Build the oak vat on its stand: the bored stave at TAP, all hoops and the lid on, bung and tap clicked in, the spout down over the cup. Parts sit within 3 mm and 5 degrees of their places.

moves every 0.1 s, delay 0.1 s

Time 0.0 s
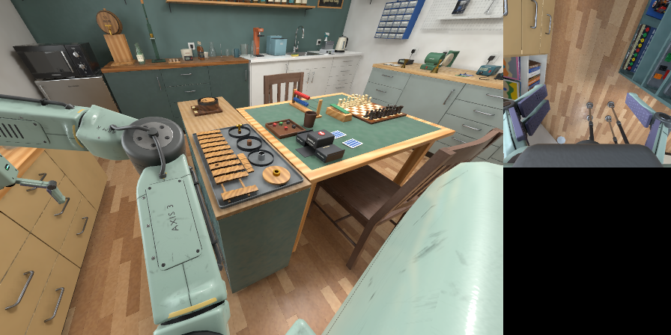C539 R369584311500600500577500563120e457544317 E461538

hold
B501501499
B502502498
B504505495
B507507493
B509510490
B512512488
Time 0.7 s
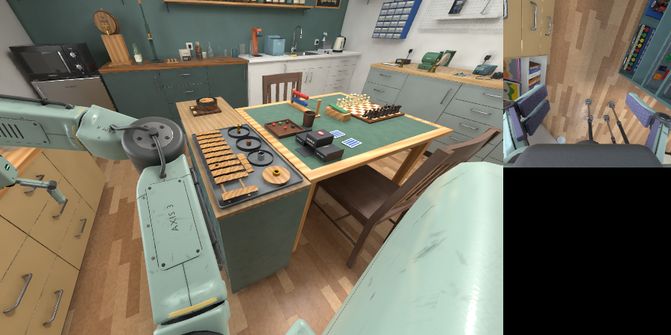C539 R369584311500600500577500563120e457544317 E461538

B513514486
B516516483
B518519481
B520521479
B522523476
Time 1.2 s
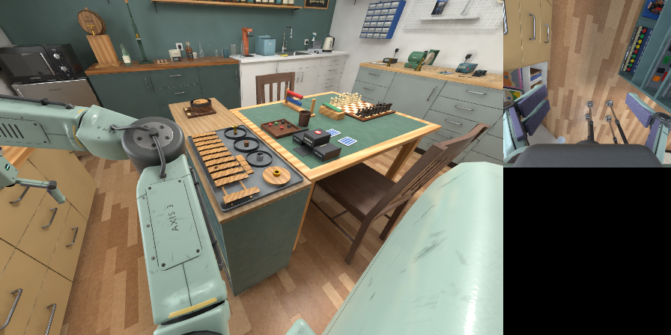C539 R369584311500600500577500563120e457544317 E461538

B524525474
B526527472
B528529471
B531530468
B532531467
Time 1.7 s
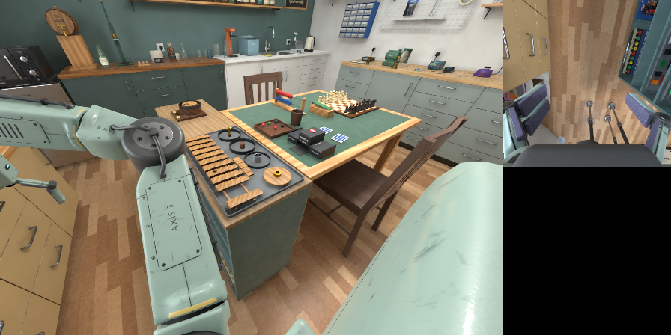C539 R369584311500600500577500563120e457544317 E461538

B533533466
B534535464
B535536463
B538538460
B540539459
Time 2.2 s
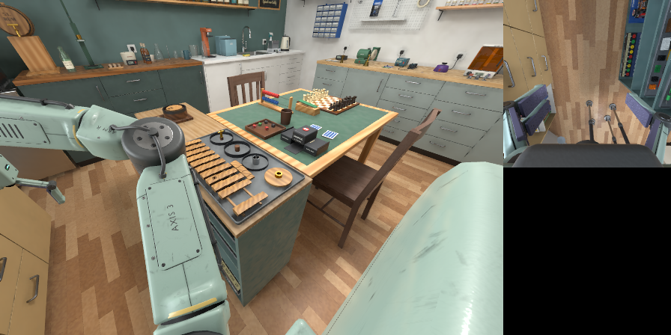C539 R369584311500600500577500563120e457544317 E461538

B540540458
B541541457
B543542455
B544543455
B544544454
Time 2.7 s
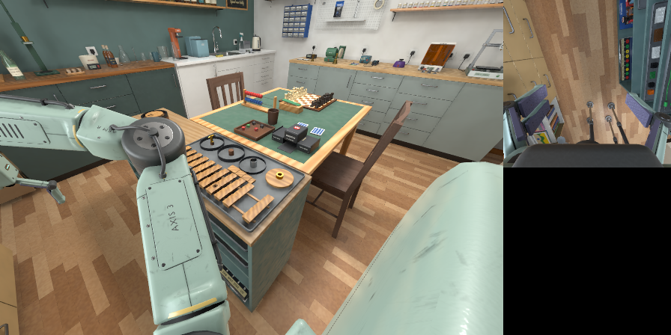C539 R369584311500600500577500563120e457544317 E461538

B545545453
B544544454
B545544453
B546545452
B546545453
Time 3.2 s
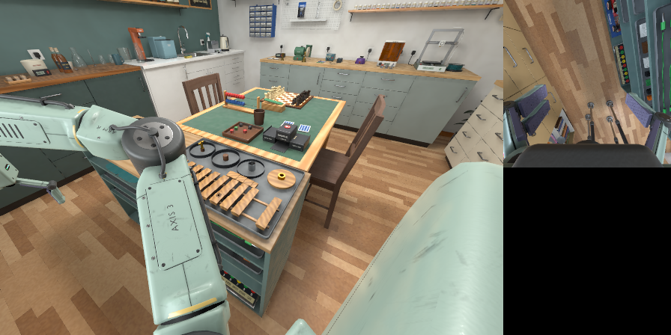C539 R369584311500600500577500563120e457544317 E461538

B546546452
B545545453
B546545452
B546545453
B545544454
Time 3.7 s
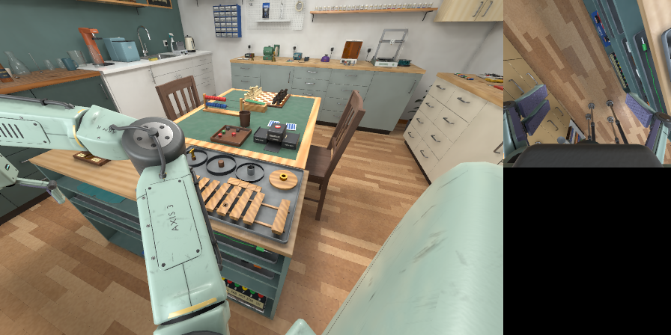C539 R369584311500600500577500563120e457544317 E461538

B544543454
B543542455
B542542456
B542542457
B541541458
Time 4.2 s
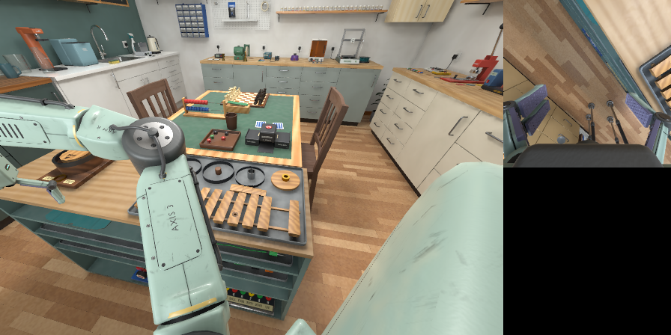C539 R369584311500600500577500563120e457544317 E461538

B539539459
B538538460
B536536462
B535535464
B533534465
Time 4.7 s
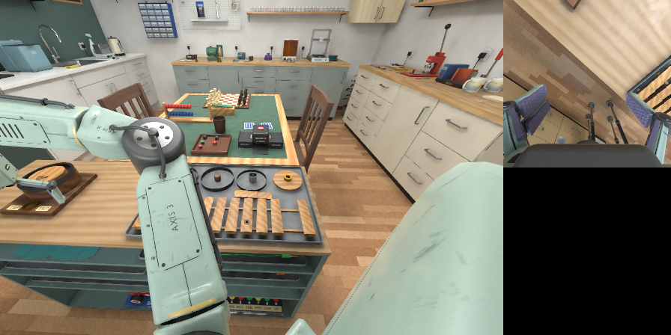C539 R369584311500600500577500563120e457544317 E461538

B532532466
B531531468
B528529470
B526527472
B524525474
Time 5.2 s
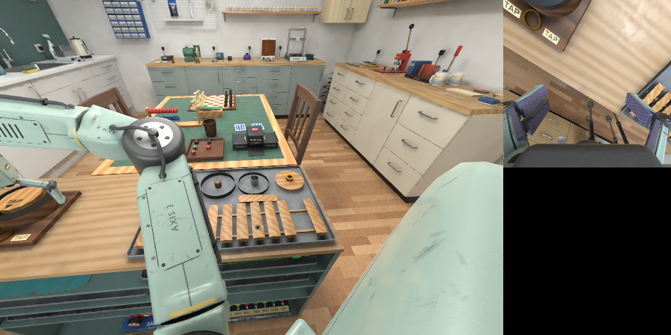C539 R369584311500600500577500563120e457544317 E461538

B522522477
B521521478
B518519481
B516517483
B514515485
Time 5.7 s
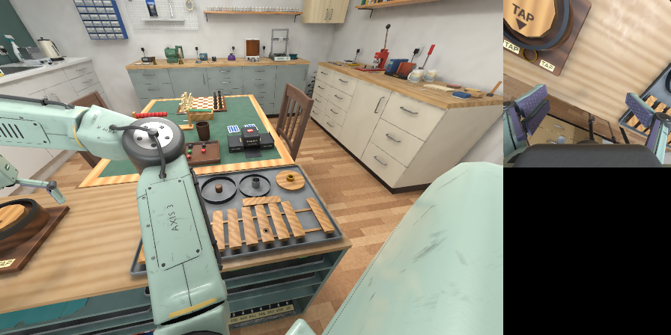C539 R369584311500600500577500563120e457544317 E461538

B512512487
B509510490
B507507493
B505505495
hold
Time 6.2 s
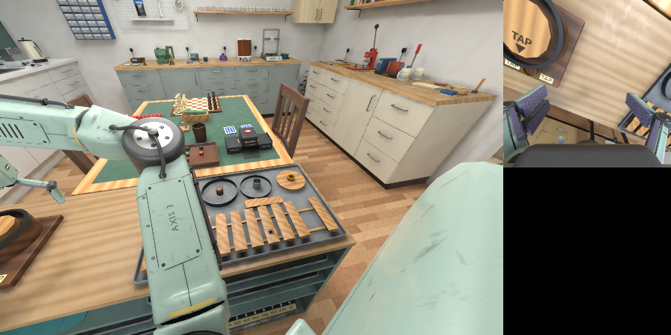C539 R369584311500600500577500563120e457544317 E461538

hold
hold
hold
hold
B500501499
B500505494
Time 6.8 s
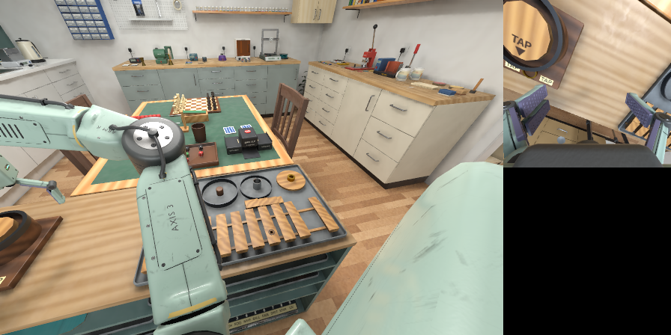C539 R369584311500600500577500563120e457544317 E461538

B501512488
B501518481
B502523476
B502528470
B502533466
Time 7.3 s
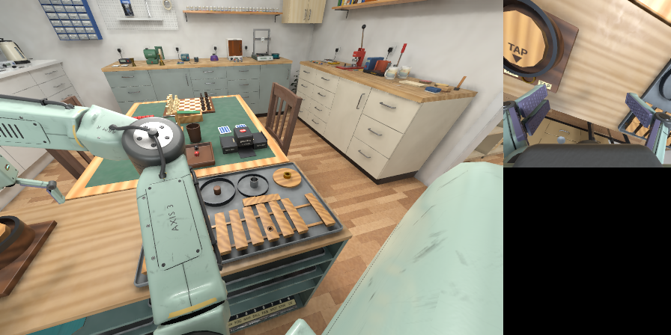C539 R369584311500600500577500563120e457544317 E461538

B502536463
B503539459
B504540458
B504542455
B504543455
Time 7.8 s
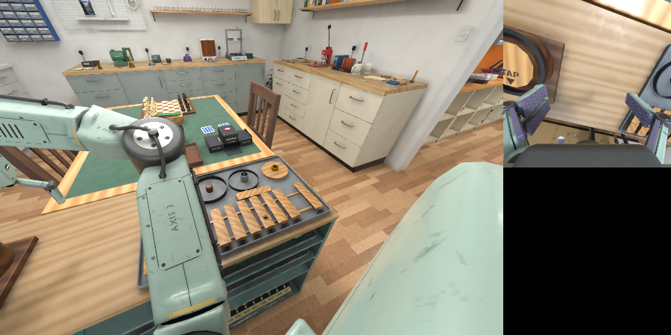C539 R369584311500600500577500563120e457544317 E461538

B503541457
B503540458
B503537461
B503533465
B502530468
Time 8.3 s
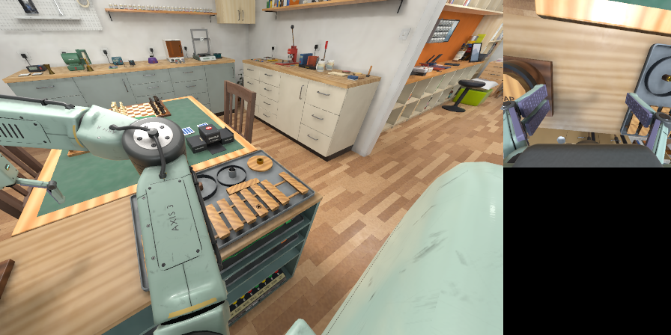C539 R369584311500600500577500563120e457544317 E461538

B502525473
B501520478
B501514485
B500508492
hold
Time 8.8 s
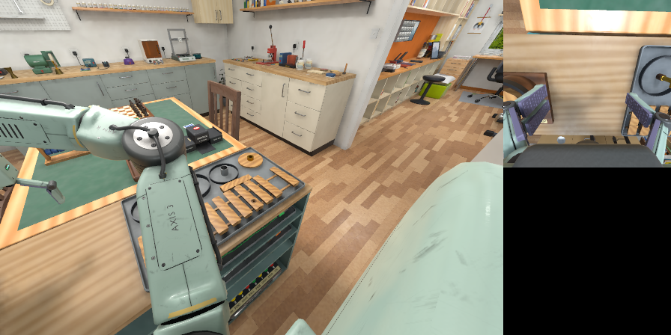C539 R369584311500600500577500563120e457544317 E461538

hold
hold
hold
E501500
E514504
E541512
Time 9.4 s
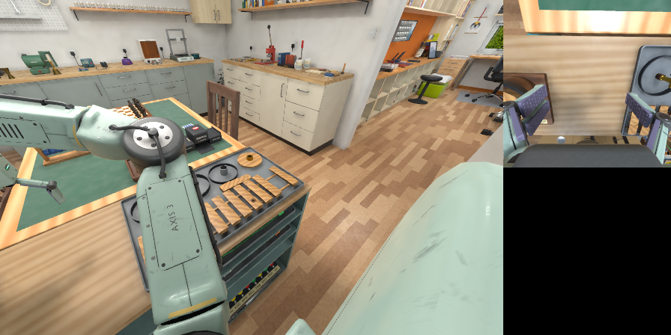C539 R369584311500600500577500563120e457544317 E461538

E576522
E606530
E621534
E619534
E598528
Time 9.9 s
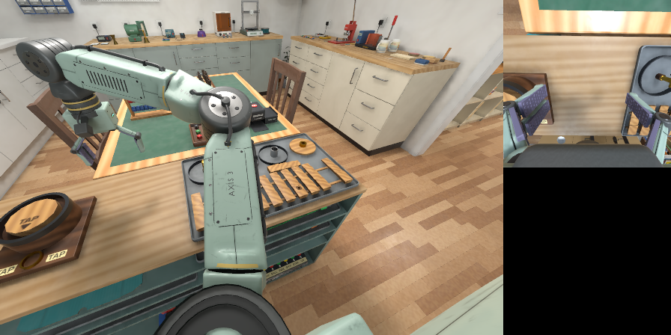C545 R410582355500600500595500530120e494542328 E483545

E563518
hold
hold
hold
hold
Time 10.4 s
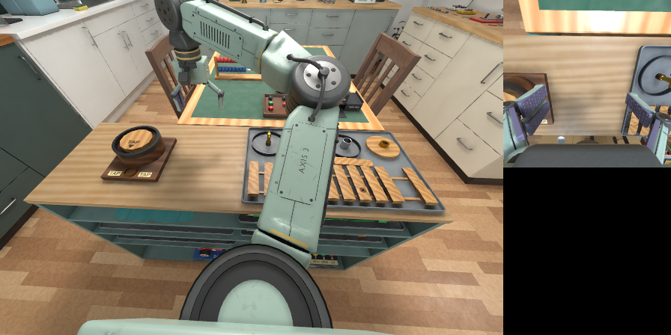C551 R459580380500600500600500495120e528539325 E503550

hold
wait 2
R500496500e500496500
R500489500e500489500
R500480500e500481500
R500475500e499477500
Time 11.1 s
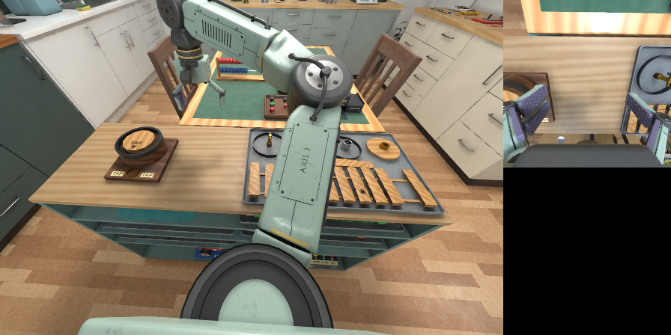C551 R459579380500600500600500495120e528540325 E503550

R500472500e499476500
R500476500e499477500
R500478500e500478500
R500479500e500478500
R500479500e501478500
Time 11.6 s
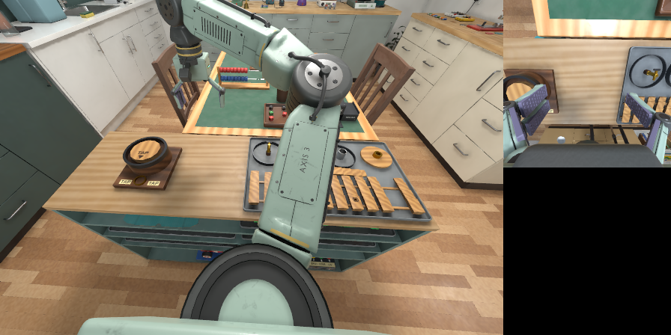C551 R459578380500600500600500495120e528540325 E503550

R500485500e502480500
R500493500
hold
hold
hold
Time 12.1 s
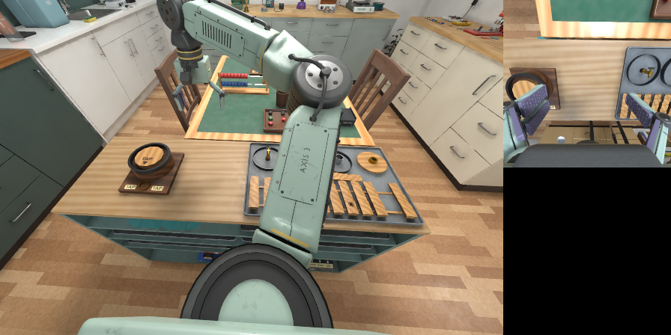C551 R459580380500600500600500495120e528539325 E503550

hold
hold
hold
R498499500500499501500
R494498499501498501500
R491497499502497502500e499505503
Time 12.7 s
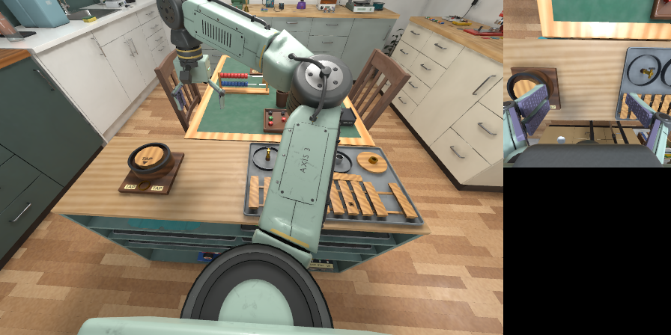C551 R459579380499600500600501496120e528539325 E503550

R488495499502496502500e496507505
R486494498502495503500e496508505
R483493497503494504500e495509506
R480492497504493504500e494511506
R479490497504492505500e493512507
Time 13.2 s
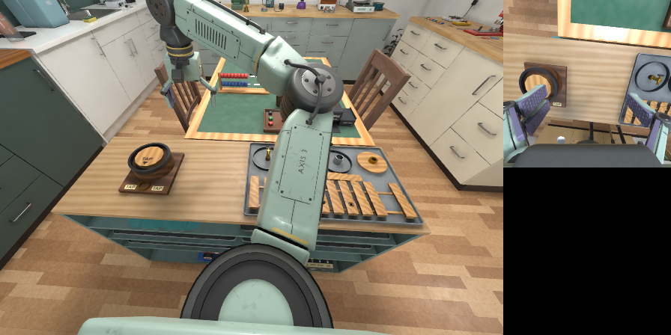C551 R451576379493600505600506505120e526543327 E503550

R477488497504491506500e492514507
R476486497505491507500e491515508
R476484496506491508500e491518508
R475482496506491509500e490519508
R477480496506492510500e489521508
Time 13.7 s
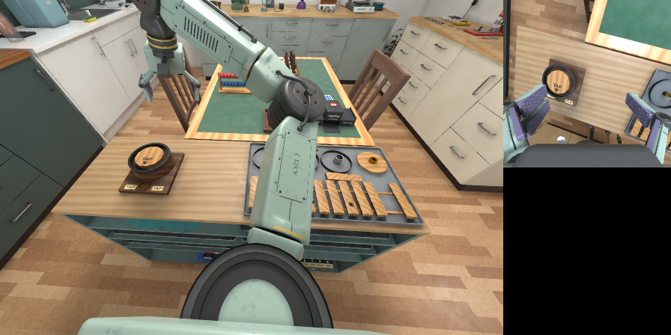C551 R439569377480597512596517523120e522551331 E503550

R478478497507492511500e488522508
R480477498507492512500e486525508
R482477499507493512500e484526507
R484476499508493513500e484529506
R486475500510493514500e480531506
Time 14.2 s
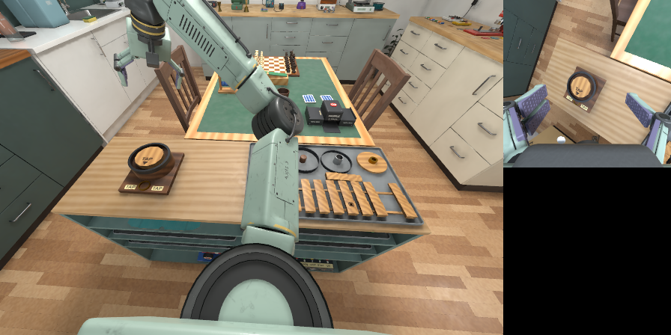C551 R428557375458589519586533539120e515562336 E503550

R490475502511494514500e481531504
R492475503512494514500e478532503
R497476505513495514500
R501477507515496514500e471536499
R508481510516499513500e460544496
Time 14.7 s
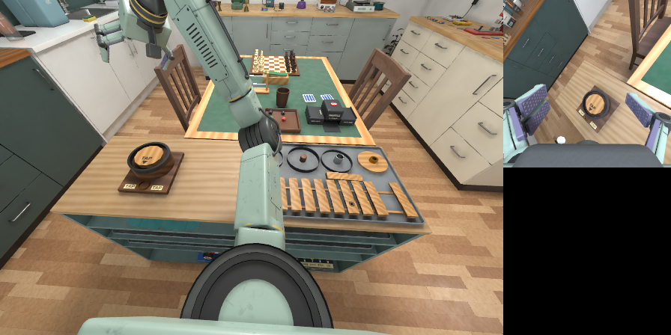C551 R424543377434569530571543556120e505577338 E503550

R512490514516503512500e461542493
R518495518517509509500e465539490
R518500518515513505500e466532489
R514502515513516501500e467524488
R511502510511518498500e469517488
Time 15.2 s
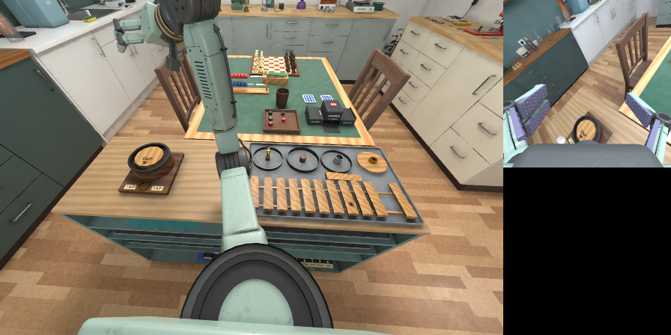C551 R432539385430546555571537559120e486598334 E503550

R510498504510520496500e471512489
R510494499510522496500e472508489
R513491497509522497500e473505489
R517488496507523499500e473503489
R525488497504525503500e475500490
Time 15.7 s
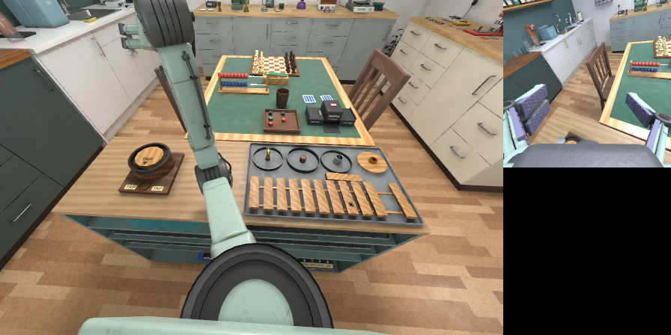C551 R438538387455538581589526538120e471605328 E503550

R533490500501527507500e476497490
R543494506497530512500e475494490
R551501513493532516500e478491492
R558512518490534519500e480488493
R561523520487536521500e480486493
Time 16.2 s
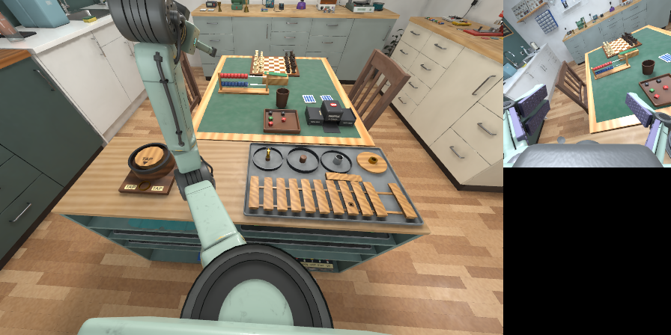C551 R458535389494536593591541490120e458603323 E503550

R558533518485536521500e481484493
R553543514483536519500e481481493
R545548508482534516500e481481492
R535549501481531512500e482480492
R526546494481526507500e481479490
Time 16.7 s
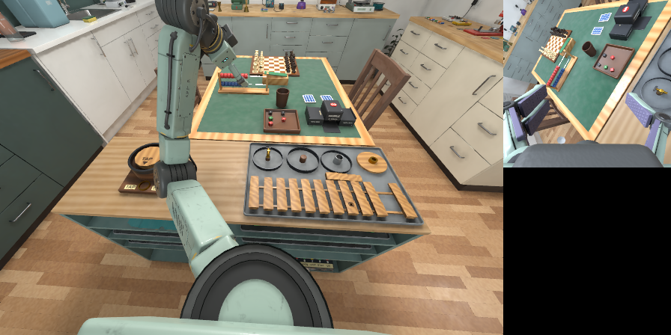C551 R487554397530565569546554429120e448595319 E503550

R515539488481518503500e478475487
R505531483480507500500e475470483
R497523479480494500500e475465481
R491518477480484501500e475463478
R487515477482478501500e478462476
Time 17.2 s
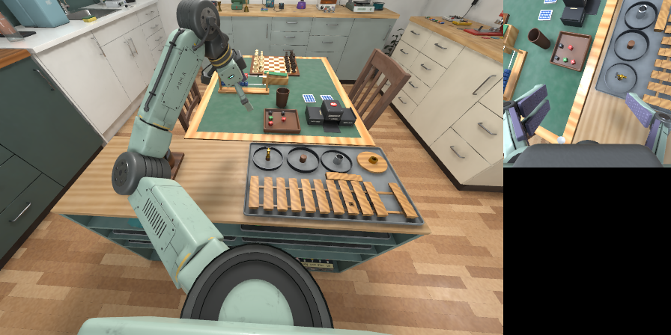C551 R494575389537587531528522406120e436580311 E503550

R485514478484475502500e481466476
R484514480486475503500e485471477
R484513481488475503500e489472480
R485513480489476503500e491475481
R485514480490477504500e492477481
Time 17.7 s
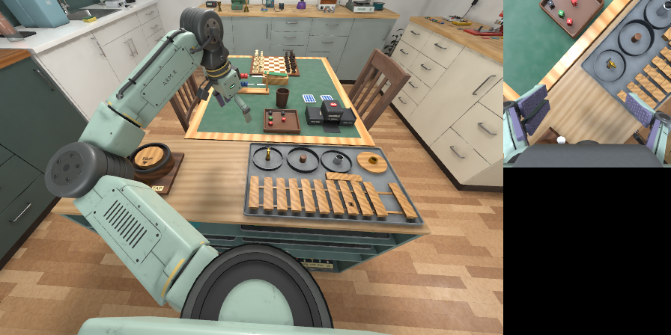C551 R486584378521596520568500426120e427564299 E503550

R484514482491478504500e494477482
R484514482491478504500e495479483
R485513482492480503500e496482484
R486513483493481503500e497483485
R486512484494482503500e498484486
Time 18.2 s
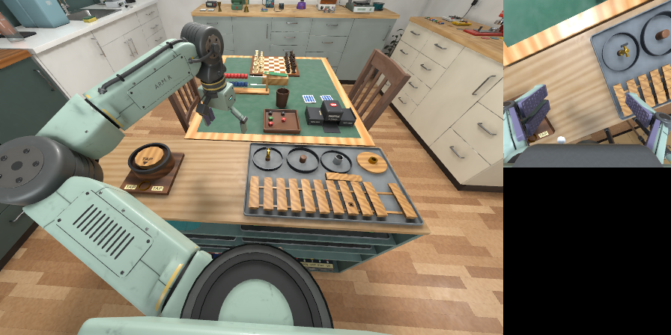C551 R478591368509599511591496459120e424553289 E503550

R487510485494484503500e499486488
R488509486495486503500e500488490
R490508488496487502500e500490491
R491507490496489502500e500492493
R493506491497492502500e500493494
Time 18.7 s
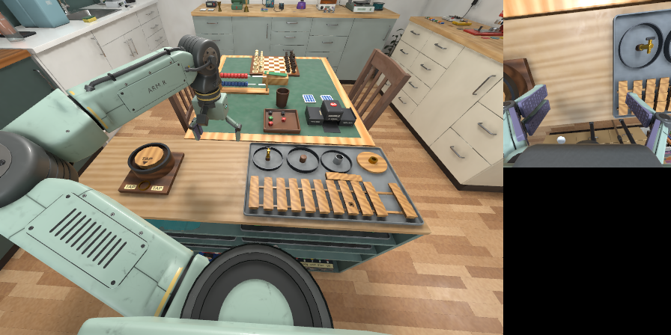C551 R472596360502600503599498486120e423545282 E503550

R495505493498494502500e500494495
R496503495499495501500e500496496
R497501497499497500500
hold
hold
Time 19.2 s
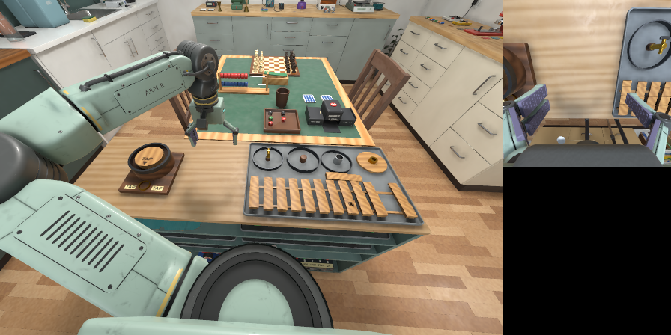C551 R469598357500600500600500495120e423543280 E503550

hold
R507500496500500500460
R515500491500500500460e499507504
R528500484500500500460e498511506
R539500478500500500460
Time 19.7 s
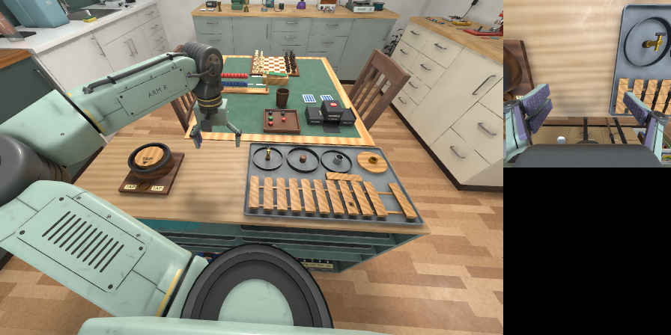C551 R474598355500600500600500495111e423544280 E503550

R546500473500500500463
R550500470
R549500471499500500500e508503519
R544500474e509505521
R532500481
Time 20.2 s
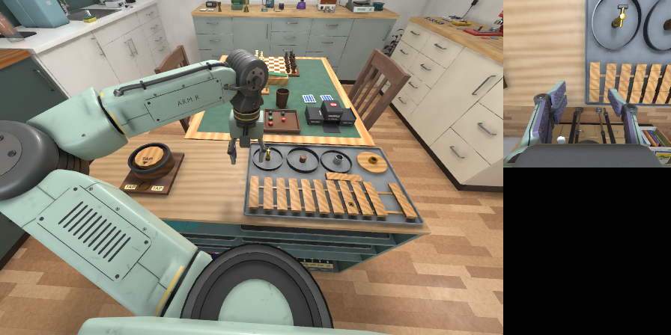C551 R499598340499600500600501495070e425544286 E503550

R520500488
R510500495
hold
R500500500
hold
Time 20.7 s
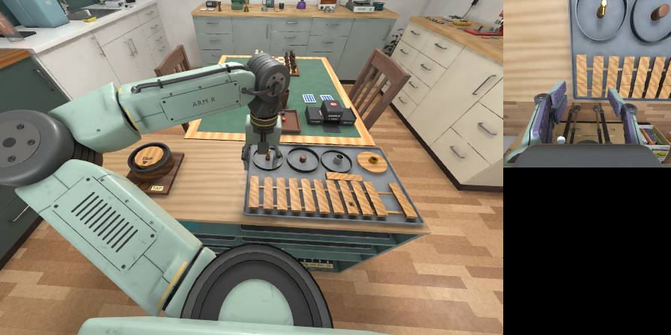C551 R506598336500600500600500495070e428544291 E503550

R500499500500500500466
R500493500
R500490501499500500500
R498502504496500500500
R496520508492500500500
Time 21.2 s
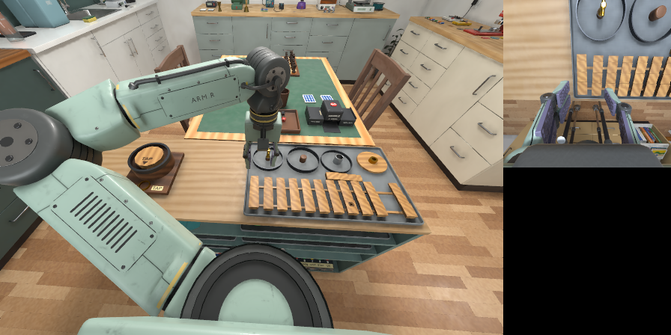C551 R506595336500600499600500495055e429543291 E503550

R495537511489500500500e505517518
R495547513488499501500e506523522
R494550513488499501500e507525522
R495546512489500500500
R497533507494500500500
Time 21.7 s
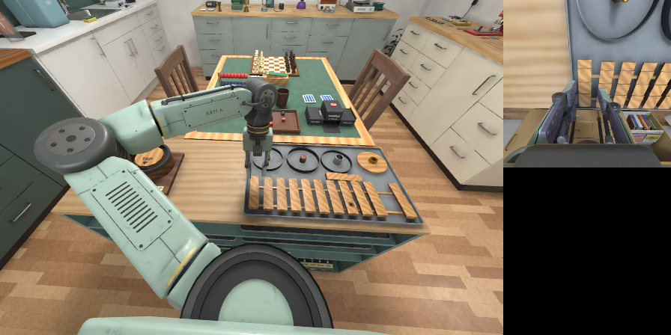C551 R503617342499597478600500496036e431553301 E503550

R499521502498500500500
R499508500
R500502500
hold
hold
R501500494
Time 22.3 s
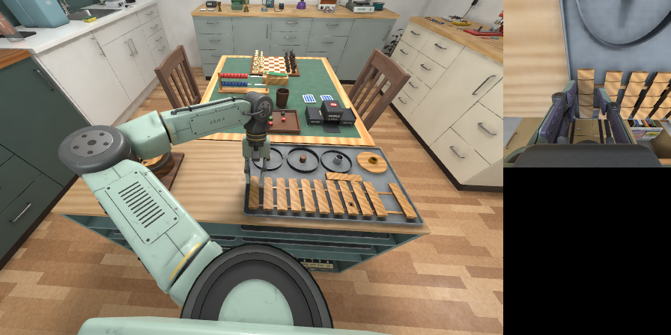C551 R503625343499597474600500496036e432560304 E503550

R502501489
R503502485
R504502483
R504501482e496496494
R504501482
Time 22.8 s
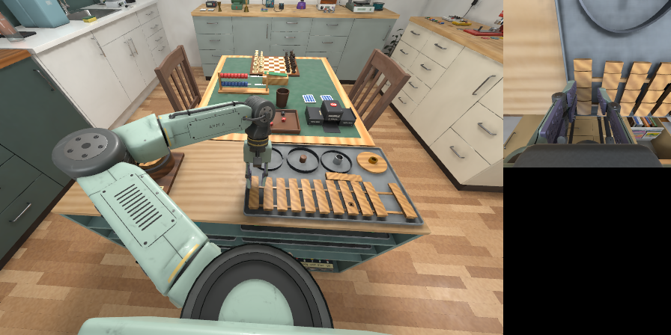C551 R504626338499597474600500496036e430560302 E503550

R503503487
R502504492
R501504496
R501504498
R502501500
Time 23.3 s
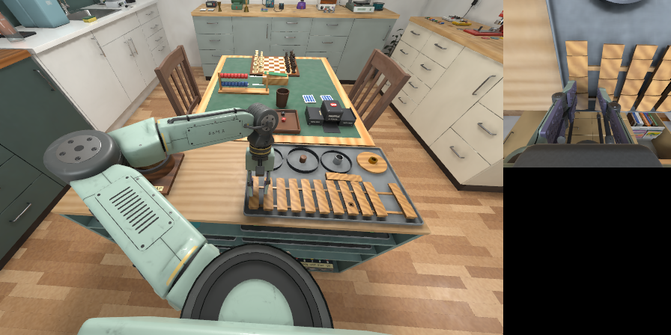C551 R505627332499597474600500496036e429559300 E503550

R503500500
R503497500
R501496501500500500497
R498497508
R496500515
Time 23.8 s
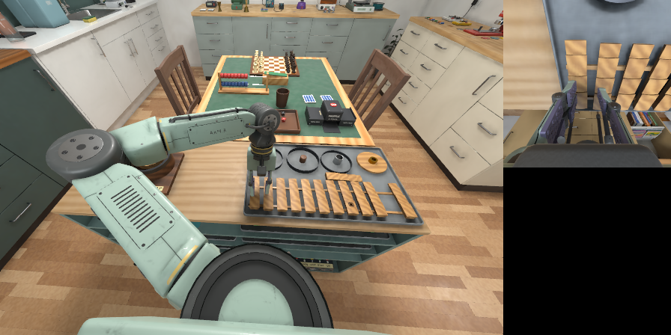C551 R506626332499597474600500496036e430559301 E503550

R495502520
R494502522
R495501520e505500506
R496501516e505498505
R498501509
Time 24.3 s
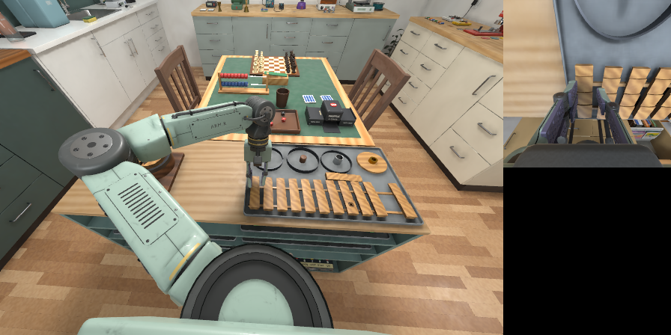C551 R504627341499597474600500496033e432560304 E503550

R499500503
hold
R500500500
R500501500
R499505500
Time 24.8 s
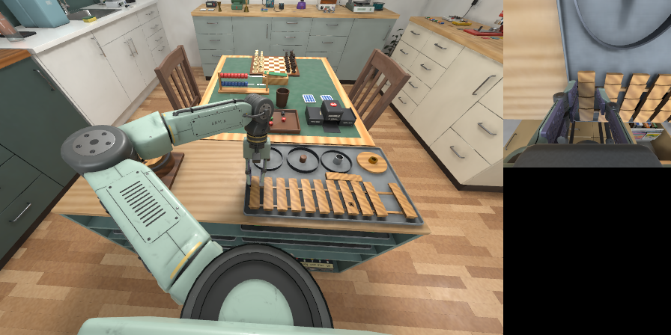C551 R503627344499597474600500496033e432560305 E503550

R499509500
R499510500
R500508500
hold
R500501500500500500491
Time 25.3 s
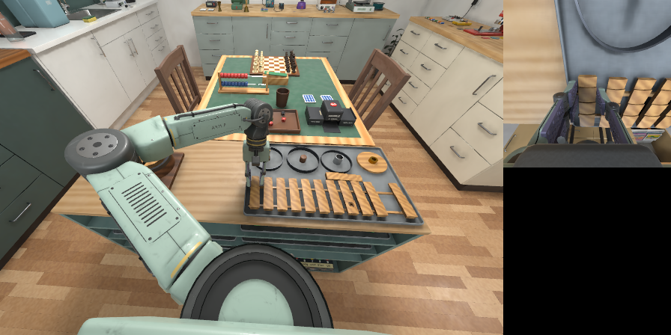C551 R503631344499597474600500496033e432562305 E503550

hold
hold
hold
hold
R501500500500500500493
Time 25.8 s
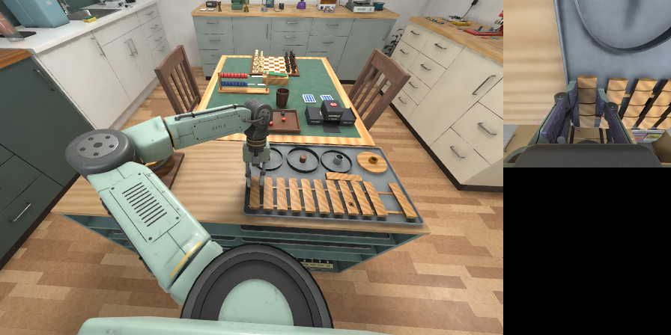C551 R503631344499597474600500496031e432562305 E503550

R501499500
R500493500502500500500
R499485501505501500500
R497476510512502499500
R495470520520503499500e490480481
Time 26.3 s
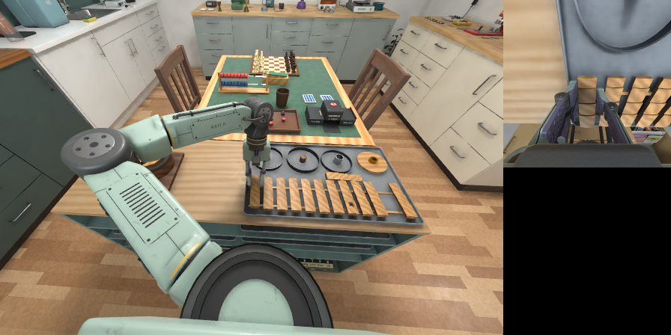C551 R503628344499597478600500496030e431560304 E503550

R492467530528505498500e485480472
R490467535534506497500e480488465
R489470533537506495500e475502458
R487473531538507494500e472514453
R485479527538507494500e472529450
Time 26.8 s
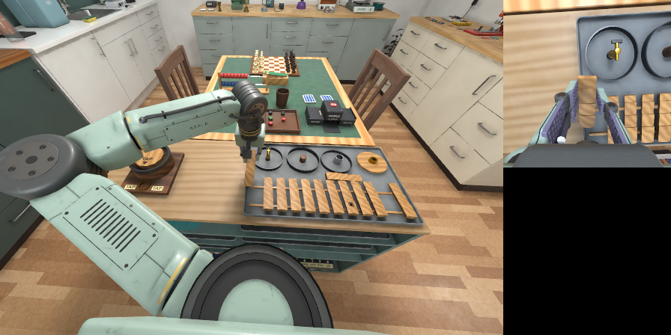C551 R499612359504596529599500487030e423554288 E503550

R483485524537506493500e473543446
R481492520537506491500e478563442
R479497518537507490500
R480503516535506491500
R481510513531505491500
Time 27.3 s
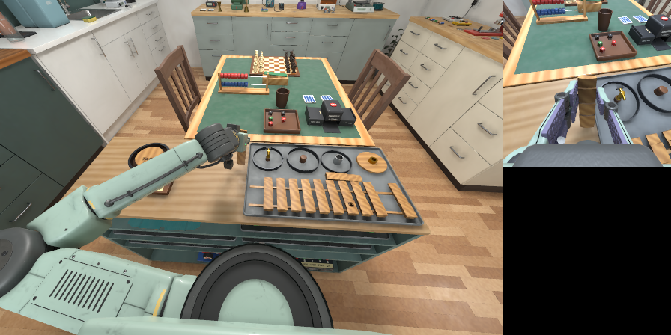C551 R489605371521556580597500475030e411580260 E503550

R488516508520503494500
R495519503510502497500
R500515501
R499509500
hold
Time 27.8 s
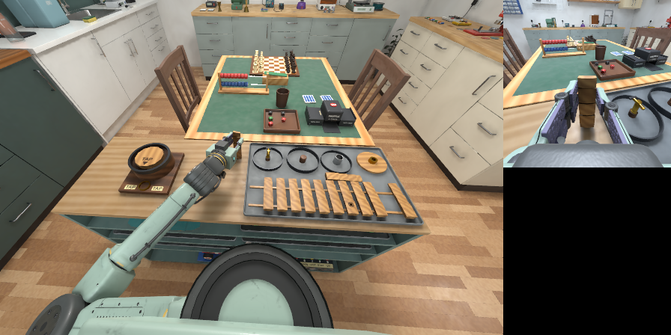C551 R484611375529525592595500469030e417610244 E503550

R500501500
hold
hold
R500500500500500500514
hold
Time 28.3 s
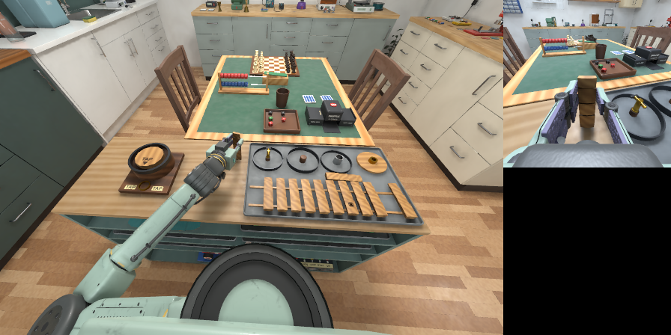C551 R484612375529526592595500470031e417610244 E503550

hold
hold
R500500500499499500500
R501498501492497502500e491479514
R501496501483495505500
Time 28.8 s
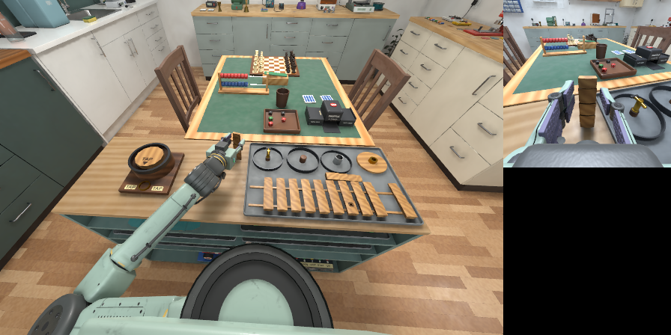C551 R484612375528528592596500471044e417610244 E503550

R501493502473492507500
R501492503467491508500
R502491504466495509500
R502491504468501508500
R501492503472512507500
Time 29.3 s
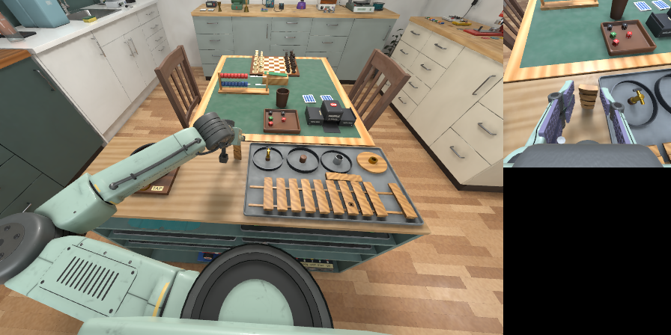C551 R484608376512573567598501481044e413574268 E503550

R500494503476522507500
R500497503482533508500
R500498503486541508500
R500499502488544509500
R500499502490546511500e519498534
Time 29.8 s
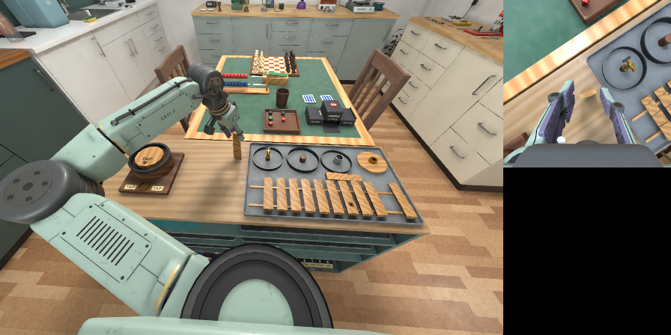C551 R484606378523594526574500433044e420562286 E503550

R501499502493547513500
R501499502495546514500e523490531
R502499501497546514500
R502500501500543514476e517489518
R501500501501535511500
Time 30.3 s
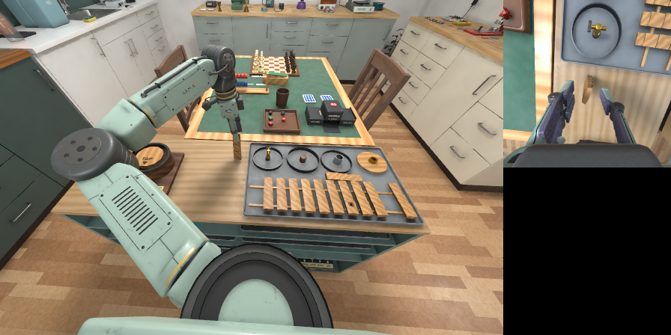C551 R485605379510600500499500400044e431560302 E503550

R500499500501524508460
R500500500501512504460
hold
hold
hold
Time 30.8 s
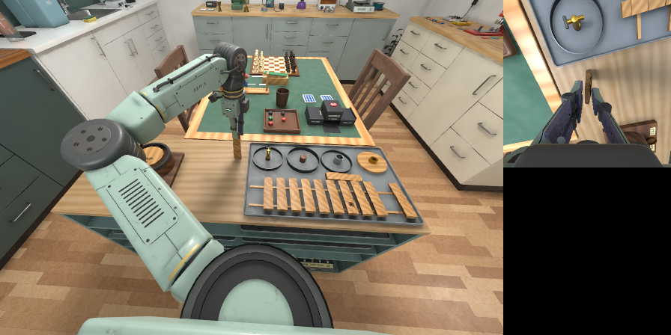C551 R485605379500600500469500405011e434557306 E503550

hold
hold
hold
hold
hold
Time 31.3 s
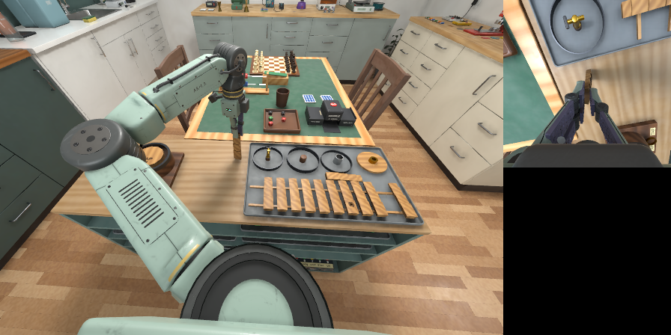C551 R485605379500600500469500405008e434557306 E503550

R498490499500494500500
R493480498500486500500e500487496
R484471496500478500500e497481490
R473468495500471500500e494480484
R458473491500465500500e488483476
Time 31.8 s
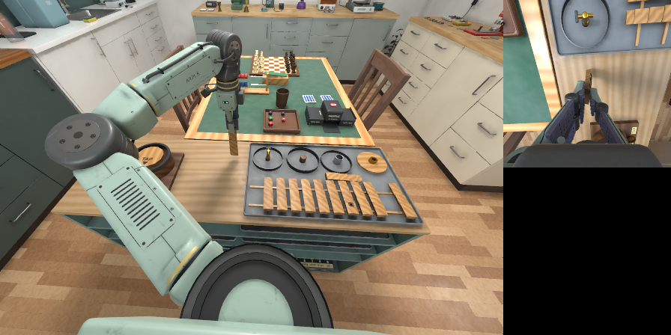C551 R480596378500600500493500400008e433553304 E503550

R444481488500461500500e483487469
R436486486500459500500e482489467
R436488486500459501500e485490469
R436488486500460501500e488490472
R435487486500459501500e491491474
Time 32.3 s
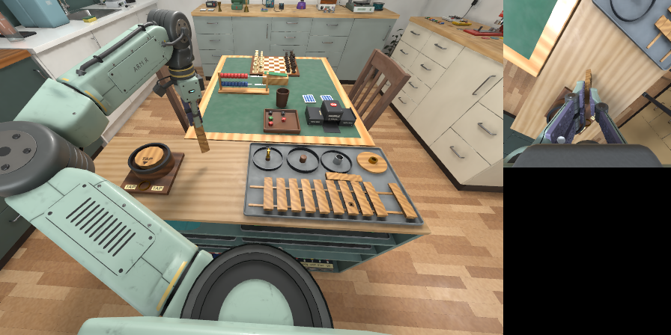C551 R450587371499600500562501421008e426546288 E503550

R438487486500460501500e494491479
R439488486499460501500e497490483
R447490487499465501500
R458493489500471501500
R478497493500480501500
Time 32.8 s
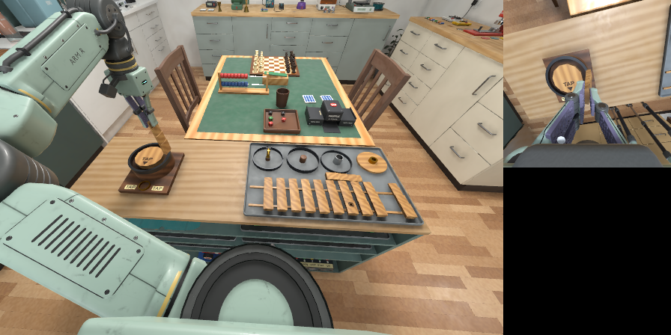C551 R419580364499600499598501480008e422542277 E503550

R497501496500490500500
R508503499500497500500
R509503500
R506502500
hold
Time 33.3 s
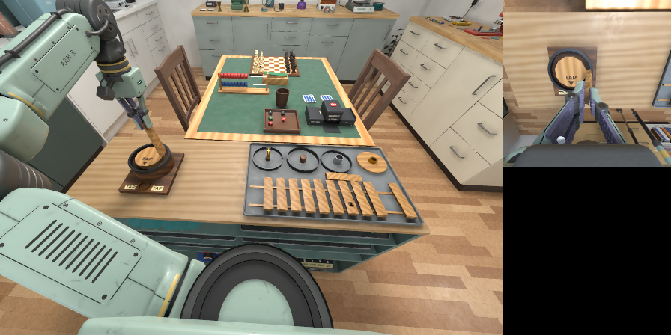C551 R418581362499600499600501494008e422542275 E503550

hold
hold
R500508500e499501498
R499515500e497505496
R498514500e497505496
R497507500501500500500
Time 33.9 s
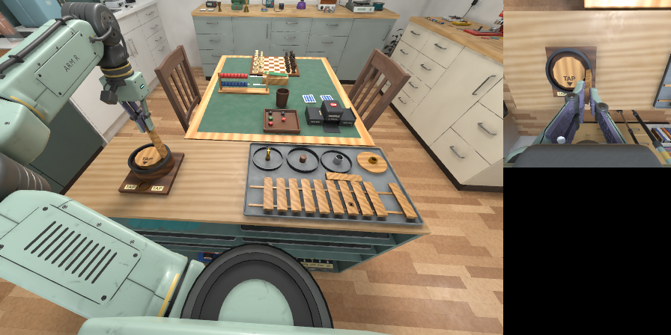C551 R418584362499600499600501494008e421543275 E503550

R498501500501500501500
R498500500500500502500
R499501500500500502500
R500502500
R499504500
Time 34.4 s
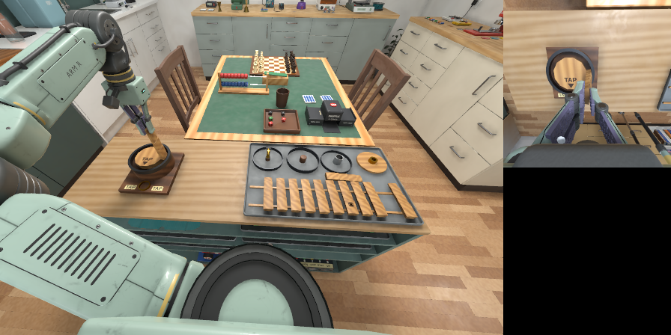C551 R417586362498600500600502494008e420543274 E503550

R499507500
R499509500500500500500
R499509500
R500506500
hold
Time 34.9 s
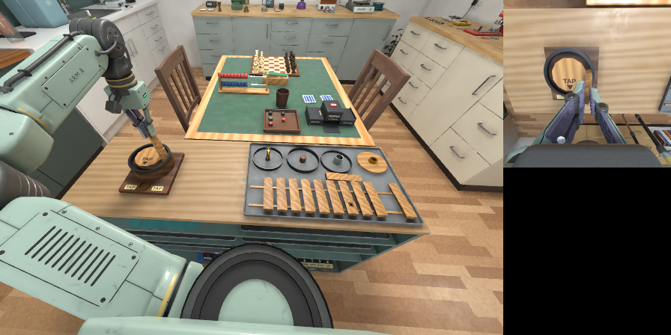C551 R417590362499600500600501494008e420545274 E503550

hold
R499501500500500500510
R499501500500500500507
hold
hold
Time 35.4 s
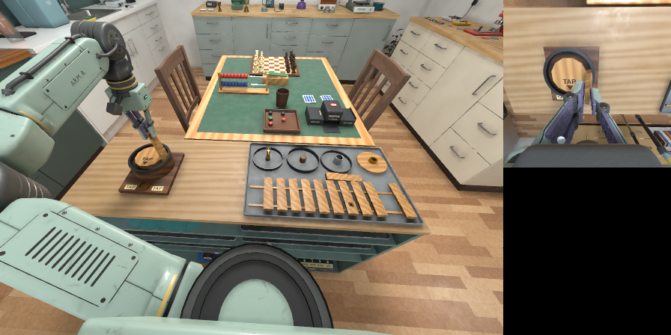C551 R417590362498600500600502494014e419546273 E503550

R501496500500500500522
R501490500
R505484499
R514481497499500500500e506487501
R529484494497500500500e506487500
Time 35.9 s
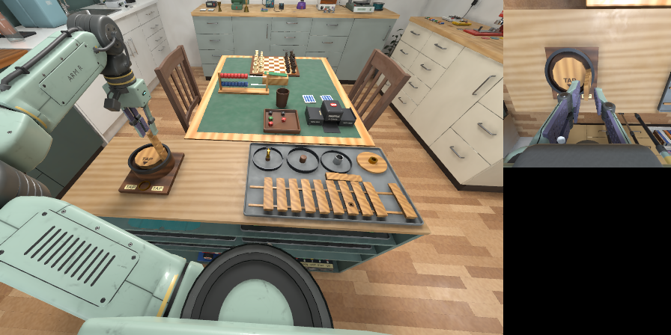C551 R417587362498600500600502494028e420544274 E503550

R546492491496500500500e505489500
R555504489496500500500e504492501
R555514488496500500500e503496503
R556521489496500499500e502500507
R555526489495500499500e502503511
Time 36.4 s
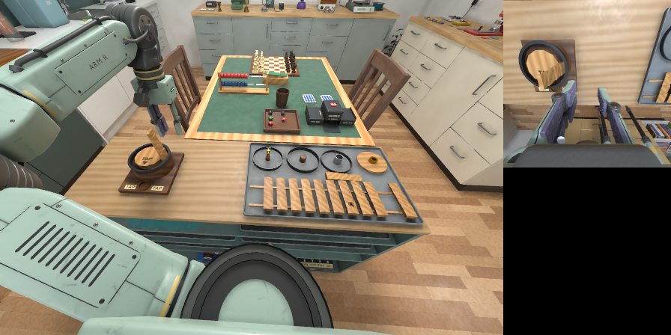C551 R440585357498600494600502494037e422538274 E503550

R554527489495500499500e504504515
R553527489496500499500e505504517
R554527489496500499500e507505521
R554527489496499499500e506513525
R553527489496499500500e506522530
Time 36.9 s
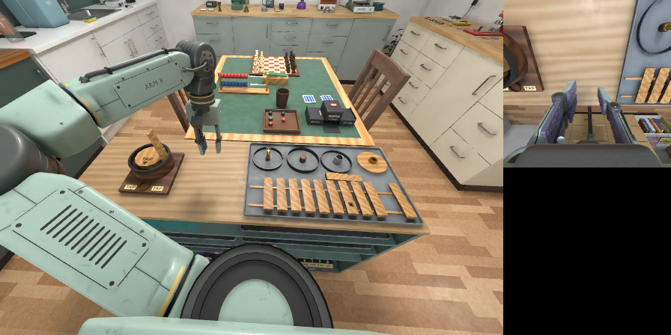C551 R469599351498599486600501494037e425540282 E503550

R554527489496500500500e510520533
R555527489495500499500e515513533
R554526490496500499500e519510533
R553527489496500499500e522511534
R550527490496500499500e523513533
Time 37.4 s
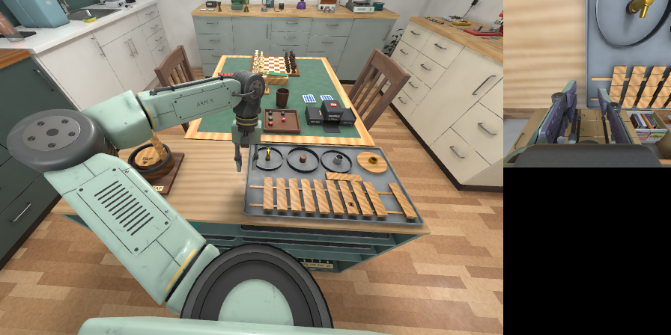C551 R498613346498598478600501494037e432548299 E503550

R539524492497500499500e520511526
R521520496
R507513498
hold
R500501501500500500500
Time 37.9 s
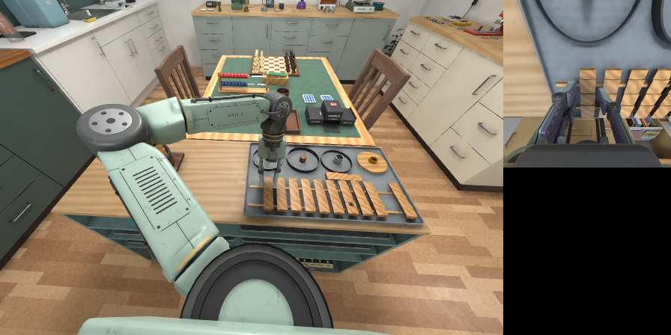C551 R515625342498597474600500494037e440553310 E503550

hold
hold
R499504500
R499508500
R500511500
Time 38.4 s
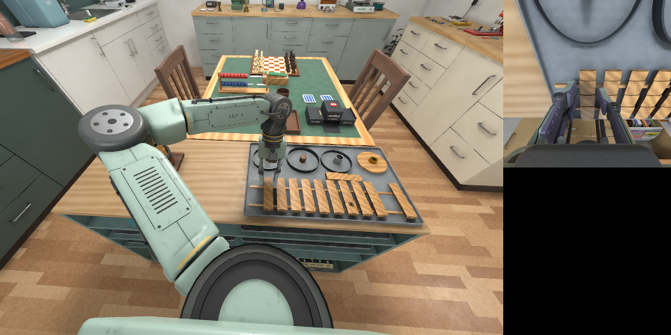C551 R515626342498597474600500494037e440554311 E503550

R500511500
R500509500
R500507500
hold
R500501500500500500488
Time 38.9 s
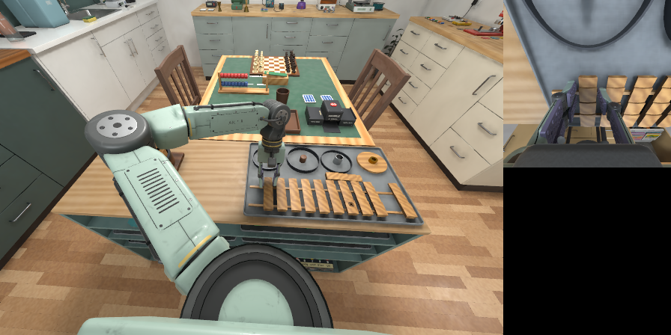C551 R515631342498597474600500494037e440557311 E503550

hold
hold
hold
hold
hold
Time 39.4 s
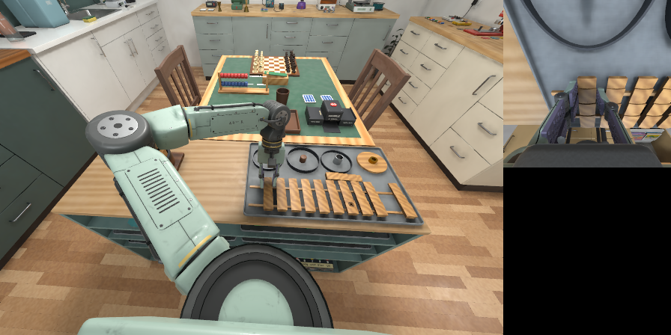C551 R515631342498597474600500494031e440557311 E503550

R500499500500500500493
R500493500502500500504
R499485501505500499500
R495476510512501499500e492481485
R491470521520503498500e487476477
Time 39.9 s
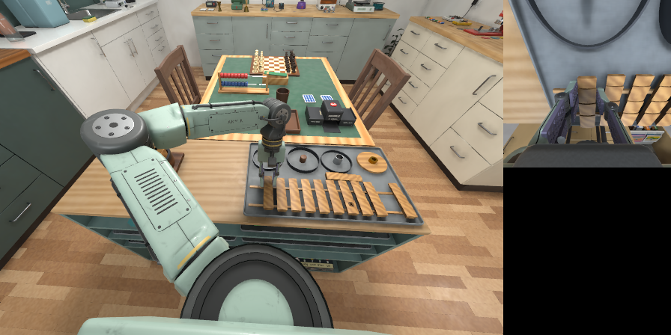C551 R514628343499597478600500494030e439555310 E503550

R485467530528505497500e480478467
R480467536534505496500
R478470535536506495500
R477474532537506495500
R475479528537506494500e465520444
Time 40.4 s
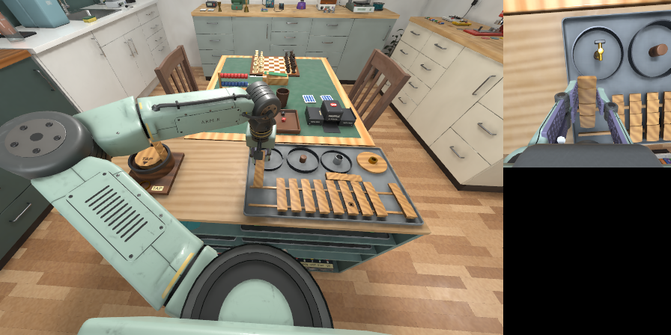C551 R507613356503597522599500487030e427547292 E503550

R473485525538506492500e466538440
R472492521537506491500
R471497519537506491500
R471503517534505491500
R474509514530505491500
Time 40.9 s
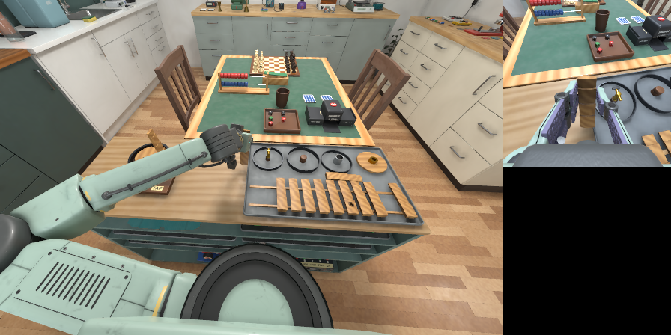C551 R492604371521555581597500475030e411571261 E503550

R484516508519503494500
R493520503509501497500
R498515501
R499509501
hold
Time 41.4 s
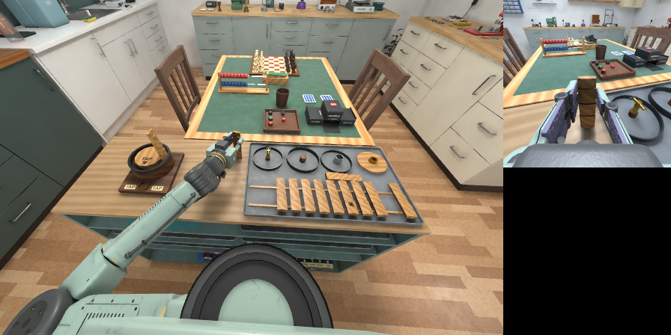C551 R484611375529526592595500470030e414603245 E503550

hold
hold
R500501500500500500514
hold
hold
hold
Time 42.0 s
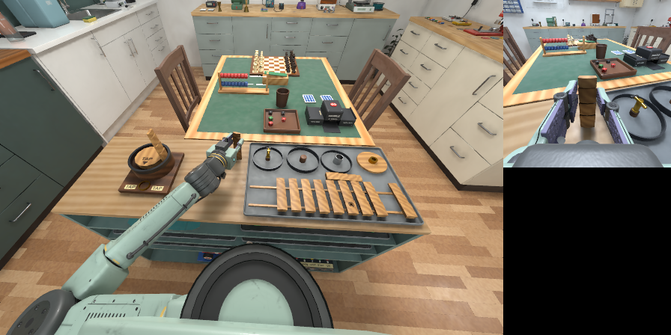C551 R484612375529526592595500470036e414604245 E503550

hold
hold
R500499500497498501500
R501497500491494502500
R503495501483489504500e491461537
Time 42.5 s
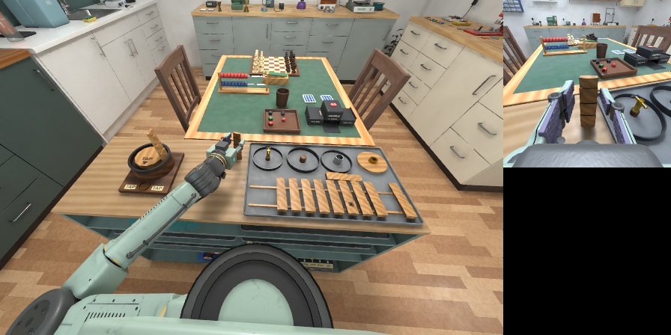C551 R484612375528528592596500471044e414603245 E503550

R503494502474484505500e493438559
R503492503469480504500e502429572
R504492503468478502500
R504492503469476500500e524446570
R503493503471473497500e530458562
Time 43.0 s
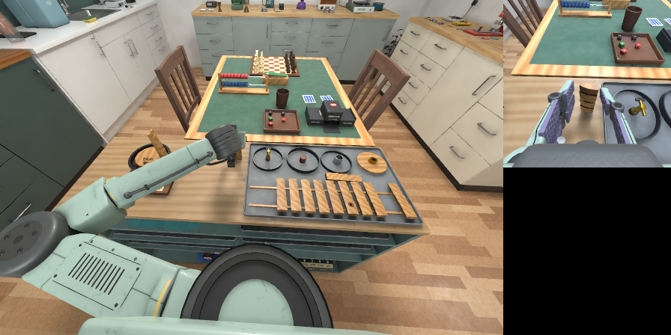C551 R485609376500567574600499501044e414575275 E503550

R503493504474470494500e531470553
R503495504477467492500e530481545
R501496504479464490500e528490538
R500497503482462488500e524496530
R499498503485461486500e517491518
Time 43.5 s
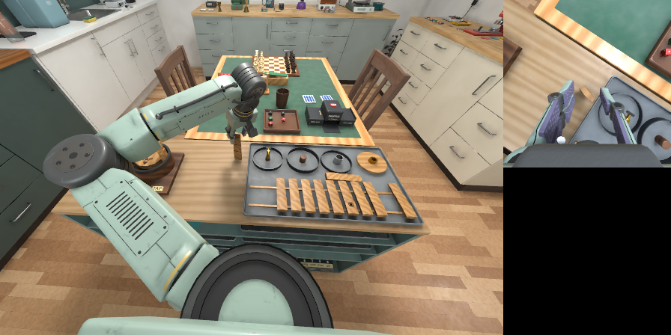C551 R486606378482594529583499555044e430561302 E503550

R498499503487460484500e510491509
R498499502491467486476
R499499501495477490500
R499500501498486494460
R499500500499494497460
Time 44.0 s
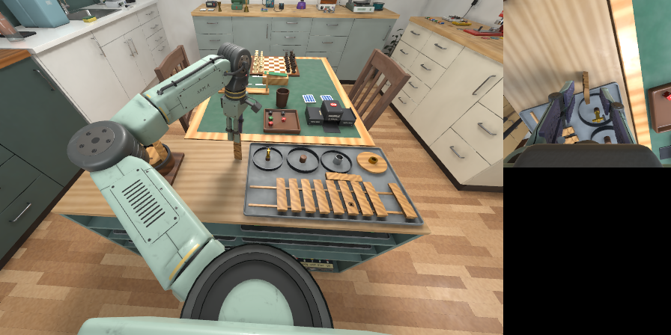C551 R486605379498600501535500594041e434559307 E503550

hold
hold
hold
hold
hold
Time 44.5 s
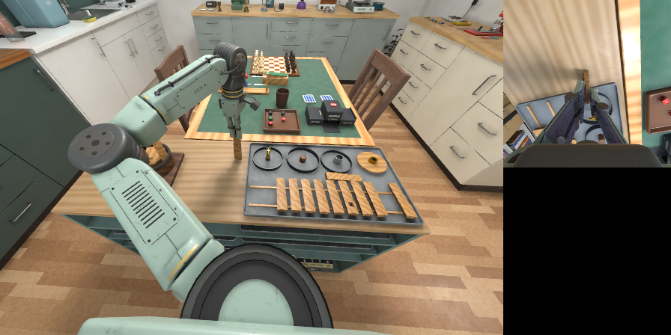C551 R485605379500600500530500595008e434560307 E503550

hold
hold
hold
hold
hold
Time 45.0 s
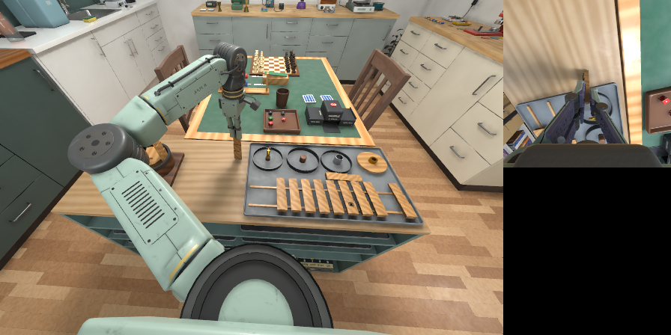C551 R485605379500600500530500595007e434560307 E503550

R498491499500495500500e501491499
R494480498500490500500
R485470495500484500500
R475468490500479500500
R460473484500475500500e484484473
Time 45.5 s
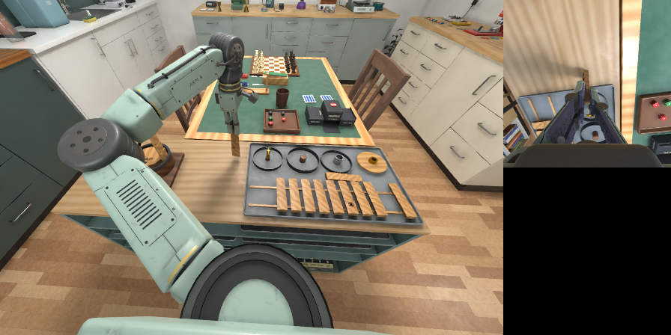C551 R482598378500600500517500599007e433556305 E503550

R448481479500472500500e479487465
R442485477500471500500e478491461
R440486476500471500500e480492460
R441486476500472500500e484492463
R440486475499471500500e486494463
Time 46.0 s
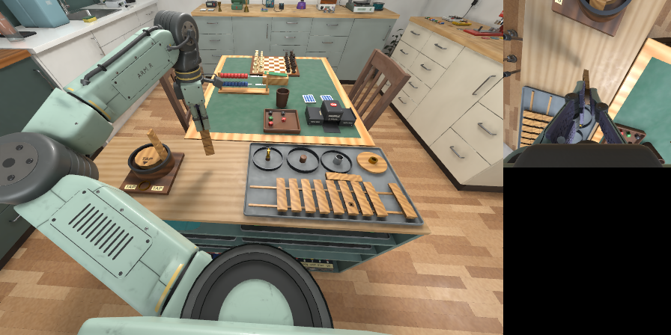C551 R456587367501600501467500594007e423550286 E503550

R441489474499471500500e489494465
R441492473499471501500e491494466
R447497474500474501500e492497469
R454501479500478501500e494500475
R470504492500486500500e497502490
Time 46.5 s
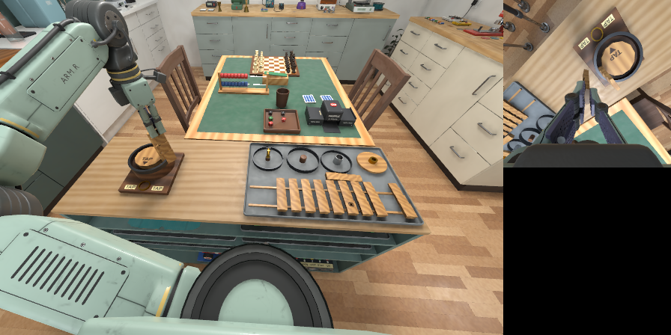C551 R425582353501600501424500565007e417547267 E503550

R484505505500494500500e500502504
R493505511
R497504509
R498502505
hold
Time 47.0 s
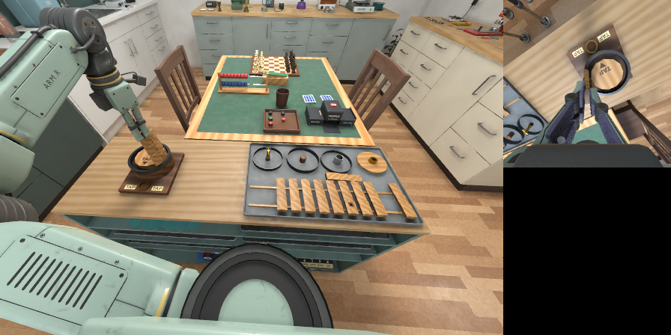C551 R416584354501600500416500554007e416548267 E503550

hold
hold
R500502501
R500505502
R499505503499500500500
R498503503
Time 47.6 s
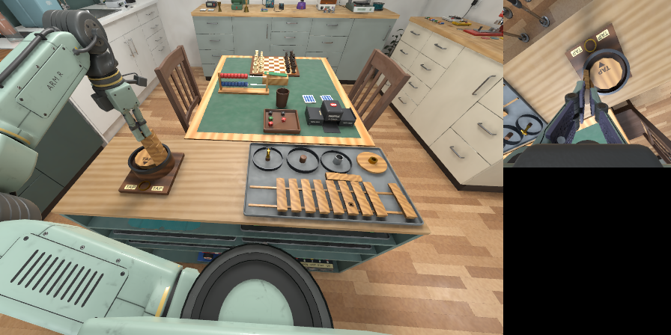C551 R415585355501600501416500555007e416549267 E503550

R498501502501500501500
R499501501502500502500
hold
R500502500500500501500
R500504500
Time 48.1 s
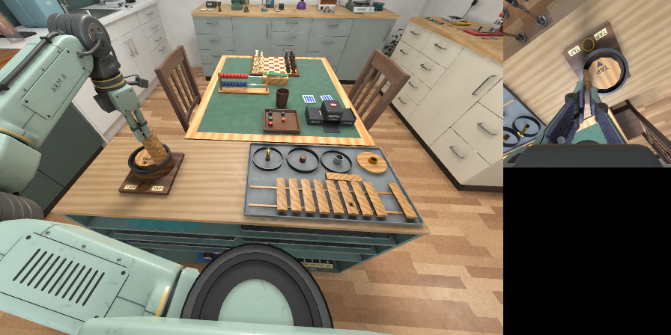C551 R415586356499600501416498555007e416550268 E503550

R500507501500500500500
R499509501
R499509500
R499505500500500500500
hold
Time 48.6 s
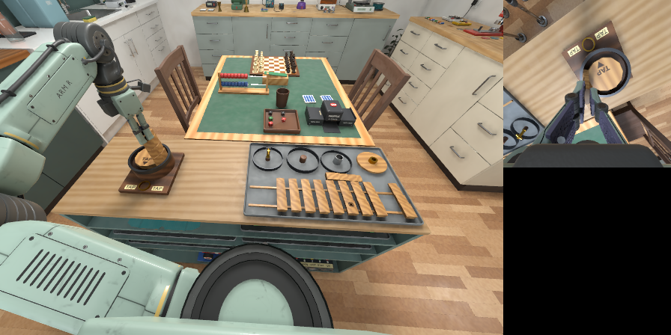C551 R415590356499600501416499555007e416552268 E503550

hold
hold
R500501500500500500510
R500501500500500500507
hold
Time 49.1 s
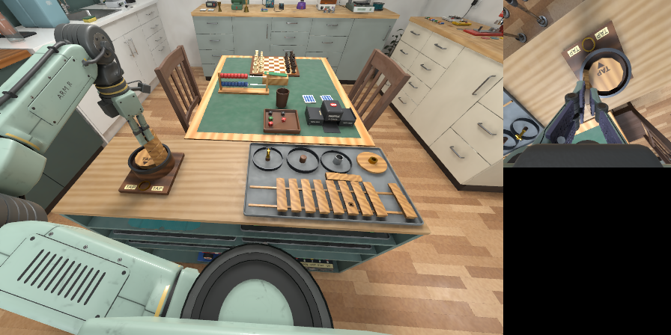C551 R415590356500600501416499555009e416552268 E503550

hold
R500496500500500500522
R500489500
R508482499500504500500
R521480497501512499500e503490498
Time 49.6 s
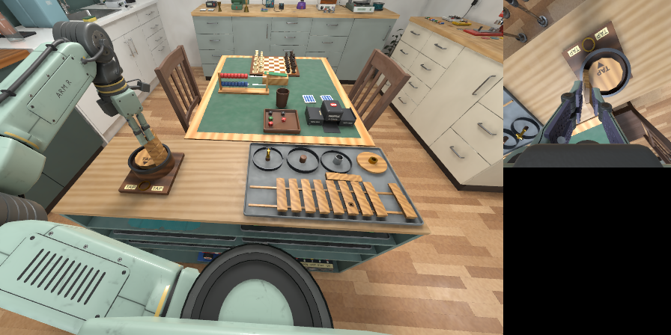C551 R415588356500600501416499555019e416551268 E503550

R536486495502523499500e501494495
R551495493502534498500e501492491
R561507491502540496500e499497494
R563517491501542496500e497509500
R559523492501541495500e496520509
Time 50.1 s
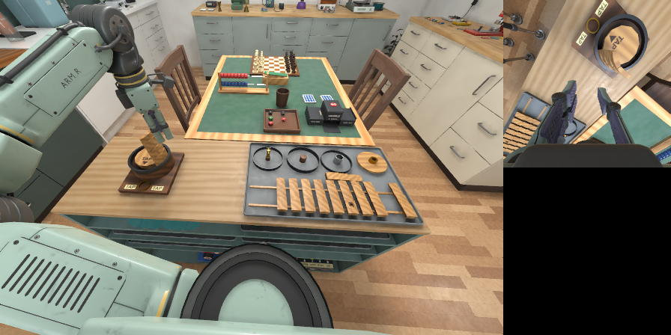C551 R436584353503600503450499587036e417547266 E503550

R560526492500542495500e497525516
R560526492500541495500e500523522
R562527492499542495500
R560526493498541495500e507518532
R560526493498542496500e512505534
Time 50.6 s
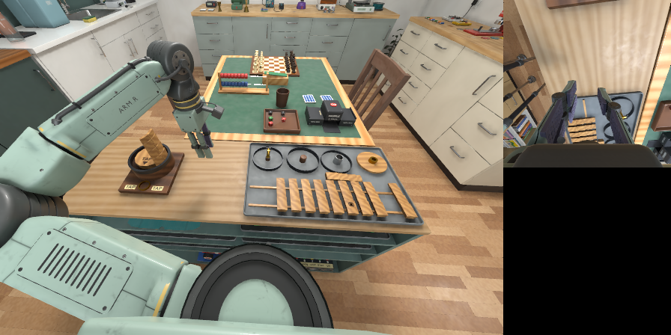C551 R468597348512599498524499597036e416558274 E503550

R560526493497541496500e516503538
R561526493497541496500
R561527494496541497500
R561526493496541498500
R561526492496541498500e540515552
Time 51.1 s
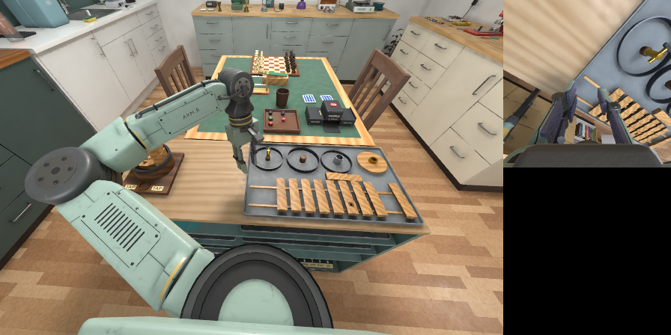C551 R500610345510598483584500554037e426564297 E503550

R559525493497539498500e544514548
R546523495497531499500e538513537
R526520497499517499500e522509519
R509515499500506499500e508506506
R501506500e500503500
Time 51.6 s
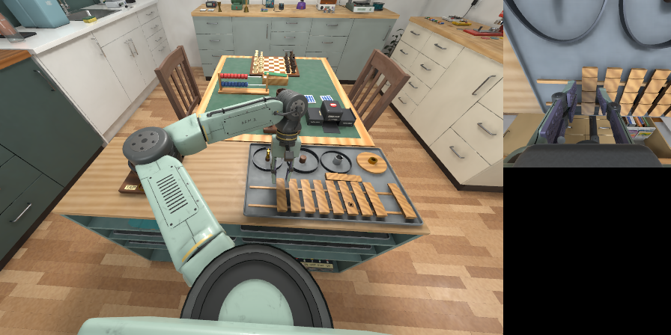C551 R526624342498597474600500495036e445571319 E503550

R500500500500500500500e500500500
Re500500500
hold
R499502501
R499506500
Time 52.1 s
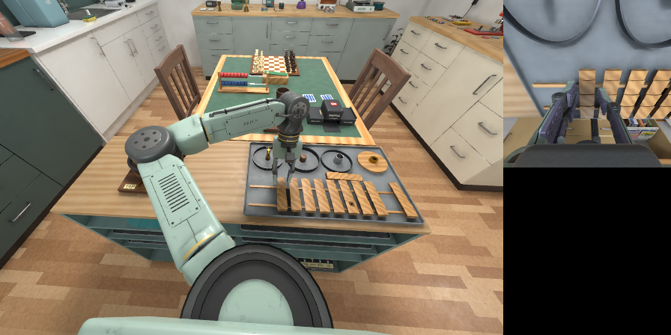C551 R526624341498597474600500494037e446571319 E503550

R499510500
R499512500
R500511500
R500508500
R500505500
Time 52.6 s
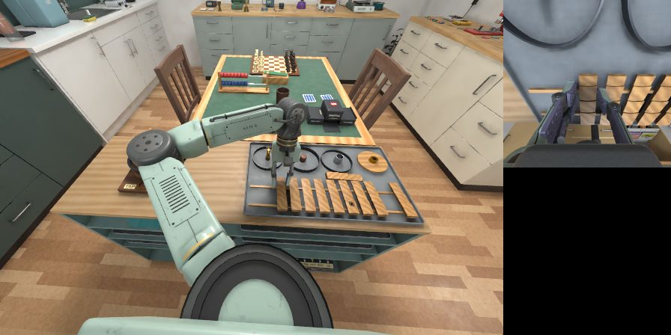C551 R526629342498597474600500494037e445574319 E503550

hold
R500501500500500500488
R500500500
hold
hold
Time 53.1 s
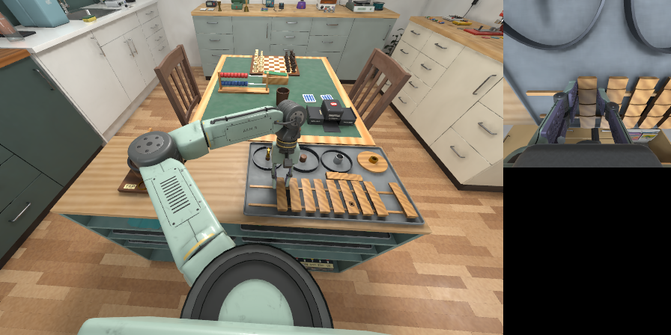C551 R526631342498597474600500494031e445575319 E503550

hold
R500500500500500500493
R500496500501500500504
R500489500503500500500
R496480505508501499500
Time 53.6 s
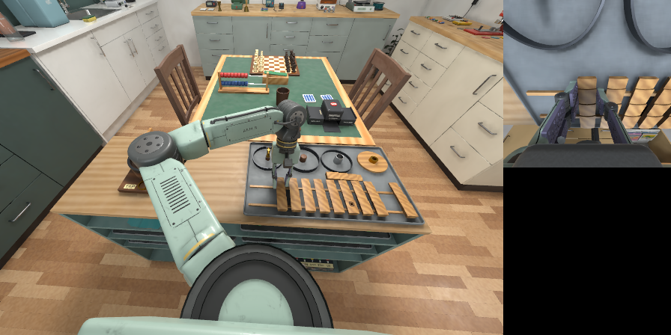C551 R526630342498597474600500494030e445574319 E503550

R489473515516502499500
R482468526524504498500e476477478
R476467533530505497500e470481470
R470469536535506496500e464490460
R468473534536506495500e460504452
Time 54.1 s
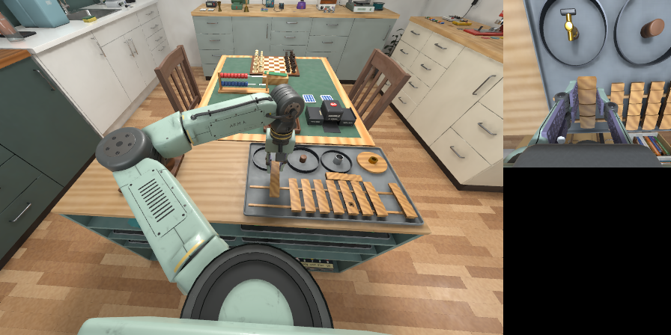C551 R519617351501600508599500489030e436566310 E503550

R467477530536506494500e460518445
R466482527536506493500e462533438
R462487524537506492500
R461493521537506491500
R462500519536506490500e491579416
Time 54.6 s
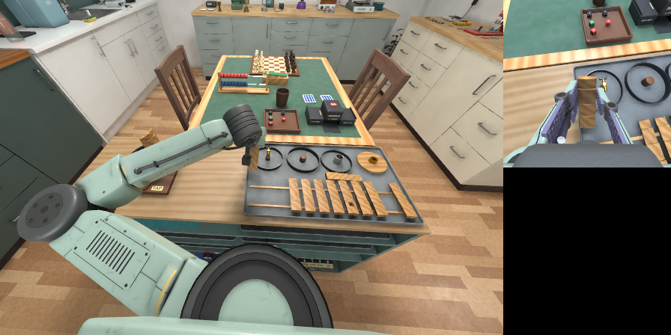C551 R501605367515572567598500478030e416579279 E503550

R461506518535505490500e507581417
R469512512527504492500
R483518506515502496500
R494518502506501498500
R499512501501500499500
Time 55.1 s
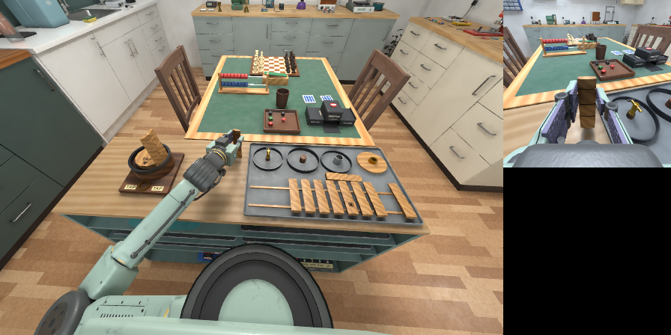C551 R484609375529527592595500470030e418613245 E503550

R499507501
hold
hold
R500501500500500500514
hold
hold
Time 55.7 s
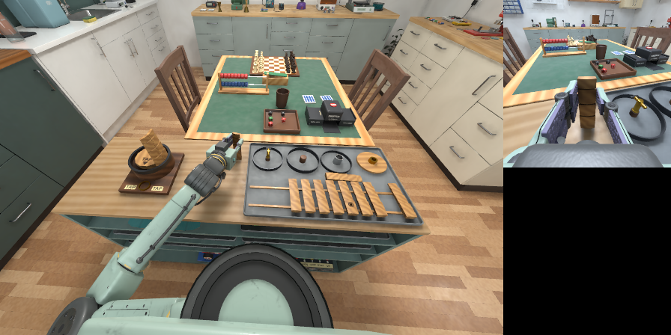C551 R484612375529525592595500470030e420616243 E503550

hold
hold
R500501500
hold
hold
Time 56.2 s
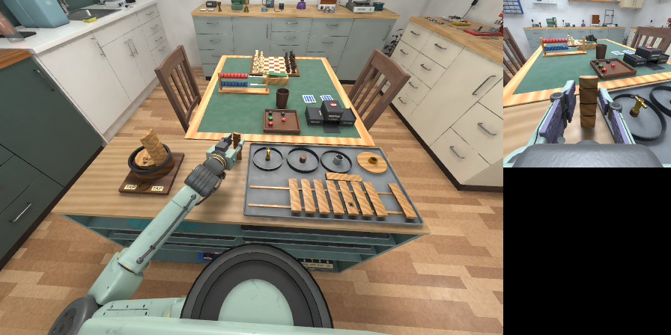C551 R484613375529526592595500470044e420616243 E503550

R500499500498500500500
R501498501492498502500
R501496501484496505500
R502493502473494508500
R502491503466492509500e484411565
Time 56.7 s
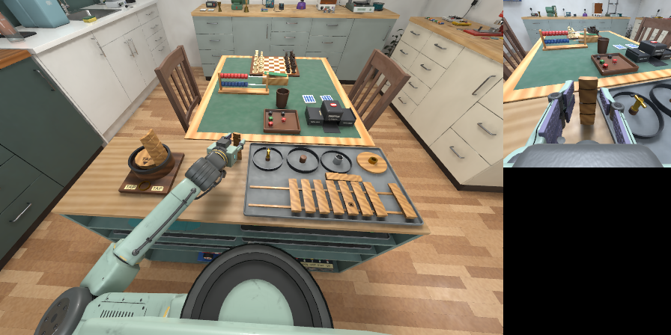C551 R484612375526537589596500473044e416609249 E503550

R503490503464488507500e499412570
R503491503466483505500
R504492503470476502500
R503495503473470500500e530456558
R502496503477463497500e531466549
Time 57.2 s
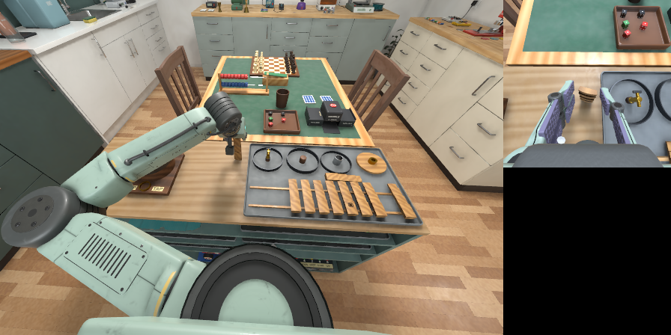C551 R485608377501584554600499500044e418571284 E503550

R501497503481459495500e530478541
R500499503484457493500
R500499503486455490500
R499499503488456488500e514500517
R498499502490458487476
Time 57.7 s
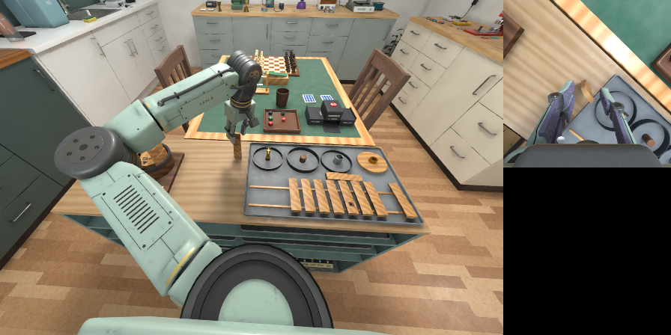C551 R486605378487598515574499568044e432560304 E503550

R498500502494468490500
R499501501496477492460
R500500501499489496461
hold
R500500500500500500500
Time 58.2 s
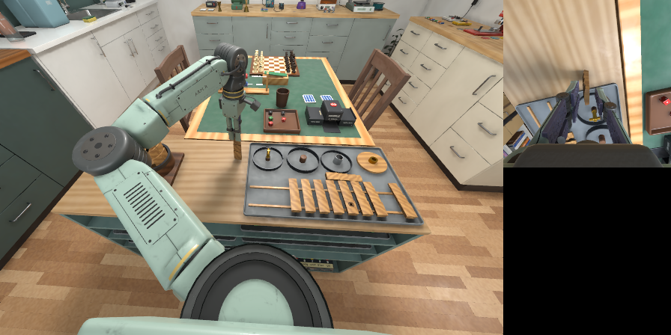C551 R485605379500600500530500595023e434562307 E503550

hold
hold
hold
hold
hold
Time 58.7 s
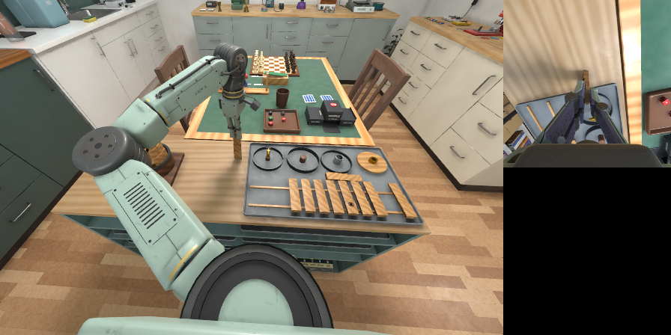C551 R485605379500600500530500596008e434562307 E503550

hold
R498491499500498500500e499486495
R494481497500495500500e499473491
R486471493500492500500e496473487
R478468488500489500500e492480483
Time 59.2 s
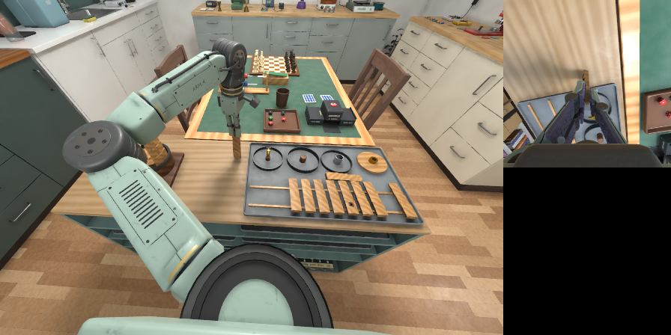C551 R484601378500600500527500596007e434557305 E503550

R464473482500487500500e483487472
R452481476500486500500e477492463
R445486472500485499500e475496458
R444488471499485500500e478497458
R444487471499485500500e482496459
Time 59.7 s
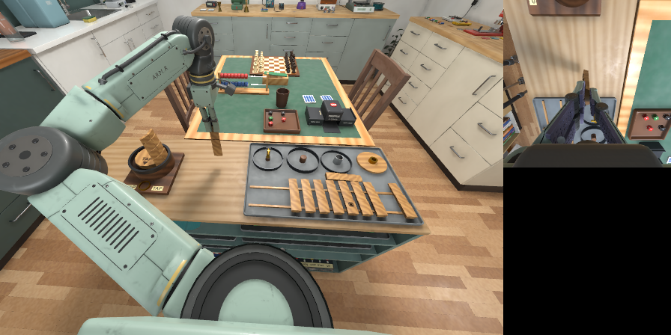C551 R464589368501600501503499600007e425550289 E503550

R444487471499485500500e485496459
R444488471500485501500e488497461
R444490473500485501500e493488462
R441493474500485501500e496485463
R441496477500485500500e497490470
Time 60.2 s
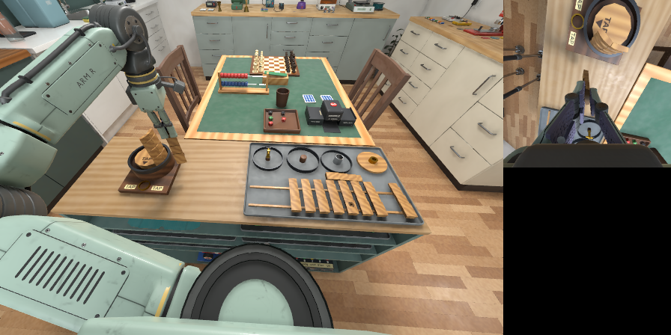C551 R434583352500600501475500597007e417547267 E503550

R448500484500487500500e497500482
R457503491499490500500e498503493
R474505501500494501500e500501501
R489505510500497501500
R498504512
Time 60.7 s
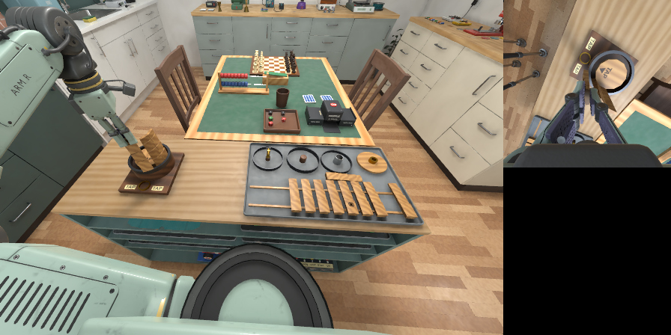C551 R410583345501600500456500590007e416546258 E503550

R501503510
hold
hold
hold
R501503502
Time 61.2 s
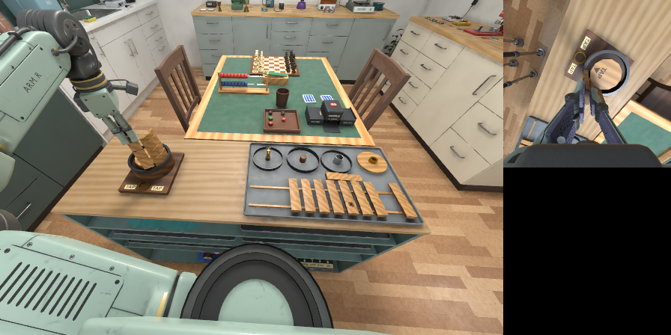C551 R409584349500600500455500589007e416546262 E503550

R501506503
R501506504
R500503504
R500501503501500501500
R500501501502500501500
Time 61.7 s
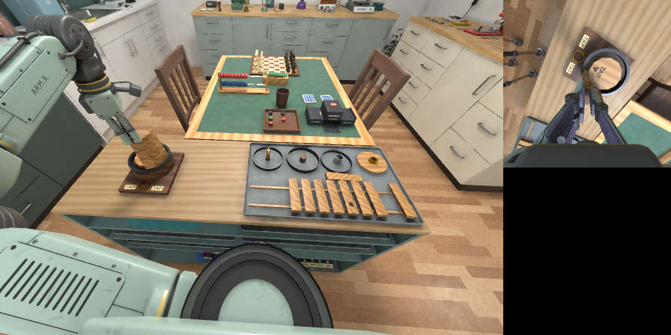C551 R409586351500600500455500589007e416548263 E503550

R500501500502500501500
hold
R500504501
R499507501
R499509501500499500500
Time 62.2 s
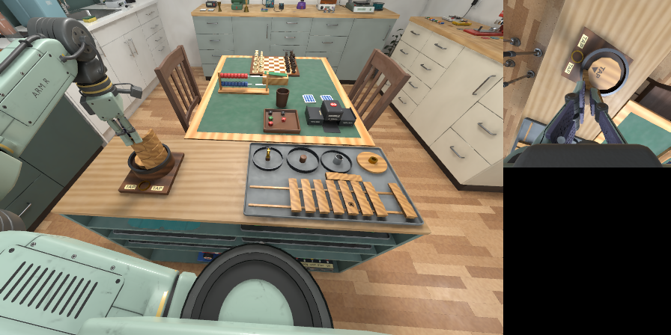C551 R409587351499600501455498589007e416548263 E503550

R500509500
R500506500
hold
hold
hold
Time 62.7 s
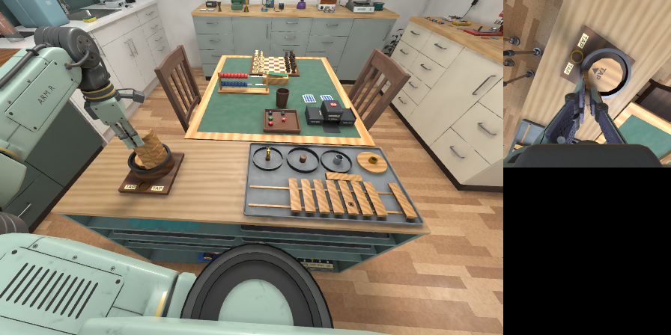C551 R409590351500600501454499589007e415550262 E503550

R500500501500500500510
R500500500500500500507
hold
R500500500
R500497500500500500522
R500491500
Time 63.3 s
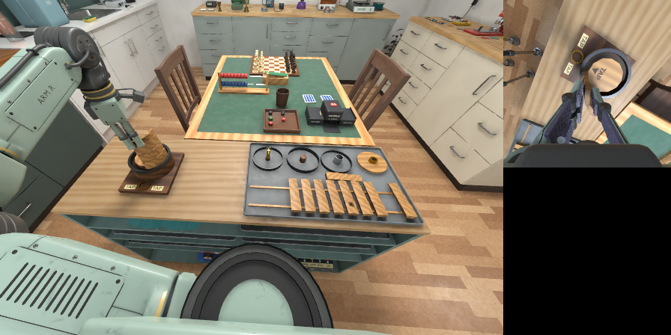C551 R409590351500600501454499589015e415550262 E503550

R505484500500503500500
R515481499500507500500e504488500
R530484497501513499500e502491497
R546491495501521497500e500498497
R557501495500526496500e498506499
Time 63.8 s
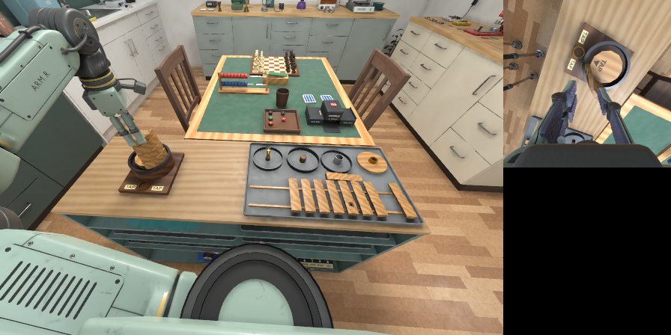C551 R416583350500600502464498593036e416546262 E503550

R558508495500527496500e498509504
R559514495500528496500e498511509
R557518495499527496500
R557521496499527496500e500511516
R559523496499528496500e504500516
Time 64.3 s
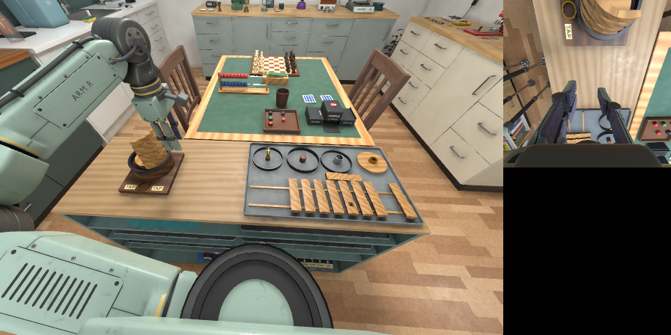C551 R446587348507600500512499599037e415551265 E503550

R557522495498527496500e505500520
R558522495498528496500e506508528
R558522496498528496500e508514535
R557522496498527497500e511514538
R558521496497527497500e515514542
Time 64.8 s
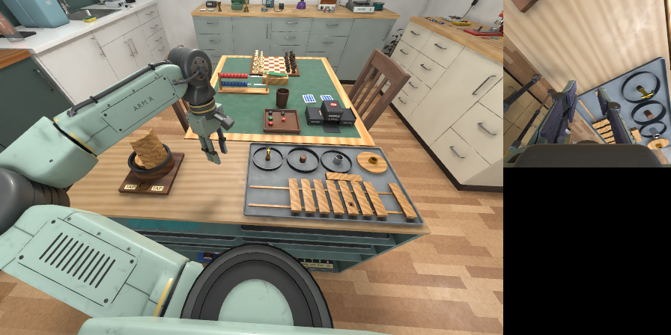C551 R477599345511599492559500581037e418554277 E503550

R558522496497527497500e519514544
R557522496497527498500e524511545
R558521495497528498500e529513547
R558521495497527498500e534513547
R557522496497526498500e539512545
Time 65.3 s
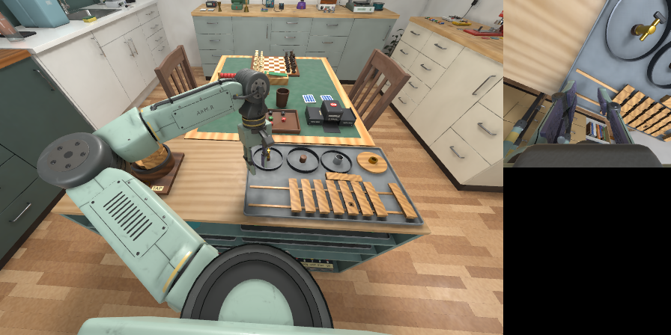C551 R508610343508598482591500542037e430560302 E503550

R555521496497526499500e543513543
R554521496497525499500e547513540
R542520497498519499500e538512529
R522518499499510500500e519510514
R507513499500504500500e505506504
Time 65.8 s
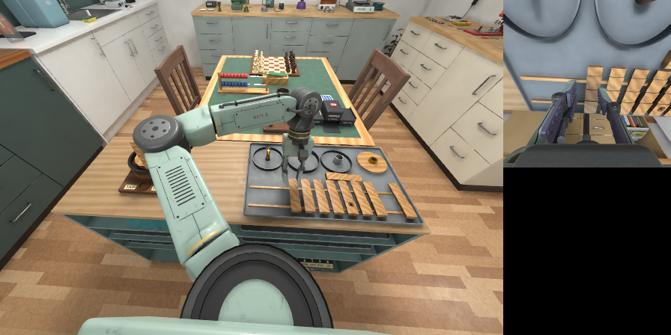C551 R536622341499597474600500498037e452567323 E503550

hold
hold
hold
hold
R500504501
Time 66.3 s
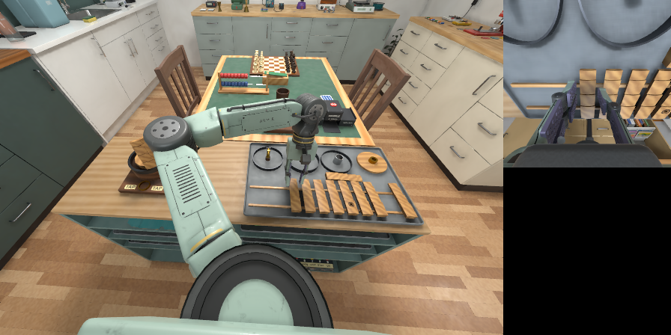C551 R537625341498597474600500494037e454568325 E503550

R500508501
R500511500
R500511500500499499500
R500509500
R500507500500500500500
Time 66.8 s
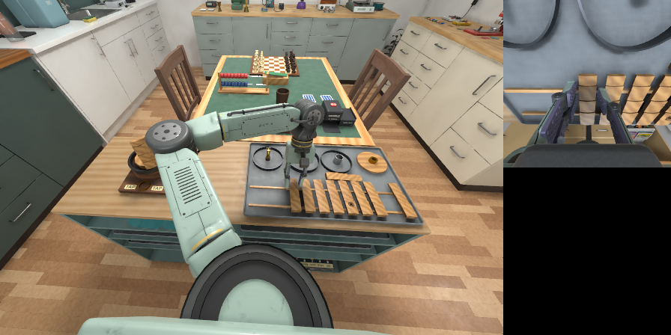C551 R538630341499597474600500495037e454571325 E503550

hold
R500501500500500500488
hold
hold
hold
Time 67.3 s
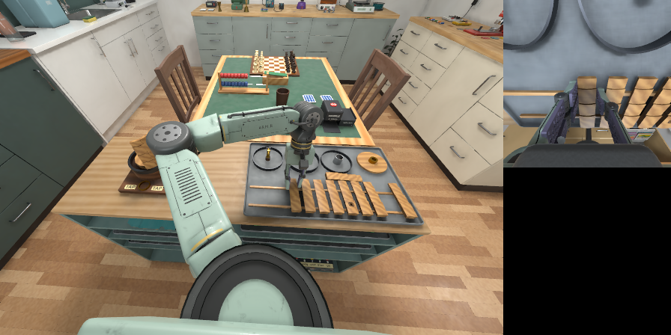C551 R538631341499597474600500495031e454572325 E503550

hold
R500500500500500500493
R500499500
R500492500502500500500
R498483502506500500500
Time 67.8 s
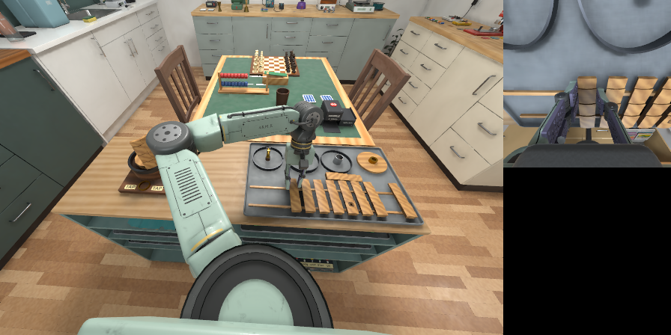C551 R538631341499597474600500495030e454572325 E503550

R489475511513502499500
R480470523521503498500e477474481
R470468532528504497500
R464469535532505497500
R461472534534506496500
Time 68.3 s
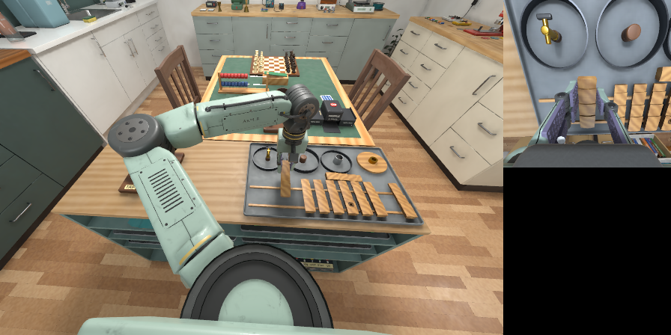C551 R528616352502599510599499490030e444562317 E503550

R459475531534506495500e452504446
R457480528535506494500
R457485524535505494500
R456491522535505492500
R454496520535506491500e472570414
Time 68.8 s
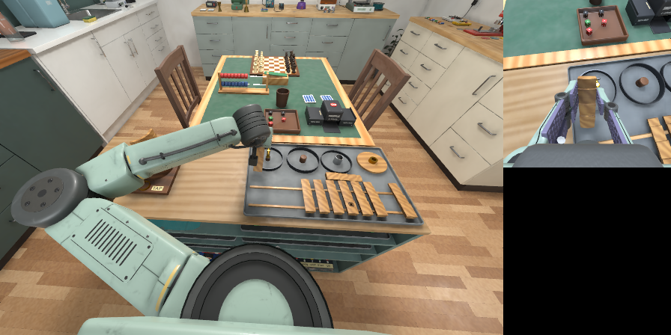C551 R505605367515573567598500479030e419569287 E503550

R453502518535506491500e488577412
R456507515532505491500
R469515510521503494500
R485519505511501497500
R495517502
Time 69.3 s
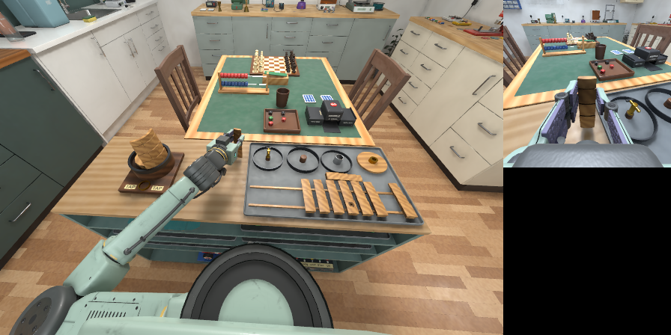C551 R484608375529528592595500470030e415604247 E503550

R499511501
hold
hold
hold
R500501500500500500514
hold
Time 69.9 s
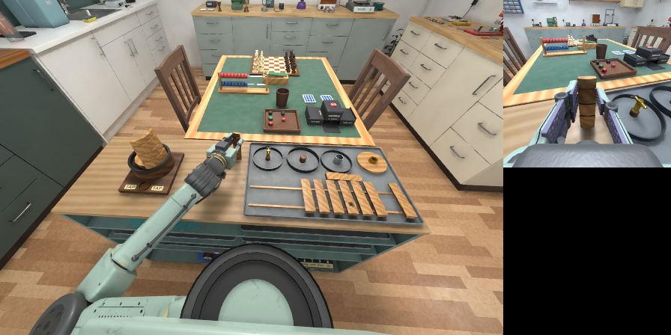C551 R484612375529526592595500470030e417610244 E503550

hold
hold
hold
hold
R500499501496498500500
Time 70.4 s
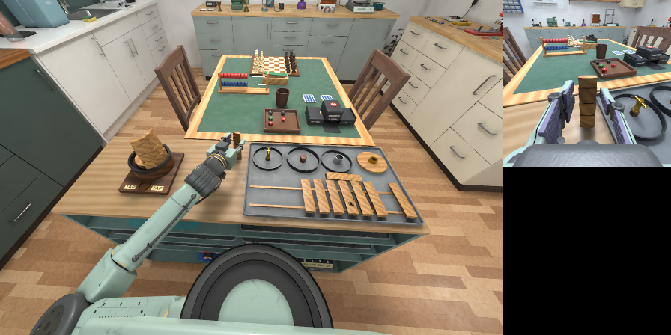C551 R484612375529526592595500470044e417610244 E503550

R501497501491494502500
R502495501483489504500
R503494502474484505500e490450562
R503492502469480504500e497435577
R503491503469478502500e509436578
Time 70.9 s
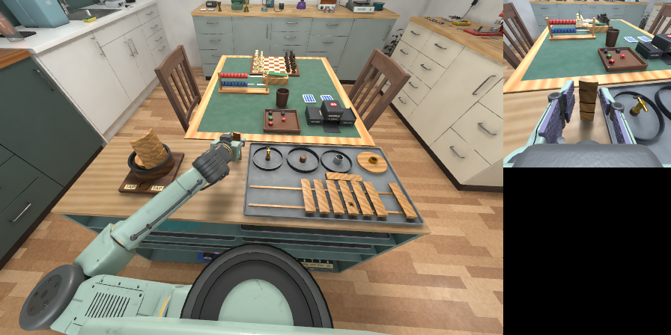C551 R484611376514549586599499485044e414599259 E503550

R503492503470476500500e521447574
R503493504471473497500
R503494504473470494500
R502495504476466492500e530469546
R501497503480464490500e526460531
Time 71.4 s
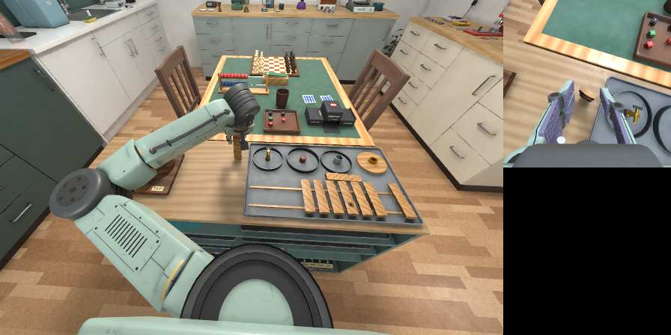C551 R486607377485587547595499532044e424575296 E503550

R500496503482462488500e522460521
R499497503485460486500e517468513
R498498503488461484500e509486507
R498499502491467485476
R499499501494476489500
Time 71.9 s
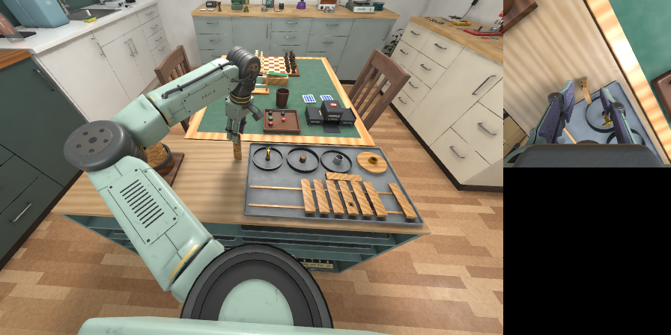C551 R486605379489599507552500585044e434559306 E503550

R500500500497485494460
R500500500499494497463
hold
hold
hold
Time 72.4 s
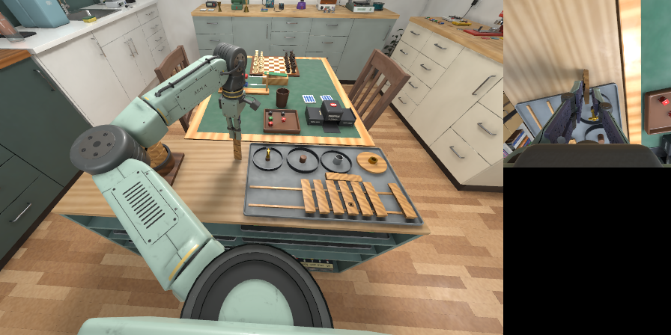C551 R485605379500600499529500596012e434561307 E503550

hold
hold
hold
hold
hold
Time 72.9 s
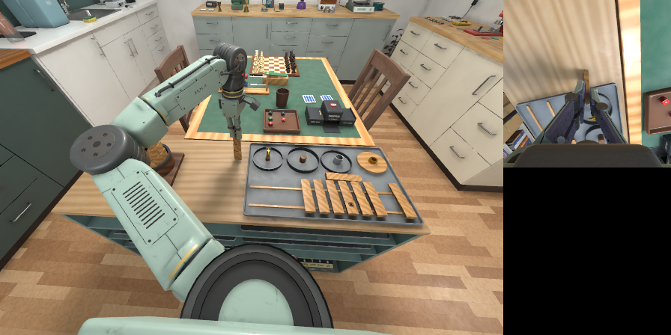C551 R485605379500600500530500596008e434561307 E503550

hold
hold
R498494500500510500500e500494498
R497487499501521500500
R495478499500533500500e501483496
R492474499500542500500e501480495
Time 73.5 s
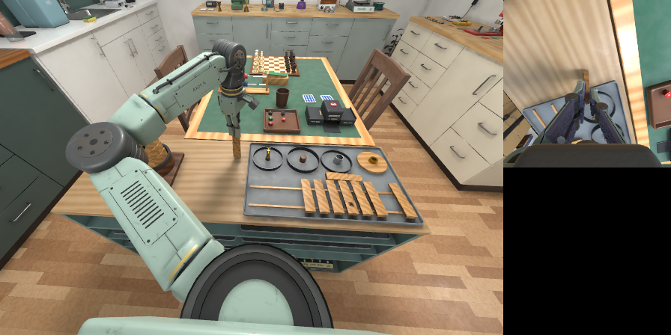C551 R485602379500600500543500590007e434559306 E503550

R487477498500546500500e499486494
R481483498500547500500e496485489
R475489498500547500500e494488488
R471491498500548500500e492499490
R469494497500548500500e491502490
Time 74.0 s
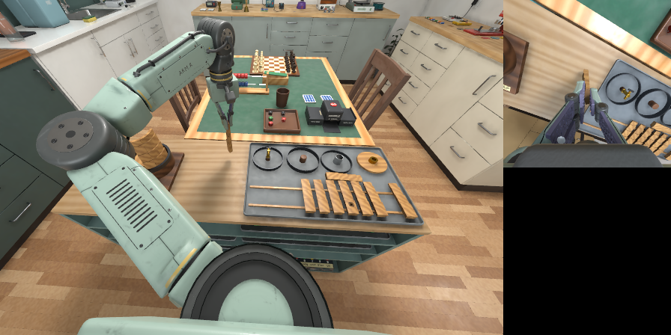C551 R477592378500600500595500530007e433551302 E503550

R469495498500548501500e492494486
R469495498500547501500e493495488
R469495498500546500500e493502491
R469495499500547500500e495496490
R468494498500547501500e496492490
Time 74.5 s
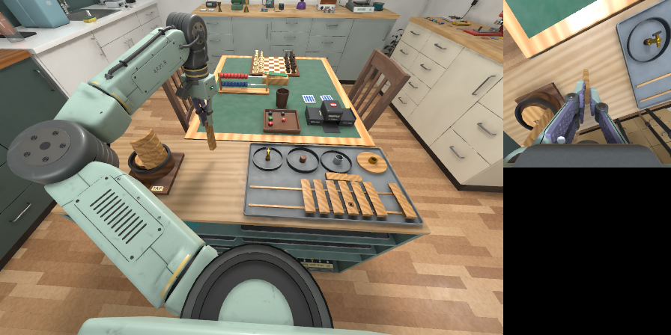C551 R460589377500600500584500446007e428551296 E503550

R468493498500547501500e495498491
R468495499500547500500e495504494
R468496500500548500500e496501493
R468494499500549501500e498493493
R468493499500548501500e499494494
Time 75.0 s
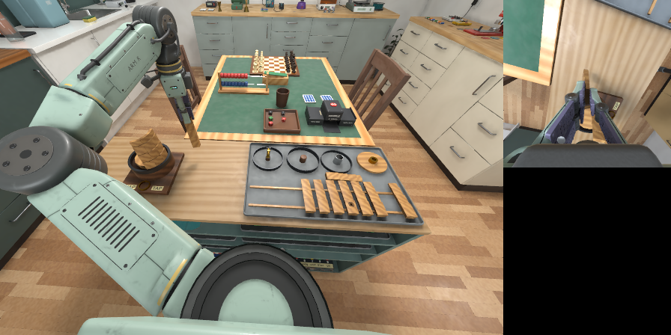C551 R443586376500600500514500401007e426550291 E503550

R469495499500547501500e498500497
R468496500500548500500e498503498
R469495500500547500500e499502499
R472496498500542501500e499502499
R475497496500535501500e498502497
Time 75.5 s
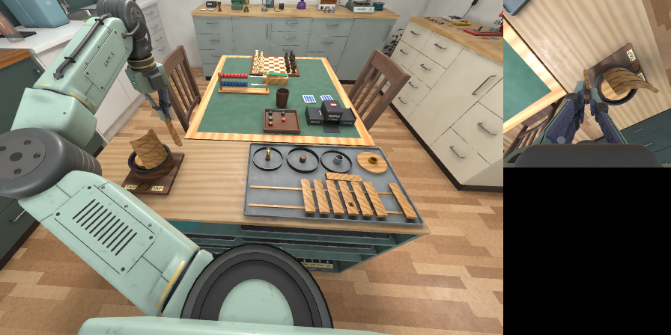C551 R427584376500600500440500420007e425550290 E503550

R482500492500522500500
R487502489500511500500
R492504490
R496503492500501500500
R498502496
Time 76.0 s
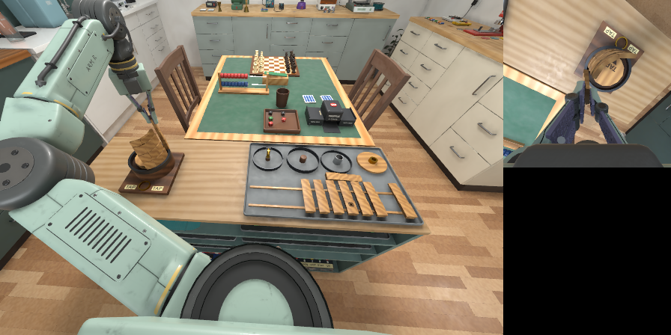C551 R417583372499600500411500454007e423551286 E503550

hold
R500500500
hold
hold
R500503498
R499505496501501500500
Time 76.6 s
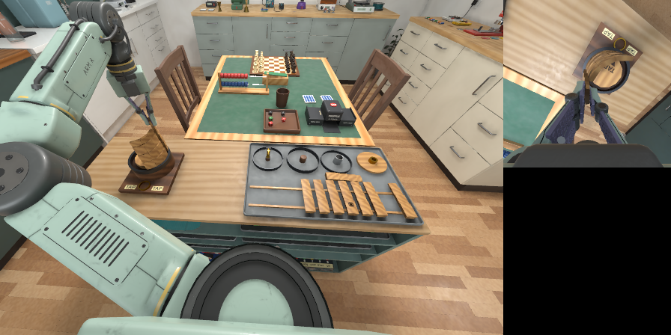C551 R416584370499600500411500454007e422552285 E503550

R498505496
R497503497
R498501499499500501500
R499501499
R500501500499500502500
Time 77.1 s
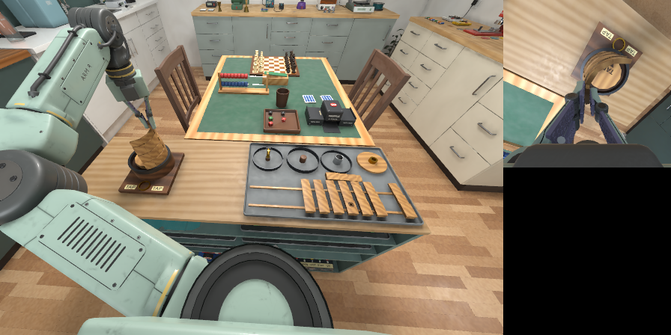C551 R415586369499600501411499455007e420553283 E503550

R500502500
R500504500
R499507499500500500500
R499509499500500499500
R499509500e499501497
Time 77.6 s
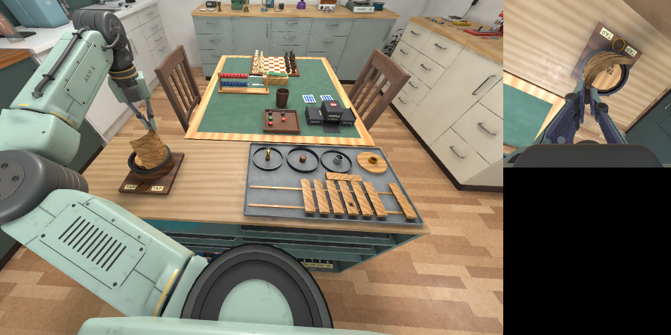C551 R415588369498600500411499455007e420554283 E503550

R500506500e500499498
hold
hold
hold
R500500500500500500510
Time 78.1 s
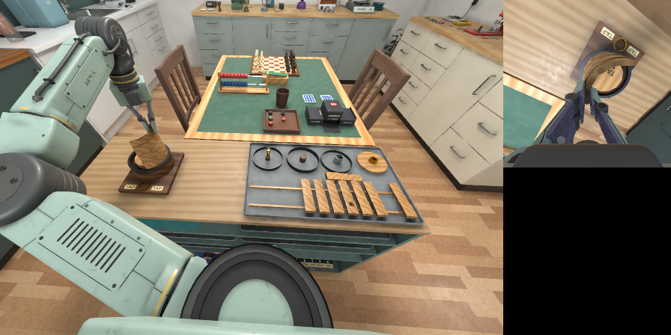C551 R415590369499600501411499455007e420554282 E503550

R500500500500500500507
hold
hold
R500497500500500500522
R500490500
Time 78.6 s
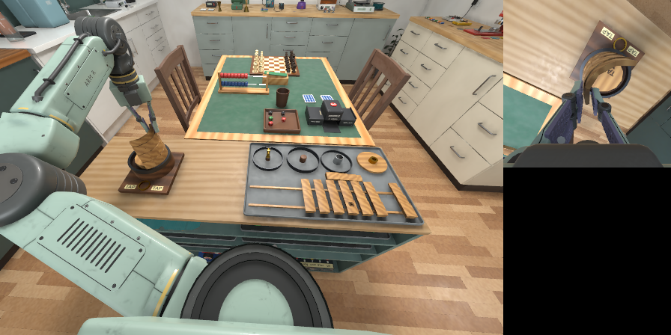C551 R415590369499600501411499455014e420554282 E503550

R506484499500496500500
R518480496501491501500
R534484493502483501500
R549493489502474501500e498490489
R559503486502467502500e499490490
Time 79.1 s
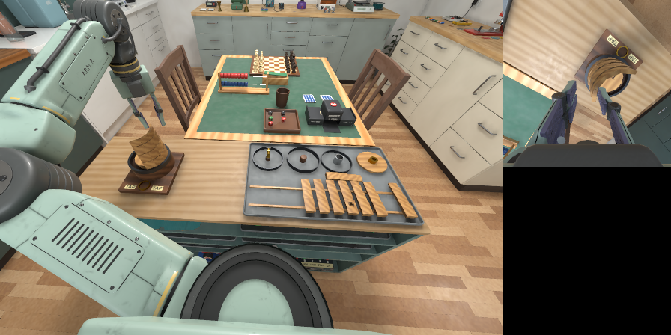C551 R423582367498600502418499443036e420551281 E503550

R561511486502466502500e500493494
R560517486502466502500e503494502
R560520487501467502500e506491507
R561521487501466502500e510488513
R562521487501465502500e513487518
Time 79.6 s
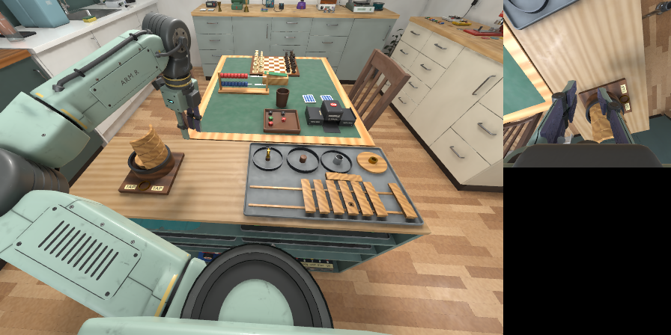C551 R454588360491600503464499407036e421546279 E503550

R560521487500466502500e517486523
R560521487499466502500e520489529
R560521488499466502500e520503536
R559521488499466502500e523506538
R560522488499466502500
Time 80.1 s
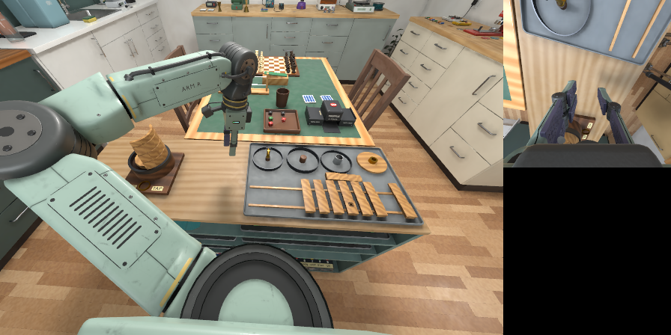C551 R483598354486599497520499402036e430541293 E503550

R560520488499465503500e530508540
R560520487498465502500e531514540
R560521487498465502500e534509536
R559521488498466502500e536503530
R559521488498466501500
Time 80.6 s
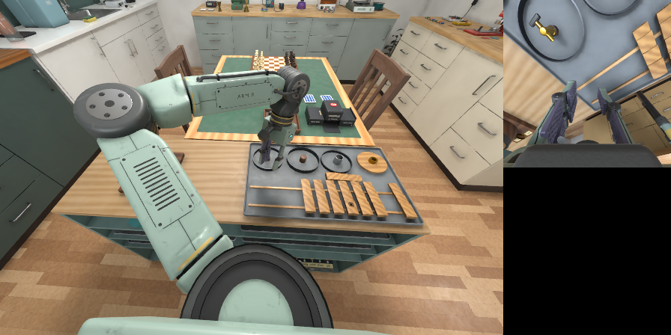C551 R518611347487598484578500437036e447545313 E503550

R558521488497466500500e531520527
R556521489497466500500e529523525
R544520491498474500500
R524518495499485500500
R508513499500494499500
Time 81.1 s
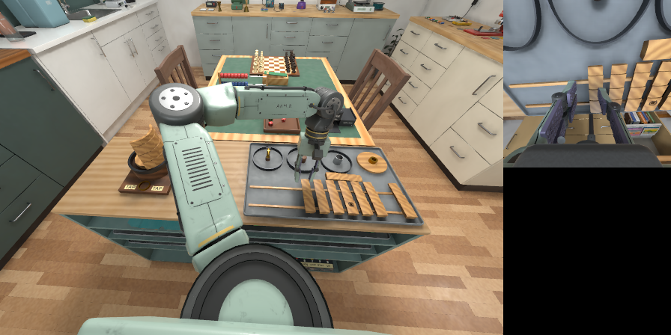C551 R547622341496597474599501489036e464552327 E503550

R501507501
R500501500
hold
hold
R500504501
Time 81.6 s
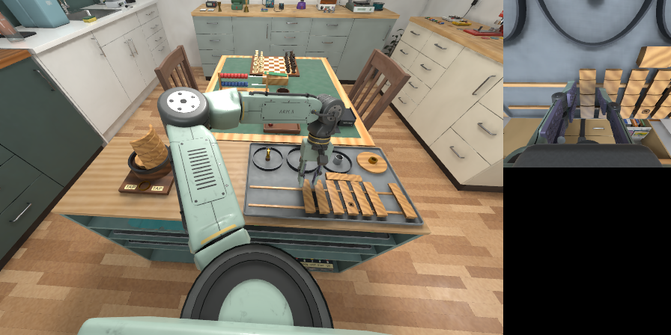C551 R549625340498597474600500494036e465554328 E503550

R500508501
R500511500
R499511500
R499509500
R500507500
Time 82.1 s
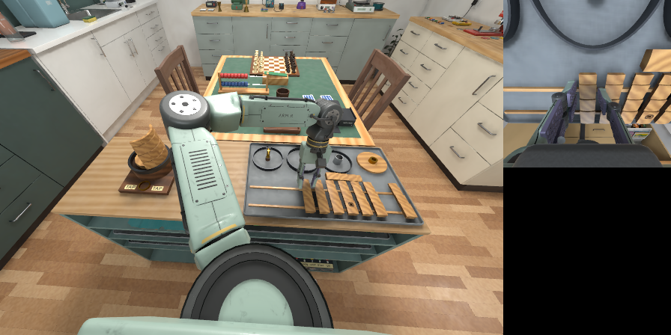C551 R549629340498597474600500494036e465556328 E503550

hold
R500501500500500500488
hold
hold
hold
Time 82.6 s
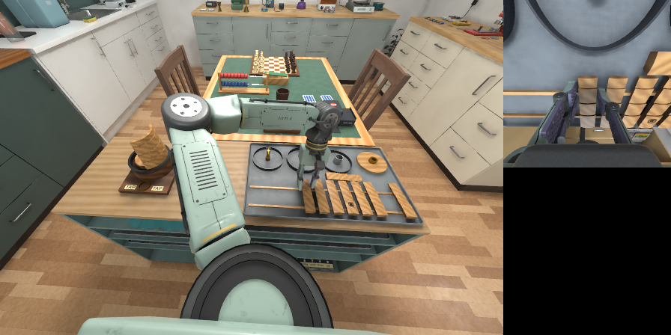C551 R549631340498597474600500494034e465557328 E503550

hold
R500500500500500500493
R500499500
R500493500502500500500e498491497
R498485501505500499500e496484494
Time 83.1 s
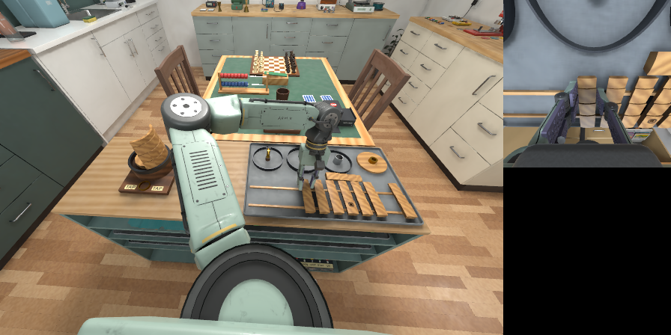C551 R549631340498597474600500494030e465557328 E503550

R490477509511501499500
R480472519517502499500
R470471527523504498500e465488476
R462471532528505497500e455492468
R458474531530505497500e451502464
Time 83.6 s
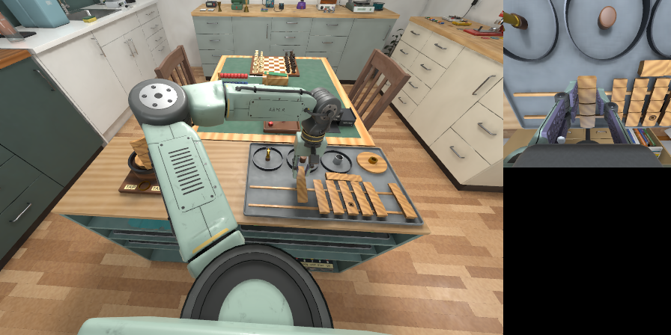C551 R541619347500600499600500491030e455548321 E503550

R457476529530505496500e449511459
R456480527530505495500e448516452
R455483525530505495500e449518445
R454487522531505494500e452527438
R453491520531504493500e456540432
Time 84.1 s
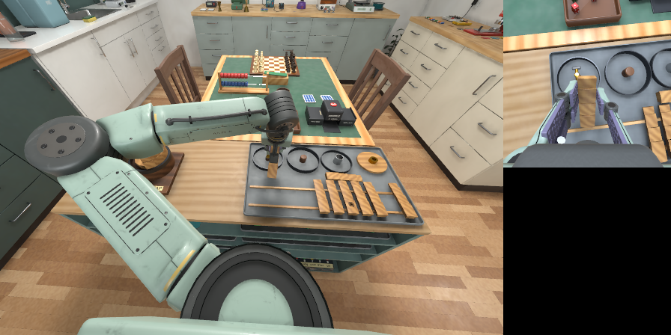C551 R518607363510585551598500481030e428553296 E503550

R452496519531504493500e462555427
R451499517530505492500
R452503515529505492500
R455508514527504493500
R470515509518502495500
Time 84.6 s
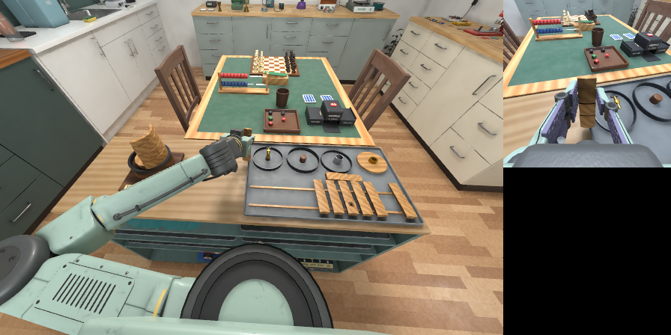C551 R492605372525543587596499472030e411583257 E503550

R485520504508501497500
R496516502
R499510501500500500500
hold
hold
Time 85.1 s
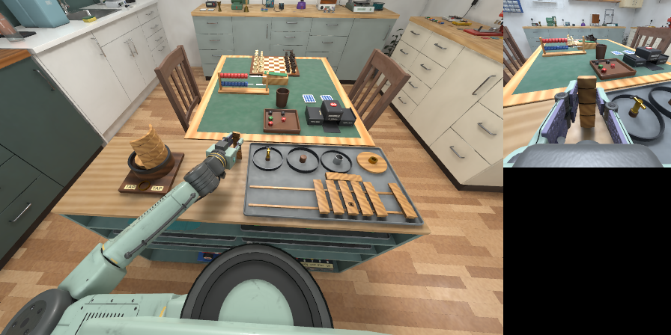C551 R484612375529526592595500470030e414602245 E503550

R500501500500500500500
hold
R500501500500500500514
hold
hold
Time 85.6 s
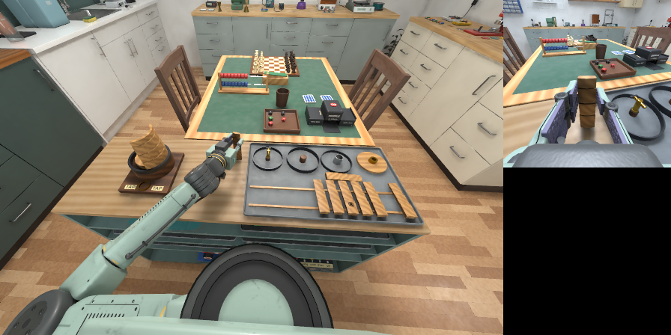C551 R484612375529526592595500470030e414603244 E503550

hold
hold
hold
R500499500499499500500
R500498501494496502500e495484512
R502496501487492504500
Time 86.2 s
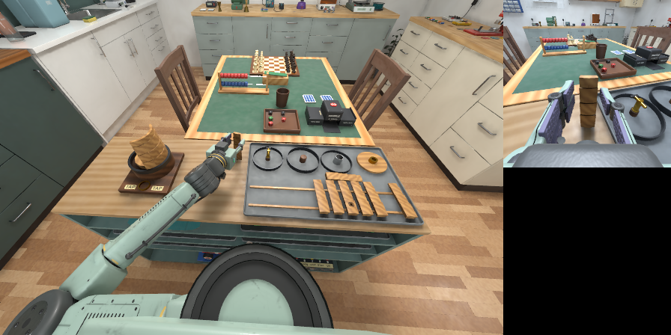C551 R484612375529526592595500470044e414602245 E503550

R503494502478487504500
R503493502472482504500
R503492503469479504500
R504492503469477502500e520435571
R504492503469474498500
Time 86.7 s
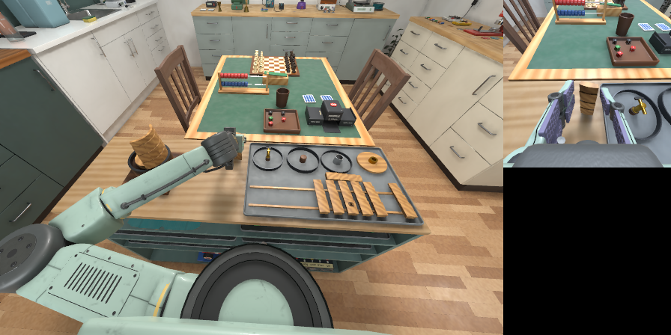C551 R485609376504562578600499496044e413577270 E503550

R503493503471471495500
R502495503475468493500
R502496504478465491500e530484542
R501496504481463489500e527489534
R500497503483461487500e520499525
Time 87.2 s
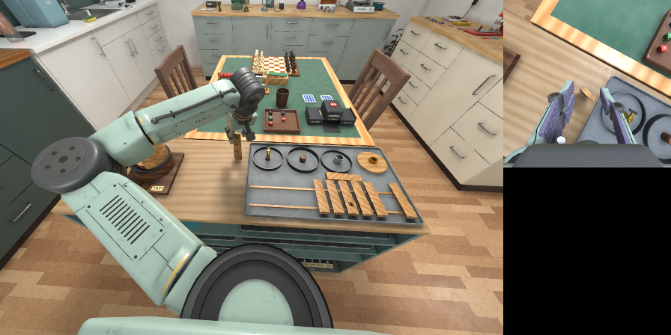C551 R486606377482592534587499549044e428559299 E503550

R498499503486461485500
R498499503489463485476e506504508
R498499502492471488500e501497500
R499499501496481491460
R499500500499490495460
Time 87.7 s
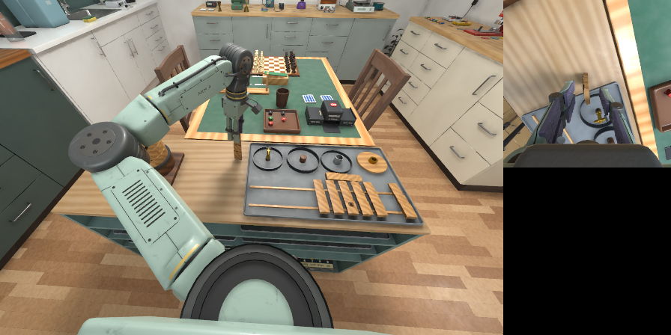C551 R486605379496600501539500592040e435559307 E503550

hold
hold
hold
hold
hold
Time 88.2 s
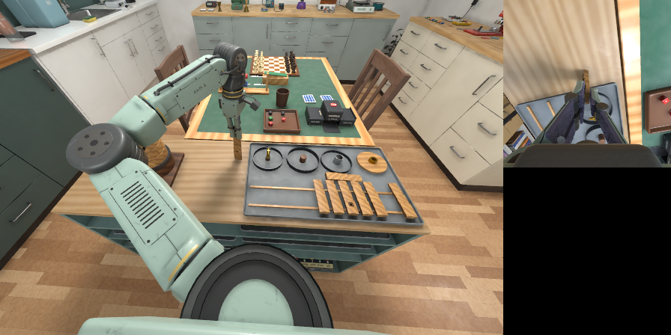C551 R485605379500600500530500595008e434560306 E503550

hold
hold
hold
R498493500500508500500
R496485500500519500500e501492499
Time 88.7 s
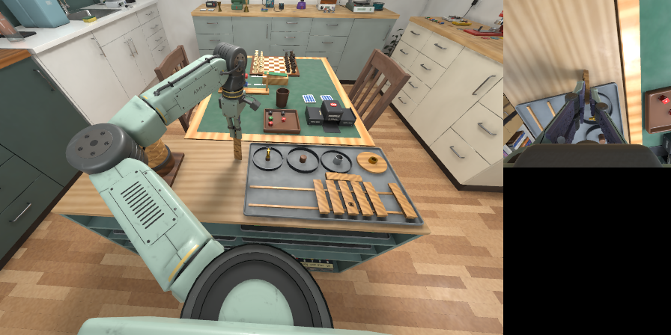C551 R485605379500600500531500595007e434560306 E503550

R492475500500532500500e502479496
R487472500500540501500e501479494
R480476500500543500500e497491493
R472484501500545500500e495488489
R465490501500546500500e493489487
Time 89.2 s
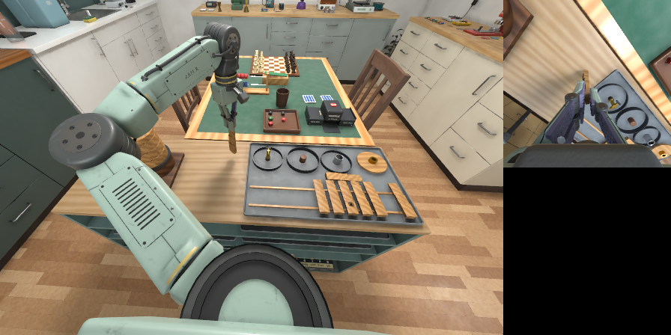C551 R481594379500600500573500569007e433554304 E503550

R462492501500546501500e492498489
R462495501500545500500e492501490
R462495502500545500500e494494489
R462494501500545501500e495495491
R461493501500546501500e495501493
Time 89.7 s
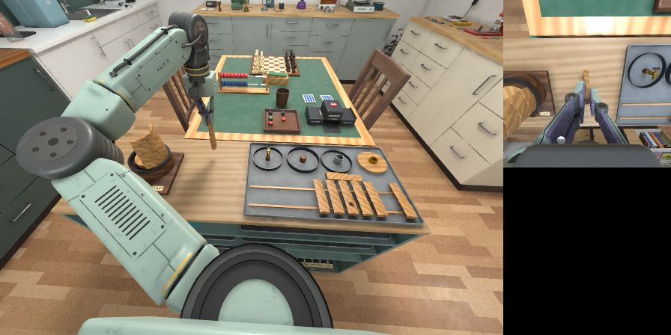C551 R460589379501600500599499485007e430550297 E503550

R462495501500546500500e495504495
R461495501500546500500e496503496
R460494502500546501500e499494495
R461494502500546501500e501490496
R461493502501546501500e500495498
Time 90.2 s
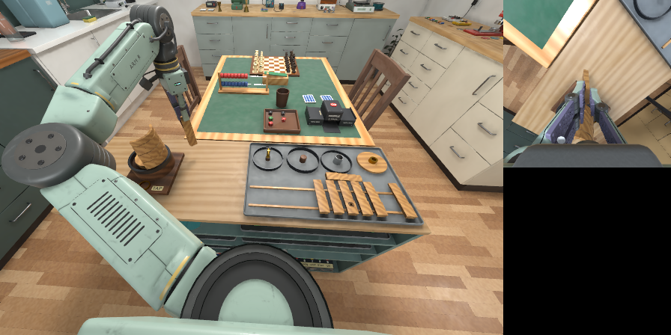C551 R442587380501600499562499421007e428551295 E503550

R461494502501545500500e500501500
R460494502500546500500e503501505
R461494503500546501500e505500507
R468496501500539501500e504499505
R474498497500531501500
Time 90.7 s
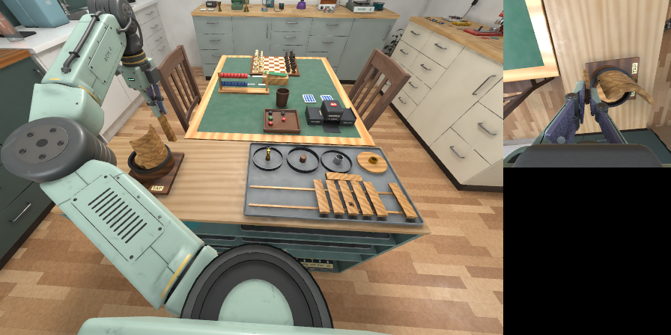C551 R418583381500600500474500403007e429549296 E503550

R484501492500520501500
R493503488500509500500
R499503488500503500500
R500502491
hold
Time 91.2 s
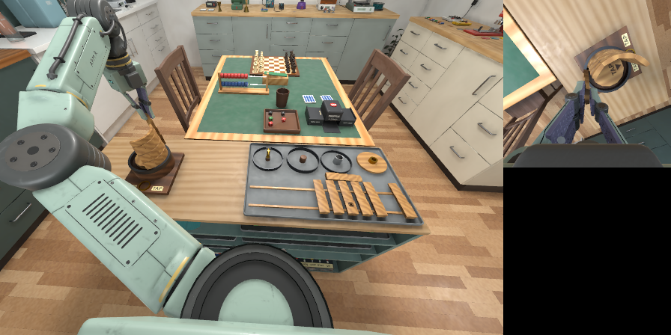C551 R411584377499600500446500416007e426551292 E503550

R500501499
hold
hold
R500502498
R501505497501500500500
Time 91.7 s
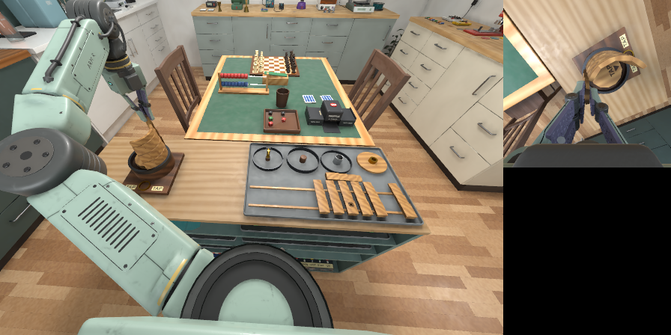C551 R411584376500600500445500416007e425551291 E503550

R500505497
R500503497
R500502497499500500500
R500501498498500501500
R499501500498500501500
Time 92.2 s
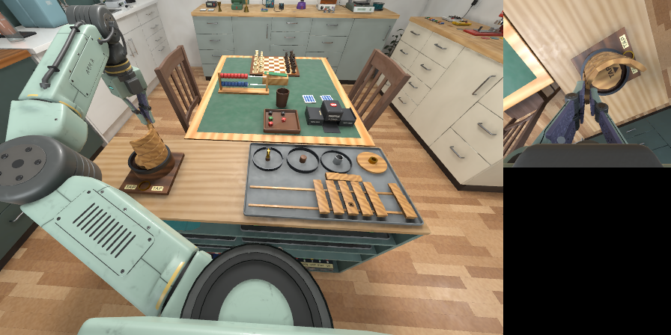C551 R411586374499600500445500416007e424552289 E503550

R499502500
R499504499
R500507499500500500500
R500509499
R500509500500500500500
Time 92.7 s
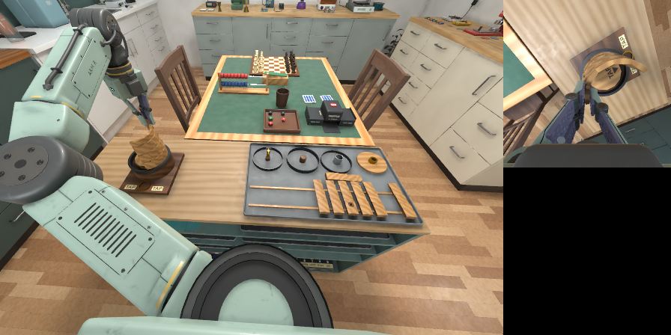C551 R411588374499600499445499416007e423553289 E503550

Re500499498
R500502500
hold
hold
R500501500500500500510
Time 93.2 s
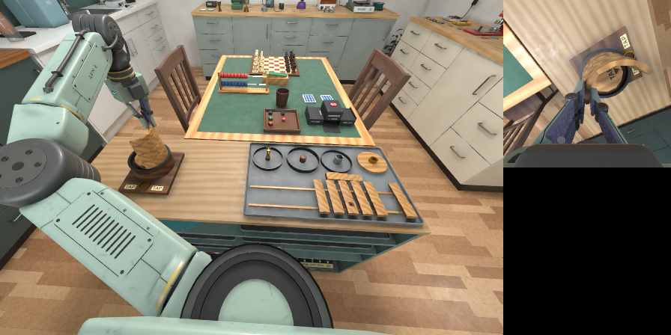C551 R411590374499600500445499416007e423553288 E503550

R500501500500500500507
hold
hold
R500498500500500500522
R500492500
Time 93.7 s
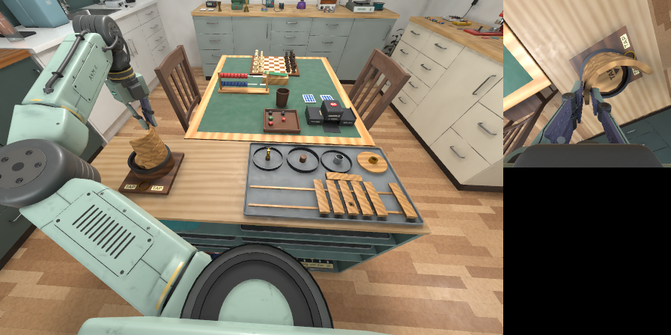C551 R411590374499600500445499416014e423553288 E503550

R502486500500499500500
R513482497500495501500
R526482494501490501500
R543488489501484502500e496491486
R556497486501479502500e496490487
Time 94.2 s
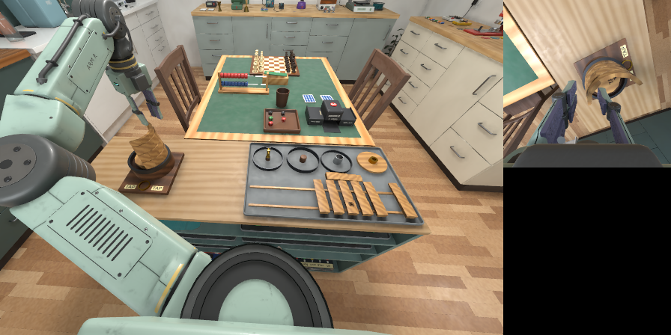C551 R418582372498600501454500411037e423550287 E503550

R561505485501476502500e497494490
R562510486501475502500e499496496
R561514486500475502500e502496502
R562517486500475502500e505495507
R563520485499475502500e508494512
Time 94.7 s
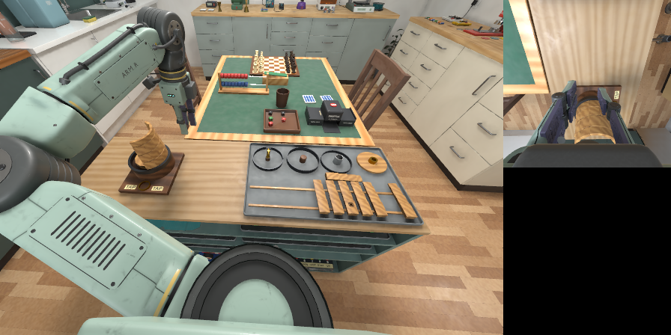C551 R451587365492600500497500400037e422547283 E503550

R561520486499476502500e511492516
R562520486499475502500e515491521
R561519486499475502500e518492524
R561519486499476502500e522492527
R562519486499475502500e525493530
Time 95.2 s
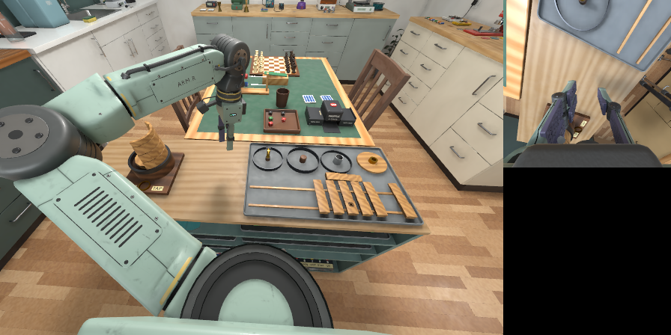C551 R483597357488599494541500409037e429542292 E503550

R561519486498475502500e526500533
R560519487498475501500e527511537
R561520487498475501500
R561519487498475501500
R560518486498475501500
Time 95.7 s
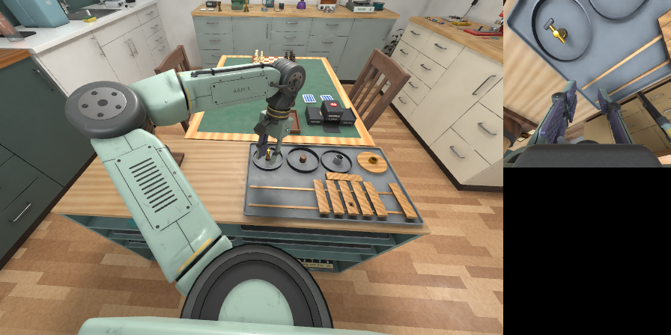C551 R516607350488598486577500436037e444543310 E503550

R560519486498475501500e536515531
R561520487497475501500e537519530
R560520487497475500500e540514526
R557519487498476500500e538509520
R553519487498477500500e536507516
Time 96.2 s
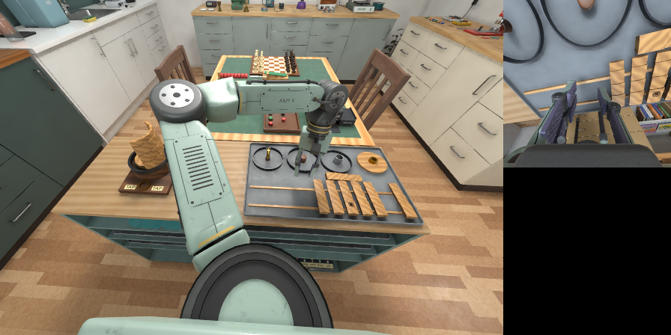C551 R548618342494597476597500476037e464549326 E503550

R535518492499485500500e524509511
R516516497500493499500e510509506
R504509500e501506502
R500503501500499499500e499501500
hold
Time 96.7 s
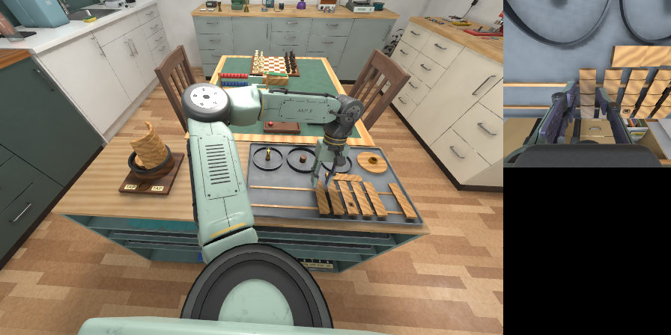C551 R561625339498597474600500494037e476553331 E503550

hold
R499504500
R499508501
R499511501
R500511500
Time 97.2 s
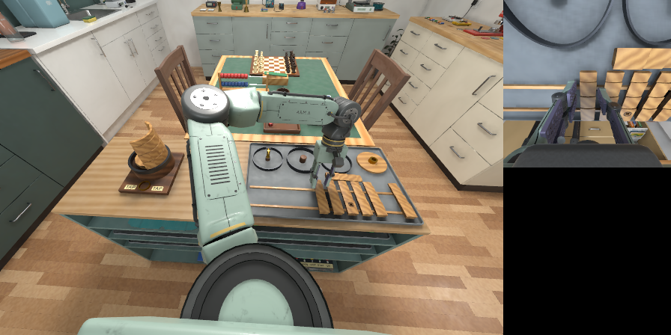C551 R560627340498597474600500495037e475554331 E503550

R500510500
R500507500
R500504500
R500501500500500500488
hold
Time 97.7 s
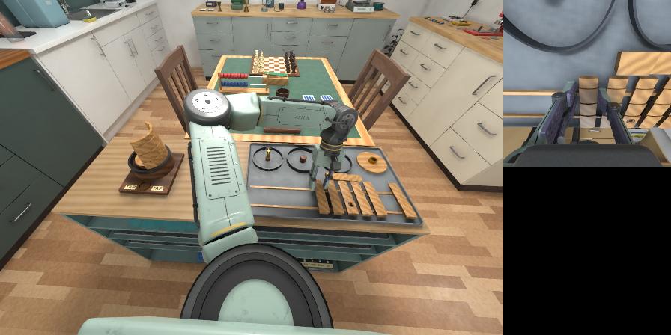C551 R560631340498597474600500495037e475557332 E503550

hold
hold
hold
hold
R500499500500500500493
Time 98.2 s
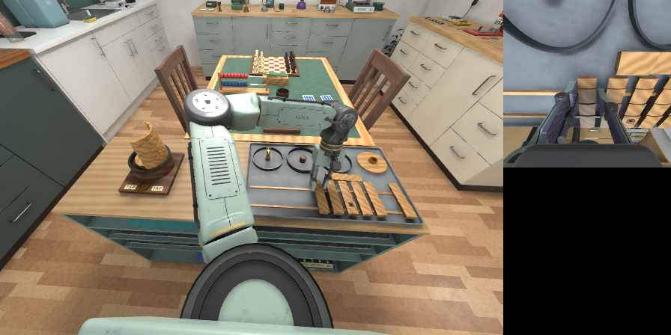C551 R560631340498597474600500495030e475557332 E503550

R500493500502500500504
R498486501504500500500
R491479508509502499500e489480491
R481475516514503499500e480477486
R470476524518504498500e466488483
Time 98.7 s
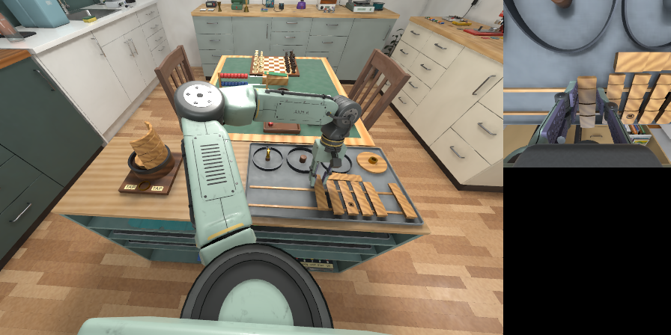C551 R558625342499599484600500493030e473552330 E503550

R461476530522506498500e456491477
R458479530522507497500e453499474
R458479529523506497500e450506471
R457481527524505496500
R455482525525505496500
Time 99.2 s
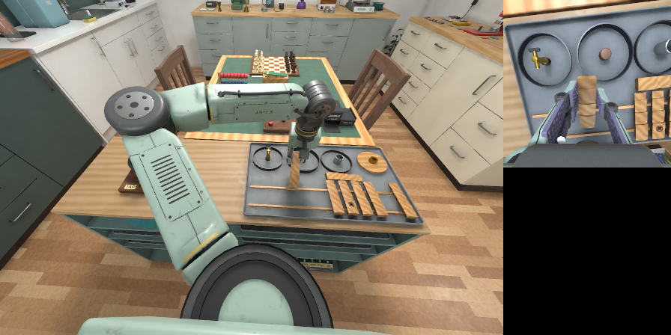C551 R539613356504598519599499483030e450549317 E503550

R453484523526505495500
R452487521527504494500e447517442
R450491518528503493500e450528435
R448493516529503492500e454544428
R448496514529503492500e461561423
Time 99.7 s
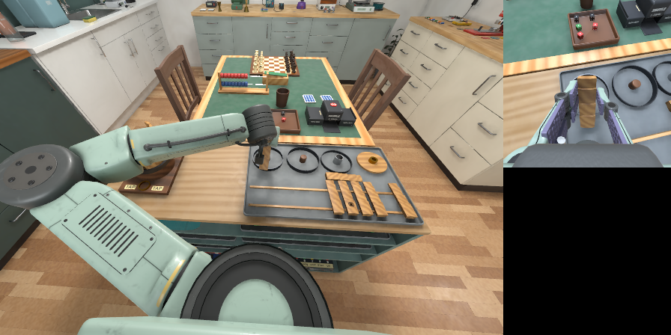C551 R511605368518573566597500474030e422557289 E503550

R446499513530503491500
R449504512529502492500e488577422
R456509510525501493500
R471514507516501495500
R486517503507501498500
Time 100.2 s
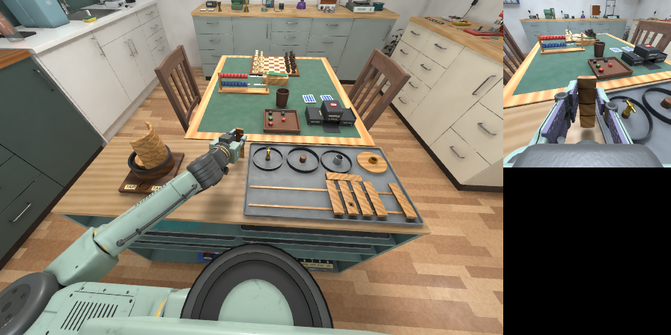C551 R485607374529530591595500470030e412593250 E503550

R496514501502500500500
R500508500
R500503500
R500501500
hold
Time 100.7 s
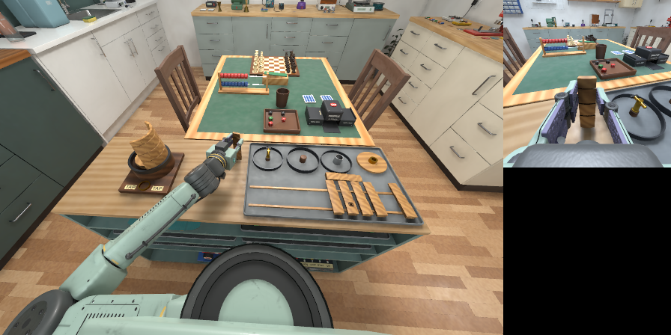C551 R484612375529526592595500470030e414603244 E503550

hold
R500501500500500500514
hold
hold
hold
hold
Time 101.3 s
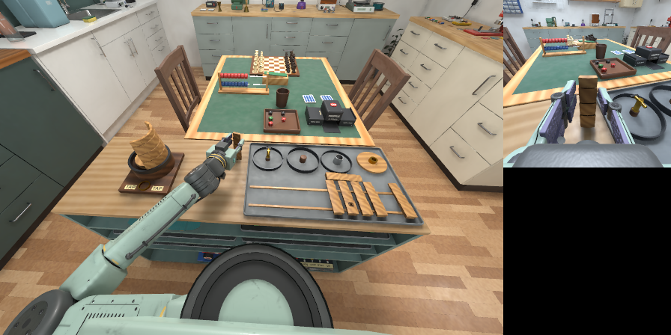C551 R484612375529526592595500470038e414603244 E503550

hold
R500499500497498501500
R501497501491494502500
R502495502482489504500
R503493502474484505500e494439559
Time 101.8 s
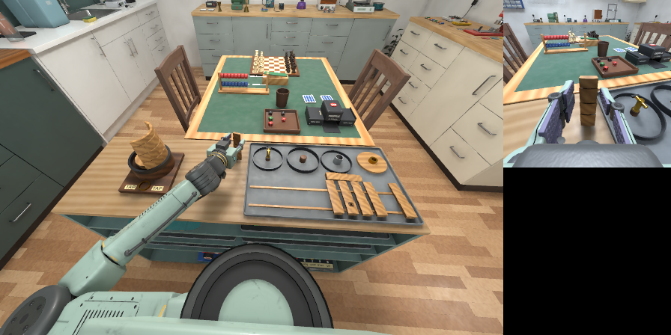C551 R484612375525532591596500473044e413600247 E503550

R503492502470480504500
R503492503469478502500
R503492503469476500500e524443569
R503493503471473497500e530453562
R503493503473469494500e532467555
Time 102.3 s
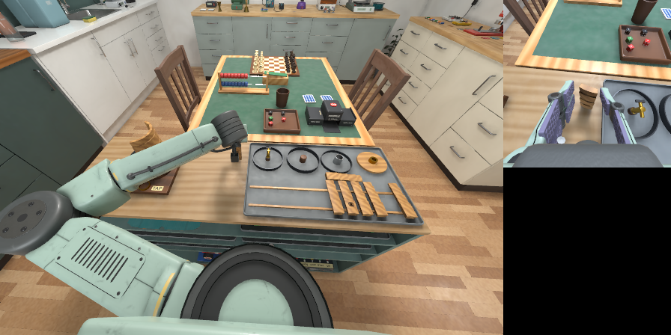C551 R485608376495575566600499509044e417569281 E503550

R502495504476467492500e532480547
R501496504479464490500e529489539
R500498503482462488500e523496529
R499498503485461486500
R499499503487461485500e510495510
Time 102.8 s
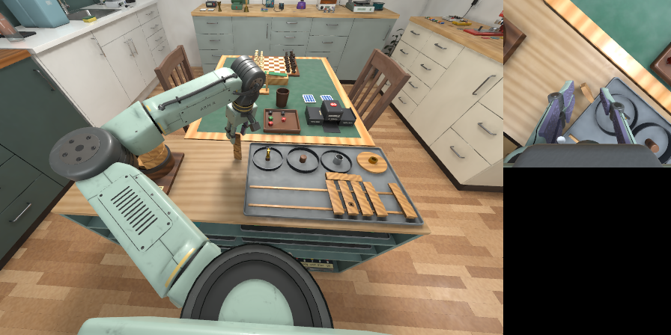C551 R486605378483596520575499566044e432559303 E503550

R499499502490466486476e505491503
R498498501495476490500
R499499501498486493460
R499501501499495497461
hold
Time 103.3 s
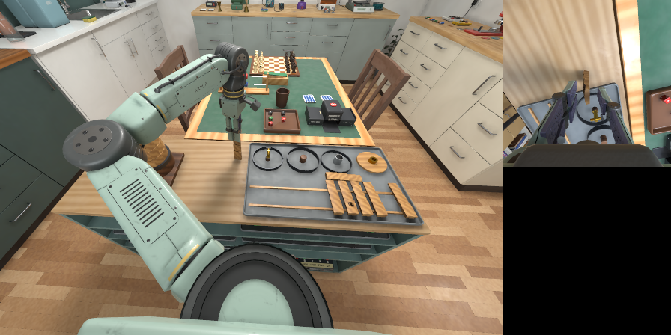C551 R485605379500600500531500595032e434558306 E503550

R500500500
hold
hold
hold
hold
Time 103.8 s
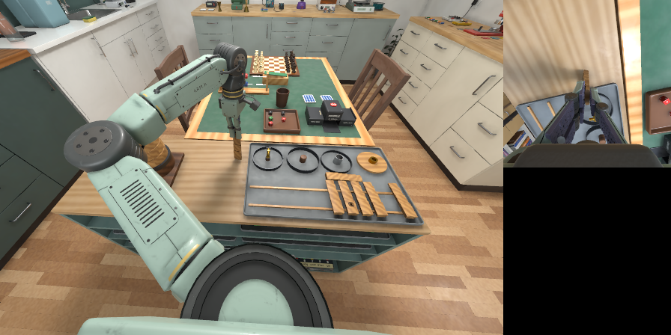C551 R485605379500600500531500595008e434559306 E503550

hold
hold
hold
hold
R498490500500508500500
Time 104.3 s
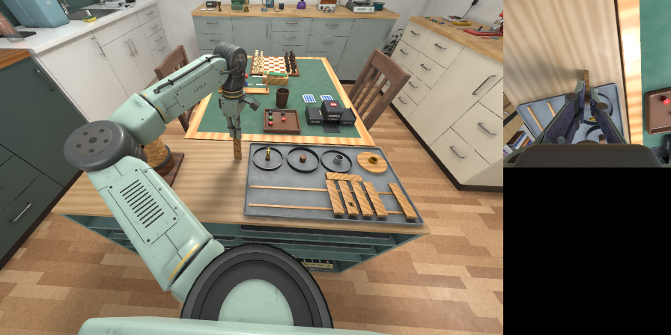C551 R485605379500600500531500595007e434559306 E503550

R494480500500518500500
R487472501500530500500e500485495
R478470502500538500500e499478491
R466475504500543500500e495485488
R454483505500547500500e492497489
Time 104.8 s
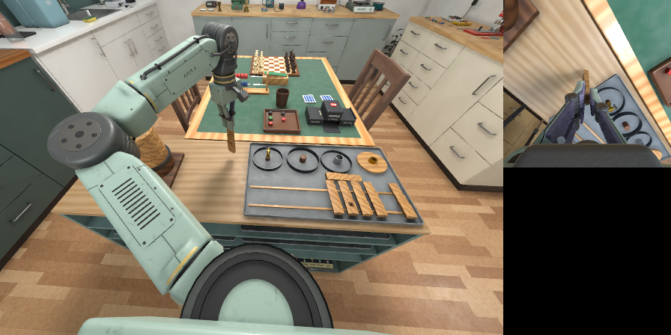C551 R478593380500600500571500570007e434553304 E503550

R448489506500549500500e492496488
R448490506500548500500e494491488
R446488505500549501500e496493492
R447489505500548501500e497500496
R446490506500549501500e499501499
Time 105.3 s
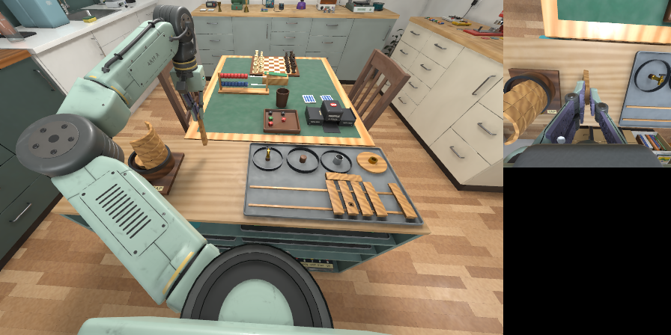C551 R453587382501600500600499499007e430550298 E503550

R445490506501549501500e500501501
R447491505501548501500e502500503
R446492503500548501500e505498505
R447495501500547501500e506498507
R448498499500546501500e508497507
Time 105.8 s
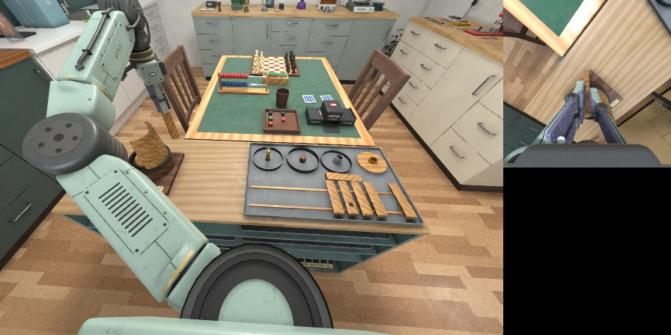C551 R421582385501600500555499417007e431550300 E503550

R453501496501542501500
R460502493501536501500
R476504490500525501500
R492505489500513501500
R502504490500505501500
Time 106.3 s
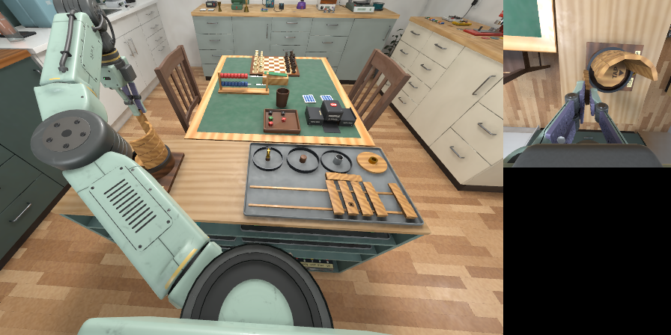C551 R402583381500600500497500400007e433550301 E503550

R504503491
R503502495
hold
hold
hold
R502503499
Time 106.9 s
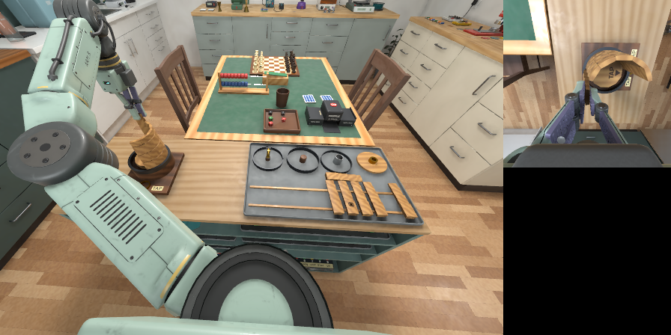C551 R403584378500600500495500400007e428552296 E503550

R503506498
R502506497
R501503497
R501501498499500500500
R501501499498500500500
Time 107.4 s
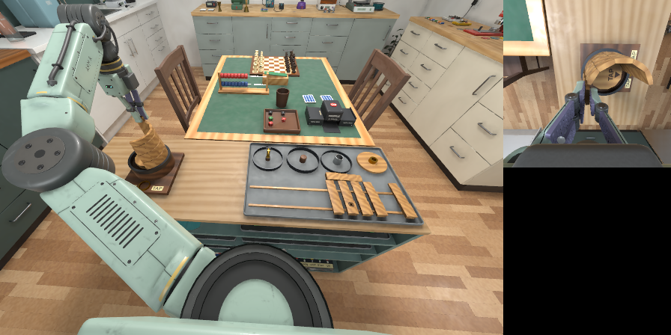C551 R404586377500600500495500400007e426553294 E503550

hold
R500502499499500500500
R500504499
R500507499500500500500
R500509500e498501495
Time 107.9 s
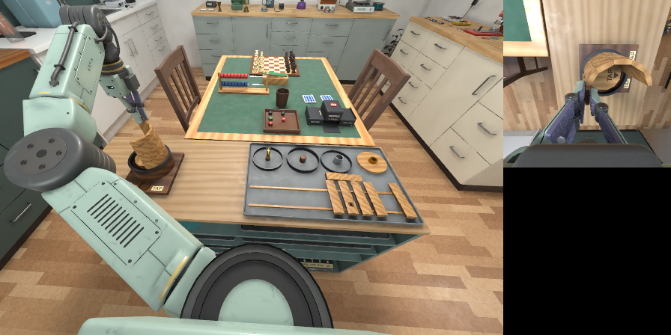C551 R404587377500600499495499400007e426553294 E503550

R499509500e498503496
R500505500500500500500e499501497
Re500500498
hold
hold
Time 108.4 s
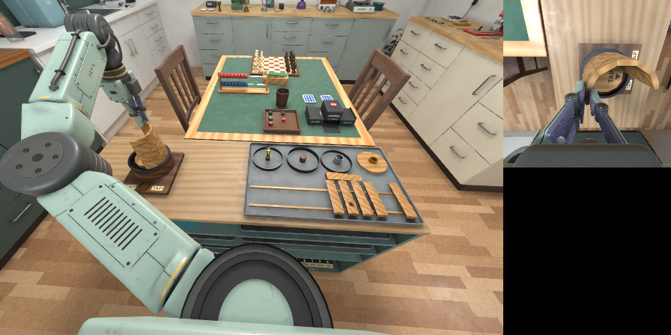C551 R404590376499600499494499400007e425554293 E503550

R500500500500500500510
R500500500500500500507
hold
hold
R500499500500500500522
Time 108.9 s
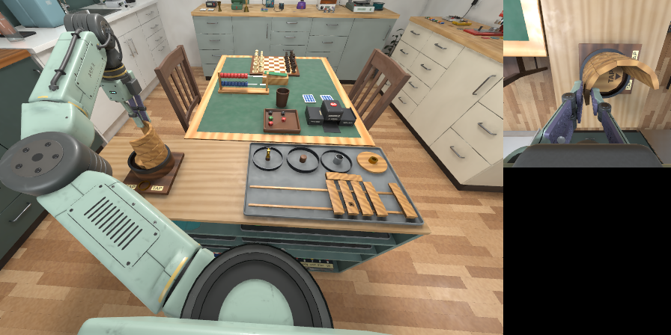C551 R404590376499600499495499400014e425554293 E503550

R500493500
R502486499
R513481497500497500500
R528482494500493501500
R545488490500488502500e494486481
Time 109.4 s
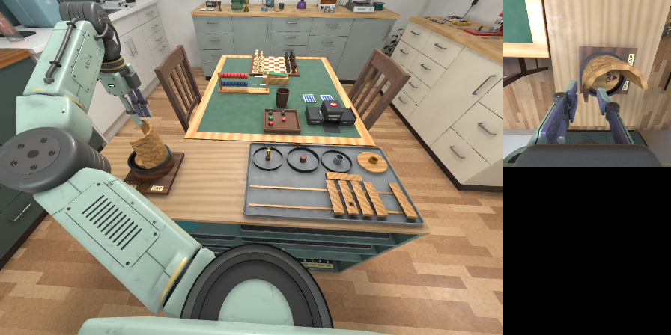C551 R408584376499600499498499400037e426552293 E503550

R557496487500485502500e494483479
R563501485500483502500e496487484
R563506485499483502500e498494491
R564511485499483502500e501495498
R564514486499483502500e503496503
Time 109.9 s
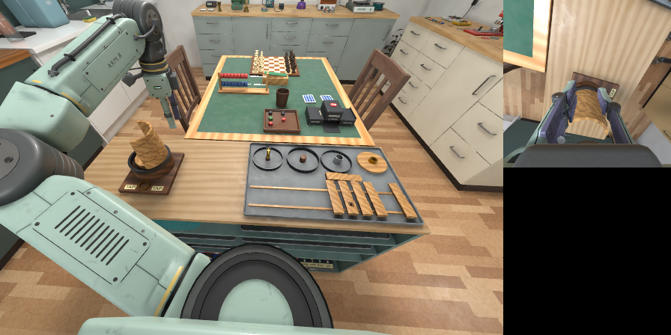C551 R439584369494600498525500403037e424546284 E503550

R564517486499483501500e506496509
R562518486498483501500e509495513
R564519486498482501500e512496518
R564519486498482502500e513502524
R564519486498483502500e516502527
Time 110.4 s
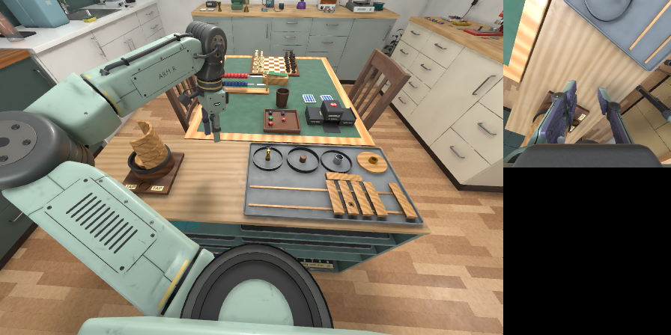C551 R472592361491599494554500416037e427543289 E503550

R563518486498483501500e520498528
R562517486498483501500e524496528
R562518486498483501500e528496530
R564519487498483501500e531497531
R562518487498483501500e532503532
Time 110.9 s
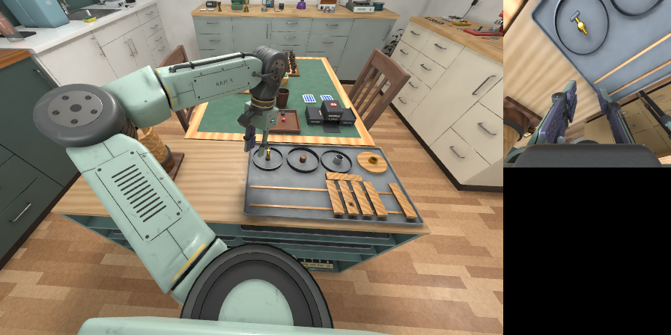C551 R506602354490599487578500437037e439542304 E503550

R561518486498483501500e534509533
R562518486498483500500e537509531
R561517487498483500500e540506528
R562518487498483500500e543506526
R562518487497483500500e545507524
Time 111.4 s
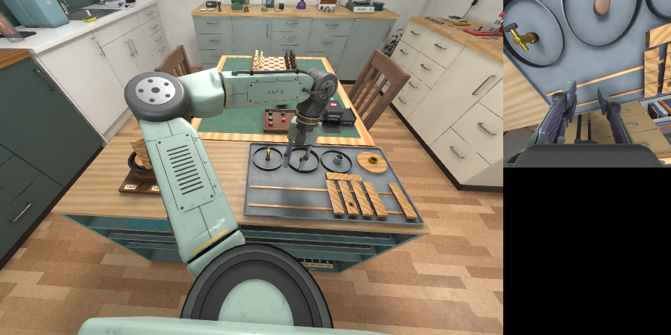C551 R539612346492598481593500464037e459544321 E503550

R561518487497483500500e545509521
R560517487498483500500e544511518
R554518488498485500500e541511514
R536518493499490499500e527510509
R516516497500495499500e510507504
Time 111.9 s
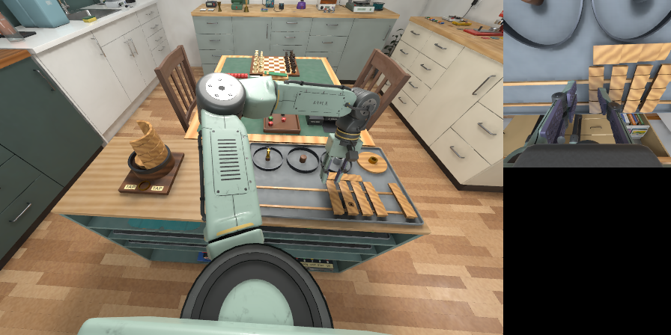C551 R570622339497597474600501492037e483549332 E503550

R504510500
R501503501
hold
hold
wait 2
R500504500
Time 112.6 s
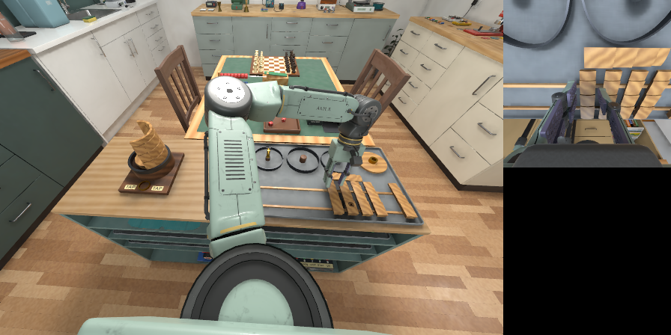C551 R572625339498597474600500494037e486551333 E503550

R500508499
R499511499
R499511500
R500510500
R500508500
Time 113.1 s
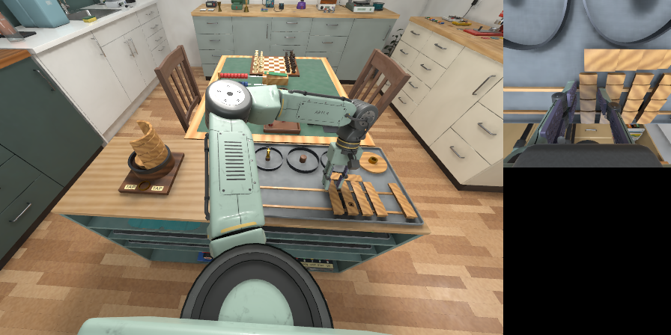C551 R572629339498597474600500494037e486553334 E503550

R500504500
R500501500500500500488
hold
hold
hold
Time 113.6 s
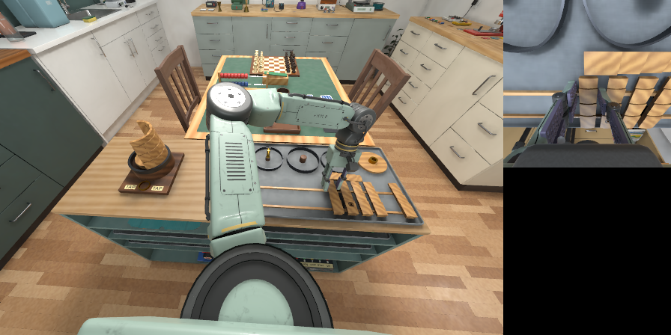C551 R572631339498597474600500494033e487554334 E503550

hold
hold
R500499500500500500493
R500492500502500500504
R498484501504500500500
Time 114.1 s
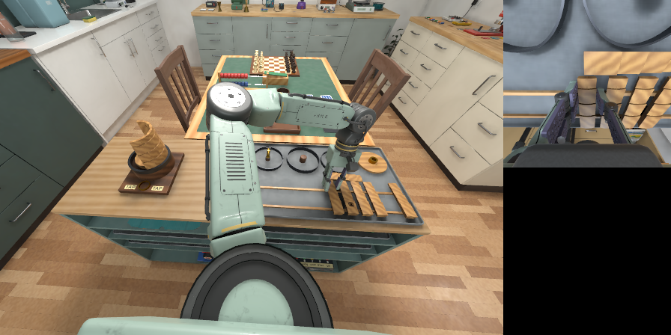C551 R572631339498597474600500494030e487554334 E503550

R488479509509502499500e487478491
R476478518513504499500e474483489
R464477527516506498500e461491487
R457479531518507498500e452503486
R455481531520508497500e449502481
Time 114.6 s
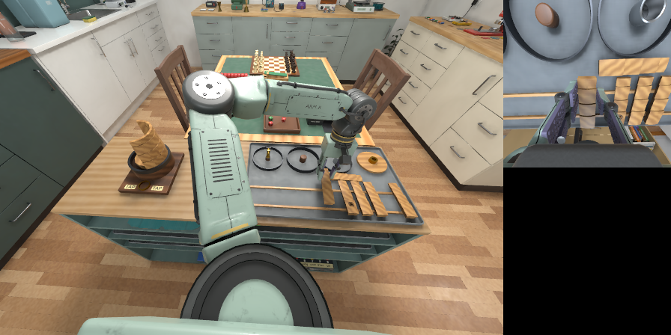C551 R562620346500600493599500489030e476547329 E503550

R452482531521508497500e447496473
R451482528521507496500e446491465
R449483527522506495500
R448484523524505494500
R446486521526504493500e442511444
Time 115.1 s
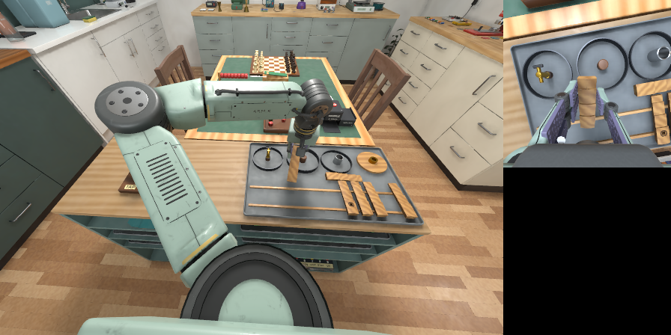C551 R537611362508595531597500475030e446546313 E503550

R443489518529502492500e442522435
R443492515529501491500e445537429
R441495513530501491500e450555421
R440497512531501491500e462572417
R441501511531500490500e477583416
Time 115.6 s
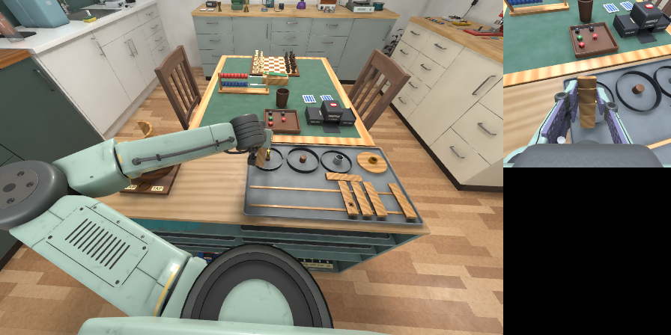C551 R507605371523564573596500471030e416562278 E503550

R446506509528500491500e494584423
R461514506520500494500e505569446
R482516503510500498500
R495516501
R499510501
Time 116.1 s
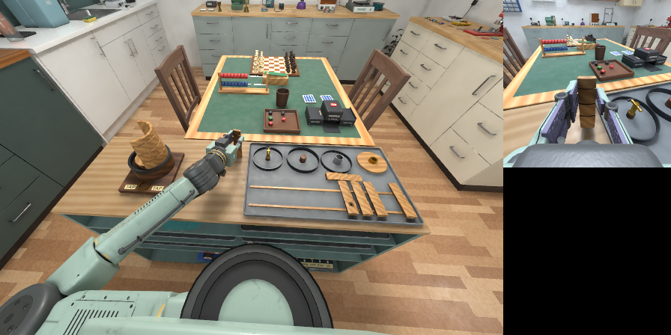C551 R484609375529526592595500469030e413598245 E503550

hold
R500502500
hold
hold
R499501500500500500514
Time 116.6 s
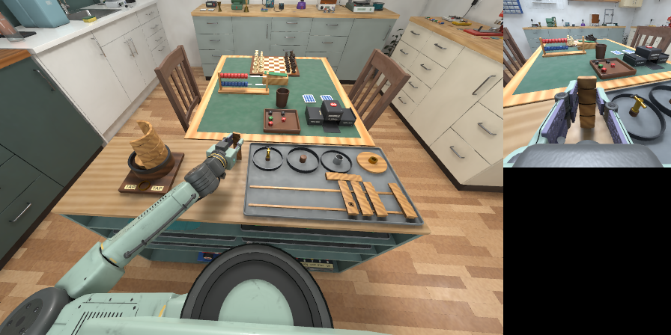C551 R484612375529526592595501470030e413600245 E503550

hold
hold
hold
hold
hold
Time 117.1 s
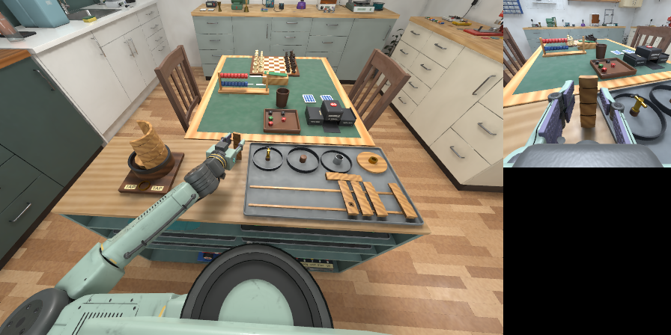C551 R484612375529526592595501470044e413600245 E503550

R501499501496498500500
R501497501491494502500
R502495501483489504500
R503494502474484505500
R504492502469480504500
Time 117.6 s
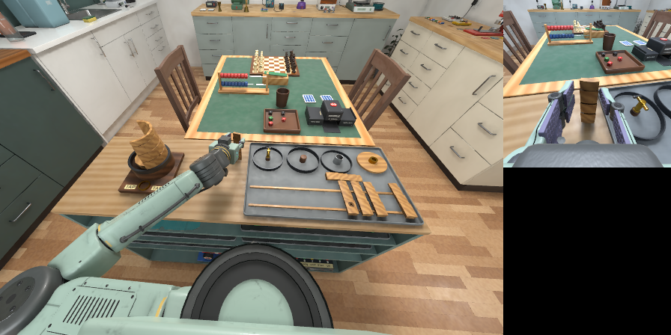C551 R484611375517543588598499481044e412592252 E503550

R504492502469478503500e516430570
R503492503469476500500e525439566
R503492504471473497500
R503494503474470494500
R503495503476467492500e531482546
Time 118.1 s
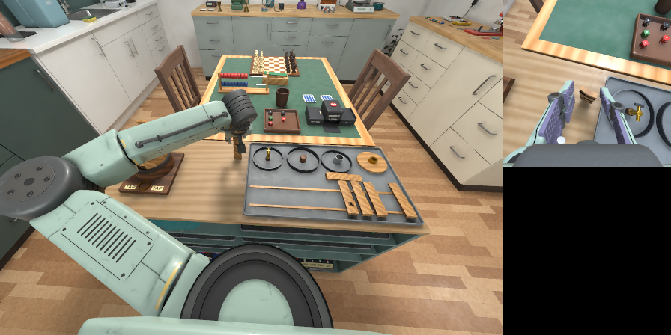C551 R486607377487584553597499525044e420561287 E503550

R501496503479464490500e528490538
R500497504482461488500e524497531
R499499503485461486500e516504521
R498499503488461485500
R498499502491467486476e503506505
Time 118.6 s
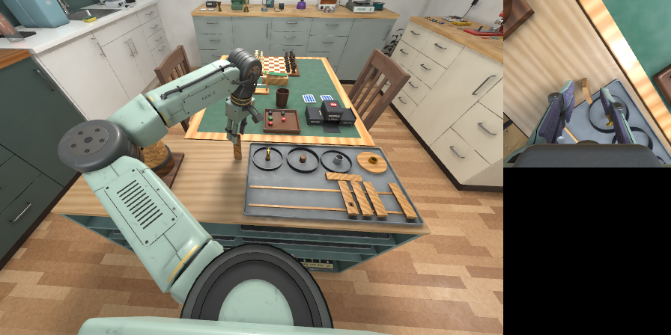C551 R486605378488599509558500581044e433557305 E503550

R499499501494476489500
R499499501498486494460
R500500501500494498462
R500500500
hold
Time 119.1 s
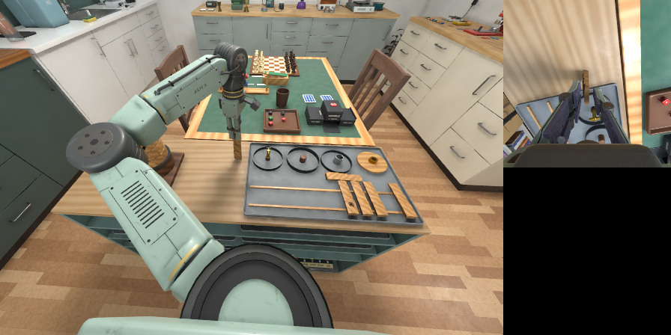C551 R485605379500600500530500596017e434560306 E503550

R500500500500501500500
hold
hold
hold
hold
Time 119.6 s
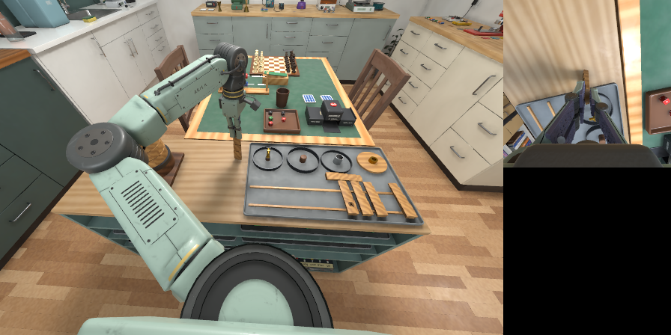C551 R485605379500600500530500595008e434560306 E503550

hold
hold
hold
R497491500500506500500
R494481500500513500500
R486472501500521500500e500478493
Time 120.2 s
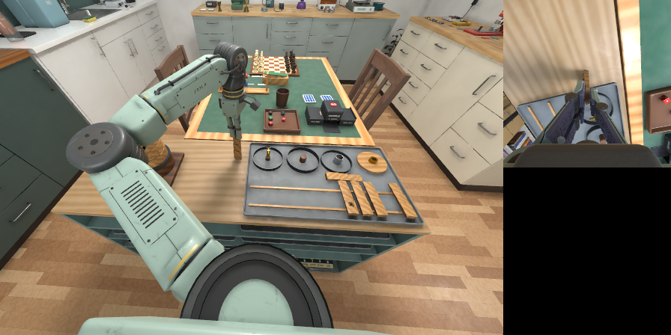C551 R485604379500600500534500594007e434559306 E503550

R476468503500529500500e499475490
R460472504500535500500e494486488
R447481505500538500500e491491485
R439487506500540500500e491490484
R438487506500541500500e493494487
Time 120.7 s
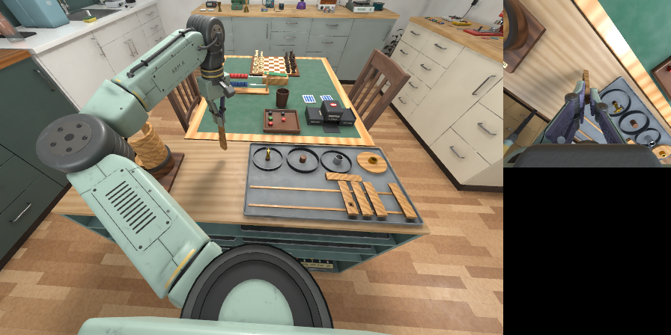C551 R468590380500600500577500564007e432551301 E503550

R437487506500540501500e496498493
R437487506500540501500e499500499
R436487507500541501500e502499502
R438490508501541501500e505498507
R438493510501540501500e511497513
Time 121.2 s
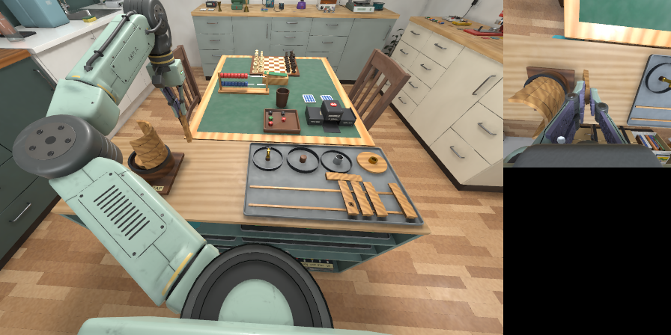C551 R435583383501600499600499495007e430550298 E503550

R442496511500537501500e520498522
R448498506500534502500e521496522
R456501500501530502500
R459501495501529502500
R463502486500529501500
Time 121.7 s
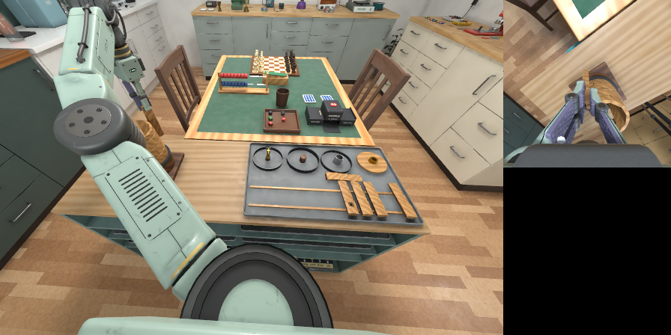C551 R406581386501600500576499435007e439548308 E503550

R467504478500528501500
R481505478500519501500
R499505486500509500500
R509505492
R510504495
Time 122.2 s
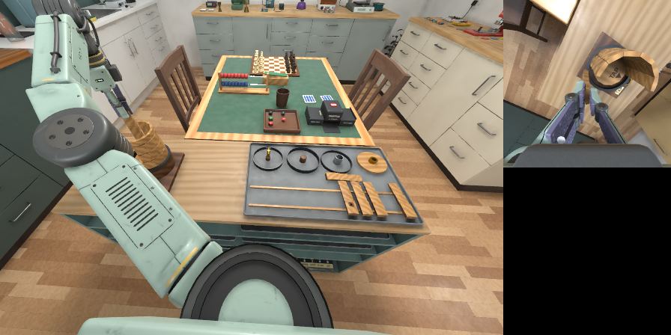C551 R393583377500600500546500411007e432550301 E503550

hold
R502500499
hold
hold
R501503500
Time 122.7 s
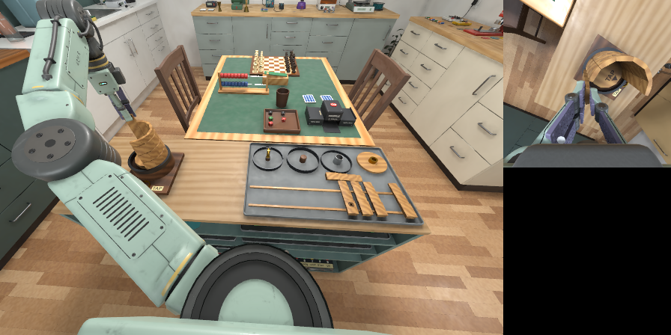C551 R396584376500600500545500411007e429551297 E503550

R503505499
R503505498
R502503497
R502502498
R501501499499500499500
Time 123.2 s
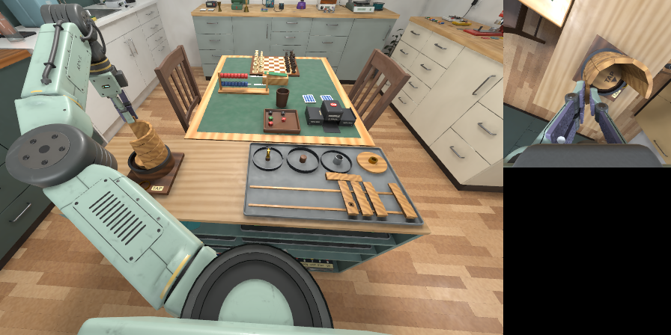C551 R397586375500600500545500411007e427552295 E503550

R501501500498500499500
R500502500
R501504500
R500507499500500500500e497500495
R500509499
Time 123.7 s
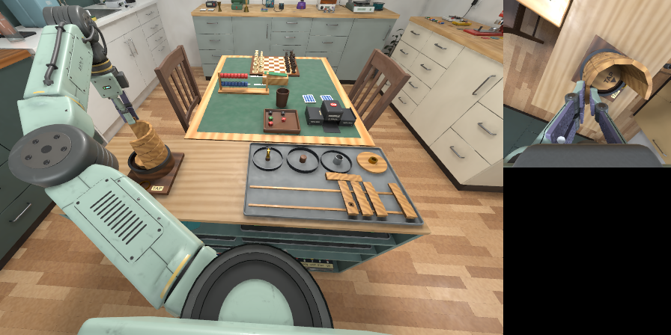C551 R397587375500600499545499411007e427553295 E503550

R500508499500500500500
R500506500
R500502500
R500500500500500500500
hold
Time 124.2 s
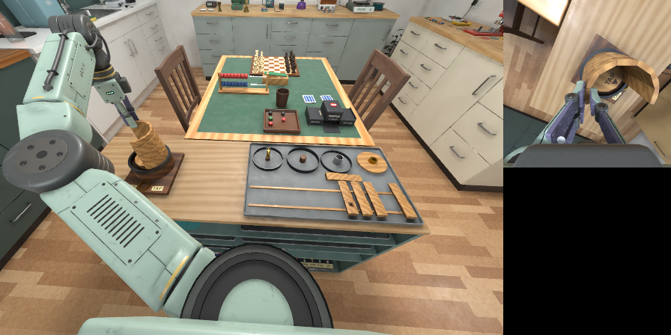C551 R397590375500600499545499411007e426554294 E503550

R500501500500500500510
R500500500500500500507
R500500500
hold
R500499500500500500522
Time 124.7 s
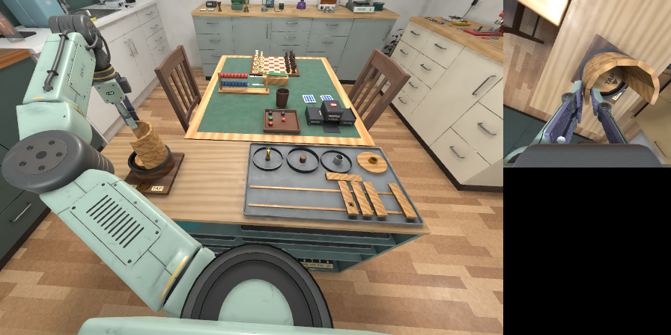C551 R397590375500600499545499411015e426554293 E503550

R500493500
R502487500
R511482498500498500500
R524482495500496501500
R541488491499494502500e492492482
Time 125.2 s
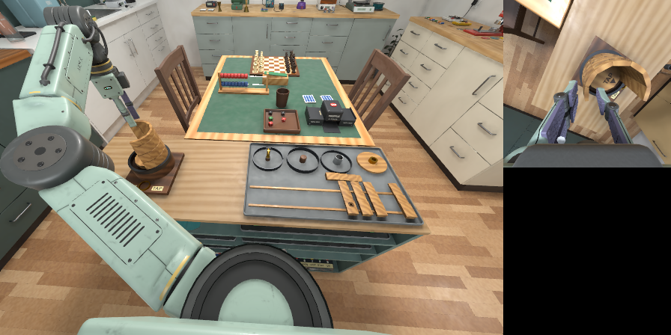C551 R399585375500600499546499411036e427552294 E503550

R554495489499492502500e491493480
R561499488498490502500e495487481
R563501487498490501500e498486485
R562504487498490501500e500490493
R561507488498490500500e502494499
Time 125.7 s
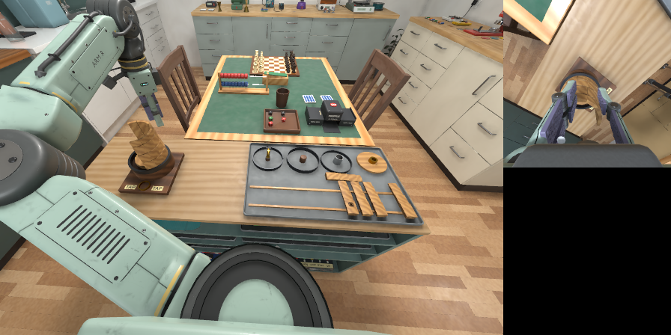C551 R427582369496600497559500419036e423546284 E503550

R562511488498490500500e503496503
R562514488498490501500e505498507
R561516489498490501500e507498512
R562517489498490501500e509497515
R561516488498490501500e511498518
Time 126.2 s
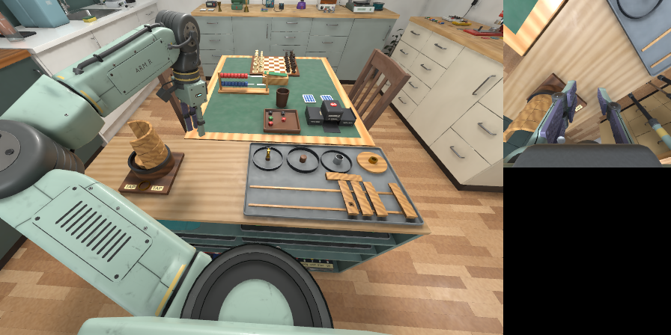C551 R459588363493600494572500431036e426543286 E503550

R561516488498490500500e512504523
R560516488498490500500e515505526
R560516489498490500500e519501527
R560516489498490501500e523498528
R561516488498490501500e527497530
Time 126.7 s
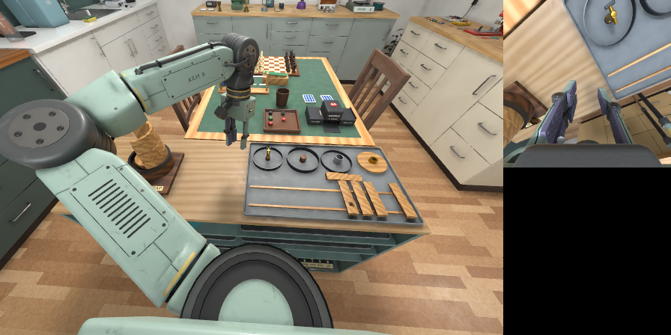C551 R491597356493599489584500445036e433543298 E503550

R561517488498490500500e529498530
R560516488498490500500e532500530
R561516488497490500500e535503531
R560516488498491500500e537510532
R560516488498490500500e539511530
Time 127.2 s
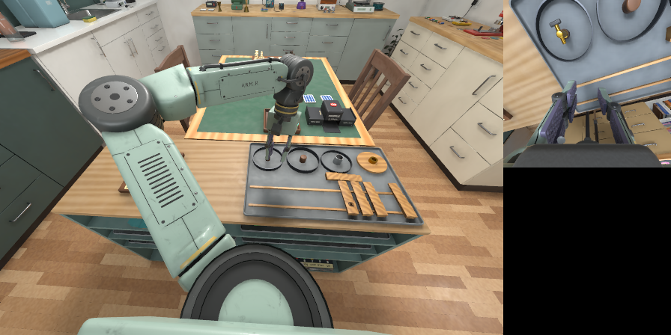C551 R523605350493598484592500461036e450543314 E503550

R560516489498490500500e542509527
R560516489498490500500e545507524
R559516489498490500500e545508521
R558516488498490500500e546509518
R558516488498491500500e547510515
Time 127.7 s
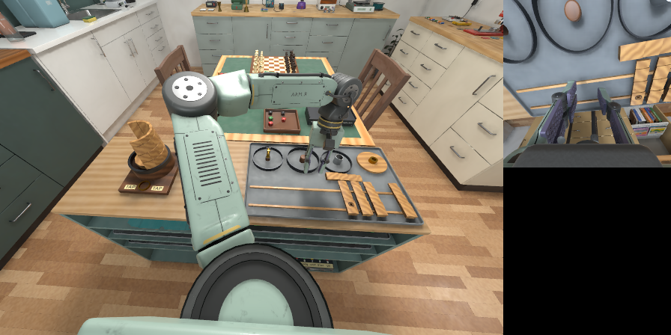C551 R555614344495597478598501479037e473547329 E503550

R558516489498491500500e546511512
R553516490498491499500e543511509
R535516493499494499500
R515515497
R503509501
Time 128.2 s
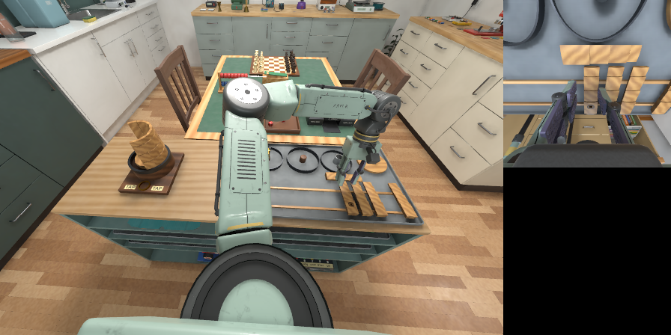C551 R582623338498596474600501494036e496553335 E503550

R500503501
hold
hold
R499504501
R499508501
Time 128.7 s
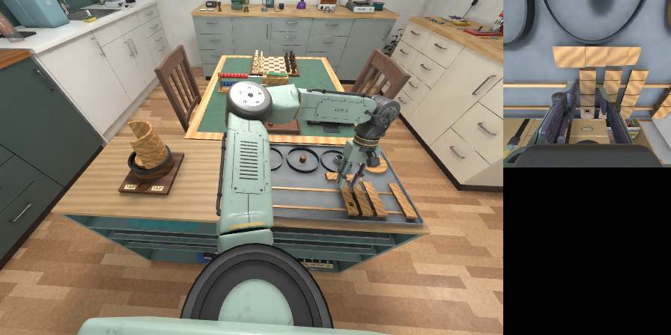C551 R584625338498597474600500494036e497554335 E503550

R499511500
R500511500
R500509500500499500500
R500507500
R500504500
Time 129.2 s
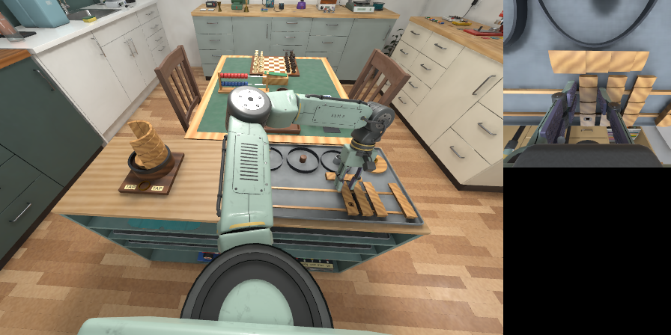C551 R583630338499597474600500495036e497557336 E503550

R500502500500500500488
R500500500
hold
hold
hold
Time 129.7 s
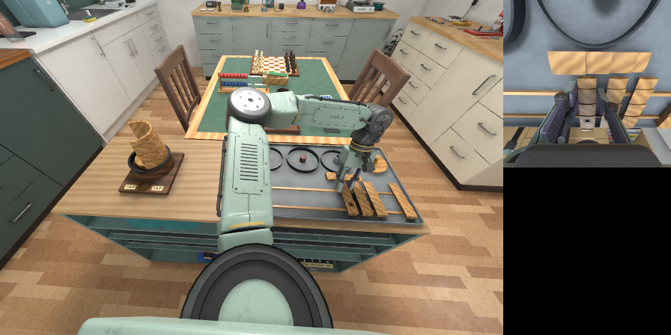C551 R583631338499597474600500495031e497558336 E503550

R500500500500500500493
R500499500
R500492500502500500500
R498485501504501500500
R488480508508502499500e487478494
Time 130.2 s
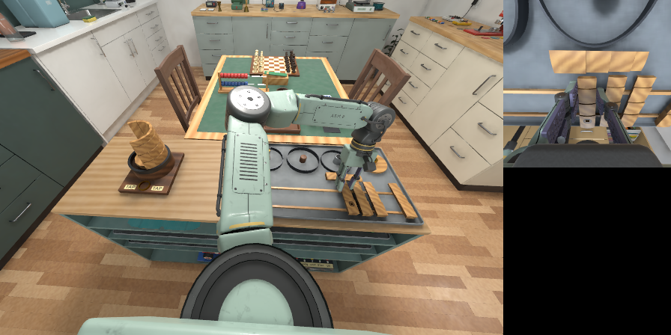C551 R583629338499597476600500495030e497557336 E503550

R477478516512503499500
R464478523515505499500e462482490
R456480528517507498500e452492489
R452482530517508498500e446500487
R452484528517507498500e447503484
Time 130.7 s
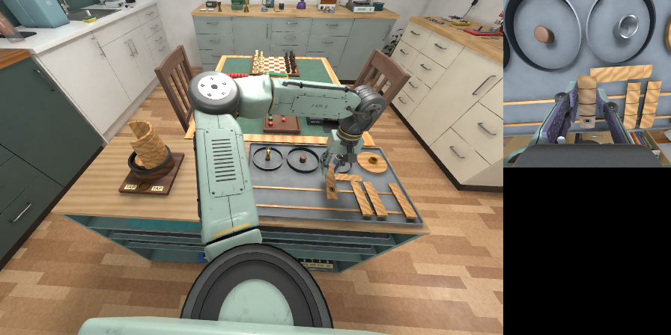C551 R567618349501600501599499486030e481548331 E503550

R451484527518506497500
R449484526519506496500
R448484524520506496500
R446486522522505495500e439500455
R446488519524503494500e440505448
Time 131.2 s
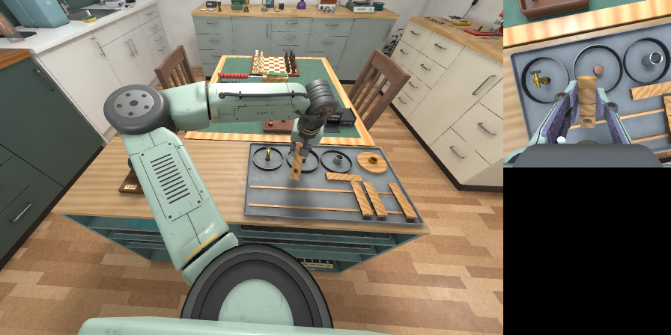C551 R542611362508595532597500475030e451548317 E503550

R443489517525502493500e439516440
R441491515526501492500e441529433
R441494513527501491500e446543426
R440497511528501491500e455557420
R440499511529500492500
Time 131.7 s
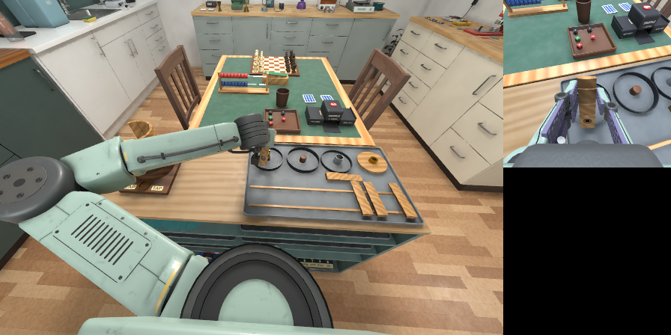C551 R509605371523565573596499470030e420559285 E503550

R440503510528500492500
R447507508525500493500e497573428
R465513505516500495500e505554453
R484517502508500498500e507536477
R495514501
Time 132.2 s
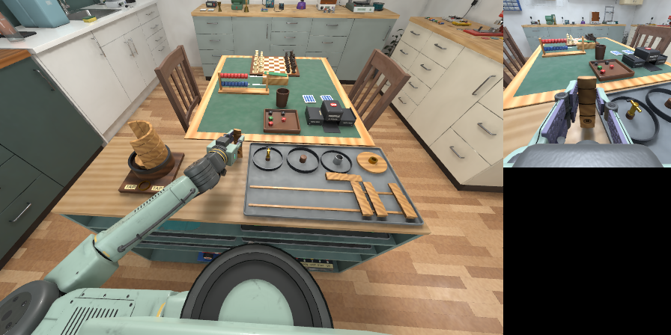C551 R484609375529527592595500470030e412595247 E503550

R498509501
hold
hold
hold
R500501500500500499514
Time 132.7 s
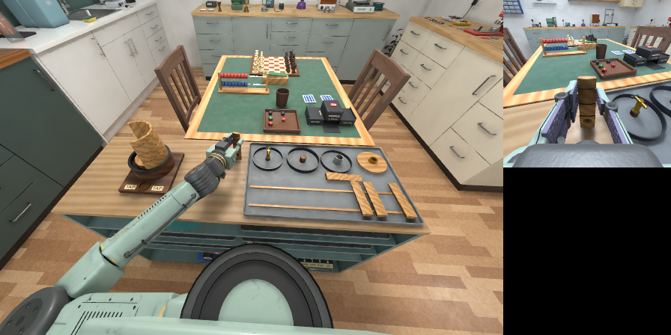C551 R484612375529526592595501470030e413600245 E503550

hold
R500500500500500500500
hold
hold
hold
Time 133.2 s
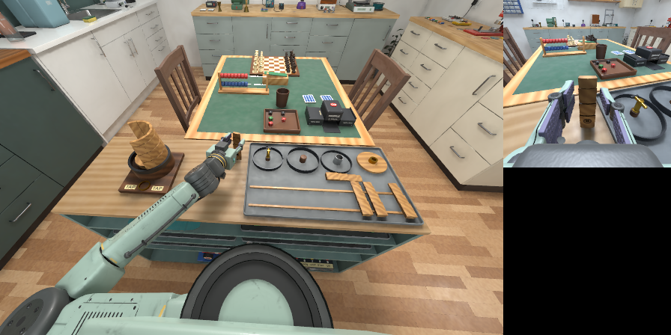C551 R484612375529526592595500470044e413600245 E503550

R500499500496498501500
R501498500490494503500
R502495501483489504500
R502494502475484504500
R503492502470480504500
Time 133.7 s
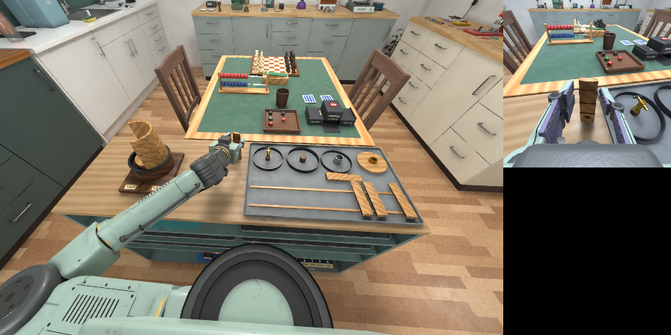C551 R484611375518543589598499481044e412592252 E503550

R503492503468478503500e517428572
R503492503469476500500e525440566
R503492504471473497500e530456560
R503493504473469494500e532471554
R502495504476466492500e531482546
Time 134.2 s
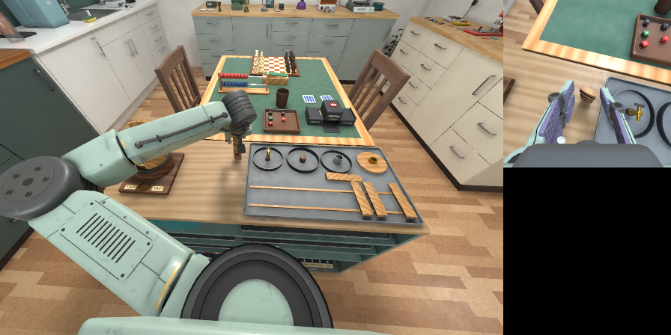C551 R485607377487584552597499526044e420561286 E503550

R501497503480464490500e527490536
R500498503482462488500
R499498503485461486500
R498498503488461484500e509506513
R498499502491467486476
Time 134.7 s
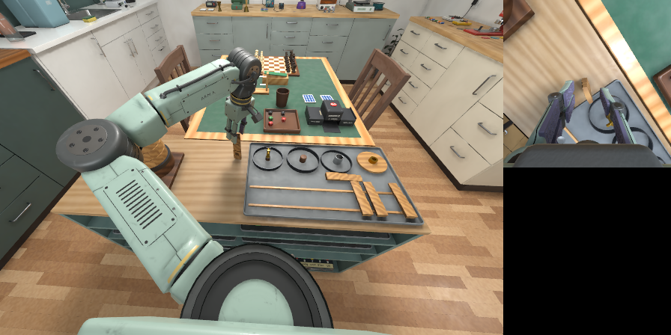C551 R486605378488599509558499581044e433557305 E503550

R498500501494476490500
R499500501497486493460
R500500501500494497462
R500500500
hold
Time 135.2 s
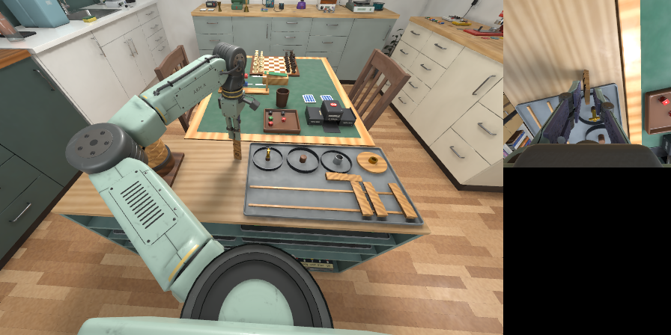C551 R485605379500600500530500596017e434560306 E503550

hold
hold
hold
hold
hold
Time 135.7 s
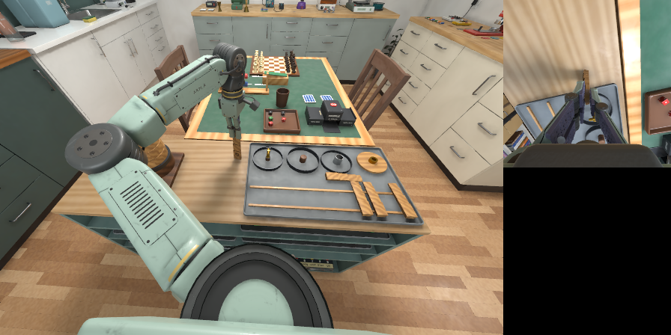C551 R485605379500600500530500595008e434560306 E503550

hold
hold
hold
R498491499
R495481497500499500500
R487471493500498500500
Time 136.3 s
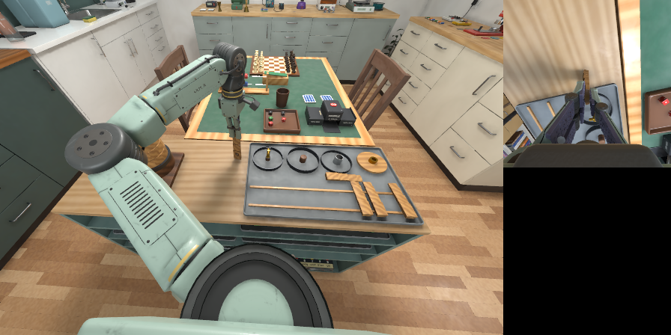C551 R485604379500600500530500595007e434559306 E503550

R477468489500497500500e493474482
R464473483499496500500e486470469
R453481477499496500500e480482463
R446486473500496500500e477494460
R443487471500495500500e478498459
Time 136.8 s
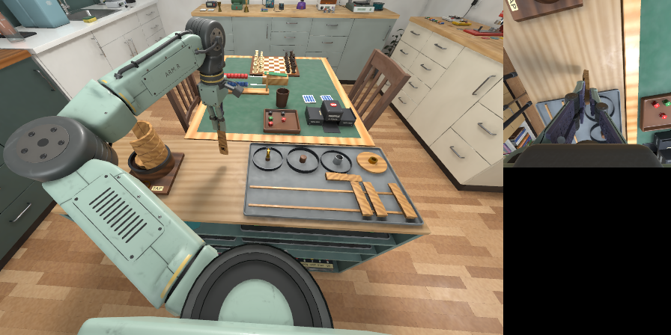C551 R470590371500600500524500597007e428549294 E503550

R443487471499495500500e482497460
R444487472499496500500
R444488472499496500500
R445489471499496500500e492491462
R444492467500495501500e495485457
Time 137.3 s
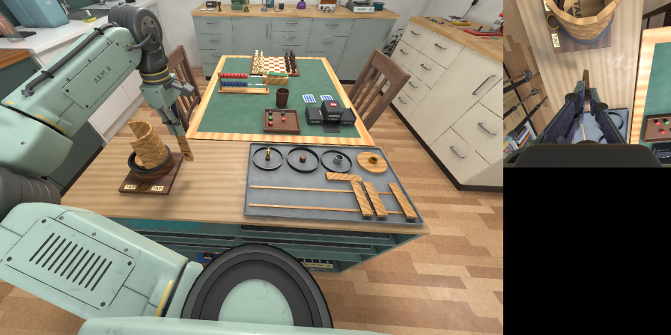C551 R440583356501600500517500599007e418549273 E503550

R447495467500495501500e495492460
R446499473500496500500e495501471
R446501484499496500500e497504486
R450503498499496501500e499504502
R458504509500497501500e501502513
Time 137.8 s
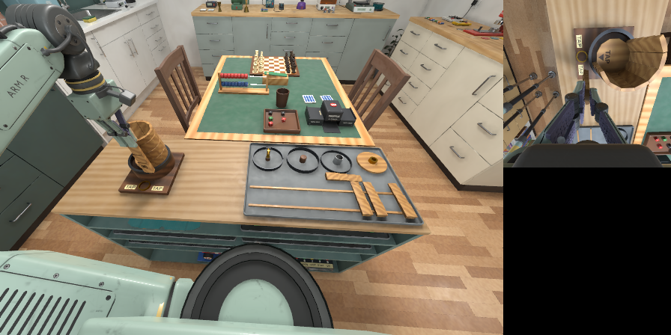C551 R411581342501600500508500600007e415546255 E503550

R478505515500498501500e501504518
R496505514e501503514
R506504512e501501509
R506503508e501500506
R504502505
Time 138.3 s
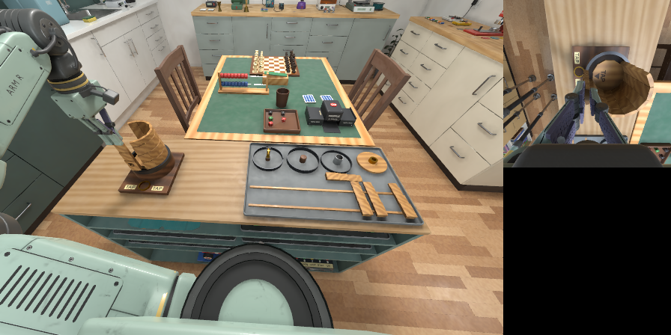C551 R401584347500600499505501600007e416548262 E503550

hold
hold
hold
R501503501
R501505502
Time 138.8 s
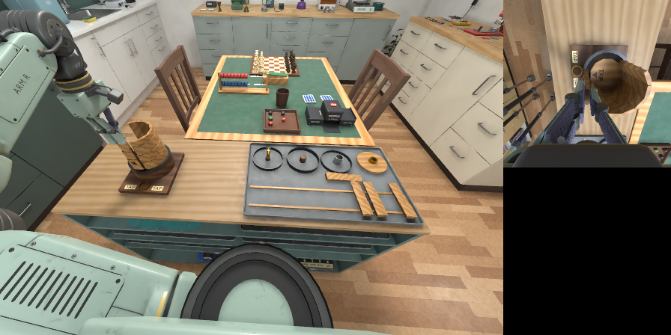C551 R402584348500600500505500600007e416548263 E503550

R501505503
R501503504
R501502503501501500500
R501501501502501500500
R501501500502500500500
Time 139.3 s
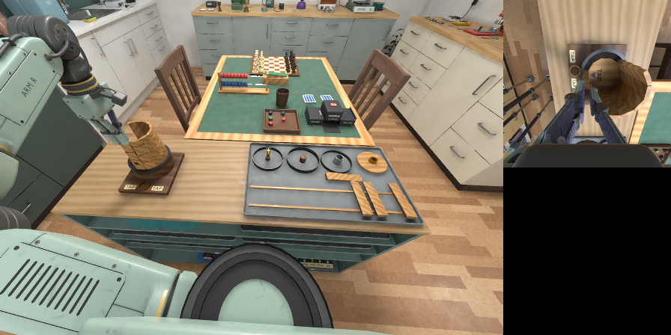C551 R402586350500600500506500600007e416549264 E503550

R500502500
R500504501
R500507501
R500509501500500500500
R500509500
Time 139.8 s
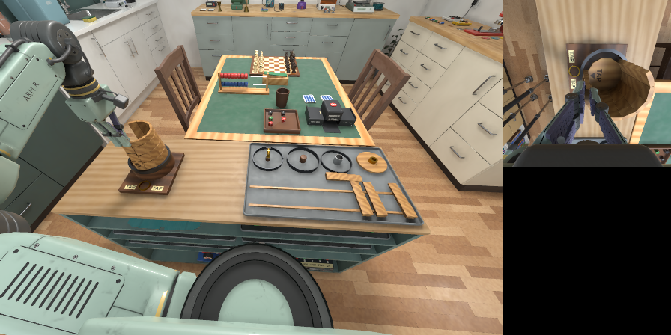C551 R402588350500600501506499600007e415550263 E503550

hold
hold
hold
R500500501500500500510
R500500501500500500507
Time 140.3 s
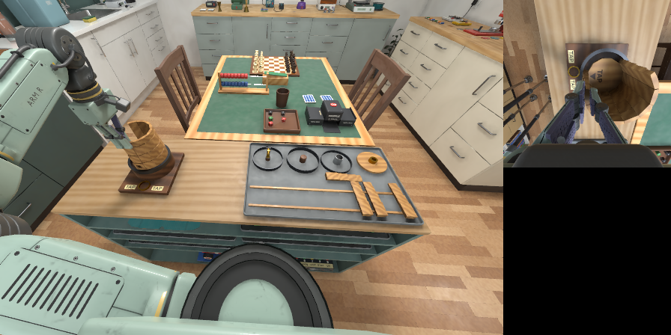C551 R402590349500600501506499600007e415552262 E503550

hold
hold
R500496499500500500522
R500490499
R506484499500501500500
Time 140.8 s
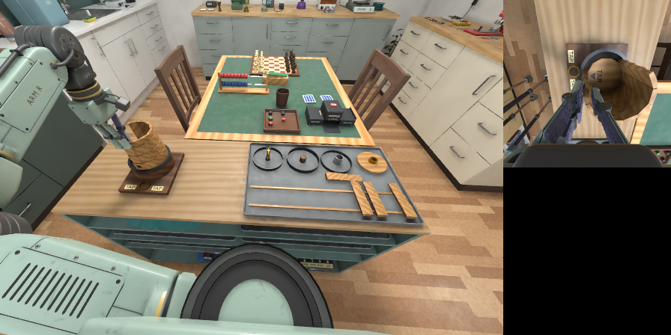C551 R402589350500600501506499600016e415551263 E503550

R518481499500504499500e504487499
R535484498500508499500
R550492497499512498500
R560499496499514498500e500500499
R562503496499514497500e500500502
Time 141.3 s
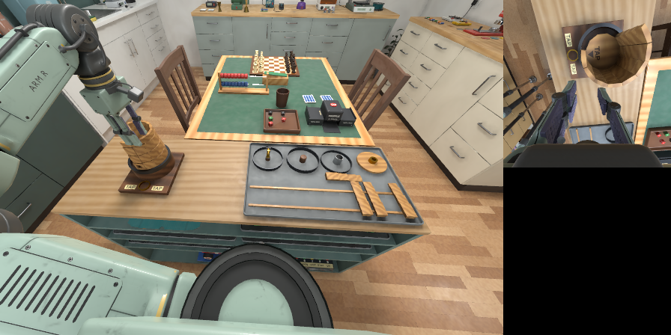C551 R419582349502600500519499598036e416547262 E503550

R562506496499514497500e500503506
R563510496499515497500e501504512
R563514496499515497500e501506514
R563515496498515497500e502507519
R563516496498515497500e504506523
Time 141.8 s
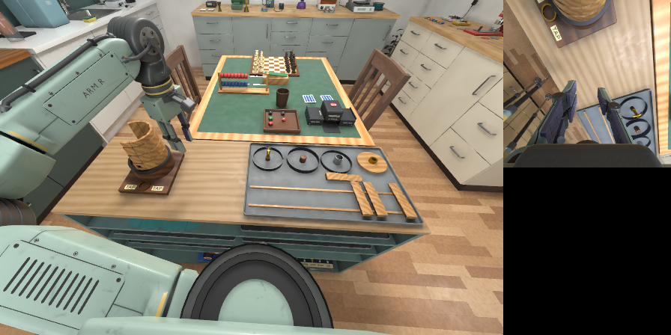C551 R452587346505600498544500590037e416548266 E503550

R562516497498515497500e506505526
R562515496498515497500e508505530
R562515496498515497500e511505534
R563515496498515497500e515503537
R563516497498515497500
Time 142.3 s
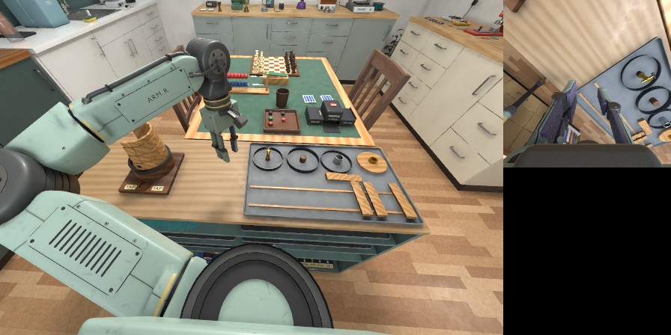C551 R485595344508599492567500574037e420550281 E503550

R562515497499514497500
R562515496499514498500e527504543
R562515496498515498500e532503544
R563515496498515498500e537503544
R563516497498514498500
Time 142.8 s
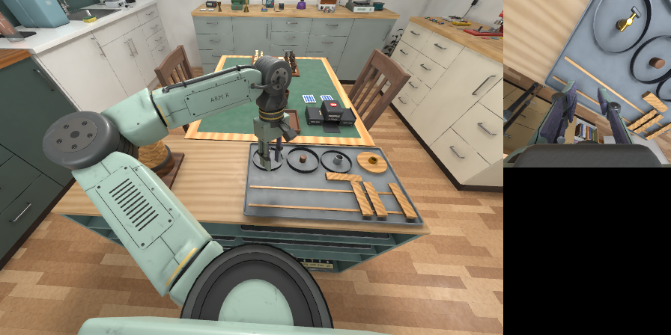C551 R518603342508599486585500553036e434552303 E503550

R562515497498514498500
R563515497498515498500e549508539
R562515496498514499500e551507534
R563515496498514499500e555509531
R563515496498515499500e558511527
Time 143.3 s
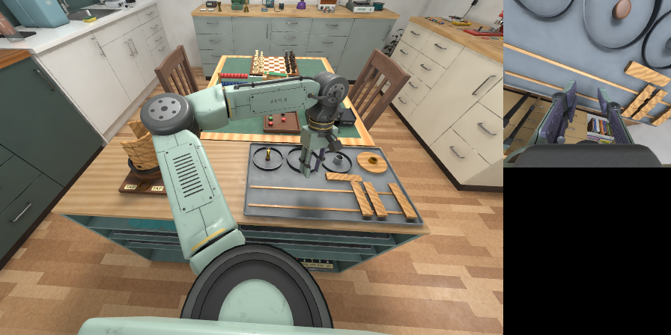C551 R552611340505598480596501529037e459556325 E503550

R562515497498515499500e560511522
R563515497498515499500e564513518
R560515497498514499500e562513512
R559516497498513499500e563514507
R548516498499511499500e550511502
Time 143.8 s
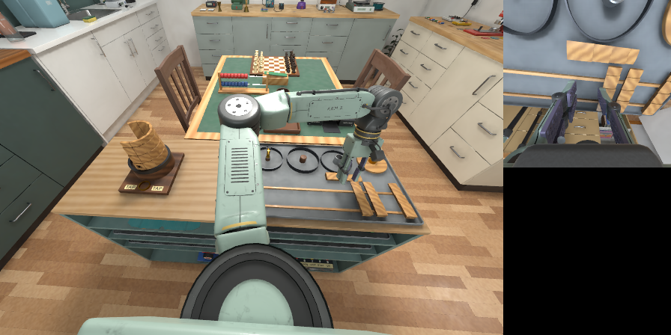C551 R585619338500597474600501502037e493562336 E503550

R525516499500506499500
R509512501
R501506502
hold
hold
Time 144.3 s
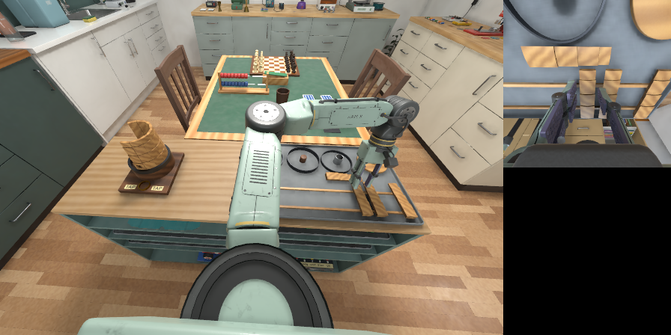C551 R595625338498596474600500494037e507566337 E503550

hold
R499504500
R499508500
R500511500
R500512500
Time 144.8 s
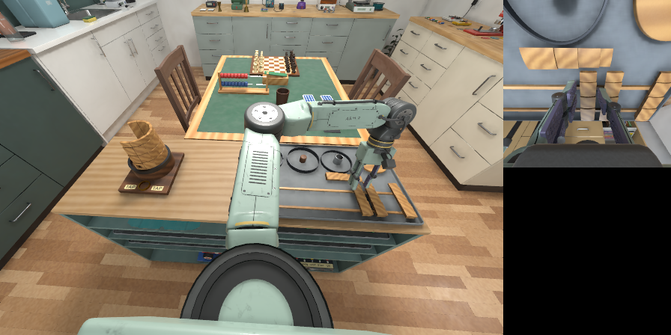C551 R595627338499597474600500495037e507567337 E503550

R500510499
R500507500
hold
R500501500500500500488
hold
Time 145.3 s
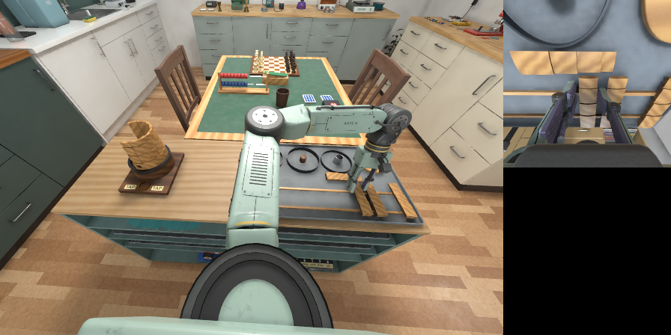C551 R595631338499597474600500495036e507570337 E503550

hold
hold
hold
R500500500500500500493
R500499500
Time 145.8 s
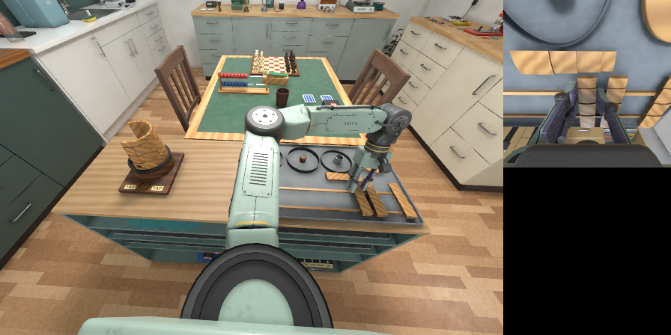C551 R595631338499597474600500495030e507570337 E503550

R500493500502500500500
R498485501505500500500
R488479507509501499500e485480499
R475477514513502499500e471473497
R461477521516503499500e460472495
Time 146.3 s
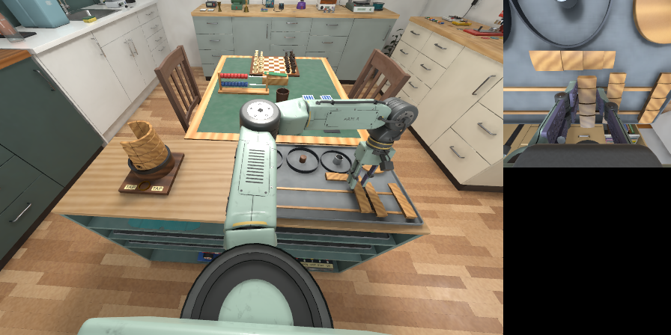C551 R591625340499599484600500494030e504566337 E503550

R452479524519503499500e450473491
R448480526520503498500e445475487
R449481524520504498500e444477482
R447481523521504498500
R447482522521503498500
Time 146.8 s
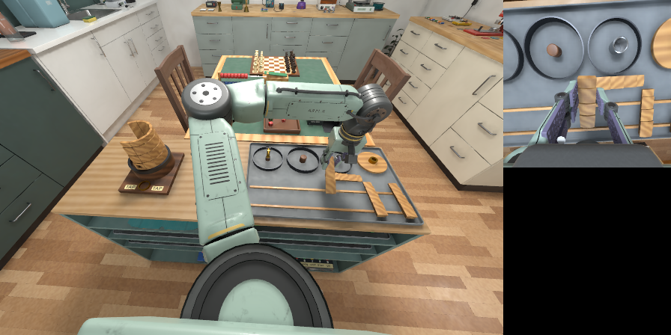C551 R566614352503598520599499487030e477551331 E503550

R448485521520503498500e443490470
R448487520520503497500e443493464
R447489520520503496500e441500459
R448491520520503496500e444509456
R448494521520503496500e446516452
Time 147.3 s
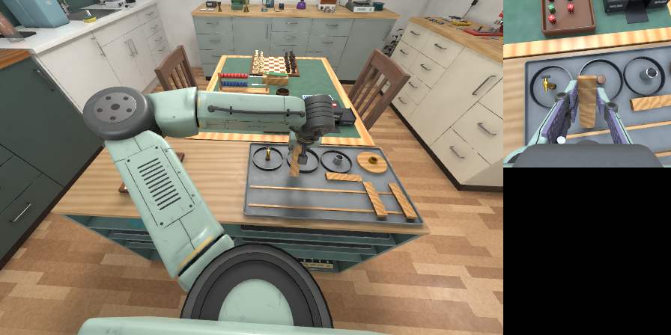C551 R538606363511583554598499481030e446547313 E503550

R447495520520503496500e449524448
R445497519521503496500e449532441
R444499517521504495500e456540435
R443500513521504495500e461548427
R441501509522503494500e470557422
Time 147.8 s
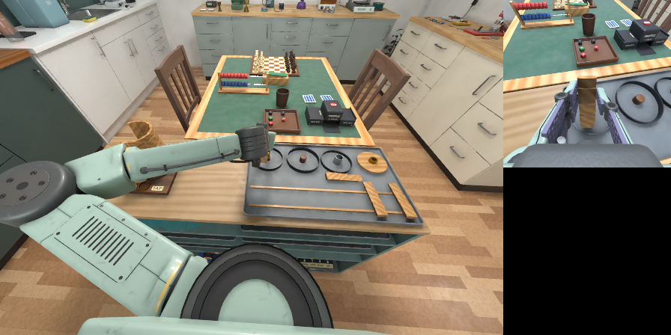C551 R509605373521557580597500474030e419561284 E503550

R441505505522503494500e481563419
R447508503519503494500e494560429
R466513501513502496500e502546454
R484517500e504531478
R496514500502500500500e503518493
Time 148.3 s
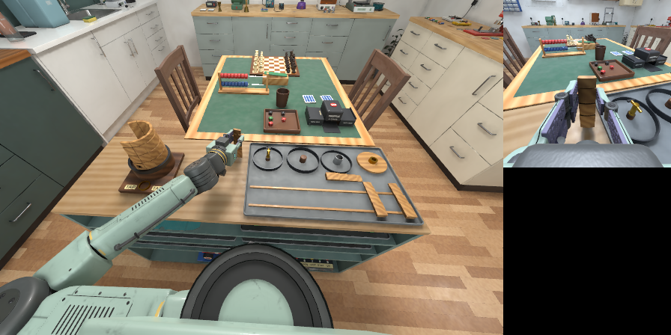C551 R484609375530527592595500469030e411590247 E503550

R499509501e501508498
R500503500
hold
hold
hold
R500500500500500500514
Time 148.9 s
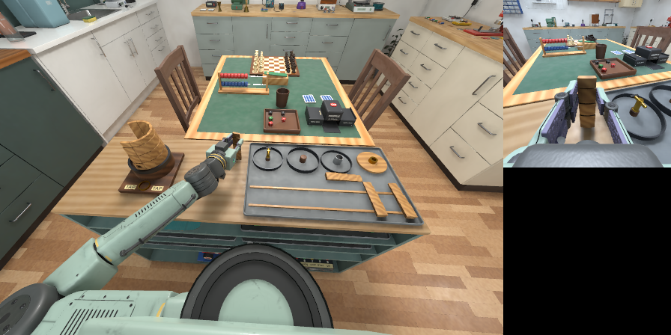C551 R484612375529526592595501470030e412595246 E503550

hold
hold
hold
hold
hold
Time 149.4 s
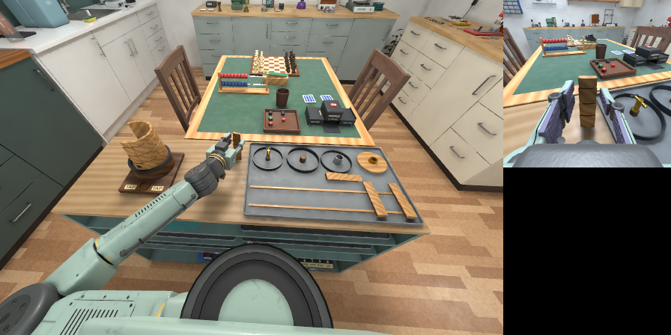C551 R484612375529526592595501470044e412595246 E503550

R500499501496498500500
R501498501491494502500
R502495501483489504500
R502493502474484505500
R503492502469480504500e512415564
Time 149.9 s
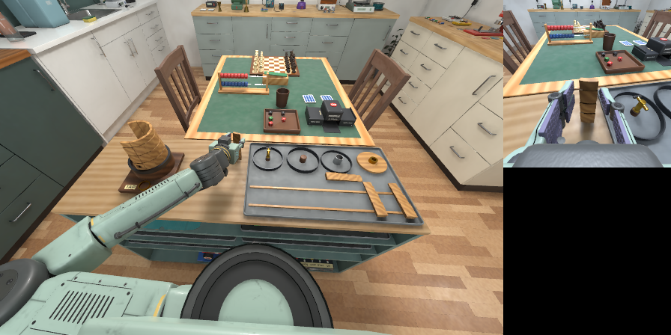C551 R484611375518543588598499481044e411584253 E503550

R504492503468478503500
R503492503470476500500
R503493503471473497500
R503494503474470494500e533473550
R502495504476467492500e532482544
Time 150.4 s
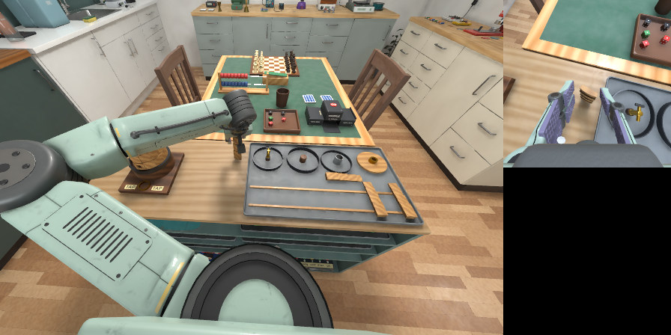C551 R485607377487584553597499525044e422551285 E503550

R501496504479464490500e528492537
R500498504482462488500e522500530
R499498503485461486500e515504521
R498498502488461484500
R498499502491466486476
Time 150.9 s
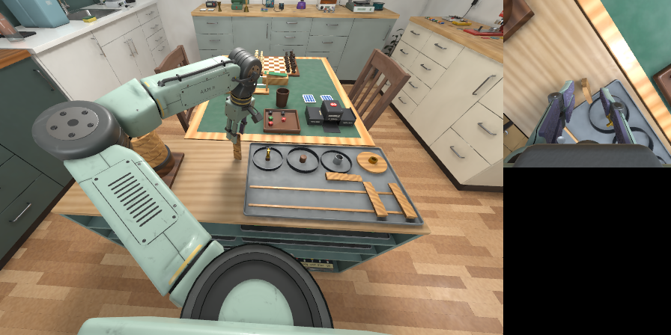C551 R486605378488599509558500581044e435547303 E503550

R499500502494476490500
R499500501497486494460
R499500500500494497462
hold
R500500500
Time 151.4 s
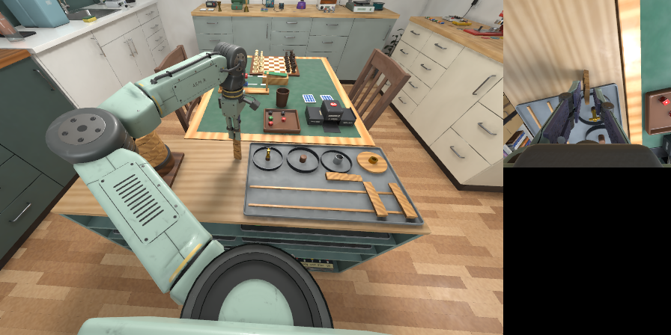C551 R485605379500600500530500596017e435551304 E503550

hold
hold
hold
hold
hold
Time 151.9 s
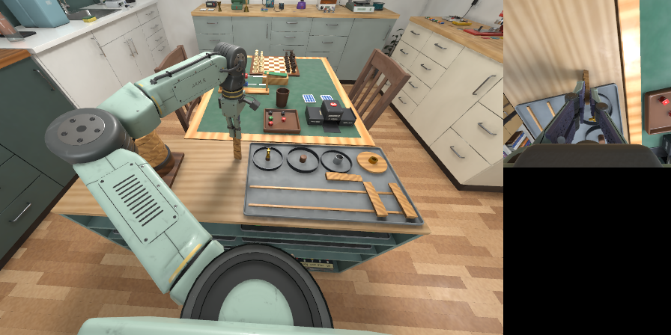C551 R485605379500600500530500595008e435551304 E503550

hold
hold
hold
R498491499500501500500e501492498
R495481497
R488472493500502500500
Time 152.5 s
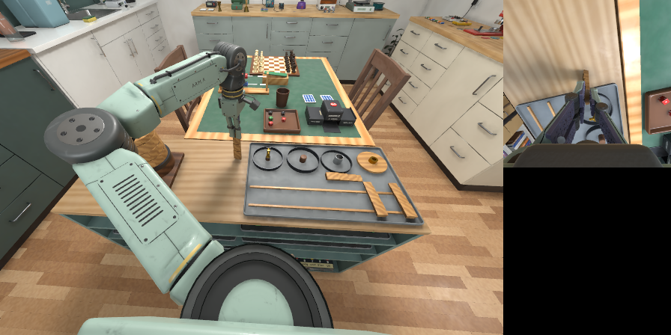C551 R485604379500600500531500595007e435550304 E503550

R479469489500503500500
R465474481500504500500
R454482474499504500500e478494464
R448486471499504500500e477496459
R445487470499504500500e478498457
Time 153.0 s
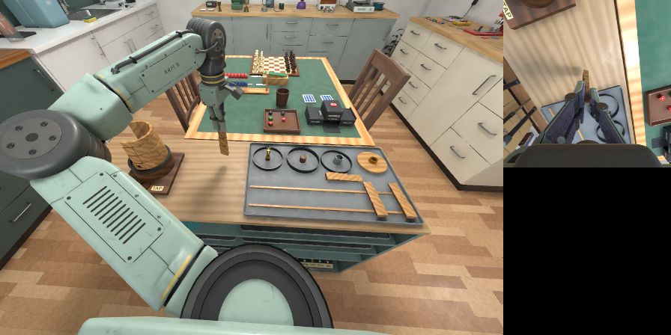C551 R471590371500600501536499593007e428545292 E503550

R446489470499504500500e481501459
R445489470500504500500e484501460
R445488470500504500500
R444488470500504501500
R444491471499504501500e491504467
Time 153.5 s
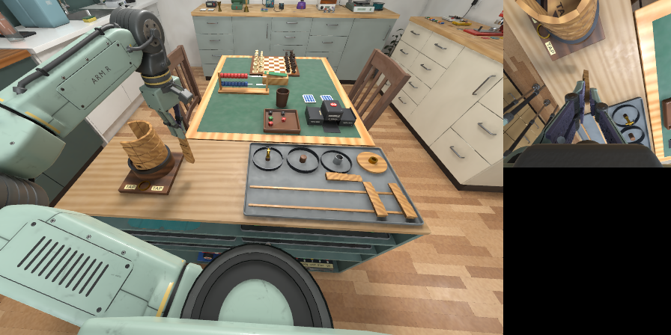C551 R441584354501600501543499590007e418546270 E503550

R443494473499504500500e494503470
R443497476499504500500e496503475
R442499480500504501500e500493479
R444500494500504501500e502491494
R447501507500504501500e502498514
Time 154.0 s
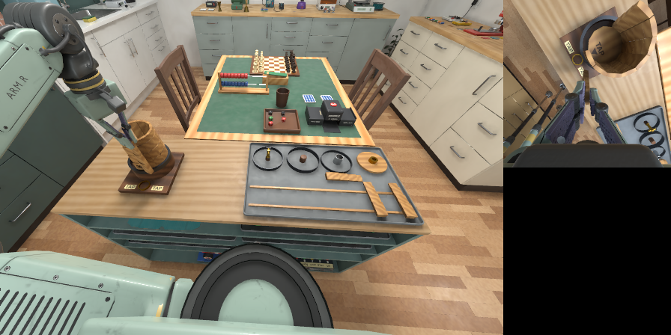C551 R411581341501600500550499587007e415547254 E503550

R456504521500504501500e503503529
R469505526500503501500
R488504522
R502505515
R509505508
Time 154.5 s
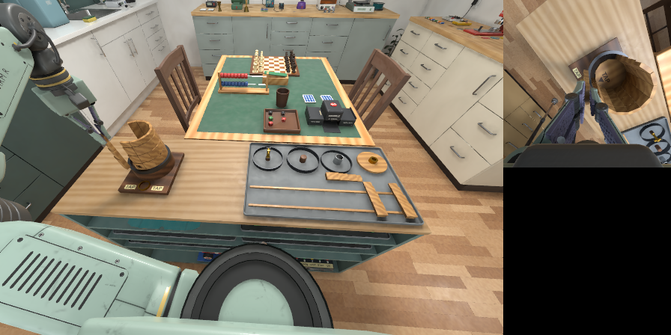C551 R391582348501600500555500584007e417547266 E503550

R509503505
hold
hold
hold
R502503501
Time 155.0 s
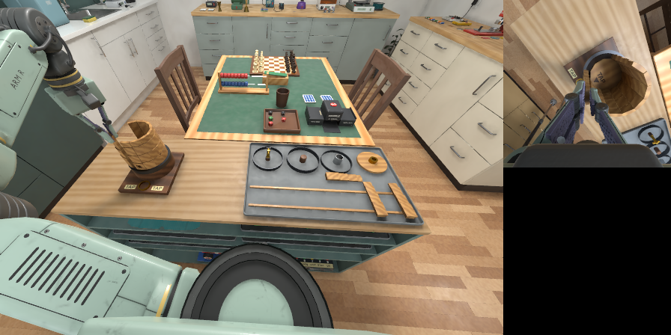C551 R394584351500600500555500584007e417548267 E503550

R504506502
R504506502
R503503502
R502501501501500499500
R501501501502500499500
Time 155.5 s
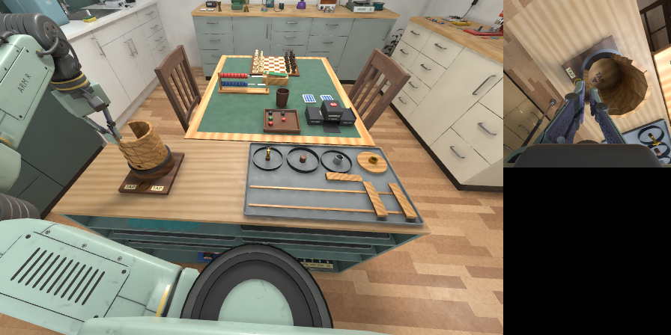C551 R396586352500600500555500584007e416549267 E503550

hold
R500502501
R500505501
R500508501500500500500
R501509500
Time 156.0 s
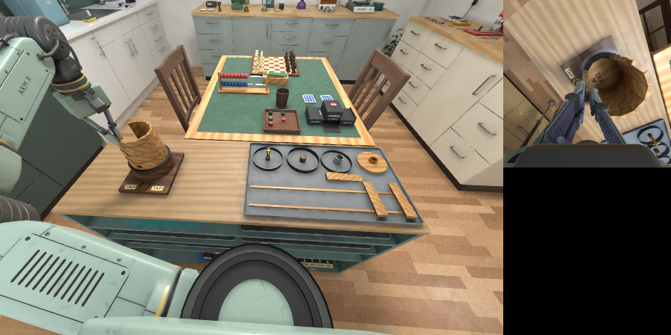C551 R396587352501600501555499584007e416550267 E503550

R501508500
R500505500
R500502501500500500500
hold
hold
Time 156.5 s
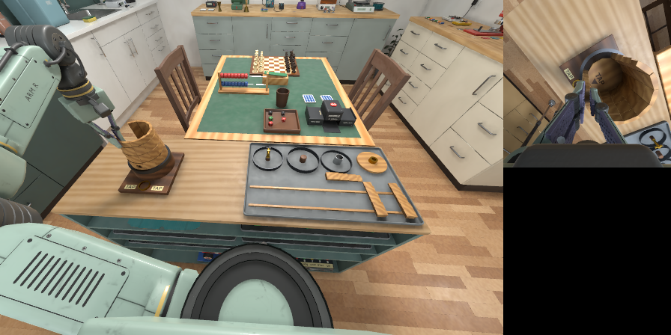C551 R396590352500600500555499584007e416551266 E503550

R500500500501500500510
R500500500501500500507
hold
hold
R500499500500500500522
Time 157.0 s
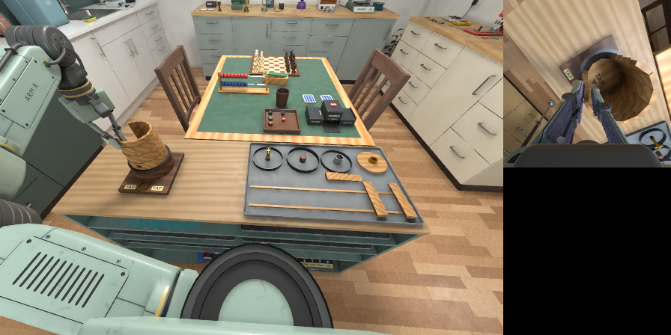C551 R396590352500600501555499584015e415551266 E503550

R500493500e502493501
R502486500e503490502
R513482499500502499500e503490500
R527483498499504499500e503491497
R545489496499507499500e501492494
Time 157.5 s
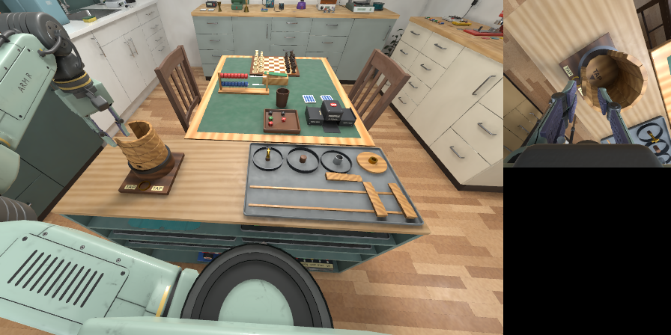C551 R400584352501600501556498583036e416548266 E503550

R558495496499508498500e500495494
R564499495498509498500e500497497
R566501495498509498500e501498502
R565505495498509498500e501500505
R565509496498509497500e502501510
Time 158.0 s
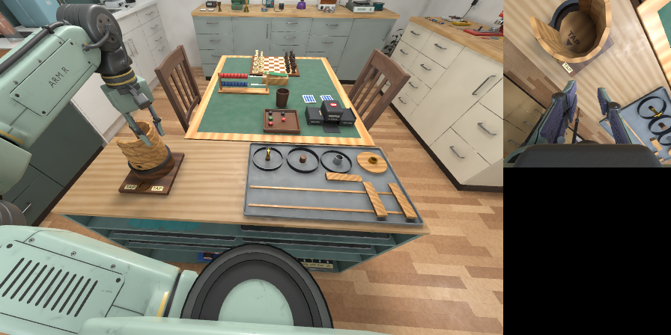C551 R430582349503600498568500573036e417545264 E503550

R565513496498510497500e503501514
R564514496498509497500e503503517
R564514496498509498500e505503522
R565515495498509498500e507502525
R563515496498509498500e510501529
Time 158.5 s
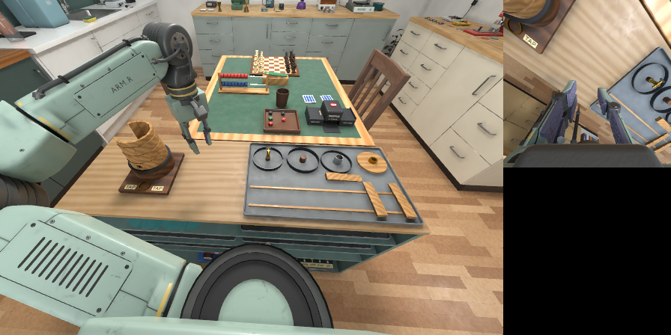C551 R465589347505600494580500561036e419546272 E503550

R563514496498509498500e512501532
R563515496498509498500e516501536
R564515495497509498500e519501538
R563514496498509498500e523501540
R564514496498509498500e526502541
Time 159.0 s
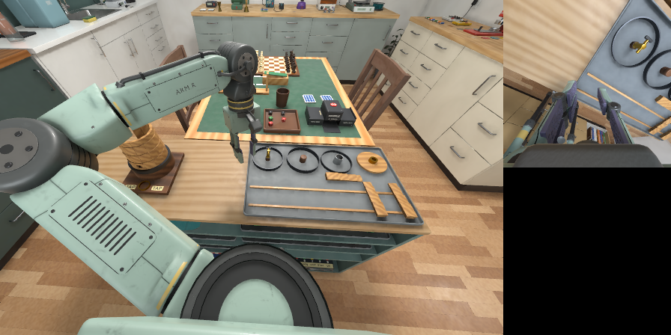C551 R498597345506599489588500547036e426546289 E503550

R564515495498509498500e531503542
R563515496498509498500e536503542
R564514496498509498500e541503541
R565514496498509499500e545505540
R562514496498509499500e548507537
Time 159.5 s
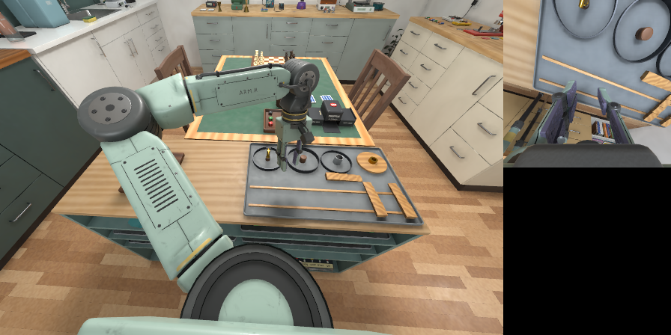C551 R532605342505599484595500531036e445546312 E503550

R563514496498509499500e551508534
R564515496498509499500e555510531
R564515496499509499500e557510526
R564515496499509498500e559512522
R565515496498509498500e562514518
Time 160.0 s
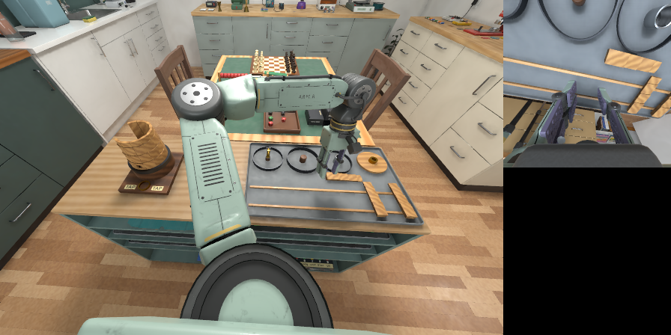C551 R566612340502598479599501514036e473551330 E503550

R563515497498509499500e563514513
R563514496498509499500e565516508
R562514496499508499500e564515502
R558516497499508499500e560514497
R538516499e540513497
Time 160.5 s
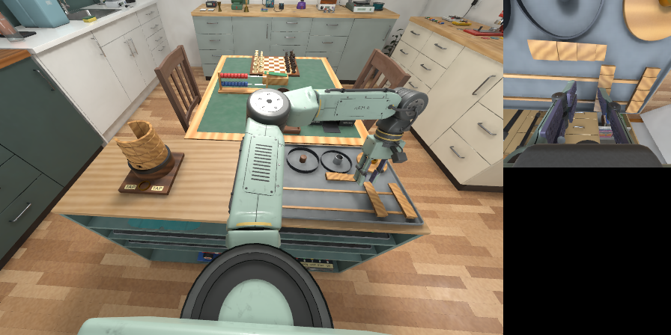C551 R600620337499597474600500498036e508558336 E503550

R516515500500502499500e517510499
R504509502
R500503502
hold
hold
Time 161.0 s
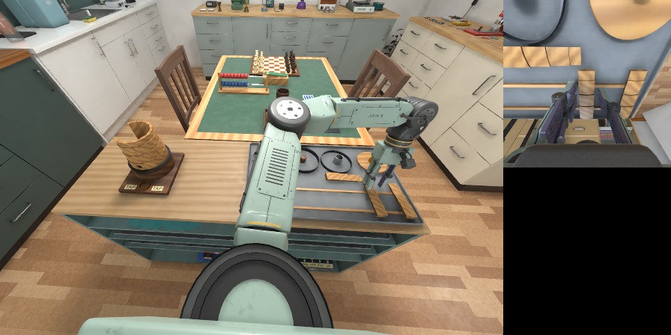C551 R607625337499597474600500494036e519563335 E503550

R500504500
R500508500
R499511500
R499511500
R500510500
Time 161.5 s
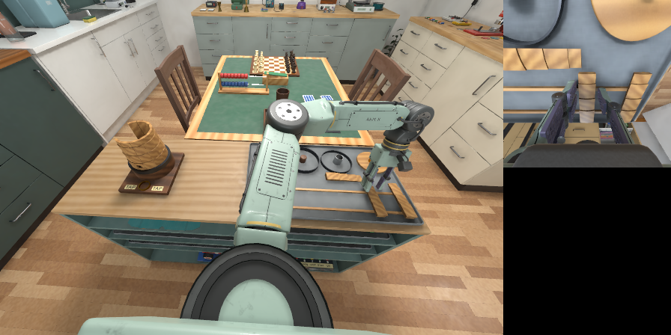C551 R607628337499597474600499495036e519564335 E503550

R500507500
R500504500
R500501500500500501488
R500500500
hold
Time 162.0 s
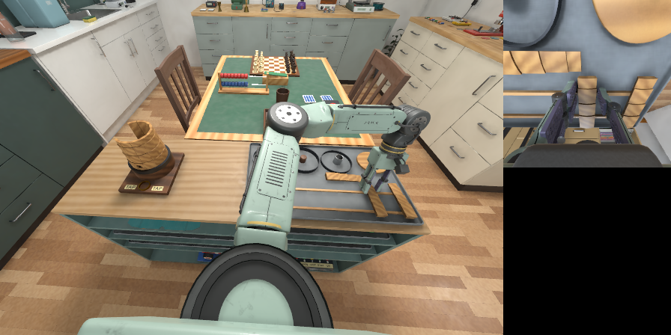C551 R607631337498597474600500495035e519566335 E503550

hold
hold
hold
R500499500500500500493
R500493500502500500504
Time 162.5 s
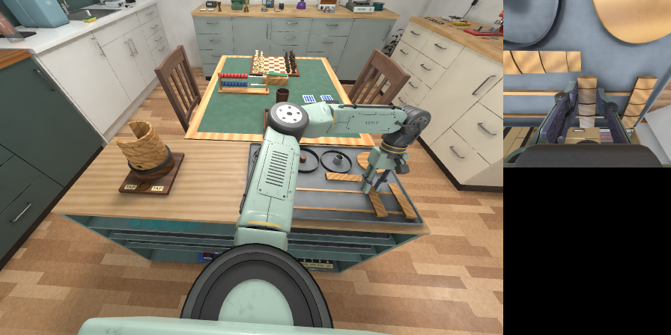C551 R607631337498597474600500495030e519566335 E503550

R498485501504500499500
R488480506508501499500
R475477512512502499500e473473500
R462478519515503499500e459468498
R453480523517503499500e450469496
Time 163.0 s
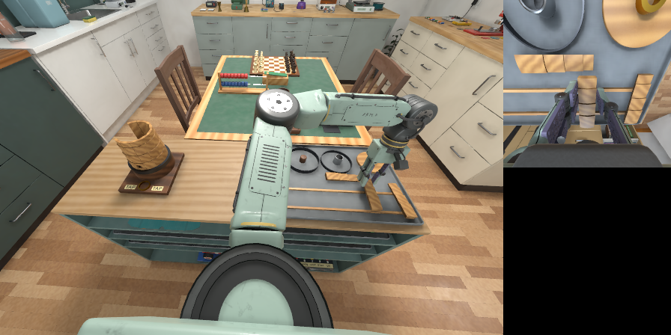C551 R599622340500599489600500493030e512558335 E503550

R449482523518503499500
R447483523519503499500e443488493
R447483522519503498500
R446484521518503498500e440498486
R446484520518503498500e440503483
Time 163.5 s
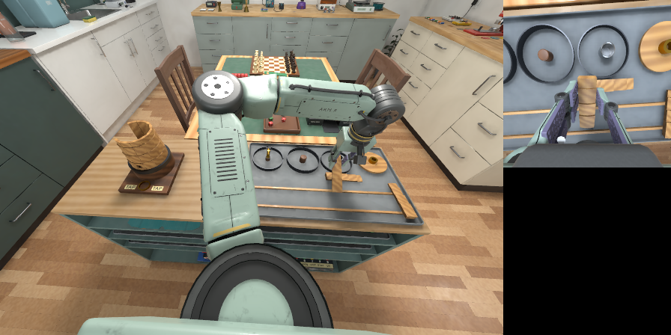C551 R572613353504597523599499487030e483548331 E503550

R447487519518503498500
R447488519519503497500
R447490518519503497500e443501465
R446491519519503497500e442504459
R445494520518503497500e443510454
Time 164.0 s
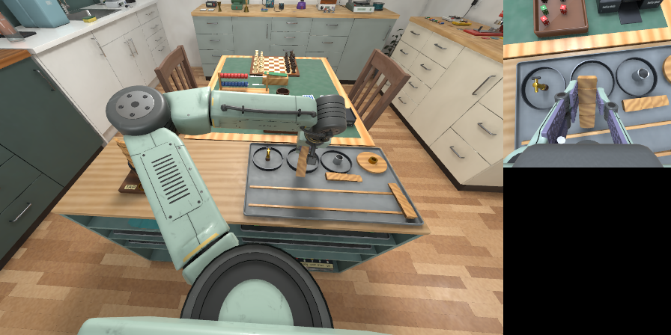C551 R543606363511583554598500481030e451549318 E503550

R446496519518503496500e447519451
R447498518518503496500e449527447
R446498517519503495500e453532440
R444499516519503495500e459539435
R442501511520503495500e463547426
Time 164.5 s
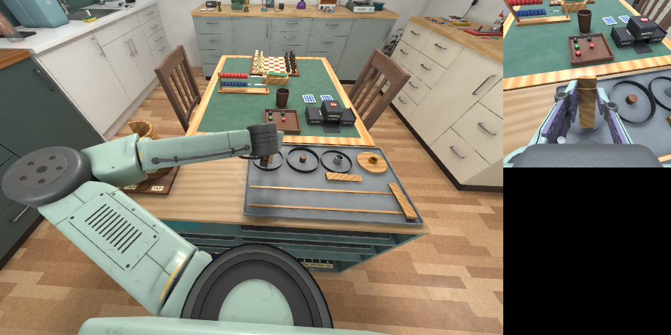C551 R514604372520559578597500475030e423560290 E503550

R441503507520503495500
R443505503519503494500
R448508501517502494500e496551433
R467513500511501497500
R485516500505501499500
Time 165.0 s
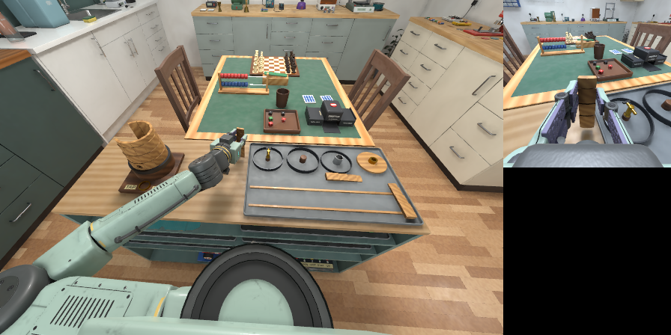C551 R486607375529529591595500470030e411586251 E503550

R497513500
R499508500
R500504500
hold
hold
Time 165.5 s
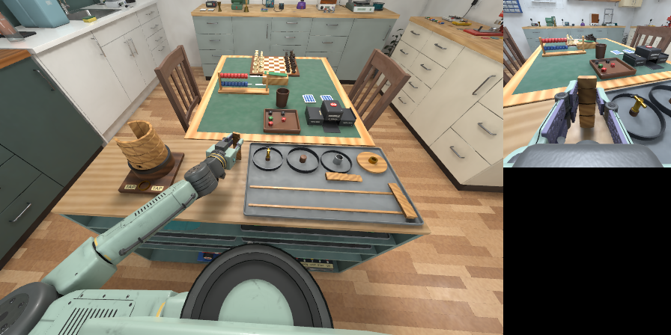C551 R484612375530526592595500469030e412594246 E503550

R500500500500500500514
hold
hold
hold
R500500500499499500500
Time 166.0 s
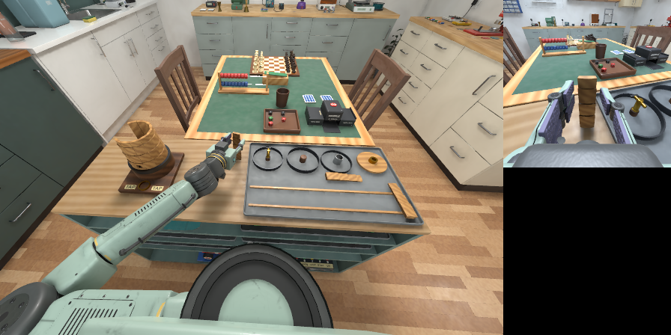C551 R484612375530526592595500469044e412594246 E503550

R501498501494496501500
R502496501487492503500
R502494502479486505500
R502493502472482505500e507418559
R503492502469479504500e519418565
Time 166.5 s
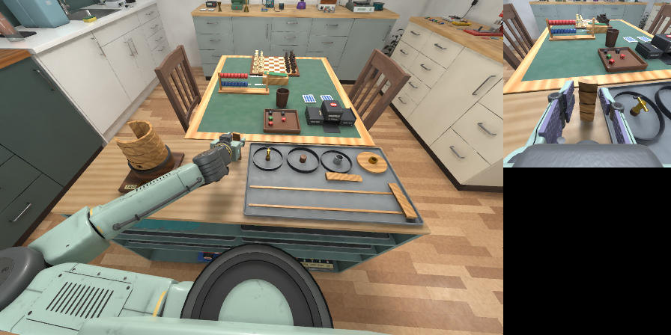C551 R484610375514548587599499484044e411580256 E503550

R503491503468477502500e528431563
R503492503469474498500e533451559
R502494503472471495500e533467552
R502495503475468493500e532479547
R502496504478466491500e529489540
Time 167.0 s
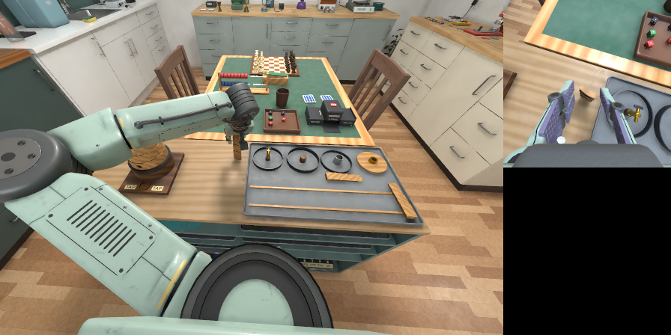C551 R485607377487584552597499526044e424548287 E503550

R501497504481463488500e525496533
R500497503483461487500e519502526
R499498502486462486500
R498499502489463485476
R498500502493471487500e500508504
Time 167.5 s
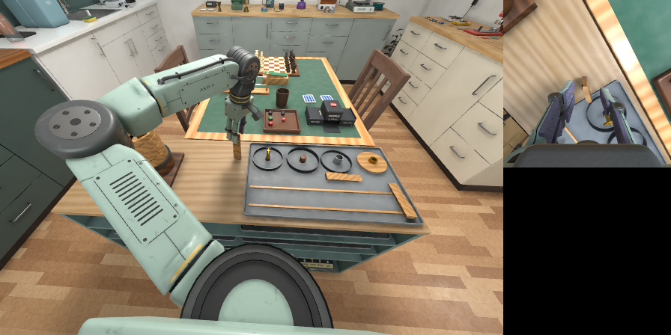C551 R486605378489599507553500585044e435547303 E503550

R498500501496481491460
R499499500498490496462
hold
hold
hold
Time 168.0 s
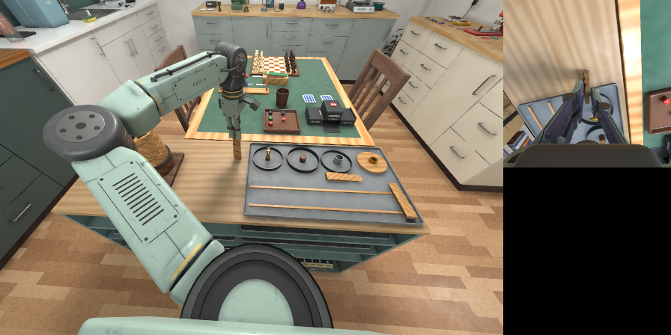C551 R485605379500600500531501595009e435550304 E503550

hold
hold
hold
hold
hold
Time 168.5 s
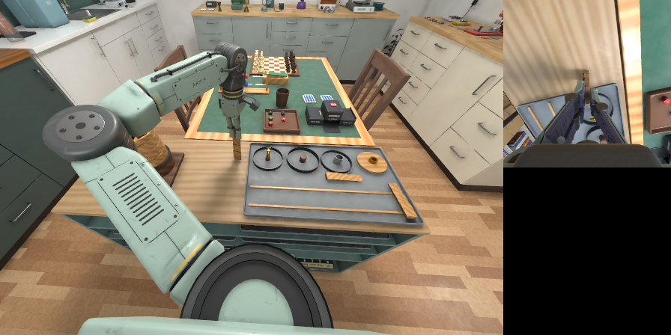C551 R485605379500600500531500595007e435550304 E503550

R498491499500502500500
R494481497500503500500
R486471493500506500500
R477468487500508500500e490487481
R463473479500510500500e482490470
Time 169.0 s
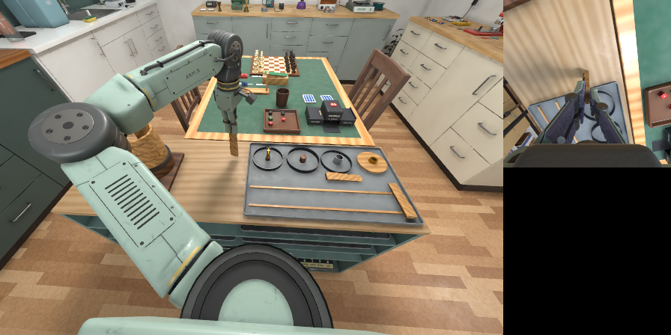C551 R481596376500600500537500593007e434547302 E503550

R452483472500510500500e476497462
R445488469499511500500e474502457
R444488469499511500500e478503459
R444488468499511500500e481503458
R444489468499511500500e484503459
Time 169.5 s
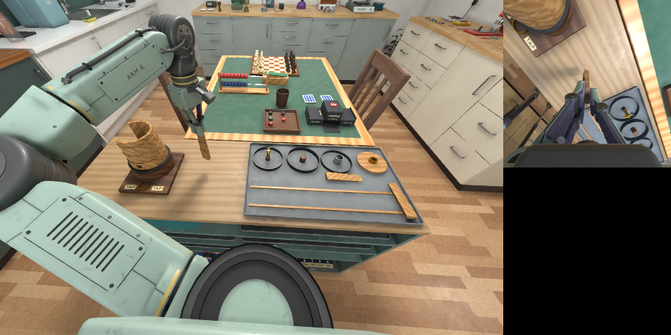C551 R455587361500600501555500584007e422546282 E503550

R443489468499511500500e486504461
R444489469499511501500e489505464
R443491470500511501500e493500464
R442493471500511500500e498491464
R442496475499511500500e499494473
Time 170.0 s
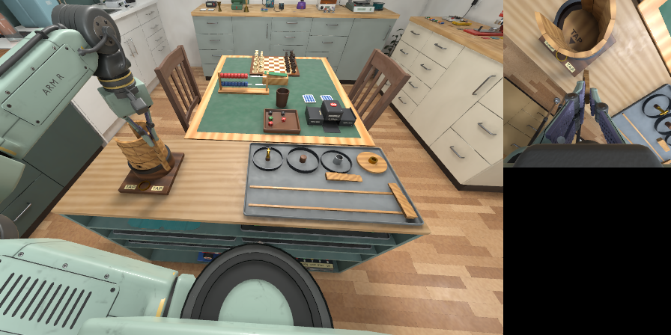C551 R424582344500600500571500571007e416547260 E503550

R441498481499511501500e498503485
R439501494500511501500e498506501
R439501508500511501500e500505519
R449502526500511501500e504502539
R460503538500511502500
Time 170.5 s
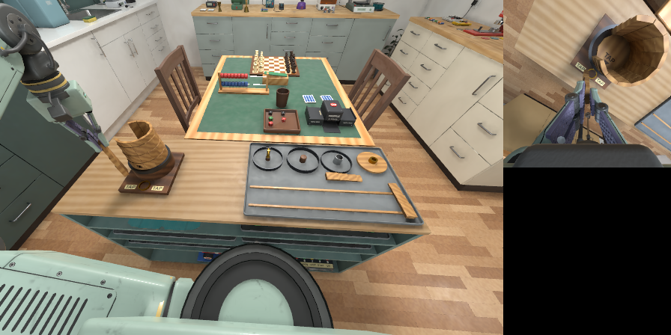C551 R392581340501600500583499555007e415548256 E503550

R478504540500509502500
R495505533500506502500
R507504522
R513504512
R514504506
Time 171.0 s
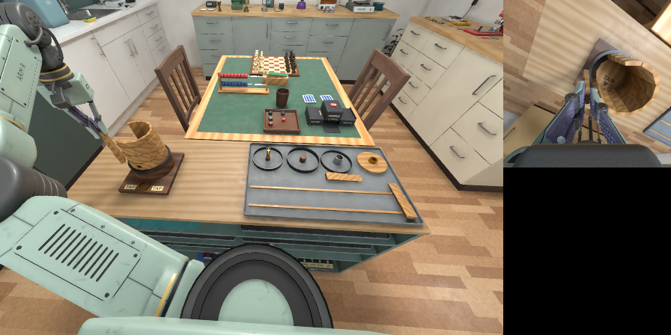C551 R386583356499600499589501545007e419549277 E503550

R511503503
hold
R502500501
hold
hold
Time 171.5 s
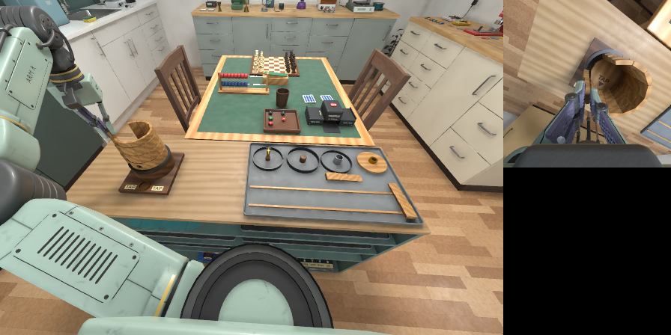C551 R389584357499600499589501545007e419550276 E503550

R502503500
R504506499501500500500
R504506499
R503503500
R503501501500500499500
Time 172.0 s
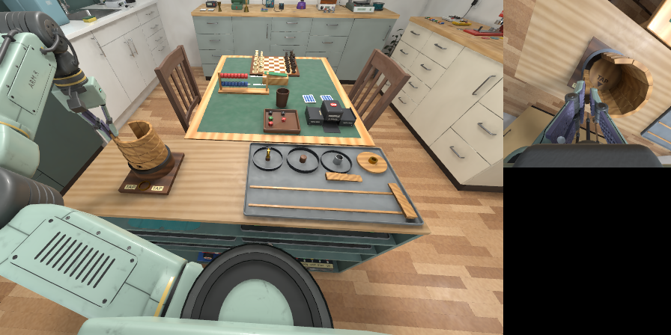C551 R391586357499600500589501545007e418551274 E503550

R502501501501500498500
Re500498498
R500502500
R500505500
R500508500500500500500
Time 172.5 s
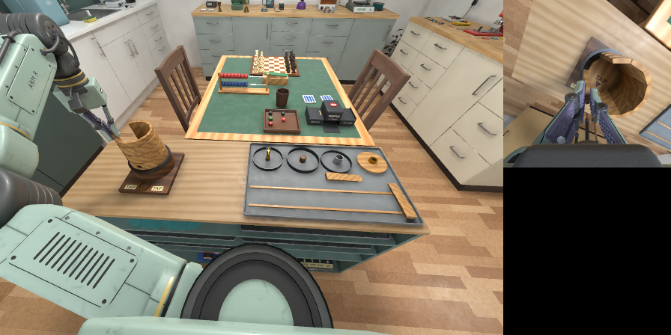C551 R391586357501600501589499545007e418551274 E503550

R501509500
R501509500500500500500
hold
R500502501
hold
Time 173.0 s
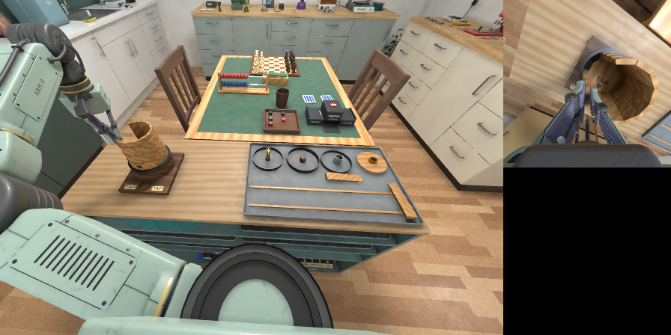C551 R392590357500600500589500545007e417553273 E503550

hold
R500501500500500500510
R500501500500500500507
hold
hold
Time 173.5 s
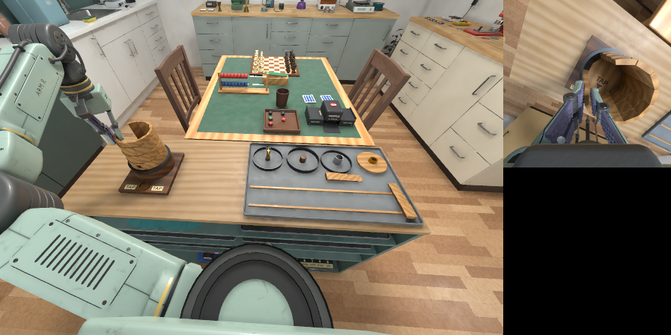C551 R392590357500600500589500545014e417553273 E503550

R500496500500500500522
R500489500
R507483500
R519481498500501500500
R535485496499503499500e501490492
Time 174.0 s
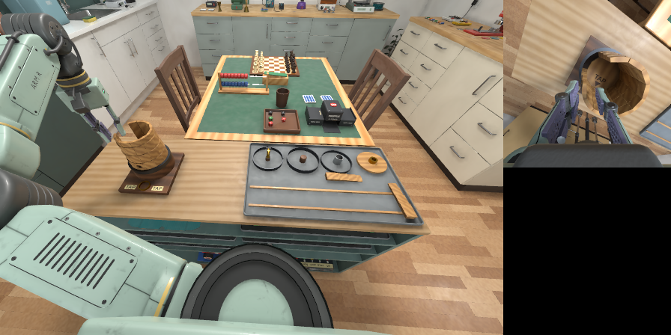C551 R394585357500600500589500545034e418551274 E503550

R551492495498504499500e500491489
R562497495498504499500e499495491
R565499494498504499500e499498495
R564501494498504498500e500499499
R565503494498504498500e502498504
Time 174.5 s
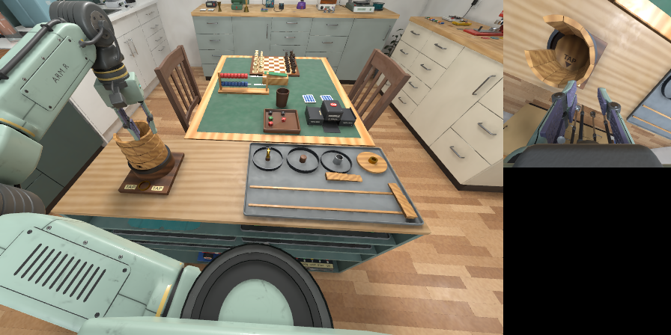C551 R422582354500600498592501539037e417548269 E503550

R566506495498504498500e503498508
R565510495498504498500e504499513
R565512495497504498500e505500516
R565513494497504499500e507500520
R564513494498504499500e508501523
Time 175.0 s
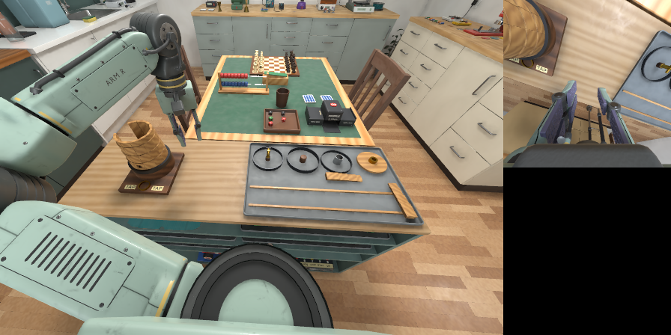C551 R457586351502600494595501532037e419546274 E503550

R564513494498504498500e510500526
R564513495498504498500e514498529
R565513495498504498500e518498533
R565513495498504499500e521498535
R565513494498504499500e524498537
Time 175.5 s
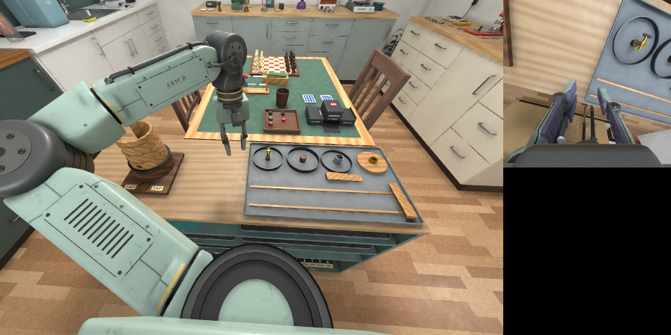C551 R491593348502599490597501525037e426545288 E503550

R563513494498504499500e527499537
R565513495498504498500e532499539
R563513495498504499500e535500538
R562513495498504499500e539501537
R565513495498504499500e544504537
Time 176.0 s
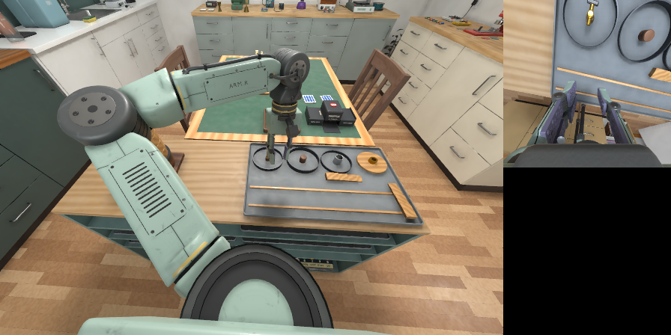C551 R525601345502599486598501518037e442544309 E503550

R563512495498504499500e546504533
R564513494498504498500e550505531
R563513494499504499500e551506527
R564513495499504499500e555508525
R563512495498504499500e557510521
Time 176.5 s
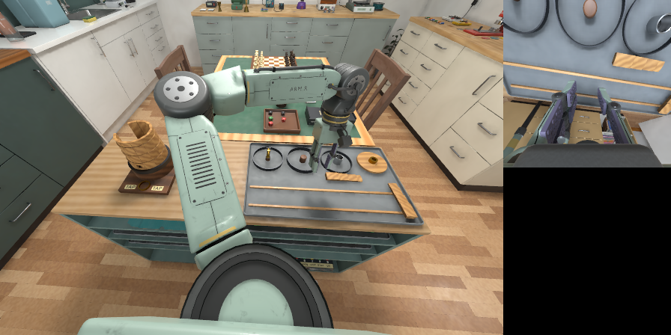C551 R558607342501598482600501510037e468546326 E503550

R564513495498504499500e559511517
R563513495499504499500e559512512
R563513495499504499500e561514508
R565513495499504499500e563514503
R564513495499504499500e564515498
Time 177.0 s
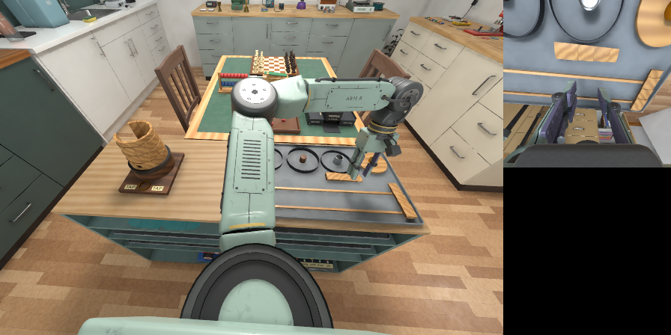C551 R589613339500598478600501503037e500552335 E503550

R563513495499504499500e563515492
R562513496498503499500e564515486
R562514496498504499500
R547515497
R527516498
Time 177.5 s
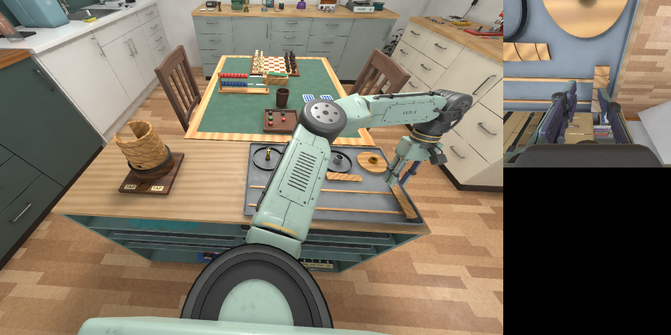C551 R625621336498596474600501495036e536561329 E503550

R509512502501500499500
hold
hold
hold
hold
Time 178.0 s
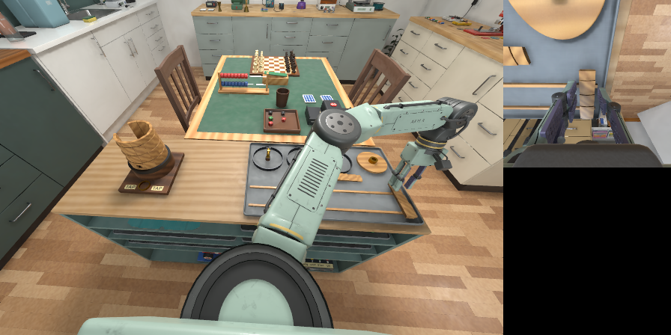C551 R630625336498597474600500495037e544565326 E503550

hold
R500504500
R500508500
R500512500
R499512500
R499510500
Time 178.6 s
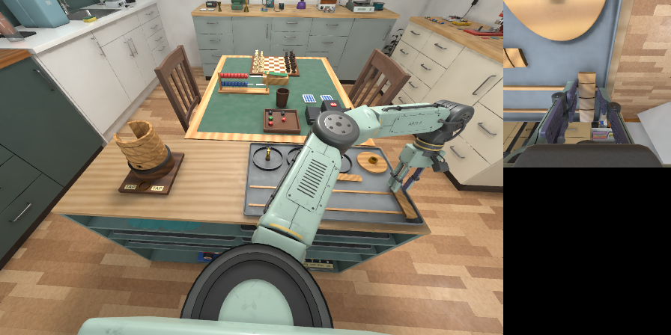C551 R630628336499597474600500495037e544567326 E503550

R500507500
hold
R500501500500500500488
hold
hold
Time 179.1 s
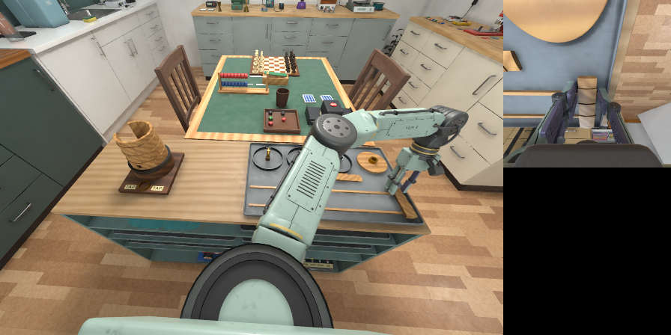C551 R630631336499597474600500495037e544568326 E503550

hold
hold
R500500500500500500493
R500499500
R500493500502500500500
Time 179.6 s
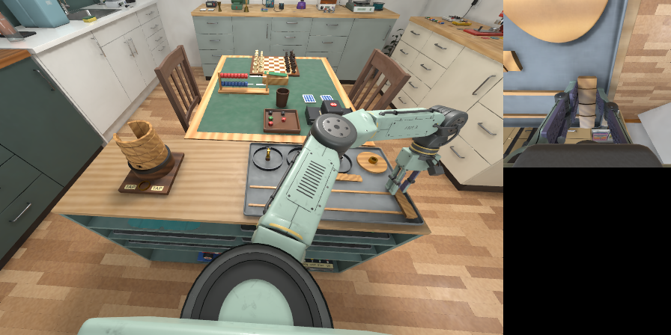C551 R630631336499597474600500495030e544568326 E503550

R498485501504500500500e496487501
R486482506505501500500e484482506
R473482513506502500500e470478510
R458486520507503499500
R450489524507504499500
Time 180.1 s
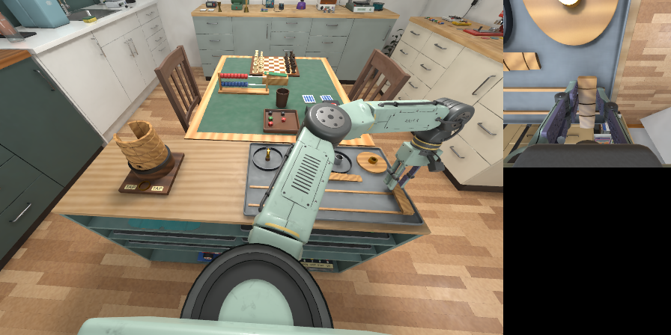C551 R624625338499598482600500493030e537561329 E503550

R447491525507505500500e447483511
R444492526508505500500e446483508
R446492525507504500500e447486504
R444492526507504499500e446487501
R445491525508504499500e447487497
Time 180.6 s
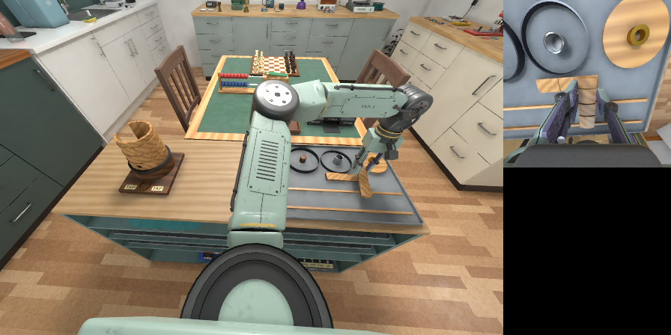C551 R599620350500600495599500486030e508553334 E503550

R445491524508504499500e447487493
R445491523510504499500
R444490522512503498500e441500488
R444488519515503497500e438504483
R441487519518503496500e434499474
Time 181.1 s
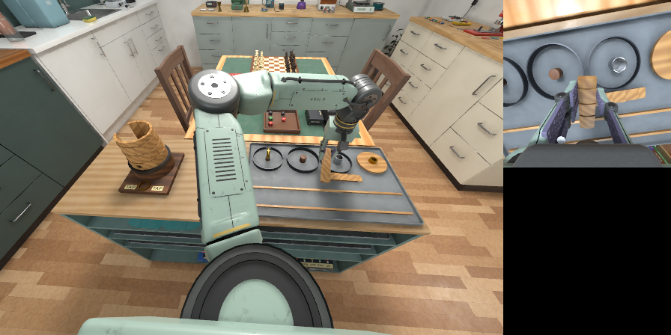C551 R567615364503599514598500478030e478548330 E503550

R441487515521502495500e432492463
R440487512523502494500e433494455
R440489509524502494500e433503448
R438490508525501493500e434512440
R436492507526501493500
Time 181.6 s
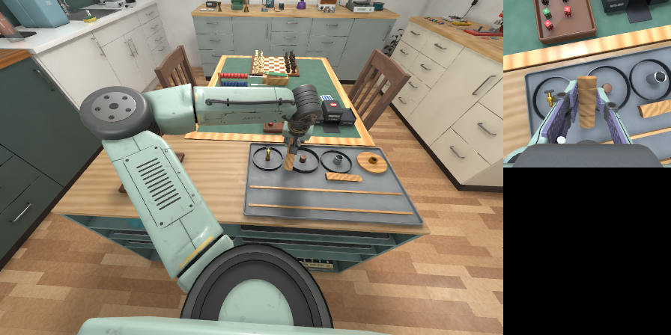C551 R535608371514585551596500474030e442547310 E503550

R435494506527502493500
R435497505527502492500e449553418
R435499504526501492500
R438501503525501493500
R442506503523501493500
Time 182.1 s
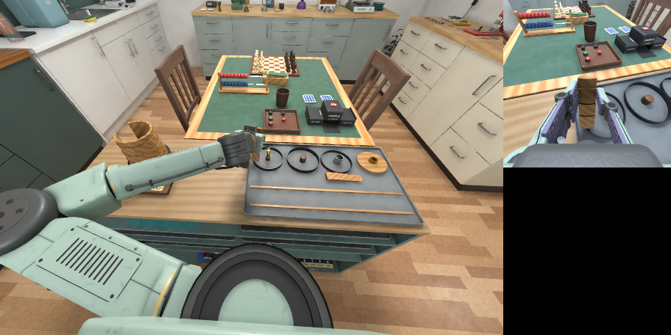C551 R501605374526549583596500471030e413569269 E503550

R462513502515501495500
R482517501507500498500
R495515501
R498509500
R500503500500500500500
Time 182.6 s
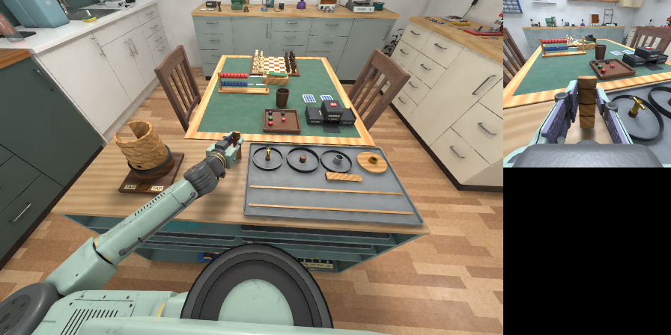C551 R484611375529526592595500469030e412595246 E503550

R500501500
hold
hold
R500501500500500500514
hold
hold
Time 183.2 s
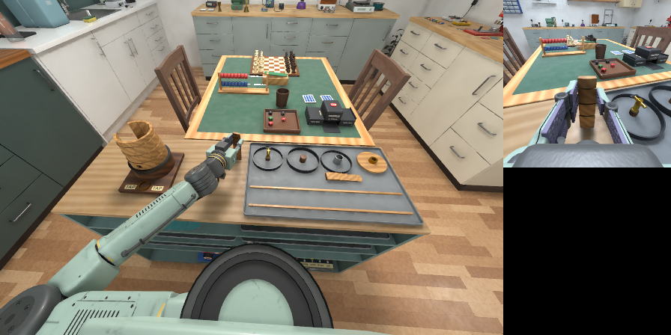C551 R484612375530526592595500469031e412596245 E503550

hold
hold
hold
R500499501496498501500e498487509
R501497501491494502500
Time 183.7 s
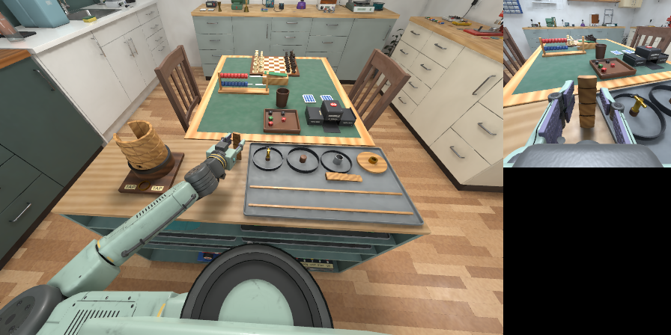C551 R484612375529526592595500470044e412596245 E503550

R502495501483489504500e494449535
R502494502474484505500
R503492502470480504500
R503492502468478503500e522426565
R503492503469475500500e530440563
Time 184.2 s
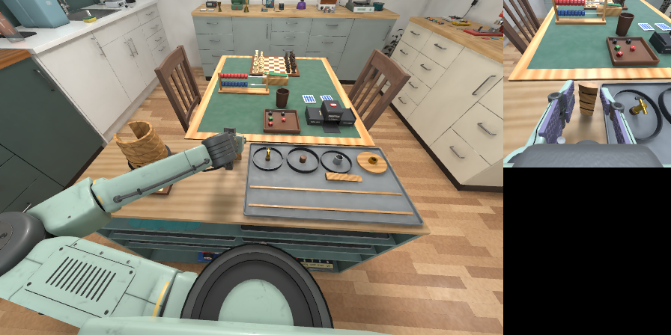C551 R485610376504563578600499496044e412569266 E503550

R503492503471473497500e532460556
R503494503474470494500e532474550
R502496504476467492500e531484544
R501497504479464489500e528491537
R500498503482462488500
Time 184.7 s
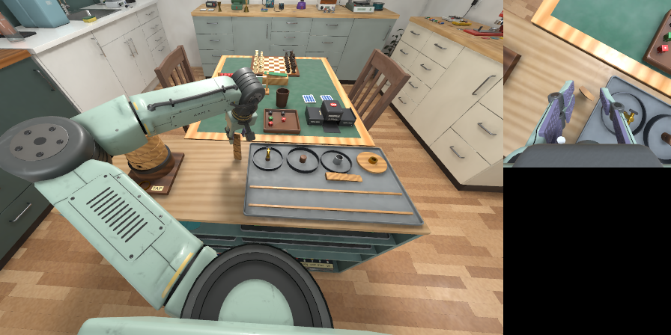C551 R486606377482592533587499549044e428548294 E503550

R498498503485461486500
R498499503487461485500e508509514
R498499502491467486476
R499499501494476489500
R499500501497486493460
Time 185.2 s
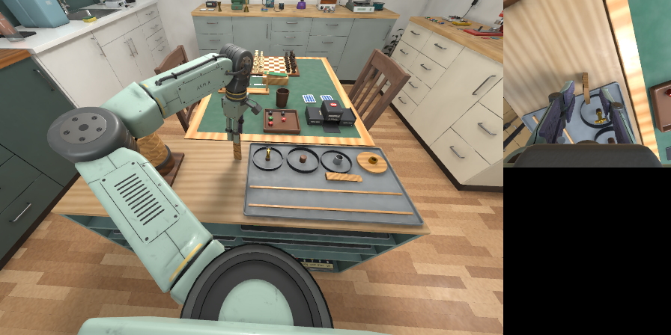C551 R486605378494600503543500590043e435551305 E503550

R499500501499494498463
hold
hold
hold
hold
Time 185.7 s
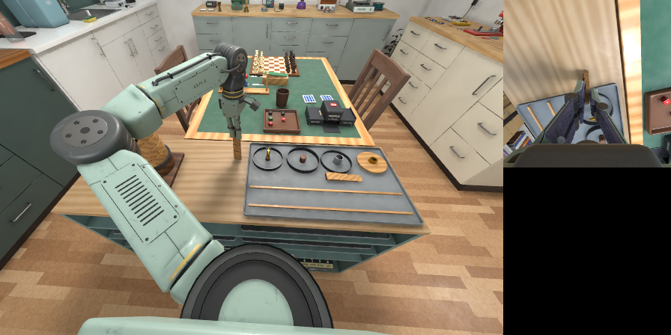C551 R485605379500600500531501595008e435552305 E503550

hold
hold
hold
hold
hold
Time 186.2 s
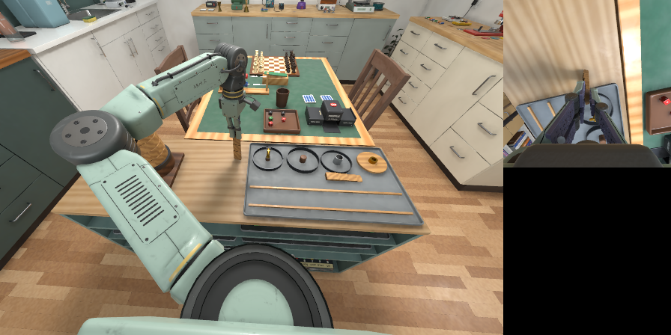C551 R485605379500600500531501595007e435552305 E503550

hold
R498491498500503500500
R494480496500506500500e498490493
R487471492500509500500e495487488
R478468487500512500500e490489482
R463475480500514500500e482493472
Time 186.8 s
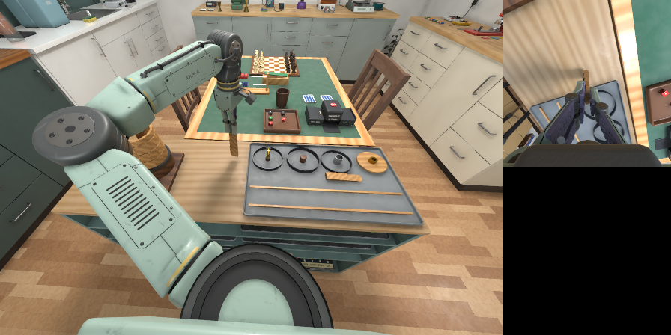C551 R482598377500600500538500592007e434549302 E503550

R452483473500515500500e476498463
R446487469499516500500e474503458
R443488468499517500500e476505457
R442489467499517500500e479505457
R443489467499517500500e484497455
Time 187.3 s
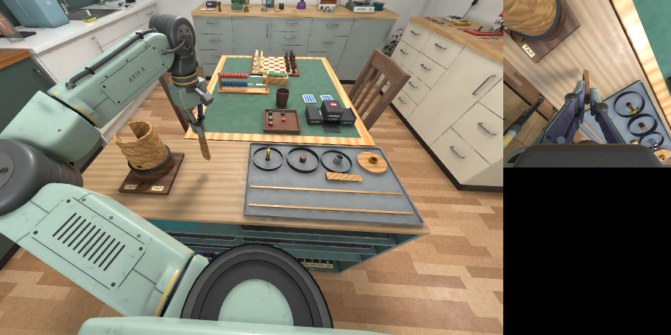C551 R455587361500600500565500576007e422549283 E503550

R444489468499517500500e490490456
R444489469500517501500e492494459
R443491469500516501500e493499462
R442492470499516500500e497494464
R442496474499517500500e498497474
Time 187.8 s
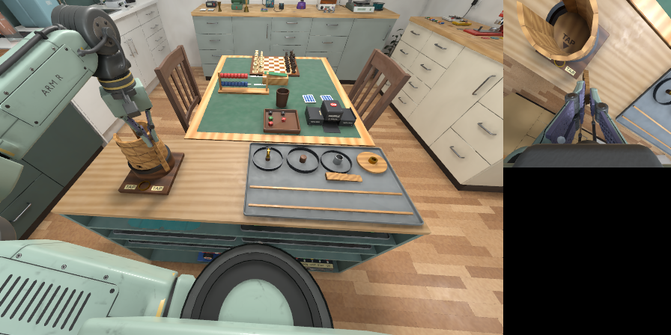C551 R424582344500600500585500553007e416547260 E503550

R440498481500517501500e497505484
R438500494500517501500e498507501
R438500508500517501500e500505520
R444501525500517501500e504502540
R451501538500517501500e511500555
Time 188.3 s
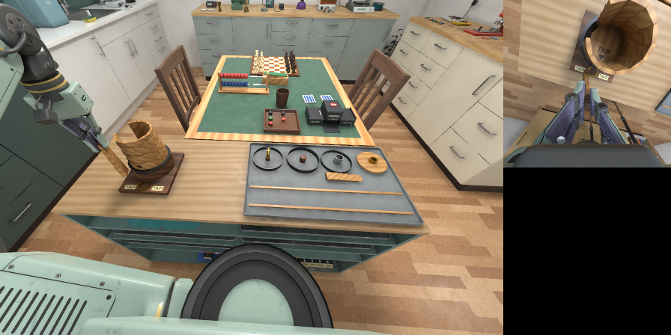C551 R392581340501600500597499524007e415549256 E503550

R468502548500517502500e518499564
R484502553500516503500e525500569
R499503548501513502500e525499556
R510504535501509502500e516502534
R515504519501505502500e503503509
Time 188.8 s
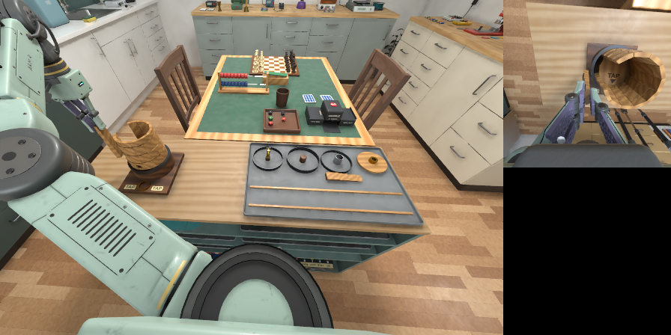C551 R381582362501600499600499498007e424548287 E503550

R517504505e493503491
R514504498e492500485
R511503497500500499500e494501490
R507501499
hold
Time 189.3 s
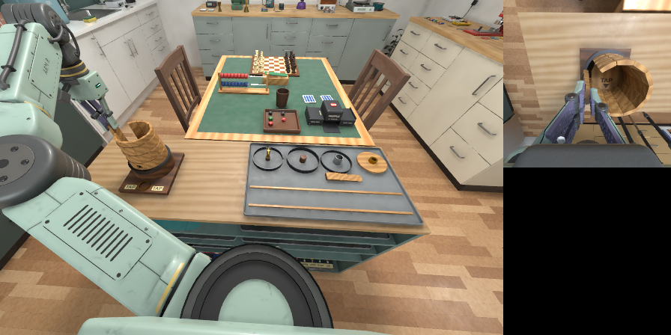C551 R388584365500600500600500495007e423550286 E503550

hold
R501503499
R502506498
R503506498
R503503499
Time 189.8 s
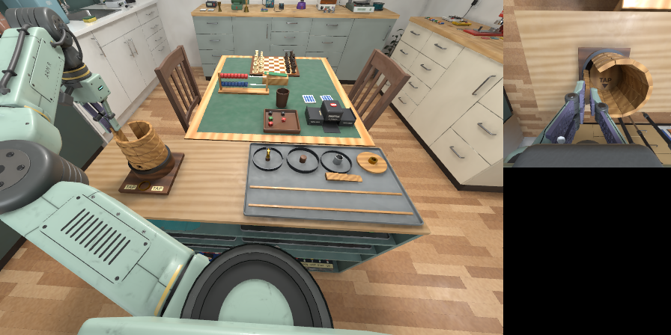C551 R389586364500600500600500495007e422551284 E503550

R502501499500501499500
R501501500500500498500
R501501500500500498500
R501502500
R501504500
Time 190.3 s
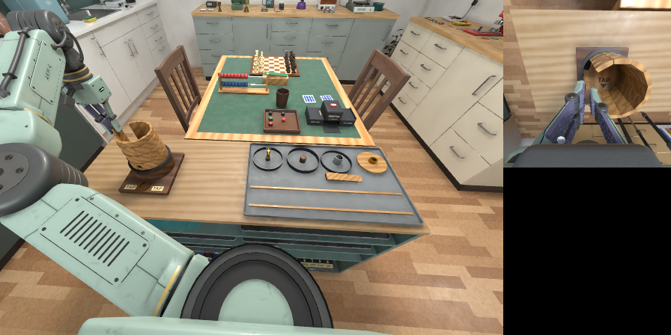C551 R390586364501600500600499494007e421551284 E503550

R500507500
R500509500500500500500
R501509500
R501506500
hold
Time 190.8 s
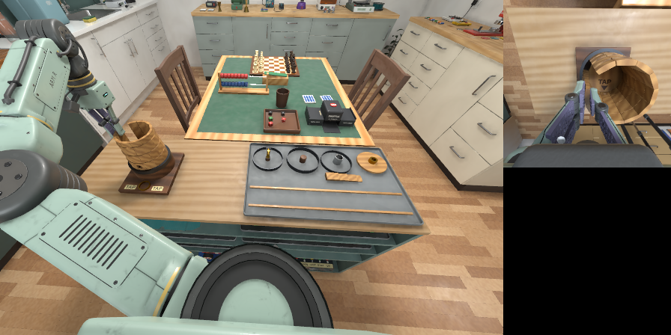C551 R390590364501600500600499494007e420553283 E503550

hold
R500501500500500500510
R500501500500500500507
hold
hold
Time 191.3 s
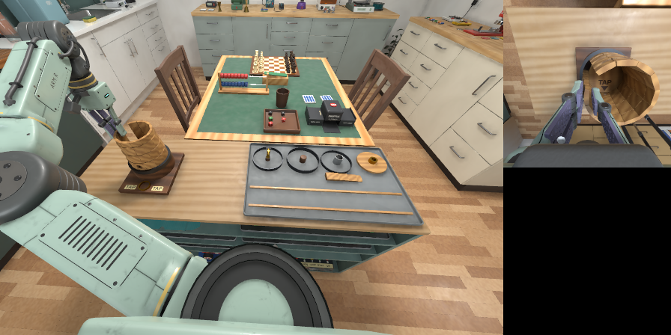C551 R390591364500600500600500494015e420554282 E503550

R500496500500500500523
R500489500
R507483499500499500500
R518481499500496500500
R534485498500493500500e499490488
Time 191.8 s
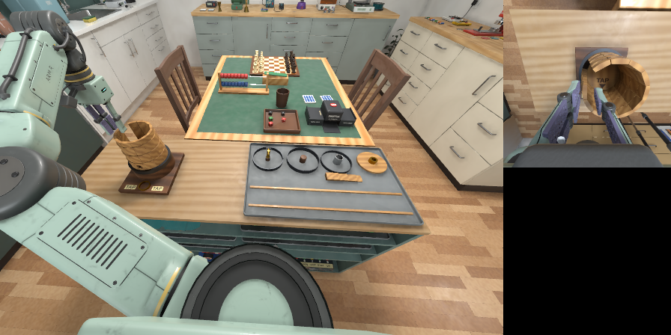C551 R392586364501600500600499496029e421552283 E503550

R551492497500489500500e496492483
R562496495500487500500e495495483
R565498495500486499500e497496488
R564501496500486499500e499496494
R565503496500486499500e501496499
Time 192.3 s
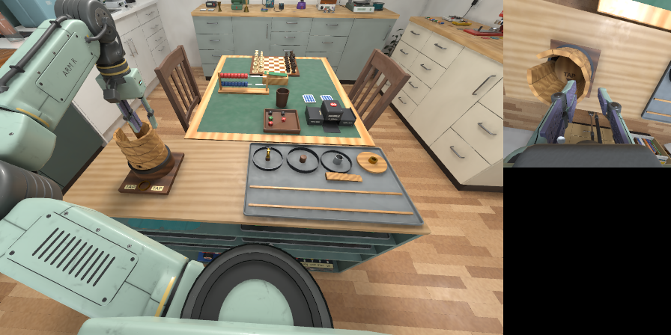C551 R420582362500600501599500517038e419548275 E503550

R565505496500486499500e502496503
R565509496500486499500e504496506
R565513496499486498500e505496510
R563515496499486498500e506496512
R563515496500486499500e508495516
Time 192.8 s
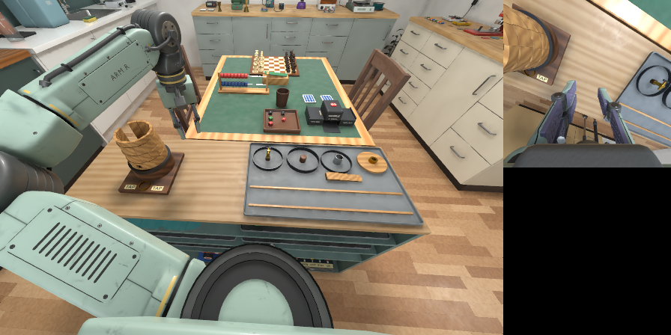C551 R454587359500600500591500541037e421545277 E503550

R562515496500487499500e511495520
R563516496500487499500e514494523
R563516496500486499500e516495526
R562515496500486499500e516507533
R563515496500487499500e519509537
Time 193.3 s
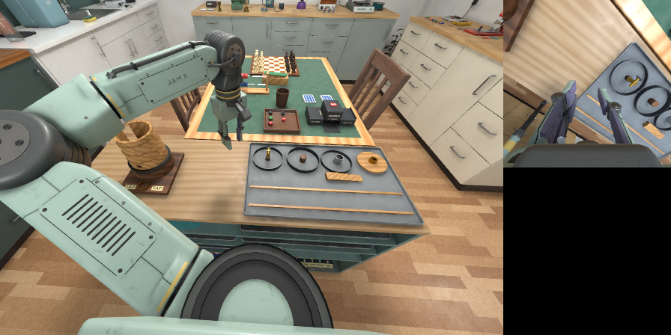C551 R488595357500600500578500563038e427542288 E503550

R563516496500487499500
R563515496500486500500e528509539
R562515496500486500500e531511539
R563516496500486499500e536505537
R562515496501486499500e539498532
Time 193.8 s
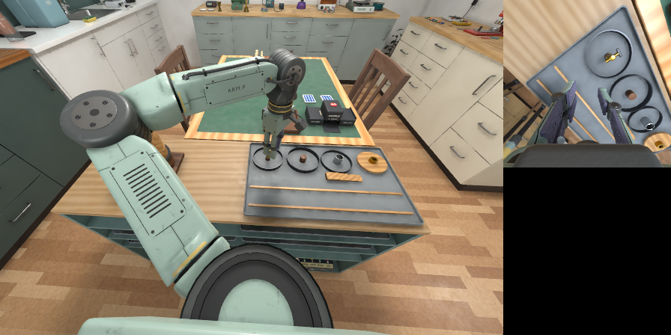C551 R521603355499600500560501580038e441546309 E503550

R561514496501487499500e543498530
R562515496500487499500e548499529
R562515497500486499500e551499526
R562515496500486500500
R562514496501486500500
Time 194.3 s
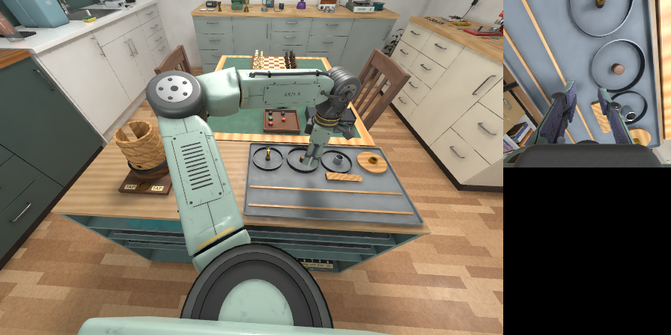C551 R555611353500600500538500593037e466545325 E503550

R561515497501486499500
R562515497500486499500e556507513
R560515497500487499500e556505508
R559515497501487499500
R546516498501490499500
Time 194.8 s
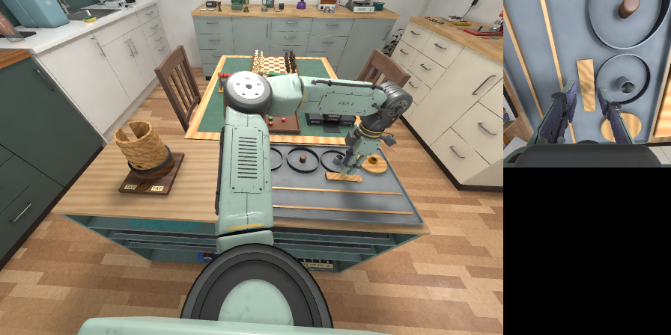C551 R587619351499600499514501599038e496549334 E503550

R526516499501495499500
R508512501501498499500
hold
hold
hold
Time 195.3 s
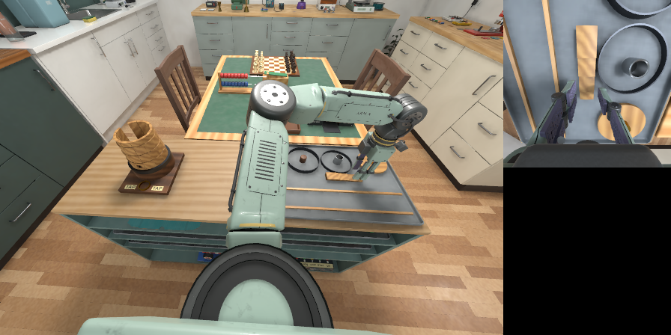C551 R597625350500600500506500600037e509554334 E503550

hold
R500504500
R499509500
R499512500e502503501
R499513500e502500500
R500511499500500501500e504501500
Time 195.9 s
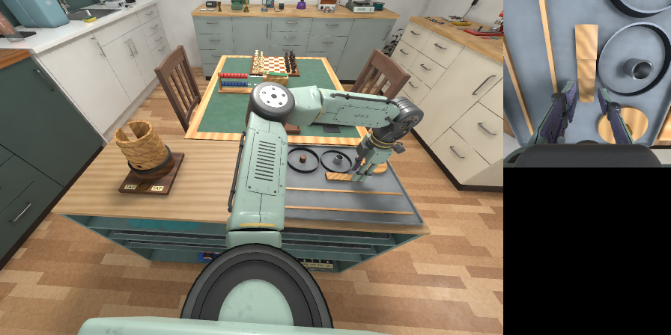C551 R597628350500600500506500600038e509555335 E503550

R500508499e502501500
R500507500e501501500
R500505500
R500503500
R500501500500500500487
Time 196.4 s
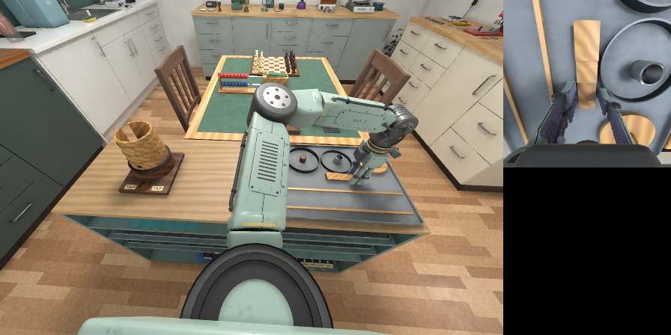C551 R597633350499600500506500600038e510555335 E503550

hold
hold
hold
hold
hold
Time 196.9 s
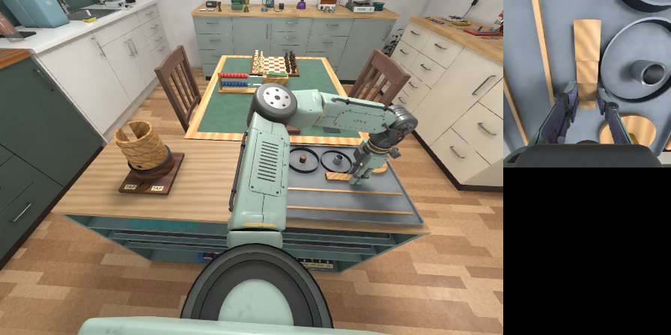C551 R597633350499600500506500600031e510555335 E503550

hold
R500500500500500500493
R500499500
R500492500500500499500
R500484500500500498500
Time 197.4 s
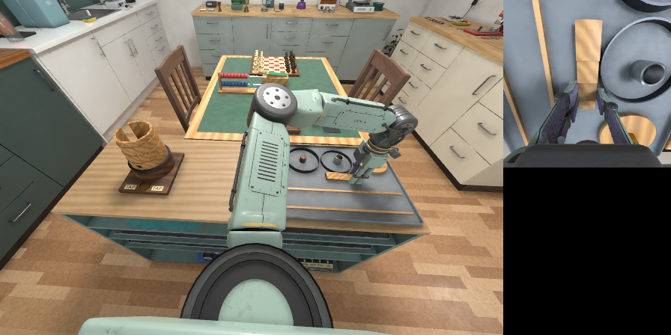C551 R597633350499600500506500600030e510555335 E503550

R499476500500500497500e491486497
R496472502500499495500
R486471508499496491500
R474473514499492487500e451485495
R462474520500489483500e433478487
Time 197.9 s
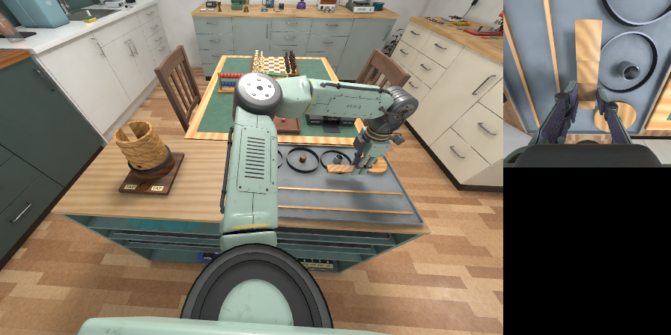C551 R593619352510599500502500600030e501550334 E503550

R452474523501487480500e421480479
R445476525502486478500e415489472
R444477524503486478500e417502467
R442478522504486478500e420512461
R440480521505486478500e424520455
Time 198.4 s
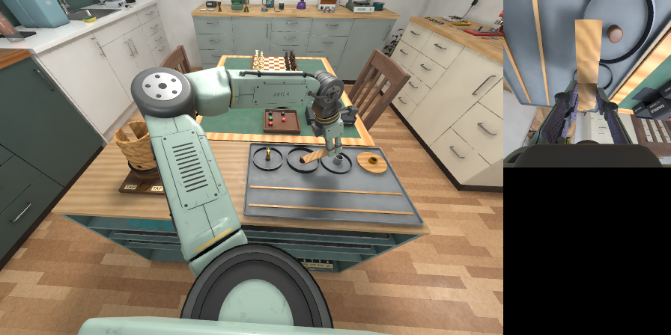C551 R567606364545589511477499597030e461543322 E503550

R438483519506485479500
R437486517508485479500
R435490515510485479500e441543439
R435494513511486479500e452548437
R434499510512486480500e461553433
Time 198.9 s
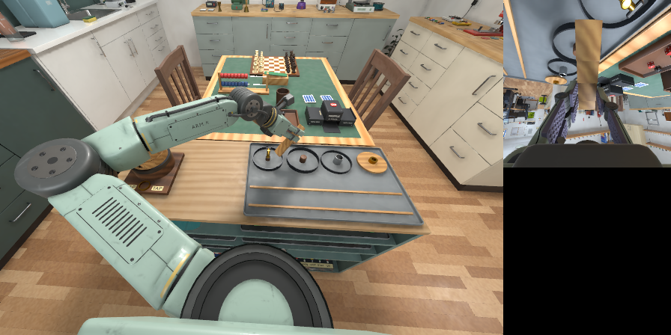C551 R534598373569562538452499588030e425559294 E503550

R433502508513485480500
R435504505514485480500
R436507503515485481500
R439510501516485483500
R446512500516487485500e530587449
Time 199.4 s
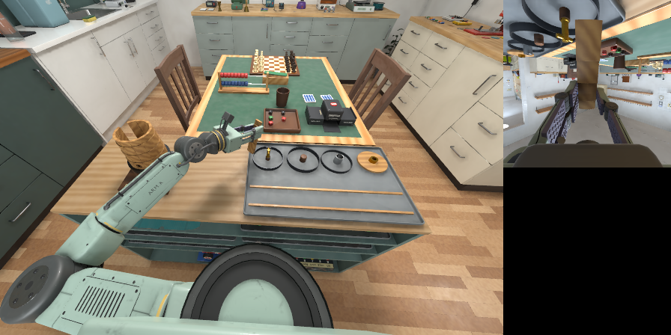C551 R498599376569521569430500571030e413595258 E503550

R460516500512490490500e535572465
R475521500507494494500e533554479
R490523500503497497500e524534489
R497523500e516521494
R501516500e508510497
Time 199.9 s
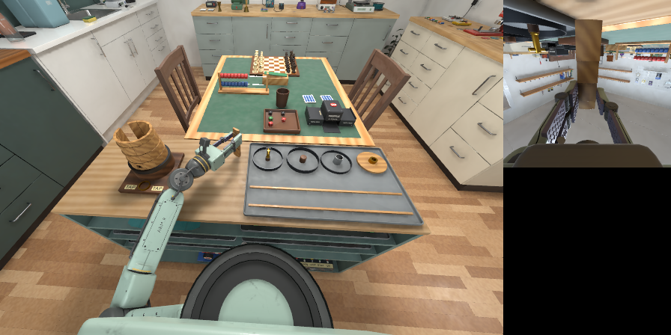C551 R483610375561500579421500561030e429630240 E503550

R500509500e504505499
Re501501500
hold
R501500500
hold
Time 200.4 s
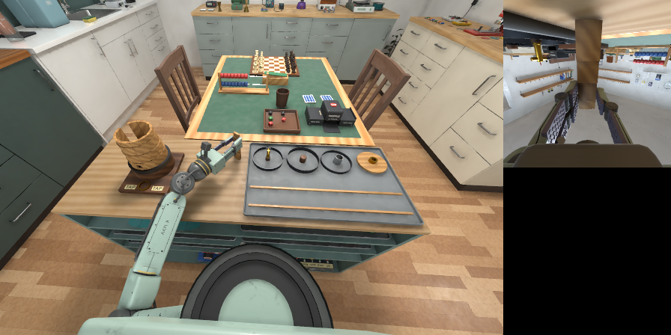C551 R483613375561500579421500561030e431633240 E503550

hold
hold
R500500500500500500514
hold
hold
hold
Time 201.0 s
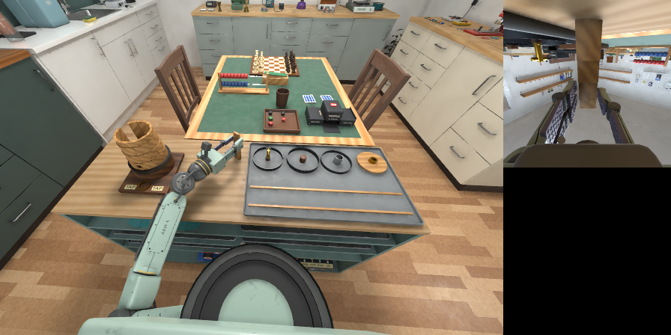C551 R483613375561500579421500561040e431633240 E503550

hold
hold
R499500500498502502500
R499498500493505506500
R499496501486508512500e461443518
R499493502481512518500e455419530
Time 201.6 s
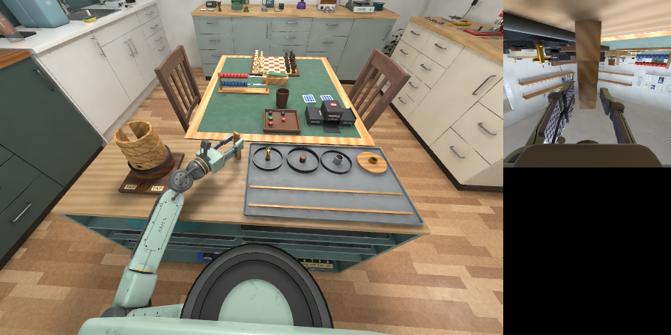C551 R483613375564506577423500564044e427629241 E503550

R499492503478514522500
R500492503478515525500
R501492503480516526500
R501492504481518528500
R501493504484520527500
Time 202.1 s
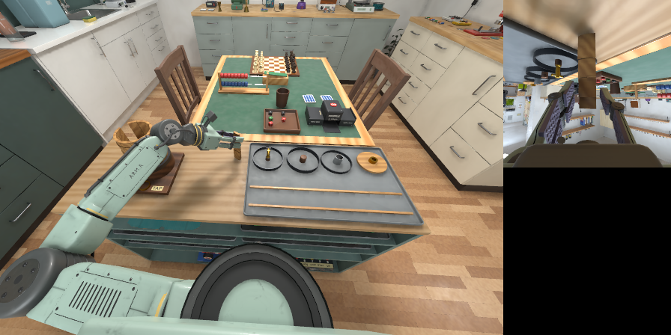C551 R482609377566557548442500581044e412586263 E503550

R501494503488524526500e521448555
R502495503491527525500
R503496503494531525500
R502498502497534523500
R502499501500537521500e528479535
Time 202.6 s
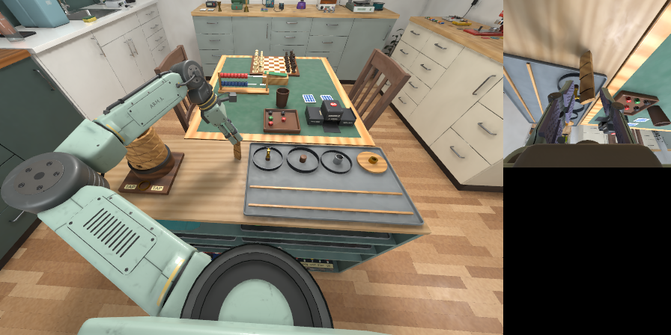C551 R483606378541591507485499599044e423560292 E503550

R502500501503538520500
R502500500506538519500
R502500500507534517476e513485509
R502499500506524512500
R501500499504515507460
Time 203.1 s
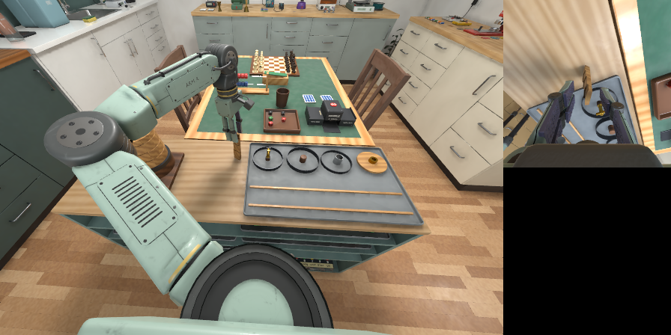C551 R485605379506600497550500587044e434551304 E503550

R500501499502506502460
hold
hold
hold
hold
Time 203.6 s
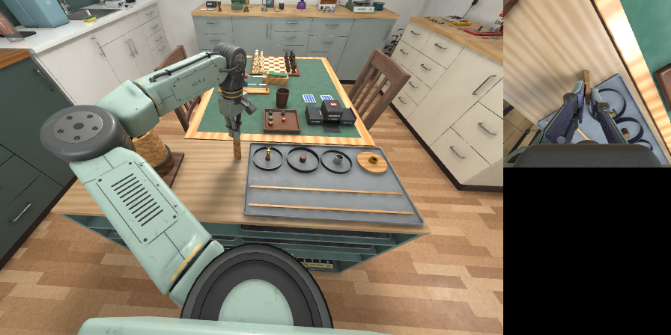C551 R485605379500600500561500579008e435550303 E503550

hold
hold
hold
hold
hold
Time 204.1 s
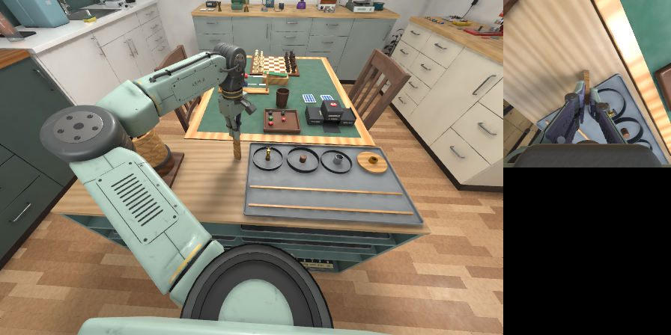C551 R485605379500600500561500579007e435550303 E503550

hold
R498490499500503500500
R495480497500506500500
R487471493500510500500
R478469488499512500500e492487483
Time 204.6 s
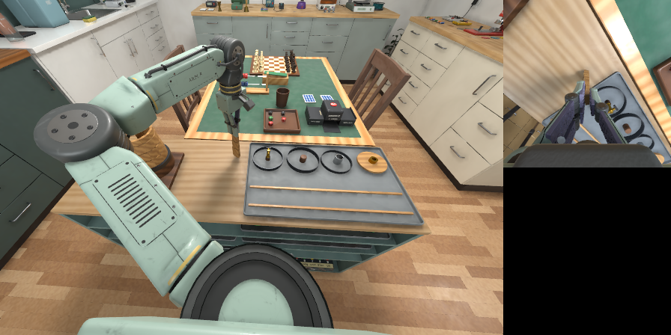C551 R483599378500600500566500575007e434548303 E503550

R463474479499515500500e483490472
R453482472500516501500e476497463
R445487469500517501500e474503458
R443488468499518500500e477504458
R444489468499518500500e480505459
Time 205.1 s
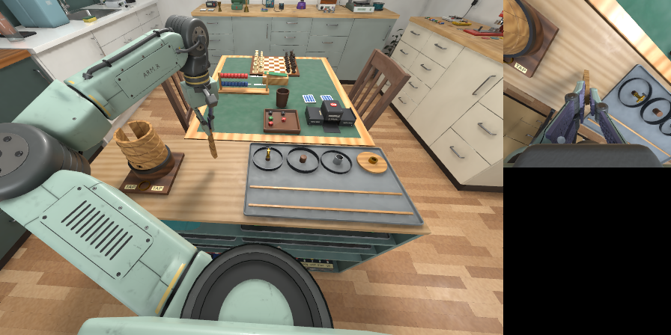C551 R461588365500600501584500554007e425545287 E503550

R444489468499517501500e482507459
R445489468499517501500e486506462
R445490468499517500500e491497459
R444491469500517500500e495491459
R443492470500517501500e495498464
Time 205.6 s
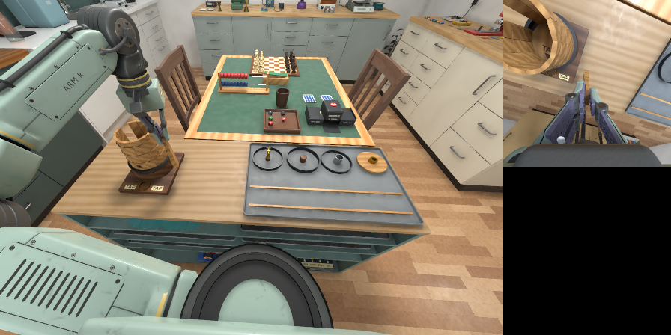C551 R434583349500600500596500527007e416547264 E503550

R443495473500518501500e495505473
R441499478499518501500e500496478
R440500492499517501500e502494495
R438500505500517501500e501499513
R444501521500518501500e502504534
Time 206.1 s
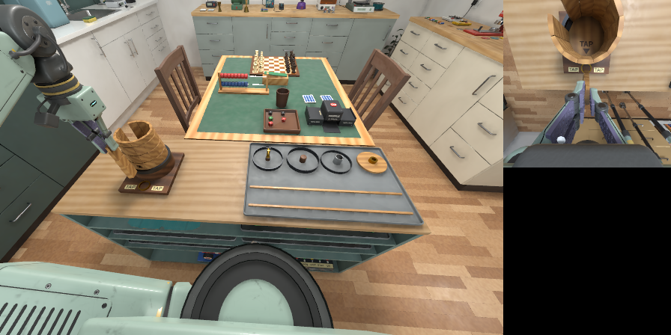C551 R403581337500600500600500496007e415546252 E503550

R450501534500518502500e507504550
R463500543501516502500e512502560
R475500546501514502500e519500563
R486500543501513502500e523500559
R497501535500510502500e522500546
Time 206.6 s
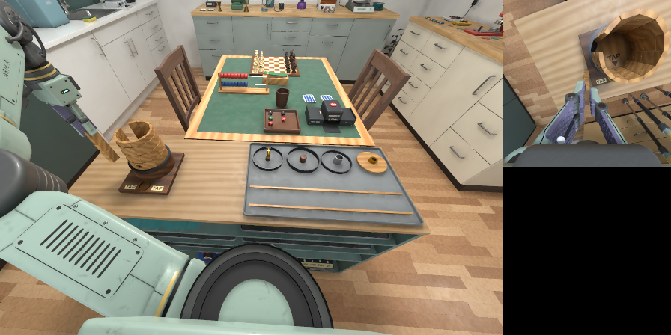C551 R378581356500600500593500464007e420548278 E503550

R504501529500508502500
R505500527501507501500
R505501526500507501500
R510503524500507501500
R519504521500508501500
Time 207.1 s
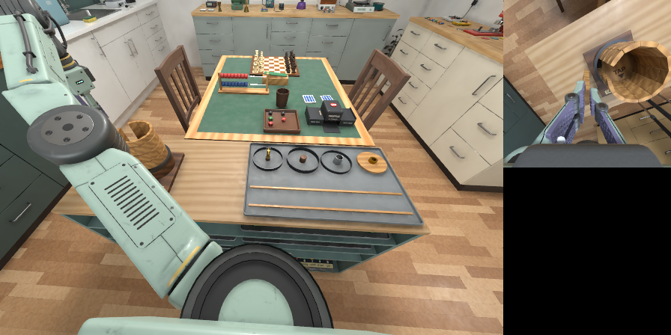C551 R380582370499600501587501451007e433548301 E503550

R520504511500506500500
R517504500
R513504494
R511503493
R507502496
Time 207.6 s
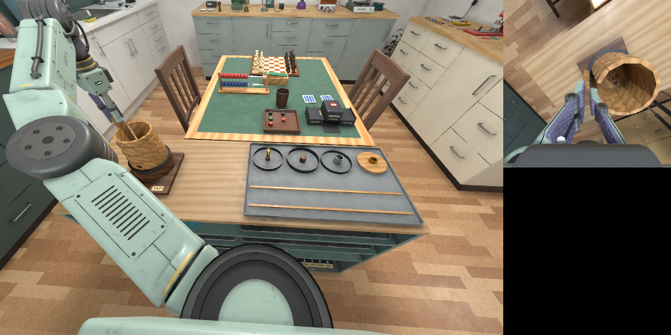C551 R389584373498600501584502445007e429550296 E503550

R503501498
hold
hold
hold
R501501499
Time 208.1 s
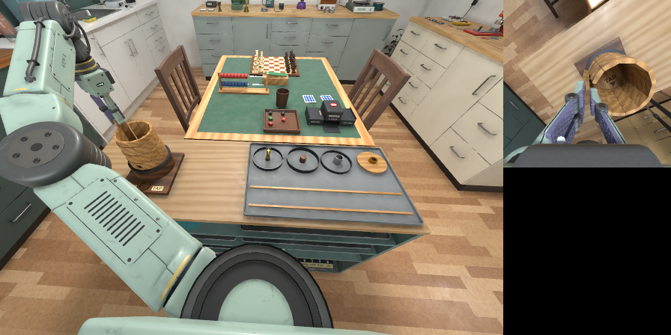C551 R390584372499600501584501445007e427550294 E503550

R503503498e497497493
R504504497e495499492
R504503497e496500492
R503502498e497502494
R502502498
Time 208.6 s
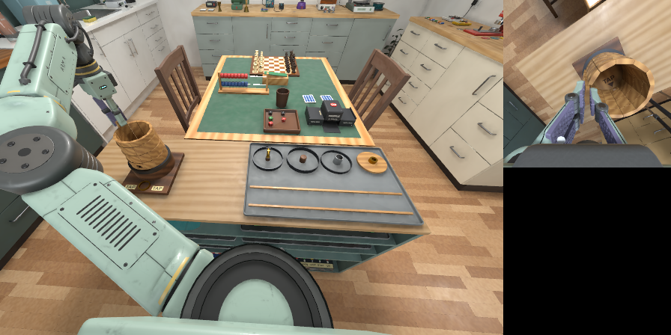C551 R391585371499600501584501445007e425550291 E503550

R502502499499500499500
R501501499499500498500
R501501500
R501502500
R501504500
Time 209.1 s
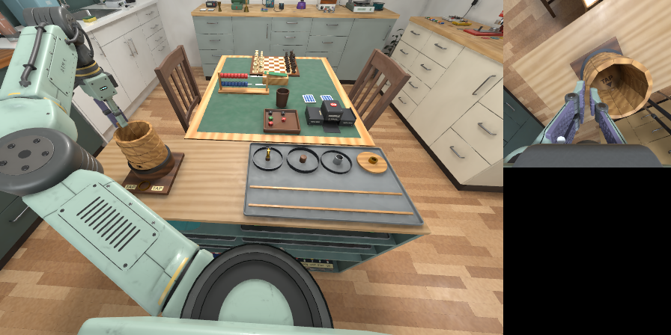C551 R392586370500600500584500445007e425550290 E503550

R500506500
R500508500500500500500
R500509499
R500506499
R500502500
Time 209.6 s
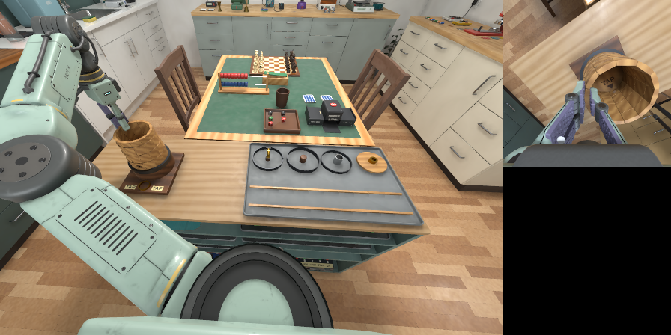C551 R392590370500600500584500445007e424552289 E503550

hold
hold
R500500500500500500510
R500500500500500500507
hold
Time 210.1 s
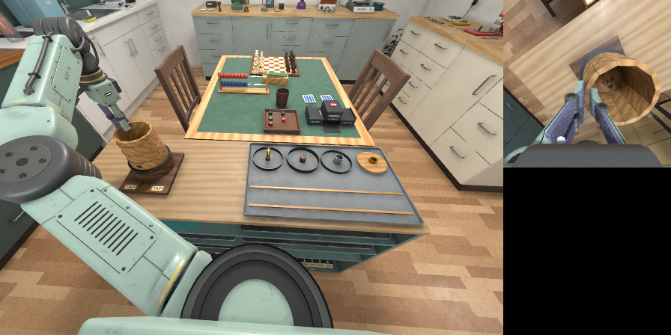C551 R392590370500600500584500445011e424553289 E503550

hold
R500499500
R500493500
R502486500
R514483501
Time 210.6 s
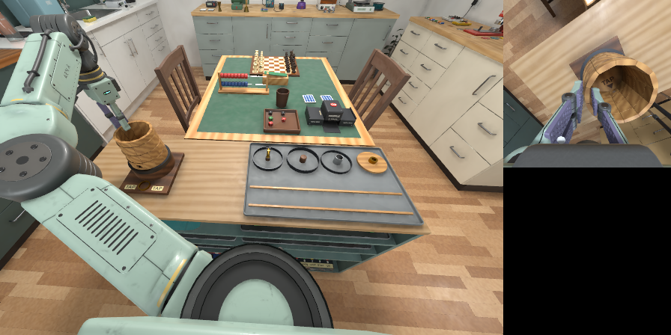C551 R392588370500600500584500445014e424552289 E503550

R530484503e501489494
R546489504500501500500e498491491
R556496504500502500500e497496492
R562499505e499497496
R562501506500501499500e501498502
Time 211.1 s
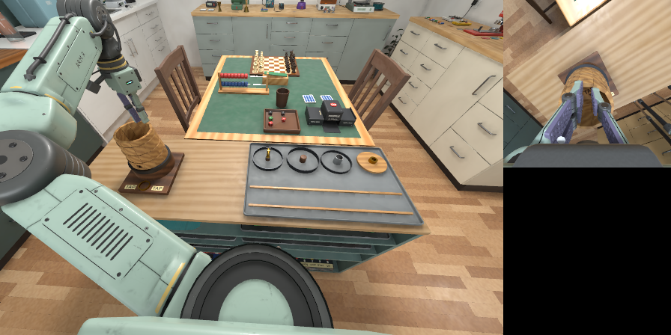C551 R413583372499600501583501444015e424548286 E503550

R564504506500501499500e503499507
R561509505500502499500e504501510
R561514506e505505512
R559518506500501499500e506507515
R560521505500502499500e508507519
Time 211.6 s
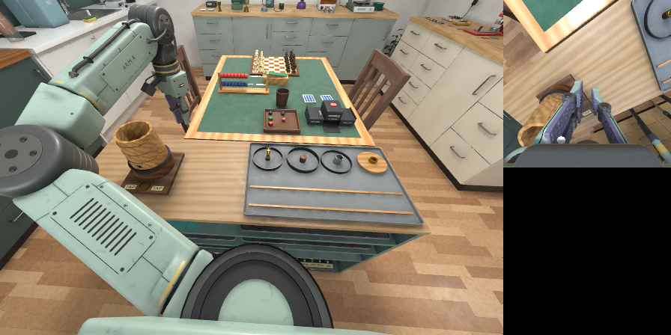C551 R446587375499600501581501442014e425548289 E503550

R560521505e510506520
R560521505e512507522
R560522505500501500500e515508525
R560522506500502500500e518508527
R559521506500502499500e521507528
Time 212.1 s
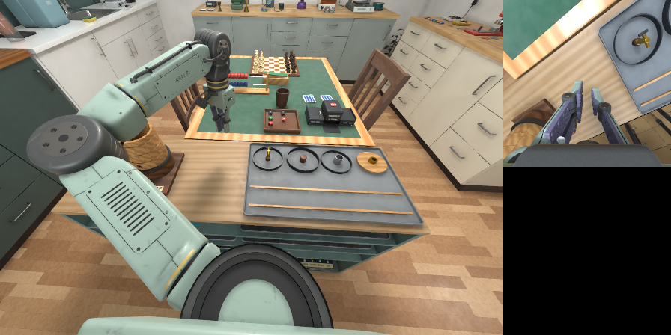C551 R478598378499600500580501440014e431552300 E503550

R559521505500502499500e524505528
R560522505e527507529
R560522505500501500500e530507529
R558521505500502499500e531510528
R559521506e535510528
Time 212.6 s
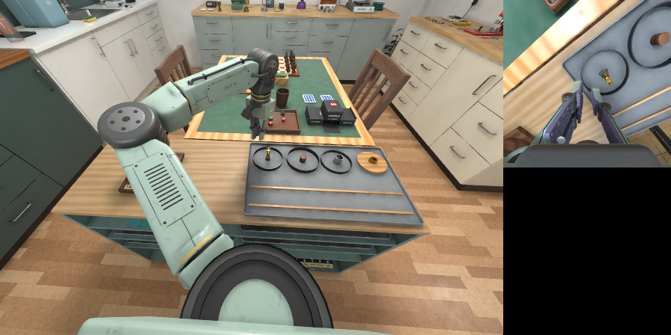C551 R509610381499600500578501438015e445555315 E503550

R557520506500501500500e537510526
R558521505500501500500e541509525
R553521504
R535520503501501499500
R515516502
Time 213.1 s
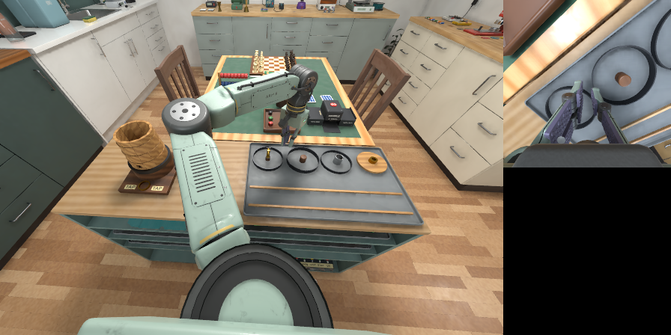C551 R539621383499600499577500436014e465560329 E503550

R502509501
R500503500
hold
hold
R499505500
R499511499
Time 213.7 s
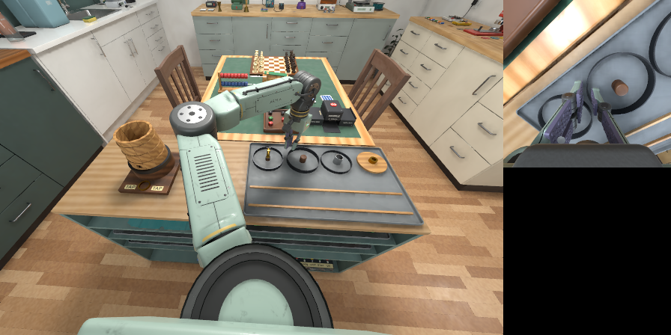C551 R540624384500600500577500436015e467563330 E503550

R500515499
R500515500
R500512500e501503501
R500509500
R500504500
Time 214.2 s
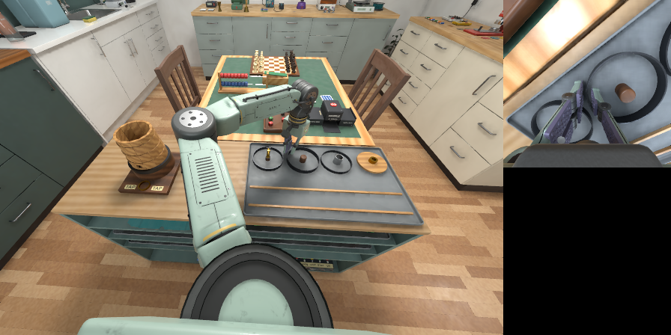C551 R540631384500600500577500436014e467566331 E503550

R500502500500500500486
hold
hold
hold
hold
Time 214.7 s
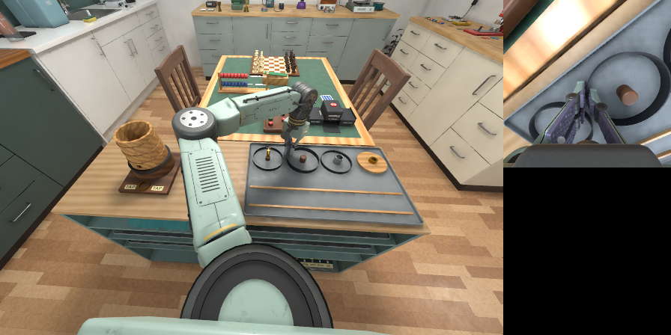C551 R540632384500600500577500436002e467567331 E503550

hold
hold
hold
R500498500
R500489500501500501500
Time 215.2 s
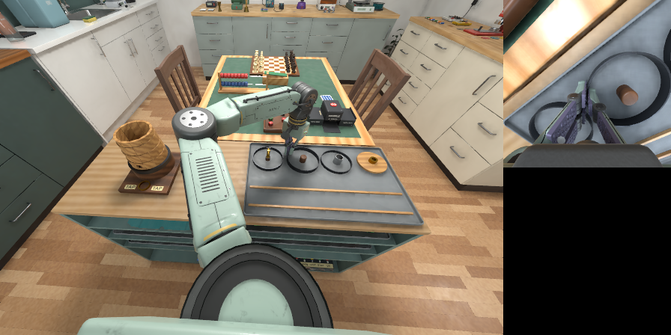C551 R540632384500600500577500436002e467567331 E503550

R500477500502500503500
R501466499503500504500
R500460498504500505500e506471497
R493458499506499508500
R484459501509499511500
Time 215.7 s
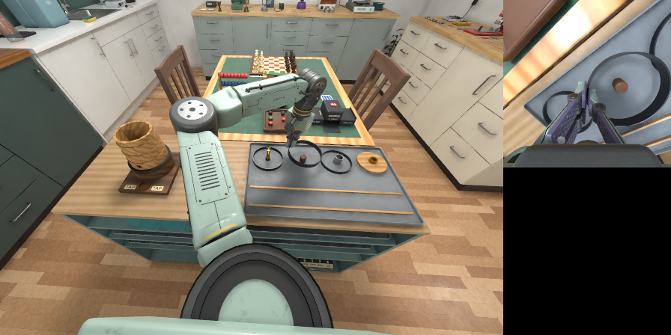C551 R540620383494600505576508436002e469558330 E503550

R470461503513498516500
R458464503517497521500e495460483
R452466502519497524500e493468484
R452468501519498526500e493477486
R454475500519497526500
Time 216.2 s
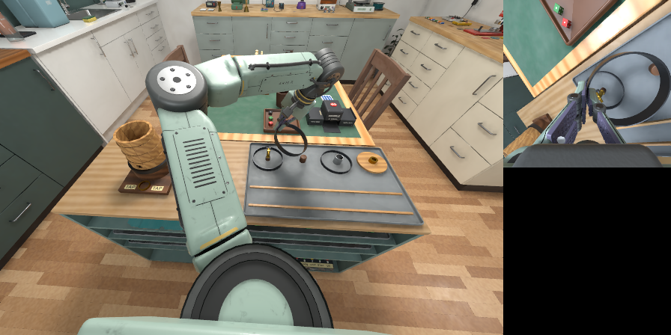C551 R524599384464588529570547446002e467540323 E503550

R458482499518497526500
R461490497518497525500
R464499496517497524500
R465508496517497525500e511497504
R467513497516497524500e514505510
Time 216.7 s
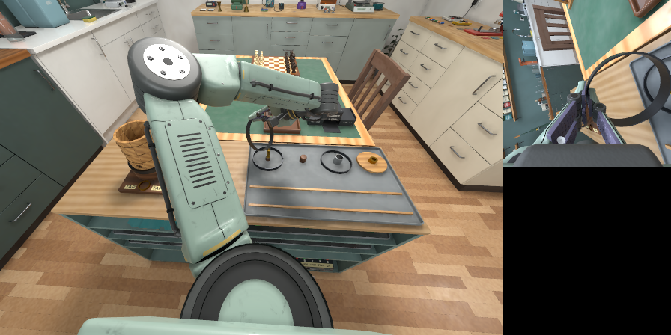C551 R501591383429548551540588472002e467532319 E503550

R468519496516497524500e521508513
R471523496514498522500e534504514
R480523497510499516500e535503513
R490520499505499508500e525506510
R497516500e512508507
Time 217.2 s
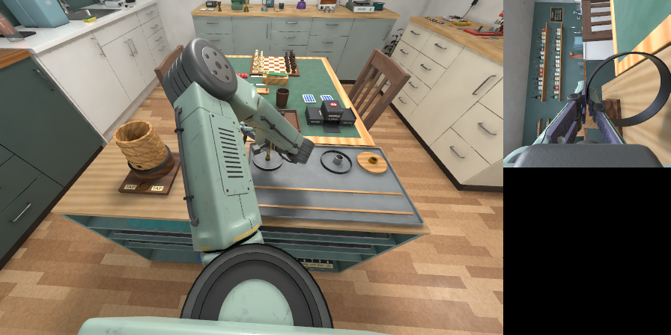C551 R486601382416502555502600499002e480534325 E503550

R500510500e505506504
hold
hold
hold
R500501500
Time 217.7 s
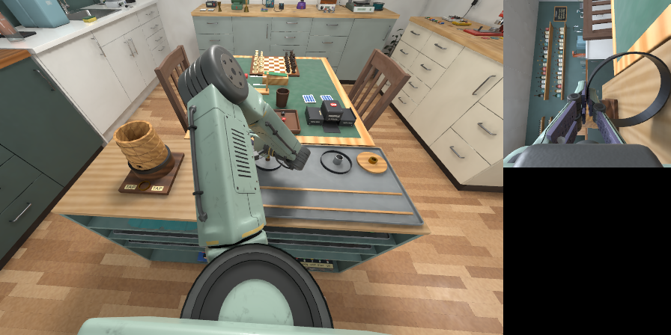C551 R485606382416500554500600500002e483536327 E503550

R500501500501500501526
hold
R500500500500500500500
hold
hold
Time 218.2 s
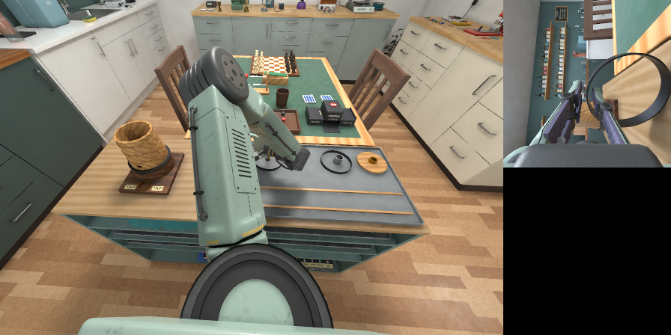C551 R485606382416499554499600500023e483537327 E503550

hold
R500500500499500499500
R501499499495500493500e485495494
R501498499490500485500e465493487
R500496499484499475500e442497478
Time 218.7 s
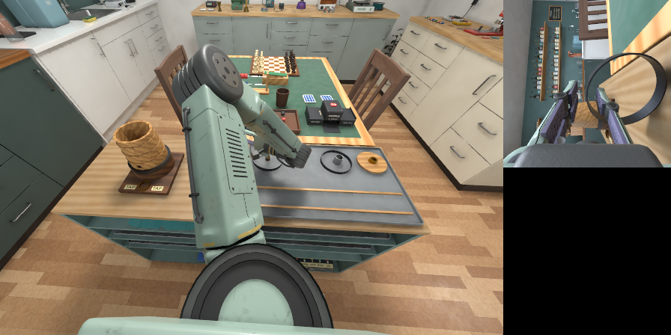C551 R486606381416508554506600495032e481536326 E503550

R499495500479499467500e429503470
R498493501477500463500e432508467
R498493501476501463500e443510468
R497495502476501463500e454515472
R497497503476500462500e463523479
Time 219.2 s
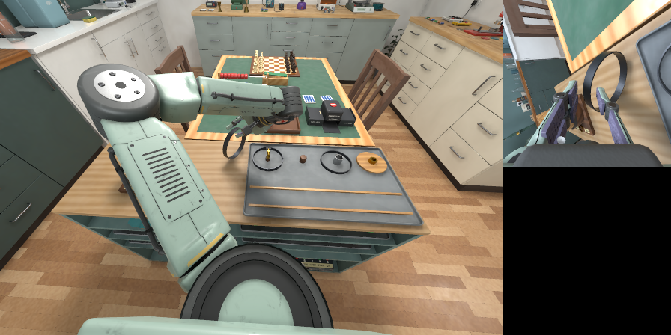C551 R485603381441572537560569460032e450538312 E503550

R496498504477500463500
R495499504478500465493
R496500503482500472500
R497501502488500481500
R499501500495500491500e498507501
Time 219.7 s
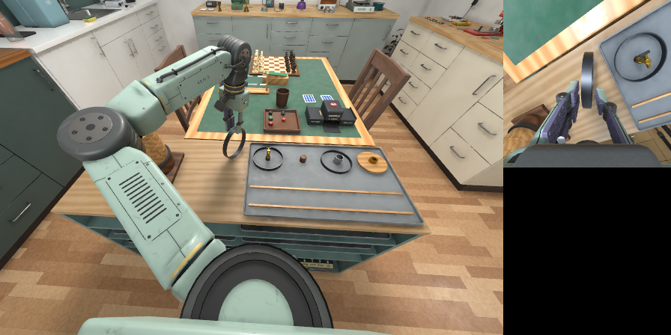C551 R483601383495600503584506446025e437552306 E503550

hold
R500500500
hold
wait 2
R499500500
R498500500
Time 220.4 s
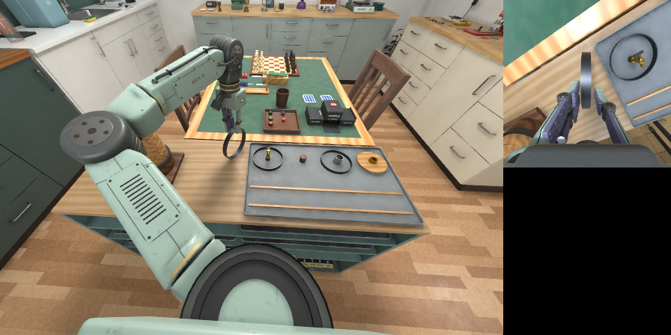C551 R483602383500600501584500446025e436554307 E503550

hold
hold
R500500500499500500475
hold
hold
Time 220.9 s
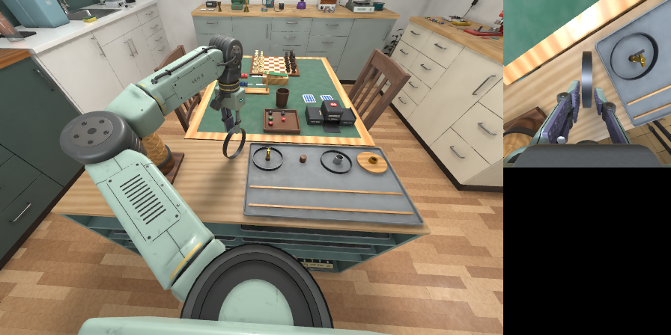C551 R482602383500600500584500446024e436554307 E503550

hold
hold
hold
hold
hold
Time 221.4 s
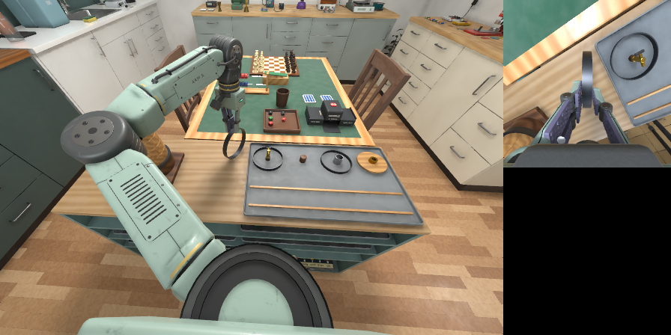C551 R482602383500600500584500446017e436554307 E503550

hold
hold
R496490499
R490479497500499499500
R478469492497494494500
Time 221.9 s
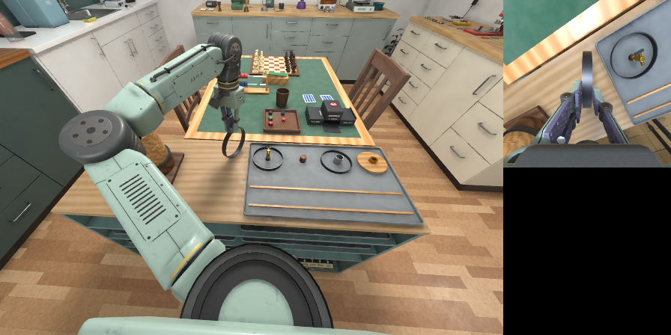C551 R481599383500600500584500446017e436554306 E503550

R467466489493488487500e489495485
R457466486490481479500e484501481
R453468484490478475500e482501477
R450469483491476472500e480502471
R450469482494476472500e479507469
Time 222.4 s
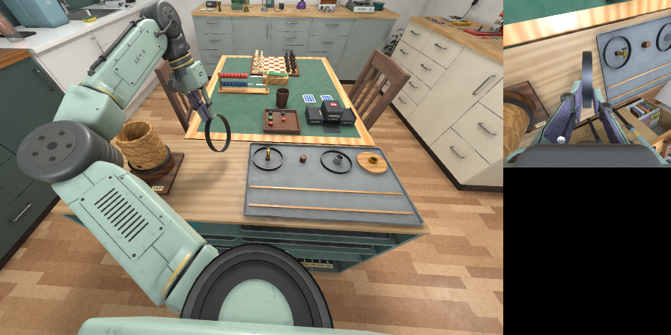C551 R461582376534594491590465474017e429552297 E503550

R449472481496475471500e477516466
R450476480499475471500e476522463
R448483478502473471500e474533454
R448490477505472472500e475541446
R449497476508471473500e479548437
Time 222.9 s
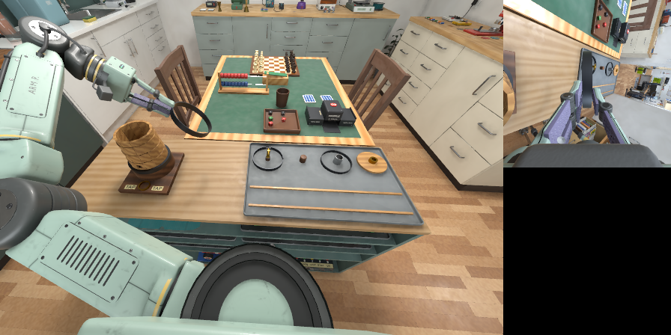C551 R434569365576562517561422513017e417562278 E503550

R448503476511470474500
R448510475513470476500
R447515475515469478500
R453517477516472483500
R459518480515476487500
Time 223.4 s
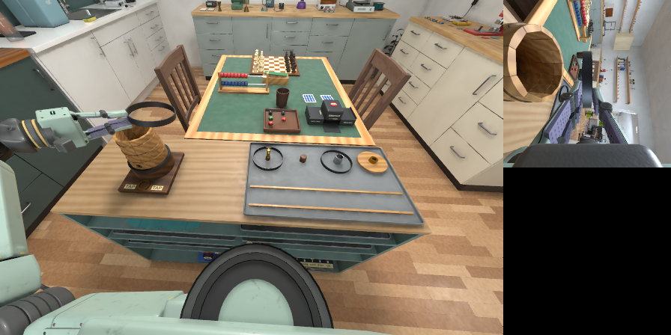C551 R406573352569517570512401512017e412592243 E503550

R469519486510484492500
R479519491505492496500e510520490
R487516495502497498500e505508497
R492512497
R497507499
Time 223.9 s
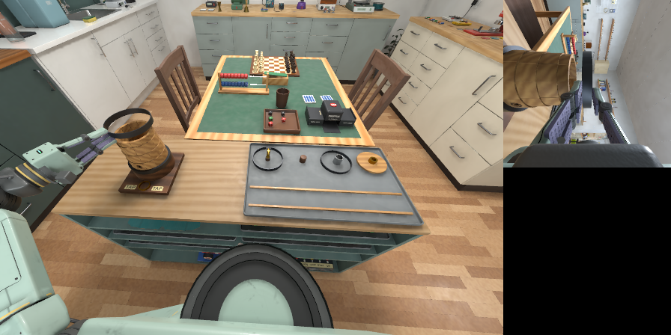C551 R393583346554500584500400500017e419611232 E503550

hold
hold
hold
R500505500
R500511500
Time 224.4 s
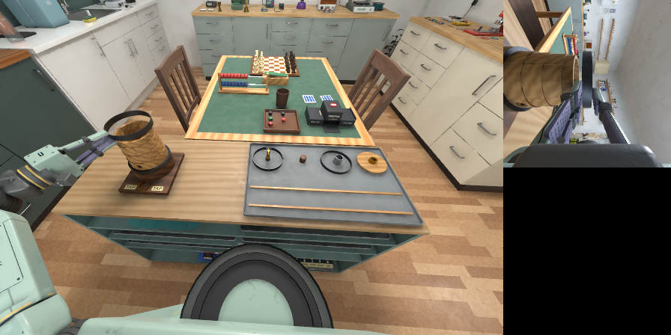C551 R392584346554500584500400500017e419611232 E503550

R500518500
R500521499
R499522499e504509500
R499520499e503508500
R500517500e503507500
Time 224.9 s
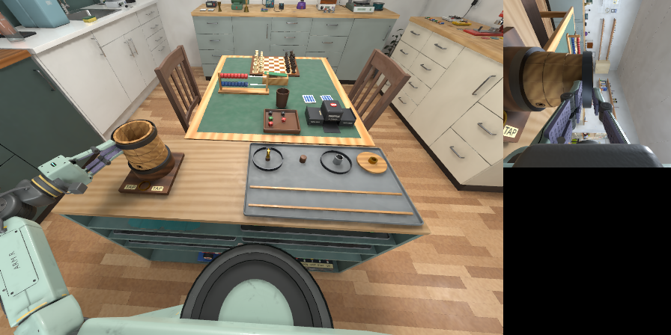C551 R392594345554500584500400500017e421616232 E503550

R500512500
R500508500
R500505500
hold
hold
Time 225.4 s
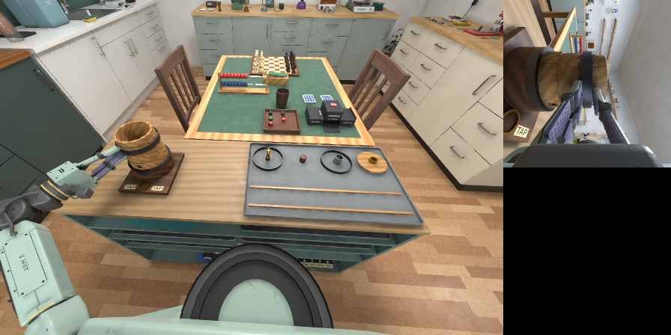C551 R392599345554500584500400500017e422618232 E503550

R500500500
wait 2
R500499500499500500500
R499499499498500502500
R500499499496500503500
R500499500496500502500
R500500501498500501500
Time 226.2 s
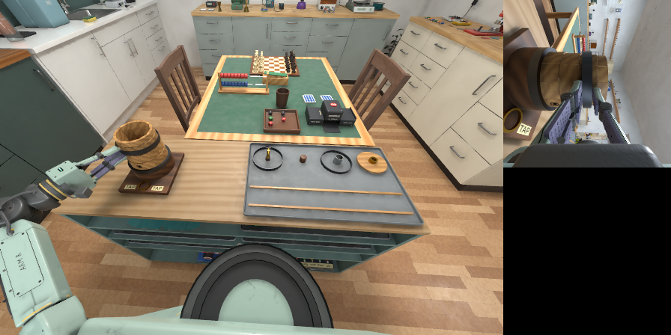C551 R392599345554505584503400504017e421617231 E503550

hold
R500503500
R500504500
R500505500
R500505500
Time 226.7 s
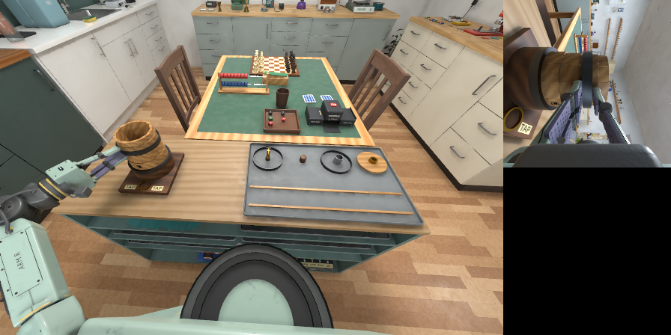C551 R392600346554506584503400505017e421617232 E503550

R500505500500500500500
R500505500
hold
hold
hold
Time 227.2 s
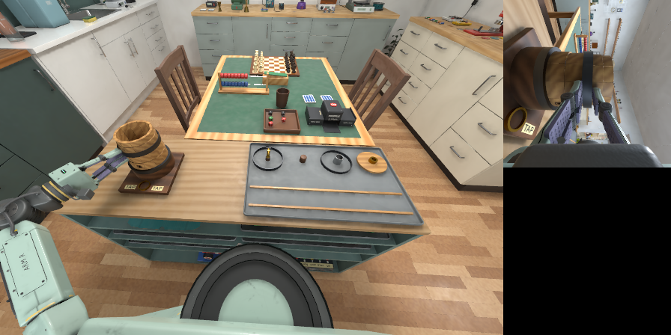C551 R392602345554504584502400504017e422618232 E503550

R500502501501500500500
R501504501502500499500
R501504502502500499500
R502504503502500499500
hold
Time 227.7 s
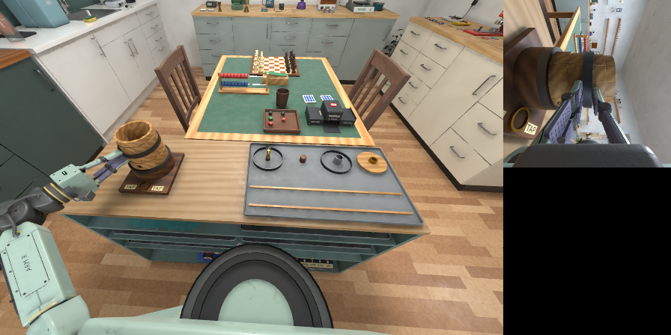C551 R392603345554503584502400503002e423619232 E503550

hold
hold
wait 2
R500500500
R500500500499500500517
R500500500
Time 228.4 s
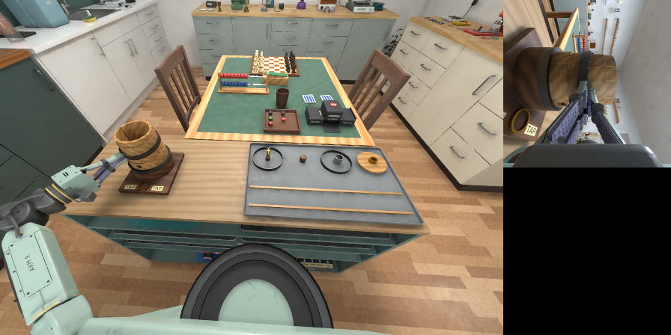C551 R392604345554502584501400502000e423620233 E503550

hold
hold
hold
R500500500
R499500499
R497499495
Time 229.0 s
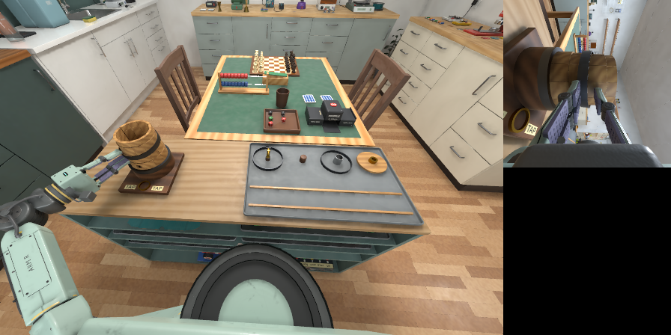C551 R392604345554503584501400502023e423620232 E503550

R494496492498500502509e496490494
R494481492488501509500e484463489
R497465495476501516500e474434490
R502456501469501521500e473416500
R506457508466501522500e479414517
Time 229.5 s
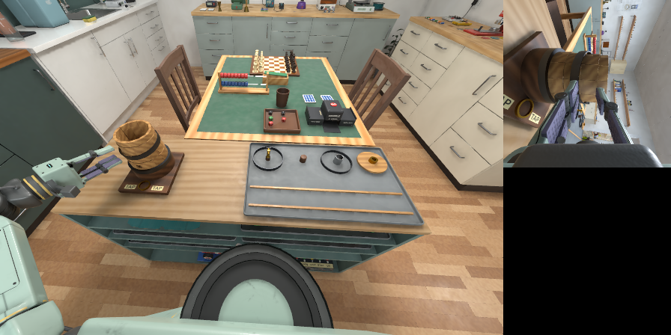C551 R390596342553524581513403520033e417605229 E503550

R512465518465501523500
R518474528465501524500
R526487539465502524500
R531497546467501523500e516433576
R532504548469501522500e526445583
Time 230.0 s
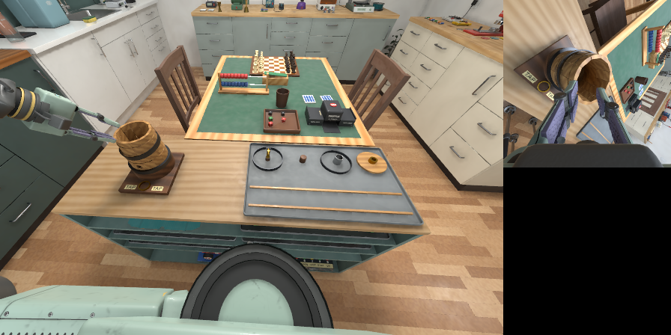C551 R397580353531584544548446569032e411561249 E503550

R530508544472501521500e533462582
R520518530481501515500e524487558
R512528518489500508500e512503531
R504532507495500503500e501511511
R502525503499500501488e497509500
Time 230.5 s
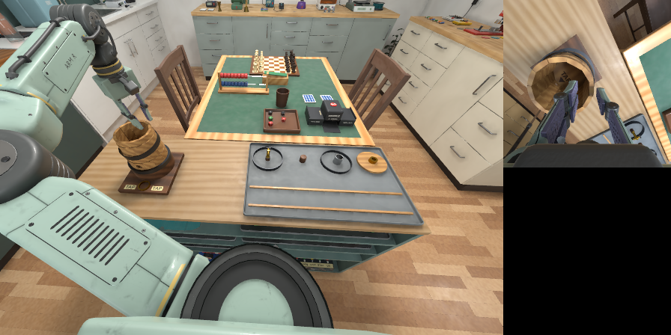C551 R410587372503600503558496581032e423545283 E503550

R500514500
hold
hold
hold
R501504500
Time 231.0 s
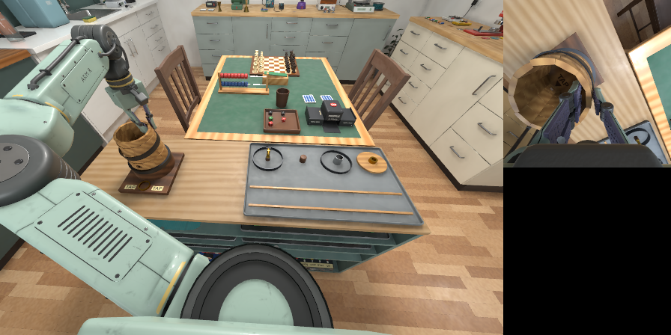C551 R410594373502600502558497582020e422548283 E503550

R501508500501500499500
R500511500502500499500
R500514500502500498500
R500518500502500498500
R499520500501500499500
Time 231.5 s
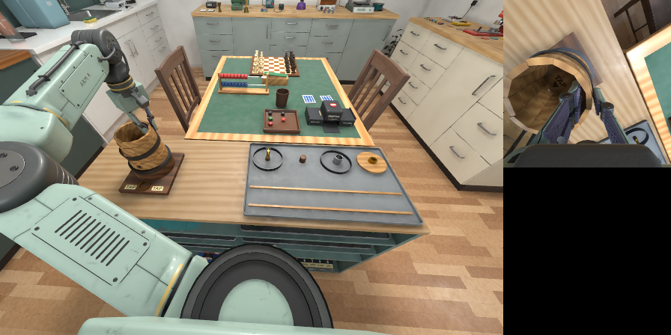C551 R411595373504600506558493581020e421550282 E503550

R498521500499500499500
hold
hold
hold
R497514499497499502500
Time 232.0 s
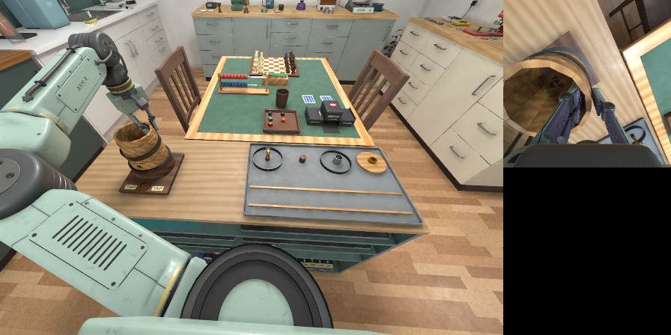C550 R411596374506599509558490581021e420551281 E503550

R497508499495499503500
R498502500495500503500
R498498500496500502511
R499497500
hold
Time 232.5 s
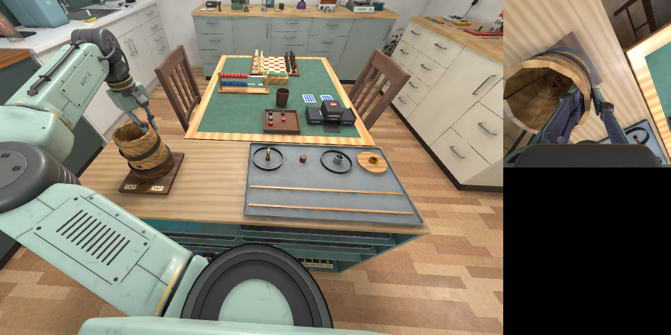C551 R411595373503600504559494581020e421550283 E503550

R500499500499500501500
hold
hold
R500498500
R500486500500500501500e504490502
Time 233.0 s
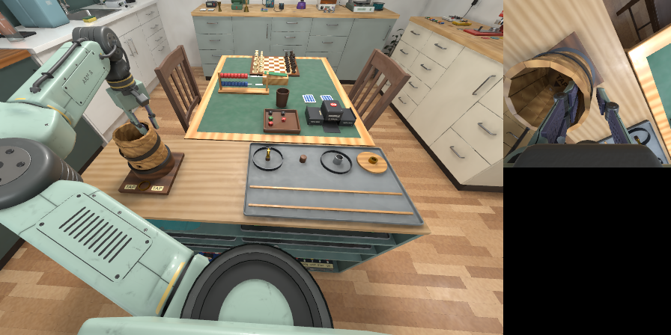C551 R411594373502600502558497581032e422549284 E503550

R500473500499500501500e509483506
R500467500498500501500
R501472501498500501500
R501484501
R500495500
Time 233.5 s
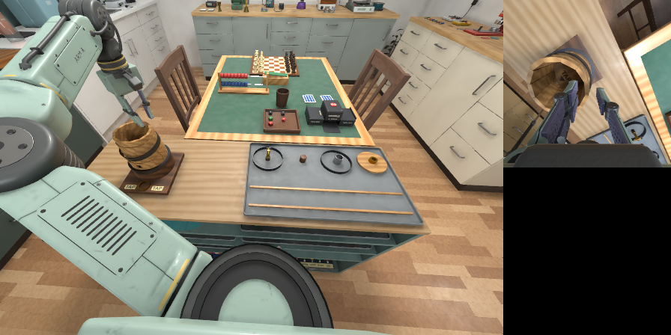C551 R411582373501600500558499581032e426543287 E503550

hold
hold
hold
hold
R490500487
R480500472
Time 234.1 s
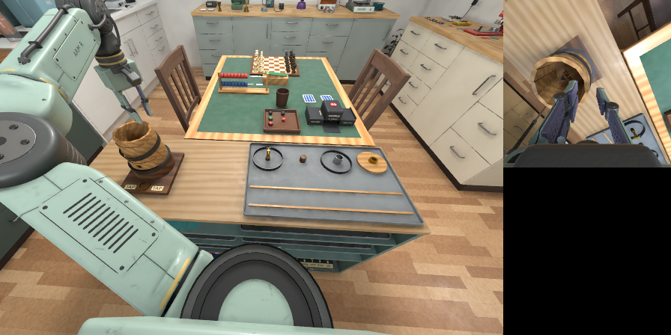C551 R410581373500600500558500581032e427542287 E503550

R471500459e484497462
R468501455e485497458
R472509462e487504465
R480520472e489509472
R490532486e491513483
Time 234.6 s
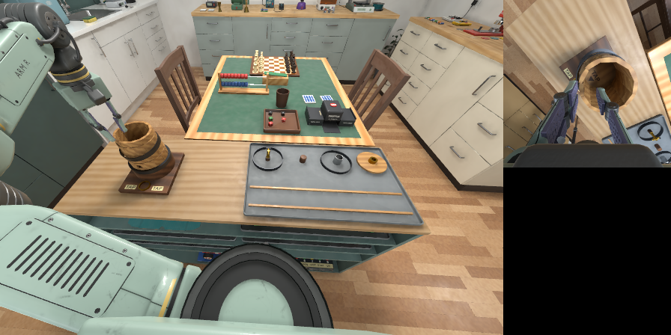C551 R396583353500600501558499581032e419542269 E503550

R496537494
R499534499
R500525500500500500483
R500513500
hold
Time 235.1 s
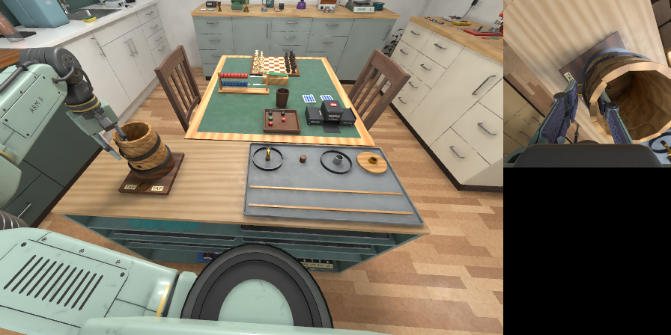C551 R394599350500600500558500581031e415550263 E503550

hold
hold
hold
R500501500
R500504500
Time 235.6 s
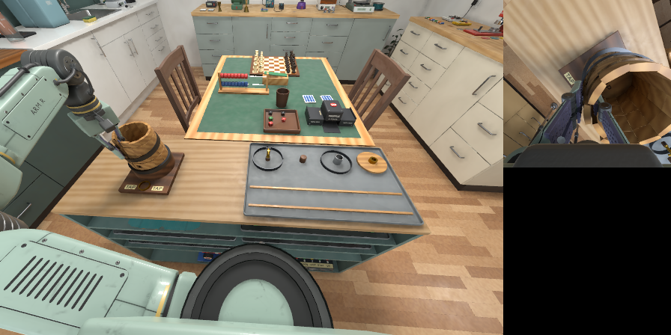C551 R394599350500600500558499581015e415550263 E503550

R500507500
R500509500
R500508501
R502502502
R502497503500500500517
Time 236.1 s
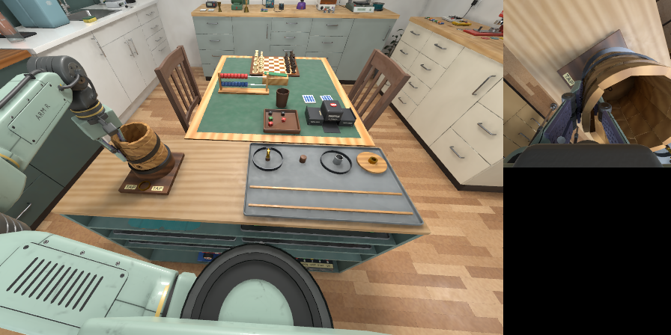C551 R394602350500600500558499581015e415552263 E503550

R501496503e502494503
hold
hold
hold
hold
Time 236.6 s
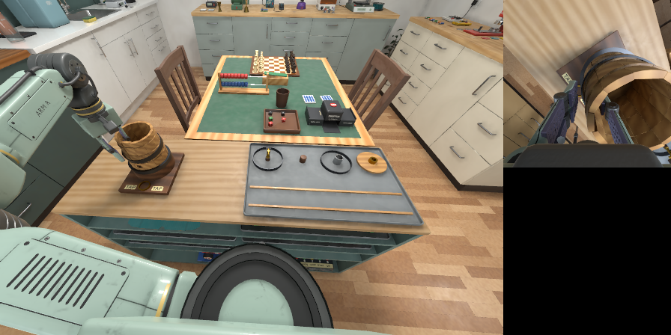C551 R395601351500600500558500581032e415551264 E503550

R501498500
R500489500
R500477500
R500465500
R500459500
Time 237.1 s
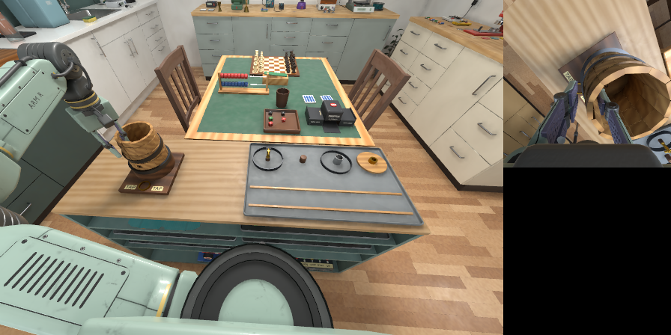C551 R395595351501600500558499581032e416549264 E503550

R500464500e508483507
R500475500e507486505
R500487500
hold
hold
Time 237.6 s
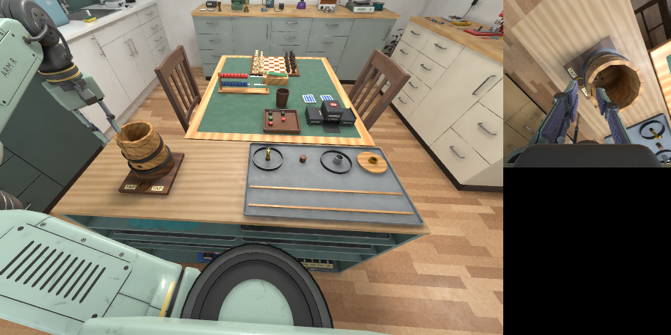C551 R395581351500600500558499581032e419542267 E503550

hold
hold
R506500512500494500500
R512500526501487499500
R518500539502481499500
R520502545503477499500e513500535
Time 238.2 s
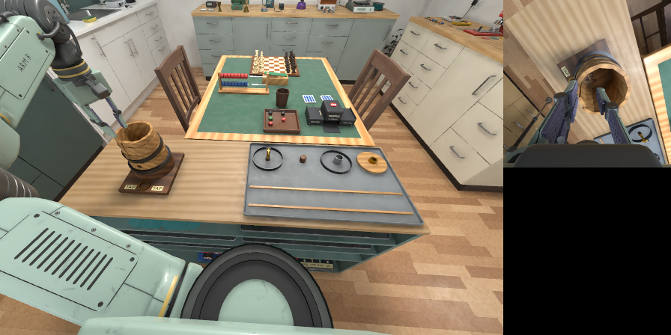C551 R398581358501600501548498588032e420542271 E503550

R519508541503480499500e512501530
R514515531503484500500
R507525517502491500500
R503532507501496500500
R501528502
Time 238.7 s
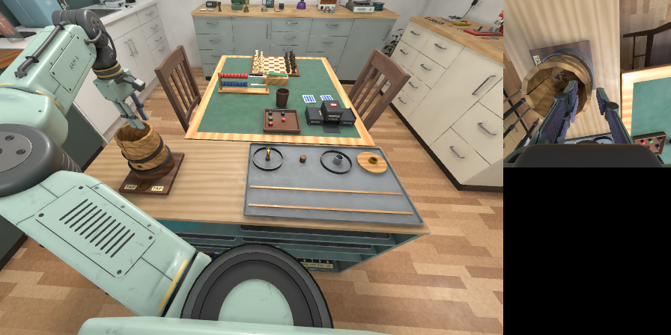C551 R406589375501600505521495598032e424545285 E503550

R500520500500500500488
R500509500
hold
hold
R500500499
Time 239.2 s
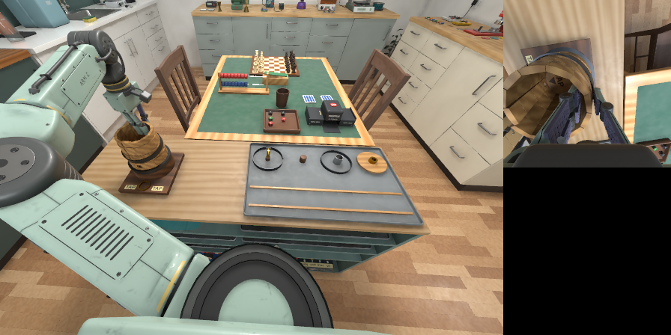C551 R406596375501600505521495598020e422549284 E503550

R500504500501500500500
R500507500
R500510501502500500500e497502496
R500512501e498501496
R499513501500500500500e499504500
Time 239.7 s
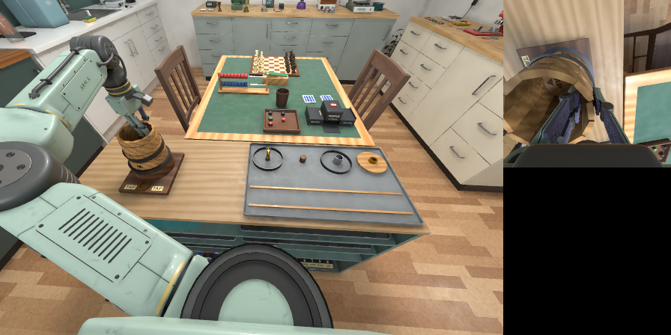C551 R406599375501600508521492598020e421550283 E503550

R500512501498500500500
R501511501
hold
hold
R501506500497500500500
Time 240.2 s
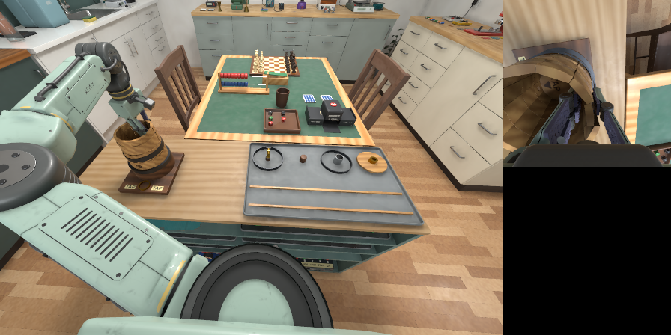C551 R406602376501600507520493598020e421551283 E503550

R501509501496500501500
R501512501495501501500
R501512500496501501500
R500510499497500501500
hold
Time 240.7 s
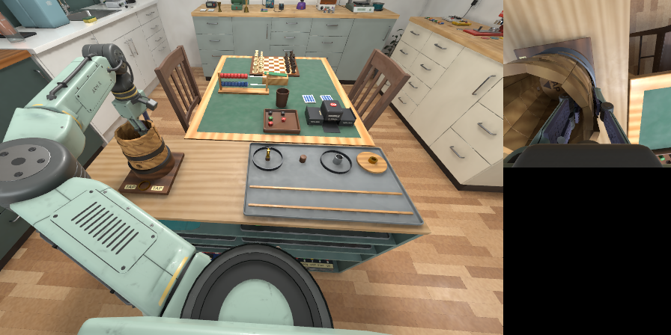C551 R406603376500600502521498598020e422552287 E503550

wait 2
R500507499
R500503500
R500500500501500499500
R500498500504500499512
R500497500504500499500
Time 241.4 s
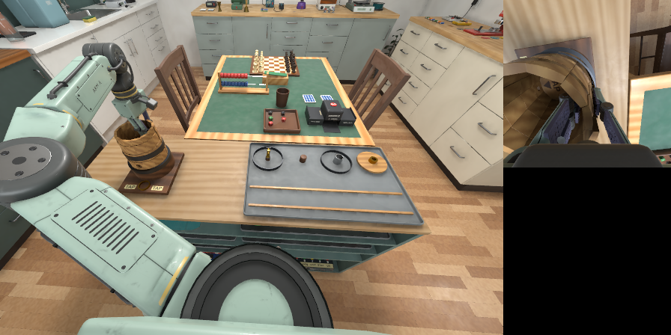C551 R406603376501600503521497598020e422552286 E503550

hold
hold
R500498500
R500488500499500500500
R500475500498500501500
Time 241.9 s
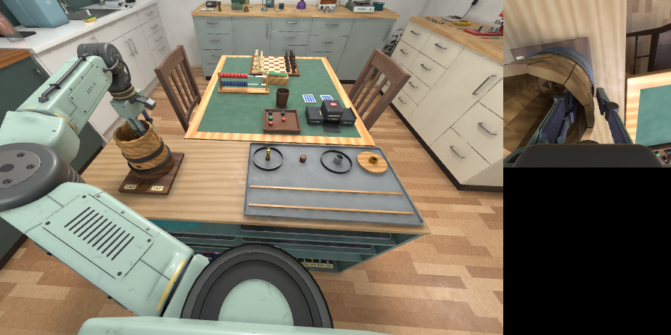C551 R406602376501600506521494598032e421552284 E503550

R500463500497500501500e512481512
R500456501496500501500e518476516
R501462500
R501473500498500500500
R500488500
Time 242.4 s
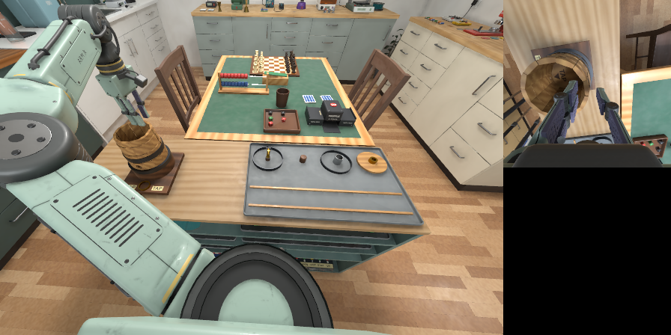C551 R406584376500600502521498598032e428543290 E503550

R500496501
hold
hold
R502500496500489501500
R505500491500477500500
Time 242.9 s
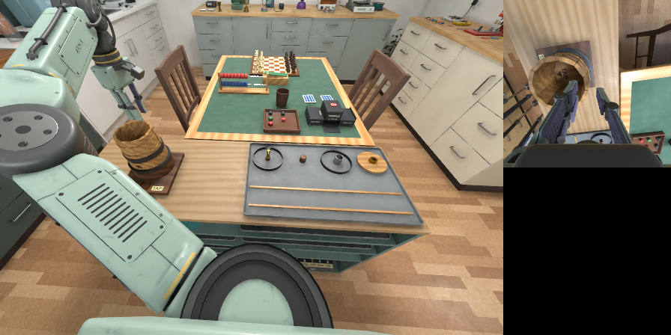C551 R406581376501600501521499598032e429542292 E503550

R508500487500466500500
R509500485500459500500e494489481
R510499485500455500500e497486480
R511499484500454499500e494494481
R511500484500455499500e492500482
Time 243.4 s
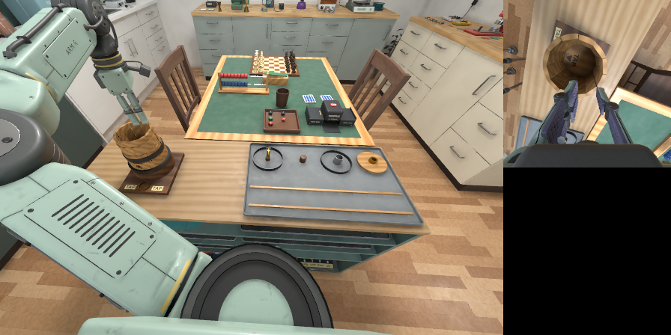C551 R410581370499600500460499591032e426538283 E503550

R510501484500455499500e491503483
R510502485500457500500e492503484
R509505487500461500500e493504486
R507515490500471499500e493507489
R504525494500482499500
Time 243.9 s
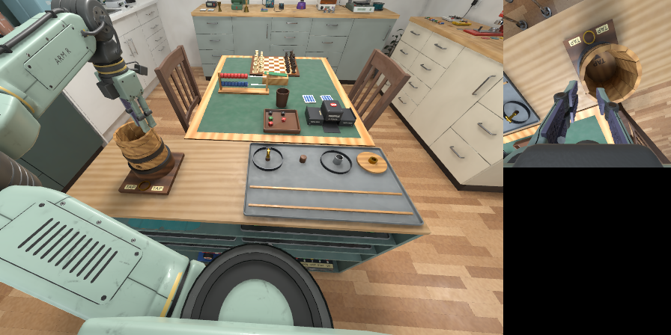C551 R416582362499600501407499536032e422539273 E503550

R501535497499491500500
R501538499e495509496
R500533500e498502497
R500523500500500499483e500498498
R500511500
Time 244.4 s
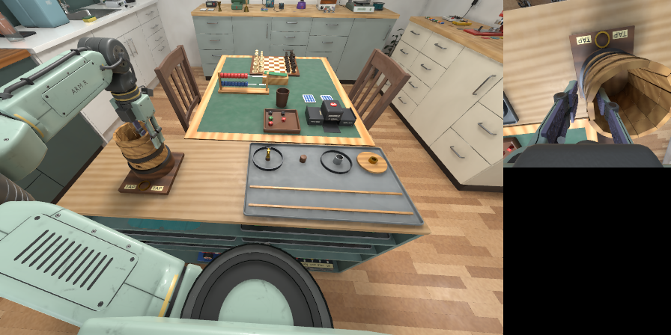C551 R417598360499600500402499519032e419543270 E503550

R500504500
hold
hold
hold
R500501500
R500504500
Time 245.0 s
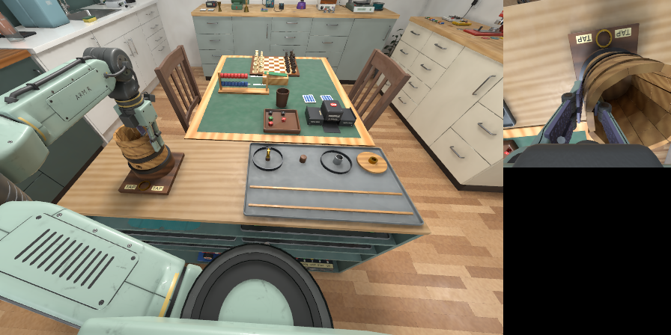C551 R417601360500600500402500519015e419543270 E503550

R500509500e500500499
R500512500e501498499
R500512500e500499499
R499512499
R498511500
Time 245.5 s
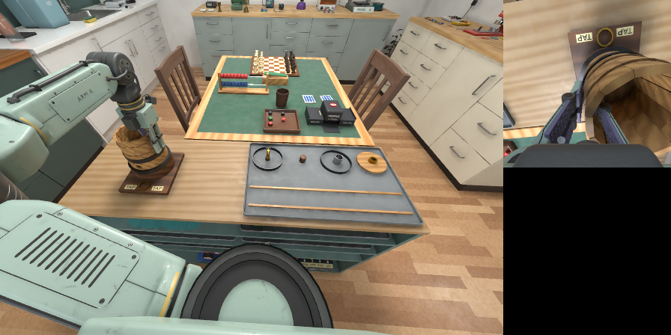C551 R417603361500600501402500519015e419542270 E503550

hold
hold
R499508499
R499505499
R500501499
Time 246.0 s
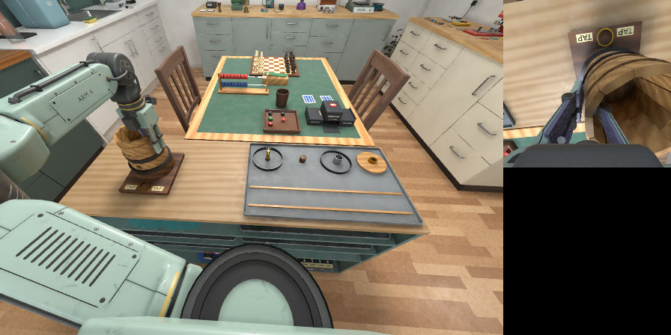C551 R417604361501600500402501519015e419542271 E503550

R501498499500500501517
hold
hold
hold
hold
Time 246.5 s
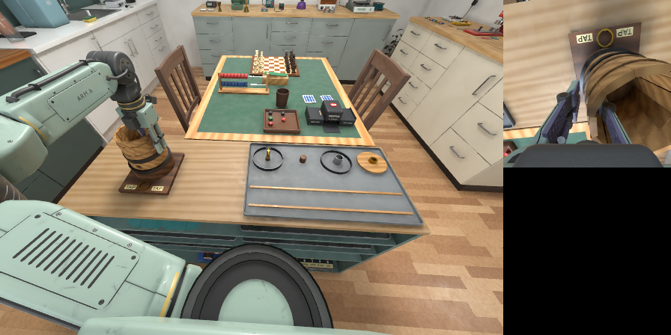C551 R417603360500600500402500519030e420542270 E503550

hold
R500497500
R500487500
R500475500e502496501
R500463500e502498503
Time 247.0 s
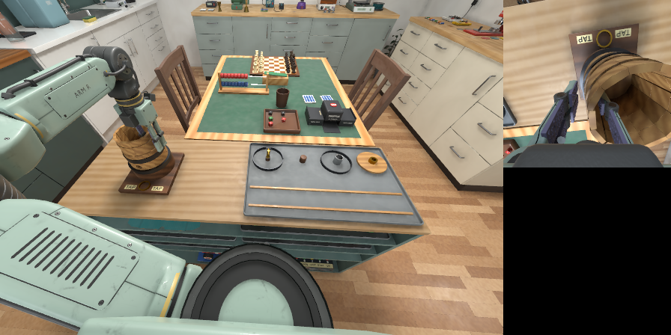C551 R417599360500600500402500519032e420541270 E503550

R500457500e503497505
R500463500e502500506
R500473500e502499505
R500488500e502497503
hold
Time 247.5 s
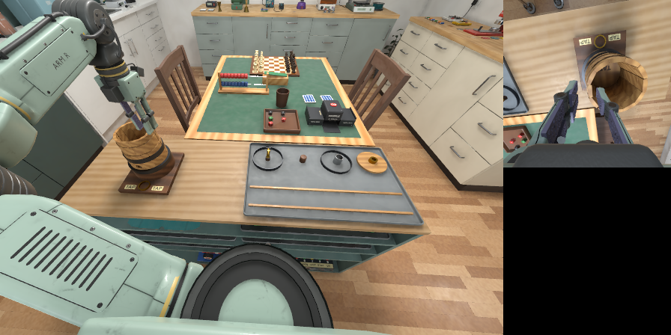C551 R417581360500600501402500519032e421540272 E503550

R500500500
hold
R500499500500500500483
R500492500500501500500
R503486501500504500500
R515486505500515500500
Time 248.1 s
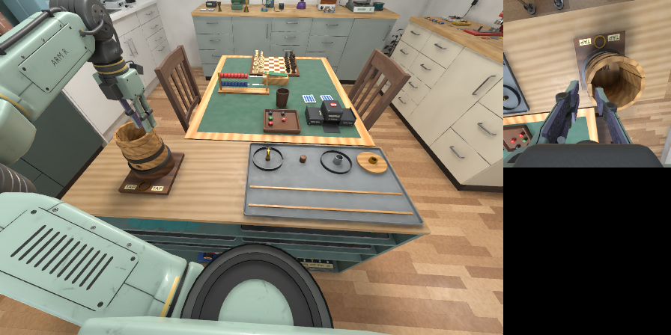C551 R417580360500600500402500520025e422539272 E503550

R527490509500529500500
R535496511500539500500e504501513
R538501512500543500500e504503514
R538507511500544500500e502509516
R537513511500544500500e501513516
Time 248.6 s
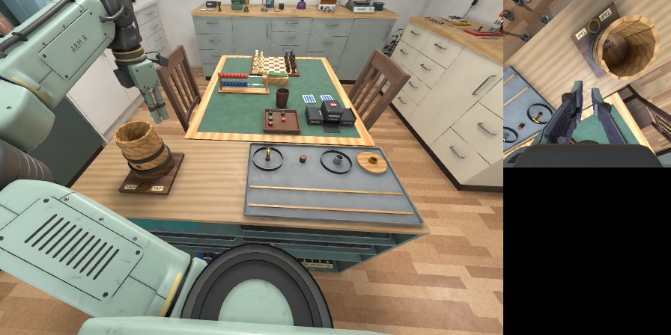C551 R431575365500600500426500568015e424538278 E503550

R535518511500544500500e501514516
R535521511500544500500e501516517
R535523511500545500500e502517519
R534523511500544499500e503517519
R535523511500545499500e505517520
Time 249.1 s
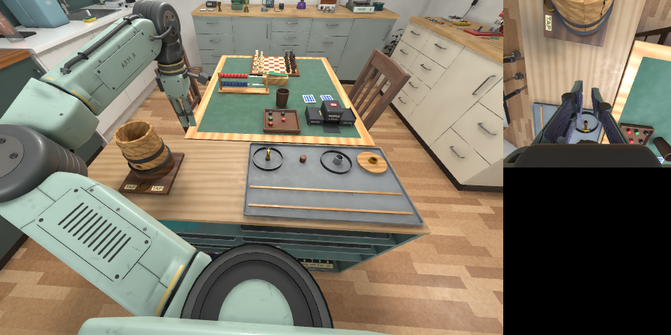C551 R450585370500600500499500600015e425546287 E503550

R534522510500545500500e506517520
R535522510500545500500e508517521
R534521510500544500500e509516521
R535523511500545500500e511516522
R535523511500545500500e513516523
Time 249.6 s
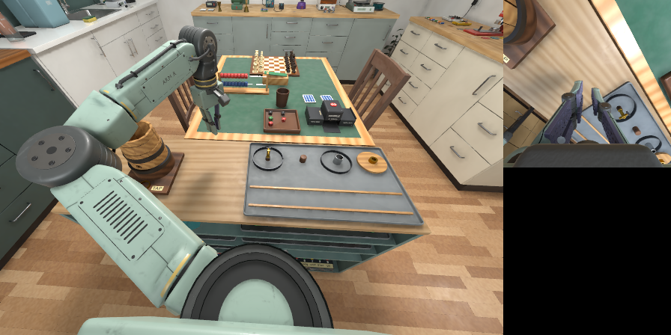C551 R469597376500600500573500569015e428555298 E503550

R534522511500544500500e513517521
R534522511500544499500e514515520
R535522510500545499500e516515521
R535522510500545500500e517514520
R535522511501545500500e518511519
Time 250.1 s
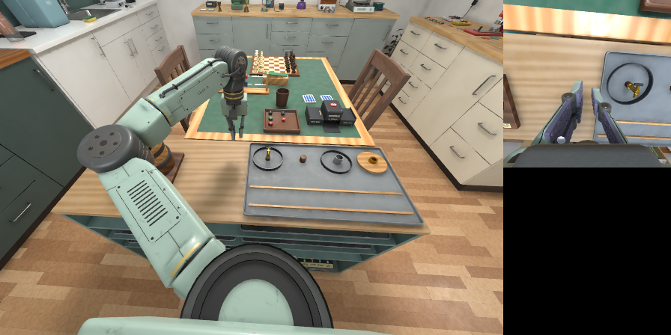C551 R487609382500600499600500493015e436563310 E503550

R534522511501544500500
R533522510500543500500
R531522509500539500500
R520520506500526499500e512510510
R509516503501512499500
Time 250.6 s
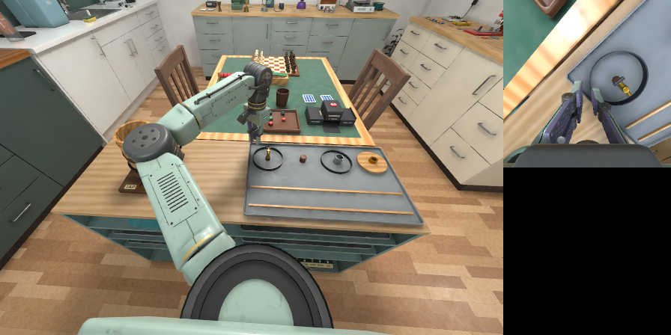C551 R505620387500600499565500424015e447570320 E503550

R501509501501503500500
hold
hold
hold
R500505500
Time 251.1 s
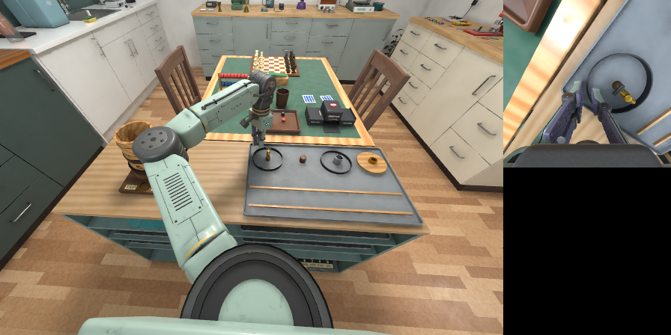C551 R507626388500600500557500418015e448573321 E503550

R500511500
R500514499
R500513499
R500512500
R500510500
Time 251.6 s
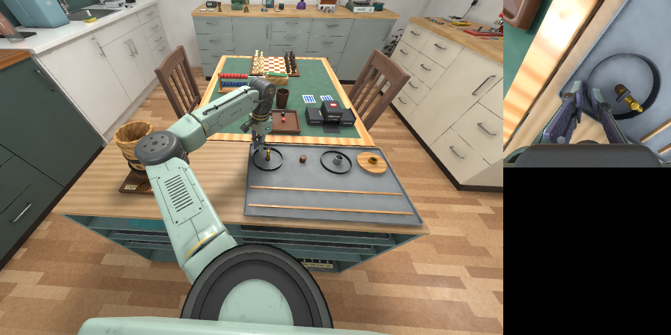C551 R508631388500600500557500418015e448576321 E503550

hold
R500501500500500500485
hold
hold
hold
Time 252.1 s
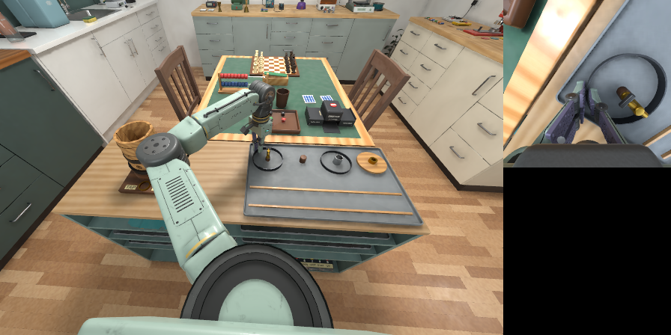C551 R507633388500600500557500418003e448577321 E503550

hold
hold
hold
hold
R500498500
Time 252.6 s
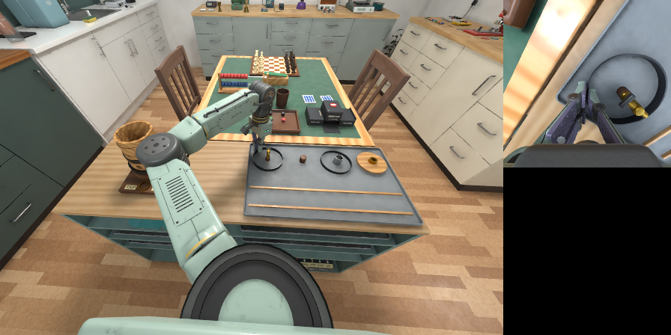C551 R508633388500600500557500418002e448577321 E503550

R499490499501499501500
R499480499503498502500
R498470498504498503500e497479497
R497463498505498503500e497473496
R493459498507496505500
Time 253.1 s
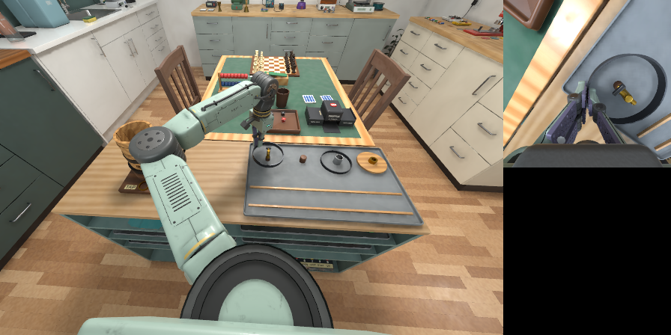C551 R507623387496600505559506419002e447572320 E503550

R486459498510494508500
R474459497517491515500
R462458496522487521500
R457461494525485526500e494455480
R459467493525484529500
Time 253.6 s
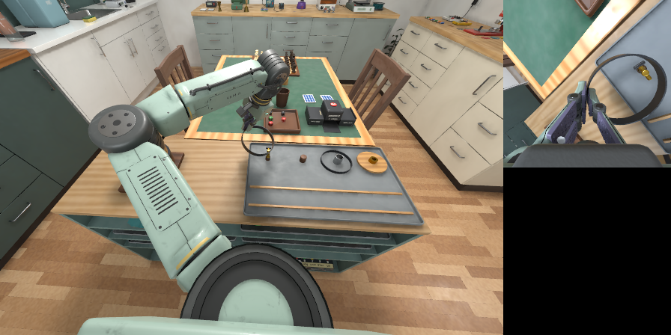C551 R494601386469590531564544437002e442555313 E503550

R465477492524484531500
R471488493522484531500
R476500495519484531500
R482509497516485530500e545487526
R487516499513487529500e563479528
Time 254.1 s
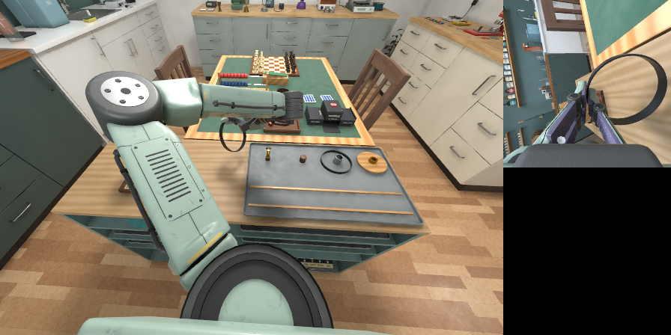C551 R478593382423547543541588477002e449541313 E503550

R490519501511488527500e576482528
R491520502509489522500e572496526
R495519503506493514500e547508519
R498518501502497506500e524512512
R500514500e509509506
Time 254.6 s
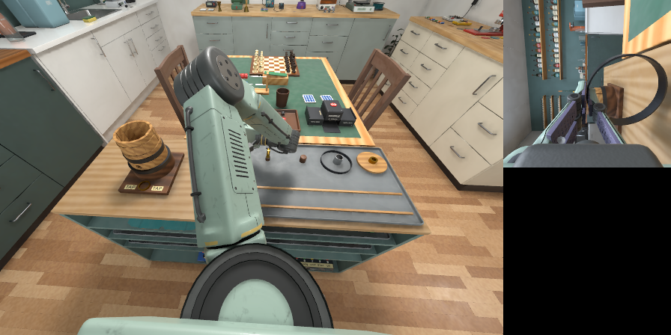C551 R473604383405500530500600500002e481537326 E503550

R500508500
R500503500500500500500
hold
hold
hold
R500501500500500501526
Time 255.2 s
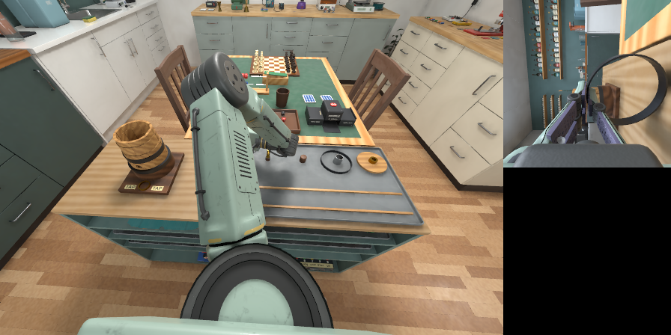C551 R473607383405500530500600500002e483539328 E503550

hold
hold
hold
hold
hold
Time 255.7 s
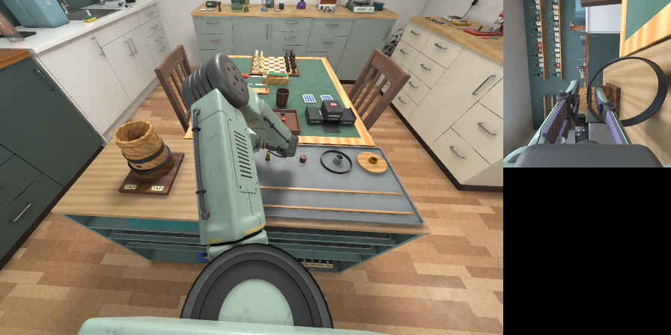C551 R473607383405499530499600500031e483540328 E503550

R500500499500500499500
R501499499497500492500e486494494
R501498500494500482500e467491487
R500496500491499471500e448489478
R499494500488500463500e439490469
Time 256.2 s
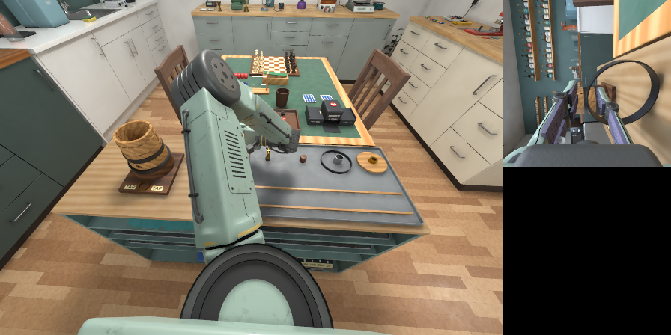C551 R473607383405508530508600497032e477537326 E503550

R499493500487500459500e435500466
R498494500487500457500e437509465
R496496501487500457500e447514468
R495497502487500458500e456519472
R494497502487500458500e462527478
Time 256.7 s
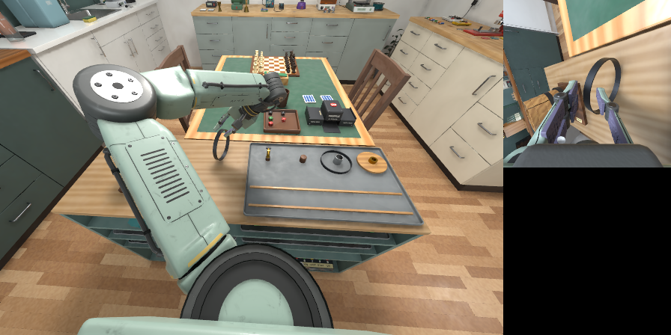C551 R473604383440578519574563476032e446538309 E503550

R494499502487501460490e470532485
R495500502490501469500e481528492
R497501502494500479500e490519497
R499501501497500490500
R499500500499500497500
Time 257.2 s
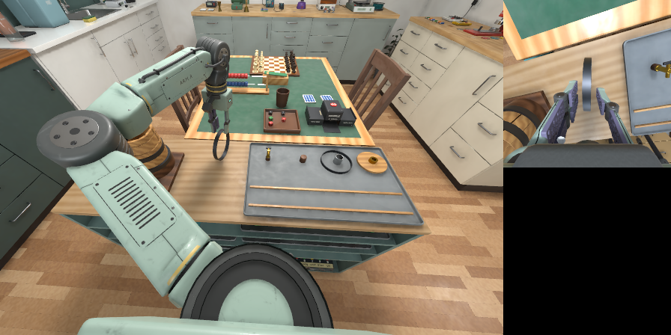C551 R470603384497600501595503469032e433552302 E503550

hold
hold
hold
hold
R499501498
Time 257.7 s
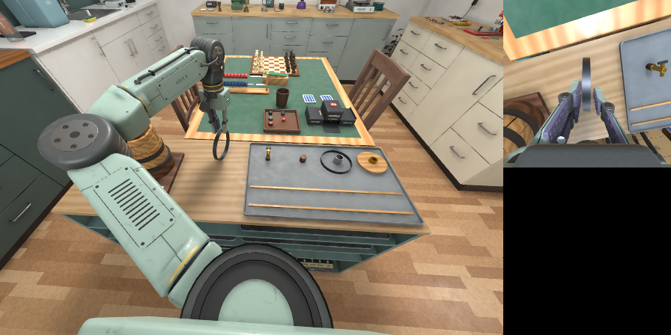C551 R470603384500600500595500469022e432552302 E503550

R498501496
R498501494
R498501495
R499501497
R499500499
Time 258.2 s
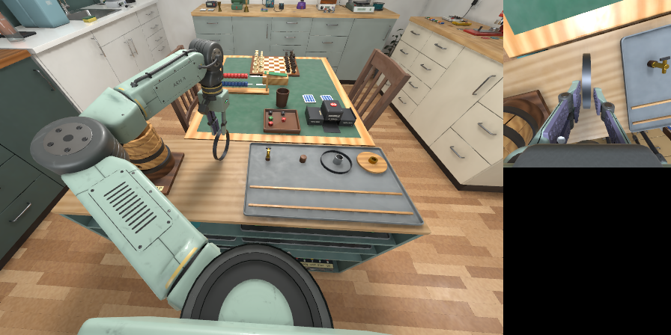C551 R469603382500600500595500469022e431553300 E503550

hold
R500500500500500500478
hold
hold
hold
hold
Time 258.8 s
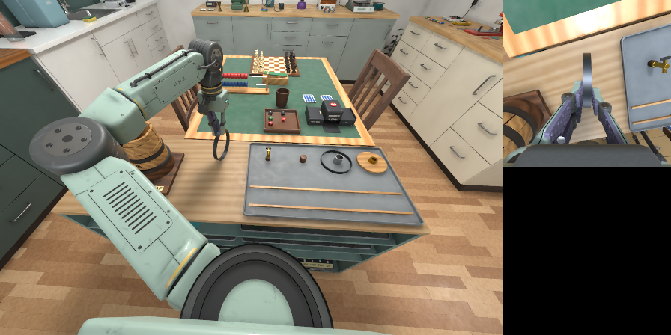C551 R469603381500600500595500469015e431553300 E503550

hold
hold
hold
hold
hold
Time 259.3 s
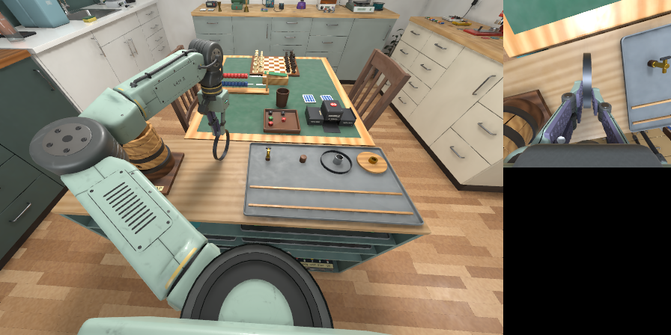C551 R469603381500600500595500469015e431553300 E503550

R495489498
R489478496499499498500
R478467493498495491500
R467463489496490483500
R457462486494486475500e486505481
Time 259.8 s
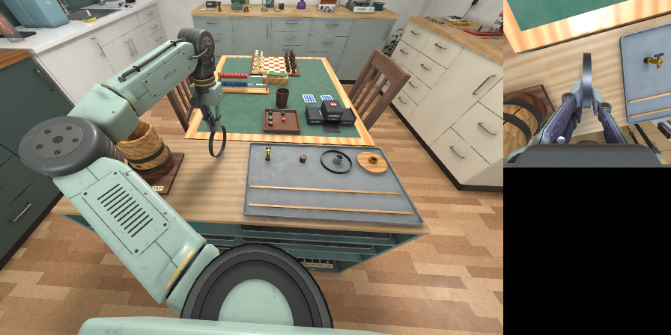C551 R464595380505600499596494472015e429551298 E503550

R452464484495483470500e485508482
R450464483497482468500e484514480
R450466482499482467500e485517481
R451472482501481467500e485520479
R450479481503480468500e484526473
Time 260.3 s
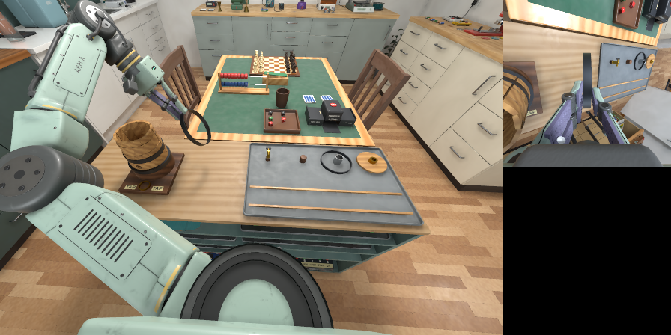C551 R439576371557582502582443501015e422557287 E503550

R449488479506480469500e482532467
R448497478508479470500e482538462
R447506477510477471500
R446513477513476472500
R450517479514478475500
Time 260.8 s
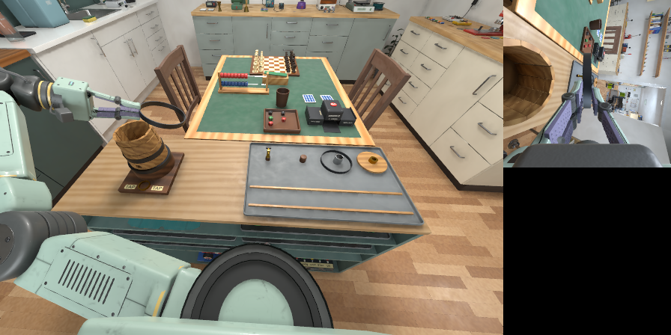C551 R415570361584543534540410515015e412575268 E503550

R455520481513480480500
R467521485510486487500
R478520490506493493500
R486517495
R493513498
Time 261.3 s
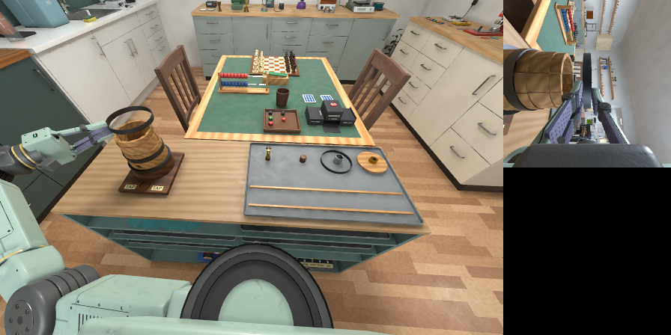C551 R392579351575502566501400501015e413599253 E503550

R497507499500500500500
hold
hold
hold
R500506500
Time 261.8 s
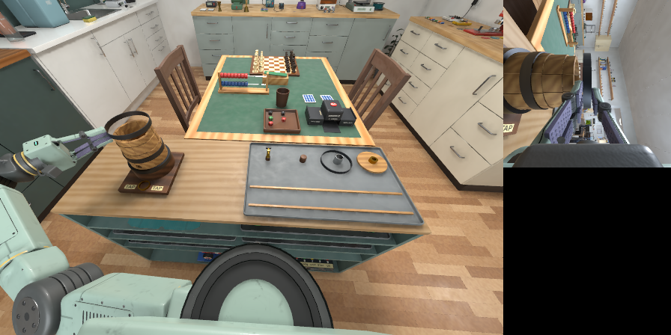C551 R389584350574500567500400500015e413600254 E503550

R500512499
R500514499
R500512499
R500509500
R500507500
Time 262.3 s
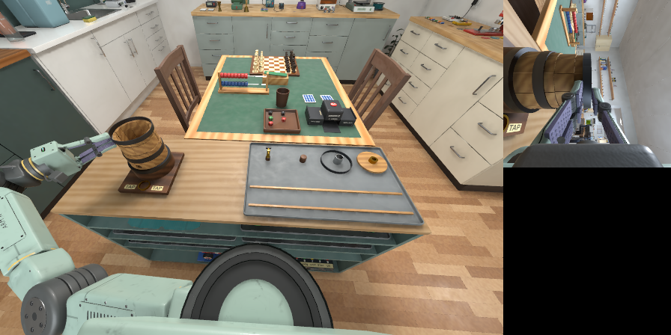C551 R389589350574500567500400500015e414602254 E503550

hold
R500501500
hold
hold
R501499500499499501500
R501499500498499502500
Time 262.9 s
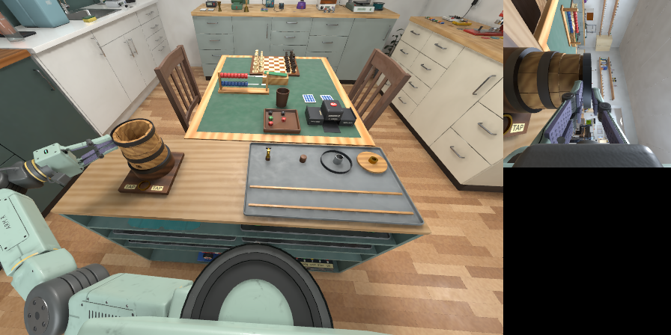C551 R389591350574500567500400500015e415603254 E503550

R501499500497500503500
R500499501497500503500
R500500501498500502500
R500501500
R500503499
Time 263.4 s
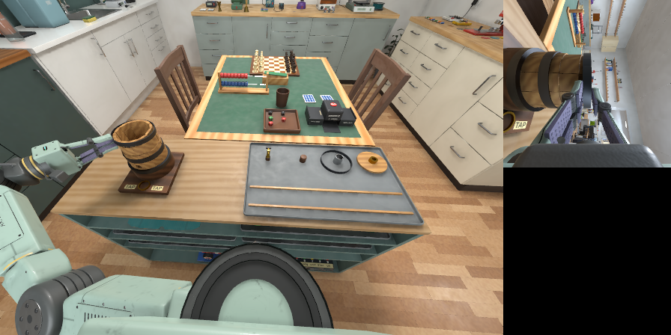C551 R389591350573506568505400504015e414601253 E503550

R500504500
R500505500
R501506501
R501507501500500500500
R501507501
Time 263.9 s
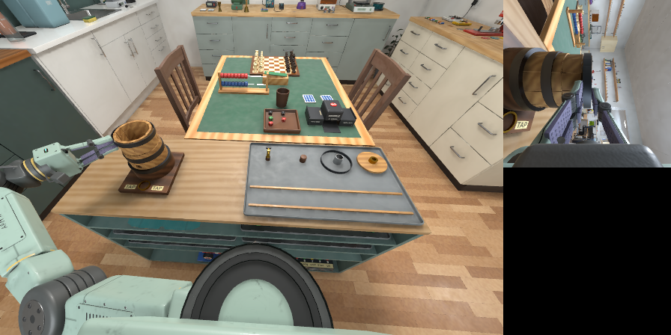C551 R389592350573505568504400503015e414602253 E503550

R500505501500500500500
hold
hold
hold
R501500500
R500500500499500501510
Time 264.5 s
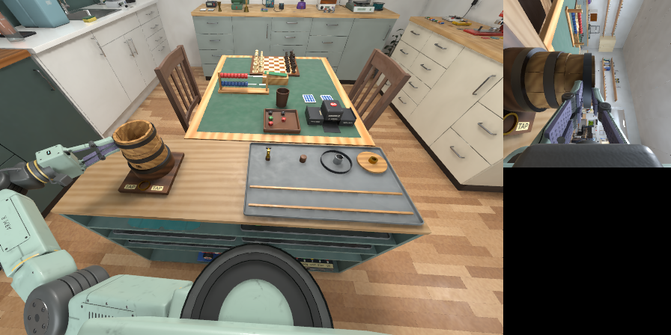C551 R389593350574503568503400502015e415603254 E503550

R500500500499500501505
hold
hold
R499500499
R496500496
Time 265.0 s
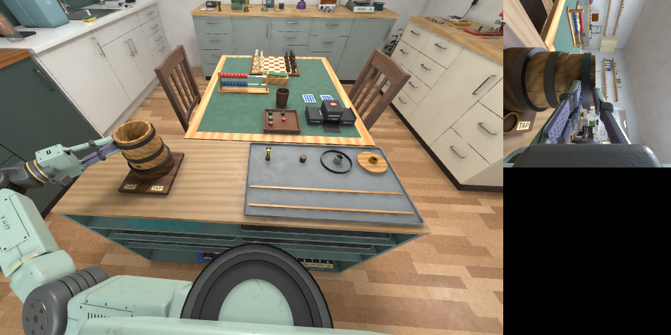C551 R389593350573505568504400503020e414603253 E503550

R493498494498500502540
R493492494491500510540
R495486495483501519540
R499480498476501526540e490441496
R503479503472500531540
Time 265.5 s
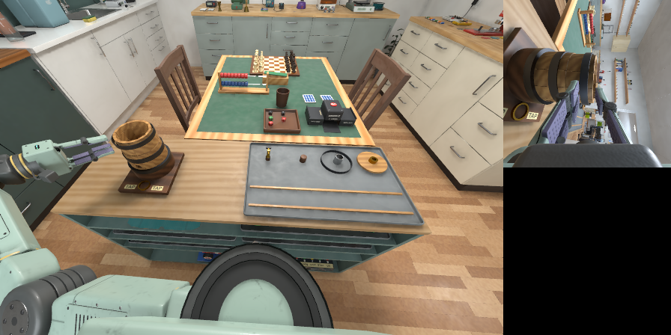C551 R386590347572523566517403515032e412594253 E503550

R509484508471500532540
R515489514470500533540
R523496520470500533540e508441524
R527500524471500532540e514446533
R530503527471500532540e520452546
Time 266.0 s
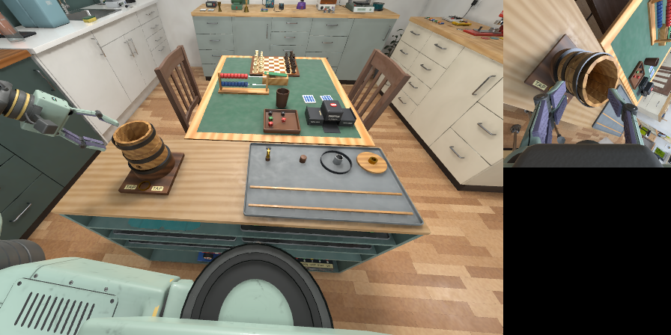C551 R392584353539585535563448557076e412562258 E503550

R528503526473501530536e525461551
R518502516483501519500e519477534
R507500506494500507500
hold
hold
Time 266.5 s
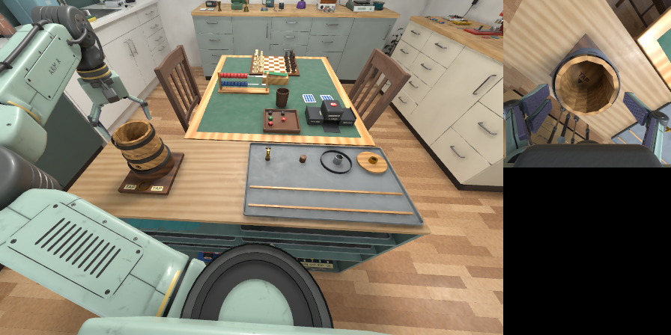C551 R403584362500600499574501567119e421545277 E503550

hold
R500501500
hold
R500501500
hold
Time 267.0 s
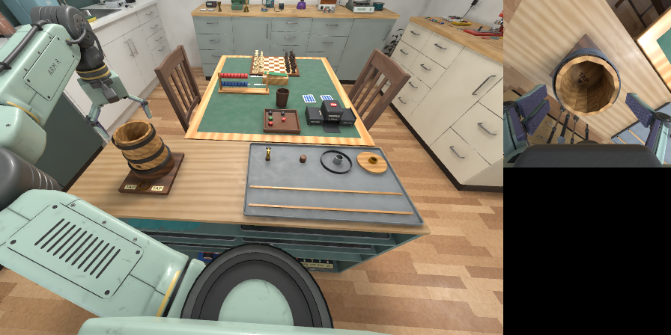C551 R403585362500600500574500567120e421545277 E503550

hold
hold
R500508500
R500515501
R500517501
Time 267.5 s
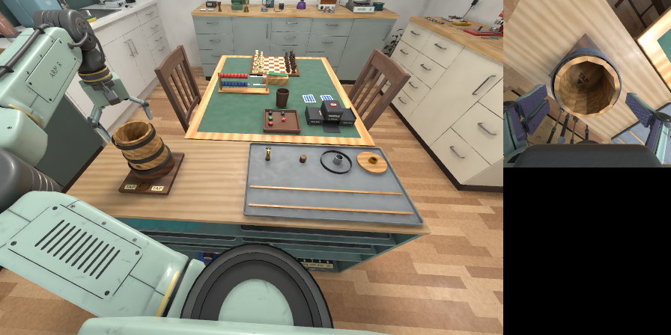C551 R403586363500600500574500567120e420546277 E503550

R500513500
R500511499501500499500
R499508500502500499500
R499507500502500498500
R500508500501500498500
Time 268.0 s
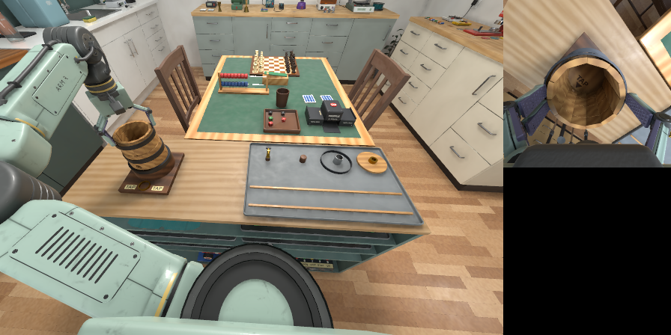C551 R403593363502600502574498567120e418550275 E503550

R500510500
R499510500
R499509501500500500500
hold
hold
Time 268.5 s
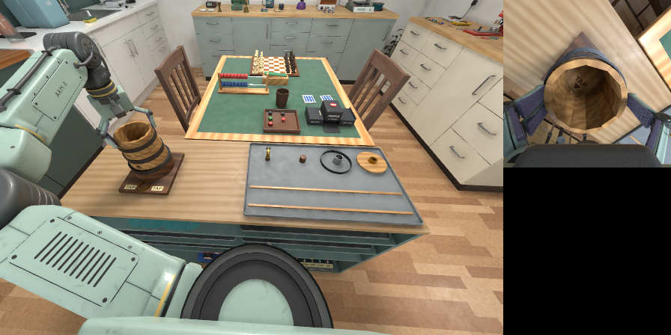C551 R403594363503600504575495566120e417552274 E503550

hold
R498505499
R498506499
hold
hold
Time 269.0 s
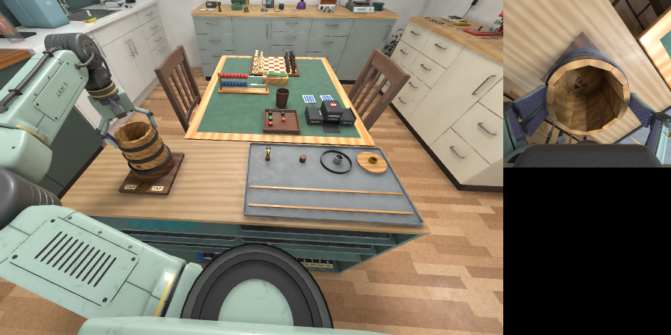C551 R403595363503600503575496566120e417552274 E503550

hold
R500505500
R501505501
R501506502499500500500
R502508501498500500500
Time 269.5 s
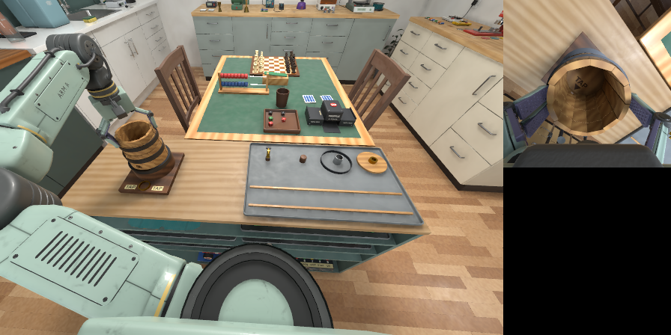C551 R403595363502600503575496567120e417552274 E503550

R501511500498500501500e500501501
R500513500498499501500e500501500
R500513500
hold
hold
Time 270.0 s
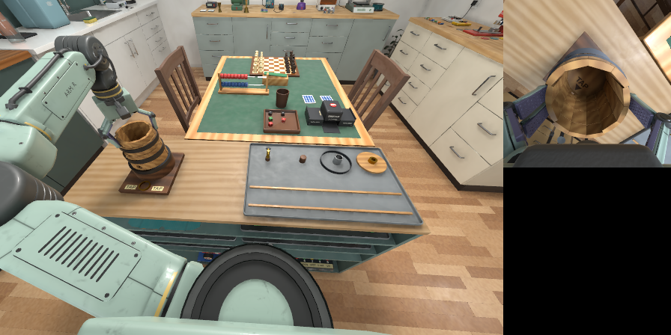C551 R403596363499600500574500567120e418551276 E503550

R500507500
R500501500
R500489500
R501476500
R501470500
R500476500e506486503
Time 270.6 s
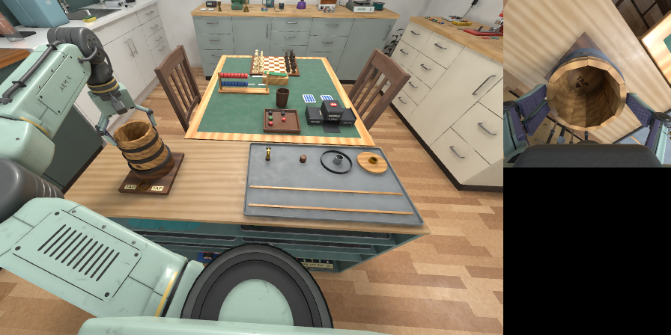C551 R404591363500600500574500567120e419549276 E503550

R500489500
R500497500
hold
hold
R499499500
R499498500500501500500
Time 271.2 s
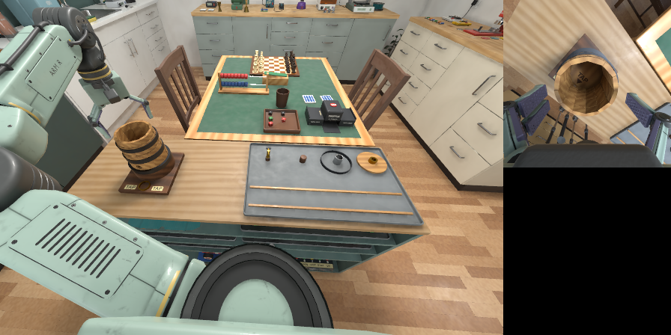C551 R404585363500600500574500567120e421546277 E503550

hold
hold
hold
R500508500500511501500
R499515500500521500500
R499518500501519499500
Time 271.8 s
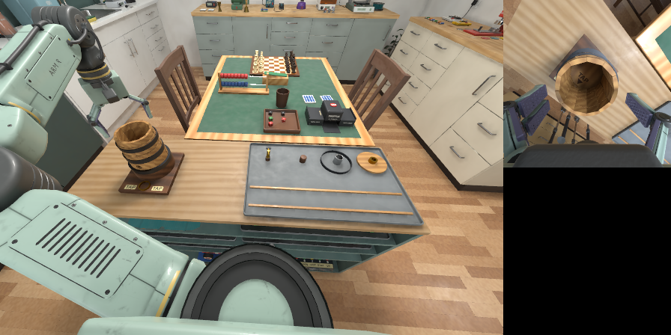C551 R403586363500600500578500562120e420546277 E503550

R499517499501511498500
R499515499501505497500
R499513500501502497500e497507497
R500509500e498503498
R502505500e499502499
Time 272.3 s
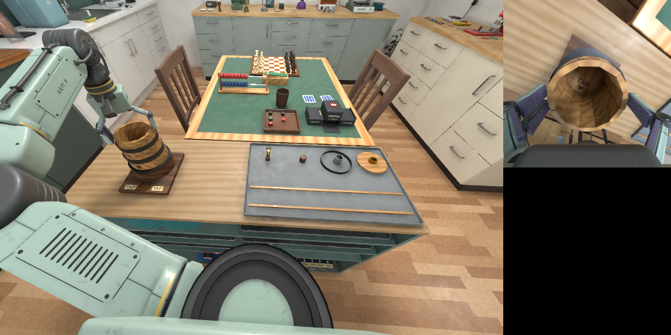C551 R403594363504600501589496545120e418552275 E503550

R502504501500499501500e500500499
R502505501499500502500
R501508501499500502500
R501510500499500502500
R500511500
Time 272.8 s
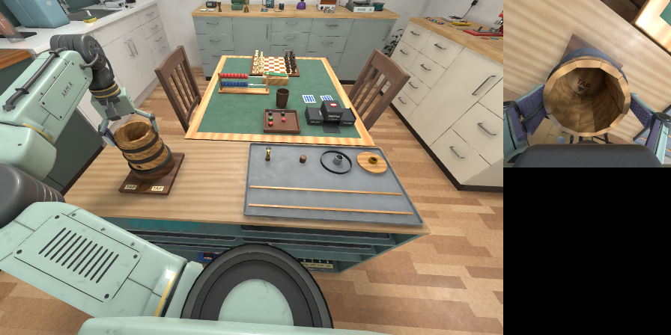C551 R403596363501600501589499545120e418552275 E503550

R499513499
R498512499
hold
hold
R499512499
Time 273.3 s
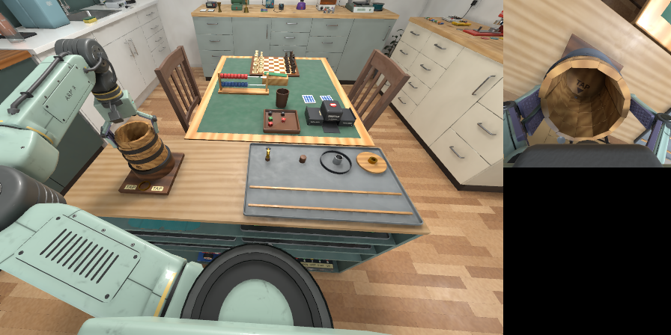C551 R403598363501600501589499545120e417553275 E503550

R499515499
R499518499
R498521499
R499522499
R499523499
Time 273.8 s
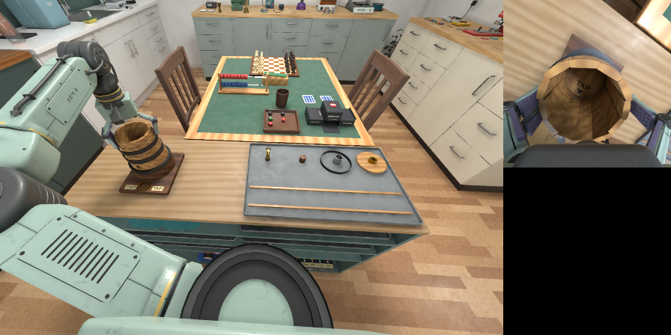C550 R403599364500600501589499545120e417554276 E503550

R499520500
hold
hold
R499513500
R499509500
R499504500
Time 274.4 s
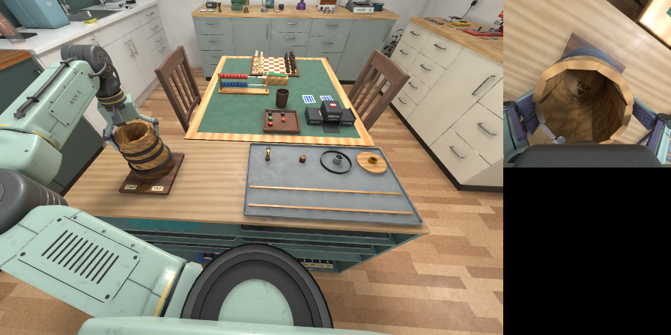C551 R403600363499600501589500545120e417554275 E503550

R499499500
R499490500e502492502
R499480500e504487502
R499471500500500500500e506484504
R499469500
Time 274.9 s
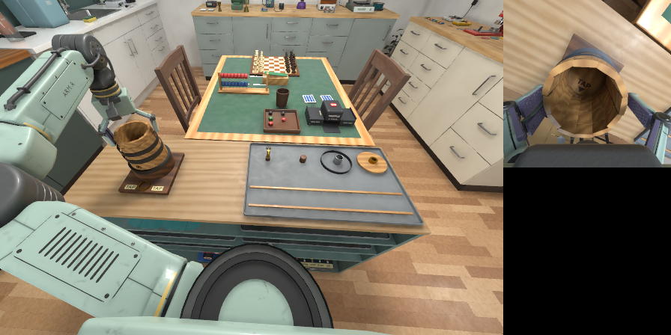C551 R403594363500600500589500545120e418551275 E503550

R500478500
R500490500
hold
R500501500
R500500500
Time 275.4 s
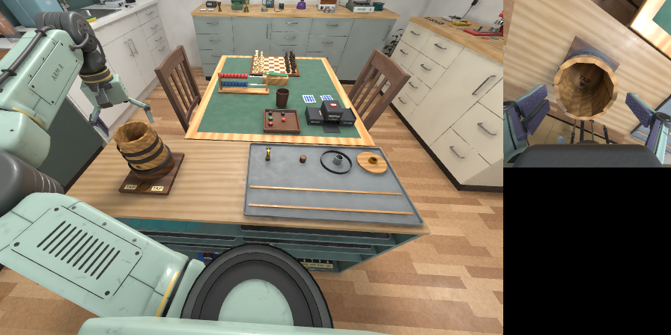C551 R403587363500600500589500545120e420547277 E503550

R500499500
R500495500
R500493500
R500495500
hold
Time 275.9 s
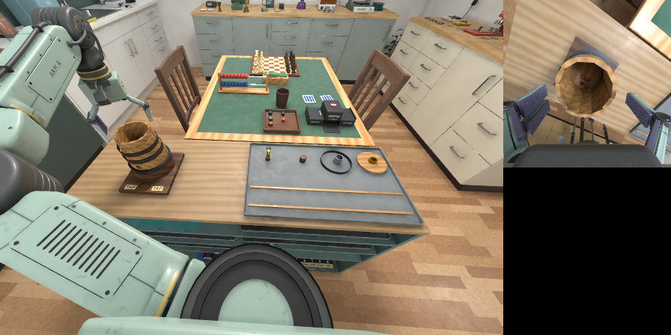C551 R403585363500600500589500545120e420547277 E503550

hold
R499501500500502500475
R497501499500503500500
R496501499500504500500
R495501499500505500500
R495502499500506500500
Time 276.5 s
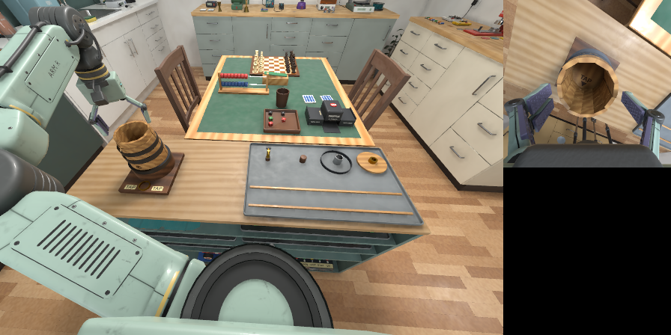C551 R402585363500600500591500542106e420547277 E503550

R496502499500505500500
R495501498500505500500
R495501498500505500500
R495502499500506500500
R495502499500506500500
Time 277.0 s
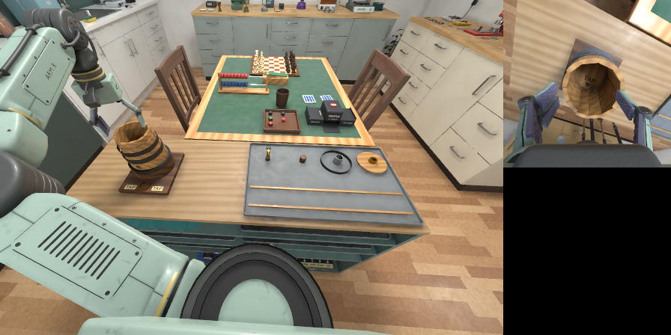C551 R399586362500600500595500532095e420548277 E503550

R496504499500504500500
R497507499500503501500
R500510500
R502512501
R503512501e498503498
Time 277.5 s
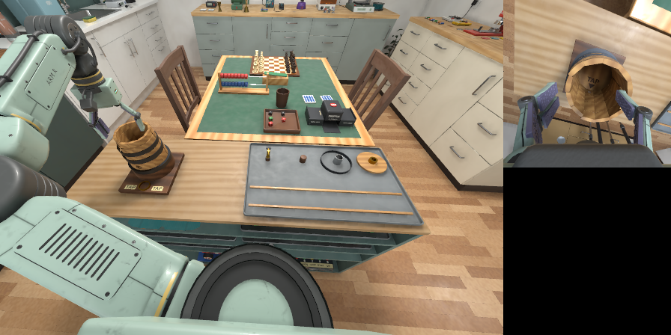C551 R398588361500600500597500525095e419550277 E503550

R503511501e499501497
R503509500
R502509500
R502508501
R502508501
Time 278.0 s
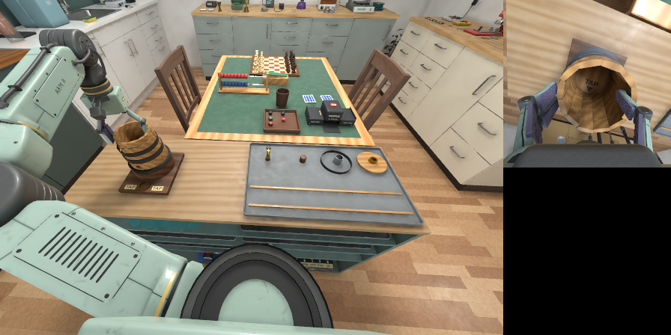C551 R399594362499600500597501526095e418551275 E503550

R502508501
R501508500
R500508500
R500507500
hold
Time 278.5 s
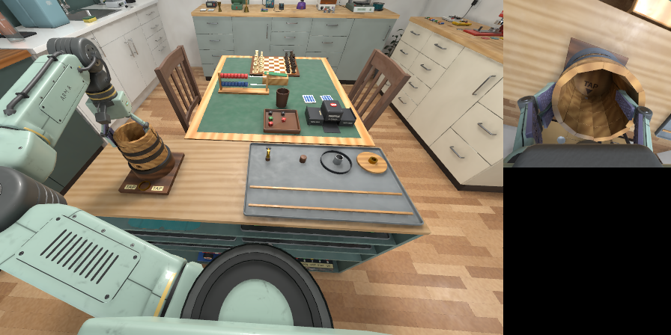C551 R400597362500600500597500526095e417553275 E503550

R501505500
hold
R501505501
hold
R502503501
R502501501
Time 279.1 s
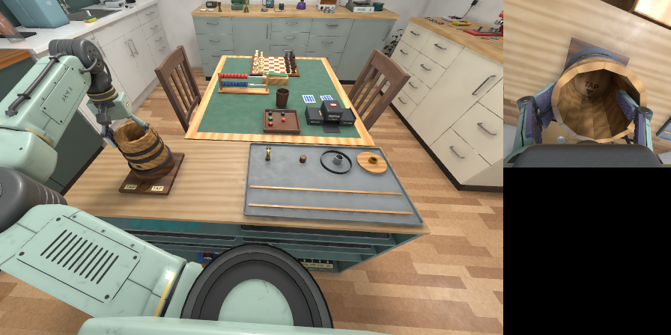C551 R399598362499600500597501526096e417554275 E503550

R503501501
R504502501
R503503501
R503505501
hold
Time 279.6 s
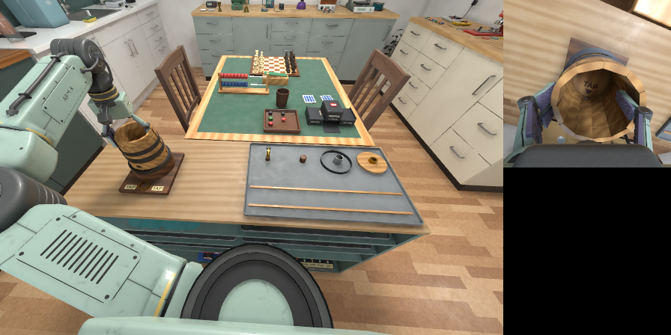C551 R400598362498600500597502526096e417553275 E503550

R502505501
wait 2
R501502500
R500497500
R498485500
R497473499e505486504
R498466499e507482505
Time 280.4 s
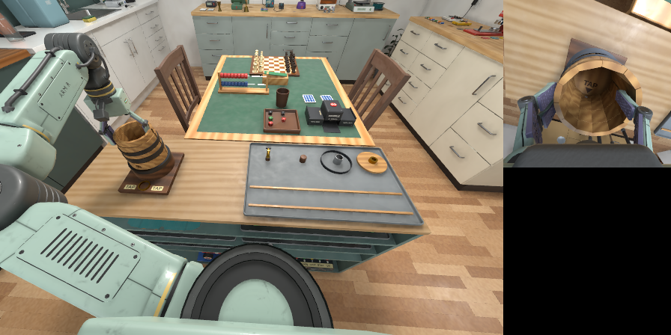C551 R400593362499600500597501525095e418553275 E503550

R499468500e508483506
R500480500
hold
hold
hold
R499502500500501498505
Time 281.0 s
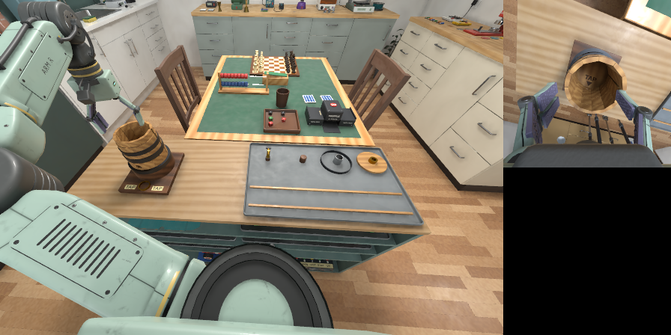C551 R399583362500600500597500525095e421546277 E503550

R498503500501502496500
R497505500501503496500
R497506500501503496500
R498508500501503496500
R498510500501502496500
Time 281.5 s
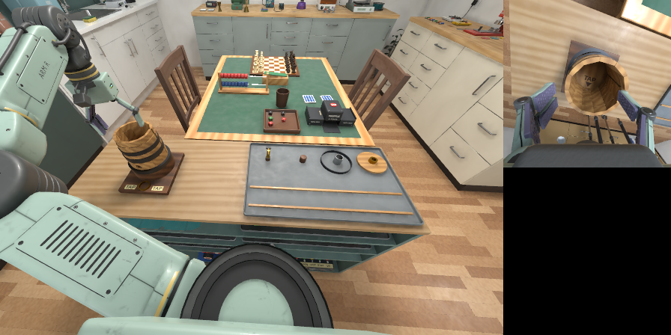C551 R398585362505600501597495522100e420549278 E503550

R499515500
R501520501500501499500
R502521501
R502519500500500500500
R501517499e497504494
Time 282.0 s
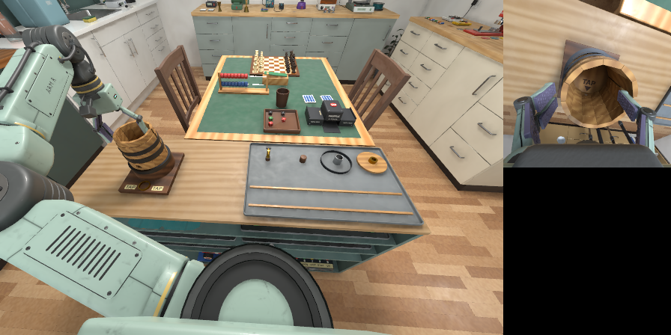C551 R398593362509600502598491519100e418554277 E503550

R501515500e498503495
R501512500e498505498
R502511501
R502510500
R502509500
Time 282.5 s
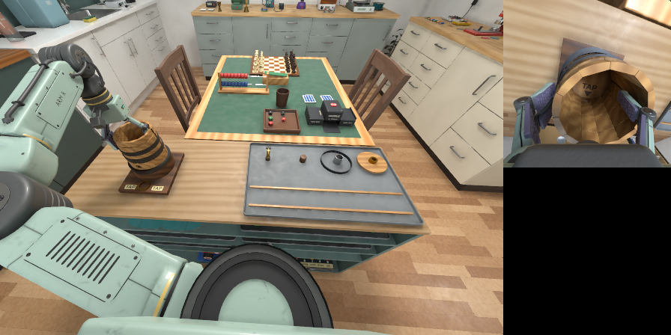C551 R399601362509600502598491519100e417557275 E503550

R501508500
R501507501
R501507501
R502508501
hold
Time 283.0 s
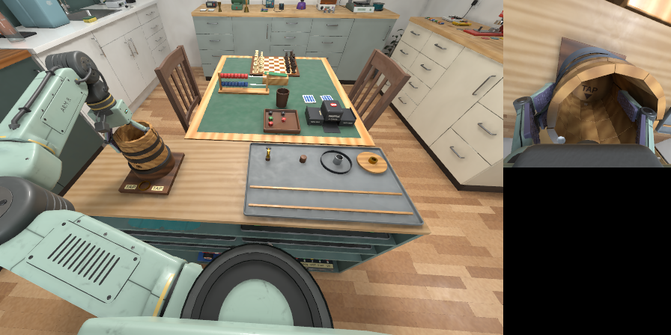C551 R399604362509600502598491520100e416559275 E503550

hold
hold
R500502500
R500499500
R498494500
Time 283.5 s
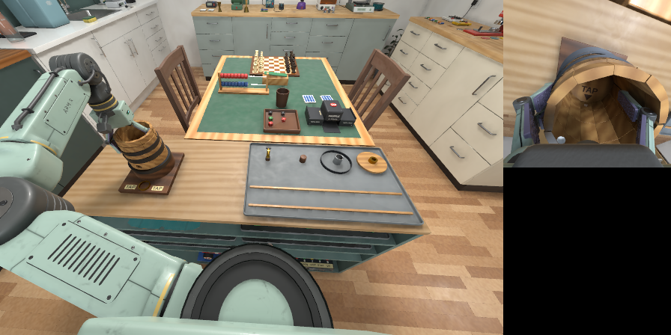C551 R399605362508600502598492520101e416559275 E503550

R496488499
R496480499
R498475500
R499469500e506482506
R499466500e507481507
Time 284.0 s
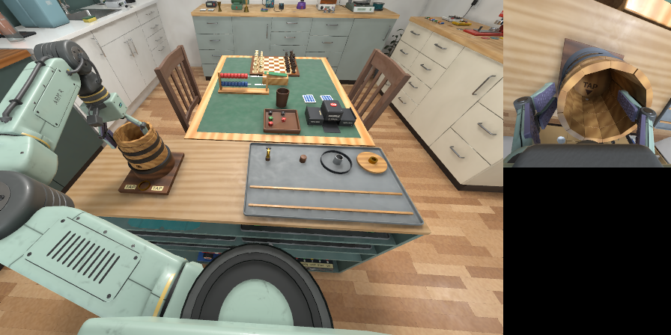C551 R398597362509600502598491519100e417556276 E503550

R499471499e506484506
R500481500
R500491500
R500497500
hold
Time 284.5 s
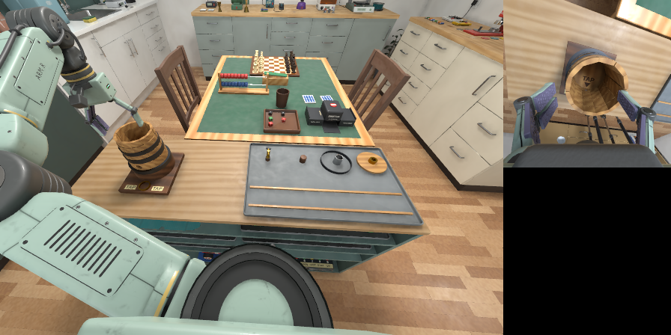C551 R398585362509600502598491519100e420549279 E503550

hold
R509493502500499501460
R520487505499498503460
R535491509499496505460
R543503511499495506460e503492500
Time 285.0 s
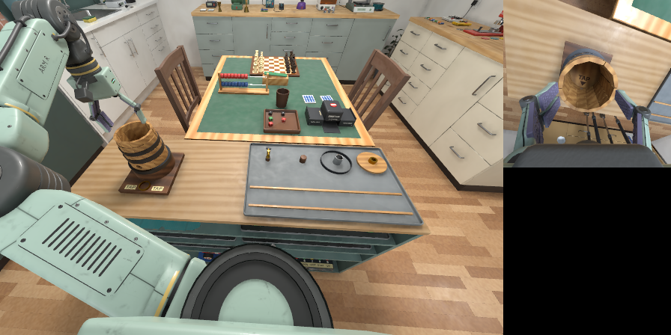C551 R404581363506600501597494522089e420548279 E503550

R534519509499496505460e500499499
R519529505499498503460e497508499
R506530502499499501465e495513498
R502524500e495512498
R500512500e497507498
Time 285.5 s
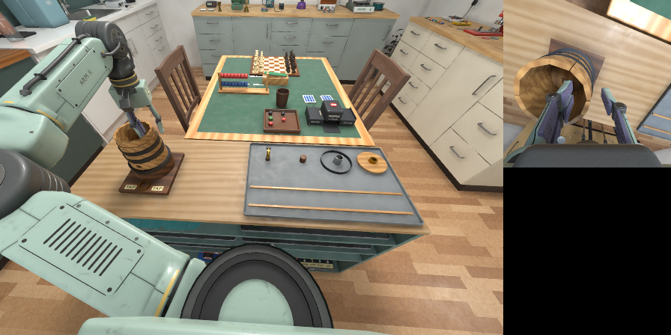C551 R416592366499600499596501527044e420549278 E503550

Re499502498
hold
R500499500500500499485
hold
hold
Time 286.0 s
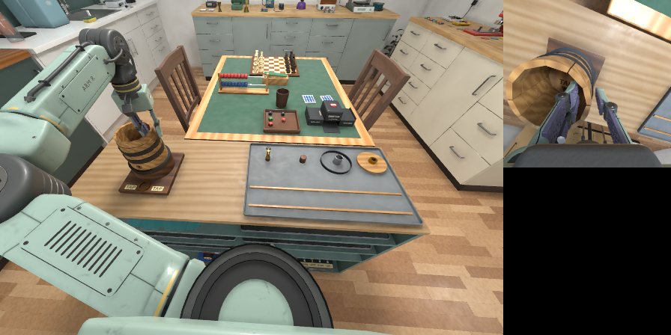C551 R416594366500600500596500527026e419551278 E503550

hold
R500501500
R500505500
R500508500
R499510500
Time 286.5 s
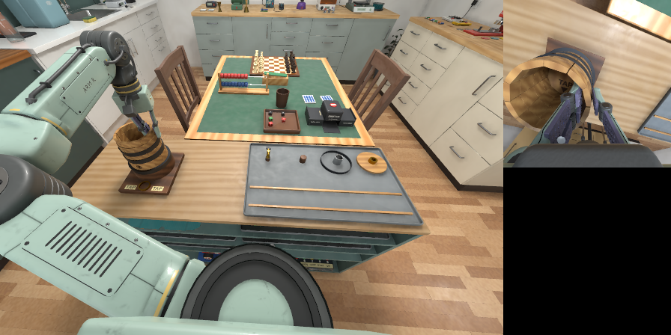C551 R416595367500600500596500526017e419551278 E503550

R499513500
R498511500
R497511500
hold
R496511499
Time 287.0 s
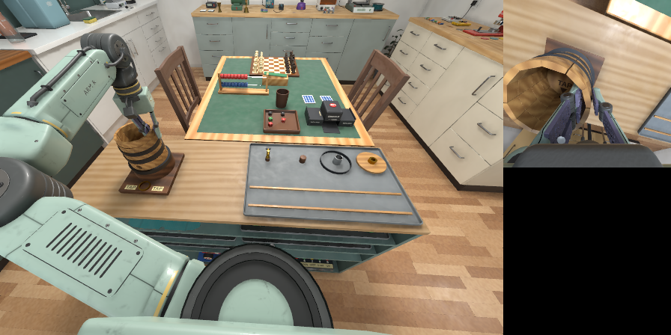C551 R416596367501600500596499526017e418552278 E503550

hold
R497511500
R498508500
R500505500
R500501500
R500498500500500501515
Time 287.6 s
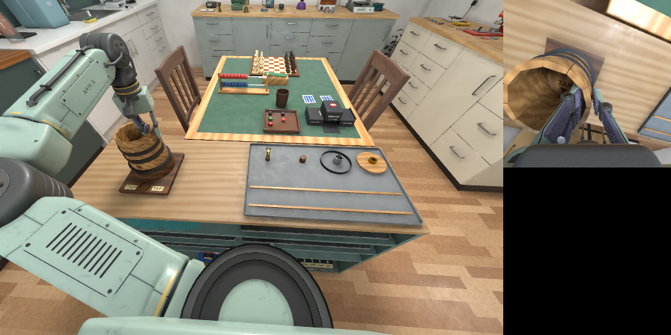C551 R416596367501600500596499526017e419552278 E503550

R501498500500500501500
R501498500
hold
R499497500
R500485500
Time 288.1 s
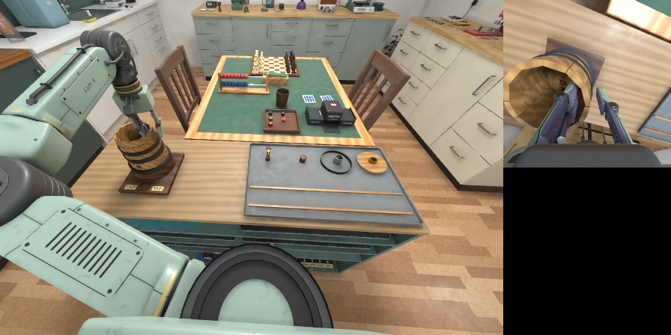C551 R416595366500600500596500526032e419552278 E503550

R500472500e507483503
R500468500
R500472500
R500483500
R500494500
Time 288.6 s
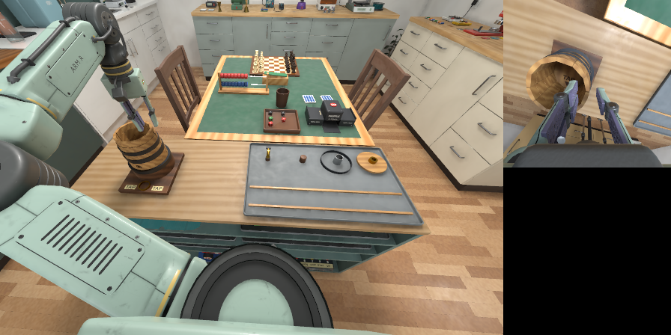C551 R416582367500600500596500526032e422545279 E503550

hold
hold
R501492500500500500483
R506485500
R524484501500501500500
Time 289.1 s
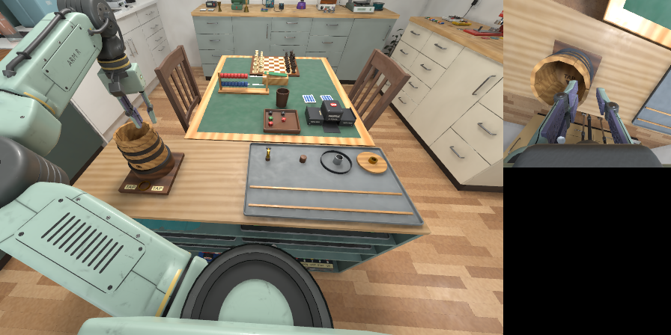C551 R416580366500600500596500527032e422544280 E503550

R544490501e505490501
R556499501500501500500e504491501
R560507501500502500500e503496504
R561514501e503501508
R561519501e504503511
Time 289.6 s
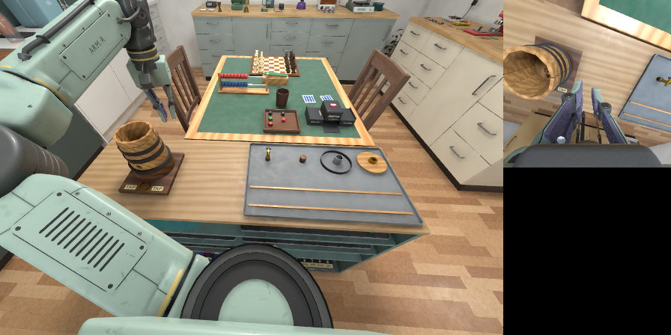C551 R439577367499600500597501524015e425540281 E503550

R563522501500502499500e506503515
R561521501e508503518
R562521501500502499500e511503522
R562521501e514503525
R562521501500502499500e516503527
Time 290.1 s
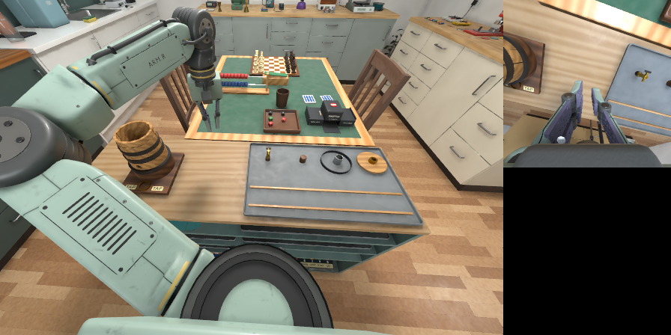C551 R471587368499600500598501522015e429541290 E503550

R560521501e519503529
R561520501500502500500e522503530
R562521501e524513535
R561520501500502499500e526521537
R561521501e530517535
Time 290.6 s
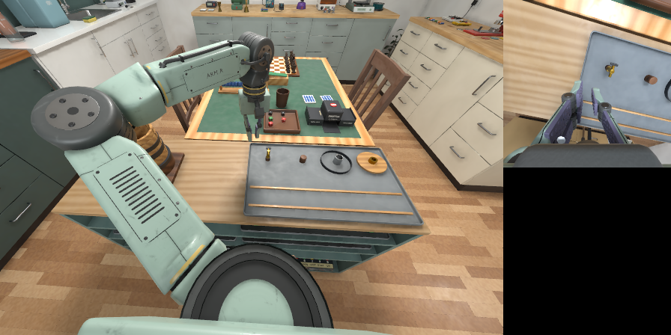C551 R501597368499600500598501519015e440544306 E503550

R560520501500501499500e534511532
R560520501500502500500e538508530
R561521501501502500500e542508529
R562521501e545509527
R562520501501501499500e547510524
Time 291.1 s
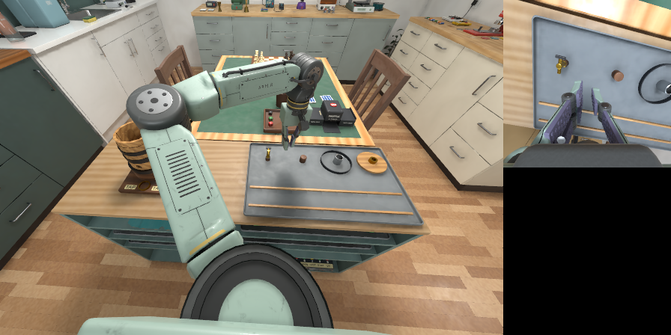C551 R536609369499600499599501516015e459550323 E503550

R560520502500502499500e549511521
R560520501500502499500e550512518
R554520501e547512514
R536519501501501499500
R514516501
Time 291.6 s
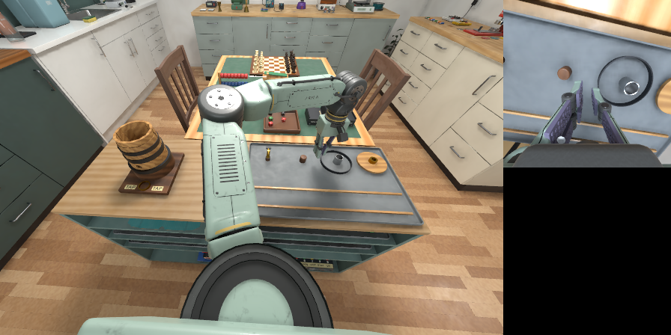C551 R568620369499600499599501513015e486556334 E503550

R503510501
hold
hold
hold
hold
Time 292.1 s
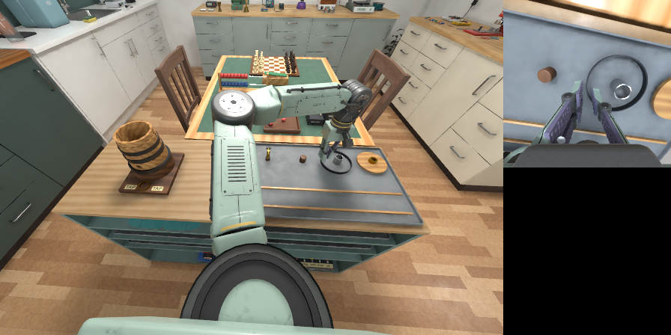C551 R572625369500600500599500513015e489559335 E503550

hold
hold
R499499500
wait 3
R500506500
R500512500
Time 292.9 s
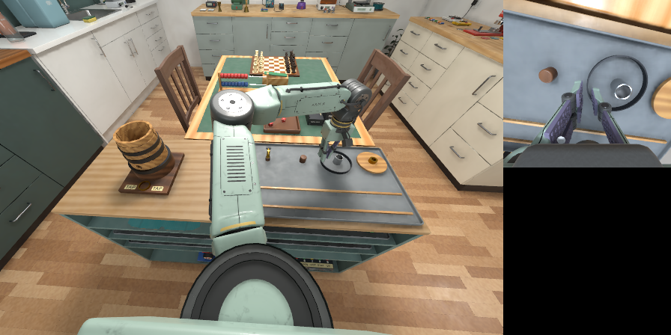C551 R572624369500600500599500513015e488559335 E503550

R500516499
R501515499
R501511500
R500508500
R499505500
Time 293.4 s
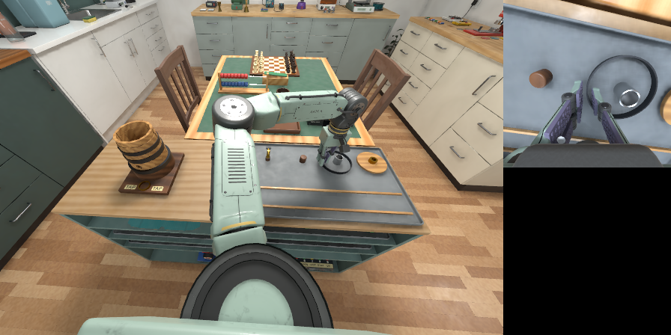C551 R572631369500600500599500513015e488563336 E503550

hold
R500500500
R500500500500500501485
hold
R500500500500500500500
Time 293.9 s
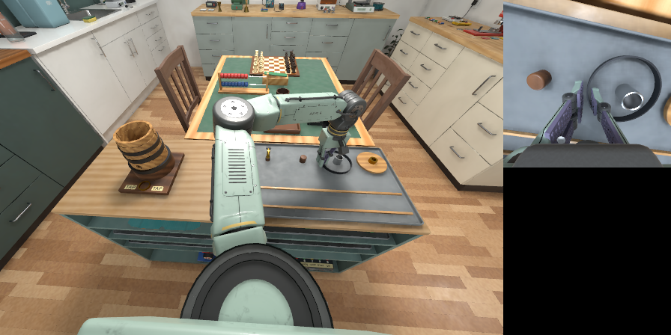C551 R572632369499600500599501513011e488563336 E503550

hold
hold
hold
hold
hold
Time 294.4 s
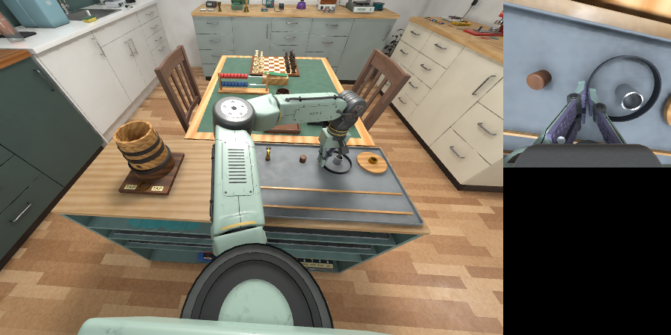C551 R572632369500600500599500513002e488563336 E503550

R500499500e500494499
R500492500e501492499
R500484500
R498477500
R493473500
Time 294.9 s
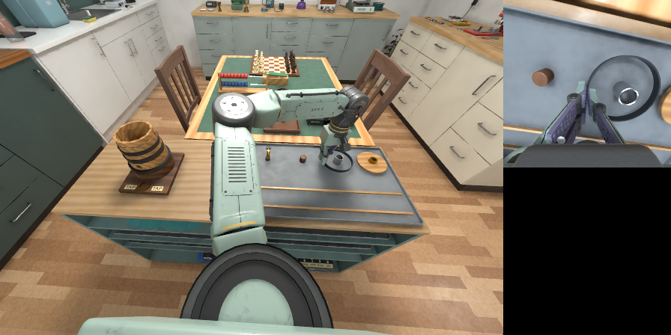C551 R572628369500600500599500513002e489561336 E503550

R479475499
R464478498e467485490
R452482498e457486486
R447483498e454489483
R446484498e455492481
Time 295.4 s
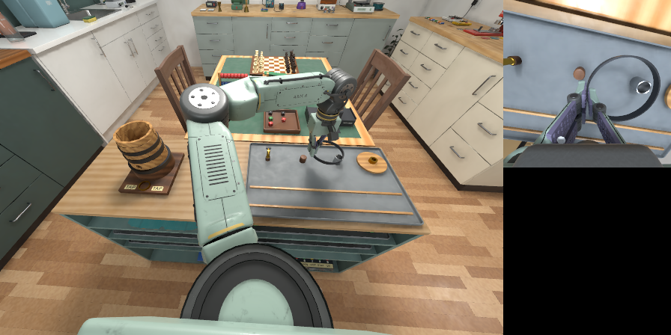C551 R555616368500600500599500513002e475554331 E503550

R444484498e456492478
R444483498e458493476
R446483497e461493474
R445483498e462494472
R445484498e465495471
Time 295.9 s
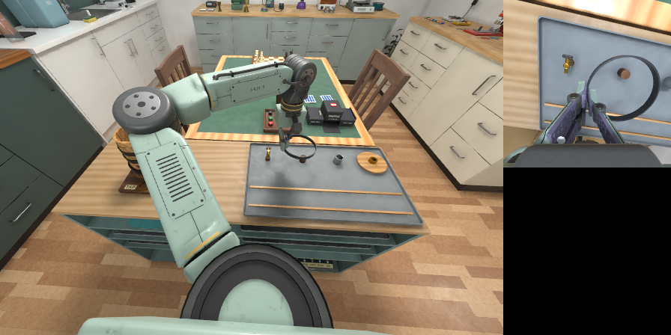C551 R526607367500600500599500513002e452550319 E503550

R445484498e467496470
R446483498e471497471
R445483498e473497470
R444484497e476497470
R445484498e479498471
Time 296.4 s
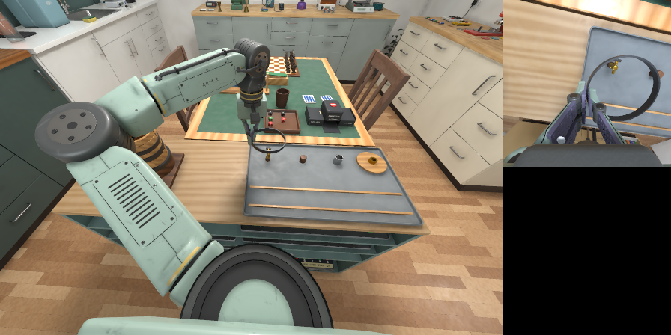C551 R496599366500600500599500513002e435548303 E503550

R445483498e481498472
R445483498e483499473
R445483498e486499475
R446484498e488499477
R446484498e491497480
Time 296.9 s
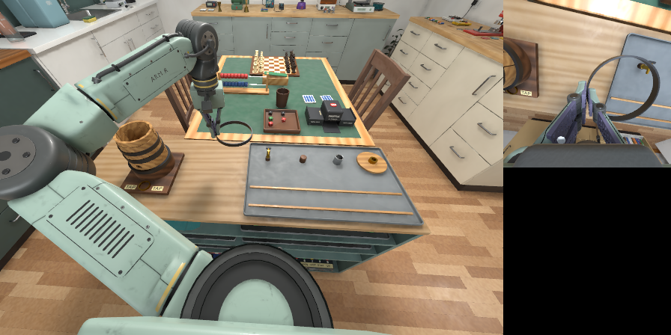C551 R470591365500600500599500513002e425547288 E503550

R446484497e492498481
R445483497e494498484
R445483498e496497487
R446484498e498495490
R444486498e498497493
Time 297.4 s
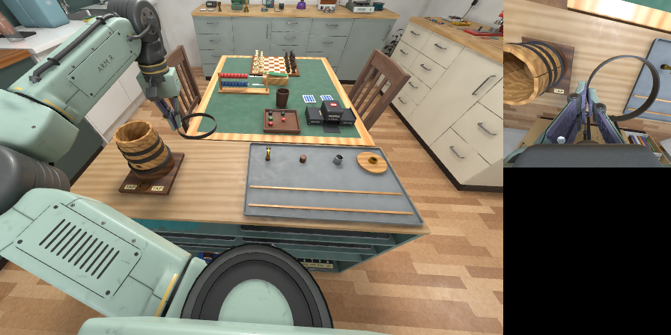C551 R441582363500600500599500513002e421546279 E503550

R445488498e499498496
R444492498e500499499
R443495498e501500502
R443498498e502501506
R446501499e504501510
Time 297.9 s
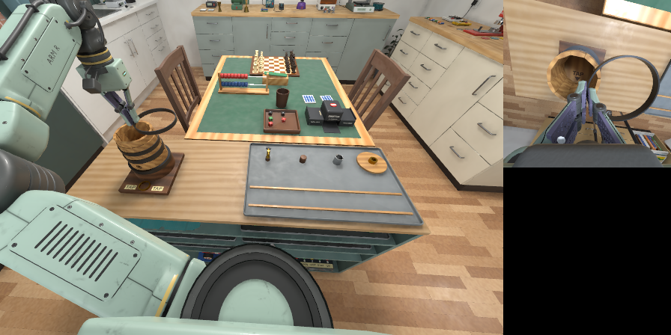C551 R407576362501600500599499513002e421546277 E503550

R453504499e504503512
R462507499e504503511
R479509500
R493510501
hold
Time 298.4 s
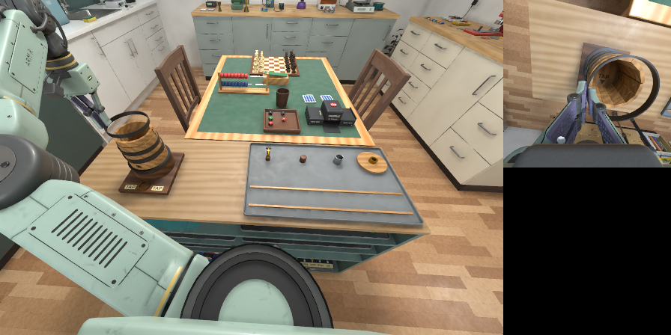C551 R388579361500600500599500513002e423547283 E503550

hold
R500500500
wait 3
R501501501500500498500
R501503501500500497500
R500504500
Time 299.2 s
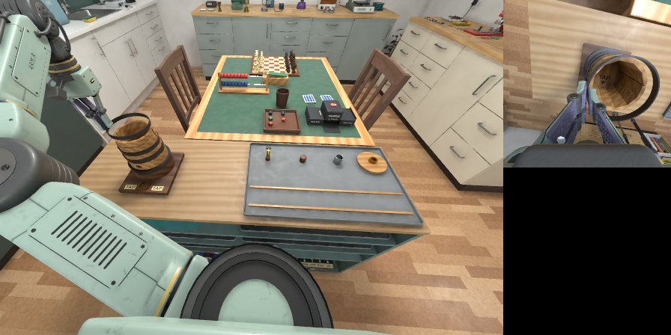C551 R388580361501600500599499513002e422548282 E503550

R500504500
hold
hold
R500500500
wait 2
R500500500500499501500
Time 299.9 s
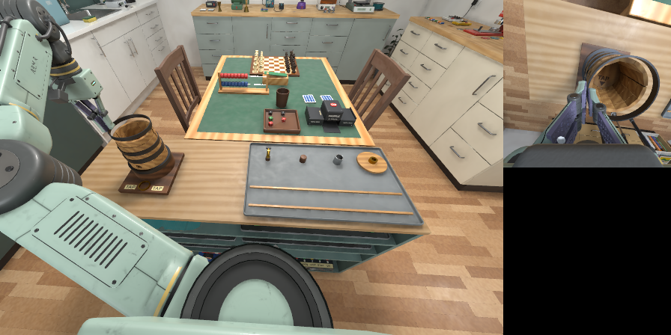C551 R388582361502600500599498513002e422549283 E503550

R501501500500499504500
R502502500500499505500
R502502500500500505500
R500502500
R499503500500500500500
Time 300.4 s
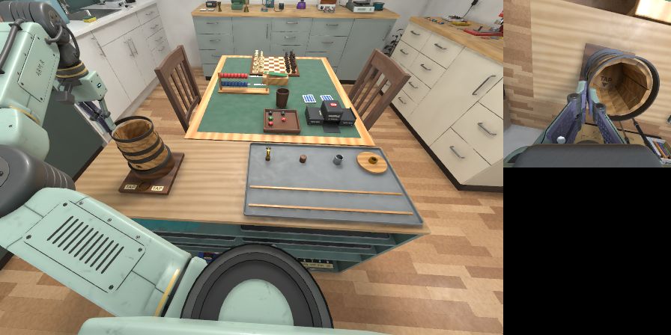C551 R389583361495600500599505514002e421549280 E503550

R498504499500500498500
R499504499500500497500
R499504500500500497500
R500505500500500498500
hold
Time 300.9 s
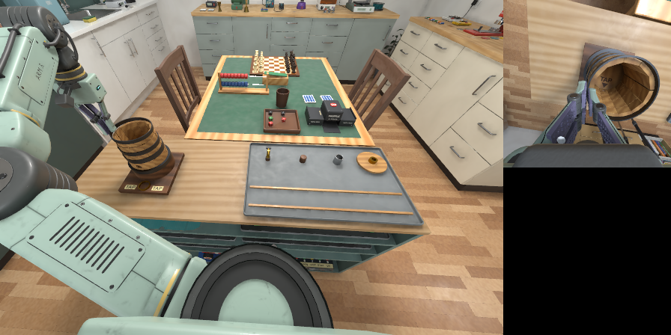C551 R388585361499600500599501514002e420550280 E503550

R500502500500500500510
R500501500500500500508
hold
hold
R500498500500500500540
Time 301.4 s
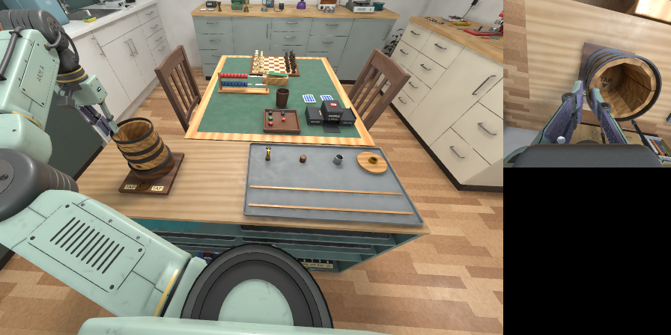C551 R388586361499600500599501514014e420551280 E503550

R500492500500500499540
R500487500500500499540
R503488501500500500540
R505492501500500500540
R508497501500500500540
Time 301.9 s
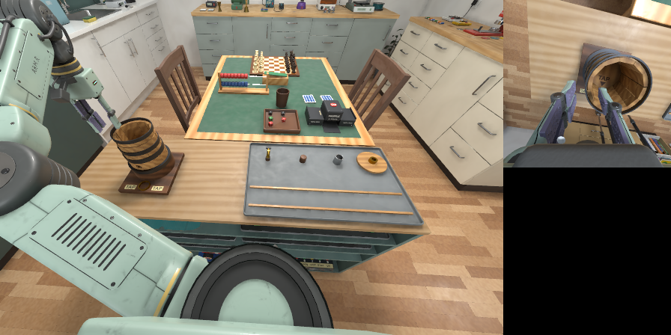C551 R389581361500600500599500514043e421549282 E503550

R509501501500500500540
R510503501500500500540e498499496
R510503501500500499540e499498496
R510502501500500499540
R509503501500500500532
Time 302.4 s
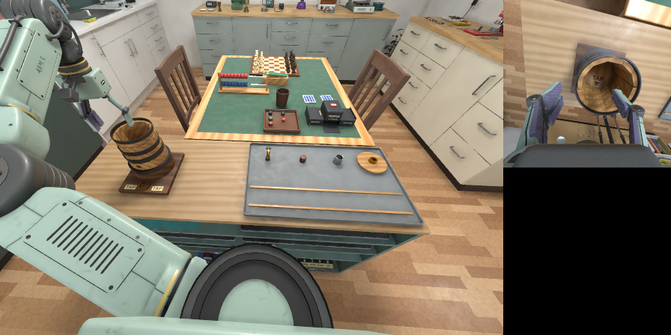C551 R394582362500600500599500514088e421548280 E503550

R510503502
R510503502
R510503501
R510503501
R510503501
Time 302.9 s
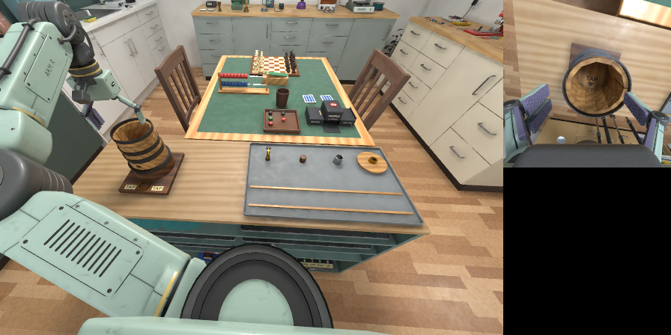C551 R399583362500600500599500514115e420549279 E503550

R509502502
R506502501
R505501501
hold
R501500500
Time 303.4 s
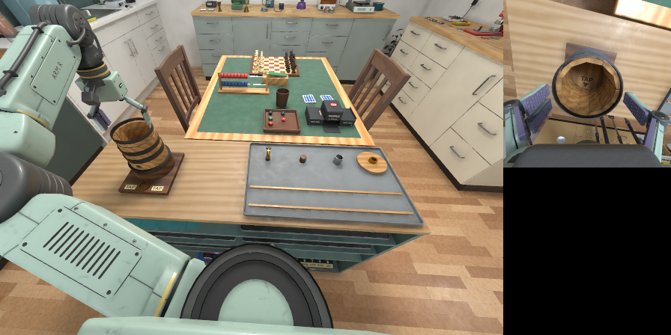C551 R403584363500600500599500514115e420550278 E503550

hold
hold
R500500500500490500500
R500501500500479500500e500497499
R500502500500471500500
R499502500500468500500
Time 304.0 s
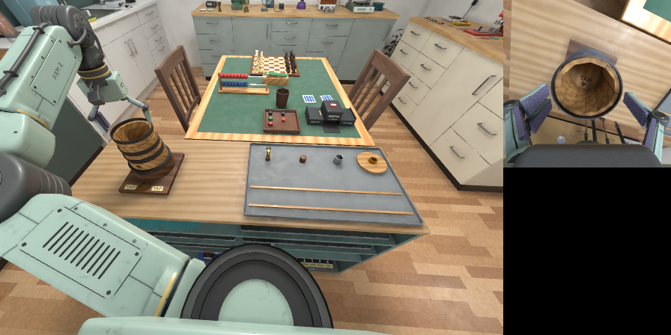C551 R403585363500600500594500534115e420550278 E503550

R500502500500466500500e501497498
R500502500500466500500
R500502500500470500500
R500504500500478500500
R500506500500488500500
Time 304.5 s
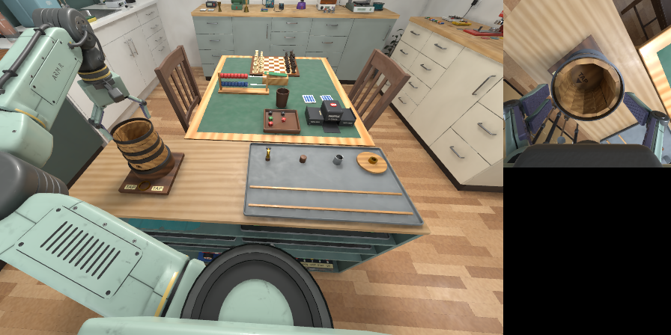C551 R403586363500600500560500580115e420549278 E503550

R500508500
R500509500
R500510500500500500500
R500511500
R500513500
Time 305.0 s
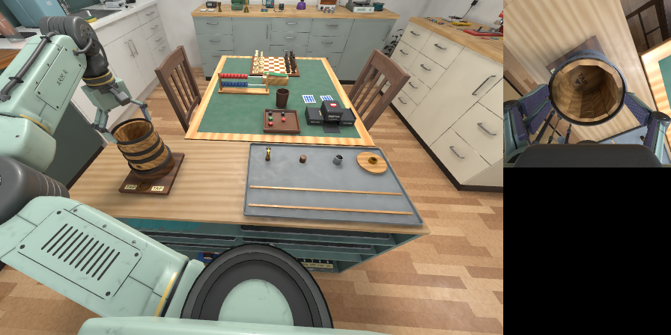C551 R403589363499600500555500584117e419550277 E503550

hold
hold
hold
hold
R499507500e499500497
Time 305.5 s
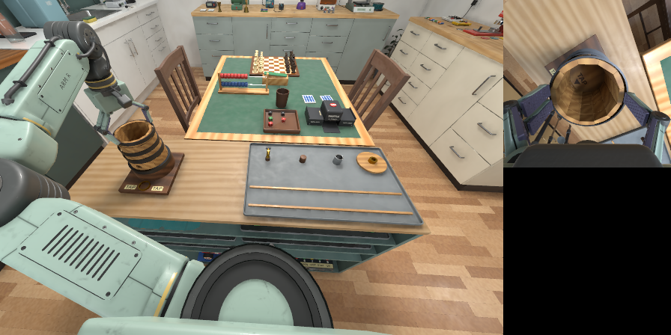C551 R403590363499600500555500584116e418551277 E503550

R499509500
R498511500
R498512501
R498513501
R498514501
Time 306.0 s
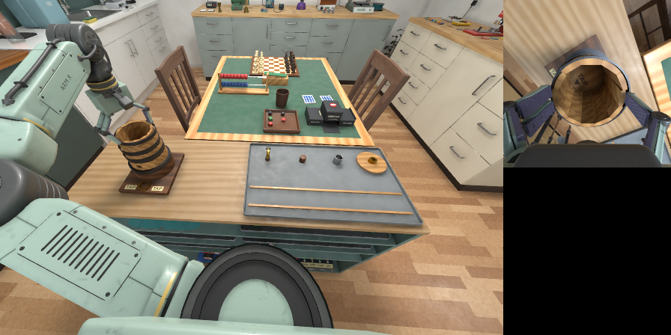C551 R403591363499600500554501584117e418551277 E503550

hold
hold
hold
R500507501
R500503501
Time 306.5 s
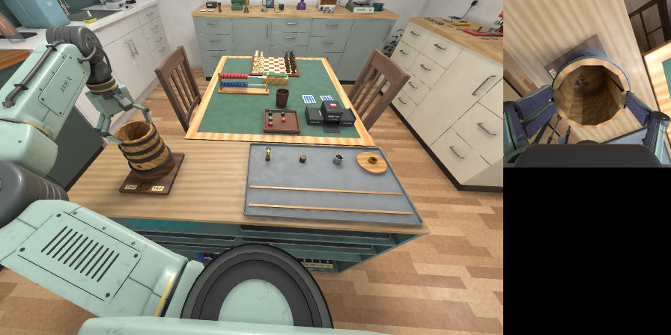C551 R403592363499600500554500584116e418552277 E503550

R500496501
R499489501
R499483500
R500481499
R501489500
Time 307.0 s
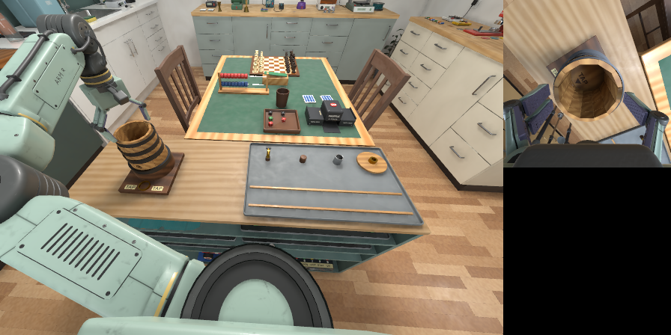C551 R402587363500600500555500584115e419550277 E503550

R500497501
hold
R500500500
R500500500
R500500500
hold
R501500500
hold
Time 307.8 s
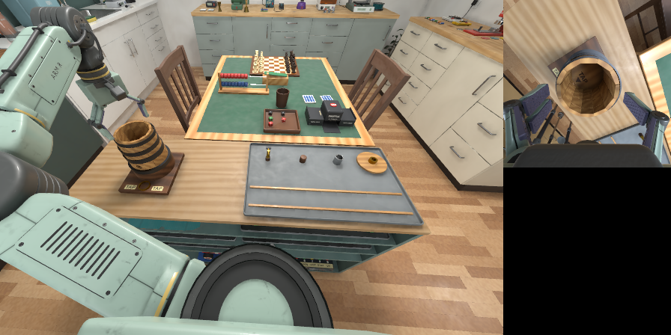C551 R403585363500600500555500584115e420549278 E503550

hold
R499500500500508499485
R497501500501517499500
R496501499501523499500
R495501498501526499500
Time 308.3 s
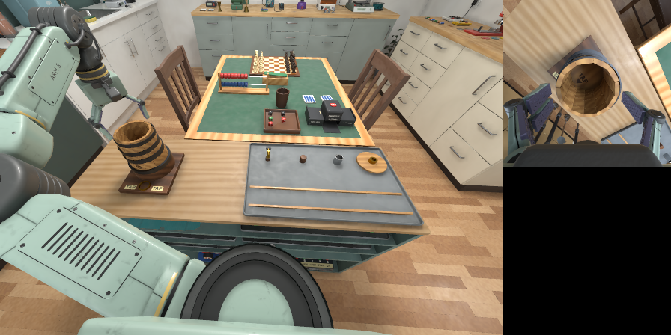C551 R402585363501600501567499574108e419550278 E503550

R494501498501527499500e499502499
R493501498501526499500e500500498
R493503498501525499500
R494505498500521499500
R498511499500513499500
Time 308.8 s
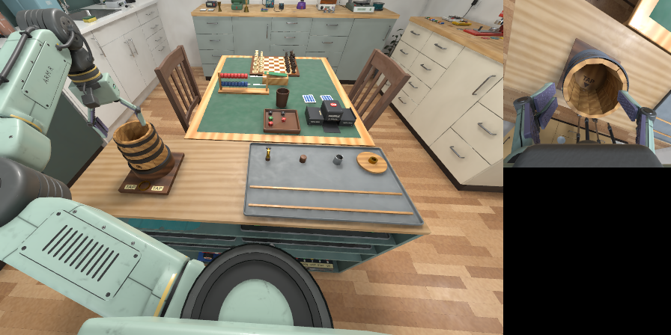C551 R399586362504600502594496535100e419551277 E503550

R502516500
R503517501
R503514501
R503513500
R502511500
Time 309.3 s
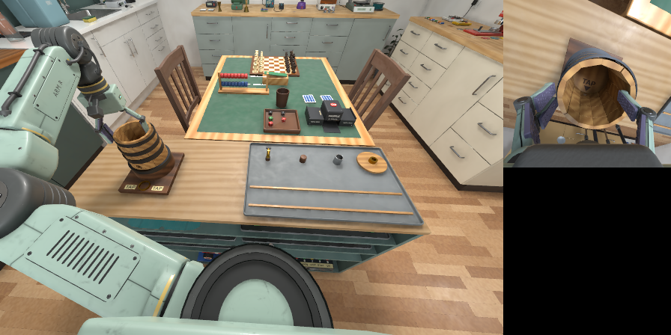C551 R400593362504600501596495527100e417556277 E503550

R502509501
R502508501
R502507501
R502505501e500499499
R503505501
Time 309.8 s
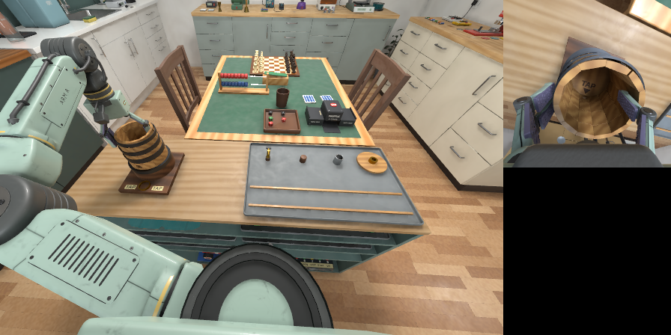C551 R400597362504600501596496528101e416558276 E503550

hold
R502503501
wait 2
R501501501
R500498500
R499494500
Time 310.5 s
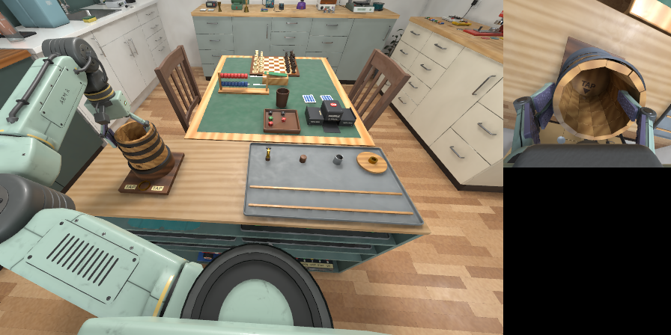C551 R400597362504600501596496528100e417557276 E503550

R497488499
R496479499
R497472499
R498474500
R499483499
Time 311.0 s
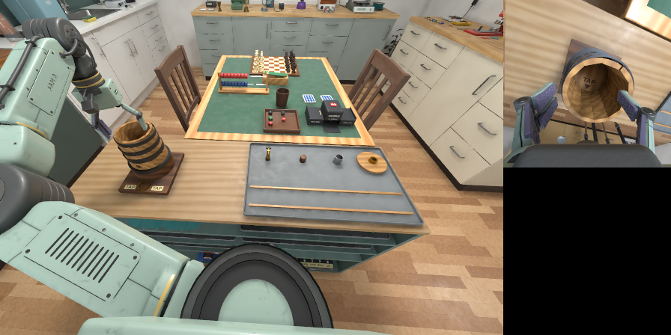C551 R399587362504600501596495527100e418554277 E503550

R500491500
hold
R500500500
hold
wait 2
R500493500e502493501
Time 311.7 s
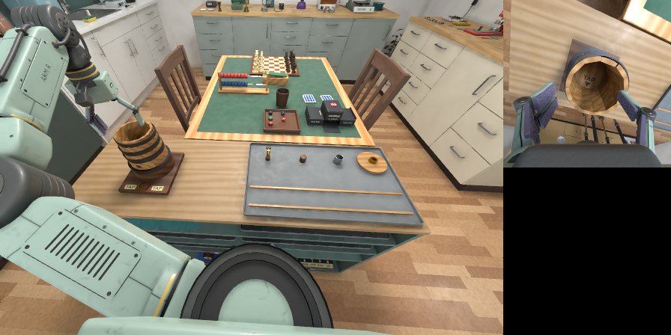C551 R399584361504600501596495527100e419552278 E503550

R501486500500501500460e504489502
R509480501500504500460
R520480503500509501460
R537486505500516501460
R553493506500523500464e501498501
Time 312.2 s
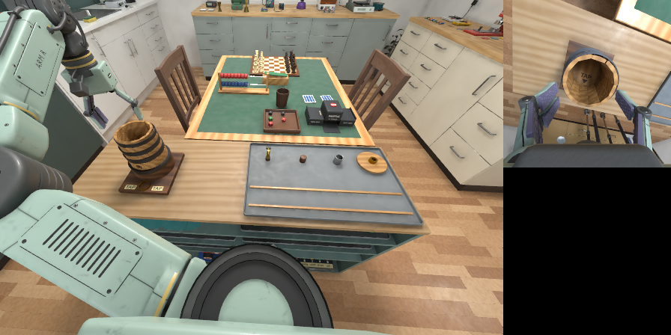C551 R401578362504600501597495523094e421547279 E503550

R561499507500526500500e502498504
R562502508500527501500e505493506
R561507508500528500500e506492507
R561512507500528500500e506496511
R559518507500527500500e505505515
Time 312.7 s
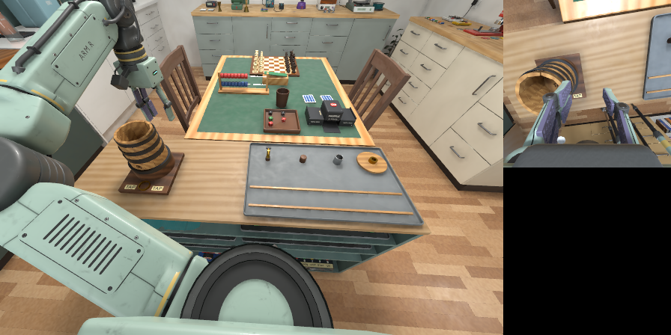C551 R433577366502600500597498475055e423545281 E503550

R559523507500527500500e505512520
R557525507500527500500e506514522
R558525507500528499500e509513524
R559525507500528499500e512513527
R557526507500527500500e514513528
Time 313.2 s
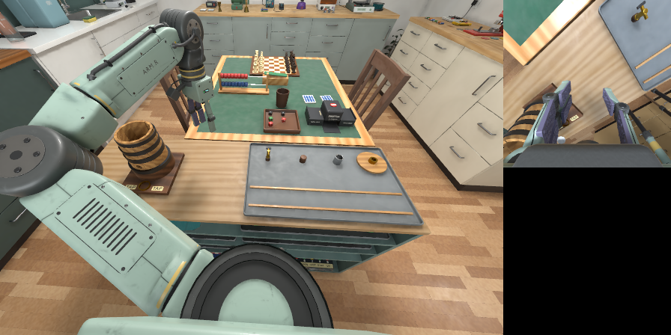C551 R465588370501600499572498431055e426549292 E503550

R558526507501527500500e517513530
R557525507501527500500e519515530
R557525506501527500500e522514530
R557526506501527500500e526512531
R556525506501527499500e528512530
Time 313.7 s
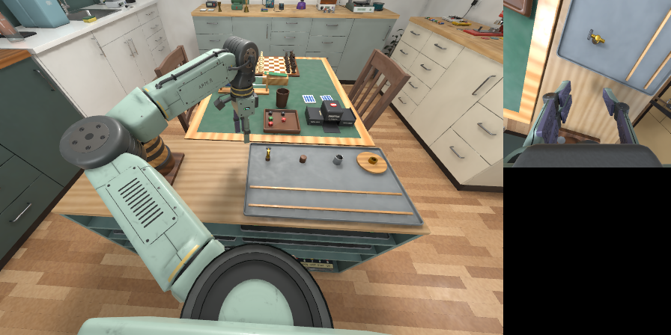C551 R495602373499600499530499404055e436556308 E503550

R550524506501524499500e527514527
R533521504500515499500e518511517
R516518502500507500500e508509508
R503509501
R500503500
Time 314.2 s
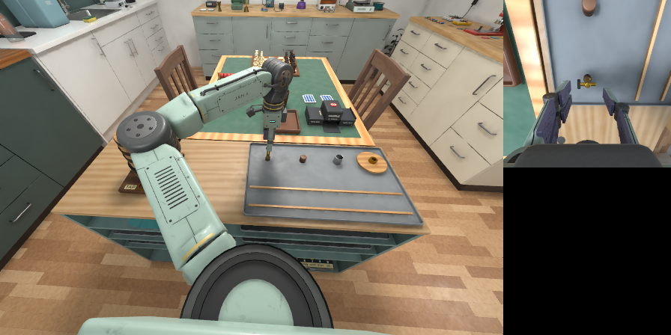C551 R516614375499600499495499400055e447562319 E503550

hold
hold
hold
Re499512501
Re501524504
Re503529505
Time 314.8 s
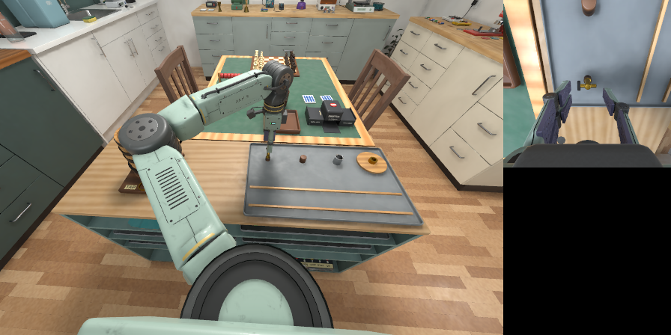C551 R517614376500600500495500400055e447565319 E503550

Re503526504
hold
hold
hold
hold
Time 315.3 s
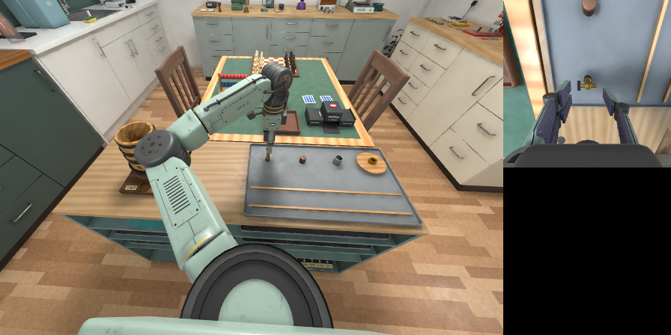C551 R517615376500600500495500400055e448575321 E503550

R500505500
R500511500500501499500
R500515500
R500516501
R500515500
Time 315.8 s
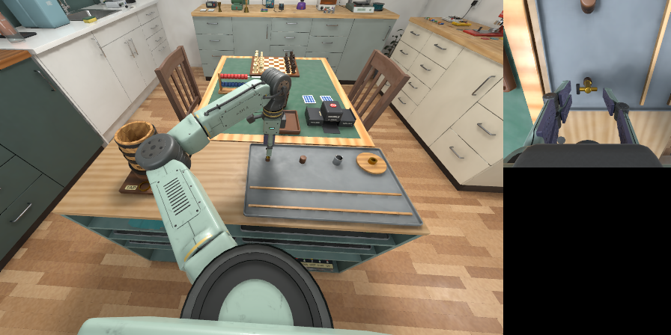C551 R517620376501600500494500400055e448578321 E503550

R500513500e495489498
R500510500
R499506500
hold
R500501500501500500460
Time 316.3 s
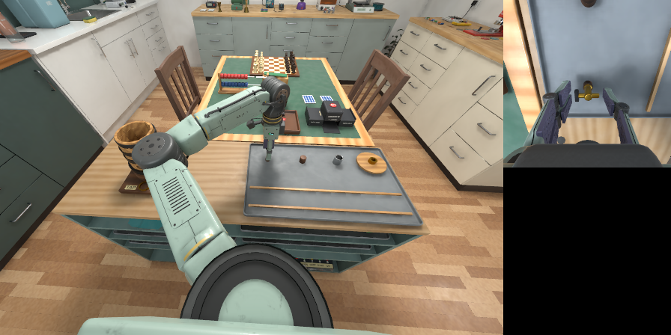C551 R516625376500600500494500400055e446576320 E503550

R500500500501500500460
R500500500500500500460
R500500500500500500460
R500500500500500500460
hold
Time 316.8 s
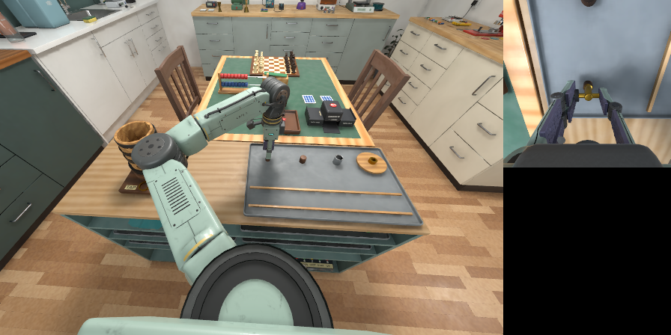C551 R516625376500600500494500400039e446577320 E503550

hold
hold
hold
Re502507502
Re502516501
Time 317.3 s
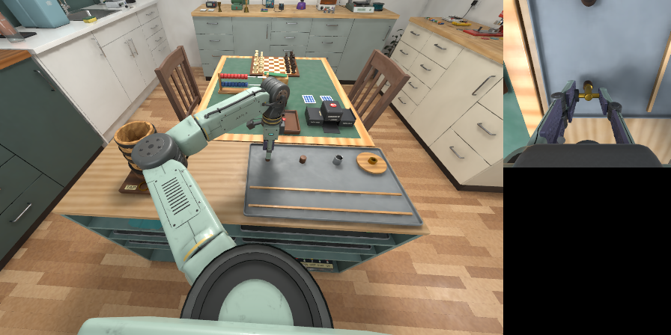C551 R516625376500600500494500400038e446577320 E503550

Re504522502
R500497500
R501492500
R497485498501500500500e496482498
R490480494502500500500
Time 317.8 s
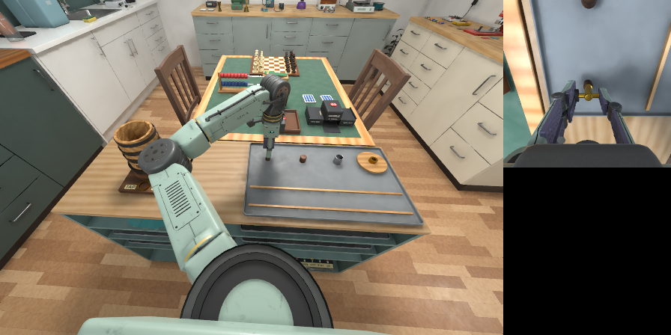C551 R517622376500600500494500400038e447581320 E503550

R477474487505500500500
R463471479508500499500e460472463
R453469473510500499500e452473450
R449468470511500499500e455484444
R450470471511500499500
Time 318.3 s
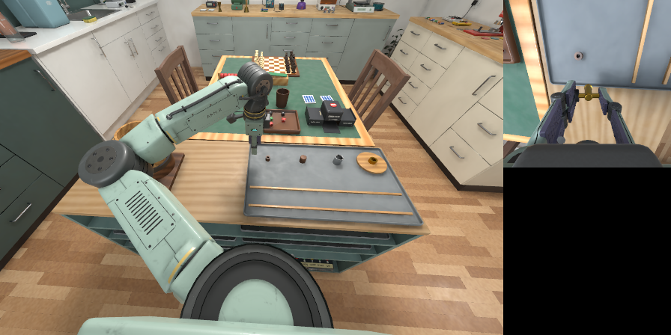C551 R499608366501599515494515401038e432570306 E503550

R450471471510500500500
R449469471511500500500
R449470471511500500500e474508435
R448474471513500499500e480516432
R448480471515500499500
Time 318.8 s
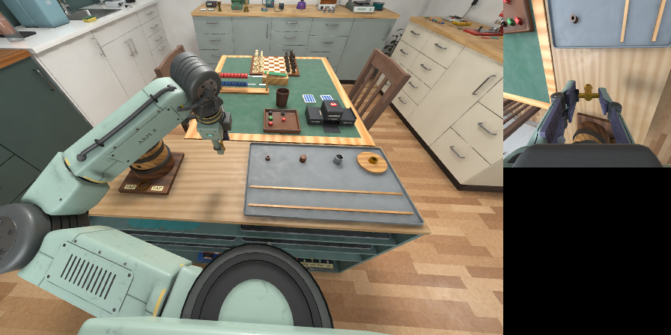C551 R473592350502593536495536407038e414571273 E503550

R448489472517500499500e494550432
R447497472520500499500e505565428
R447507473523500499500e520578426
R448515474525499499500e538590429
R451519476525499499500e555597448
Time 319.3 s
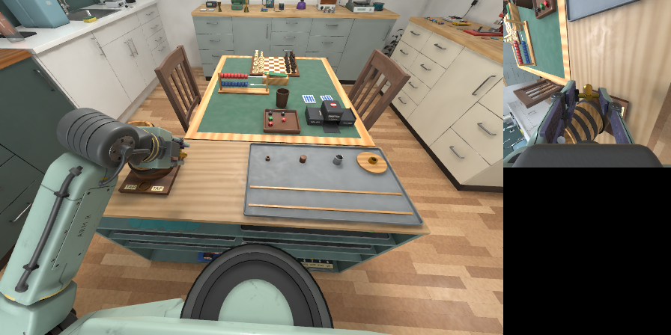C551 R445590335504574567495567426038e414599235 E503550

R459518481522499499500e563593479
R472515488515500500500e551567501
R487509495e525531506
hold
hold
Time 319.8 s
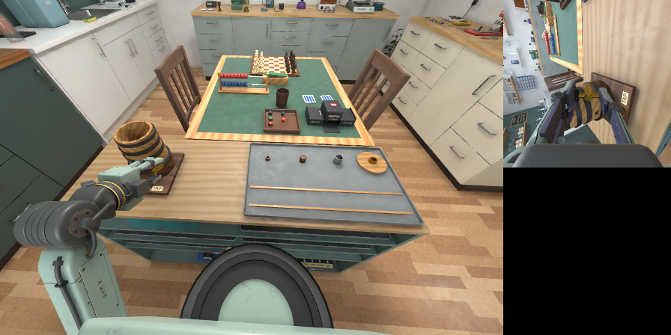C551 R430597328505552585497585448038e439638223 E503550

hold
hold
hold
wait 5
Re502505506
Re506512517
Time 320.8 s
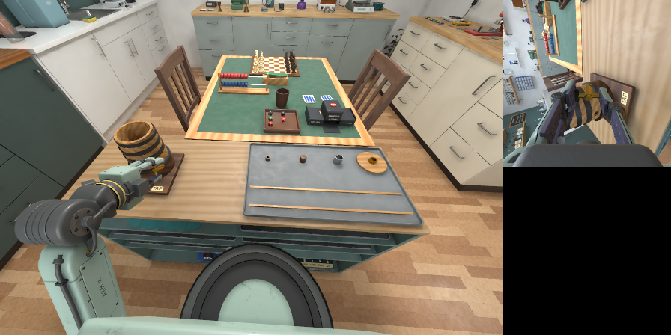C551 R430597328505553585497585447038e439637223 E503550

Re508515523
Re508514525
R499500500501499500500e509514524
R492504500505499500500e518518516
R483510500510500499500
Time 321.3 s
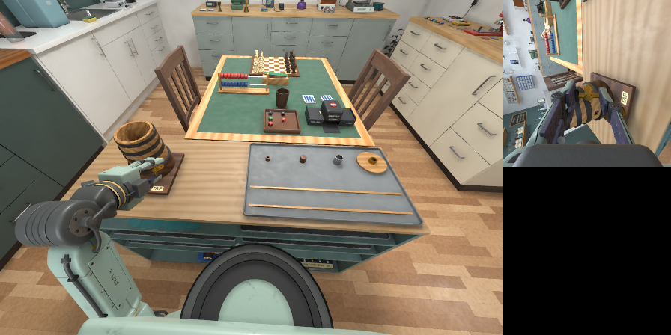C551 R429597328504552585497586448038e442644234 E503550

R473516500515500499500
R467519501518500499500
R463522501520499499500
R464522501520499499500
R465522502520499499500
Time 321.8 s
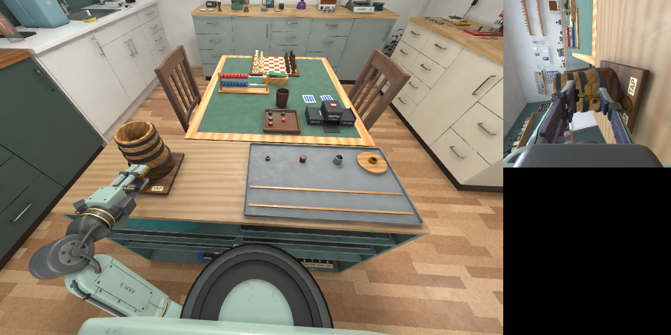C551 R414607328505524597499597476038e463657239 E503550

R466521503519500499500
R476517506514499499500
R489511508
R498504507501499500500
R500501504500500500500
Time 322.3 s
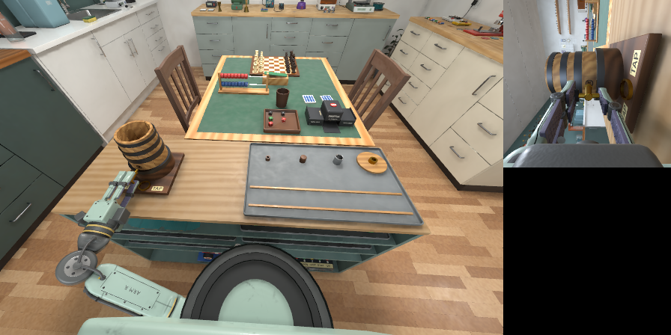C551 R401615331505500600500600500038e472661243 E503550

R500500501
hold
hold
hold
R500500502501501500500
R499501503
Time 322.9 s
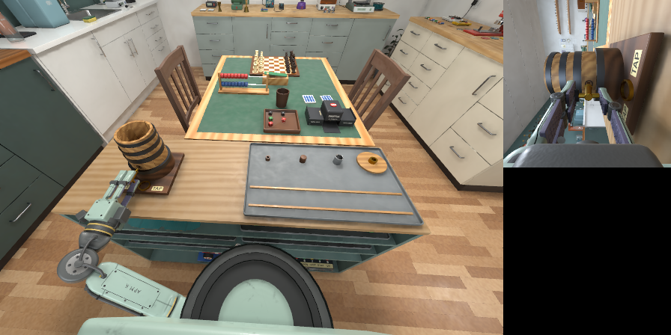C551 R401615332505500600501600500038e471661243 E503550

R499501504501501500500
R499501504501502501500
R500501503
R500500501500500500500
hold
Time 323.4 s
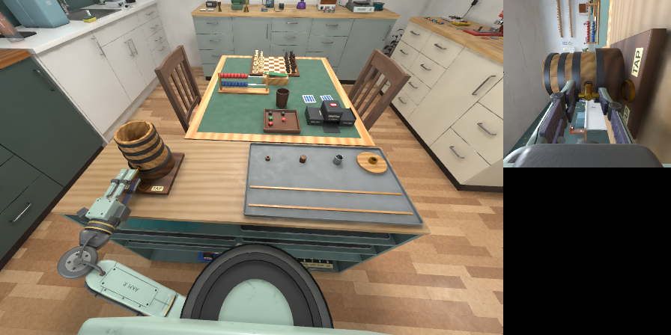C551 R401616333507498600500600502038e470661243 E503550

R500500500
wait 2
R500500501
R500500502
R500500503
R500500504
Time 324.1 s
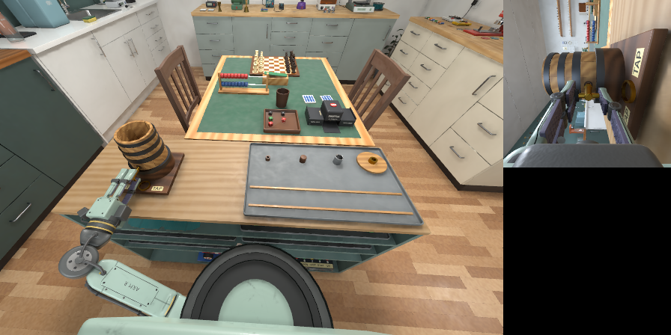C551 R401616334507498600500600502038e470661243 E503550

R500500506
R500500507
R500500506
R501500505
hold
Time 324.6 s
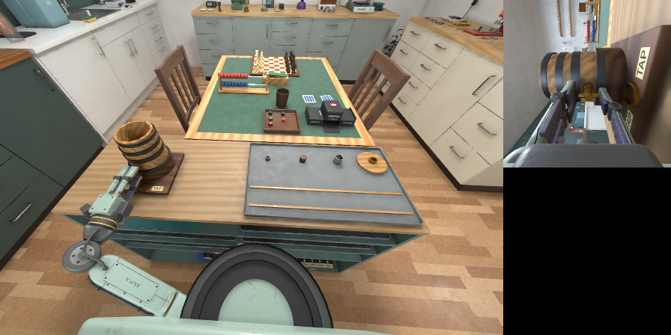C551 R401616337507498600500600502038e469661244 E503550

hold
R500500502500501500516
hold
hold
hold
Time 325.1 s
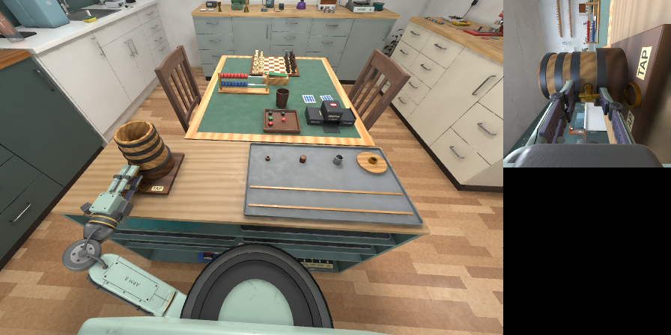C551 R401616337508498600500600502043e469660244 E503550

R500500499
hold
R500500496
R499500489
R499496484496498500509
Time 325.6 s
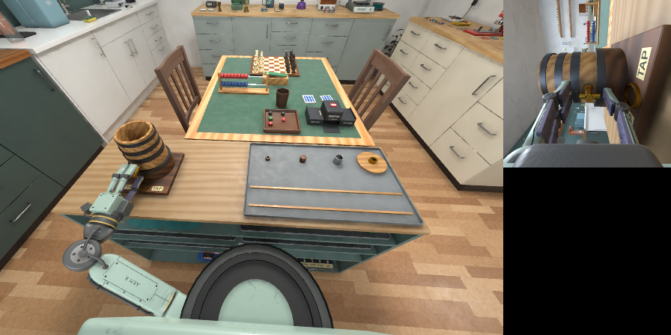C551 R401616337508498600500600502055e469661244 E503550

R500488482489496500500
R501478485480493500500
R501468492471489500500
R501463497466487499500
R501463499466487497500
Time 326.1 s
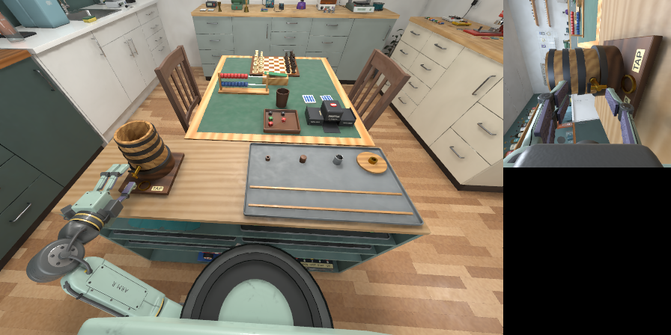C551 R401607330497526597501597474064e459656239 E503550

R501464499467487495500
R501466501470486494500
R500469502472484493500
R501470502473483492500e456417524
R501474504476478490500e466412513
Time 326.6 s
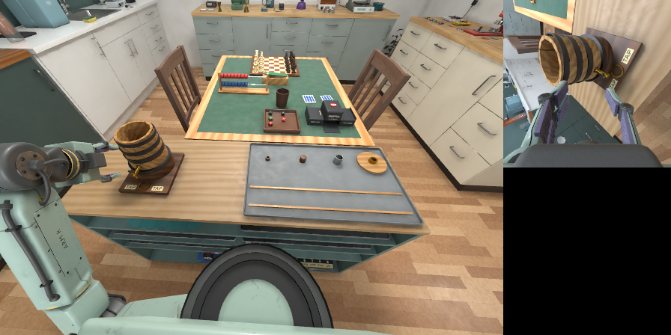C551 R402589330481575563522566428064e421619242 E503550

R500478505479470489500e475403501
R500484508484462490500e486405498
R500491510490456491500
R500497511495452492500e506420502
R500500513497449493500e513411500
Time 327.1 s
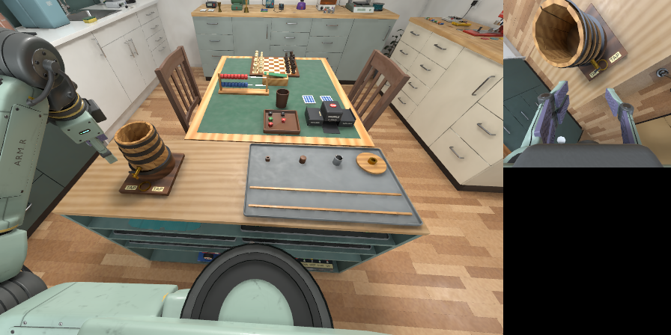C551 R402580333475595520573532439064e410575248 E503550

R498497509499446493500e518422508
R499497511501447493500e513458523
R498501511502448492500e507485526
R499500512503449493500e504495525
R499500510504449494500e503499519
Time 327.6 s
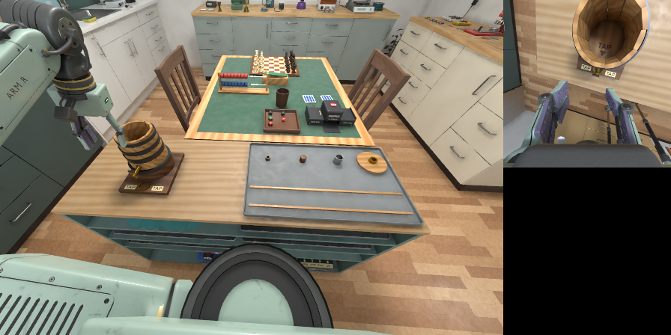C551 R401579339482598495595519525064e416544255 E503550

R499500510505449494500e502500513
R499500509506450495500e501500507
R499500509507449497500e500500502
R500504507506456498500e499501498
R500509505504467499500e498503496
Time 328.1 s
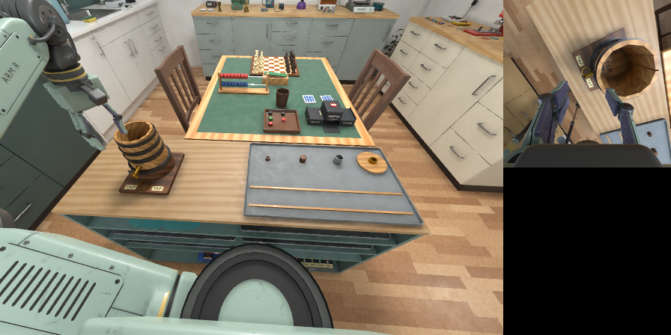C551 R401579344498600495538505593064e417544262 E503550

R499512503502481500500e498504496
R500513501
R500509500500499500500
hold
hold
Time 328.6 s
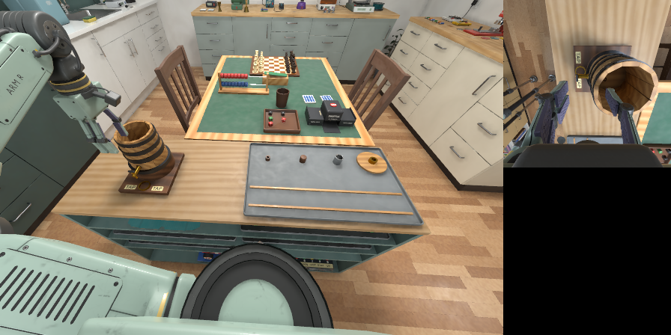C551 R401584346500600498506502600064e416546261 E503550

R500509499
R500518498499500500500
R500527497
R500532496499500500500e495513494
R500534496499500500500e495514494
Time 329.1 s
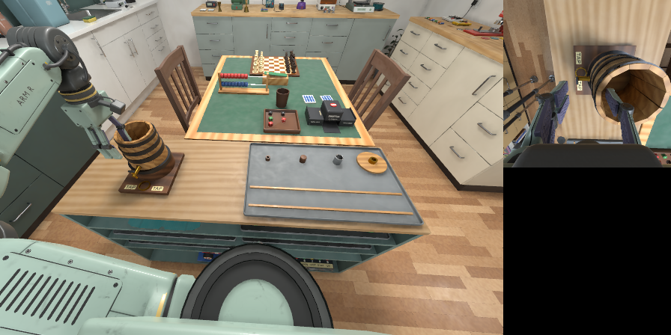C551 R401591345500600497506503600064e415550259 E503550

R500531497e496513495
R500528498
R500524499
R500520500
R500516500
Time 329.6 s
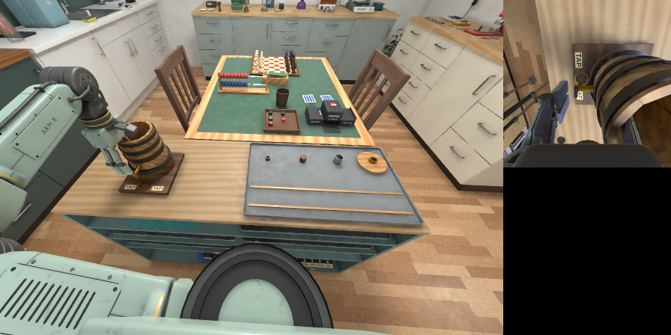C551 R401607344500600496506504600064e413557257 E503550

R500512500
R500508500
hold
hold
R500501500500500500460
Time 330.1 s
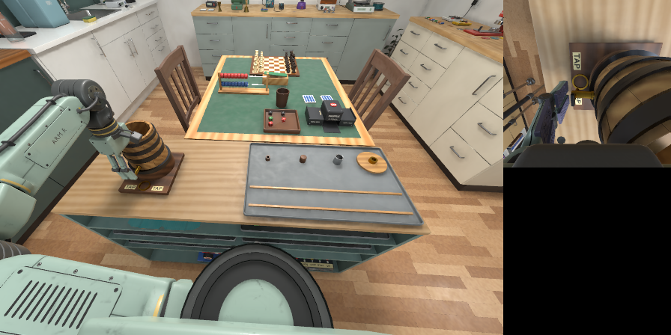C551 R401612344500600497506503600064e412560256 E503550

R500501500500500500460
R500501500500500500460
R500501500499500500460
R500501499499500500460
R500501499500500500460
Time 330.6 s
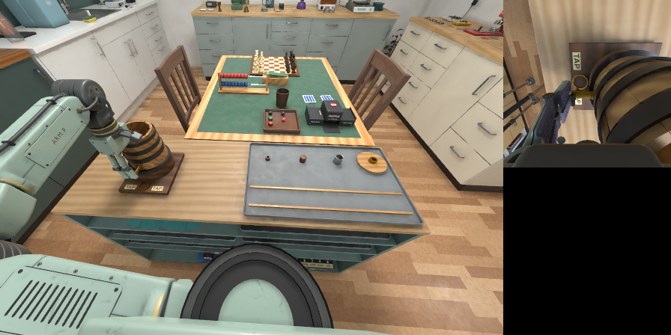C551 R401612344500600496506504600055e412560257 E503550

R500501499500500500460
hold
hold
hold
hold
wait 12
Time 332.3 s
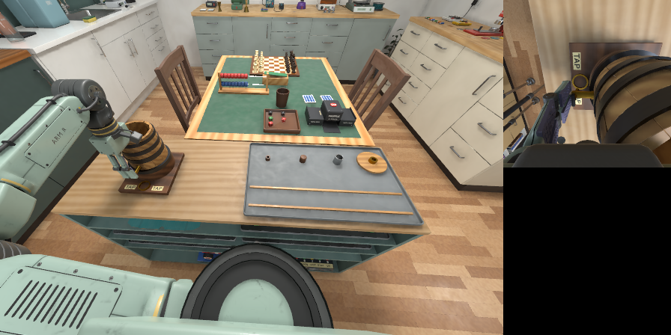C551 R401612344500600496506504600054e412560257 E503550

hold
hold
hold
hold
hold
hold
hold
hold
hold
hold
hold
hold
hold
hold
hold
hold
hold
hold
hold
hold
hold
hold
hold
hold
hold
hold
hold
hold
R500501500
R500501501
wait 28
R500501500500500500510
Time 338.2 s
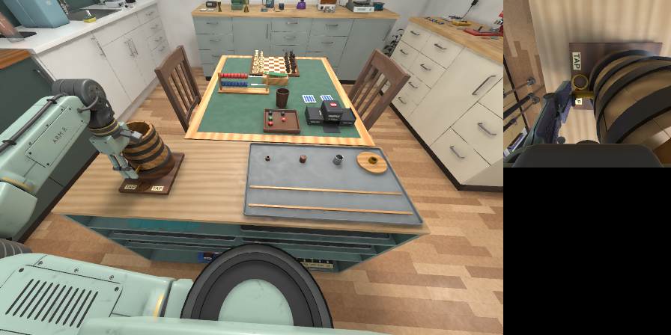C551 R401612344500600496506504600054e412560257 E503550

R500501500500500500508
hold
hold
R500499500
R500493500
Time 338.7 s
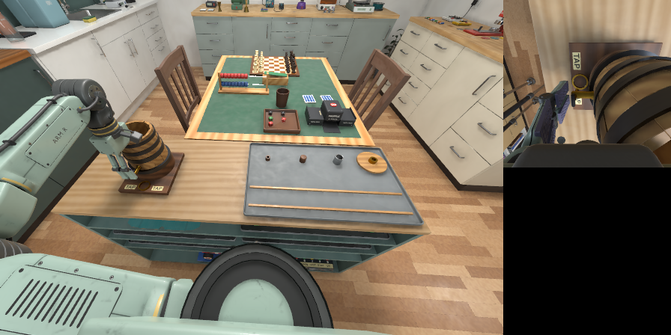C551 R401612344500600496506504600063e412560257 E503550

R500485501e502490502
R500475501e504483502
R500466501501500500500
R500456502
R501449503502500500482
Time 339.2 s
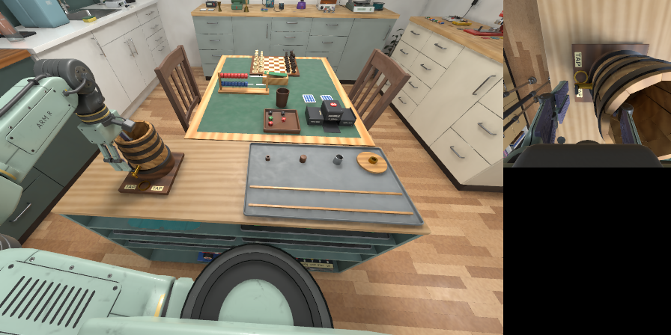C551 R401600344500600497506503600063e413554257 E503550

R506448503502501500500e508475505
R516456504502503500500e508477504
R535474506501506500500e506485504
R552490507500509500500e504492504
R562498507500511500500e503495506
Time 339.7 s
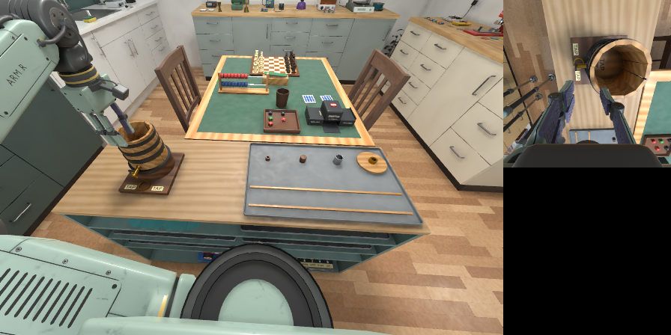C551 R408579346500600500510500599045e417544260 E503550

R566501506500512499500e503496509
R564505506500511499500e503498513
R564508507500511499500e504499518
R565511507500512499500e505500522
R565513507500512500500e507500526
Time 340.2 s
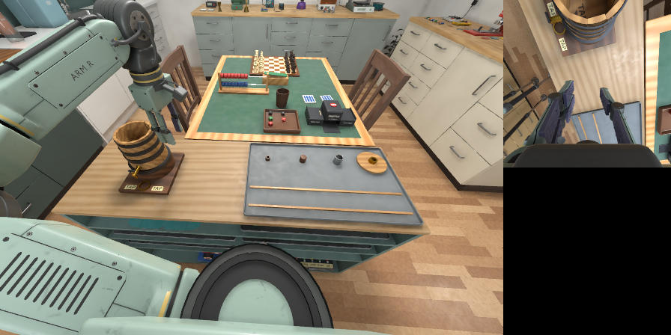C551 R446581350500600500533500595045e419541265 E503550

R565514507500512499500e509500530
R566514507499512499500e512500534
R563513507500511499500e514500535
R564514507500511499500e518500538
R565514507500512499500e521500539
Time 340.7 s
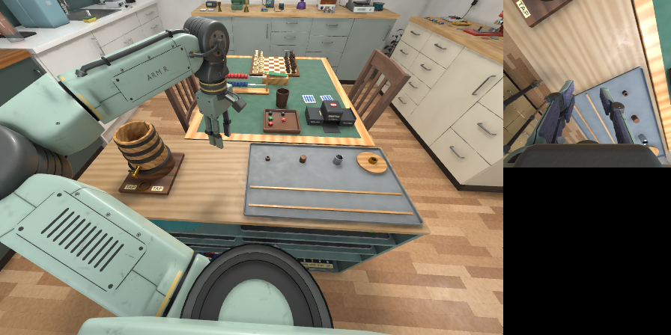C551 R480588354499600500552501585045e424541282 E503550

R565513507500512499500e525501541
R563512507501511500500e528502541
R564513507501511500500e531515547
R564513507500512499500e535519547
R565514508500512499500e540514543
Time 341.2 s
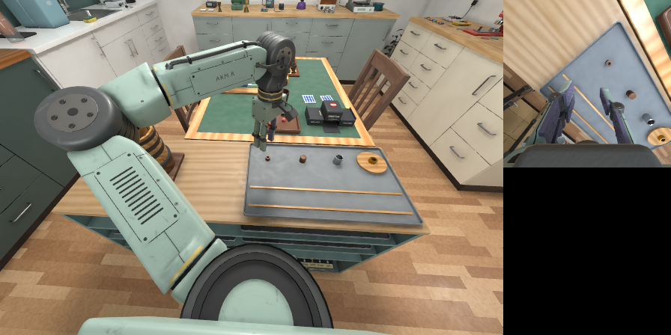C551 R514595357499600500569501572045e439543304 E503550

R565513507500512499500e545507538
R563512507500511499500e547505533
R563513507501511499500e549507530
R563514507501511499500e552508527
R564513507501512500500e555508523
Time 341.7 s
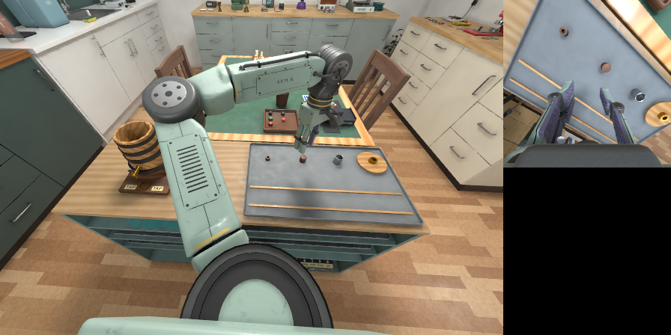C551 R549602361500600499583501556045e463548325 E503550

R563512508501512500500e557509519
R564513508501512499500e558510515
R563513508501511499500e560512511
R563512508501511499500e562511506
R564513508500512499500e565512501
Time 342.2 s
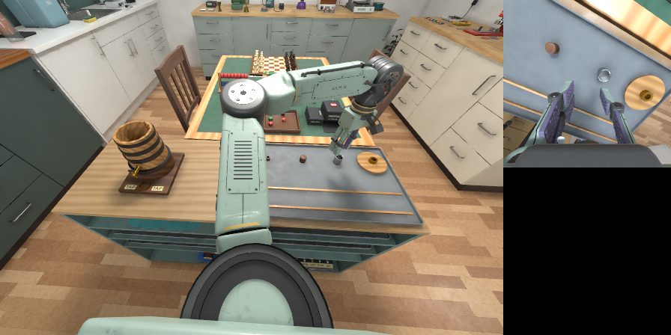C551 R583609365499600499593501537045e495553335 E503550

R564513508501512499500e568513496
R563513508501511499500e568514489
R562513508501511499500e570515482
R554513508501510499500e566515477
R533514505502506499500
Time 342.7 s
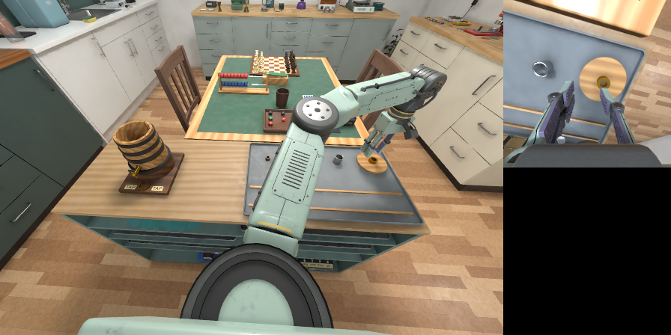C551 R616616368499600498599501516045e532560330 E503550

R515514504
R503508504501500499500
hold
hold
hold
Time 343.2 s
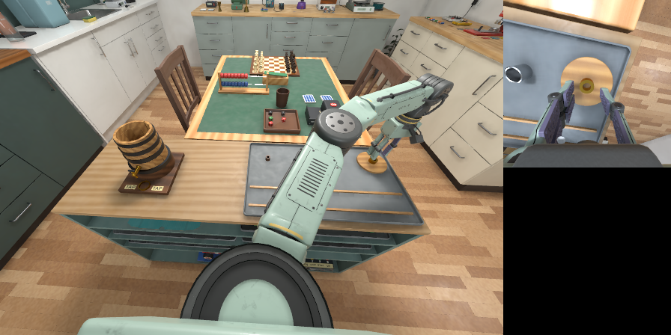C551 R623621369500600500599500513045e544565326 E503550

R499506500
R499513500
R500516500
R500516501
R500512500
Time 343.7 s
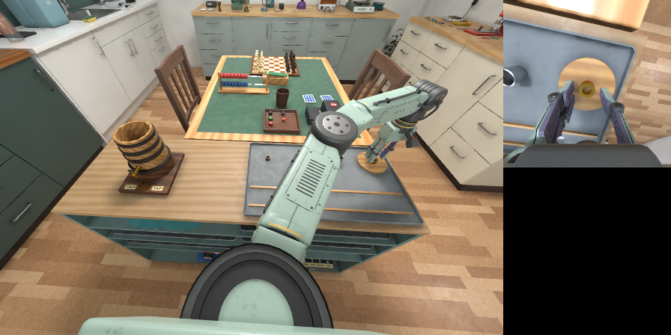C551 R623626369500600500599500513045e543567326 E503550

R499509500
R499505500500501500500
R500502500500501500476
hold
hold
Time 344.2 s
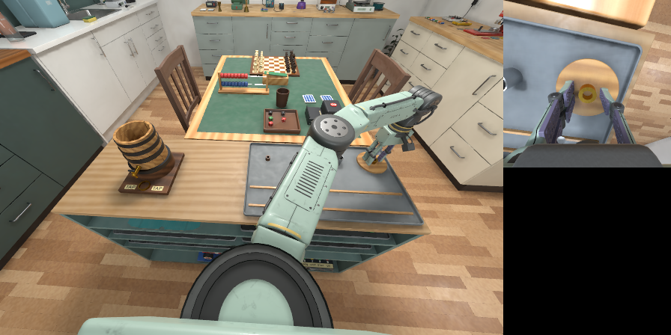C551 R623629369500600500599500512042e543569327 E503550

hold
hold
hold
hold
hold
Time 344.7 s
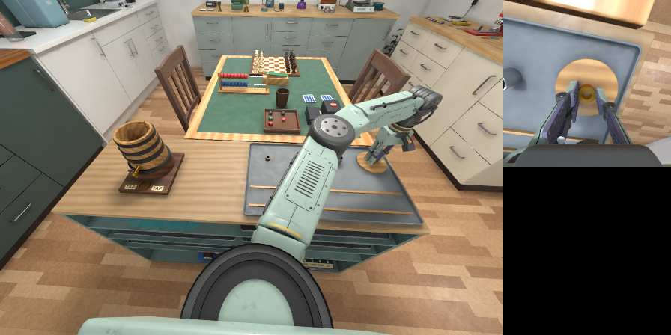C551 R623629369500600500599500512028e543569327 E503550

R500498500500500500490
R500492500
R498484500
R489479500500499500500e487485505
R477478500500498500500
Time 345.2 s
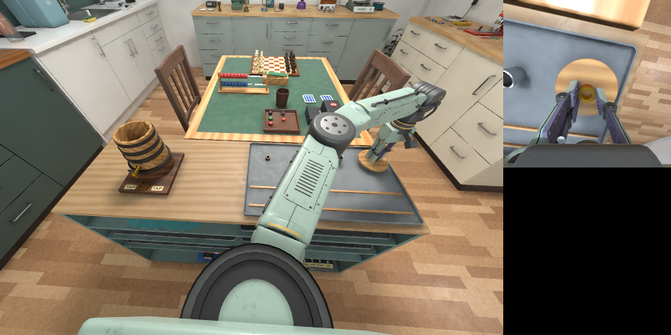C551 R622625369500600500599500512028e543567327 E503550

R461480499500497500500
R449483499499496500500
R443485499499496501500e438486514
R443485498499496501500e440485508
R442485498499496501500e441486504
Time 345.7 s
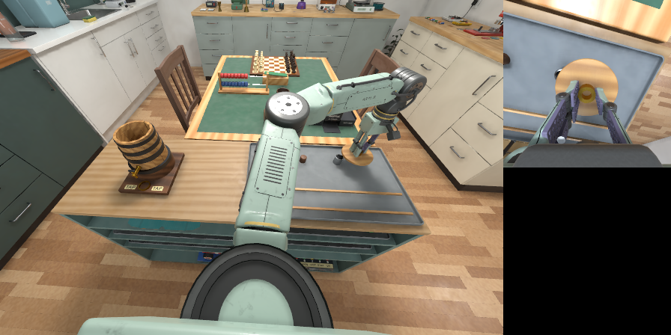C551 R599616369500600501598500518028e518560334 E503550

R442485499499496500500e443488500
R442485499499496500500e444488496
R443486498499496501500
R444485498499496501500
R444486498499496501500e451493487
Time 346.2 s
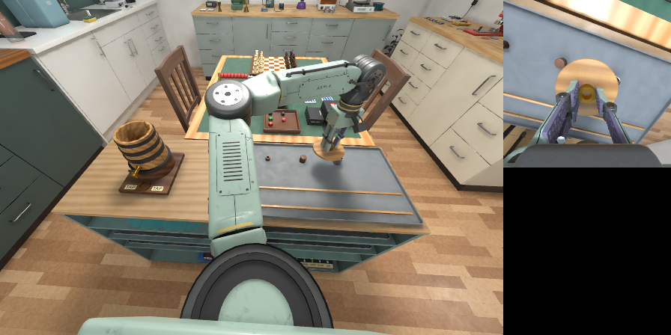C551 R568608368500600500597500525028e488553334 E503550

R443486499499496500500e451491483
R442485499499496500500e452491480
R442484499500496500500e456493479
R443485499500496501500e458495477
R444486498499496501500e461497476
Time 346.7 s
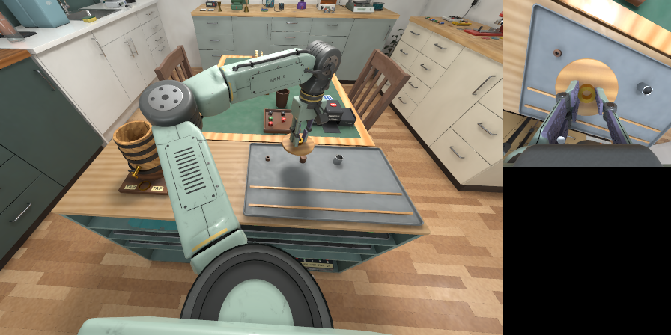C551 R538600367500600501595499532028e462549324 E503550

R442485498499496501500e462496473
R444485499500496500500e465496472
R444486499500496500500e467497471
R444486499499496500500e471498472
R443486499499496501500e473499471
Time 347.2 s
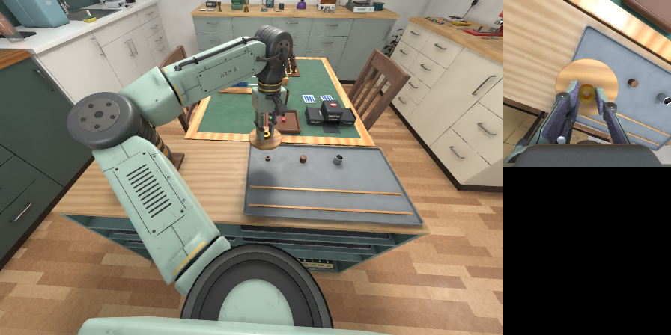C551 R508593366500600500592500539028e442548310 E503550

R444485499500496501500e476498471
R444485499500496501500e478498471
R444485498500496500500e481499473
R444486499500496500500e484499475
R443486499500496501500e486498476
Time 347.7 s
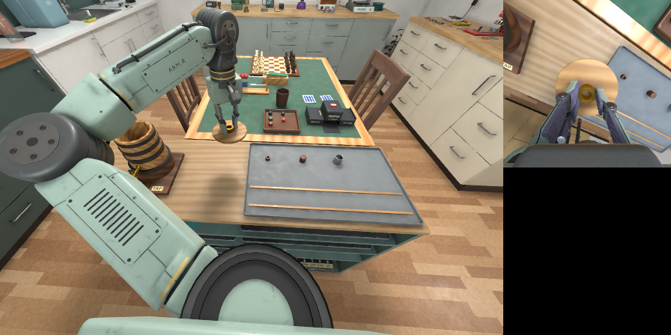C551 R478585365500600500589500546028e429547295 E503550

R444486499500496501500e489498479
R444486499500496501500e491498481
R443486498500496500500e493496484
R444487498500496500500e494497486
R443489499500496501500e496498489
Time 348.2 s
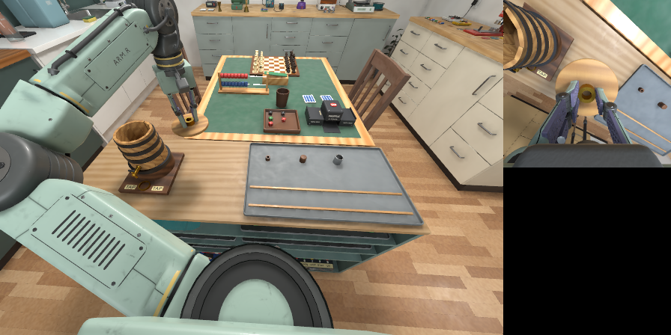C551 R448578364501600500585500552028e423546284 E503550

R443493499500496501500e497499492
R443496499500496501500e497501494
R443498498500496501500e498500496
R443500499500497501500
R450503499500497501500
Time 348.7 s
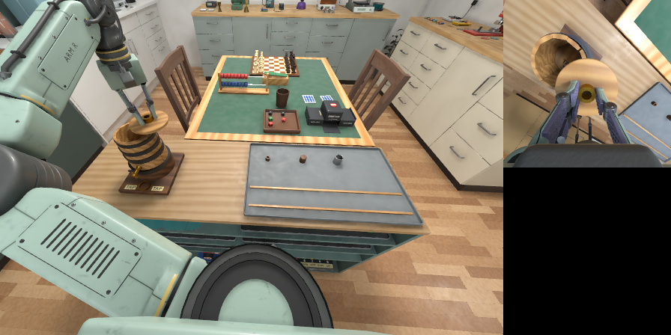C551 R417575363500600499581500558028e421546279 E503550

R462507500500497501500
R478509500
R493510501
Re499501498
R501502501
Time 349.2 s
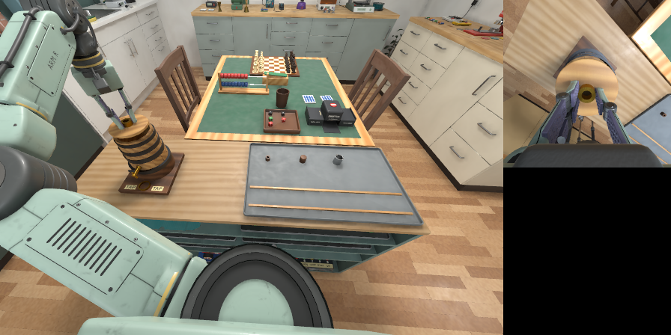C551 R403579363500600499580501561028e421549280 E503550

hold
hold
R501501500500500502500
R501503500501500505500
R500504500501500506500
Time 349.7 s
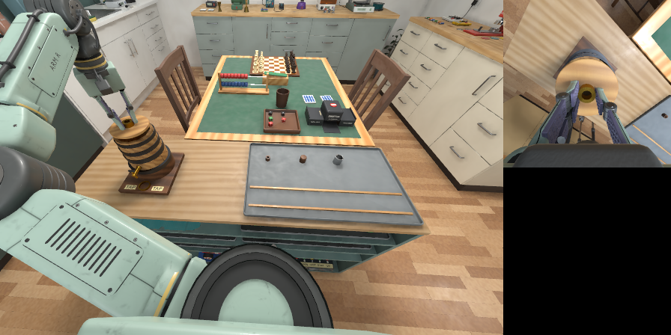C551 R403579363499600500580501560028e421549280 E503550

R500504500500500504500
R501504500500500502500
R502503500
R502502499500500499500
R502501500500500498500
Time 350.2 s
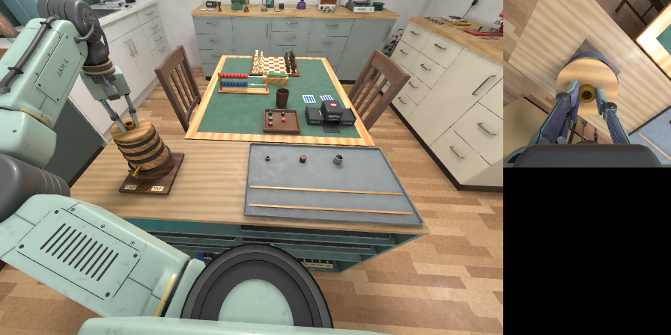C551 R404582363492600500579506560028e420549278 E503550

R500502500500500497500
R499503500499500496500
R499503500499500496500
R499503500500500496500
hold
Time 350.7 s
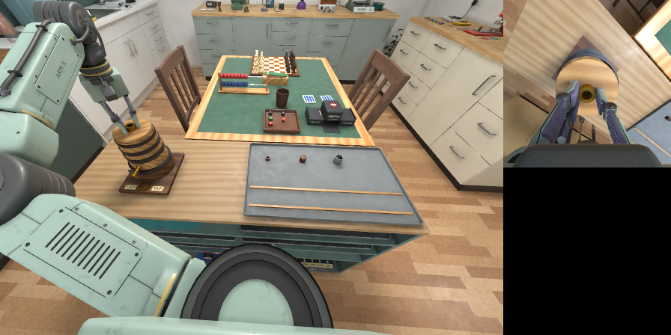C551 R404583363498600499580502561028e420551279 E503550

hold
hold
R500501500499500500514
hold
hold
hold
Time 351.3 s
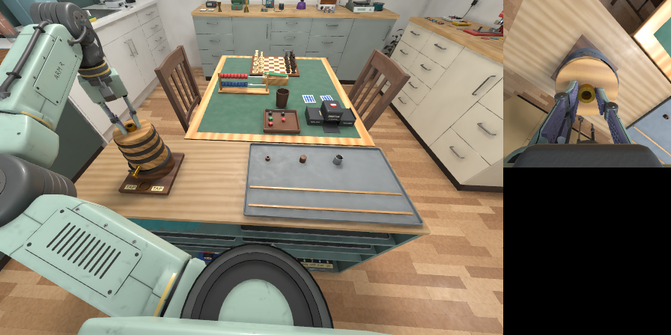C551 R404583363500600500580500560034e419551279 E503550

hold
hold
R500496500
R500489500
R506483501e505488502
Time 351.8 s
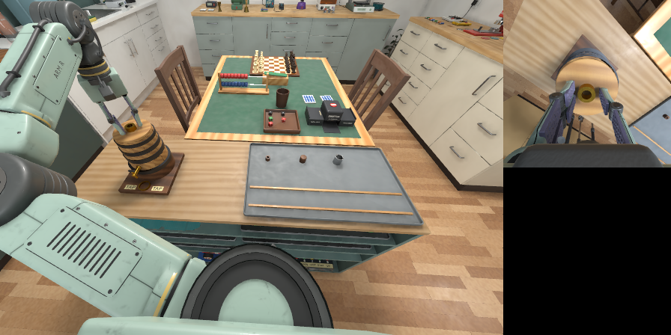C551 R403582363500600499580500561042e420551279 E503550

R515479501500501500500
R531482502500503501500
R549489504500505500500e503493500
R560497505500506500500e502497501
R563503504500506500500e502500505
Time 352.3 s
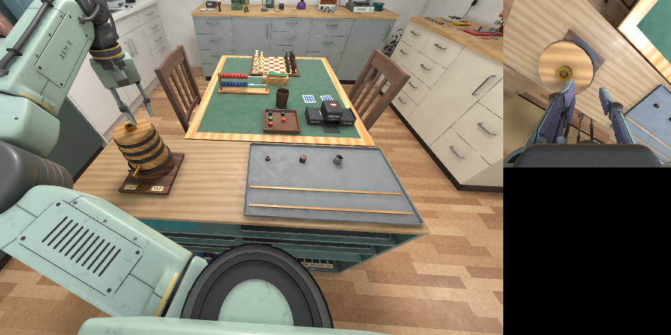C551 R419574364499600500583501556042e422546280 E503550

R563508504500506499500e503502509
R563513504500506499500e504505512
R561518504500506499500e505506515
R561521505500507499500e506507518
R562523504500507499500e508507521
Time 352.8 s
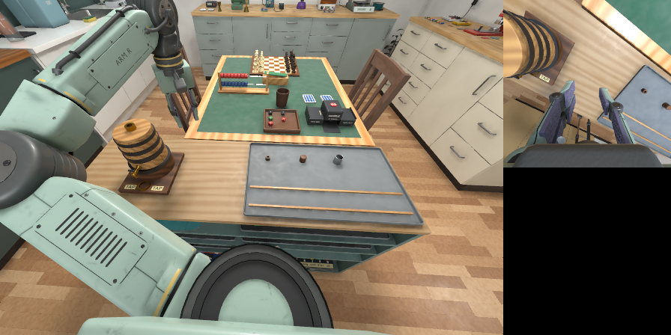C551 R453580366499600500588501547042e424547285 E503550

R560522504500506499500e510507523
R560522504500506499500e513507525
R561523504500506499500e516507528
R560522504500506499500e519507529
R560521504500506499500e522508531
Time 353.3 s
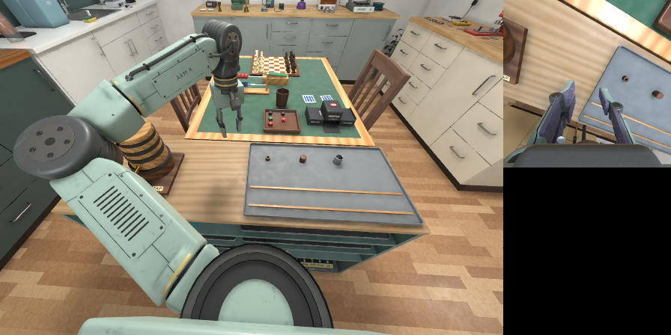C551 R485593368499600500593501536042e430550298 E503550

R561523504500506499500e526507532
R560522505500506499500e529506532
R559522504500507500500e532508532
R561522504500507500500e535509531
R561522504501506499500e539508530
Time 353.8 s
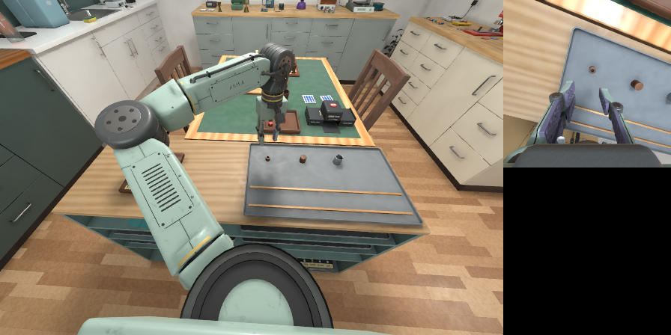C551 R514603371499600499597501526042e445554315 E503550

R560522505501506499500e541510528
R559522504500506499500e543511526
R559523504500506499500e544512523
R546521503501504499500e536511517
R525519502501502500500e520509509
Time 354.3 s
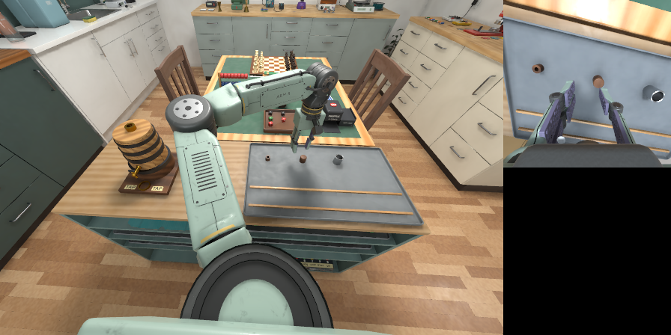C551 R549616373500600499599501514042e467559330 E503550

R507512502
R501506501
hold
hold
hold
R499504500
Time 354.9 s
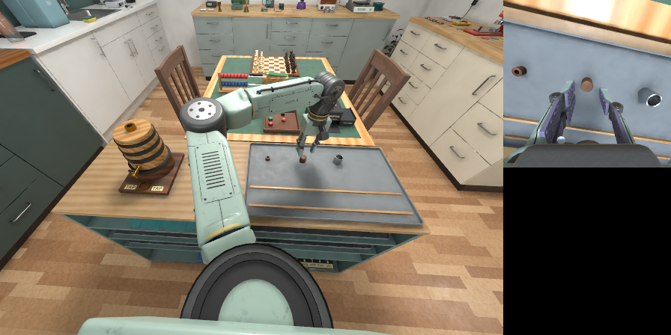C551 R553621373500600500599500513042e473562332 E503550

R500509499500501500500
R500513499
R500514499
R500512500
R499510500
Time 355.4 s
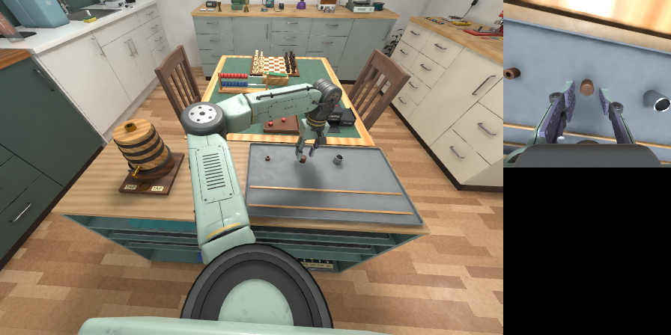C551 R553626373500600500599500512042e472565333 E503550

R500508500
R500506500
R500503500
hold
hold
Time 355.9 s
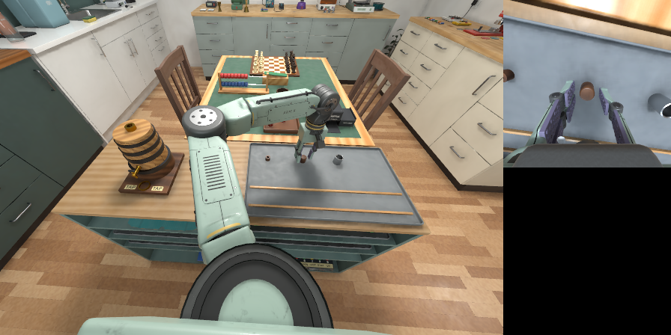C551 R553630373499600500599501512042e472567333 E503550

R500500500500500499460
R500500500500500499460
R500500500500500500460
hold
hold
hold
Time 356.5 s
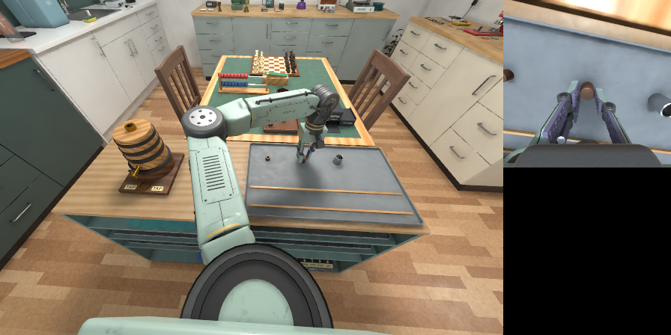C551 R553630373500600500599500512025e472567333 E503550

hold
hold
R500499500
R500492500
R498484500e498490498
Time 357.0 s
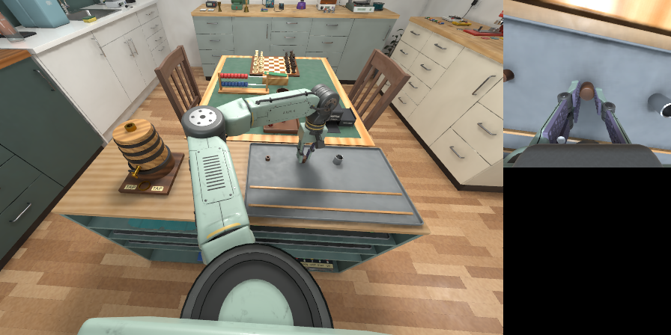C551 R553630373500600500599500512024e472567333 E503550

R490478500500498500500e491487495
R479475499500495500500e484485492
R465475497500491500500e473486487
R453475497500489500500e463487481
R448476496499488500500e462487478
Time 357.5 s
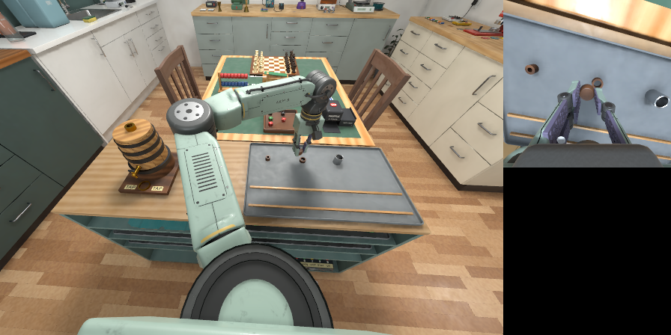C551 R544618372500600500598500519024e465560329 E503550

R447477496499487500500e462488475
R447477497499487500500e465488474
R447477497499487501500e468488473
R447476496500487501500e470489472
R449477496500488501500e473490472
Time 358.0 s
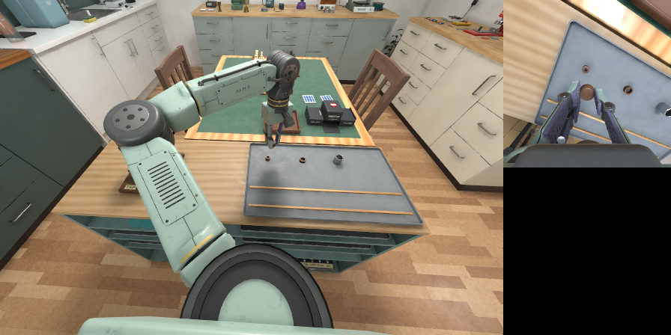C551 R516606371501600500591500542024e445554315 E503550

R448477497499488500500e476490472
R447476497499487500500e478490471
R447477496500487500500e480491472
R449477497500488501500e483491473
R448477497500488501500e486491475
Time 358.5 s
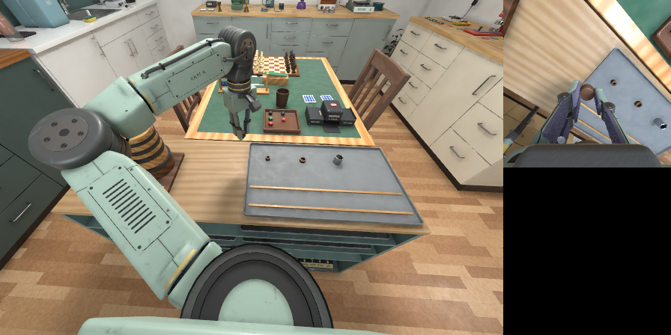C551 R488593368501600500579499562024e432549300 E503550

R448477497500488501500e488491476
R448477497500488500500e490491478
R448476497500487500500e492491479
R448477497500487501500e495491482
R447477496499487501500e497490485
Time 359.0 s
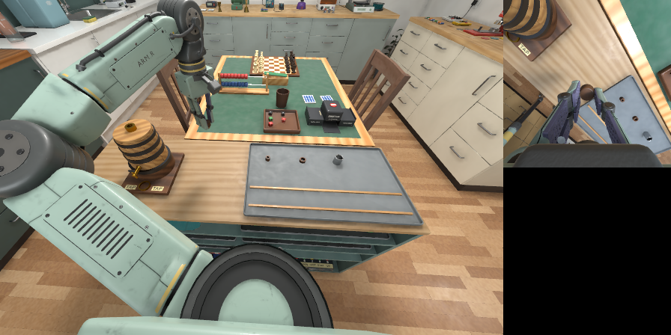C551 R461581367501600500563499578024e425545287 E503550

R448480496500488501500e497492487
R446483497500488501500e498494489
R445489497500488501500e498496492
R444494497500487500500e498498494
R444498496500487500500e498500496
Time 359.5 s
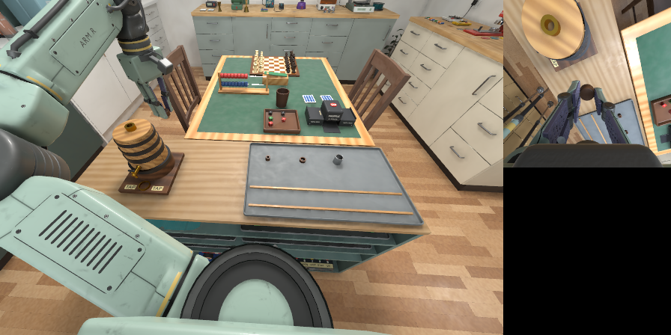C551 R432571365500600500543500590024e424541280 E503550

R443500496500487501500e499501499
R451504497500489501500e500503501
R462507498500492501500e500504502
R479510500500496501500
R493510500
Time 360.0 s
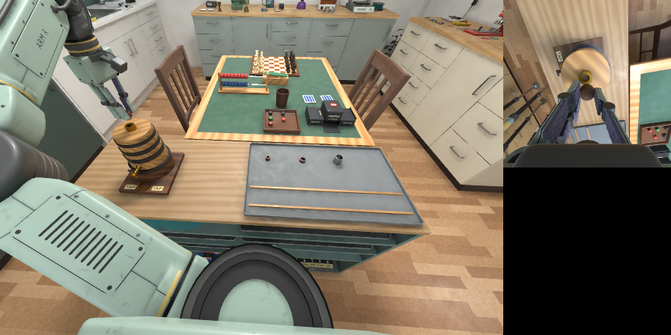C551 R405571363501600500524500597024e423542280 E503550

R500507500
hold
hold
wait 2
R501502501
R501504501500500501500
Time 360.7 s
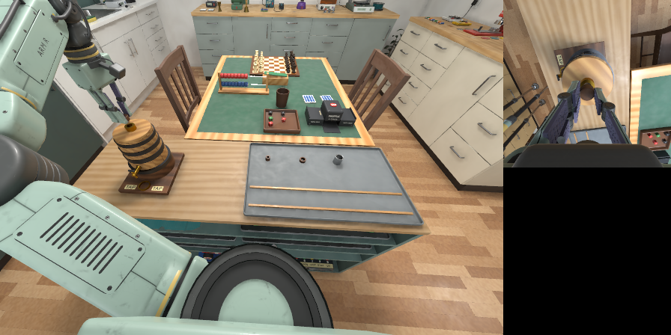C551 R403574363500600500522500597024e423543280 E503550

R500505501
R500505500
hold
hold
hold
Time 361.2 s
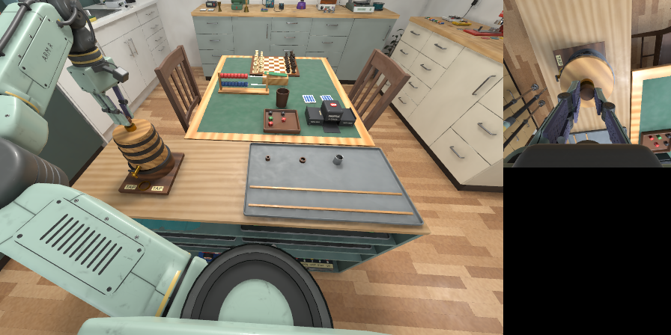C551 R404576363499600500522500597024e422544279 E503550

R500501500499500500500
R499503500
R500505500
R500506500
R500508500
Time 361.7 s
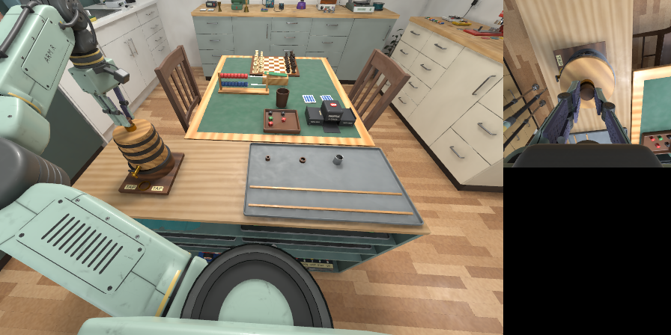C551 R404577363499600499522501597024e422545280 E503550

R499511500
R499513500
R499515500499500500500
R499517501
R499518501
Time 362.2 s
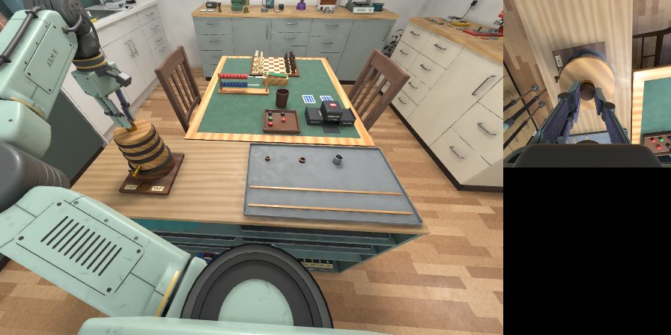C550 R403579363498600500523501597024e421546280 E503550

R499519500
R499514500
R499512500
R499509501
R499505500
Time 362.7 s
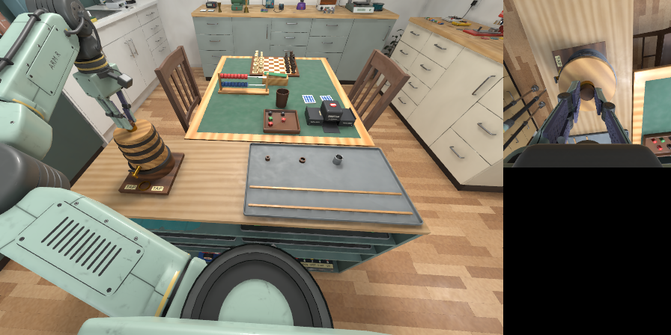C551 R404580363498600500523501597024e421546279 E503550

R499502500
R499499500
R500497500
R500497500
hold
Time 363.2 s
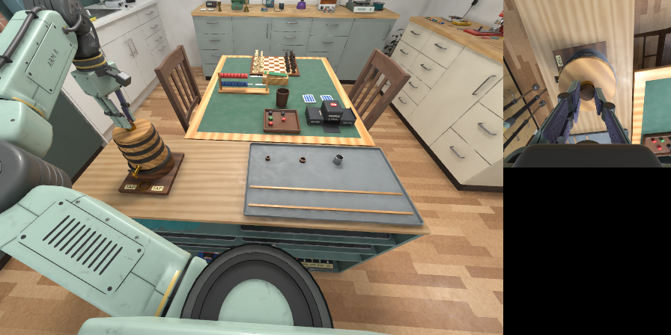C551 R404579363499600498522502597024e421546280 E503550

hold
R500499500
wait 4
R500499500
R500498500
R500497500
Re501497500
R499498500500500499500
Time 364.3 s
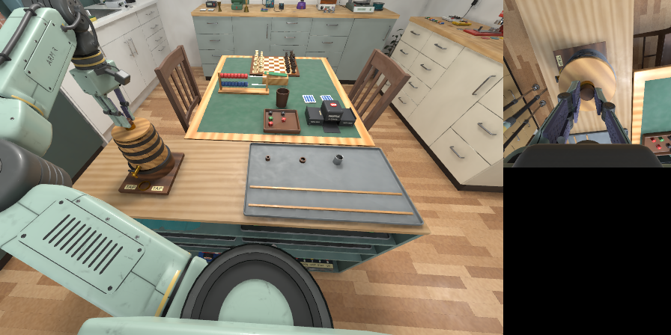C551 R403578363499600499522502597024e422546280 E503550

R499498500
hold
R500501500
R500503500
R499505500
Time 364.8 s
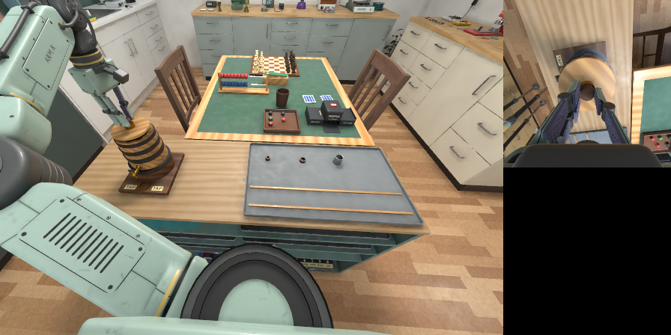C551 R403577363500600499523501597024e422545280 E503550

R500507500
R500508500
R500508500
R500511500
R500514500
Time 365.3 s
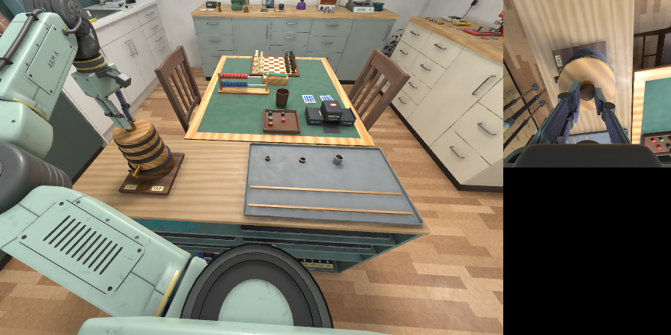C551 R403580363500600499523501597024e421547280 E503550

R499517500
R499519500
R499520500e497505496
Re497505498
R498517501
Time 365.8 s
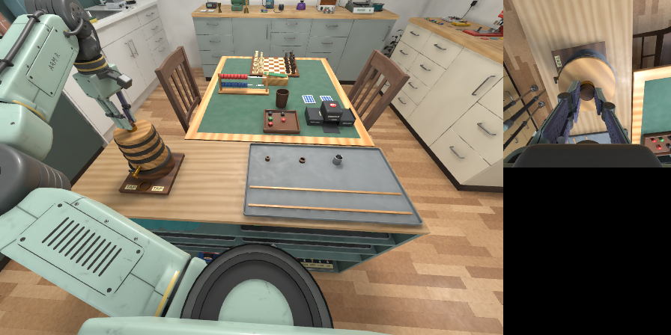C550 R403580364499600500523500597024e421547280 E503550

R498514501
R499509500
R499505500
R499502500
R499499500
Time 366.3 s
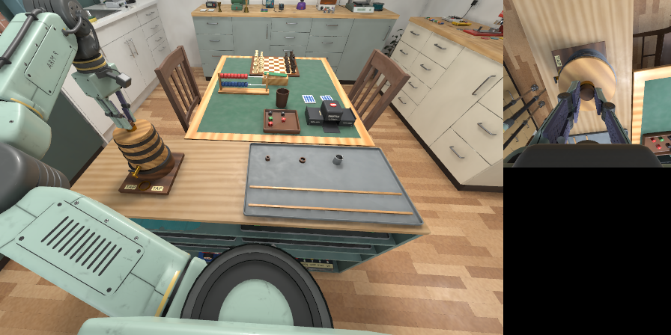C551 R403580363500600500523500597024e421546279 E503550

hold
R500499500
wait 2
R500499500
hold
R500498500
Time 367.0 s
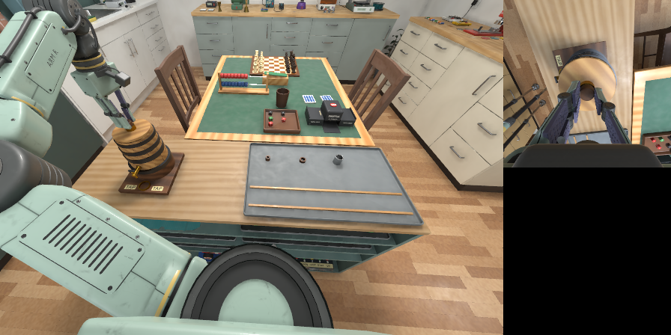C551 R403579363500600499522501597024e422546280 E503550

R500498500
R500498500
R500498500
R500497500
hold
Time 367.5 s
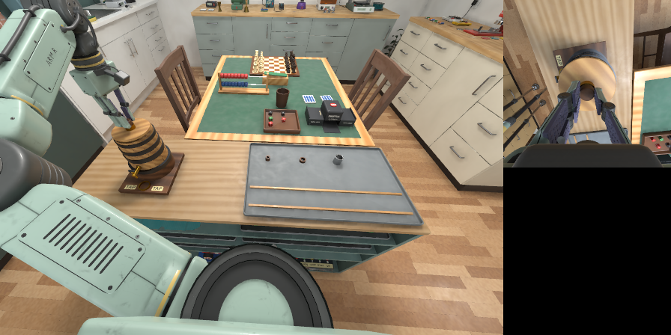C551 R403578363500600499523501597024e422546280 E503550

R499498500
R499498500
hold
hold
R500502500
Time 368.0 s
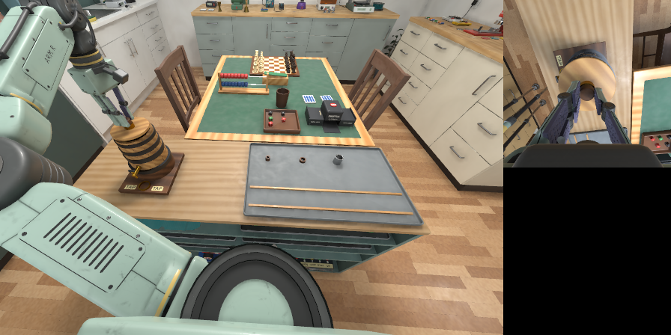C551 R403577363500600499523501597024e422545280 E503550

R500505500
R500508500
R500508500
R500508500
R500510500
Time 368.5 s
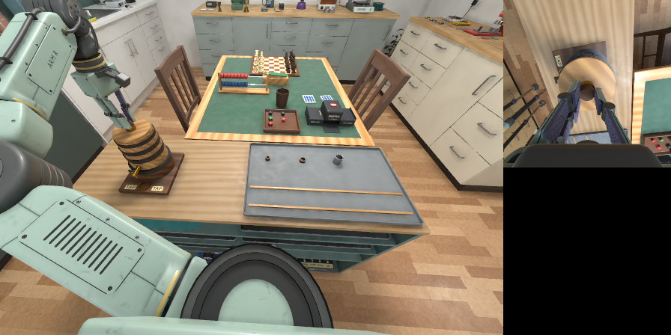C551 R403580363500600499522501597024e421547280 E503550

R499514500
R499517500
R499520500e497506497
R499522500
R499523500
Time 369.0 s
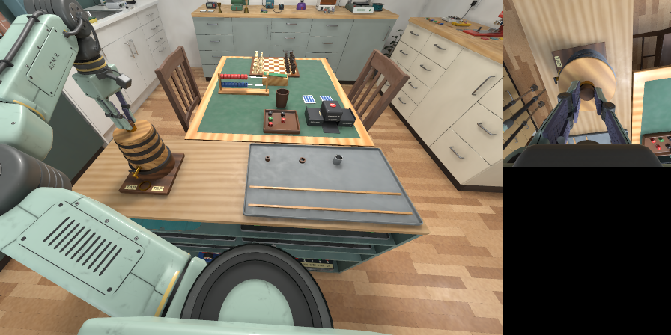C550 R403580364499600500523500597024e421547280 E503550

R499522500
R499518500
R499514500
R499509500
R499504500
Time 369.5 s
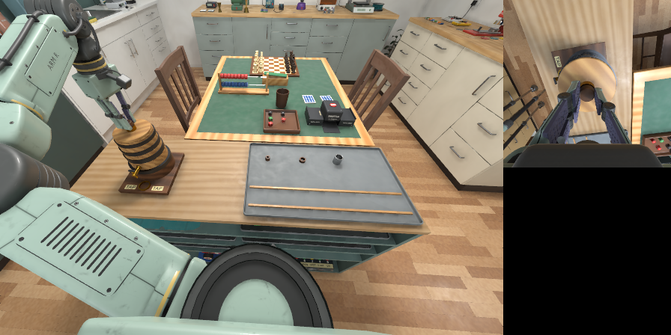C551 R403580363499600500523500597024e421546279 E503550

R499500500
R500497500
R500497500
hold
hold
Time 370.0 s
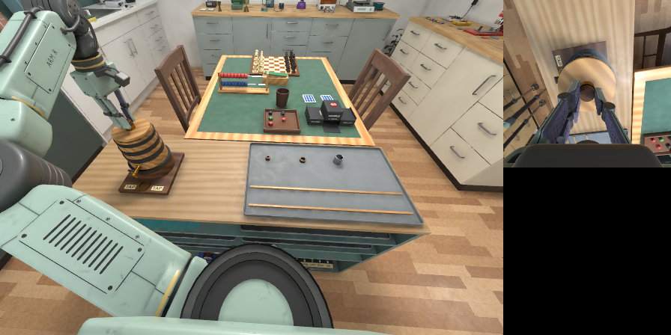C551 R403579363500600499522501597024e422546280 E503550

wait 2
R501501500
R501502500
R501502500500500500516
R501501500
hold
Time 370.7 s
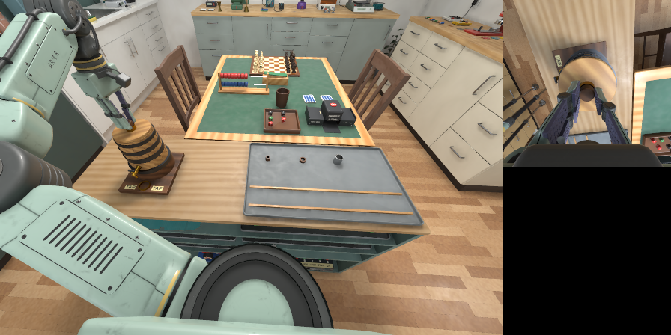C551 R403580363500600499522501597026e421546280 E503550

hold
hold
hold
R500499500
R500493500
R502486500500501500506
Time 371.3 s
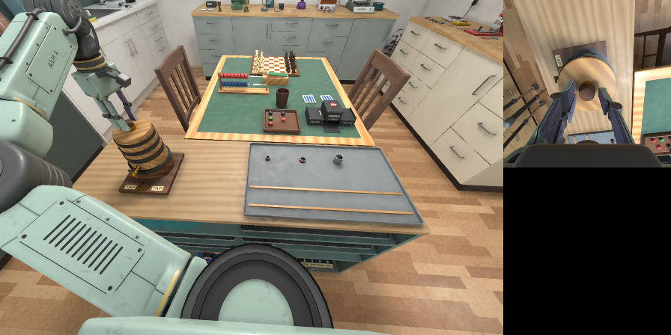C551 R403579363500600499522501597040e421546280 E503550

R511481500500505501500
R523480501501510502500e504486497
R541485502502519504500e501489492
R556493502502527505500e499493491
R563501502502531505500e499498494
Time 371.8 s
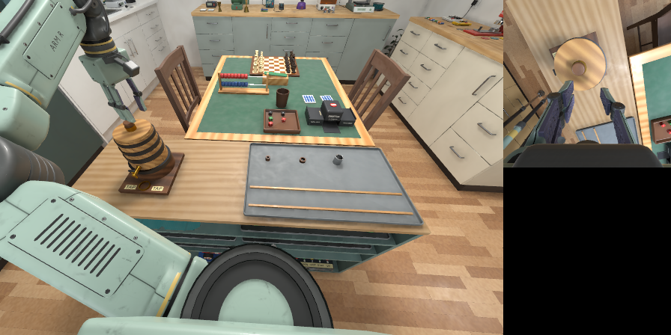C551 R416571364495600501542501591046e423542279 E503550

R565505502503532504500e499501497
R565510502504532503500e498505500
R562514503505531503500e498507504
R562518503505531502500e498512508
R563520502505532502500e498515511
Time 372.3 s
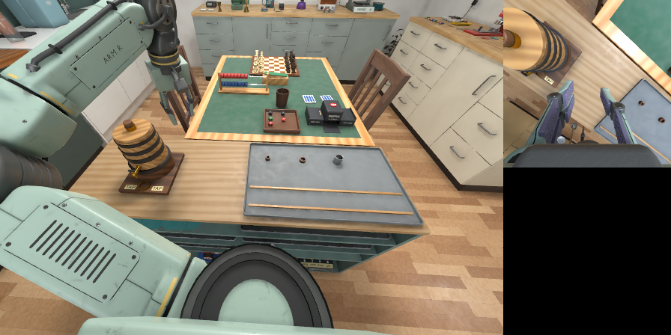C551 R450576365490599513585502552046e422542278 E503550

R561521502506532501500e500516514
R562521502506532500500e501517516
R561520503506531499500e503518519
R561520503506531499500e505518522
R560521503506531499500e507520524
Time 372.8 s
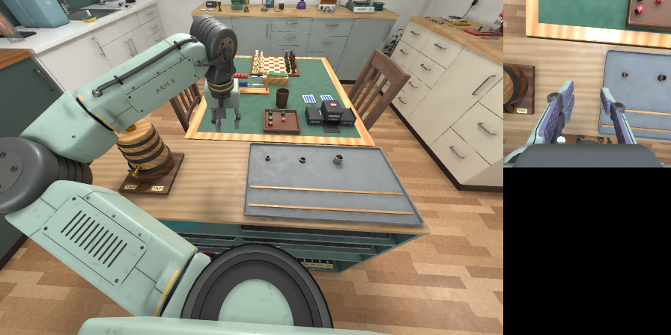C551 R483586366500596527600501497046e423550286 E503550

R560521503506532498500e508522525
R560521503505532497500e510523526
R559520503505531496500e513524527
R560521504505531495500e517526529
R559521505505531495500e519527529
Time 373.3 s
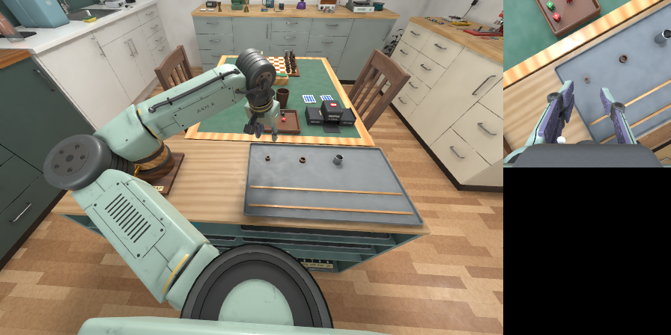C551 R516598367521593530581501442046e428561300 E503550

R560521505504532495500e524528531
R560521505504532494500e527528530
R560521505503531494500e530528530
R561521505502532493500e536529530
R562521506502532493500e542528530
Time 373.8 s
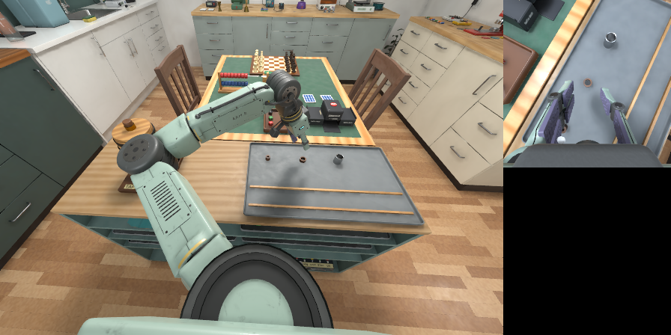C551 R548608370544588517536500407046e442574316 E503550

R562522507501531493500e548526529
R560522507500530494500e553522527
R555520506500528494500e555519523
R540519503500519496500e540515514
R522516502500508498500
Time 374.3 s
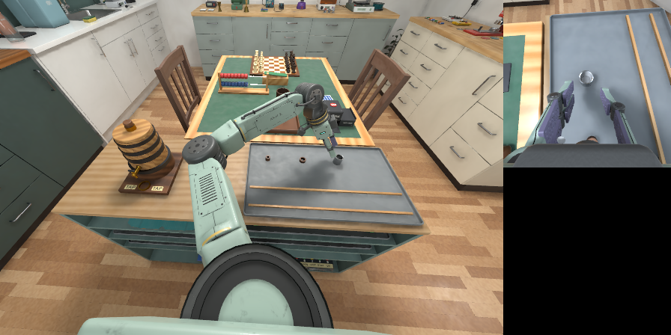C551 R577619372555583491485500401046e468587331 E503550

R509509501
hold
hold
hold
R501504500
R504508499
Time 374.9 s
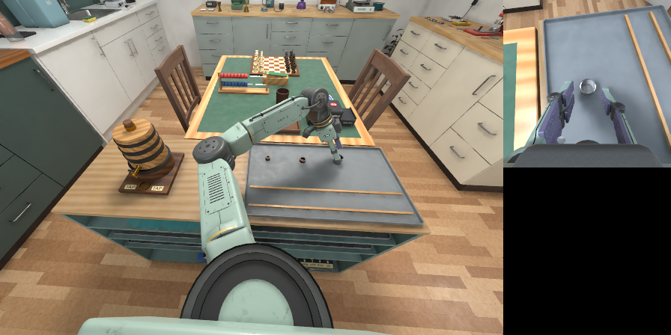C551 R583623373556582487478500403046e474590333 E503550

R506511498
R506511498
R506511499
R505509499
R504506499
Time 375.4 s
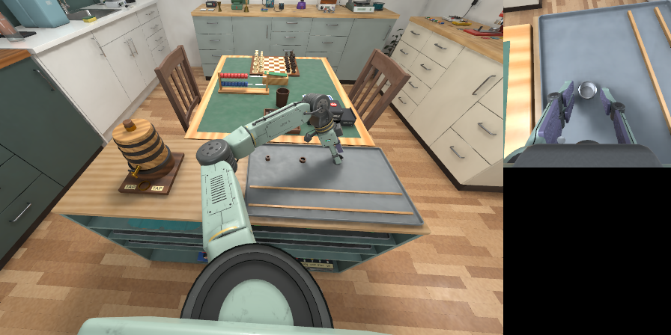C551 R585628372556582487478500403046e476593333 E503550

R503504499
hold
R501501500500500500478
hold
R500500500
hold
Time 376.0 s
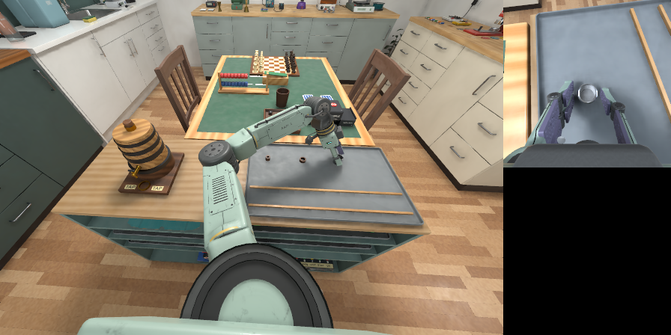C551 R587630372556582487478500403046e477594333 E503550

hold
hold
hold
hold
hold
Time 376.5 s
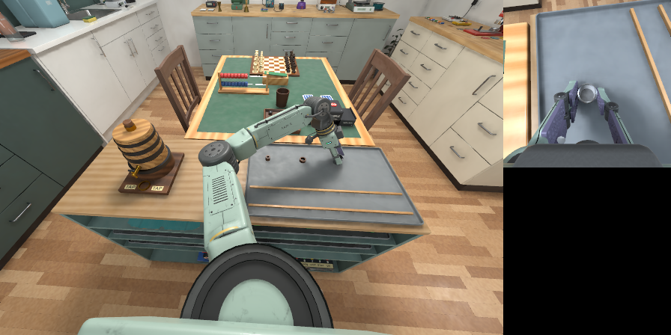C551 R587630372556582487478500403031e477594333 E503550

hold
hold
hold
hold
Re501505499
Re504513498
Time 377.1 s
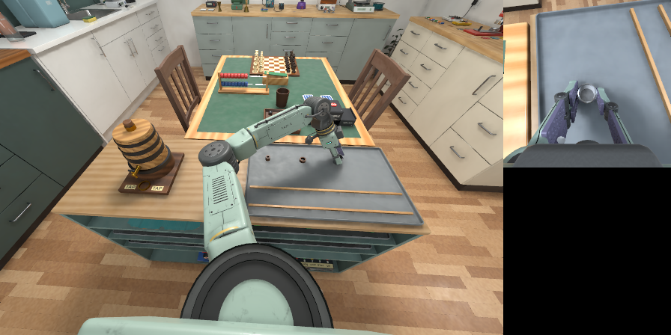C551 R587630372556582487478500403031e477594333 E503550

Re505517497
R500495500
R500487500
R491482498501498500500
R478482494501495500500
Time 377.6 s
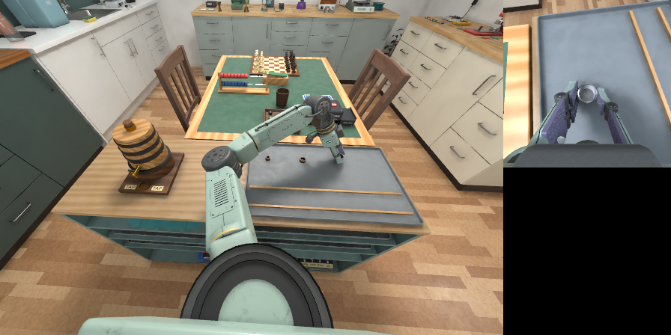C551 R587628372556582487478500403031e478598332 E503550

R461487490500490500500
R446493485499486500500
R438497483499484499500e441513466
R436499482499483500500e442511461
R437499482499483500500e447510457
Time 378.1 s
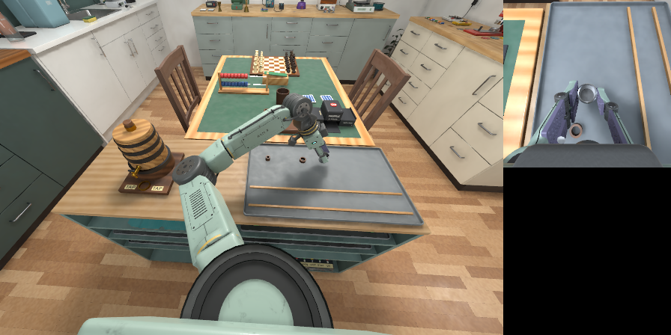C551 R565622366558582500498501400031e456601322 E503550

R437499481499484500500e451511453
R435499482499484501500e455510449
R436499482499483501500e461509447
R437499482499483501500e465509443
R437499482499484500500e471509441
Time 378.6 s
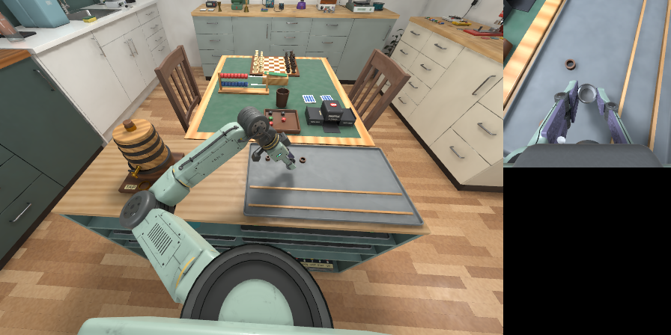C551 R531621356555582518529501404031e431607296 E503550

R436499483499483500500e476508439
R438499483499483500500e482507440
R437500483499483501500e487507440
R436500484499483501500e492507442
R435501485499483500500e496507442
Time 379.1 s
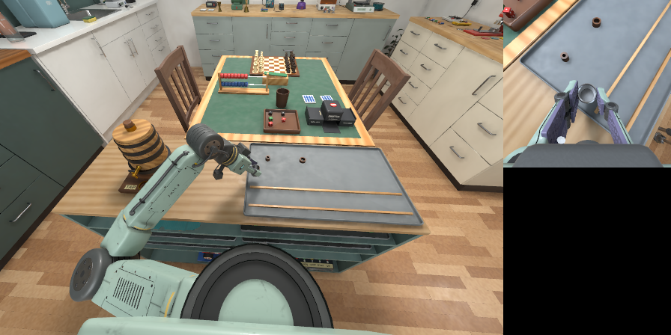C551 R501620348548581532555501416031e419612263 E503550

R435501485499483500500e500506446
R435501486499483500500e504505451
R436502487500483501500e506503455
R436502487500483501500
R436502487499482500500
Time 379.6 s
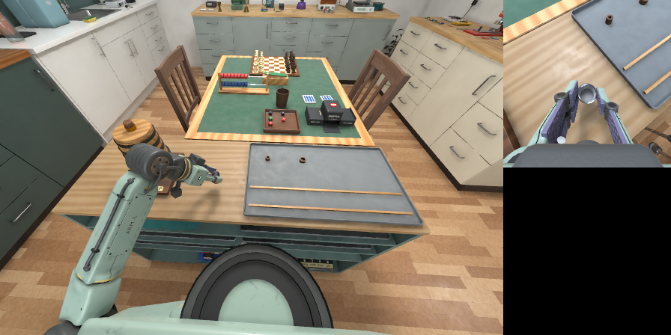C551 R464621339535582546580500440031e420615235 E503550

R437502487499482500500e507500471
R436502487500482501500e507498474
R435501487500483501500e506498478
R435501487500483500500e508507489
R438501488500483500500e509515500
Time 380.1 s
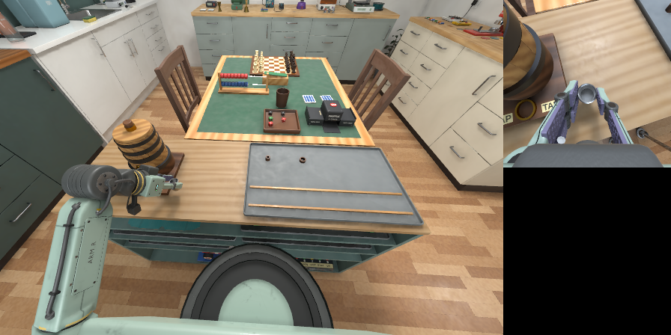C551 R430621332518582555595500468031e424616220 E503550

R444502491500484501500e506512503
R455502498499487501500
R468502505500490501500
R483502514500494501500
R495502520
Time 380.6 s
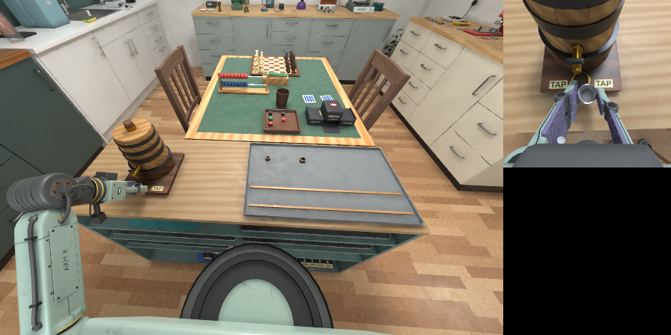C551 R403622329504582557600500493031e426619221 E503550

R501502520
R502502516
R501501509
R501500504
hold
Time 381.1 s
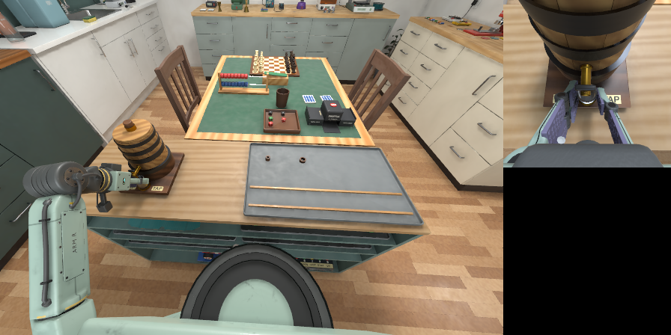C551 R402623337502582557600501495031e423618227 E503550

hold
R499501499
R499503499
R499504499
R500504499
hold
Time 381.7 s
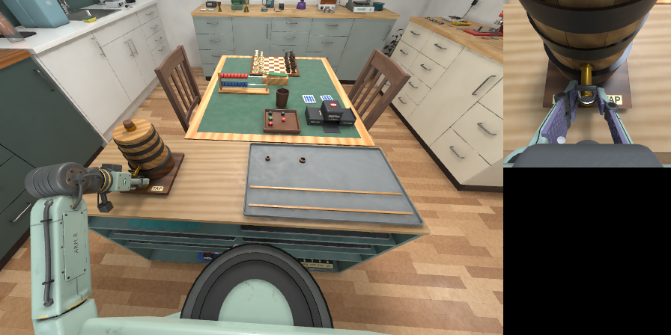C551 R402624337502582557600501495031e424619227 E503550

hold
hold
hold
R500501501500501499500
hold
R500502500
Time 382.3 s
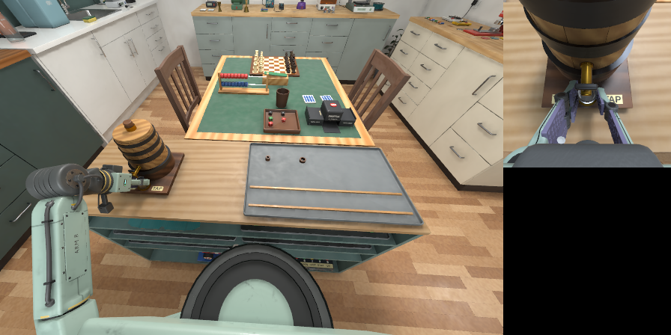C551 R402625337504582557600500494031e424619227 E503550

R500502500
R500502500
hold
hold
hold
R500500500500500500511
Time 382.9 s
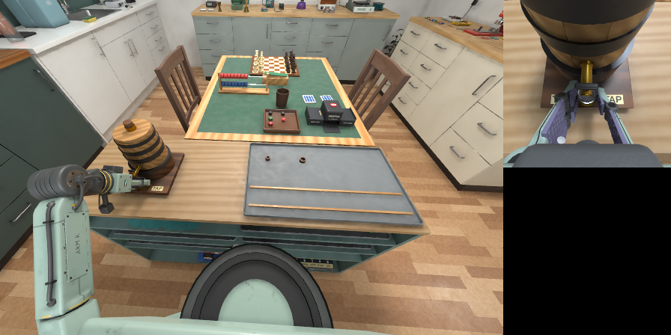C551 R402626337504582557600500494031e424620227 E503550

hold
hold
hold
hold
hold
R500496497
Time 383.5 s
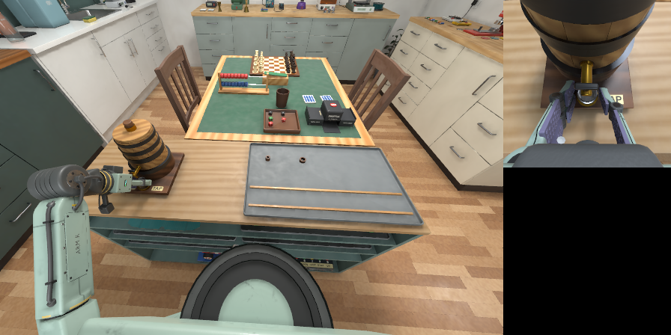C551 R402626337504582557600500494042e424620227 E503550

R500489492
R499480486500500500533e496489491
R499472482e495484489
R499465480e494481489
R499460480e493479491
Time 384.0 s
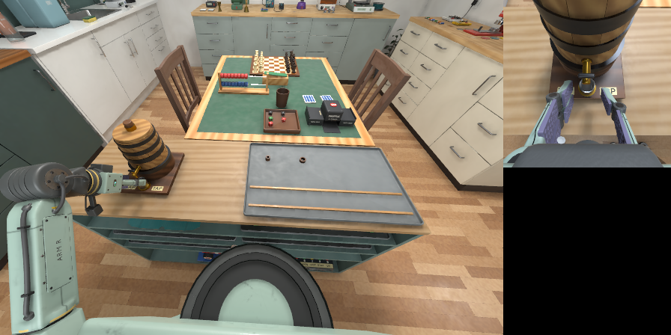C551 R401616331504582557600500494052e423616224 E503550

R499465484e493481494
R499476489e495486496
R500487494
R500494497
hold
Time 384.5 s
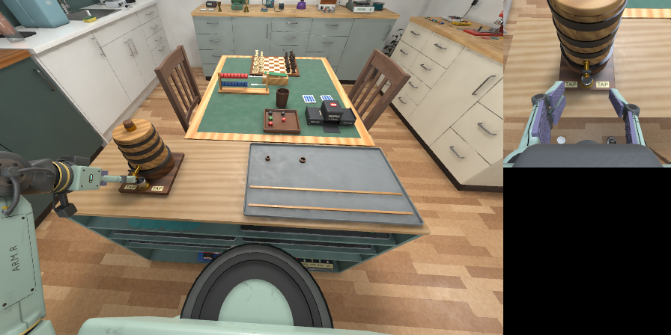C551 R401603324504582557600500494075e420608220 E503550

hold
hold
hold
hold
hold
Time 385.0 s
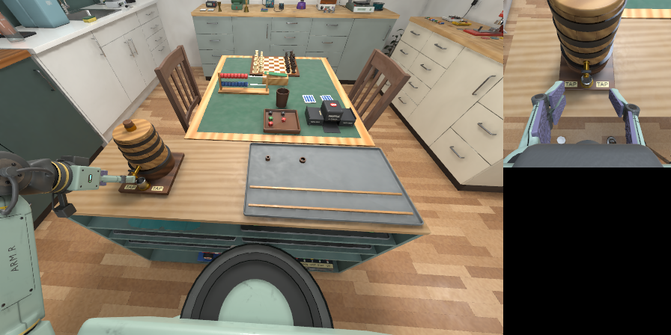C551 R401602324504582557600500494075e420607220 E503550

hold
hold
hold
hold
hold
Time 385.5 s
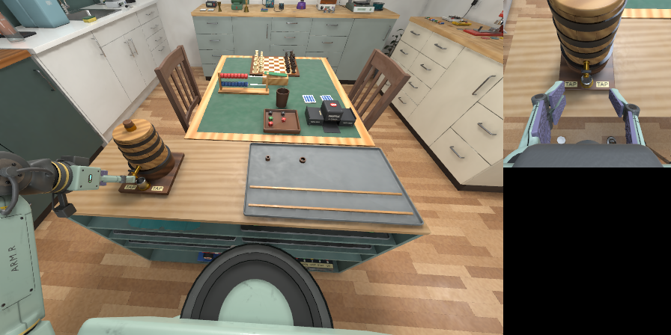C551 R401603324504582557600500494075e420607220 E503550

done
